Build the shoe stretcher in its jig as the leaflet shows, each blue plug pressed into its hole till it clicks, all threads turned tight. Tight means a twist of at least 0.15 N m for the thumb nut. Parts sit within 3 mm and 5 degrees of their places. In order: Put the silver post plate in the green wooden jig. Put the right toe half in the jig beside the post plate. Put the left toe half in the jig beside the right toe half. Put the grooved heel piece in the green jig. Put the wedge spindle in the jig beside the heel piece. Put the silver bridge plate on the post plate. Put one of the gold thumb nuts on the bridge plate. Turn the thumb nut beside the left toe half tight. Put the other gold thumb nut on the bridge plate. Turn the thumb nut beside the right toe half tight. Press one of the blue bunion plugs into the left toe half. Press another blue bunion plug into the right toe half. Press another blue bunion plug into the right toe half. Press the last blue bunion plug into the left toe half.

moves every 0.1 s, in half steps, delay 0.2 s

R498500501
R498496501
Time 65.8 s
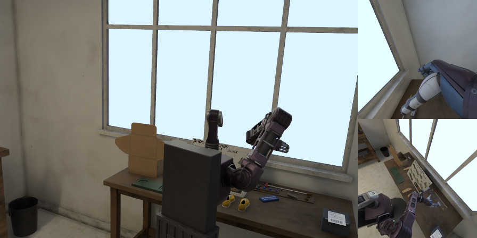C512 R643623653549551570586487450081t513490603i518589604m503590605r489590602l476588586e614569580

R498488501e500490500
R496478501e500478500
R496468501e501466502
R496458501e500458500
R498448501e499452496
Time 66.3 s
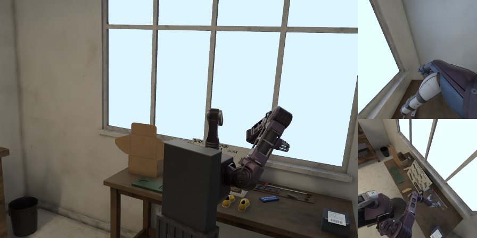C512 R643620653549551570586487450081t513490603i518589604m503590605r489590602l476588586e614567580

R498444501e498452494
R498448499e499454496
R496452501e499456498
R496456501e500458500
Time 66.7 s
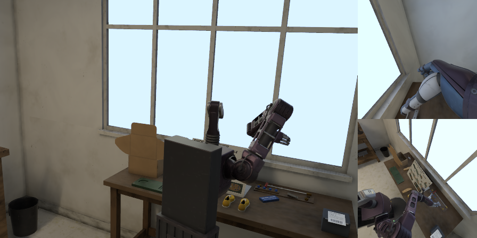C512 R643610653549552570586487450081t513490603i518589604m503590605r489590602l476588586e613558579

R496456501e500458500
R498458501e501458502
R498458501e501456502
R496456501e500456500
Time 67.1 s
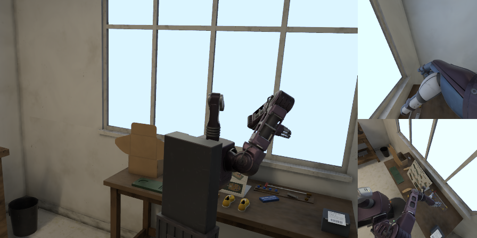C512 R643601653549552570586487450081t513490603i518589604m503590605r489590602l476588586e613549579

R496456501e500456500
R496456501e500456500
R498454501e500456500
R498454501e500456500
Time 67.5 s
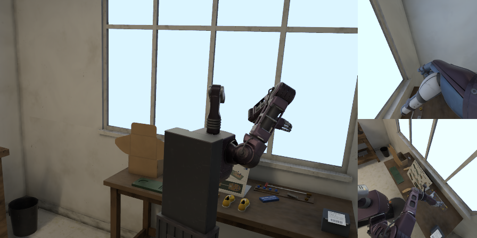C512 R643592653549552570586487450081t513490603i518589604m503590605r489590602l476588586e613540579

R496456501e500456500
R496458501e501456502
R496456501e500456500
R498456501e500456500
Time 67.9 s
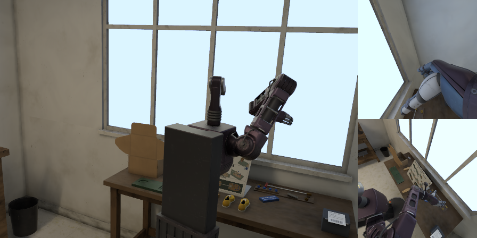C512 R643583653549552570586487450081t513490603i518589604m503590605r489590602l476588586e613531579

R498456501e500456500
R496456501e501456502
R496462501e501458504
R496472501e502464506
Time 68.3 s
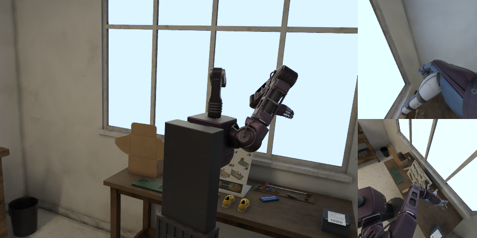C512 R643574653549552570586487450081t513490603i518589604m503590605r489590602l476588586e613522579

R496484501e501478504
hold
R498498501
hold
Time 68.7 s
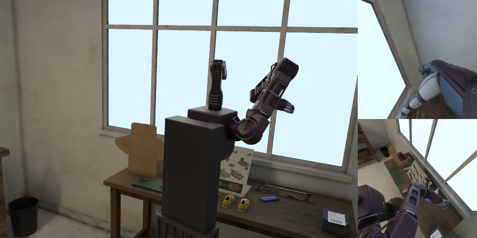C512 R643568653549551570586487450081t513490603i518589604m503590605r489590602l476588586e614515580

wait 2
E505500
E524500
E554499
E588498
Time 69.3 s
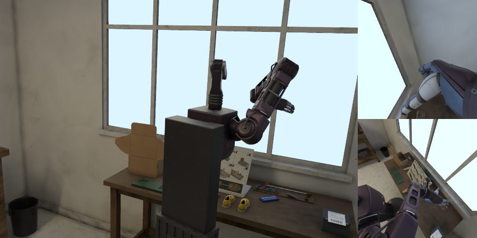C512 R643568653549552570586487450081t513490603i518589604m503590605r489590602l476588586e614515580

E616498
E632498
E635498
E624498
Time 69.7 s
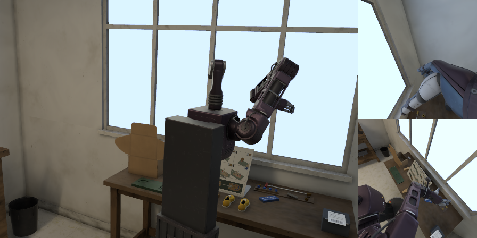C512 R643568653549552570586487450081t513490603i518589604m503590605r489590602l476588586e614515580

E600498
E565499
hold
hold
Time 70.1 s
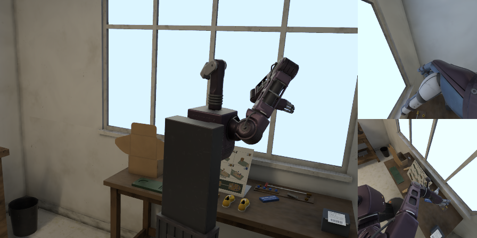C512 R643568653549551570586487450081t513490603i518589604m503590605r489590602l476588586e614515580

hold
hold
hold
hold
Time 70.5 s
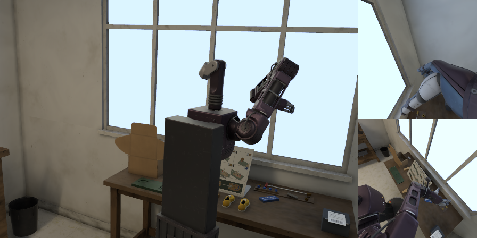C512 R643568653549552570586487450081t513490603i518589604m503590605r489590602l476588586e614515580

hold
R497492500e500492500
R497478500e500478500
R497460500e500462500
R496450502e499454499
R496446502e498454496
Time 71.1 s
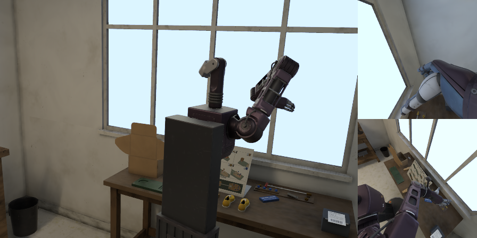C512 R643565653549552570586487450081t513490603i518589604m503590605r489590602l476588586e614513580

R496452502e500456497
R497466500e502460504
Re502476507
hold
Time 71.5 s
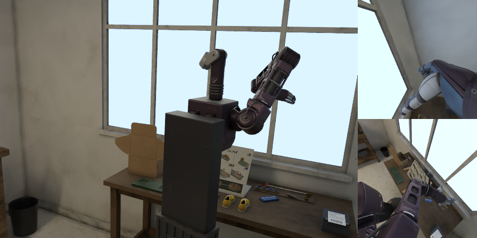C512 R643555653549552570586487450081t513490603i518589604m503590605r489590602l476588586e613504579

hold
hold
hold
hold
Ri499500500m500493500r500498500
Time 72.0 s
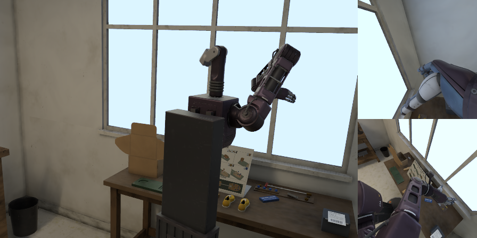C512 R643554653549552570586487450081t513490603i518589604m503590605r489590602l476588586e614501580

Ri497500500m500474495r500479500l501492504
Ri496500500m501455478r501454487l503466504
Ri496500500m502457461r502450465l506448486
Rm501475464r502467455l505456465
Rr501490469l503479463
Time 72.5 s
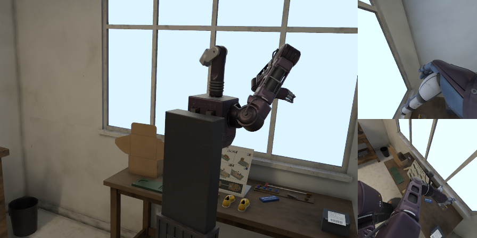C512 R643554653549551570586487450073t513490603i515589604m504562599r490566601l477576591e614501580

Rm501498492r501499486
Rr500500496
hold
R495500503501500501500r500500499l501500498
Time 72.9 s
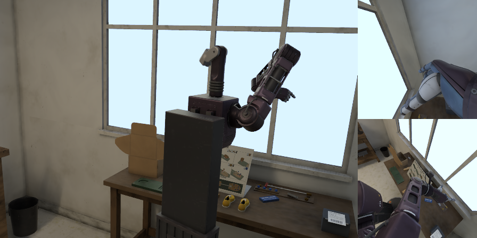C512 R643554653549552570586487450061t513489603i513589604m505537563r492534558l482532554e614501580

R492506506504498504500
R487516512508496509500
R481524518511494515500l500500499
R476532524515494522500e528524511
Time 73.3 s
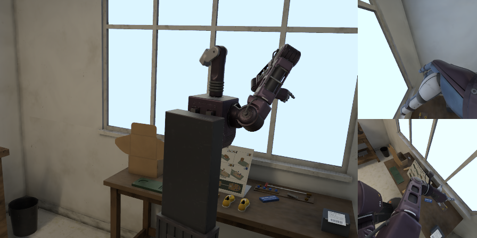C512 R642555654547551572586490451061t513489603i513589604m506536562r492534556l483532551e614501580

R470538527520494526500e536530514
R465544530524494533500e540536515
R459548533528494538500l500501500e543542515
R455550535529496545500e546550514
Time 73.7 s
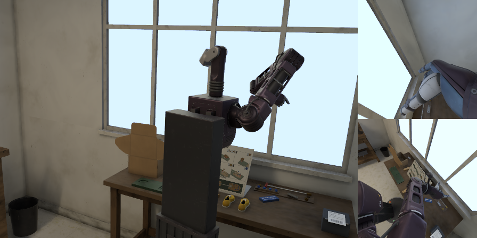C512 R637562659536549579588509454061t513489603i513589604m506536562r492534556l482532550e619505582

R452548532534500552500e550556513
R449548530536502559500e553562510
R449546527538506566500e554572508
R450544525538512572500e555582504
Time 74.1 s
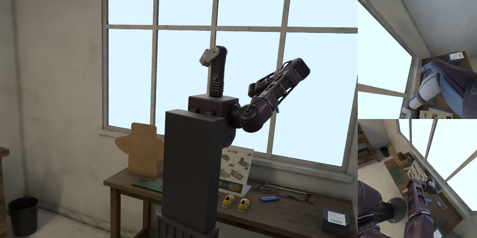C512 R628572666521539590579548461061t513489603i513589604m506536562r492534556l482533550e628515586

R457538521540518576500e554590500
R463534518539524583500e553596491
R471530512539528588500e549598482
R476528506535532593500e544604475
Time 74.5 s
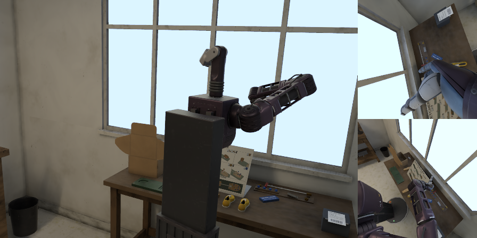C512 R618580671515522596539588474061t513489603i513589604m506536562r492534556l482533550e639531587

R479526497530534599500e539606465
R478524491523532604500e532608459
R472522483516526611500e527608446
R465512476514518617500e519606434
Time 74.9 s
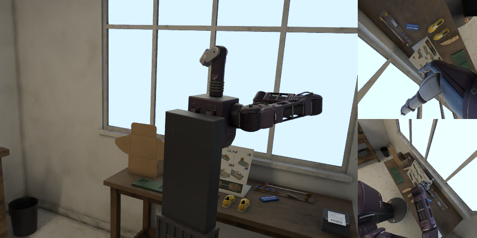C512 R614586672527514595471595495061t513489603i513589604m506536562r492534556l482533550e648552583

R463492469514510620500e509594430
R467468465515506621500e503590422
R481446464518506621500e494582425
R505426467522508619500e489574426
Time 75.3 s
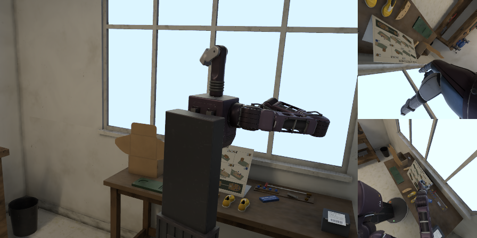C512 R608587667522527594410542509061t513489603i513589604m506536562r492534556l482533550e652572571

R536414468526514615500e482568430
R572410468529520612500
R604416464530528607500
R634432456528536603500
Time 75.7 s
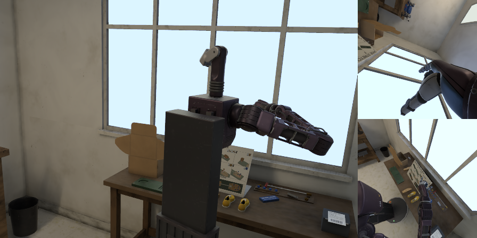C512 R611572660507524597410461517061t513489603i513589604m506536562r492534556l482533550e650588556

R654454445525542598500
R669478434521548594500e467540435
R675502421516552590500e464534435
R669528410510552584500e464524435
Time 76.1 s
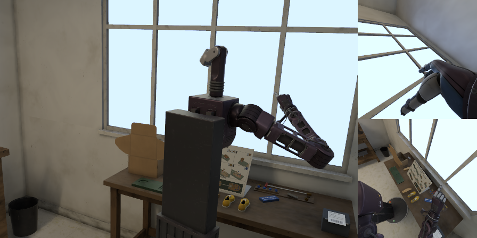C512 R645559647521515597473406521061t513489603i513589604m506536562r492534556l482533550e643598539

R656546401506552580500e467512438
R640562394500550578500e468506439
R619570391496548574500e470498444
R596576393491544570500e473492446
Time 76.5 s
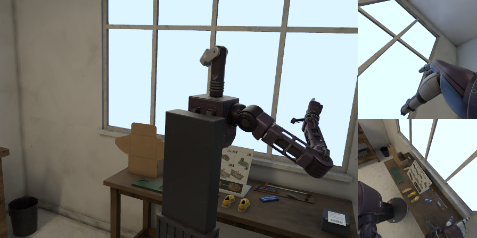C512 R679568627541530586536408515061t513489603i513589604m506536562r492534556l482533550e636601526

R572576395489538566500e475488450
R552574399488532562500e475484453
R533568406486528557500e478482459
R518562417486524555500e482478463
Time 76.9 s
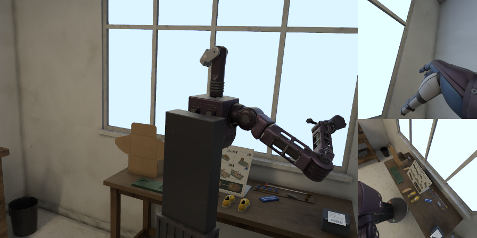C512 R694582607543552574573432506061t513489603i513589604m506536562r492534556l482533550e632600517

R503554428487518550500e485476465
R494546438488514546500e487474470
R487538445490510542500e489474474
R483528456489508536500e492476479
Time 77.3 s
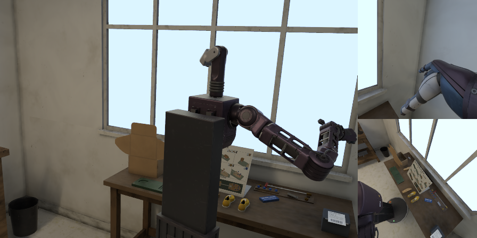C512 R697596588527573562594467497061t513489603i513589604m506536562r492534556l482533550e627594508

R480522463490506532500e493480483
R479518470492504527500e494482486
R480514477493500523500e495484488
R482508484494500519500e498488493
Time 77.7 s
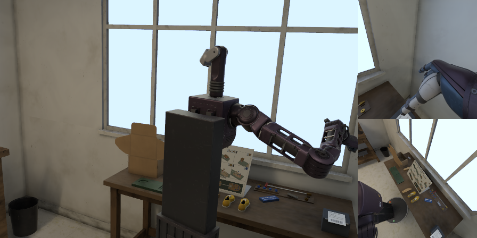C512 R693601580514581557599487494061t513489603i513589604m506536562r492534556l482533551e626591505

R485506489496500513500e497488492
R491502495498500509500e498492496
R496502499e500494497
hold
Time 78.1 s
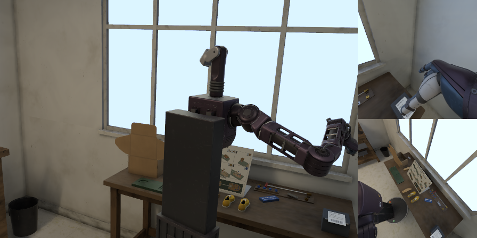C512 R690603577504584555600499495061t513489603i513589604m506536562r492534556l482533551e625589503

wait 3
R497498503
R496498504
hold
hold
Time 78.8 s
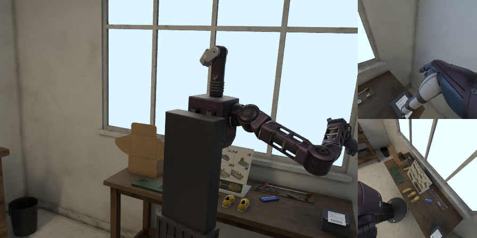C512 R690603576503584555600500495061t513489603i513589604m506536562r492534556l482533550e625588502

hold
B500501500
B498505500
B495512499
B493519499
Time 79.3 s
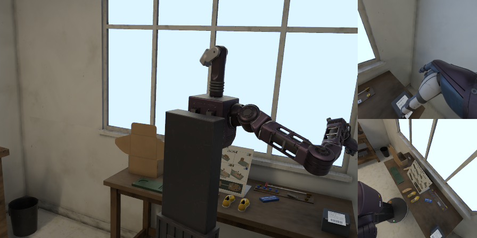C512 R689603577503584555600500495061t513489603i513589604m506536562r492534556l482533550e625588502

B491526499
B488532499
B486538498
B484542498
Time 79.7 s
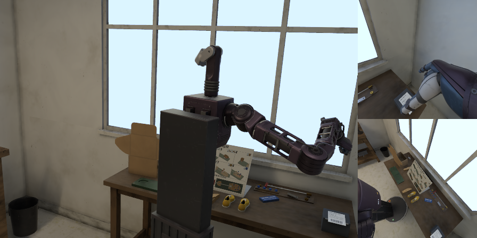C512 R680603579503584555600500494061t513489603i513589604m506536562r492534556l482533551e613588506

B482548497
B480553497
B479556497
B478559497
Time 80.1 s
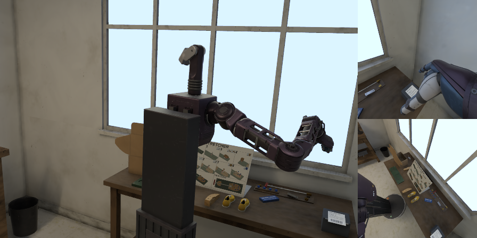C512 R660603584503584555600500494061t513489603i513589604m506536562r492534556l482533551e592588512

B477563497
B477565497
B476566497
B475568497
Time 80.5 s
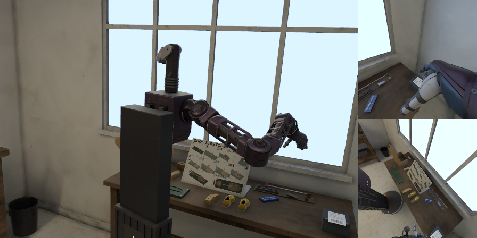C512 R637603591504584554600500493061t513489603i513589604m506536562r492534556l482533551e571588518

B475567497
B476566497
B476565497
B476564497
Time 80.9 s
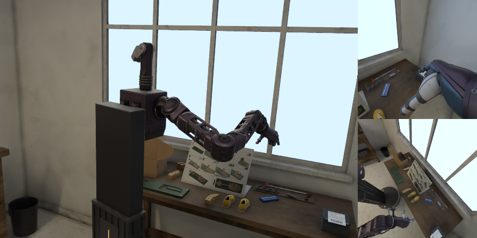C512 R603603601505584554600500492061t513489603i513589604m506536562r492534556l482533550e533588530

B478561497
B479558497
B480554497
B481550497
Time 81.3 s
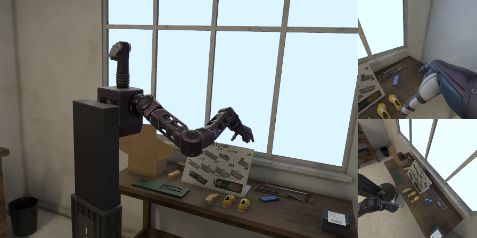C512 R576603610505584554600500491061t513489603i513589604m506536562r492534556l482533550e506588539

B484544498
B486539498
B488534498
B489528499
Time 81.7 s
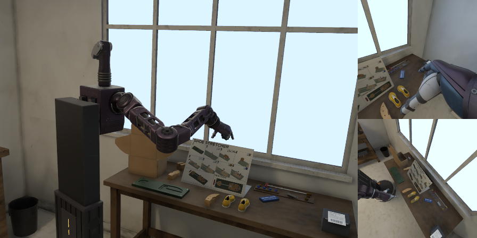C512 R556603615506584554600500490061t513489603i513589604m506536562r492534556l482533551e489588544

B492521499
B495515499
B497508499
B499504500
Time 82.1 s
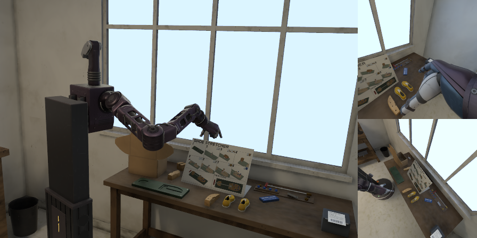C512 R543603620506584554599500490061t513489603i513589604m506536562r492534556l482533551e475588549

B501508500
B502517499
B502526498
B503535498
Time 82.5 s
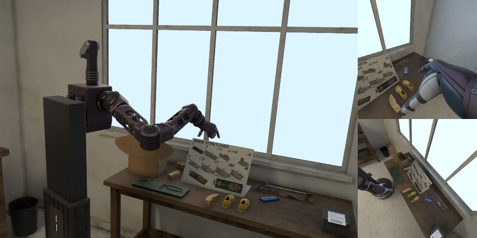C512 R542604620506584555599500489061t513489603i513589604m506536562r492534556l482533550e473588550

B504544498
B505551497
B506557497
B506562497
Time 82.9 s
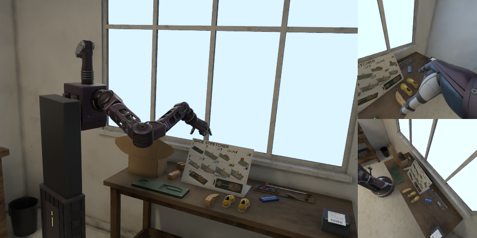C512 R531603631506584554599500489061t513489603i513589604m506536562r492534556l482533550e463588560

B507566496
B507567496
B507568496
B506567496
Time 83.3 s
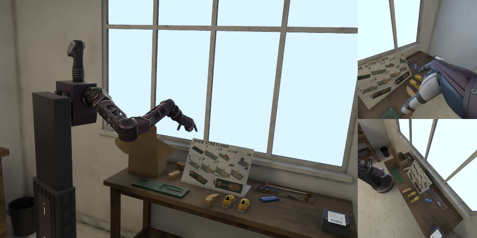C512 R513603649507584554599500488061t513489603i513589604m506536562r492534556l482533550e444588579

B506565496
B506562497
B506558497
B506553497
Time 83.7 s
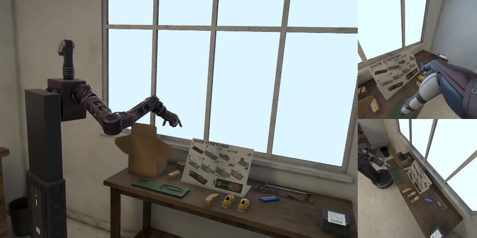C512 R493603669507584554599500487061t513489603i513589604m506536562r492534556l482533551e423588600

B505546497
B503538498
B502529499
B502520499
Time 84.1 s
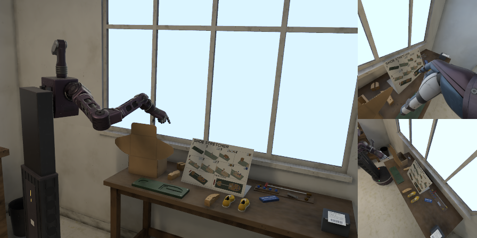C512 R477603686508584554599500486061t513489603i513589604m506536562r492534556l482533550e407588617

B502510499
B502505500
B506506500
B513512499
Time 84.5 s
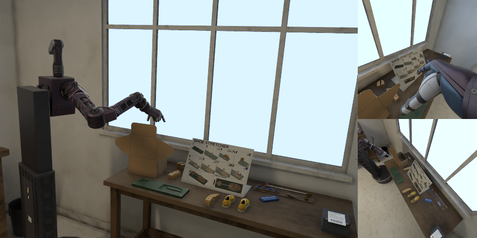C512 R470603692508584554599500485061t513489603i513589604m506536562r492534556l482533551e400588623

B521518498
B528525498
B533530497
B538535497
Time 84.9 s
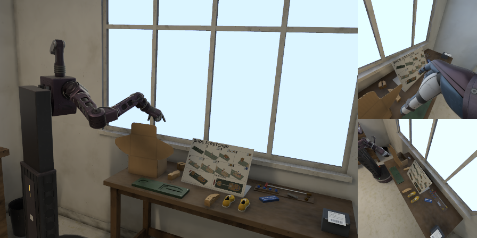C512 R471603697508583554599500485061t513489603i513589604m506536562r492534556l482533550e400588631

B543539497
B547542496
B549544496
B551546496
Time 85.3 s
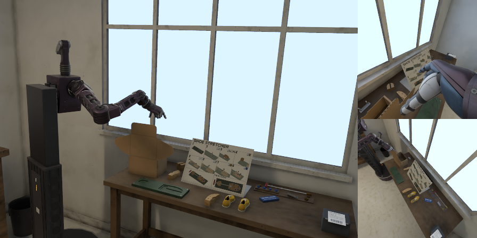C512 R471603719509584554599500484061t513489603i513589604m506536562r492534556l482533550e400588652

B551546496
B550545496
B548543496
B546541496
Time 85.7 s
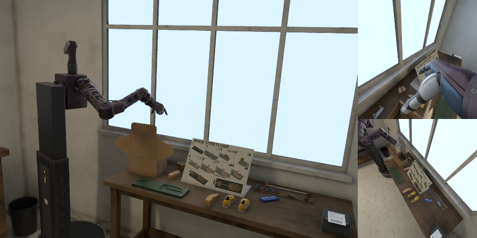C512 R472603747509584554599500483061t513489603i513589604m506536562r492534556l482533550e400588680

B542538497
B537534497
B532529498
B526524498
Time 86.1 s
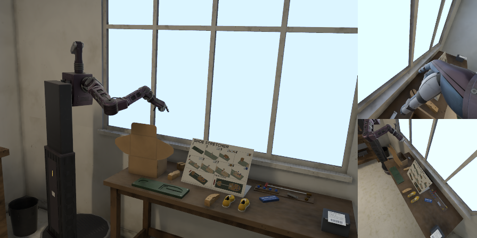C512 R474603772510584554598500482061t513489603i513589604m506536562r492534556l482533551e401588706

B519518498
B512511499
hold
hold
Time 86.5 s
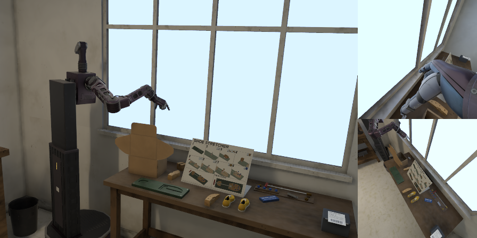C512 R475603788510584553598500481061t513489603i513589604m506536562r492534556l482533550e401588722

hold
hold
hold
hold
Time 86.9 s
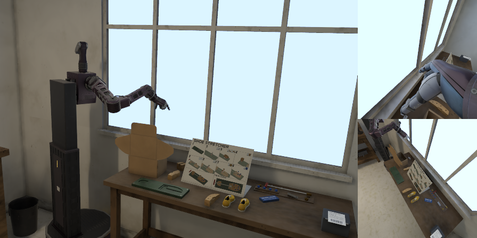C512 R475603788510584554598500481061t513489603i513589604m506536562r492534556l482533550e401588723

hold
hold
hold
hold
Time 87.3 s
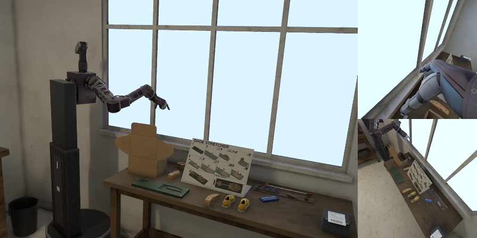C512 R475603789510584554598500481061t513489603i513589604m506536562r492534556l482533550e401588723

hold
E499500
E491500
E473501
E449502
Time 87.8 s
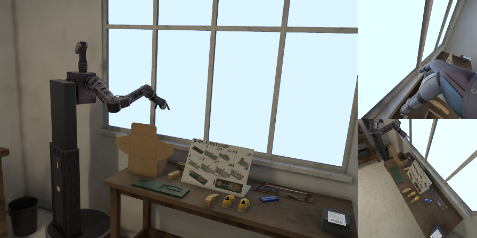C512 R475603789510584554598500481061t513489603i513589604m506536562r492534556l482533551e401588723

E423504
E399505
E376506
E357506
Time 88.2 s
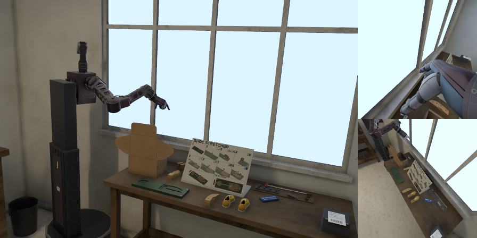C512 R475603789510584554598500481061t513489603i513589604m506536562r492534556l482533551e401588723

E341507
E331507
E324508
E324508
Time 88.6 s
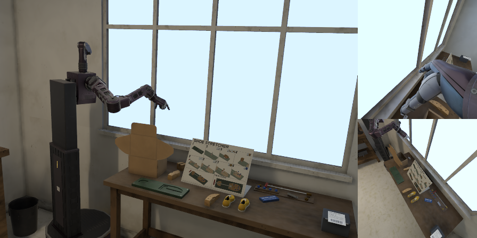C512 R475603789510584554598500481061t513489603i513589604m506536562r492534556l482533551e401588723

E327508
E335507
E347506
E365506
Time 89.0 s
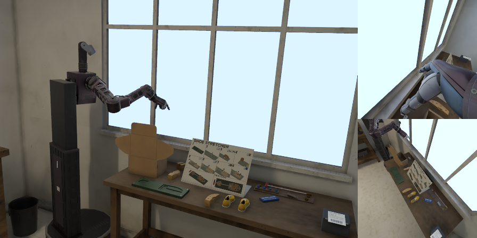C512 R475603789510584554598500481061t513489603i513589604m506536562r492534556l482533551e401588723

E386505
E410504
E436503
E463502
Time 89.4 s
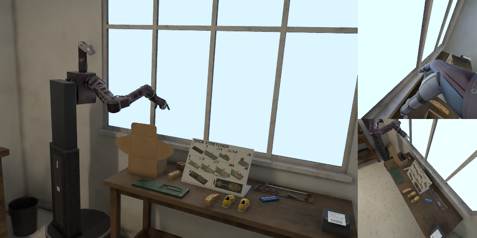C512 R475603789510584554598500481061t513489603i513589604m506536562r492534556l482533550e401588723

hold
hold
hold
hold
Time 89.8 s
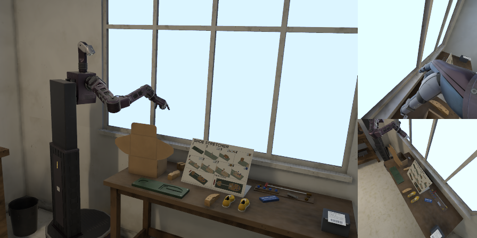C512 R475603789510584554598500481061t513489603i513589604m506536562r492534556l482533551e401588723

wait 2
R491528506500512492500t500505501i500492501
R486558509500522484500i500491501
R481578515501530477500t500506501i500492501
R479584515501532475500t500506500i500493500
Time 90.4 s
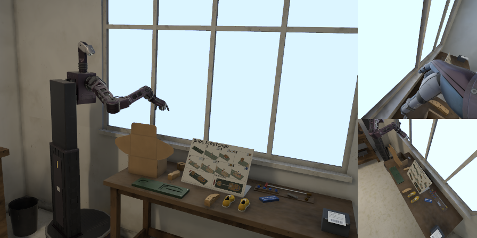C512 R474607789516583553597497476056t513492604i513584605m506536562r492534556l482533550e400589723

R477590517501532477500t500506500i500493500
R479598517500530482500t500505500i500494500
R481606516499528488500t500506500i500494500e463586545
R483612516501524496500t500506500i500494500e462580549
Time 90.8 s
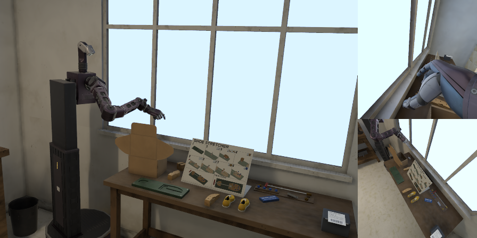C512 R471625791540579547588482455043t513500604i513574605m506536562r492534556l482533551e393602726

R483618516500522500500i500494500e459578556
R483618514500522500500t500504500i500495500e458574560
R484616512498522500500t500504500i500495500e459566564
R486616511498522500500t500504500i500495500e464558567
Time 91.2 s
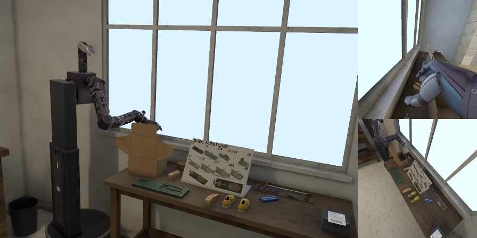C512 R468648794550577540578480441034t513506604i513567605m506536562r492534556l482533550e385620736

R488616511499518506500t500504500i500495500e477544562
R490616510499514515500t500505500i500496500e492530555
R493612508500508527500t500505500i500496500
R497608505501506533500t500505500i500496500
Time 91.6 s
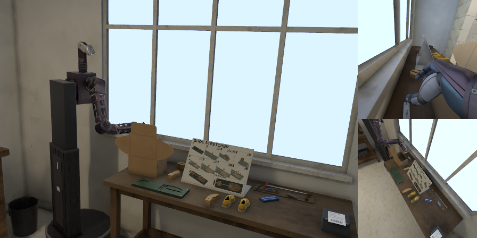C512 R465672796553579532570481431026t513510604i513561605m506536562r492534556l482533551e378632750

R498594502503504532500t500505500i500496500
R498572502504502526500t500504500i500496500
R498540500502502516500t500504500i500496500
R498514500t500504500i500496500
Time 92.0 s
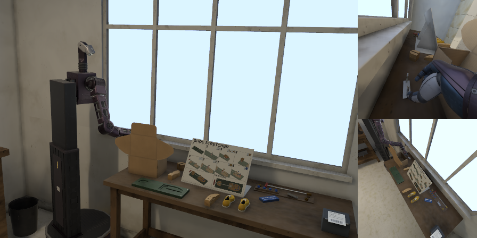C512 R465694797537588531569497428018t513516604i513557605m506536562r492534556l482533550e381635759

Rt500504500i500496500
Rt499505500i500496500
Rt499505500i500495500
Rt500505500i501495500
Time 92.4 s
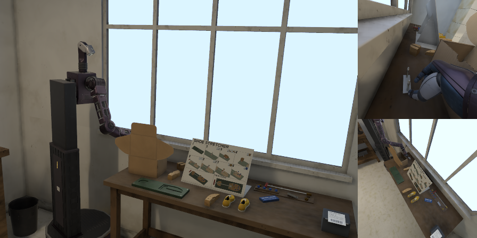C512 R464697797533589531569500427011t513521604i513552605m506536562r492534556l482533550e383635761

Rt500505500
R500500500t500505500i500498500
Rt500505500
Rt500505500
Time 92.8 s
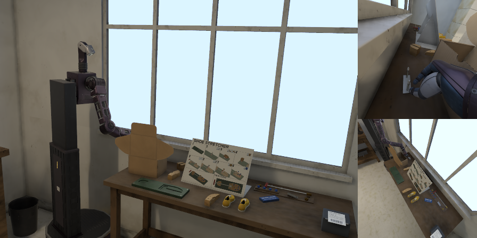C512 R464697797533589531569500427003t513527605i514547605m506536562r492534556l482533550e383635761

Rt501504499i501495499r500500499l500500499
Rt500501500i500499500
Rt500501500i500501500
R500510500
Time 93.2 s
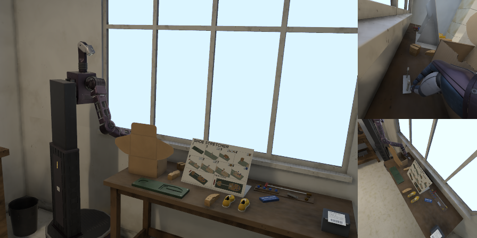C512 R464697797533589531569500427000t513532604i514545605m506536562r492534555l482533550e383635761

R502532500r500500501
R502546502
R500544502e511504522
R503530505
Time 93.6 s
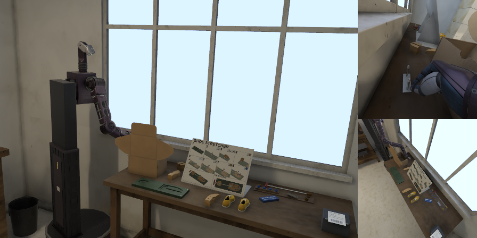C512 R465702796533589531569500427000t513532604i514547605m506536562r492534555l482533550e383635763

R508514508
R508504510502500498500
R505500513503500495500
R503500514505500495500
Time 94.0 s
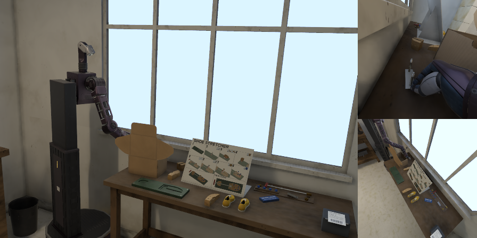C512 R467707798533589532569500428000t513532604i514547605m506536562r492534556l482533550e386636768

R503500512505500495500
R505500511505500495500
R505500511507500494500
R506500511507500492500
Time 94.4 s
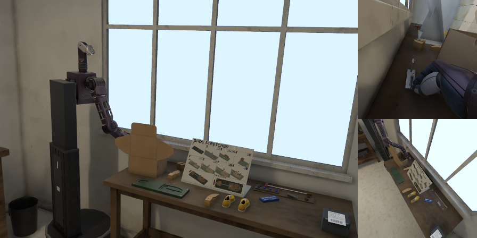C512 R467707800536586535569500428000t513532604i514547605m506536562r492534556l482533550e385637770

R506500511507500492500
R504500509
R501500506
hold
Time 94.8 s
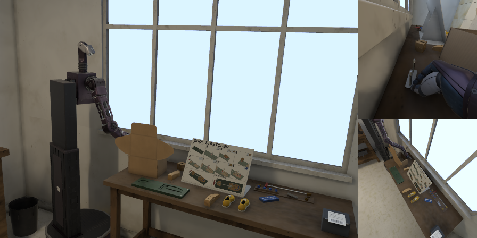C512 R469707802540583538569500428000t513532604i514547605m506536562r492534556l482533550e385637771

hold
R499490496500496500500t500493500i499507500
R502476489500492498500t500481500i499521500
R513462485502484498500t500472500i499529500
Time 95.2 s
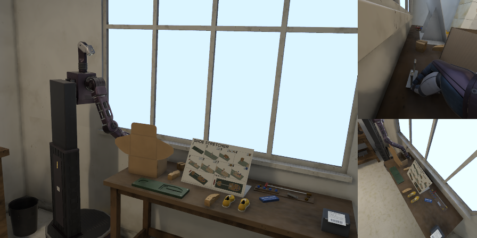C512 R469707802540583539569500428000t513532604i514547605m506536562r492534556l482533550e385637772

R525454482502476498500i500522500
R528456486502474500500i500510500
R522464489502478500500
R511480495
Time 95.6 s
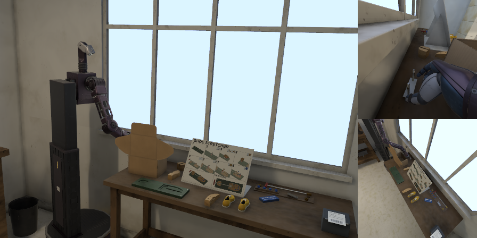C512 R472699799536582544578500437037t513506605i513574606m506536562r492534556l482533550e387634763

R504492499
R500498502500498500500
hold
hold
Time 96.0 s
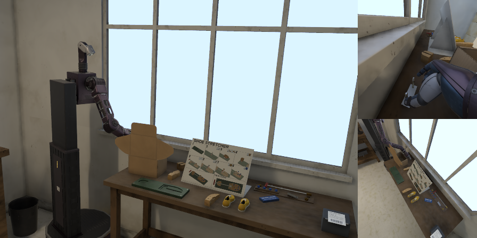C512 R475696798532582547582500443040t513503604i513575606m506536562r492534556l482533550e390631757

R498498500
hold
hold
hold
hold
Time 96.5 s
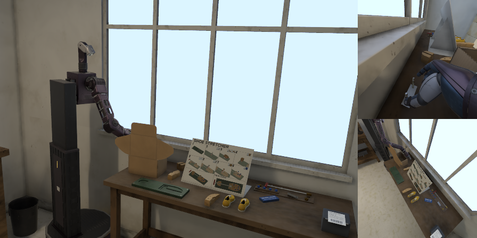C512 R475696798532582547583500444040t513503604i513575606m506536562r492534556l482533550e390631757

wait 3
R506518511
R513536522
R514540526
R511530520
R505516511
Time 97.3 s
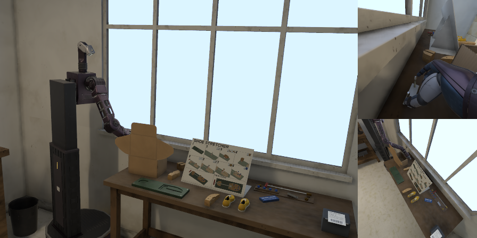C512 R476699800532582547583500444040t513503604i513575606m506536562r492534556l482533550e391632762

hold
hold
hold
hold
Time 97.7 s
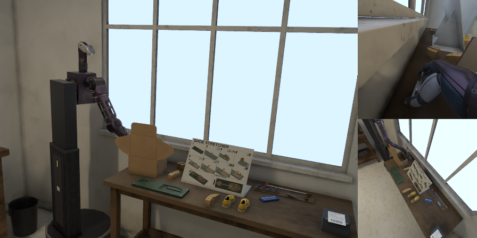C512 R478704802532582547583500444040t513503604i513575606m506536562r492534556l482533550e393633768

Rt500506500i500497499
hold
Ri500496500
Rt500504500i500494500
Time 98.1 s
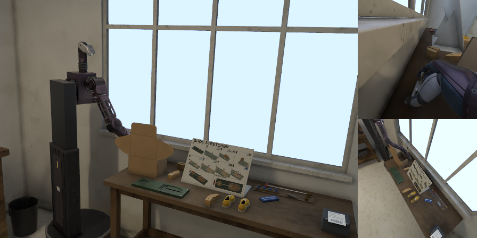C512 R478703802532582547583500444036t513506604i513573605m506536562r492534556l482533550e393633768

Rt500504500
Rt500504500i500495500
Rt500503500i500495500
Rt500504500i500495500
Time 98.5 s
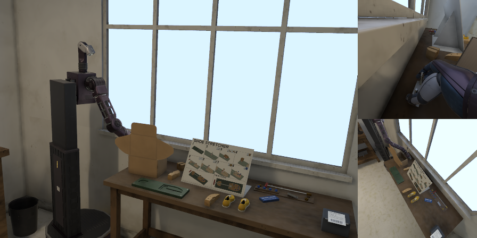C512 R478703802532582547583500444028t513511604i513567605m506536562r492534556l482533550e393633768

Rt500504500i500495500
Rt500504500i500495500
Rt500501500i500499500
Rt500504499i500496499m500500499r500500498l500500499
Rm500500498l500500498
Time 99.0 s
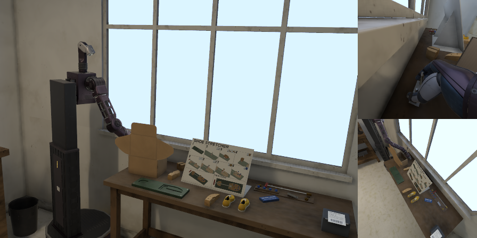C512 R478703802532582547583500444022t513514605i513561605m506536562r492534556l482533550e393633768

Rt500505499i500496499m500500497r500500497
Rt500504500l500500498
hold
Rt500504500m500500498r500500498
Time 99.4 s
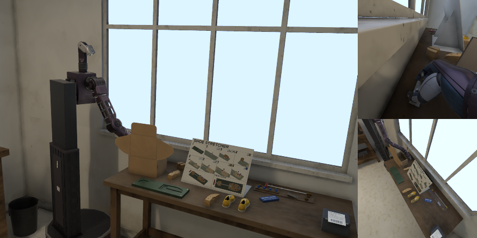C512 R478703802532582547583500444020t513516604i513560605m506536560r492534553l482533548e393633768

Ri500496500l501501499
Ri501496500r500501498
Rm500501499
Rt500505500l500500499
hold
Rm500500499
hold
Rt501505499i500495499r500500499
hold
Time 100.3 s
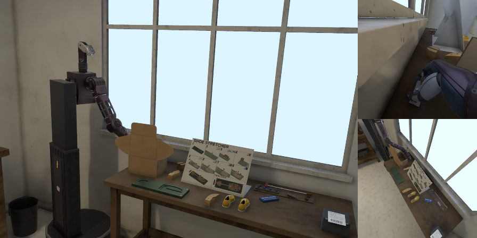C512 R478703802532582547583500444020t513516605i513560605m506537556r492535550l482534545e393633768

R500492500e504494491
R498480498e503492477
R497468497e499490467
R495462497t500506500m500500499l500500499e498490464
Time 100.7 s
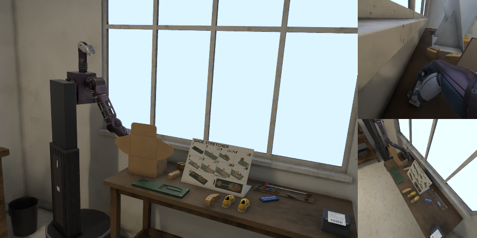C512 R478702802532582547582500443019t513516604i513559605m506537556r492535550l482534545e393633768

R497466497t500506499r499501499e500490471
Ri501495499l500501499e499494486
Rm500500499
Rr500500499
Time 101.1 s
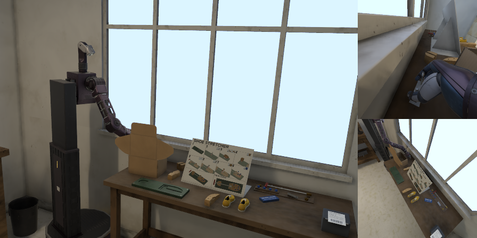C512 R477696801532582547582500443019t513517604i513559605m506537555r492535549l482534544e393631761

R498498502
R498494502
R498478500
R498456500500500498500
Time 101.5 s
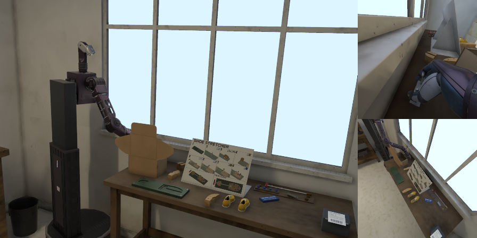C512 R477696801532582547583500443018t513517604i513558604m506537554r491535548l482535544e393631761

R494428501
R492408500500498500500e509466441
R489396498500492500500e518452433
R489392498500486500500e524442431
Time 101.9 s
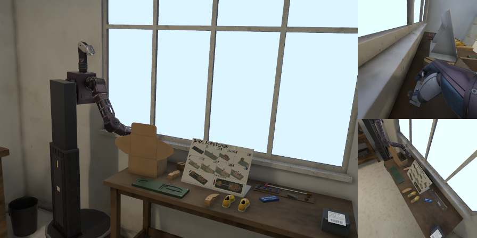C512 R477685801533582547582500443018t513517604i513558604m506537554r491535548l482535544e392629756

R488388501500484500500e524434433
R484388502500482500500e527428437
R484388500500482500500e526422441
R484388500500482500500e527416447
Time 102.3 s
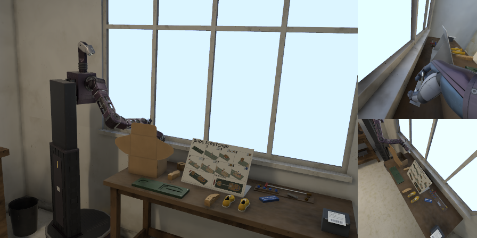C512 R474663801529582550587499451018t513517604i513558604m506537554r491535548l482535544e396618742

R484388500500484500500e524412452
R482390502500484502500
R480390502500482502500
R480388502500482500500
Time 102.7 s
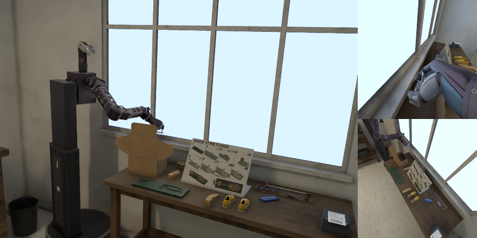C512 R471641800523582553592499461018t513517604i513558604m506537554r491535548l482535544e401602731

R480388500500482500500
R480390500500482500500
R482390500500484500500
R482396500500484500500t502505500i500496500
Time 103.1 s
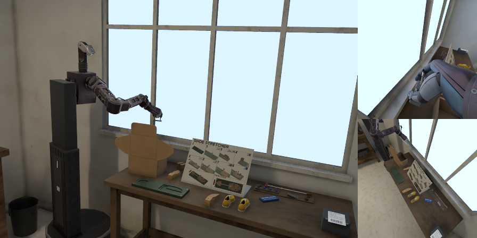C512 R466619800515582555596500473018t513517604i513558604m506537554r491535548l482535544e402590725

R482410500500486500500e505482497
R484428502500490500500
R490458502500494500500
hold
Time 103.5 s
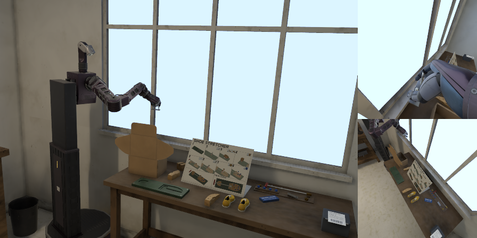C512 R462599800510582556599500483018t514517604i513559605m506537554r491535548l482535544e402587724

Rt499505499
hold
hold
B498499501
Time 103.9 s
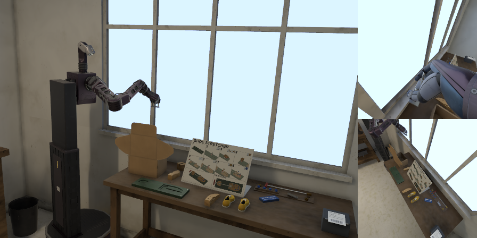C512 R462596800509582557599500485018t514518604i513559605m506537554r491535548l482535544e403585724

B491495504
B481490508
B471484513
B462479517
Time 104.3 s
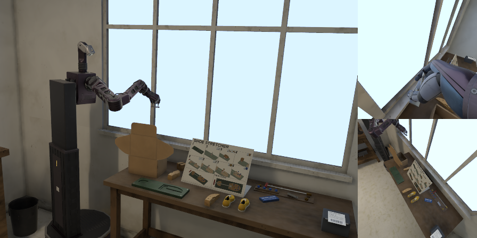C512 R461596799508582556599500486018t513518604i513558605m506537554r491535548l482535544e402585720

B455475520
B449472522
B446469524
B443468526
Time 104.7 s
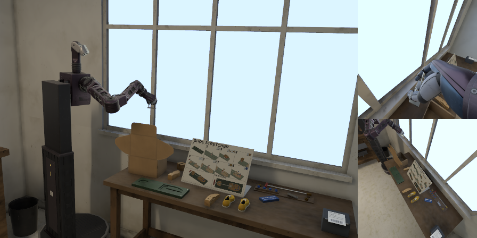C512 R456596787505582557600500491018t513518604i513558605m506537554r491535548l482535544e401586709

B443468526
B444469525
B447470523
B452473521
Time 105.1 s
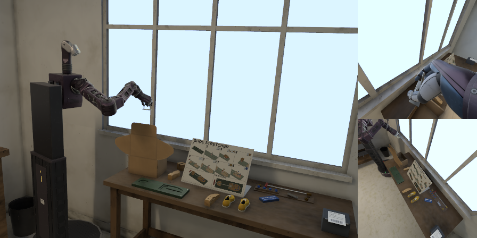C512 R449596770501582557600500499018t513518604i513558605m506537554r491535548l482535544e400585689

B458476519
B466481516
B475486511
B484492507
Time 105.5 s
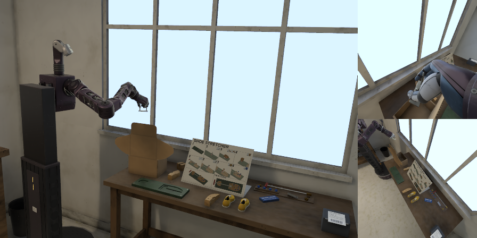C512 R444596755497582558600500505018t513518604i513558605m506537554r491535548l482535544e401585671

B493496503
B495494503
B490486507
B483477512
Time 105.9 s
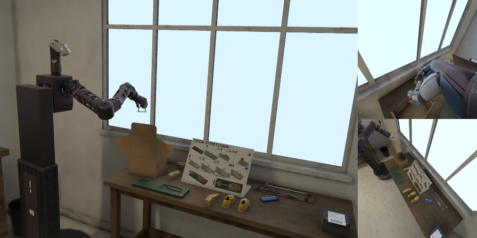C512 R443596751496582557600500507018t513518604i513558605m506537554r491535548l482535544e402585665

B476468516
B470460520
B466454523
B463450525
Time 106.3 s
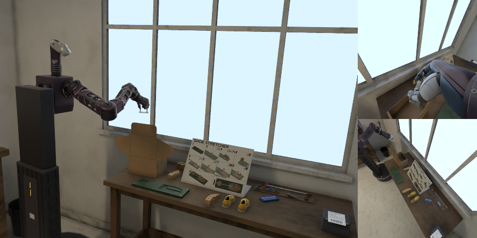C512 R447596745494582557599500511018t513518604i513558605m506537554r491535548l482535544e408586657

B462448527
B463448527
B463449526
B465453523
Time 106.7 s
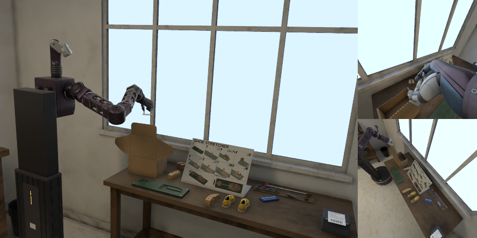C512 R455596730489582556598500519018t513518604i513558605m506537554r491535548l482535544e422585641

B469458521
B475465518
B480474514
B487483508
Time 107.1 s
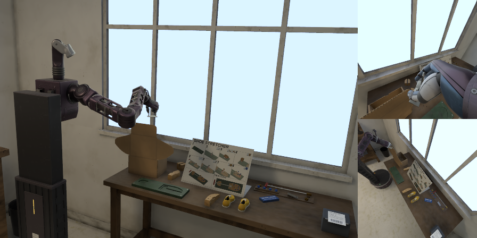C512 R463596717485582556597500525018t513518604i513558605m506537554r491535548l482535544e437585626

R494498507 B494492504
B498495502
B498490504
B497481507
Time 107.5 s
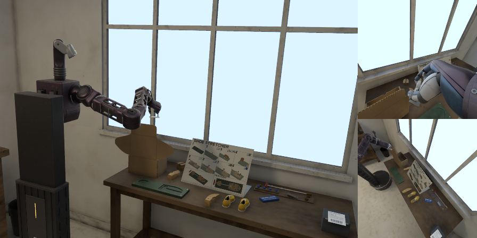C512 R466596713484582555596500528018t513518604i513558605m506537554r491535548l482535544e444585620

B495473510
B492465512
B491458515
B491453517
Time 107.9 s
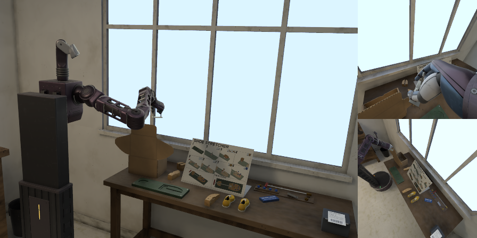C512 R472596712483582555595500530018t513518604i513558605m506537554r491535548l482535544e450586618

B490450518
B489448518
B489447519
B490448519
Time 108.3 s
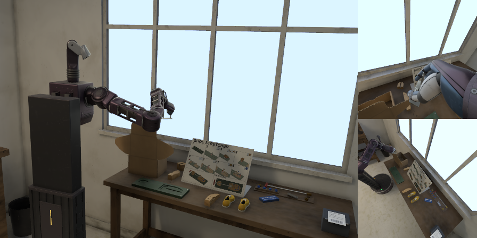C512 R487596707480582554594500535018t513518604i513558605m506537554r491535548l482535544e469585613

B490450518
B491454516
B492459515
B493465513
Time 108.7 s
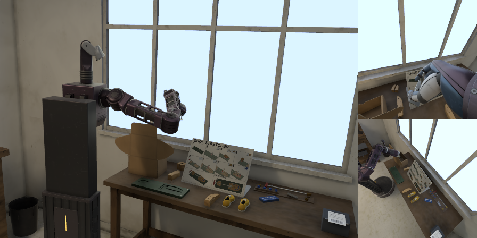C512 R504596703477582553592500540018t513518604i513558605m506537554r491535548l482535544e491585608

B494474509
B496482506
B498490504
hold
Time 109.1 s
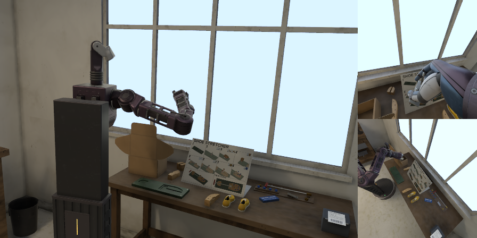C512 R514596702475582552590500543018t513518604i513558605m506537554r491535548l482535544e507585606

hold
hold
hold
hold
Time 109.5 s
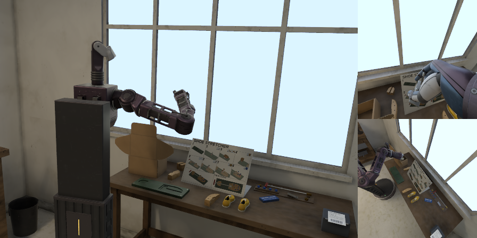C512 R514595702475582552590500544018t513518604i513558605m506537554r491535548l482535544e509585606

hold
hold
hold
R497500501
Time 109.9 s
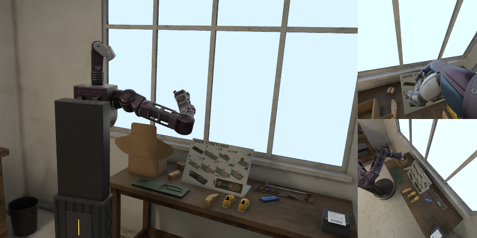C512 R515596702475582552590500543018t513518604i513558605m506537554r491535548l482535544e509585606

R497510501e498512499
R497526501e498526499
R497540501e499538497
R497548501e499546497
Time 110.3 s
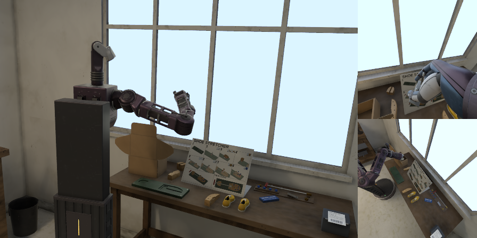C512 R515597702475582552590500544018t513518604i513558605m506537554r491535548l482535544e509586606

R497548501e499548497
R497540501e500546500
R497522501e501534503
Re502516501
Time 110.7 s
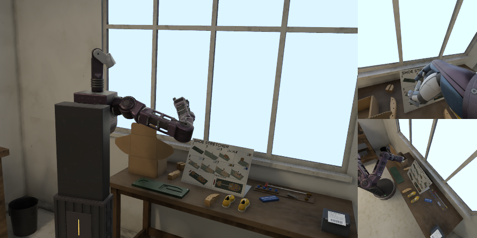C512 R515607702475582552590500543018t513518604i513558605m506537554r491535548l482535544e509595605

R497500501
hold
hold
hold
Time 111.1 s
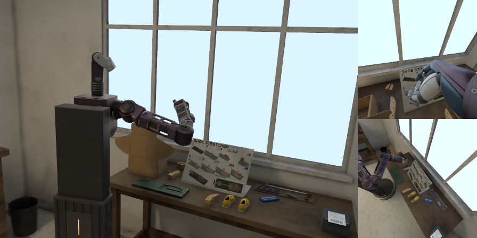C512 R515609702475582552590500544018t513518604i513558605m506537554r491535548l482535544e509599606

R489520485500492500500
R480546470500482500500
R469572464500472500500
R463590470499468497500
R460600475499466497500e457532452
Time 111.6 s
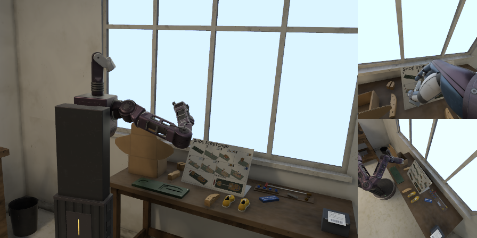C512 R513613699472582550587500549018t513518604i513558605m506537554r491535548l482535544e506603602

R461606480500464500500e463520457
R462606482500464500500e472512467
R463606485500466500500e482508480
R462608487501466498500e493502491
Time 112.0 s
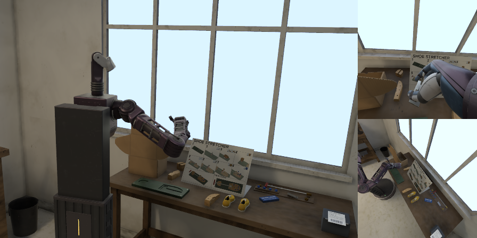C512 R505633693461582542573499568018t513518604i513558605m506537554r491535548l482535544e497610592

R462608487501464498500e503498503
R461606489499464497500e513498516
R463606491498468499500
R462606493500478500500
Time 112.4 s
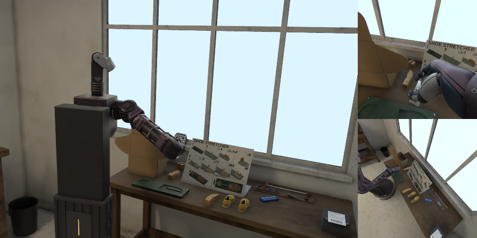C512 R497656689453582532554499584017t513518604i513558605m506537554r491535548l482535544e495612590

R462606493501488498500
R462606493
R463600496
R468588498
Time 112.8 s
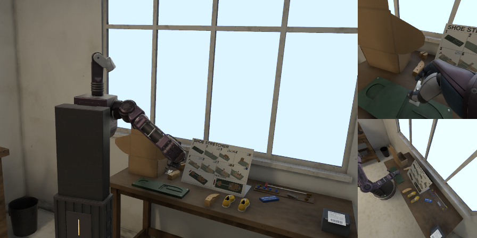C512 R490678687448582523539498592017t513518604i513558605m506537554r491535548l482535544e495617595

R476568501
R484540502
R493514501
hold
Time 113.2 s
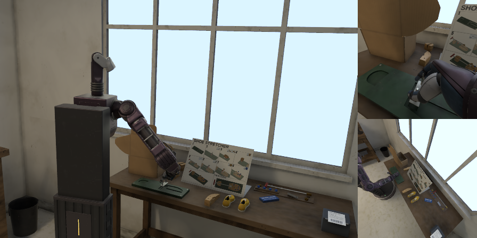C512 R483696687448582523538498592017t513518604i513558605m506537554r491535548l482535544e488628598

hold
R501506503497500490500
R502512505496500483500
R500510504
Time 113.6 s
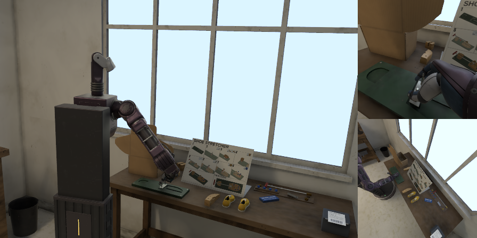C512 R483698687449583523539498592017t513518604i513558605m506537554r491535548l482535544e487630598

R499502502500500496500
hold
hold
hold
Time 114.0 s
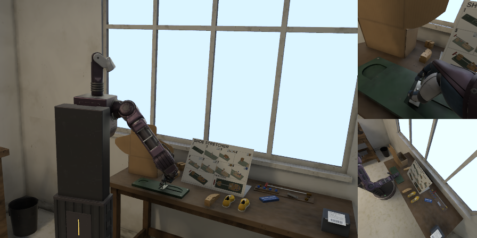C512 R483700687455586522538497592017t513518604i513558605m506537554r491535548l482535544e487630599

hold
hold
R497500503
R495502502
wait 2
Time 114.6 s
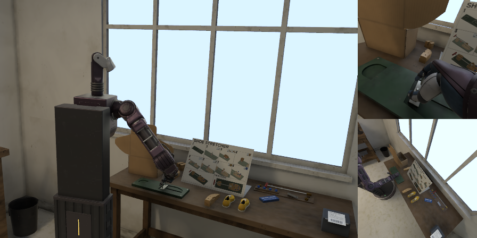C512 R483700687455587522538497592017t513518604i513558605m506537554r491535548l482535544e487630599

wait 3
R497502501
R497504501
R497504501
R496502500
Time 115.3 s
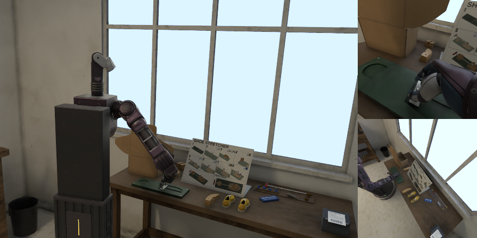C512 R483701687455587522538497592017t513518604i513558605m506537554r491535548l482535544e486631599

R496502500499500502500
R496500499499500504500
R498502499500500506500
R500504500499500508500
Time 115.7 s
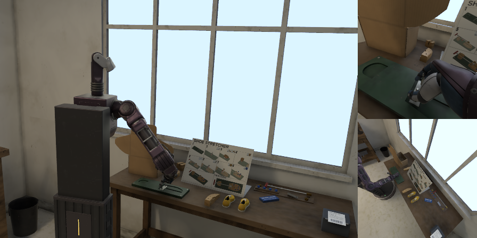C512 R483702687454586522538497592017t513518604i513558605m506537554r491535548l482535544e486631599

R501504503
R502502501499500502500
hold
hold
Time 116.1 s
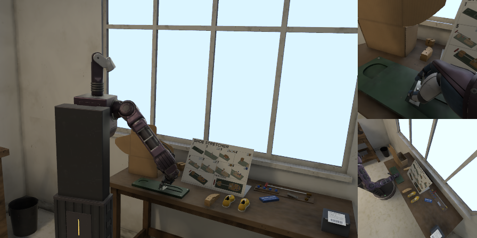C512 R483702687451584521538499592017t513518604i513558605m506537554r491535548l482535544e487630600

hold
Rt500502500i500497500
R497500501t499500500i500499500
Rt500498500i500502500
Rt500496500i500504500
Rt500489500i500512500m500500502r500500501l500500501
Rt500487500i500515500r500500503l500498502
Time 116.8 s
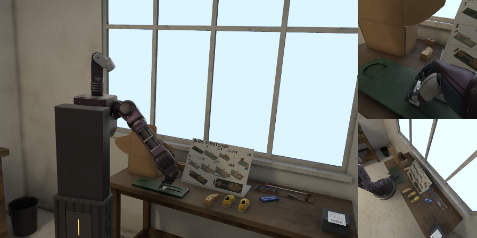C512 R483702687451584521538499592021t513516604i513561605m506537554r491535548l482535544e487631601

Rt500492500i500511500m499499507r500499503l500499502
Ri500504500m499500505l501498503
Rm500500505r500500502
Rr500500502l501499502
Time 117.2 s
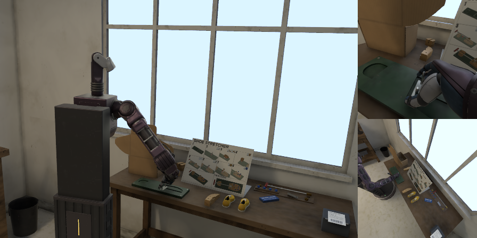C512 R483702687451584521538499592038t513505604i513575605m505536559r491535551l482534546e487631601

hold
Rt499500501r500500502l500500501
Rl500500501
Rl500500501
R499492502r500500501l500500501
R502476501
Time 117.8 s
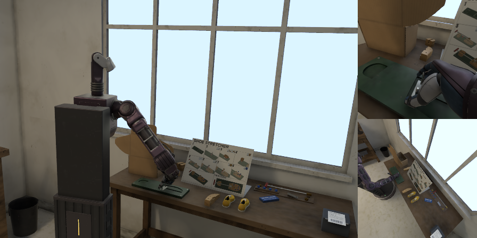C512 R483702687451584521538499592038t513505605i513574605m506537562r492535554l482532549e487631601

R513462494500500500500r500499501
R527456487
R529462488
R515480495
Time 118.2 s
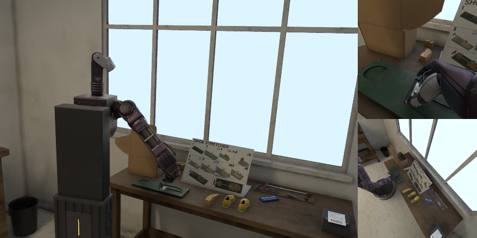C512 R484698686451584522539499592038t512505605i513574605m506537562r492534555l482532550e489628599

hold
hold
hold
Rt500498500i500502501m499500504
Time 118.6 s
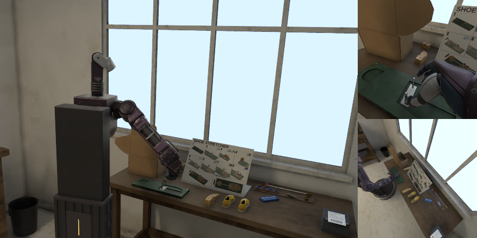C512 R489693685450584522539499592038t512505605i513574605m506537562r492534555l482532550e492623597

Rt500494500i502507501m499504519
Rt500489500i505511500m499523537
Rt500487498i506511498m500544537
Ri505507498m499547523
Rm502532506
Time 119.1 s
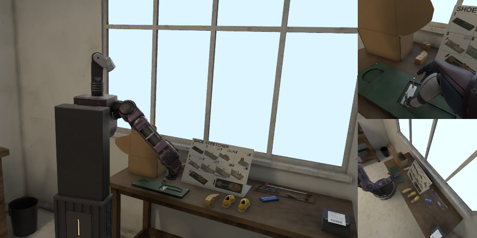C512 R488693685450584522539499592050t512499605i515582606m504540583r492534555l482532550e492623597

Rm501515500
hold
hold
R525486502507494494500t500505502i500499500m500497500
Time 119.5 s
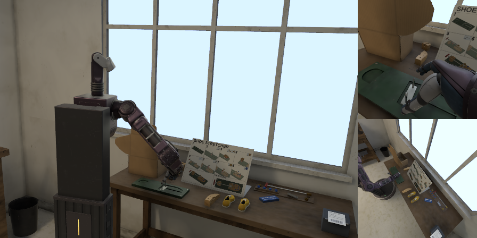C512 R488693685450584522539499592081t512490603i520585606m505587605r492534555l482532550e492623597

R553472502512488486500t500510502i500491500m500488500
R574462500516482481500
R577460497520478478500t500505500m500496500
R571460490523474479500t500502500m500497500
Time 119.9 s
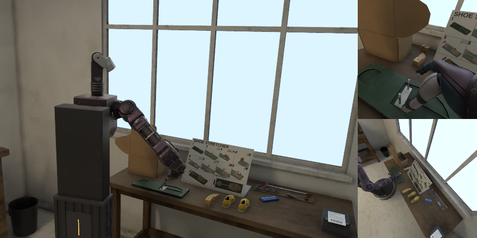C512 R494691685453585523535494594077t512494604i520582607m505585605r492534555l482532550e492623597

R561464482523472481500t500502500
R549466475521470480500m500498500
R534472469518468481500t500506501i500497500m500497500r500500498l500501499
R518478462518468483500t500499500i501500500m500499500r501500500l500501500
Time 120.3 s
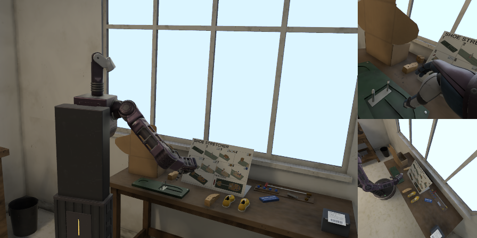C512 R509683683461587529516475596065t512500605i520576606m505578605r492534555l482532550e489627597

R501484455516466483500t500504500i500498500m500497500r500500499l500501499
R482490449515468480500t500497500i500501500m500499500r500500501l501500501
R466496450513468477500t500503500i500498500m500498500r499500500l501500500
R453506457512470475500t500499499i500502500m500502500r500500501l500500501e473496465
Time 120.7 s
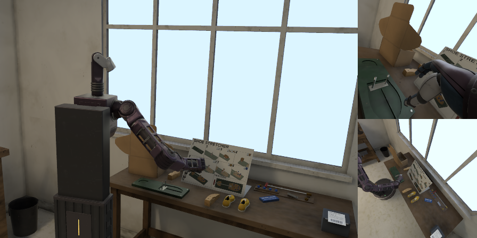C512 R514678675465588532490462592060t512503605i520575606m505576605r492534555l482533549e488627597

R444512469511474472500
R442518488512478470500i500502500
R448522507515480469500
R457524532515480467500
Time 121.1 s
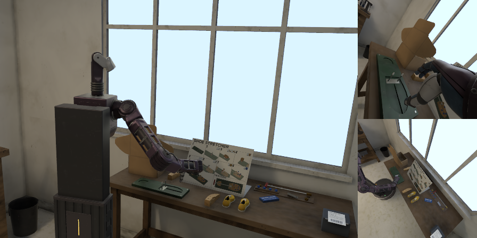C512 R506679666474590534465458584060t512503605i520576606m505576606r492534555l482533550e483627590

R466526551515482467500
R476528566515484467500
R484530578514484465500
R488532588512484464500
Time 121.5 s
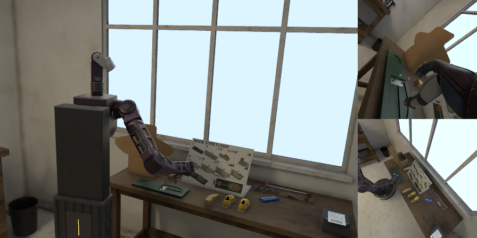C512 R497684671490590542444460573062t512502604i520576606m505577605r492534555l482533550e477632590

R490532593510484465500
R491534596508484464500
R491538598506482464500
R487540596505484461500
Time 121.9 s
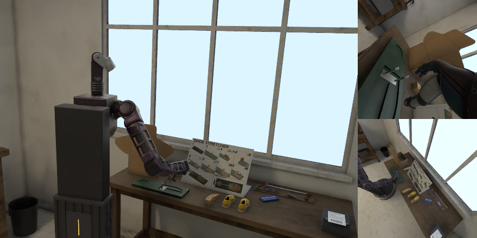C512 R495690688506586550428470562062t512502604i520576606m505577605r492534555l482533550e477639601

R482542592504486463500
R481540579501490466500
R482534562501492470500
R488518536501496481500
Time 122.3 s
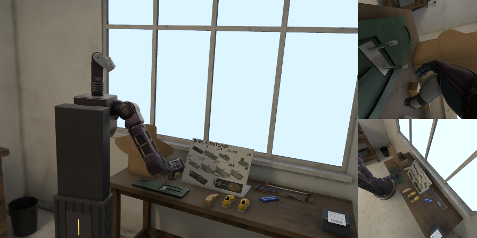C512 R494699708522581555415488552062t512502604i520576606m505577605r492534555l482533550e477644617

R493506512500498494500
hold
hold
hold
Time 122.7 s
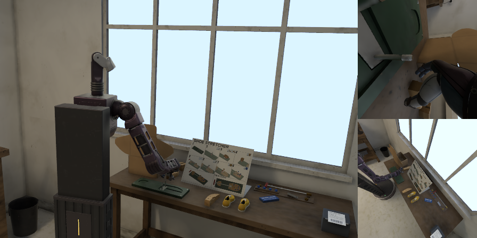C512 R492703716531577556412500548062t512502604i520576606m505577605r492534555l482533550e475647625

hold
R494504515501488503500t500503500i500497500m500497500
R489508528503474508500t500506501i500499500m500498500r500500499
R487510538504468510500t500502500i500497500m500497500r499500500
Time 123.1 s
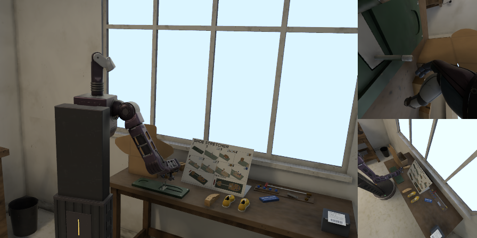C512 R491703716530577557412500548062t512502604i520576606m505577605r492534555l482533550e475647625

R489510543504466510500t500504500i500499500r500500499
R498508549503470510500t500499500r500500501
R504504553501474507500t500499500
R512502546500484504500
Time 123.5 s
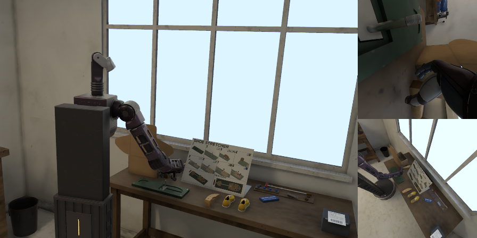C512 R489705725511576564404492527054t513507605i520574606m505574605r492534555l482533550e477645638

R514500536
R510498519
hold
hold
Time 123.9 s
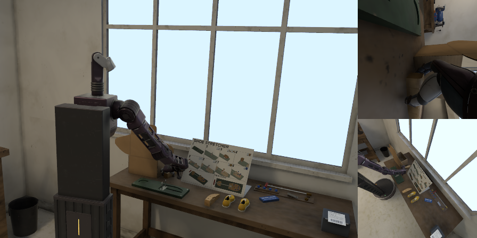C512 R491706734503576565402489517056t512506605i520574606m505573606r492534556l482533550e479639658

hold
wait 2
R499498497
hold
hold
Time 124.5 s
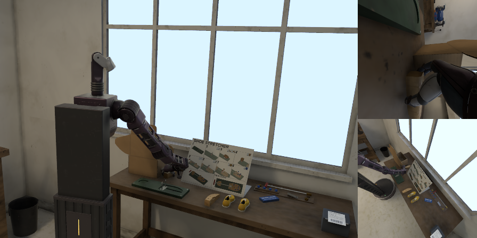C512 R492706734503576565402489517056t512506605i520574606m505573606r492534556l482533550e480638659

hold
R501500498t500504500i500496500m500495500
R503500497
Rt500504500i500501500m500495500
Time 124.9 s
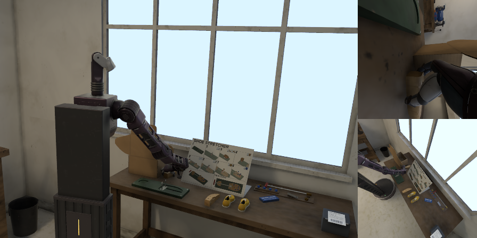C512 R492706733503576565402489517055t512506605i520574606m505573606r492534556l482533550e480639659

Rt500504500m500495500
Rt500504500m500495500
Rt500504500m500495500
Rt500504500m500494500
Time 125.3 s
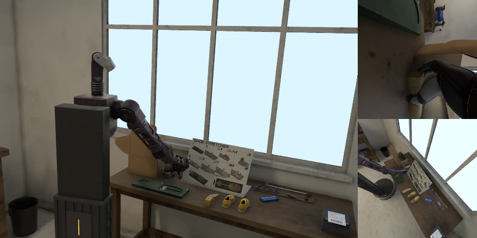C512 R492706733503576565402489517047t513511605i520574606m505567606r492534556l482533550e480638659

Rt500504500m500494500
Rt500504500i500501500m500494500
Rt500501500i500499500m500498499
Rt500506499i500497500m500497498r500500498l501500499
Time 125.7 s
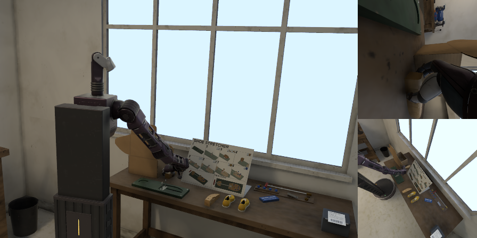C512 R492706733503576565402489517041t513514605i520574606m505561606r492534556l482533550e480638659

R498498495t501511498i500495500m500495498l501500498
R500498478500502500500t501512498i500495500m500494498r500500497
R504498458t501512498i500495500m500492498l500500498
R507498436500504500500t500511498m500490498r500500498l500500498
R507498425500504500500i500497500r500500498
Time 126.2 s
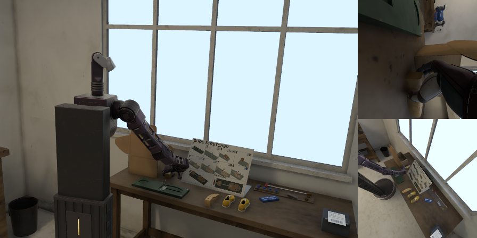C512 R493706731504576565402489518036t513517604i520569606m505562605r492534553l482533548e480639657

R504496431t500511498i500497499m500488497r500500498l500500498
R504498448502502501500r500500498
R500500472
Rt500512498r500500498l500501498
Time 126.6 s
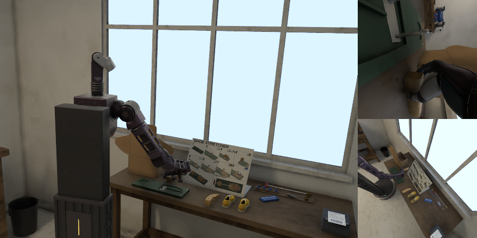C512 R494705717505576565403489520034t513517604i520565605m505561606r492533551l482533546e481643640

R500498500
hold
Ri500500501r500501499l500501499
hold
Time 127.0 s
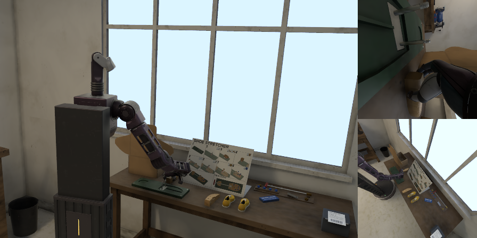C512 R495706715505576565403489521034t513517605i520565605m506561606r492533549l482534544e481643636

Rt500509498m500492498
R497500501t500503499i500500499m500497499
Rt500499500i500501499m500501500r500499501l500499501
Rt500497500i500503499m500503500
R498500499t500495500i500505500m500505500
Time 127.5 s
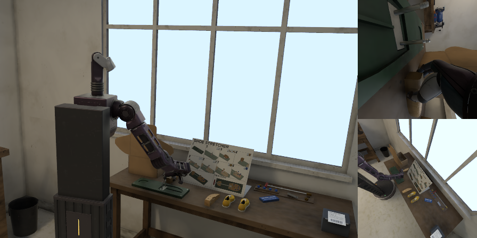C512 R495706715505576565403489521035t513516604i520565605m506562606r492534548l482535543e481643637

Rt499489500i500508500m500512499r500500503l500500501
Rt499492500i500504501m500509499l500500503
hold
Rt500499500r500500502
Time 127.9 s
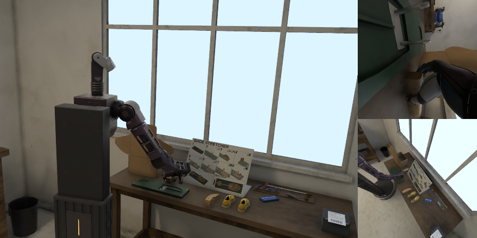C512 R495706715505576565403489521051t513508605i520572605m506570606r492533551l481534545e481643637

Rm500499500r500500503l501499503
Rr500500503
hold
hold
hold
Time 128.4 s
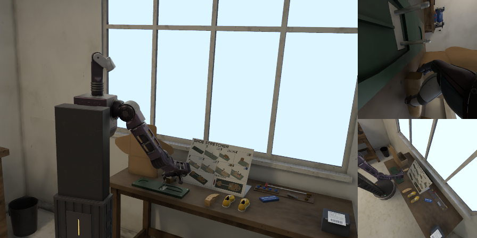C512 R495706715505576565403489521054t513506605i520572606m506572605r492533555l482533549e481643637

R497498501499504497500
R500498506496514494500
R502496512493526491500e497504471
R503494514490532487500
R506492517492532488500
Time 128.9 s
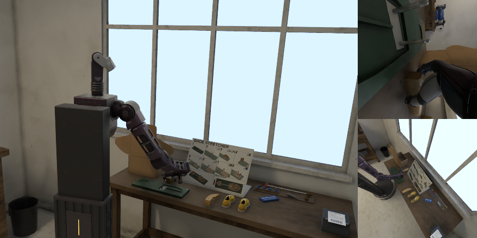C512 R495706715511577563404492527054t513506605i520572606m506572605r492533555l482533549e480644634

R513494533494522493500
R520498547497512497500
R524500548
R519500538
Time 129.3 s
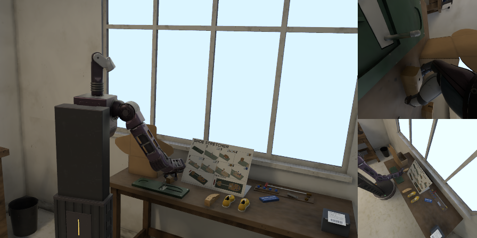C512 R497705719527579556410499544054t513506605i520572606m506572605r492533555l482533549e480644632

R509498521
hold
hold
hold
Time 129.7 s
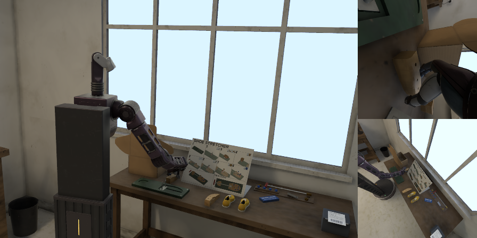C512 R502705727528579555411500546054t513506605i520572606m506572605r492533555l482533549e481643642

hold
Rt500505500i500496500m500495500
hold
Ri500496500m500495500
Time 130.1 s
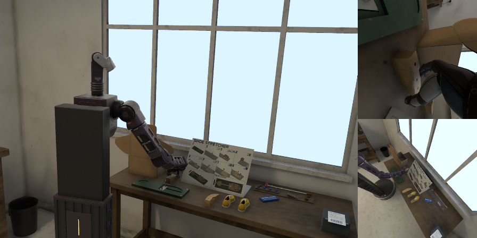C512 R501705727528579555411500546054t513506605i520572606m506572605r492533555l482533549e481643642

Rt500504500i500496500m500495500
Rt500504500i500495500m500495500
Rt500504500i500495500m500495500
Rt500504500i500494500m500495500
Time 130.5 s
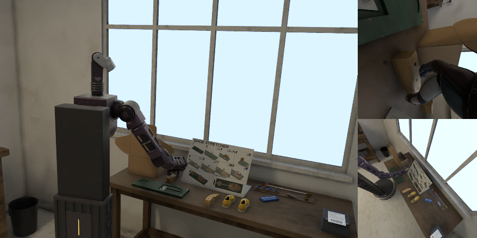C512 R501705727528579555411500546042t513511605i520567606m506566605r492533555l482533549e481643642

Rt500499500i500494500m500499500
Rt500504499i500497499m499498499
Rt501513498i499495499m499495498r500501499l500500499
Rt501522495i499492498m499491497r500500497l500500498
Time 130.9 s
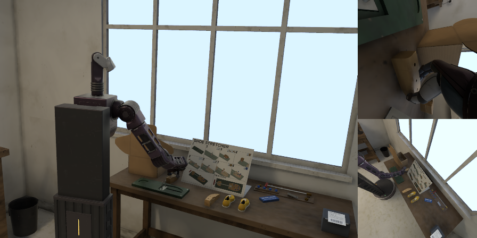C512 R501705727528579555411500546038t513512605i520562606m506562606r492533555l482533549e481643642

Rt501522495i499491498m500490497
Rt501522495i499489498m500489497l501500498
Ri499488497r500500498l501500498
Rr500500498
Rr500500498l500500498
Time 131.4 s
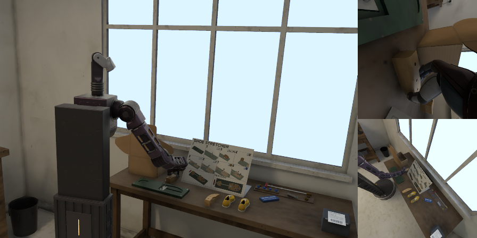C512 R501705727528579555411500546035t513514604i520562605m505561605r492533552l483533547e481643642

hold
Ri499489498r500500498l500500498
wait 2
Rt502522495r499501499l500501499
hold
R497492497
R494482489
R492478488r500501499l500501499
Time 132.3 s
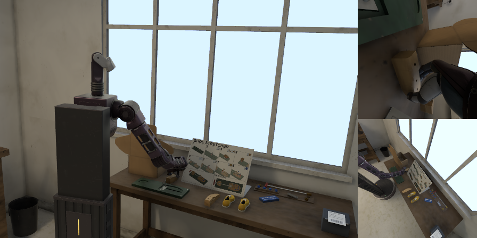C512 R501705727528579555411500546035t513514604i520561605m505561605r492534548l482534543e481643642

R495486491
hold
hold
hold
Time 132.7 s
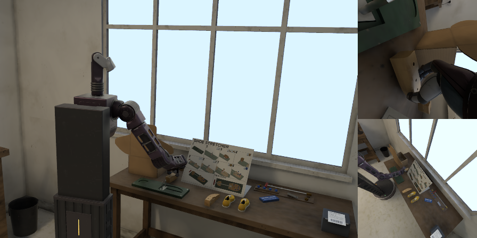C512 R501702725528579555411500546035t513514604i520561606m505561605r492535547l482535543e482643638

R500488478496490511500
R504476454489482522500
R507464434482488527500
R507456429478500528500r500501500
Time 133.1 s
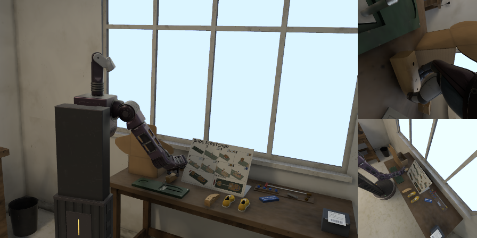C512 R500701724525580554410498544035t513514604i520561606m505561605r492535547l482535543e483642637

R503454434476514523500
R500456446477526514500
R496460455479534509500
R497464464481536505500
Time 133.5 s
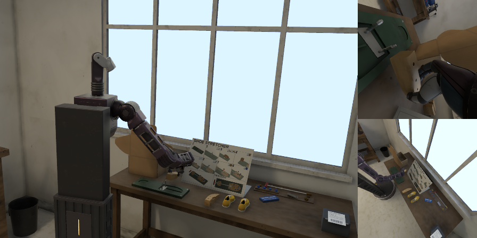C512 R502694710509590543411488544035t513514604i520561606m505561605r492535547l482535542e489637628

R497470471482536501500
R495472476483538500500
R494476478486538498500
R495478481486538498500
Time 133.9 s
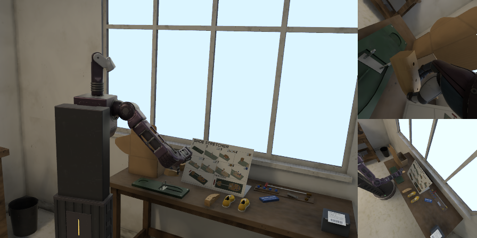C512 R502686701515596525427494568035t513514604i520561606m505561605r492536547l482535542e492632614

R494480483486538497500
R493482484487540495500
R492486484487540495500
R491488485488540493500
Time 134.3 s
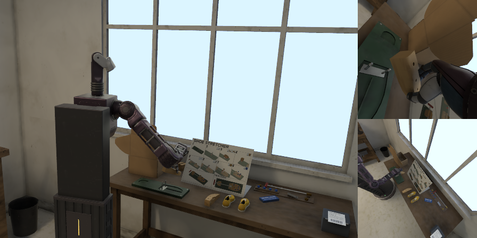C512 R501682697521597512445502584035t513514604i520561606m505561605r492536547l482535542e492630610

R491492485488538493500
R491494485489538491500
R491498485490538487500
R489502485493538486500
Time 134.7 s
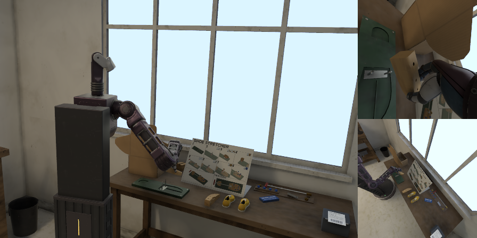C512 R500680693527596497471511595035t513514604i520561606m505561605r492536547l482535542e488634608

R488506482495538485500
R487510480497536481500
R486516475500534478500
R488520471503534476500
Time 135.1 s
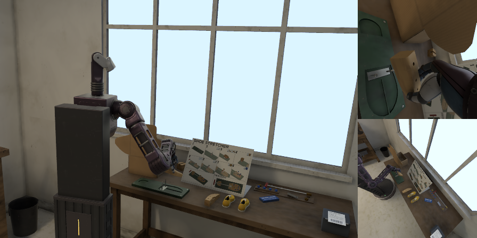C512 R499680689533593484499518598035t513514604i520561606m505561605r492536547l482535542e480640608

R490522466506530474500
R492524462511528472500
R496528457514524471500
R498526458513522473500
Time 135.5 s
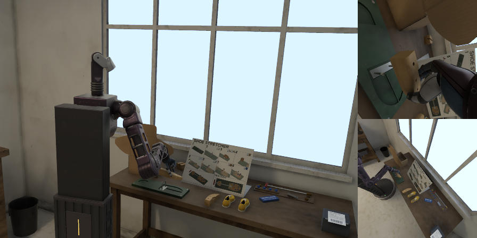C512 R497684683542588477525514596035t513514604i520561606m505561605r492536547l482535542e466646605

R498516473507512481500
hold
R500500500
R499500502500500500500
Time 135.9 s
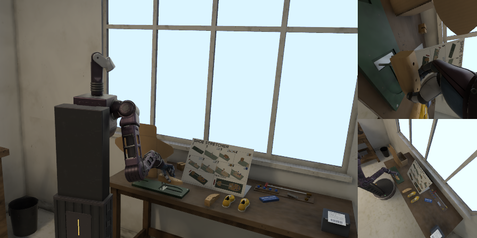C512 R497688675553581477540500592035t513514604i520561606m505561605r492536547l482535542e452647598

hold
R497502501
R499504502
R501506503
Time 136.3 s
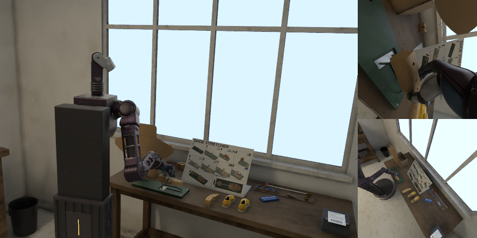C512 R497688675554581477540499592035t513514604i520561606m505561605r492536547l482535542e452647598

hold
hold
hold
hold
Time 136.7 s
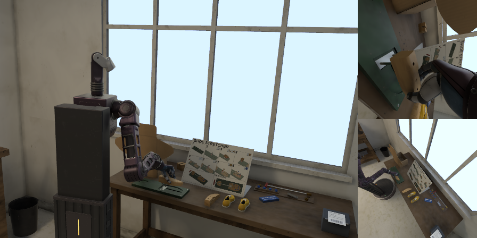C512 R497689675554581477540499592035t513514604i520561606m505561605r492536547l482535542e452647598

hold
R499498504
hold
hold
R497500501
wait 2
R497502501
R497506501
R497510501
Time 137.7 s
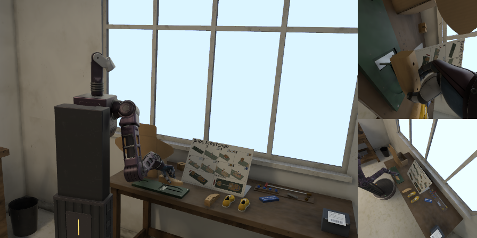C512 R497689675554581477540499592035t513514604i520561606m505561605r492536547l482535542e452647598

R499512502
R499512502
R499510502
R497508501i498488497m500490497
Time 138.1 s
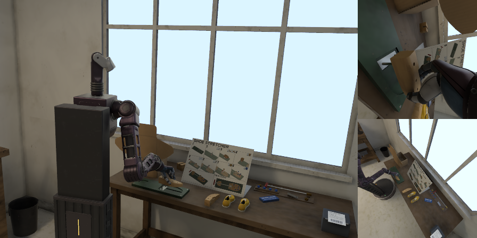C512 R497692675554581477540499592035t513514604i520561606m505561605r492536547l482535542e451648599

R499506502
R499504502
R500502500
R498502499
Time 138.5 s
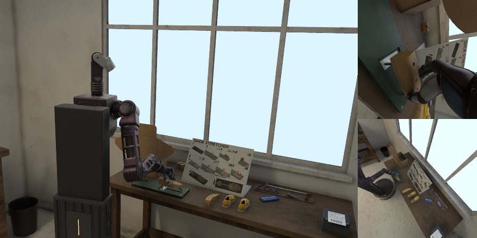C512 R497693675554581477540499592035t513514604i520561605m506561605r492536547l482535542e451648599

hold
hold
hold
R497506503498504499500
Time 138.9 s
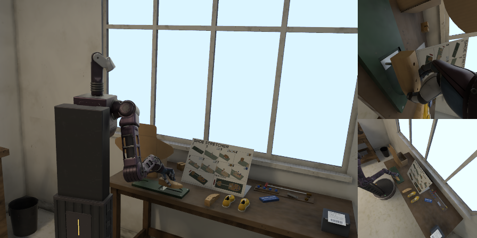C512 R497694675554581477540499592035t513514604i520561605m506561605r492536547l482535542e451648599

R495514502e499504508
R493520501499504497500e504502506
R496520500499504497500e507500505
R498520499499504497500e501502509
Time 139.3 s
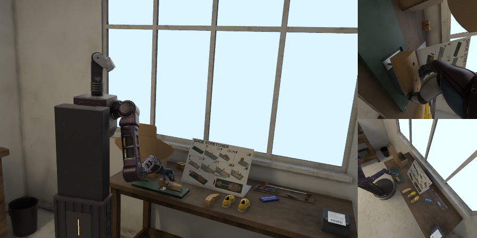C512 R497696675554581475542500591035t513514604i520561605m506561605r492536547l482535542e450648600

R497518501499504497500e494504509
R497514501
R497510501
R499506502500496500500
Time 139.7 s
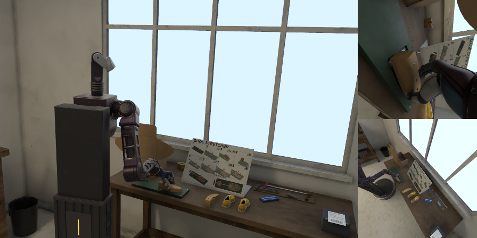C512 R497700675555579473545500589035t513514604i520561605m506561605r492536547l482535542e450649601

R500504504500492500500
R500502504500490500500
R500504504499492502500
R500504504501492503500
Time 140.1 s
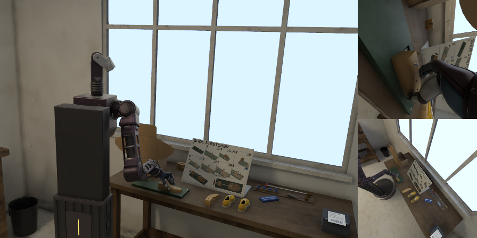C512 R497701675556579475542500591035t513514604i520561605m506561605r492536547l482535542e451649601

R500502504
R499502502502500501500
R497504501500506500500
R497504501500506500500
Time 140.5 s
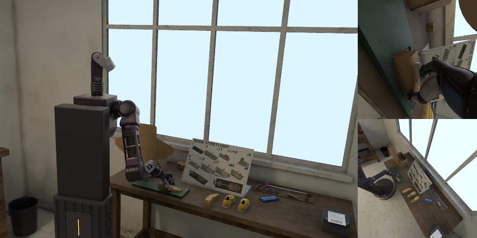C512 R497702675555580478538500593035t513514604i520561605m506561605r492536547l482535542e453648600

R497506501
hold
hold
R498492499
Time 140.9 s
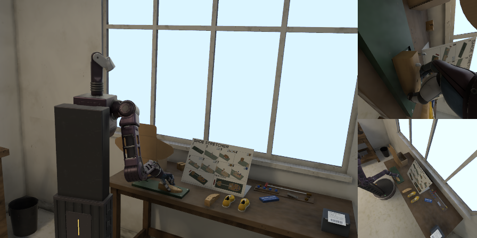C512 R497702675555580476541499591034t512514604i519561605m506561605r492536547l482535542e451648601

R498482499499500502500
hold
R499492502
hold
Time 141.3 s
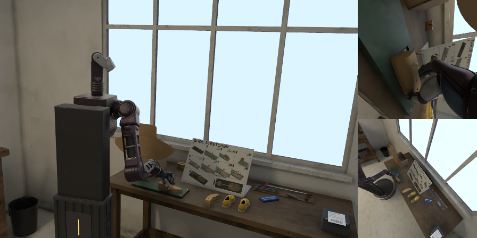C512 R497700675554581476541500591035t513514604i520561605m506561605r492536547l482535542e452648600

hold
hold
R496500499499506497500
R494502498497510497500
R496504499
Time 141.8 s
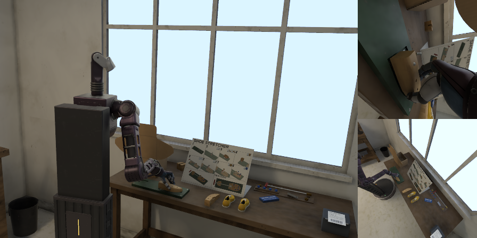C512 R497700675554581476541500591035t513514604i520561605m506561605r492536547l482535542e452648600

R497508501
R499508502500498500500
R500504504500494500500
R500502504500490500500
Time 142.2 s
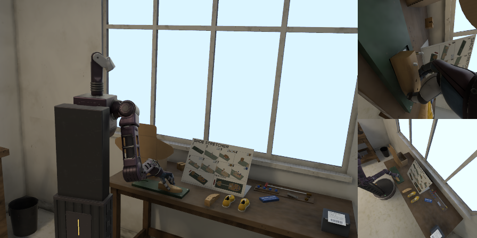C512 R497701675554579473545500590035t513514604i520561605m506561605r492536547l482535542e450649602

R500504504500490500500
R500504504502490501500
hold
R499502502501500503500
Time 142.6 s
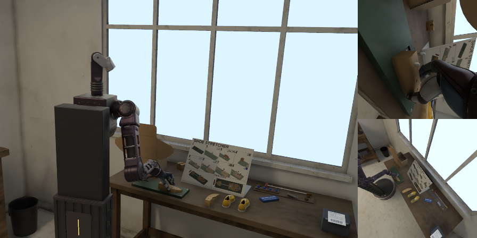C512 R497701675556580476540500592035t513514604i520561605m506561605r492536547l482535542e451648601

R500504500501506503500
R498504499499506502500
R498506499
hold
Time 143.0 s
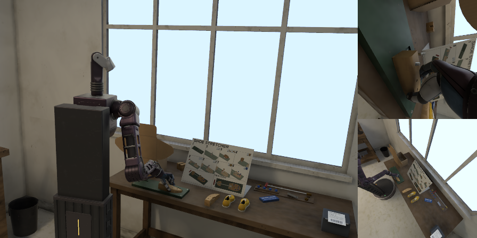C512 R497702675555581477539500592035t513514604i520561605m506561605r492536547l482535542e452648600

hold
R500492500
R498482499
R499484502
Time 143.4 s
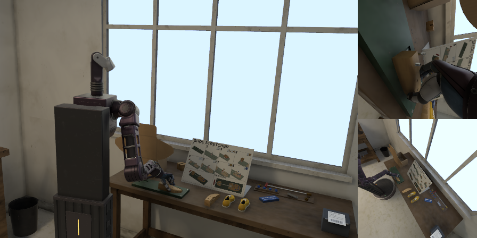C512 R497702675554581476540500592035t512514604i519561605m506561605r492536547l482535542e452648601

R497492501
hold
hold
hold
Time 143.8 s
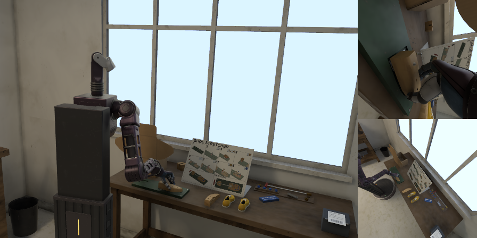C512 R497700675554581476540500592035t513514604i520561605m506561605r492536547l482535542e452648600

R498500499499506497500
R496502499499510497500
R496506499499508497500
R497508501
R499506502500496500500
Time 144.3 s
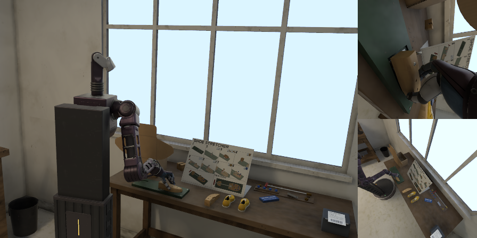C512 R497700675554580474543500590035t513514604i520561605m506561605r492536547l482535542e450649601

R500504504500492500500
R500502504500490500500
R500504504500490500500
R502504505500492500500
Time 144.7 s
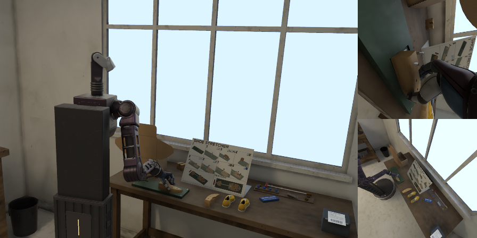C512 R497701675555580474542500591035t513514604i520561605m506561605r492536547l482535542e450649601

R500502504501494503500
R499500502501500503500i499490498
R497502501502506501500
R497504501500508500500
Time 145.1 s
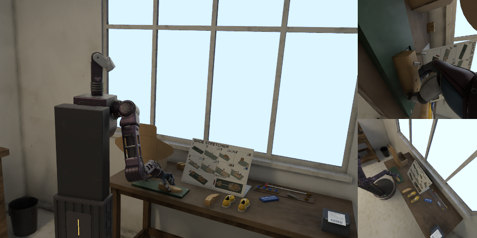C512 R497702675555580478537500593035t514514604i520561605m506560605r492536547l482535542e453648600

R497504501500504500500
hold
hold
Rt501517497i499492498m499493498
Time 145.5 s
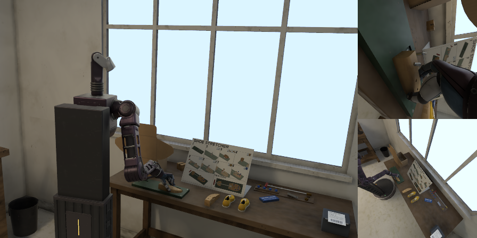C512 R497702675554580476541500591035t513514604i520561605m506561605r492536547l482535542e451649601

R500500500t500506499i500497499m500497499
Rt500499500i500501500m500501500
Rt500497500i500503500m500503500
Rt500495500i500505500m500505500
Rt500492500i500509500m500510500r500500503l500499503
Rt500495500i500507500m500507500r500499503
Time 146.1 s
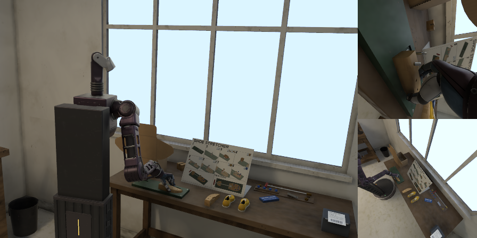C512 R497702675554581476541500591041t513511604i520565605m505564605r492536547l482535542e451648601

Rt500499500i500504500r500500504l500498505
Rr500499504l500499502
Rr500500503
R497496501l500500501
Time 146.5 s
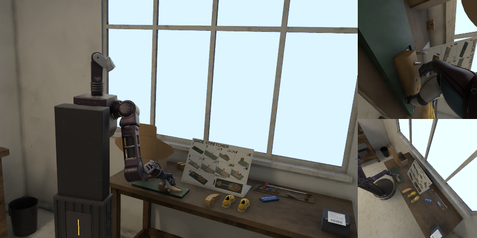C512 R497703675554581476541500591052t513506604i520571605m506571605r492535551l482533547e451648601

R497478501r500500502
R499454502e517492490
R499430502l501500501
R497416501r500499501l501500501
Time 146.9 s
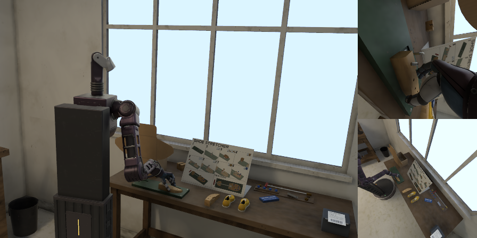C512 R497698675554580476541500591051t513507604i520571605m506571605r492535554l482533548e453648600

R497418501l500500501
R497434501l500500501
R499462502l500500501
hold
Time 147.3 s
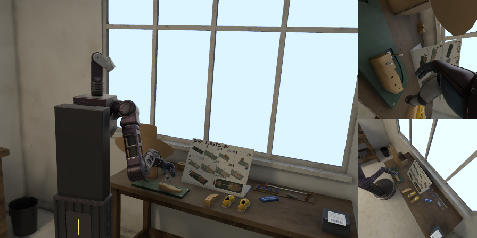C512 R497684675554581476540500592051t513507604i520571605m506571605r492534555l482533549e455646598

hold
hold
hold
B497497501
B493490504
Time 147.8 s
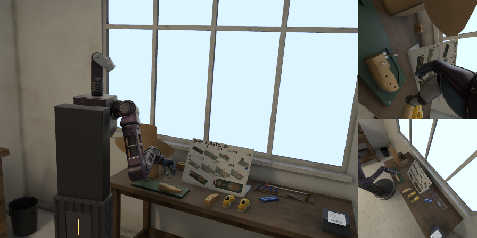C512 R497681675554581476540500591051t513507604i520571605m506571605r492534555l482533550e456646598

B488483507
R503500497 B483476510
B479470512
B475464514
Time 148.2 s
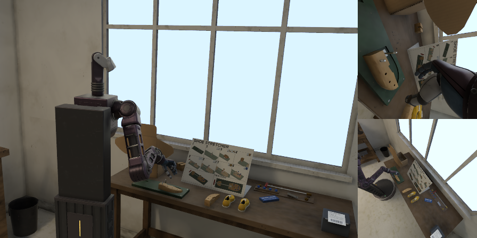C512 R499681673555580476539500592051t513507604i520571605m506571605r492534555l482533550e460646595

B471458516
B468454518
B465450520
B463447522
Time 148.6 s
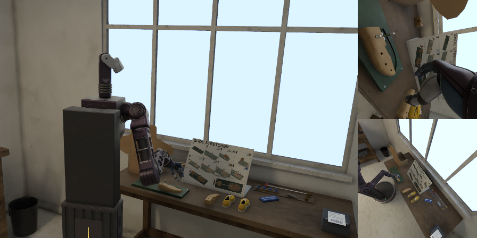C512 R512681662556580479535500594051t513507604i520571605m506571605r492534555l482533550e479646581

B462444523
B461443523
B460442523
B460443522
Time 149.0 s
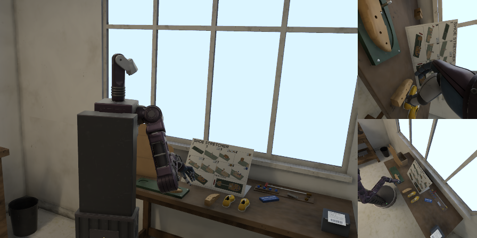C512 R528681651557581482529500596051t513507604i520571605m506571605r492534555l482533550e496646570

B461444522
B463447521
B465450520
B468453519
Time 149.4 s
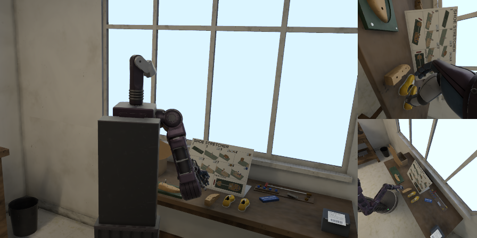C512 R547681638558581486523500597051t513507604i520571605m506571605r492534555l482533550e521646555

B471459517
B475464514
B479469512
B483476510
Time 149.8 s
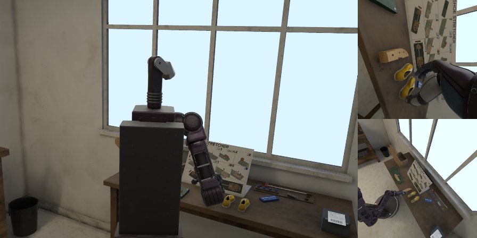C512 R564681629558581490517500599051t513507604i520571605m506571605r492534555l482533550e542646544

B487483507
B492490504
hold
hold
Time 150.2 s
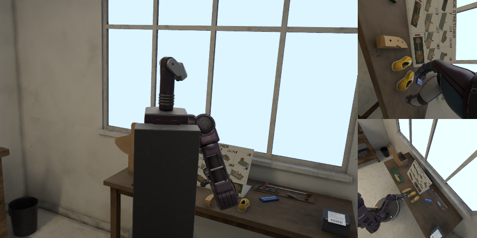C512 R573681625559581492514500599051t513507604i520571605m506571605r492534555l482533550e554646539

hold
hold
hold
R493498512501486508500t500501500
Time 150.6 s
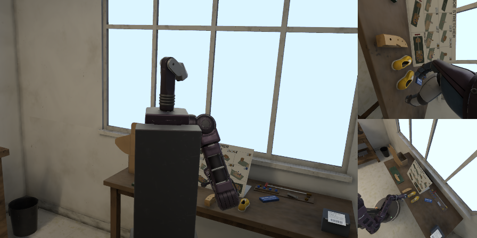C512 R573681624559580492514500599051t513507604i520571605m506571605r492534555l482533550e555646539

R483496525500474516500t500507500i500497500m500497500
R479498530500468520500t500504500i500496500
R479500530500466520500t500508500i500496500m500496500r500500499
R481500531500466520500t500499500i500499500m500499500r499500500
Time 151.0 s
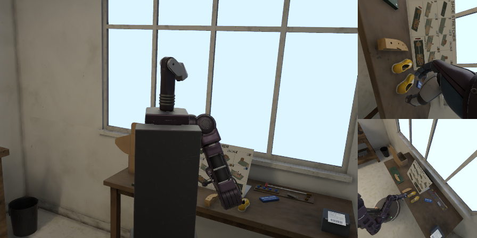C512 R572680627555583497505500600049t513509604i520571605m506571605r492534555l482533550e559644539

R482502529498468522500m500499500r500500501
R481502531496468522500t500497500r500500501
R481502531494466521500
R481504531494466521500
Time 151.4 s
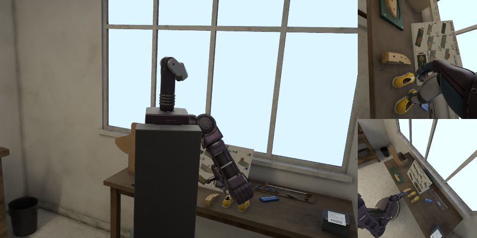C512 R567681633542590508481500598043t513512605i520568605m505568605r491534555l482533550e571639543

R480506532492466519500
R480506532492468519500
R480508532491468518500
R481510531489466517500
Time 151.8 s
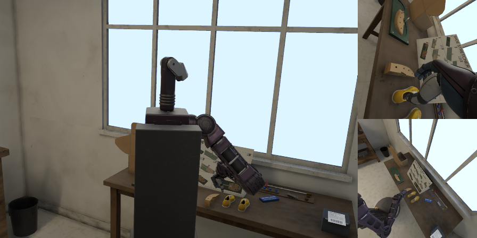C512 R563682639527596511459501591044t513511605i520568605m505567605r492534556l482533550e583631551

R481510531488466519500
R484512530486468517500
R484514530486468515500
R485518529486468515500
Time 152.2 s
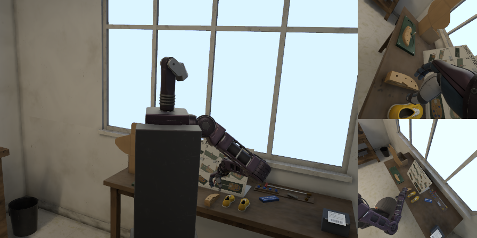C512 R559684645512599509439501579044t513511605i520568605m505567605r492534556l482533550e592623565

R485522526486468515500
R487526520485466513500
R488528516486468512500
R491518508489480507500
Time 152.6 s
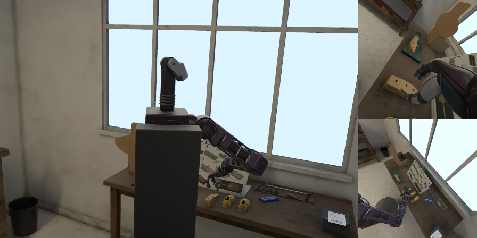C512 R556689652500600499421500561044t513511605i520568605m505567605r492534556l482533550e590625581

R496506502496492502500
R498500499
hold
R498498499500500500500
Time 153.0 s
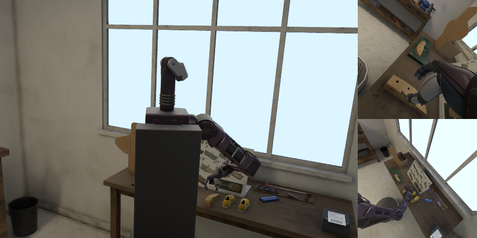C512 R555692653496600492414500550044t513511605i520568605m505567605r492534556l482533550e586627585

hold
hold
R497526498
R497552495
R497558495
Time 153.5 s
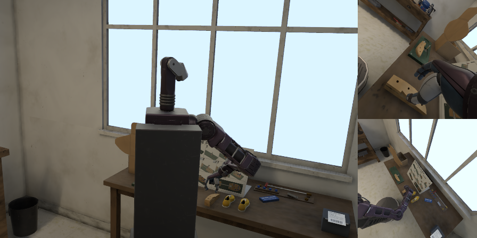C512 R555694653496600492414500550044t513511605i520568605m505567605r492534556l482533550e586628585

R497546498
R497526498
hold
hold
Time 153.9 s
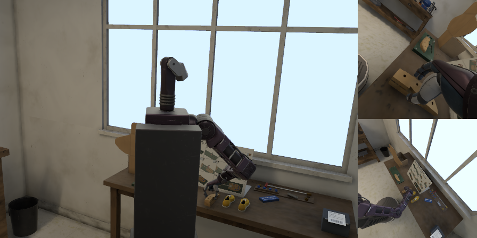C512 R554703652495600492414500550044t513511605i520568605m505567605r492534556l482533550e582632586

hold
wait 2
R498500499500502500500t500505500i500495500m500495500
hold
R497498500t500505500i500495500m500495500
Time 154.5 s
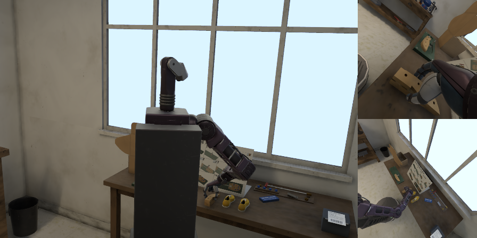C512 R554703652496600492414500550044t513511605i520568605m505567605r492534556l482533550e581632586

Rt500504500i500495500m500501500
Rt500499500i500495500m500501500
Rt500500499i500499500m500499500
Rt500509499i500497499m500495499r500500499
Rt501518497i499494499m500491498r500500497l500500498
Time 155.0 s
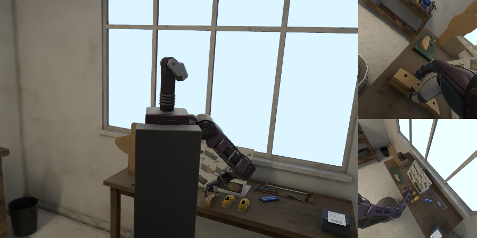C512 R554703652495600492414500551036t513515605i520562606m506565605r492534556l482533550e581632586

Rt502522495i499490498m499490497l501500498
Rt501516496i499492498
Rt502519495i499489498m499489497r500500498l501500498
R498498499t502520494r500500498
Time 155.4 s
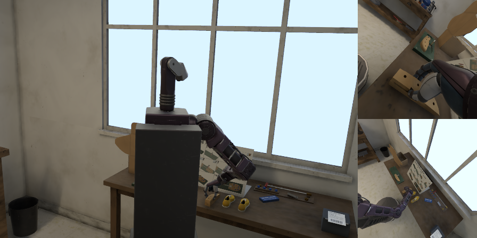C512 R554703652496600492414500551029t513519604i520560605m506561605r492534554l482533548e581632586

R498482499r500500498l500500498
R498464499500502500500t502521494r500500498l500500498
R497448500500510500500
R496442499500520500500r500500498l500500498
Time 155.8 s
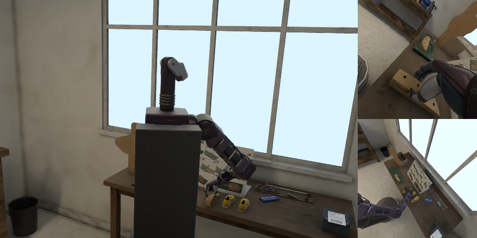C512 R554702652496600492414500551028t513519604i520558605m505560605r492533551l483533546e582632586

R491444498500528500500
R484448498500534500500
R477454497500536500500r500501499l500501499
R472458496500536500500
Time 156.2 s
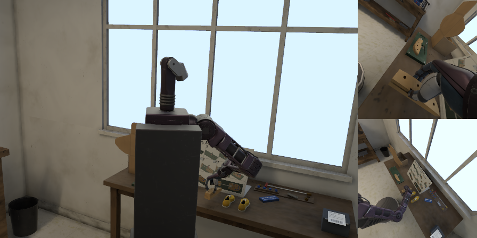C512 R554691652495600493421500561028t512519605i520558605m505560605r492533549l482533544e588626582

R468460495502536501500
R465462496502536501500
R461466495499538502500r500501499l500501499
R458472495499538502500
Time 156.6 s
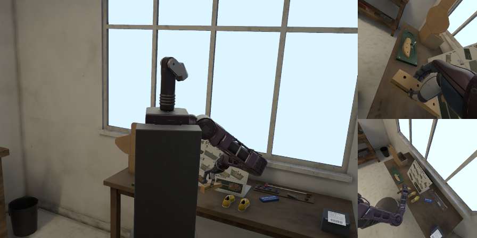C512 R549682651494600495439500579028t512519605i520558605m505560605r492534548l482534543e592623577

R455478496500536500500
R458484495500534500500
R471492498500522500500r499501499
R487496500500510500500
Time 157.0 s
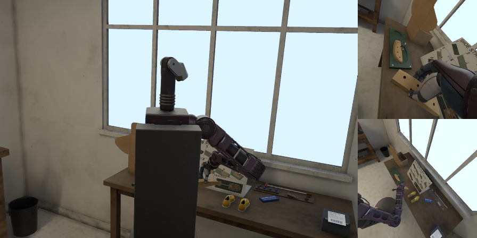C512 R541676650492600497462500592028t512519605i520558605m505560605r492535547l482535542e588628573

hold
hold
R498500499
B502502500
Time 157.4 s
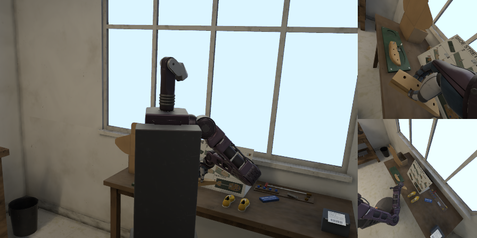C512 R537675650491600497471500596028t512519605i520558605m505560605r491536547l482535542e584632573

B508508500
B517517500
B526526500
B534533500
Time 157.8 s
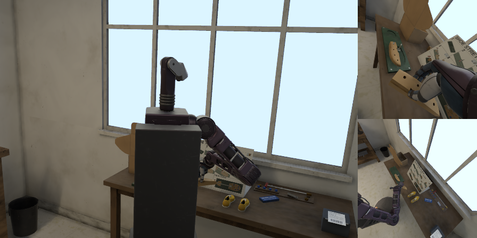C512 R537675651491600498471500596028t512519605i520558605m505560605r491536547l482535542e583632574

B539539500
B543543500
B544543500
B545544500
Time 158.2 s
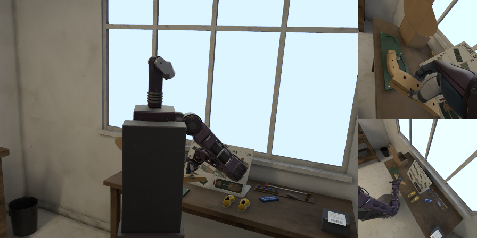C512 R521675664491600497471500596028t512519605i520558605m505560605r491536547l482535542e567633587

B542541500
B538537500
B531531500
B524525500
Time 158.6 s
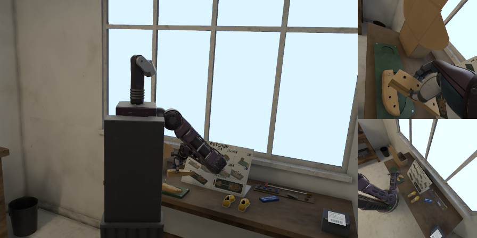C512 R501675682492600497471500596028t512519605i520558605m505560605r491536547l482535542e547632604

B516516500
hold
hold
Rt502522493i499491497m500492498
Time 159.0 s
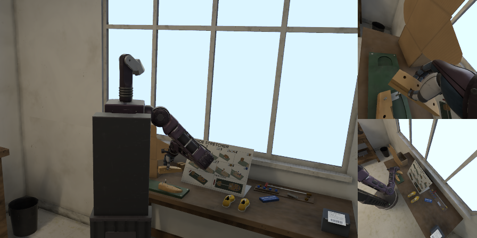C512 R488676692492600497471500596028t512519605i520558605m505560605r491536547l482535542e536632614

hold
hold
hold
hold
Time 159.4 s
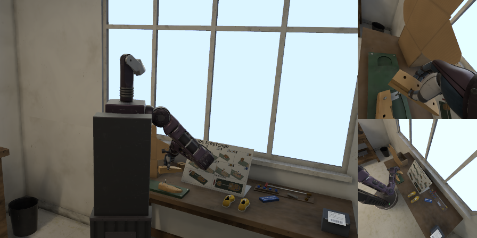C512 R489675692491600497471500596028t512519604i520558605m505560605r491536547l482535542e536632614

hold
hold
hold
hold
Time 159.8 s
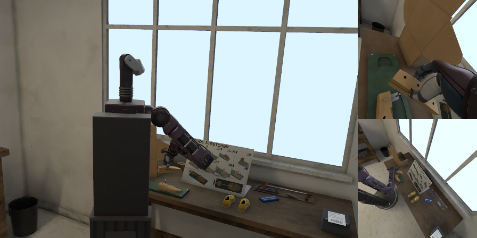C512 R489675692491600497471500596028t512519604i520558605m505560605r491536547l482535542e535632614

R505502497500514500500
R513504493497528500500
R516508490497534500500
R516512490498536499500
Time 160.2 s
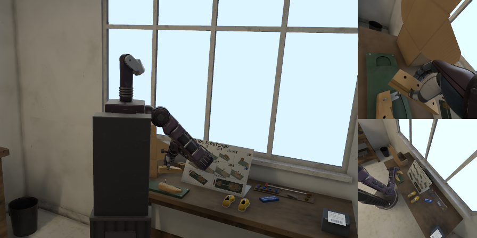C512 R490676691491600497480501598028t512519604i520558605m505560605r491536547l482535542e534634612

R513516490498536499500
R512516494497536500500
R509520495497536500500
R509520495497536500500
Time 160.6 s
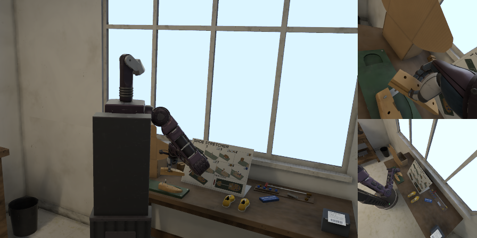C512 R493678690490600498502502600028t512519604i520558605m505560605r491536547l482535542e530638608

R506522495497534500500t504521494m500490497
R505522497497534500500
R504522498497536500500
R501520498497534500500
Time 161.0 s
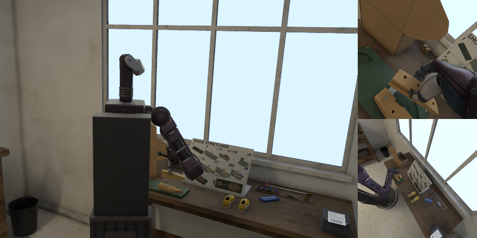C512 R495683689489599499530505595028t513519604i520558605m506560605r491536547l482535542e521644605

R498512499498520499500
hold
hold
R499500502500500500500
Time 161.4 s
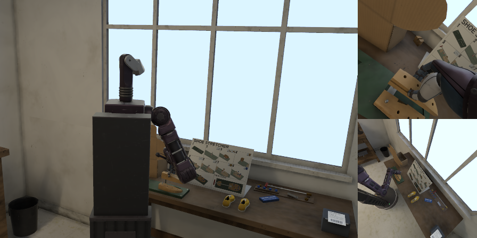C512 R496686688489599499544506589028t513519605i520558605m506560605r491536547l482535542e515648604

hold
hold
R497502500497500495500
R497506500495498491500
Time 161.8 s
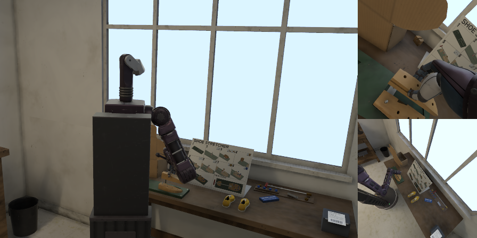C512 R496686689489599499545506589028t513519605i520558605m506560605r491536547l482535542e515648604

R497508500
R498510499
R498510499498500499500
R498512499
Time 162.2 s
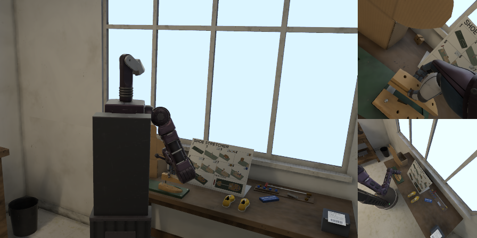C512 R496688689493600497544506590028t513519605i520558605m506560605r491536547l482535542e514648606

R497512500t501522493
R498510499
R498508499
R500506500
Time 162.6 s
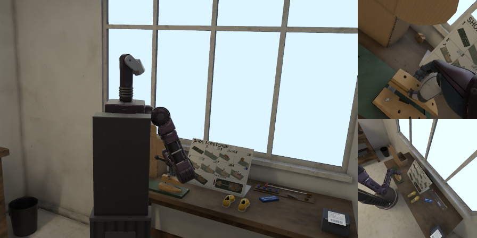C512 R496691688493600496544506590027t512519604i520558605m506560605r491536547l482535542e513648605

R500504500
R498502499
hold
R497500500
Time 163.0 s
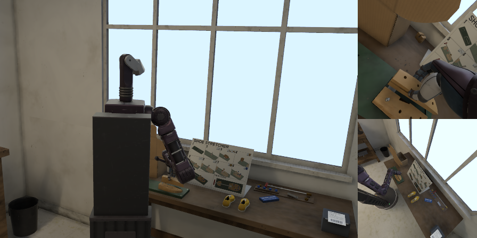C512 R496692688493600496544506590027t512519604i520558605m506560605r491536547l482535542e513649605

hold
hold
R497506500500502500500
R496514502498504499500t504521493
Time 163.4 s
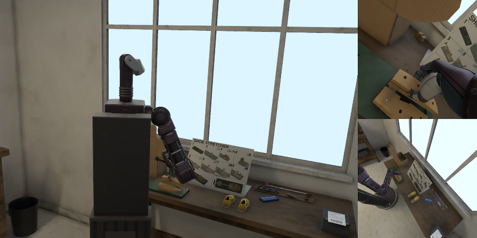C512 R496692688493600496544506590027t512519604i520558605m506560605r491536547l482535542e513649605

R496518502498500496500
R496520502
R497520500500496497500
R497518500
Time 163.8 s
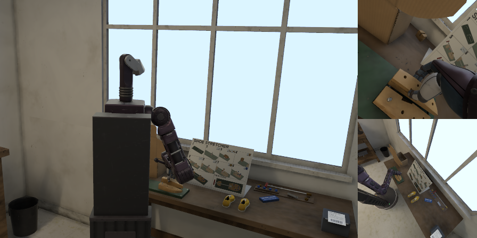C512 R496695689494600496545507589028t513519604i520558605m506560605r491536547l482535542e512649606

R499514502
R499510502
R497506500500502500500
R497504498500506500500
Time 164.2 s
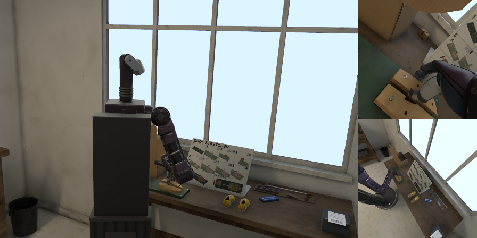C512 R496699689495600495544506590028t513519604i520558605m506560605r491536547l482535542e511650606

R497502498500510500500
R497504498500510500500
R498504499500508500500t502521494
R498502499502506501500m499490496
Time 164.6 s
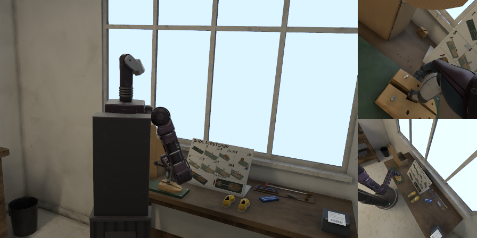C512 R496699688495600496548506588027t513519604i520558605m506560605r491536547l482535542e509650605

R498504499502500501500
R498504499500494500500
R500506500500494500500
R500508500500496500500
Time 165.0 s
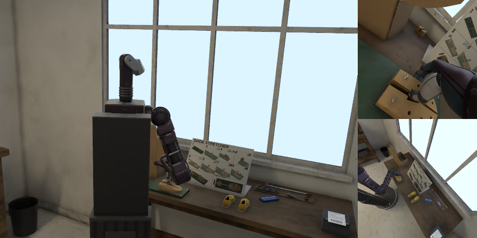C512 R496700688494600497549506587027t512519604i520558605m506560605r491536547l482535542e508651605

hold
hold
R497496500
R498486499
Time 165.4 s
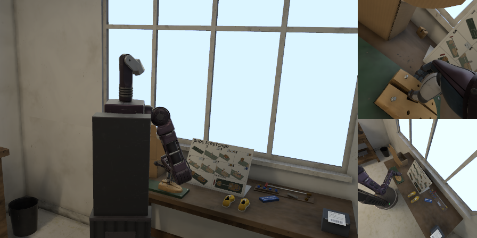C512 R496700688493600496547506588027t512519604i520558605m505560605r491536547l482535542e509650605

R498484499
hold
hold
hold
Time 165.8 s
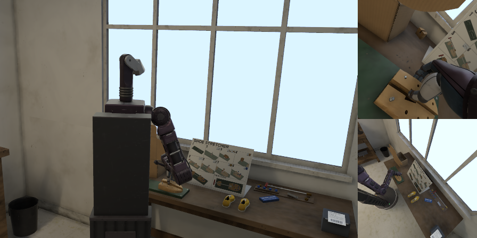C512 R496698688494600496547506588027t512519604i520558605m505560605r491536547l482535542e510650605

R498500503497494500500e514494511
R498502506496488499500
R498504506496490499500
R498506503
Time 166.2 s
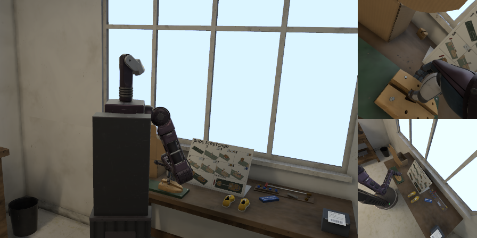C512 R496698689494600494544508590027t512519604i520558605m505560605r491536547l482535542e512649606

R497506500500502500500
R497504498500506500500
R498502496500510500500
R498502496500510500500
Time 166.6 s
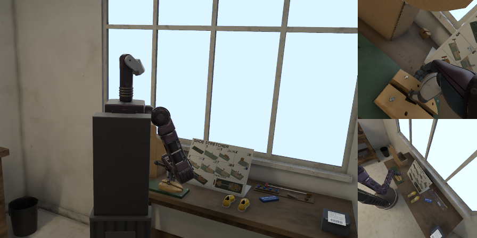C512 R496699689494600494543508590027t512519604i520558605m505560605r491536547l482535542e512649607

R498502499500508500500
R498502499502506501500
R498504499502500501500
R500504500500494503500
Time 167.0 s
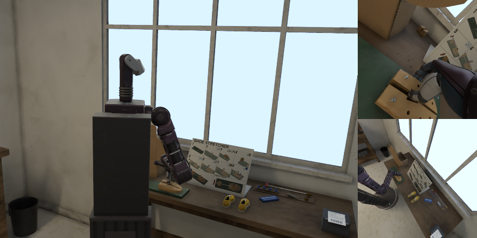C512 R496700688493600494548508587027t512519604i520558605m505560605r491536547l482535542e510650606

R499504502499494502500
R499506502
hold
hold
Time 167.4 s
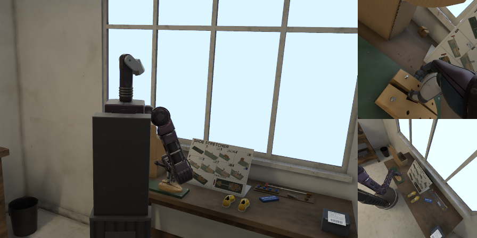C512 R496700688492600494546509588027t512519604i520557605m505559605r491536547l482535542e511650606

R497494500
R497484500
R497484500
Rt504521494i499491498m500491498
hold
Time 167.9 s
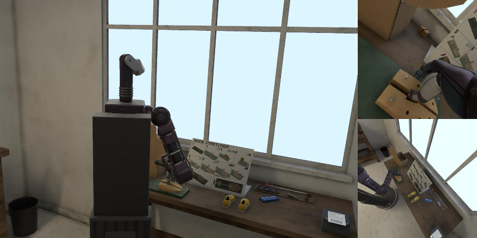C512 R496698689492600494546509588027t512519604i520558605m505559605r491536547l482535542e511650606

hold
hold
R500500503500492497500
R500502503500488497500
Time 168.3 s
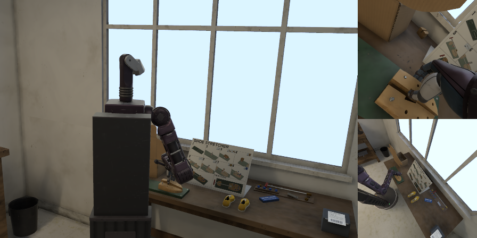C512 R496698688492600494546509588028t513519604i520558605m506560605r491536547l482535542e511650606

R500504503500490500500
R499506502500496500500
R498506499500504500500
R497504498500508500500
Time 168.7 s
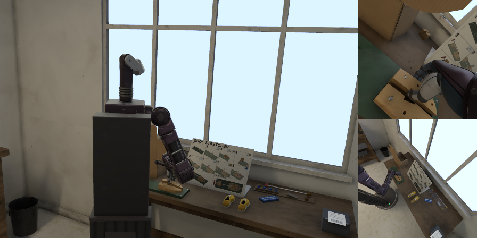C512 R496698689493600494541509591028t514519604i520558605m506559605r491536547l482535542e513649606

R497502498500510500500
R500502497500510500500
R500502497500508500500
R498502499502506501500
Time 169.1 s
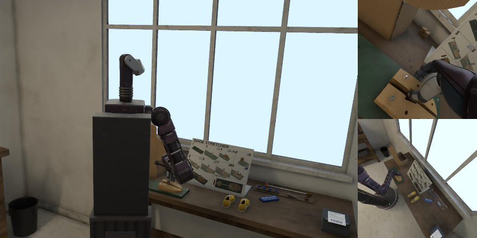C512 R496699688493600494545509589028t514519604i520558605m506559605r491536547l482535542e511649606

R497502500502500501500
R497504500502494501500
R500504500500494500500
R500504500
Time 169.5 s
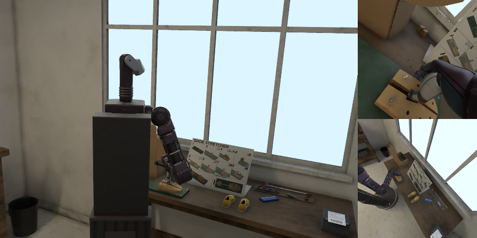C512 R496700688492600495548508587027t513519604i520558605m506560605r491536547l482535542e510650605

hold
R497500500
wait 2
Rt501511498i499495499m499495499
Rt501500500i500499500m500499500
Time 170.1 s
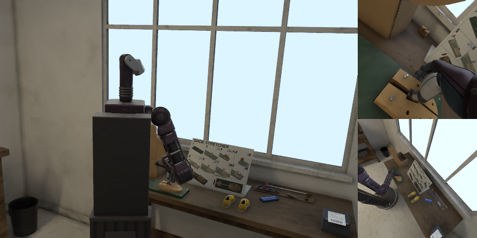C512 R496701688492600495545508589028t513518604i520558605m506560605r491536547l482535542e511650605

Rt500498500i500502500m500502500
Rt500496500i500504500m500504500
Rt500495500i500506500m500506500r500500501l500500501
Rm500504500r500498505l500499503
Rm500501500r500499504l501498505
Rt499497500r500498504l500499503
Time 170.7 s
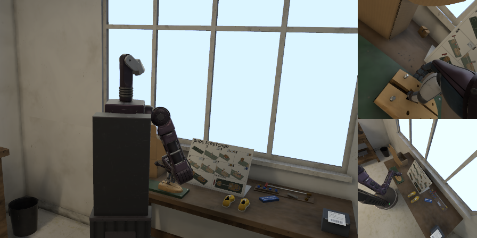C512 R496701688492600495545508589037t513515604i520564605m506565606r491535548l481535543e511650605

Rt499497500r500500504l501498503
Rr500500504l501499502
R498488499t499497500l501499502
R498466499
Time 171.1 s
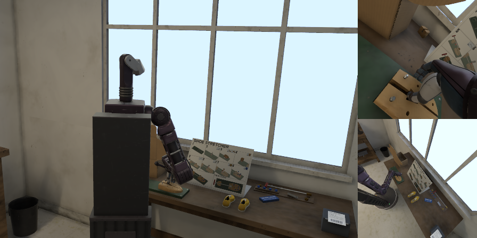C512 R496701688492600495545508589037t513515604i520564605m506565605r491534553l482533547e511650605

R501442508503502502500t500499500l500500501
R506424525505506506500t500501500
R515412539510514510500e517492531
R525406550517520514500l500500501
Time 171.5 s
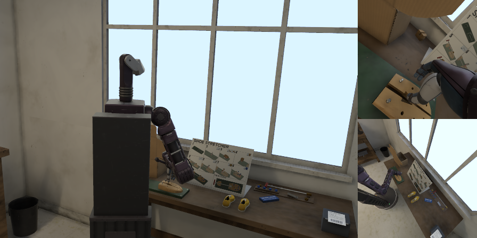C512 R497690690490599497547508588040t512513604i520564605m506565605r491534555l482532549e513649607

R531406552520524516500t500501500e532482537
R533404551520524516500e580450547
R536402548522526514500e608422554
R536402545523526513500e602410552
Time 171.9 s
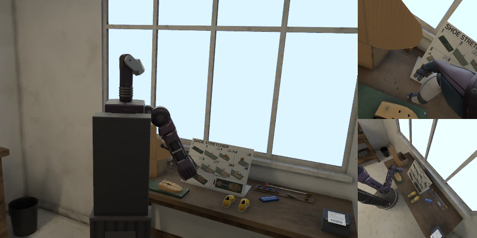C512 R501673700481598510558503581039t512513604i520564605m506565605r491534555l482532550e516647612

R533402546523526513500e584410548
R531402545523526513500e568412546
R531402547524526511500e558410543
R531402547524526511500e548406543
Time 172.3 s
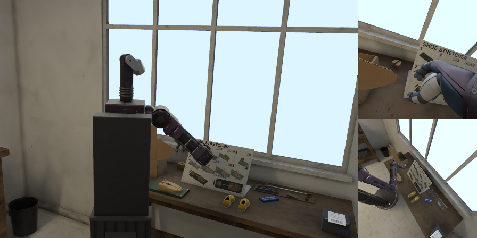C512 R509653710476593529572497569038t512514604i520564605m506565605r491534555l482532550e536630623

R529404548524528511500e540404544
R527406549525528510500e531402545
R522418550522526507500e520412543
R513436548519522505500e510422543
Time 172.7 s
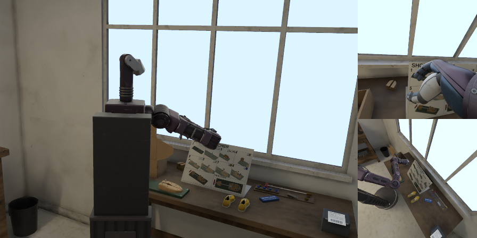C512 R516631722478583551586492551038t512514604i520564605m506565605r491534555l482532550e547607635

R504458536513514503500e503446532
R502480517
hold
hold
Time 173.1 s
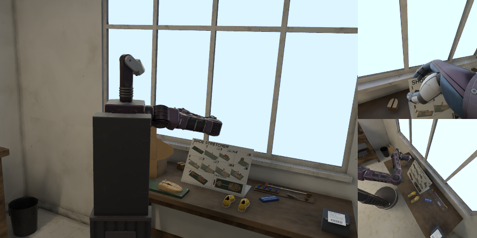C512 R518622730482577561591490540038t512514604i520564605m506565605r491534555l482532550e548596641

R496498499
B501499501
B506494506
B516484515
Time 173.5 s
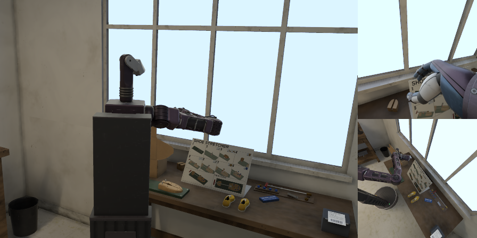C512 R519621730482577561591490540038t512514604i520564605m506565605r491534555l482532550e548596641

B527474524
B534467531
B539463535
B540462536
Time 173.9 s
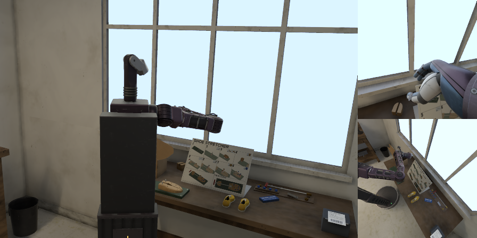C512 R518621742479577560589489545038t512514604i520564605m506565605r491534555l482532550e551596653

B535466532
B527474525
R493494490 B518483516
hold
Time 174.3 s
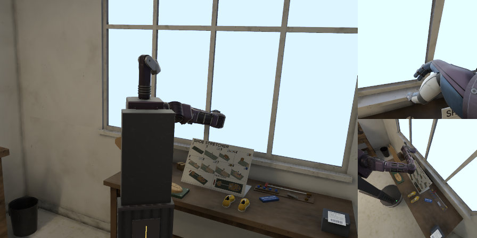C512 R516622769472577557584490554038t512514604i520564605m506565605r491534555l482532550e558596682

hold
R498500491t500499500i500502500m499502500 B500500500
R499524496t500487500i500513500m499513500
R501556504501500501500t500485500i500515500m500515500
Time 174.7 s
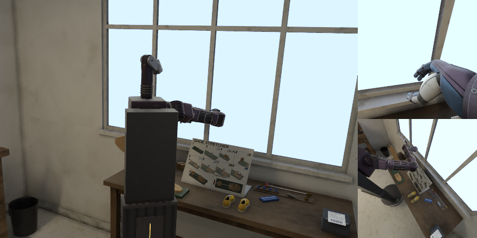C512 R514621771471577557583489555039t512514604i520565605m506565606r491534555l482532550e559596690

R501580501
R497592494500500500500
R496596493493500495500
R496596496484498491500
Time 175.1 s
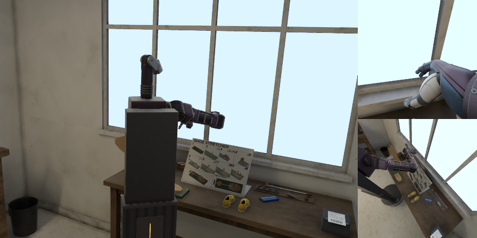C512 R515636772471577557583490555068t512499604i520579605m506579606r491534555l482532550e559601689

R497592497477498486500e477526516
R497586500471498483500
R496582501468498483500
R494580500468496483500
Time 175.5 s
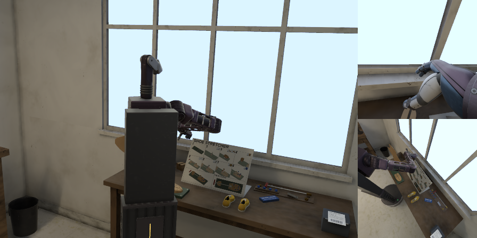C512 R515653771476585547581491558069t512499604i520580605m506580606r491534555l482532550e556606691

R494580500467498481500
R497580500467498481500
R496582501468498483500
R496580501468500483500
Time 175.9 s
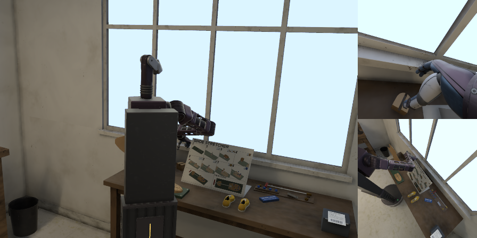C512 R515671771487596526579495561069t512499604i520580605m506580606r491534555l482532550e548612696

R496574501473500484500e440522529
R496560501477500486500
R499534501485500492500
R499510499495500497500
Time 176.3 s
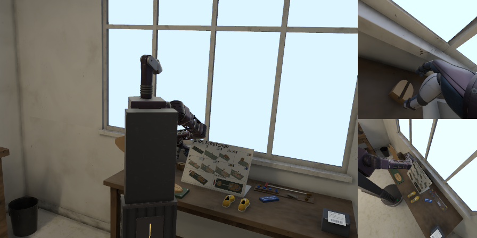C512 R515687771498600505578499562069t512499604i520580605m506580606r491534555l482532550e536618702

hold
hold
hold
hold
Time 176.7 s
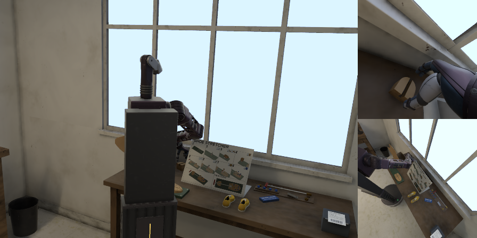C512 R515690771500600500578500562069t512499604i520580605m506580606r491534555l482532550e531620703

hold
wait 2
R501512501
R501524504
R500540503
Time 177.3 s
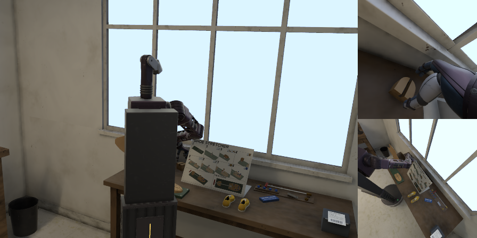C512 R515690771500600500578500562069t512499604i520580605m506580606r491534555l482532550e531620703

R500546500
R499546499500500500500
R499536499
R499520499
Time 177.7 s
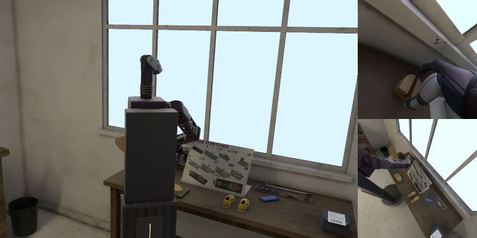C512 R515699772500600500578500562069t512499604i520580605m506580606r491534555l482532550e527623703

hold
hold
hold
Rt500506500i500494500m500495500
hold
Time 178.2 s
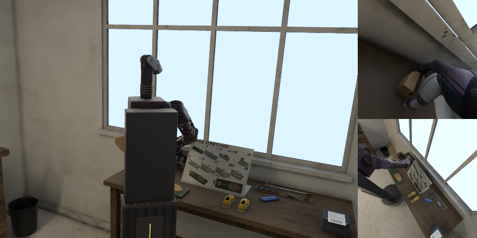C512 R515703772500600500578500562069t512499604i520580605m506580606r491534555l482532550e523625703

Rt500506500i500494500m500495500
Rt500506500i500494500m500495500
Rt500506500i500494500m500495500
Rt500505500i500494500m500495500
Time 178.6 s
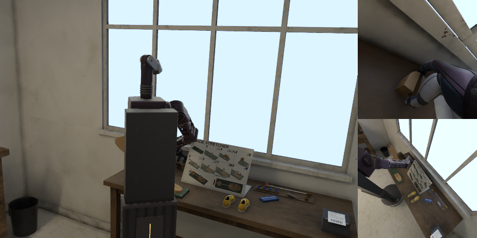C512 R515703772500600500578500562057t513505604i520573605m506574606r491534555l482532550e523625703

Rt500505500i500495500m500495500
Rt500500501i499500500m500495500
Ri500501500m500495500
Rt500508500i500496500m500497499
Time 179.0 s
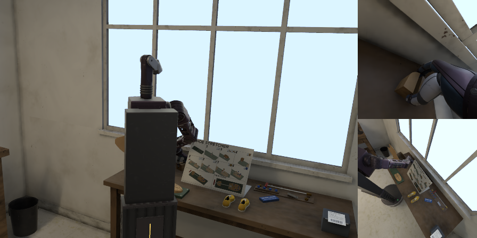C512 R515703772500600500578500562047t513509604i520568605m506569606r491534555l482532550e523625703

Rt501518497i500492499m500494498r500500498l501501498
Rt501524495i499489498m499491497
Ri499490499m499490498r500500498
Rt501520496i499487498m500488497r500500498l500500498
R500492497r500500498
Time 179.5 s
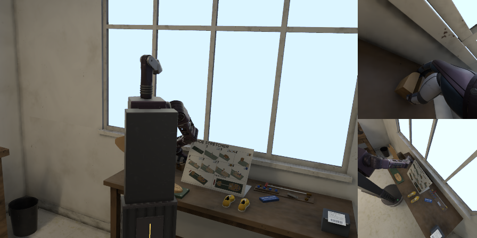C512 R515702772500600500578500562041t513514604i520567605m505567605r491534554l482533549e523625703

R500480497r500500498l500500498
R499468499t502517497i499490499m500490498r500500498l501501498
R499464499t502514498i499491499m499492498r500500498
R499476499t502515498m499491498r500500498l500500498
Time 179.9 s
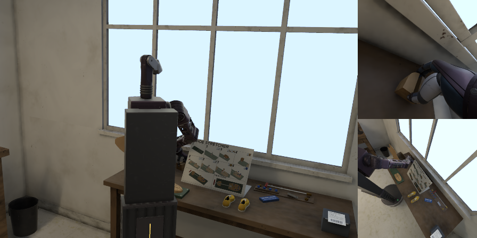C512 R515701772500600500578500562040t512514604i521566605m506566605r491534552l482533547e524625703

R499490499t502517497i498489499m500490498r500501498l500500498
Rt502519496i498488498m500489497r500501498
Rt502521496r500501498l500501499
hold
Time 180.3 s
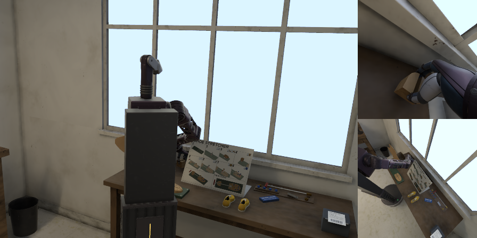C512 R515696772500600500578500562040t513513604i520566605m505566605r492535549l482534544e527623703

R494492500500496494500r500501499
R486482505499484484500
R478472509498474477500
R475464509499468474500
R477456504500466479500
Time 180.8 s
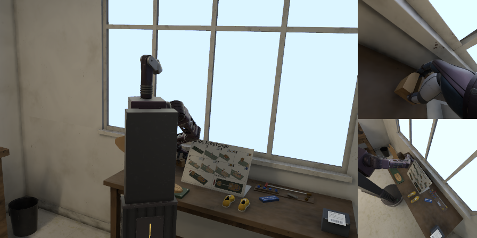C512 R513694773509600500572494569040t513513604i520566605m505566605r492536547l482535543e526622704

R479446497499464484500e529470506
R477432489496462490500
R476418479495462497500
R476408468491464505500
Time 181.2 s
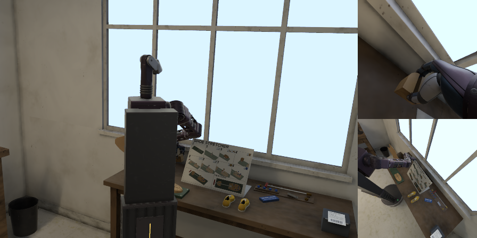C512 R509683773521598503550487585040t513513604i520566605m505566605r492536547l482535543e531616705

R481404458487466512500
R481406449482470519500
R482410447480474523500
R482414444479474524500e555436477
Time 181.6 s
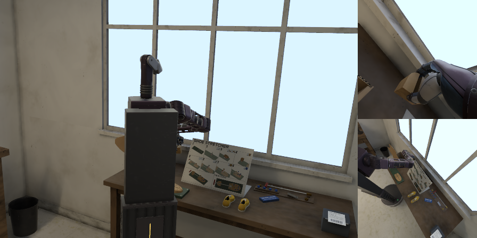C512 R505667767516599501531495595040t513513604i520566605m505566605r492536547l482535543e541609703

R485420441478474523500e549434477
R484426437476476524500e544442474
R482432435476476524500e538454471
R482438432476474524500
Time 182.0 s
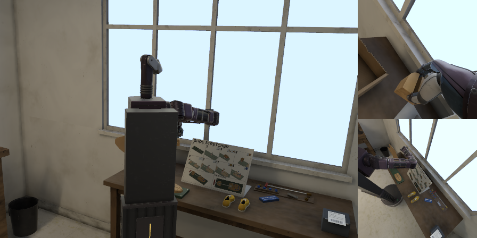C512 R502650755501599488513512598040t513513604i520566605m505566605r492536547l482535543e553597698

R482444432476474521500
R480450432478474520500
R478454431478472520500
R475460428479470519500
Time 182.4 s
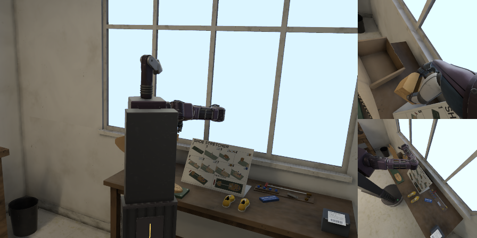C512 R498637739489595470489529595040t513513604i520566605m505566605r492536547l482535543e561588691

R474468426481468517500
R470478425483466518500
R466488423485466516500
R462502424486464515500
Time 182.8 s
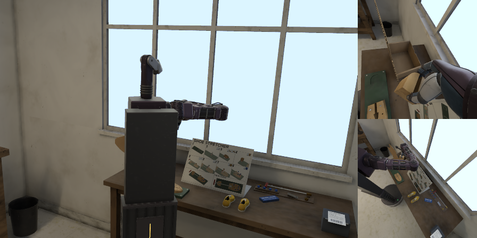C512 R494631725487589457468538587040t513513604i520566605m505566605r492536547l482535543e564586688

R456514424491462514500
R451530428497462511500
R447546432501462510500
R442564442507464510500
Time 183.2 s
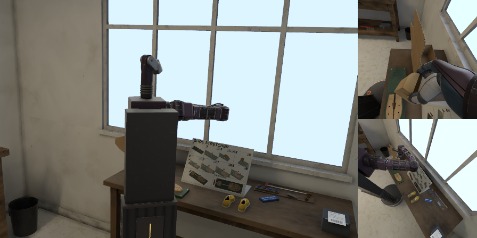C512 R486632710491585448443539573040t512513604i520566605m505566605r492536547l482535543e564586686

R440578452514466509500
R440588463518468508500
R442594474522472507500
R444598486524478506500
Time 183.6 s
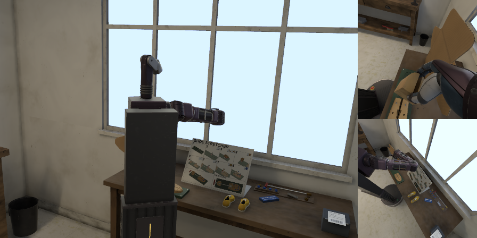C512 R475646699499588452424531558040t512513604i520566605m505566605r492536547l482535543e560594691

R448600493525480507500
R449602500527484506500
R450602507529486506500
R451600514531490504500
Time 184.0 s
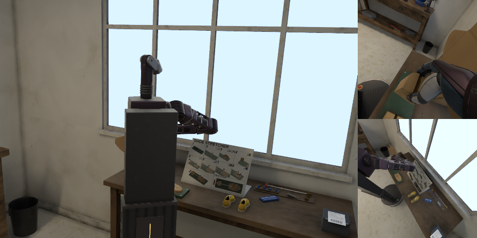C512 R464667696502594467414518548040t512513604i520566605m505566605r492536547l482535543e551609695

R455600519532494503500
R459590520531498502500
R466574519527502500500
R477552513521502500500
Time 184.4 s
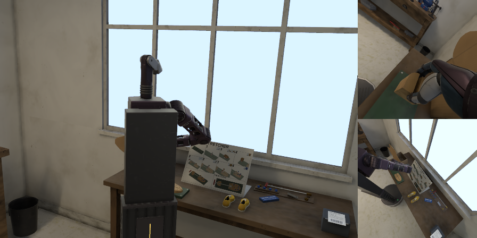C512 R455687700500599487411506544040t512513604i520566605m505566605r492536547l482535543e541624693

R488526508
hold
hold
R500498500500502500500
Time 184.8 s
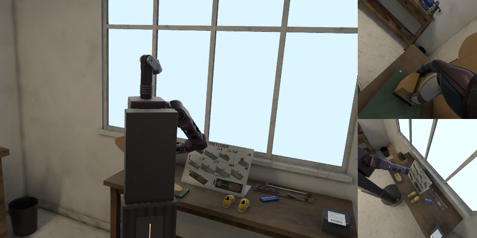C512 R451696702500600498411501545040t512513604i520566605m505566605r492536547l482535543e536632688

hold
R500500500
hold
R500506500496500493500
R499510501494500487500
R499506501496500490500
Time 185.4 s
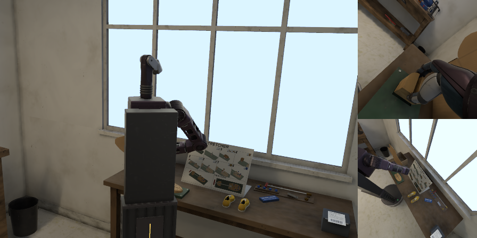C512 R451696703500600498411501546040t512513604i520566605m505566605r492536547l482535543e536632688

R497500500
hold
hold
R499504499e498496507
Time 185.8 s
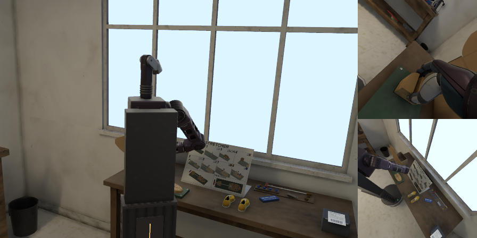C512 R451698703506600496411507546040t512513604i520566605m505566605r492536547l482535543e533632690

R497508500e495498507
Re496500504
R496502501
hold
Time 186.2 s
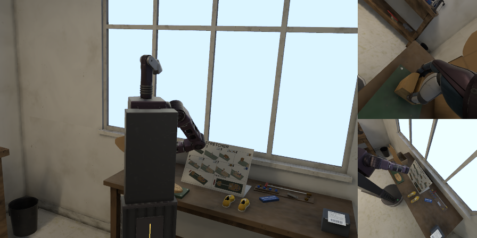C512 R451698703506600496411507546040t512513604i520566605m505566605r492536547l482535543e533632691

R497502500501500501500
R499502499503500506500
R501504499503500506500
R501504499503500506500
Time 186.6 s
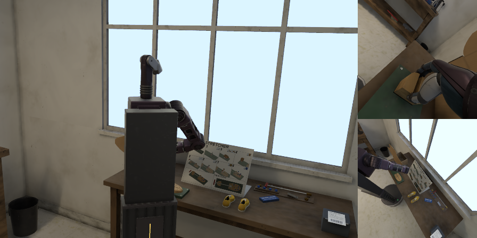C512 R451699703506600496411507546040t512513604i520566605m505566605r492536547l482535543e533632691

R500506497504500504500
R500504497
hold
hold
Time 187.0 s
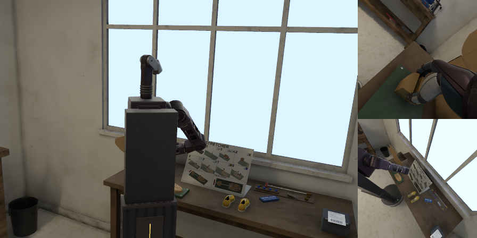C512 R451700703501600498411502546040t512513604i520566605m505566605r492536547l482535543e535633689

E502499
E519498
E548495
E578492
E595490
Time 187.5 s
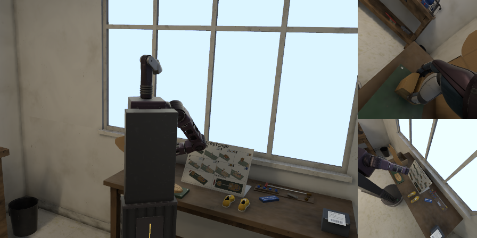C512 R451700703501600499411502546040t513513604i520566605m505566605r492536547l482535543e535633689

E591490
E565493
hold
hold
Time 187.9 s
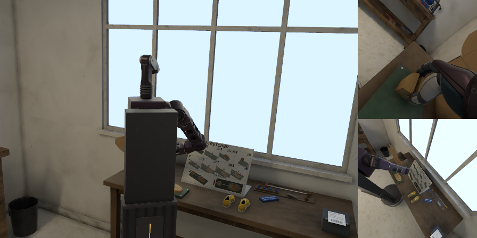C512 R451700703501600499411502546040t513513604i520566605m505566605r492536547l482535543e535633689

hold
hold
hold
hold
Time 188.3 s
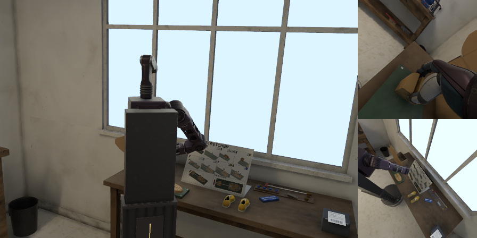C512 R451700703501600499411502546040t513513604i520566605m505566605r492536547l482535543e535633689

Rt501519496i499489498m500491498
Rt500508499i499495499m500496499
Rt500499500i500501500m500501500
Rt500497500i500503500m500503500
Rt500495500i500504500m500504500
Rt500486500i500513500m500513500r500499502l500499502
Rt500483500i500511500m500511500r500499503l500499503
R500500498t500482499i500507500m500507500r500497504
Rr500499505l501499504
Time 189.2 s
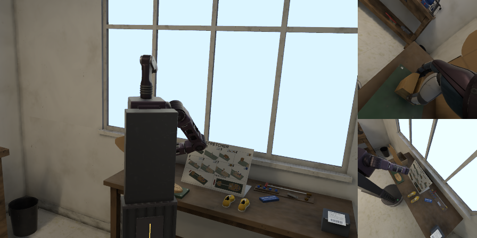C512 R451700703501600499411502546054t512509604i520575606m505575605r492535548l482534544e535633689

Rt501500500
Rt500504501r500501503l500499503
Rt500505501r500500502
Rl500500501
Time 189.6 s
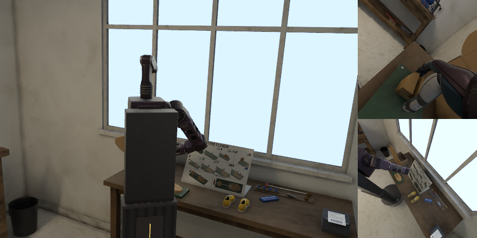C512 R451700703501600499411502546072t513494604i520579605m505579605r492534553l482533548e535633688

hold
hold
R498486500
R498468500
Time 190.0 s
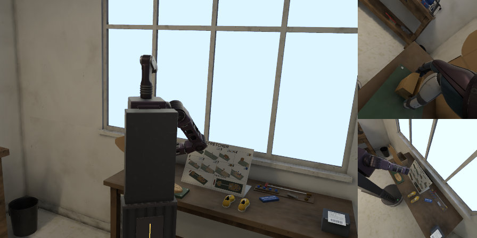C512 R451700703501600499411502546068t513499605i520579605m505579605r492534555l482533550e535633688

R500454498505500503500
R500448498511500510500
R501452496518500516500
R501458496523498519500
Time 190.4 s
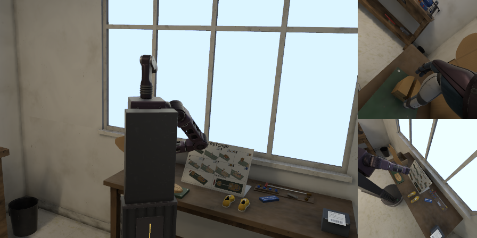C512 R451693703500600501411499546068t513499605i520579605m505579605r492534555l482533550e536631689

R501462496528498522500
R501464496528498522500
R503464495528496522500
R501464496528494522500
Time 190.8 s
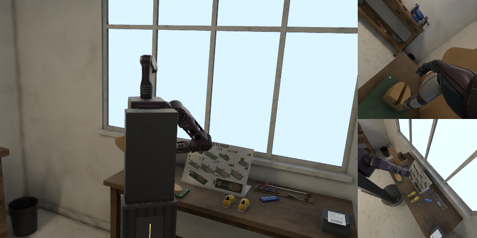C512 R451683703483597519413477543068t513499605i520579605m505579605r492534555l482533550e544631681

R501464496528494524500
R501466496528494524500
R501468496528494522500
R501470496527494520500
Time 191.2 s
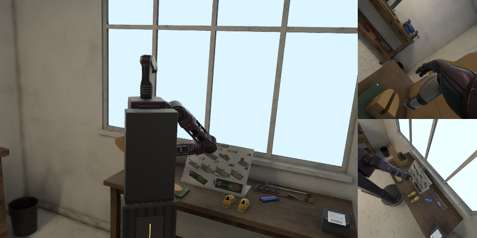C512 R451675703467587537417455532068t513499605i520579605m505579605r492534555l482533550e550631671

R500480498520494516500
hold
R498500500
hold
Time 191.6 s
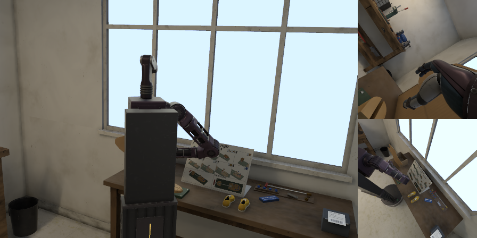C512 R452671702457577546421443522068t513499605i520579605m505579605r492534555l482533550e552633663

hold
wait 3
R498502500
hold
hold
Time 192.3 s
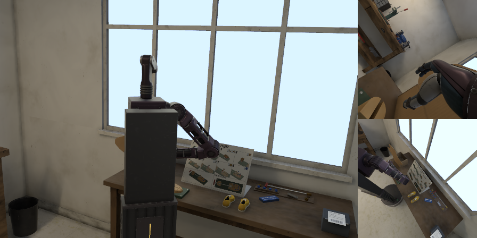C512 R452671702457577546421442522068t513499605i520579605m505579605r492534555l482533550e552633661

hold
B500499500
B498496499
B494491498
B490485497
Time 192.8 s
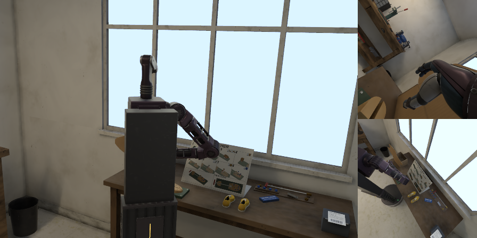C512 R452671702457577546421442522068t513499605i520579605m505579605r492534555l482533550e552633661

B486478496
B482472495
B479467494
B476463492
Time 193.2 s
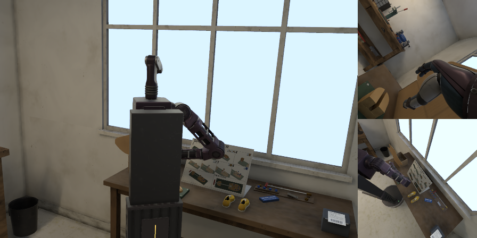C512 R461671700457577547421443523068t513499605i520579605m505579605r492534555l482533550e559633658

B473458491
B470454491
B468450491
B466447490
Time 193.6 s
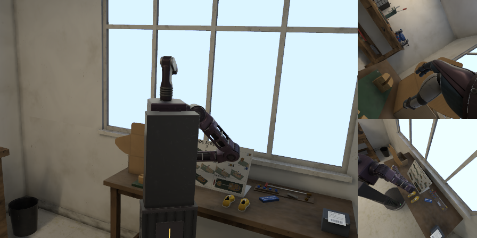C512 R483671694458577548422443525068t513499605i520579605m505579605r492534555l482533550e578633650

B464445489
B463443488
B462441488
B461440488
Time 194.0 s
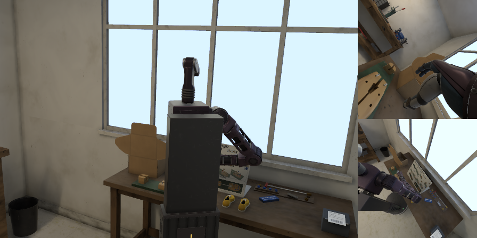C512 R512671684460577549423442527068t513499605i520579605m505579605r492534555l482533550e605633638

B461439488
B461440489
B462441489
B463443489
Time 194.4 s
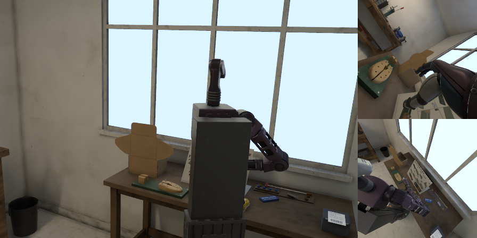C512 R544671672462577551424442530068t513499605i520579605m505579605r492534555l482533550e635633623

B464444489
B466447489
B469451490
B471455491
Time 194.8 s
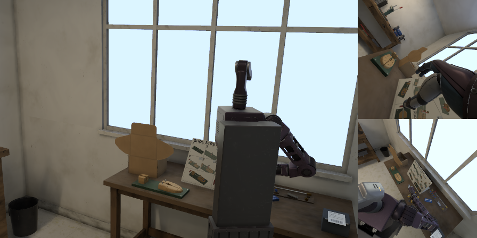C512 R574671660463577552425442533068t513499605i520579605m505579605r492534555l482533550e664633607

R494500502 B473459492
B476464493
B480469494
B484474495
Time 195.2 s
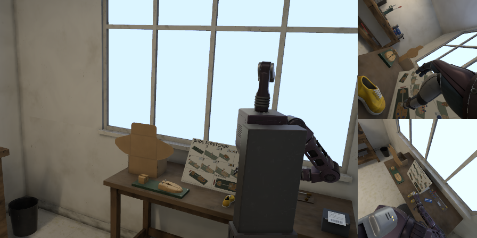C512 R596671649465577553426442535068t513499605i520579605m505579605r492534555l482533550e686633594

B487480496
B490485497
B495491498
hold
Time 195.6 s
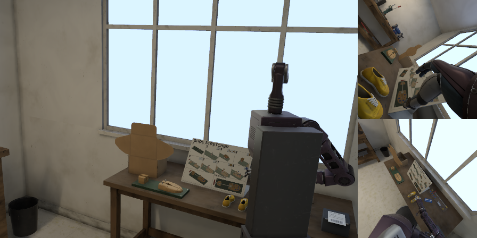C512 R609671644465577553427442536068t513499605i520579605m505579605r492534555l482533550e699633586

hold
hold
hold
hold
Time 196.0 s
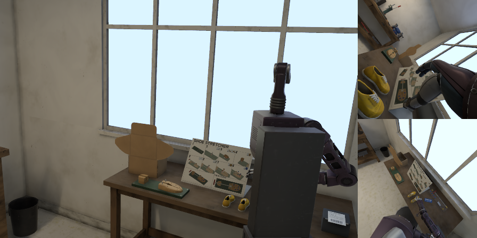C512 R610671643466577553427442536068t513499605i520579605m505579605r492534555l482533550e701633585

R519500513492510508500t500508500i500492500m500492500
R540500531484522514500t500512500i500488500m500488500
R552502538481528517500t500511500i500489500m500488500
R553502540482528519500t500511500i500489500m500488500
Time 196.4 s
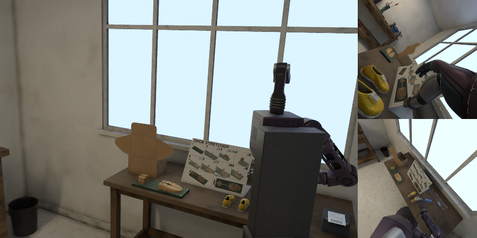C512 R613671645465578552430441541060t513503605i520575606m505575605r492534555l482533550e702633584

R553504540481528521500t500510500i500488500m500488500
R553506540483528521500t500510500i500495500m500495500
R554506538484530522500t500503500i500495500m500495500
R554508538486530523500t500504500
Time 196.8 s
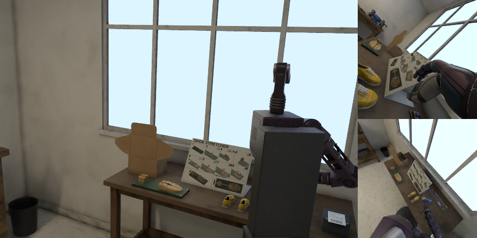C512 R626672654464580548451440563029t513518605i520559606m505559605r492534555l482533550e702632578

R554510538486530523500t500502499i500497499m500497499
R554510539488528523500t501510497i499494498m500495498r500500499l500500499
R558510542491532519500t500502500i500499500m501500500r500500501l500500501
R563512544493534514500i500501501m500501501
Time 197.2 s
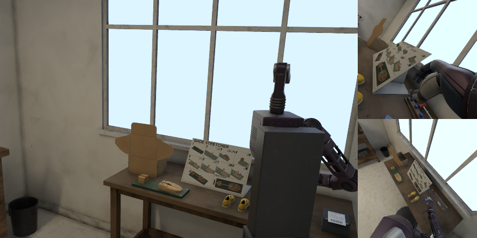C512 R636673661460579548473441576023t513521604i520556605m505556605r492534555l482533550e700634573

R567514547490534507500r500500501e499502513
R566516552483534501500
R565516552477530502500t500499500
R561516550471526504500
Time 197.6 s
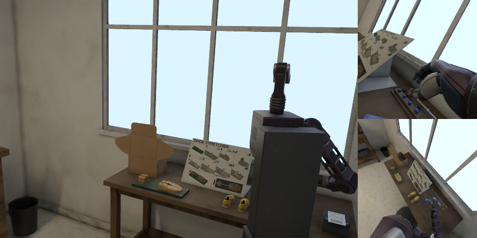C512 R649676670465579551497445583021t513523605i520556606m505556605r492534556l482533550e697637572

R560518546467524506500
R561522545468524507500
R561526545469522509500
R561530545470522511500
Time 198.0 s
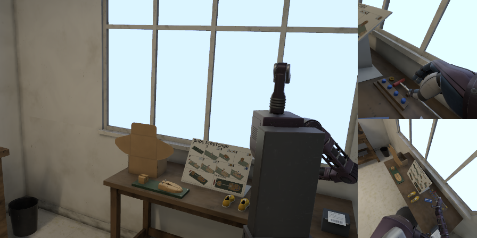C512 R662680680470587539515463592022t513522604i520557606m505556605r492534556l482533550e704630585

R558536542471522513500
R554544539472522515500
R542550530475520518500
R527552521479518516500
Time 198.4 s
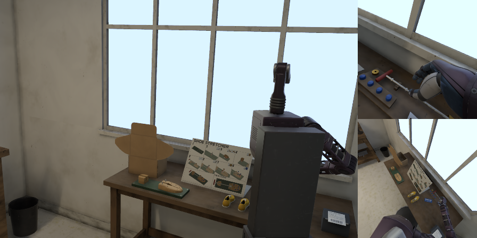C512 R675688688467591525532485594022t513522604i520557606m505556605r492534556l482533550e706624598

R513534510487512510500
R503512503
hold
hold
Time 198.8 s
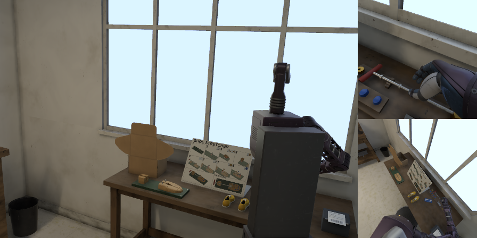C512 R680696692461590518542500591022t513522604i520557606m505556605r492534556l482533550e704624607

hold
hold
R488508499
R479518498499502498500
R477526502
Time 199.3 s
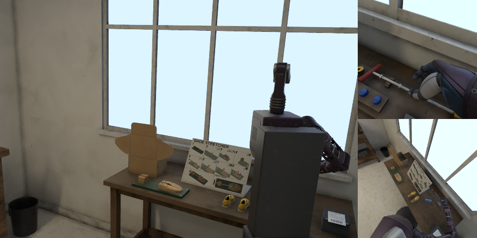C512 R680696692461590518542500591022t513522604i520557606m505556605r492534556l482533550e703624607

R480530504
R485530505
R488524503
R492512501
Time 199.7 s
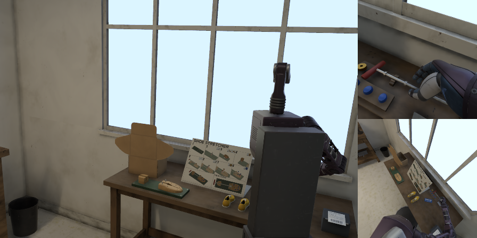C512 R676701693462591518543500590022t513522604i520557606m505556605r492534556l482533550e699628607

hold
hold
hold
hold
hold
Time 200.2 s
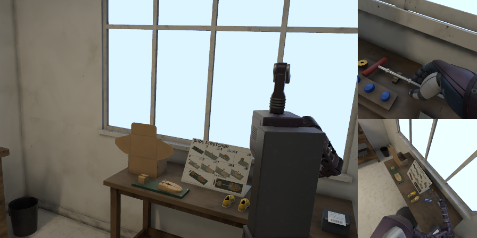C512 R675705693462591518543500590022t513522604i520557606m505556605r492534556l482533550e697630608

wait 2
R500498500t500505500i500494500m500495500
hold
Rt500505500i500494500m500494500
Rt500505500i500493500m500494500
Rt500504500i500494500m500494500
Rt500504500i500493500m500494500
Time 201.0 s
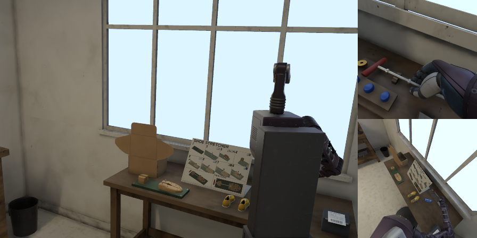C512 R675704693462591518543500590010t513527605i520550606m505550606r492534556l482533550e697630608

Rt500505500i500499499m500494499
Rt500504499i499496498m500498499r500500499l500500499
Rt501509497i498493497m500497498r500500498l500500498
Rt502514494i498490496m499496496r500500497l501500498
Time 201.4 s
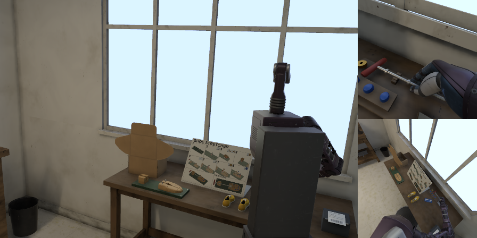C512 R675704693462591518543500590003t513530605i520547606m505544606r492534556l482533550e697630608

Rt502514494l501501498
Rt501514495i497489497m500495498r500500498l501501498
Ri497489496m500497499r500500498l501500498
Ri497488496r500500498l500500498
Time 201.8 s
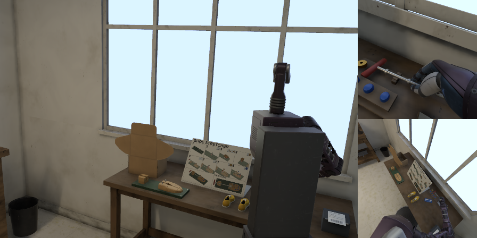C512 R675705693462591518543500590000t513533604i521546606m504542603r492534553l482533548e697630608

Rr500500498l500500498
hold
Ri496488495m500498500r500500498l500500498
hold
Rm500496498r500501498l500501498
hold
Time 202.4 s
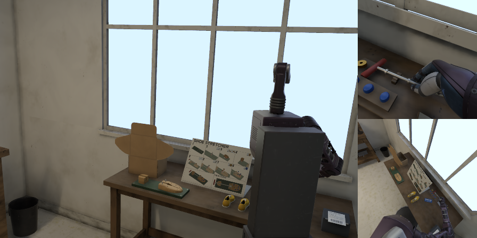C512 R675705693462591518543500590000t513533604i520545606m505541604r492534550l482533545e697630608

hold
hold
R497488499r499501499l500501500
R497468499
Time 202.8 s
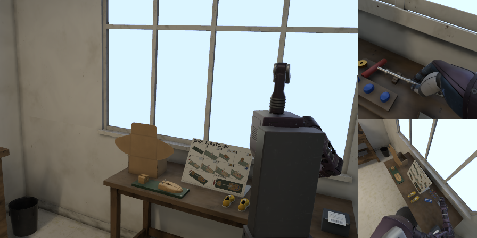C512 R675705693462591518543500590000t513533604i519545606m505540603r492534548l482534543e697630608

R497442499
R499418498e544456491
R499400498e549444492
R499392498e545440493
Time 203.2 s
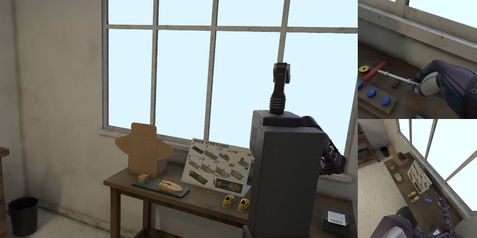C512 R675697693462591518543500590000t513533604i519545606m505540603r491535547l482535543e700628607

R497390499e541440495
R497388499e538438497
R497388499e533440496
R497388499e530438498
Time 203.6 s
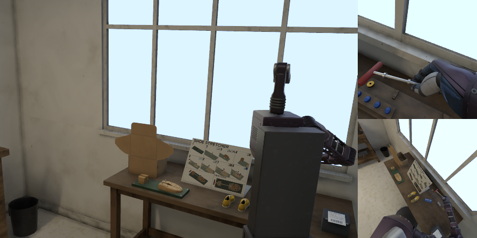C512 R675672693462591518543500590000t512533604i519544606m505540603r491535547l482535543e710614606

R497390499
R497388499
R497390499
R497392499
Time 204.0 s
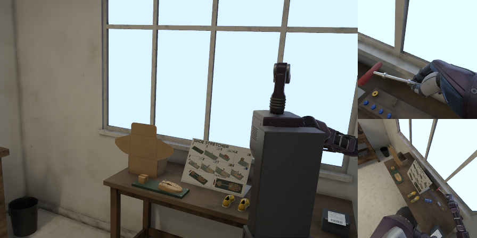C512 R675653693462591518543500590000t512533604i519544606m505540603r491535547l482535543e715605606

R497402499
R497418499
R497442499
R497472499
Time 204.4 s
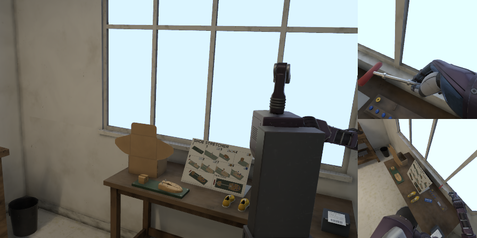C512 R675632693462591518543500590000t512533604i519544606m505540603r491535547l482535543e717597606

hold
hold
hold
hold
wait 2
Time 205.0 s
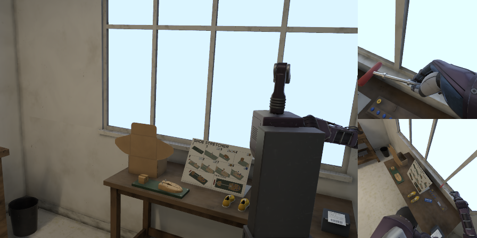C512 R675627693462591518543500590000t512533604i519544606m505540603r491535547l482535543e717595606

hold
B501502502
B503508507
R494498501 B505518514
R490498502502500499500 B508528521
R487498501 B510536528
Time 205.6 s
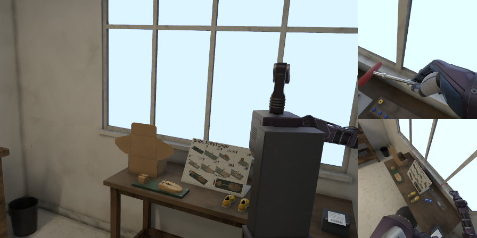C512 R672627694461591517542500591000t512533604i519544606m505540603r491535547l482535543e715595608

B513544534
B514550539
B515556544
B516561548
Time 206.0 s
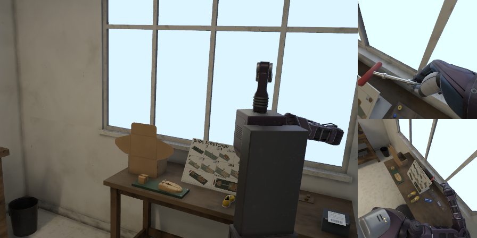C512 R641627703460591514533500594000t512533604i519544606m505540603r491535547l482535543e696595619

B517564551
B518565552
B518566551
B517564550
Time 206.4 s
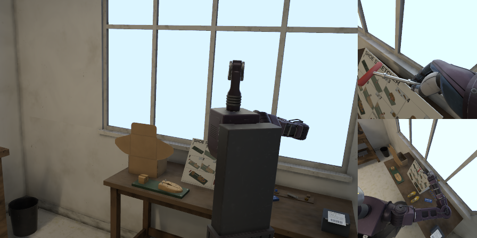C512 R591627711459591508519500598000t512533604i519544606m505540603r491535547l482535543e660595635

B516561548
B515557545
B515553541
B513545536
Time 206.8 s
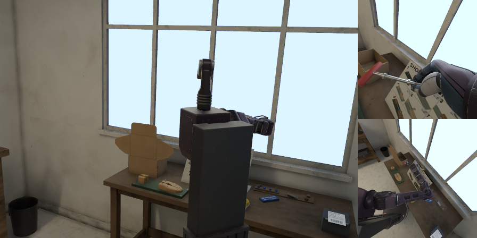C512 R535627711458591501502500600000t512533604i519544606m505540603r491535547l482535543e610594649

B511538530
B508530523
B506521516
B504511509
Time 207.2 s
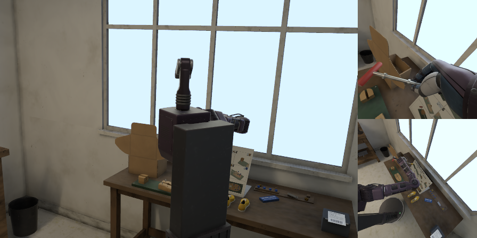C512 R505627707458591498494500600000t512533604i519544606m505540603r491535547l482535543e588594651

hold
hold
hold
hold
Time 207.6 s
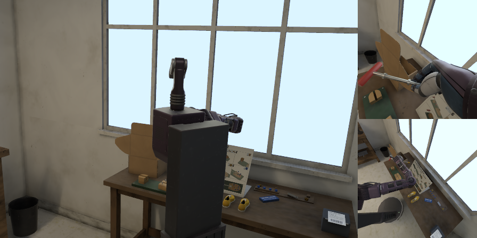C512 R498627705458591497491500600000t512533604i519544606m505540603r491535547l482535543e579594652

hold
hold
hold
Rt501512496r500501499
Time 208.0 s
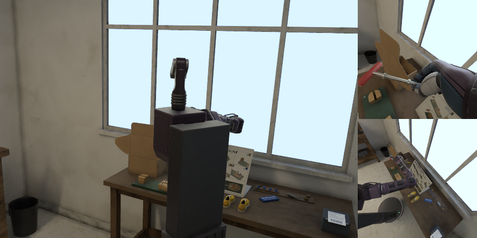C512 R498627705458591497491500600000t512533604i519544606m505540603r491535547l482535543e579595652

hold
hold
R479516493500506500500
R459536489500514502500
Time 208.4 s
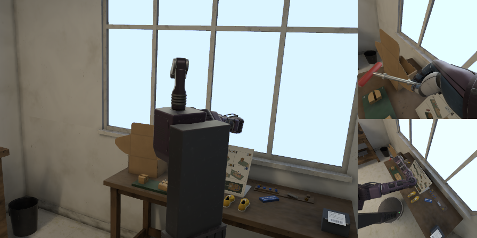C512 R498627705458591497491500600000t512533604i519544606m505540603r491536547l482535543e579595652

R441558485498520504500
R436570482498524504500
R432580482498528504500
R434582482498528504500
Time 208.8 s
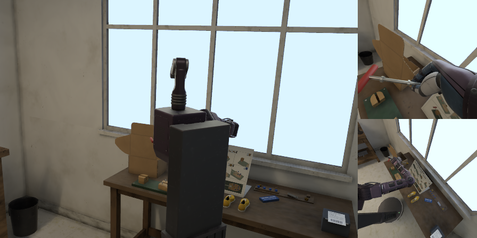C512 R490636704456590500502501600000t511533604i519543605m505540603r491536547l482535543e573602654

R438586481500528504500
R442590481500526502500
R446592484500526504500e429562484
R449592486500528504500
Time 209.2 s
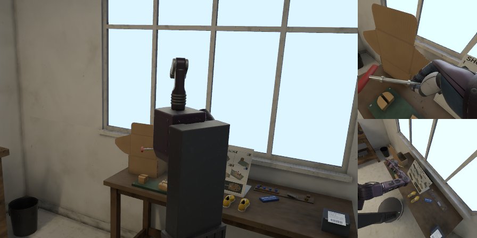C512 R477653701455589507521502598000t511533604i519543605m505540603r491536547l482535543e559617655

R455596487500528504500
R461598487500526504500
R469600488500526504500
R477594489500526504500e441536467
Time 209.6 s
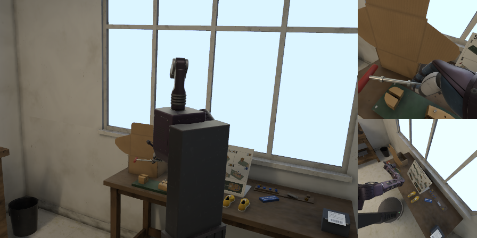C512 R467673699455588515539504592000t511533604i519543605m505540603r491536547l482535543e544630650

R487582492502522502500e451526474
R495566495502518502500
R498538496
R500512498
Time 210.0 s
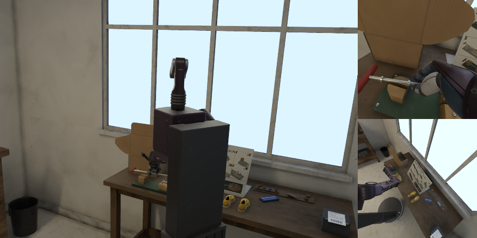C512 R462691697456587523553505584000t511533604i519543605m505540603r491536547l482535543e532638643

hold
R500498498
hold
hold
hold
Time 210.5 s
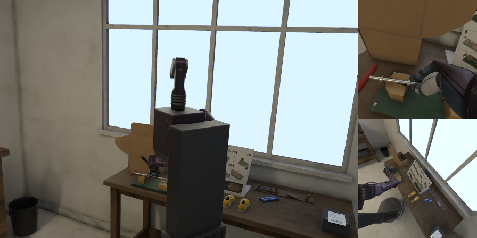C512 R462695697456587524556506583000t511533604i519543605m505540603r491536547l482535543e529640641

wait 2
R502500498494512501500
R502504498490524503500
R498504498492518503500
R498500498496508502500
hold
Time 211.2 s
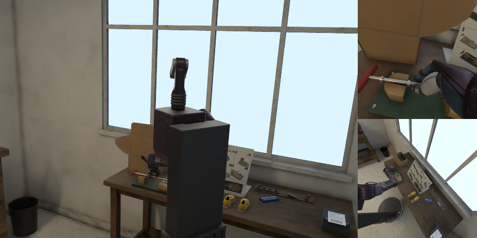C512 R463695697457587524562509578000t511533604i519543605m505540603r491536547l482535543e527640641

hold
Rt503513495
hold
hold
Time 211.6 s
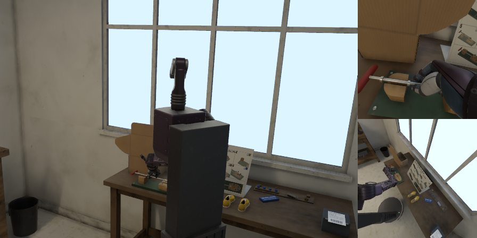C512 R463695697457587524565511575000t511533604i519543605m505540603r491536547l482535543e526640641

R500506498
R500512498502500502500
R500514498
R500512498
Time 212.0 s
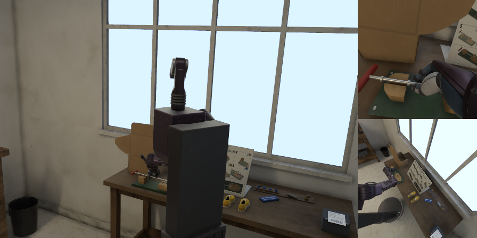C512 R463696697457587524565511575000t512534604i519543605m505540603r491536547l482535543e526640641

R500508498
R500508498
R500510498
R498512498
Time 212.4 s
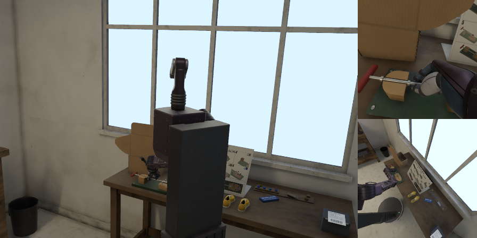C512 R463699698456587524565511576000t511533604i519543605m505540603r491536547l482535543e525641640

R498512498
R498512498
hold
hold
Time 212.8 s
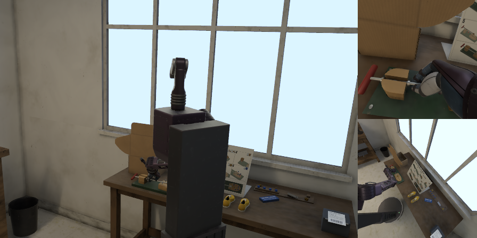C512 R463701697458587524565511575000t511533604i519544606m505541604r491536546l482535542e523641639

hold
R500496500
R500486500
R500476500
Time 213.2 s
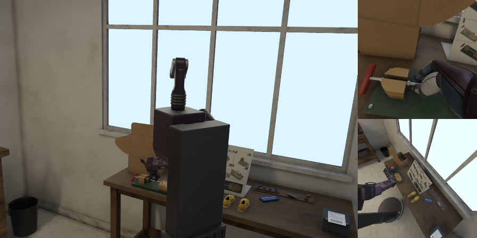C512 R463701697458588524565511575000t511533604i519543606m505541603r491536546l482535542e523641639

R498474498
hold
R498492498
hold
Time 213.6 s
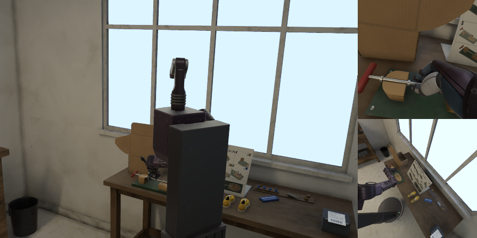C512 R463698698457587524565511575000t512534604i519543605m505540603r491536547l482535543e525641640

hold
hold
R500500498487500505500e505492513
R500500500477498509500
R502500502471498511500
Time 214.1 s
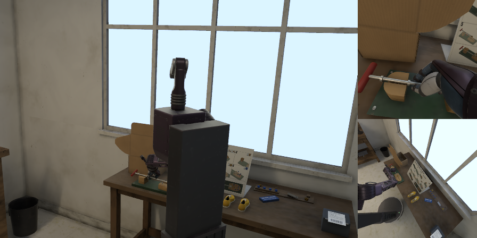C512 R462697698456587524565511575000t512534604i519543605m505540603r491536547l482535543e525641640

R500500500473500511500
R500502498481500508500
R500508498
R500508498
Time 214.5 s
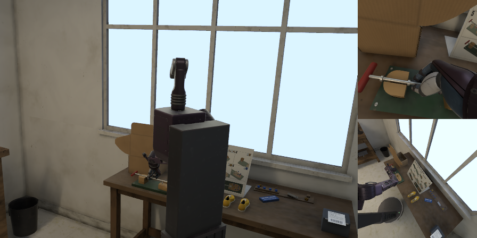C512 R462698697450586508563529572000t512534604i519543605m505540603r491536547l482535543e526638643

R500508496
R500510496
R498512498
R498510498
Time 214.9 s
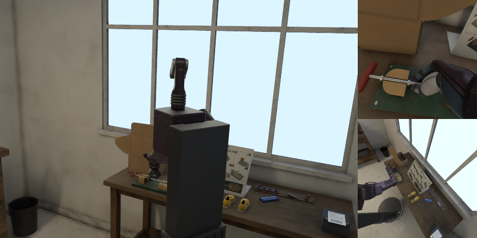C512 R462699697449586505562533571000t512534604i519543605m505540603r491536547l482535543e526638643

R498510498
hold
hold
hold
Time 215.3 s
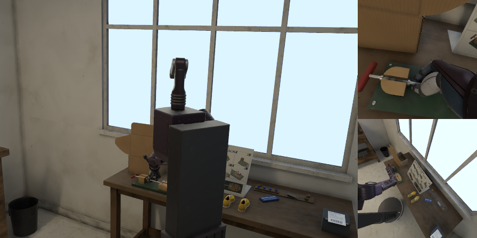C512 R462702697449586505562533571000t512534604i519543605m505540603r491536547l482535543e525639642

Rt501506498i499495498m500498499
Rt500499500i500499500m500499500
R500498498t500498500i500502500m500502500
Rt500496500i500504500m500505500
Rt500490500i500514500m500513501r500499501l500499501
R500494498t501489500i500515499m500514501r500497503l500498504
R500478498t501492500i500510499m500511501r500499504l500499503
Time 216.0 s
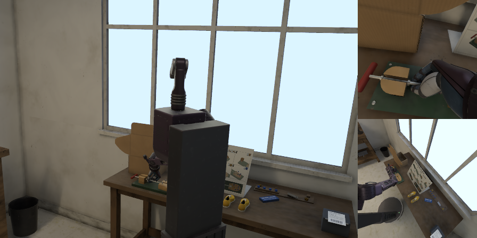C512 R462702697449586505562533571006t512529604i519549606m505546604r491536547l482535543e525639642

R500456496502500500500i500503500m500506501r500499503l501498503
R509432489508496499500m500503501r500501504l501499503
R523420479517490496500r500500504e561492509
R547430457525486495500r500500504e589494498
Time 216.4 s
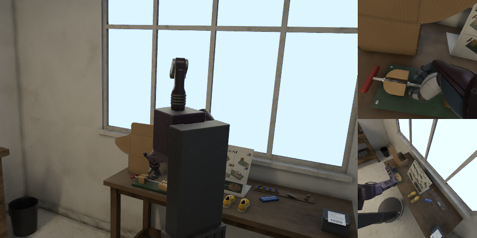C512 R463696697449586506562532572024t513521604i519559605m505557605r491534551l482533547e527638643

R570450438531484496500r500500502l500500501e609498483
R583468427533482496500r500500501l500500501e620496470
R586480423532482498500l500500501e617490463
R583488425532484502500e612482459
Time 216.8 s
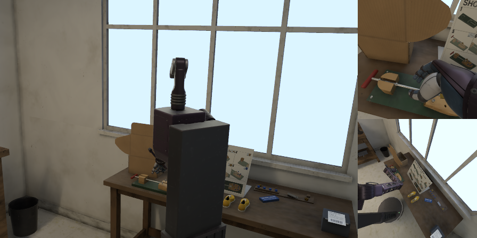C512 R474683688451585517555516582025t513521604i519558606m505558605r492534555l482533549e544638642

R581496427530486504500e603482448
R570502436526488505500e586490436
R554506450522490505500e564498433
R532506470e538500454
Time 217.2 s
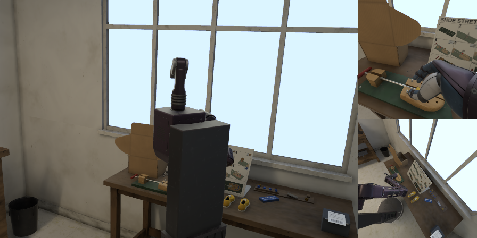C512 R491681674448580529546498589025t513521604i519558606m505558605r492534555l482533550e566635634

hold
hold
hold
hold
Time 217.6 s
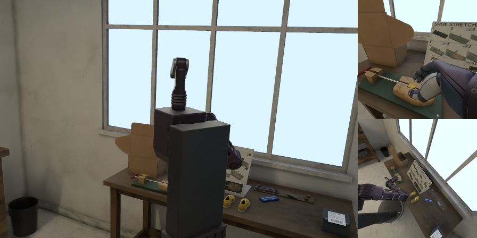C512 R497681669445577533543492590025t513521604i519558606m505558605r492534555l482533550e575635625

hold
hold
R500502500
hold
hold
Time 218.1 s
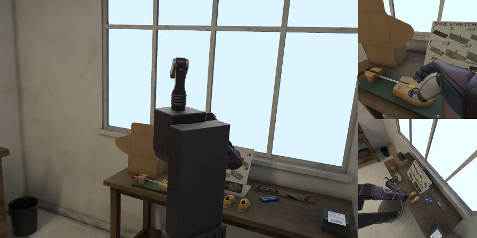C512 R497682669445577533543492590025t513521604i519558606m505558605r492534555l482533550e575635624

R498500500
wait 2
B499498498
B496492492
B492483483
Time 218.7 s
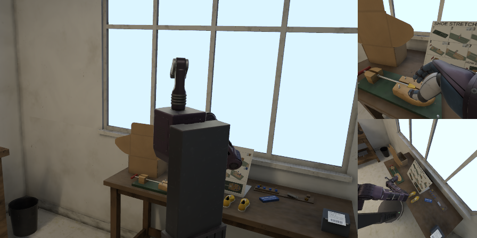C512 R497682669445577533543492590025t513521604i519558606m505558605r492534555l482533550e575635624

B488473474
B485465466
B481458459
B478453453
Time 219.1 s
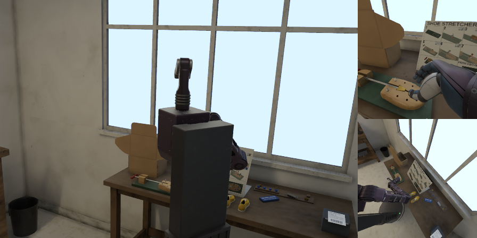C512 R509682671447577536548492588025t513521604i519558606m505558605r492534555l482533550e586635623

B475449449
B474446446
B473445445
B473444444
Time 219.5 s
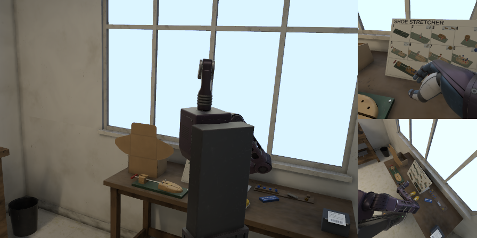C512 R547682673452577542559492580025t513521604i519558606m505558605r492534555l482533550e616635614

B473445445
B475448448
B477452452
B480458458
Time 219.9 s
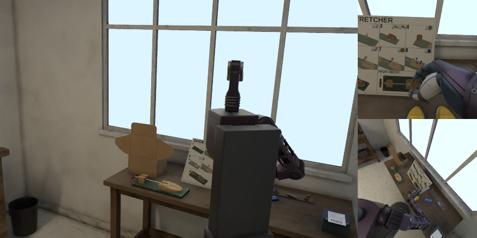C512 R594682668460577550572493569025t513521604i519558606m505558605r492534555l482533550e651635599

B483465465
B487472472
B492481481
B496490490
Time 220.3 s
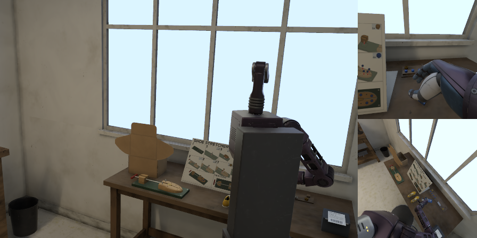C512 R628682658467577555580492559025t513521604i519558606m505558605r492534555l482533550e676635582

hold
hold
hold
hold
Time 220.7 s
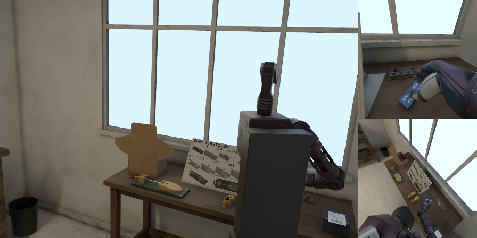C512 R638682655469577556582492556025t513521604i519558606m505558605r492534555l482533550e683635577

hold
hold
hold
hold
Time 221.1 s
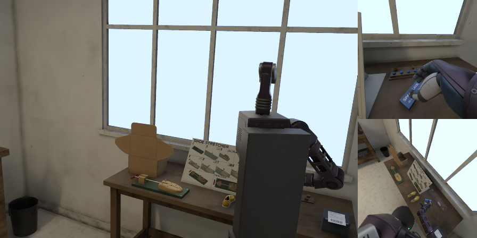C512 R638682655469577556582492556025t513521604i519558606m505558605r492534555l482533550e683635577

R523498512494492496500t500490501i501510500m500510500
R552498524489484494500
R575502533483476490500t500492500
R586508537481474486500
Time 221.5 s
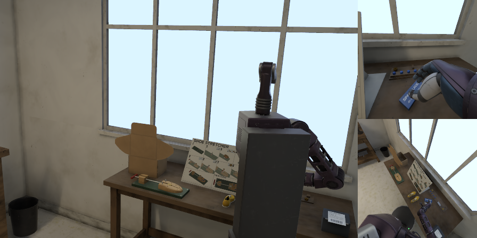C512 R639682656469578554581492558028t513519604i520560606m505560605r492534555l482533550e684633578

R589508540481472486500
R589512540480472485500
R588516538480472485500
R588522538482472484500
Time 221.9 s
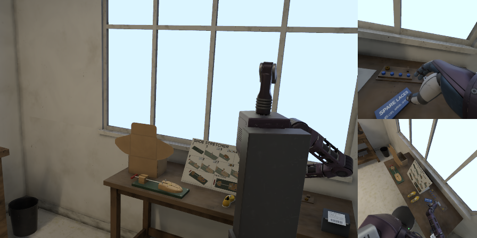C512 R656684663467586538569494572044t513511604i520568606m505568605r492534555l482533550e694619583

R586528537482472484500
R578538534484474483500
R557544526488478483500
R533546516489482485500
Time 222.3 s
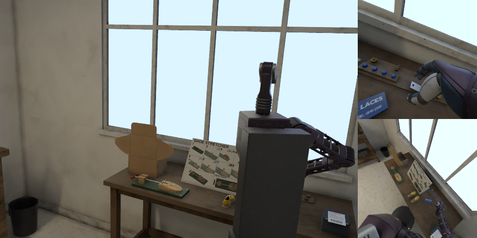C512 R674689670471594520553498585044t513511604i520568606m505568605r492534555l482533550e697612590

R514530507493488490500
hold
hold
hold
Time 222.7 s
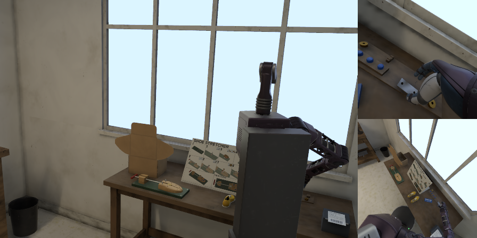C512 R683697674478597509541500591044t513511604i520568606m505568605r492534555l482533550e694613597

hold
hold
R496498500
hold
hold
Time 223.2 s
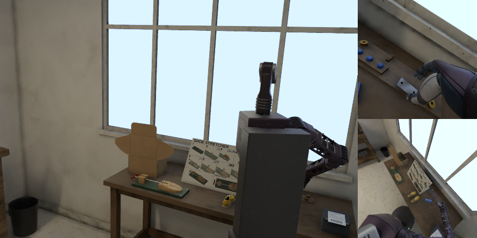C512 R683697674479597509541500591044t513511604i520568606m505568605r492534555l482533550e694613597

hold
R494518501
R490534502e482522514
R490538502
R493530503
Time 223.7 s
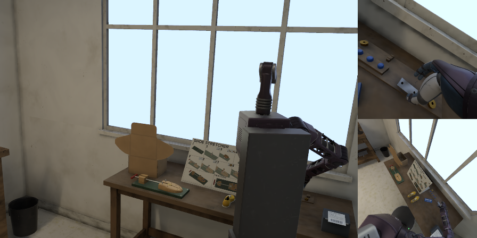C512 R683698674479597509541500591044t513511604i520568606m505568605r492534555l482533550e693614597

R494518501
R497506499
hold
hold
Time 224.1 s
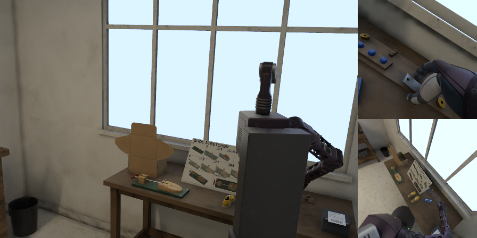C512 R682705675479597509541500591044t513511604i520568606m505568605r492534555l482533550e690619599

Rt500506500i499495500m500495500
hold
R500498500i500495500m500495500
Rt500504500i500494500m500495500
Rt500504500i500494500m500495500
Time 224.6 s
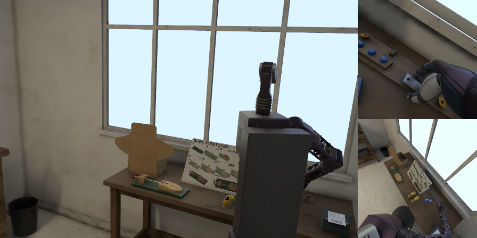C512 R681705675479597509541500591037t513515604i520565606m505564605r492534555l482533550e690619599

Ri500494500m500495500
Rt500504500i500494500m500495500
Ri500499499m500495500
Rt500504500m500495500
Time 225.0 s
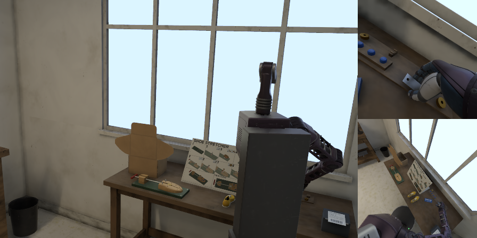C512 R682705675479597509541500591027t513519604i520559606m505558605r492534555l482533550e690619599

Rt499500500i500497499m500499500
Rt500504499i500494500m500498499
Rt501509498i499492499m500496498r500500498l500501498
Rt501510498m500495498l501500498
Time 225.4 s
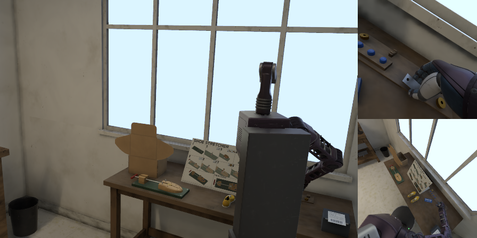C512 R682705675479597509541500591023t513521605i520558605m505555606r492534555l482533550e690619599

Rt500507498i499495498m500496498r500500498l501500498
Rt500508498i499493498m500494498r500500498l501500498
Rt500510498r500500498
Ri499492499m500493498r500500498l500500498
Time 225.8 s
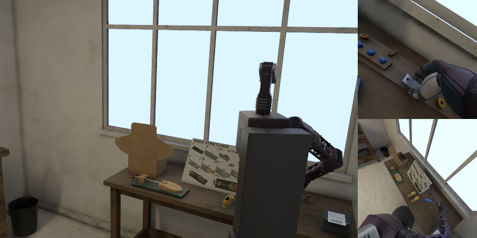C512 R682705675479597510541500591020t513523604i520556605m505555605r492534553l482533548e690619599

Rt501511497r500500498l500500498
hold
Rr500500498l500501498
hold
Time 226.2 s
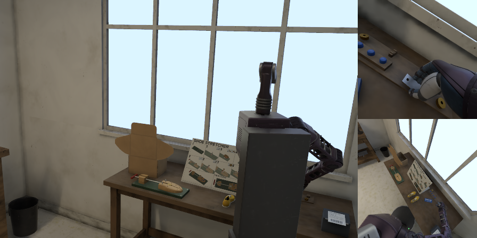C512 R682705675479597510541500591020t513523604i520555606m506555605r492534551l482533546e690619599

Rr500501498
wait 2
R497498497
R497480497m499493497r500501499l500501499
R497458497502500499500
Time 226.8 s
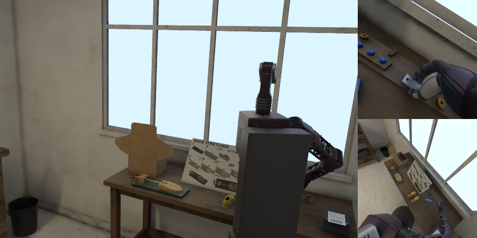C512 R682705675479597510541500591020t513523604i520555606m506555606r492535548l482534544e690619599

R489432494509494496500
R475418487519488494500
R455416476527484493500
R436422469530482494500
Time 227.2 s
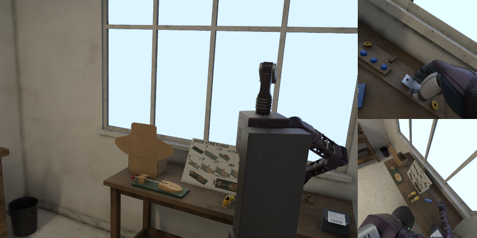C512 R680695674480597513538495592020t513522604i520554606m505554605r492536547l482535543e694614596

R419434463533482495500e517486453
R411446460533482497500e509500459
R406456458532480499500
R404464459533480501500
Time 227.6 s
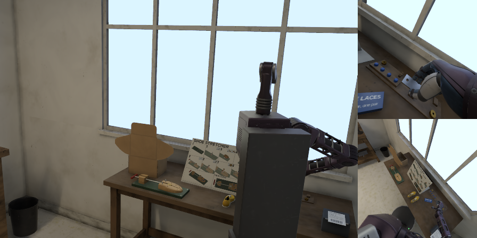C512 R667680668482593531526474593020t513522604i520554606m505554605r492536547l482535543e699609586

R404472459533482501500
R407480457531484502500
R419488463526486504500
R435496471521488504500
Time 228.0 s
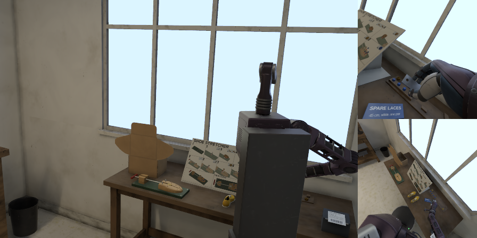C512 R648673660477584549514453587020t513522604i520554606m505554605r492536547l482535543e698614578

R461500484e486522487
hold
hold
hold
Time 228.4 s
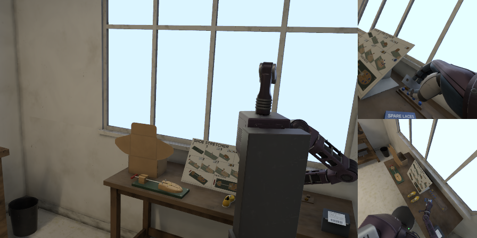C512 R637672655473577557510443582020t513522604i520554606m505554605r492536547l482535543e693622571

Rt501513497i499494498m500495498
hold
B500500501
B503503508
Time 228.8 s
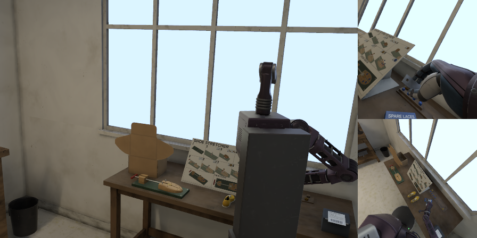C512 R637672655472577557510443582020t513522604i520554606m505554605r492536547l482535543e693622572

B507508520
B512513534
B517518548
R495500504500500500500 B521523558
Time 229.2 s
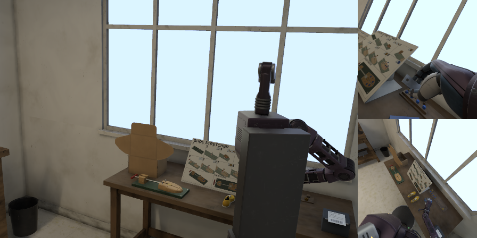C512 R631672658470577556507443582020t513522604i520554606m505554605r492536547l482535543e691622576

B523526566
B524528571
B524528573
B523527570
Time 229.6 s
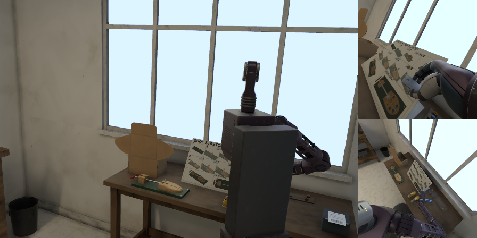C512 R599672672460577549492443582020t513522604i520554606m505554605r492536547l482535543e675622600

B522525565
B520523559
B517519548
B512513535
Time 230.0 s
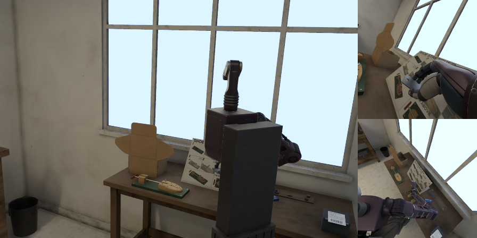C512 R561672680451577540475443578020t513522604i520554606m505554605r492536547l482535543e650622625

B507508521
hold
hold
hold
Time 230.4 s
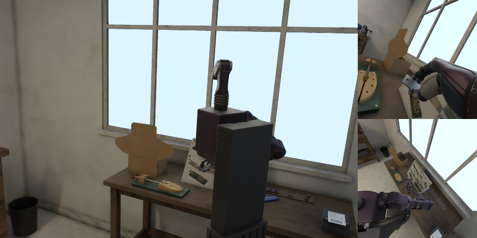C512 R543672681447577535468443576020t513522604i520554606m505554605r492536547l482535543e634622637

hold
hold
hold
hold
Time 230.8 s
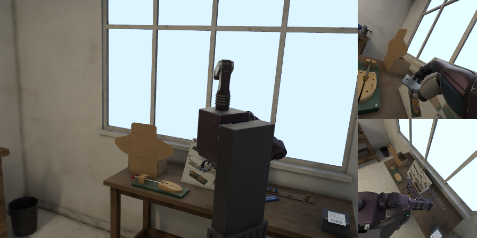C512 R544672681447577535468443576020t513522604i520554606m505554605r492536547l482535543e634622637

hold
R470500502497490494500
R439500507492482485500
R414502510488476480500
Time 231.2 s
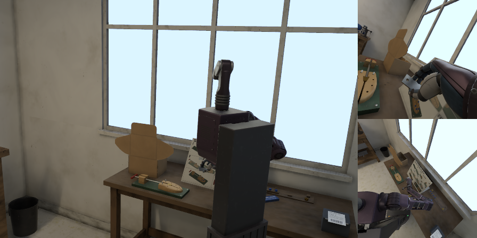C512 R542672681448578534465444575020t513522604i520554606m505554605r492536547l482535543e633623638

R404506511487472476500
R400510510487470474500
R400512510489470475500
R402516511489472475500
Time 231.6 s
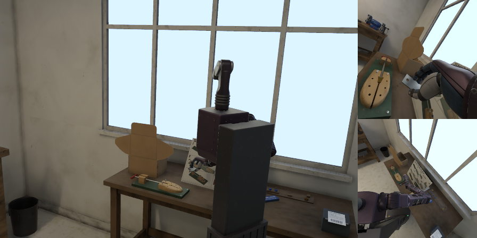C512 R524674683456588517444458571020t513522604i520554606m505554605r492536547l482535543e620625651

R402518509489472473500
R400524508491472473500e385476569
R400530508493472473500e378472558
R404538509493472471500
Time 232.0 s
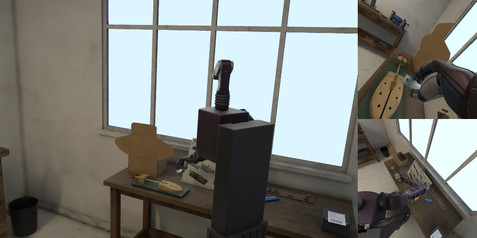C512 R507678684469595505426473562020t513522604i520554606m505554605r492536547l482535543e605624662

R413544506493474471500
R433550504497478475500
R458550501498482480500
R482532500499490488500
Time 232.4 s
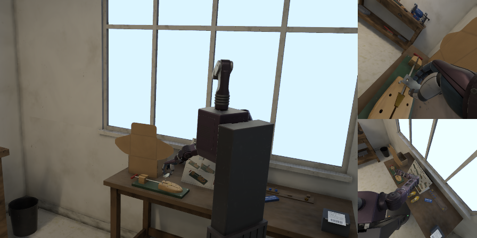C512 R489687686488599496412491547020t513522604i520554606m505554605r492536547l482535543e579619671

R494510499
hold
hold
hold
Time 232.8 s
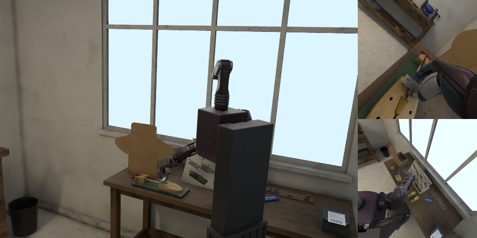C512 R485693686496600495409498542020t513522604i520554606m505554605r492536547l482535543e567617671

hold
R502502496500498498500
R504506496
R502504498
hold
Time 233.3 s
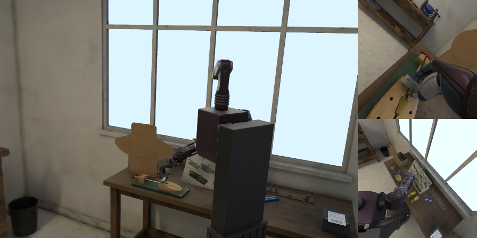C512 R485693686496600495409498541020t513522604i520554606m505554605r492536547l482535543e567617671

hold
R498500498
R500504498500500498500
R500506498
R500506498
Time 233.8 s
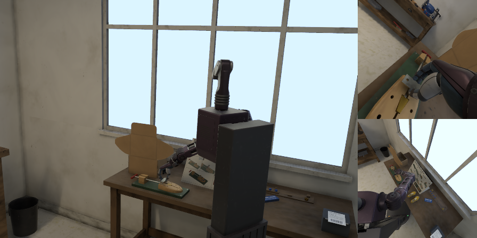C512 R486694686496600495409499541020t513522604i520554606m505554605r492536547l482535543e567617671

hold
hold
hold
Rt500513497i500495499
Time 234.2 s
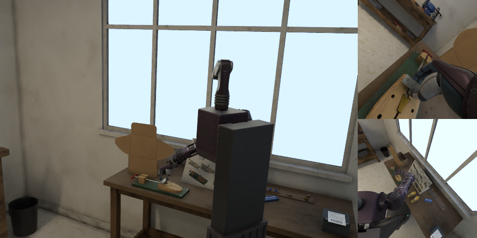C512 R486695686497600495409499541020t513522604i520554606m505554605r492536547l482535543e566618671

hold
hold
hold
R500502496
R502504496500502500500
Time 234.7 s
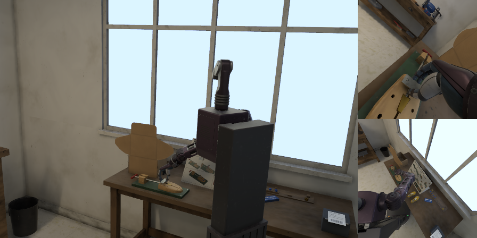C512 R486695686497600495409499541020t512523604i521555606m505555605r492536547l482535543e566618671

R500504498
R500504498
hold
hold
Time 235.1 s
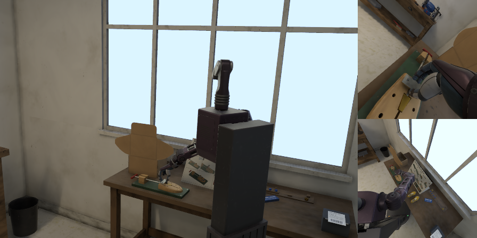C512 R486696686497600495409499542020t512523604i521555606m505555605r492536547l482535543e566618670

hold
Rt501506498i500497499m500497499
Rt501500500i500499500m500499500
Rt500498500i500502500m500502500
Rt500496500i500505500m500505500
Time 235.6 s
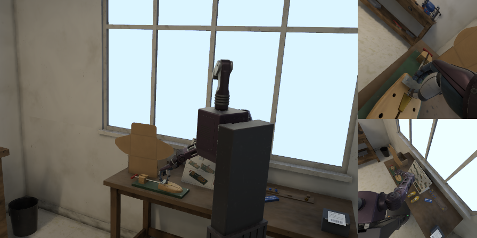C512 R486696686497600495409499542021t512522604i521555606m506555605r492536547l482535543e566619670

Rt500496500i499508500m500506500r500500501l500500501
Rt500497500i499505500r500499504l501498502
Rt500499500i499502499m500502500r500499503l500498504
Ri500499499r500499505l500499503
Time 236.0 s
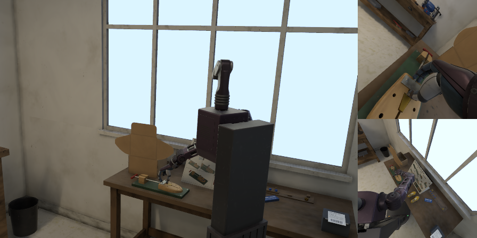C512 R486696686497600495409499542030t512518604i520561606m506560605r492536548l482535543e566619670

Rr500499504l500500502
Rr500499504l500501503
hold
Rl500500501
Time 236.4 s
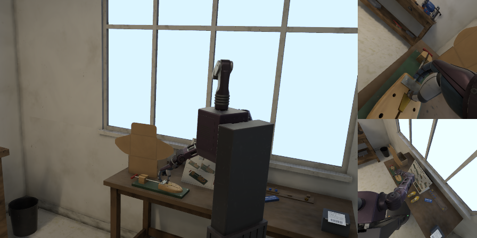C512 R486696686497600495409499542031t512517604i520561605m506561605r492534554l482533547e566619670

R500488498l501499502
R500470498
R500444498l500500501
R500420498
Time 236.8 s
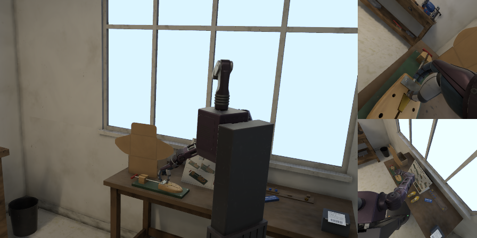C512 R486695686497600495409499542031t512517604i520561605m506561605r492534555l482533549e566618670

R502402500
R506396503e527440529
R509392505500498500500e527434529
R513392508
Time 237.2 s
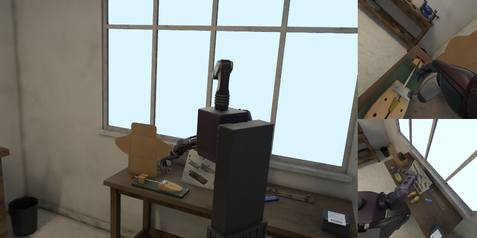C512 R487678687497600495409499542031t512517604i520561605m506561605r492534555l482533550e571611675

R517392510500498498500
R519390512
R521394513500498498500
R524394517
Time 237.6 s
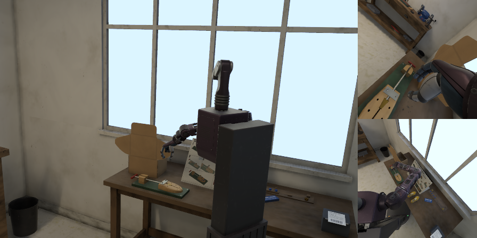C512 R490656689497600496409499541031t512517604i520561605m506561605r492534555l482533550e577599680

R528398519e534440506
R530402520502498498500e530440504
R528412519
R528428519
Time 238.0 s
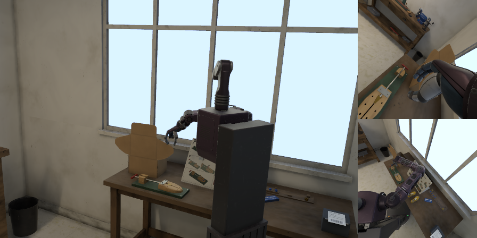C512 R495635693498600496408499540031t512517604i520561605m506561605r492534555l482533550e584587682

R520452515
R509476505
hold
hold
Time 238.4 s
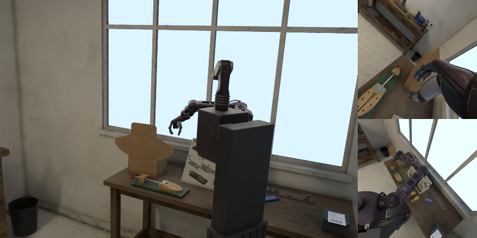C512 R500622697498600497408499540031t512517604i520561605m506561605r492534555l482533550e589579681

hold
hold
B500500499
B498496492
B495490480
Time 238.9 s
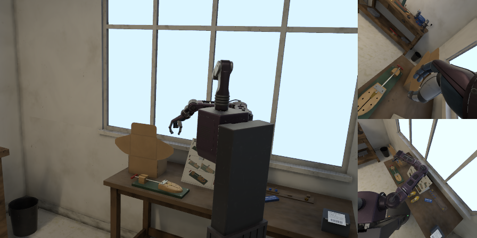C512 R500622697498600497408500540031t512517604i520561605m506561605r492534555l482533550e589579681

B491482465
B488476452
B485471441
B483467433
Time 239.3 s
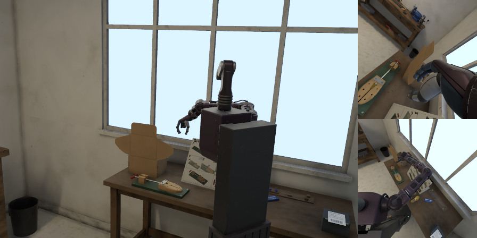C512 R516622701499600497412500547031t512517604i520561605m506561605r492534555l482533550e601579680

B482466430
B481465428
B481465428
B483468434
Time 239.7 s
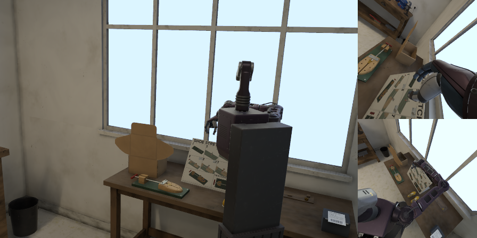C512 R561622708497600497423500564031t512517604i520561605m506561605r492534555l482533550e637579670

B485472442
B488477453
B492483466
B496491480
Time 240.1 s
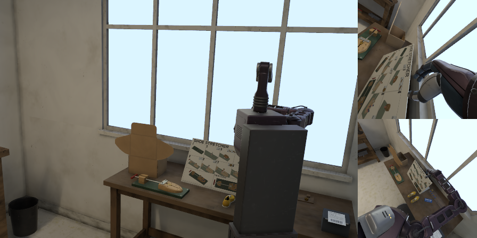C512 R603622706497600498436499577031t512517604i520561605m506561605r492534555l482533550e672579653

hold
hold
hold
hold
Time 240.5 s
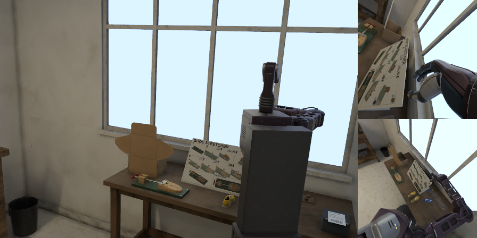C512 R613622704497600498440500580031t512517604i520561605m506561605r492534555l482533550e682579646

hold
hold
hold
hold
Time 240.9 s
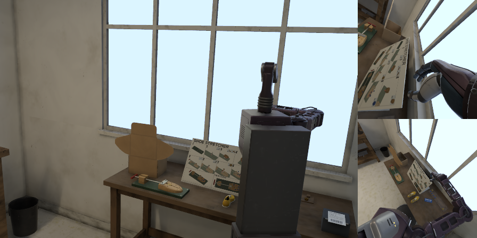C512 R613622704497600498440500580031t512517604i520561605m506561605r492534555l482533550e682579646

R513522501t500497500i500504500m500504500
R534546503
R549570503t500497500i500503500m500503500
R552582504502498499500
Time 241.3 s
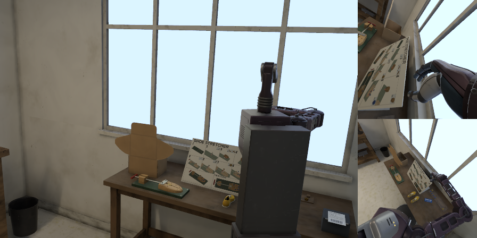C512 R615625704497600498440500580034t512516604i520563605m506563605r492534555l482533550e683580646

R550592505501498497500
R548596505501498497500
R544600505e507536486
R541600504502498499500e502534490
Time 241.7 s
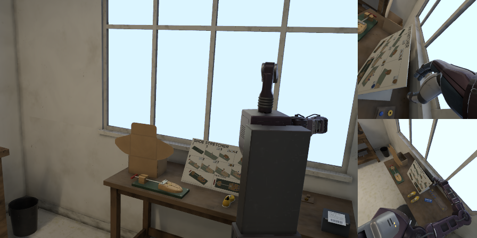C512 R627645706498600498439500579038t512514604i520565605m506565605r492534555l482533550e688589641

R536602502
R533606501501500497500
R527604502501500497500
R522606501502498499500
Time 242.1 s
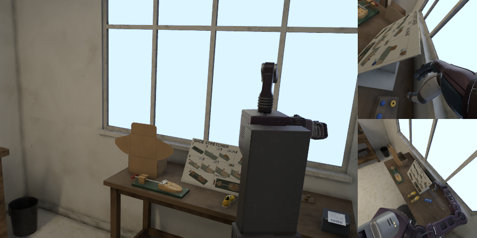C512 R634664707498600499438500579038t512514604i520565605m506565605r492534555l482533550e687595640

R518606501502498499500
R513600501
R506586499501500497500
R502568499
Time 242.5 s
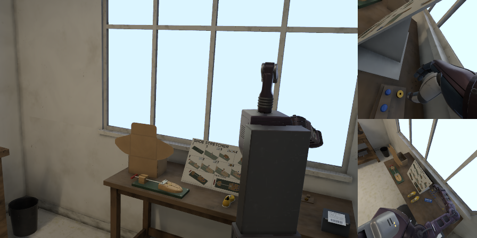C512 R639688707499600499437500578038t512514604i520565605m506565605r492534555l482533550e680610640

R499540498
R499514498502500499500
hold
hold
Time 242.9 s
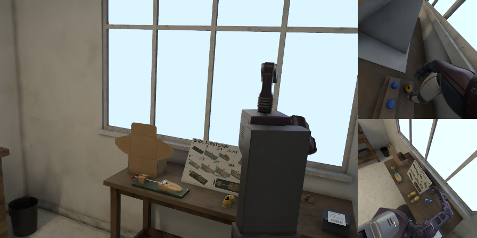C512 R640698708500600499437501578038t512514604i520565605m506565605r492534555l482533550e676616640

hold
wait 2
R497496499
hold
hold
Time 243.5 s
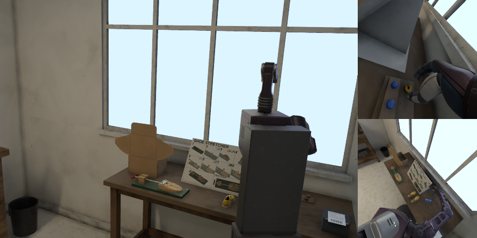C512 R640698708500600500437500578038t512514604i520565605m506565605r492534555l482533550e676616640

hold
R497518497
R497536497
R498540496
R499532498
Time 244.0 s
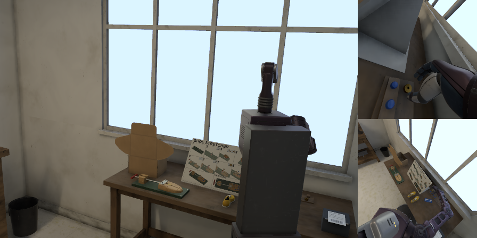C512 R640698708500600500437500578038t512514604i520565605m506565605r492534555l482533550e675617640

R499518498
hold
hold
hold
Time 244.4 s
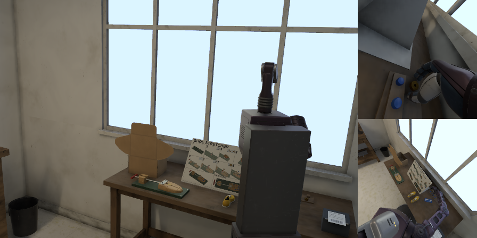C512 R640705708500600500437500578038t512514604i520565605m506565605r492534555l482533550e670623639

R499498498t500506500i500495500m500495500
R501498497
Ri500495500m500495500
Rt500505500i500495500m500495500
Rt500504500i500496500m500495500
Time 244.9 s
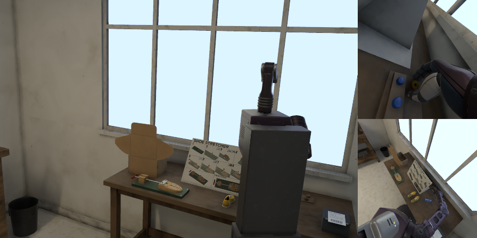C512 R640705707500600500437500578031t512518605i520561605m506561605r492534555l482533550e670623639

Rt500504500i500495500m500495500
Rt500504500i500495500m500495500
Rt500504500i500495500m500495500
Rt500500499i500495500m500499500
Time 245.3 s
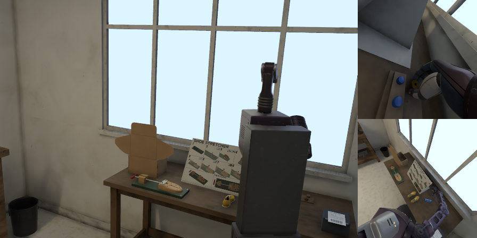C512 R640705707500600500437500578020t512523605i520556605m506555605r492534555l482533550e670623639

Rt500504499i499499500m500498499
Rt501510497i499497499m499496498r500500499l501500499
R499496498t501513497m499495498r500500497l501500498
R498478501t501511497i499496498
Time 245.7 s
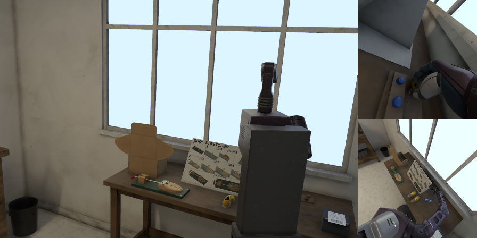C512 R640705707500600500437500578017t512523604i520552606m506554606r492534555l482533550e670623639

R497454499502498499500i499495498m500494497l500500498e532458508
R497430497506488493500r500500498l500500498
R498412494510478487500t501511497r500500498
R495400493515472485500t501512497i499494499m500493498r500500498l500500498
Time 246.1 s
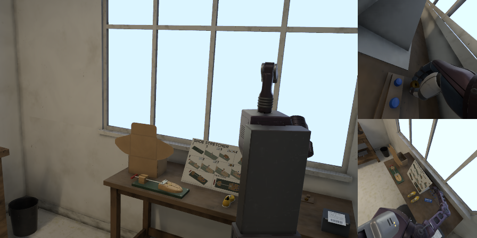C512 R640701708500600500437500578015t513526604i520552605m505553605r492534553l482533548e673619639

R494396492517470484500t501514496r500500498
R494396492517468484500i499493498m500492497r500500498l500500498
R495394493518468486500r500501498
R494396492516468487500l500501498
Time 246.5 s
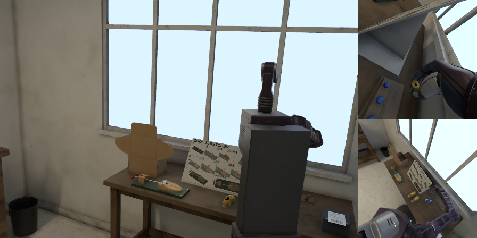C512 R640680707510599513423500563014t513526604i520552606m505553606r492533550l482533545e686602639

R493394490519468488500i499494498e532446484
R493396490519468489500
R493396488519468489500r499501499l500501499
R492396486520470491500
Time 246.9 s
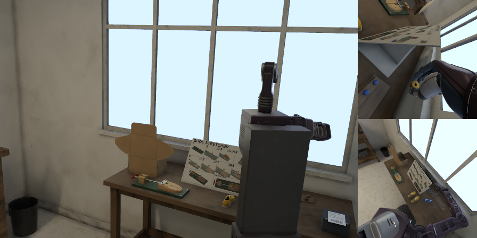C512 R640661706515595526412501547014t513526604i520552605m506553605r492534548l482534543e691594636

R492396486523470492500
R492398482521468493500
R488400477521468493500
R481406467522470495500
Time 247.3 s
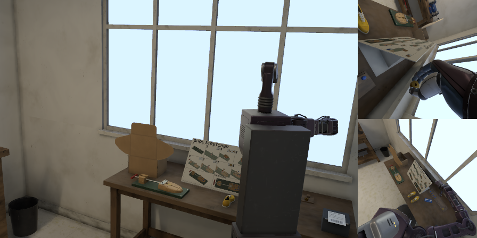C512 R638640705513589543404501527014t513526604i520552605m506553605r491535547l482535543e697586631

R477424457523470497500
R476470454519474498500
R476512460515480500500
R483522477507488501500t500512496i500495498m499493497r500501499
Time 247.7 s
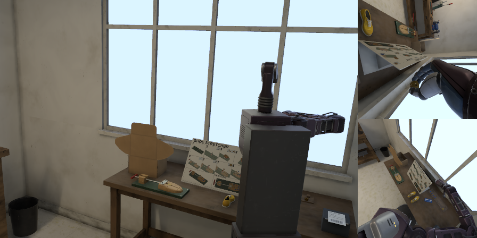C512 R635621699505581559400502506014t513526604i520552605m506553605r491535547l482535543e701581625

R492510491503494501500t499510497i500496499m499494498
R497502497
Rt500510497
hold
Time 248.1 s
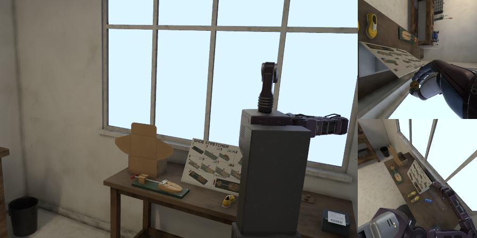C512 R632623694499576564400502496014t512525604i520552605m505553605r491536547l482535542e703582622

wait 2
R497500499
hold
R497500499
hold
R497500499
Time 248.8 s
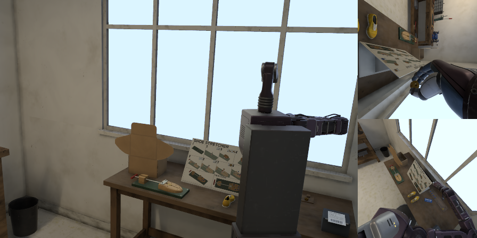C512 R632623694498577564400502496015t512526604i520552605m505553606r491536547l482535542e703582622

hold
B501502503
B506509510
Rt502510497 B512519521
B518528532
B524537542
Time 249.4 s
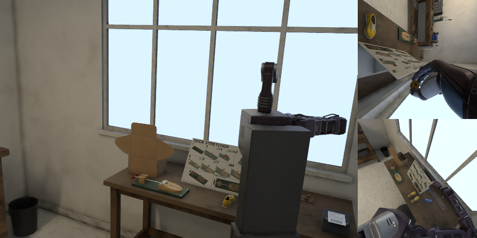C512 R628623695497576565400501494015t512526604i520552605m505553606r491536547l482535542e700583625

B528544549
B531550555
B532553559
B533556562
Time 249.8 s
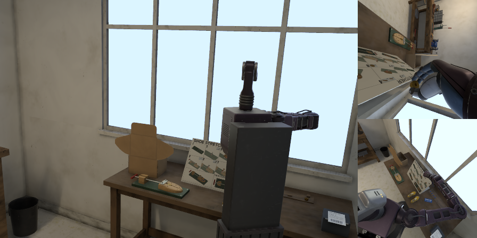C512 R591624708488577563402501480015t513526604i520552605m505553606r491536547l482535542e675583645

B533555562
B533554561
B530550556
B527545550
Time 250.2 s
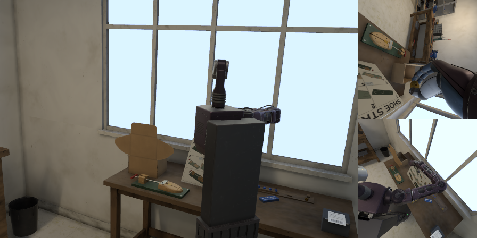C512 R538624716477577560407502462015t513526604i520552605m505553606r491536547l482535542e634583670

B523538542
B519530533
B513519522
B507509512
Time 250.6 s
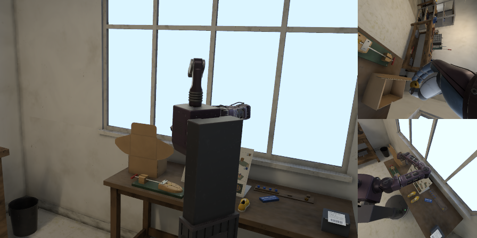C512 R497624715469577556414502450015t513526604i520552605m505553606r491536547l482535542e596583684

hold
hold
hold
hold
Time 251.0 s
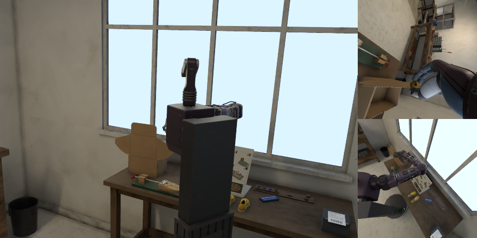C512 R489623714467576555415501447015t513526604i520552605m505553606r491536547l482535542e586583687

Rt500509498i499495498
hold
hold
hold
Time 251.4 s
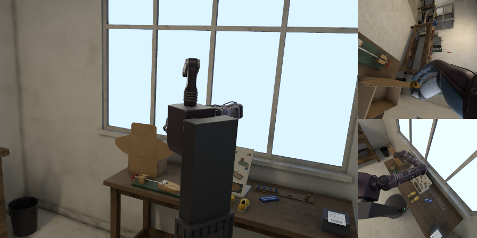C512 R489624714467577555415502447015t512525604i520551605m505553606r491536547l482535542e585583687

hold
hold
R499496494500498500500
R499484476500488498500
R499474454502478496500
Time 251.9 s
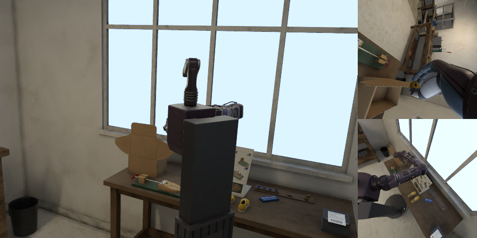C512 R489623714467577555415501447015t512525605i520551605m505553605r491536547l482535542e585583687

R501490438502468496500
R502518432500462498500t501512497i499496499
R501546442500460500500t501513496
R501564458500462500500t501515495i499495498m500493497
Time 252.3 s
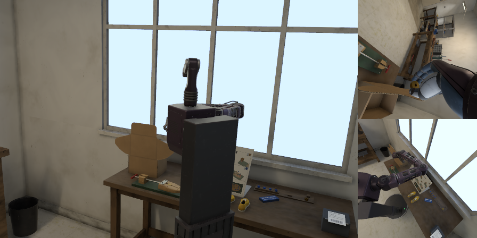C512 R489621705459577550426504433015t512525605i520551605m505553605r491536547l482535542e587582686

R499574470496462496500t501513496m500494497
R498572478495462491500t501509497i499496498
R498568484493464487500
R498564486490468483500i499496499m500494498
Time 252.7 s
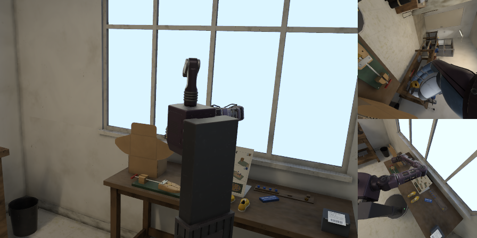C512 R489632697449577538444504417014t512526604i520552605m505553606r491536547l482535542e586586686

R497562490490468479500t501510497e449518522
R497560492493468477500
R497560494495468477500
R497564492495470475500t501512497i499494498m500493497
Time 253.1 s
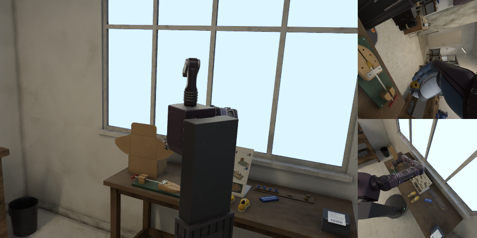C512 R489646693451585520466503406015t512525604i520552605m505553605r491536547l482535542e577592690

R497562494497470475500t501514496
R496562496497468475500i499493498m500492497
R496562496499470476500
R495564493499470476500i499494498e425520506
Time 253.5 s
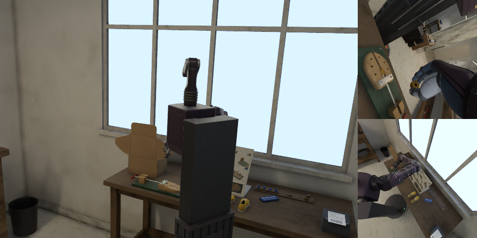C512 R489660692462592507489502401014t512525604i520551605m505553605r491536547l482535542e564597694

R495564493501470476500t501514496e417512505
R494562495503468476500e409506502
R496562496505468476500e408506496
R496562498507470477500e407508487
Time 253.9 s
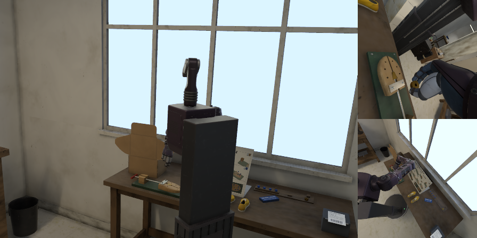C512 R489675691480598498514501401014t512525604i520551605m506553605r491536547l482535542e544602695

R496560496506470479500e410514480
R496556498506472481500t502515496e417522472
R496540498502482486500
R498514500501492494500
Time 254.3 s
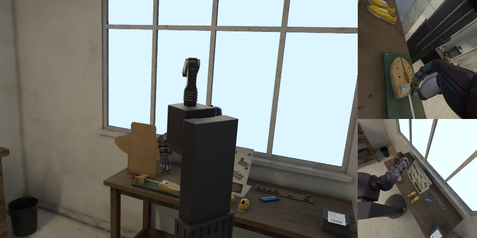C512 R489686691494600499532501405014t512525604i520551605m506553605r491536547l482535542e530603693

Rt502512496i499495499m499493497
R502498496t501510497i499496499m499494498
hold
hold
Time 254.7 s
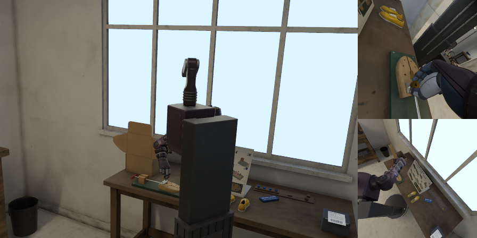C512 R489691691500600500541500409014t512526605i520551605m506553605r491536547l482535542e523606690

R487488476
R479476455
R476454447
R479438451e506454517
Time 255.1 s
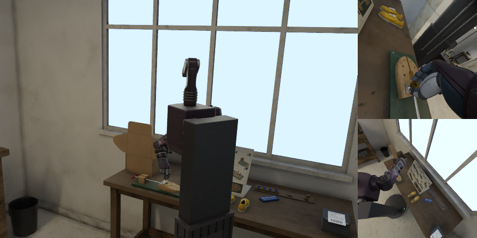C512 R488690690500600500541500409015t513525604i519552605m505553606r491536547l482535542e523606690

R487432470e508450517
R495440487t500512496i499494498m500493497
R498462496t500514496
Rt500510497i500496498m500494497
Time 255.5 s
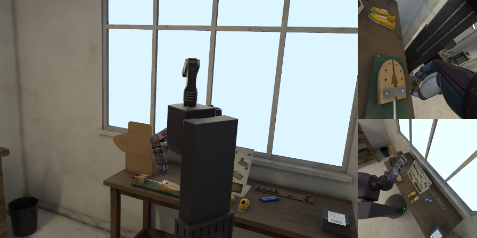C512 R484679681500600500541500409015t513525604i519552605m505553606r491536547l482535542e524597693

Ri500496499
Rm500494498
R500500498
hold
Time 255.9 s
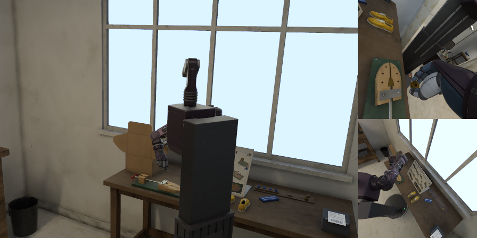C512 R484675681500600500540500409014t512525604i520552605m505553605r491536547l482535542e525594694

hold
hold
R500500498
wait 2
R500498498
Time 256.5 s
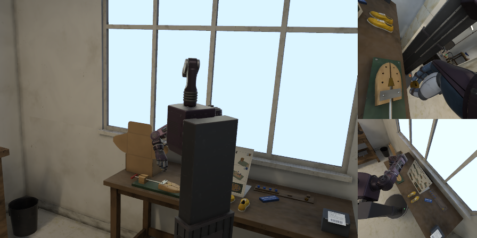C512 R484675681500600500540500409015t512526604i520552605m505553606r491536547l482535542e525594694

hold
B500501498
B501505493
B503510485
B505516477
B507521470
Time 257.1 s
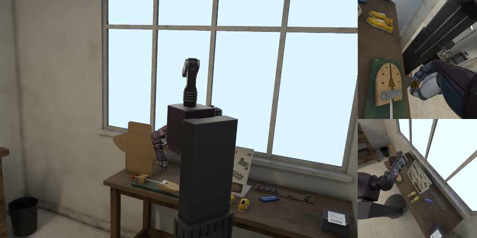C512 R485675681500600500539500408015t512526604i520552605m505553606r491536547l482535542e526594694

B508527462
B510532454
B512536448
B513539443
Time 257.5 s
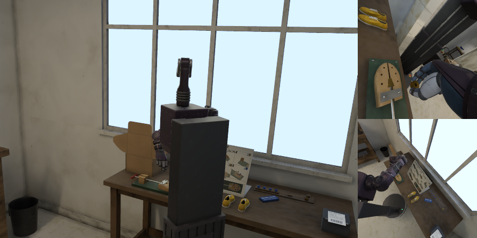C512 R484675681500600500530500404015t512526604i520552605m505553606r491536547l482535542e526594691

B514543437
B516546431
B517548428
B518551425
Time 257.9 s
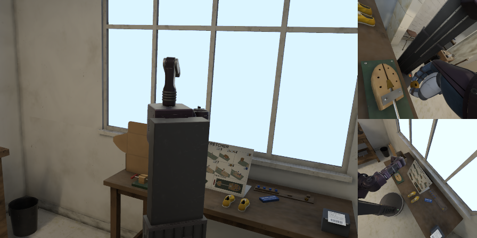C512 R484675682500600500509500400015t512526604i520552605m505553606r491536547l482535542e528594682

Ri499495498 B519553422
B520554420
B520556418
B520557417
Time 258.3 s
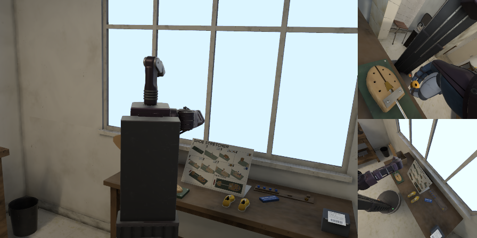C512 R485675682500600500488500401014t512525604i520551605m505553606r491536547l482535542e527594675

B520556418
B520554419
B519554420
B518552423
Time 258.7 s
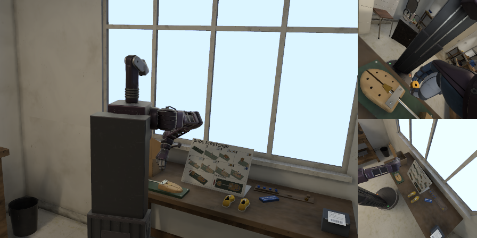C512 R485675683500600500464500407014t512525604i520551605m505553606r491536547l482535542e524594665

B517549428
B516547431
B515545435
B514540441
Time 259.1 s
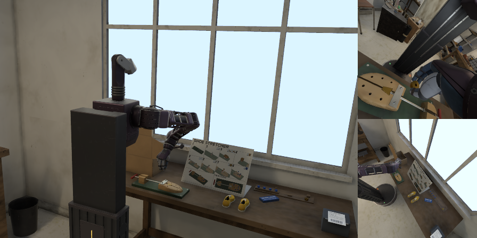C512 R486675684500600500444500417014t512525604i520551605m505553606r491536547l482535542e520594657

B513536446
B511532453
B508528460
B506523467
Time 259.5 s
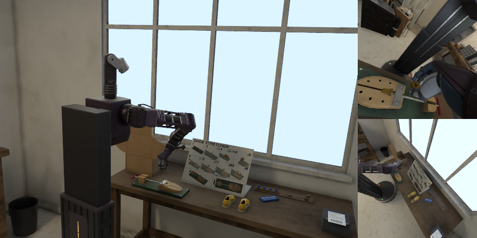C512 R486675684500600500430500429014t512525604i520551605m505553606r491536547l482535542e515594651

B505517474
B504512483
B502507491
hold
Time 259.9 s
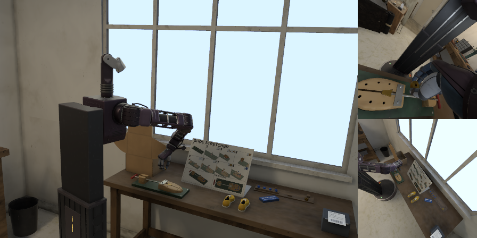C512 R486675684500600500424500436014t512525604i520551605m505553606r491536547l482535542e512594649

hold
hold
R502514512500502500500
R505532524500504500500
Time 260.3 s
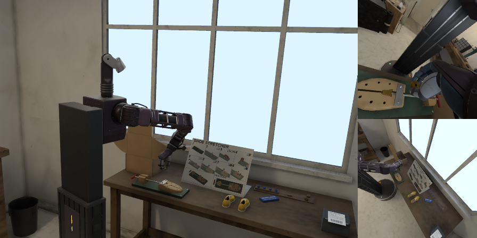C512 R487675684500600500423500436014t512525604i520551605m505553606r491536547l482535542e511594648

R506550528500504500500
R505560524501506498500t502512497i499495499m500493497
R505558515501506498500t502513496i498494498
R501548507501504498500t502514496i498493498m500492497
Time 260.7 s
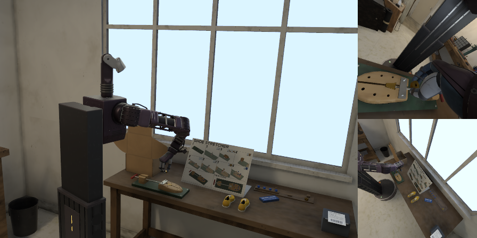C512 R488683689499600499421499438014t512525604i520551605m505553606r491536547l482535542e507600652

R499528502
R497510501t501512496i499494498m500493497
Rt501510497i500496498m500495497
hold
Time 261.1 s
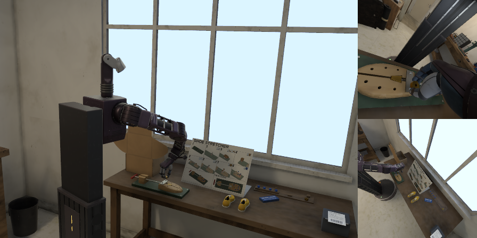C512 R489691690500600500420500440014t512525604i519551605m506553606r491536547l482535542e502608655

Rm500495498
Ri499496499
hold
R496498500
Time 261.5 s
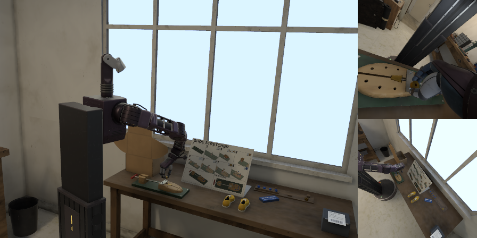C512 R489691690500600500420500440015t512525604i520551604m506553605r491536547l482535542e502608655

hold
hold
hold
R497502501500502500500
R497506503
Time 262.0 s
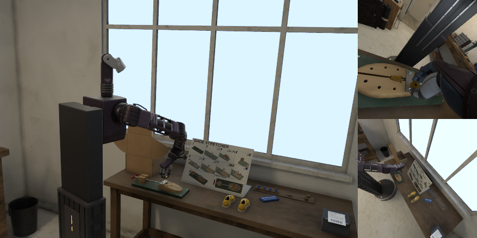C512 R489691690500600500420500440015t512525604i519552605m506553605r491536547l482535542e502608655

hold
R497500501
hold
hold
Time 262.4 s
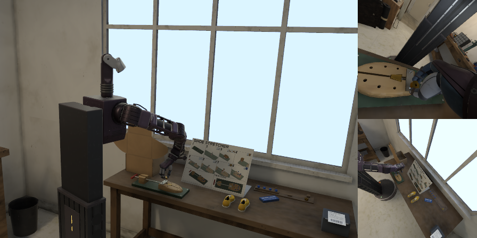C512 R489692691500600500419500441015t512525604i519552605m506553605r491536547l482535542e501609655

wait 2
R498502499
R498504499
R498504499
hold
R497500501
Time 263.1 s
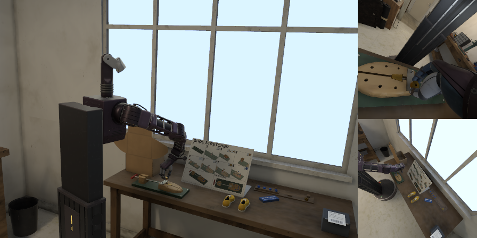C512 R489692691500600500419500441015t512525604i519552605m506553605r491536547l482535542e501609655

R497500503
R493500501
R494500498
hold
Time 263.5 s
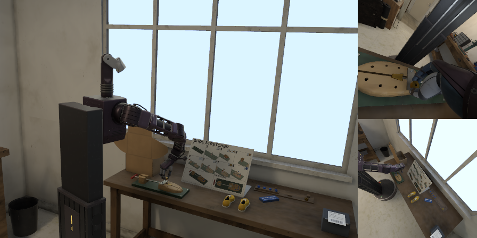C512 R489693691500600500419500441015t512525604i519552605m506553605r491536547l482535542e500610655

R501500498
R500502500
R497504501
hold
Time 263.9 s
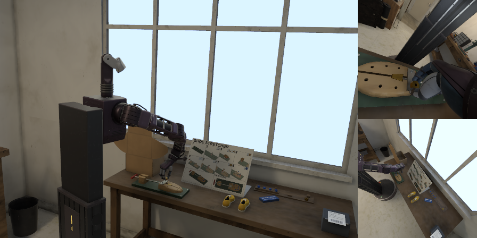C512 R489693691500600500419500441015t512525604i519552605m506553605r491536547l482535542e500610655

hold
hold
R495500502
hold
R495500502
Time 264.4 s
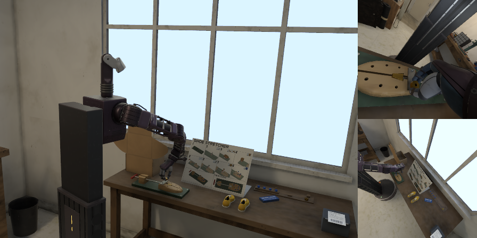C512 R489694691500600500419500441015t512525604i519552605m506553605r491536547l482535542e500610655

R497502501500506500500e500496500
R497502501500540500500e519494480
R497500501501578498500
R500500500500600500500
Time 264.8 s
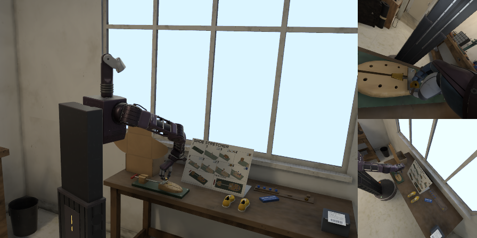C512 R488694691500600500417500444015t512525604i519552605m506553605r491536547l482535542e499610656

R500500500502606501500e552488420
R500500500502606501500t501512496i499494498m499493497
R499498502502604501500t501513496i499493498m499492497
R499498502502604501500t502514496e533476440
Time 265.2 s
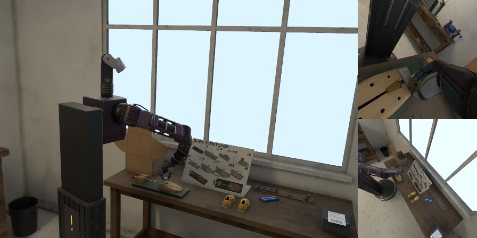C512 R489694691501600500401501510015t512525604i519552605m506554605r491536547l482535542e509609643

R500498500502596501500
R500498500502564501500
hold
Rt501511497i499494498m499493497
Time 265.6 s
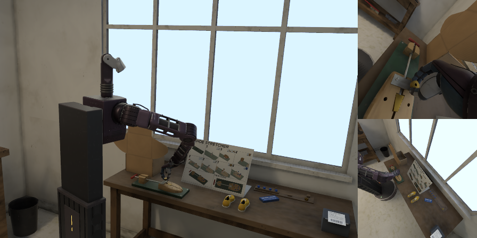C512 R489694691500600500430500571014t512526604i520552605m506553605r491536547l482535542e516603632

R499500502500500500500t501513496m499492497
Rt501514496i499493498
Rt501507498i499497499m500496499
Rt501500500i500501500m501500500
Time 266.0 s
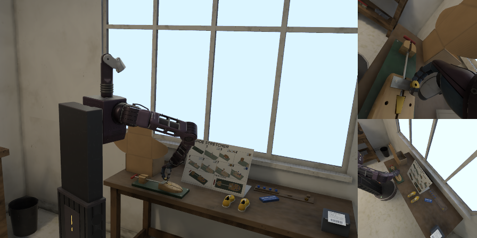C512 R489694691500600500434499575014t512526604i520551605m505553605r491536547l482535542e516602631

Rt500498500i500502500m500502500
Rt500496500i500504500m500504500
Rt499495500i500505500m500506500r500500501l500500501
Rt500496500i500506500m500504500r500498505l500498504
Ri500504500r500499504l500499503
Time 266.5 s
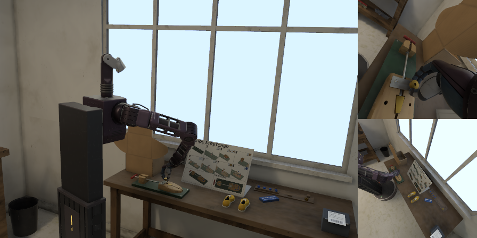C512 R489694691500600500434499575019t513523604i520554605m506555605r491536547l482535542e516602631

Ri500501500r500498504l501498505
R496498498498476499500r500499504e497510503
R498500499499434497500l501499503
R497500501500404500500r500501503e476536533
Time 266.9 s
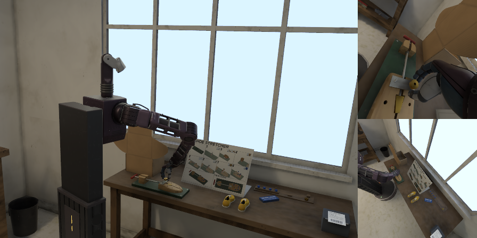C512 R489694691500600500433500574028t512519604i520559605m506559606r492534552l482533547e516603631

R497500501500392500500r500500501l500500501
R495498502500390500500r500500501l500500501
R496500500498388499500e448512585
R496498498498390499500
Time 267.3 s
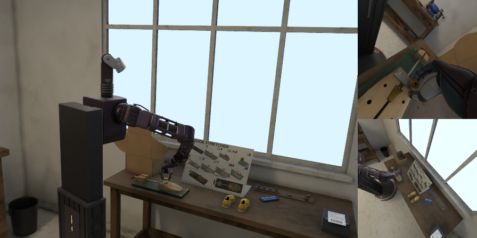C512 R489694691500600501404500526027t513519604i520559605m506559606r492534555l482533549e512608637

R497498501499390497500
R498498499499412497500
R498498499499452497500
hold
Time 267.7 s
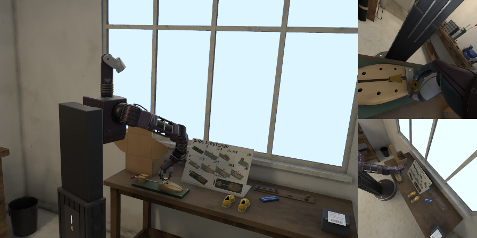C512 R488694691499600501413500451027t513519604i520559605m506559606r492534555l482533550e501611653

hold
hold
R497500501
Rt500505500i500496500m500494500
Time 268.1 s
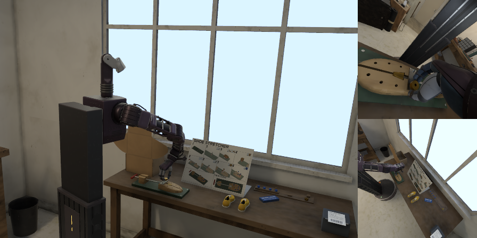C512 R489694691500600500425500434027t513519604i520559605m506559606r492534555l482533550e498611657

hold
Rt500505500i500496500m500494500
Rt500504500i500496500m500494499
Rt500504500i500496500m500499499
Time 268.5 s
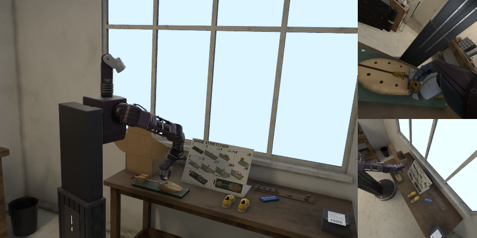C512 R489694691500600500425500434021t513522604i520556605m506555606r492534555l482533550e498611657

Rt500499500i500496500
hold
R497500501t500507498i500498499m499495499
Rt501513497i499496498m499493498r500500498l500500498
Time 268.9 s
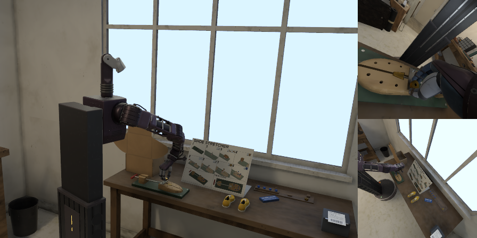C512 R489694691500600500425500434017t513523605i520552605m506554605r492534555l482533550e498611657

Rl501500498
R497498501r500500497
Ri499495499m500493497l501501498
Rr500500498
Rr500500498l500500498
Rr500500498l500500498
Rt500511496r500500498
Rm500492497r500500498l500500498
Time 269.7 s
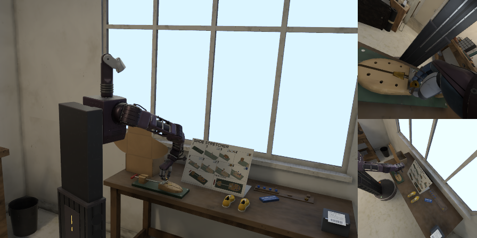C512 R489694691500600500425500434015t513526605i520552605m505553605r492534551l483533546e498611657

Rt500512496i499494498r500501498l500501498
R497500501500522500500e510494491
R497500501500562500500m499492497r500501499
R498498499500592500500r500501499l500501499
R500498500500604500500t500514496i499494498m499491496e554490425
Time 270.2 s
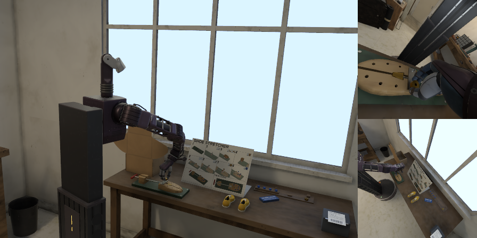C512 R488694691500600500418500442014t513526604i520552605m506553605r492534548l482534543e499611657

R499498502502606501500
R499498502502604501500t501514496r499501499e547484422
R500498500502606501500
R500498500500604500500
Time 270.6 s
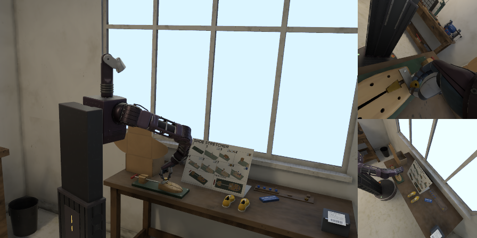C512 R488694691500600500402500520014t512526604i520551605m505553605r492535547l482535543e511608639

R500498500502584501500e523472466
R499498502502542501500
hold
hold
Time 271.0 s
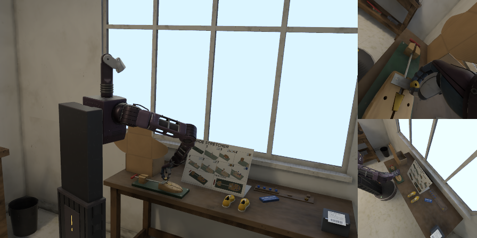C512 R489694691500600500426500568014t512526604i520552605m505553605r491536547l482535543e516604631

hold
R498498499t501511497i499496499m500493498
Rt500504499i500499499m500498499
Rt500499500i500501500m500501500
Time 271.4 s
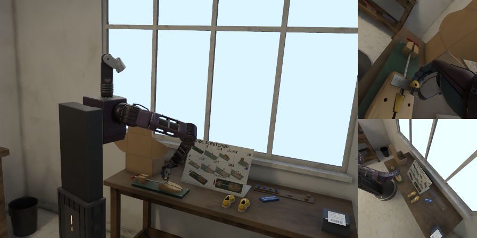C512 R489694691500600500427500569014t512526604i520552605m505553605r491536547l482535543e516603631

Rt500497500i500503500m500503500
Rt500495500i500505500m500505500
Rt500495500i500506500m500505500r500500503l500499503
Rr500499503
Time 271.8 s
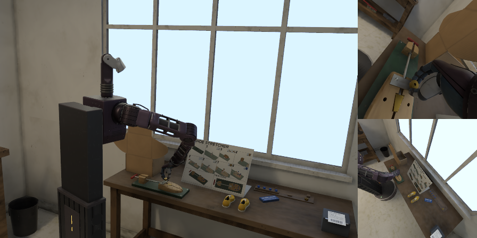C512 R489694691500600500427500569019t513523605i520554605m506555606r491536547l482535543e516603631

Rt500499500r500498506l500498505
R496500498500494500500r500499503l500499502
R496500500501460498500r500500503
R497500501499422497500r500500502l501500501
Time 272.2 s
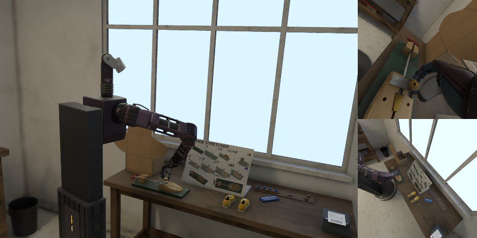C512 R489694691500600500426500568028t513519605i520560605m506560606r491534552l481533547e516604631

R497500501498400499500l501501502e469528554
R497500501499396502500r500500502
R497498501500396500500l500500501e456512581
R496498500498396499500r500500501l500500501
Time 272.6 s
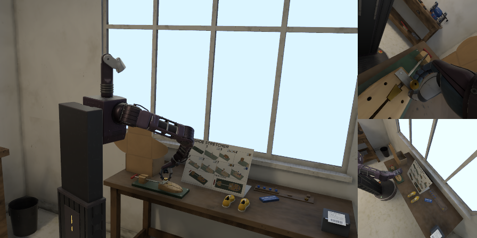C512 R489694691500600500401500512028t513519605i520560605m506560606r491534554l482534549e510609640

R496498500499394497500
R496500498499400497500l500500501
R498498499499436497500
hold
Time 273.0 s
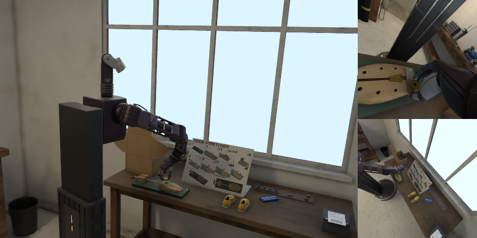C512 R488694691500600501418500443028t513519605i520560605m506560606r491534555l482534550e500611655

Rl501499500
R500500500500500500500
hold
hold
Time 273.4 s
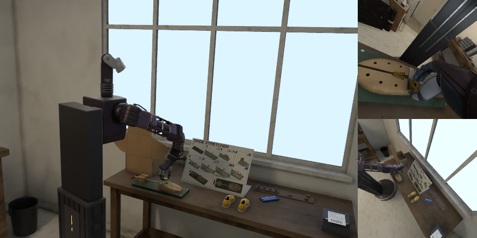C512 R489694691500600500425500434028t513519605i520560605m506560606r491534555l482533550e498611657

hold
Rt500505500i500496500m500494500
R496498500
Rt500505500i500496500m500494500
Rt500504500i500496500m500494499
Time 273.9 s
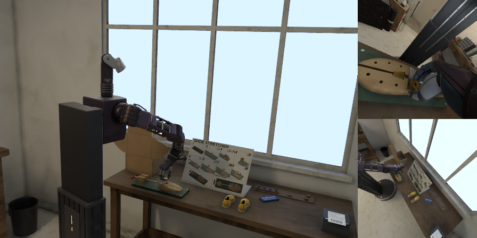C512 R489694691500600500425500434026t513520605i520559605m506559606r491534555l482533550e498611657

Rt500502500i500496500m500496499
Rt500499500i500496500m500499499
Rt500504499i500499500m500498499
Rt501510497i499498499m499495498r500500499l500500499
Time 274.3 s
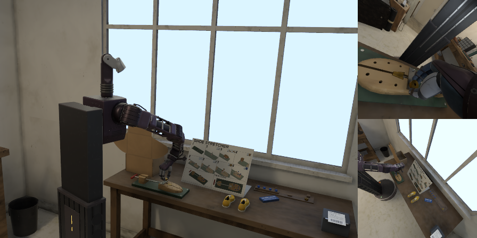C512 R488694691500600500425500434017t513524605i520553605m506553606r491534555l482533550e498611657

Rt501513497i499496499m499493498r500500497l500500498
R497500501500506500500l501500498
R498500499500540500500i499495498l501500498e518494482
R498500499500578500500t500510497i499495498r500500498l501501498
R498500499500600500500r500500498
R498500499500606500500e556490421
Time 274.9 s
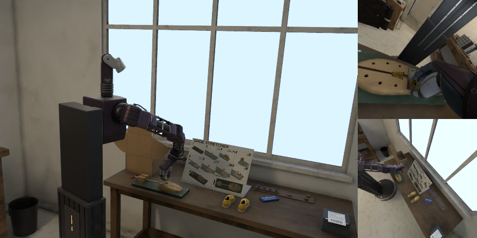C512 R488694691500600500418500442014t513526605i520553605m505552606r491534553l483533548e499611655

R498498499500606500500t501513496i499494498m500494497r500500498l500500498
R497498501500604500500t502514496m500493497r500500498
R499498502502606501500t502515495i499493498r500500498l500500498e537478431
R500498500502598501500r500501498
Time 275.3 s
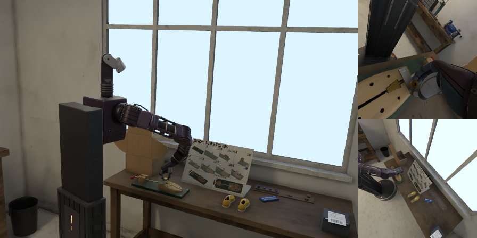C512 R489694691501600499401501510014t512526604i520553605m505552605r492534551l483533546e510609641

R498498499502564501500l500501499
R497498501502526501500
Rt502512496i498494498m500494497r500501499l500501499
Rt502510497i498496499m500495498
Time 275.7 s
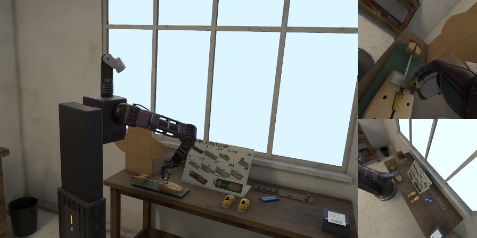C512 R489694691500600500426500567014t512526604i521553605m505552605r492535548l482534544e516604631

Ri498495499
Rt501506498i500497499m500497499
Rt499500500i501499500m500499500
Rt499498500i501502500m500502500
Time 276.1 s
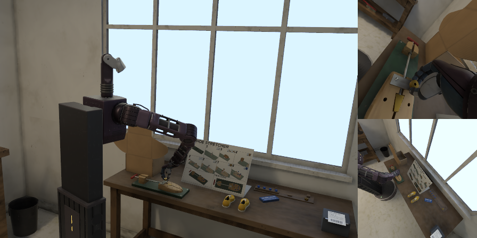C512 R489694691500600500428500569015t513526604i520554605m505552605r492535547l482535543e516604631

Rt500497500i500504500m500504500
Rt500495500i500506500m500508500r500500501l500500501
Ri499504500m500506500r500497503l500499503
Rr500499505l501498504
Rt500499500r500499503l500499504
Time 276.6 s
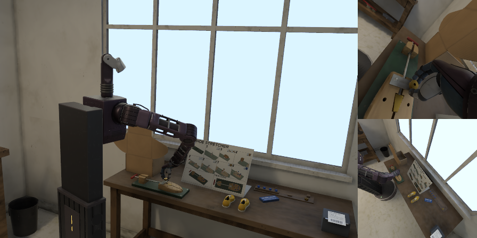C512 R489694691500600500428500569022t512522605i521557605m505556606r492535548l482535543e516604631

R497500501500478500500r500500502
R497500501501438498500r500500502l500500502e485524520
R496500498498408499500
R496498500498396499500r500500502l500500501
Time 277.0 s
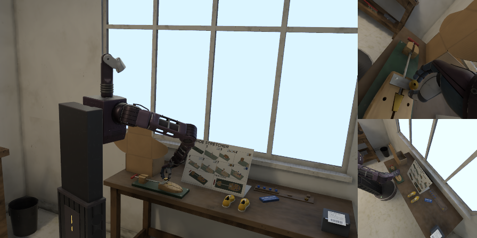C512 R489694691500600500424500565028t512519605i520559605m505560605r492534552l482533548e515605631

R496500500498396499500r500500502l500500501e458516576
R497500501500396500500
R497500501500394500500l501500501
R496498498498394499500e442502578
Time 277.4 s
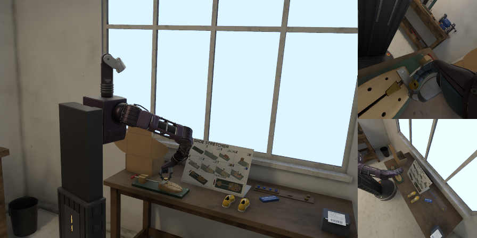C512 R489694691500600500400500494028t512519605i520559605m505560605r492534555l482533549e507610646

R496498498499418497500
R497498501499456497500
hold
hold
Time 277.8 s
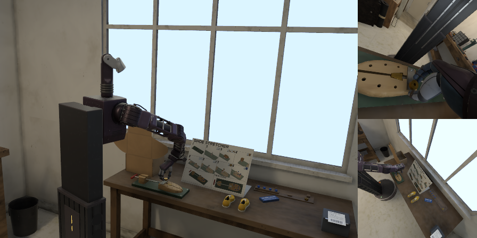C512 R488694691499600501421500438028t512519605i520559605m505560605r492534555l482533550e499611656

hold
hold
Rt500505500i500495500m500495500
R498498499
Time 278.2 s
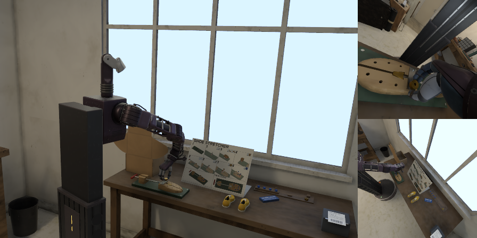C512 R488694691500600500425500434028t512519605i520559605m505560605r492534555l482533550e498611657

Rt500505500i500495500m500494500
Rt500505500i500495500m500494500
Ri500497500m500494500
Rt501500500i500500499m500494500
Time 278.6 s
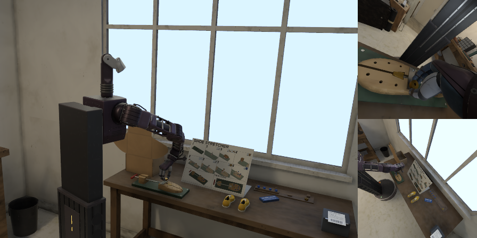C512 R488694691500600500425500434018t512524605i520555605m505554606r492534555l482533550e498611657

Rt501506498i499497499m500498498
Rt501512496i499494498m500496497r500500498l500500498
Rt500510497i499495499m500497497
Rt501510498i499494499m500495498r500500497
Rt501510497l500500498
Rr500500498
Rr500500498l501500498
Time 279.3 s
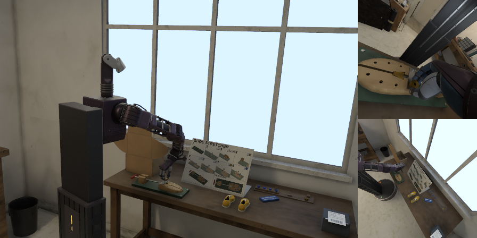C512 R489694691500600500425500434015t512526604i520554606m505552605r492534553l482533548e498611657

Rr500500498l501501498
hold
R498500499r500500498l500500498
R498500499500506500500
R498500499501540498500
R498500499501578498500r499501499l500501499
R500500500500600500500e552494431
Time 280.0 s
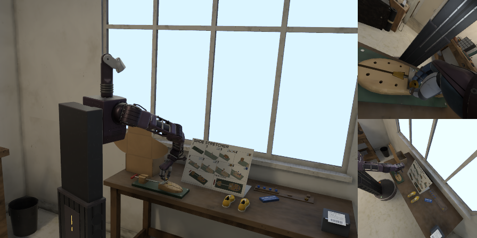C512 R489694691500600500424500435015t512526604i520554606m505552605r492533549l482534544e498611657

R500500500502606501500t502512497i499493498m500494498
R498498499502606501500t503514496m500494497r500501499l500501499e550486419
R498498499502606501500i499492497m500493497
R500500500502606501500r500501499e536478433
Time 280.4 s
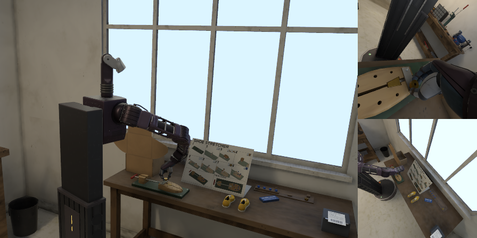C512 R489694691501600500400501492014t511526604i520553606m505552605r491534548l482534543e507610645

R498498499502600501500r500501499
R498498499502564501500
R497498501501526503500
Rt503512496i499494498m499495497r500501500
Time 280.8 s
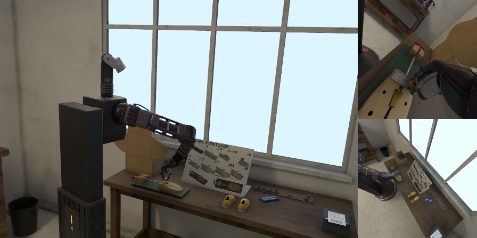C512 R489694691501600500424501565014t511526604i520553605m506551605r492535547l482535543e516604631

Rt503510497i499495498m499496498
hold
Rt501505499i500497500m500498500
Rt499500500i500499500m501500500r500499500
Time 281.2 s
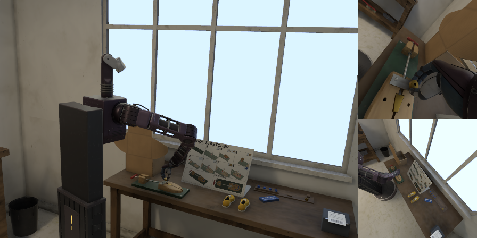C512 R489694691500600500428500569014t512526604i520553605m505551605r492536547l482535542e516605630

Rt500498500i500502500m501502500
Rt500496500i500504500m500504500
Rt500495500i500506500m500508500r500500501l500499501
Rt501496500i500504500m500506500r500498503l500498504
Rt501498500r500499505l500499503
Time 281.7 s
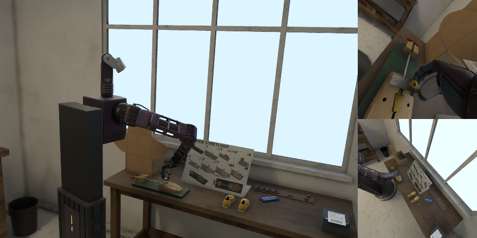C512 R489694691500600500428500569019t512523604i520555605m506553605r492535547l482535542e516605630

Rl501498503
R498500499501478498500r500500502l501499504
R498500499499438497500r500500502e485522520
R497500501498408499500
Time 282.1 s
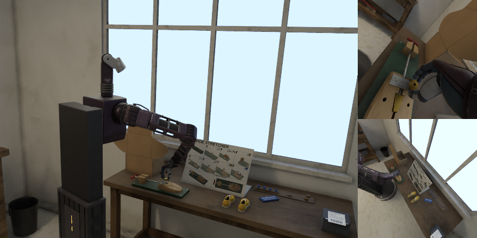C512 R489694691500600500428500569027t512519604i520559605m505559605r492534551l482533546e516605630

R495498502500398500500r500500502e466522566
R496498500500394500500r500500502l500500501
R496498500498394499500
R496500500498396499500e444508583
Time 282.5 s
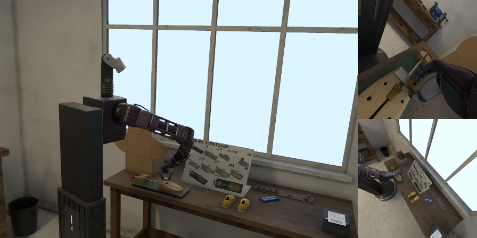C512 R489694691500600500402500521027t512519604i520559605m506559605r492534553l482533549e511609638

R496500500498396499500r500500501
R498498499499416497500e455490564
R498498499499456497500
hold
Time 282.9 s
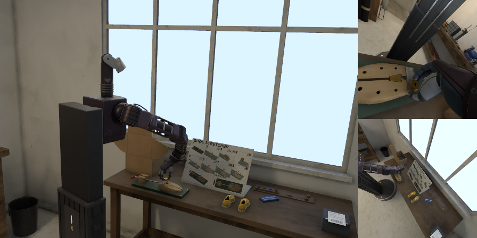C512 R488694691500600501414500449027t512519604i520559605m506559605r492534555l482533550e501611654

hold
hold
hold
R497498501t500505500i500495500m500495500
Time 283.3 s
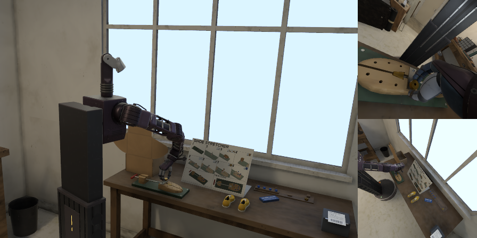C512 R489694691500600500425500434027t512519604i520559605m506559605r492534555l482533550e498610658

hold
Rt500505500i500495500m500495500
Rt500504500i500495500m500495500
Rt500504500i500495500m500495500
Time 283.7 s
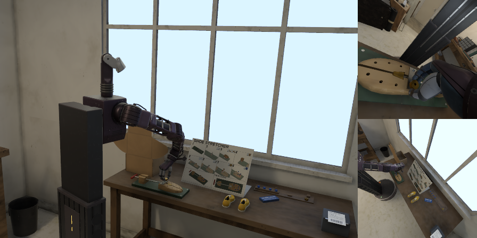C512 R489694691500600500425500434019t512523604i520555605m506555605r492534555l482533550e498610658

Rt500501500i499499500m500499500
Rt501507498i499497499m500498499r500500499l500500499
Rt501512496i498495498m499496498r500500497l500500498
Rt502515495i499492497m499494497l501500498
Rm499493497l501500498
Rt502514496i499491497m500492497r500500498l501500498
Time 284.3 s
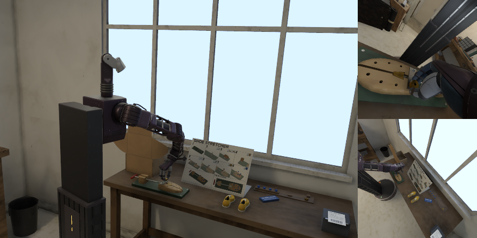C512 R489694691500600500425500434015t512526604i520553606m505553605r492534554l482533549e498610658

Rm500493497r500500498
Rr500500498l500500498
hold
Rt502515495r500500498l500500498
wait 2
Rr499501498l500501499
R498500499500522500500
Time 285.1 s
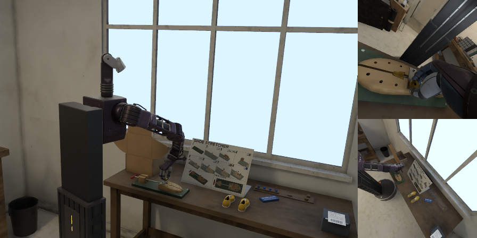C512 R489694691500600500425500434014t512526604i520553605m505552605r492534549l483533545e498610658

R498500499500562500500
R498500499500592500500e550492441
R498498499502602501500
R498498499502606501500
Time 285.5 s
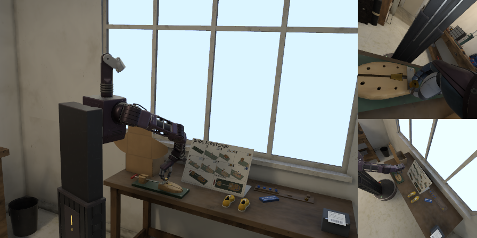C512 R489694691501600500406501465014t512526604i520553605m505552605r491535548l482534544e503610651

R498498499502606501500e548486420
R497498501502604501500
R497498501502606501500e533470445
R498498499502584501500
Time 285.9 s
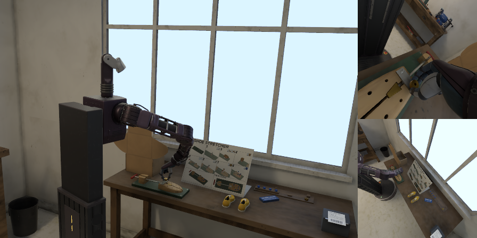C512 R489694691501600500407501537014t512526604i520553605m505552605r491535548l482534544e513607636

R498498499501544503500
hold
hold
Rt502511497i499493498m500495498r500501499l500501500
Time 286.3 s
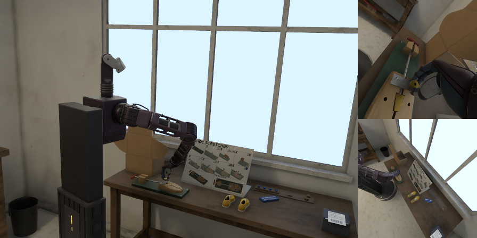C512 R489694691500600500428500569014t512526604i520553605m505552605r491535548l482534544e516603632

Rt501504499i499498499m500498499r500501500
Rt500499500i500501500m500501500r500499500l500499500
Rt500497500i500503500m500503500r500499500l500499500
Rt500495500i500505500m500505500
Rt500495500i500505500m500506500r500500503l501500503
Rt501497500
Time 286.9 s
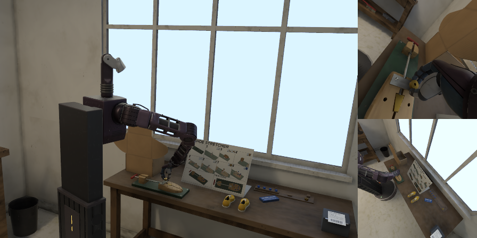C512 R489694691500600500428500569019t512523604i521555605m505554605r492534548l482533544e516603632

Rr500501504l500501504
R497500501501492498500r500500504l500500503
R497500501499458497500i499500500r500499504l500499503
R497500501498422499500e479526530
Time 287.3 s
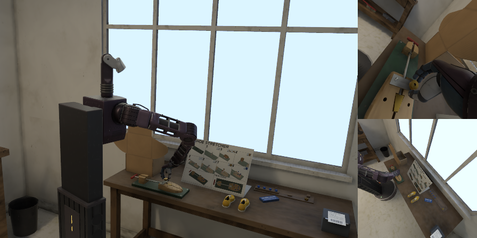C512 R489694691500600500427500569027t512520604i521559605m505559605r492535552l482534547e516603632

R498500499500402500500l500500501
R496498500500396500500r500500501e462520571
R496498500498396499500
R496498500498394499500
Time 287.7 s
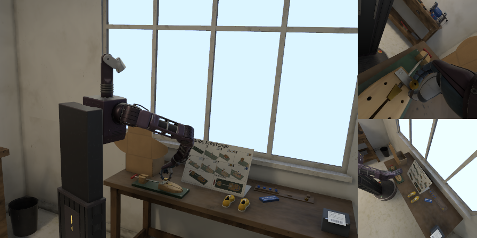C512 R489694691500600501402500521027t513519604i520559605m505559605r492533555l482533550e512607637

R496500500498394499500e442508578
R496498500498402499500
R497498501498436499500
R498500499499474497500
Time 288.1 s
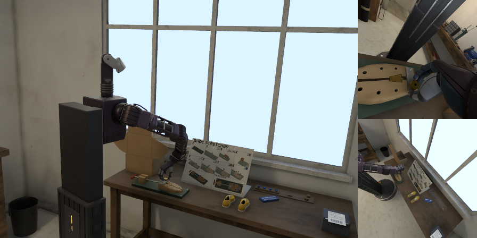C512 R488694691500600500413500450027t513519604i520559605m505559605r492533555l482533550e502610652

hold
hold
R497498501500500500500
hold
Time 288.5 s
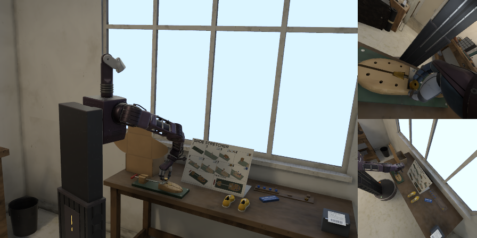C512 R489694691500600500425500434027t513519604i520559605m505559605r492533555l482533550e498611658

hold
Rt500505500i500495500m500495500
hold
Ri500495500
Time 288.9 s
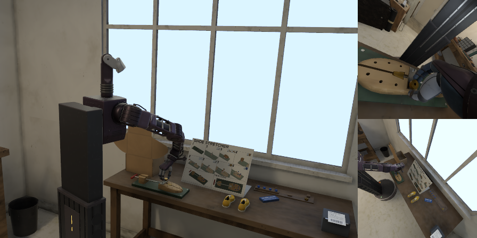C512 R489694691500600500425500434027t513520604i520559605m505559605r492533555l482533550e498611658

Rt500504500i500495500m500495500
Rt500499500i500495500
Ri500500499m500495500
Rt500504499i500498499m500499499
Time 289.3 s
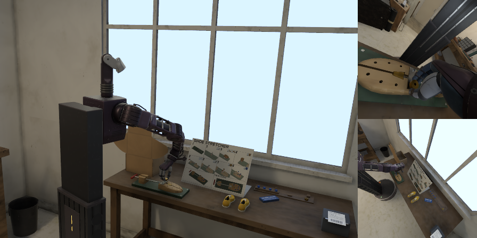C512 R488694691500600500425500434017t513524605i520554606m505553605r492533555l482533550e498611658

Rt501511497i499495498m500497498r500501498l501500499
Rt501515496i499493498m500495497r500500497l501500498
Rt501510498m500495498
Rr500500498l500500498
Rr500500498l500500498
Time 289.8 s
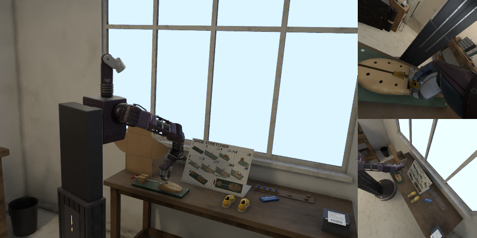C512 R489694691500600500425500434015t512525604i520553605m505552605r492534554l482533549e498611658

Rr500500498
hold
Rr500500498l500501498
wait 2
Rt502509497r500501498l500501498
R498500499500522500500
R498500499500562500500e532496463
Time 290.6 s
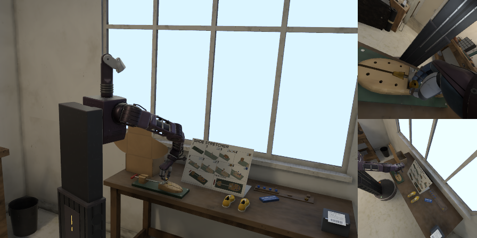C512 R488694691500600500425500434015t512525604i520553605m505552605r492534549l482534544e498611658

R498500499500592500500
R500498500500602500500t502510497r500501499
R498498499502604501500t503512497i499493498e554486421
R498498499502604501500t503513496i499492498m499494498
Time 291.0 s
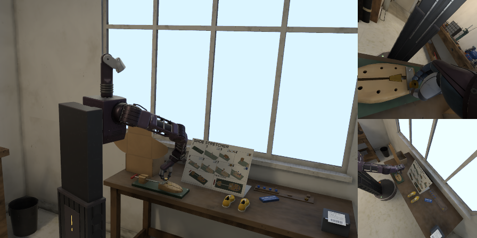C512 R488694691500600500406500465015t512525604i520553605m505552605r492534548l482535543e503610651

R498498499500606500500t503514496r499501500
R498498499500606500500e533472440
R498498499502584501500m500495498
R498498499502544501500t502514496i498492497
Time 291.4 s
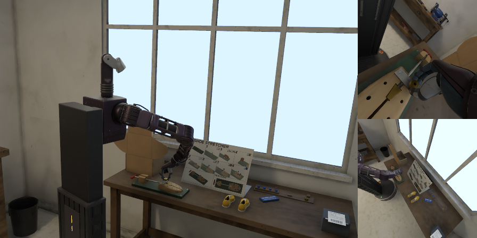C512 R489694691501600499411501546014t513525604i520552605m505551605r492536547l482535543e514606634

R496498498502514501500
Rt502511497m500496498
Rt502509498i499494499m500497499
Rt502507498i499495499m500498499
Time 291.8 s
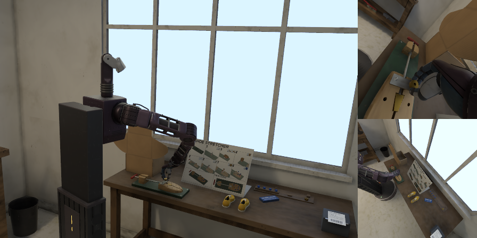C512 R489694691500600500428500569014t512525604i520552605m505551605r491536547l482535543e516603632

Rt501503500i500498500m500499500
Rt500499500i500501500m500501500
Rt500497500i500503500m500503500
Rt500496500i500505500m500505500
hold
Rt500498500m500504500r500500501l500500501
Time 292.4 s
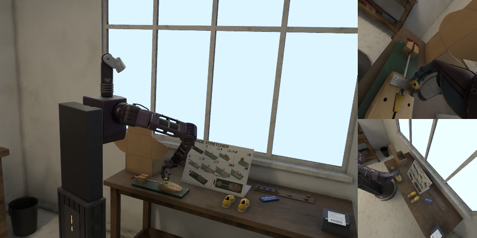C512 R489694691500600500428500569019t512522604i520555606m505554605r491536547l482535543e516603631

Ri500502500m500503500r501497503l500499503
Rr500498505l501497504
Rr500499503l501498504
R497500501500492500500r500500502l500500503
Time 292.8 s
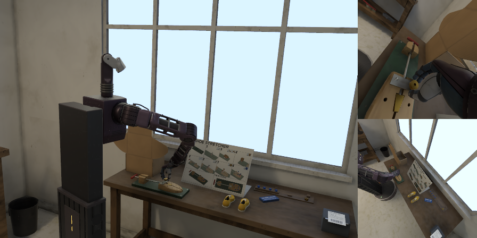C512 R489694691500600500428500569026t512520604i520559606m505559605r492534550l482534545e516603631

R497500501500458500500r500500502l500500502e491516511
R497500501498422499500l500500502
R497498501500402500500r500500502
R497500501500396500500r500500502e461520568
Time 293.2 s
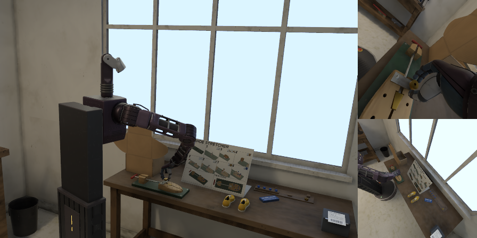C512 R489694691500600500412500547027t512520604i520559606m505559605r492534553l482533549e514606634

R496500498498396499500
R496498500499394497500
R496498500499396497500e444506579
R497498501498400499500
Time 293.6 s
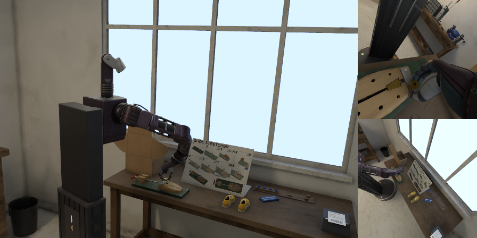C512 R488694691500600500403500475027t512520604i520559606m505559605r492534555l482533550e505610648

R499498502498436499500
R498500499499474497500
hold
hold
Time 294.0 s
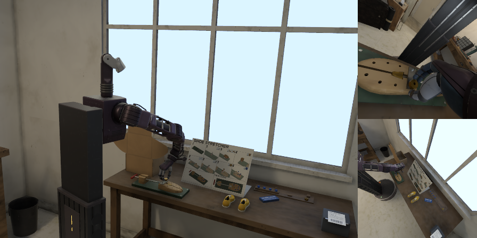C512 R488694692499600500424499435027t512520604i520559606m505559605r492534555l482533550e498611657

hold
R497498501500500500500t501505500i500494500m500495500
R498500499
Rt500505500i500493500m500495500
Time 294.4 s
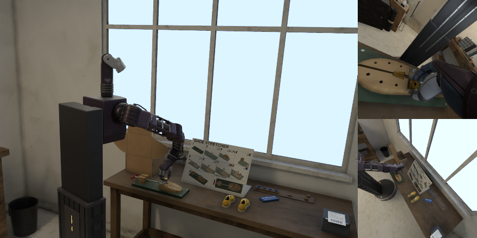C512 R489694691500600500425500434027t512520604i520559606m505559605r492534555l482533550e498611658

Rt500504500i500493500m500495500
Rt500499500i500498499m500495500
Rt500501500i500496499m500499500
Rt501508498i499494498m500498498
Rt501514496i499492498m500496497r500500498l501501498
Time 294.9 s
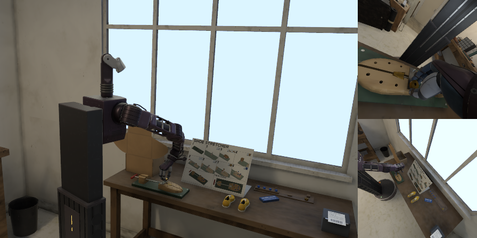C512 R489694691500600500425500434017t512523605i520553606m505552606r492534555l482533550e498611657

Rt502517495i498491497m500493497
Rr500500497
Ri498490497l500500498
Rr500500498
Rr500500498l500500498
hold
Rr500500498l500500498
hold
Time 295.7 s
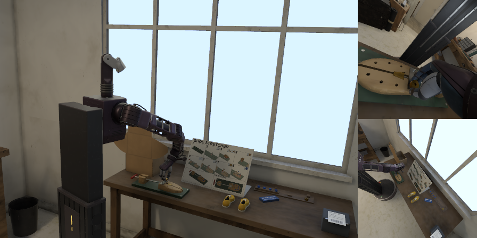C512 R489694691500600500425500434014t512525604i521552606m505552605r492533550l482534545e498611657

hold
Rr500501498l500501499
R498498499500522500500
R498498499500562500500
R498500499500592500500e549492438
R498498499500602500500
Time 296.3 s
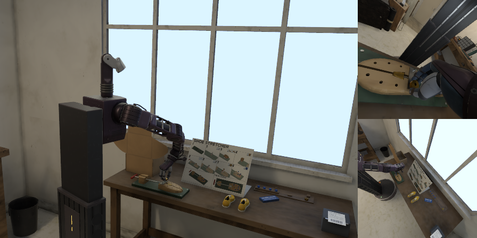C512 R489694691500600500422500438014t512525604i521551606m505552605r492534548l482534544e499611657

R497498501500604500500e551486422
R499498502502606501500
R499498502502604501500e541478426
R500498500503604499500
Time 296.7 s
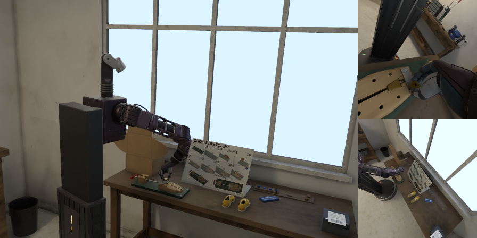C512 R489695691500600499400500501014t511525604i521551606m505553605r492534548l482535544e509609643

R500498500502582501500
R497498501502544501500
R497498501
Rt504515495r500501499l500501499
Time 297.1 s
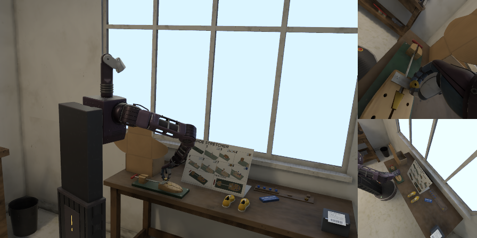C512 R489694691500600500424500565014t512525604i521551606m505553605r492534548l482535544e515605631

hold
Rt503512497i498494498m500495498r500501500
Rt500504499i499498499m500498499r500500501l500499500
Rt499499500i500501500m500501500r500499501l500499501
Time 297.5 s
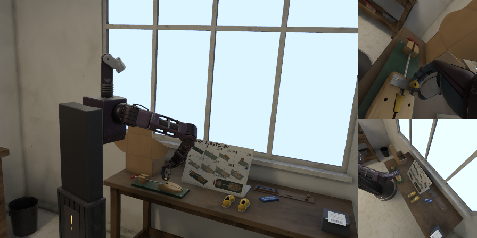C512 R489694691500600500428500569014t512525604i521551606m505553605r492535547l482535543e516604631

Rt499497500i500503500m500503500
Rt500495500i500505500m500505500
Rt500494500i500509499m500506500r500499503l501499503
Rt501497500i500506499m500504500
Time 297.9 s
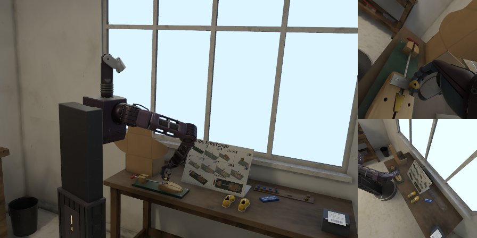C512 R489694691500600500428500569018t512523605i521553606m505554605r492534548l481535543e516604631

Ri499503500r500499503
R498500499500492500500t501501500i499500500r500501504l501499503
R498500499500458500500e491516511
R497500501500422500500i500499500r500501503l500499502
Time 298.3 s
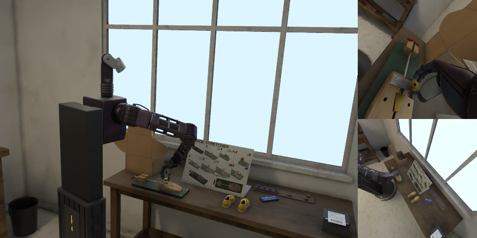C512 R489694691500600500428500569029t512519605i520560605m505560605r492533551l482533546e516604631

R497500503500402500500l500500501
R497500501498396499500l500500501e461520570
R496498500498394499500
R496498500498396499500l500500501
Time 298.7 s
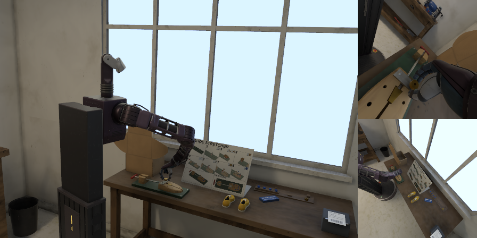C512 R489694691500600500405500530028t513519605i520560605m505560605r492534555l482532549e512608636

R496498498499394497500e444506579
R498498499499402497500r500499501
R499498502499436497500
hold
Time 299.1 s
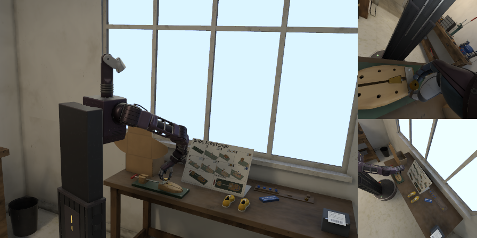C512 R488694691500600500410500457028t513519605i520559605m505560605r492534555l482532550e502611652

hold
R498500499500500500500
hold
hold
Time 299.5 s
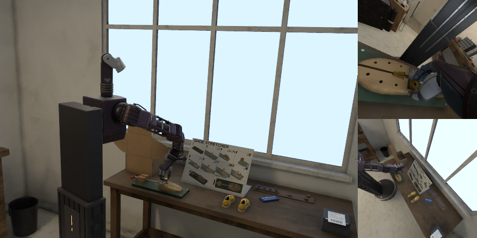C512 R489694691500600500425500434028t513519605i520559605m505560605r492533556l482533550e498611657

hold
R498498499t500506500i500495500m500495500
hold
Ri500494500m500495500
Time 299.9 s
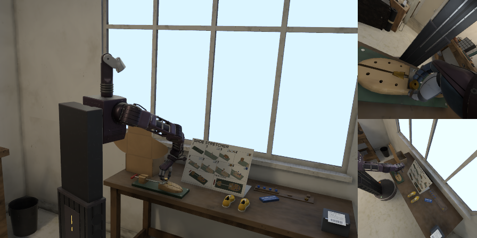C512 R489694691500600500425500434026t513520605i520558605m505559605r492533556l482533550e497611657

Rt500505500i500494500m500495500
Rt500500499i500494500m500495500
Rt500504499i500498499m500498499
Rt501510497i499497498m500497498r500500498l500501499
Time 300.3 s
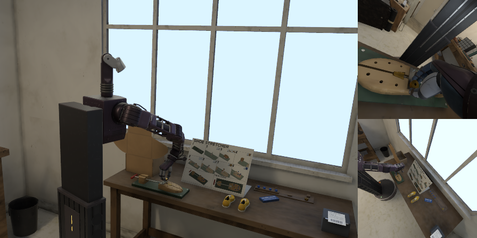C512 R489694691500600500425500434016t513524605i520553606m505554606r492533556l482533550e498611657

Rt501516495i499495497m500495497l501500498
Rt501516495i499493498m500494497r500500497
R496498498501506498500m500493497l501500498
R496498498501542498500r500500497l500500498e525494480
R498498499500580500500i498493498l500500498
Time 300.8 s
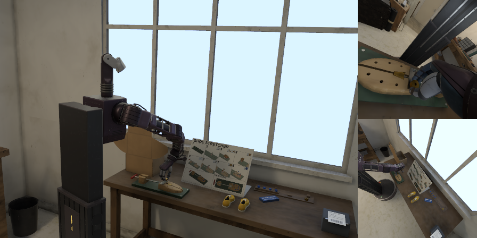C512 R489694691500600500425500434014t513526604i520553605m505554605r492533554l483533548e498611657

R498498499500600500500t502514496r500500498l500500498
R498498499502604501500t503514496r500500498l500500498e554492425
R497498501502604501500
R497498501502604501500r499500498l500501498
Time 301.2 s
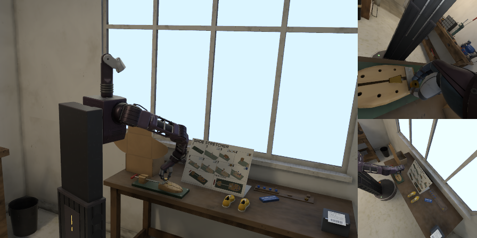C512 R489695691501600500403501474014t512526604i520552605m506554605r492533551l483533546e505610649

R499498502502606501500e537478431
R500498500502598501500
R498498499502564501500m499493497r500501499l500501499
hold
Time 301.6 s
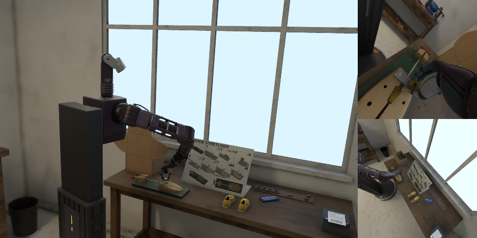C512 R489695691501600500411501546014t513526604i520552605m506553605r492533549l482534544e514607634

hold
hold
R497498501500500500500t501507498i499496499m500497499
Rt499500500i500499500m501500500
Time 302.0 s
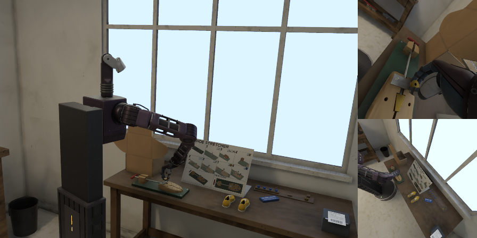C512 R489695691500600500428500569014t513526604i520552605m505553605r492534548l482535543e516604631

Rt500498500i500502500m500502500
Rt500496500i500504500m500504500
Rt500495500i500507500m500506500r500500502l500500501
Rt500495500m500504500l501498502
Rt500497500i500503500r500500504l500499504
Rl500499503
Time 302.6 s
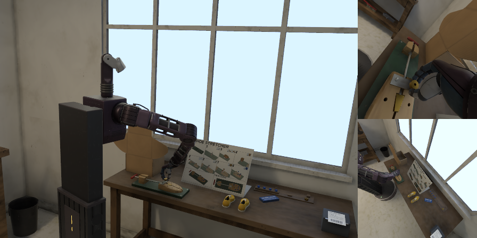C512 R489694691500600500428500569025t512521605i520558606m505559605r492534549l482535543e516604631

R497500501500478500500
R497500501498438499500r500500502l500500501e484524517
R498500499498408499500l500500501
R497498501500398500500r500500502l500500501e467520564
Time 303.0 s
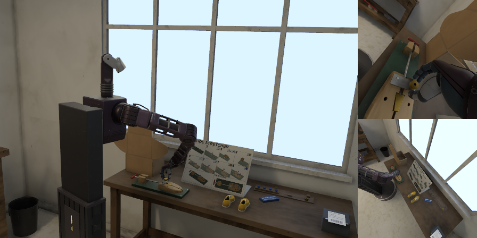C512 R489694691500600500421500561028t512519605i520560606m505559605r492534552l482533547e514607632

R496500500500396500500r500500502l500500501
R496498500500396500500l500500501
R496498498498394499500l500500501e445508581
R498500499499394497500r500500501l501500501
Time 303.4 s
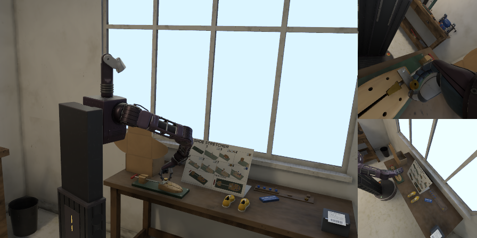C512 R489694691500600501400500503028t512519605i520560606m505559605r492534554l482533548e509610642

R497498501499418497500
R497498501498458499500l501500501
R500498500499486497500
hold
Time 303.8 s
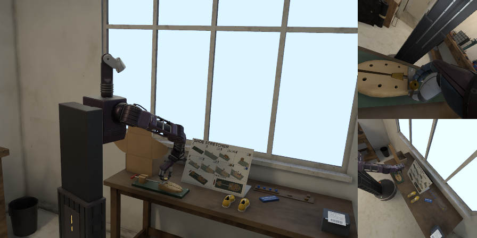C512 R488694691500600500424500436028t512519605i520560606m505559605r492534555l482533549e498611657

hold
Rt500505500i500494500m500495500
R496500500
Rt500505500i500494500m500495500
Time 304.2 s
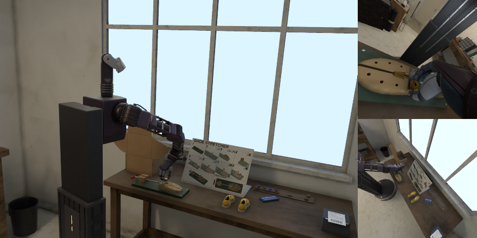C512 R489694691500600500425500434028t512519605i520560606m505559605r492534556l482533550e498611657

Rt500505500i500494500m500495500
Ri500497500m500495500
Rt501500500i500499499m500497500
Rt501506498i499495498m500498499r500500499
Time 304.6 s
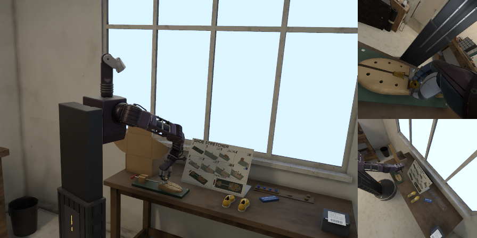C512 R489694691501600500425500434017t512524605i520554606m505554605r492534556l482533550e498611657

Rt501512497i499493498m500496498r500500497l500500498
hold
Rt501511497i499493498m500495498
Ri498493498r500500498l500500498
Rr500500498
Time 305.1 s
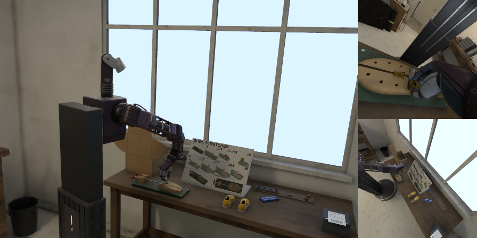C512 R489694691501600500425500434014t512525605i521552606m505552605r492534553l482533548e498611657

Rr500500498l501500498
hold
Rr500500498l500501498
hold
R498500499500508500500
R498500499500542500500r500501498l500501498e520496478
R498500499500578500500
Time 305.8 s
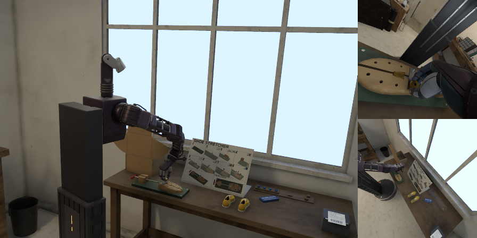C512 R489694691501600500425500434015t512525605i520552606m505552605r492534550l482534544e498611657

R500498500500600500500
R500498500502606501500t502512497i499492498r499501499e556490421
R500498500502606501500t502514495m500494497
R497498501502606501500t503515495i498491497m499493497
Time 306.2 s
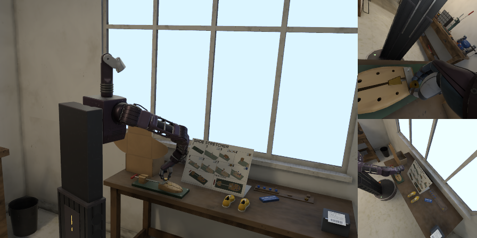C512 R489695691501600500400501492014t512525604i520552606m505552605r492535548l482535543e507610645

R497498501502606501500r500501499e538480429
R500498500502598501500
R500498500502564501500
R497498501502526501500
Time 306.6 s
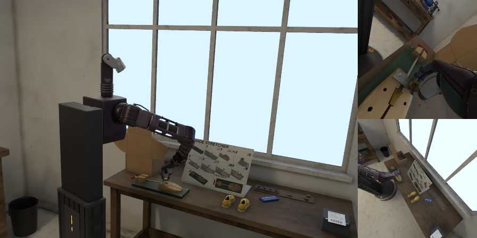C512 R489695691501600499416501554014t512526604i520552606m505552605r491536547l482535543e514608633

hold
hold
Rt501511497i499493498m500495498
Rt500504499i500498499m500498499
Rt500499500i500501500m500501500
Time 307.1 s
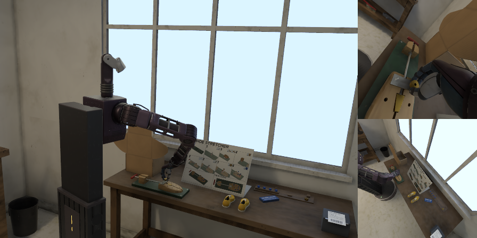C512 R489695691500600500428500569014t512526604i520552606m504552605r492536547l482535543e516605630

Rt500497500i500503500m500503500
Rt500495500i499505500m500505500
Rt500494500i499507500m500506500r500500503l500499503
Rt500497500r500499503
Ri500502500m501503500r500498506l500498505
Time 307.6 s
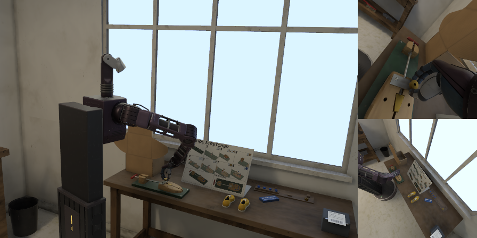C512 R489694691500600500428500569024t512520604i520558606m504557605r492536547l482535543e516605630

R498500499500494500500m501501500r500499503l500499502
R498500499498458499500e490514513
R497500501498420499500r500500502l501500501
R497498503500400500500l500500502
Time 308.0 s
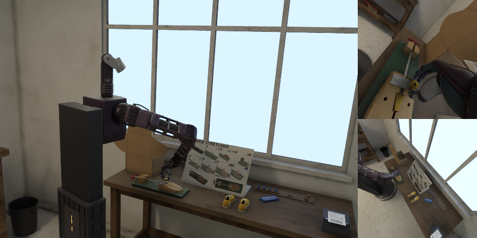C512 R489695691500600500425500566028t512519604i520560606m505559605r492534552l482533547e516605630

R496500500500396500500e462518571
R496500500500396500500r500500502l500500501
R497498501498396499500l501500501
R496498498499394497500e446506579
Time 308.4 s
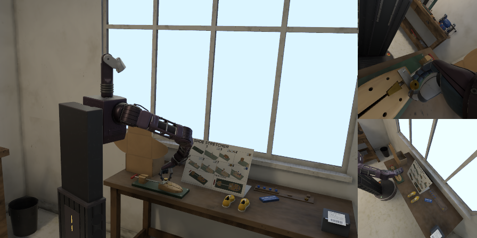C512 R489695691500600500400500503028t512519604i520560606m505559605r492534554l481533549e510610640

R496498498499402497500e447492576
R497498501499436497500l500500501
hold
hold
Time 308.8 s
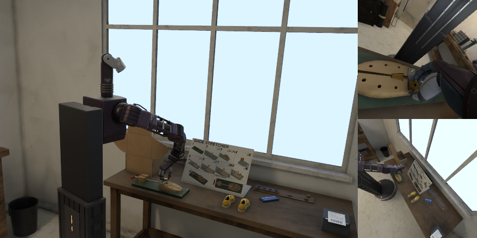C512 R488694691500600500423500436028t512519604i520560606m505559605r492534555l482533550e498610657

hold
R498500499500500500500
Rt500505500i500493499m500495500
hold
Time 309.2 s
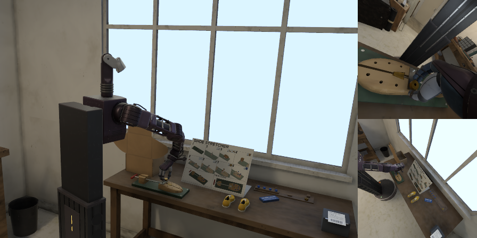C512 R489694691500600500425500434028t512519604i520560606m505559605r492534555l482533550e498610658

Rt500505500i500494500m500495500
Rt500504500i500495500m500495500
Rt500499500i500501500m500495500
Rm500495500
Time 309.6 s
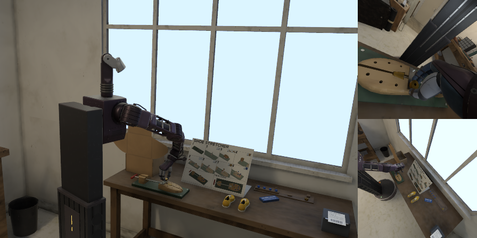C512 R488695691500600500425500434018t512524605i520554606m505554605r492534555l482533550e498610658

Rt501505499i499496499m500499499
Rt501510498i499493499m500497498r500500498l500500498
Rt501509498i499494499
Rt501509498r500500497l501500498
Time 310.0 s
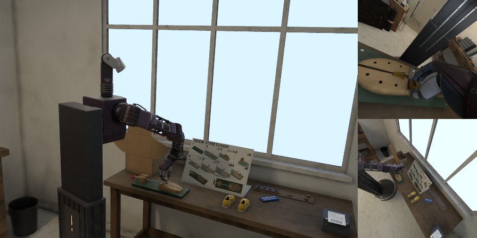C512 R488694691500600500425500434016t512524605i520553605m505552605r492534555l482533550e498610658

Rt501510497i499494498m499496498l501501498
Ri499493498m499495498r500500498
Rr500500498l500500498
Rt501511497r500500498l500500498
Rr500500498
Ri499493498r500500498l500500498
R498500499500506500500r500500498
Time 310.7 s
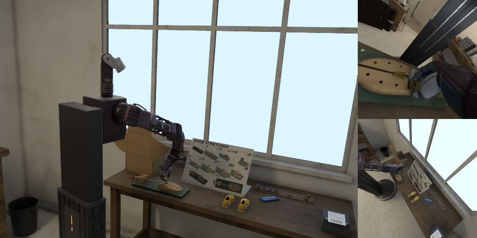C512 R489695691500600500425500434015t512525604i520553606m505551605r492534550l482534545e498610658

R498500499500540500500t501512497i499492498r500501498l500501498
R498500499500578500500e543494453
R500498500500600500500t503513496m500495498
R500498500500606500500t504515496i498492497r500501499
R500498500502606501500m500494498e551484422
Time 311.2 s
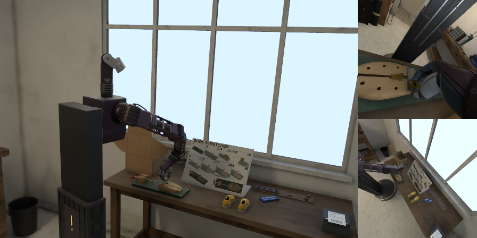C512 R488695691500600500410500456014t510525604i520552606m505551605r492535548l482534543e502610653

R498498499502606501500t504514496i498491497
R498498499502606501500
R498498499502598501500
R498498499502564501500
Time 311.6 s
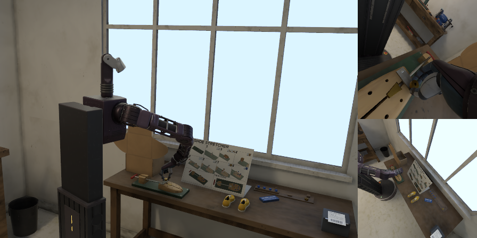C512 R489695691501600500404501529014t511526604i520553606m505552605r492535547l482535543e512607638

hold
hold
Rt504509497i499492497m500496498r499501500
hold
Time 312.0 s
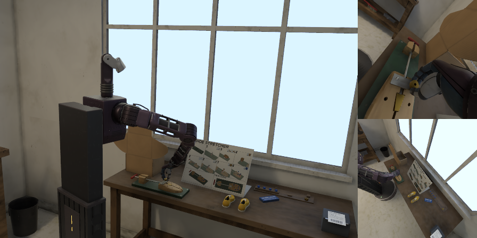C512 R489695691500600500427500569014t511526604i520553606m505551605r492535547l482535543e516604631

Rt502505499i499496499m500498499
Rt500501500i499500500m500500501r501499500
Rt499498500i500502500m500502500
Rt500497500i500504500m500504500
Rt500494500i500507500m500507500r500500501l500500501
Rt501496500i500505500m500506500r500499503l501498502
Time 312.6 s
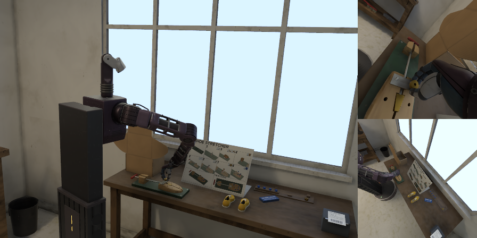C512 R489695691500600500427500569017t511524605i520554606m505553606r492535547l482535543e516604631

Rl500499504
Rr499499506l500499503
R497500501500480500500t501500500
R497500501498440499500i500499500l500500501e485522522
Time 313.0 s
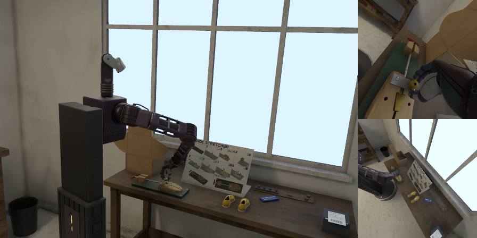C512 R489695691500600500427500569028t512519604i520560606m505559605r492534550l482533545e516604631

R497500501498408499500r500500502l500500501
R497498501500396500500l500500501e465522564
R496500500500396500500l500500501
R497498501500396500500l501500501
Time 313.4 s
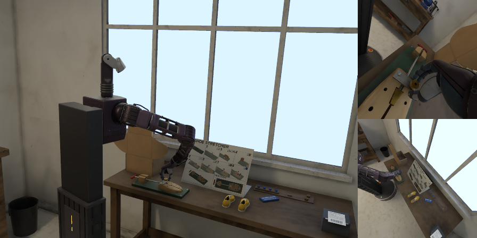C512 R489695691500600500408500538028t512519604i520559606m505560605r491534554l482533547e513607635

R496498500498394499500l501500501e444508579
R496498500499394497500l500500501
R497498501499416497500l500500501
R500498500498456499500
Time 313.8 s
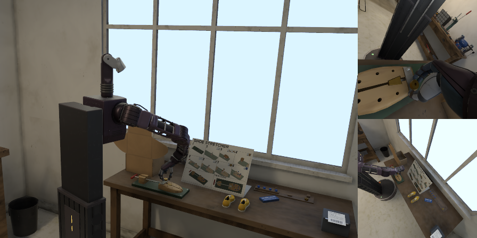C512 R489695691499600500406500467027t512519604i520559606m505560605r492534555l482533549e504611650

hold
R498500499
hold
Rt500505500i500494500m500495500
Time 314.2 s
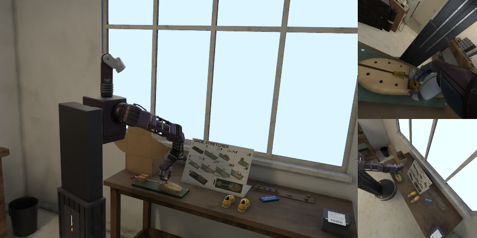C512 R489694691499600500425499434027t512519604i520559606m505560605r492534555l482533549e498611657

R496500498501500498500
Rt500505500i500494500m500495500
R498498499t500504500i500494500m500495500
Rt500499500i500494500m500495500
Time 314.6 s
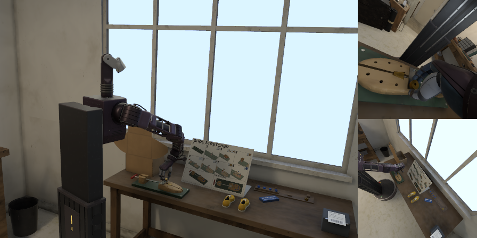C512 R489695691500600500425500434020t513523604i520555606m505556605r492534555l482533549e498611657

Ri500499499m500495500
Rt501505499i499496499m500499499
Rt501513497i499494498m500498498r500500499l500500499
Rt502516495i498492497m500496497r500500497l501500498
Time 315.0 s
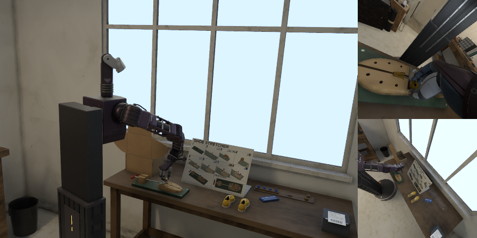C512 R488694691500600500425500434017t512522605i521552606m505552606r492534555l482533549e498611657

Rt501512497i499493498
R497500501500506500500t502511497i499492497m500495498l501500498
R498500499500542500500r500500498l500500498e521494480
R498498499500580500500r500500498
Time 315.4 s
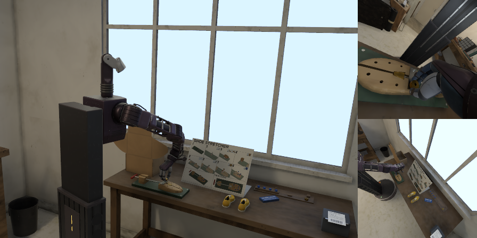C512 R489695691500600500425500434014t512525604i520552606m505552605r492534553l482533548e498611657

R498498499500600500500
R498498499502604501500t503513496i498491497m500494498r500500498l500500498e555490423
R500498500502606501500t503515495r500500498
R500498500500606500500i497490497m500493497r500500498
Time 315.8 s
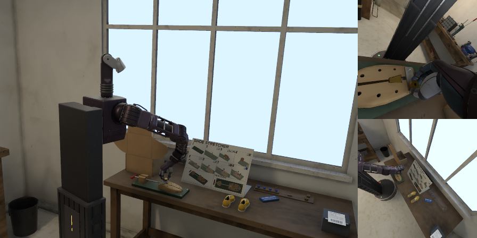C512 R489695691500600500404500473014t511525604i521551606m505552605r492534551l482533546e505610649

R498498499500606500500r500501498l500501499e537478431
R498498499502598501500t504515496
R498498499502566501500l500501499
R498498499502528501500
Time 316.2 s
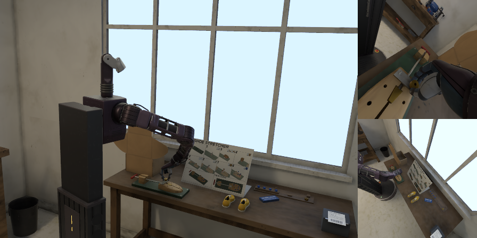C512 R489695691501600499411501545014t512525604i520552606m506552605r492534549l482534544e513607634

Rt503513496i498490497m499494498r500501499l500501499
Rt503511497i499491497m499496498
hold
Rt501506499i499496499m500498499
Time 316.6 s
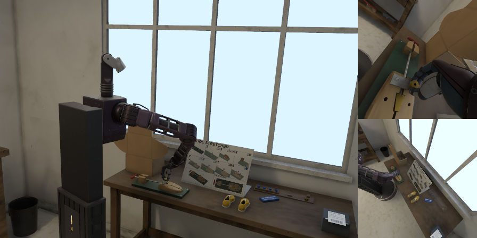C512 R489695691500600500428500569014t512525604i520552606m505552605r492535548l482535543e516604631

Rt499500500i499500500m501500500r500499500
Rt500498500i499502500m501502500
Rt500496500i500504500m500504500
Rt500494500i500508500m500507500r500500502l500499501
Rt500496500i500507499r500500505l501497503
Ri500503499m500503500r500499504l500499503
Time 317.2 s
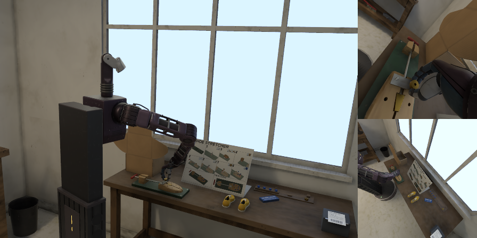C512 R489695691500600500428500569021t512522605i520555606m505555605r492534547l482535543e516604631

Rl501499503
R497498501500478500500r500500502l500500504
R497500501500438500500t501500500r500500502e485522522
R498500499500408500500l500500503
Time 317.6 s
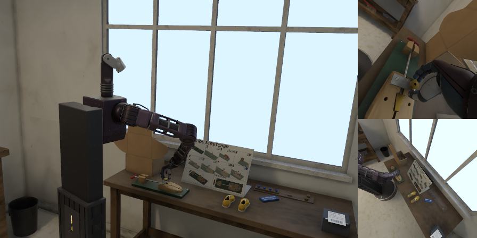C512 R489695691500600500427500568028t512519605i520560605m505559605r492533552l482533546e516604631

R497498503500398500500r500500502
R496500500498396499500e458516576
R496500500499394497500
R497498501499394497500r500500501
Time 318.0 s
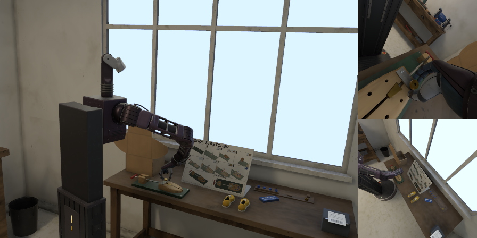C512 R489695691500600500401500512029t513519605i520560605m505559605r492534554l482533550e511609638

R498498499498396499500e443504576
R496498498498418499500
R497498501499456497500
R500500500499486497500
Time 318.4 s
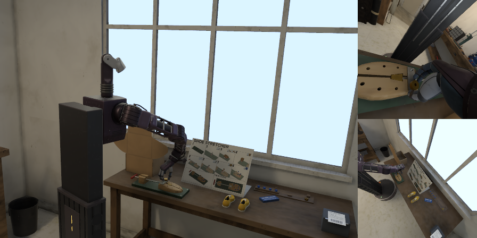C512 R488695691499600500418500443029t513519605i520560605m505559605r492534555l482533550e501611654

hold
hold
Rt500506500i500495500m500495500
hold
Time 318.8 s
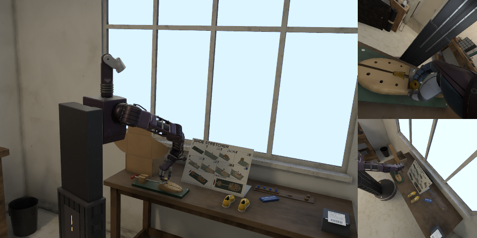C512 R489695691500600500425500434029t513519605i520560605m505559605r492534555l482533550e498611658

Rt500506500i500495500m500495500
Rt500505500i500495500m500495500
Rt499500500i500495500m500495500
Ri500495500m500500499
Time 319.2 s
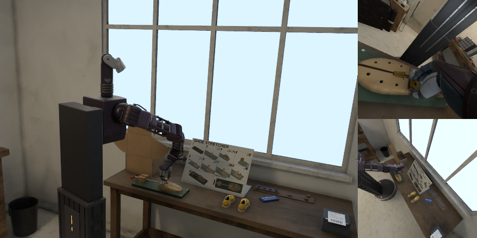C512 R489695691500600500425500434018t513524605i520555605m505554605r492534555l482533550e498611658

Rt500507498i499498499m500498499
Rt501515496i499497498m500496498r500500498l500500498
Rt502517495i498496498m500494498
Rt502514496r500500497l501500498
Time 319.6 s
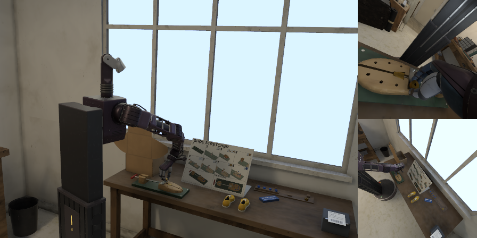C512 R489695691500600500425500434016t513524605i520553606m505553605r492534555l482533550e498611658

Ri499494498m499493497l501501498
Rt501513496r500500498
Rt500511497i500495499m499494498r500500498l500500498
Rr500500498l500500498
Rr500500498
Rr500500498l500500498
R496498498500506500500
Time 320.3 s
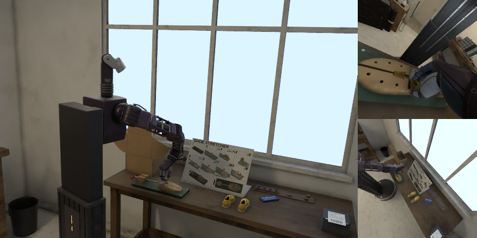C512 R489695691500600500425500434015t513526605i520553605m505553605r492533550l482534545e498611658

R496500498500540500500
R498500499502578501500r499501499l500501499
R498498499502600501500e554492431
R498498499502606501500t502513496
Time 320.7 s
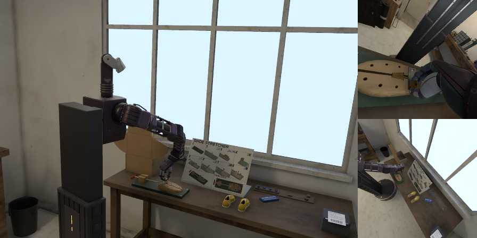C512 R489695691500600500414500449015t512526605i520552605m505553605r492533549l482534544e499611656

R497498501500606500500t502514496i498495498m500493497r500501499l500501499
R499498502500606500500t503515495i498494498m500492497e544484425
R499498502502604501500r500501499
R500498500502598501500t502514496i499494498m500493497r500501499
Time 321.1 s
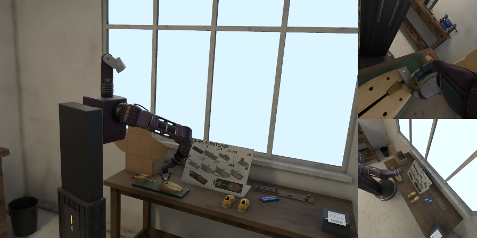C512 R489695691501600499402501520014t512526605i520552605m505553605r492535548l482535543e510610640

R498498499502564501500t501515495i499493498m500492497
Re507484494
Rt501512496i499494498m500493497
Rt501510497i499495499m500494498
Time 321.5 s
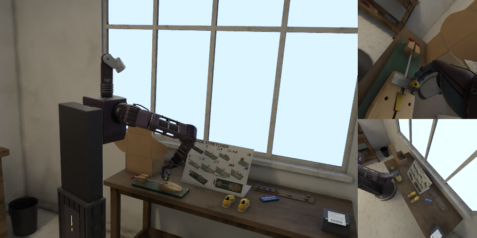C512 R489695691500600500427500569014t513526604i520553605m505553605r492536547l482535542e516605630

hold
Rt500506499i500498499m500497499
Rt500501500i500500499m499500500
Rt500498500i500502500m500502500
Rt500496500i500504500m500504500
Rt500495499i500506500m500506499r500500501l500499501
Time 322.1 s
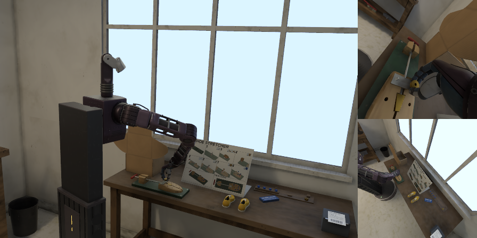C512 R489695691500600500428500569016t513525605i520553605m505554606r492536547l482535542e516604631

Rm500504500r500498505l500498504
Ri500502500r500499504l500499503
Rt500499500l501499505
R497500501500478500500r500500502
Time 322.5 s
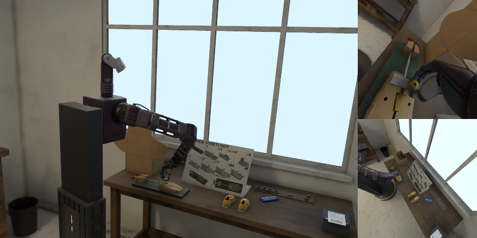C512 R489695691500600500427500569026t513520604i520559605m505559605r492535548l482534544e516604631

R497500501500440500500l500499503
R498500499498410499500r500500502e474528543
R498500499498398499500r500500502l500500501
R497498503500394500500l501500501
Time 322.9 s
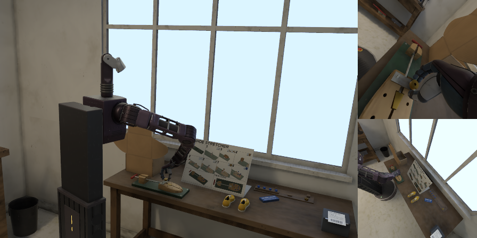C512 R489695691500600500416500554028t513519604i520559605m505559605r492534552l482533548e514607632

R496500500500396500500r500500502e453510584
R496500500499396497500
R497498501499394497500
R498498499498418499500
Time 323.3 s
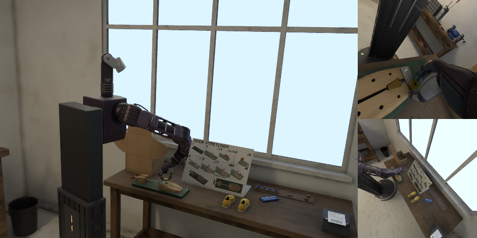C512 R489695691500600501401500484028t513519604i520559605m505559605r492534554l482533550e506611646

R498498499498458499500
hold
hold
R498500499501500498500
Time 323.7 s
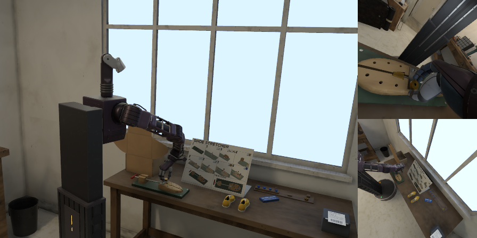C512 R489695691499600500424500435028t513519604i520559605m505559605r492534555l483533550e498612657

hold
Rt500504500i500496500m500494500
R497498501
Rt500504500i500496500m500494499
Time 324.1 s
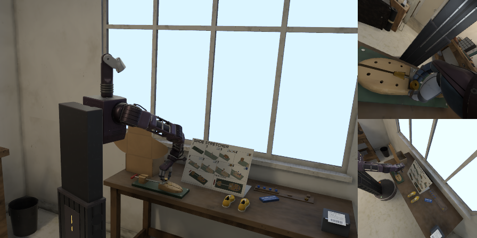C512 R489695691500600500425500434028t513519604i520559605m505559605r492534555l483533550e498612657

Rt500504500i500496500m500494499
Ri500496500m500499500
Rt500501500i500496500
Ri500499500m500498499
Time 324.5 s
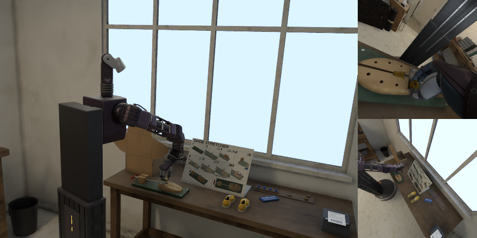C512 R489695691500600500425500434017t513524604i520554605m505553606r492534555l483533550e498612657

Rt500506498i499498499m500495498
Rt501512497i499495498m500493497r500500498l500500498
Rt501513496i499494498m499493497
R497500501500522500500m499492497r500500498
R498500499500562500500i499494498r500500498l501500498e531494465
R498498499500592500500r500500498
R498498499500602500500t501513496r500500498l501500498
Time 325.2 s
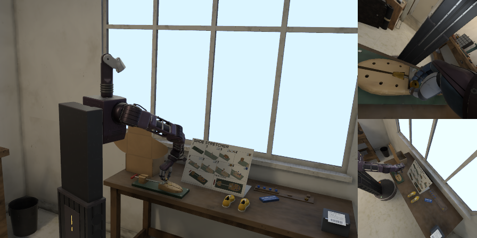C512 R489695691500600500414500449014t513526604i520552605m505553605r492534553l482533548e500611654

R498498499502606501500i499494498m500492497r500500498l500500498e555490419
R498498499502606501500r500500498l500500498
R499498502502606501500r500500498l500500498
R499498502502606501500e533474440
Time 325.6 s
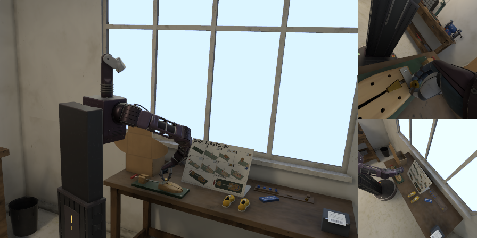C512 R489695691501600500401501510014t513526604i520552605m505553605r492534550l483533546e509610643

R498498499502584501500
R498498499502544501500r499501499l500501499
hold
hold
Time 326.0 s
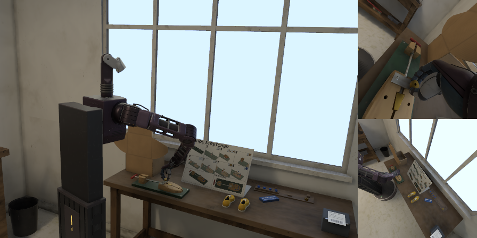C512 R489695691501600500426500568014t513526604i520552605m505553605r492534549l483533544e515605631

hold
Rt501507498i499497499m500496498
Rt500499500i500499500m500499500
Rt500498500i500502500m500502500
Rt500496500i500504500m500504500
Rt500496500i500505500m500504500
Rt500498500i500503500m500503500
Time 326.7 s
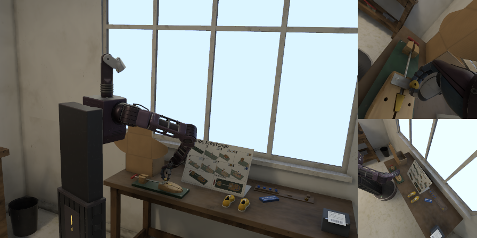C512 R489695691500600500428500569018t512523604i521553605m505554606r491535548l482534543e516604631

Rt500499500i500502500m500503500r500500502l500500501
Rt500499500i500502500l500499503
R497498501500478500500r500499505
R497500501498438499500i499501500r500500503l500499504
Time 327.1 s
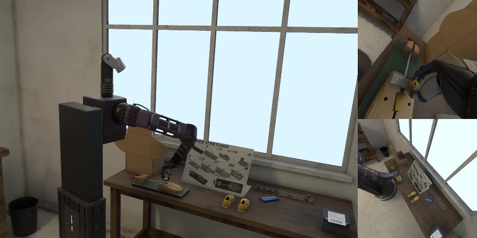C512 R489695691500600500428500569025t512521604i521557605m505558605r491535549l482534544e516604631

R496500498498408499500r500500503e474528543
R496500500498398499500r500500502l500500503
R497498503500396500500r500499502
R496500500498394499500r500500502e451510584
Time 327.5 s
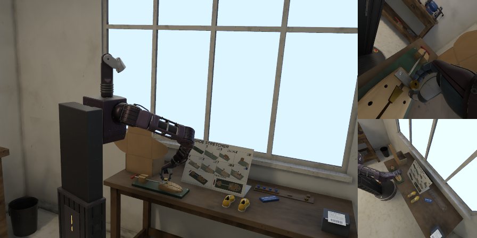C512 R489695691501600500405500530027t512520604i520559605m505559605r491534553l482533548e513609634

R496500498498394499500
R497498501499396497500r500500501e443498581
R497498501498418499500
R497498501499456497500e475492535
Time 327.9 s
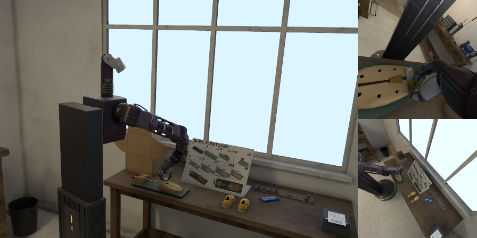C512 R489695691500600500409500458027t512520604i520559605m505559605r491534555l482533550e504611650

hold
hold
hold
R498498499500500500500t500504501i500496501m500495500
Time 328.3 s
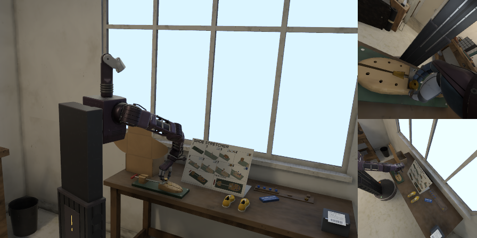C512 R489695691500600500425500434027t512520604i520559605m505559605r491534556l482533550e498610658

hold
Rt500504500i500495500m500494500
Rt500505500i500493500m500494500
Rt500506500i500493500m500494500
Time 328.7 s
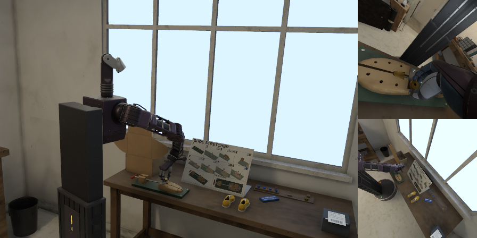C512 R489695691500600500425500434020t512523605i520556606m505555606r491534556l482533550e498610658

Rt500503499i500498499m500498499
Rt501509497i499496498m500497498r500500499l501500499
Rt502515495i499494497m500494497r500500497l501500498
Rt502515495i499493497m500493497
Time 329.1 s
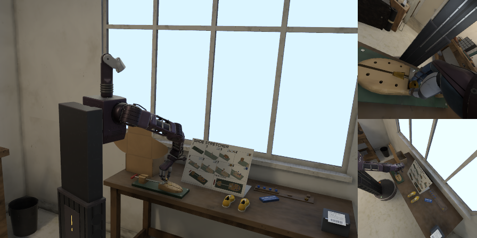C512 R489695691500600500425500434016t512524605i520553606m505553606r491534555l482533550e498610658

R498498499500506500500t502515495i499491497m500492496l501500498
R498498499500540500500r500500498l501500498
R498498499500578500500r500500498e541496452
R498498499500600500500m499492497r500500498l500500498
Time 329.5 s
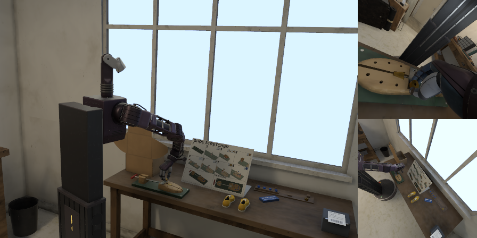C512 R489695691500600500422500437014t513526604i521552605m505552605r492534553l483533547e498610658

R500498500500606500500e555488423
R498498499502606501500r500500498l500500498
R498498499502606501500e546480424
R498498499502606501500
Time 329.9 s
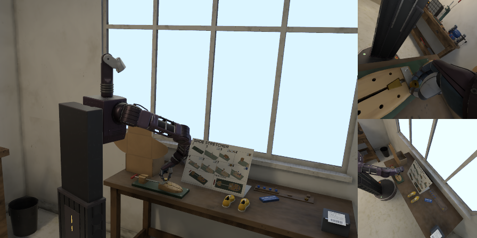C512 R489695691501600500400501510013t512526604i521552605m505552605r492533550l482533545e510608642

R500498500502600501500r500501498l500501499
R498496499502564501500
R497496501502526501500
hold
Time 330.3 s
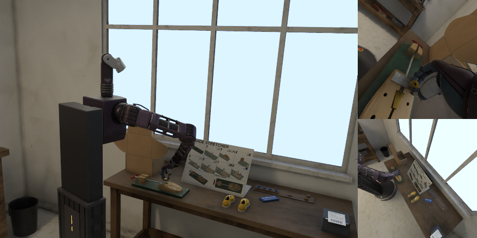C512 R489695691500600500424501565013t512526604i521552605m504552605r492534549l482533544e515605633

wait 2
Rt501508498i499496499m500497499
Rt499500500i500499500m500499500
Rt500498500i500502500m500502500
Rt500496500i500504500m500504500
Rt500495500i500507500m500507500r500500502l500500501
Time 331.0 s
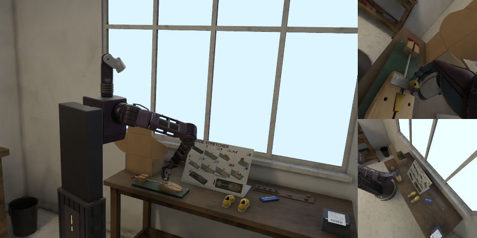C512 R489695691500600500427500569015t512525604i521553606m504552606r492534548l482534543e516604631

Rt500495500i499506500l500498502
Rt500498500i499503500m501504500r500500504l500499504
hold
R498500499498478499500l501500502
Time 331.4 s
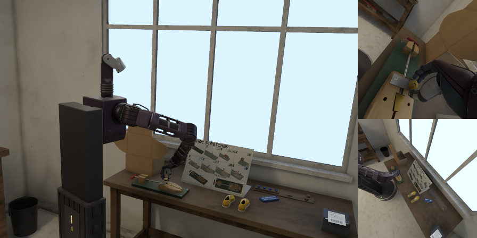C512 R489694691500600500427500569027t512520604i521560606m504559606r492534550l482533545e516603632

R498500499498440499500r500500502l500500501
R498500499500410500500l500500501e474528541
R496500500500396500500r500500502l500500502
R495500502500394500500
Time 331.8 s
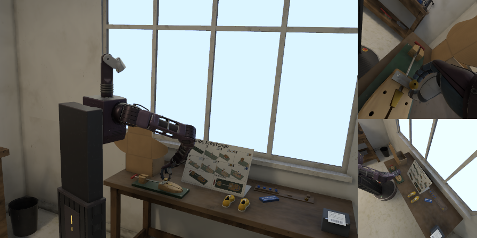C512 R489695691500600500412500547028t512520604i520560606m505560606r492534553l482533548e515606633

R496500500498394499500r500500502
R498498499499396497500l500500501e448506580
R498498499499394497500
R497498501499416497500
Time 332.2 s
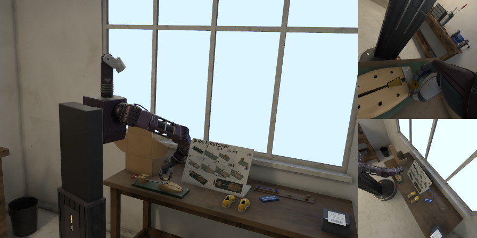C512 R489695691500600500403500475028t512520604i520560606m505560606r492534555l482532549e506611646

R497500501498456499500
hold
hold
R498498499
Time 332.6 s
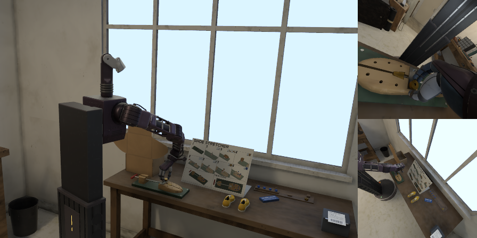C512 R489695691500600500425500434028t512520604i520560606m505560606r492534555l482532550e498611657

Rt501505500i500494500m500494500
hold
Rt500505500i500493500m500494500
Rt500504500i500493500m500494500
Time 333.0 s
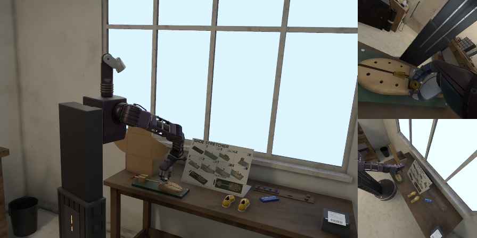C512 R489695691500600500425500434023t512522604i520557606m505557606r492534555l482532550e498611657

Rt500499500i500497500m500494500
Rt500504499i499497499m500498499
Rt501510497i498495498m500496497r500500498l501501498
Rt502516495i498493497m499494496
Rt501513496m499495497r500500497
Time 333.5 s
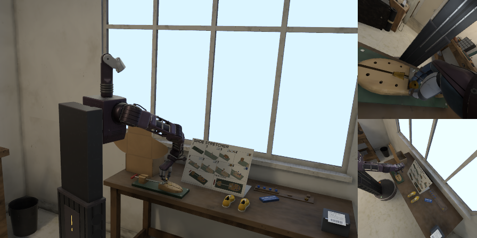C512 R489695691500600500425500434016t513524605i520553606m506552606r492534555l482532550e498611657

Rl500500498
R497498501501506498500m500495498r500500498
R497498501501540498500t502512497m500494498r500500498l500500498e522494479
R497498501500578500500r500500498l500500498
R498498499502600501500t502513496i499491497r500500498e556490432
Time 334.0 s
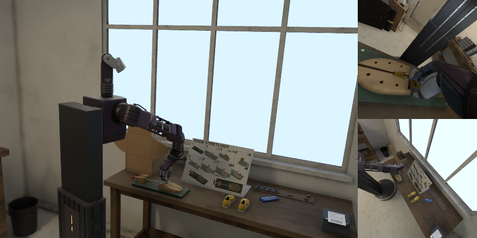C512 R489695691500600500424500435014t512526604i520553605m505552605r492534552l482533547e498611657

R498498499502606501500r500500498l500501498
R500498500502604501500r500500498
R499498502502606501500r500501498l500501498e544484423
R498498499502604501500
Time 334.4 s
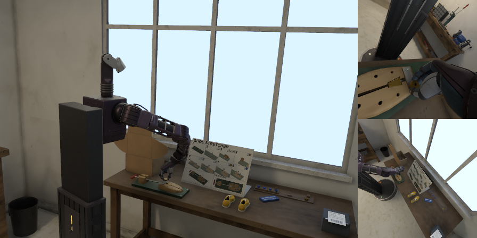C512 R489695691501600500400501492014t512526604i520553605m505552605r492534550l482534545e507610645

R498498499502598501500
R498498499502564501500
R497496501502526501500r499501499l500501500
R497498501
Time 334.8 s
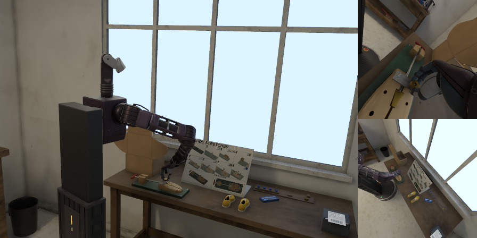C512 R489695691501600500420501560014t512526604i521553605m505552605r492535548l482535543e515606632

R499498502500500500500
hold
hold
Rt502512497i498492498
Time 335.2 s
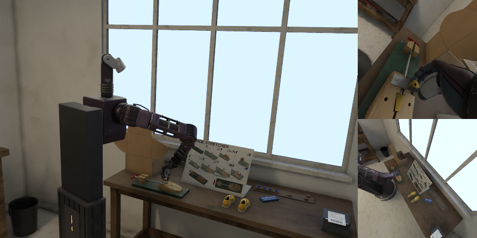C512 R489695691500600500428500569014t512526604i521553605m505552605r491536547l482535543e516604631

Rt501505499i499497499m500497499
Rt500499500i500501500m500501500
Rt500498500i500502500m500503500
Rt500496500i500504500m500505500
Rt500495500i500506500m500506500r500499502l500500501
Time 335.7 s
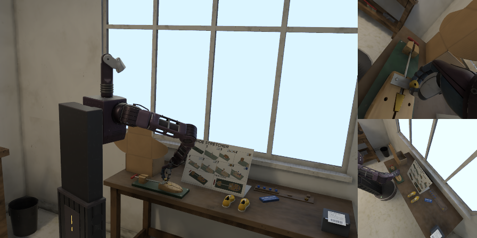C512 R489695691500600500428500569016t512525604i521554606m505552605r491536547l482535543e516604631

Rt500496500i500504500r500499503l500498504
Rl500499503
Ri499500500r500499505l501498504
R496500498500470500500l500500502e494508510
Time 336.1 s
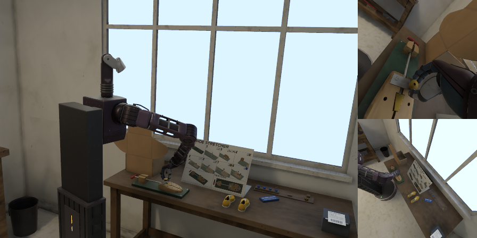C512 R489695691500600500428500569026t512520604i521559606m505559605r491535549l481535544e516604631

R497500501498430499500r500499504
R497500501498404499500r500500502l500500501
R497500501498396499500r500500502
R496500500500396500500e457514573
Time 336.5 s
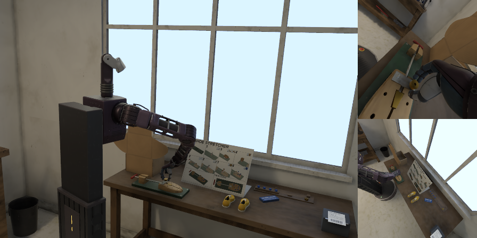C512 R489695691500600500414500551028t512519604i520559606m505559605r491534554l481534548e514606633

R496498500500396500500l501500501
R496498498498396499500
R496500498499396497500e443504576
R498500499499424497500l500499501
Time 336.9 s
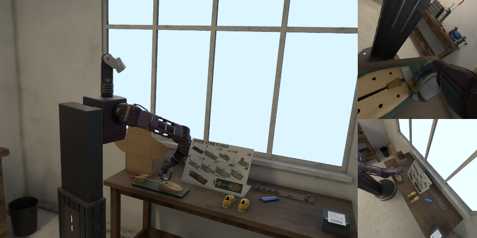C512 R489695691500600501402500481028t512519604i520559606m505559605r491534556l482533549e506610647

R499498502499462497500
hold
hold
hold
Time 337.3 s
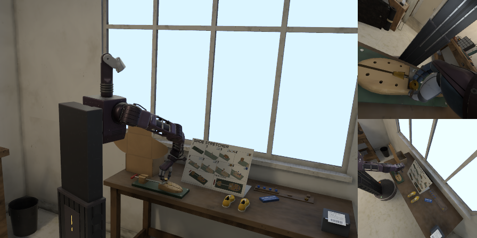C512 R489695691500600500425500434028t512519604i520559606m505559605r491534556l482533550e498611657

hold
Rt500505500i500494500m501495500
hold
Ri500494500m500495500
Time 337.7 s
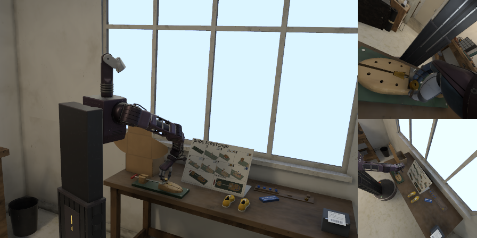C512 R489695691500600500425500434026t512520604i520558606m505558605r491534556l482532550e497611658

Rt500504500i500493500m500495500
Rt500504500i500498499m500495500
Rt500499500i500499499m500494500
Rt501505499i499495499m500498499
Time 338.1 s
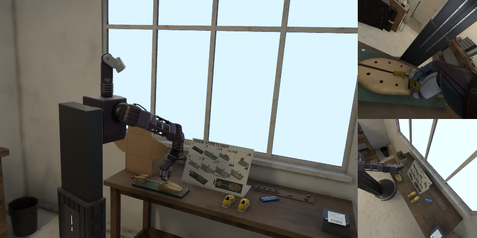C512 R489695691500600500425500434017t512524605i520553606m505553606r491534556l482532550e497611658

Rt501510497i499491498m499496497r500500498l501501498
Rt501513496i499491498m499495497
Rt501511497r500500497
Rm500496498l500500498
Rr500500498
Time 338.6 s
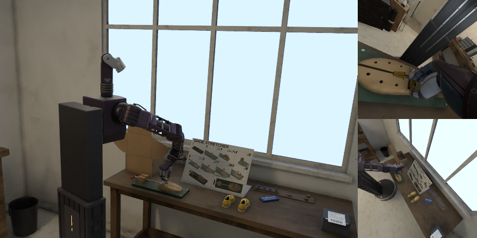C512 R489695691500600500425500434014t512525604i521552606m505552605r492534554l482533548e498611657

Rr500500498l500500498
hold
Rt502510497r500500498l500501498
hold
R498498499500512500500r500500498l500501498
R498500499500550500500
R498500499500584500500r500501498l500501498
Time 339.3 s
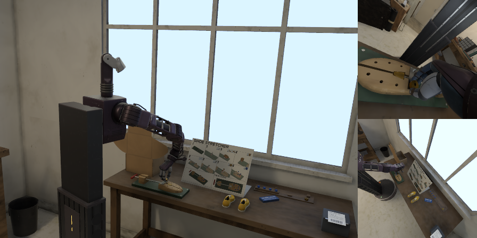C512 R489695691500600500425500434015t512525604i521552606m505552605r492534550l482534545e497611658

R500498500500602500500t503512496i498491497m500495498e555492429
R500498500502606501500t503514496i498490497m500494498
R498498499502606501500r500501499e551484422
R498498499502606501500t503514496
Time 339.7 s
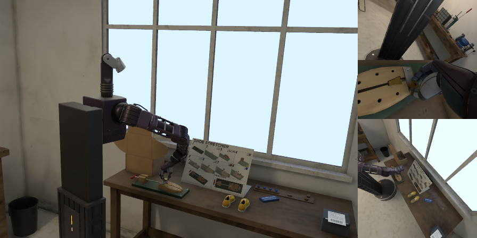C512 R489695691501600499401501486014t511525604i521552606m505552605r492534548l482535543e505611648

R498498499502606501500r500501499
R498498499502594501500r500501499e527472455
R498498499502558501500
hold
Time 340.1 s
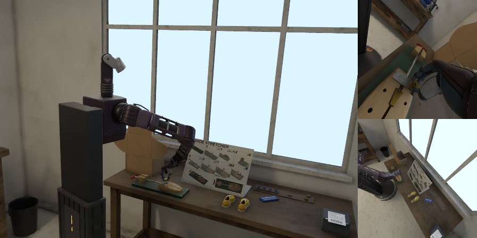C512 R489695691501600500417501556014t511525604i521552606m505552605r492535547l482535543e514607633

Rt504513496
Rt504510497i498492497m500496498
Rt504509498
Rt501504499i499497499m500498499
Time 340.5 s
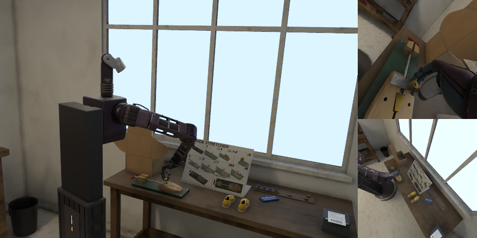C512 R489695691500600500428500569014t512525604i521552606m505552605r492536547l482535543e516604631

Rt499500500i500501500m500501500
Rt499498500i500503500m500503500
Rt500496500i500504500m500504500
Rt500493500i500508499m500507500r500499502l500499501
Rt501497500i499506499m500505500r500498505l501498504
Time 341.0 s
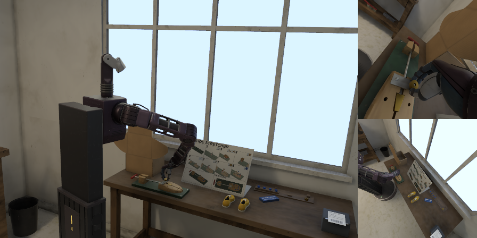C512 R489695691500600500428500569018t511524604i521554606m506554605r492536547l482535543e516604631

Ri499503500r500499504l500499503
Rr500498503l501498503
R497500501500470500500i500499500r500500504l500499504
R497500501498430499500e482528523
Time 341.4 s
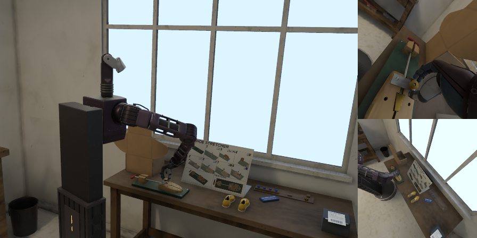C512 R489695691501600500428500569028t512519604i520560605m506559605r492534551l482534545e516604631

R498500499498404499500
R497498501500398500500r500500502e465520570
R496498500500396500500
R496498500498394499500
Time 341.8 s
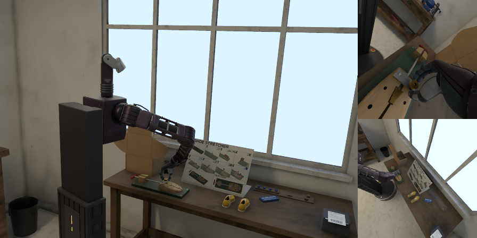C512 R489695691501600500406501535027t512520604i520559605m506560605r492534554l482533549e513608635

R496500500498394499500
R497500501498396499500e440504577
R498500499498424499500
R498498499499464497500
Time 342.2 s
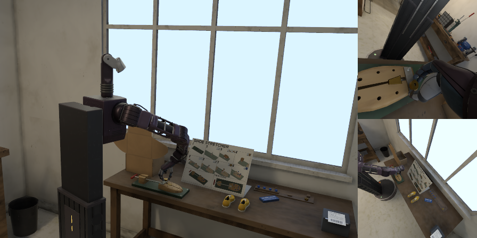C512 R489695691500600501407500463027t512520604i520559605m506560605r492534556l482533549e503611650

hold
hold
hold
Rt500505500i500495500m500495500
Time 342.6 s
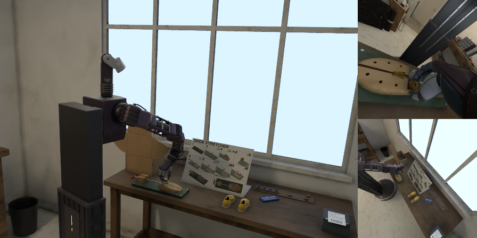C512 R489695691500600500425500434027t512520604i520559605m506560605r492534556l482533549e498611657

hold
R497498501i500495500m500495500
R498498499500498500500t500504500i500495500m500495500
Rt500499500i500495500m500495500
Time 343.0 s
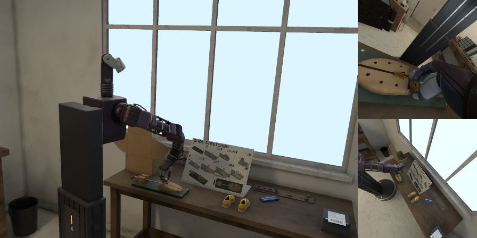C512 R489695691500600500425500434021t512523604i520556605m506556605r492534556l482533549e498611657

Rm499500500
Rt501506498i499498499m500498499r500500499
Rt501513497i499497499m500497498r500500498l501501499
Rt501514496i499496498m500495497r500500497l501500498
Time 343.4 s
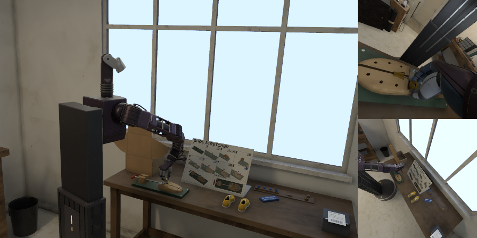C512 R489695691500600500425500434018t512522605i520552606m505553606r492534556l482533549e498611657

Rt501511497m500495498l501500498
Ri499495498r500500498l500500498
Rr500500498l500500498
Rt501511497r500500498
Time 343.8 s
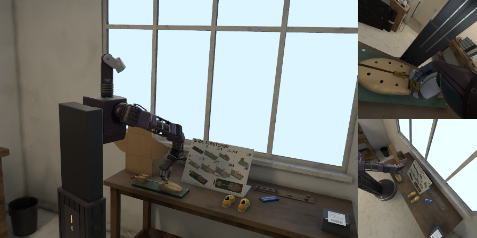C512 R489695691500600500425500434015t512525604i520552605m506553605r492534552l482533546e498611657

Rr500500498l500500498
Rr500500498
Rt501512497i499494499m499494498r500500498l500501498
Rr500501498
hold
R497500501500512500500i499494498l500501499
R497500501500550500500t502513496r499501499
R497500501501584498500e545496443
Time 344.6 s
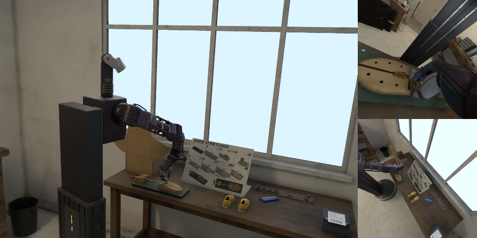C512 R489695691500600500425500434015t512525604i520552606m505552605r492534548l482534544e498611657

R498500499501602498500
R500498500502604501500t502514495i499493497m500493497r500501499e554488421
R500498500502606501500
R499498502502604501500t501514496i499493498e542482424
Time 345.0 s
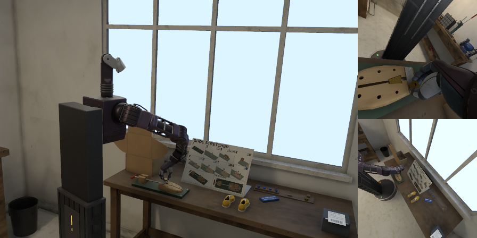C512 R489695691501600499403501477015t512525604i520552605m505553605r491535548l482535543e505611648

R499498502502604501500
R500498500502592501500
R498498499502556501500
hold
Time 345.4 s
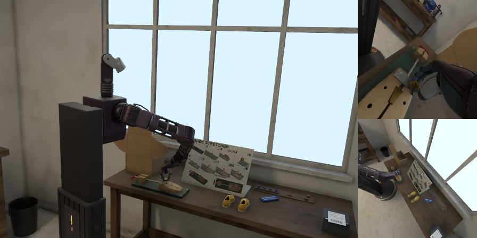C512 R489695691501600499413501549015t512525604i520552605m505553605r492536547l482535543e514607633

Rt501513496
R499498502t501510497i499495498m500494498
hold
Rt500505499i500498499m500497499
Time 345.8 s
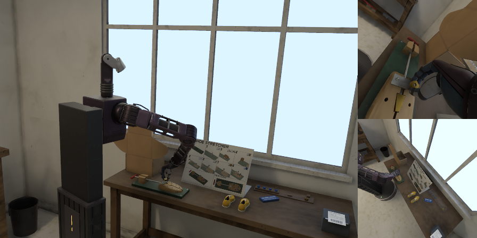C512 R489695691500600500428500569015t512525604i520552605m505553605r492536547l482535543e516605630

Rt500499500i500501500m499500500
Rt500498500i500502500m500502500
Rt500496500i500504500m500505500
Rt500495500i500506500m500506500r500499502l500499502
Rt500497500m500504500r500498505l500499503
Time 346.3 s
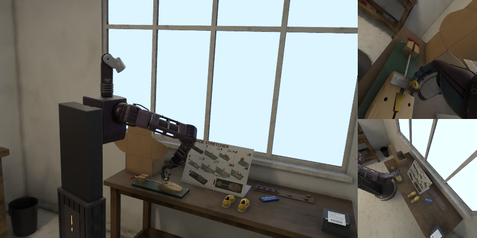C512 R489695691500600500428500569018t512523604i520554605m505554606r492536547l482535543e516605630

Rr500500504l501498503
Rr500500502l501499504
R497500501500470500500r500500502e494510510
R497500501500430500500l500500503
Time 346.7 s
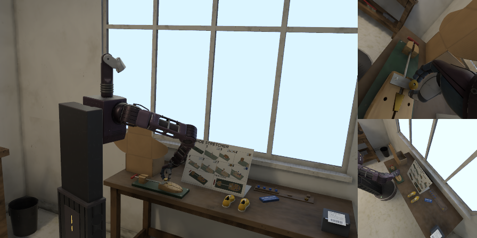C512 R489695691500600500428500569027t512520604i520560605m505559605r492535551l482533546e516605630

R496500500500404500500
R496500498498398499500r500500502e464520567
R496500500498394499500l500500501
R497498501498394499500i500499500r500500502
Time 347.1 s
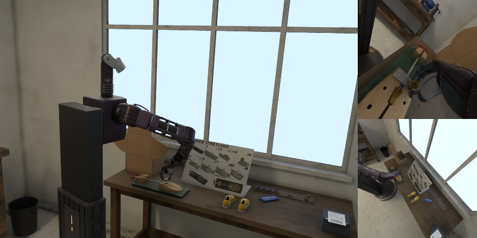C512 R489695691500600500406500535028t512519604i520560605m505559605r492534553l482533549e513609635

R496500500498396499500e444506579
R496498500499398497500e446494579
R497498501499424497500
R500498500499464497500
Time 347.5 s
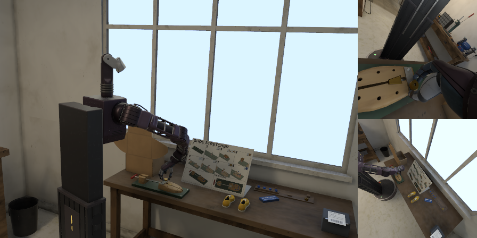C512 R489695691500600500407500463027t512519604i520559605m505559605r492534555l482533550e503612651

hold
hold
hold
Rt501505500i500495500m500494500
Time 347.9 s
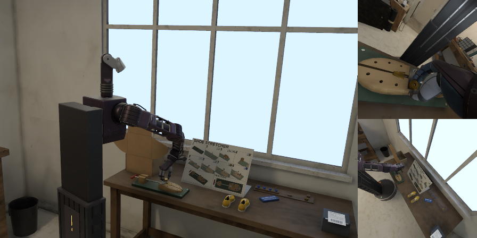C512 R489695691500600500425500434027t512519604i520559605m505559605r492534555l482533550e498611657

hold
R496498500500500500500t500505500i500495500m500494500
Rt500504500i500495500m500494500
Rt500499500i500495500m500499499
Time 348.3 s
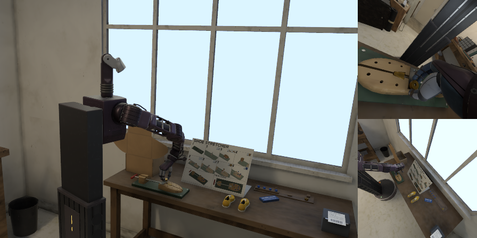C512 R489695691501600500425500434020t513523604i520555605m505555606r492534555l482533550e498611658

Ri499494500m500500499
Rt500506498i499498499m500496498
Rt501511497i499496498m499493498r500500498l500500498
Rl501500498
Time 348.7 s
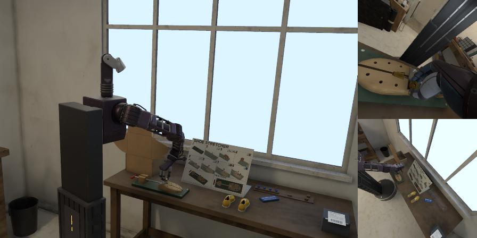C512 R488694691500600500425500434017t513523605i520551606m506554605r492534555l482533550e498611658

Rt501511498i499495498r500500498
Rm500493497r500500498l501500498
Rt501511497i499495498r500500498
Rr500500498l500500498
Rr500500498l500500498
Rr500500498
R497500501t500512496i499494498m500492497r500500498l500500498
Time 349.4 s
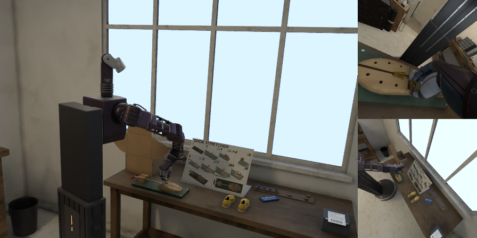C512 R489695691500600500425500434014t513525604i520551605m505552605r492534551l482533546e498611657

R497500501500512500500r500500498e503496497
R497500501500550500500l500501498
R500500500500584500500r500501498
R500500500500600500500t501514496m499491496e554490431
R500498500502604501500i498494498l500501499
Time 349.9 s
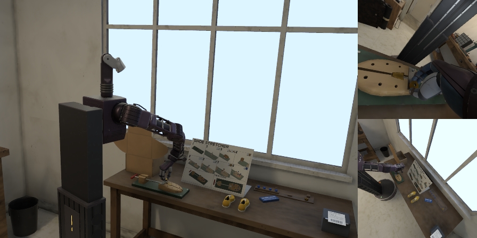C512 R488695691500600500412500452014t512525604i521551605m506552605r492534548l482533544e502610652

R500498500502606501500r499501499e551482422
R499498502502606501500m499490496
R499500502500604500500
R500498500500592500500
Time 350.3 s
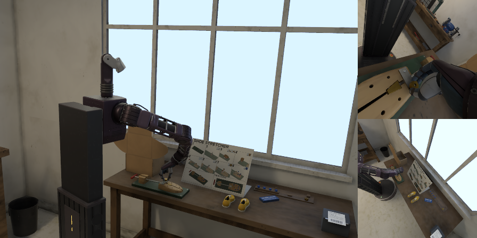C512 R489695691500600500401500514014t512525604i520551605m506552605r492535547l482535543e510608641

R500498500502556501500
hold
hold
Rt502513496m500491496r500501500
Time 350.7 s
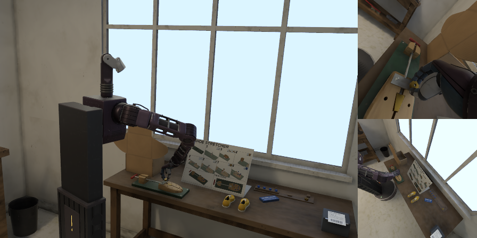C512 R488695691500600500427500568014t512525604i520551605m505552605r491536547l482535543e516604632

Rt501506499i500497500m500496499
Rt500499500i500501500m500501500r500499500
Rt500497500i500503500m500502500r500499500
Rt500496500i500505500m500504500
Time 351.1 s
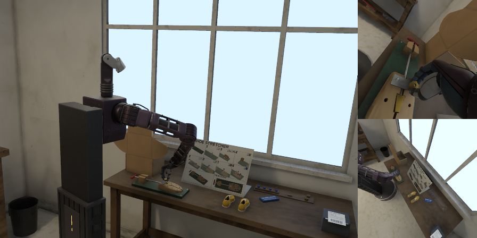C512 R489695691500600500428500569015t512525604i520551605m506553606r491536547l482535543e516604631

Rt500495500i500506500m500506500r500500501l500499502
Rt500497500i500505500r500499505
Rm500502499r500499504l500499505
Rl501499503
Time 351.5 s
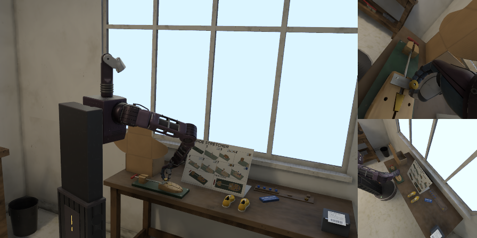C512 R489695691500600500428500569025t512520604i520557605m506558606r491535548l482534543e516604631

R497500501501470498500r500500502
R497500501499430497500t501500500l500500501e483524526
R497500501498404499500r500500502l500500501
R497498503499398502500l500500501e464520567
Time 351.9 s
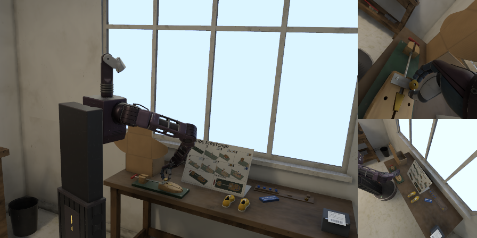C512 R489695691501600500418500558027t512519604i520560605m506559605r492534552l482533547e514607633

R496500500500396500500r500500502l500500501
R496498498498396499500l500500501
R496498498498396499500r500500502l501500501e444508579
R498498499499396497500l501500501
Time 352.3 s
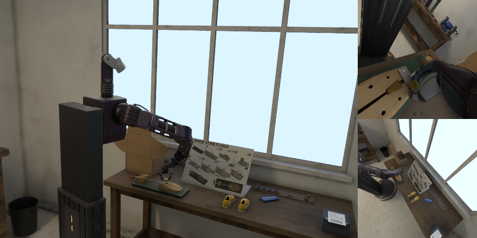C512 R489695691500600501400500499027t513519604i520560605m506559605r492534553l482533548e508610643

R497498501499424497500
R497500501499464497500l500500501
hold
hold
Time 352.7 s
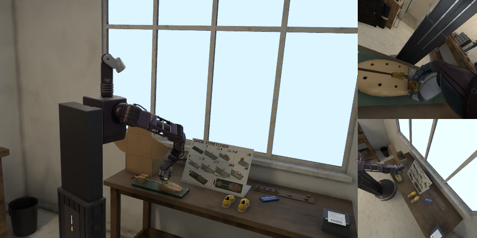C512 R488695691500600500422500437027t513519604i520560605m506559605r492534555l482533549e498611657

R498498499
hold
hold
R498500499t500504500i500495500m500496500
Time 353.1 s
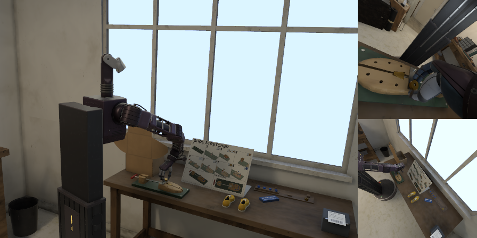C512 R489695691500600500425500434027t513519604i520560605m506559605r492534555l482533550e498611657

hold
R499498497t500504500i500495500m500496500
R498498499t500504500i500495500m500496500
Ri500495500m500496500
Rt500504500i500495500m500501500
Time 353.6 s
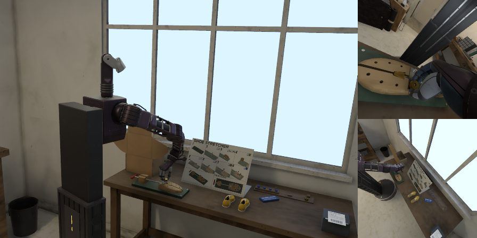C512 R489695691500600500425500434020t513523604i520555605m506555605r492534555l482533550e498611657

Rt500505499i499497499m500497499
Rt501516495i498493497m499492497r500500498l500500498
Rt502520492i498491496m499489496l501500498
R497500501500504500500r500500497
R496498500500522500500t502519493i498489497m500489496l501500498
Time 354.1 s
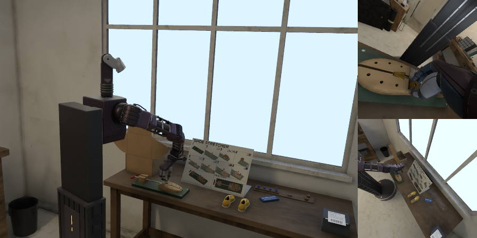C512 R489695691501600500425500434015t513526604i520552605m505554605r492534555l482533550e498611657

R496498498500544500500t502519493r500500498e522496477
R498498499500556500500t502520493i498488496r500500498l500500498
R498498499500560500500t503522491m499488495r500500498l500500498
R497498501500560500500t505524490i497488495m499487494r500500498
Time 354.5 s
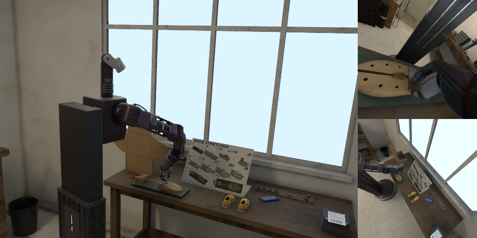C512 R489695691500600500416500446013t512526604i520551605m505553605r492534552l483533547e500611655

R497498501502556501500t506525489i497488495m499486493r500500498l500501498e532494459
R497498501502536501500t507527488i497487494m500485493r500500498
Rr500501498
Rt508527488l500501499
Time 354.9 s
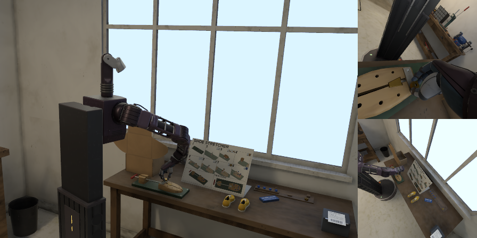C512 R489695691500600500401500485012t510527604i520550605m504553605r492534550l482533545e506610646

hold
hold
R497498501500520500500t508527488i496487495r500501499
R497498501500540500500
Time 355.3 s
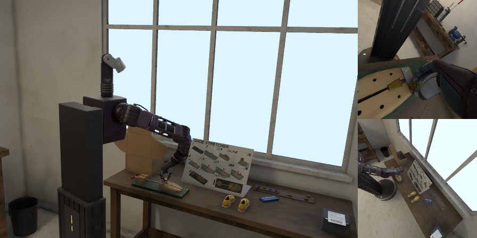C512 R489695691500600500400500491012t510527604i521550605m505553605r492535548l482535543e507610645

R497498501500550500500
R497498501500550500500
R497498501500532500500e514490477
hold
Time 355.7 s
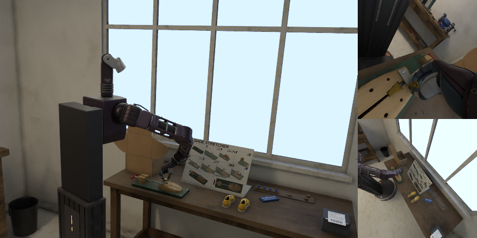C512 R489695691500600500402500517012t511527604i521550605m505553605r492536547l482535543e510609640

Rt509527488i497486494r499501499
hold
hold
R497498501500516500500
R497498501501532498500
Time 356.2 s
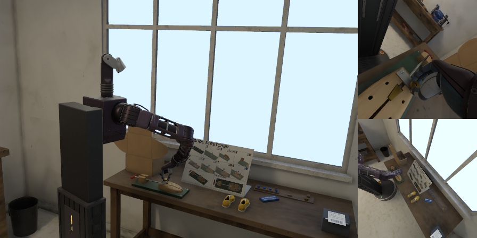C512 R489695691500600500404500527012t511527604i521550605m505553605r491536547l482535543e512608637

R497498501501540498500t510527487i496486494
R499498502500538500500
R499498502500524500500
hold
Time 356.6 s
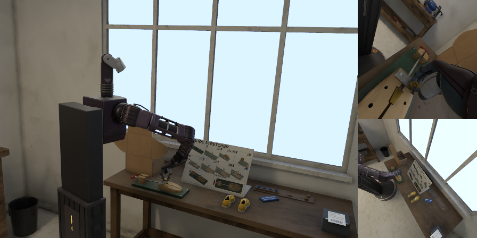C512 R489695691501600500410501543012t511527604i521550605m505553605r491536547l482535543e514607634

hold
hold
R499498502500512500500
R499498502500524500500e507488494
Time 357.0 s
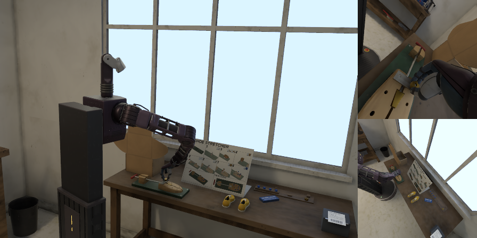C512 R489695691500600500415500552012t511527604i520550605m505553605r491536547l482535543e514607632

R499498502500530500500
R499498502501528498500t511528487m499485492
R497498501502518501500
hold
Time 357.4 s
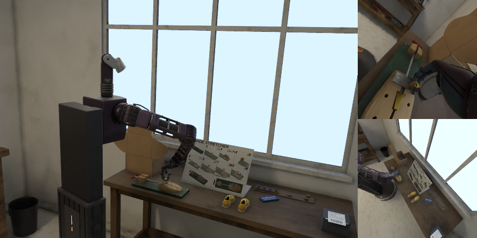C512 R489695691500600499422500563012t511527604i520550605m505553605r491536547l482535543e515605631

R499498502500502500500
hold
hold
Rt511524490i498487495m501488494
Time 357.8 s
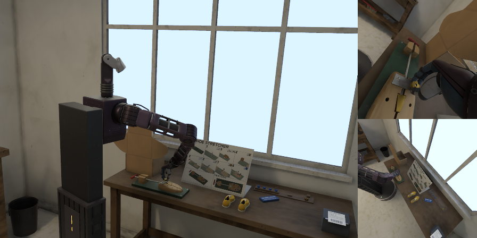C512 R488695691500600500427500569012t511527604i520550605m503553605r491536547l482535543e516604631

Rt505511497i499495498m501495498
Rt500499500i500501500m500501500
Rt500497500i499503500m499503500
Rt500496500i500505500m499504500
Rt502493500i500508500m500507500r500499503l500500501
Rt502494500i499507500m501504500l500498504
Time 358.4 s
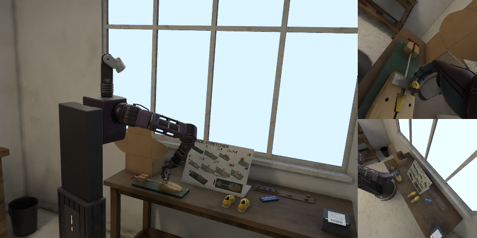C512 R489694691500600500428500569017t510524604i521552605m504554605r491536547l482535543e516604631

Rt502497500i499504500r500498506l500499503
Rm501500500r500500503
Rm501500500r500500503l501500501
Rl501500501
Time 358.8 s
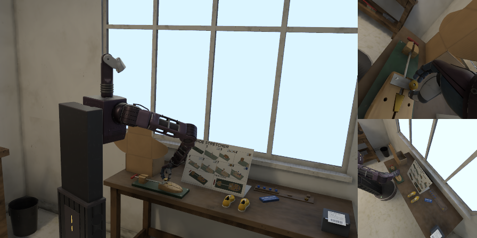C512 R489694691500600500428500569029t512518604i520560605m504560605r491535550l482533546e516604631

Rr500500502l500500501
Rl500500501
Rl500500501
Rr500500501l500500501
Rl500500501
Rr500499501
Rl501500501
R497500501500486500500
R497500501501450498500e488520514
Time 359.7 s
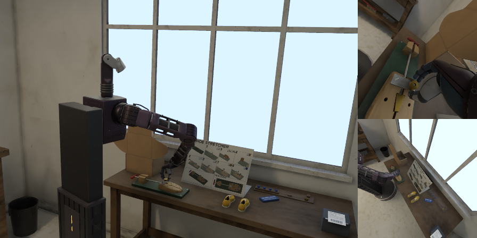C512 R489694691500600500428500569029t512519604i520560605m505560605r491535555l481533549e516604631

R496500500501418498500
R497500501500404500500l500499501
R496500500498402499500e463516569
R496500500498402499500
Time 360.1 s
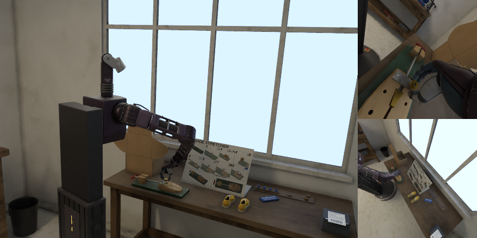C512 R489695691501600501410500544029t512519604i520560605m505560605r491534555l482533549e513607634

R497498501498400499500
R498498499498402499500e448506574
R498498499499416497500
R498498499499452497500
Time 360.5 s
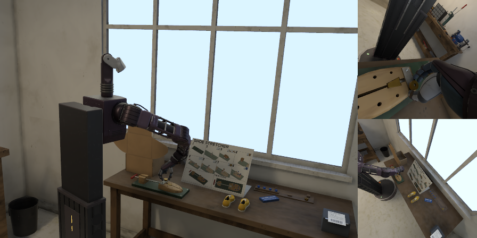C512 R488695691499600500406500467029t512519604i520560605m505560605r491534555l482532550e502611652

hold
R498500499
hold
Rt500503500i500497500m500497500
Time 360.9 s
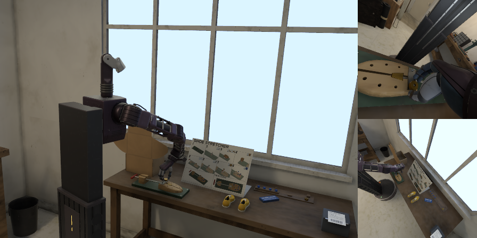C512 R488694691500600500419500441029t512519604i520560605m505560605r491534555l482532550e499611656

Rt500504500i500495500m500495500
R500500500500498500500
Rt500503500i500495500m500495500
Rt500503500i500495500m500495500
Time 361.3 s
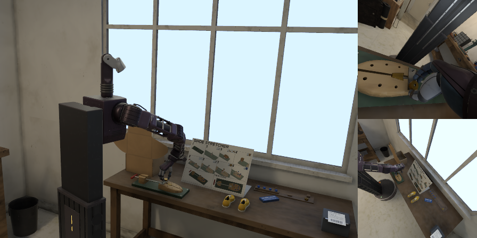C512 R488695691500600500419500441024t512521604i520558605m505557605r491534555l482532550e499611656

Rt500503500i500495500m500495500
Rt500501500i500499500m500501500
Rt501508498i499496499m500496498l500500499
Rt502519494i499491497m499491496r500500498l501500498
Rt503524490i498488495m499487494
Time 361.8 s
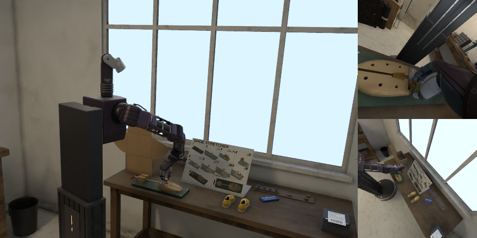C512 R489695691500600500420500440017t513523604i520553606m505554606r491534555l482532550e499611656

R497498501501502498500t501518494i499490497m500490496r500500497l501501498
R497498501501514498500t501518494i498490497m500489496l501500498
R497498501500528500500r500500498l501500498
R498498499500536500500i498490496m499489495r500500498l500500498
R497498501500538500500r500500498l500500498
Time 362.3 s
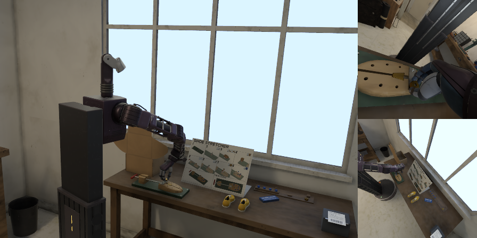C512 R489695691501600500418500443014t513526604i520551605m505553605r491534552l483533547e500611655

R497500501500540500500t503521492i498489496m500487494r500500498l500500498e521494476
R497498503502540501500t505524490i498489496m500485493r500500498
R497498501502528501500t507527488i498488495m499484492r500501498l500501499
Rm498483492l500501499
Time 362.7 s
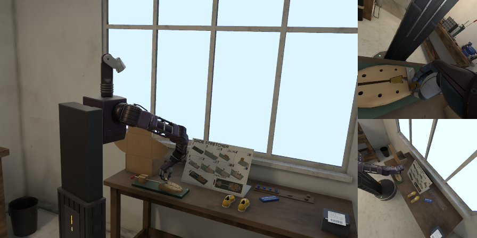C512 R489695691500600499406500467013t510526604i520550605m505553605r492534550l482533545e503611650

Rt509527488i498490496
Rr500501499l500501499
hold
R497498501500506500500t509526488i497489495r500501499
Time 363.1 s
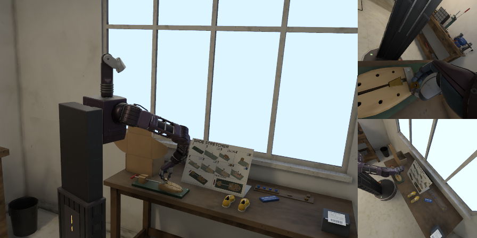C512 R489695691500600500402500479012t509527604i521549605m505553606r492534548l482534544e506610647

R497498501500520500500
R497498501501532498500
R497498501501538498500t510526488i497488495r500501499l500501500
R497498503500532500500
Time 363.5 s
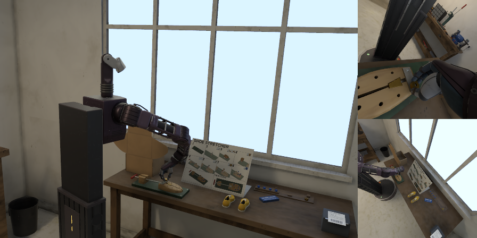C512 R489695691500600500401500487012t509527603i521549605m505553605r492535547l482535543e506611646

R497498503500520500500t513526488m499482491
hold
hold
Rt513523490i497490496m497484492
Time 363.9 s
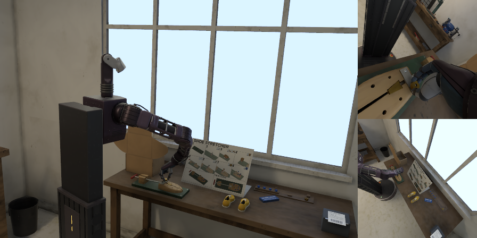C512 R489695691500600500400500505011t507527603i521549604m507553606r492536547l481535543e509610641

Rt506510498i498496499m498493498
Rt500499500i500501500m500501500
Rt500497500i500503500m501503500
Rt501496500i500505500m501505500
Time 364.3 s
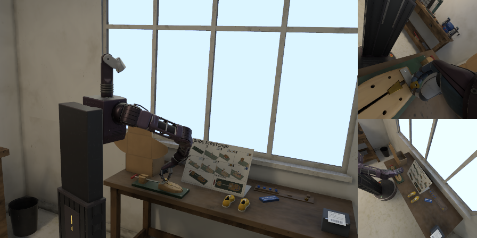C512 R489695691500600500400500506012t507526603i521549605m505554606r492536547l481535543e509610641

Rt503493500i500509500m501507499r500499503l501498502
Rt504494501i499509500m500504500l500499502
Rt504497501i499506501r500498506l500498504
Ri499502501m499499500r500500503
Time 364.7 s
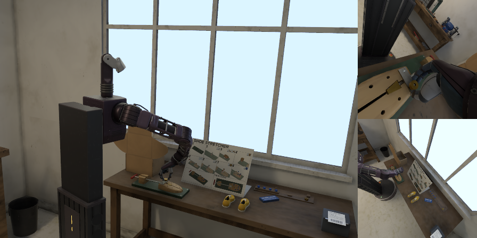C512 R489694691500600500400500506025t508521604i521556605m507560605r492536548l482534544e509610641

Rt502500500i499499500r500500503l500500502
Rr500500502l501500501
Rt501500500l501500501
Rr500500502l500500501
Rl500500501
Rr500500501l500500501
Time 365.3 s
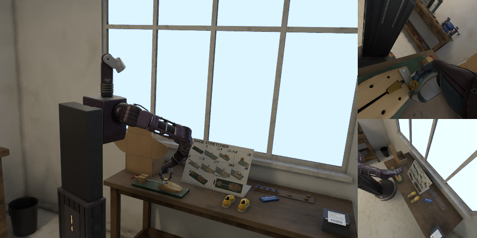C512 R489695691500600500400500506028t512519604i520559605m506560605r492535555l482533548e509610641

Rr500499501l500500501
Rl500500501
hold
R498500499500484500500
R498500499500444500500e474502548
R496500500500408500500
R495498502498392499500
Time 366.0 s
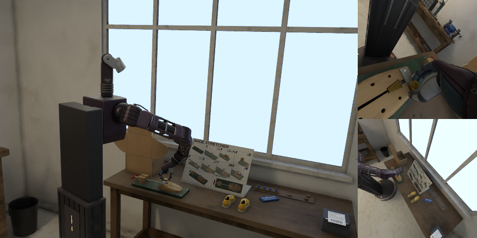C512 R489695691500600500400500497028t512519604i520559605m506560605r492534556l482533550e509610642

R496498500498404499500
R498498499498446499500
R500498500501480498500
hold
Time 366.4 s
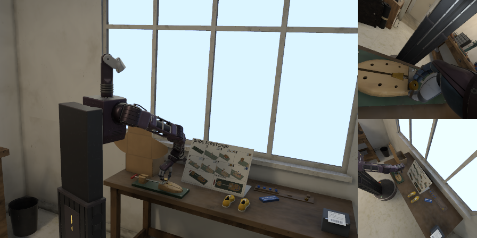C512 R488695691500600500423500436028t512519604i520559605m506560605r492534556l482533550e499612655

R498498499
hold
hold
R498480499504504500500e520476493
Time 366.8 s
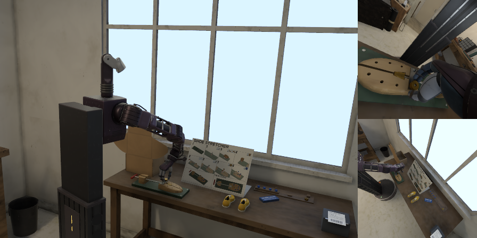C512 R489695691500600500425500433028t512519604i520559605m506560605r492534556l482533550e498612657

R498460499509510499500
R502456494518518499500
R505464493524524499500
R509470493527528498500
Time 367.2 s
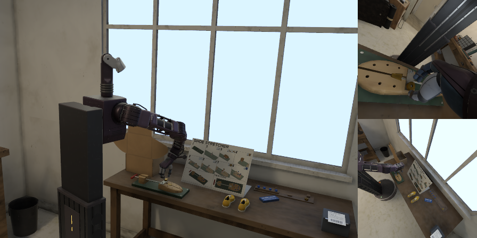C512 R489690691501600505422504437028t512519604i520559605m506560605r492534556l482533550e502607655

R512472492527530498500
R515476491527530498500
R518480492526530495500
R519484490526530493500e528476438
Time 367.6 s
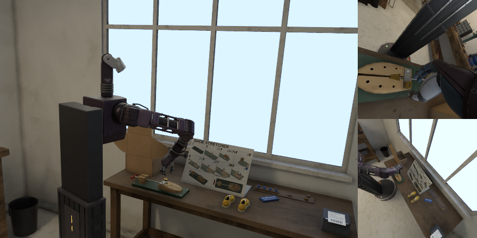C512 R491684690505597523412515455028t512519604i520559605m506560605r492534556l482533550e513600641

R519486490525530493500
R521488491525530493500
R521490491523530490500
R522492489522532488500
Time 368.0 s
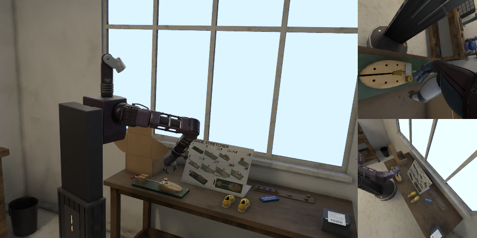C512 R496681689516591537406526479028t512519604i520559605m506560605r492534556l482533550e519596629

R521494491522532488500
R518500492522530489500e505498461
R517502494519528490500e501516455
R510502496514520493500e499516470
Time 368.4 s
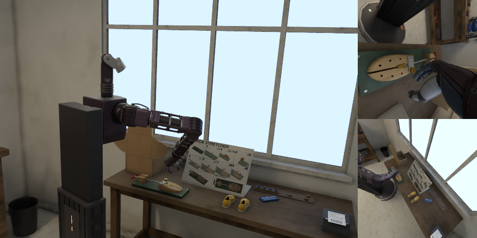C512 R502679687533582546406535505028t512519604i520559605m506560605r492534556l482533550e521593619

Re500506485
hold
hold
hold
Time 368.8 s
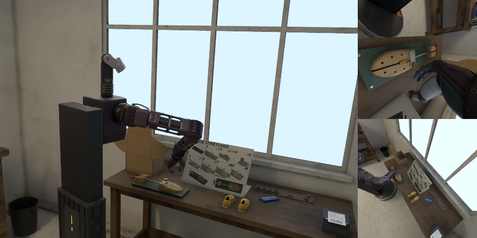C512 R504679686542577548409537519028t512519604i520559605m506560605r492534556l482533550e521595614

R498500499
B501497501
B501492502
B501488504
B502485505
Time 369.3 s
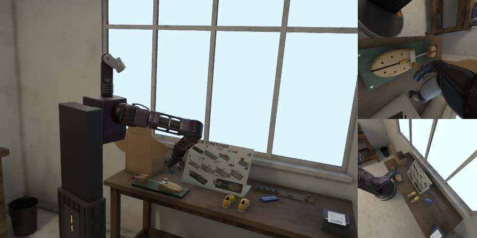C512 R505679686542577548409538518028t512519604i520559605m506560605r492534556l482533550e523595613

B503481506
B503477507
B504473509
B505470510
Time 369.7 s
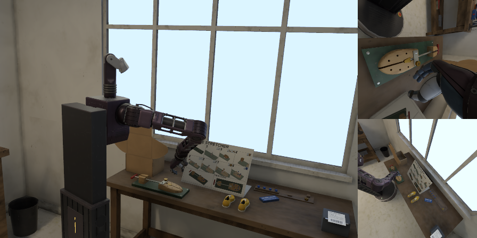C512 R509679684541577549409537517028t512519604i520559605m506560605r492534556l482533550e527595612

B505466511
B505463512
B505460513
B506457513
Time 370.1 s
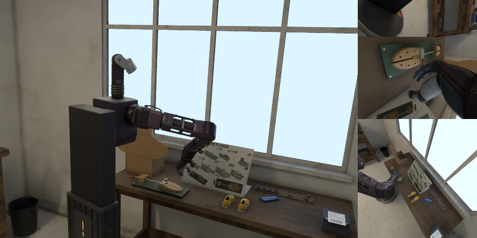C512 R519679681539577550408537514028t512519604i520559605m506560605r492534556l482533550e539595608

B507454514
B507451516
B508449517
B508446517
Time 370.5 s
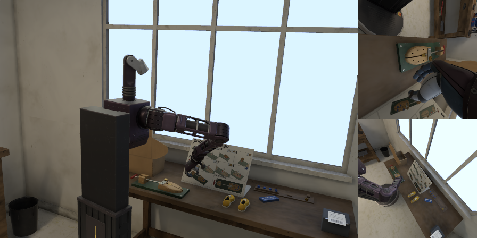C512 R532679676537577552408538511028t512519604i520559605m506560605r492534556l482533550e556595604

B508444518
B508443519
B509442519
B509440519
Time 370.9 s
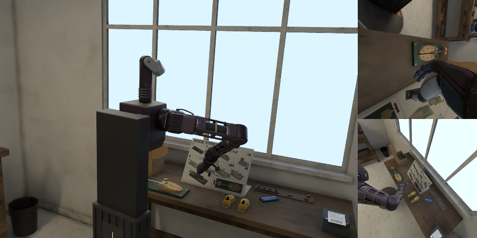C512 R550679670535577553407537506028t512519604i520559605m506560605r492534556l482533550e577595600

B510438520
B510437520
B509437520
B509436521
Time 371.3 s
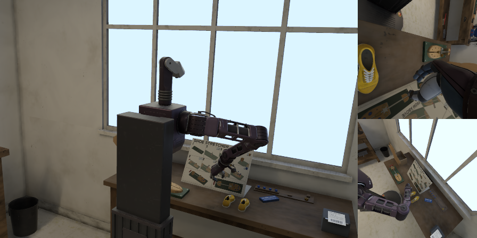C512 R572679665531577556407537500028t512519604i520559605m506560605r492534556l482533550e607595597

B510436521
B510436521
B510437520
B510437520
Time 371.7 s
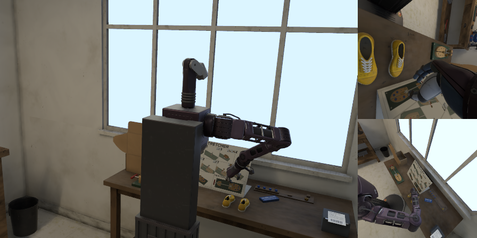C512 R593679661527577558407537494028t512519604i520559605m506560605r492534556l482533550e632595595

B509438520
B509439520
B509440519
B509441519
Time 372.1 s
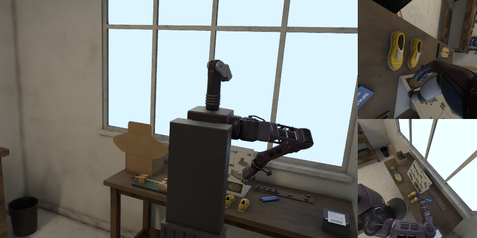C512 R612679659524577559408537489028t512519604i520559605m506560605r492534556l482533550e651595595

B508443519
B508446518
B508447517
B508449516
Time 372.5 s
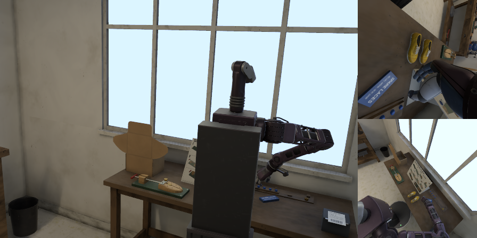C512 R632679658521577560409537483028t512519604i520559605m506560605r492534556l482533550e675595597

B507453515
B506455515
B506458514
B506461512
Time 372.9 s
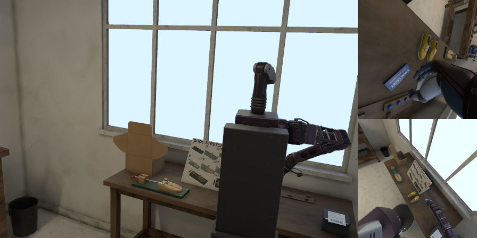C512 R649679658518577561410537479028t512519604i520559605m506560605r492534556l482533550e695595599

B505464511
B504468510
B504471509
B504475508
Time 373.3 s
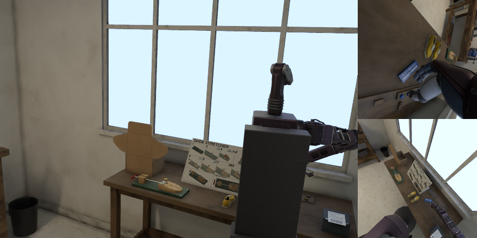C512 R663679658515577562411537475028t512519604i520559605m506560605r492534556l482533550e711595601

B503479507
B502482506
B502486505
B502490503
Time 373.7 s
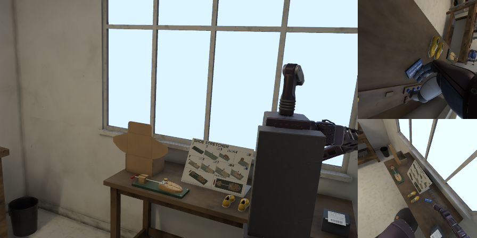C512 R672679659514577562411537473028t512519604i520559605m506560605r492534556l482533550e721595603

B501494502
hold
hold
R499498498498502501500t500499500i500502500m500501500
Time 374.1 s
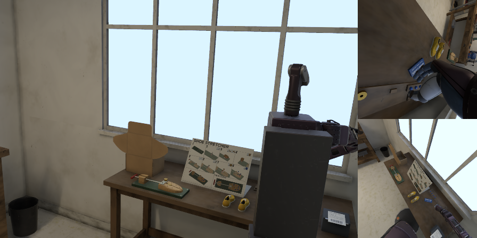C512 R675680659513577562412537472028t512519604i520559605m506560605r492534556l482533550e725595604

R514502504491512502500t500495500i500505500m500505500
R529504510481524502500
R536508512475530504500
R534510514475530507500
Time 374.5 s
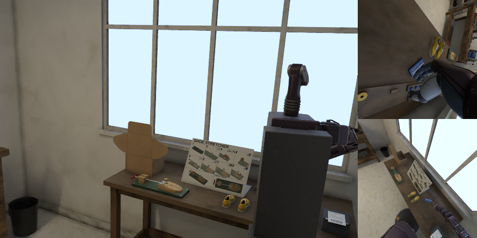C512 R676680660514579560410536474031t512518604i520561605m506561605r492534556l482533550e725594604

R534510514476532509500
R533512512478532510500
R534516511479532512500
R534518511479530512500
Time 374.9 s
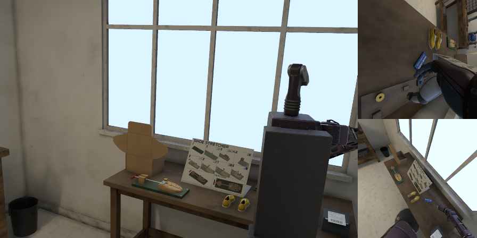C512 R684682662521588542405528488038t512514604i520564605m506565605r492534556l482533550e724594606

R532518511482532512500
R529520510483532514500
R529522510484532515500
R527526509485532517500
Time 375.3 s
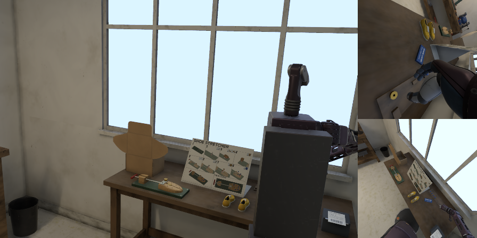C512 R691686664520595523402519507038t512514604i520564605m506565605r492534556l482533550e723599606

R523528507487532518500
R519530505488532520500
R514532504489532519500
R510532502491532518500
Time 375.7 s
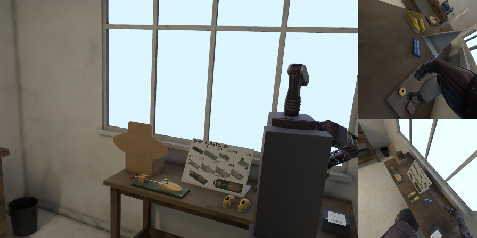C512 R697691665512599508404509527038t512514604i520564605m506565605r492534556l482533550e720606606

R504520502494520512500
R500506500498508504500
hold
R499498498
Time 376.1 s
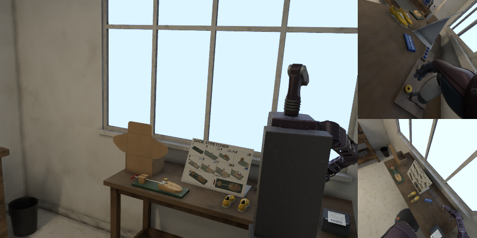C512 R699697666500600500411500546038t512514604i520564605m506565605r492534556l482533550e716613606

hold
R499510498
R499528498
R499538498
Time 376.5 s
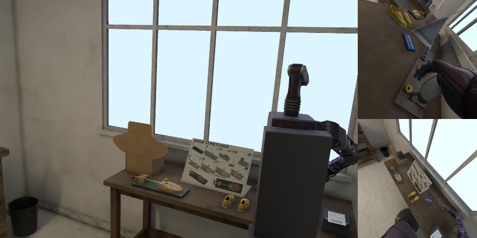C512 R699697666500600500411500546038t512514604i520564605m506565605r492534556l482533550e716613606

R497536500
R500524500
R499510498
R499502498
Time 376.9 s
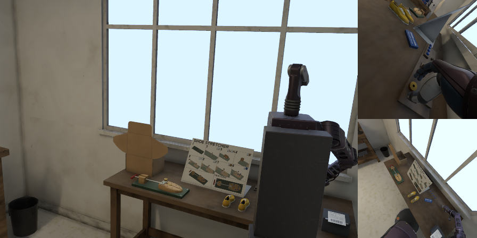C512 R699704666500600500411500546038t512514604i520564605m506565605r492534556l482533550e711619607

hold
hold
Rt500506500i500495500m499495500
hold
Rm500495500
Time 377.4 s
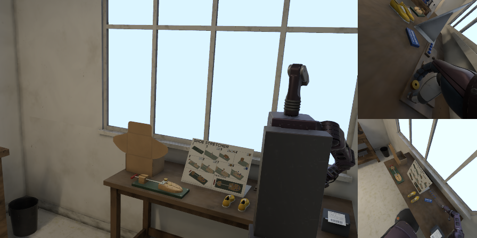C512 R699705666500600500411500546038t512514604i520564605m506565605r492534556l482533550e710620608

Rt500504500i500496500m500495500
Rt500504500i500496500m500495500
Ri500496500m500495500
Rt500504500i500496500m500495500
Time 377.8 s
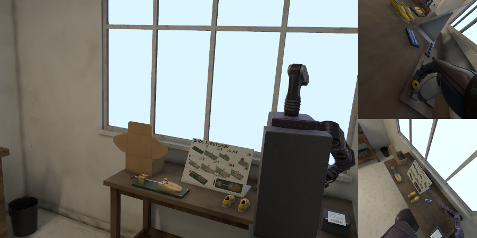C512 R699705666500600500411500546026t512520604i520559605m505559605r492534556l482533550e710620608

Rt500504500i500496500m500495500
Rt500504500i500496500m500497500
Rt500499500i500495500m500500499
Ri500495500
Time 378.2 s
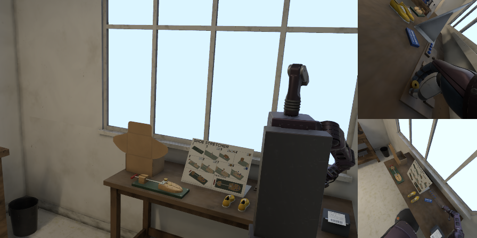C512 R699705666500600500411500546018t513524605i520554605m505554606r492534556l482533550e710620608

Rt500507498i500498499m500495498
Rt501514496i499498498m500493498r500500498l501500498
Rt501512497i499499499m500495499
R497498500t501512497i499497499m500494498r500500497
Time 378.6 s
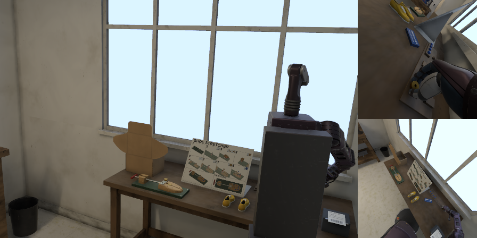C512 R699705666500600500411500546016t512523605i520550606m505553605r492534556l482533550e710620608

Rl500500498
Rm499493497r500500498
Ri500495499r500500498l500500498
Rm499492497r500500498l500500498
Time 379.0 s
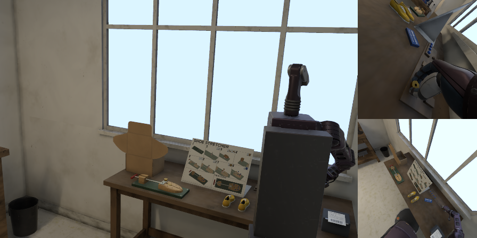C512 R699705666500600500411500546015t513525604i520552605m506553606r492534553l482533547e710620608

Rr500500498
Rt501512496r500500498l500501498
Rt501513496i499496498r500500498
Rr500501498
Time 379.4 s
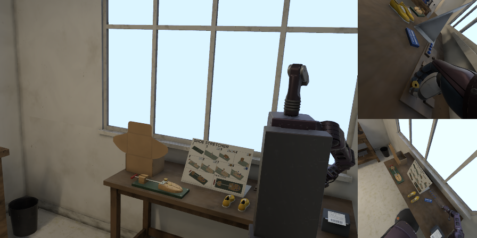C512 R699705666500600500411500546014t513525604i520551605m505552605r492533550l482533545e710620608

Rl500501499
R499496498
R499476498r499501499e520478497
R496452498503498500500t500513497e541458487
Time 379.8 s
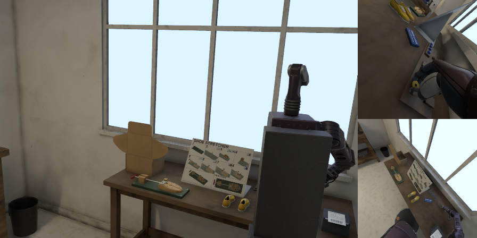C512 R699705666500600500411500546014t513525604i520551605m505552605r492534548l482535543e710620608

R478432489511488504500e558448467
R456424477522480508500e562452453
R434430466527474512500t500513496i499495499m500491497r500501499
R419446460528472513500t500515495m500491496
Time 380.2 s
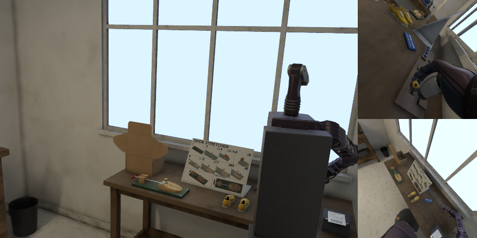C512 R698697666499600503410498543014t513525605i520551605m505552605r491535547l482535543e717613605

R408460459527470514500i499494498
R407470457527470514500
R407476457525470516500e506514475
R408480459524470517500e499520483
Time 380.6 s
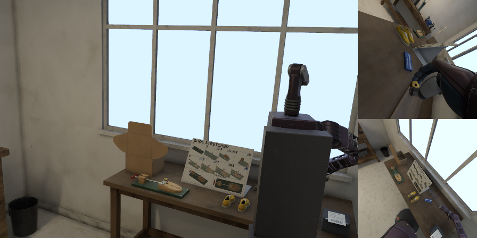C512 R682686659489597521404484524014t513526605i520551605m505552606r491536547l482535543e725609595

R408486459522470518500e493528488
R409490460521470517500
R409494460521468517500
R413496462519468518500
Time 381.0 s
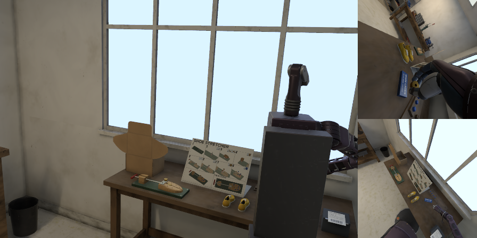C512 R663681651473590533404471500014t513525605i520551605m505552605r491536547l482535543e725612591

R420500464517472517500
R433504471514476514500
R461504483509486508500
R484502493
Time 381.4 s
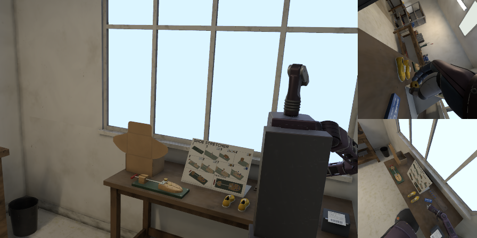C512 R645680643455581537411462475014t513525605i520551605m505552605r491536547l482535543e721620590

hold
hold
hold
hold
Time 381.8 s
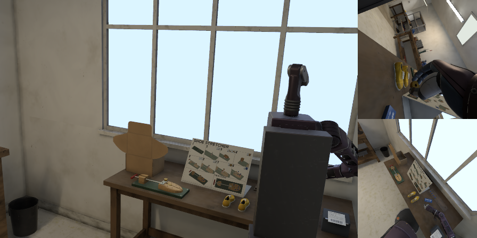C512 R640681641449578538414460468014t513525605i520551605m505552605r491536547l482535543e719623590

hold
R498500501
hold
R498500501
Rt499515495i499496499m500490496
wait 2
B500501500
B501505500
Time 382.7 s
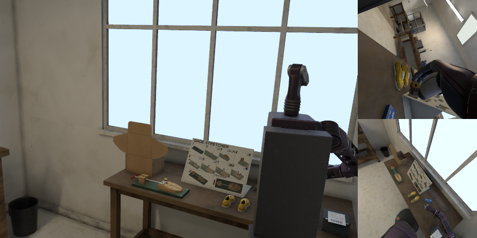C512 R640681641450578538414460468014t512525605i520551605m505552606r491536547l482535543e719624591

B501511500
B502518500
B502524500
B503530500
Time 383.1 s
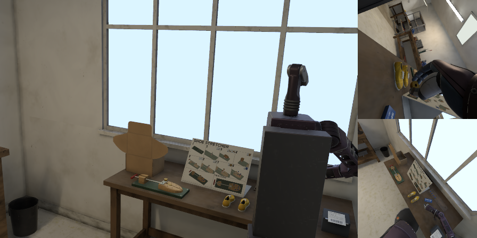C512 R639681642449578538414460468014t512525605i520551605m505552606r491536547l482535543e717624591

B504535500
B504540500
R500500500 B504546500
B505550501
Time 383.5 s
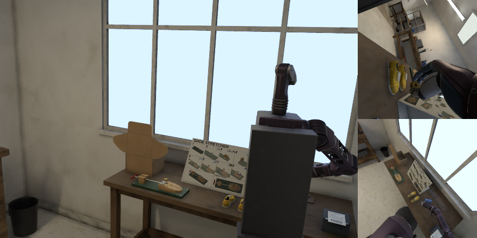C512 R624681646449578538414460468014t512525605i520551605m505552606r491536547l482535543e700624596

B506554501
Rt501515495m500489494 B506558500
B506561500
B507564500
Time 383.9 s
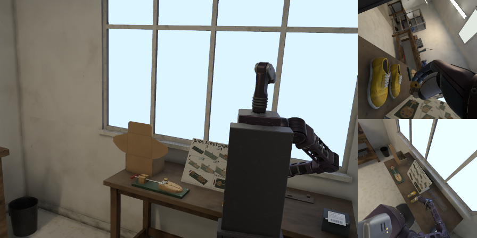C512 R605681652449578538414460468014t512525605i520551605m505552606r491536547l482535543e684624601

B507567500
B507569500
B507571501
B507572501
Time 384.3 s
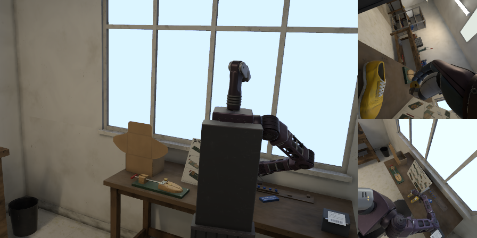C512 R578681660449578538414460468014t513525605i520551605m506552605r491536547l482535543e656624609

B507573500
B508573500
B508572500
B507571500
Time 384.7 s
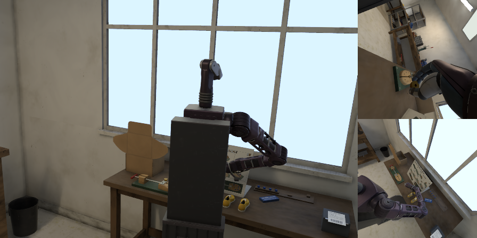C512 R547681668449578537414460468014t513525605i520551605m506552605r491536547l482535543e626624618

B507569500
B507567500
B506564500
B506562501
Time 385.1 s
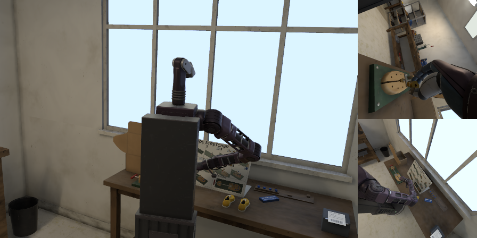C512 R514681678449578537414460468014t513525605i520551605m506552605r491536547l482535543e589623629

B506558501
B506555500
B505551500
B504545500
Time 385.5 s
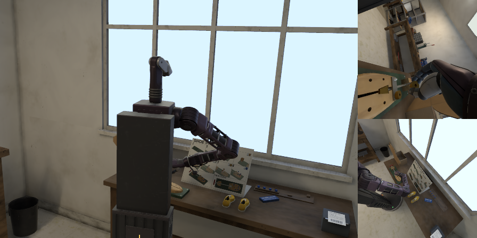C512 R491681685449578537414460468014t513525605i520551605m506552605r491536547l482535543e570623634

B504541500
B504536500
B503530500
B503524500
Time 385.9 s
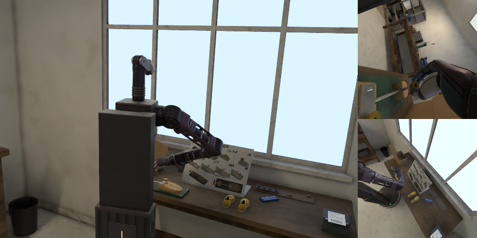C512 R471681691449578537414460468014t513525605i520551605m506552605r491536547l482535543e550623640

B502518500
B501513500
B500506500
hold
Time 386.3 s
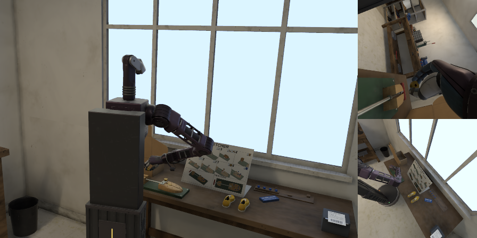C512 R459681694449578537414460468014t513525605i520551605m506552605r491536547l482535543e538623644

hold
hold
Rt502516495
hold
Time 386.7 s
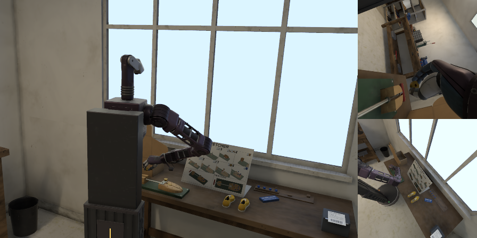C512 R459681694449578537414460468014t513525605i520551605m506552605r491536547l482535543e538623644

hold
hold
R502500499499498498500
R517498489493492491500
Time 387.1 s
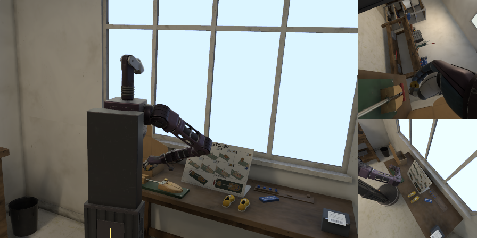C512 R459681694449578537414460468014t514525605i520551605m506551604r491536547l482535543e538623644

R533496481485486481500
R543498476480482475500
R545502477480480472500
R543506476482478471500
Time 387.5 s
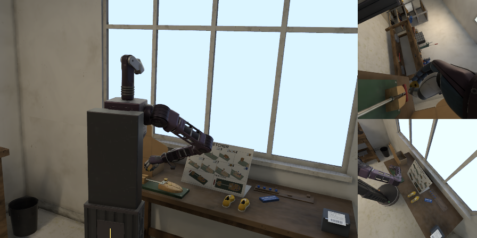C512 R463681692453582531414464465014t514525605i520551605m506551604r491536547l482535543e539620645

R541508478484478470500e505464529
R540510476486478470500t499516495i500497499m499491496
R538512477489476470500
R537518479491476469500
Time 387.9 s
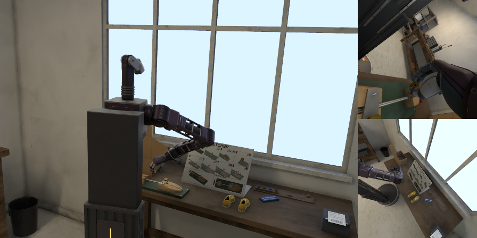C512 R472682687467593514413476456014t514525605i520551605m506551604r491536547l482535543e541612650

R533522481491476469500
R523530484494476469500
R514534489495476471500
R508524494497484480500
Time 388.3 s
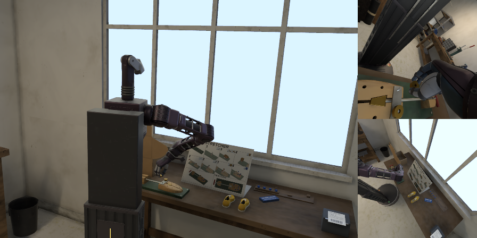C512 R481686682486599503418491443014t513525605i520551605m506552605r491536547l482535543e541609655

hold
hold
hold
hold
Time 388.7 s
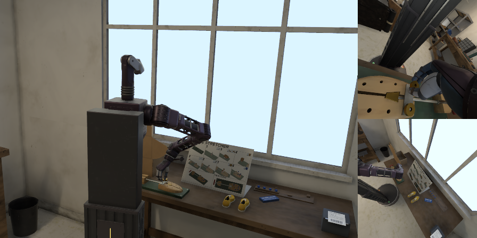C512 R484691681500600500425500434014t513525605i520551605m506552605r491536547l482535543e537609660

hold
hold
R496500498
hold
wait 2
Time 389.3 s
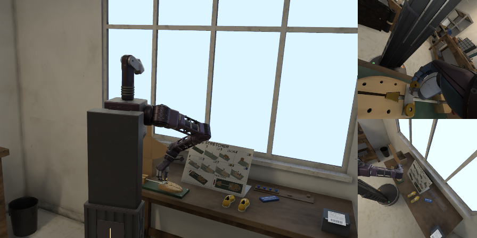C512 R484691681500600500424500434014t513525605i520551605m506552605r491536547l482535543e537609660

hold
R497498500e502518483
Re502534470
Re500540464
Re498540466
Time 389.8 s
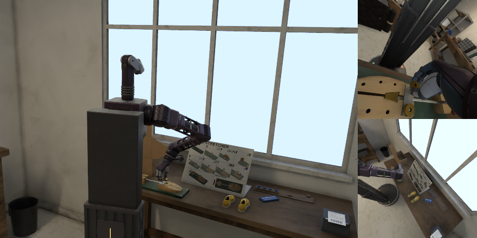C512 R484691680500600500425500434014t513525605i520551605m506552605r491536547l482535543e537611659

Re494540467
Re492540468
Re488540469
R499500498e490532475
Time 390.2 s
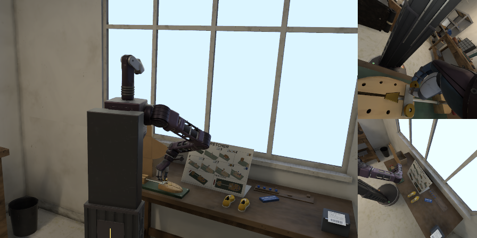C512 R484691680500600500425500434014t513525605i520551605m506552605r491536547l482535543e536619652

Re494516487
hold
hold
R497504502
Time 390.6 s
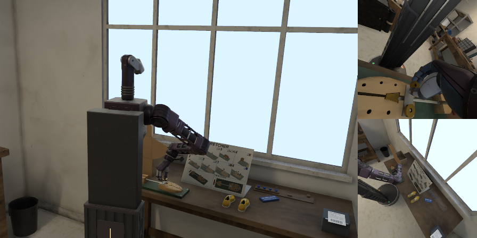C512 R484691680500600500424500434014t513525605i520551605m506552605r491536547l482535543e534625647

R495506504e498498507
R497504502e501496507
hold
hold
R497500500
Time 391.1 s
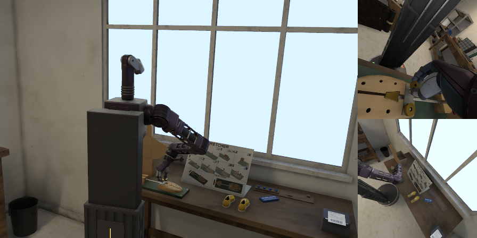C512 R484692681500600500425500434014t513525605i520551605m506552605r491536547l482535543e534625648

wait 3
R499502498
R499504498e502494503
R500504500e504490505
Re505488506
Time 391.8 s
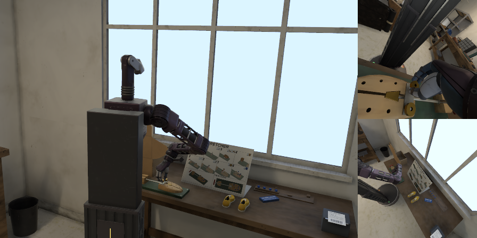C512 R484692681500600500425500434014t513525605i520551605m506552605r491536547l482535543e534625648

R498500501
R497500502e502490509
R494500499e503490508
R495500497e505490506
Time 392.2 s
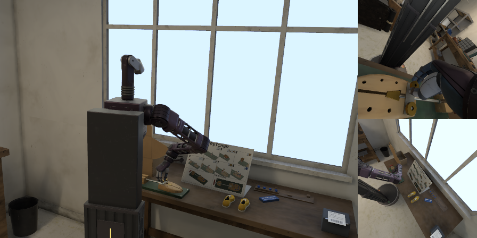C512 R484693681500600500424500434014t513525605i520551605m506552605r491536547l482535543e534623650

R498500497e505490503
R500500500e504490505
R500502500e502492506
R497504500e501494504
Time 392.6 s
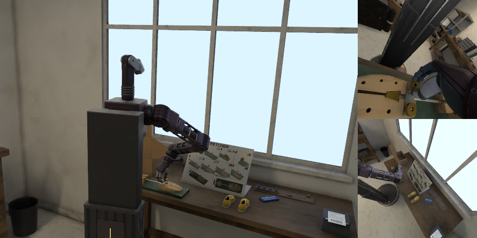C512 R484693681500600500424500434014t513525605i520551605m506552605r491536547l482535543e535621652

Re500496503
hold
hold
hold
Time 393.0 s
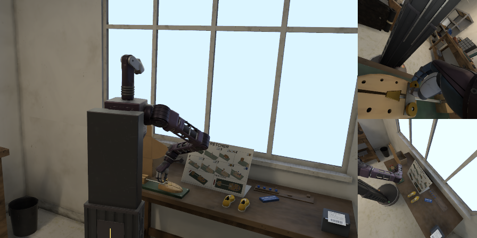C512 R484694681500600500425500434014t513525605i520551605m506552605r491536547l482535543e535620653

R498500501
hold
R497500502
R497502502500506500500
R497502502500536500500
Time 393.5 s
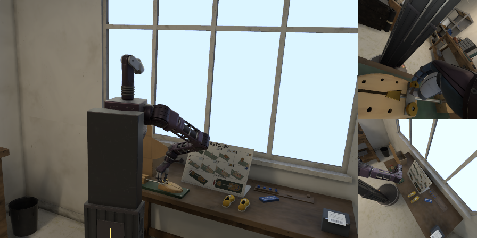C512 R484694681500600500425500434014t513525605i520551605m506552605r491536547l482535543e535620653

R498500501500570500500
R498500501502588499500
R498500501503592500500
R498500501501590502500e532486444
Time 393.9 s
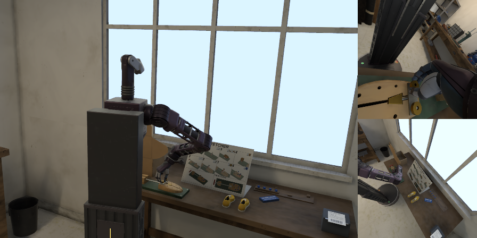C512 R484694681501600500405501469014t514526605i521551605m506552605r491536547l482535543e540620645

R500500503501584502500
R500500503500554503500
hold
R498500501500504500500
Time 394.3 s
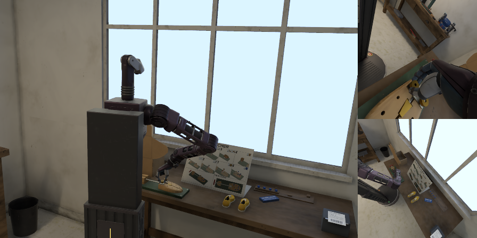C512 R484694681500600500403500523014t514526605i521551605m506552605r491536547l482535543e545618635

hold
hold
hold
Rt499508498i499498500m499495498
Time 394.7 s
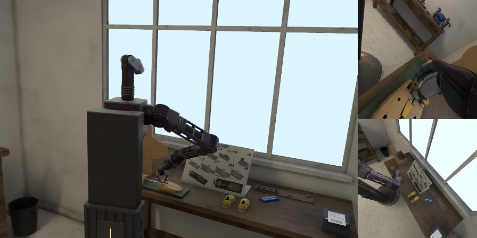C512 R484694681500600500403500525015t513525605i520552605m506553605r491536547l482535543e545618635

Rt500499500i500499500m500499500
Rt500498500i500502500m500502500
Rt500496500i500504500m500504500
Rt500495500i500507500m500506500r500500501l500500501
Rt499495500r500498505l501498503
Rt499498500i500504500r500499504l500499503
R497500500r500498504l501498503
R497500500499476498500i499500500m499500500r500500504l500499504
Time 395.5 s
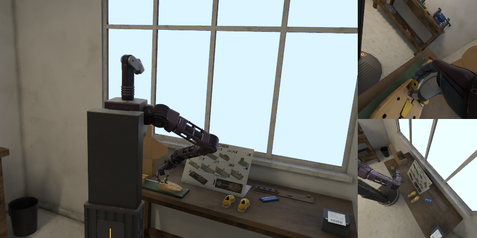C512 R484694681500600500403500525026t513520605i521558605m506559605r492535548l482535544e545618635

R500502500499438498500r500500504
R498500501500406500500
R496498501500394500500l500500501
R496498501500392500500
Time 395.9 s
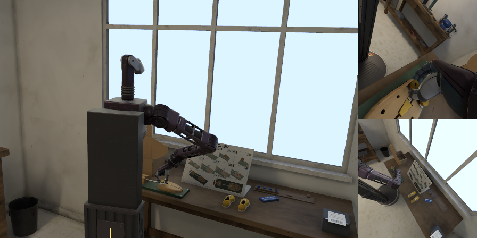C512 R484694681501600500400501506028t513519605i520559605m505559605r492534554l482533549e543618638

R494500499499392498500e455494585
R497498500499416498500e464480577
R498498501499454498500
hold
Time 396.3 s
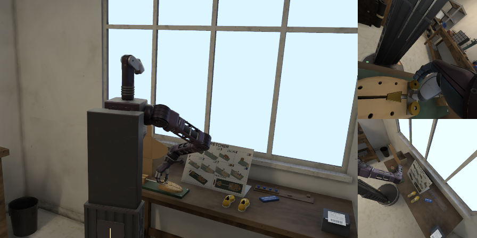C512 R483694681499600501423500437028t513519605i520559605m505559605r492534555l482533549e535620653

hold
hold
hold
Re501508492
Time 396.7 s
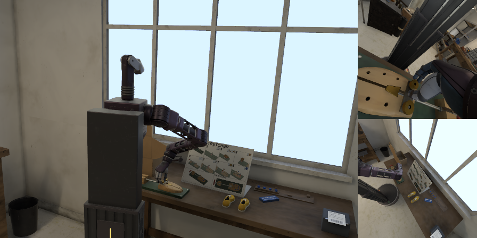C512 R483694681500600500437500422028t513519605i520559605m505559605r492534555l482533549e533618658

Re500516484
Re499518483
hold
R499500498
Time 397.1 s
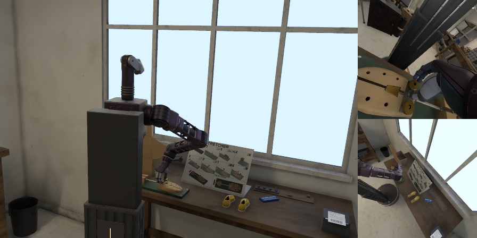C512 R483694681500600500437500422028t513519605i520559605m505559605r492534555l482533549e533619657

hold
hold
Rt500506500i500495500m500495500
R500498500
Rt500506500i500495500m500495500
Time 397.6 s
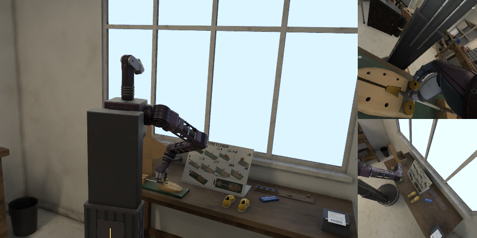C512 R483694681500600500437500422027t513519605i520559605m505559605r492534555l482533549e532621656

Rt500506500i500495500m500495500
Rt500501500i500499500m500495500
Rt500503499i500498499m500499499
Rt501508497i499496498m500498498
Rt501514496i499493498m500496498r500500498l501501498
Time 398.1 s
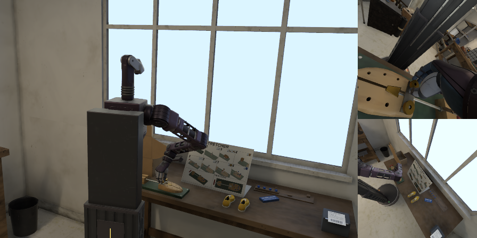C512 R484694681500600500437500422017t513525605i520554605m505553605r492534555l482533549e533620656

Rt501512496m500495498
R499500498502508499500r500500498
R499500498502542499500m500495498r500500498l500500498e521494475
R499500498500580500500i499493498r500500498
R499498498501602502500t502512497m500494498r500500498l500500498
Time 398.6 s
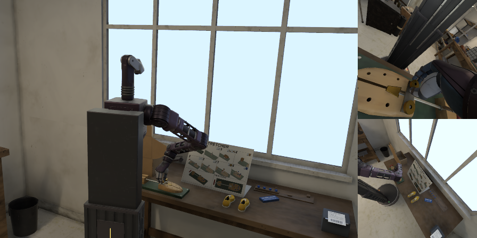C512 R484694681500600501433501426015t512526604i520554605m505553605r492534553l482534548e533620656

R499498498501608502500t502514496i499492498r500500498l500500498
R499500498501608502500t503515495m500493497r500500498
R499498498501598502500r500500498l500501498e531484442
R497498500501564502500i498492497r500501498
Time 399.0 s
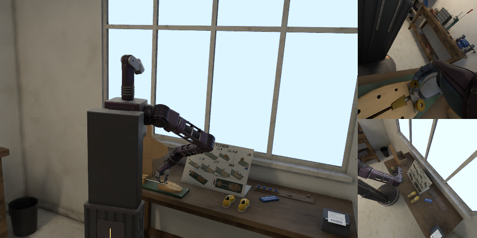C512 R484694681501600500401501487014t512527604i520553605m505553605r492534550l482534545e541619643

Ri498491497
hold
hold
R498498501500500500500t503512497i499494498m499495498r500501499
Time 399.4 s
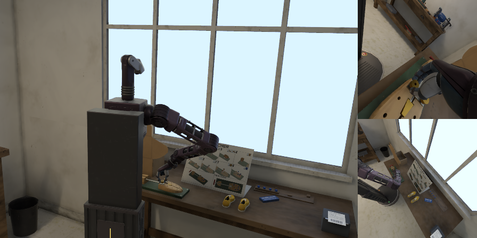C512 R484694681500600500403500525014t512526604i520553605m506553605r492535548l482534544e545617636

Rt501504499i500498499m500498499r500500499
Rt500499500i500501500m500501500r500499500
R497498500t499497500i500503500m500503500r500499501
Rt500495500i500505500m500505500
Rt500494500i499505500m500506500r500500502l500500501
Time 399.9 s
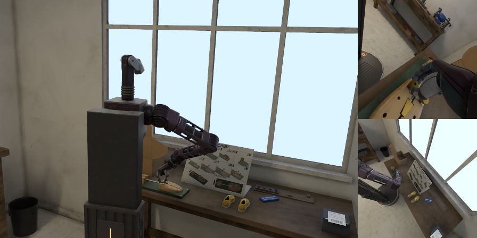C512 R484694681500600500403500525016t512525605i521554605m506553605r492535548l482534543e545617636

Rt500496500i500503500m500504500r500501504l500499505
Rr500500504
R499500498500494500500l500499502
R499502498499458498500t501500500r500500502l500500501
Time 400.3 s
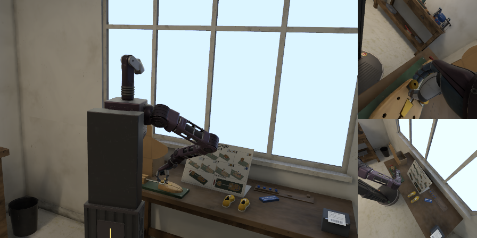C512 R484694681500600500403500525028t512519605i520559605m506559605r492535551l482534546e545617635

R498502501499420498500l500500501
R497498502500398500500r500500502
R496498501500392500500
R496498501500392500500l501500501
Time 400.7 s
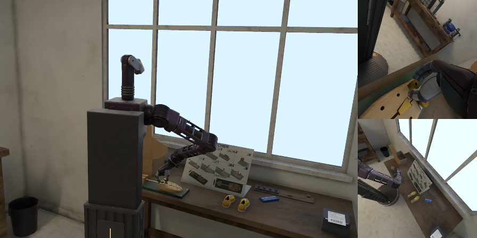C512 R484694681501600500401501488028t513519605i520559605m505560605r492535554l482533548e541618643

R496498501499398498500r500499501l501499501e454494580
R497498500499434498500l500500501
Rl500500501
hold
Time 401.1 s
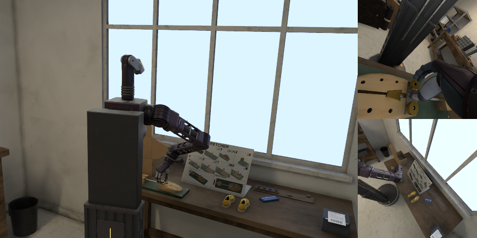C512 R484694681499600501428500431028t513519605i520559605m505560605r492534555l482533549e535619655

hold
hold
hold
hold
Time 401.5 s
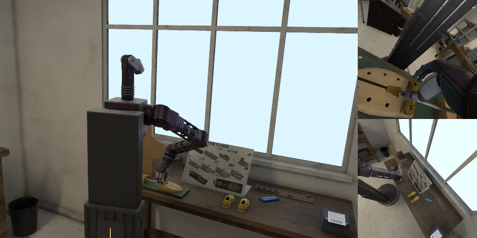C512 R484694681500600500436500423028t513519605i520559605m505560605r492534556l482533550e533618657

Re497518487
Re495528478
Re495524481
hold
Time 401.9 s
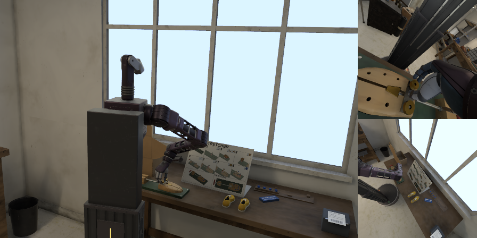C512 R484694681500600500436500423028t513519605i520559605m505560605r492534556l482533550e533619657

hold
hold
Rt500505500i499495500m500496500
hold
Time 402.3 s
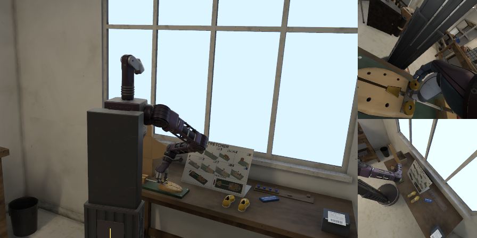C512 R484694681500600500436500423028t513519605i520559605m505560605r492534556l482533550e532623654

Rt500505500i500495500m500496500
Rt500504500i500495500m500496500
Rt500504500i500495500m500496500
Rt500499500i500498500m500495500
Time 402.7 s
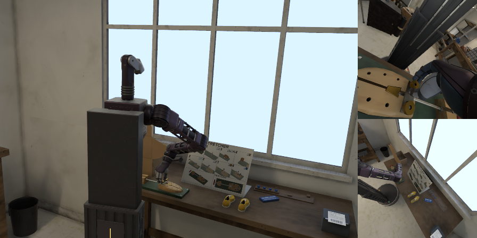C512 R484694681500600500436500423019t513524605i520554605m505555605r492534556l482533550e532622654

Rt500505498i499497499m500499499l500500499
R498500501t501512496i499495498m500497498r500500498l500500498
Rt501514496i499494498m499496498e502492509
R498500501500506500500m499495498r500500497l501500498e506484511
R497500500500538500500i499493498m500494498l501501498e523478490
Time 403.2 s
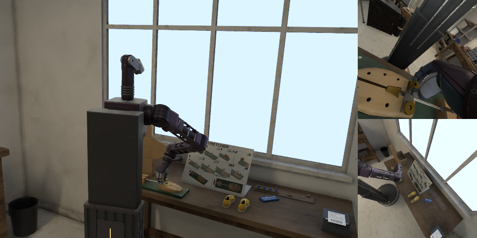C512 R484694681500600500436500423015t513526604i520553605m505554605r492534554l482533549e532622655

R497498500500576500500m500494498r500500498
R497498500500598500500t501512496r500500498l500500498
R499500498500602500500t501513496r500500498l500500498
R500500500501600502500i498492497r500500498
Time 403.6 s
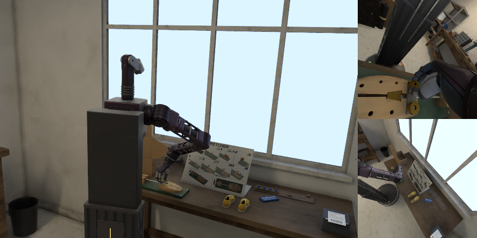C512 R484694681501600500414500450014t513526604i521553605m505553605r492534552l483534547e536619652

R498500501501600502500r500500498l500500498
R498498501501600502500t502513496r500500498
R497498500501598502500e510518423
R497500500500596500500
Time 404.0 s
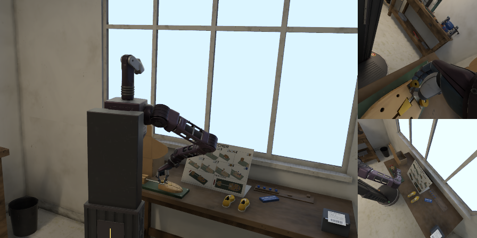C512 R484694681501600500404501527014t512527604i520553605m505553605r492533549l482534544e545617635

R497500500500596500500r499501499l500501499e475556407
R497498502500598500500
R498498501502602499500
R500500503502606499500
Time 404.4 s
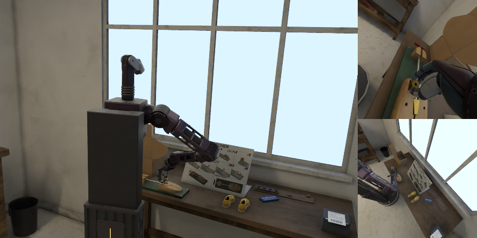C512 R484694681500600499435500576014t512526604i520552605m505553605r492534548l482534543e543624622

R501500502502604499500r500501499
R500500500502604499500
R500502500500602497500
R500502500499572498500
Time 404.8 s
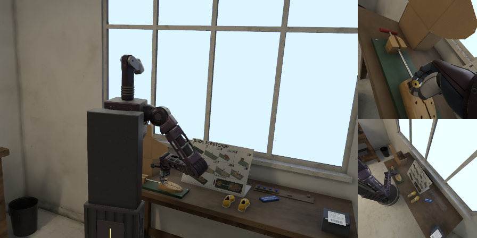C512 R484694681499600501510499599014t512526604i520552605m505553605r491535547l482535543e522643603

R500502500499532498500
R500500500499508498500
hold
R500500500
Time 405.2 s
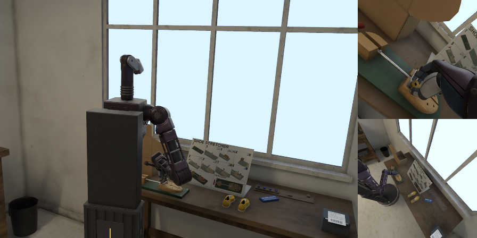C512 R484694681500600501541500591014t513526604i520552605m505553605r491535547l482535543e509649601

Rt501508498i499495499m500497499r500501500
Rt500501500i500499500m500499500r500501500
Rt500498500i500502500m500502500r500499500
Rt500496500i500504500m500504500r500499500
Rt500496500i500505500m500505500
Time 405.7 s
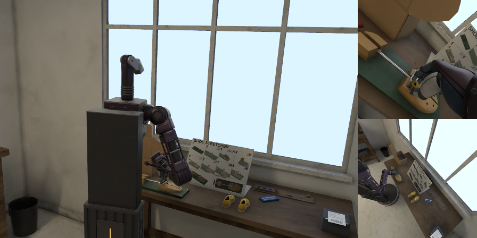C512 R484694681500600501541499591016t513525605i521553606m505553605r492536547l482535543e509650600

hold
Rt500498500i500502500r500500502l500500501
Rm500501500r500499503l500499503
Rm500501500r500499506l501498503
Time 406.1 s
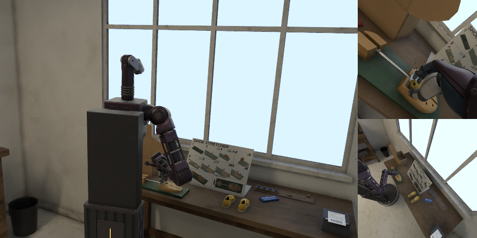C512 R484694681500600500541500591025t513521605i521558606m505558605r492535547l482535543e509650601

Rt500499500l501499504
R498500501500482500500l500500503
R497500502500442500500r500500503
R498500504500406500500r500500502l500500501e623434533
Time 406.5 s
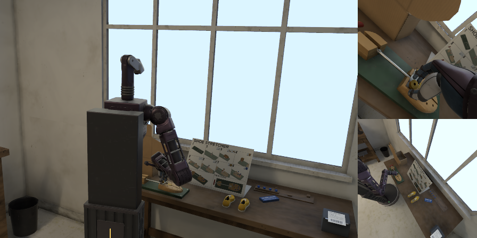C512 R484694681500600500540500592026t513520604i520559605m505559605r492533553l482533547e509650601

R498500501498388501500l500500501
R500500500498386501500
R497500500498384501500l500500501
R497500500498388501500
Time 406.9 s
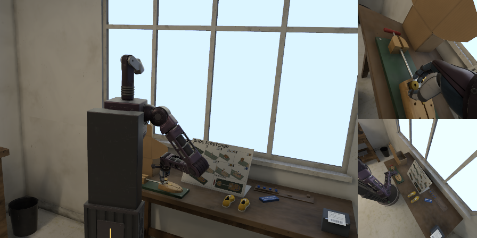C512 R484694681501600500476500597027t513520604i520559605m505559605r492533555l482533549e529639607

R501498502498396501500
R504498502498402501500
R504498502500404500500
R498498501498402501500
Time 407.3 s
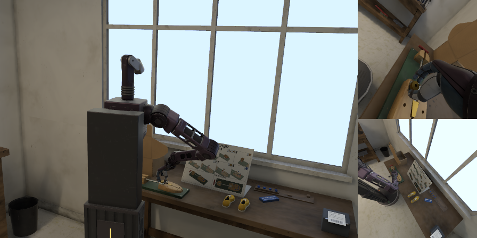C512 R483694681501600500415501553027t513520604i520559605m505559605r492534555l482533550e544622625

R496498501498396501500
R494498499498390501500
R494498499498386501500e458504582
R494498499497384500500
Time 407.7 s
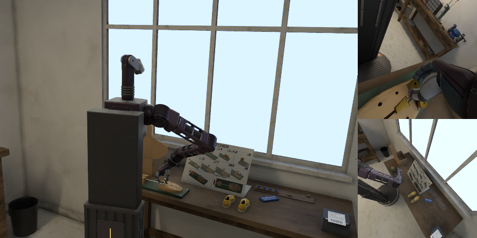C512 R484694681501600501401501487027t513520604i520559605m505559605r492534555l482533550e543618640

R498498501499412498500e462492571
R498500501499456498500
R499498498
hold
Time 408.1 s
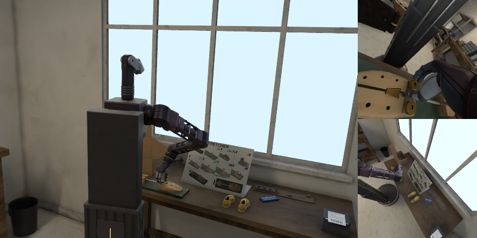C512 R484694682500600501432501427027t513520604i520559605m505559605r492534555l482533550e534618657

hold
R497500500
R497500500500498500500e497512490
R497500500e495524481
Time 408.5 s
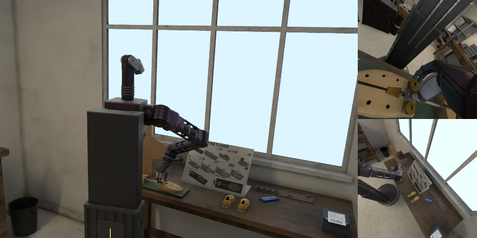C512 R484694681500600500432500426027t513520604i520559605m505559605r492534555l482533550e534618657

R499500498500500500500e494530477
Re494530477
hold
hold
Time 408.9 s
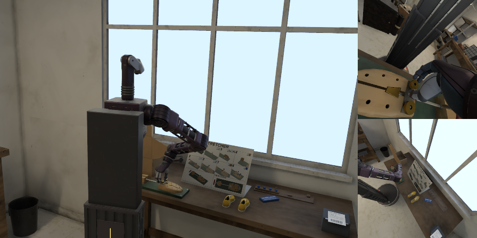C512 R484694681500600500433500426027t513520604i520559605m505559605r492534555l482533550e533622654

hold
Rt500504500i499496500m500497500
Rt500505500i499494500m500495500
R499500498i500494500
Rt499504500i500494500m500495500
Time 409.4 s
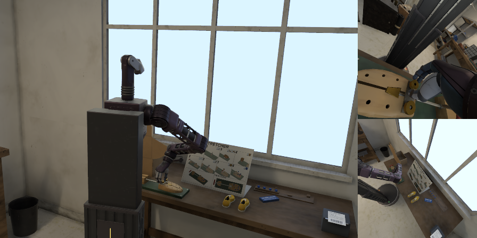C512 R484694681500600500433500426023t513521605i520557606m505558605r492534555l482533550e532624652

Rt499500500i500499500m500495500
Rt500499500m500495500
Rt500503499i500496499m500499499
Rt501510497i499493498m500498498r500500499l501500499
Rt501513497i499492498m500496498r500500497l501500498e501494504
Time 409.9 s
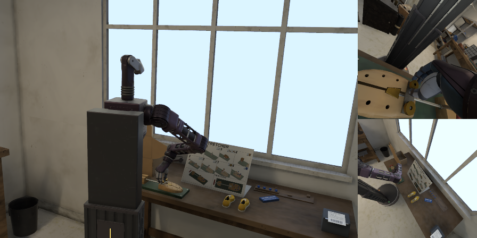C512 R484694681500600500433500426016t513524605i520553606m505552605r492534555l482533550e532624652

R497500500500506500500t501511497m500495498e505486506
R497500500500540500500l500500498e523478490
R499500498500576500500r500500498l500500498
R500500500500596500500r500500498
R500500500500602500500t502512497i498492497m500495498r500500498l500500498
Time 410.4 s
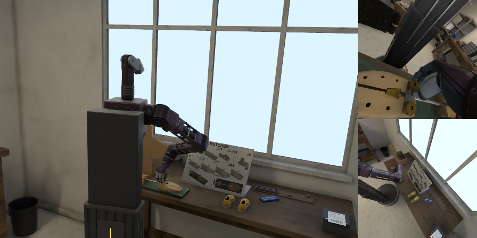C512 R483694681500600500425500434014t512525604i520552606m505552605r492533553l482533547e534622652

R500500500502602499500t503513496i498491497r500500498
R500500500502602499500t503515496m500493498r500500498l500501498
R500500500501600502500i499490497m500493497r500501498
R499500498502596503500t503514496l500501498e505522419
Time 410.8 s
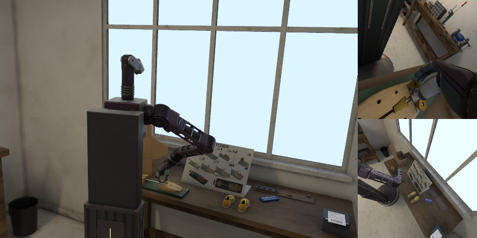C512 R484694681501600500400501497014t511525604i520552606m505552605r492533550l482533545e542620639

R498500497501598502500i498490497r500501499
R498500497500602500500
R497500500502602499500
R498500501503602498500t505515496r500501499
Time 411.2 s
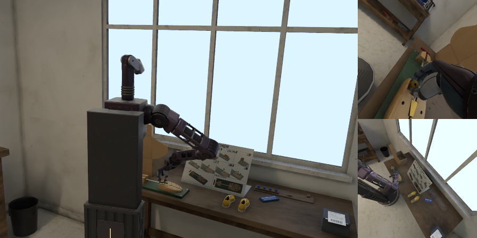C512 R484694681500600499421501562014t511525604i521552606m506552605r492534548l482535543e543623624

R500500500503604498500
R500500500502606499500
R500500500502606499500t504516495m499495498r499501499
R500500500500600497500e355568462
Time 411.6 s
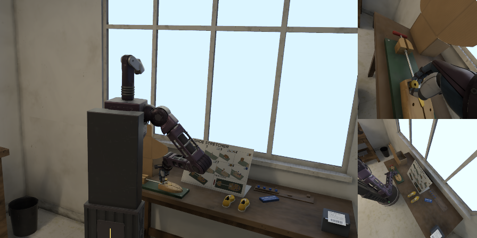C512 R484694681500600500480500598014t512525605i520551606m506551605r492535547l482535543e530638607

R499500498500568497500
hold
R502500499499508498500
Rt504513496i499491497m500496498
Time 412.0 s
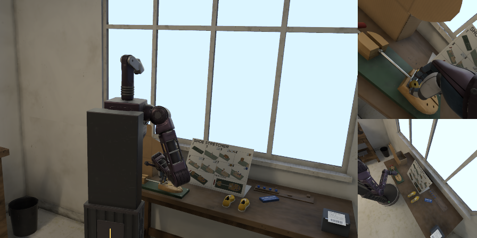C512 R484694681500600500543500590014t512525605i520552606m505551605r491536547l482535543e505651599

Rt503510497i499492497m500497499
Rt502509498i499493498
R498500501t500504499i499497499m500499500
Rt500499500i499501500m500501500
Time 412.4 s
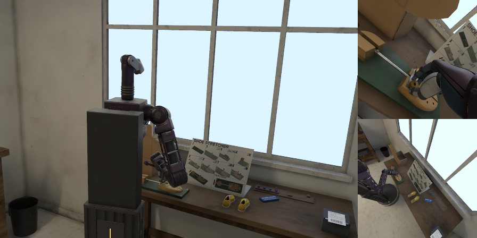C512 R484694681500600500546500589015t514525605i521552606m505551605r491536547l482535543e504651599

Rt500498500i499503500m500503500
Rt500496500i500505500m500505500
Rt500494500i500508500m500507500r500499503l500500502
Rt500496500i500505500m500505500l500499503
Rt500499500r500499506l501498505
R498500501500496500500i500499499
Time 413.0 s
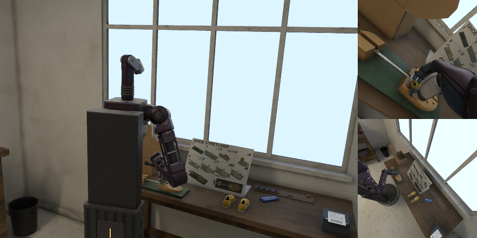C512 R484694681500600500546500589024t513521605i520558606m505556605r491536547l482535543e504651599

R498500501500464500500l500500503
R497500502500422500500r500500502l500500502
R500500503500396500500
R498500501500386500500
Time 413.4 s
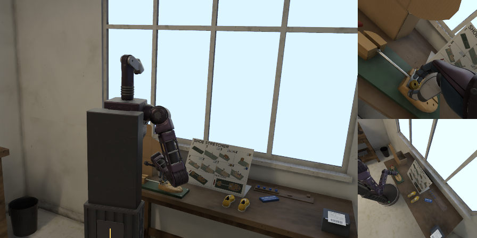C512 R484694681500600500537500593027t513519605i520559605m505559605r491534553l482533548e507650599

R497498500498386501500r500500501l500500501
R497498500498386501500
R501498502498390501500
R504498502498396501500r500499501
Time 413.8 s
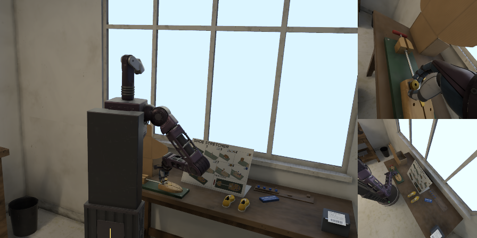C512 R483695681501600500463500593027t513519605i520559605m505559605r491534554l482533549e533635609

R504498502498398501500l501500500
R501498502498396501500
R497498502498392501500
R496498501498388501500
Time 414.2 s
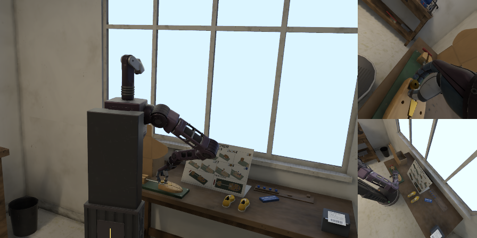C512 R484695681502600500406501534027t513519605i520559605m505559605r491534556l482533550e544620633

R494498499498386501500
R494498499498386501500e457500588
R496498501497410500500
R498498501497452500500e481490543
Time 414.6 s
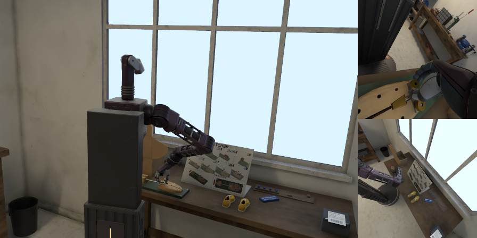C512 R484695681501600501405501468027t513519605i520559605m505559605r491534556l482533550e539621644

R499498498
hold
hold
hold
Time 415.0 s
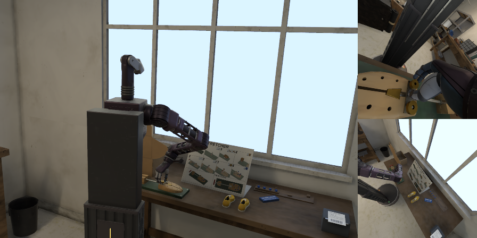C512 R484694681500600500427500432027t513519605i520559605m505559605r491534556l482533550e535620654

Re497512490
Re495524481
Re491530476
Re491530476
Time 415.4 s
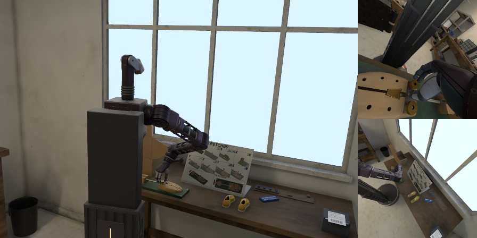C512 R484694681500600500426500432027t513519605i520559605m505559605r491534556l482533550e534621653

hold
hold
hold
Rt499506500i500496500m500495500
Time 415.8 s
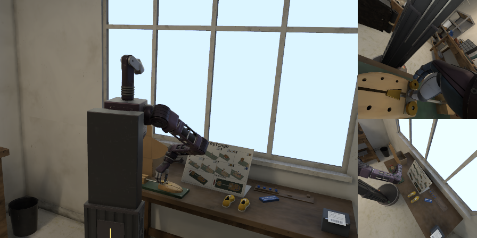C512 R484694681500600500426500432027t513519605i520559605m505559605r491534556l482533550e533626649

R499500498502500499500
Rt500506500i500496500m500495500
Rt500505500i500496500m500495500
Rt500501499i500496500m501500500
Ri500496500
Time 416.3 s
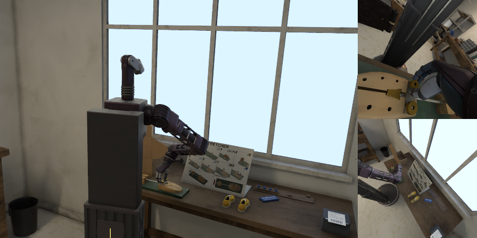C512 R484694681500600500426501432018t512524605i520556605m505555605r491534556l482533550e533626649

Rt500506499i499499500m500497499
Rt501512497i499498499m499494498r500500498l500500498
Re501494504
R497500500500506500500t501512497i499496499r500500497
R497500500500540500500m500494498l501500498
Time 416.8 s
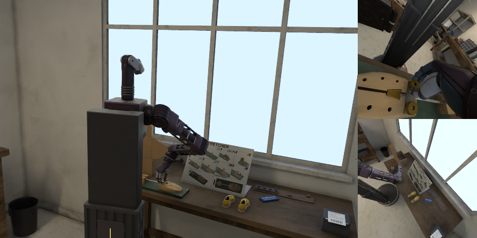C512 R484694681500600500426501432015t512526605i520554605m505554605r491534555l482533549e533626649

R497500500500576500500i499495499r500500498
R499500498500596500500t502513496i499494498m500494498r500500498l501501498
R499500498501602502500t502515495m500493497r500500498l500500498
R500500500503602500500i499493498r500500498l500500498
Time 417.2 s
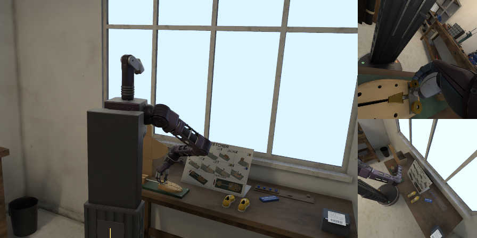C512 R484694681501600500408501462015t512526605i520554605m505553605r492533552l483533547e536625644

R500500500503602500500r500500498l500500498
R498500501501602502500r500501498
R497500500501602502500m500492497r500501498
R496500498501600502500
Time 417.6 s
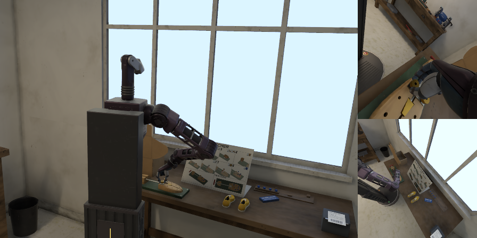C512 R484695681501600500406501533014t512527604i520554605m505553605r492533550l482533545e542623630

R494500499501602502500
R496500501500602500500e421578407
R498500501502604499500
R500500500502604499500
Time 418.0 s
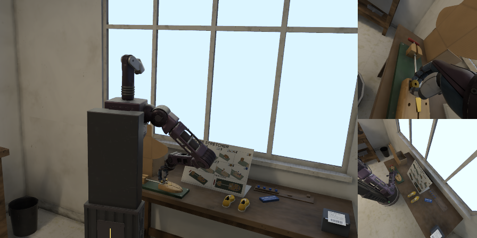C512 R484695681500600500449500586014t511527604i520553605m505553605r492534548l482533544e538630614

R500500500502604499500
R500500500499602498500
R500500500499596498500e336552480
R500500500499562498500
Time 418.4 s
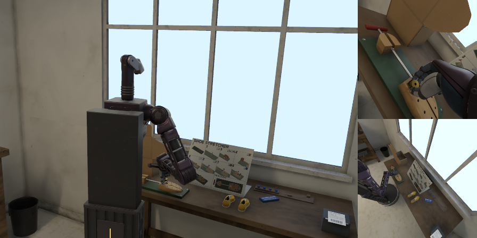C512 R484694681499600501520499598014t512527604i520553605m505552605r492534548l482533544e514646598

R499502498499526498500
hold
R500500500
Rt502516495m500494498r500501499l500501499
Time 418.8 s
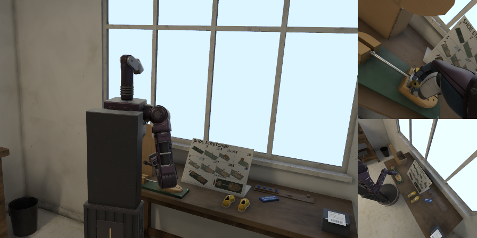C512 R484694681500600501554499584014t513526605i520553605m505552605r492534548l482533544e492653596

Rt501508498i499496499m500497499
Rt499500500i500499500m500501500r500499500l500500501
Rt500498500i500502500m500502500r500499501l500499501
Rt500496500i500504500m500504500
Rt500494500i499506500m500506500r500500501l500500501
Rt499494500i499505500r500499502l500500503
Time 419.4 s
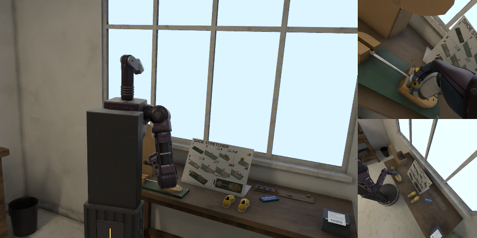C512 R484694681500600501554499584017t513525605i521554606m505553605r492534548l482534544e492653596

Rt500497500i500502500r500501504
Rr500500504l500500501
R497500502500476500500i500499500l500500501
R498500504499436498500r500500502l500500501
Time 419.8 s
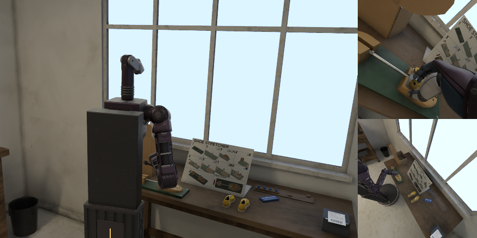C512 R484694681500600501554499584028t513519605i520560606m505559605r492533551l482533546e492653596

R500500503499406498500r500500502
R501500502498394501500l501500501
R498500501498392501500l501499502
R496500501498390501500r500500501l500500501
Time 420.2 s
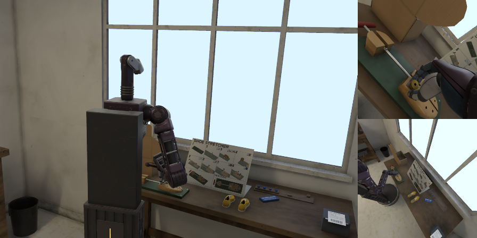C512 R484694681501600500519499598028t513519605i520559606m505559605r492534554l481533548e508649597

R496500501498390501500l500500502
R500498500498392501500
R506498501498394501500
R504498502498394501500e528452590
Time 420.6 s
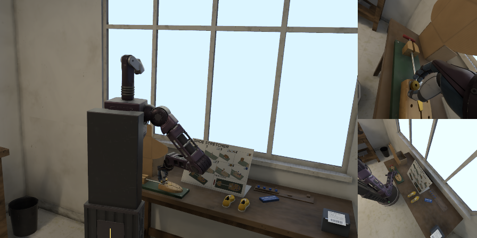C512 R483695681501600500445501583028t513519605i520559606m505559605r492534555l482533549e535634611

R501498502498394501500
R496498501498392501500
R496498501498390501500
R494498499498390501500
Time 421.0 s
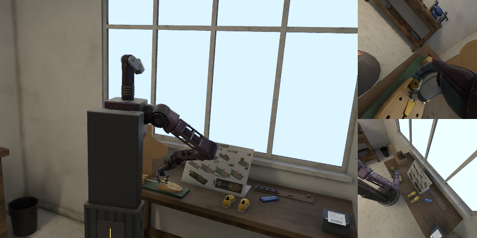C512 R484695681502600501403501524028t513519605i520559606m505559605r492534556l482533550e542624629

R494498499498390501500e467492593
R494498499497390500500e465470610
R498496501499414498500e471464592
R500496503499456498500
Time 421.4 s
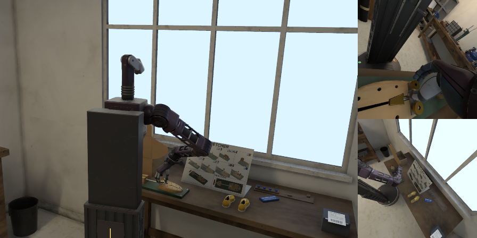C512 R483695681500600501419501441028t513519605i520559606m505559605r492534556l482533550e534622651

R499498498499486498500
hold
hold
hold
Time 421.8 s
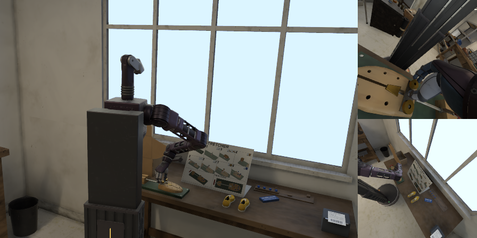C512 R484694681500600501439501421028t513519605i520559606m505559605r492534556l482533550e532620657

Re498508494
Re497518487
R499500498e496520485
Re498512491
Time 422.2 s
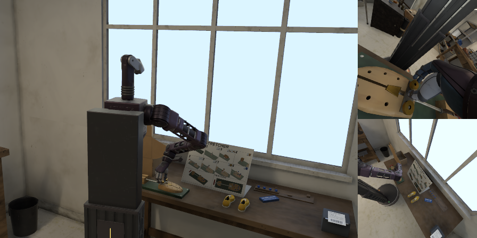C512 R484694681500600500439501421028t513519605i520559606m505559605r492534556l482533550e532621656

hold
hold
hold
Rt500506500i500494500m500495500
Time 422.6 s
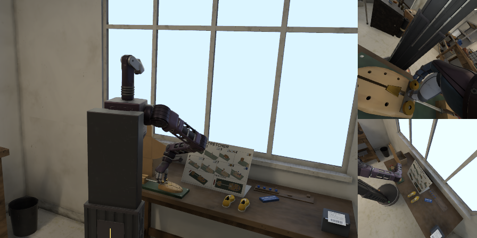C512 R484695681500600500439501421028t513519605i520559606m505559605r492534556l482533550e532623655

R499498498498500501500
Rt500506500i500494500m500495500e501494504
Rt500506500i500494500m500495500
Rt500501500i500493500m500495500
R497500500t500503499i500497499m500499499
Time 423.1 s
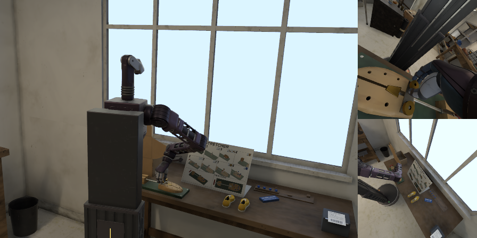C512 R484694681500600500439500421018t513524605i520554606m505555605r492534556l482533550e532623655

Rt500509497i499496498m500498498r500500499l500500499
Rt501516495i498494497m500496497r500500497l500500498
Rt501518494i498492497m500493497l501500498
R497500500500506500500t502516495l501500498e505488503
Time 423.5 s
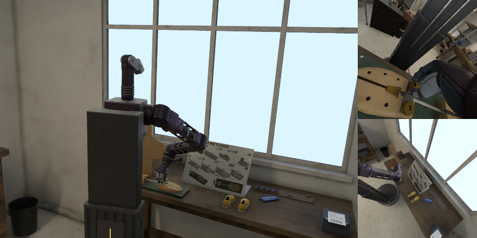C512 R484694681500600500439500421016t513524605i521552606m505553605r492534555l482533550e532622655

R497500500500540500500r500500498l501500498e524478491
R497498500502576499500r500500498
R499498498500596500500r500500498l500500498
R500500500500600500500
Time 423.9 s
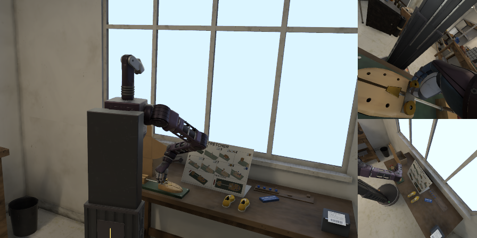C512 R484695681500600500431500428014t513526604i520552606m505552605r492534552l483533547e533620655

R500500500500600500500r500500498l500500498
R500498500503602500500
R500498500501602502500
R497498500501602502500i498491497r500501498l500501499e511518417
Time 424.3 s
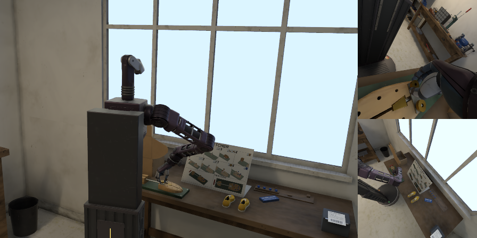C512 R484695681501600499401501488014t512526604i520552605m505553605r492533550l482533545e542619642

R497500500500598500500e491544405
R499500498500598500500
R497498500502598499500e453568402
R498498501502600499500r499501499l500501499
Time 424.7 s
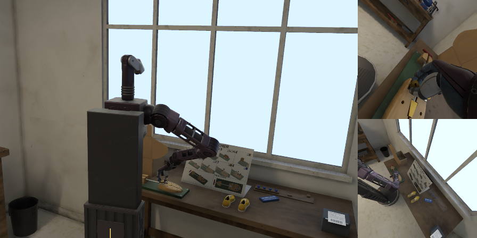C512 R484695681500600499417500556014t512526604i520552605m505553605r492534548l482534544e544622626

R500500500502602499500
R502500499500604497500
R502500499500606497500
R502500499500600497500
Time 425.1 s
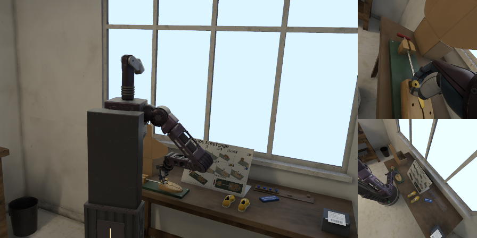C512 R483694681499600499472500596014t512526604i520552605m505553605r492535547l482535543e532636608

R502500499500568497500
hold
R502500499499506498500
R502500499499502498500
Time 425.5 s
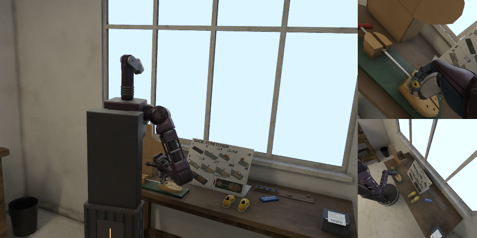C512 R483694681499600501535500594014t513526605i520552605m505553605r491535547l482535543e509649599

R500500500
hold
Rt501509498i499495499m500497499r500501500
Rt500501500i500499500m500499500r500501500
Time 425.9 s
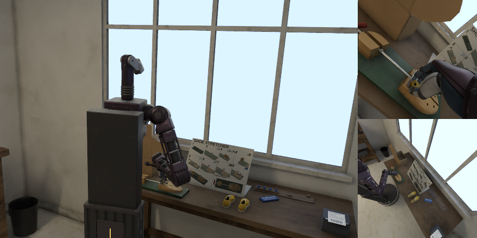C512 R484694681499600500538500592014t513526605i520552606m505552605r491535547l482535543e507650599

Rt500498500i500502500m500502500r500499500
Rt500496500i500504500m500504500r500499500
Rt500494499i500507499m500507499r500499501l500500501
Rt499495499i499506499m500505500r500500503l501498502
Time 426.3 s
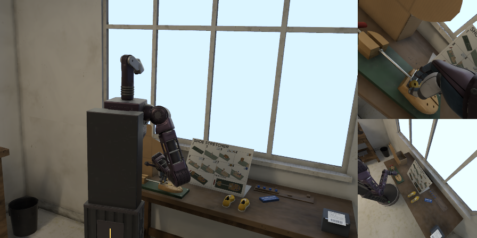C512 R484694681500600500538500592018t514524605i521554606m505553605r492535547l482535543e507650599

Rt499497500i499503500r500501504l500498505
Rt499500500r500499505l500499503
R498500501500480500500l500500502
R497500502500440500500r500500503l500500501
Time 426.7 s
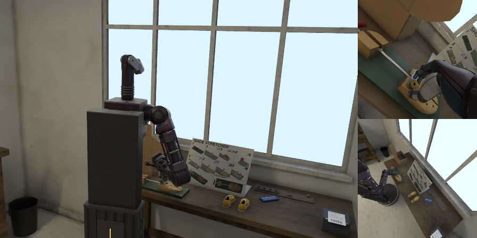C512 R484694681500600500538500592029t513519604i520560605m505559605r492535550l482533546e507650599

R500500503500408500500r500500502l500500501
R498500501500394500500r500500502l500500501
R498500501498392501500l501500501
R497500500498392501500r500500501l501500501
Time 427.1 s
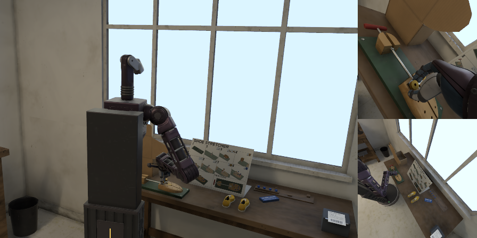C512 R484694681500600500503500600028t513519604i520560606m505559605r492534554l482533548e521644602

R500498500498394501500l500500501
R501498502498398501500l500500501
R502498503498402501500
R502498503500402500500
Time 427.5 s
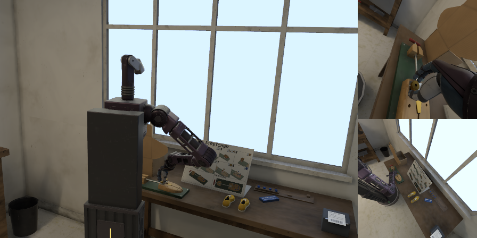C512 R483695681501600500433501574027t513519604i520560606m505559605r492534555l482533549e541627618

R498498501500398503500
R496498501498394501500
R494498499498392501500
R494498499498392501500
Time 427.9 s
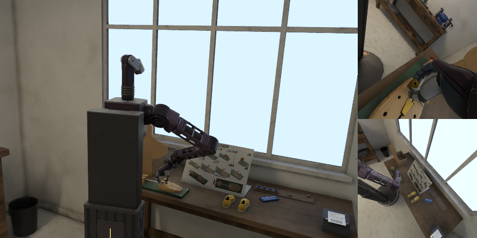C512 R484695681501600500401501514027t513519604i520560606m505559605r492534555l482533550e543620635

R496498501498400501500
R497498500499438498500e473498550
R497498500499474498500
hold
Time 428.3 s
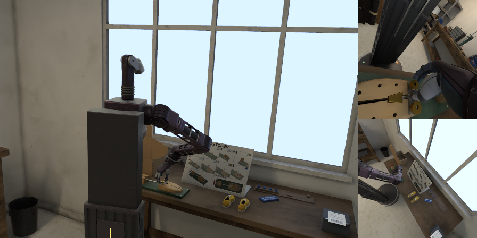C512 R484694681499600500417500444027t513519604i520560606m505559605r492534555l482533550e536622649

hold
Rt500501500i500498499
R497500500t500505500i500494499m500496500
Ri500495500
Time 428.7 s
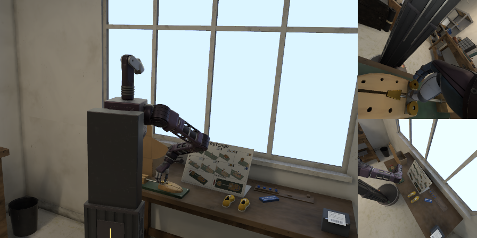C512 R484694681500600500424500435027t513519604i520560606m505559605r492534555l482533550e535621652

Rt500504500i500496500m500496500
Rt500504500i500496500m500496500
Rt500499500i500495500m500496500
Ri500501500m500496500
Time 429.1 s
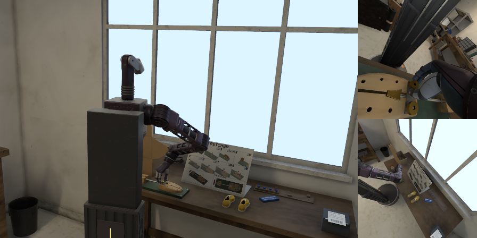C512 R484694681500600500424500435019t513523604i520555605m505555605r492534555l482533550e535621652

Rt500504499i500499499m500499499
Rt501510498i499496499m500497499r500500499l500500499
Rt501515496i499493498m500495497r500500497l501500498
Rt501511497i499494498m500495498
Rl501500498
Rr500500498l500500498
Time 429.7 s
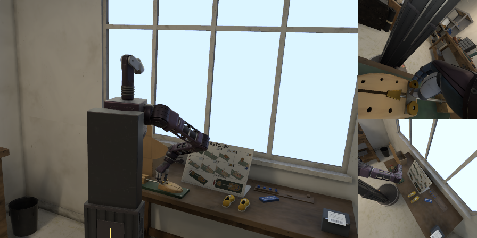C512 R484694681500600500424500435016t513525604i520553605m505553605r492534554l482533549e535621652

Rr500500498
Rr500500498l500500498
hold
Rr500500498l500501498
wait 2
R499500498500528500500r500501498l500501499
R499500498500568500500
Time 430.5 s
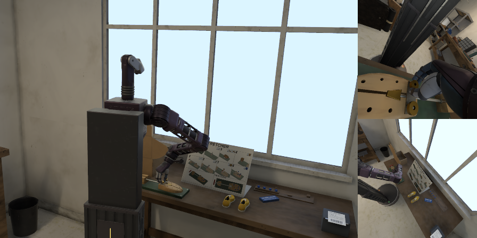C512 R484694681500600500424500435015t513525604i520553605m505553605r492534549l482534544e535621652

R500500500500598500500
R500500500500608500500
R500500500502610499500t501512497i499494499m499494498r500501499
R500500500502608499500t502514496i499493498m499493497
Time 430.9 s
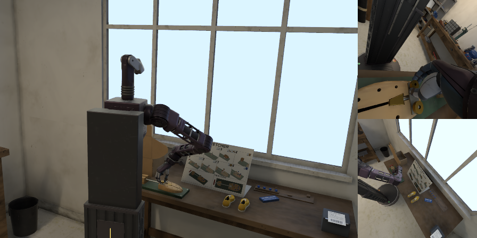C512 R484695681500600500402500478015t512525604i520553605m506553605r492535548l482535543e541621640

R499500498501602502500m499492497e512512422
R497500500501598502500m500492497r499501500e489540406
R497500500501602502500
R497500500502606499500
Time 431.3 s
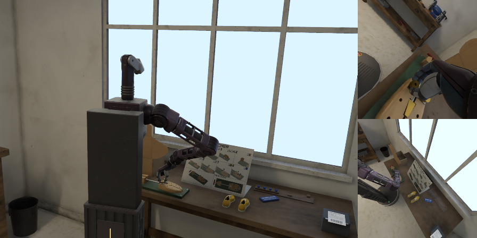C512 R484695681501600499409501542014t512526604i520552605m505553605r492535547l482535543e544621629

R497500500502610499500
R500500500502610499500
R502500499502610499500
R502500499500612497500
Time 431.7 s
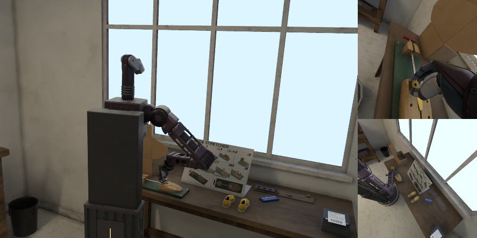C512 R483695681499600499461501592014t511526604i520552605m505553605r491536547l482535543e534634610

R502500499500596497500
R502500499500556497500
hold
R502500499499504498500
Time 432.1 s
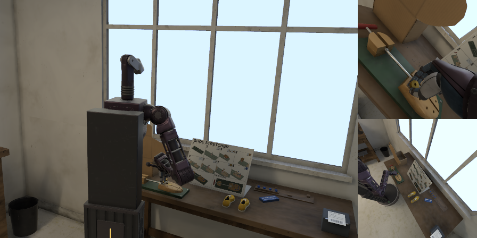C512 R483695681499600500538500593015t512525604i520552605m505553605r491536547l482535543e505650598

hold
hold
Rt501512496i499494498m500494498
R500500500t501505499i499497499m500498499
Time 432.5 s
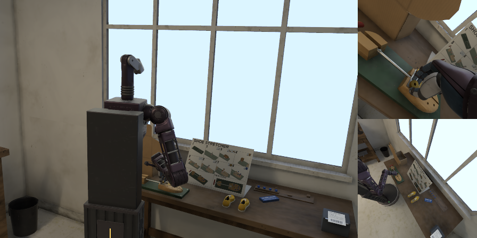C512 R484695681499600500542500591015t513525604i520552605m505553605r491536547l482535543e505650598

Rt500499500i500501500m500501500
Rt500497500i500503500m500503500
Rt500496500i500505500m500505500
Rt500496500
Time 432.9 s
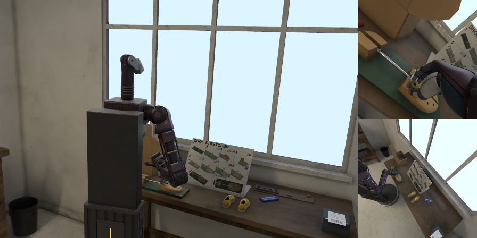C512 R484694681499600500542500591018t513524605i520554605m505554605r491536547l482535543e505650598

Rr500500501l500500501
Rm500502500
R498500501500496500500i500501500r500498505l501498503
R497500502500466500500r500499503l500499503
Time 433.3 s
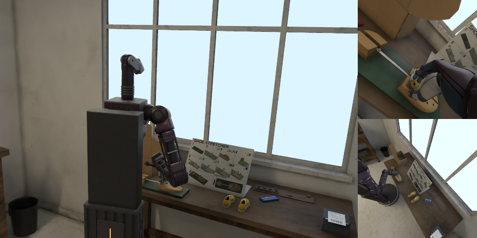C512 R484694681500600500541500591026t513520605i520558605m506558605r491536548l481535544e505650598

R497500502500428500500t499500500r501498504l501498503
R500500503500402500500r500499503l501499503
R500500503500396500500
R498500501500394500500r500500502
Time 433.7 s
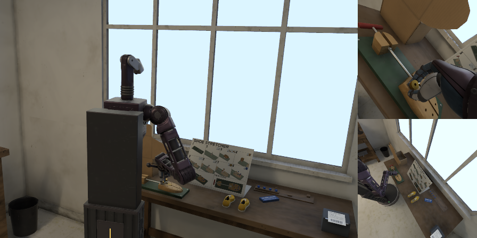C512 R484695681500600500501500600027t513519605i520559605m505559605r492534553l482533548e520644601

R497498500498394501500l500500501
R500498500498398501500r500500501l500500501
R502498503498400501500r500500501
R502498503498402501500
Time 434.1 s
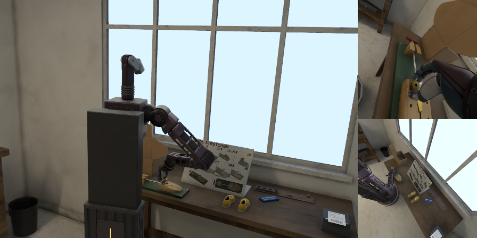C512 R483695681501600500440501580027t512519605i520559605m505559605r492534554l482532549e537632613

R501498502498400501500
R498498501500398503500
R496498501500396503500
R496498501498396501500
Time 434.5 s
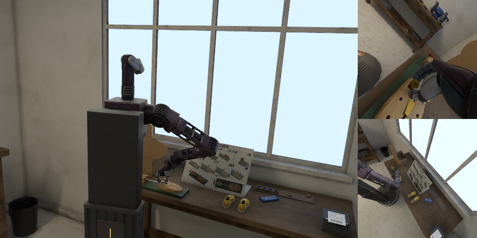C512 R484695681501600500401501514027t512519605i520559605m505559605r492534555l482532550e543620635

R496498501500394500500
R496498501500420500500
R497498500498460501500
hold
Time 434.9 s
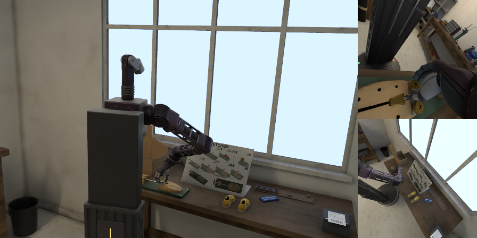C512 R484695681500600501412500453027t512519605i520559605m505559605r492534555l482532550e538622645

R499498498499498498500
hold
hold
Rt500506500i500496500m500495500
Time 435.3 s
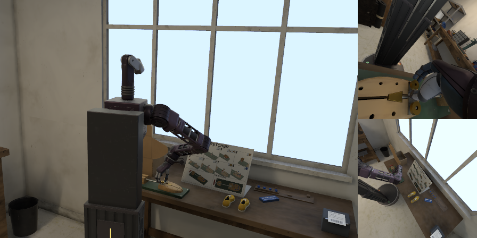C512 R484695681500600500417500444027t512519605i520559605m505559605r492534555l482532550e536623649

hold
Ri500496500m500495500
Rt500505500i500496500m500495500
Rt501500500i500496500m500495500
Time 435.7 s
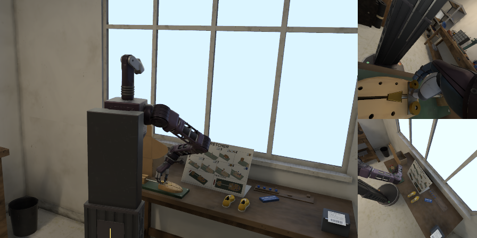C512 R484695681500600500417500444019t512524605i520555605m505555605r492534555l482532550e536623649

Ri500497500m499500500
Rt501507498i499498499m500498499
Rt501514496i499496499m500496498r500500498l500501498
Rt501515495i499495498m500494497l501500498
R497500500500508500500t501511497i499496499m500495498r500500497l501500498
R497500500500542500500i499495498l501500498
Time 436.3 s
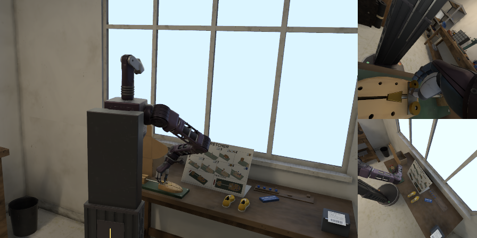C512 R484695681500600500417500444015t512525604i520553605m505553605r492534555l482533549e536623649

R499500498502582499500r500500498l500500498
R500500497502604499500t502511497r500500498l500500498
R499500498501608502500t502513497i499495499m499494498r500500498l500500498
R499500498501610502500t503514495i499494498m499493497r500500498
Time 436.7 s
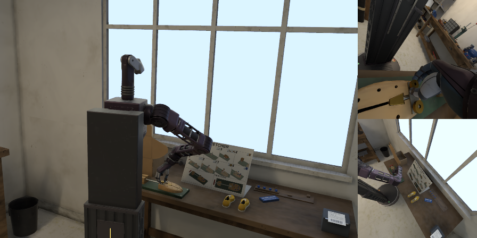C512 R484695681501600500405500470015t512526604i520553605m506553605r492533552l483533547e539622643

R496498498501608502500i499493498r500500498l500501498e507520413
R496498498501608502500r500501498e482548397
R496500498501606502500
R497498500500606500500
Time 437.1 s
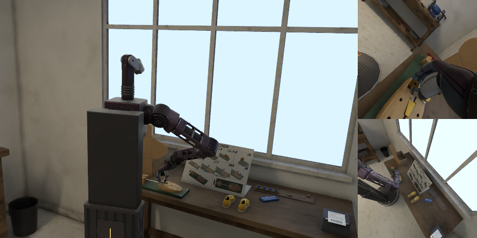C512 R484695681501600500410501544014t512526604i520553605m505552605r492533549l482533544e544622627

R498498501502610499500
R498498501502612499500t503515496r499501499l500501499
R500498500502612499500
R500500500500612497500
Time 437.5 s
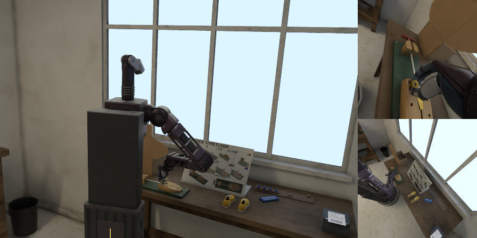C512 R484695681499600499464501593014t511526604i520553605m505552605r492534548l482534544e532636608

R500500500500608497500e328562470
R499500498500574497500
Rm500494498r500501499
R502500499
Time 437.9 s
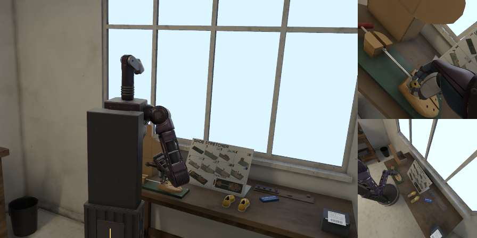C512 R484695681499600500540500592014t512526604i520553605m505552605r491535547l482535543e502651597

hold
hold
Rt501508498i499496499m500497499
Rt500501500i500499500m500499500
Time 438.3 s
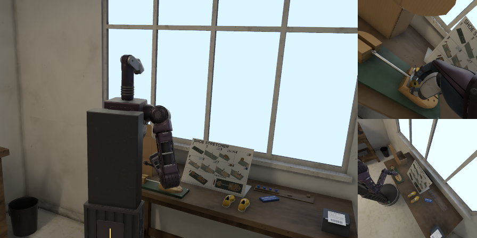C512 R484695681500600501552500586014t513526604i520553605m505552605r491536547l482535543e495653596

Rt500498500i500502500m500502500
Rt500496500i500504500m500504500
Rt500494500i500506500m500506500r500500501l500500501
Rr500499503l500499503
Rt500497500i499502500r500498506l501498506
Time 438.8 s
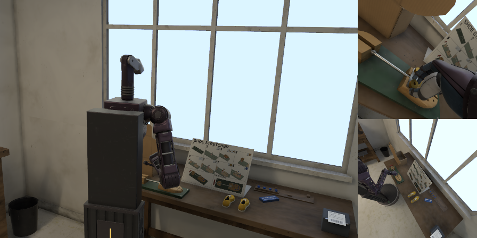C512 R484695681500600501552500586020t513523605i521556605m505555605r491536547l482535543e495653596

hold
R497500502500482500500r500500503l500500503
R497500502500446500500r500500503l500500502
R500500503499414498500r500500502
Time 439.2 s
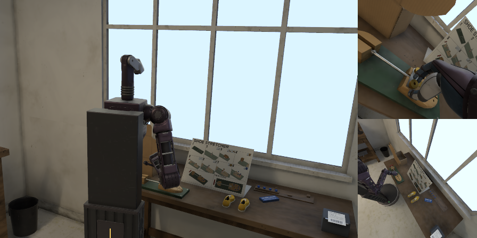C512 R484695681500600501551500586028t513519605i520560605m505559605r491534553l482533548e495653596

R501500502500400500500
R498500501498398501500m500501500r500500501l500500501
R496500501498398501500
R497498502498398501500
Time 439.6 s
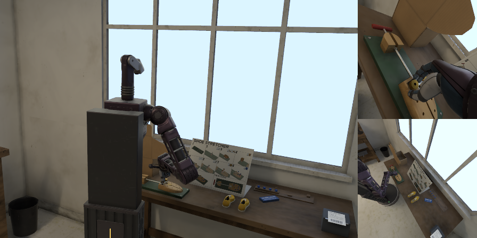C512 R484695681501600501494499600028t513519605i520560605m505559605r491534555l482533550e516646599

R498498501498400501500
R503498500498400501500
R504498502498402501500
R502498503498402501500e514468578
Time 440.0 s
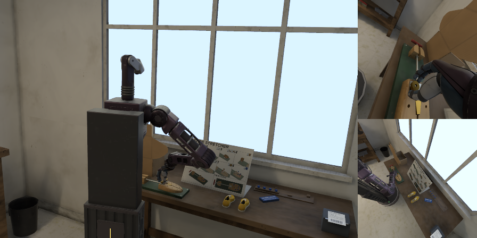C512 R483695681501600500430501571028t513519605i520560605m505560605r491534555l482533550e538631615

R498498501498398501500
R494498499500396503500
R496498501500396503500
R496498501498416501500
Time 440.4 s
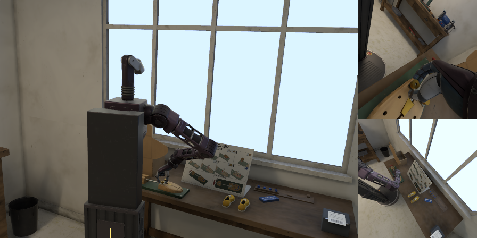C512 R484695681501600500400501509028t513519605i520560605m505560605r491534555l482533550e542623631

R496498501497454500500
R497498500499484498500
hold
R499500498500500500500
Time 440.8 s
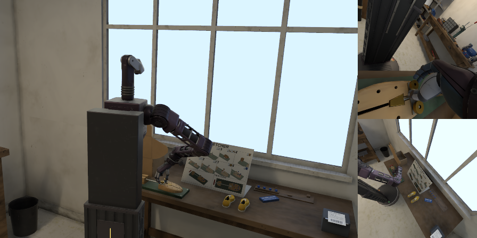C512 R484695681500600500407500463028t513519605i520560605m505560605r491534555l482533550e538625642

hold
Rt500506500i500495500m500495500
hold
R497498500t500506500i500495500m500495500
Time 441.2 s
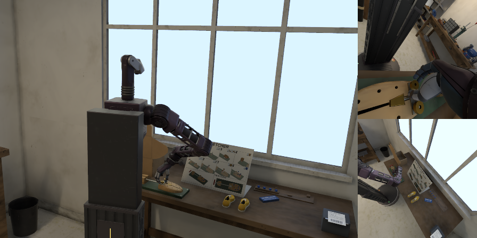C512 R484695681500600500407500463026t513520605i520559605m505559605r491534555l482533550e537625642

Rt500505500i500495500m500495500
Rt500500499i500495500m500495500
Ri500499500m500494500
Rt501507498i500497499m500498499
Rt501514497i499495498m500497498r500500498l500500498
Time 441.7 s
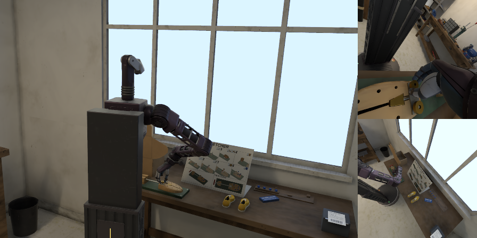C512 R484695681500600500407500463017t512524605i520553606m505552606r491534555l482533550e537625642

R500500500t501515497m500497497l501500498
Rt501513497m500496498r500500497
Ri499494498m500495498l501501498
Ri499493498r500500498l501500498
Rr500500498l500500498
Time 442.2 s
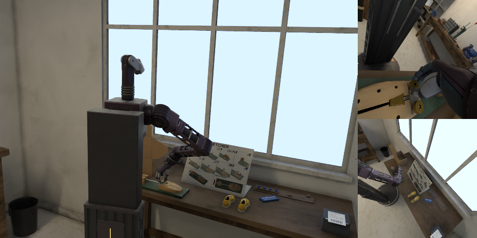C512 R484695681500600500407500463015t512526605i520554605m505552605r492534553l482533548e537625642

Rr500500498l500500498
Rt502513496m499494497r500500498l500500498
Rr500500498
R497500500500504500500i499493498r500501498l500500498
R497500500500536500500
R499500498500574500500t502514496l500501499
R499500498500596500500t502515495i499492497r500501499
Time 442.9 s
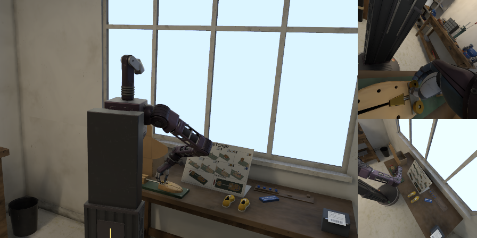C512 R484695681500600500407500463014t512526605i520553605m505552605r492534549l482533544e537625642

R499500498500602500500m500494498
R499500498500602500500t503515495l500501499
R499500498501600502500r500501499
R496500498503602500500
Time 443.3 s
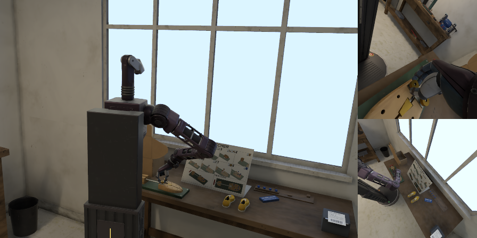C512 R484695681501600499403501523014t511527604i520553605m505552605r492535548l482534543e542623631

R496498498503602500500
R497498500502604499500
R498500501502604499500
R498500501502604499500t505515495i498492498m500493497
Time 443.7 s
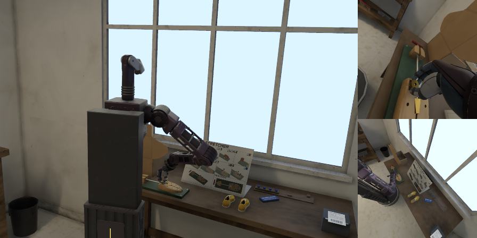C512 R484695681499600499448500586014t511527604i521553605m505552605r492536547l482535543e535634610

R501500502502604499500
R501500502500604497500
R498498501499600498500e331558474
R499500498499568498500
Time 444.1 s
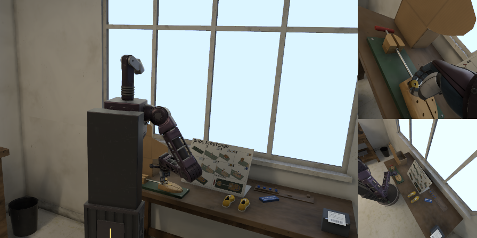C512 R484695681499600500518500598014t513526604i520553605m505552605r492536547l482535543e510649598

R499500498499530498500e434514494
hold
R500500500499502498500
hold
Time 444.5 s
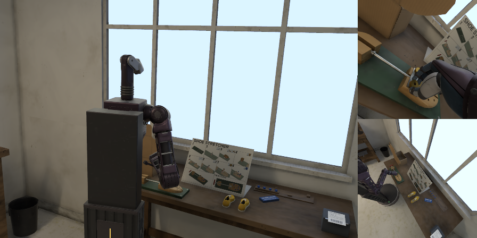C512 R484695681499600500554500584014t513526604i520554605m505552605r492536547l482535543e494653596

hold
hold
hold
R500500503
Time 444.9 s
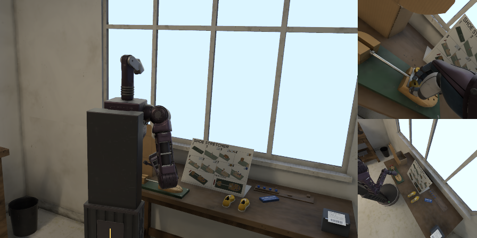C512 R484695681500600500554500584014t514526604i520554605m505551605r492536547l482535543e493653596

Rt501515495i498490497m500495498
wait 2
Rt501508498i500495499m500497499
Rt500501500i500499500m500499500
Rt500498500i500502500m500502500
Rt500497500i500504500m500504500
Rt500495500i500506500m500507500r500500501l500500501
Rt500495499r500499504l500499503
R498500501t500497500i500502500r500499503l501498505
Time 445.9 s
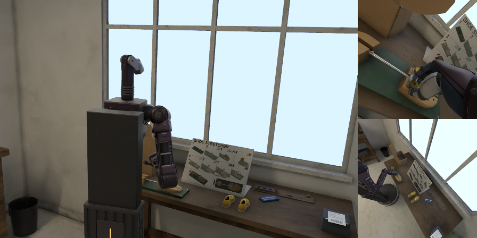C512 R484695681500600500554500584022t513522605i520557606m505555605r492536547l482535543e493653596

Rr500498505l500499503
R498500501500480500500r500500503
R498500501500438500500r499501503l500500501
R500500503502402499500r500500502e648452513
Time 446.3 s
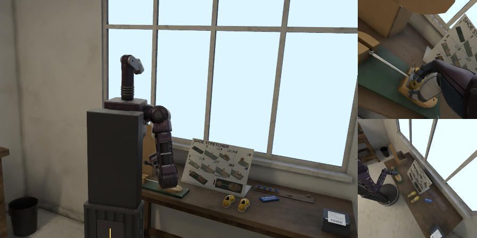C512 R484695681500600500554500584028t513519605i520560606m505559605r492534552l482533547e493653596

R500500503500388500500l500500501
R498500501498386501500l500500501
R497500502498388501500t499500500m500501501r500499501l500500501
R498500501498388501500l501499502
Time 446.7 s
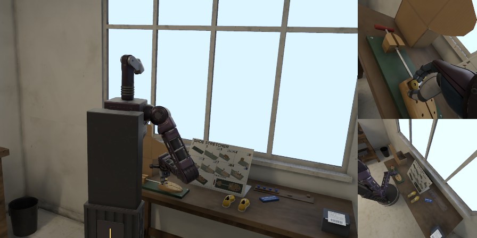C512 R484695681501600500480500598028t513519605i520560606m505559605r492534554l482533548e524641603

R501498502500392503500
R504498502500394503500
R504498502498394501500
R501498502498392501500e498484578
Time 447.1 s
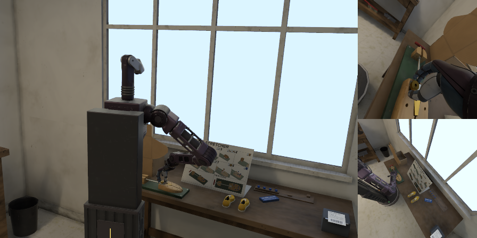C512 R484695681501600500423501563028t512519605i520560606m505559606r492534555l482532550e540629618

R496498501498390501500
R494496499500400503500
R496496501500438503500
hold
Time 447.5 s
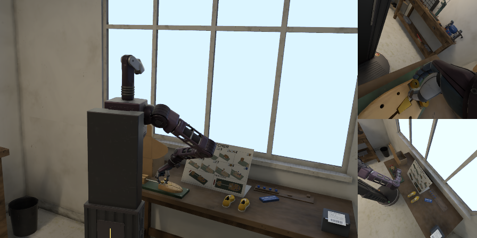C512 R484695681500600500401500485028t512519605i520560606m505559606r492534555l482532550e540624637

hold
hold
R497500500499500498500t500503500i500496500m500496500
Rt500506500i500494500m500494500
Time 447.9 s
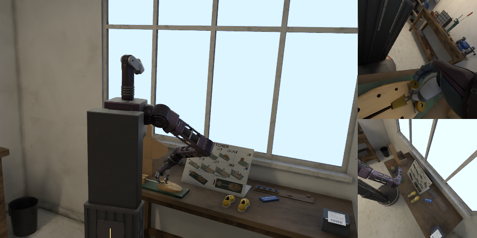C512 R484695681499600500403499475028t512519605i520560606m505559606r492534555l482532550e539624639

Ri500493500m500494500
Rt500505500i500493500m500494500
Rt500505499i500498499m500494499
Rt500501499i499496499m500498499
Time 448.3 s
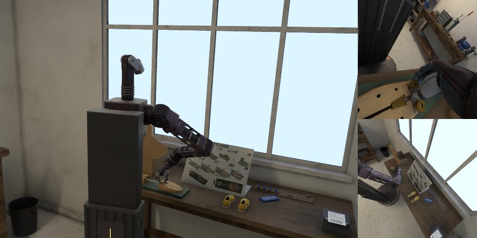C512 R484695681500600500403500475018t512524605i520555606m505554606r492534555l482532550e538625640

Rt501507498i499494498m500497498
Rt501512497i499491498m500494497r500500498l500500498
hold
R499500498500506500500m500495498r500500497l501500498
R499500498502544499500t501510497l501501498
R500500500502584499500r500500498
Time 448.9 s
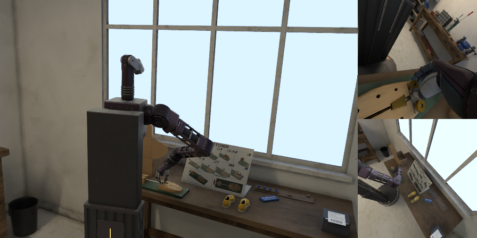C512 R484695681500600500403500476014t512526604i521553606m505552605r492533553l482532548e538625640

R502500499500604500500t503512496m499494497r500500498l500500498
R499500498501606502500t504514496i498491497m499493497r500500498l500500498
R499500498501606502500m499492497r500500498e493526414
R497498500501604502500t504514496i498490497r500500498l500501498
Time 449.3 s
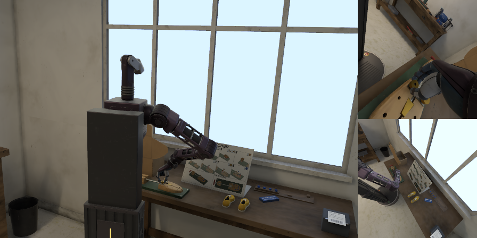C512 R484695681501600499405501532014t511526604i521553606m505552605r492533551l483533546e542623631

R497498500500608500500r500501498
R497500500502610499500e409582399
R497500500502612499500
R502500499502614499500
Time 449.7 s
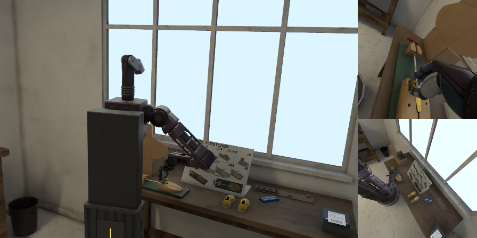C512 R484695681500600499451501587013t511526604i521552606m505551605r492534549l482534544e537632613

R502500499500616497500t505516495m500495498r499501499l500501499
R502500499500612497500
R499500498500578497500
R499500498500536497500
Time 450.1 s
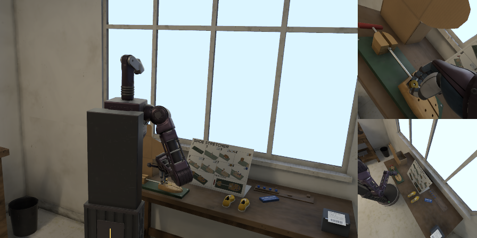C512 R484695681499600500536500593013t512525605i521552606m505550605r491535548l482535543e501651596

hold
Rt503511497i497492497m501497499r500501499
hold
Rt501507498i499495498m500498499
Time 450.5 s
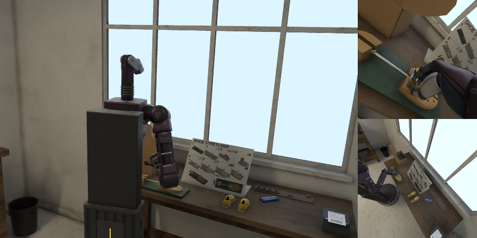C512 R484695681500600500551500586013t513526604i521552606m505550605r491535547l482535543e494653596

Rt500501500i501499500m499499500r500499500
Rt500498500i501501500m499502500
Rt500497500i500503500m499504500
Rt500493500i500508500m500508500r500500501l500500501
Ri499507500r500501504l500499503
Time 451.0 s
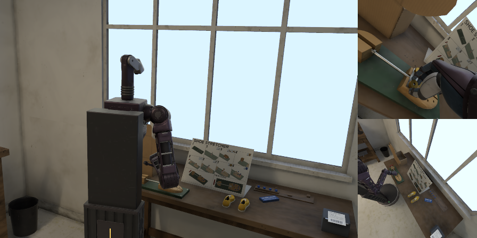C512 R484695681500600500551500586017t513524605i521554606m505552605r491535547l482535543e494653596

Rt500497500i499504500r500500504
Ri499500500m501502500l500498504
Rt500501500i499499500r500498503l500500503
Rr500498503
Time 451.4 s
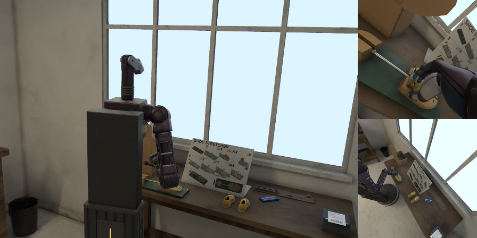C512 R484695681500600500551500586029t513518605i520561606m505559606r492535551l482534545e494653596

R498500501500486500500i500499499r500499503l500500501e530494502
R498500504500446500500l500500501
R498500504500412500500
R498500501498396501500r500501501l501500501
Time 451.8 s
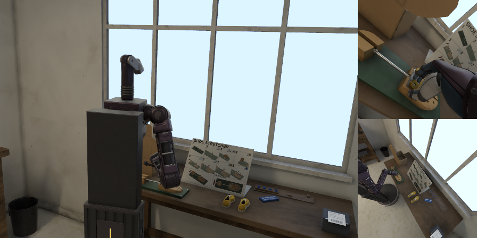C512 R484695681500600500544500590028t513519605i520559606m505559606r492533554l481534548e496653596

R497500502498392501500
R497500502498390501500
R498500501498392501500l500499501
R500500500498394501500
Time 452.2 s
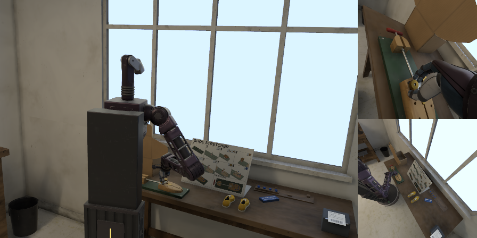C512 R484695681501600500473500596028t513519605i520559605m505559605r492534555l482534549e523642602

R503498500498396501500
R504498502498396501500
R501498502498394501500e504476579
R497498502500392503500
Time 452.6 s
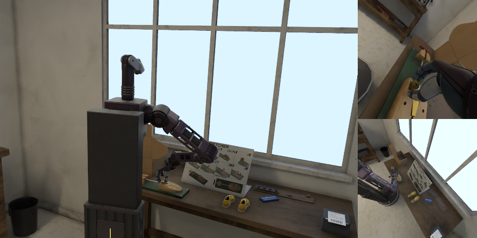C512 R484695681502600500415501552028t513519605i520559605m505559605r492534555l482533550e542626621

R493496501498406504500
R494496502497446502500
R496498501498482501500
hold
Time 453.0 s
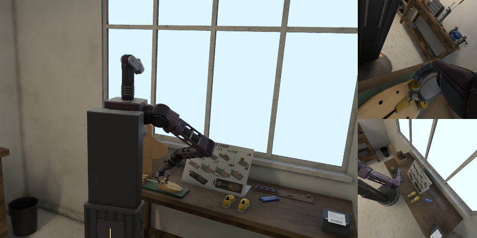C512 R484695681500600500401500485028t513519605i520559605m505559605r492534555l482533550e540624638

hold
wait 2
Rt500506500i500496500m500495500
hold
Rt500506500i500496500m500494500
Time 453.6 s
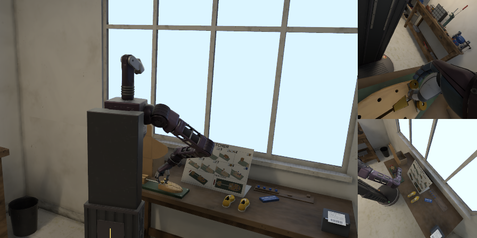C512 R484695681500600500401500484028t513519605i520559605m505559605r492534555l482533550e539624638

Rt500505500i500496500m500494500
Rt500503500i500496500m500494500
Rt500502499i499500500m500498499
Rt500508497i499498499m500497498l500500499
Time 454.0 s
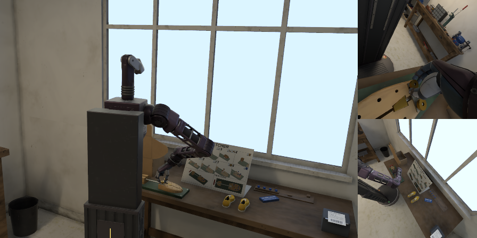C512 R484695681500600500401500484017t513525605i520555605m505553606r492534555l482533550e539624638

R499500498t501514495i499495498m499494496r500500497l501500498
Rt501517495i499493498m499492497
Rt502515495l501501498
Rr500500498l501500498
Rm500493497r500500498
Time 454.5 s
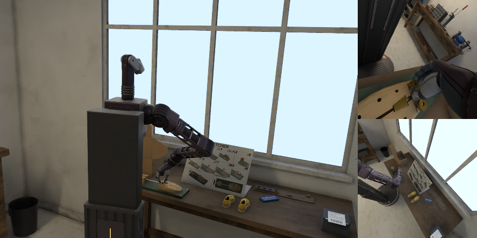C512 R484695681500600500401500484014t512526604i519554605m505552606r492534553l483533547e539624638

Rr500500498l500500498
hold
Rr500500498l500500498
hold
R497500500502516499500
R499500498500556497500r500501498l500501499
R499500498499590498500
R499498498500604500500e516502426
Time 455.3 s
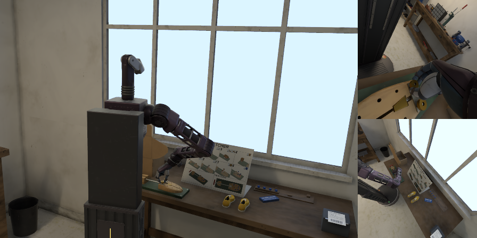C512 R484695681500600500401500488014t512526604i519554605m505552605r492534549l482533544e540624637

R499498498501606502500e497524413
R496500498501608502500
R494500499503610500500
R496498501502614499500
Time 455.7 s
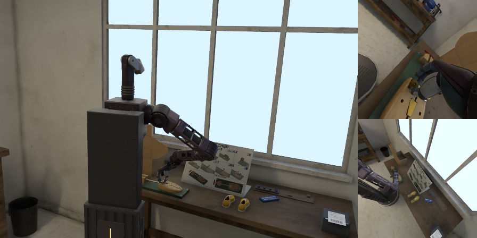C512 R484695681501600499415501553014t512527604i519554605m505552605r492535548l482534544e542625623

R498498501502614499500
R501500502502614499500
R500500500500614497500
R500500500500614497500
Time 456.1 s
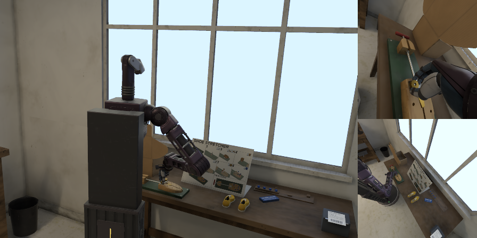C512 R483695681499600499476500597014t512526604i519553605m505552605r492535548l482534544e527640604

R500500500500600497500
R502500499499562496500
hold
R500500500499504498500
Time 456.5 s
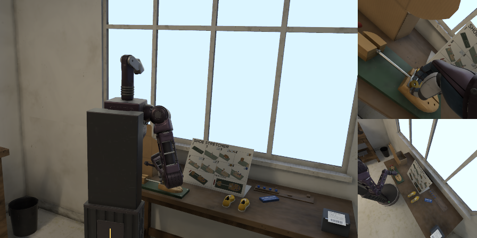C512 R484695681499600501550500587014t512526604i519553605m505552605r492535548l482534544e495653596

hold
Rt503513496m500494497r500501499
Rt502506499i500498499m500497499
Rt500499500i500501500m500501500r500499500
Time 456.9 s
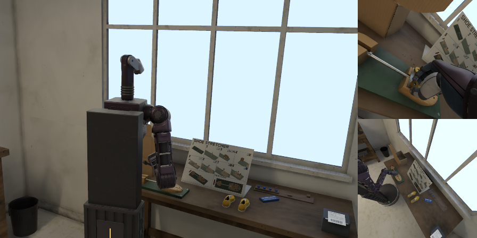C512 R484695681500600500559500581014t512526604i520553605m505552605r492535548l482534544e491654596

Rt500497500i500503500m500503500r500499500
Rt500496500i500505500m500505500
Rt500495500i500505500m500506500r500500503l500500501
Ri500503500l500499503
Rt501498500r499501504
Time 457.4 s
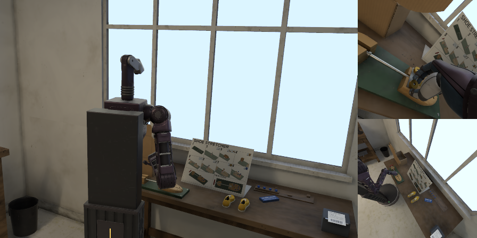C512 R484695681500600500559500581022t512522604i520557605m505556605r492534548l482534544e491654597

Rr500500504l500499504
R498500501500472500500r500499504l500500503e520494489
R500500503500434500500l500500503
R501498502500410500500r500500502
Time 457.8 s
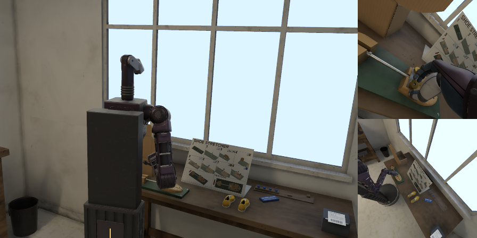C512 R484695681500600500557500582027t512520604i520559605m505559605r492534553l482533548e491654597

R501500502500402500500
R497500502498400501500
R497500502498400501500
R497500502498402501500
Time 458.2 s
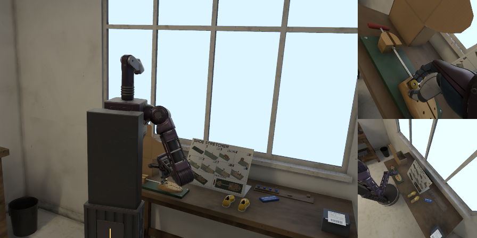C512 R484695681501600500498500600027t513520604i520559605m505559605r492534555l482533550e511648597

R498500501498402501500
R502500499498400501500
R503500500498402501500e551438590
R504498502498402501500
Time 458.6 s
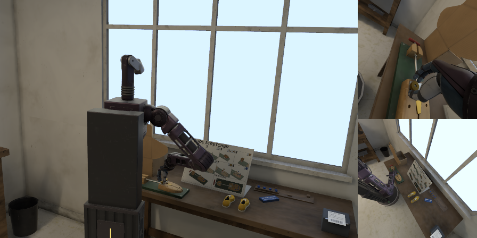C512 R483695681501600500428501569027t513520604i520559605m505559605r492534555l482533550e539630617

R500498503498404501500
R498496501500428503500
hold
R499500498498490501500
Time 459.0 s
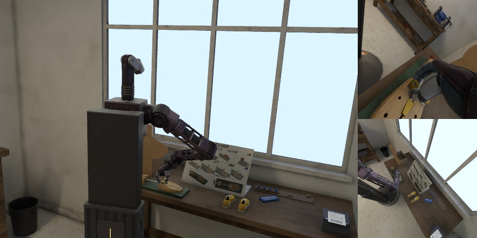C512 R484695681501600501402501519027t513520604i520559605m505559605r492534555l482533550e542625628

hold
R497500500
Rt500505500i500496500m500495500
R497498500
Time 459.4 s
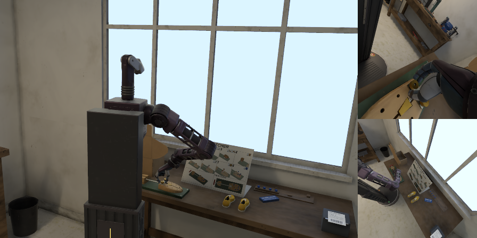C512 R484695681500600500400500510027t513520604i520559605m505559605r492534555l482533550e541625632

R498498497i500496500m500495500
Rt500504500i500496500m500495500
R499500498499500498500t500504500i500496500m500495500
Rt500499500i500496500m500500499
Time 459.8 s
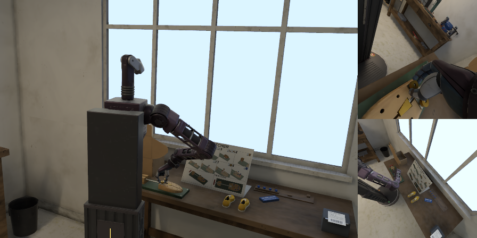C512 R484695681500600500400500510019t513524605i520555605m505555605r492534555l482533550e541625631

Rt500502499i500499500m500498499
Rt501514496i499495499m500492497r500500499l501500499
Rt502523492i498491497m500488496r500500497l501500498
Rm499488495
R497500500500508500500i499491497m499488495l501500498
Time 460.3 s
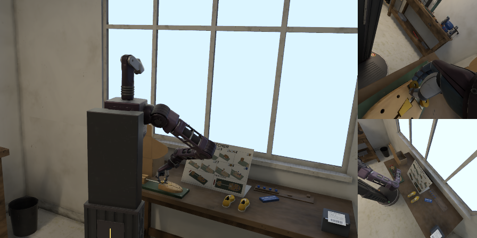C512 R484695681500600500400500510016t513525604i520553605m505553606r492534555l482533550e541625632

R497500500500528500500r500500498l500500498
R497500500500548500500r500500498
R497500500500558500500r500500498l500500498
R497498500503552500500t504522491i498490496m500487494r500500498
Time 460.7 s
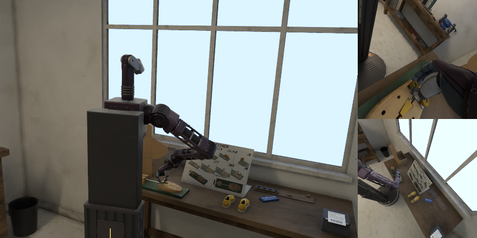C512 R484695681500600499402500518013t512526604i520552605m505553606r492534552l483533547e541624630

R498498501503532500500t506522491r500500498l500501498
R498500501500512500500t507523491r500500498
Rt508525490i497490496m499485493
Rt508528487i497488495m499484492r499501499l500501499
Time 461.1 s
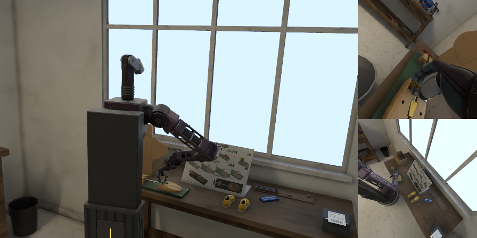C512 R484695681500600500413500549012t509527604i521551605m505553606r492534550l482533545e542625623

hold
Rl500501499
Rr500501499
R497500500500514500500
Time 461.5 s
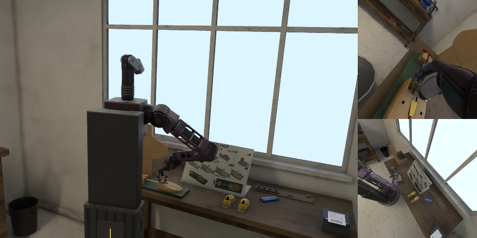C512 R484695681500600500413500550012t511527604i521551605m506553606r491535548l482535543e542625623

R497500500500534500500
R497500500500548500500t509528487r500501499
R497500500500552500500
R497500500499538498500
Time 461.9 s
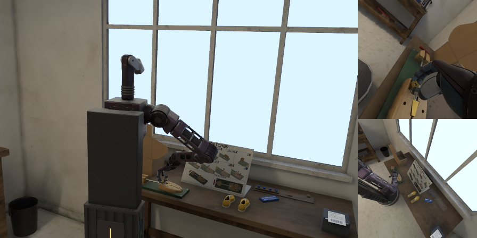C512 R484695681500600500422500562012t510527604i521551605m506553606r492535547l482535543e542626621

hold
R498500501502504499500
hold
hold
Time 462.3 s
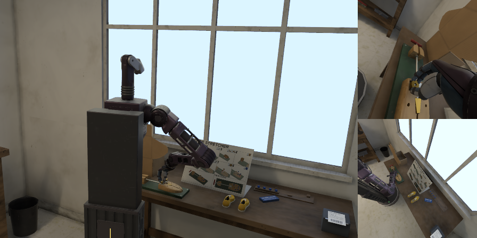C512 R484695681500600499437501577012t510527604i521551605m506553606r492536547l482535543e538630615

Rt510528487i497487495m498483492
R497500500500504500500
R497500500500516500500
R497500500500530500500
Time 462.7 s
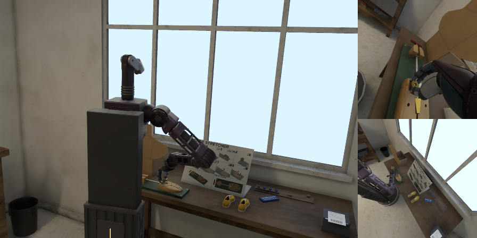C512 R484695681500600500437500577012t511527604i521551605m506553606r492536547l482535543e538630614

R497500500499538498500t511528487m499484492
R497500500499538498500
R498500501500526500500
hold
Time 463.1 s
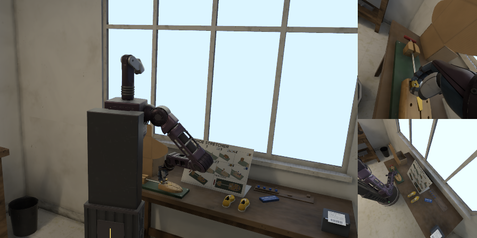C512 R483695681500600500453500589012t511527604i521551605m506553605r492536547l482535543e534634610

hold
hold
R497500500500504500500t512528486i496487494
R497500500500516500500
R497500500500530500500
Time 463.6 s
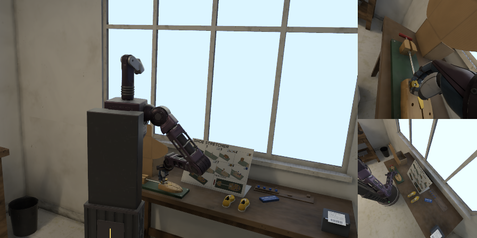C512 R483695681500600500460500592012t511527604i521551605m506553605r492536547l482535543e531637607

R497500500500538500500
R497500500499538498500
R498500501499526498500
hold
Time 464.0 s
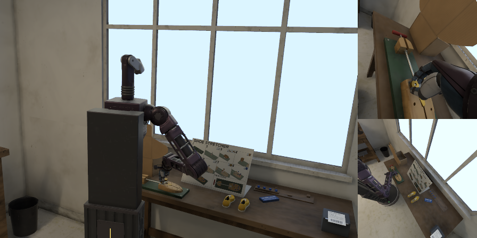C512 R483695681500600500476500597012t512527604i521551604m506553606r492536547l482535543e526640603

R500500500
hold
Rt513528487
R500500500500508500500
R500500500500520500500
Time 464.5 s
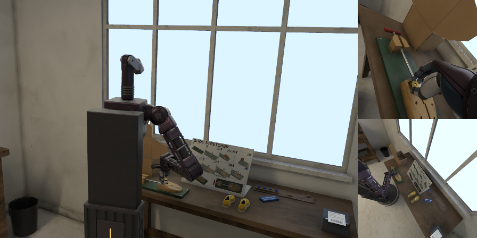C512 R483695681500600500487500599012t512527604i521551604m506553606r492536547l482535543e522643601

R500500500500528500500
R500500500500532500500
R500500500500526500500
hold
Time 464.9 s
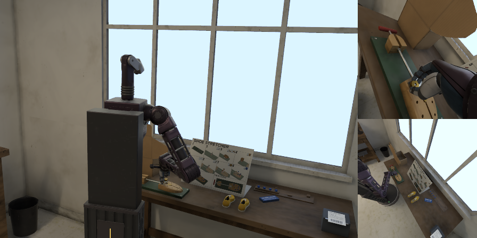C512 R483695681500600500497500600013t513527604i521551604m506553606r492536547l482535543e518645599

R500500500499506498500
hold
hold
Rt510522491i497489496m499487494
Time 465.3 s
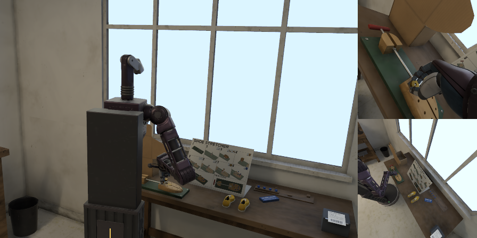C512 R483695681500600500508500600013t513527604i521551605m506553606r492536547l482535543e513647598

Rt504508498i499496499m499495498
Rt500499500i500501500m500501500
Rt500497500i500503500m500503500
Rt501495500i500505500m500505500
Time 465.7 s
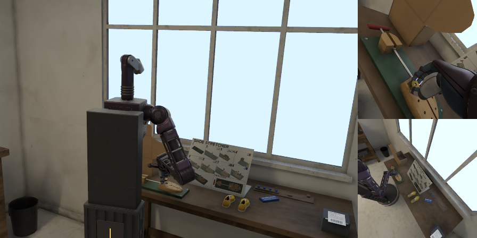C512 R483695681500600500509500600014t512526604i521552605m505554606r492536547l482535543e513647598

Rt501492500i500508500m500506499r500499503l500498502
Rt500494500i499508500m500504499l500498505
Rt500497500i499503500r500498506l500499503
Ri499499500r500500504l500500502
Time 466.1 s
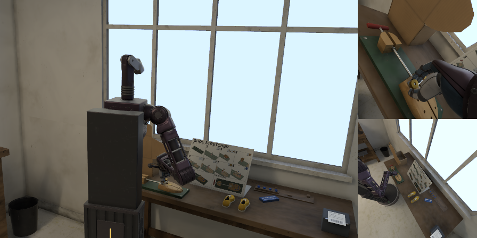C512 R484695681500600499509501600026t513520604i522559605m506559605r492535548l482534544e513647598

Rr500500503l501500501
Rm500500501r500500502
Rl500500501
Rr500500502l500500501
Rm500499500l500500501
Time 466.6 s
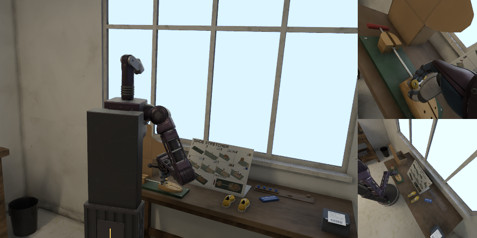C512 R483695681500600500509500600029t512518604i520559605m506560606r492534555l482533548e513647598

Rr500500501l500500501
Rl500500501
Rl500500501
hold
R501486502
R507460502500502500500l501500501
R531448506502508499500
R563456511502512499500
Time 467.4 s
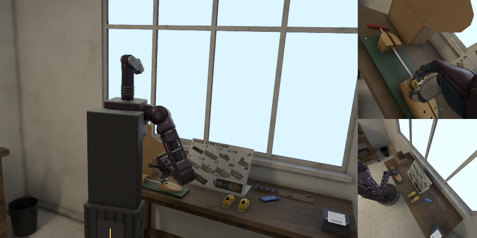C512 R484694681500600499509501600028t512518604i520559605m506559606r492534555l482533549e513647598

R592470516502516499500
R605482519501518502500
R606494518501518502500
R603502518502516499500e547466501
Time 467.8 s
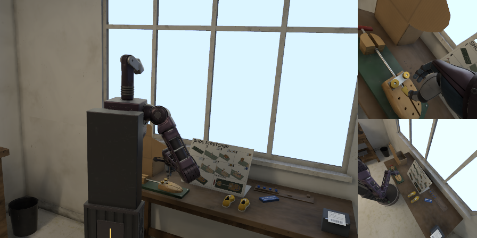C512 R495685683501600501517499599028t512518604i520559605m506559606r492534555l482533550e520643598

R591508515502516499500e537472504
R575512514502514499500
R550512509502510499500
R524508504
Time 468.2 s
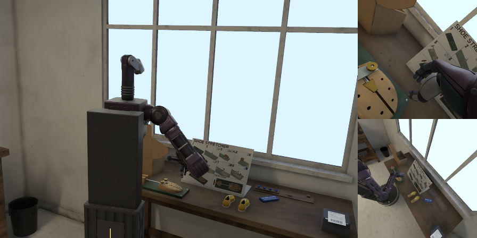C512 R516685686500600501528499596028t512518604i520559605m506559606r492534555l482533550e529636598

hold
hold
hold
B499498501
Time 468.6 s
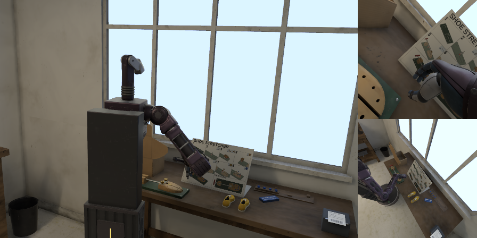C512 R523687687500600502533498594028t512518604i520559605m506559606r492534555l482533550e531635599

B496493505
B492486511
B488478517
B483470523
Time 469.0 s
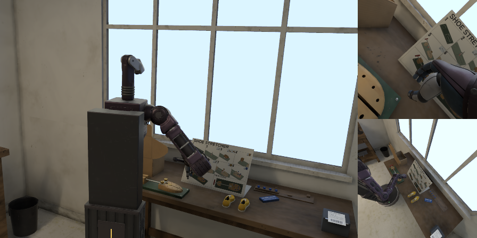C512 R524687687501600502532498595028t512518604i520559605m506559606r492534555l482533550e532635598

B480463527
B477458532
B474452536
B472448539
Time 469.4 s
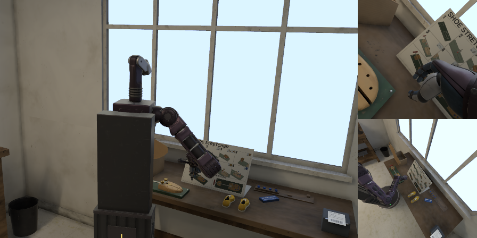C512 R531687683501600502525498597028t512518604i520559605m506559606r492534555l482533550e543635596

B471444542
B470442544
B468440545
B468439545
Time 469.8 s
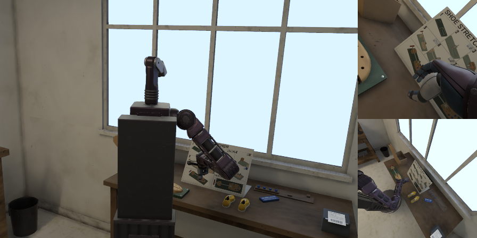C512 R542687678500600502513498599028t512518604i520559605m506559606r492534555l482533550e564635593

B469440545
B470442543
B471445541
B472448539
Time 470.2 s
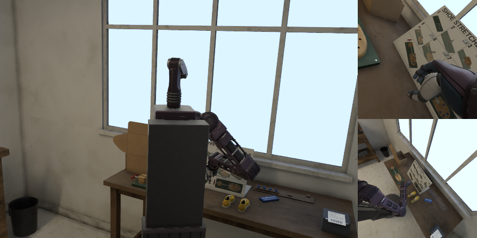C512 R555687674500600502499498600028t512518604i520559605m506559606r492534555l482533550e588635593

B475453535
B478459531
B481465527
B484472522
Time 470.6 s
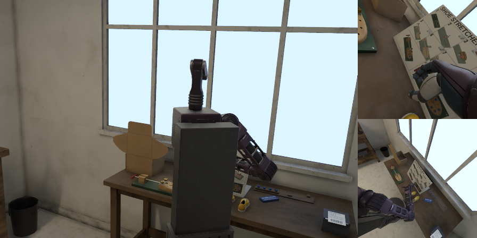C512 R567687672500600502488498599028t512518604i520559605m506559606r492534555l482533550e610635595

B488478516
B492486511
B496493505
hold
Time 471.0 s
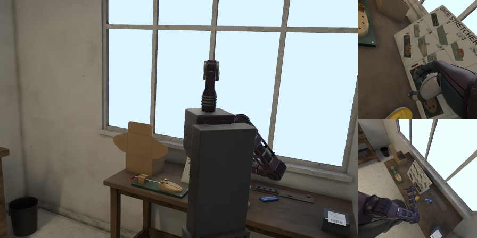C512 R572687671499600502481498598028t512518604i520559605m506559606r492534555l482533550e622636598

hold
hold
hold
hold
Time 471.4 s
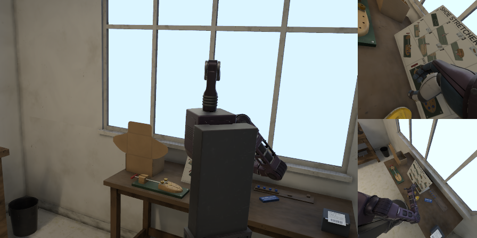C512 R572687672500600502481498598028t512518604i520559605m506559606r492534555l482533550e623636599

hold
hold
R518492483500504500500t500502500i499498500m500499499
R544486467500506500500t501507499m500496499l500500499
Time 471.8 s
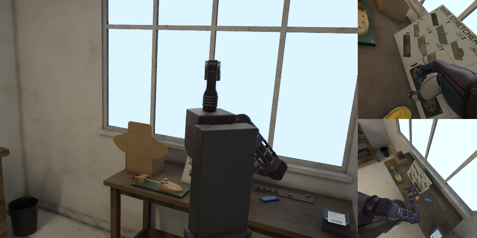C512 R573687672500600502481498598028t512518604i520559605m506559606r492534555l482533550e623635599

R574488465500510500500t500501500i500501500m500499500l500499500
R597494471502512500500t501510498i500496499m500495499r500500499l500500499
R609500482502514500500t500498500i500500501m500501500r500499500l500500501
R610506494500512500500t500498501i500500501
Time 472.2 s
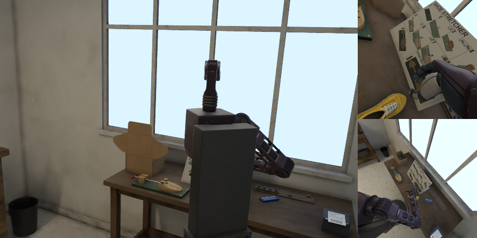C512 R584685666499600502486498599023t513522604i520559605m506557605r492534555l482533550e629630593

R610510508500512498500t499495501r500500501
R608512520500514498500
R602514535502514498500
R596518548502514500500l500500499
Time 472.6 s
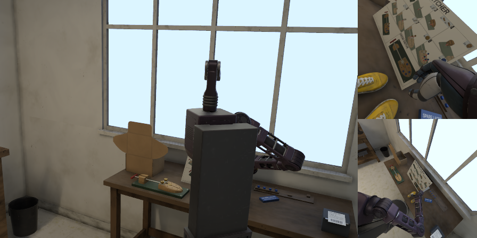C512 R607686666500600503495497600024t513521604i520558606m506558605r492534556l482533551e638618586

R585522566500510500500
R573526580500506498500
R556524591
R542522593
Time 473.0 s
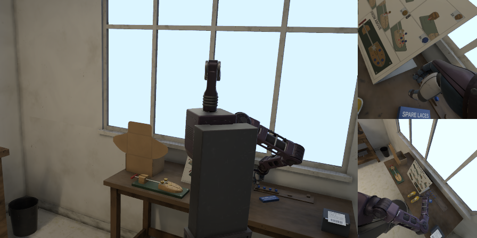C512 R626691677499600503503497600025t513521604i520558606m506558605r492534556l482533550e640613594

R529518585
R516512568
R504508542
hold
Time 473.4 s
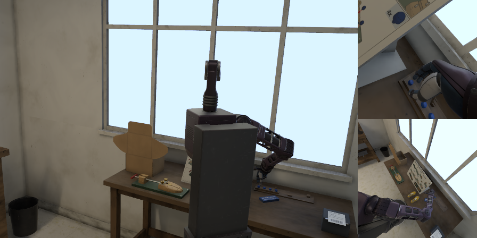C512 R636696696500600503504497600025t513521604i520558606m506558605r492534556l482533550e634614617

hold
hold
R495498497500502500500
R496498499
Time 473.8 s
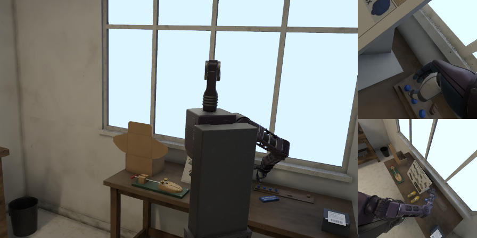C512 R636696698500600503504497600025t513521604i520558606m506558605r492534556l482533550e632615619

hold
hold
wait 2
R495498497
hold
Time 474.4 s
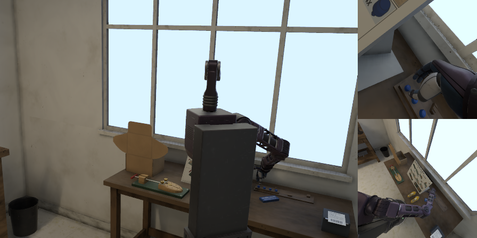C512 R636696698500600503505497600025t513521604i520558606m506558605r492534556l482533550e632615619

hold
hold
R496506499500510500500
R496518499502520500500
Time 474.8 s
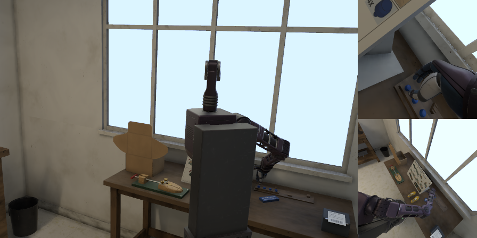C512 R635696698500600503505497600025t513521604i520558606m506558605r492534556l482533550e633615618

R495530497502516500500
R498534498
R498524500
hold
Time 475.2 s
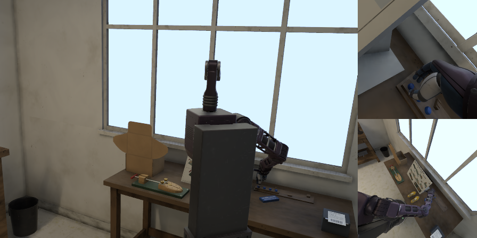C512 R635701698500600504514496599025t513521604i520558606m506558605r492534556l482533550e629621618

R496500499
hold
hold
R498500498t500504500i500493499m500496500
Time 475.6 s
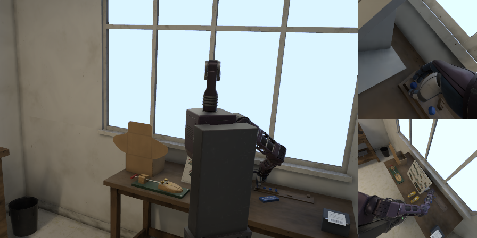C512 R635703698500600504514496599025t513521604i520558606m506558605r492534556l482533550e628622619

hold
Rt500504500m500496500
Rt500504500i500496500m500496500
Ri500496500m500496500
Rt500504500m500496500
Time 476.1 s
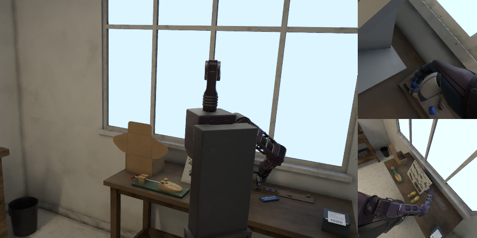C512 R635703698501600504514496599016t513524604i520552605m506554605r492534556l482533550e628622619

Rt500504500i500499500m500498500
Rt500503499i499499499
Rt501509497i499496498m499496498r500500498l500500499
Rt501515494i499492497m499493496l501500498
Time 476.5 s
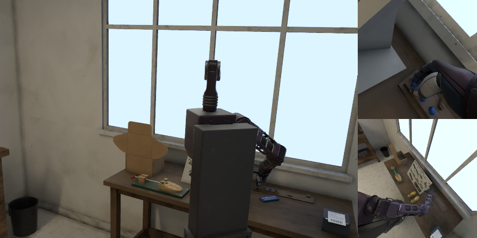C512 R635703698501600504514496599011t513527605i520549605m506551605r492534556l482533550e628622619

Rr500500497
Rt501514495m500493497l501500498
Ri498493498r500500498l500500498
R498496498r500500498l500500498
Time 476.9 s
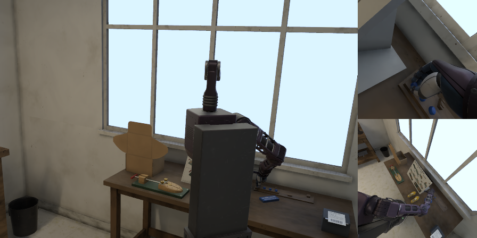C512 R635703698501600504514496599007t513529604i520548604m505550604r492534553l483533548e628622619

R498478498m500492497r500500498l500500498
R498460498
R497466496r500500498l500500498
hold
hold
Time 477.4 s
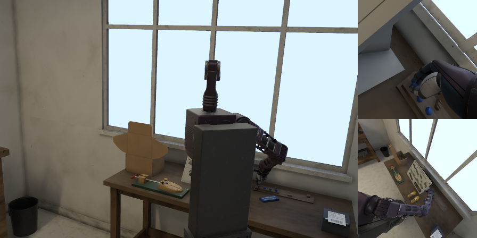C512 R635699698501600504514496599007t513529604i520548605m506550605r492534551l482533545e630619617

Rr500501498l500501499
R498498500
hold
hold
R494488473500496500500r499501499l500501499
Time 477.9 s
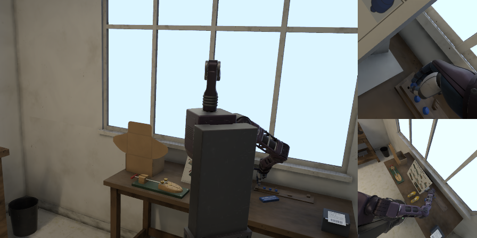C512 R635697698501600504514496599007t513529604i520547605m506550605r492534548l482534543e631618617

R488478443500490500500
R474470419500484500500
R454468410498480500500
R434472411498478500500
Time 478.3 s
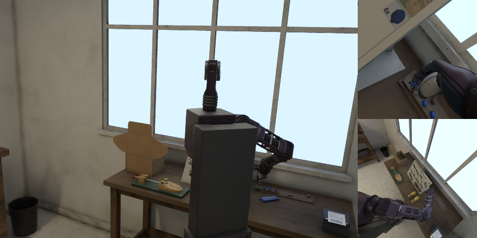C512 R633694689501600504508496600007t513529604i520547605m506550605r491535547l482535542e637613609

R421476419500478500500
R414480428500480502500
R407484435500480502500
R402490442498478500500
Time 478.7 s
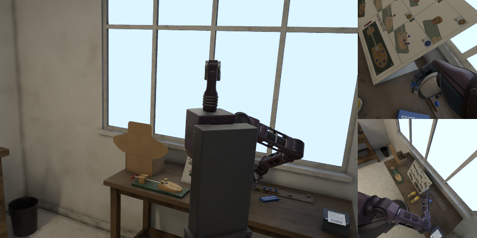C512 R621689674500600504495496600007t513529604i520547605m506550605r491535547l482535542e642609598

R397492447498478500500
R394494455500478500500
R393496461500480502500e485532494
R392498466500480502500
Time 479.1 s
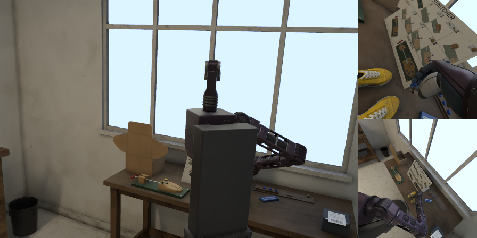C512 R601687662500600504480496598007t513529604i520547605m506550605r491535547l482535542e641612589

R390500470498478500500
R389502474498478500500
R389502476500480500500
R386502481500480502500
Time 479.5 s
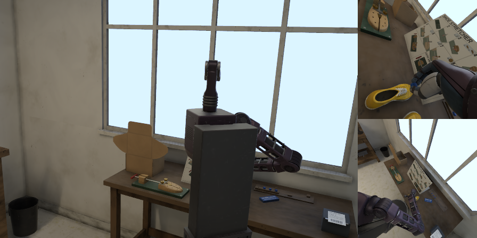C512 R579687655499600503466496594007t513529604i520547605m506550605r491535547l482535542e636621589

R387504487498478502500
R386506493498478500500
R388508496500480500500
R385508503500484500500
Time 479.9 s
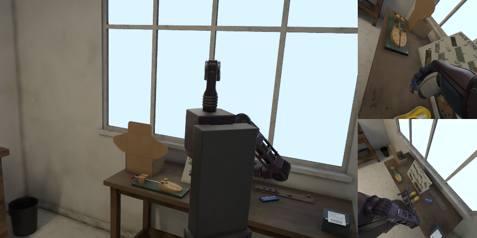C512 R556687651498600503452496588007t513529604i520547605m506550605r491535547l482535542e626634592

R386510509500490502500
R390510518t500513495i499494498m499492496r500501500
R391512526
R397514542
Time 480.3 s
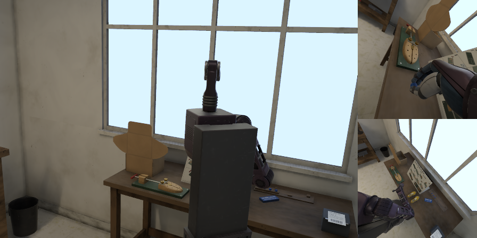C512 R533689652498600503444496583007t513529604i520547605m506550605r491535547l482535542e609647598

R407516556
R428514573500500500500
R452514584
R478512582
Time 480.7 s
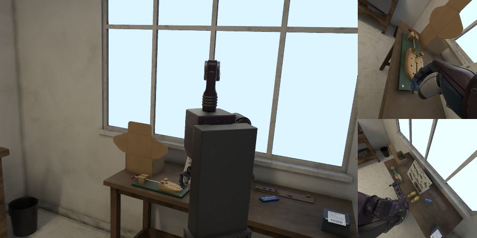C512 R513693662498600503444496583007t512529604i520547605m505550605r491536547l482535542e588653606

R496508571
R504504542
hold
hold
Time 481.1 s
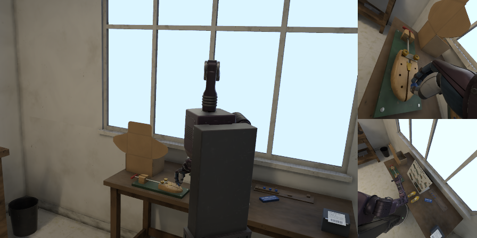C512 R509695678498600503444497583007t512529604i520547605m505550605r491536547l482535542e578651617

R500498498
hold
hold
hold
R500502498
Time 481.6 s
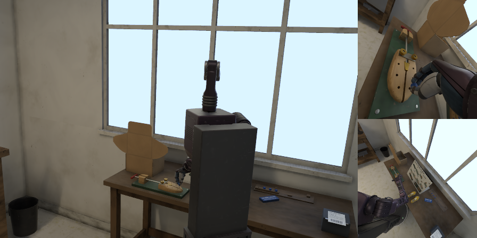C512 R509695678498600503444496583007t512529604i520547605m505550605r491536547l482535542e578651618

hold
R500500500
hold
hold
hold
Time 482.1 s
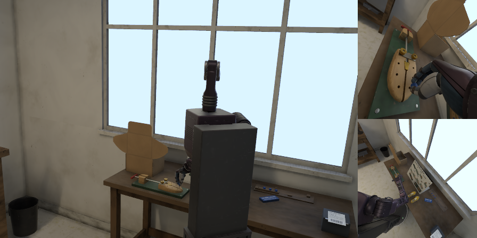C512 R510695678498600503444496583007t512529604i520547605m505550605r491536547l482535542e578651618

R498504498
R500510498
R500510498
R498506498
R495502497
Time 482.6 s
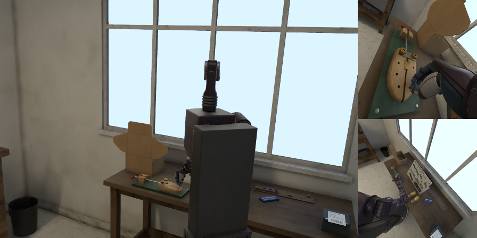C512 R510696679498600503444496583007t512529604i520547605m505550605r491536547l482535542e578651618

R495502497500500498500
R498502498
R500502502
R502502502
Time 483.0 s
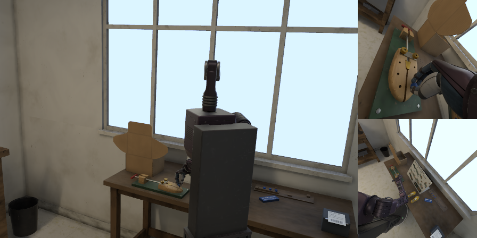C512 R509697678498600503444496583007t512529604i520547605m505550605r491536547l482535542e578651618

R504502501
R504502497
hold
R500504498
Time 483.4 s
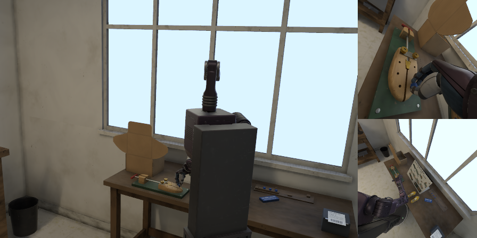C512 R510697678498600503444497583007t512529604i520547605m505550605r491536547l482535542e578651618

R498504498
R498506498
R500508500
R500508500
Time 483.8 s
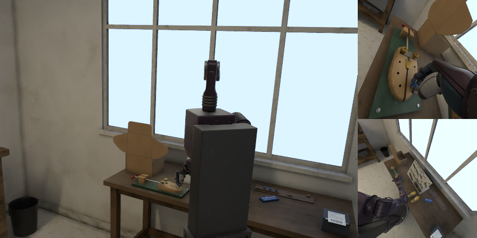C512 R510697678498600503444497583007t512529604i520547605m505550605r491536547l482535542e578651618

hold
hold
hold
R502500500t503522491i498490496m499488494l500500501
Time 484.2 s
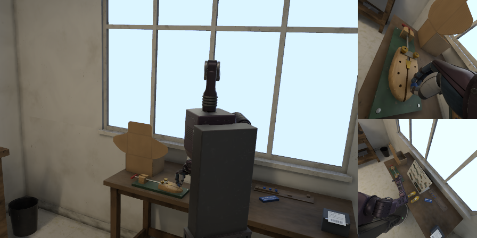C512 R509697678498600503444497583007t512529604i520547605m505550605r491536547l482535542e578651618

R502498500t504530485i497486493m499484491
R502498500i497485493
Rm499482490
Rt503526487i496488495m498482490
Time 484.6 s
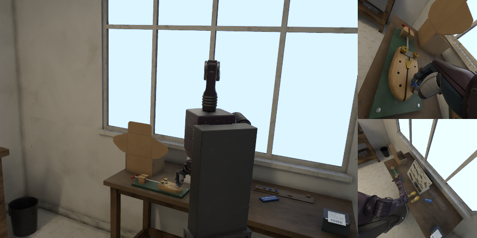C512 R510697678498600503444497583005t512530603i520546605m505550605r491536547l481535543e578651618

Rt503520492i496498499m497484492l500500499
Rt503511497i497502501m498487494r500501499
Rt503505499i498503501m500489495r500500499
Rt502503499m502490495
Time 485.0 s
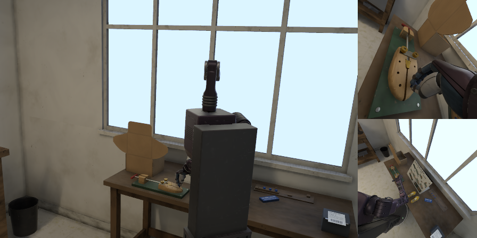C512 R510697678498600503444497583001t511534603i520542603m503552606r491536547l481535543e578651618

Rt501503499i499501500m501491495
Rt501502499m500492496
Rt501505498i499500500m500490495
Rt501511496i499497499m500486493l501500501
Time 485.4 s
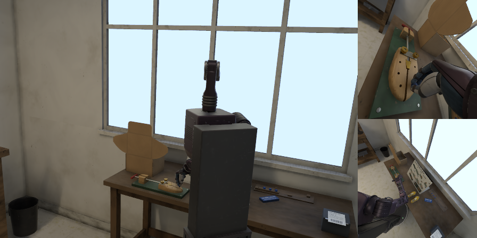C512 R510697678498600503444497583004t512532604i520544604m505552606r491536546l481535542e578651618

R500502500t502517493i499495498m500484492r500500501
R500504500t502519492i498494497m499483491
R500508500t501518492i498495498
R500510498t501517493m496485492
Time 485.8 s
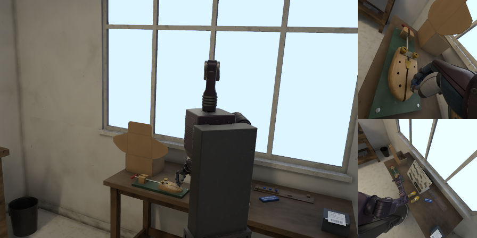C512 R510697679498600503444497583003t513532603i520543604m507551605r491536547l482535543e578651618

R502512500t502516494i499497499m496487494r500500499
R502512500t501514495
Rt501513495m499485492
Rt500512495m498486493
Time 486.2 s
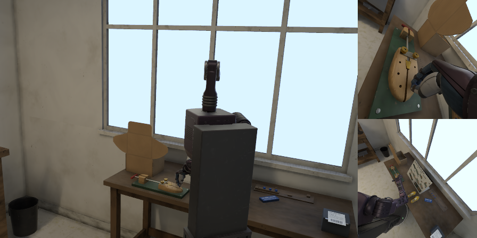C512 R509697678498600503444496583002t513532603i519544604m505551605r492536547l482535543e578651618

Ri500498499m498487493
Ri500497499m500485492
Rt499514495
R502512498t499516493i499496498m499484491
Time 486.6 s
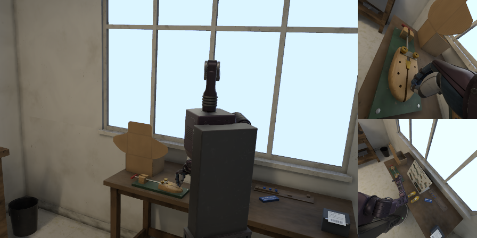C512 R509697678498600503444496583002t514533603i519544604m504551605r492536547l482535543e578651618

R501514496i499497499m496486493
R499514496t499516493i499499499
R502516498t499514495i499499500
R502514502t499513495m500484491
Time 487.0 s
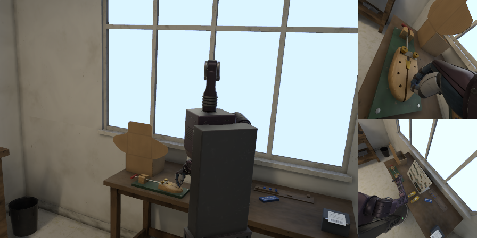C512 R509697678498600503444496583002t514532603i519543603m508551604r492536547l482535543e578651618

R504514501t499516493i499496498m501482490
R506516501t499517493
R506516497t498516493i499497498m498485492e508498501
R506516497i500497499m499483490
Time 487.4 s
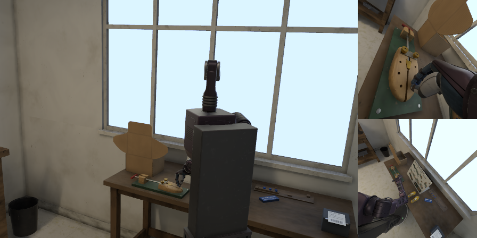C512 R509698678498600503444496583002t514533603i519543604m507551604r492536547l482535543e578651618

Rt498517493i499496499m499482490
R502518500
Ri499498499m496483491
hold
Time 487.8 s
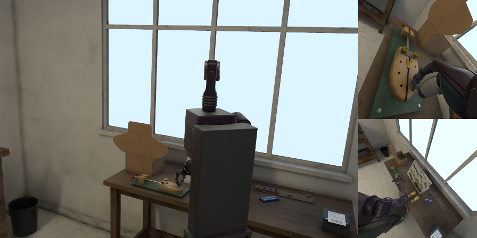C512 R509698678498600504444496583001t514533603i519542603m508551604r492536547l482535543e578651618

R504516501t498515493m500482490
Rt501518491i499493497m504488496
hold
Rt499516493i498495498m500489496r500500501
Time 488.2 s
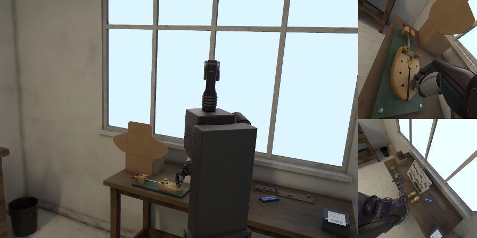C512 R509699678498600503444496583000t515535603i519543604m501550604r492536547l482535543e578651618

R502506500t498504498i500503500m500496498l500500502
R502504500t497490502i501512502m501504500r500498504l501498504
R502502502t497485502i501515502m501507500r500498507l500499504
R502500502t496483502i500515501m501508500
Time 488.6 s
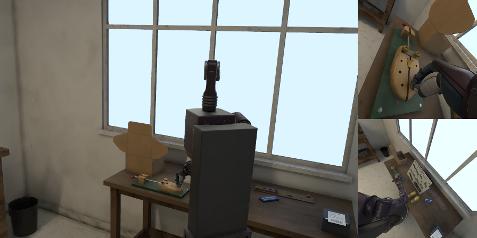C512 R510699678498600503444496583001t516535602i519544604m504552605r492536548l482535544e578651618

R498494500l500500501
R498490498t499497500i500506500m500502500r500500502l500500501
R498488498i500500501l500500501
R498490498i500498500m500499500l500500501
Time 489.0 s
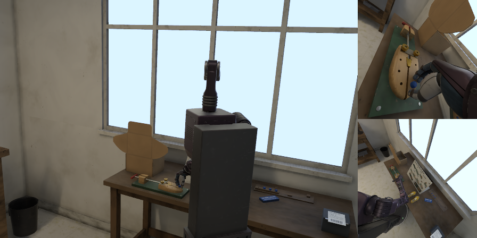C512 R510698678499600503444497583028t512519604i520559605m506559605r492534554l482534547e579651618

R498494498l500500501
hold
hold
R516486487500506500500l501500501
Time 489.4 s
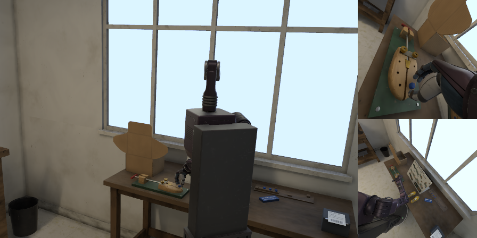C512 R510697678498600503444497583027t512519604i520559605m505559605r492534555l482534549e579651619

R539472476500512500500
R567472460500520500500
R588480451500526500500l500499501
R601486447500530500500
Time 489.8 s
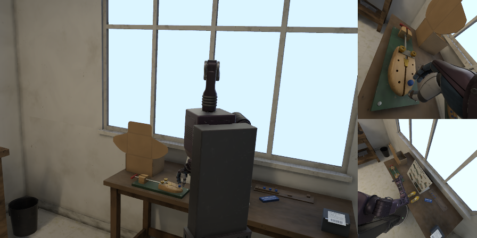C512 R514694676498600503447497585027t512519604i520559605m506559605r492534555l482534550e582651616

R604490448500532498500
R604492452500532498500
R605494458500532498500
R608494462500530498500
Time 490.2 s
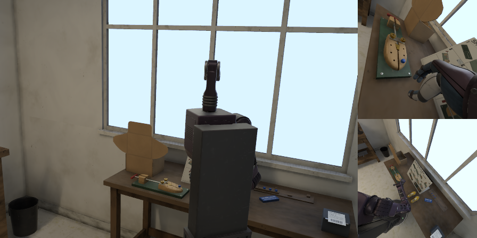C512 R533690666498600503465497594027t512519604i520559605m506559605r492534555l482533550e596652602

R610496465500530500500
R613498469500532500500e566458440
R614498475500532498500
R612498481500532498500
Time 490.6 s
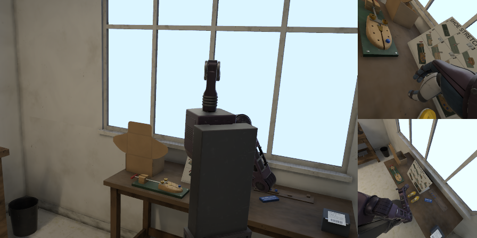C512 R556689658499600503486497599027t512519604i520559605m506559605r492534555l482533550e610646588

R614500489500530498500
R615502497500530498500
R614504505500530498500
R613506514500532498500e528468488
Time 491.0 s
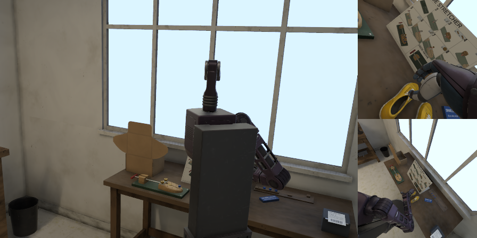C512 R579688654500600503508497600027t512519604i520559605m506559605r492534555l482533550e621637578

R611506524500532498500e524474500
R607506537502528498500e522480515
R604508545502522498500
R597510556500512498500
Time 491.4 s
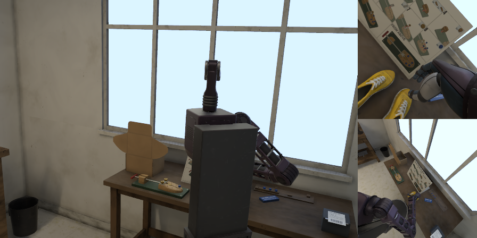C512 R603689657501600503530497595027t512519604i520559605m506559605r492534555l482533550e627630575

R593512567
R584512576
R577514584
R568512589
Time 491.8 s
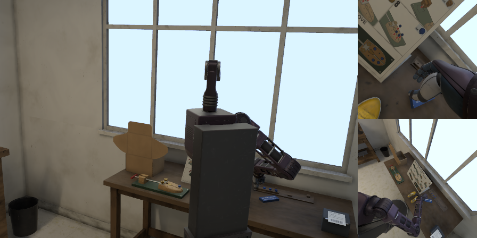C512 R624692668501600503539497592027t512519604i520559605m506559605r492534555l482533550e632626583

R560512590
R546510578
R534508566
R516504538
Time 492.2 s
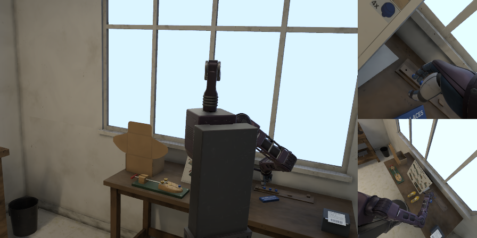C512 R639695685501600503539497592027t512519604i520559605m506559605r492534555l482533550e633624601

hold
hold
hold
R498500498
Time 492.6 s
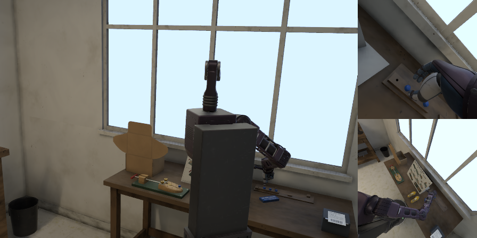C512 R644696695501600503539497592027t512519604i520559605m506559605r492534555l482533550e630624610

R498508500t501504500i500499500m500499500l500500499
R498524500t501512498i500495500m500495499r500500498l500500498
R498534500t501505499i500498500m500498500r500500499l500500499
R498532502t500497500i500501500m500500501r500500501l500500501
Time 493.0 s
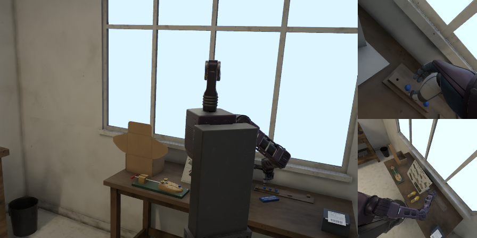C512 R644697694502600503539497592025t513521604i520558605m506558605r492534555l482533550e629626611

R496522501m500502501
Rr500500501
hold
hold
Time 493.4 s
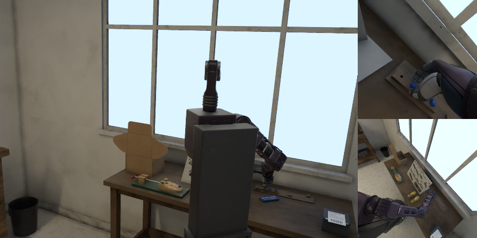C512 R644703695502600503539497592023t513522604i520558605m506557605r492534555l482533550e626628613

hold
R500498498t500504500i500496500m500495500
hold
Rt500504500i500496500m500495500
Rt500503500i500496500m500494500
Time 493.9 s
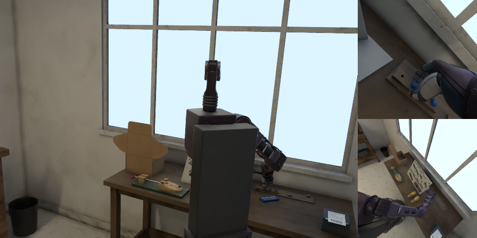C512 R644703695502600503539497592021t513522604i520556605m506555605r492534556l482533551e626628613

Rt500503500i500496500m500495500
Rt500503500i500496500m500494499
Rt500503500i500496500m500499499
Rt500499500i500495500
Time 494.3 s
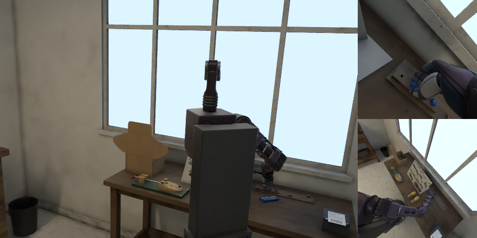C512 R644703695502600503539497592012t513526604i520552605m506550606r492534556l482533551e626628613

Rt500504499i500499499m499497499l501500499
Rt501510497i499497498m499494498r500500498l501500498
Rt501512497i499496498m499493498
Rt501511497r500500497l501500498
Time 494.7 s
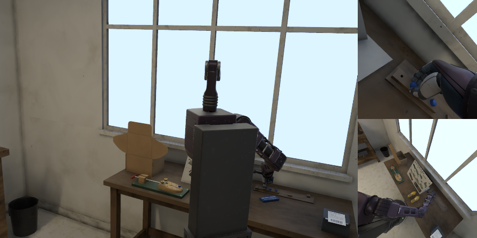C512 R644703695502600503539497592011t513526604i520550605m505549605r492534556l482533550e626628613

Ri499495499m500495498l501500498
R498494498r500500498
R498476498i499495498r500500498l500500498
R496460501
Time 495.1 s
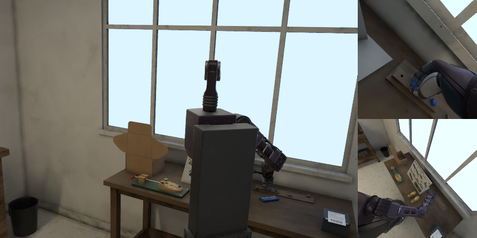C512 R644703694502600503539497592009t513528604i520550605m505548605r492534553l483533547e626628613

R498468500t500510497r500500498l500500498
R498486498
Rr500500498l500500498
hold
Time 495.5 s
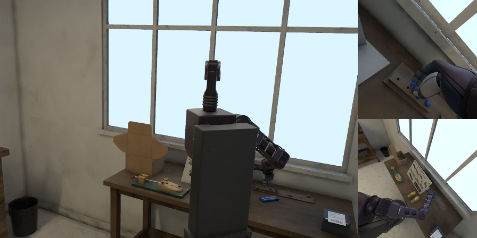C512 R644697694502600503539496592009t513527604i520550605m505548605r492534550l483533545e629625611

R498498500
Rr500501499l500501499
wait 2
R498496500
Rr499501499l500501500
hold
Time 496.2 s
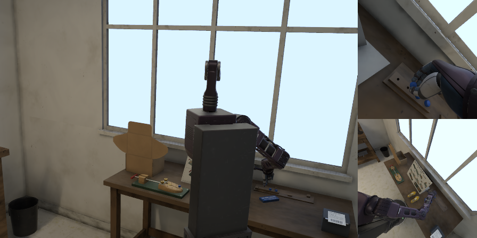C512 R644697695502600503539497592009t513527604i520550605m505548605r492534548l482534543e629625611

hold
R498484474
R494466448
R475452429t500511496m500494497r500501499l500501499
R452450422500500502500t500513496i499494498
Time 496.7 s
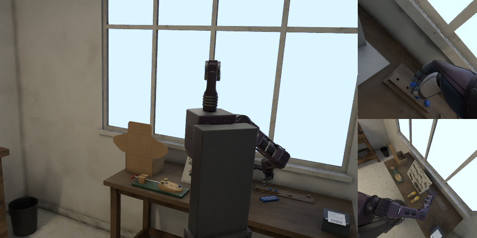C512 R644696693502600503539497592009t513527604i520550605m505548605r491535548l482535543e630624609

R429458430t501514495m500493497e518484429
R410468441t501515495i498493498e502502443
R398478454e488522459
R391486464500498500500m500492496e478534475
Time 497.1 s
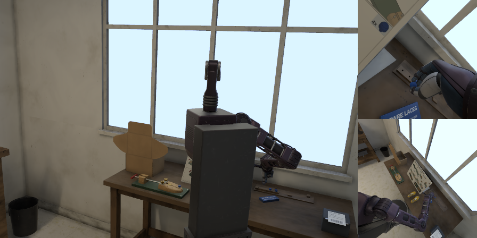C512 R633686677501600504539496592008t513528604i520549605m505548605r491536547l481536542e637620591

R387492472500490500500e478532489
R386496479498480500500
R384500483498470502500
R387504486500464502500
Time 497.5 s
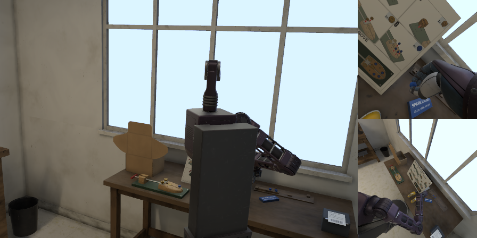C512 R614683670502600504537496593008t513528604i519550605m506548606r491536547l481536542e633625587

R385506491500462502500
R384506493498462500500
R384508495498460500500
R385510499500460502500e470528541
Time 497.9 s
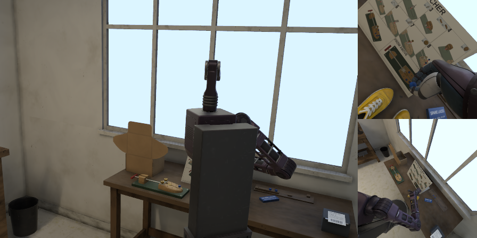C512 R588684667500600504511496599008t513528604i519550605m506548606r491536547l481536542e628632591

R385512501500460502500
R387512501498462502500
R387514503498462502500
R385514503500462502500
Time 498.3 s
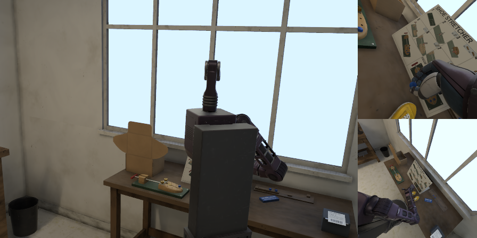C512 R568686667499600504487496599008t513528604i519550605m506548606r491536547l481536542e622637598

R385514505500460502500
R386516507498460500500
R384516509498462500500
R386516511500462502500
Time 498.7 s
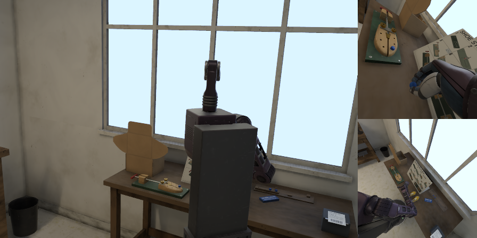C512 R545689667498600503461497592008t513528604i519550605m506548606r491536547l481536542e610644606

R389518513500462502500
R395518514498464502500
R409514514498468500500
R429510513500476500500
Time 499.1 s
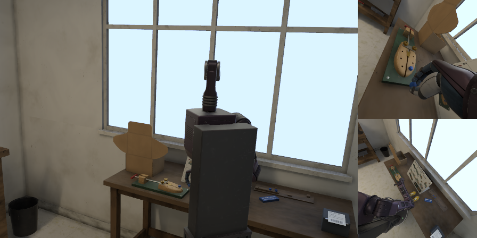C512 R521692670497600502437497578008t513528604i519550605m506548606r491536547l481536542e596647617

R459506508500486502500
R484502502
hold
hold
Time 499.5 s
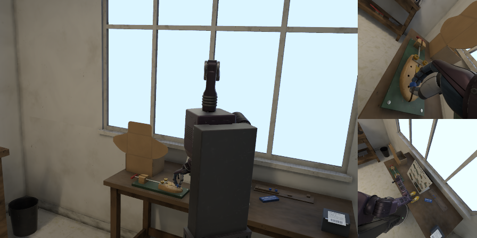C512 R507695672497600500425498566008t513528604i519550605m506548606r491536547l481536542e585647625

hold
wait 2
R500502498
hold
hold
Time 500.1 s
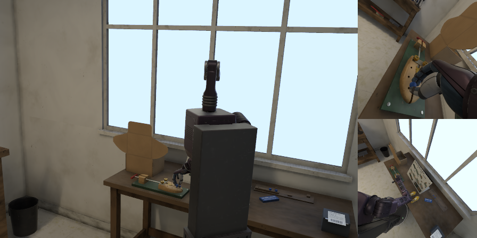C512 R506695672496600500424497565008t513528604i519550605m506548606r491536547l481536542e584647625

hold
R500504498
R500508500
R500508500502500500500
R498506498
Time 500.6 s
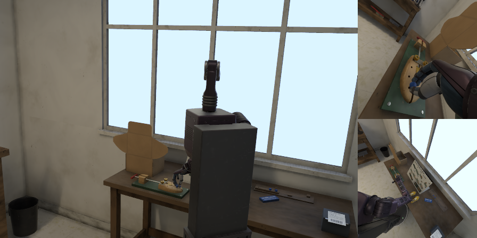C512 R507695672496600500424497565008t513528604i519550605m506548606r491536547l481536542e585647625

hold
hold
hold
R498500500
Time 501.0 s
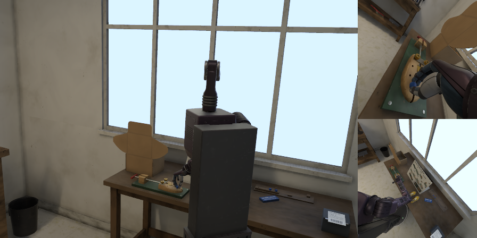C512 R507697672496600501424497565008t513528604i519550605m506548606r491536547l481536542e584647624

R500500502
R502500502
R502500500
R499502496
R497502496
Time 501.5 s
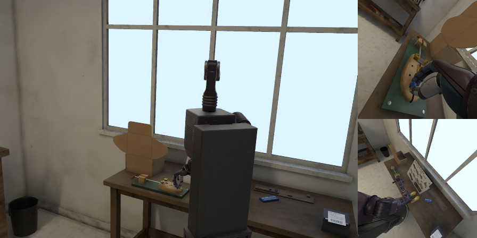C512 R507697672496600501424497565009t513528604i519549605m506548606r491536547l481536542e585647624

R495504497
R497506496
R498508498
hold
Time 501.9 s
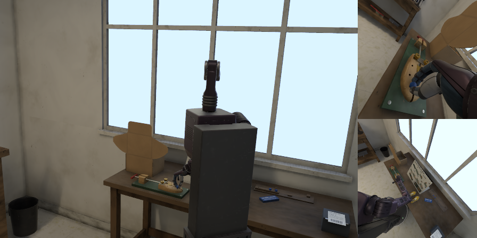C512 R507697672496600501424496565009t512528604i519549605m506548605r491536547l481536542e584647624

hold
hold
R497500496t504522491i499490496m498488493
R497496496t504525489i499489495m498486492
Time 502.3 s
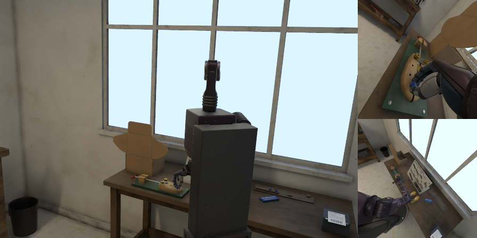C512 R507697672496600501424496565009t512528604i519549605m506548605r491536547l481536542e584647624

Rt504526488i498488495m498485492
Rt504527488i497487495
Rt503520492i498490496m499488494
hold
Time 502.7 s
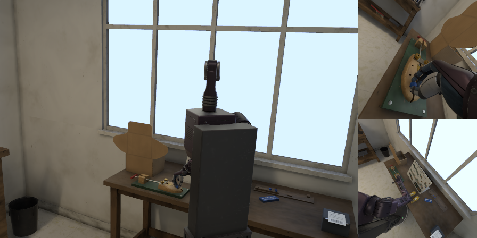C512 R507697672496600501424497565007t513529604i521549605m505547605r491536547l481536542e584647624

Ri498491497
Rt503519492m498489494
Rt503517494i498493498m499490495
Rt503516494m499491495
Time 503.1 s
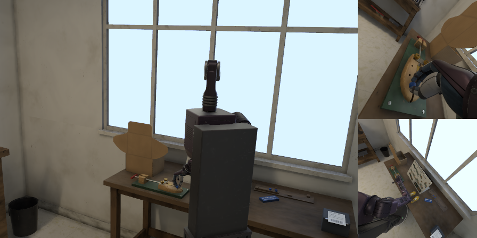C512 R507697672496600501424496565007t513528604i521549605m506547605r491536547l481536542e584647624

Rt502515495
Rt501514495
Rm499491496
Rt501515495
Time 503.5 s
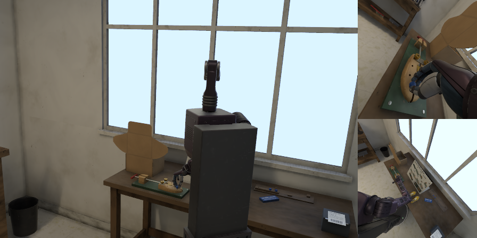C512 R507697672496600501424496565007t514529604i521550605m506547605r491536547l481536542e584647624

R500504498t502517494i498491497
R500506498i498490496m499491495
R500508498
R498508498t501516494m500492496
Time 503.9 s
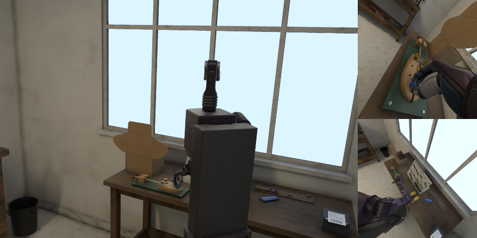C512 R507697672496600501424496565007t514528604i520550605m505547605r491536547l481536542e584647624

hold
Rt502517493
R498506498
hold
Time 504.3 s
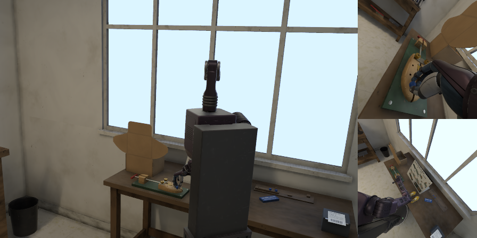C512 R507697672496600501424496565006t514529604i521550605m505545604r491536547l481536542e584647624

hold
R497508496t501518494i497488496
R497512496t501518493i497488495
R497514494
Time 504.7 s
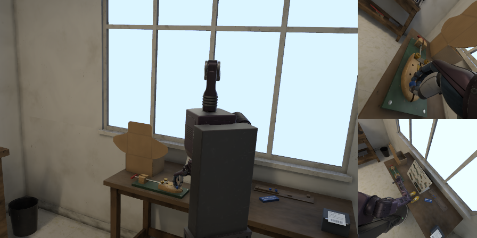C512 R507698672496600501424496565006t514529604i521550605m505545605r491536547l481536542e584647624

Rt501518493
R495512495
R495514497
R497514496
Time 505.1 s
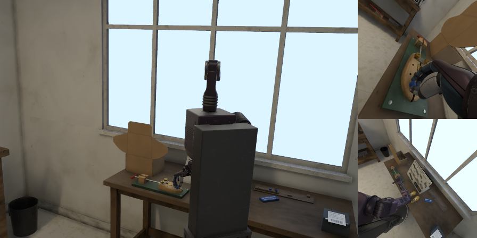C512 R507698672496600502424496565006t514529604i521550605m505545604r491536547l481536542e584648624

R499512496
R499512494t502520492
hold
R499514494
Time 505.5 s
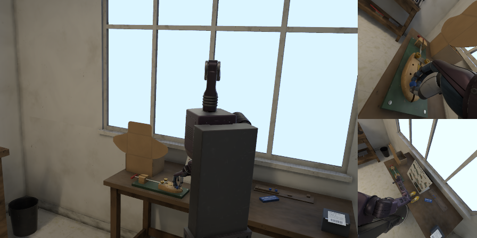C512 R507698673496600502424496565006t513529604i521550605m505545604r491536547l481536542e584648624

R497514494
Ri496487495
Rt503520492
hold
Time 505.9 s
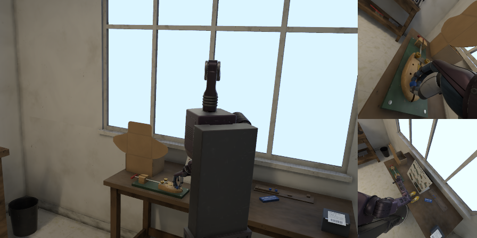C512 R507698673496600502424496565006t513529604i521550605m505545604r491536547l481536542e584648624

hold
R497506496t501511497i499493498m500496499
R497502496t499500500i501500500m500499500
Rt500498500i500502500m500502500
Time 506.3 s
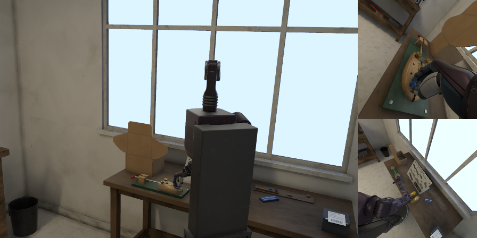C512 R507699672496600502424496565007t513529604i520550605m505545605r491536547l481536542e584648624

R497500496t500496500i500504500m500505500
R497498496t500492500i500509500m500513500r500500501l500500501
R497494496t500491500i500509500m500515500r500497503l501498504
R498488498t500495500i500508500r500498505l501497504
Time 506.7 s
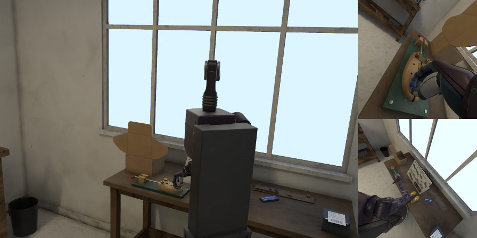C512 R507699672496600501424497565011t513526604i520552605m505547605r491536547l481536542e584648624

R498486500t500499500i500501500m500503500r500499503l500499503
Ri500498500r500500502l500500501
Rm500498501r500501503l500500501
Rl500500502
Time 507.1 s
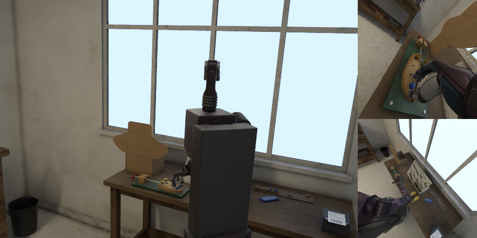C512 R507697672496600501424496565030t513519604i520562605m505561605r491534551l482533546e584648624

Rm500499500
Rr500500502
R500498498t500510501i500489500m500489500r500499502l501499502
R499498496502500498500
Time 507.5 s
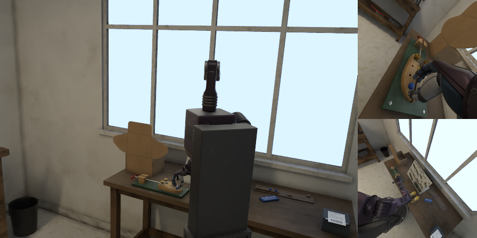C512 R507697672496600501424497565027t513520604i520559605m505559605r492535554l481534548e584647624

R499498494t500505499i499497499m500498499
Rt502520492i498490496m500490495r500500498l500500499
R498500498502500500500t501508497i499496499m500495498r500500499l500501500
Rt502520492i498488497m499488496r500500498l500501499
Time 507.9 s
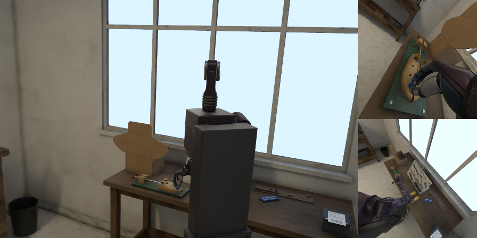C512 R507696671497600502424497565006t513531603i519550604m505550604r492534555l482533550e584648623

Rt504526484i497484493m499486493r500500498l501500498
Rt503522488i498487494m499490494l501500498
Rt499488504i501503501m501506503r500500502l500500501
Rt499486506r500500502
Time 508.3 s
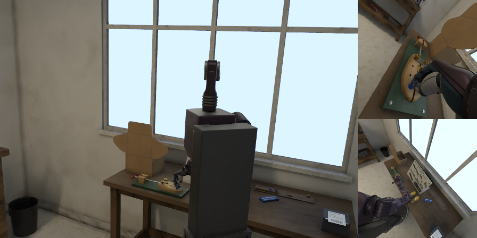C512 R507696672497600503424496565000t514543599i520544604m504540601r492534553l482533548e584648623

Rt499484506i500505502
Ri500502501r500500501
R500502498t499496501
R500508498t500499501i499499500
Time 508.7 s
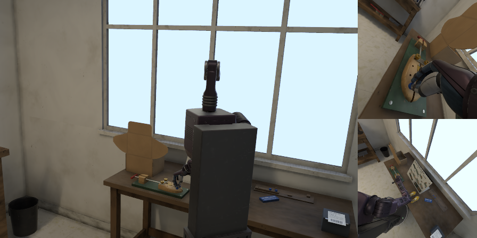C512 R507696671497600503424496565003t513532604i521548605m505547604r492534555l482533549e584648623

R500512498
R500514498m500501501
R499516496
R499518496
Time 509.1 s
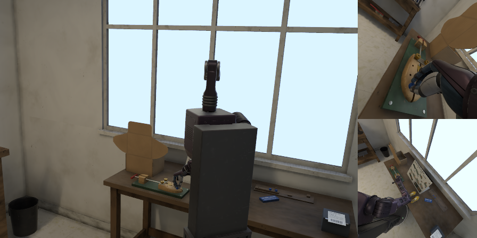C512 R507697672497600503424496565005t512530605i520548606m505547604r492534555l482533550e584648623

R499520494t500501500m500502503
Rt501502499
Rm501504504
Rt501503499i500501500
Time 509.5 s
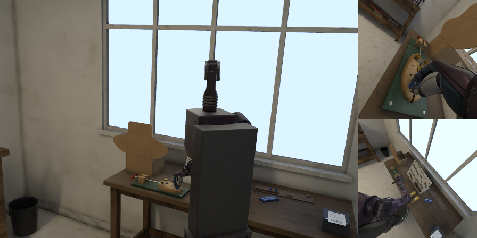C512 R507698672496600504424495565005t512529605i520547606m505546603r492534555l482533550e584648623

Rm501505505
R501516494t501497499i501508499m501513505
R501510494t501490499i500512500m501520505
R499504494t501489499i500510500m501522504
R497502496t500492500m500523504
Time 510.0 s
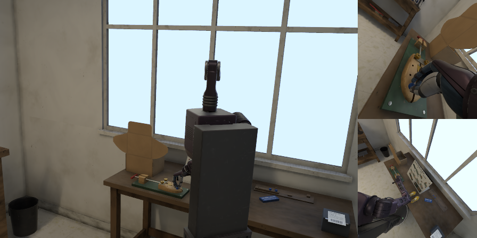C512 R507698672497600504424495565006t513529605i520549605m505546603r492534555l482533550e584648623

R498494500t499498501i500501500m499501499
R500492498m499494498
R500490498m500491498
R498488498
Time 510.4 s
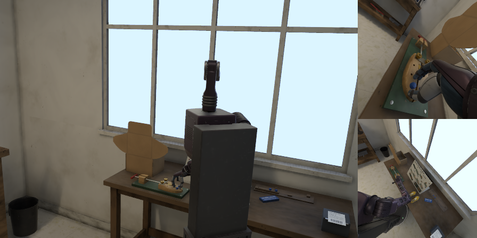C512 R507698672497600503424496565031t513519604i520559605m505566607r492534555l482533550e584648623

R498488498
R498492498
hold
hold
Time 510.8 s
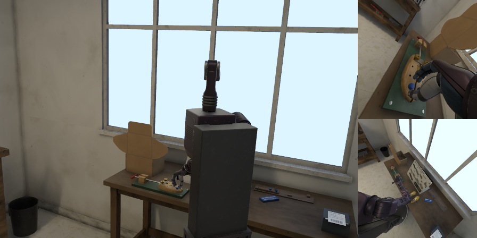C512 R507695671497600503424496565027t513520605i520559605m505559605r492534555l482533550e584648623

hold
R500470500501504506500
R504438499504510512500e524494500
R514412500507516517500e535494491
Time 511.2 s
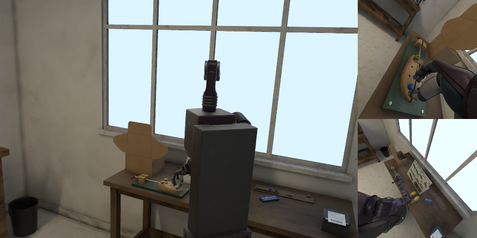C512 R507695671497600503425496565027t513520605i520559605m505559605r492534555l482533550e584648623

R522400499509522523500e539498480
R533394501510524527500
R543398502512526527500
R557404504514526526500
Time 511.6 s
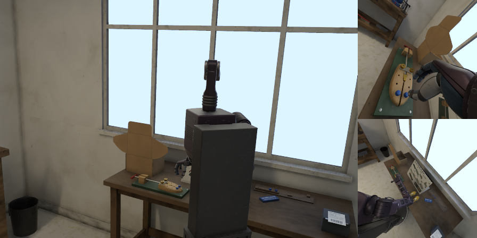C512 R510676672484598509435483574027t513520605i520559605m505559605r492534555l482533550e591647621

R567410504514528526500
R576418507516528524500
R582426508516528524500
R588436507517528522500
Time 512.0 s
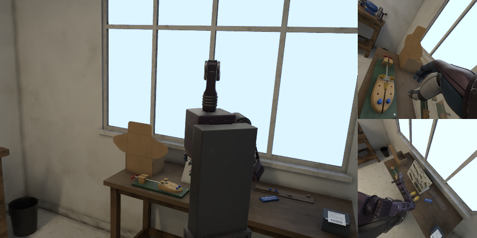C512 R522657673469592522454465582027t513520605i520559605m505559605r492534555l482533550e601646615

R592444509517530522500
R597454510517530520500
R601460511516530516500
R605466511512528510500
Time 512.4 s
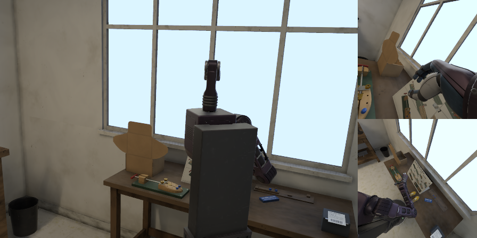C512 R540643675461583539478450584027t513520605i520559605m505559605r492534555l482533550e613643603

R607472512507526505500
R607480514504526501500
R610488516502526500500
R609494514500526498500e532466459
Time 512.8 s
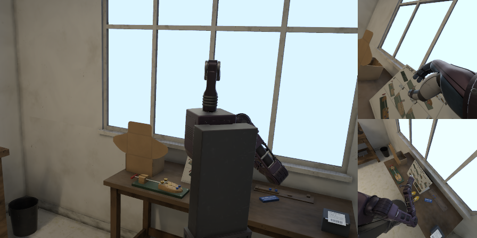C512 R565636679465577553499443582027t512520605i520559605m505559605r492534555l482533550e623636588

R611500514500526498500e526468460
R612506516500526500500e516476461
R612514516500526500500e509482464
R609520514500524498500
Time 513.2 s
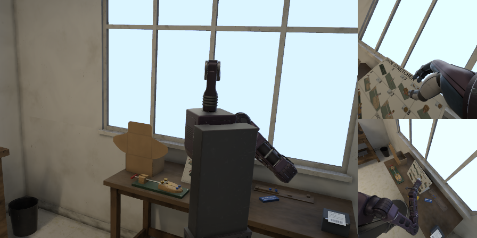C512 R588636682474577558513443581027t512520605i520559605m505559605r492534555l482533550e629630580

R609526514497524496500
R607534514491524495500
R604540517485522494500
R598546518479520493500
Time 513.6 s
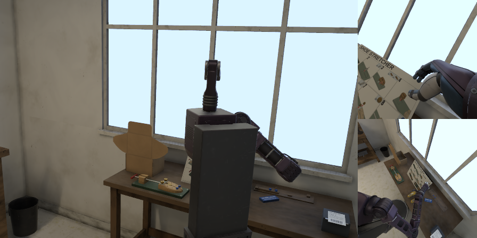C512 R608640684483578560524444579027t512520605i520559605m505559605r492534555l482533550e630627576

R593554516473520494500
R587562515471520494500
R583570514471520494500e523474543
R573578513471520496500
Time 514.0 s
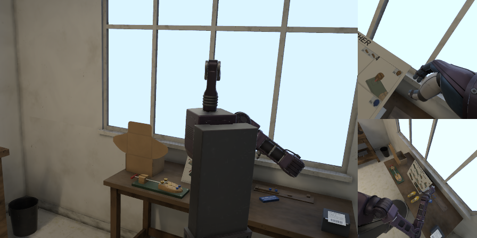C512 R628650687494587548534456583027t512520605i520559605m505559605r492534555l482533550e634622579

R567586512471520496500
R556592512471520498500
R546596511470522500500
R534600509470522502500
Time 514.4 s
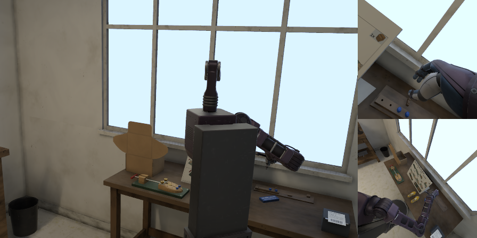C512 R645670690502596527546475585027t512520605i520559605m505559605r492534555l482533550e637620591

R523600507472522502500
R511588504476518502500
R502570502482514503500
R500540500490508501500
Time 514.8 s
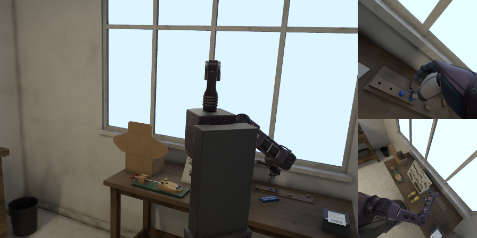C512 R651689691503600509558491581027t512520605i520559605m505559605r492534555l482533550e633623602

R498514500
hold
hold
hold
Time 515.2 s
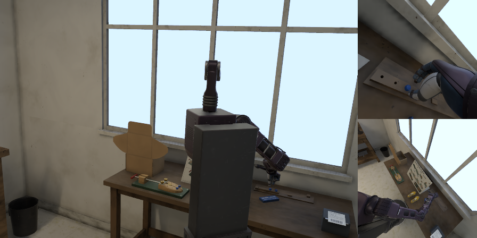C512 R652696691502600503561497579027t512520605i520559605m505559605r492534555l482533550e628627608

hold
hold
hold
R498496500
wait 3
R498516498t500501500i500499500m500499500
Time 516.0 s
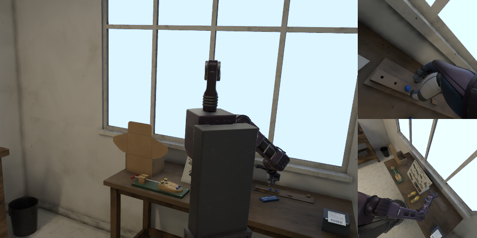C512 R651696691502600503561496579027t512520605i520559605m505559605r492534555l482533550e628627608

R498532498
R498534500
R498526500
R498516500
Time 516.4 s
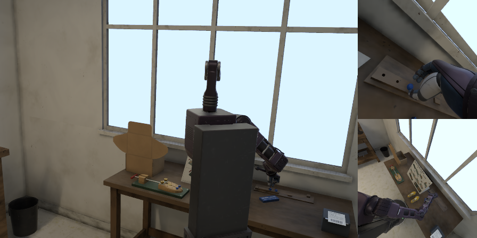C512 R652700691502600503561497579025t513520605i520558605m505558605r492534555l482533550e627629609

hold
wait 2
R497498496t500506500i500495500m500495500
hold
R497498496t500506500i500495500m500495500
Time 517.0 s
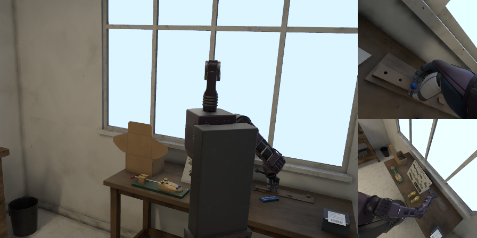C512 R652703691502600503561496579025t513521605i520558605m505558605r492534555l482533550e624631611

Rt500506500i500495500m500495500
Rt500505500i500495500m500495500
Rt500506500i500495500m500495500
Rt500505498i500498499m500498499
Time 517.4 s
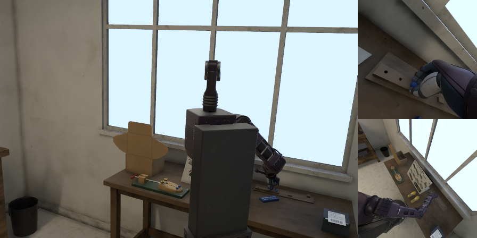C512 R651703691502600503561496579012t513527605i520552605m505552605r492534555l482533550e625631610

Rt501511496i499496498m500496497r500500498l500500499
Rt502517493i498493497m499493496l500500498
Rt502517493m499492496r500500497l501500498
Ri499492497l501501498
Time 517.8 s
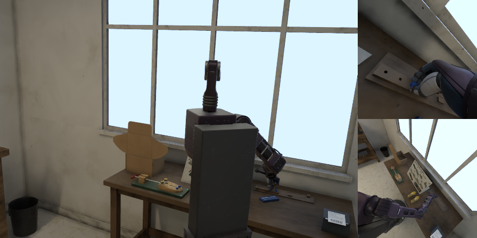C512 R651703691502600503561496579008t513530604i520550605m505551605r492534554l482533549e625631610

Rt501515494m500491496r500500498l501501498
Rr500500498
R498496500i498492497r500500498l500500498
R498478500
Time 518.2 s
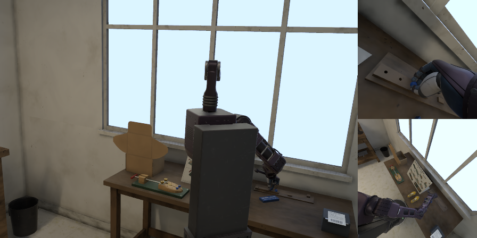C512 R651703691502600503561496579007t513531604i521550605m505551605r492534552l482534546e625631610

R498462498r500500498l500500498
R498468498
hold
R498496500r500501498l500501499
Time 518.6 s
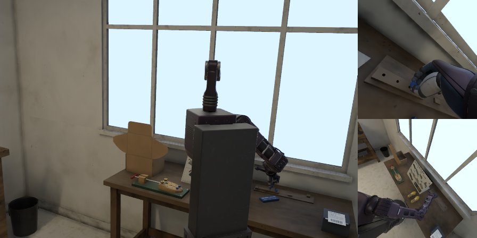C512 R651698691502600503561496579007t513531604i520550605m505551605r492534550l482534544e627629609

hold
hold
R496468499505496495500
R491436497513490490500e531472465
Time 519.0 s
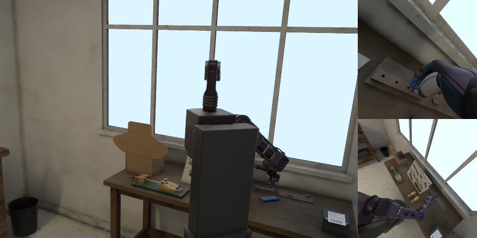C512 R651697691502600503561496579007t513531604i520550605m505551605r492534548l482535543e627628608

R483410494518486485500r500501499
R474398492522482485500
R462392491524480484500
R450394489526480484500
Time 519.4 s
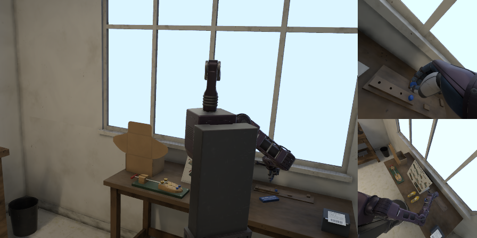C512 R650684690509599513555485582007t513531604i520550605m505550605r492535547l482535543e632624602

R438402489526480484500
R430408488528480486500
R419418488529480488500e490514459
R411426487529480488500e487518464
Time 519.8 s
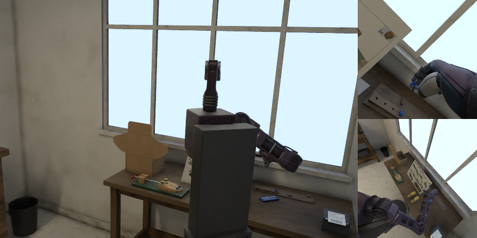C512 R638660689517592535538461584007t513531604i520550605m505550605r492535547l482535543e635622588

R403434486529480490500
R399442485527480490500
R395450485523480493500
R391458488518480495500e480526499
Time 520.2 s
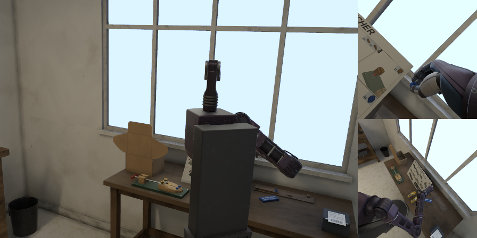C512 R621647687518583552525445580007t513531604i520550605m505550605r492535547l482535543e633625582

R389464488510480499500e486518514
R389470488504480499500e488516528
R387478488502480500500e485520535
R385484487500480500500e478524542
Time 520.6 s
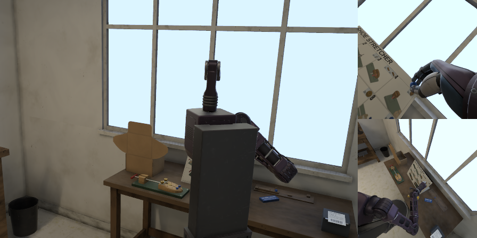C512 R599639684512577563513436576007t513531604i520550605m505550605r492535547l482535543e628631582

R385490487500480502500e468530543
R385498487498478502500
R385504487498478500500
R385510489500480500500
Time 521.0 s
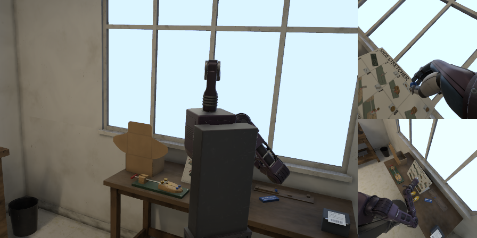C512 R576636681504576564502435576007t513531604i520550605m505550605r492535547l482535543e623637590

R385516489500480500500
R385524487498480500500e435536522
R387530486494478501500
R391536488490478499500
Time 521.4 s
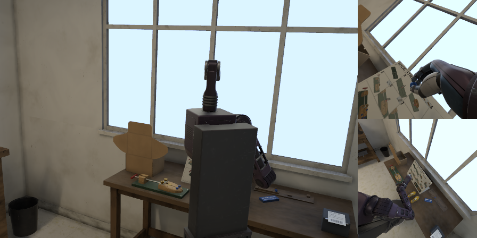C512 R553638679495577564491436576007t513531604i520550605m505550605r492535547l482535543e610646597

R393544490484480498500
R396552491475480496500
R400558493471480494500
R406566492471480492500e443506537
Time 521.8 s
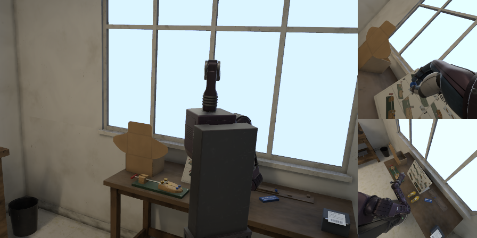C512 R531646676487582556480443579007t513531604i520550605m505550605r492535547l482535543e596652601

R414574493471480492500
R422582493470480490500
R432592494472480490500
R443598496472480488500
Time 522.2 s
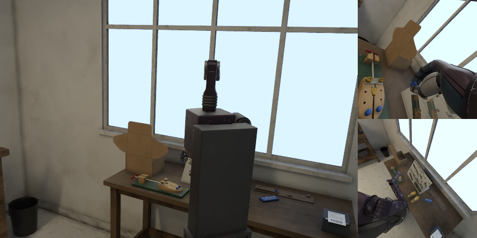C512 R512660674486592536466461586007t513531604i520550605m505550605r492535547l482535543e583654608

R455604499472480488500t501514495r499501500
R467604499474482488500
R480594499478484489500
R490574499482488490500
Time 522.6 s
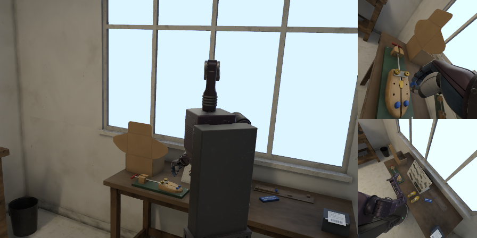C512 R501681673491598516451482585007t513531604i520550605m505550605r492536547l482535543e575653613

R498544500489492496500
hold
hold
hold
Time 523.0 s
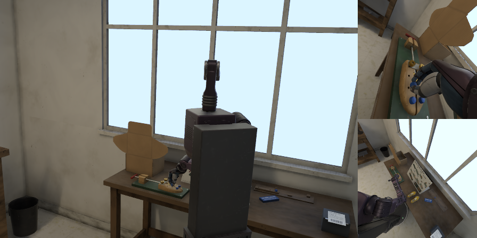C512 R499694673496600505444493583007t513531604i520550605m505550605r491536547l482535543e572652616

hold
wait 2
R500502498
hold
hold
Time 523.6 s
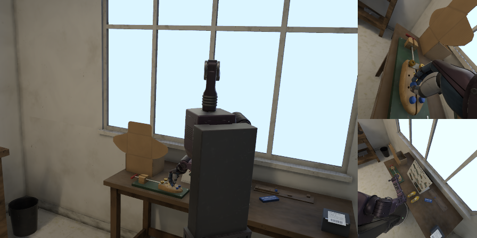C512 R499694673495600505444493583007t513531604i520550605m505550605r491536547l482535543e573652616

hold
R498502498502500500500
R496506499
R496508499502500500500
R498506498
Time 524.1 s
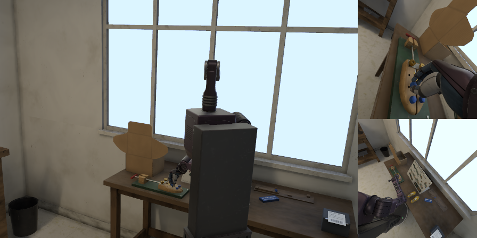C512 R499695673495600506444493582007t513531604i520550605m505550605r491536547l482535543e572652616

hold
R496502499
R496502499
R498502500
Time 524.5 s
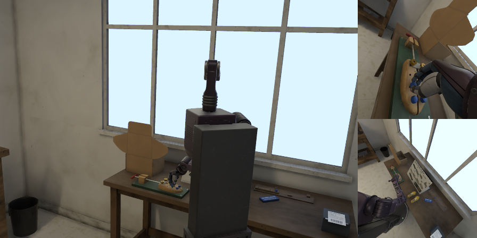C512 R499695672495600506444492582007t512530604i520550605m505550605r491536547l482535543e572652616

R500502502
R502502502t503514495m499491495
R500502498
hold
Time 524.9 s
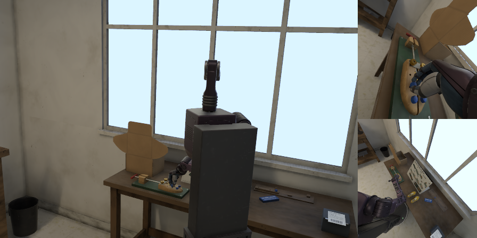C512 R499695673495600506444492582007t512530604i520550605m505550605r491536547l482535543e572652616

hold
R498504498
R498506500
R498508500
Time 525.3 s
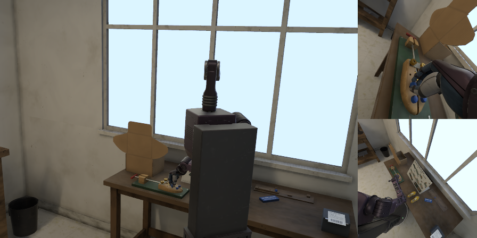C512 R499695672495600506444492582007t513530604i520550605m504549604r491536547l482535543e573652615

R498508498t501515495
hold
hold
hold
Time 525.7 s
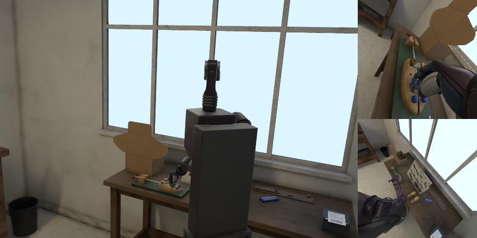C512 R499696672495600507444492582007t513530604i520549605m504549604r491536547l482535543e572652615

R498500498t501518493i498491497m500491496
R498498498t502523491i498488496m500489495
Rt502523490i498488495
R498498500t502521491
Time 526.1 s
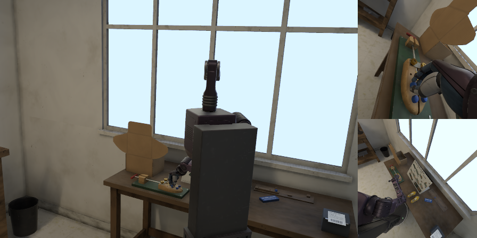C512 R499696672495600506444492582007t513530604i520549605m504549604r491536547l482535543e572652615

Rt501518493i498490496
Rt501515494i498492497m500490495
Rt501514495i498493497m500491495
Rt501512496i498494498m501492496
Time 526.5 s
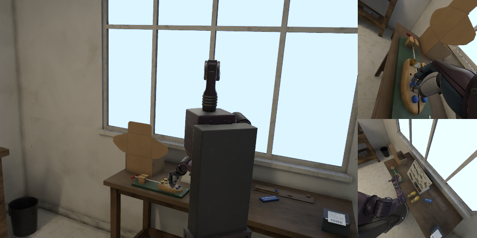C512 R499696672495600506444492582006t512531604i520549605m504550605r491536547l482535543e572652615

Rt501511496m501493496
Ri499494498
Rt501511496m500494497
Ri499495498
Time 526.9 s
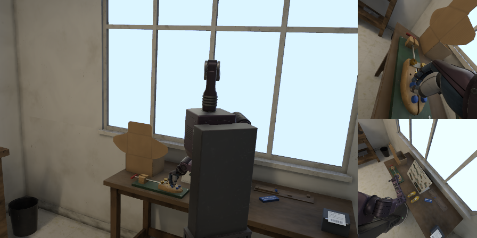C512 R499696673495600506444492582007t512530605i520549605m505550605r491536547l482535543e572652615

Rt501513496i499494498m499493497
R497500496t501514495m499492496
R497502496t501515495i498493498e503498504
R497506496t502514495e503498504
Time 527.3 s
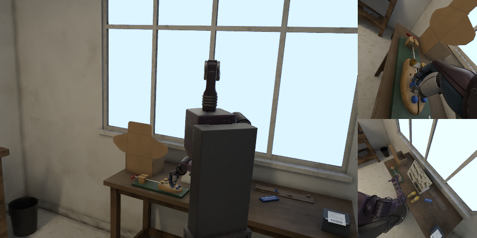C512 R499696673495600506444492582007t512530604i520549605m505550605r491536547l482535543e572652615

R500510498t502511496i499495498m500493496
R500512498t502512496i499494497m500492496
Rt502513496
Rt503517494i498492497m500491496
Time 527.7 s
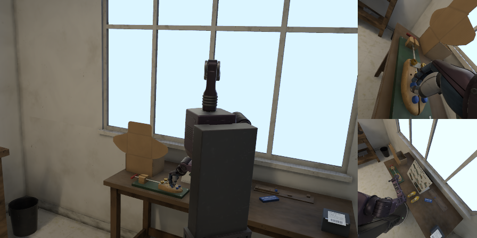C512 R499696672495600507444492582007t512530604i520549605m505550605r491536547l482535543e573652616

Rt504521491i498490496m500489494
Rt504523490m500488494
Rt504522491
R500510498i498489496
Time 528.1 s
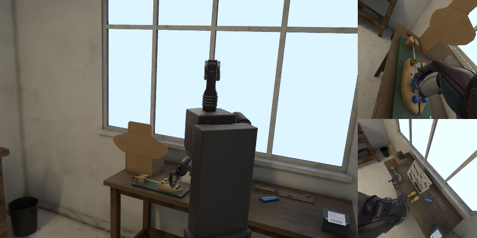C512 R499696672495600507444492582006t512531604i520548604m505550605r491536547l482535543e573652616

R499512496
R497514496
R497516496t504519492i497491496m498489494
Rt505518493i497492497m498489495
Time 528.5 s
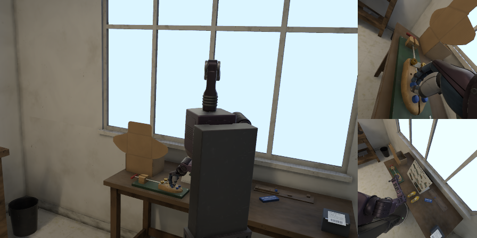C512 R499696672495600507444491582006t511531604i521548605m506551605r491536547l482535543e573652616

R500516500t506517494
R502516500t507518493m500488495
R504514499t507519492i498491496m500488494
R502510498t505519492
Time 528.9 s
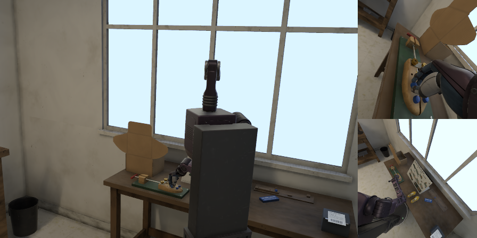C512 R499697672495600507444491582006t511531604i519549605m504550605r491536547l482535543e572652616

R501510496t504518493m500489495
Rt504519492i499489496m500489494
R500512498t504521491m500488493
Ri498488495
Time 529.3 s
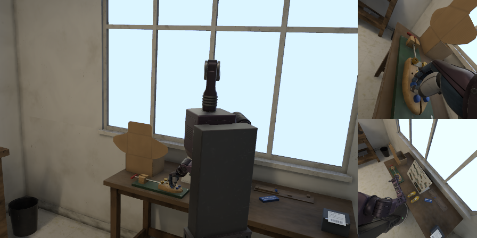C512 R499698672495600507444491582006t513531604i519549605m505550605r491536547l482535543e573652615

Rt503521491m500488494
Ri497489496
hold
hold
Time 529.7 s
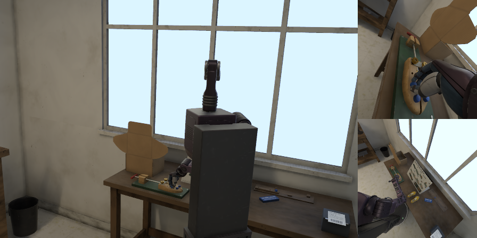C512 R499698672495600507444491582006t513531604i520549605m505550605r491536547l482535543e573652616

R497508496t501511496i499494498m499493497
R497504496t500499500i500499500m500499500
R498502498t500498500i500502500m500502500
R500502498t500496500i500504500m501504500
R500498498t501491500i500509500m500509500r500500501l500500501
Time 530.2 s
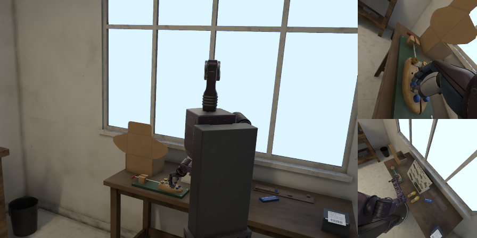C512 R499698672495600507444492582007t512530604i520550605m505550605r491536547l482535543e572652616

R500494498t501490500i500510500m500510500r501497503l500500503
R498490500t500493500i500506500m500506500r500499504l500498504
R498488500i500501500m500501500r500499503l500499502
Rr500501504l501498503
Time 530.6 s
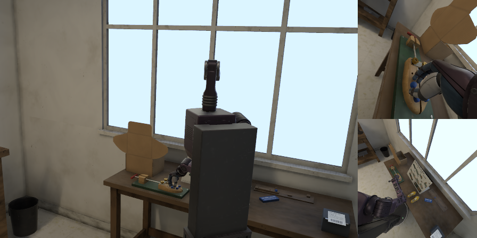C512 R499697672495600506444492582023t513522604i520558605m505558605r491535548l482535544e573652616

R500496498
Rt500501500l501499502
Rt500501500r500500502l500500502
hold
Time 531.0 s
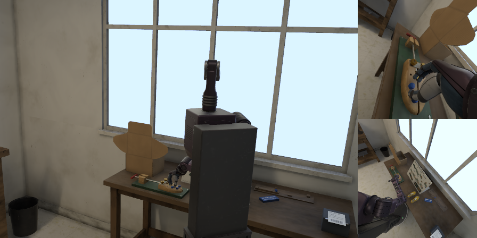C512 R499695672495600506444492582027t513519604i520559605m505559605r492535553l482533548e573652616

R500484498504502499500
R502454498510508501500r500499501
R512426498518514501500
R526408498526518500500
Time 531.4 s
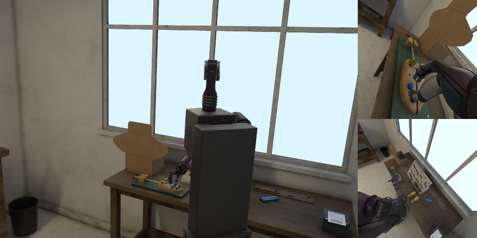C512 R500693672495600508445491583027t513520604i520559605m505559605r492535555l482533550e573652616

R548404499532522497500
R565408500534524497500
R579420502536522495500e531510453
R589432503535522493500e526512431
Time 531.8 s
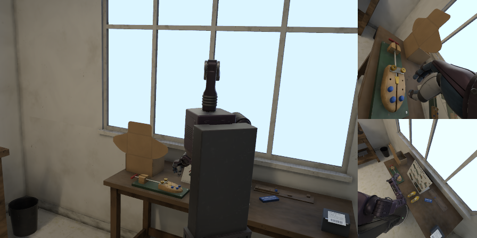C512 R507675673498596527456475586026t513520604i520559605m505559605r492534556l482533550e576654611

R598444504533522491500e535506436
R602452505533520489500
R606460506531520489500
R608466508527520490500
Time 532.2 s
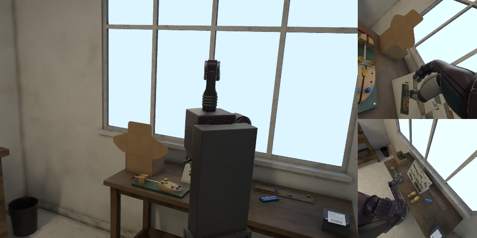C512 R526661674507587549468456584026t513520604i520559605m505559605r492534556l482533550e583655600

R611470510519522491500
R611476510509524495500e560480483
R611482510504526497500e557478488
R611486512500526498500e543482477
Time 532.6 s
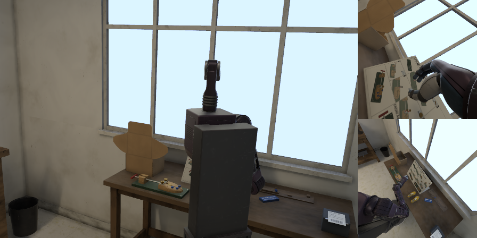C512 R549654676520578560477445580026t513520604i520559605m505559605r492534556l482533550e597652593

R611490512500526498500e528486468
R613494512500526498500
R615500511500528498500
R613504512500528500500
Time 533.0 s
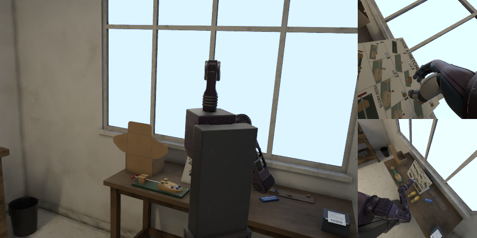C512 R573651679530577556491444582026t513520604i520559605m505559605r492534556l482533550e606649588

R613508512500528500500e534478483
R613514512500526500500e530478487
R615518511498528500500e525480492
R613522512495528505500e520484499
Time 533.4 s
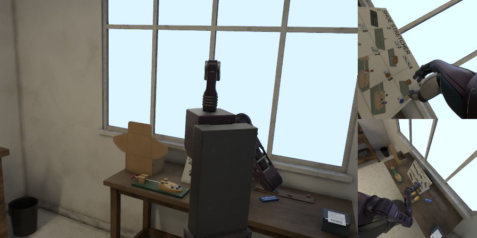C512 R597652681540577549507444583026t513520604i520559605m505559605r492534556l482533550e613644584

R607526512491530509500e518486510
R603530513488530516500e517488520
R599534514485530522500e516488526
R595538512485530524500e517488530
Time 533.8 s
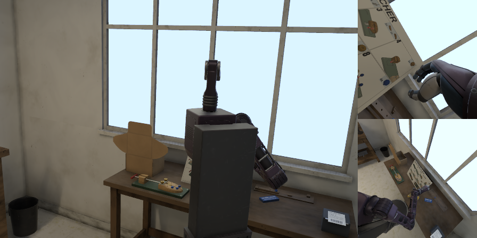C512 R620657683545581537525449582026t513520604i520559605m505559605r492534556l482533550e618640584

R591544511486530526500
R589550511486530526500
R584558510488528528500
R578568509490526528500
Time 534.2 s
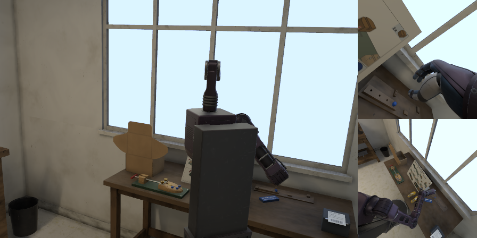C512 R640666685535592520550464578026t513520604i520559605m505559605r492534556l482533550e621638589

R568580508490526530500
R555588506490526530500
R539588504492524527500
R521580503495520523500
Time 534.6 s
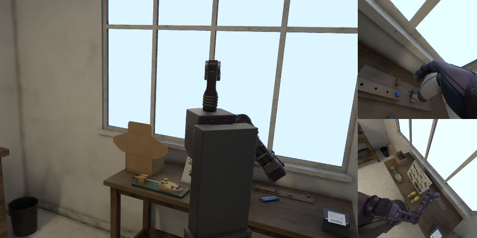C512 R657683687515599506572485567026t513520604i520559605m505559605r492534556l482533550e621637601

R508558501496514517500
R500528498
R498506498
hold
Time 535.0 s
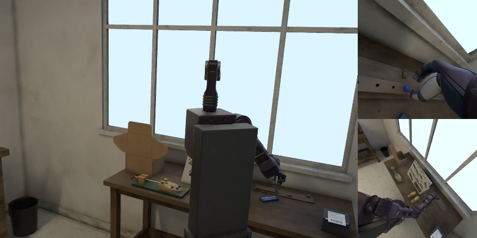C512 R660695687503600502580497560026t513520604i520559605m505559605r492534556l482533550e618637608

hold
R498516500
R498532502t500507499i499497500m500497500r500500499l500500499
R498536500t500500501i500501500m500501500r499500500l501500500
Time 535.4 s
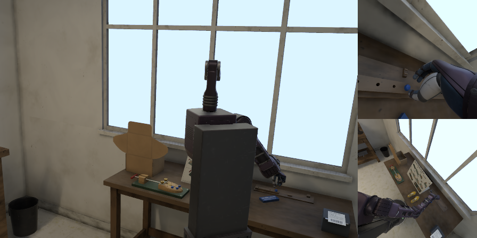C512 R660696687503600502580496560026t513520604i520559605m505559605r492534556l482533550e618638609

R498526500t501509498i499496499m500496499r500500499l500500499
R498514500t500497500i500501500m500500501r500500501l500500501
hold
R498500498m500501501
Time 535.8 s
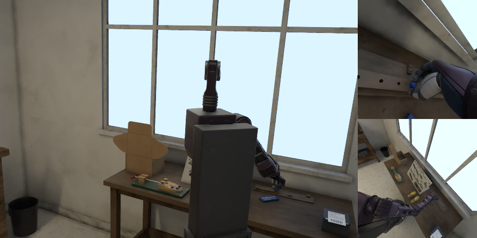C512 R660703687503600502580496560018t513526603i519556605m505557605r492534555l482533550e615638612

Rt500498501
R498498498
Rt500504500i500496500m500494499
R500500498t500505500m500494500
Rt500505500i500496500
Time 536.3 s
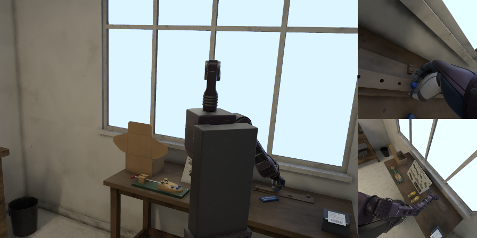C512 R660703687503600502580496560025t513521605i520558605m506558606r492534556l482533551e615638612

Rt500504500i500496500m500495500
Rt500504500i500496500m500494500
Rt500501500i500496500m500494500
Rt500499500i500495500m500499500
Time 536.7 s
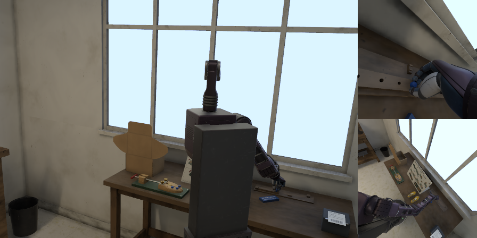C512 R660703687503600502580496560013t513526605i520552605m506550606r492534556l482533551e615638612

Rt500502499i500498500m500498499
Rt501509498i500498499m499495498r500500499l500500499
Rt501515496i499495498m499492497r500500497l501500498
Rt501514496m499493497
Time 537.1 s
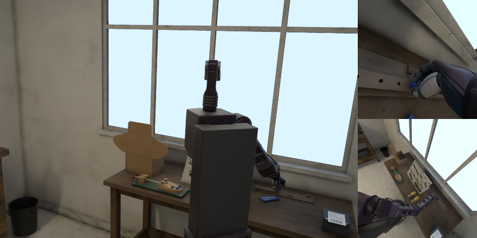C512 R660703687503600502580496560012t513525605i520550606m506549606r492534556l482533551e615638612

Rt501514496l501500498
Ri499495498r500500498l501500498
Rt501512496r500500498
R498488500r500500498l500500498
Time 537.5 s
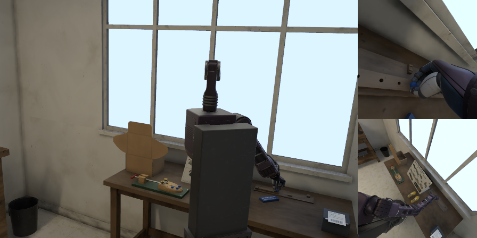C512 R660703687503600502580496560009t512528604i520550605m505547606r492534553l483533548e615638612

R498468500r500500498l500500498
R498440498506500497500r500500498
R496416499513498490500i499494498r500500498l500500498e525494454
R493402497518496485500t501512496m500493497r500500498
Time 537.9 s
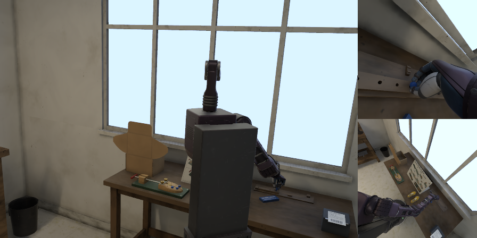C512 R660699687503600502580496560008t513528604i520550605m505547606r492534551l482533546e616638611

R490394498519496481500t501514496i499493498r500501498l500501498
R488390498521496481500t501516495m500492496
R486388498521498481500t501516494i498492497
R484390498521498481500m500491495r500501499l500501499
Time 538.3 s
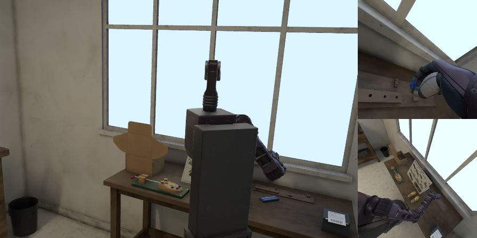C512 R659679687514598515577480560008t513528604i520550605m505547606r492534548l482533544e621637600

R480392499521498481500e509496476
R478392499524498482500e510494482
R476392500524498482500
R474394500522498483500m499492496r499501500
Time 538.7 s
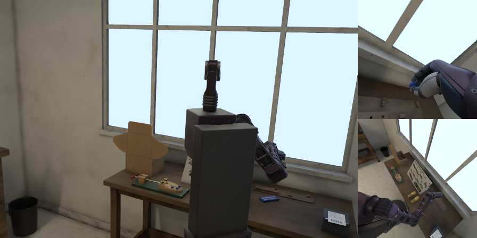C512 R656653687528591532572458556008t512528604i520550605m505547605r492535547l482535543e623637593

R472398500521500481500
R472406500520500483500e503496508
R474424502516500487500e505494507
R480446501513500490500
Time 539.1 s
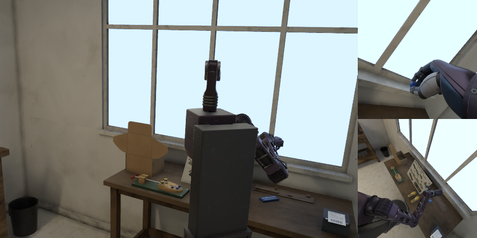C512 R651634687537582544566444550008t512528604i520550605m505547605r491536547l482535543e623637593

hold
R496494501
hold
hold
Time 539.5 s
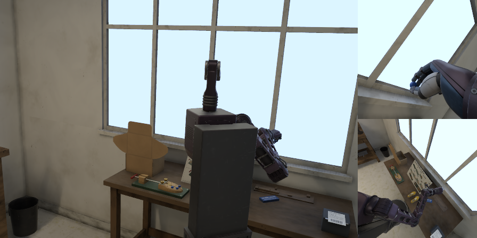C512 R649625688541576549563437545008t512528604i520550605m505547605r491536547l482535543e623636594

B500501501
B501507508
B502518520
B502530534
B502541547
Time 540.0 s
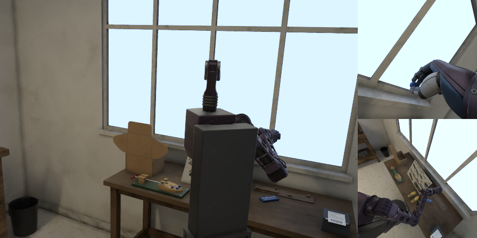C512 R646626689540577550562437546008t512528604i520550605m505547605r491536547l482535543e622636595

B503551558
B503558566
B502562571
B502563572
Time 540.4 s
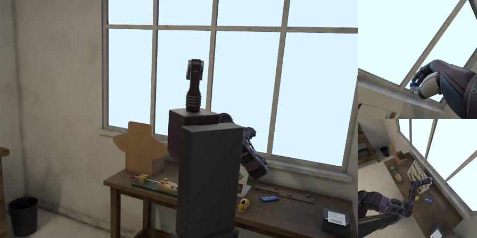C512 R605625698532577556554437555008t512528604i520550605m505547605r491536547l482535543e600636600

B502561570
B502557565
B502550557
B503542548
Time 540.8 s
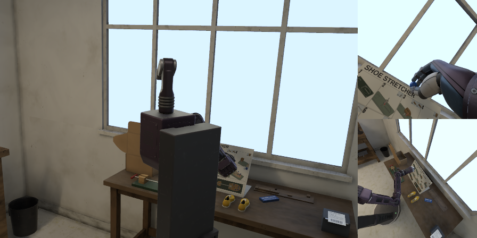C512 R547625700520577561541437566008t512528604i520550605m505547605r491536547l482535543e564636603

B502531536
B501518521
hold
hold
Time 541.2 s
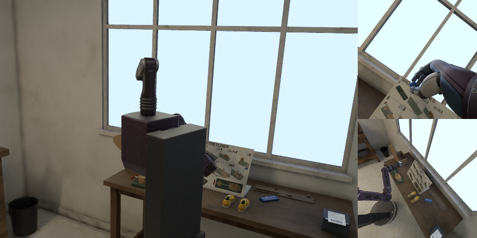C512 R513625694512576563532437570008t512528604i520550605m505547605r491536547l482535543e539636601

hold
hold
hold
hold
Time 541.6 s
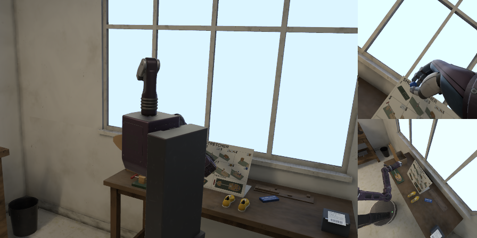C512 R514626695511577563532437571008t512528604i520550605m505547605r491536547l482535543e537636600

hold
hold
R489524496493498502500
R477550489484494502500
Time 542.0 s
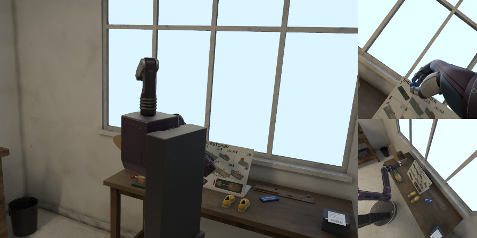C512 R513625694511577563532437571008t512528604i520550605m505547605r491536547l482535543e537636600

R469576486477492504500
R466592487473492504500e493510491
R468600488471492504500e493508495
R470604488468492505500e493508497
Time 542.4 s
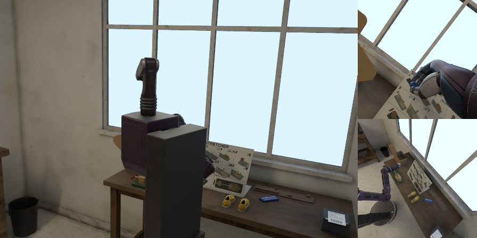C512 R508637692507584554530446579008t512528604i520550605m505547605r491536547l482535543e536638599

R472602489468492505500e489508500
R473602492471490504500e486506503
R475604492471490504500e484506507
R480606492469492503500e483504510
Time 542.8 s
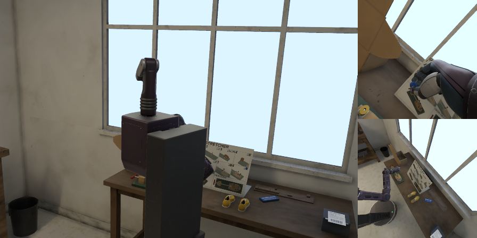C512 R502659690502594535526466590008t512528604i520550605m505547605r491536547l482535543e534640598

R485604494469494503500e481504516
R488598497471494502500e479502520
R492586499476494501500
R494566500482494502500
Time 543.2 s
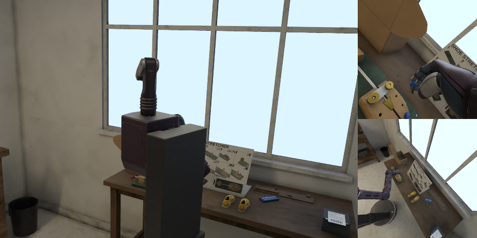C512 R499681688499599514522487597008t512528604i520550605m505547605r491536547l482535543e530641600

R496538499488496502500
hold
R499500497500500500500
hold
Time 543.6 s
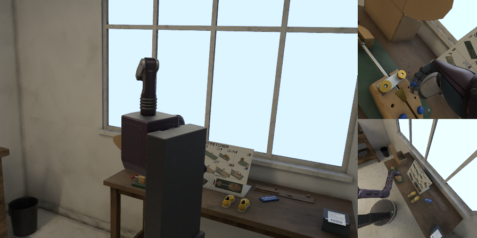C512 R498693688498600502518498598008t512528604i520550605m505547605r491536547l482535543e526641604

hold
R498504499
R498508499
R498508499
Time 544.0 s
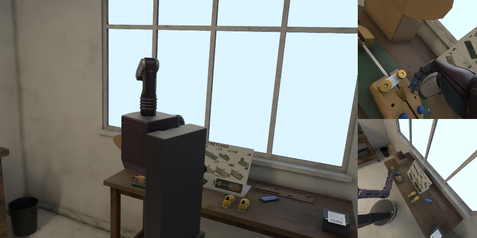C512 R498693687498600502519498598008t512528604i520550605m505547605r491536547l482535543e526641603

hold
R496500499
R496500499
hold
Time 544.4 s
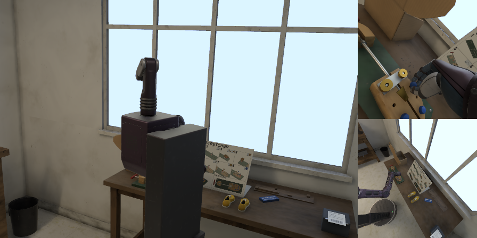C512 R498694688498600502519498598008t512528604i520550605m505547605r491536547l482535543e526642603

R500500500t501511497i499494498m500495498
R503500499
hold
R499500497
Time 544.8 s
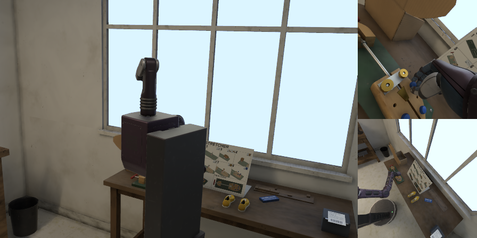C512 R498695688498600502519498598007t511529604i520550605m505546605r491536547l482535543e526642603

R497500497
hold
R498500499
R499504502t503512496i498493498
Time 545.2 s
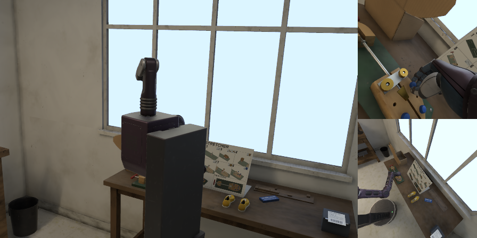C512 R498695687498600502519498598007t511528604i520550605m505546605r491536547l482535543e526642603

R497506501t503513496m500495497
R498506499t503515495i498492497m500494497
Rt503517494i499491497
Rm500494497
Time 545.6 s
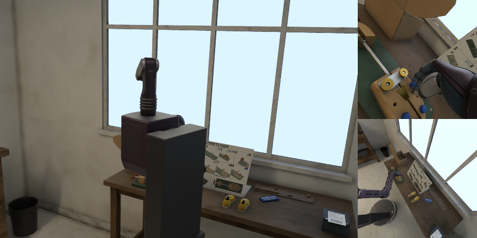C512 R498695687498600503519498598007t511528604i519550605m505546605r491536547l482535543e526642603

hold
hold
R499500502t503515495i498492497m500495497
R499498504t503514496i498493498m500496498
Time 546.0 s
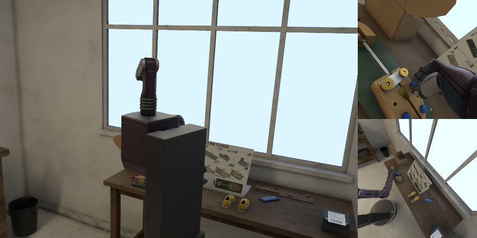C512 R498695687498600503519498598007t511528604i520549605m505546605r491536547l482535543e526642603

R499496504t503513496i498494498
Rt503512496
Rt503511496i499495498m500497498
Rt503510497
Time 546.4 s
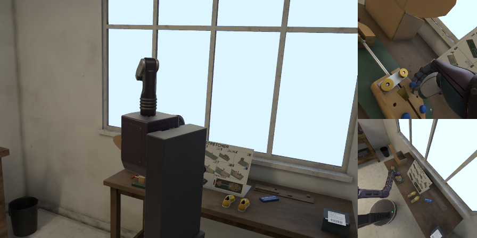C512 R498695687498600502519498598007t512528604i519550605m506546605r491536547l482535543e526642603

Rt502511497i499494498
Rt503516495i499492497m499495498
Rt503519493i498490496m499494497
Rt503519493m499493497
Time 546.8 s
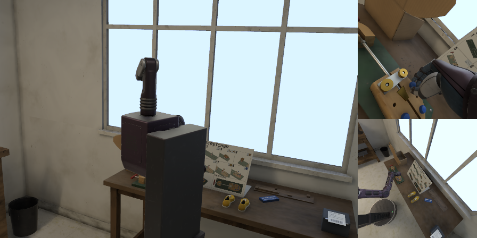C512 R498695687498600502519498598008t512528604i520550605m506546605r491536547l482535543e526642604

hold
Rt504518494
hold
R499502502t504516494i499492497m500495497
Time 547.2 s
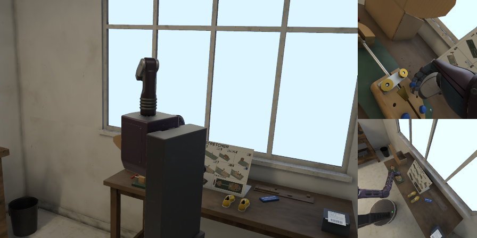C512 R498695687498600502519498598007t511528604i519550605m505545605r491536547l482535543e526642604

R499504502t504515495i499493498m500496497
R499506502t504514496
R499510502
R499510502t503514495m500496498
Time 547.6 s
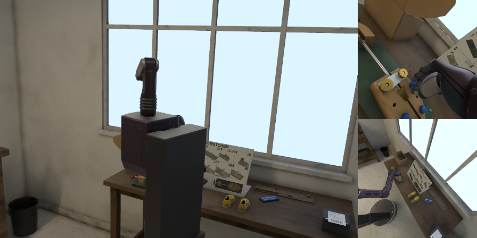C512 R498695688498600502519498598007t512528604i519550605m505545605r491536547l482535543e526642604

Rt503515495m500497499
hold
Rt502517494i499492497
hold
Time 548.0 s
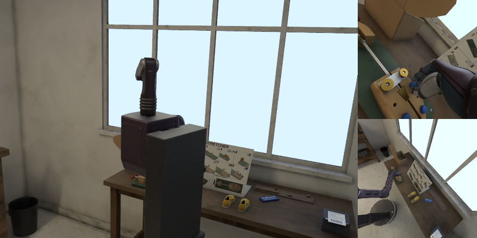C512 R498695688497600503519498598007t513527604i519550605m505545605r491536547l482535543e525642604

hold
R498510499
R498512499
R497514501
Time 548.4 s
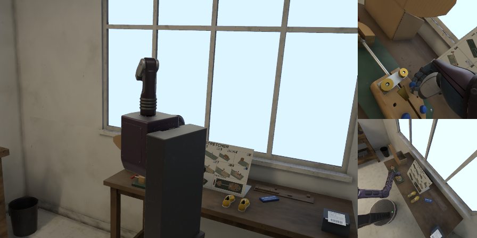C512 R498695688497600503519498598007t512528604i519550605m505545605r491536547l482535543e525642604

hold
R497514501
R499514502t503518494i499491497
R502514501m500497498
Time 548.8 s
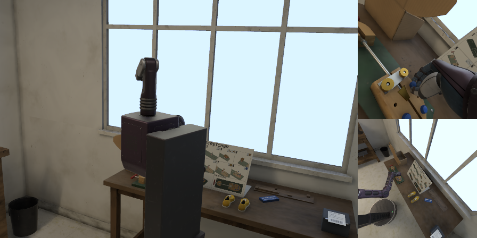C512 R498696688497600503518498598007t512528604i519550605m505544605r491536547l482535543e525642604

R501514498t503518493i498490496
hold
R497512497
R497512497t504522491i498488495m499495498
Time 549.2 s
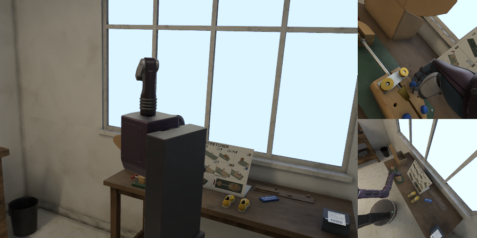C512 R498696688497600503518498598006t512529604i520550605m505545604r491536547l482535543e525642604

R498514499t505525489i498485494m499492497
Rt505526488i498484493m499491496
Rt505526488
Rt505525489i497483493m500495498
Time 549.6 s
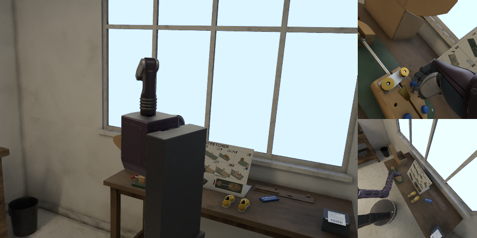C512 R498696688497600503519497598005t512530603i520550605m505544604r491536547l482535543e525642603

Rt505522491i496485494m501500500
Rt506518493i495486495m500496497
R497508501t503509497i497493498m500497498
R497504501t500499500i501499500m500499500
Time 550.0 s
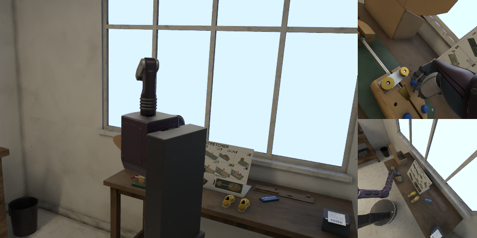C512 R498697687497600503519498598001t510532603i522552605m505541603r491536547l482535543e525642603

R497502501t500498500i501501499m500502500
Rt500496500i501503499m500504500
R496498499t501491500i500509499m500516501r500500501l500500501
R496494499t502489501i499508500m500520503r500499504l500499504
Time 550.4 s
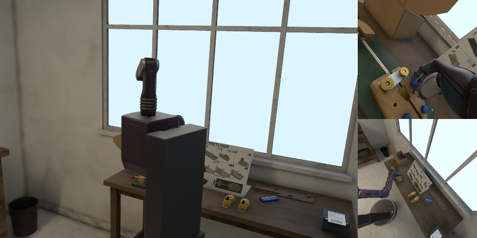C512 R498697688498600502519498598005t510529603i522553605m504540602r491536547l482535543e525642603

R498490499t502493502i498503501m500521503r500499503
R499486497m501509502r500499505l500499502
R499488497m501500500r500499504l501498503
Rm501496500r500499504l501499503
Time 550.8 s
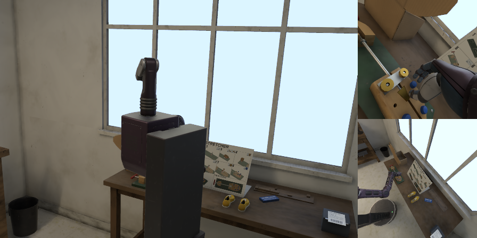C512 R498695688498600502519498598029t512520604i521560605m504561605r491535551l482534546e525642603

Rm500497500r500500502l501499502
Rr500500501l500500501
Rr500500501l500500501
hold
R496502499501500496500l500501501
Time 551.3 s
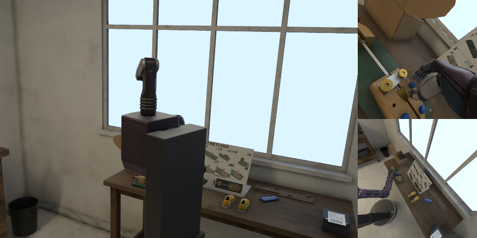C512 R498694688498600502519498598027t512520605i520559606m505559605r491534555l482532549e526642603

R492504499502500494500
hold
hold
hold
R499500497t501507499i500493499m500494500
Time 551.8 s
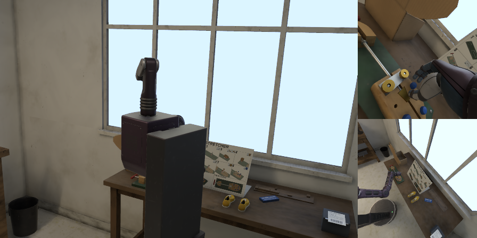C512 R497695688500600503518497598027t512520605i520559606m505559605r491534556l482533550e524642603

R499502497501500498500m500489500
Ri500494500m500495500
R499500497t500504500i500496500m500495500
Ri500496500m500497500
Rt500503500
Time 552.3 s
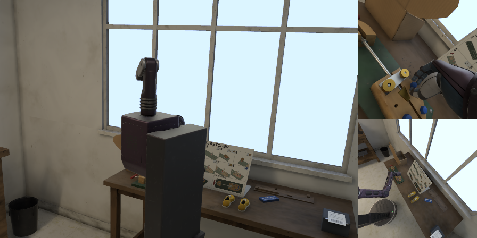C512 R497695688501600504518496598014t513526604i520552605m505551605r491534556l482533550e524643603

Rt500508498i499496499m500496498
Rt503524489i497489495m499489494r500500498l501500498
Rt505536479i496483492m499483490
Rt504532482i497484493m499484491r500500497
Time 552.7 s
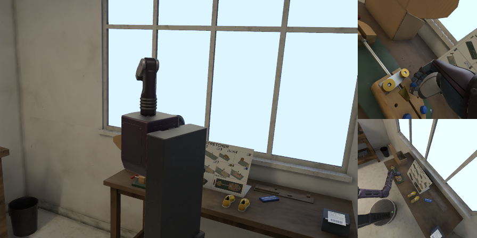C512 R497695688501600504518496598010t513527605i520549605m505549606r491534556l482533550e524643603

Ri498482492m500483490l501500498
Rt503529483i498479490m500482489r500500498
Rt502526486i496481491r500500498l500500498
Rt501523489i496484493m500483491r500500498l500500498
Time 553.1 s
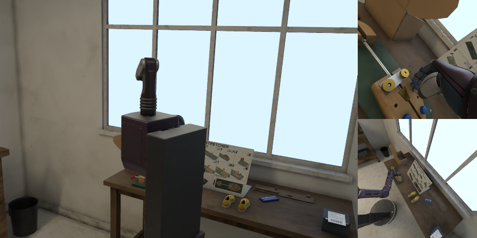C512 R497695688501600504518496598004t514533602i520550605m504549605r492534553l483533547e524643603

Rt501519492i494490496m499486493r500500498
Rt502514494i496498499m499487493r500500498l500500498
Rt503510497m501488494r500500498
Rt504507498i498498499m500487494r500501498l500501498
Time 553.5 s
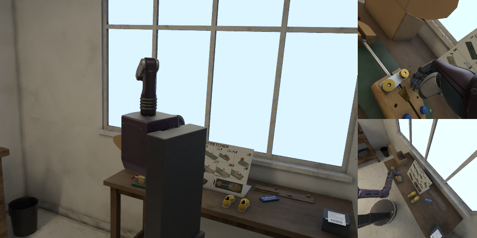C512 R497695688501600504518496598001t511534602i521544604m504551606r492534551l482533545e524643603

Rt504506498m501488494
Rr500501499
R501506496t502509497i498495499m500486493r500501499l500501499
Rt502513495i498493498m499484492
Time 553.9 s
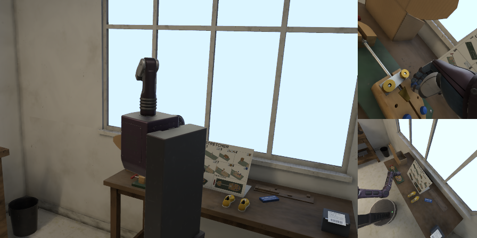C512 R497695688501600504518496598004t512533603i520546604m504552606r492534548l482534543e524643603

R501510496t503517493i498492497m499483491r500501499
Rt503516493
Rt502516494i498492497
Rt501513495i498493497m504493497
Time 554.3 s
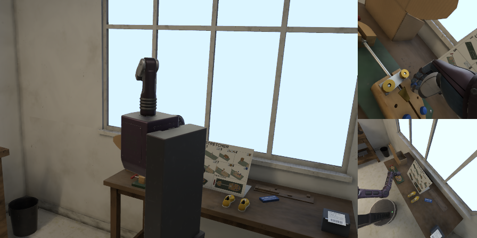C512 R497695688501600504518496598002t513533603i520546605m502549605r492535547l482535543e524643603

Rt500507498i498496499m504496499r500500501l500500501
Rt499502499i499498499m504498499r500500502l500500502
Rr500499503l501499503
R494512498
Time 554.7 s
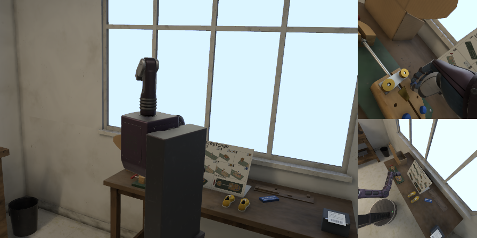C512 R497695687501600504518496598001t515534603i521548605m502548605r492536547l482535543e525643603

R491512496i498496499
R491514496r500500501l500500501
R490516498497500501500
R492516499r500500501l500500501
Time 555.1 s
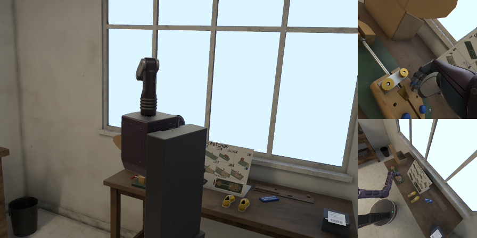C512 R498695687501600504519495598004t515533603i522549605m503549605r492535550l482534545e524643603

R494516500r500500501
R497516497t500504499m501493497
R498516495t500506498
R496518494t501507498i498496499m501492497
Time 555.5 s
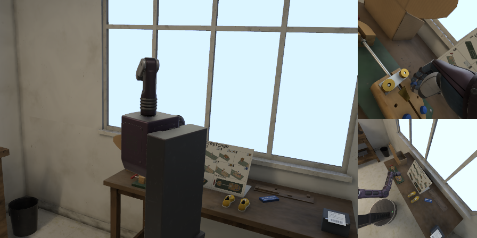C512 R497695688501600504519496598004t514532603i521548605m504550605r492535552l482534546e524643603

R494518493t501508498
Rt500509497i498494498
R495520496t500509497i498493498m501490496r500500499
Rt500510496i497492497l500500499
hold
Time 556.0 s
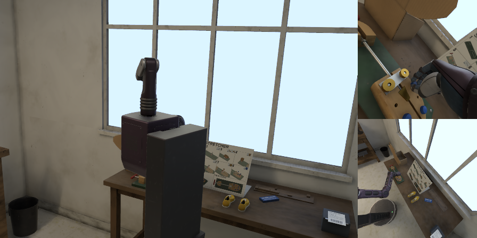C512 R497695687501600505519495598003t514534603i521548605m504551606r492535552l482534546e524643603

Rt501512495i497492497m501488495r500500499
Rt501513495i497491497l500500499
Rt502514494m501487494r499501498
R493518495t502515494i497490497
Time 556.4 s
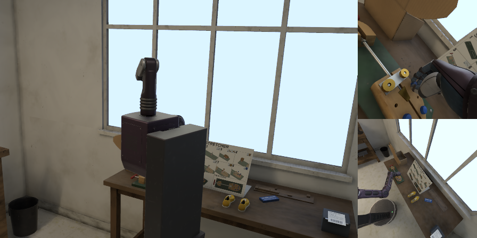C512 R497695688501600505519495598003t513534602i521548605m504551606r492535551l482534546e524643603

R492516493t502516493i497489496m501486494l500501499
R493516491t502517492m500485493r500500499
R495518491t502516493m500486493r500500498l500501499
R495518490t502512495i497492497m501487494l500500499
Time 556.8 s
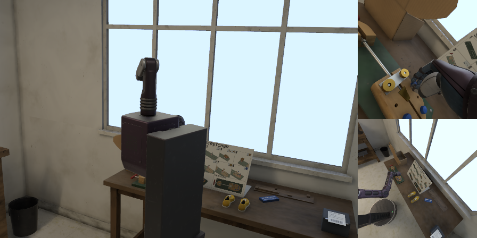C512 R497695687501600505519495598003t513534602i521548605m504551606r491536549l482534545e524643603

R495518490t502510496i498493497m502488495r500501499
R493518491t502509497
R491518494m501487495
R491518496
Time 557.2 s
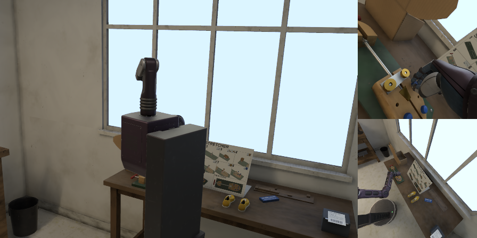C512 R497695687501600505519495598002t512535602i521547605m503553606r491536547l481535543e524643603

R494518498
R497518497
R496520494
R497522492t503511496
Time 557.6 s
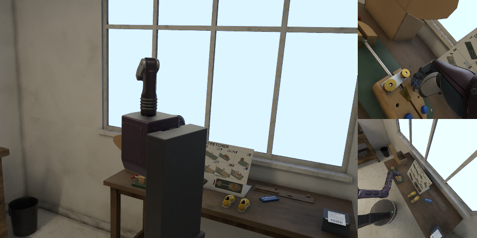C512 R496695687501600505519495598002t512535603i521546605m503552606r491536547l481535543e523643603

hold
hold
R495518491
R493516491
R491516490
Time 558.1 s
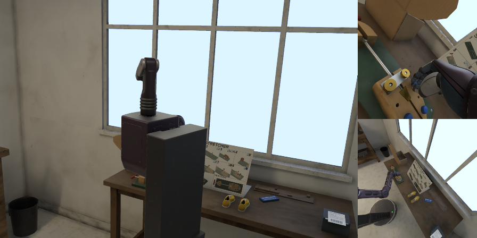C512 R496695687501600505519495598002t512535603i521547605m503552606r491536547l481535543e524643603

R490518492
R493518495
R497518497
R498518493
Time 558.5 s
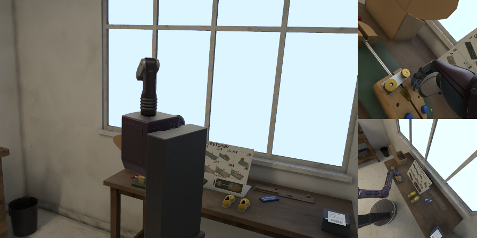C512 R496695687501600505519495598002t512535603i521547605m503553606r491536547l481535543e524643603

R500518489
R496518488t502509496
R494518487
R494520489
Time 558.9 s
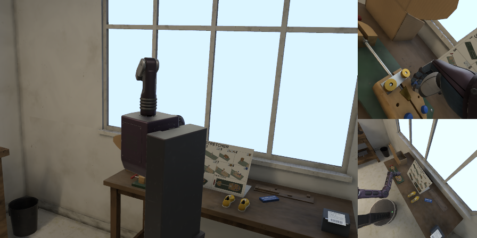C512 R496695687501600505519495598002t512535603i521547605m503553606r491536547l481535543e524643602

R495522491
R496524494t503511495i497492497m501485494
Rt503512495
Ri497492497
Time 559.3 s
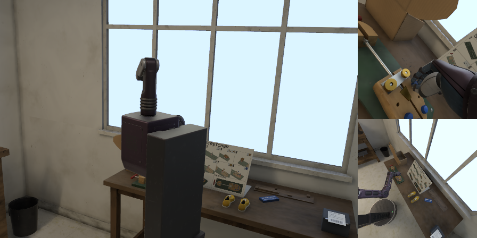C512 R496695687501600505519495598002t512535602i521547605m503553606r491536547l481535543e524643602

Rt503513494
Ri497491497m501485494
R497522492
R497518492
R497512490
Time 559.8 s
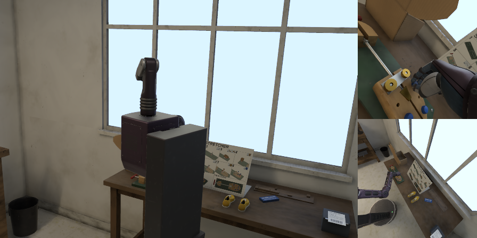C512 R496695687501600505519495598002t511536602i521547605m503553606r491536547l481535543e523643602

R497508490t503511496i498492497
R497506490t503510496m502486494
R497504492t503509497i498493497
R495502491t502508497m501487495
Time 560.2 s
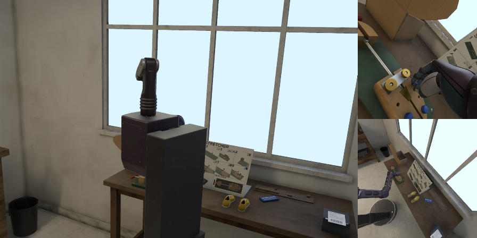C512 R496695687501600505519495598001t511536602i521547605m503553607r491536547l481535543e524643602

Rt502506498i497495498
R496504494i498497499m500487495
Rt502505498
hold
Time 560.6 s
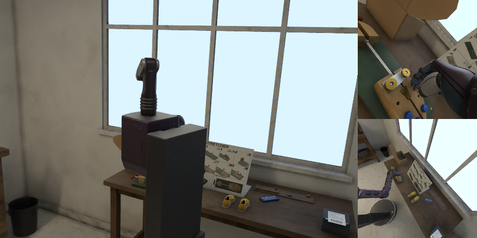C512 R496695686501600504519496598001t512536602i520545605m504554607r491536547l481535543e524643602

Ri498496498
Rt502505498l500500499
R497504497t502502499i499499499m500489496r500500501l501500500
R497502497t501493502i500506501m501497498r500498503l501500501
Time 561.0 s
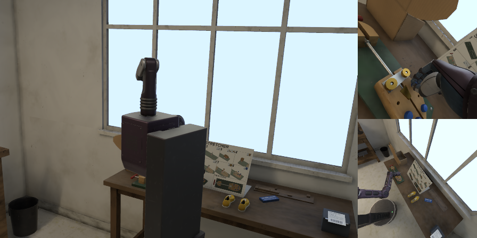C512 R496695686501600504519496598000t512537602i520545605m504554607r491536547l481535543e524643602

R497500497t501484503i501512501m501503498r500499505l500499504
Rt500483503i500513501m501505499r500498506l501498506
Ri500512500m501505499
Ri499506500m501504500r500499503
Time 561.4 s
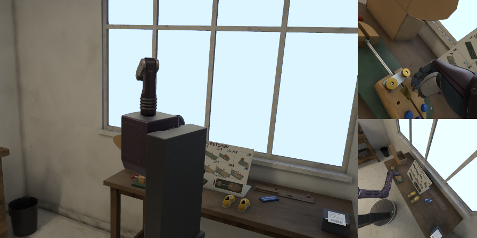C512 R496695686501600504519496598008t513532603i520549605m504555606r491535550l482534544e524643602

R498496499i500501500l500500501
R498492499m500501500r500500501l500500501
R500488500m500499500
R498486499
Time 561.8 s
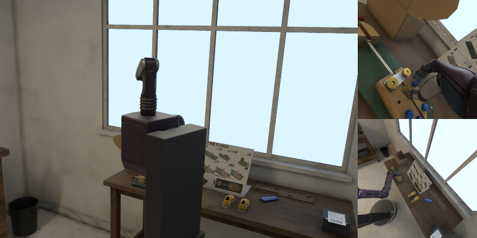C512 R496695686500600503519497598028t512520605i520560605m506560605r492534555l482533549e524643602

R499488497e509492506
hold
hold
hold
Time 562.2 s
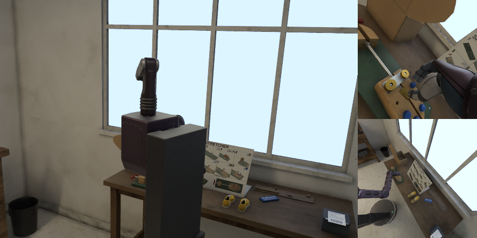C512 R496692686501600503519497598027t512519605i520559605m506559605r492534555l482533550e525643602

R500512504
R503520508
R503516508
R501506503
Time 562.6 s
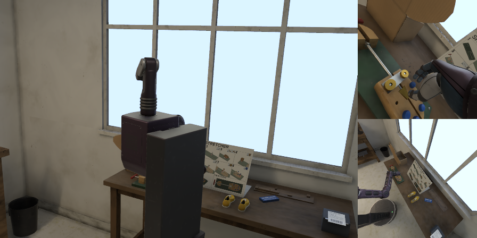C512 R496693686501600503519497598027t512519605i520559605m506559605r492534555l482533550e525642603

hold
hold
Rt500511500i500489500m500489500
R499498497t501512497i499495499m500495499r500500499
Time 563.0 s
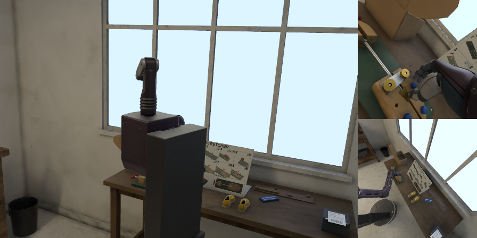C512 R497695687500600503519497598027t512519605i520559605m506559605r492534555l482533550e525642603

Rt500504500i500497500m500497500r500500501
Rt500503499i500498499m500498499r500500501
Rt502518493i499489497m499490496r500500499l500500499
Rt505534481i497481492m499482491r500500497l500500498
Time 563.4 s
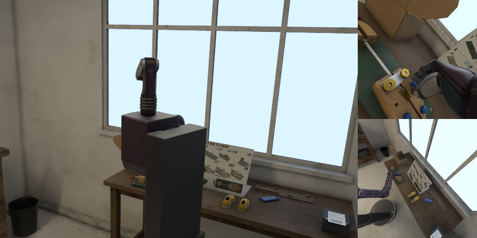C512 R497695687501600503519497598013t513527604i520553605m506553605r492534556l482533550e525642603

Rt506538475i496479490m499480489l501500498
R497500497m498479488r500500498l501500498
Rt507533479m496477486r500500498l501501498
Rt509530479i495481491m499477487r500500498
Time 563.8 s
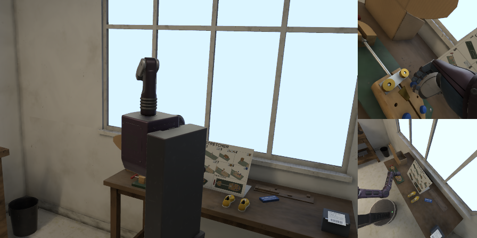C512 R497695687500600503519496598003t511536601i521549604m506553605r492534553l482533548e525642603

Rt508528482i496483492m500478488r500500498l500500498
Rt507524485i496485493m499480489r500500498l500500498
Rt507519489i497487494m500482490r500500498
Rt507515492i498488495m500484492r500500498l500500498
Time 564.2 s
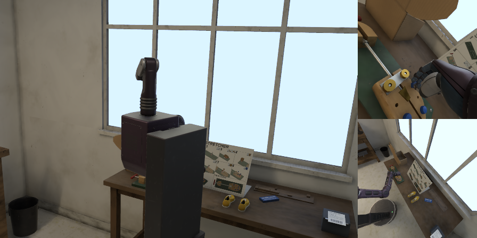C512 R496694687500600504519496598000t509539600i519548605m504554606r492534551l483533546e525642603

Rt506512495i496494498m496486494r500501498l500501498
Rt505508497i497496498m497488495
Rt505506498i498496498m498489495r500501499
Rt505505498i498496498m500491496r500501499l500501499
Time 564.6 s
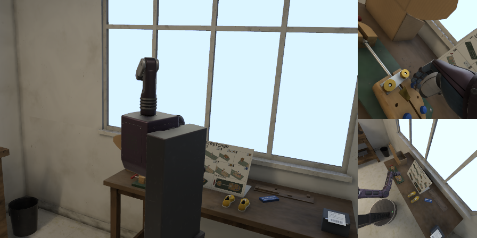C512 R496694687500600504519496598000t509538601i521547604m505553606r492534548l482534543e525642603

Rt505507497i498495498m500490495
R501504498t505514494i498492497m500487494l500501500
R503506499t505518491i497489496m499485493r499501499
Rt505519490i497489495m499485492
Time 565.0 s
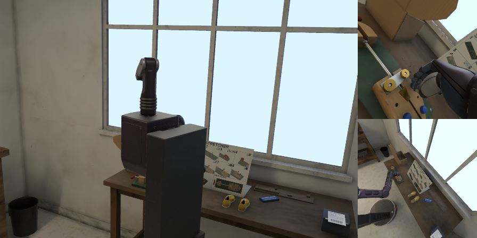C512 R496694687500600504519496598001t511536601i520548604m505552606r492535547l482535542e525642603

R503508499
Rt505518491i498489495m501486493
Rt505517491m501487493
Rt504516492i498490495
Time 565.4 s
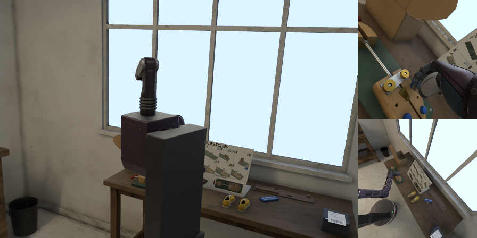C512 R497694687500600504519496598000t511537601i520548605m504551606r491536547l482535543e525642603

Rt504515493i498491496m500488494
Rt503514494
Rt503513494
R500510500i498492497m500489494
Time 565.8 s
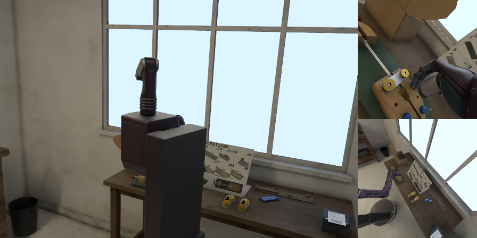C512 R497694687500600504519496598000t512537601i520548604m505551606r491536547l482535543e525642603

R500512500
R498514499
Rt504514493i497492496m500488494
R500516500
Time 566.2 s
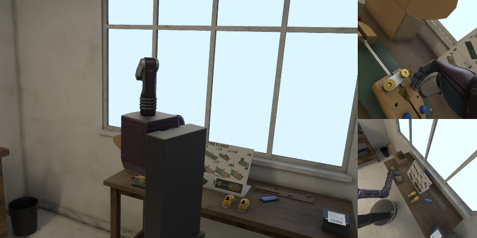C512 R497695687500600504519496598000t511536602i521547604m505551605r491536547l482535543e525642603

R502516501t504516492i497491496
R503516499t504518491i498489496m499486493
R503516497t505520489i498488495m499485492
hold
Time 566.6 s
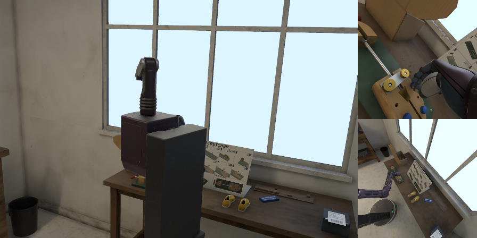C512 R497695687500600504519496598001t511536601i520548604m505551605r491536547l482535543e524642603

R500512496t505520490m501487493
R497510497t504518491i497490496
R498510499m502490495
Rt503515492i496490496m502491495
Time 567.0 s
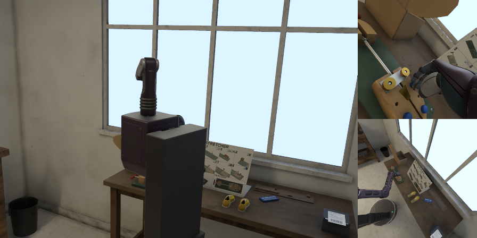C512 R497696687500600504519496598000t512537601i521548604m503548604r491536547l482535543e525642603

Rt502514494i497491497m501492496
Rt502512494i497491496m501492496
Rt501511495i497492496m501493496
Rt501510496i497492497m501494497
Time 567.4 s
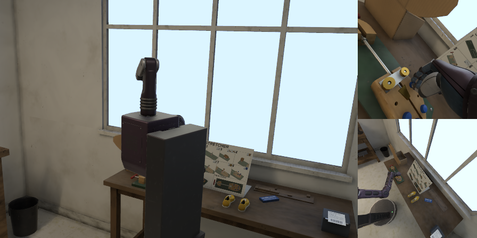C512 R498696687500600504519496598000t514537601i521549605m504548604r491536547l482535543e525642603

Rt501508497i498494498m500495497r500500501
R496504500t500498500i498500499m501501499r500499503l501499503
R496502500t499487502i499507500m501508500r501498507l501498505
Rt499483503i500509501m501510501r500499505l501498506
R496500499t499483503i500510501m501510501
R497494497t500491502i500505501m500505501r500500502l500499502
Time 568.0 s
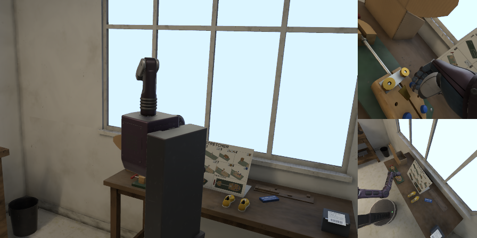C512 R497696687500600503519497598009t513531602i520552604m505552604r492534552l482534546e525642603

R499488497t500497500m500501500l500500501
R501486498t500501500r500500502l500500501
R500488500t500501500i500499500
R498492499r500500501
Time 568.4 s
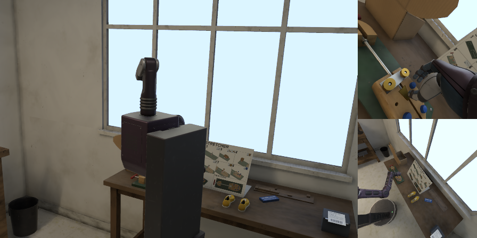C512 R497695687501600503519497598028t513519604i520559606m505559605r492534554l482533550e525642603

hold
hold
hold
R500504500t500511500i500494500m500489501
R500508500
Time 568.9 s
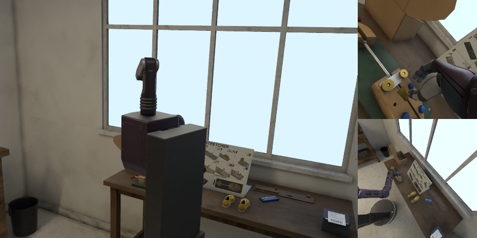C512 R497693687500600503519497598027t513520605i520559606m505559605r492534555l482533550e525642603

Rt500506500i500493500m500495500
Rt500504499i500493499m500497499
Rt501509497i499494498m500494497r500500499l500500499
Rt500502500i500497500m500498500r500499500l500499500
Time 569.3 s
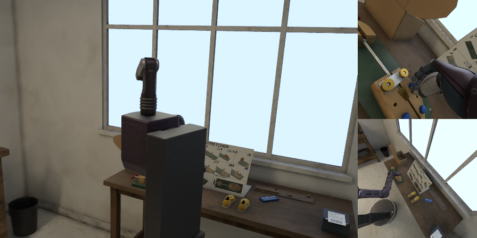C512 R497695687501600503519497598010t513529605i520552606m505550606r492534555l482533550e525642603

Rt501509497i499495499m500496498r500500499l500500499
Rt500496501i500501501m500501501r500500501l500500501
Rt500497501i500501500m500502501
Rt499495502
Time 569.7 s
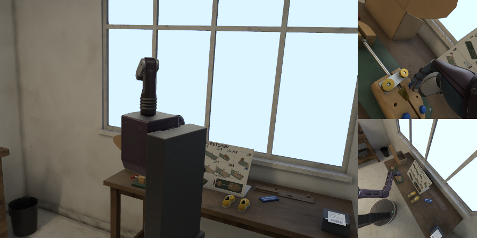C512 R497695687500600503519497598000t513535603i519546605m505546604r492534555l482533550e525642603

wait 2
R498504499
R498508499
R499512497
R499514497m501502502
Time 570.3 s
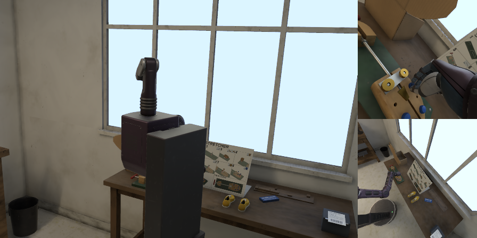C512 R497695687501600503519497598005t513530605i520548605m505547605r492534556l482533551e525642603

R497518497m501503502
R497520497498500499500
Rm500504503
Rm500505504
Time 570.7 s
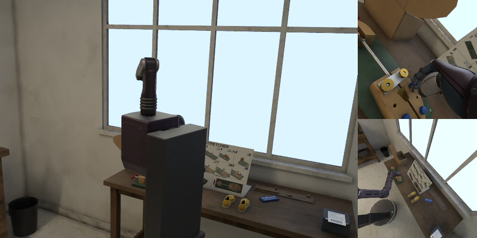C512 R498695688501600504519496598004t512530605i520548605m505546603r492534556l482533551e524642603

Rt500501499
R496518494m501506504
Rt501502499m501506505
Ri500501500m501510506
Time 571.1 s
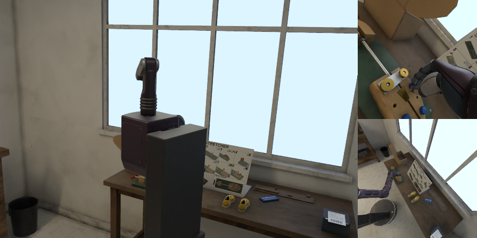C512 R498695688501600505519495598005t512530605i520548605m505546603r492534556l482533551e524642603

R495512496t501499500i500502500m501509504
R495506496t500494500i500506500m500510503
R495502496t500490501i500509501m500512502
Rt500491500i500508500
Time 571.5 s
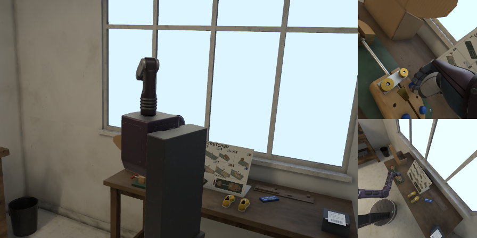C512 R498695687501600504519496598005t513530604i520549605m505547604r492534556l482533551e524642603

R498496499t500494500
R499492497
R499488497
R499486497
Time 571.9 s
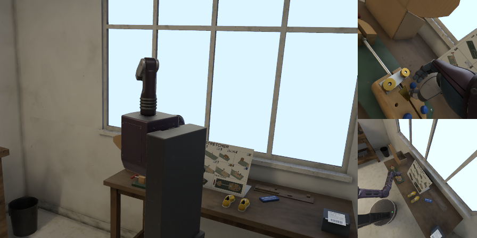C512 R497696687501600503519497598025t513521604i520558605m505559606r492534556l482533551e524643603

R498488499
hold
hold
hold
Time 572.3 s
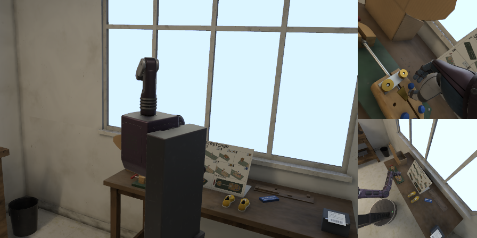C512 R497693687501600503519497598026t513520604i520558605m505559606r492534556l482533551e525642603

R500470496508500501500
R499438491516500504500
R499414476523500507500
R499406465527502508500
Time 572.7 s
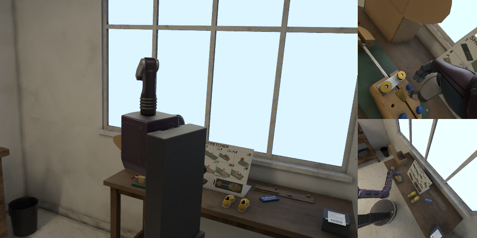C512 R497689687500600507519493598026t513520604i520558605m505559606r492534556l482533551e526642602

R500416461527502508500e534502451
R499434465523502507500e525500458
R498462478
hold
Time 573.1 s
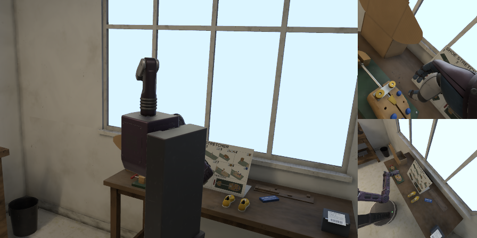C512 R497672681495597524520477595026t513520604i520558605m505559606r492534556l482533551e533642593

hold
R498502499500500500500
hold
hold
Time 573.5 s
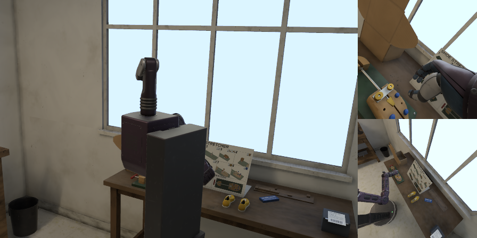C512 R497669679494596528521474594026t513520604i520558605m505559606r492534556l482533551e535642590

hold
hold
hold
hold
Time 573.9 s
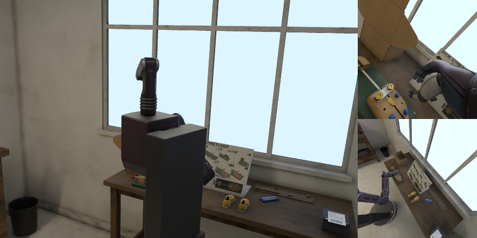C512 R497669679494596528521474594026t513520604i520558605m505559606r492534556l482533551e535642590

hold
hold
hold
hold
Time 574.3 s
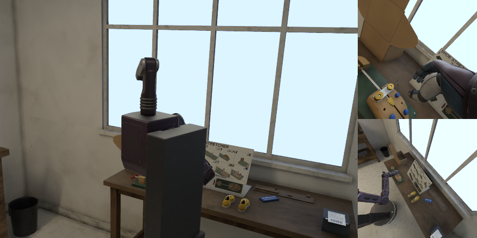C512 R497669679494596528521474594026t513520604i520558605m505559606r492534556l482533551e535642590

done
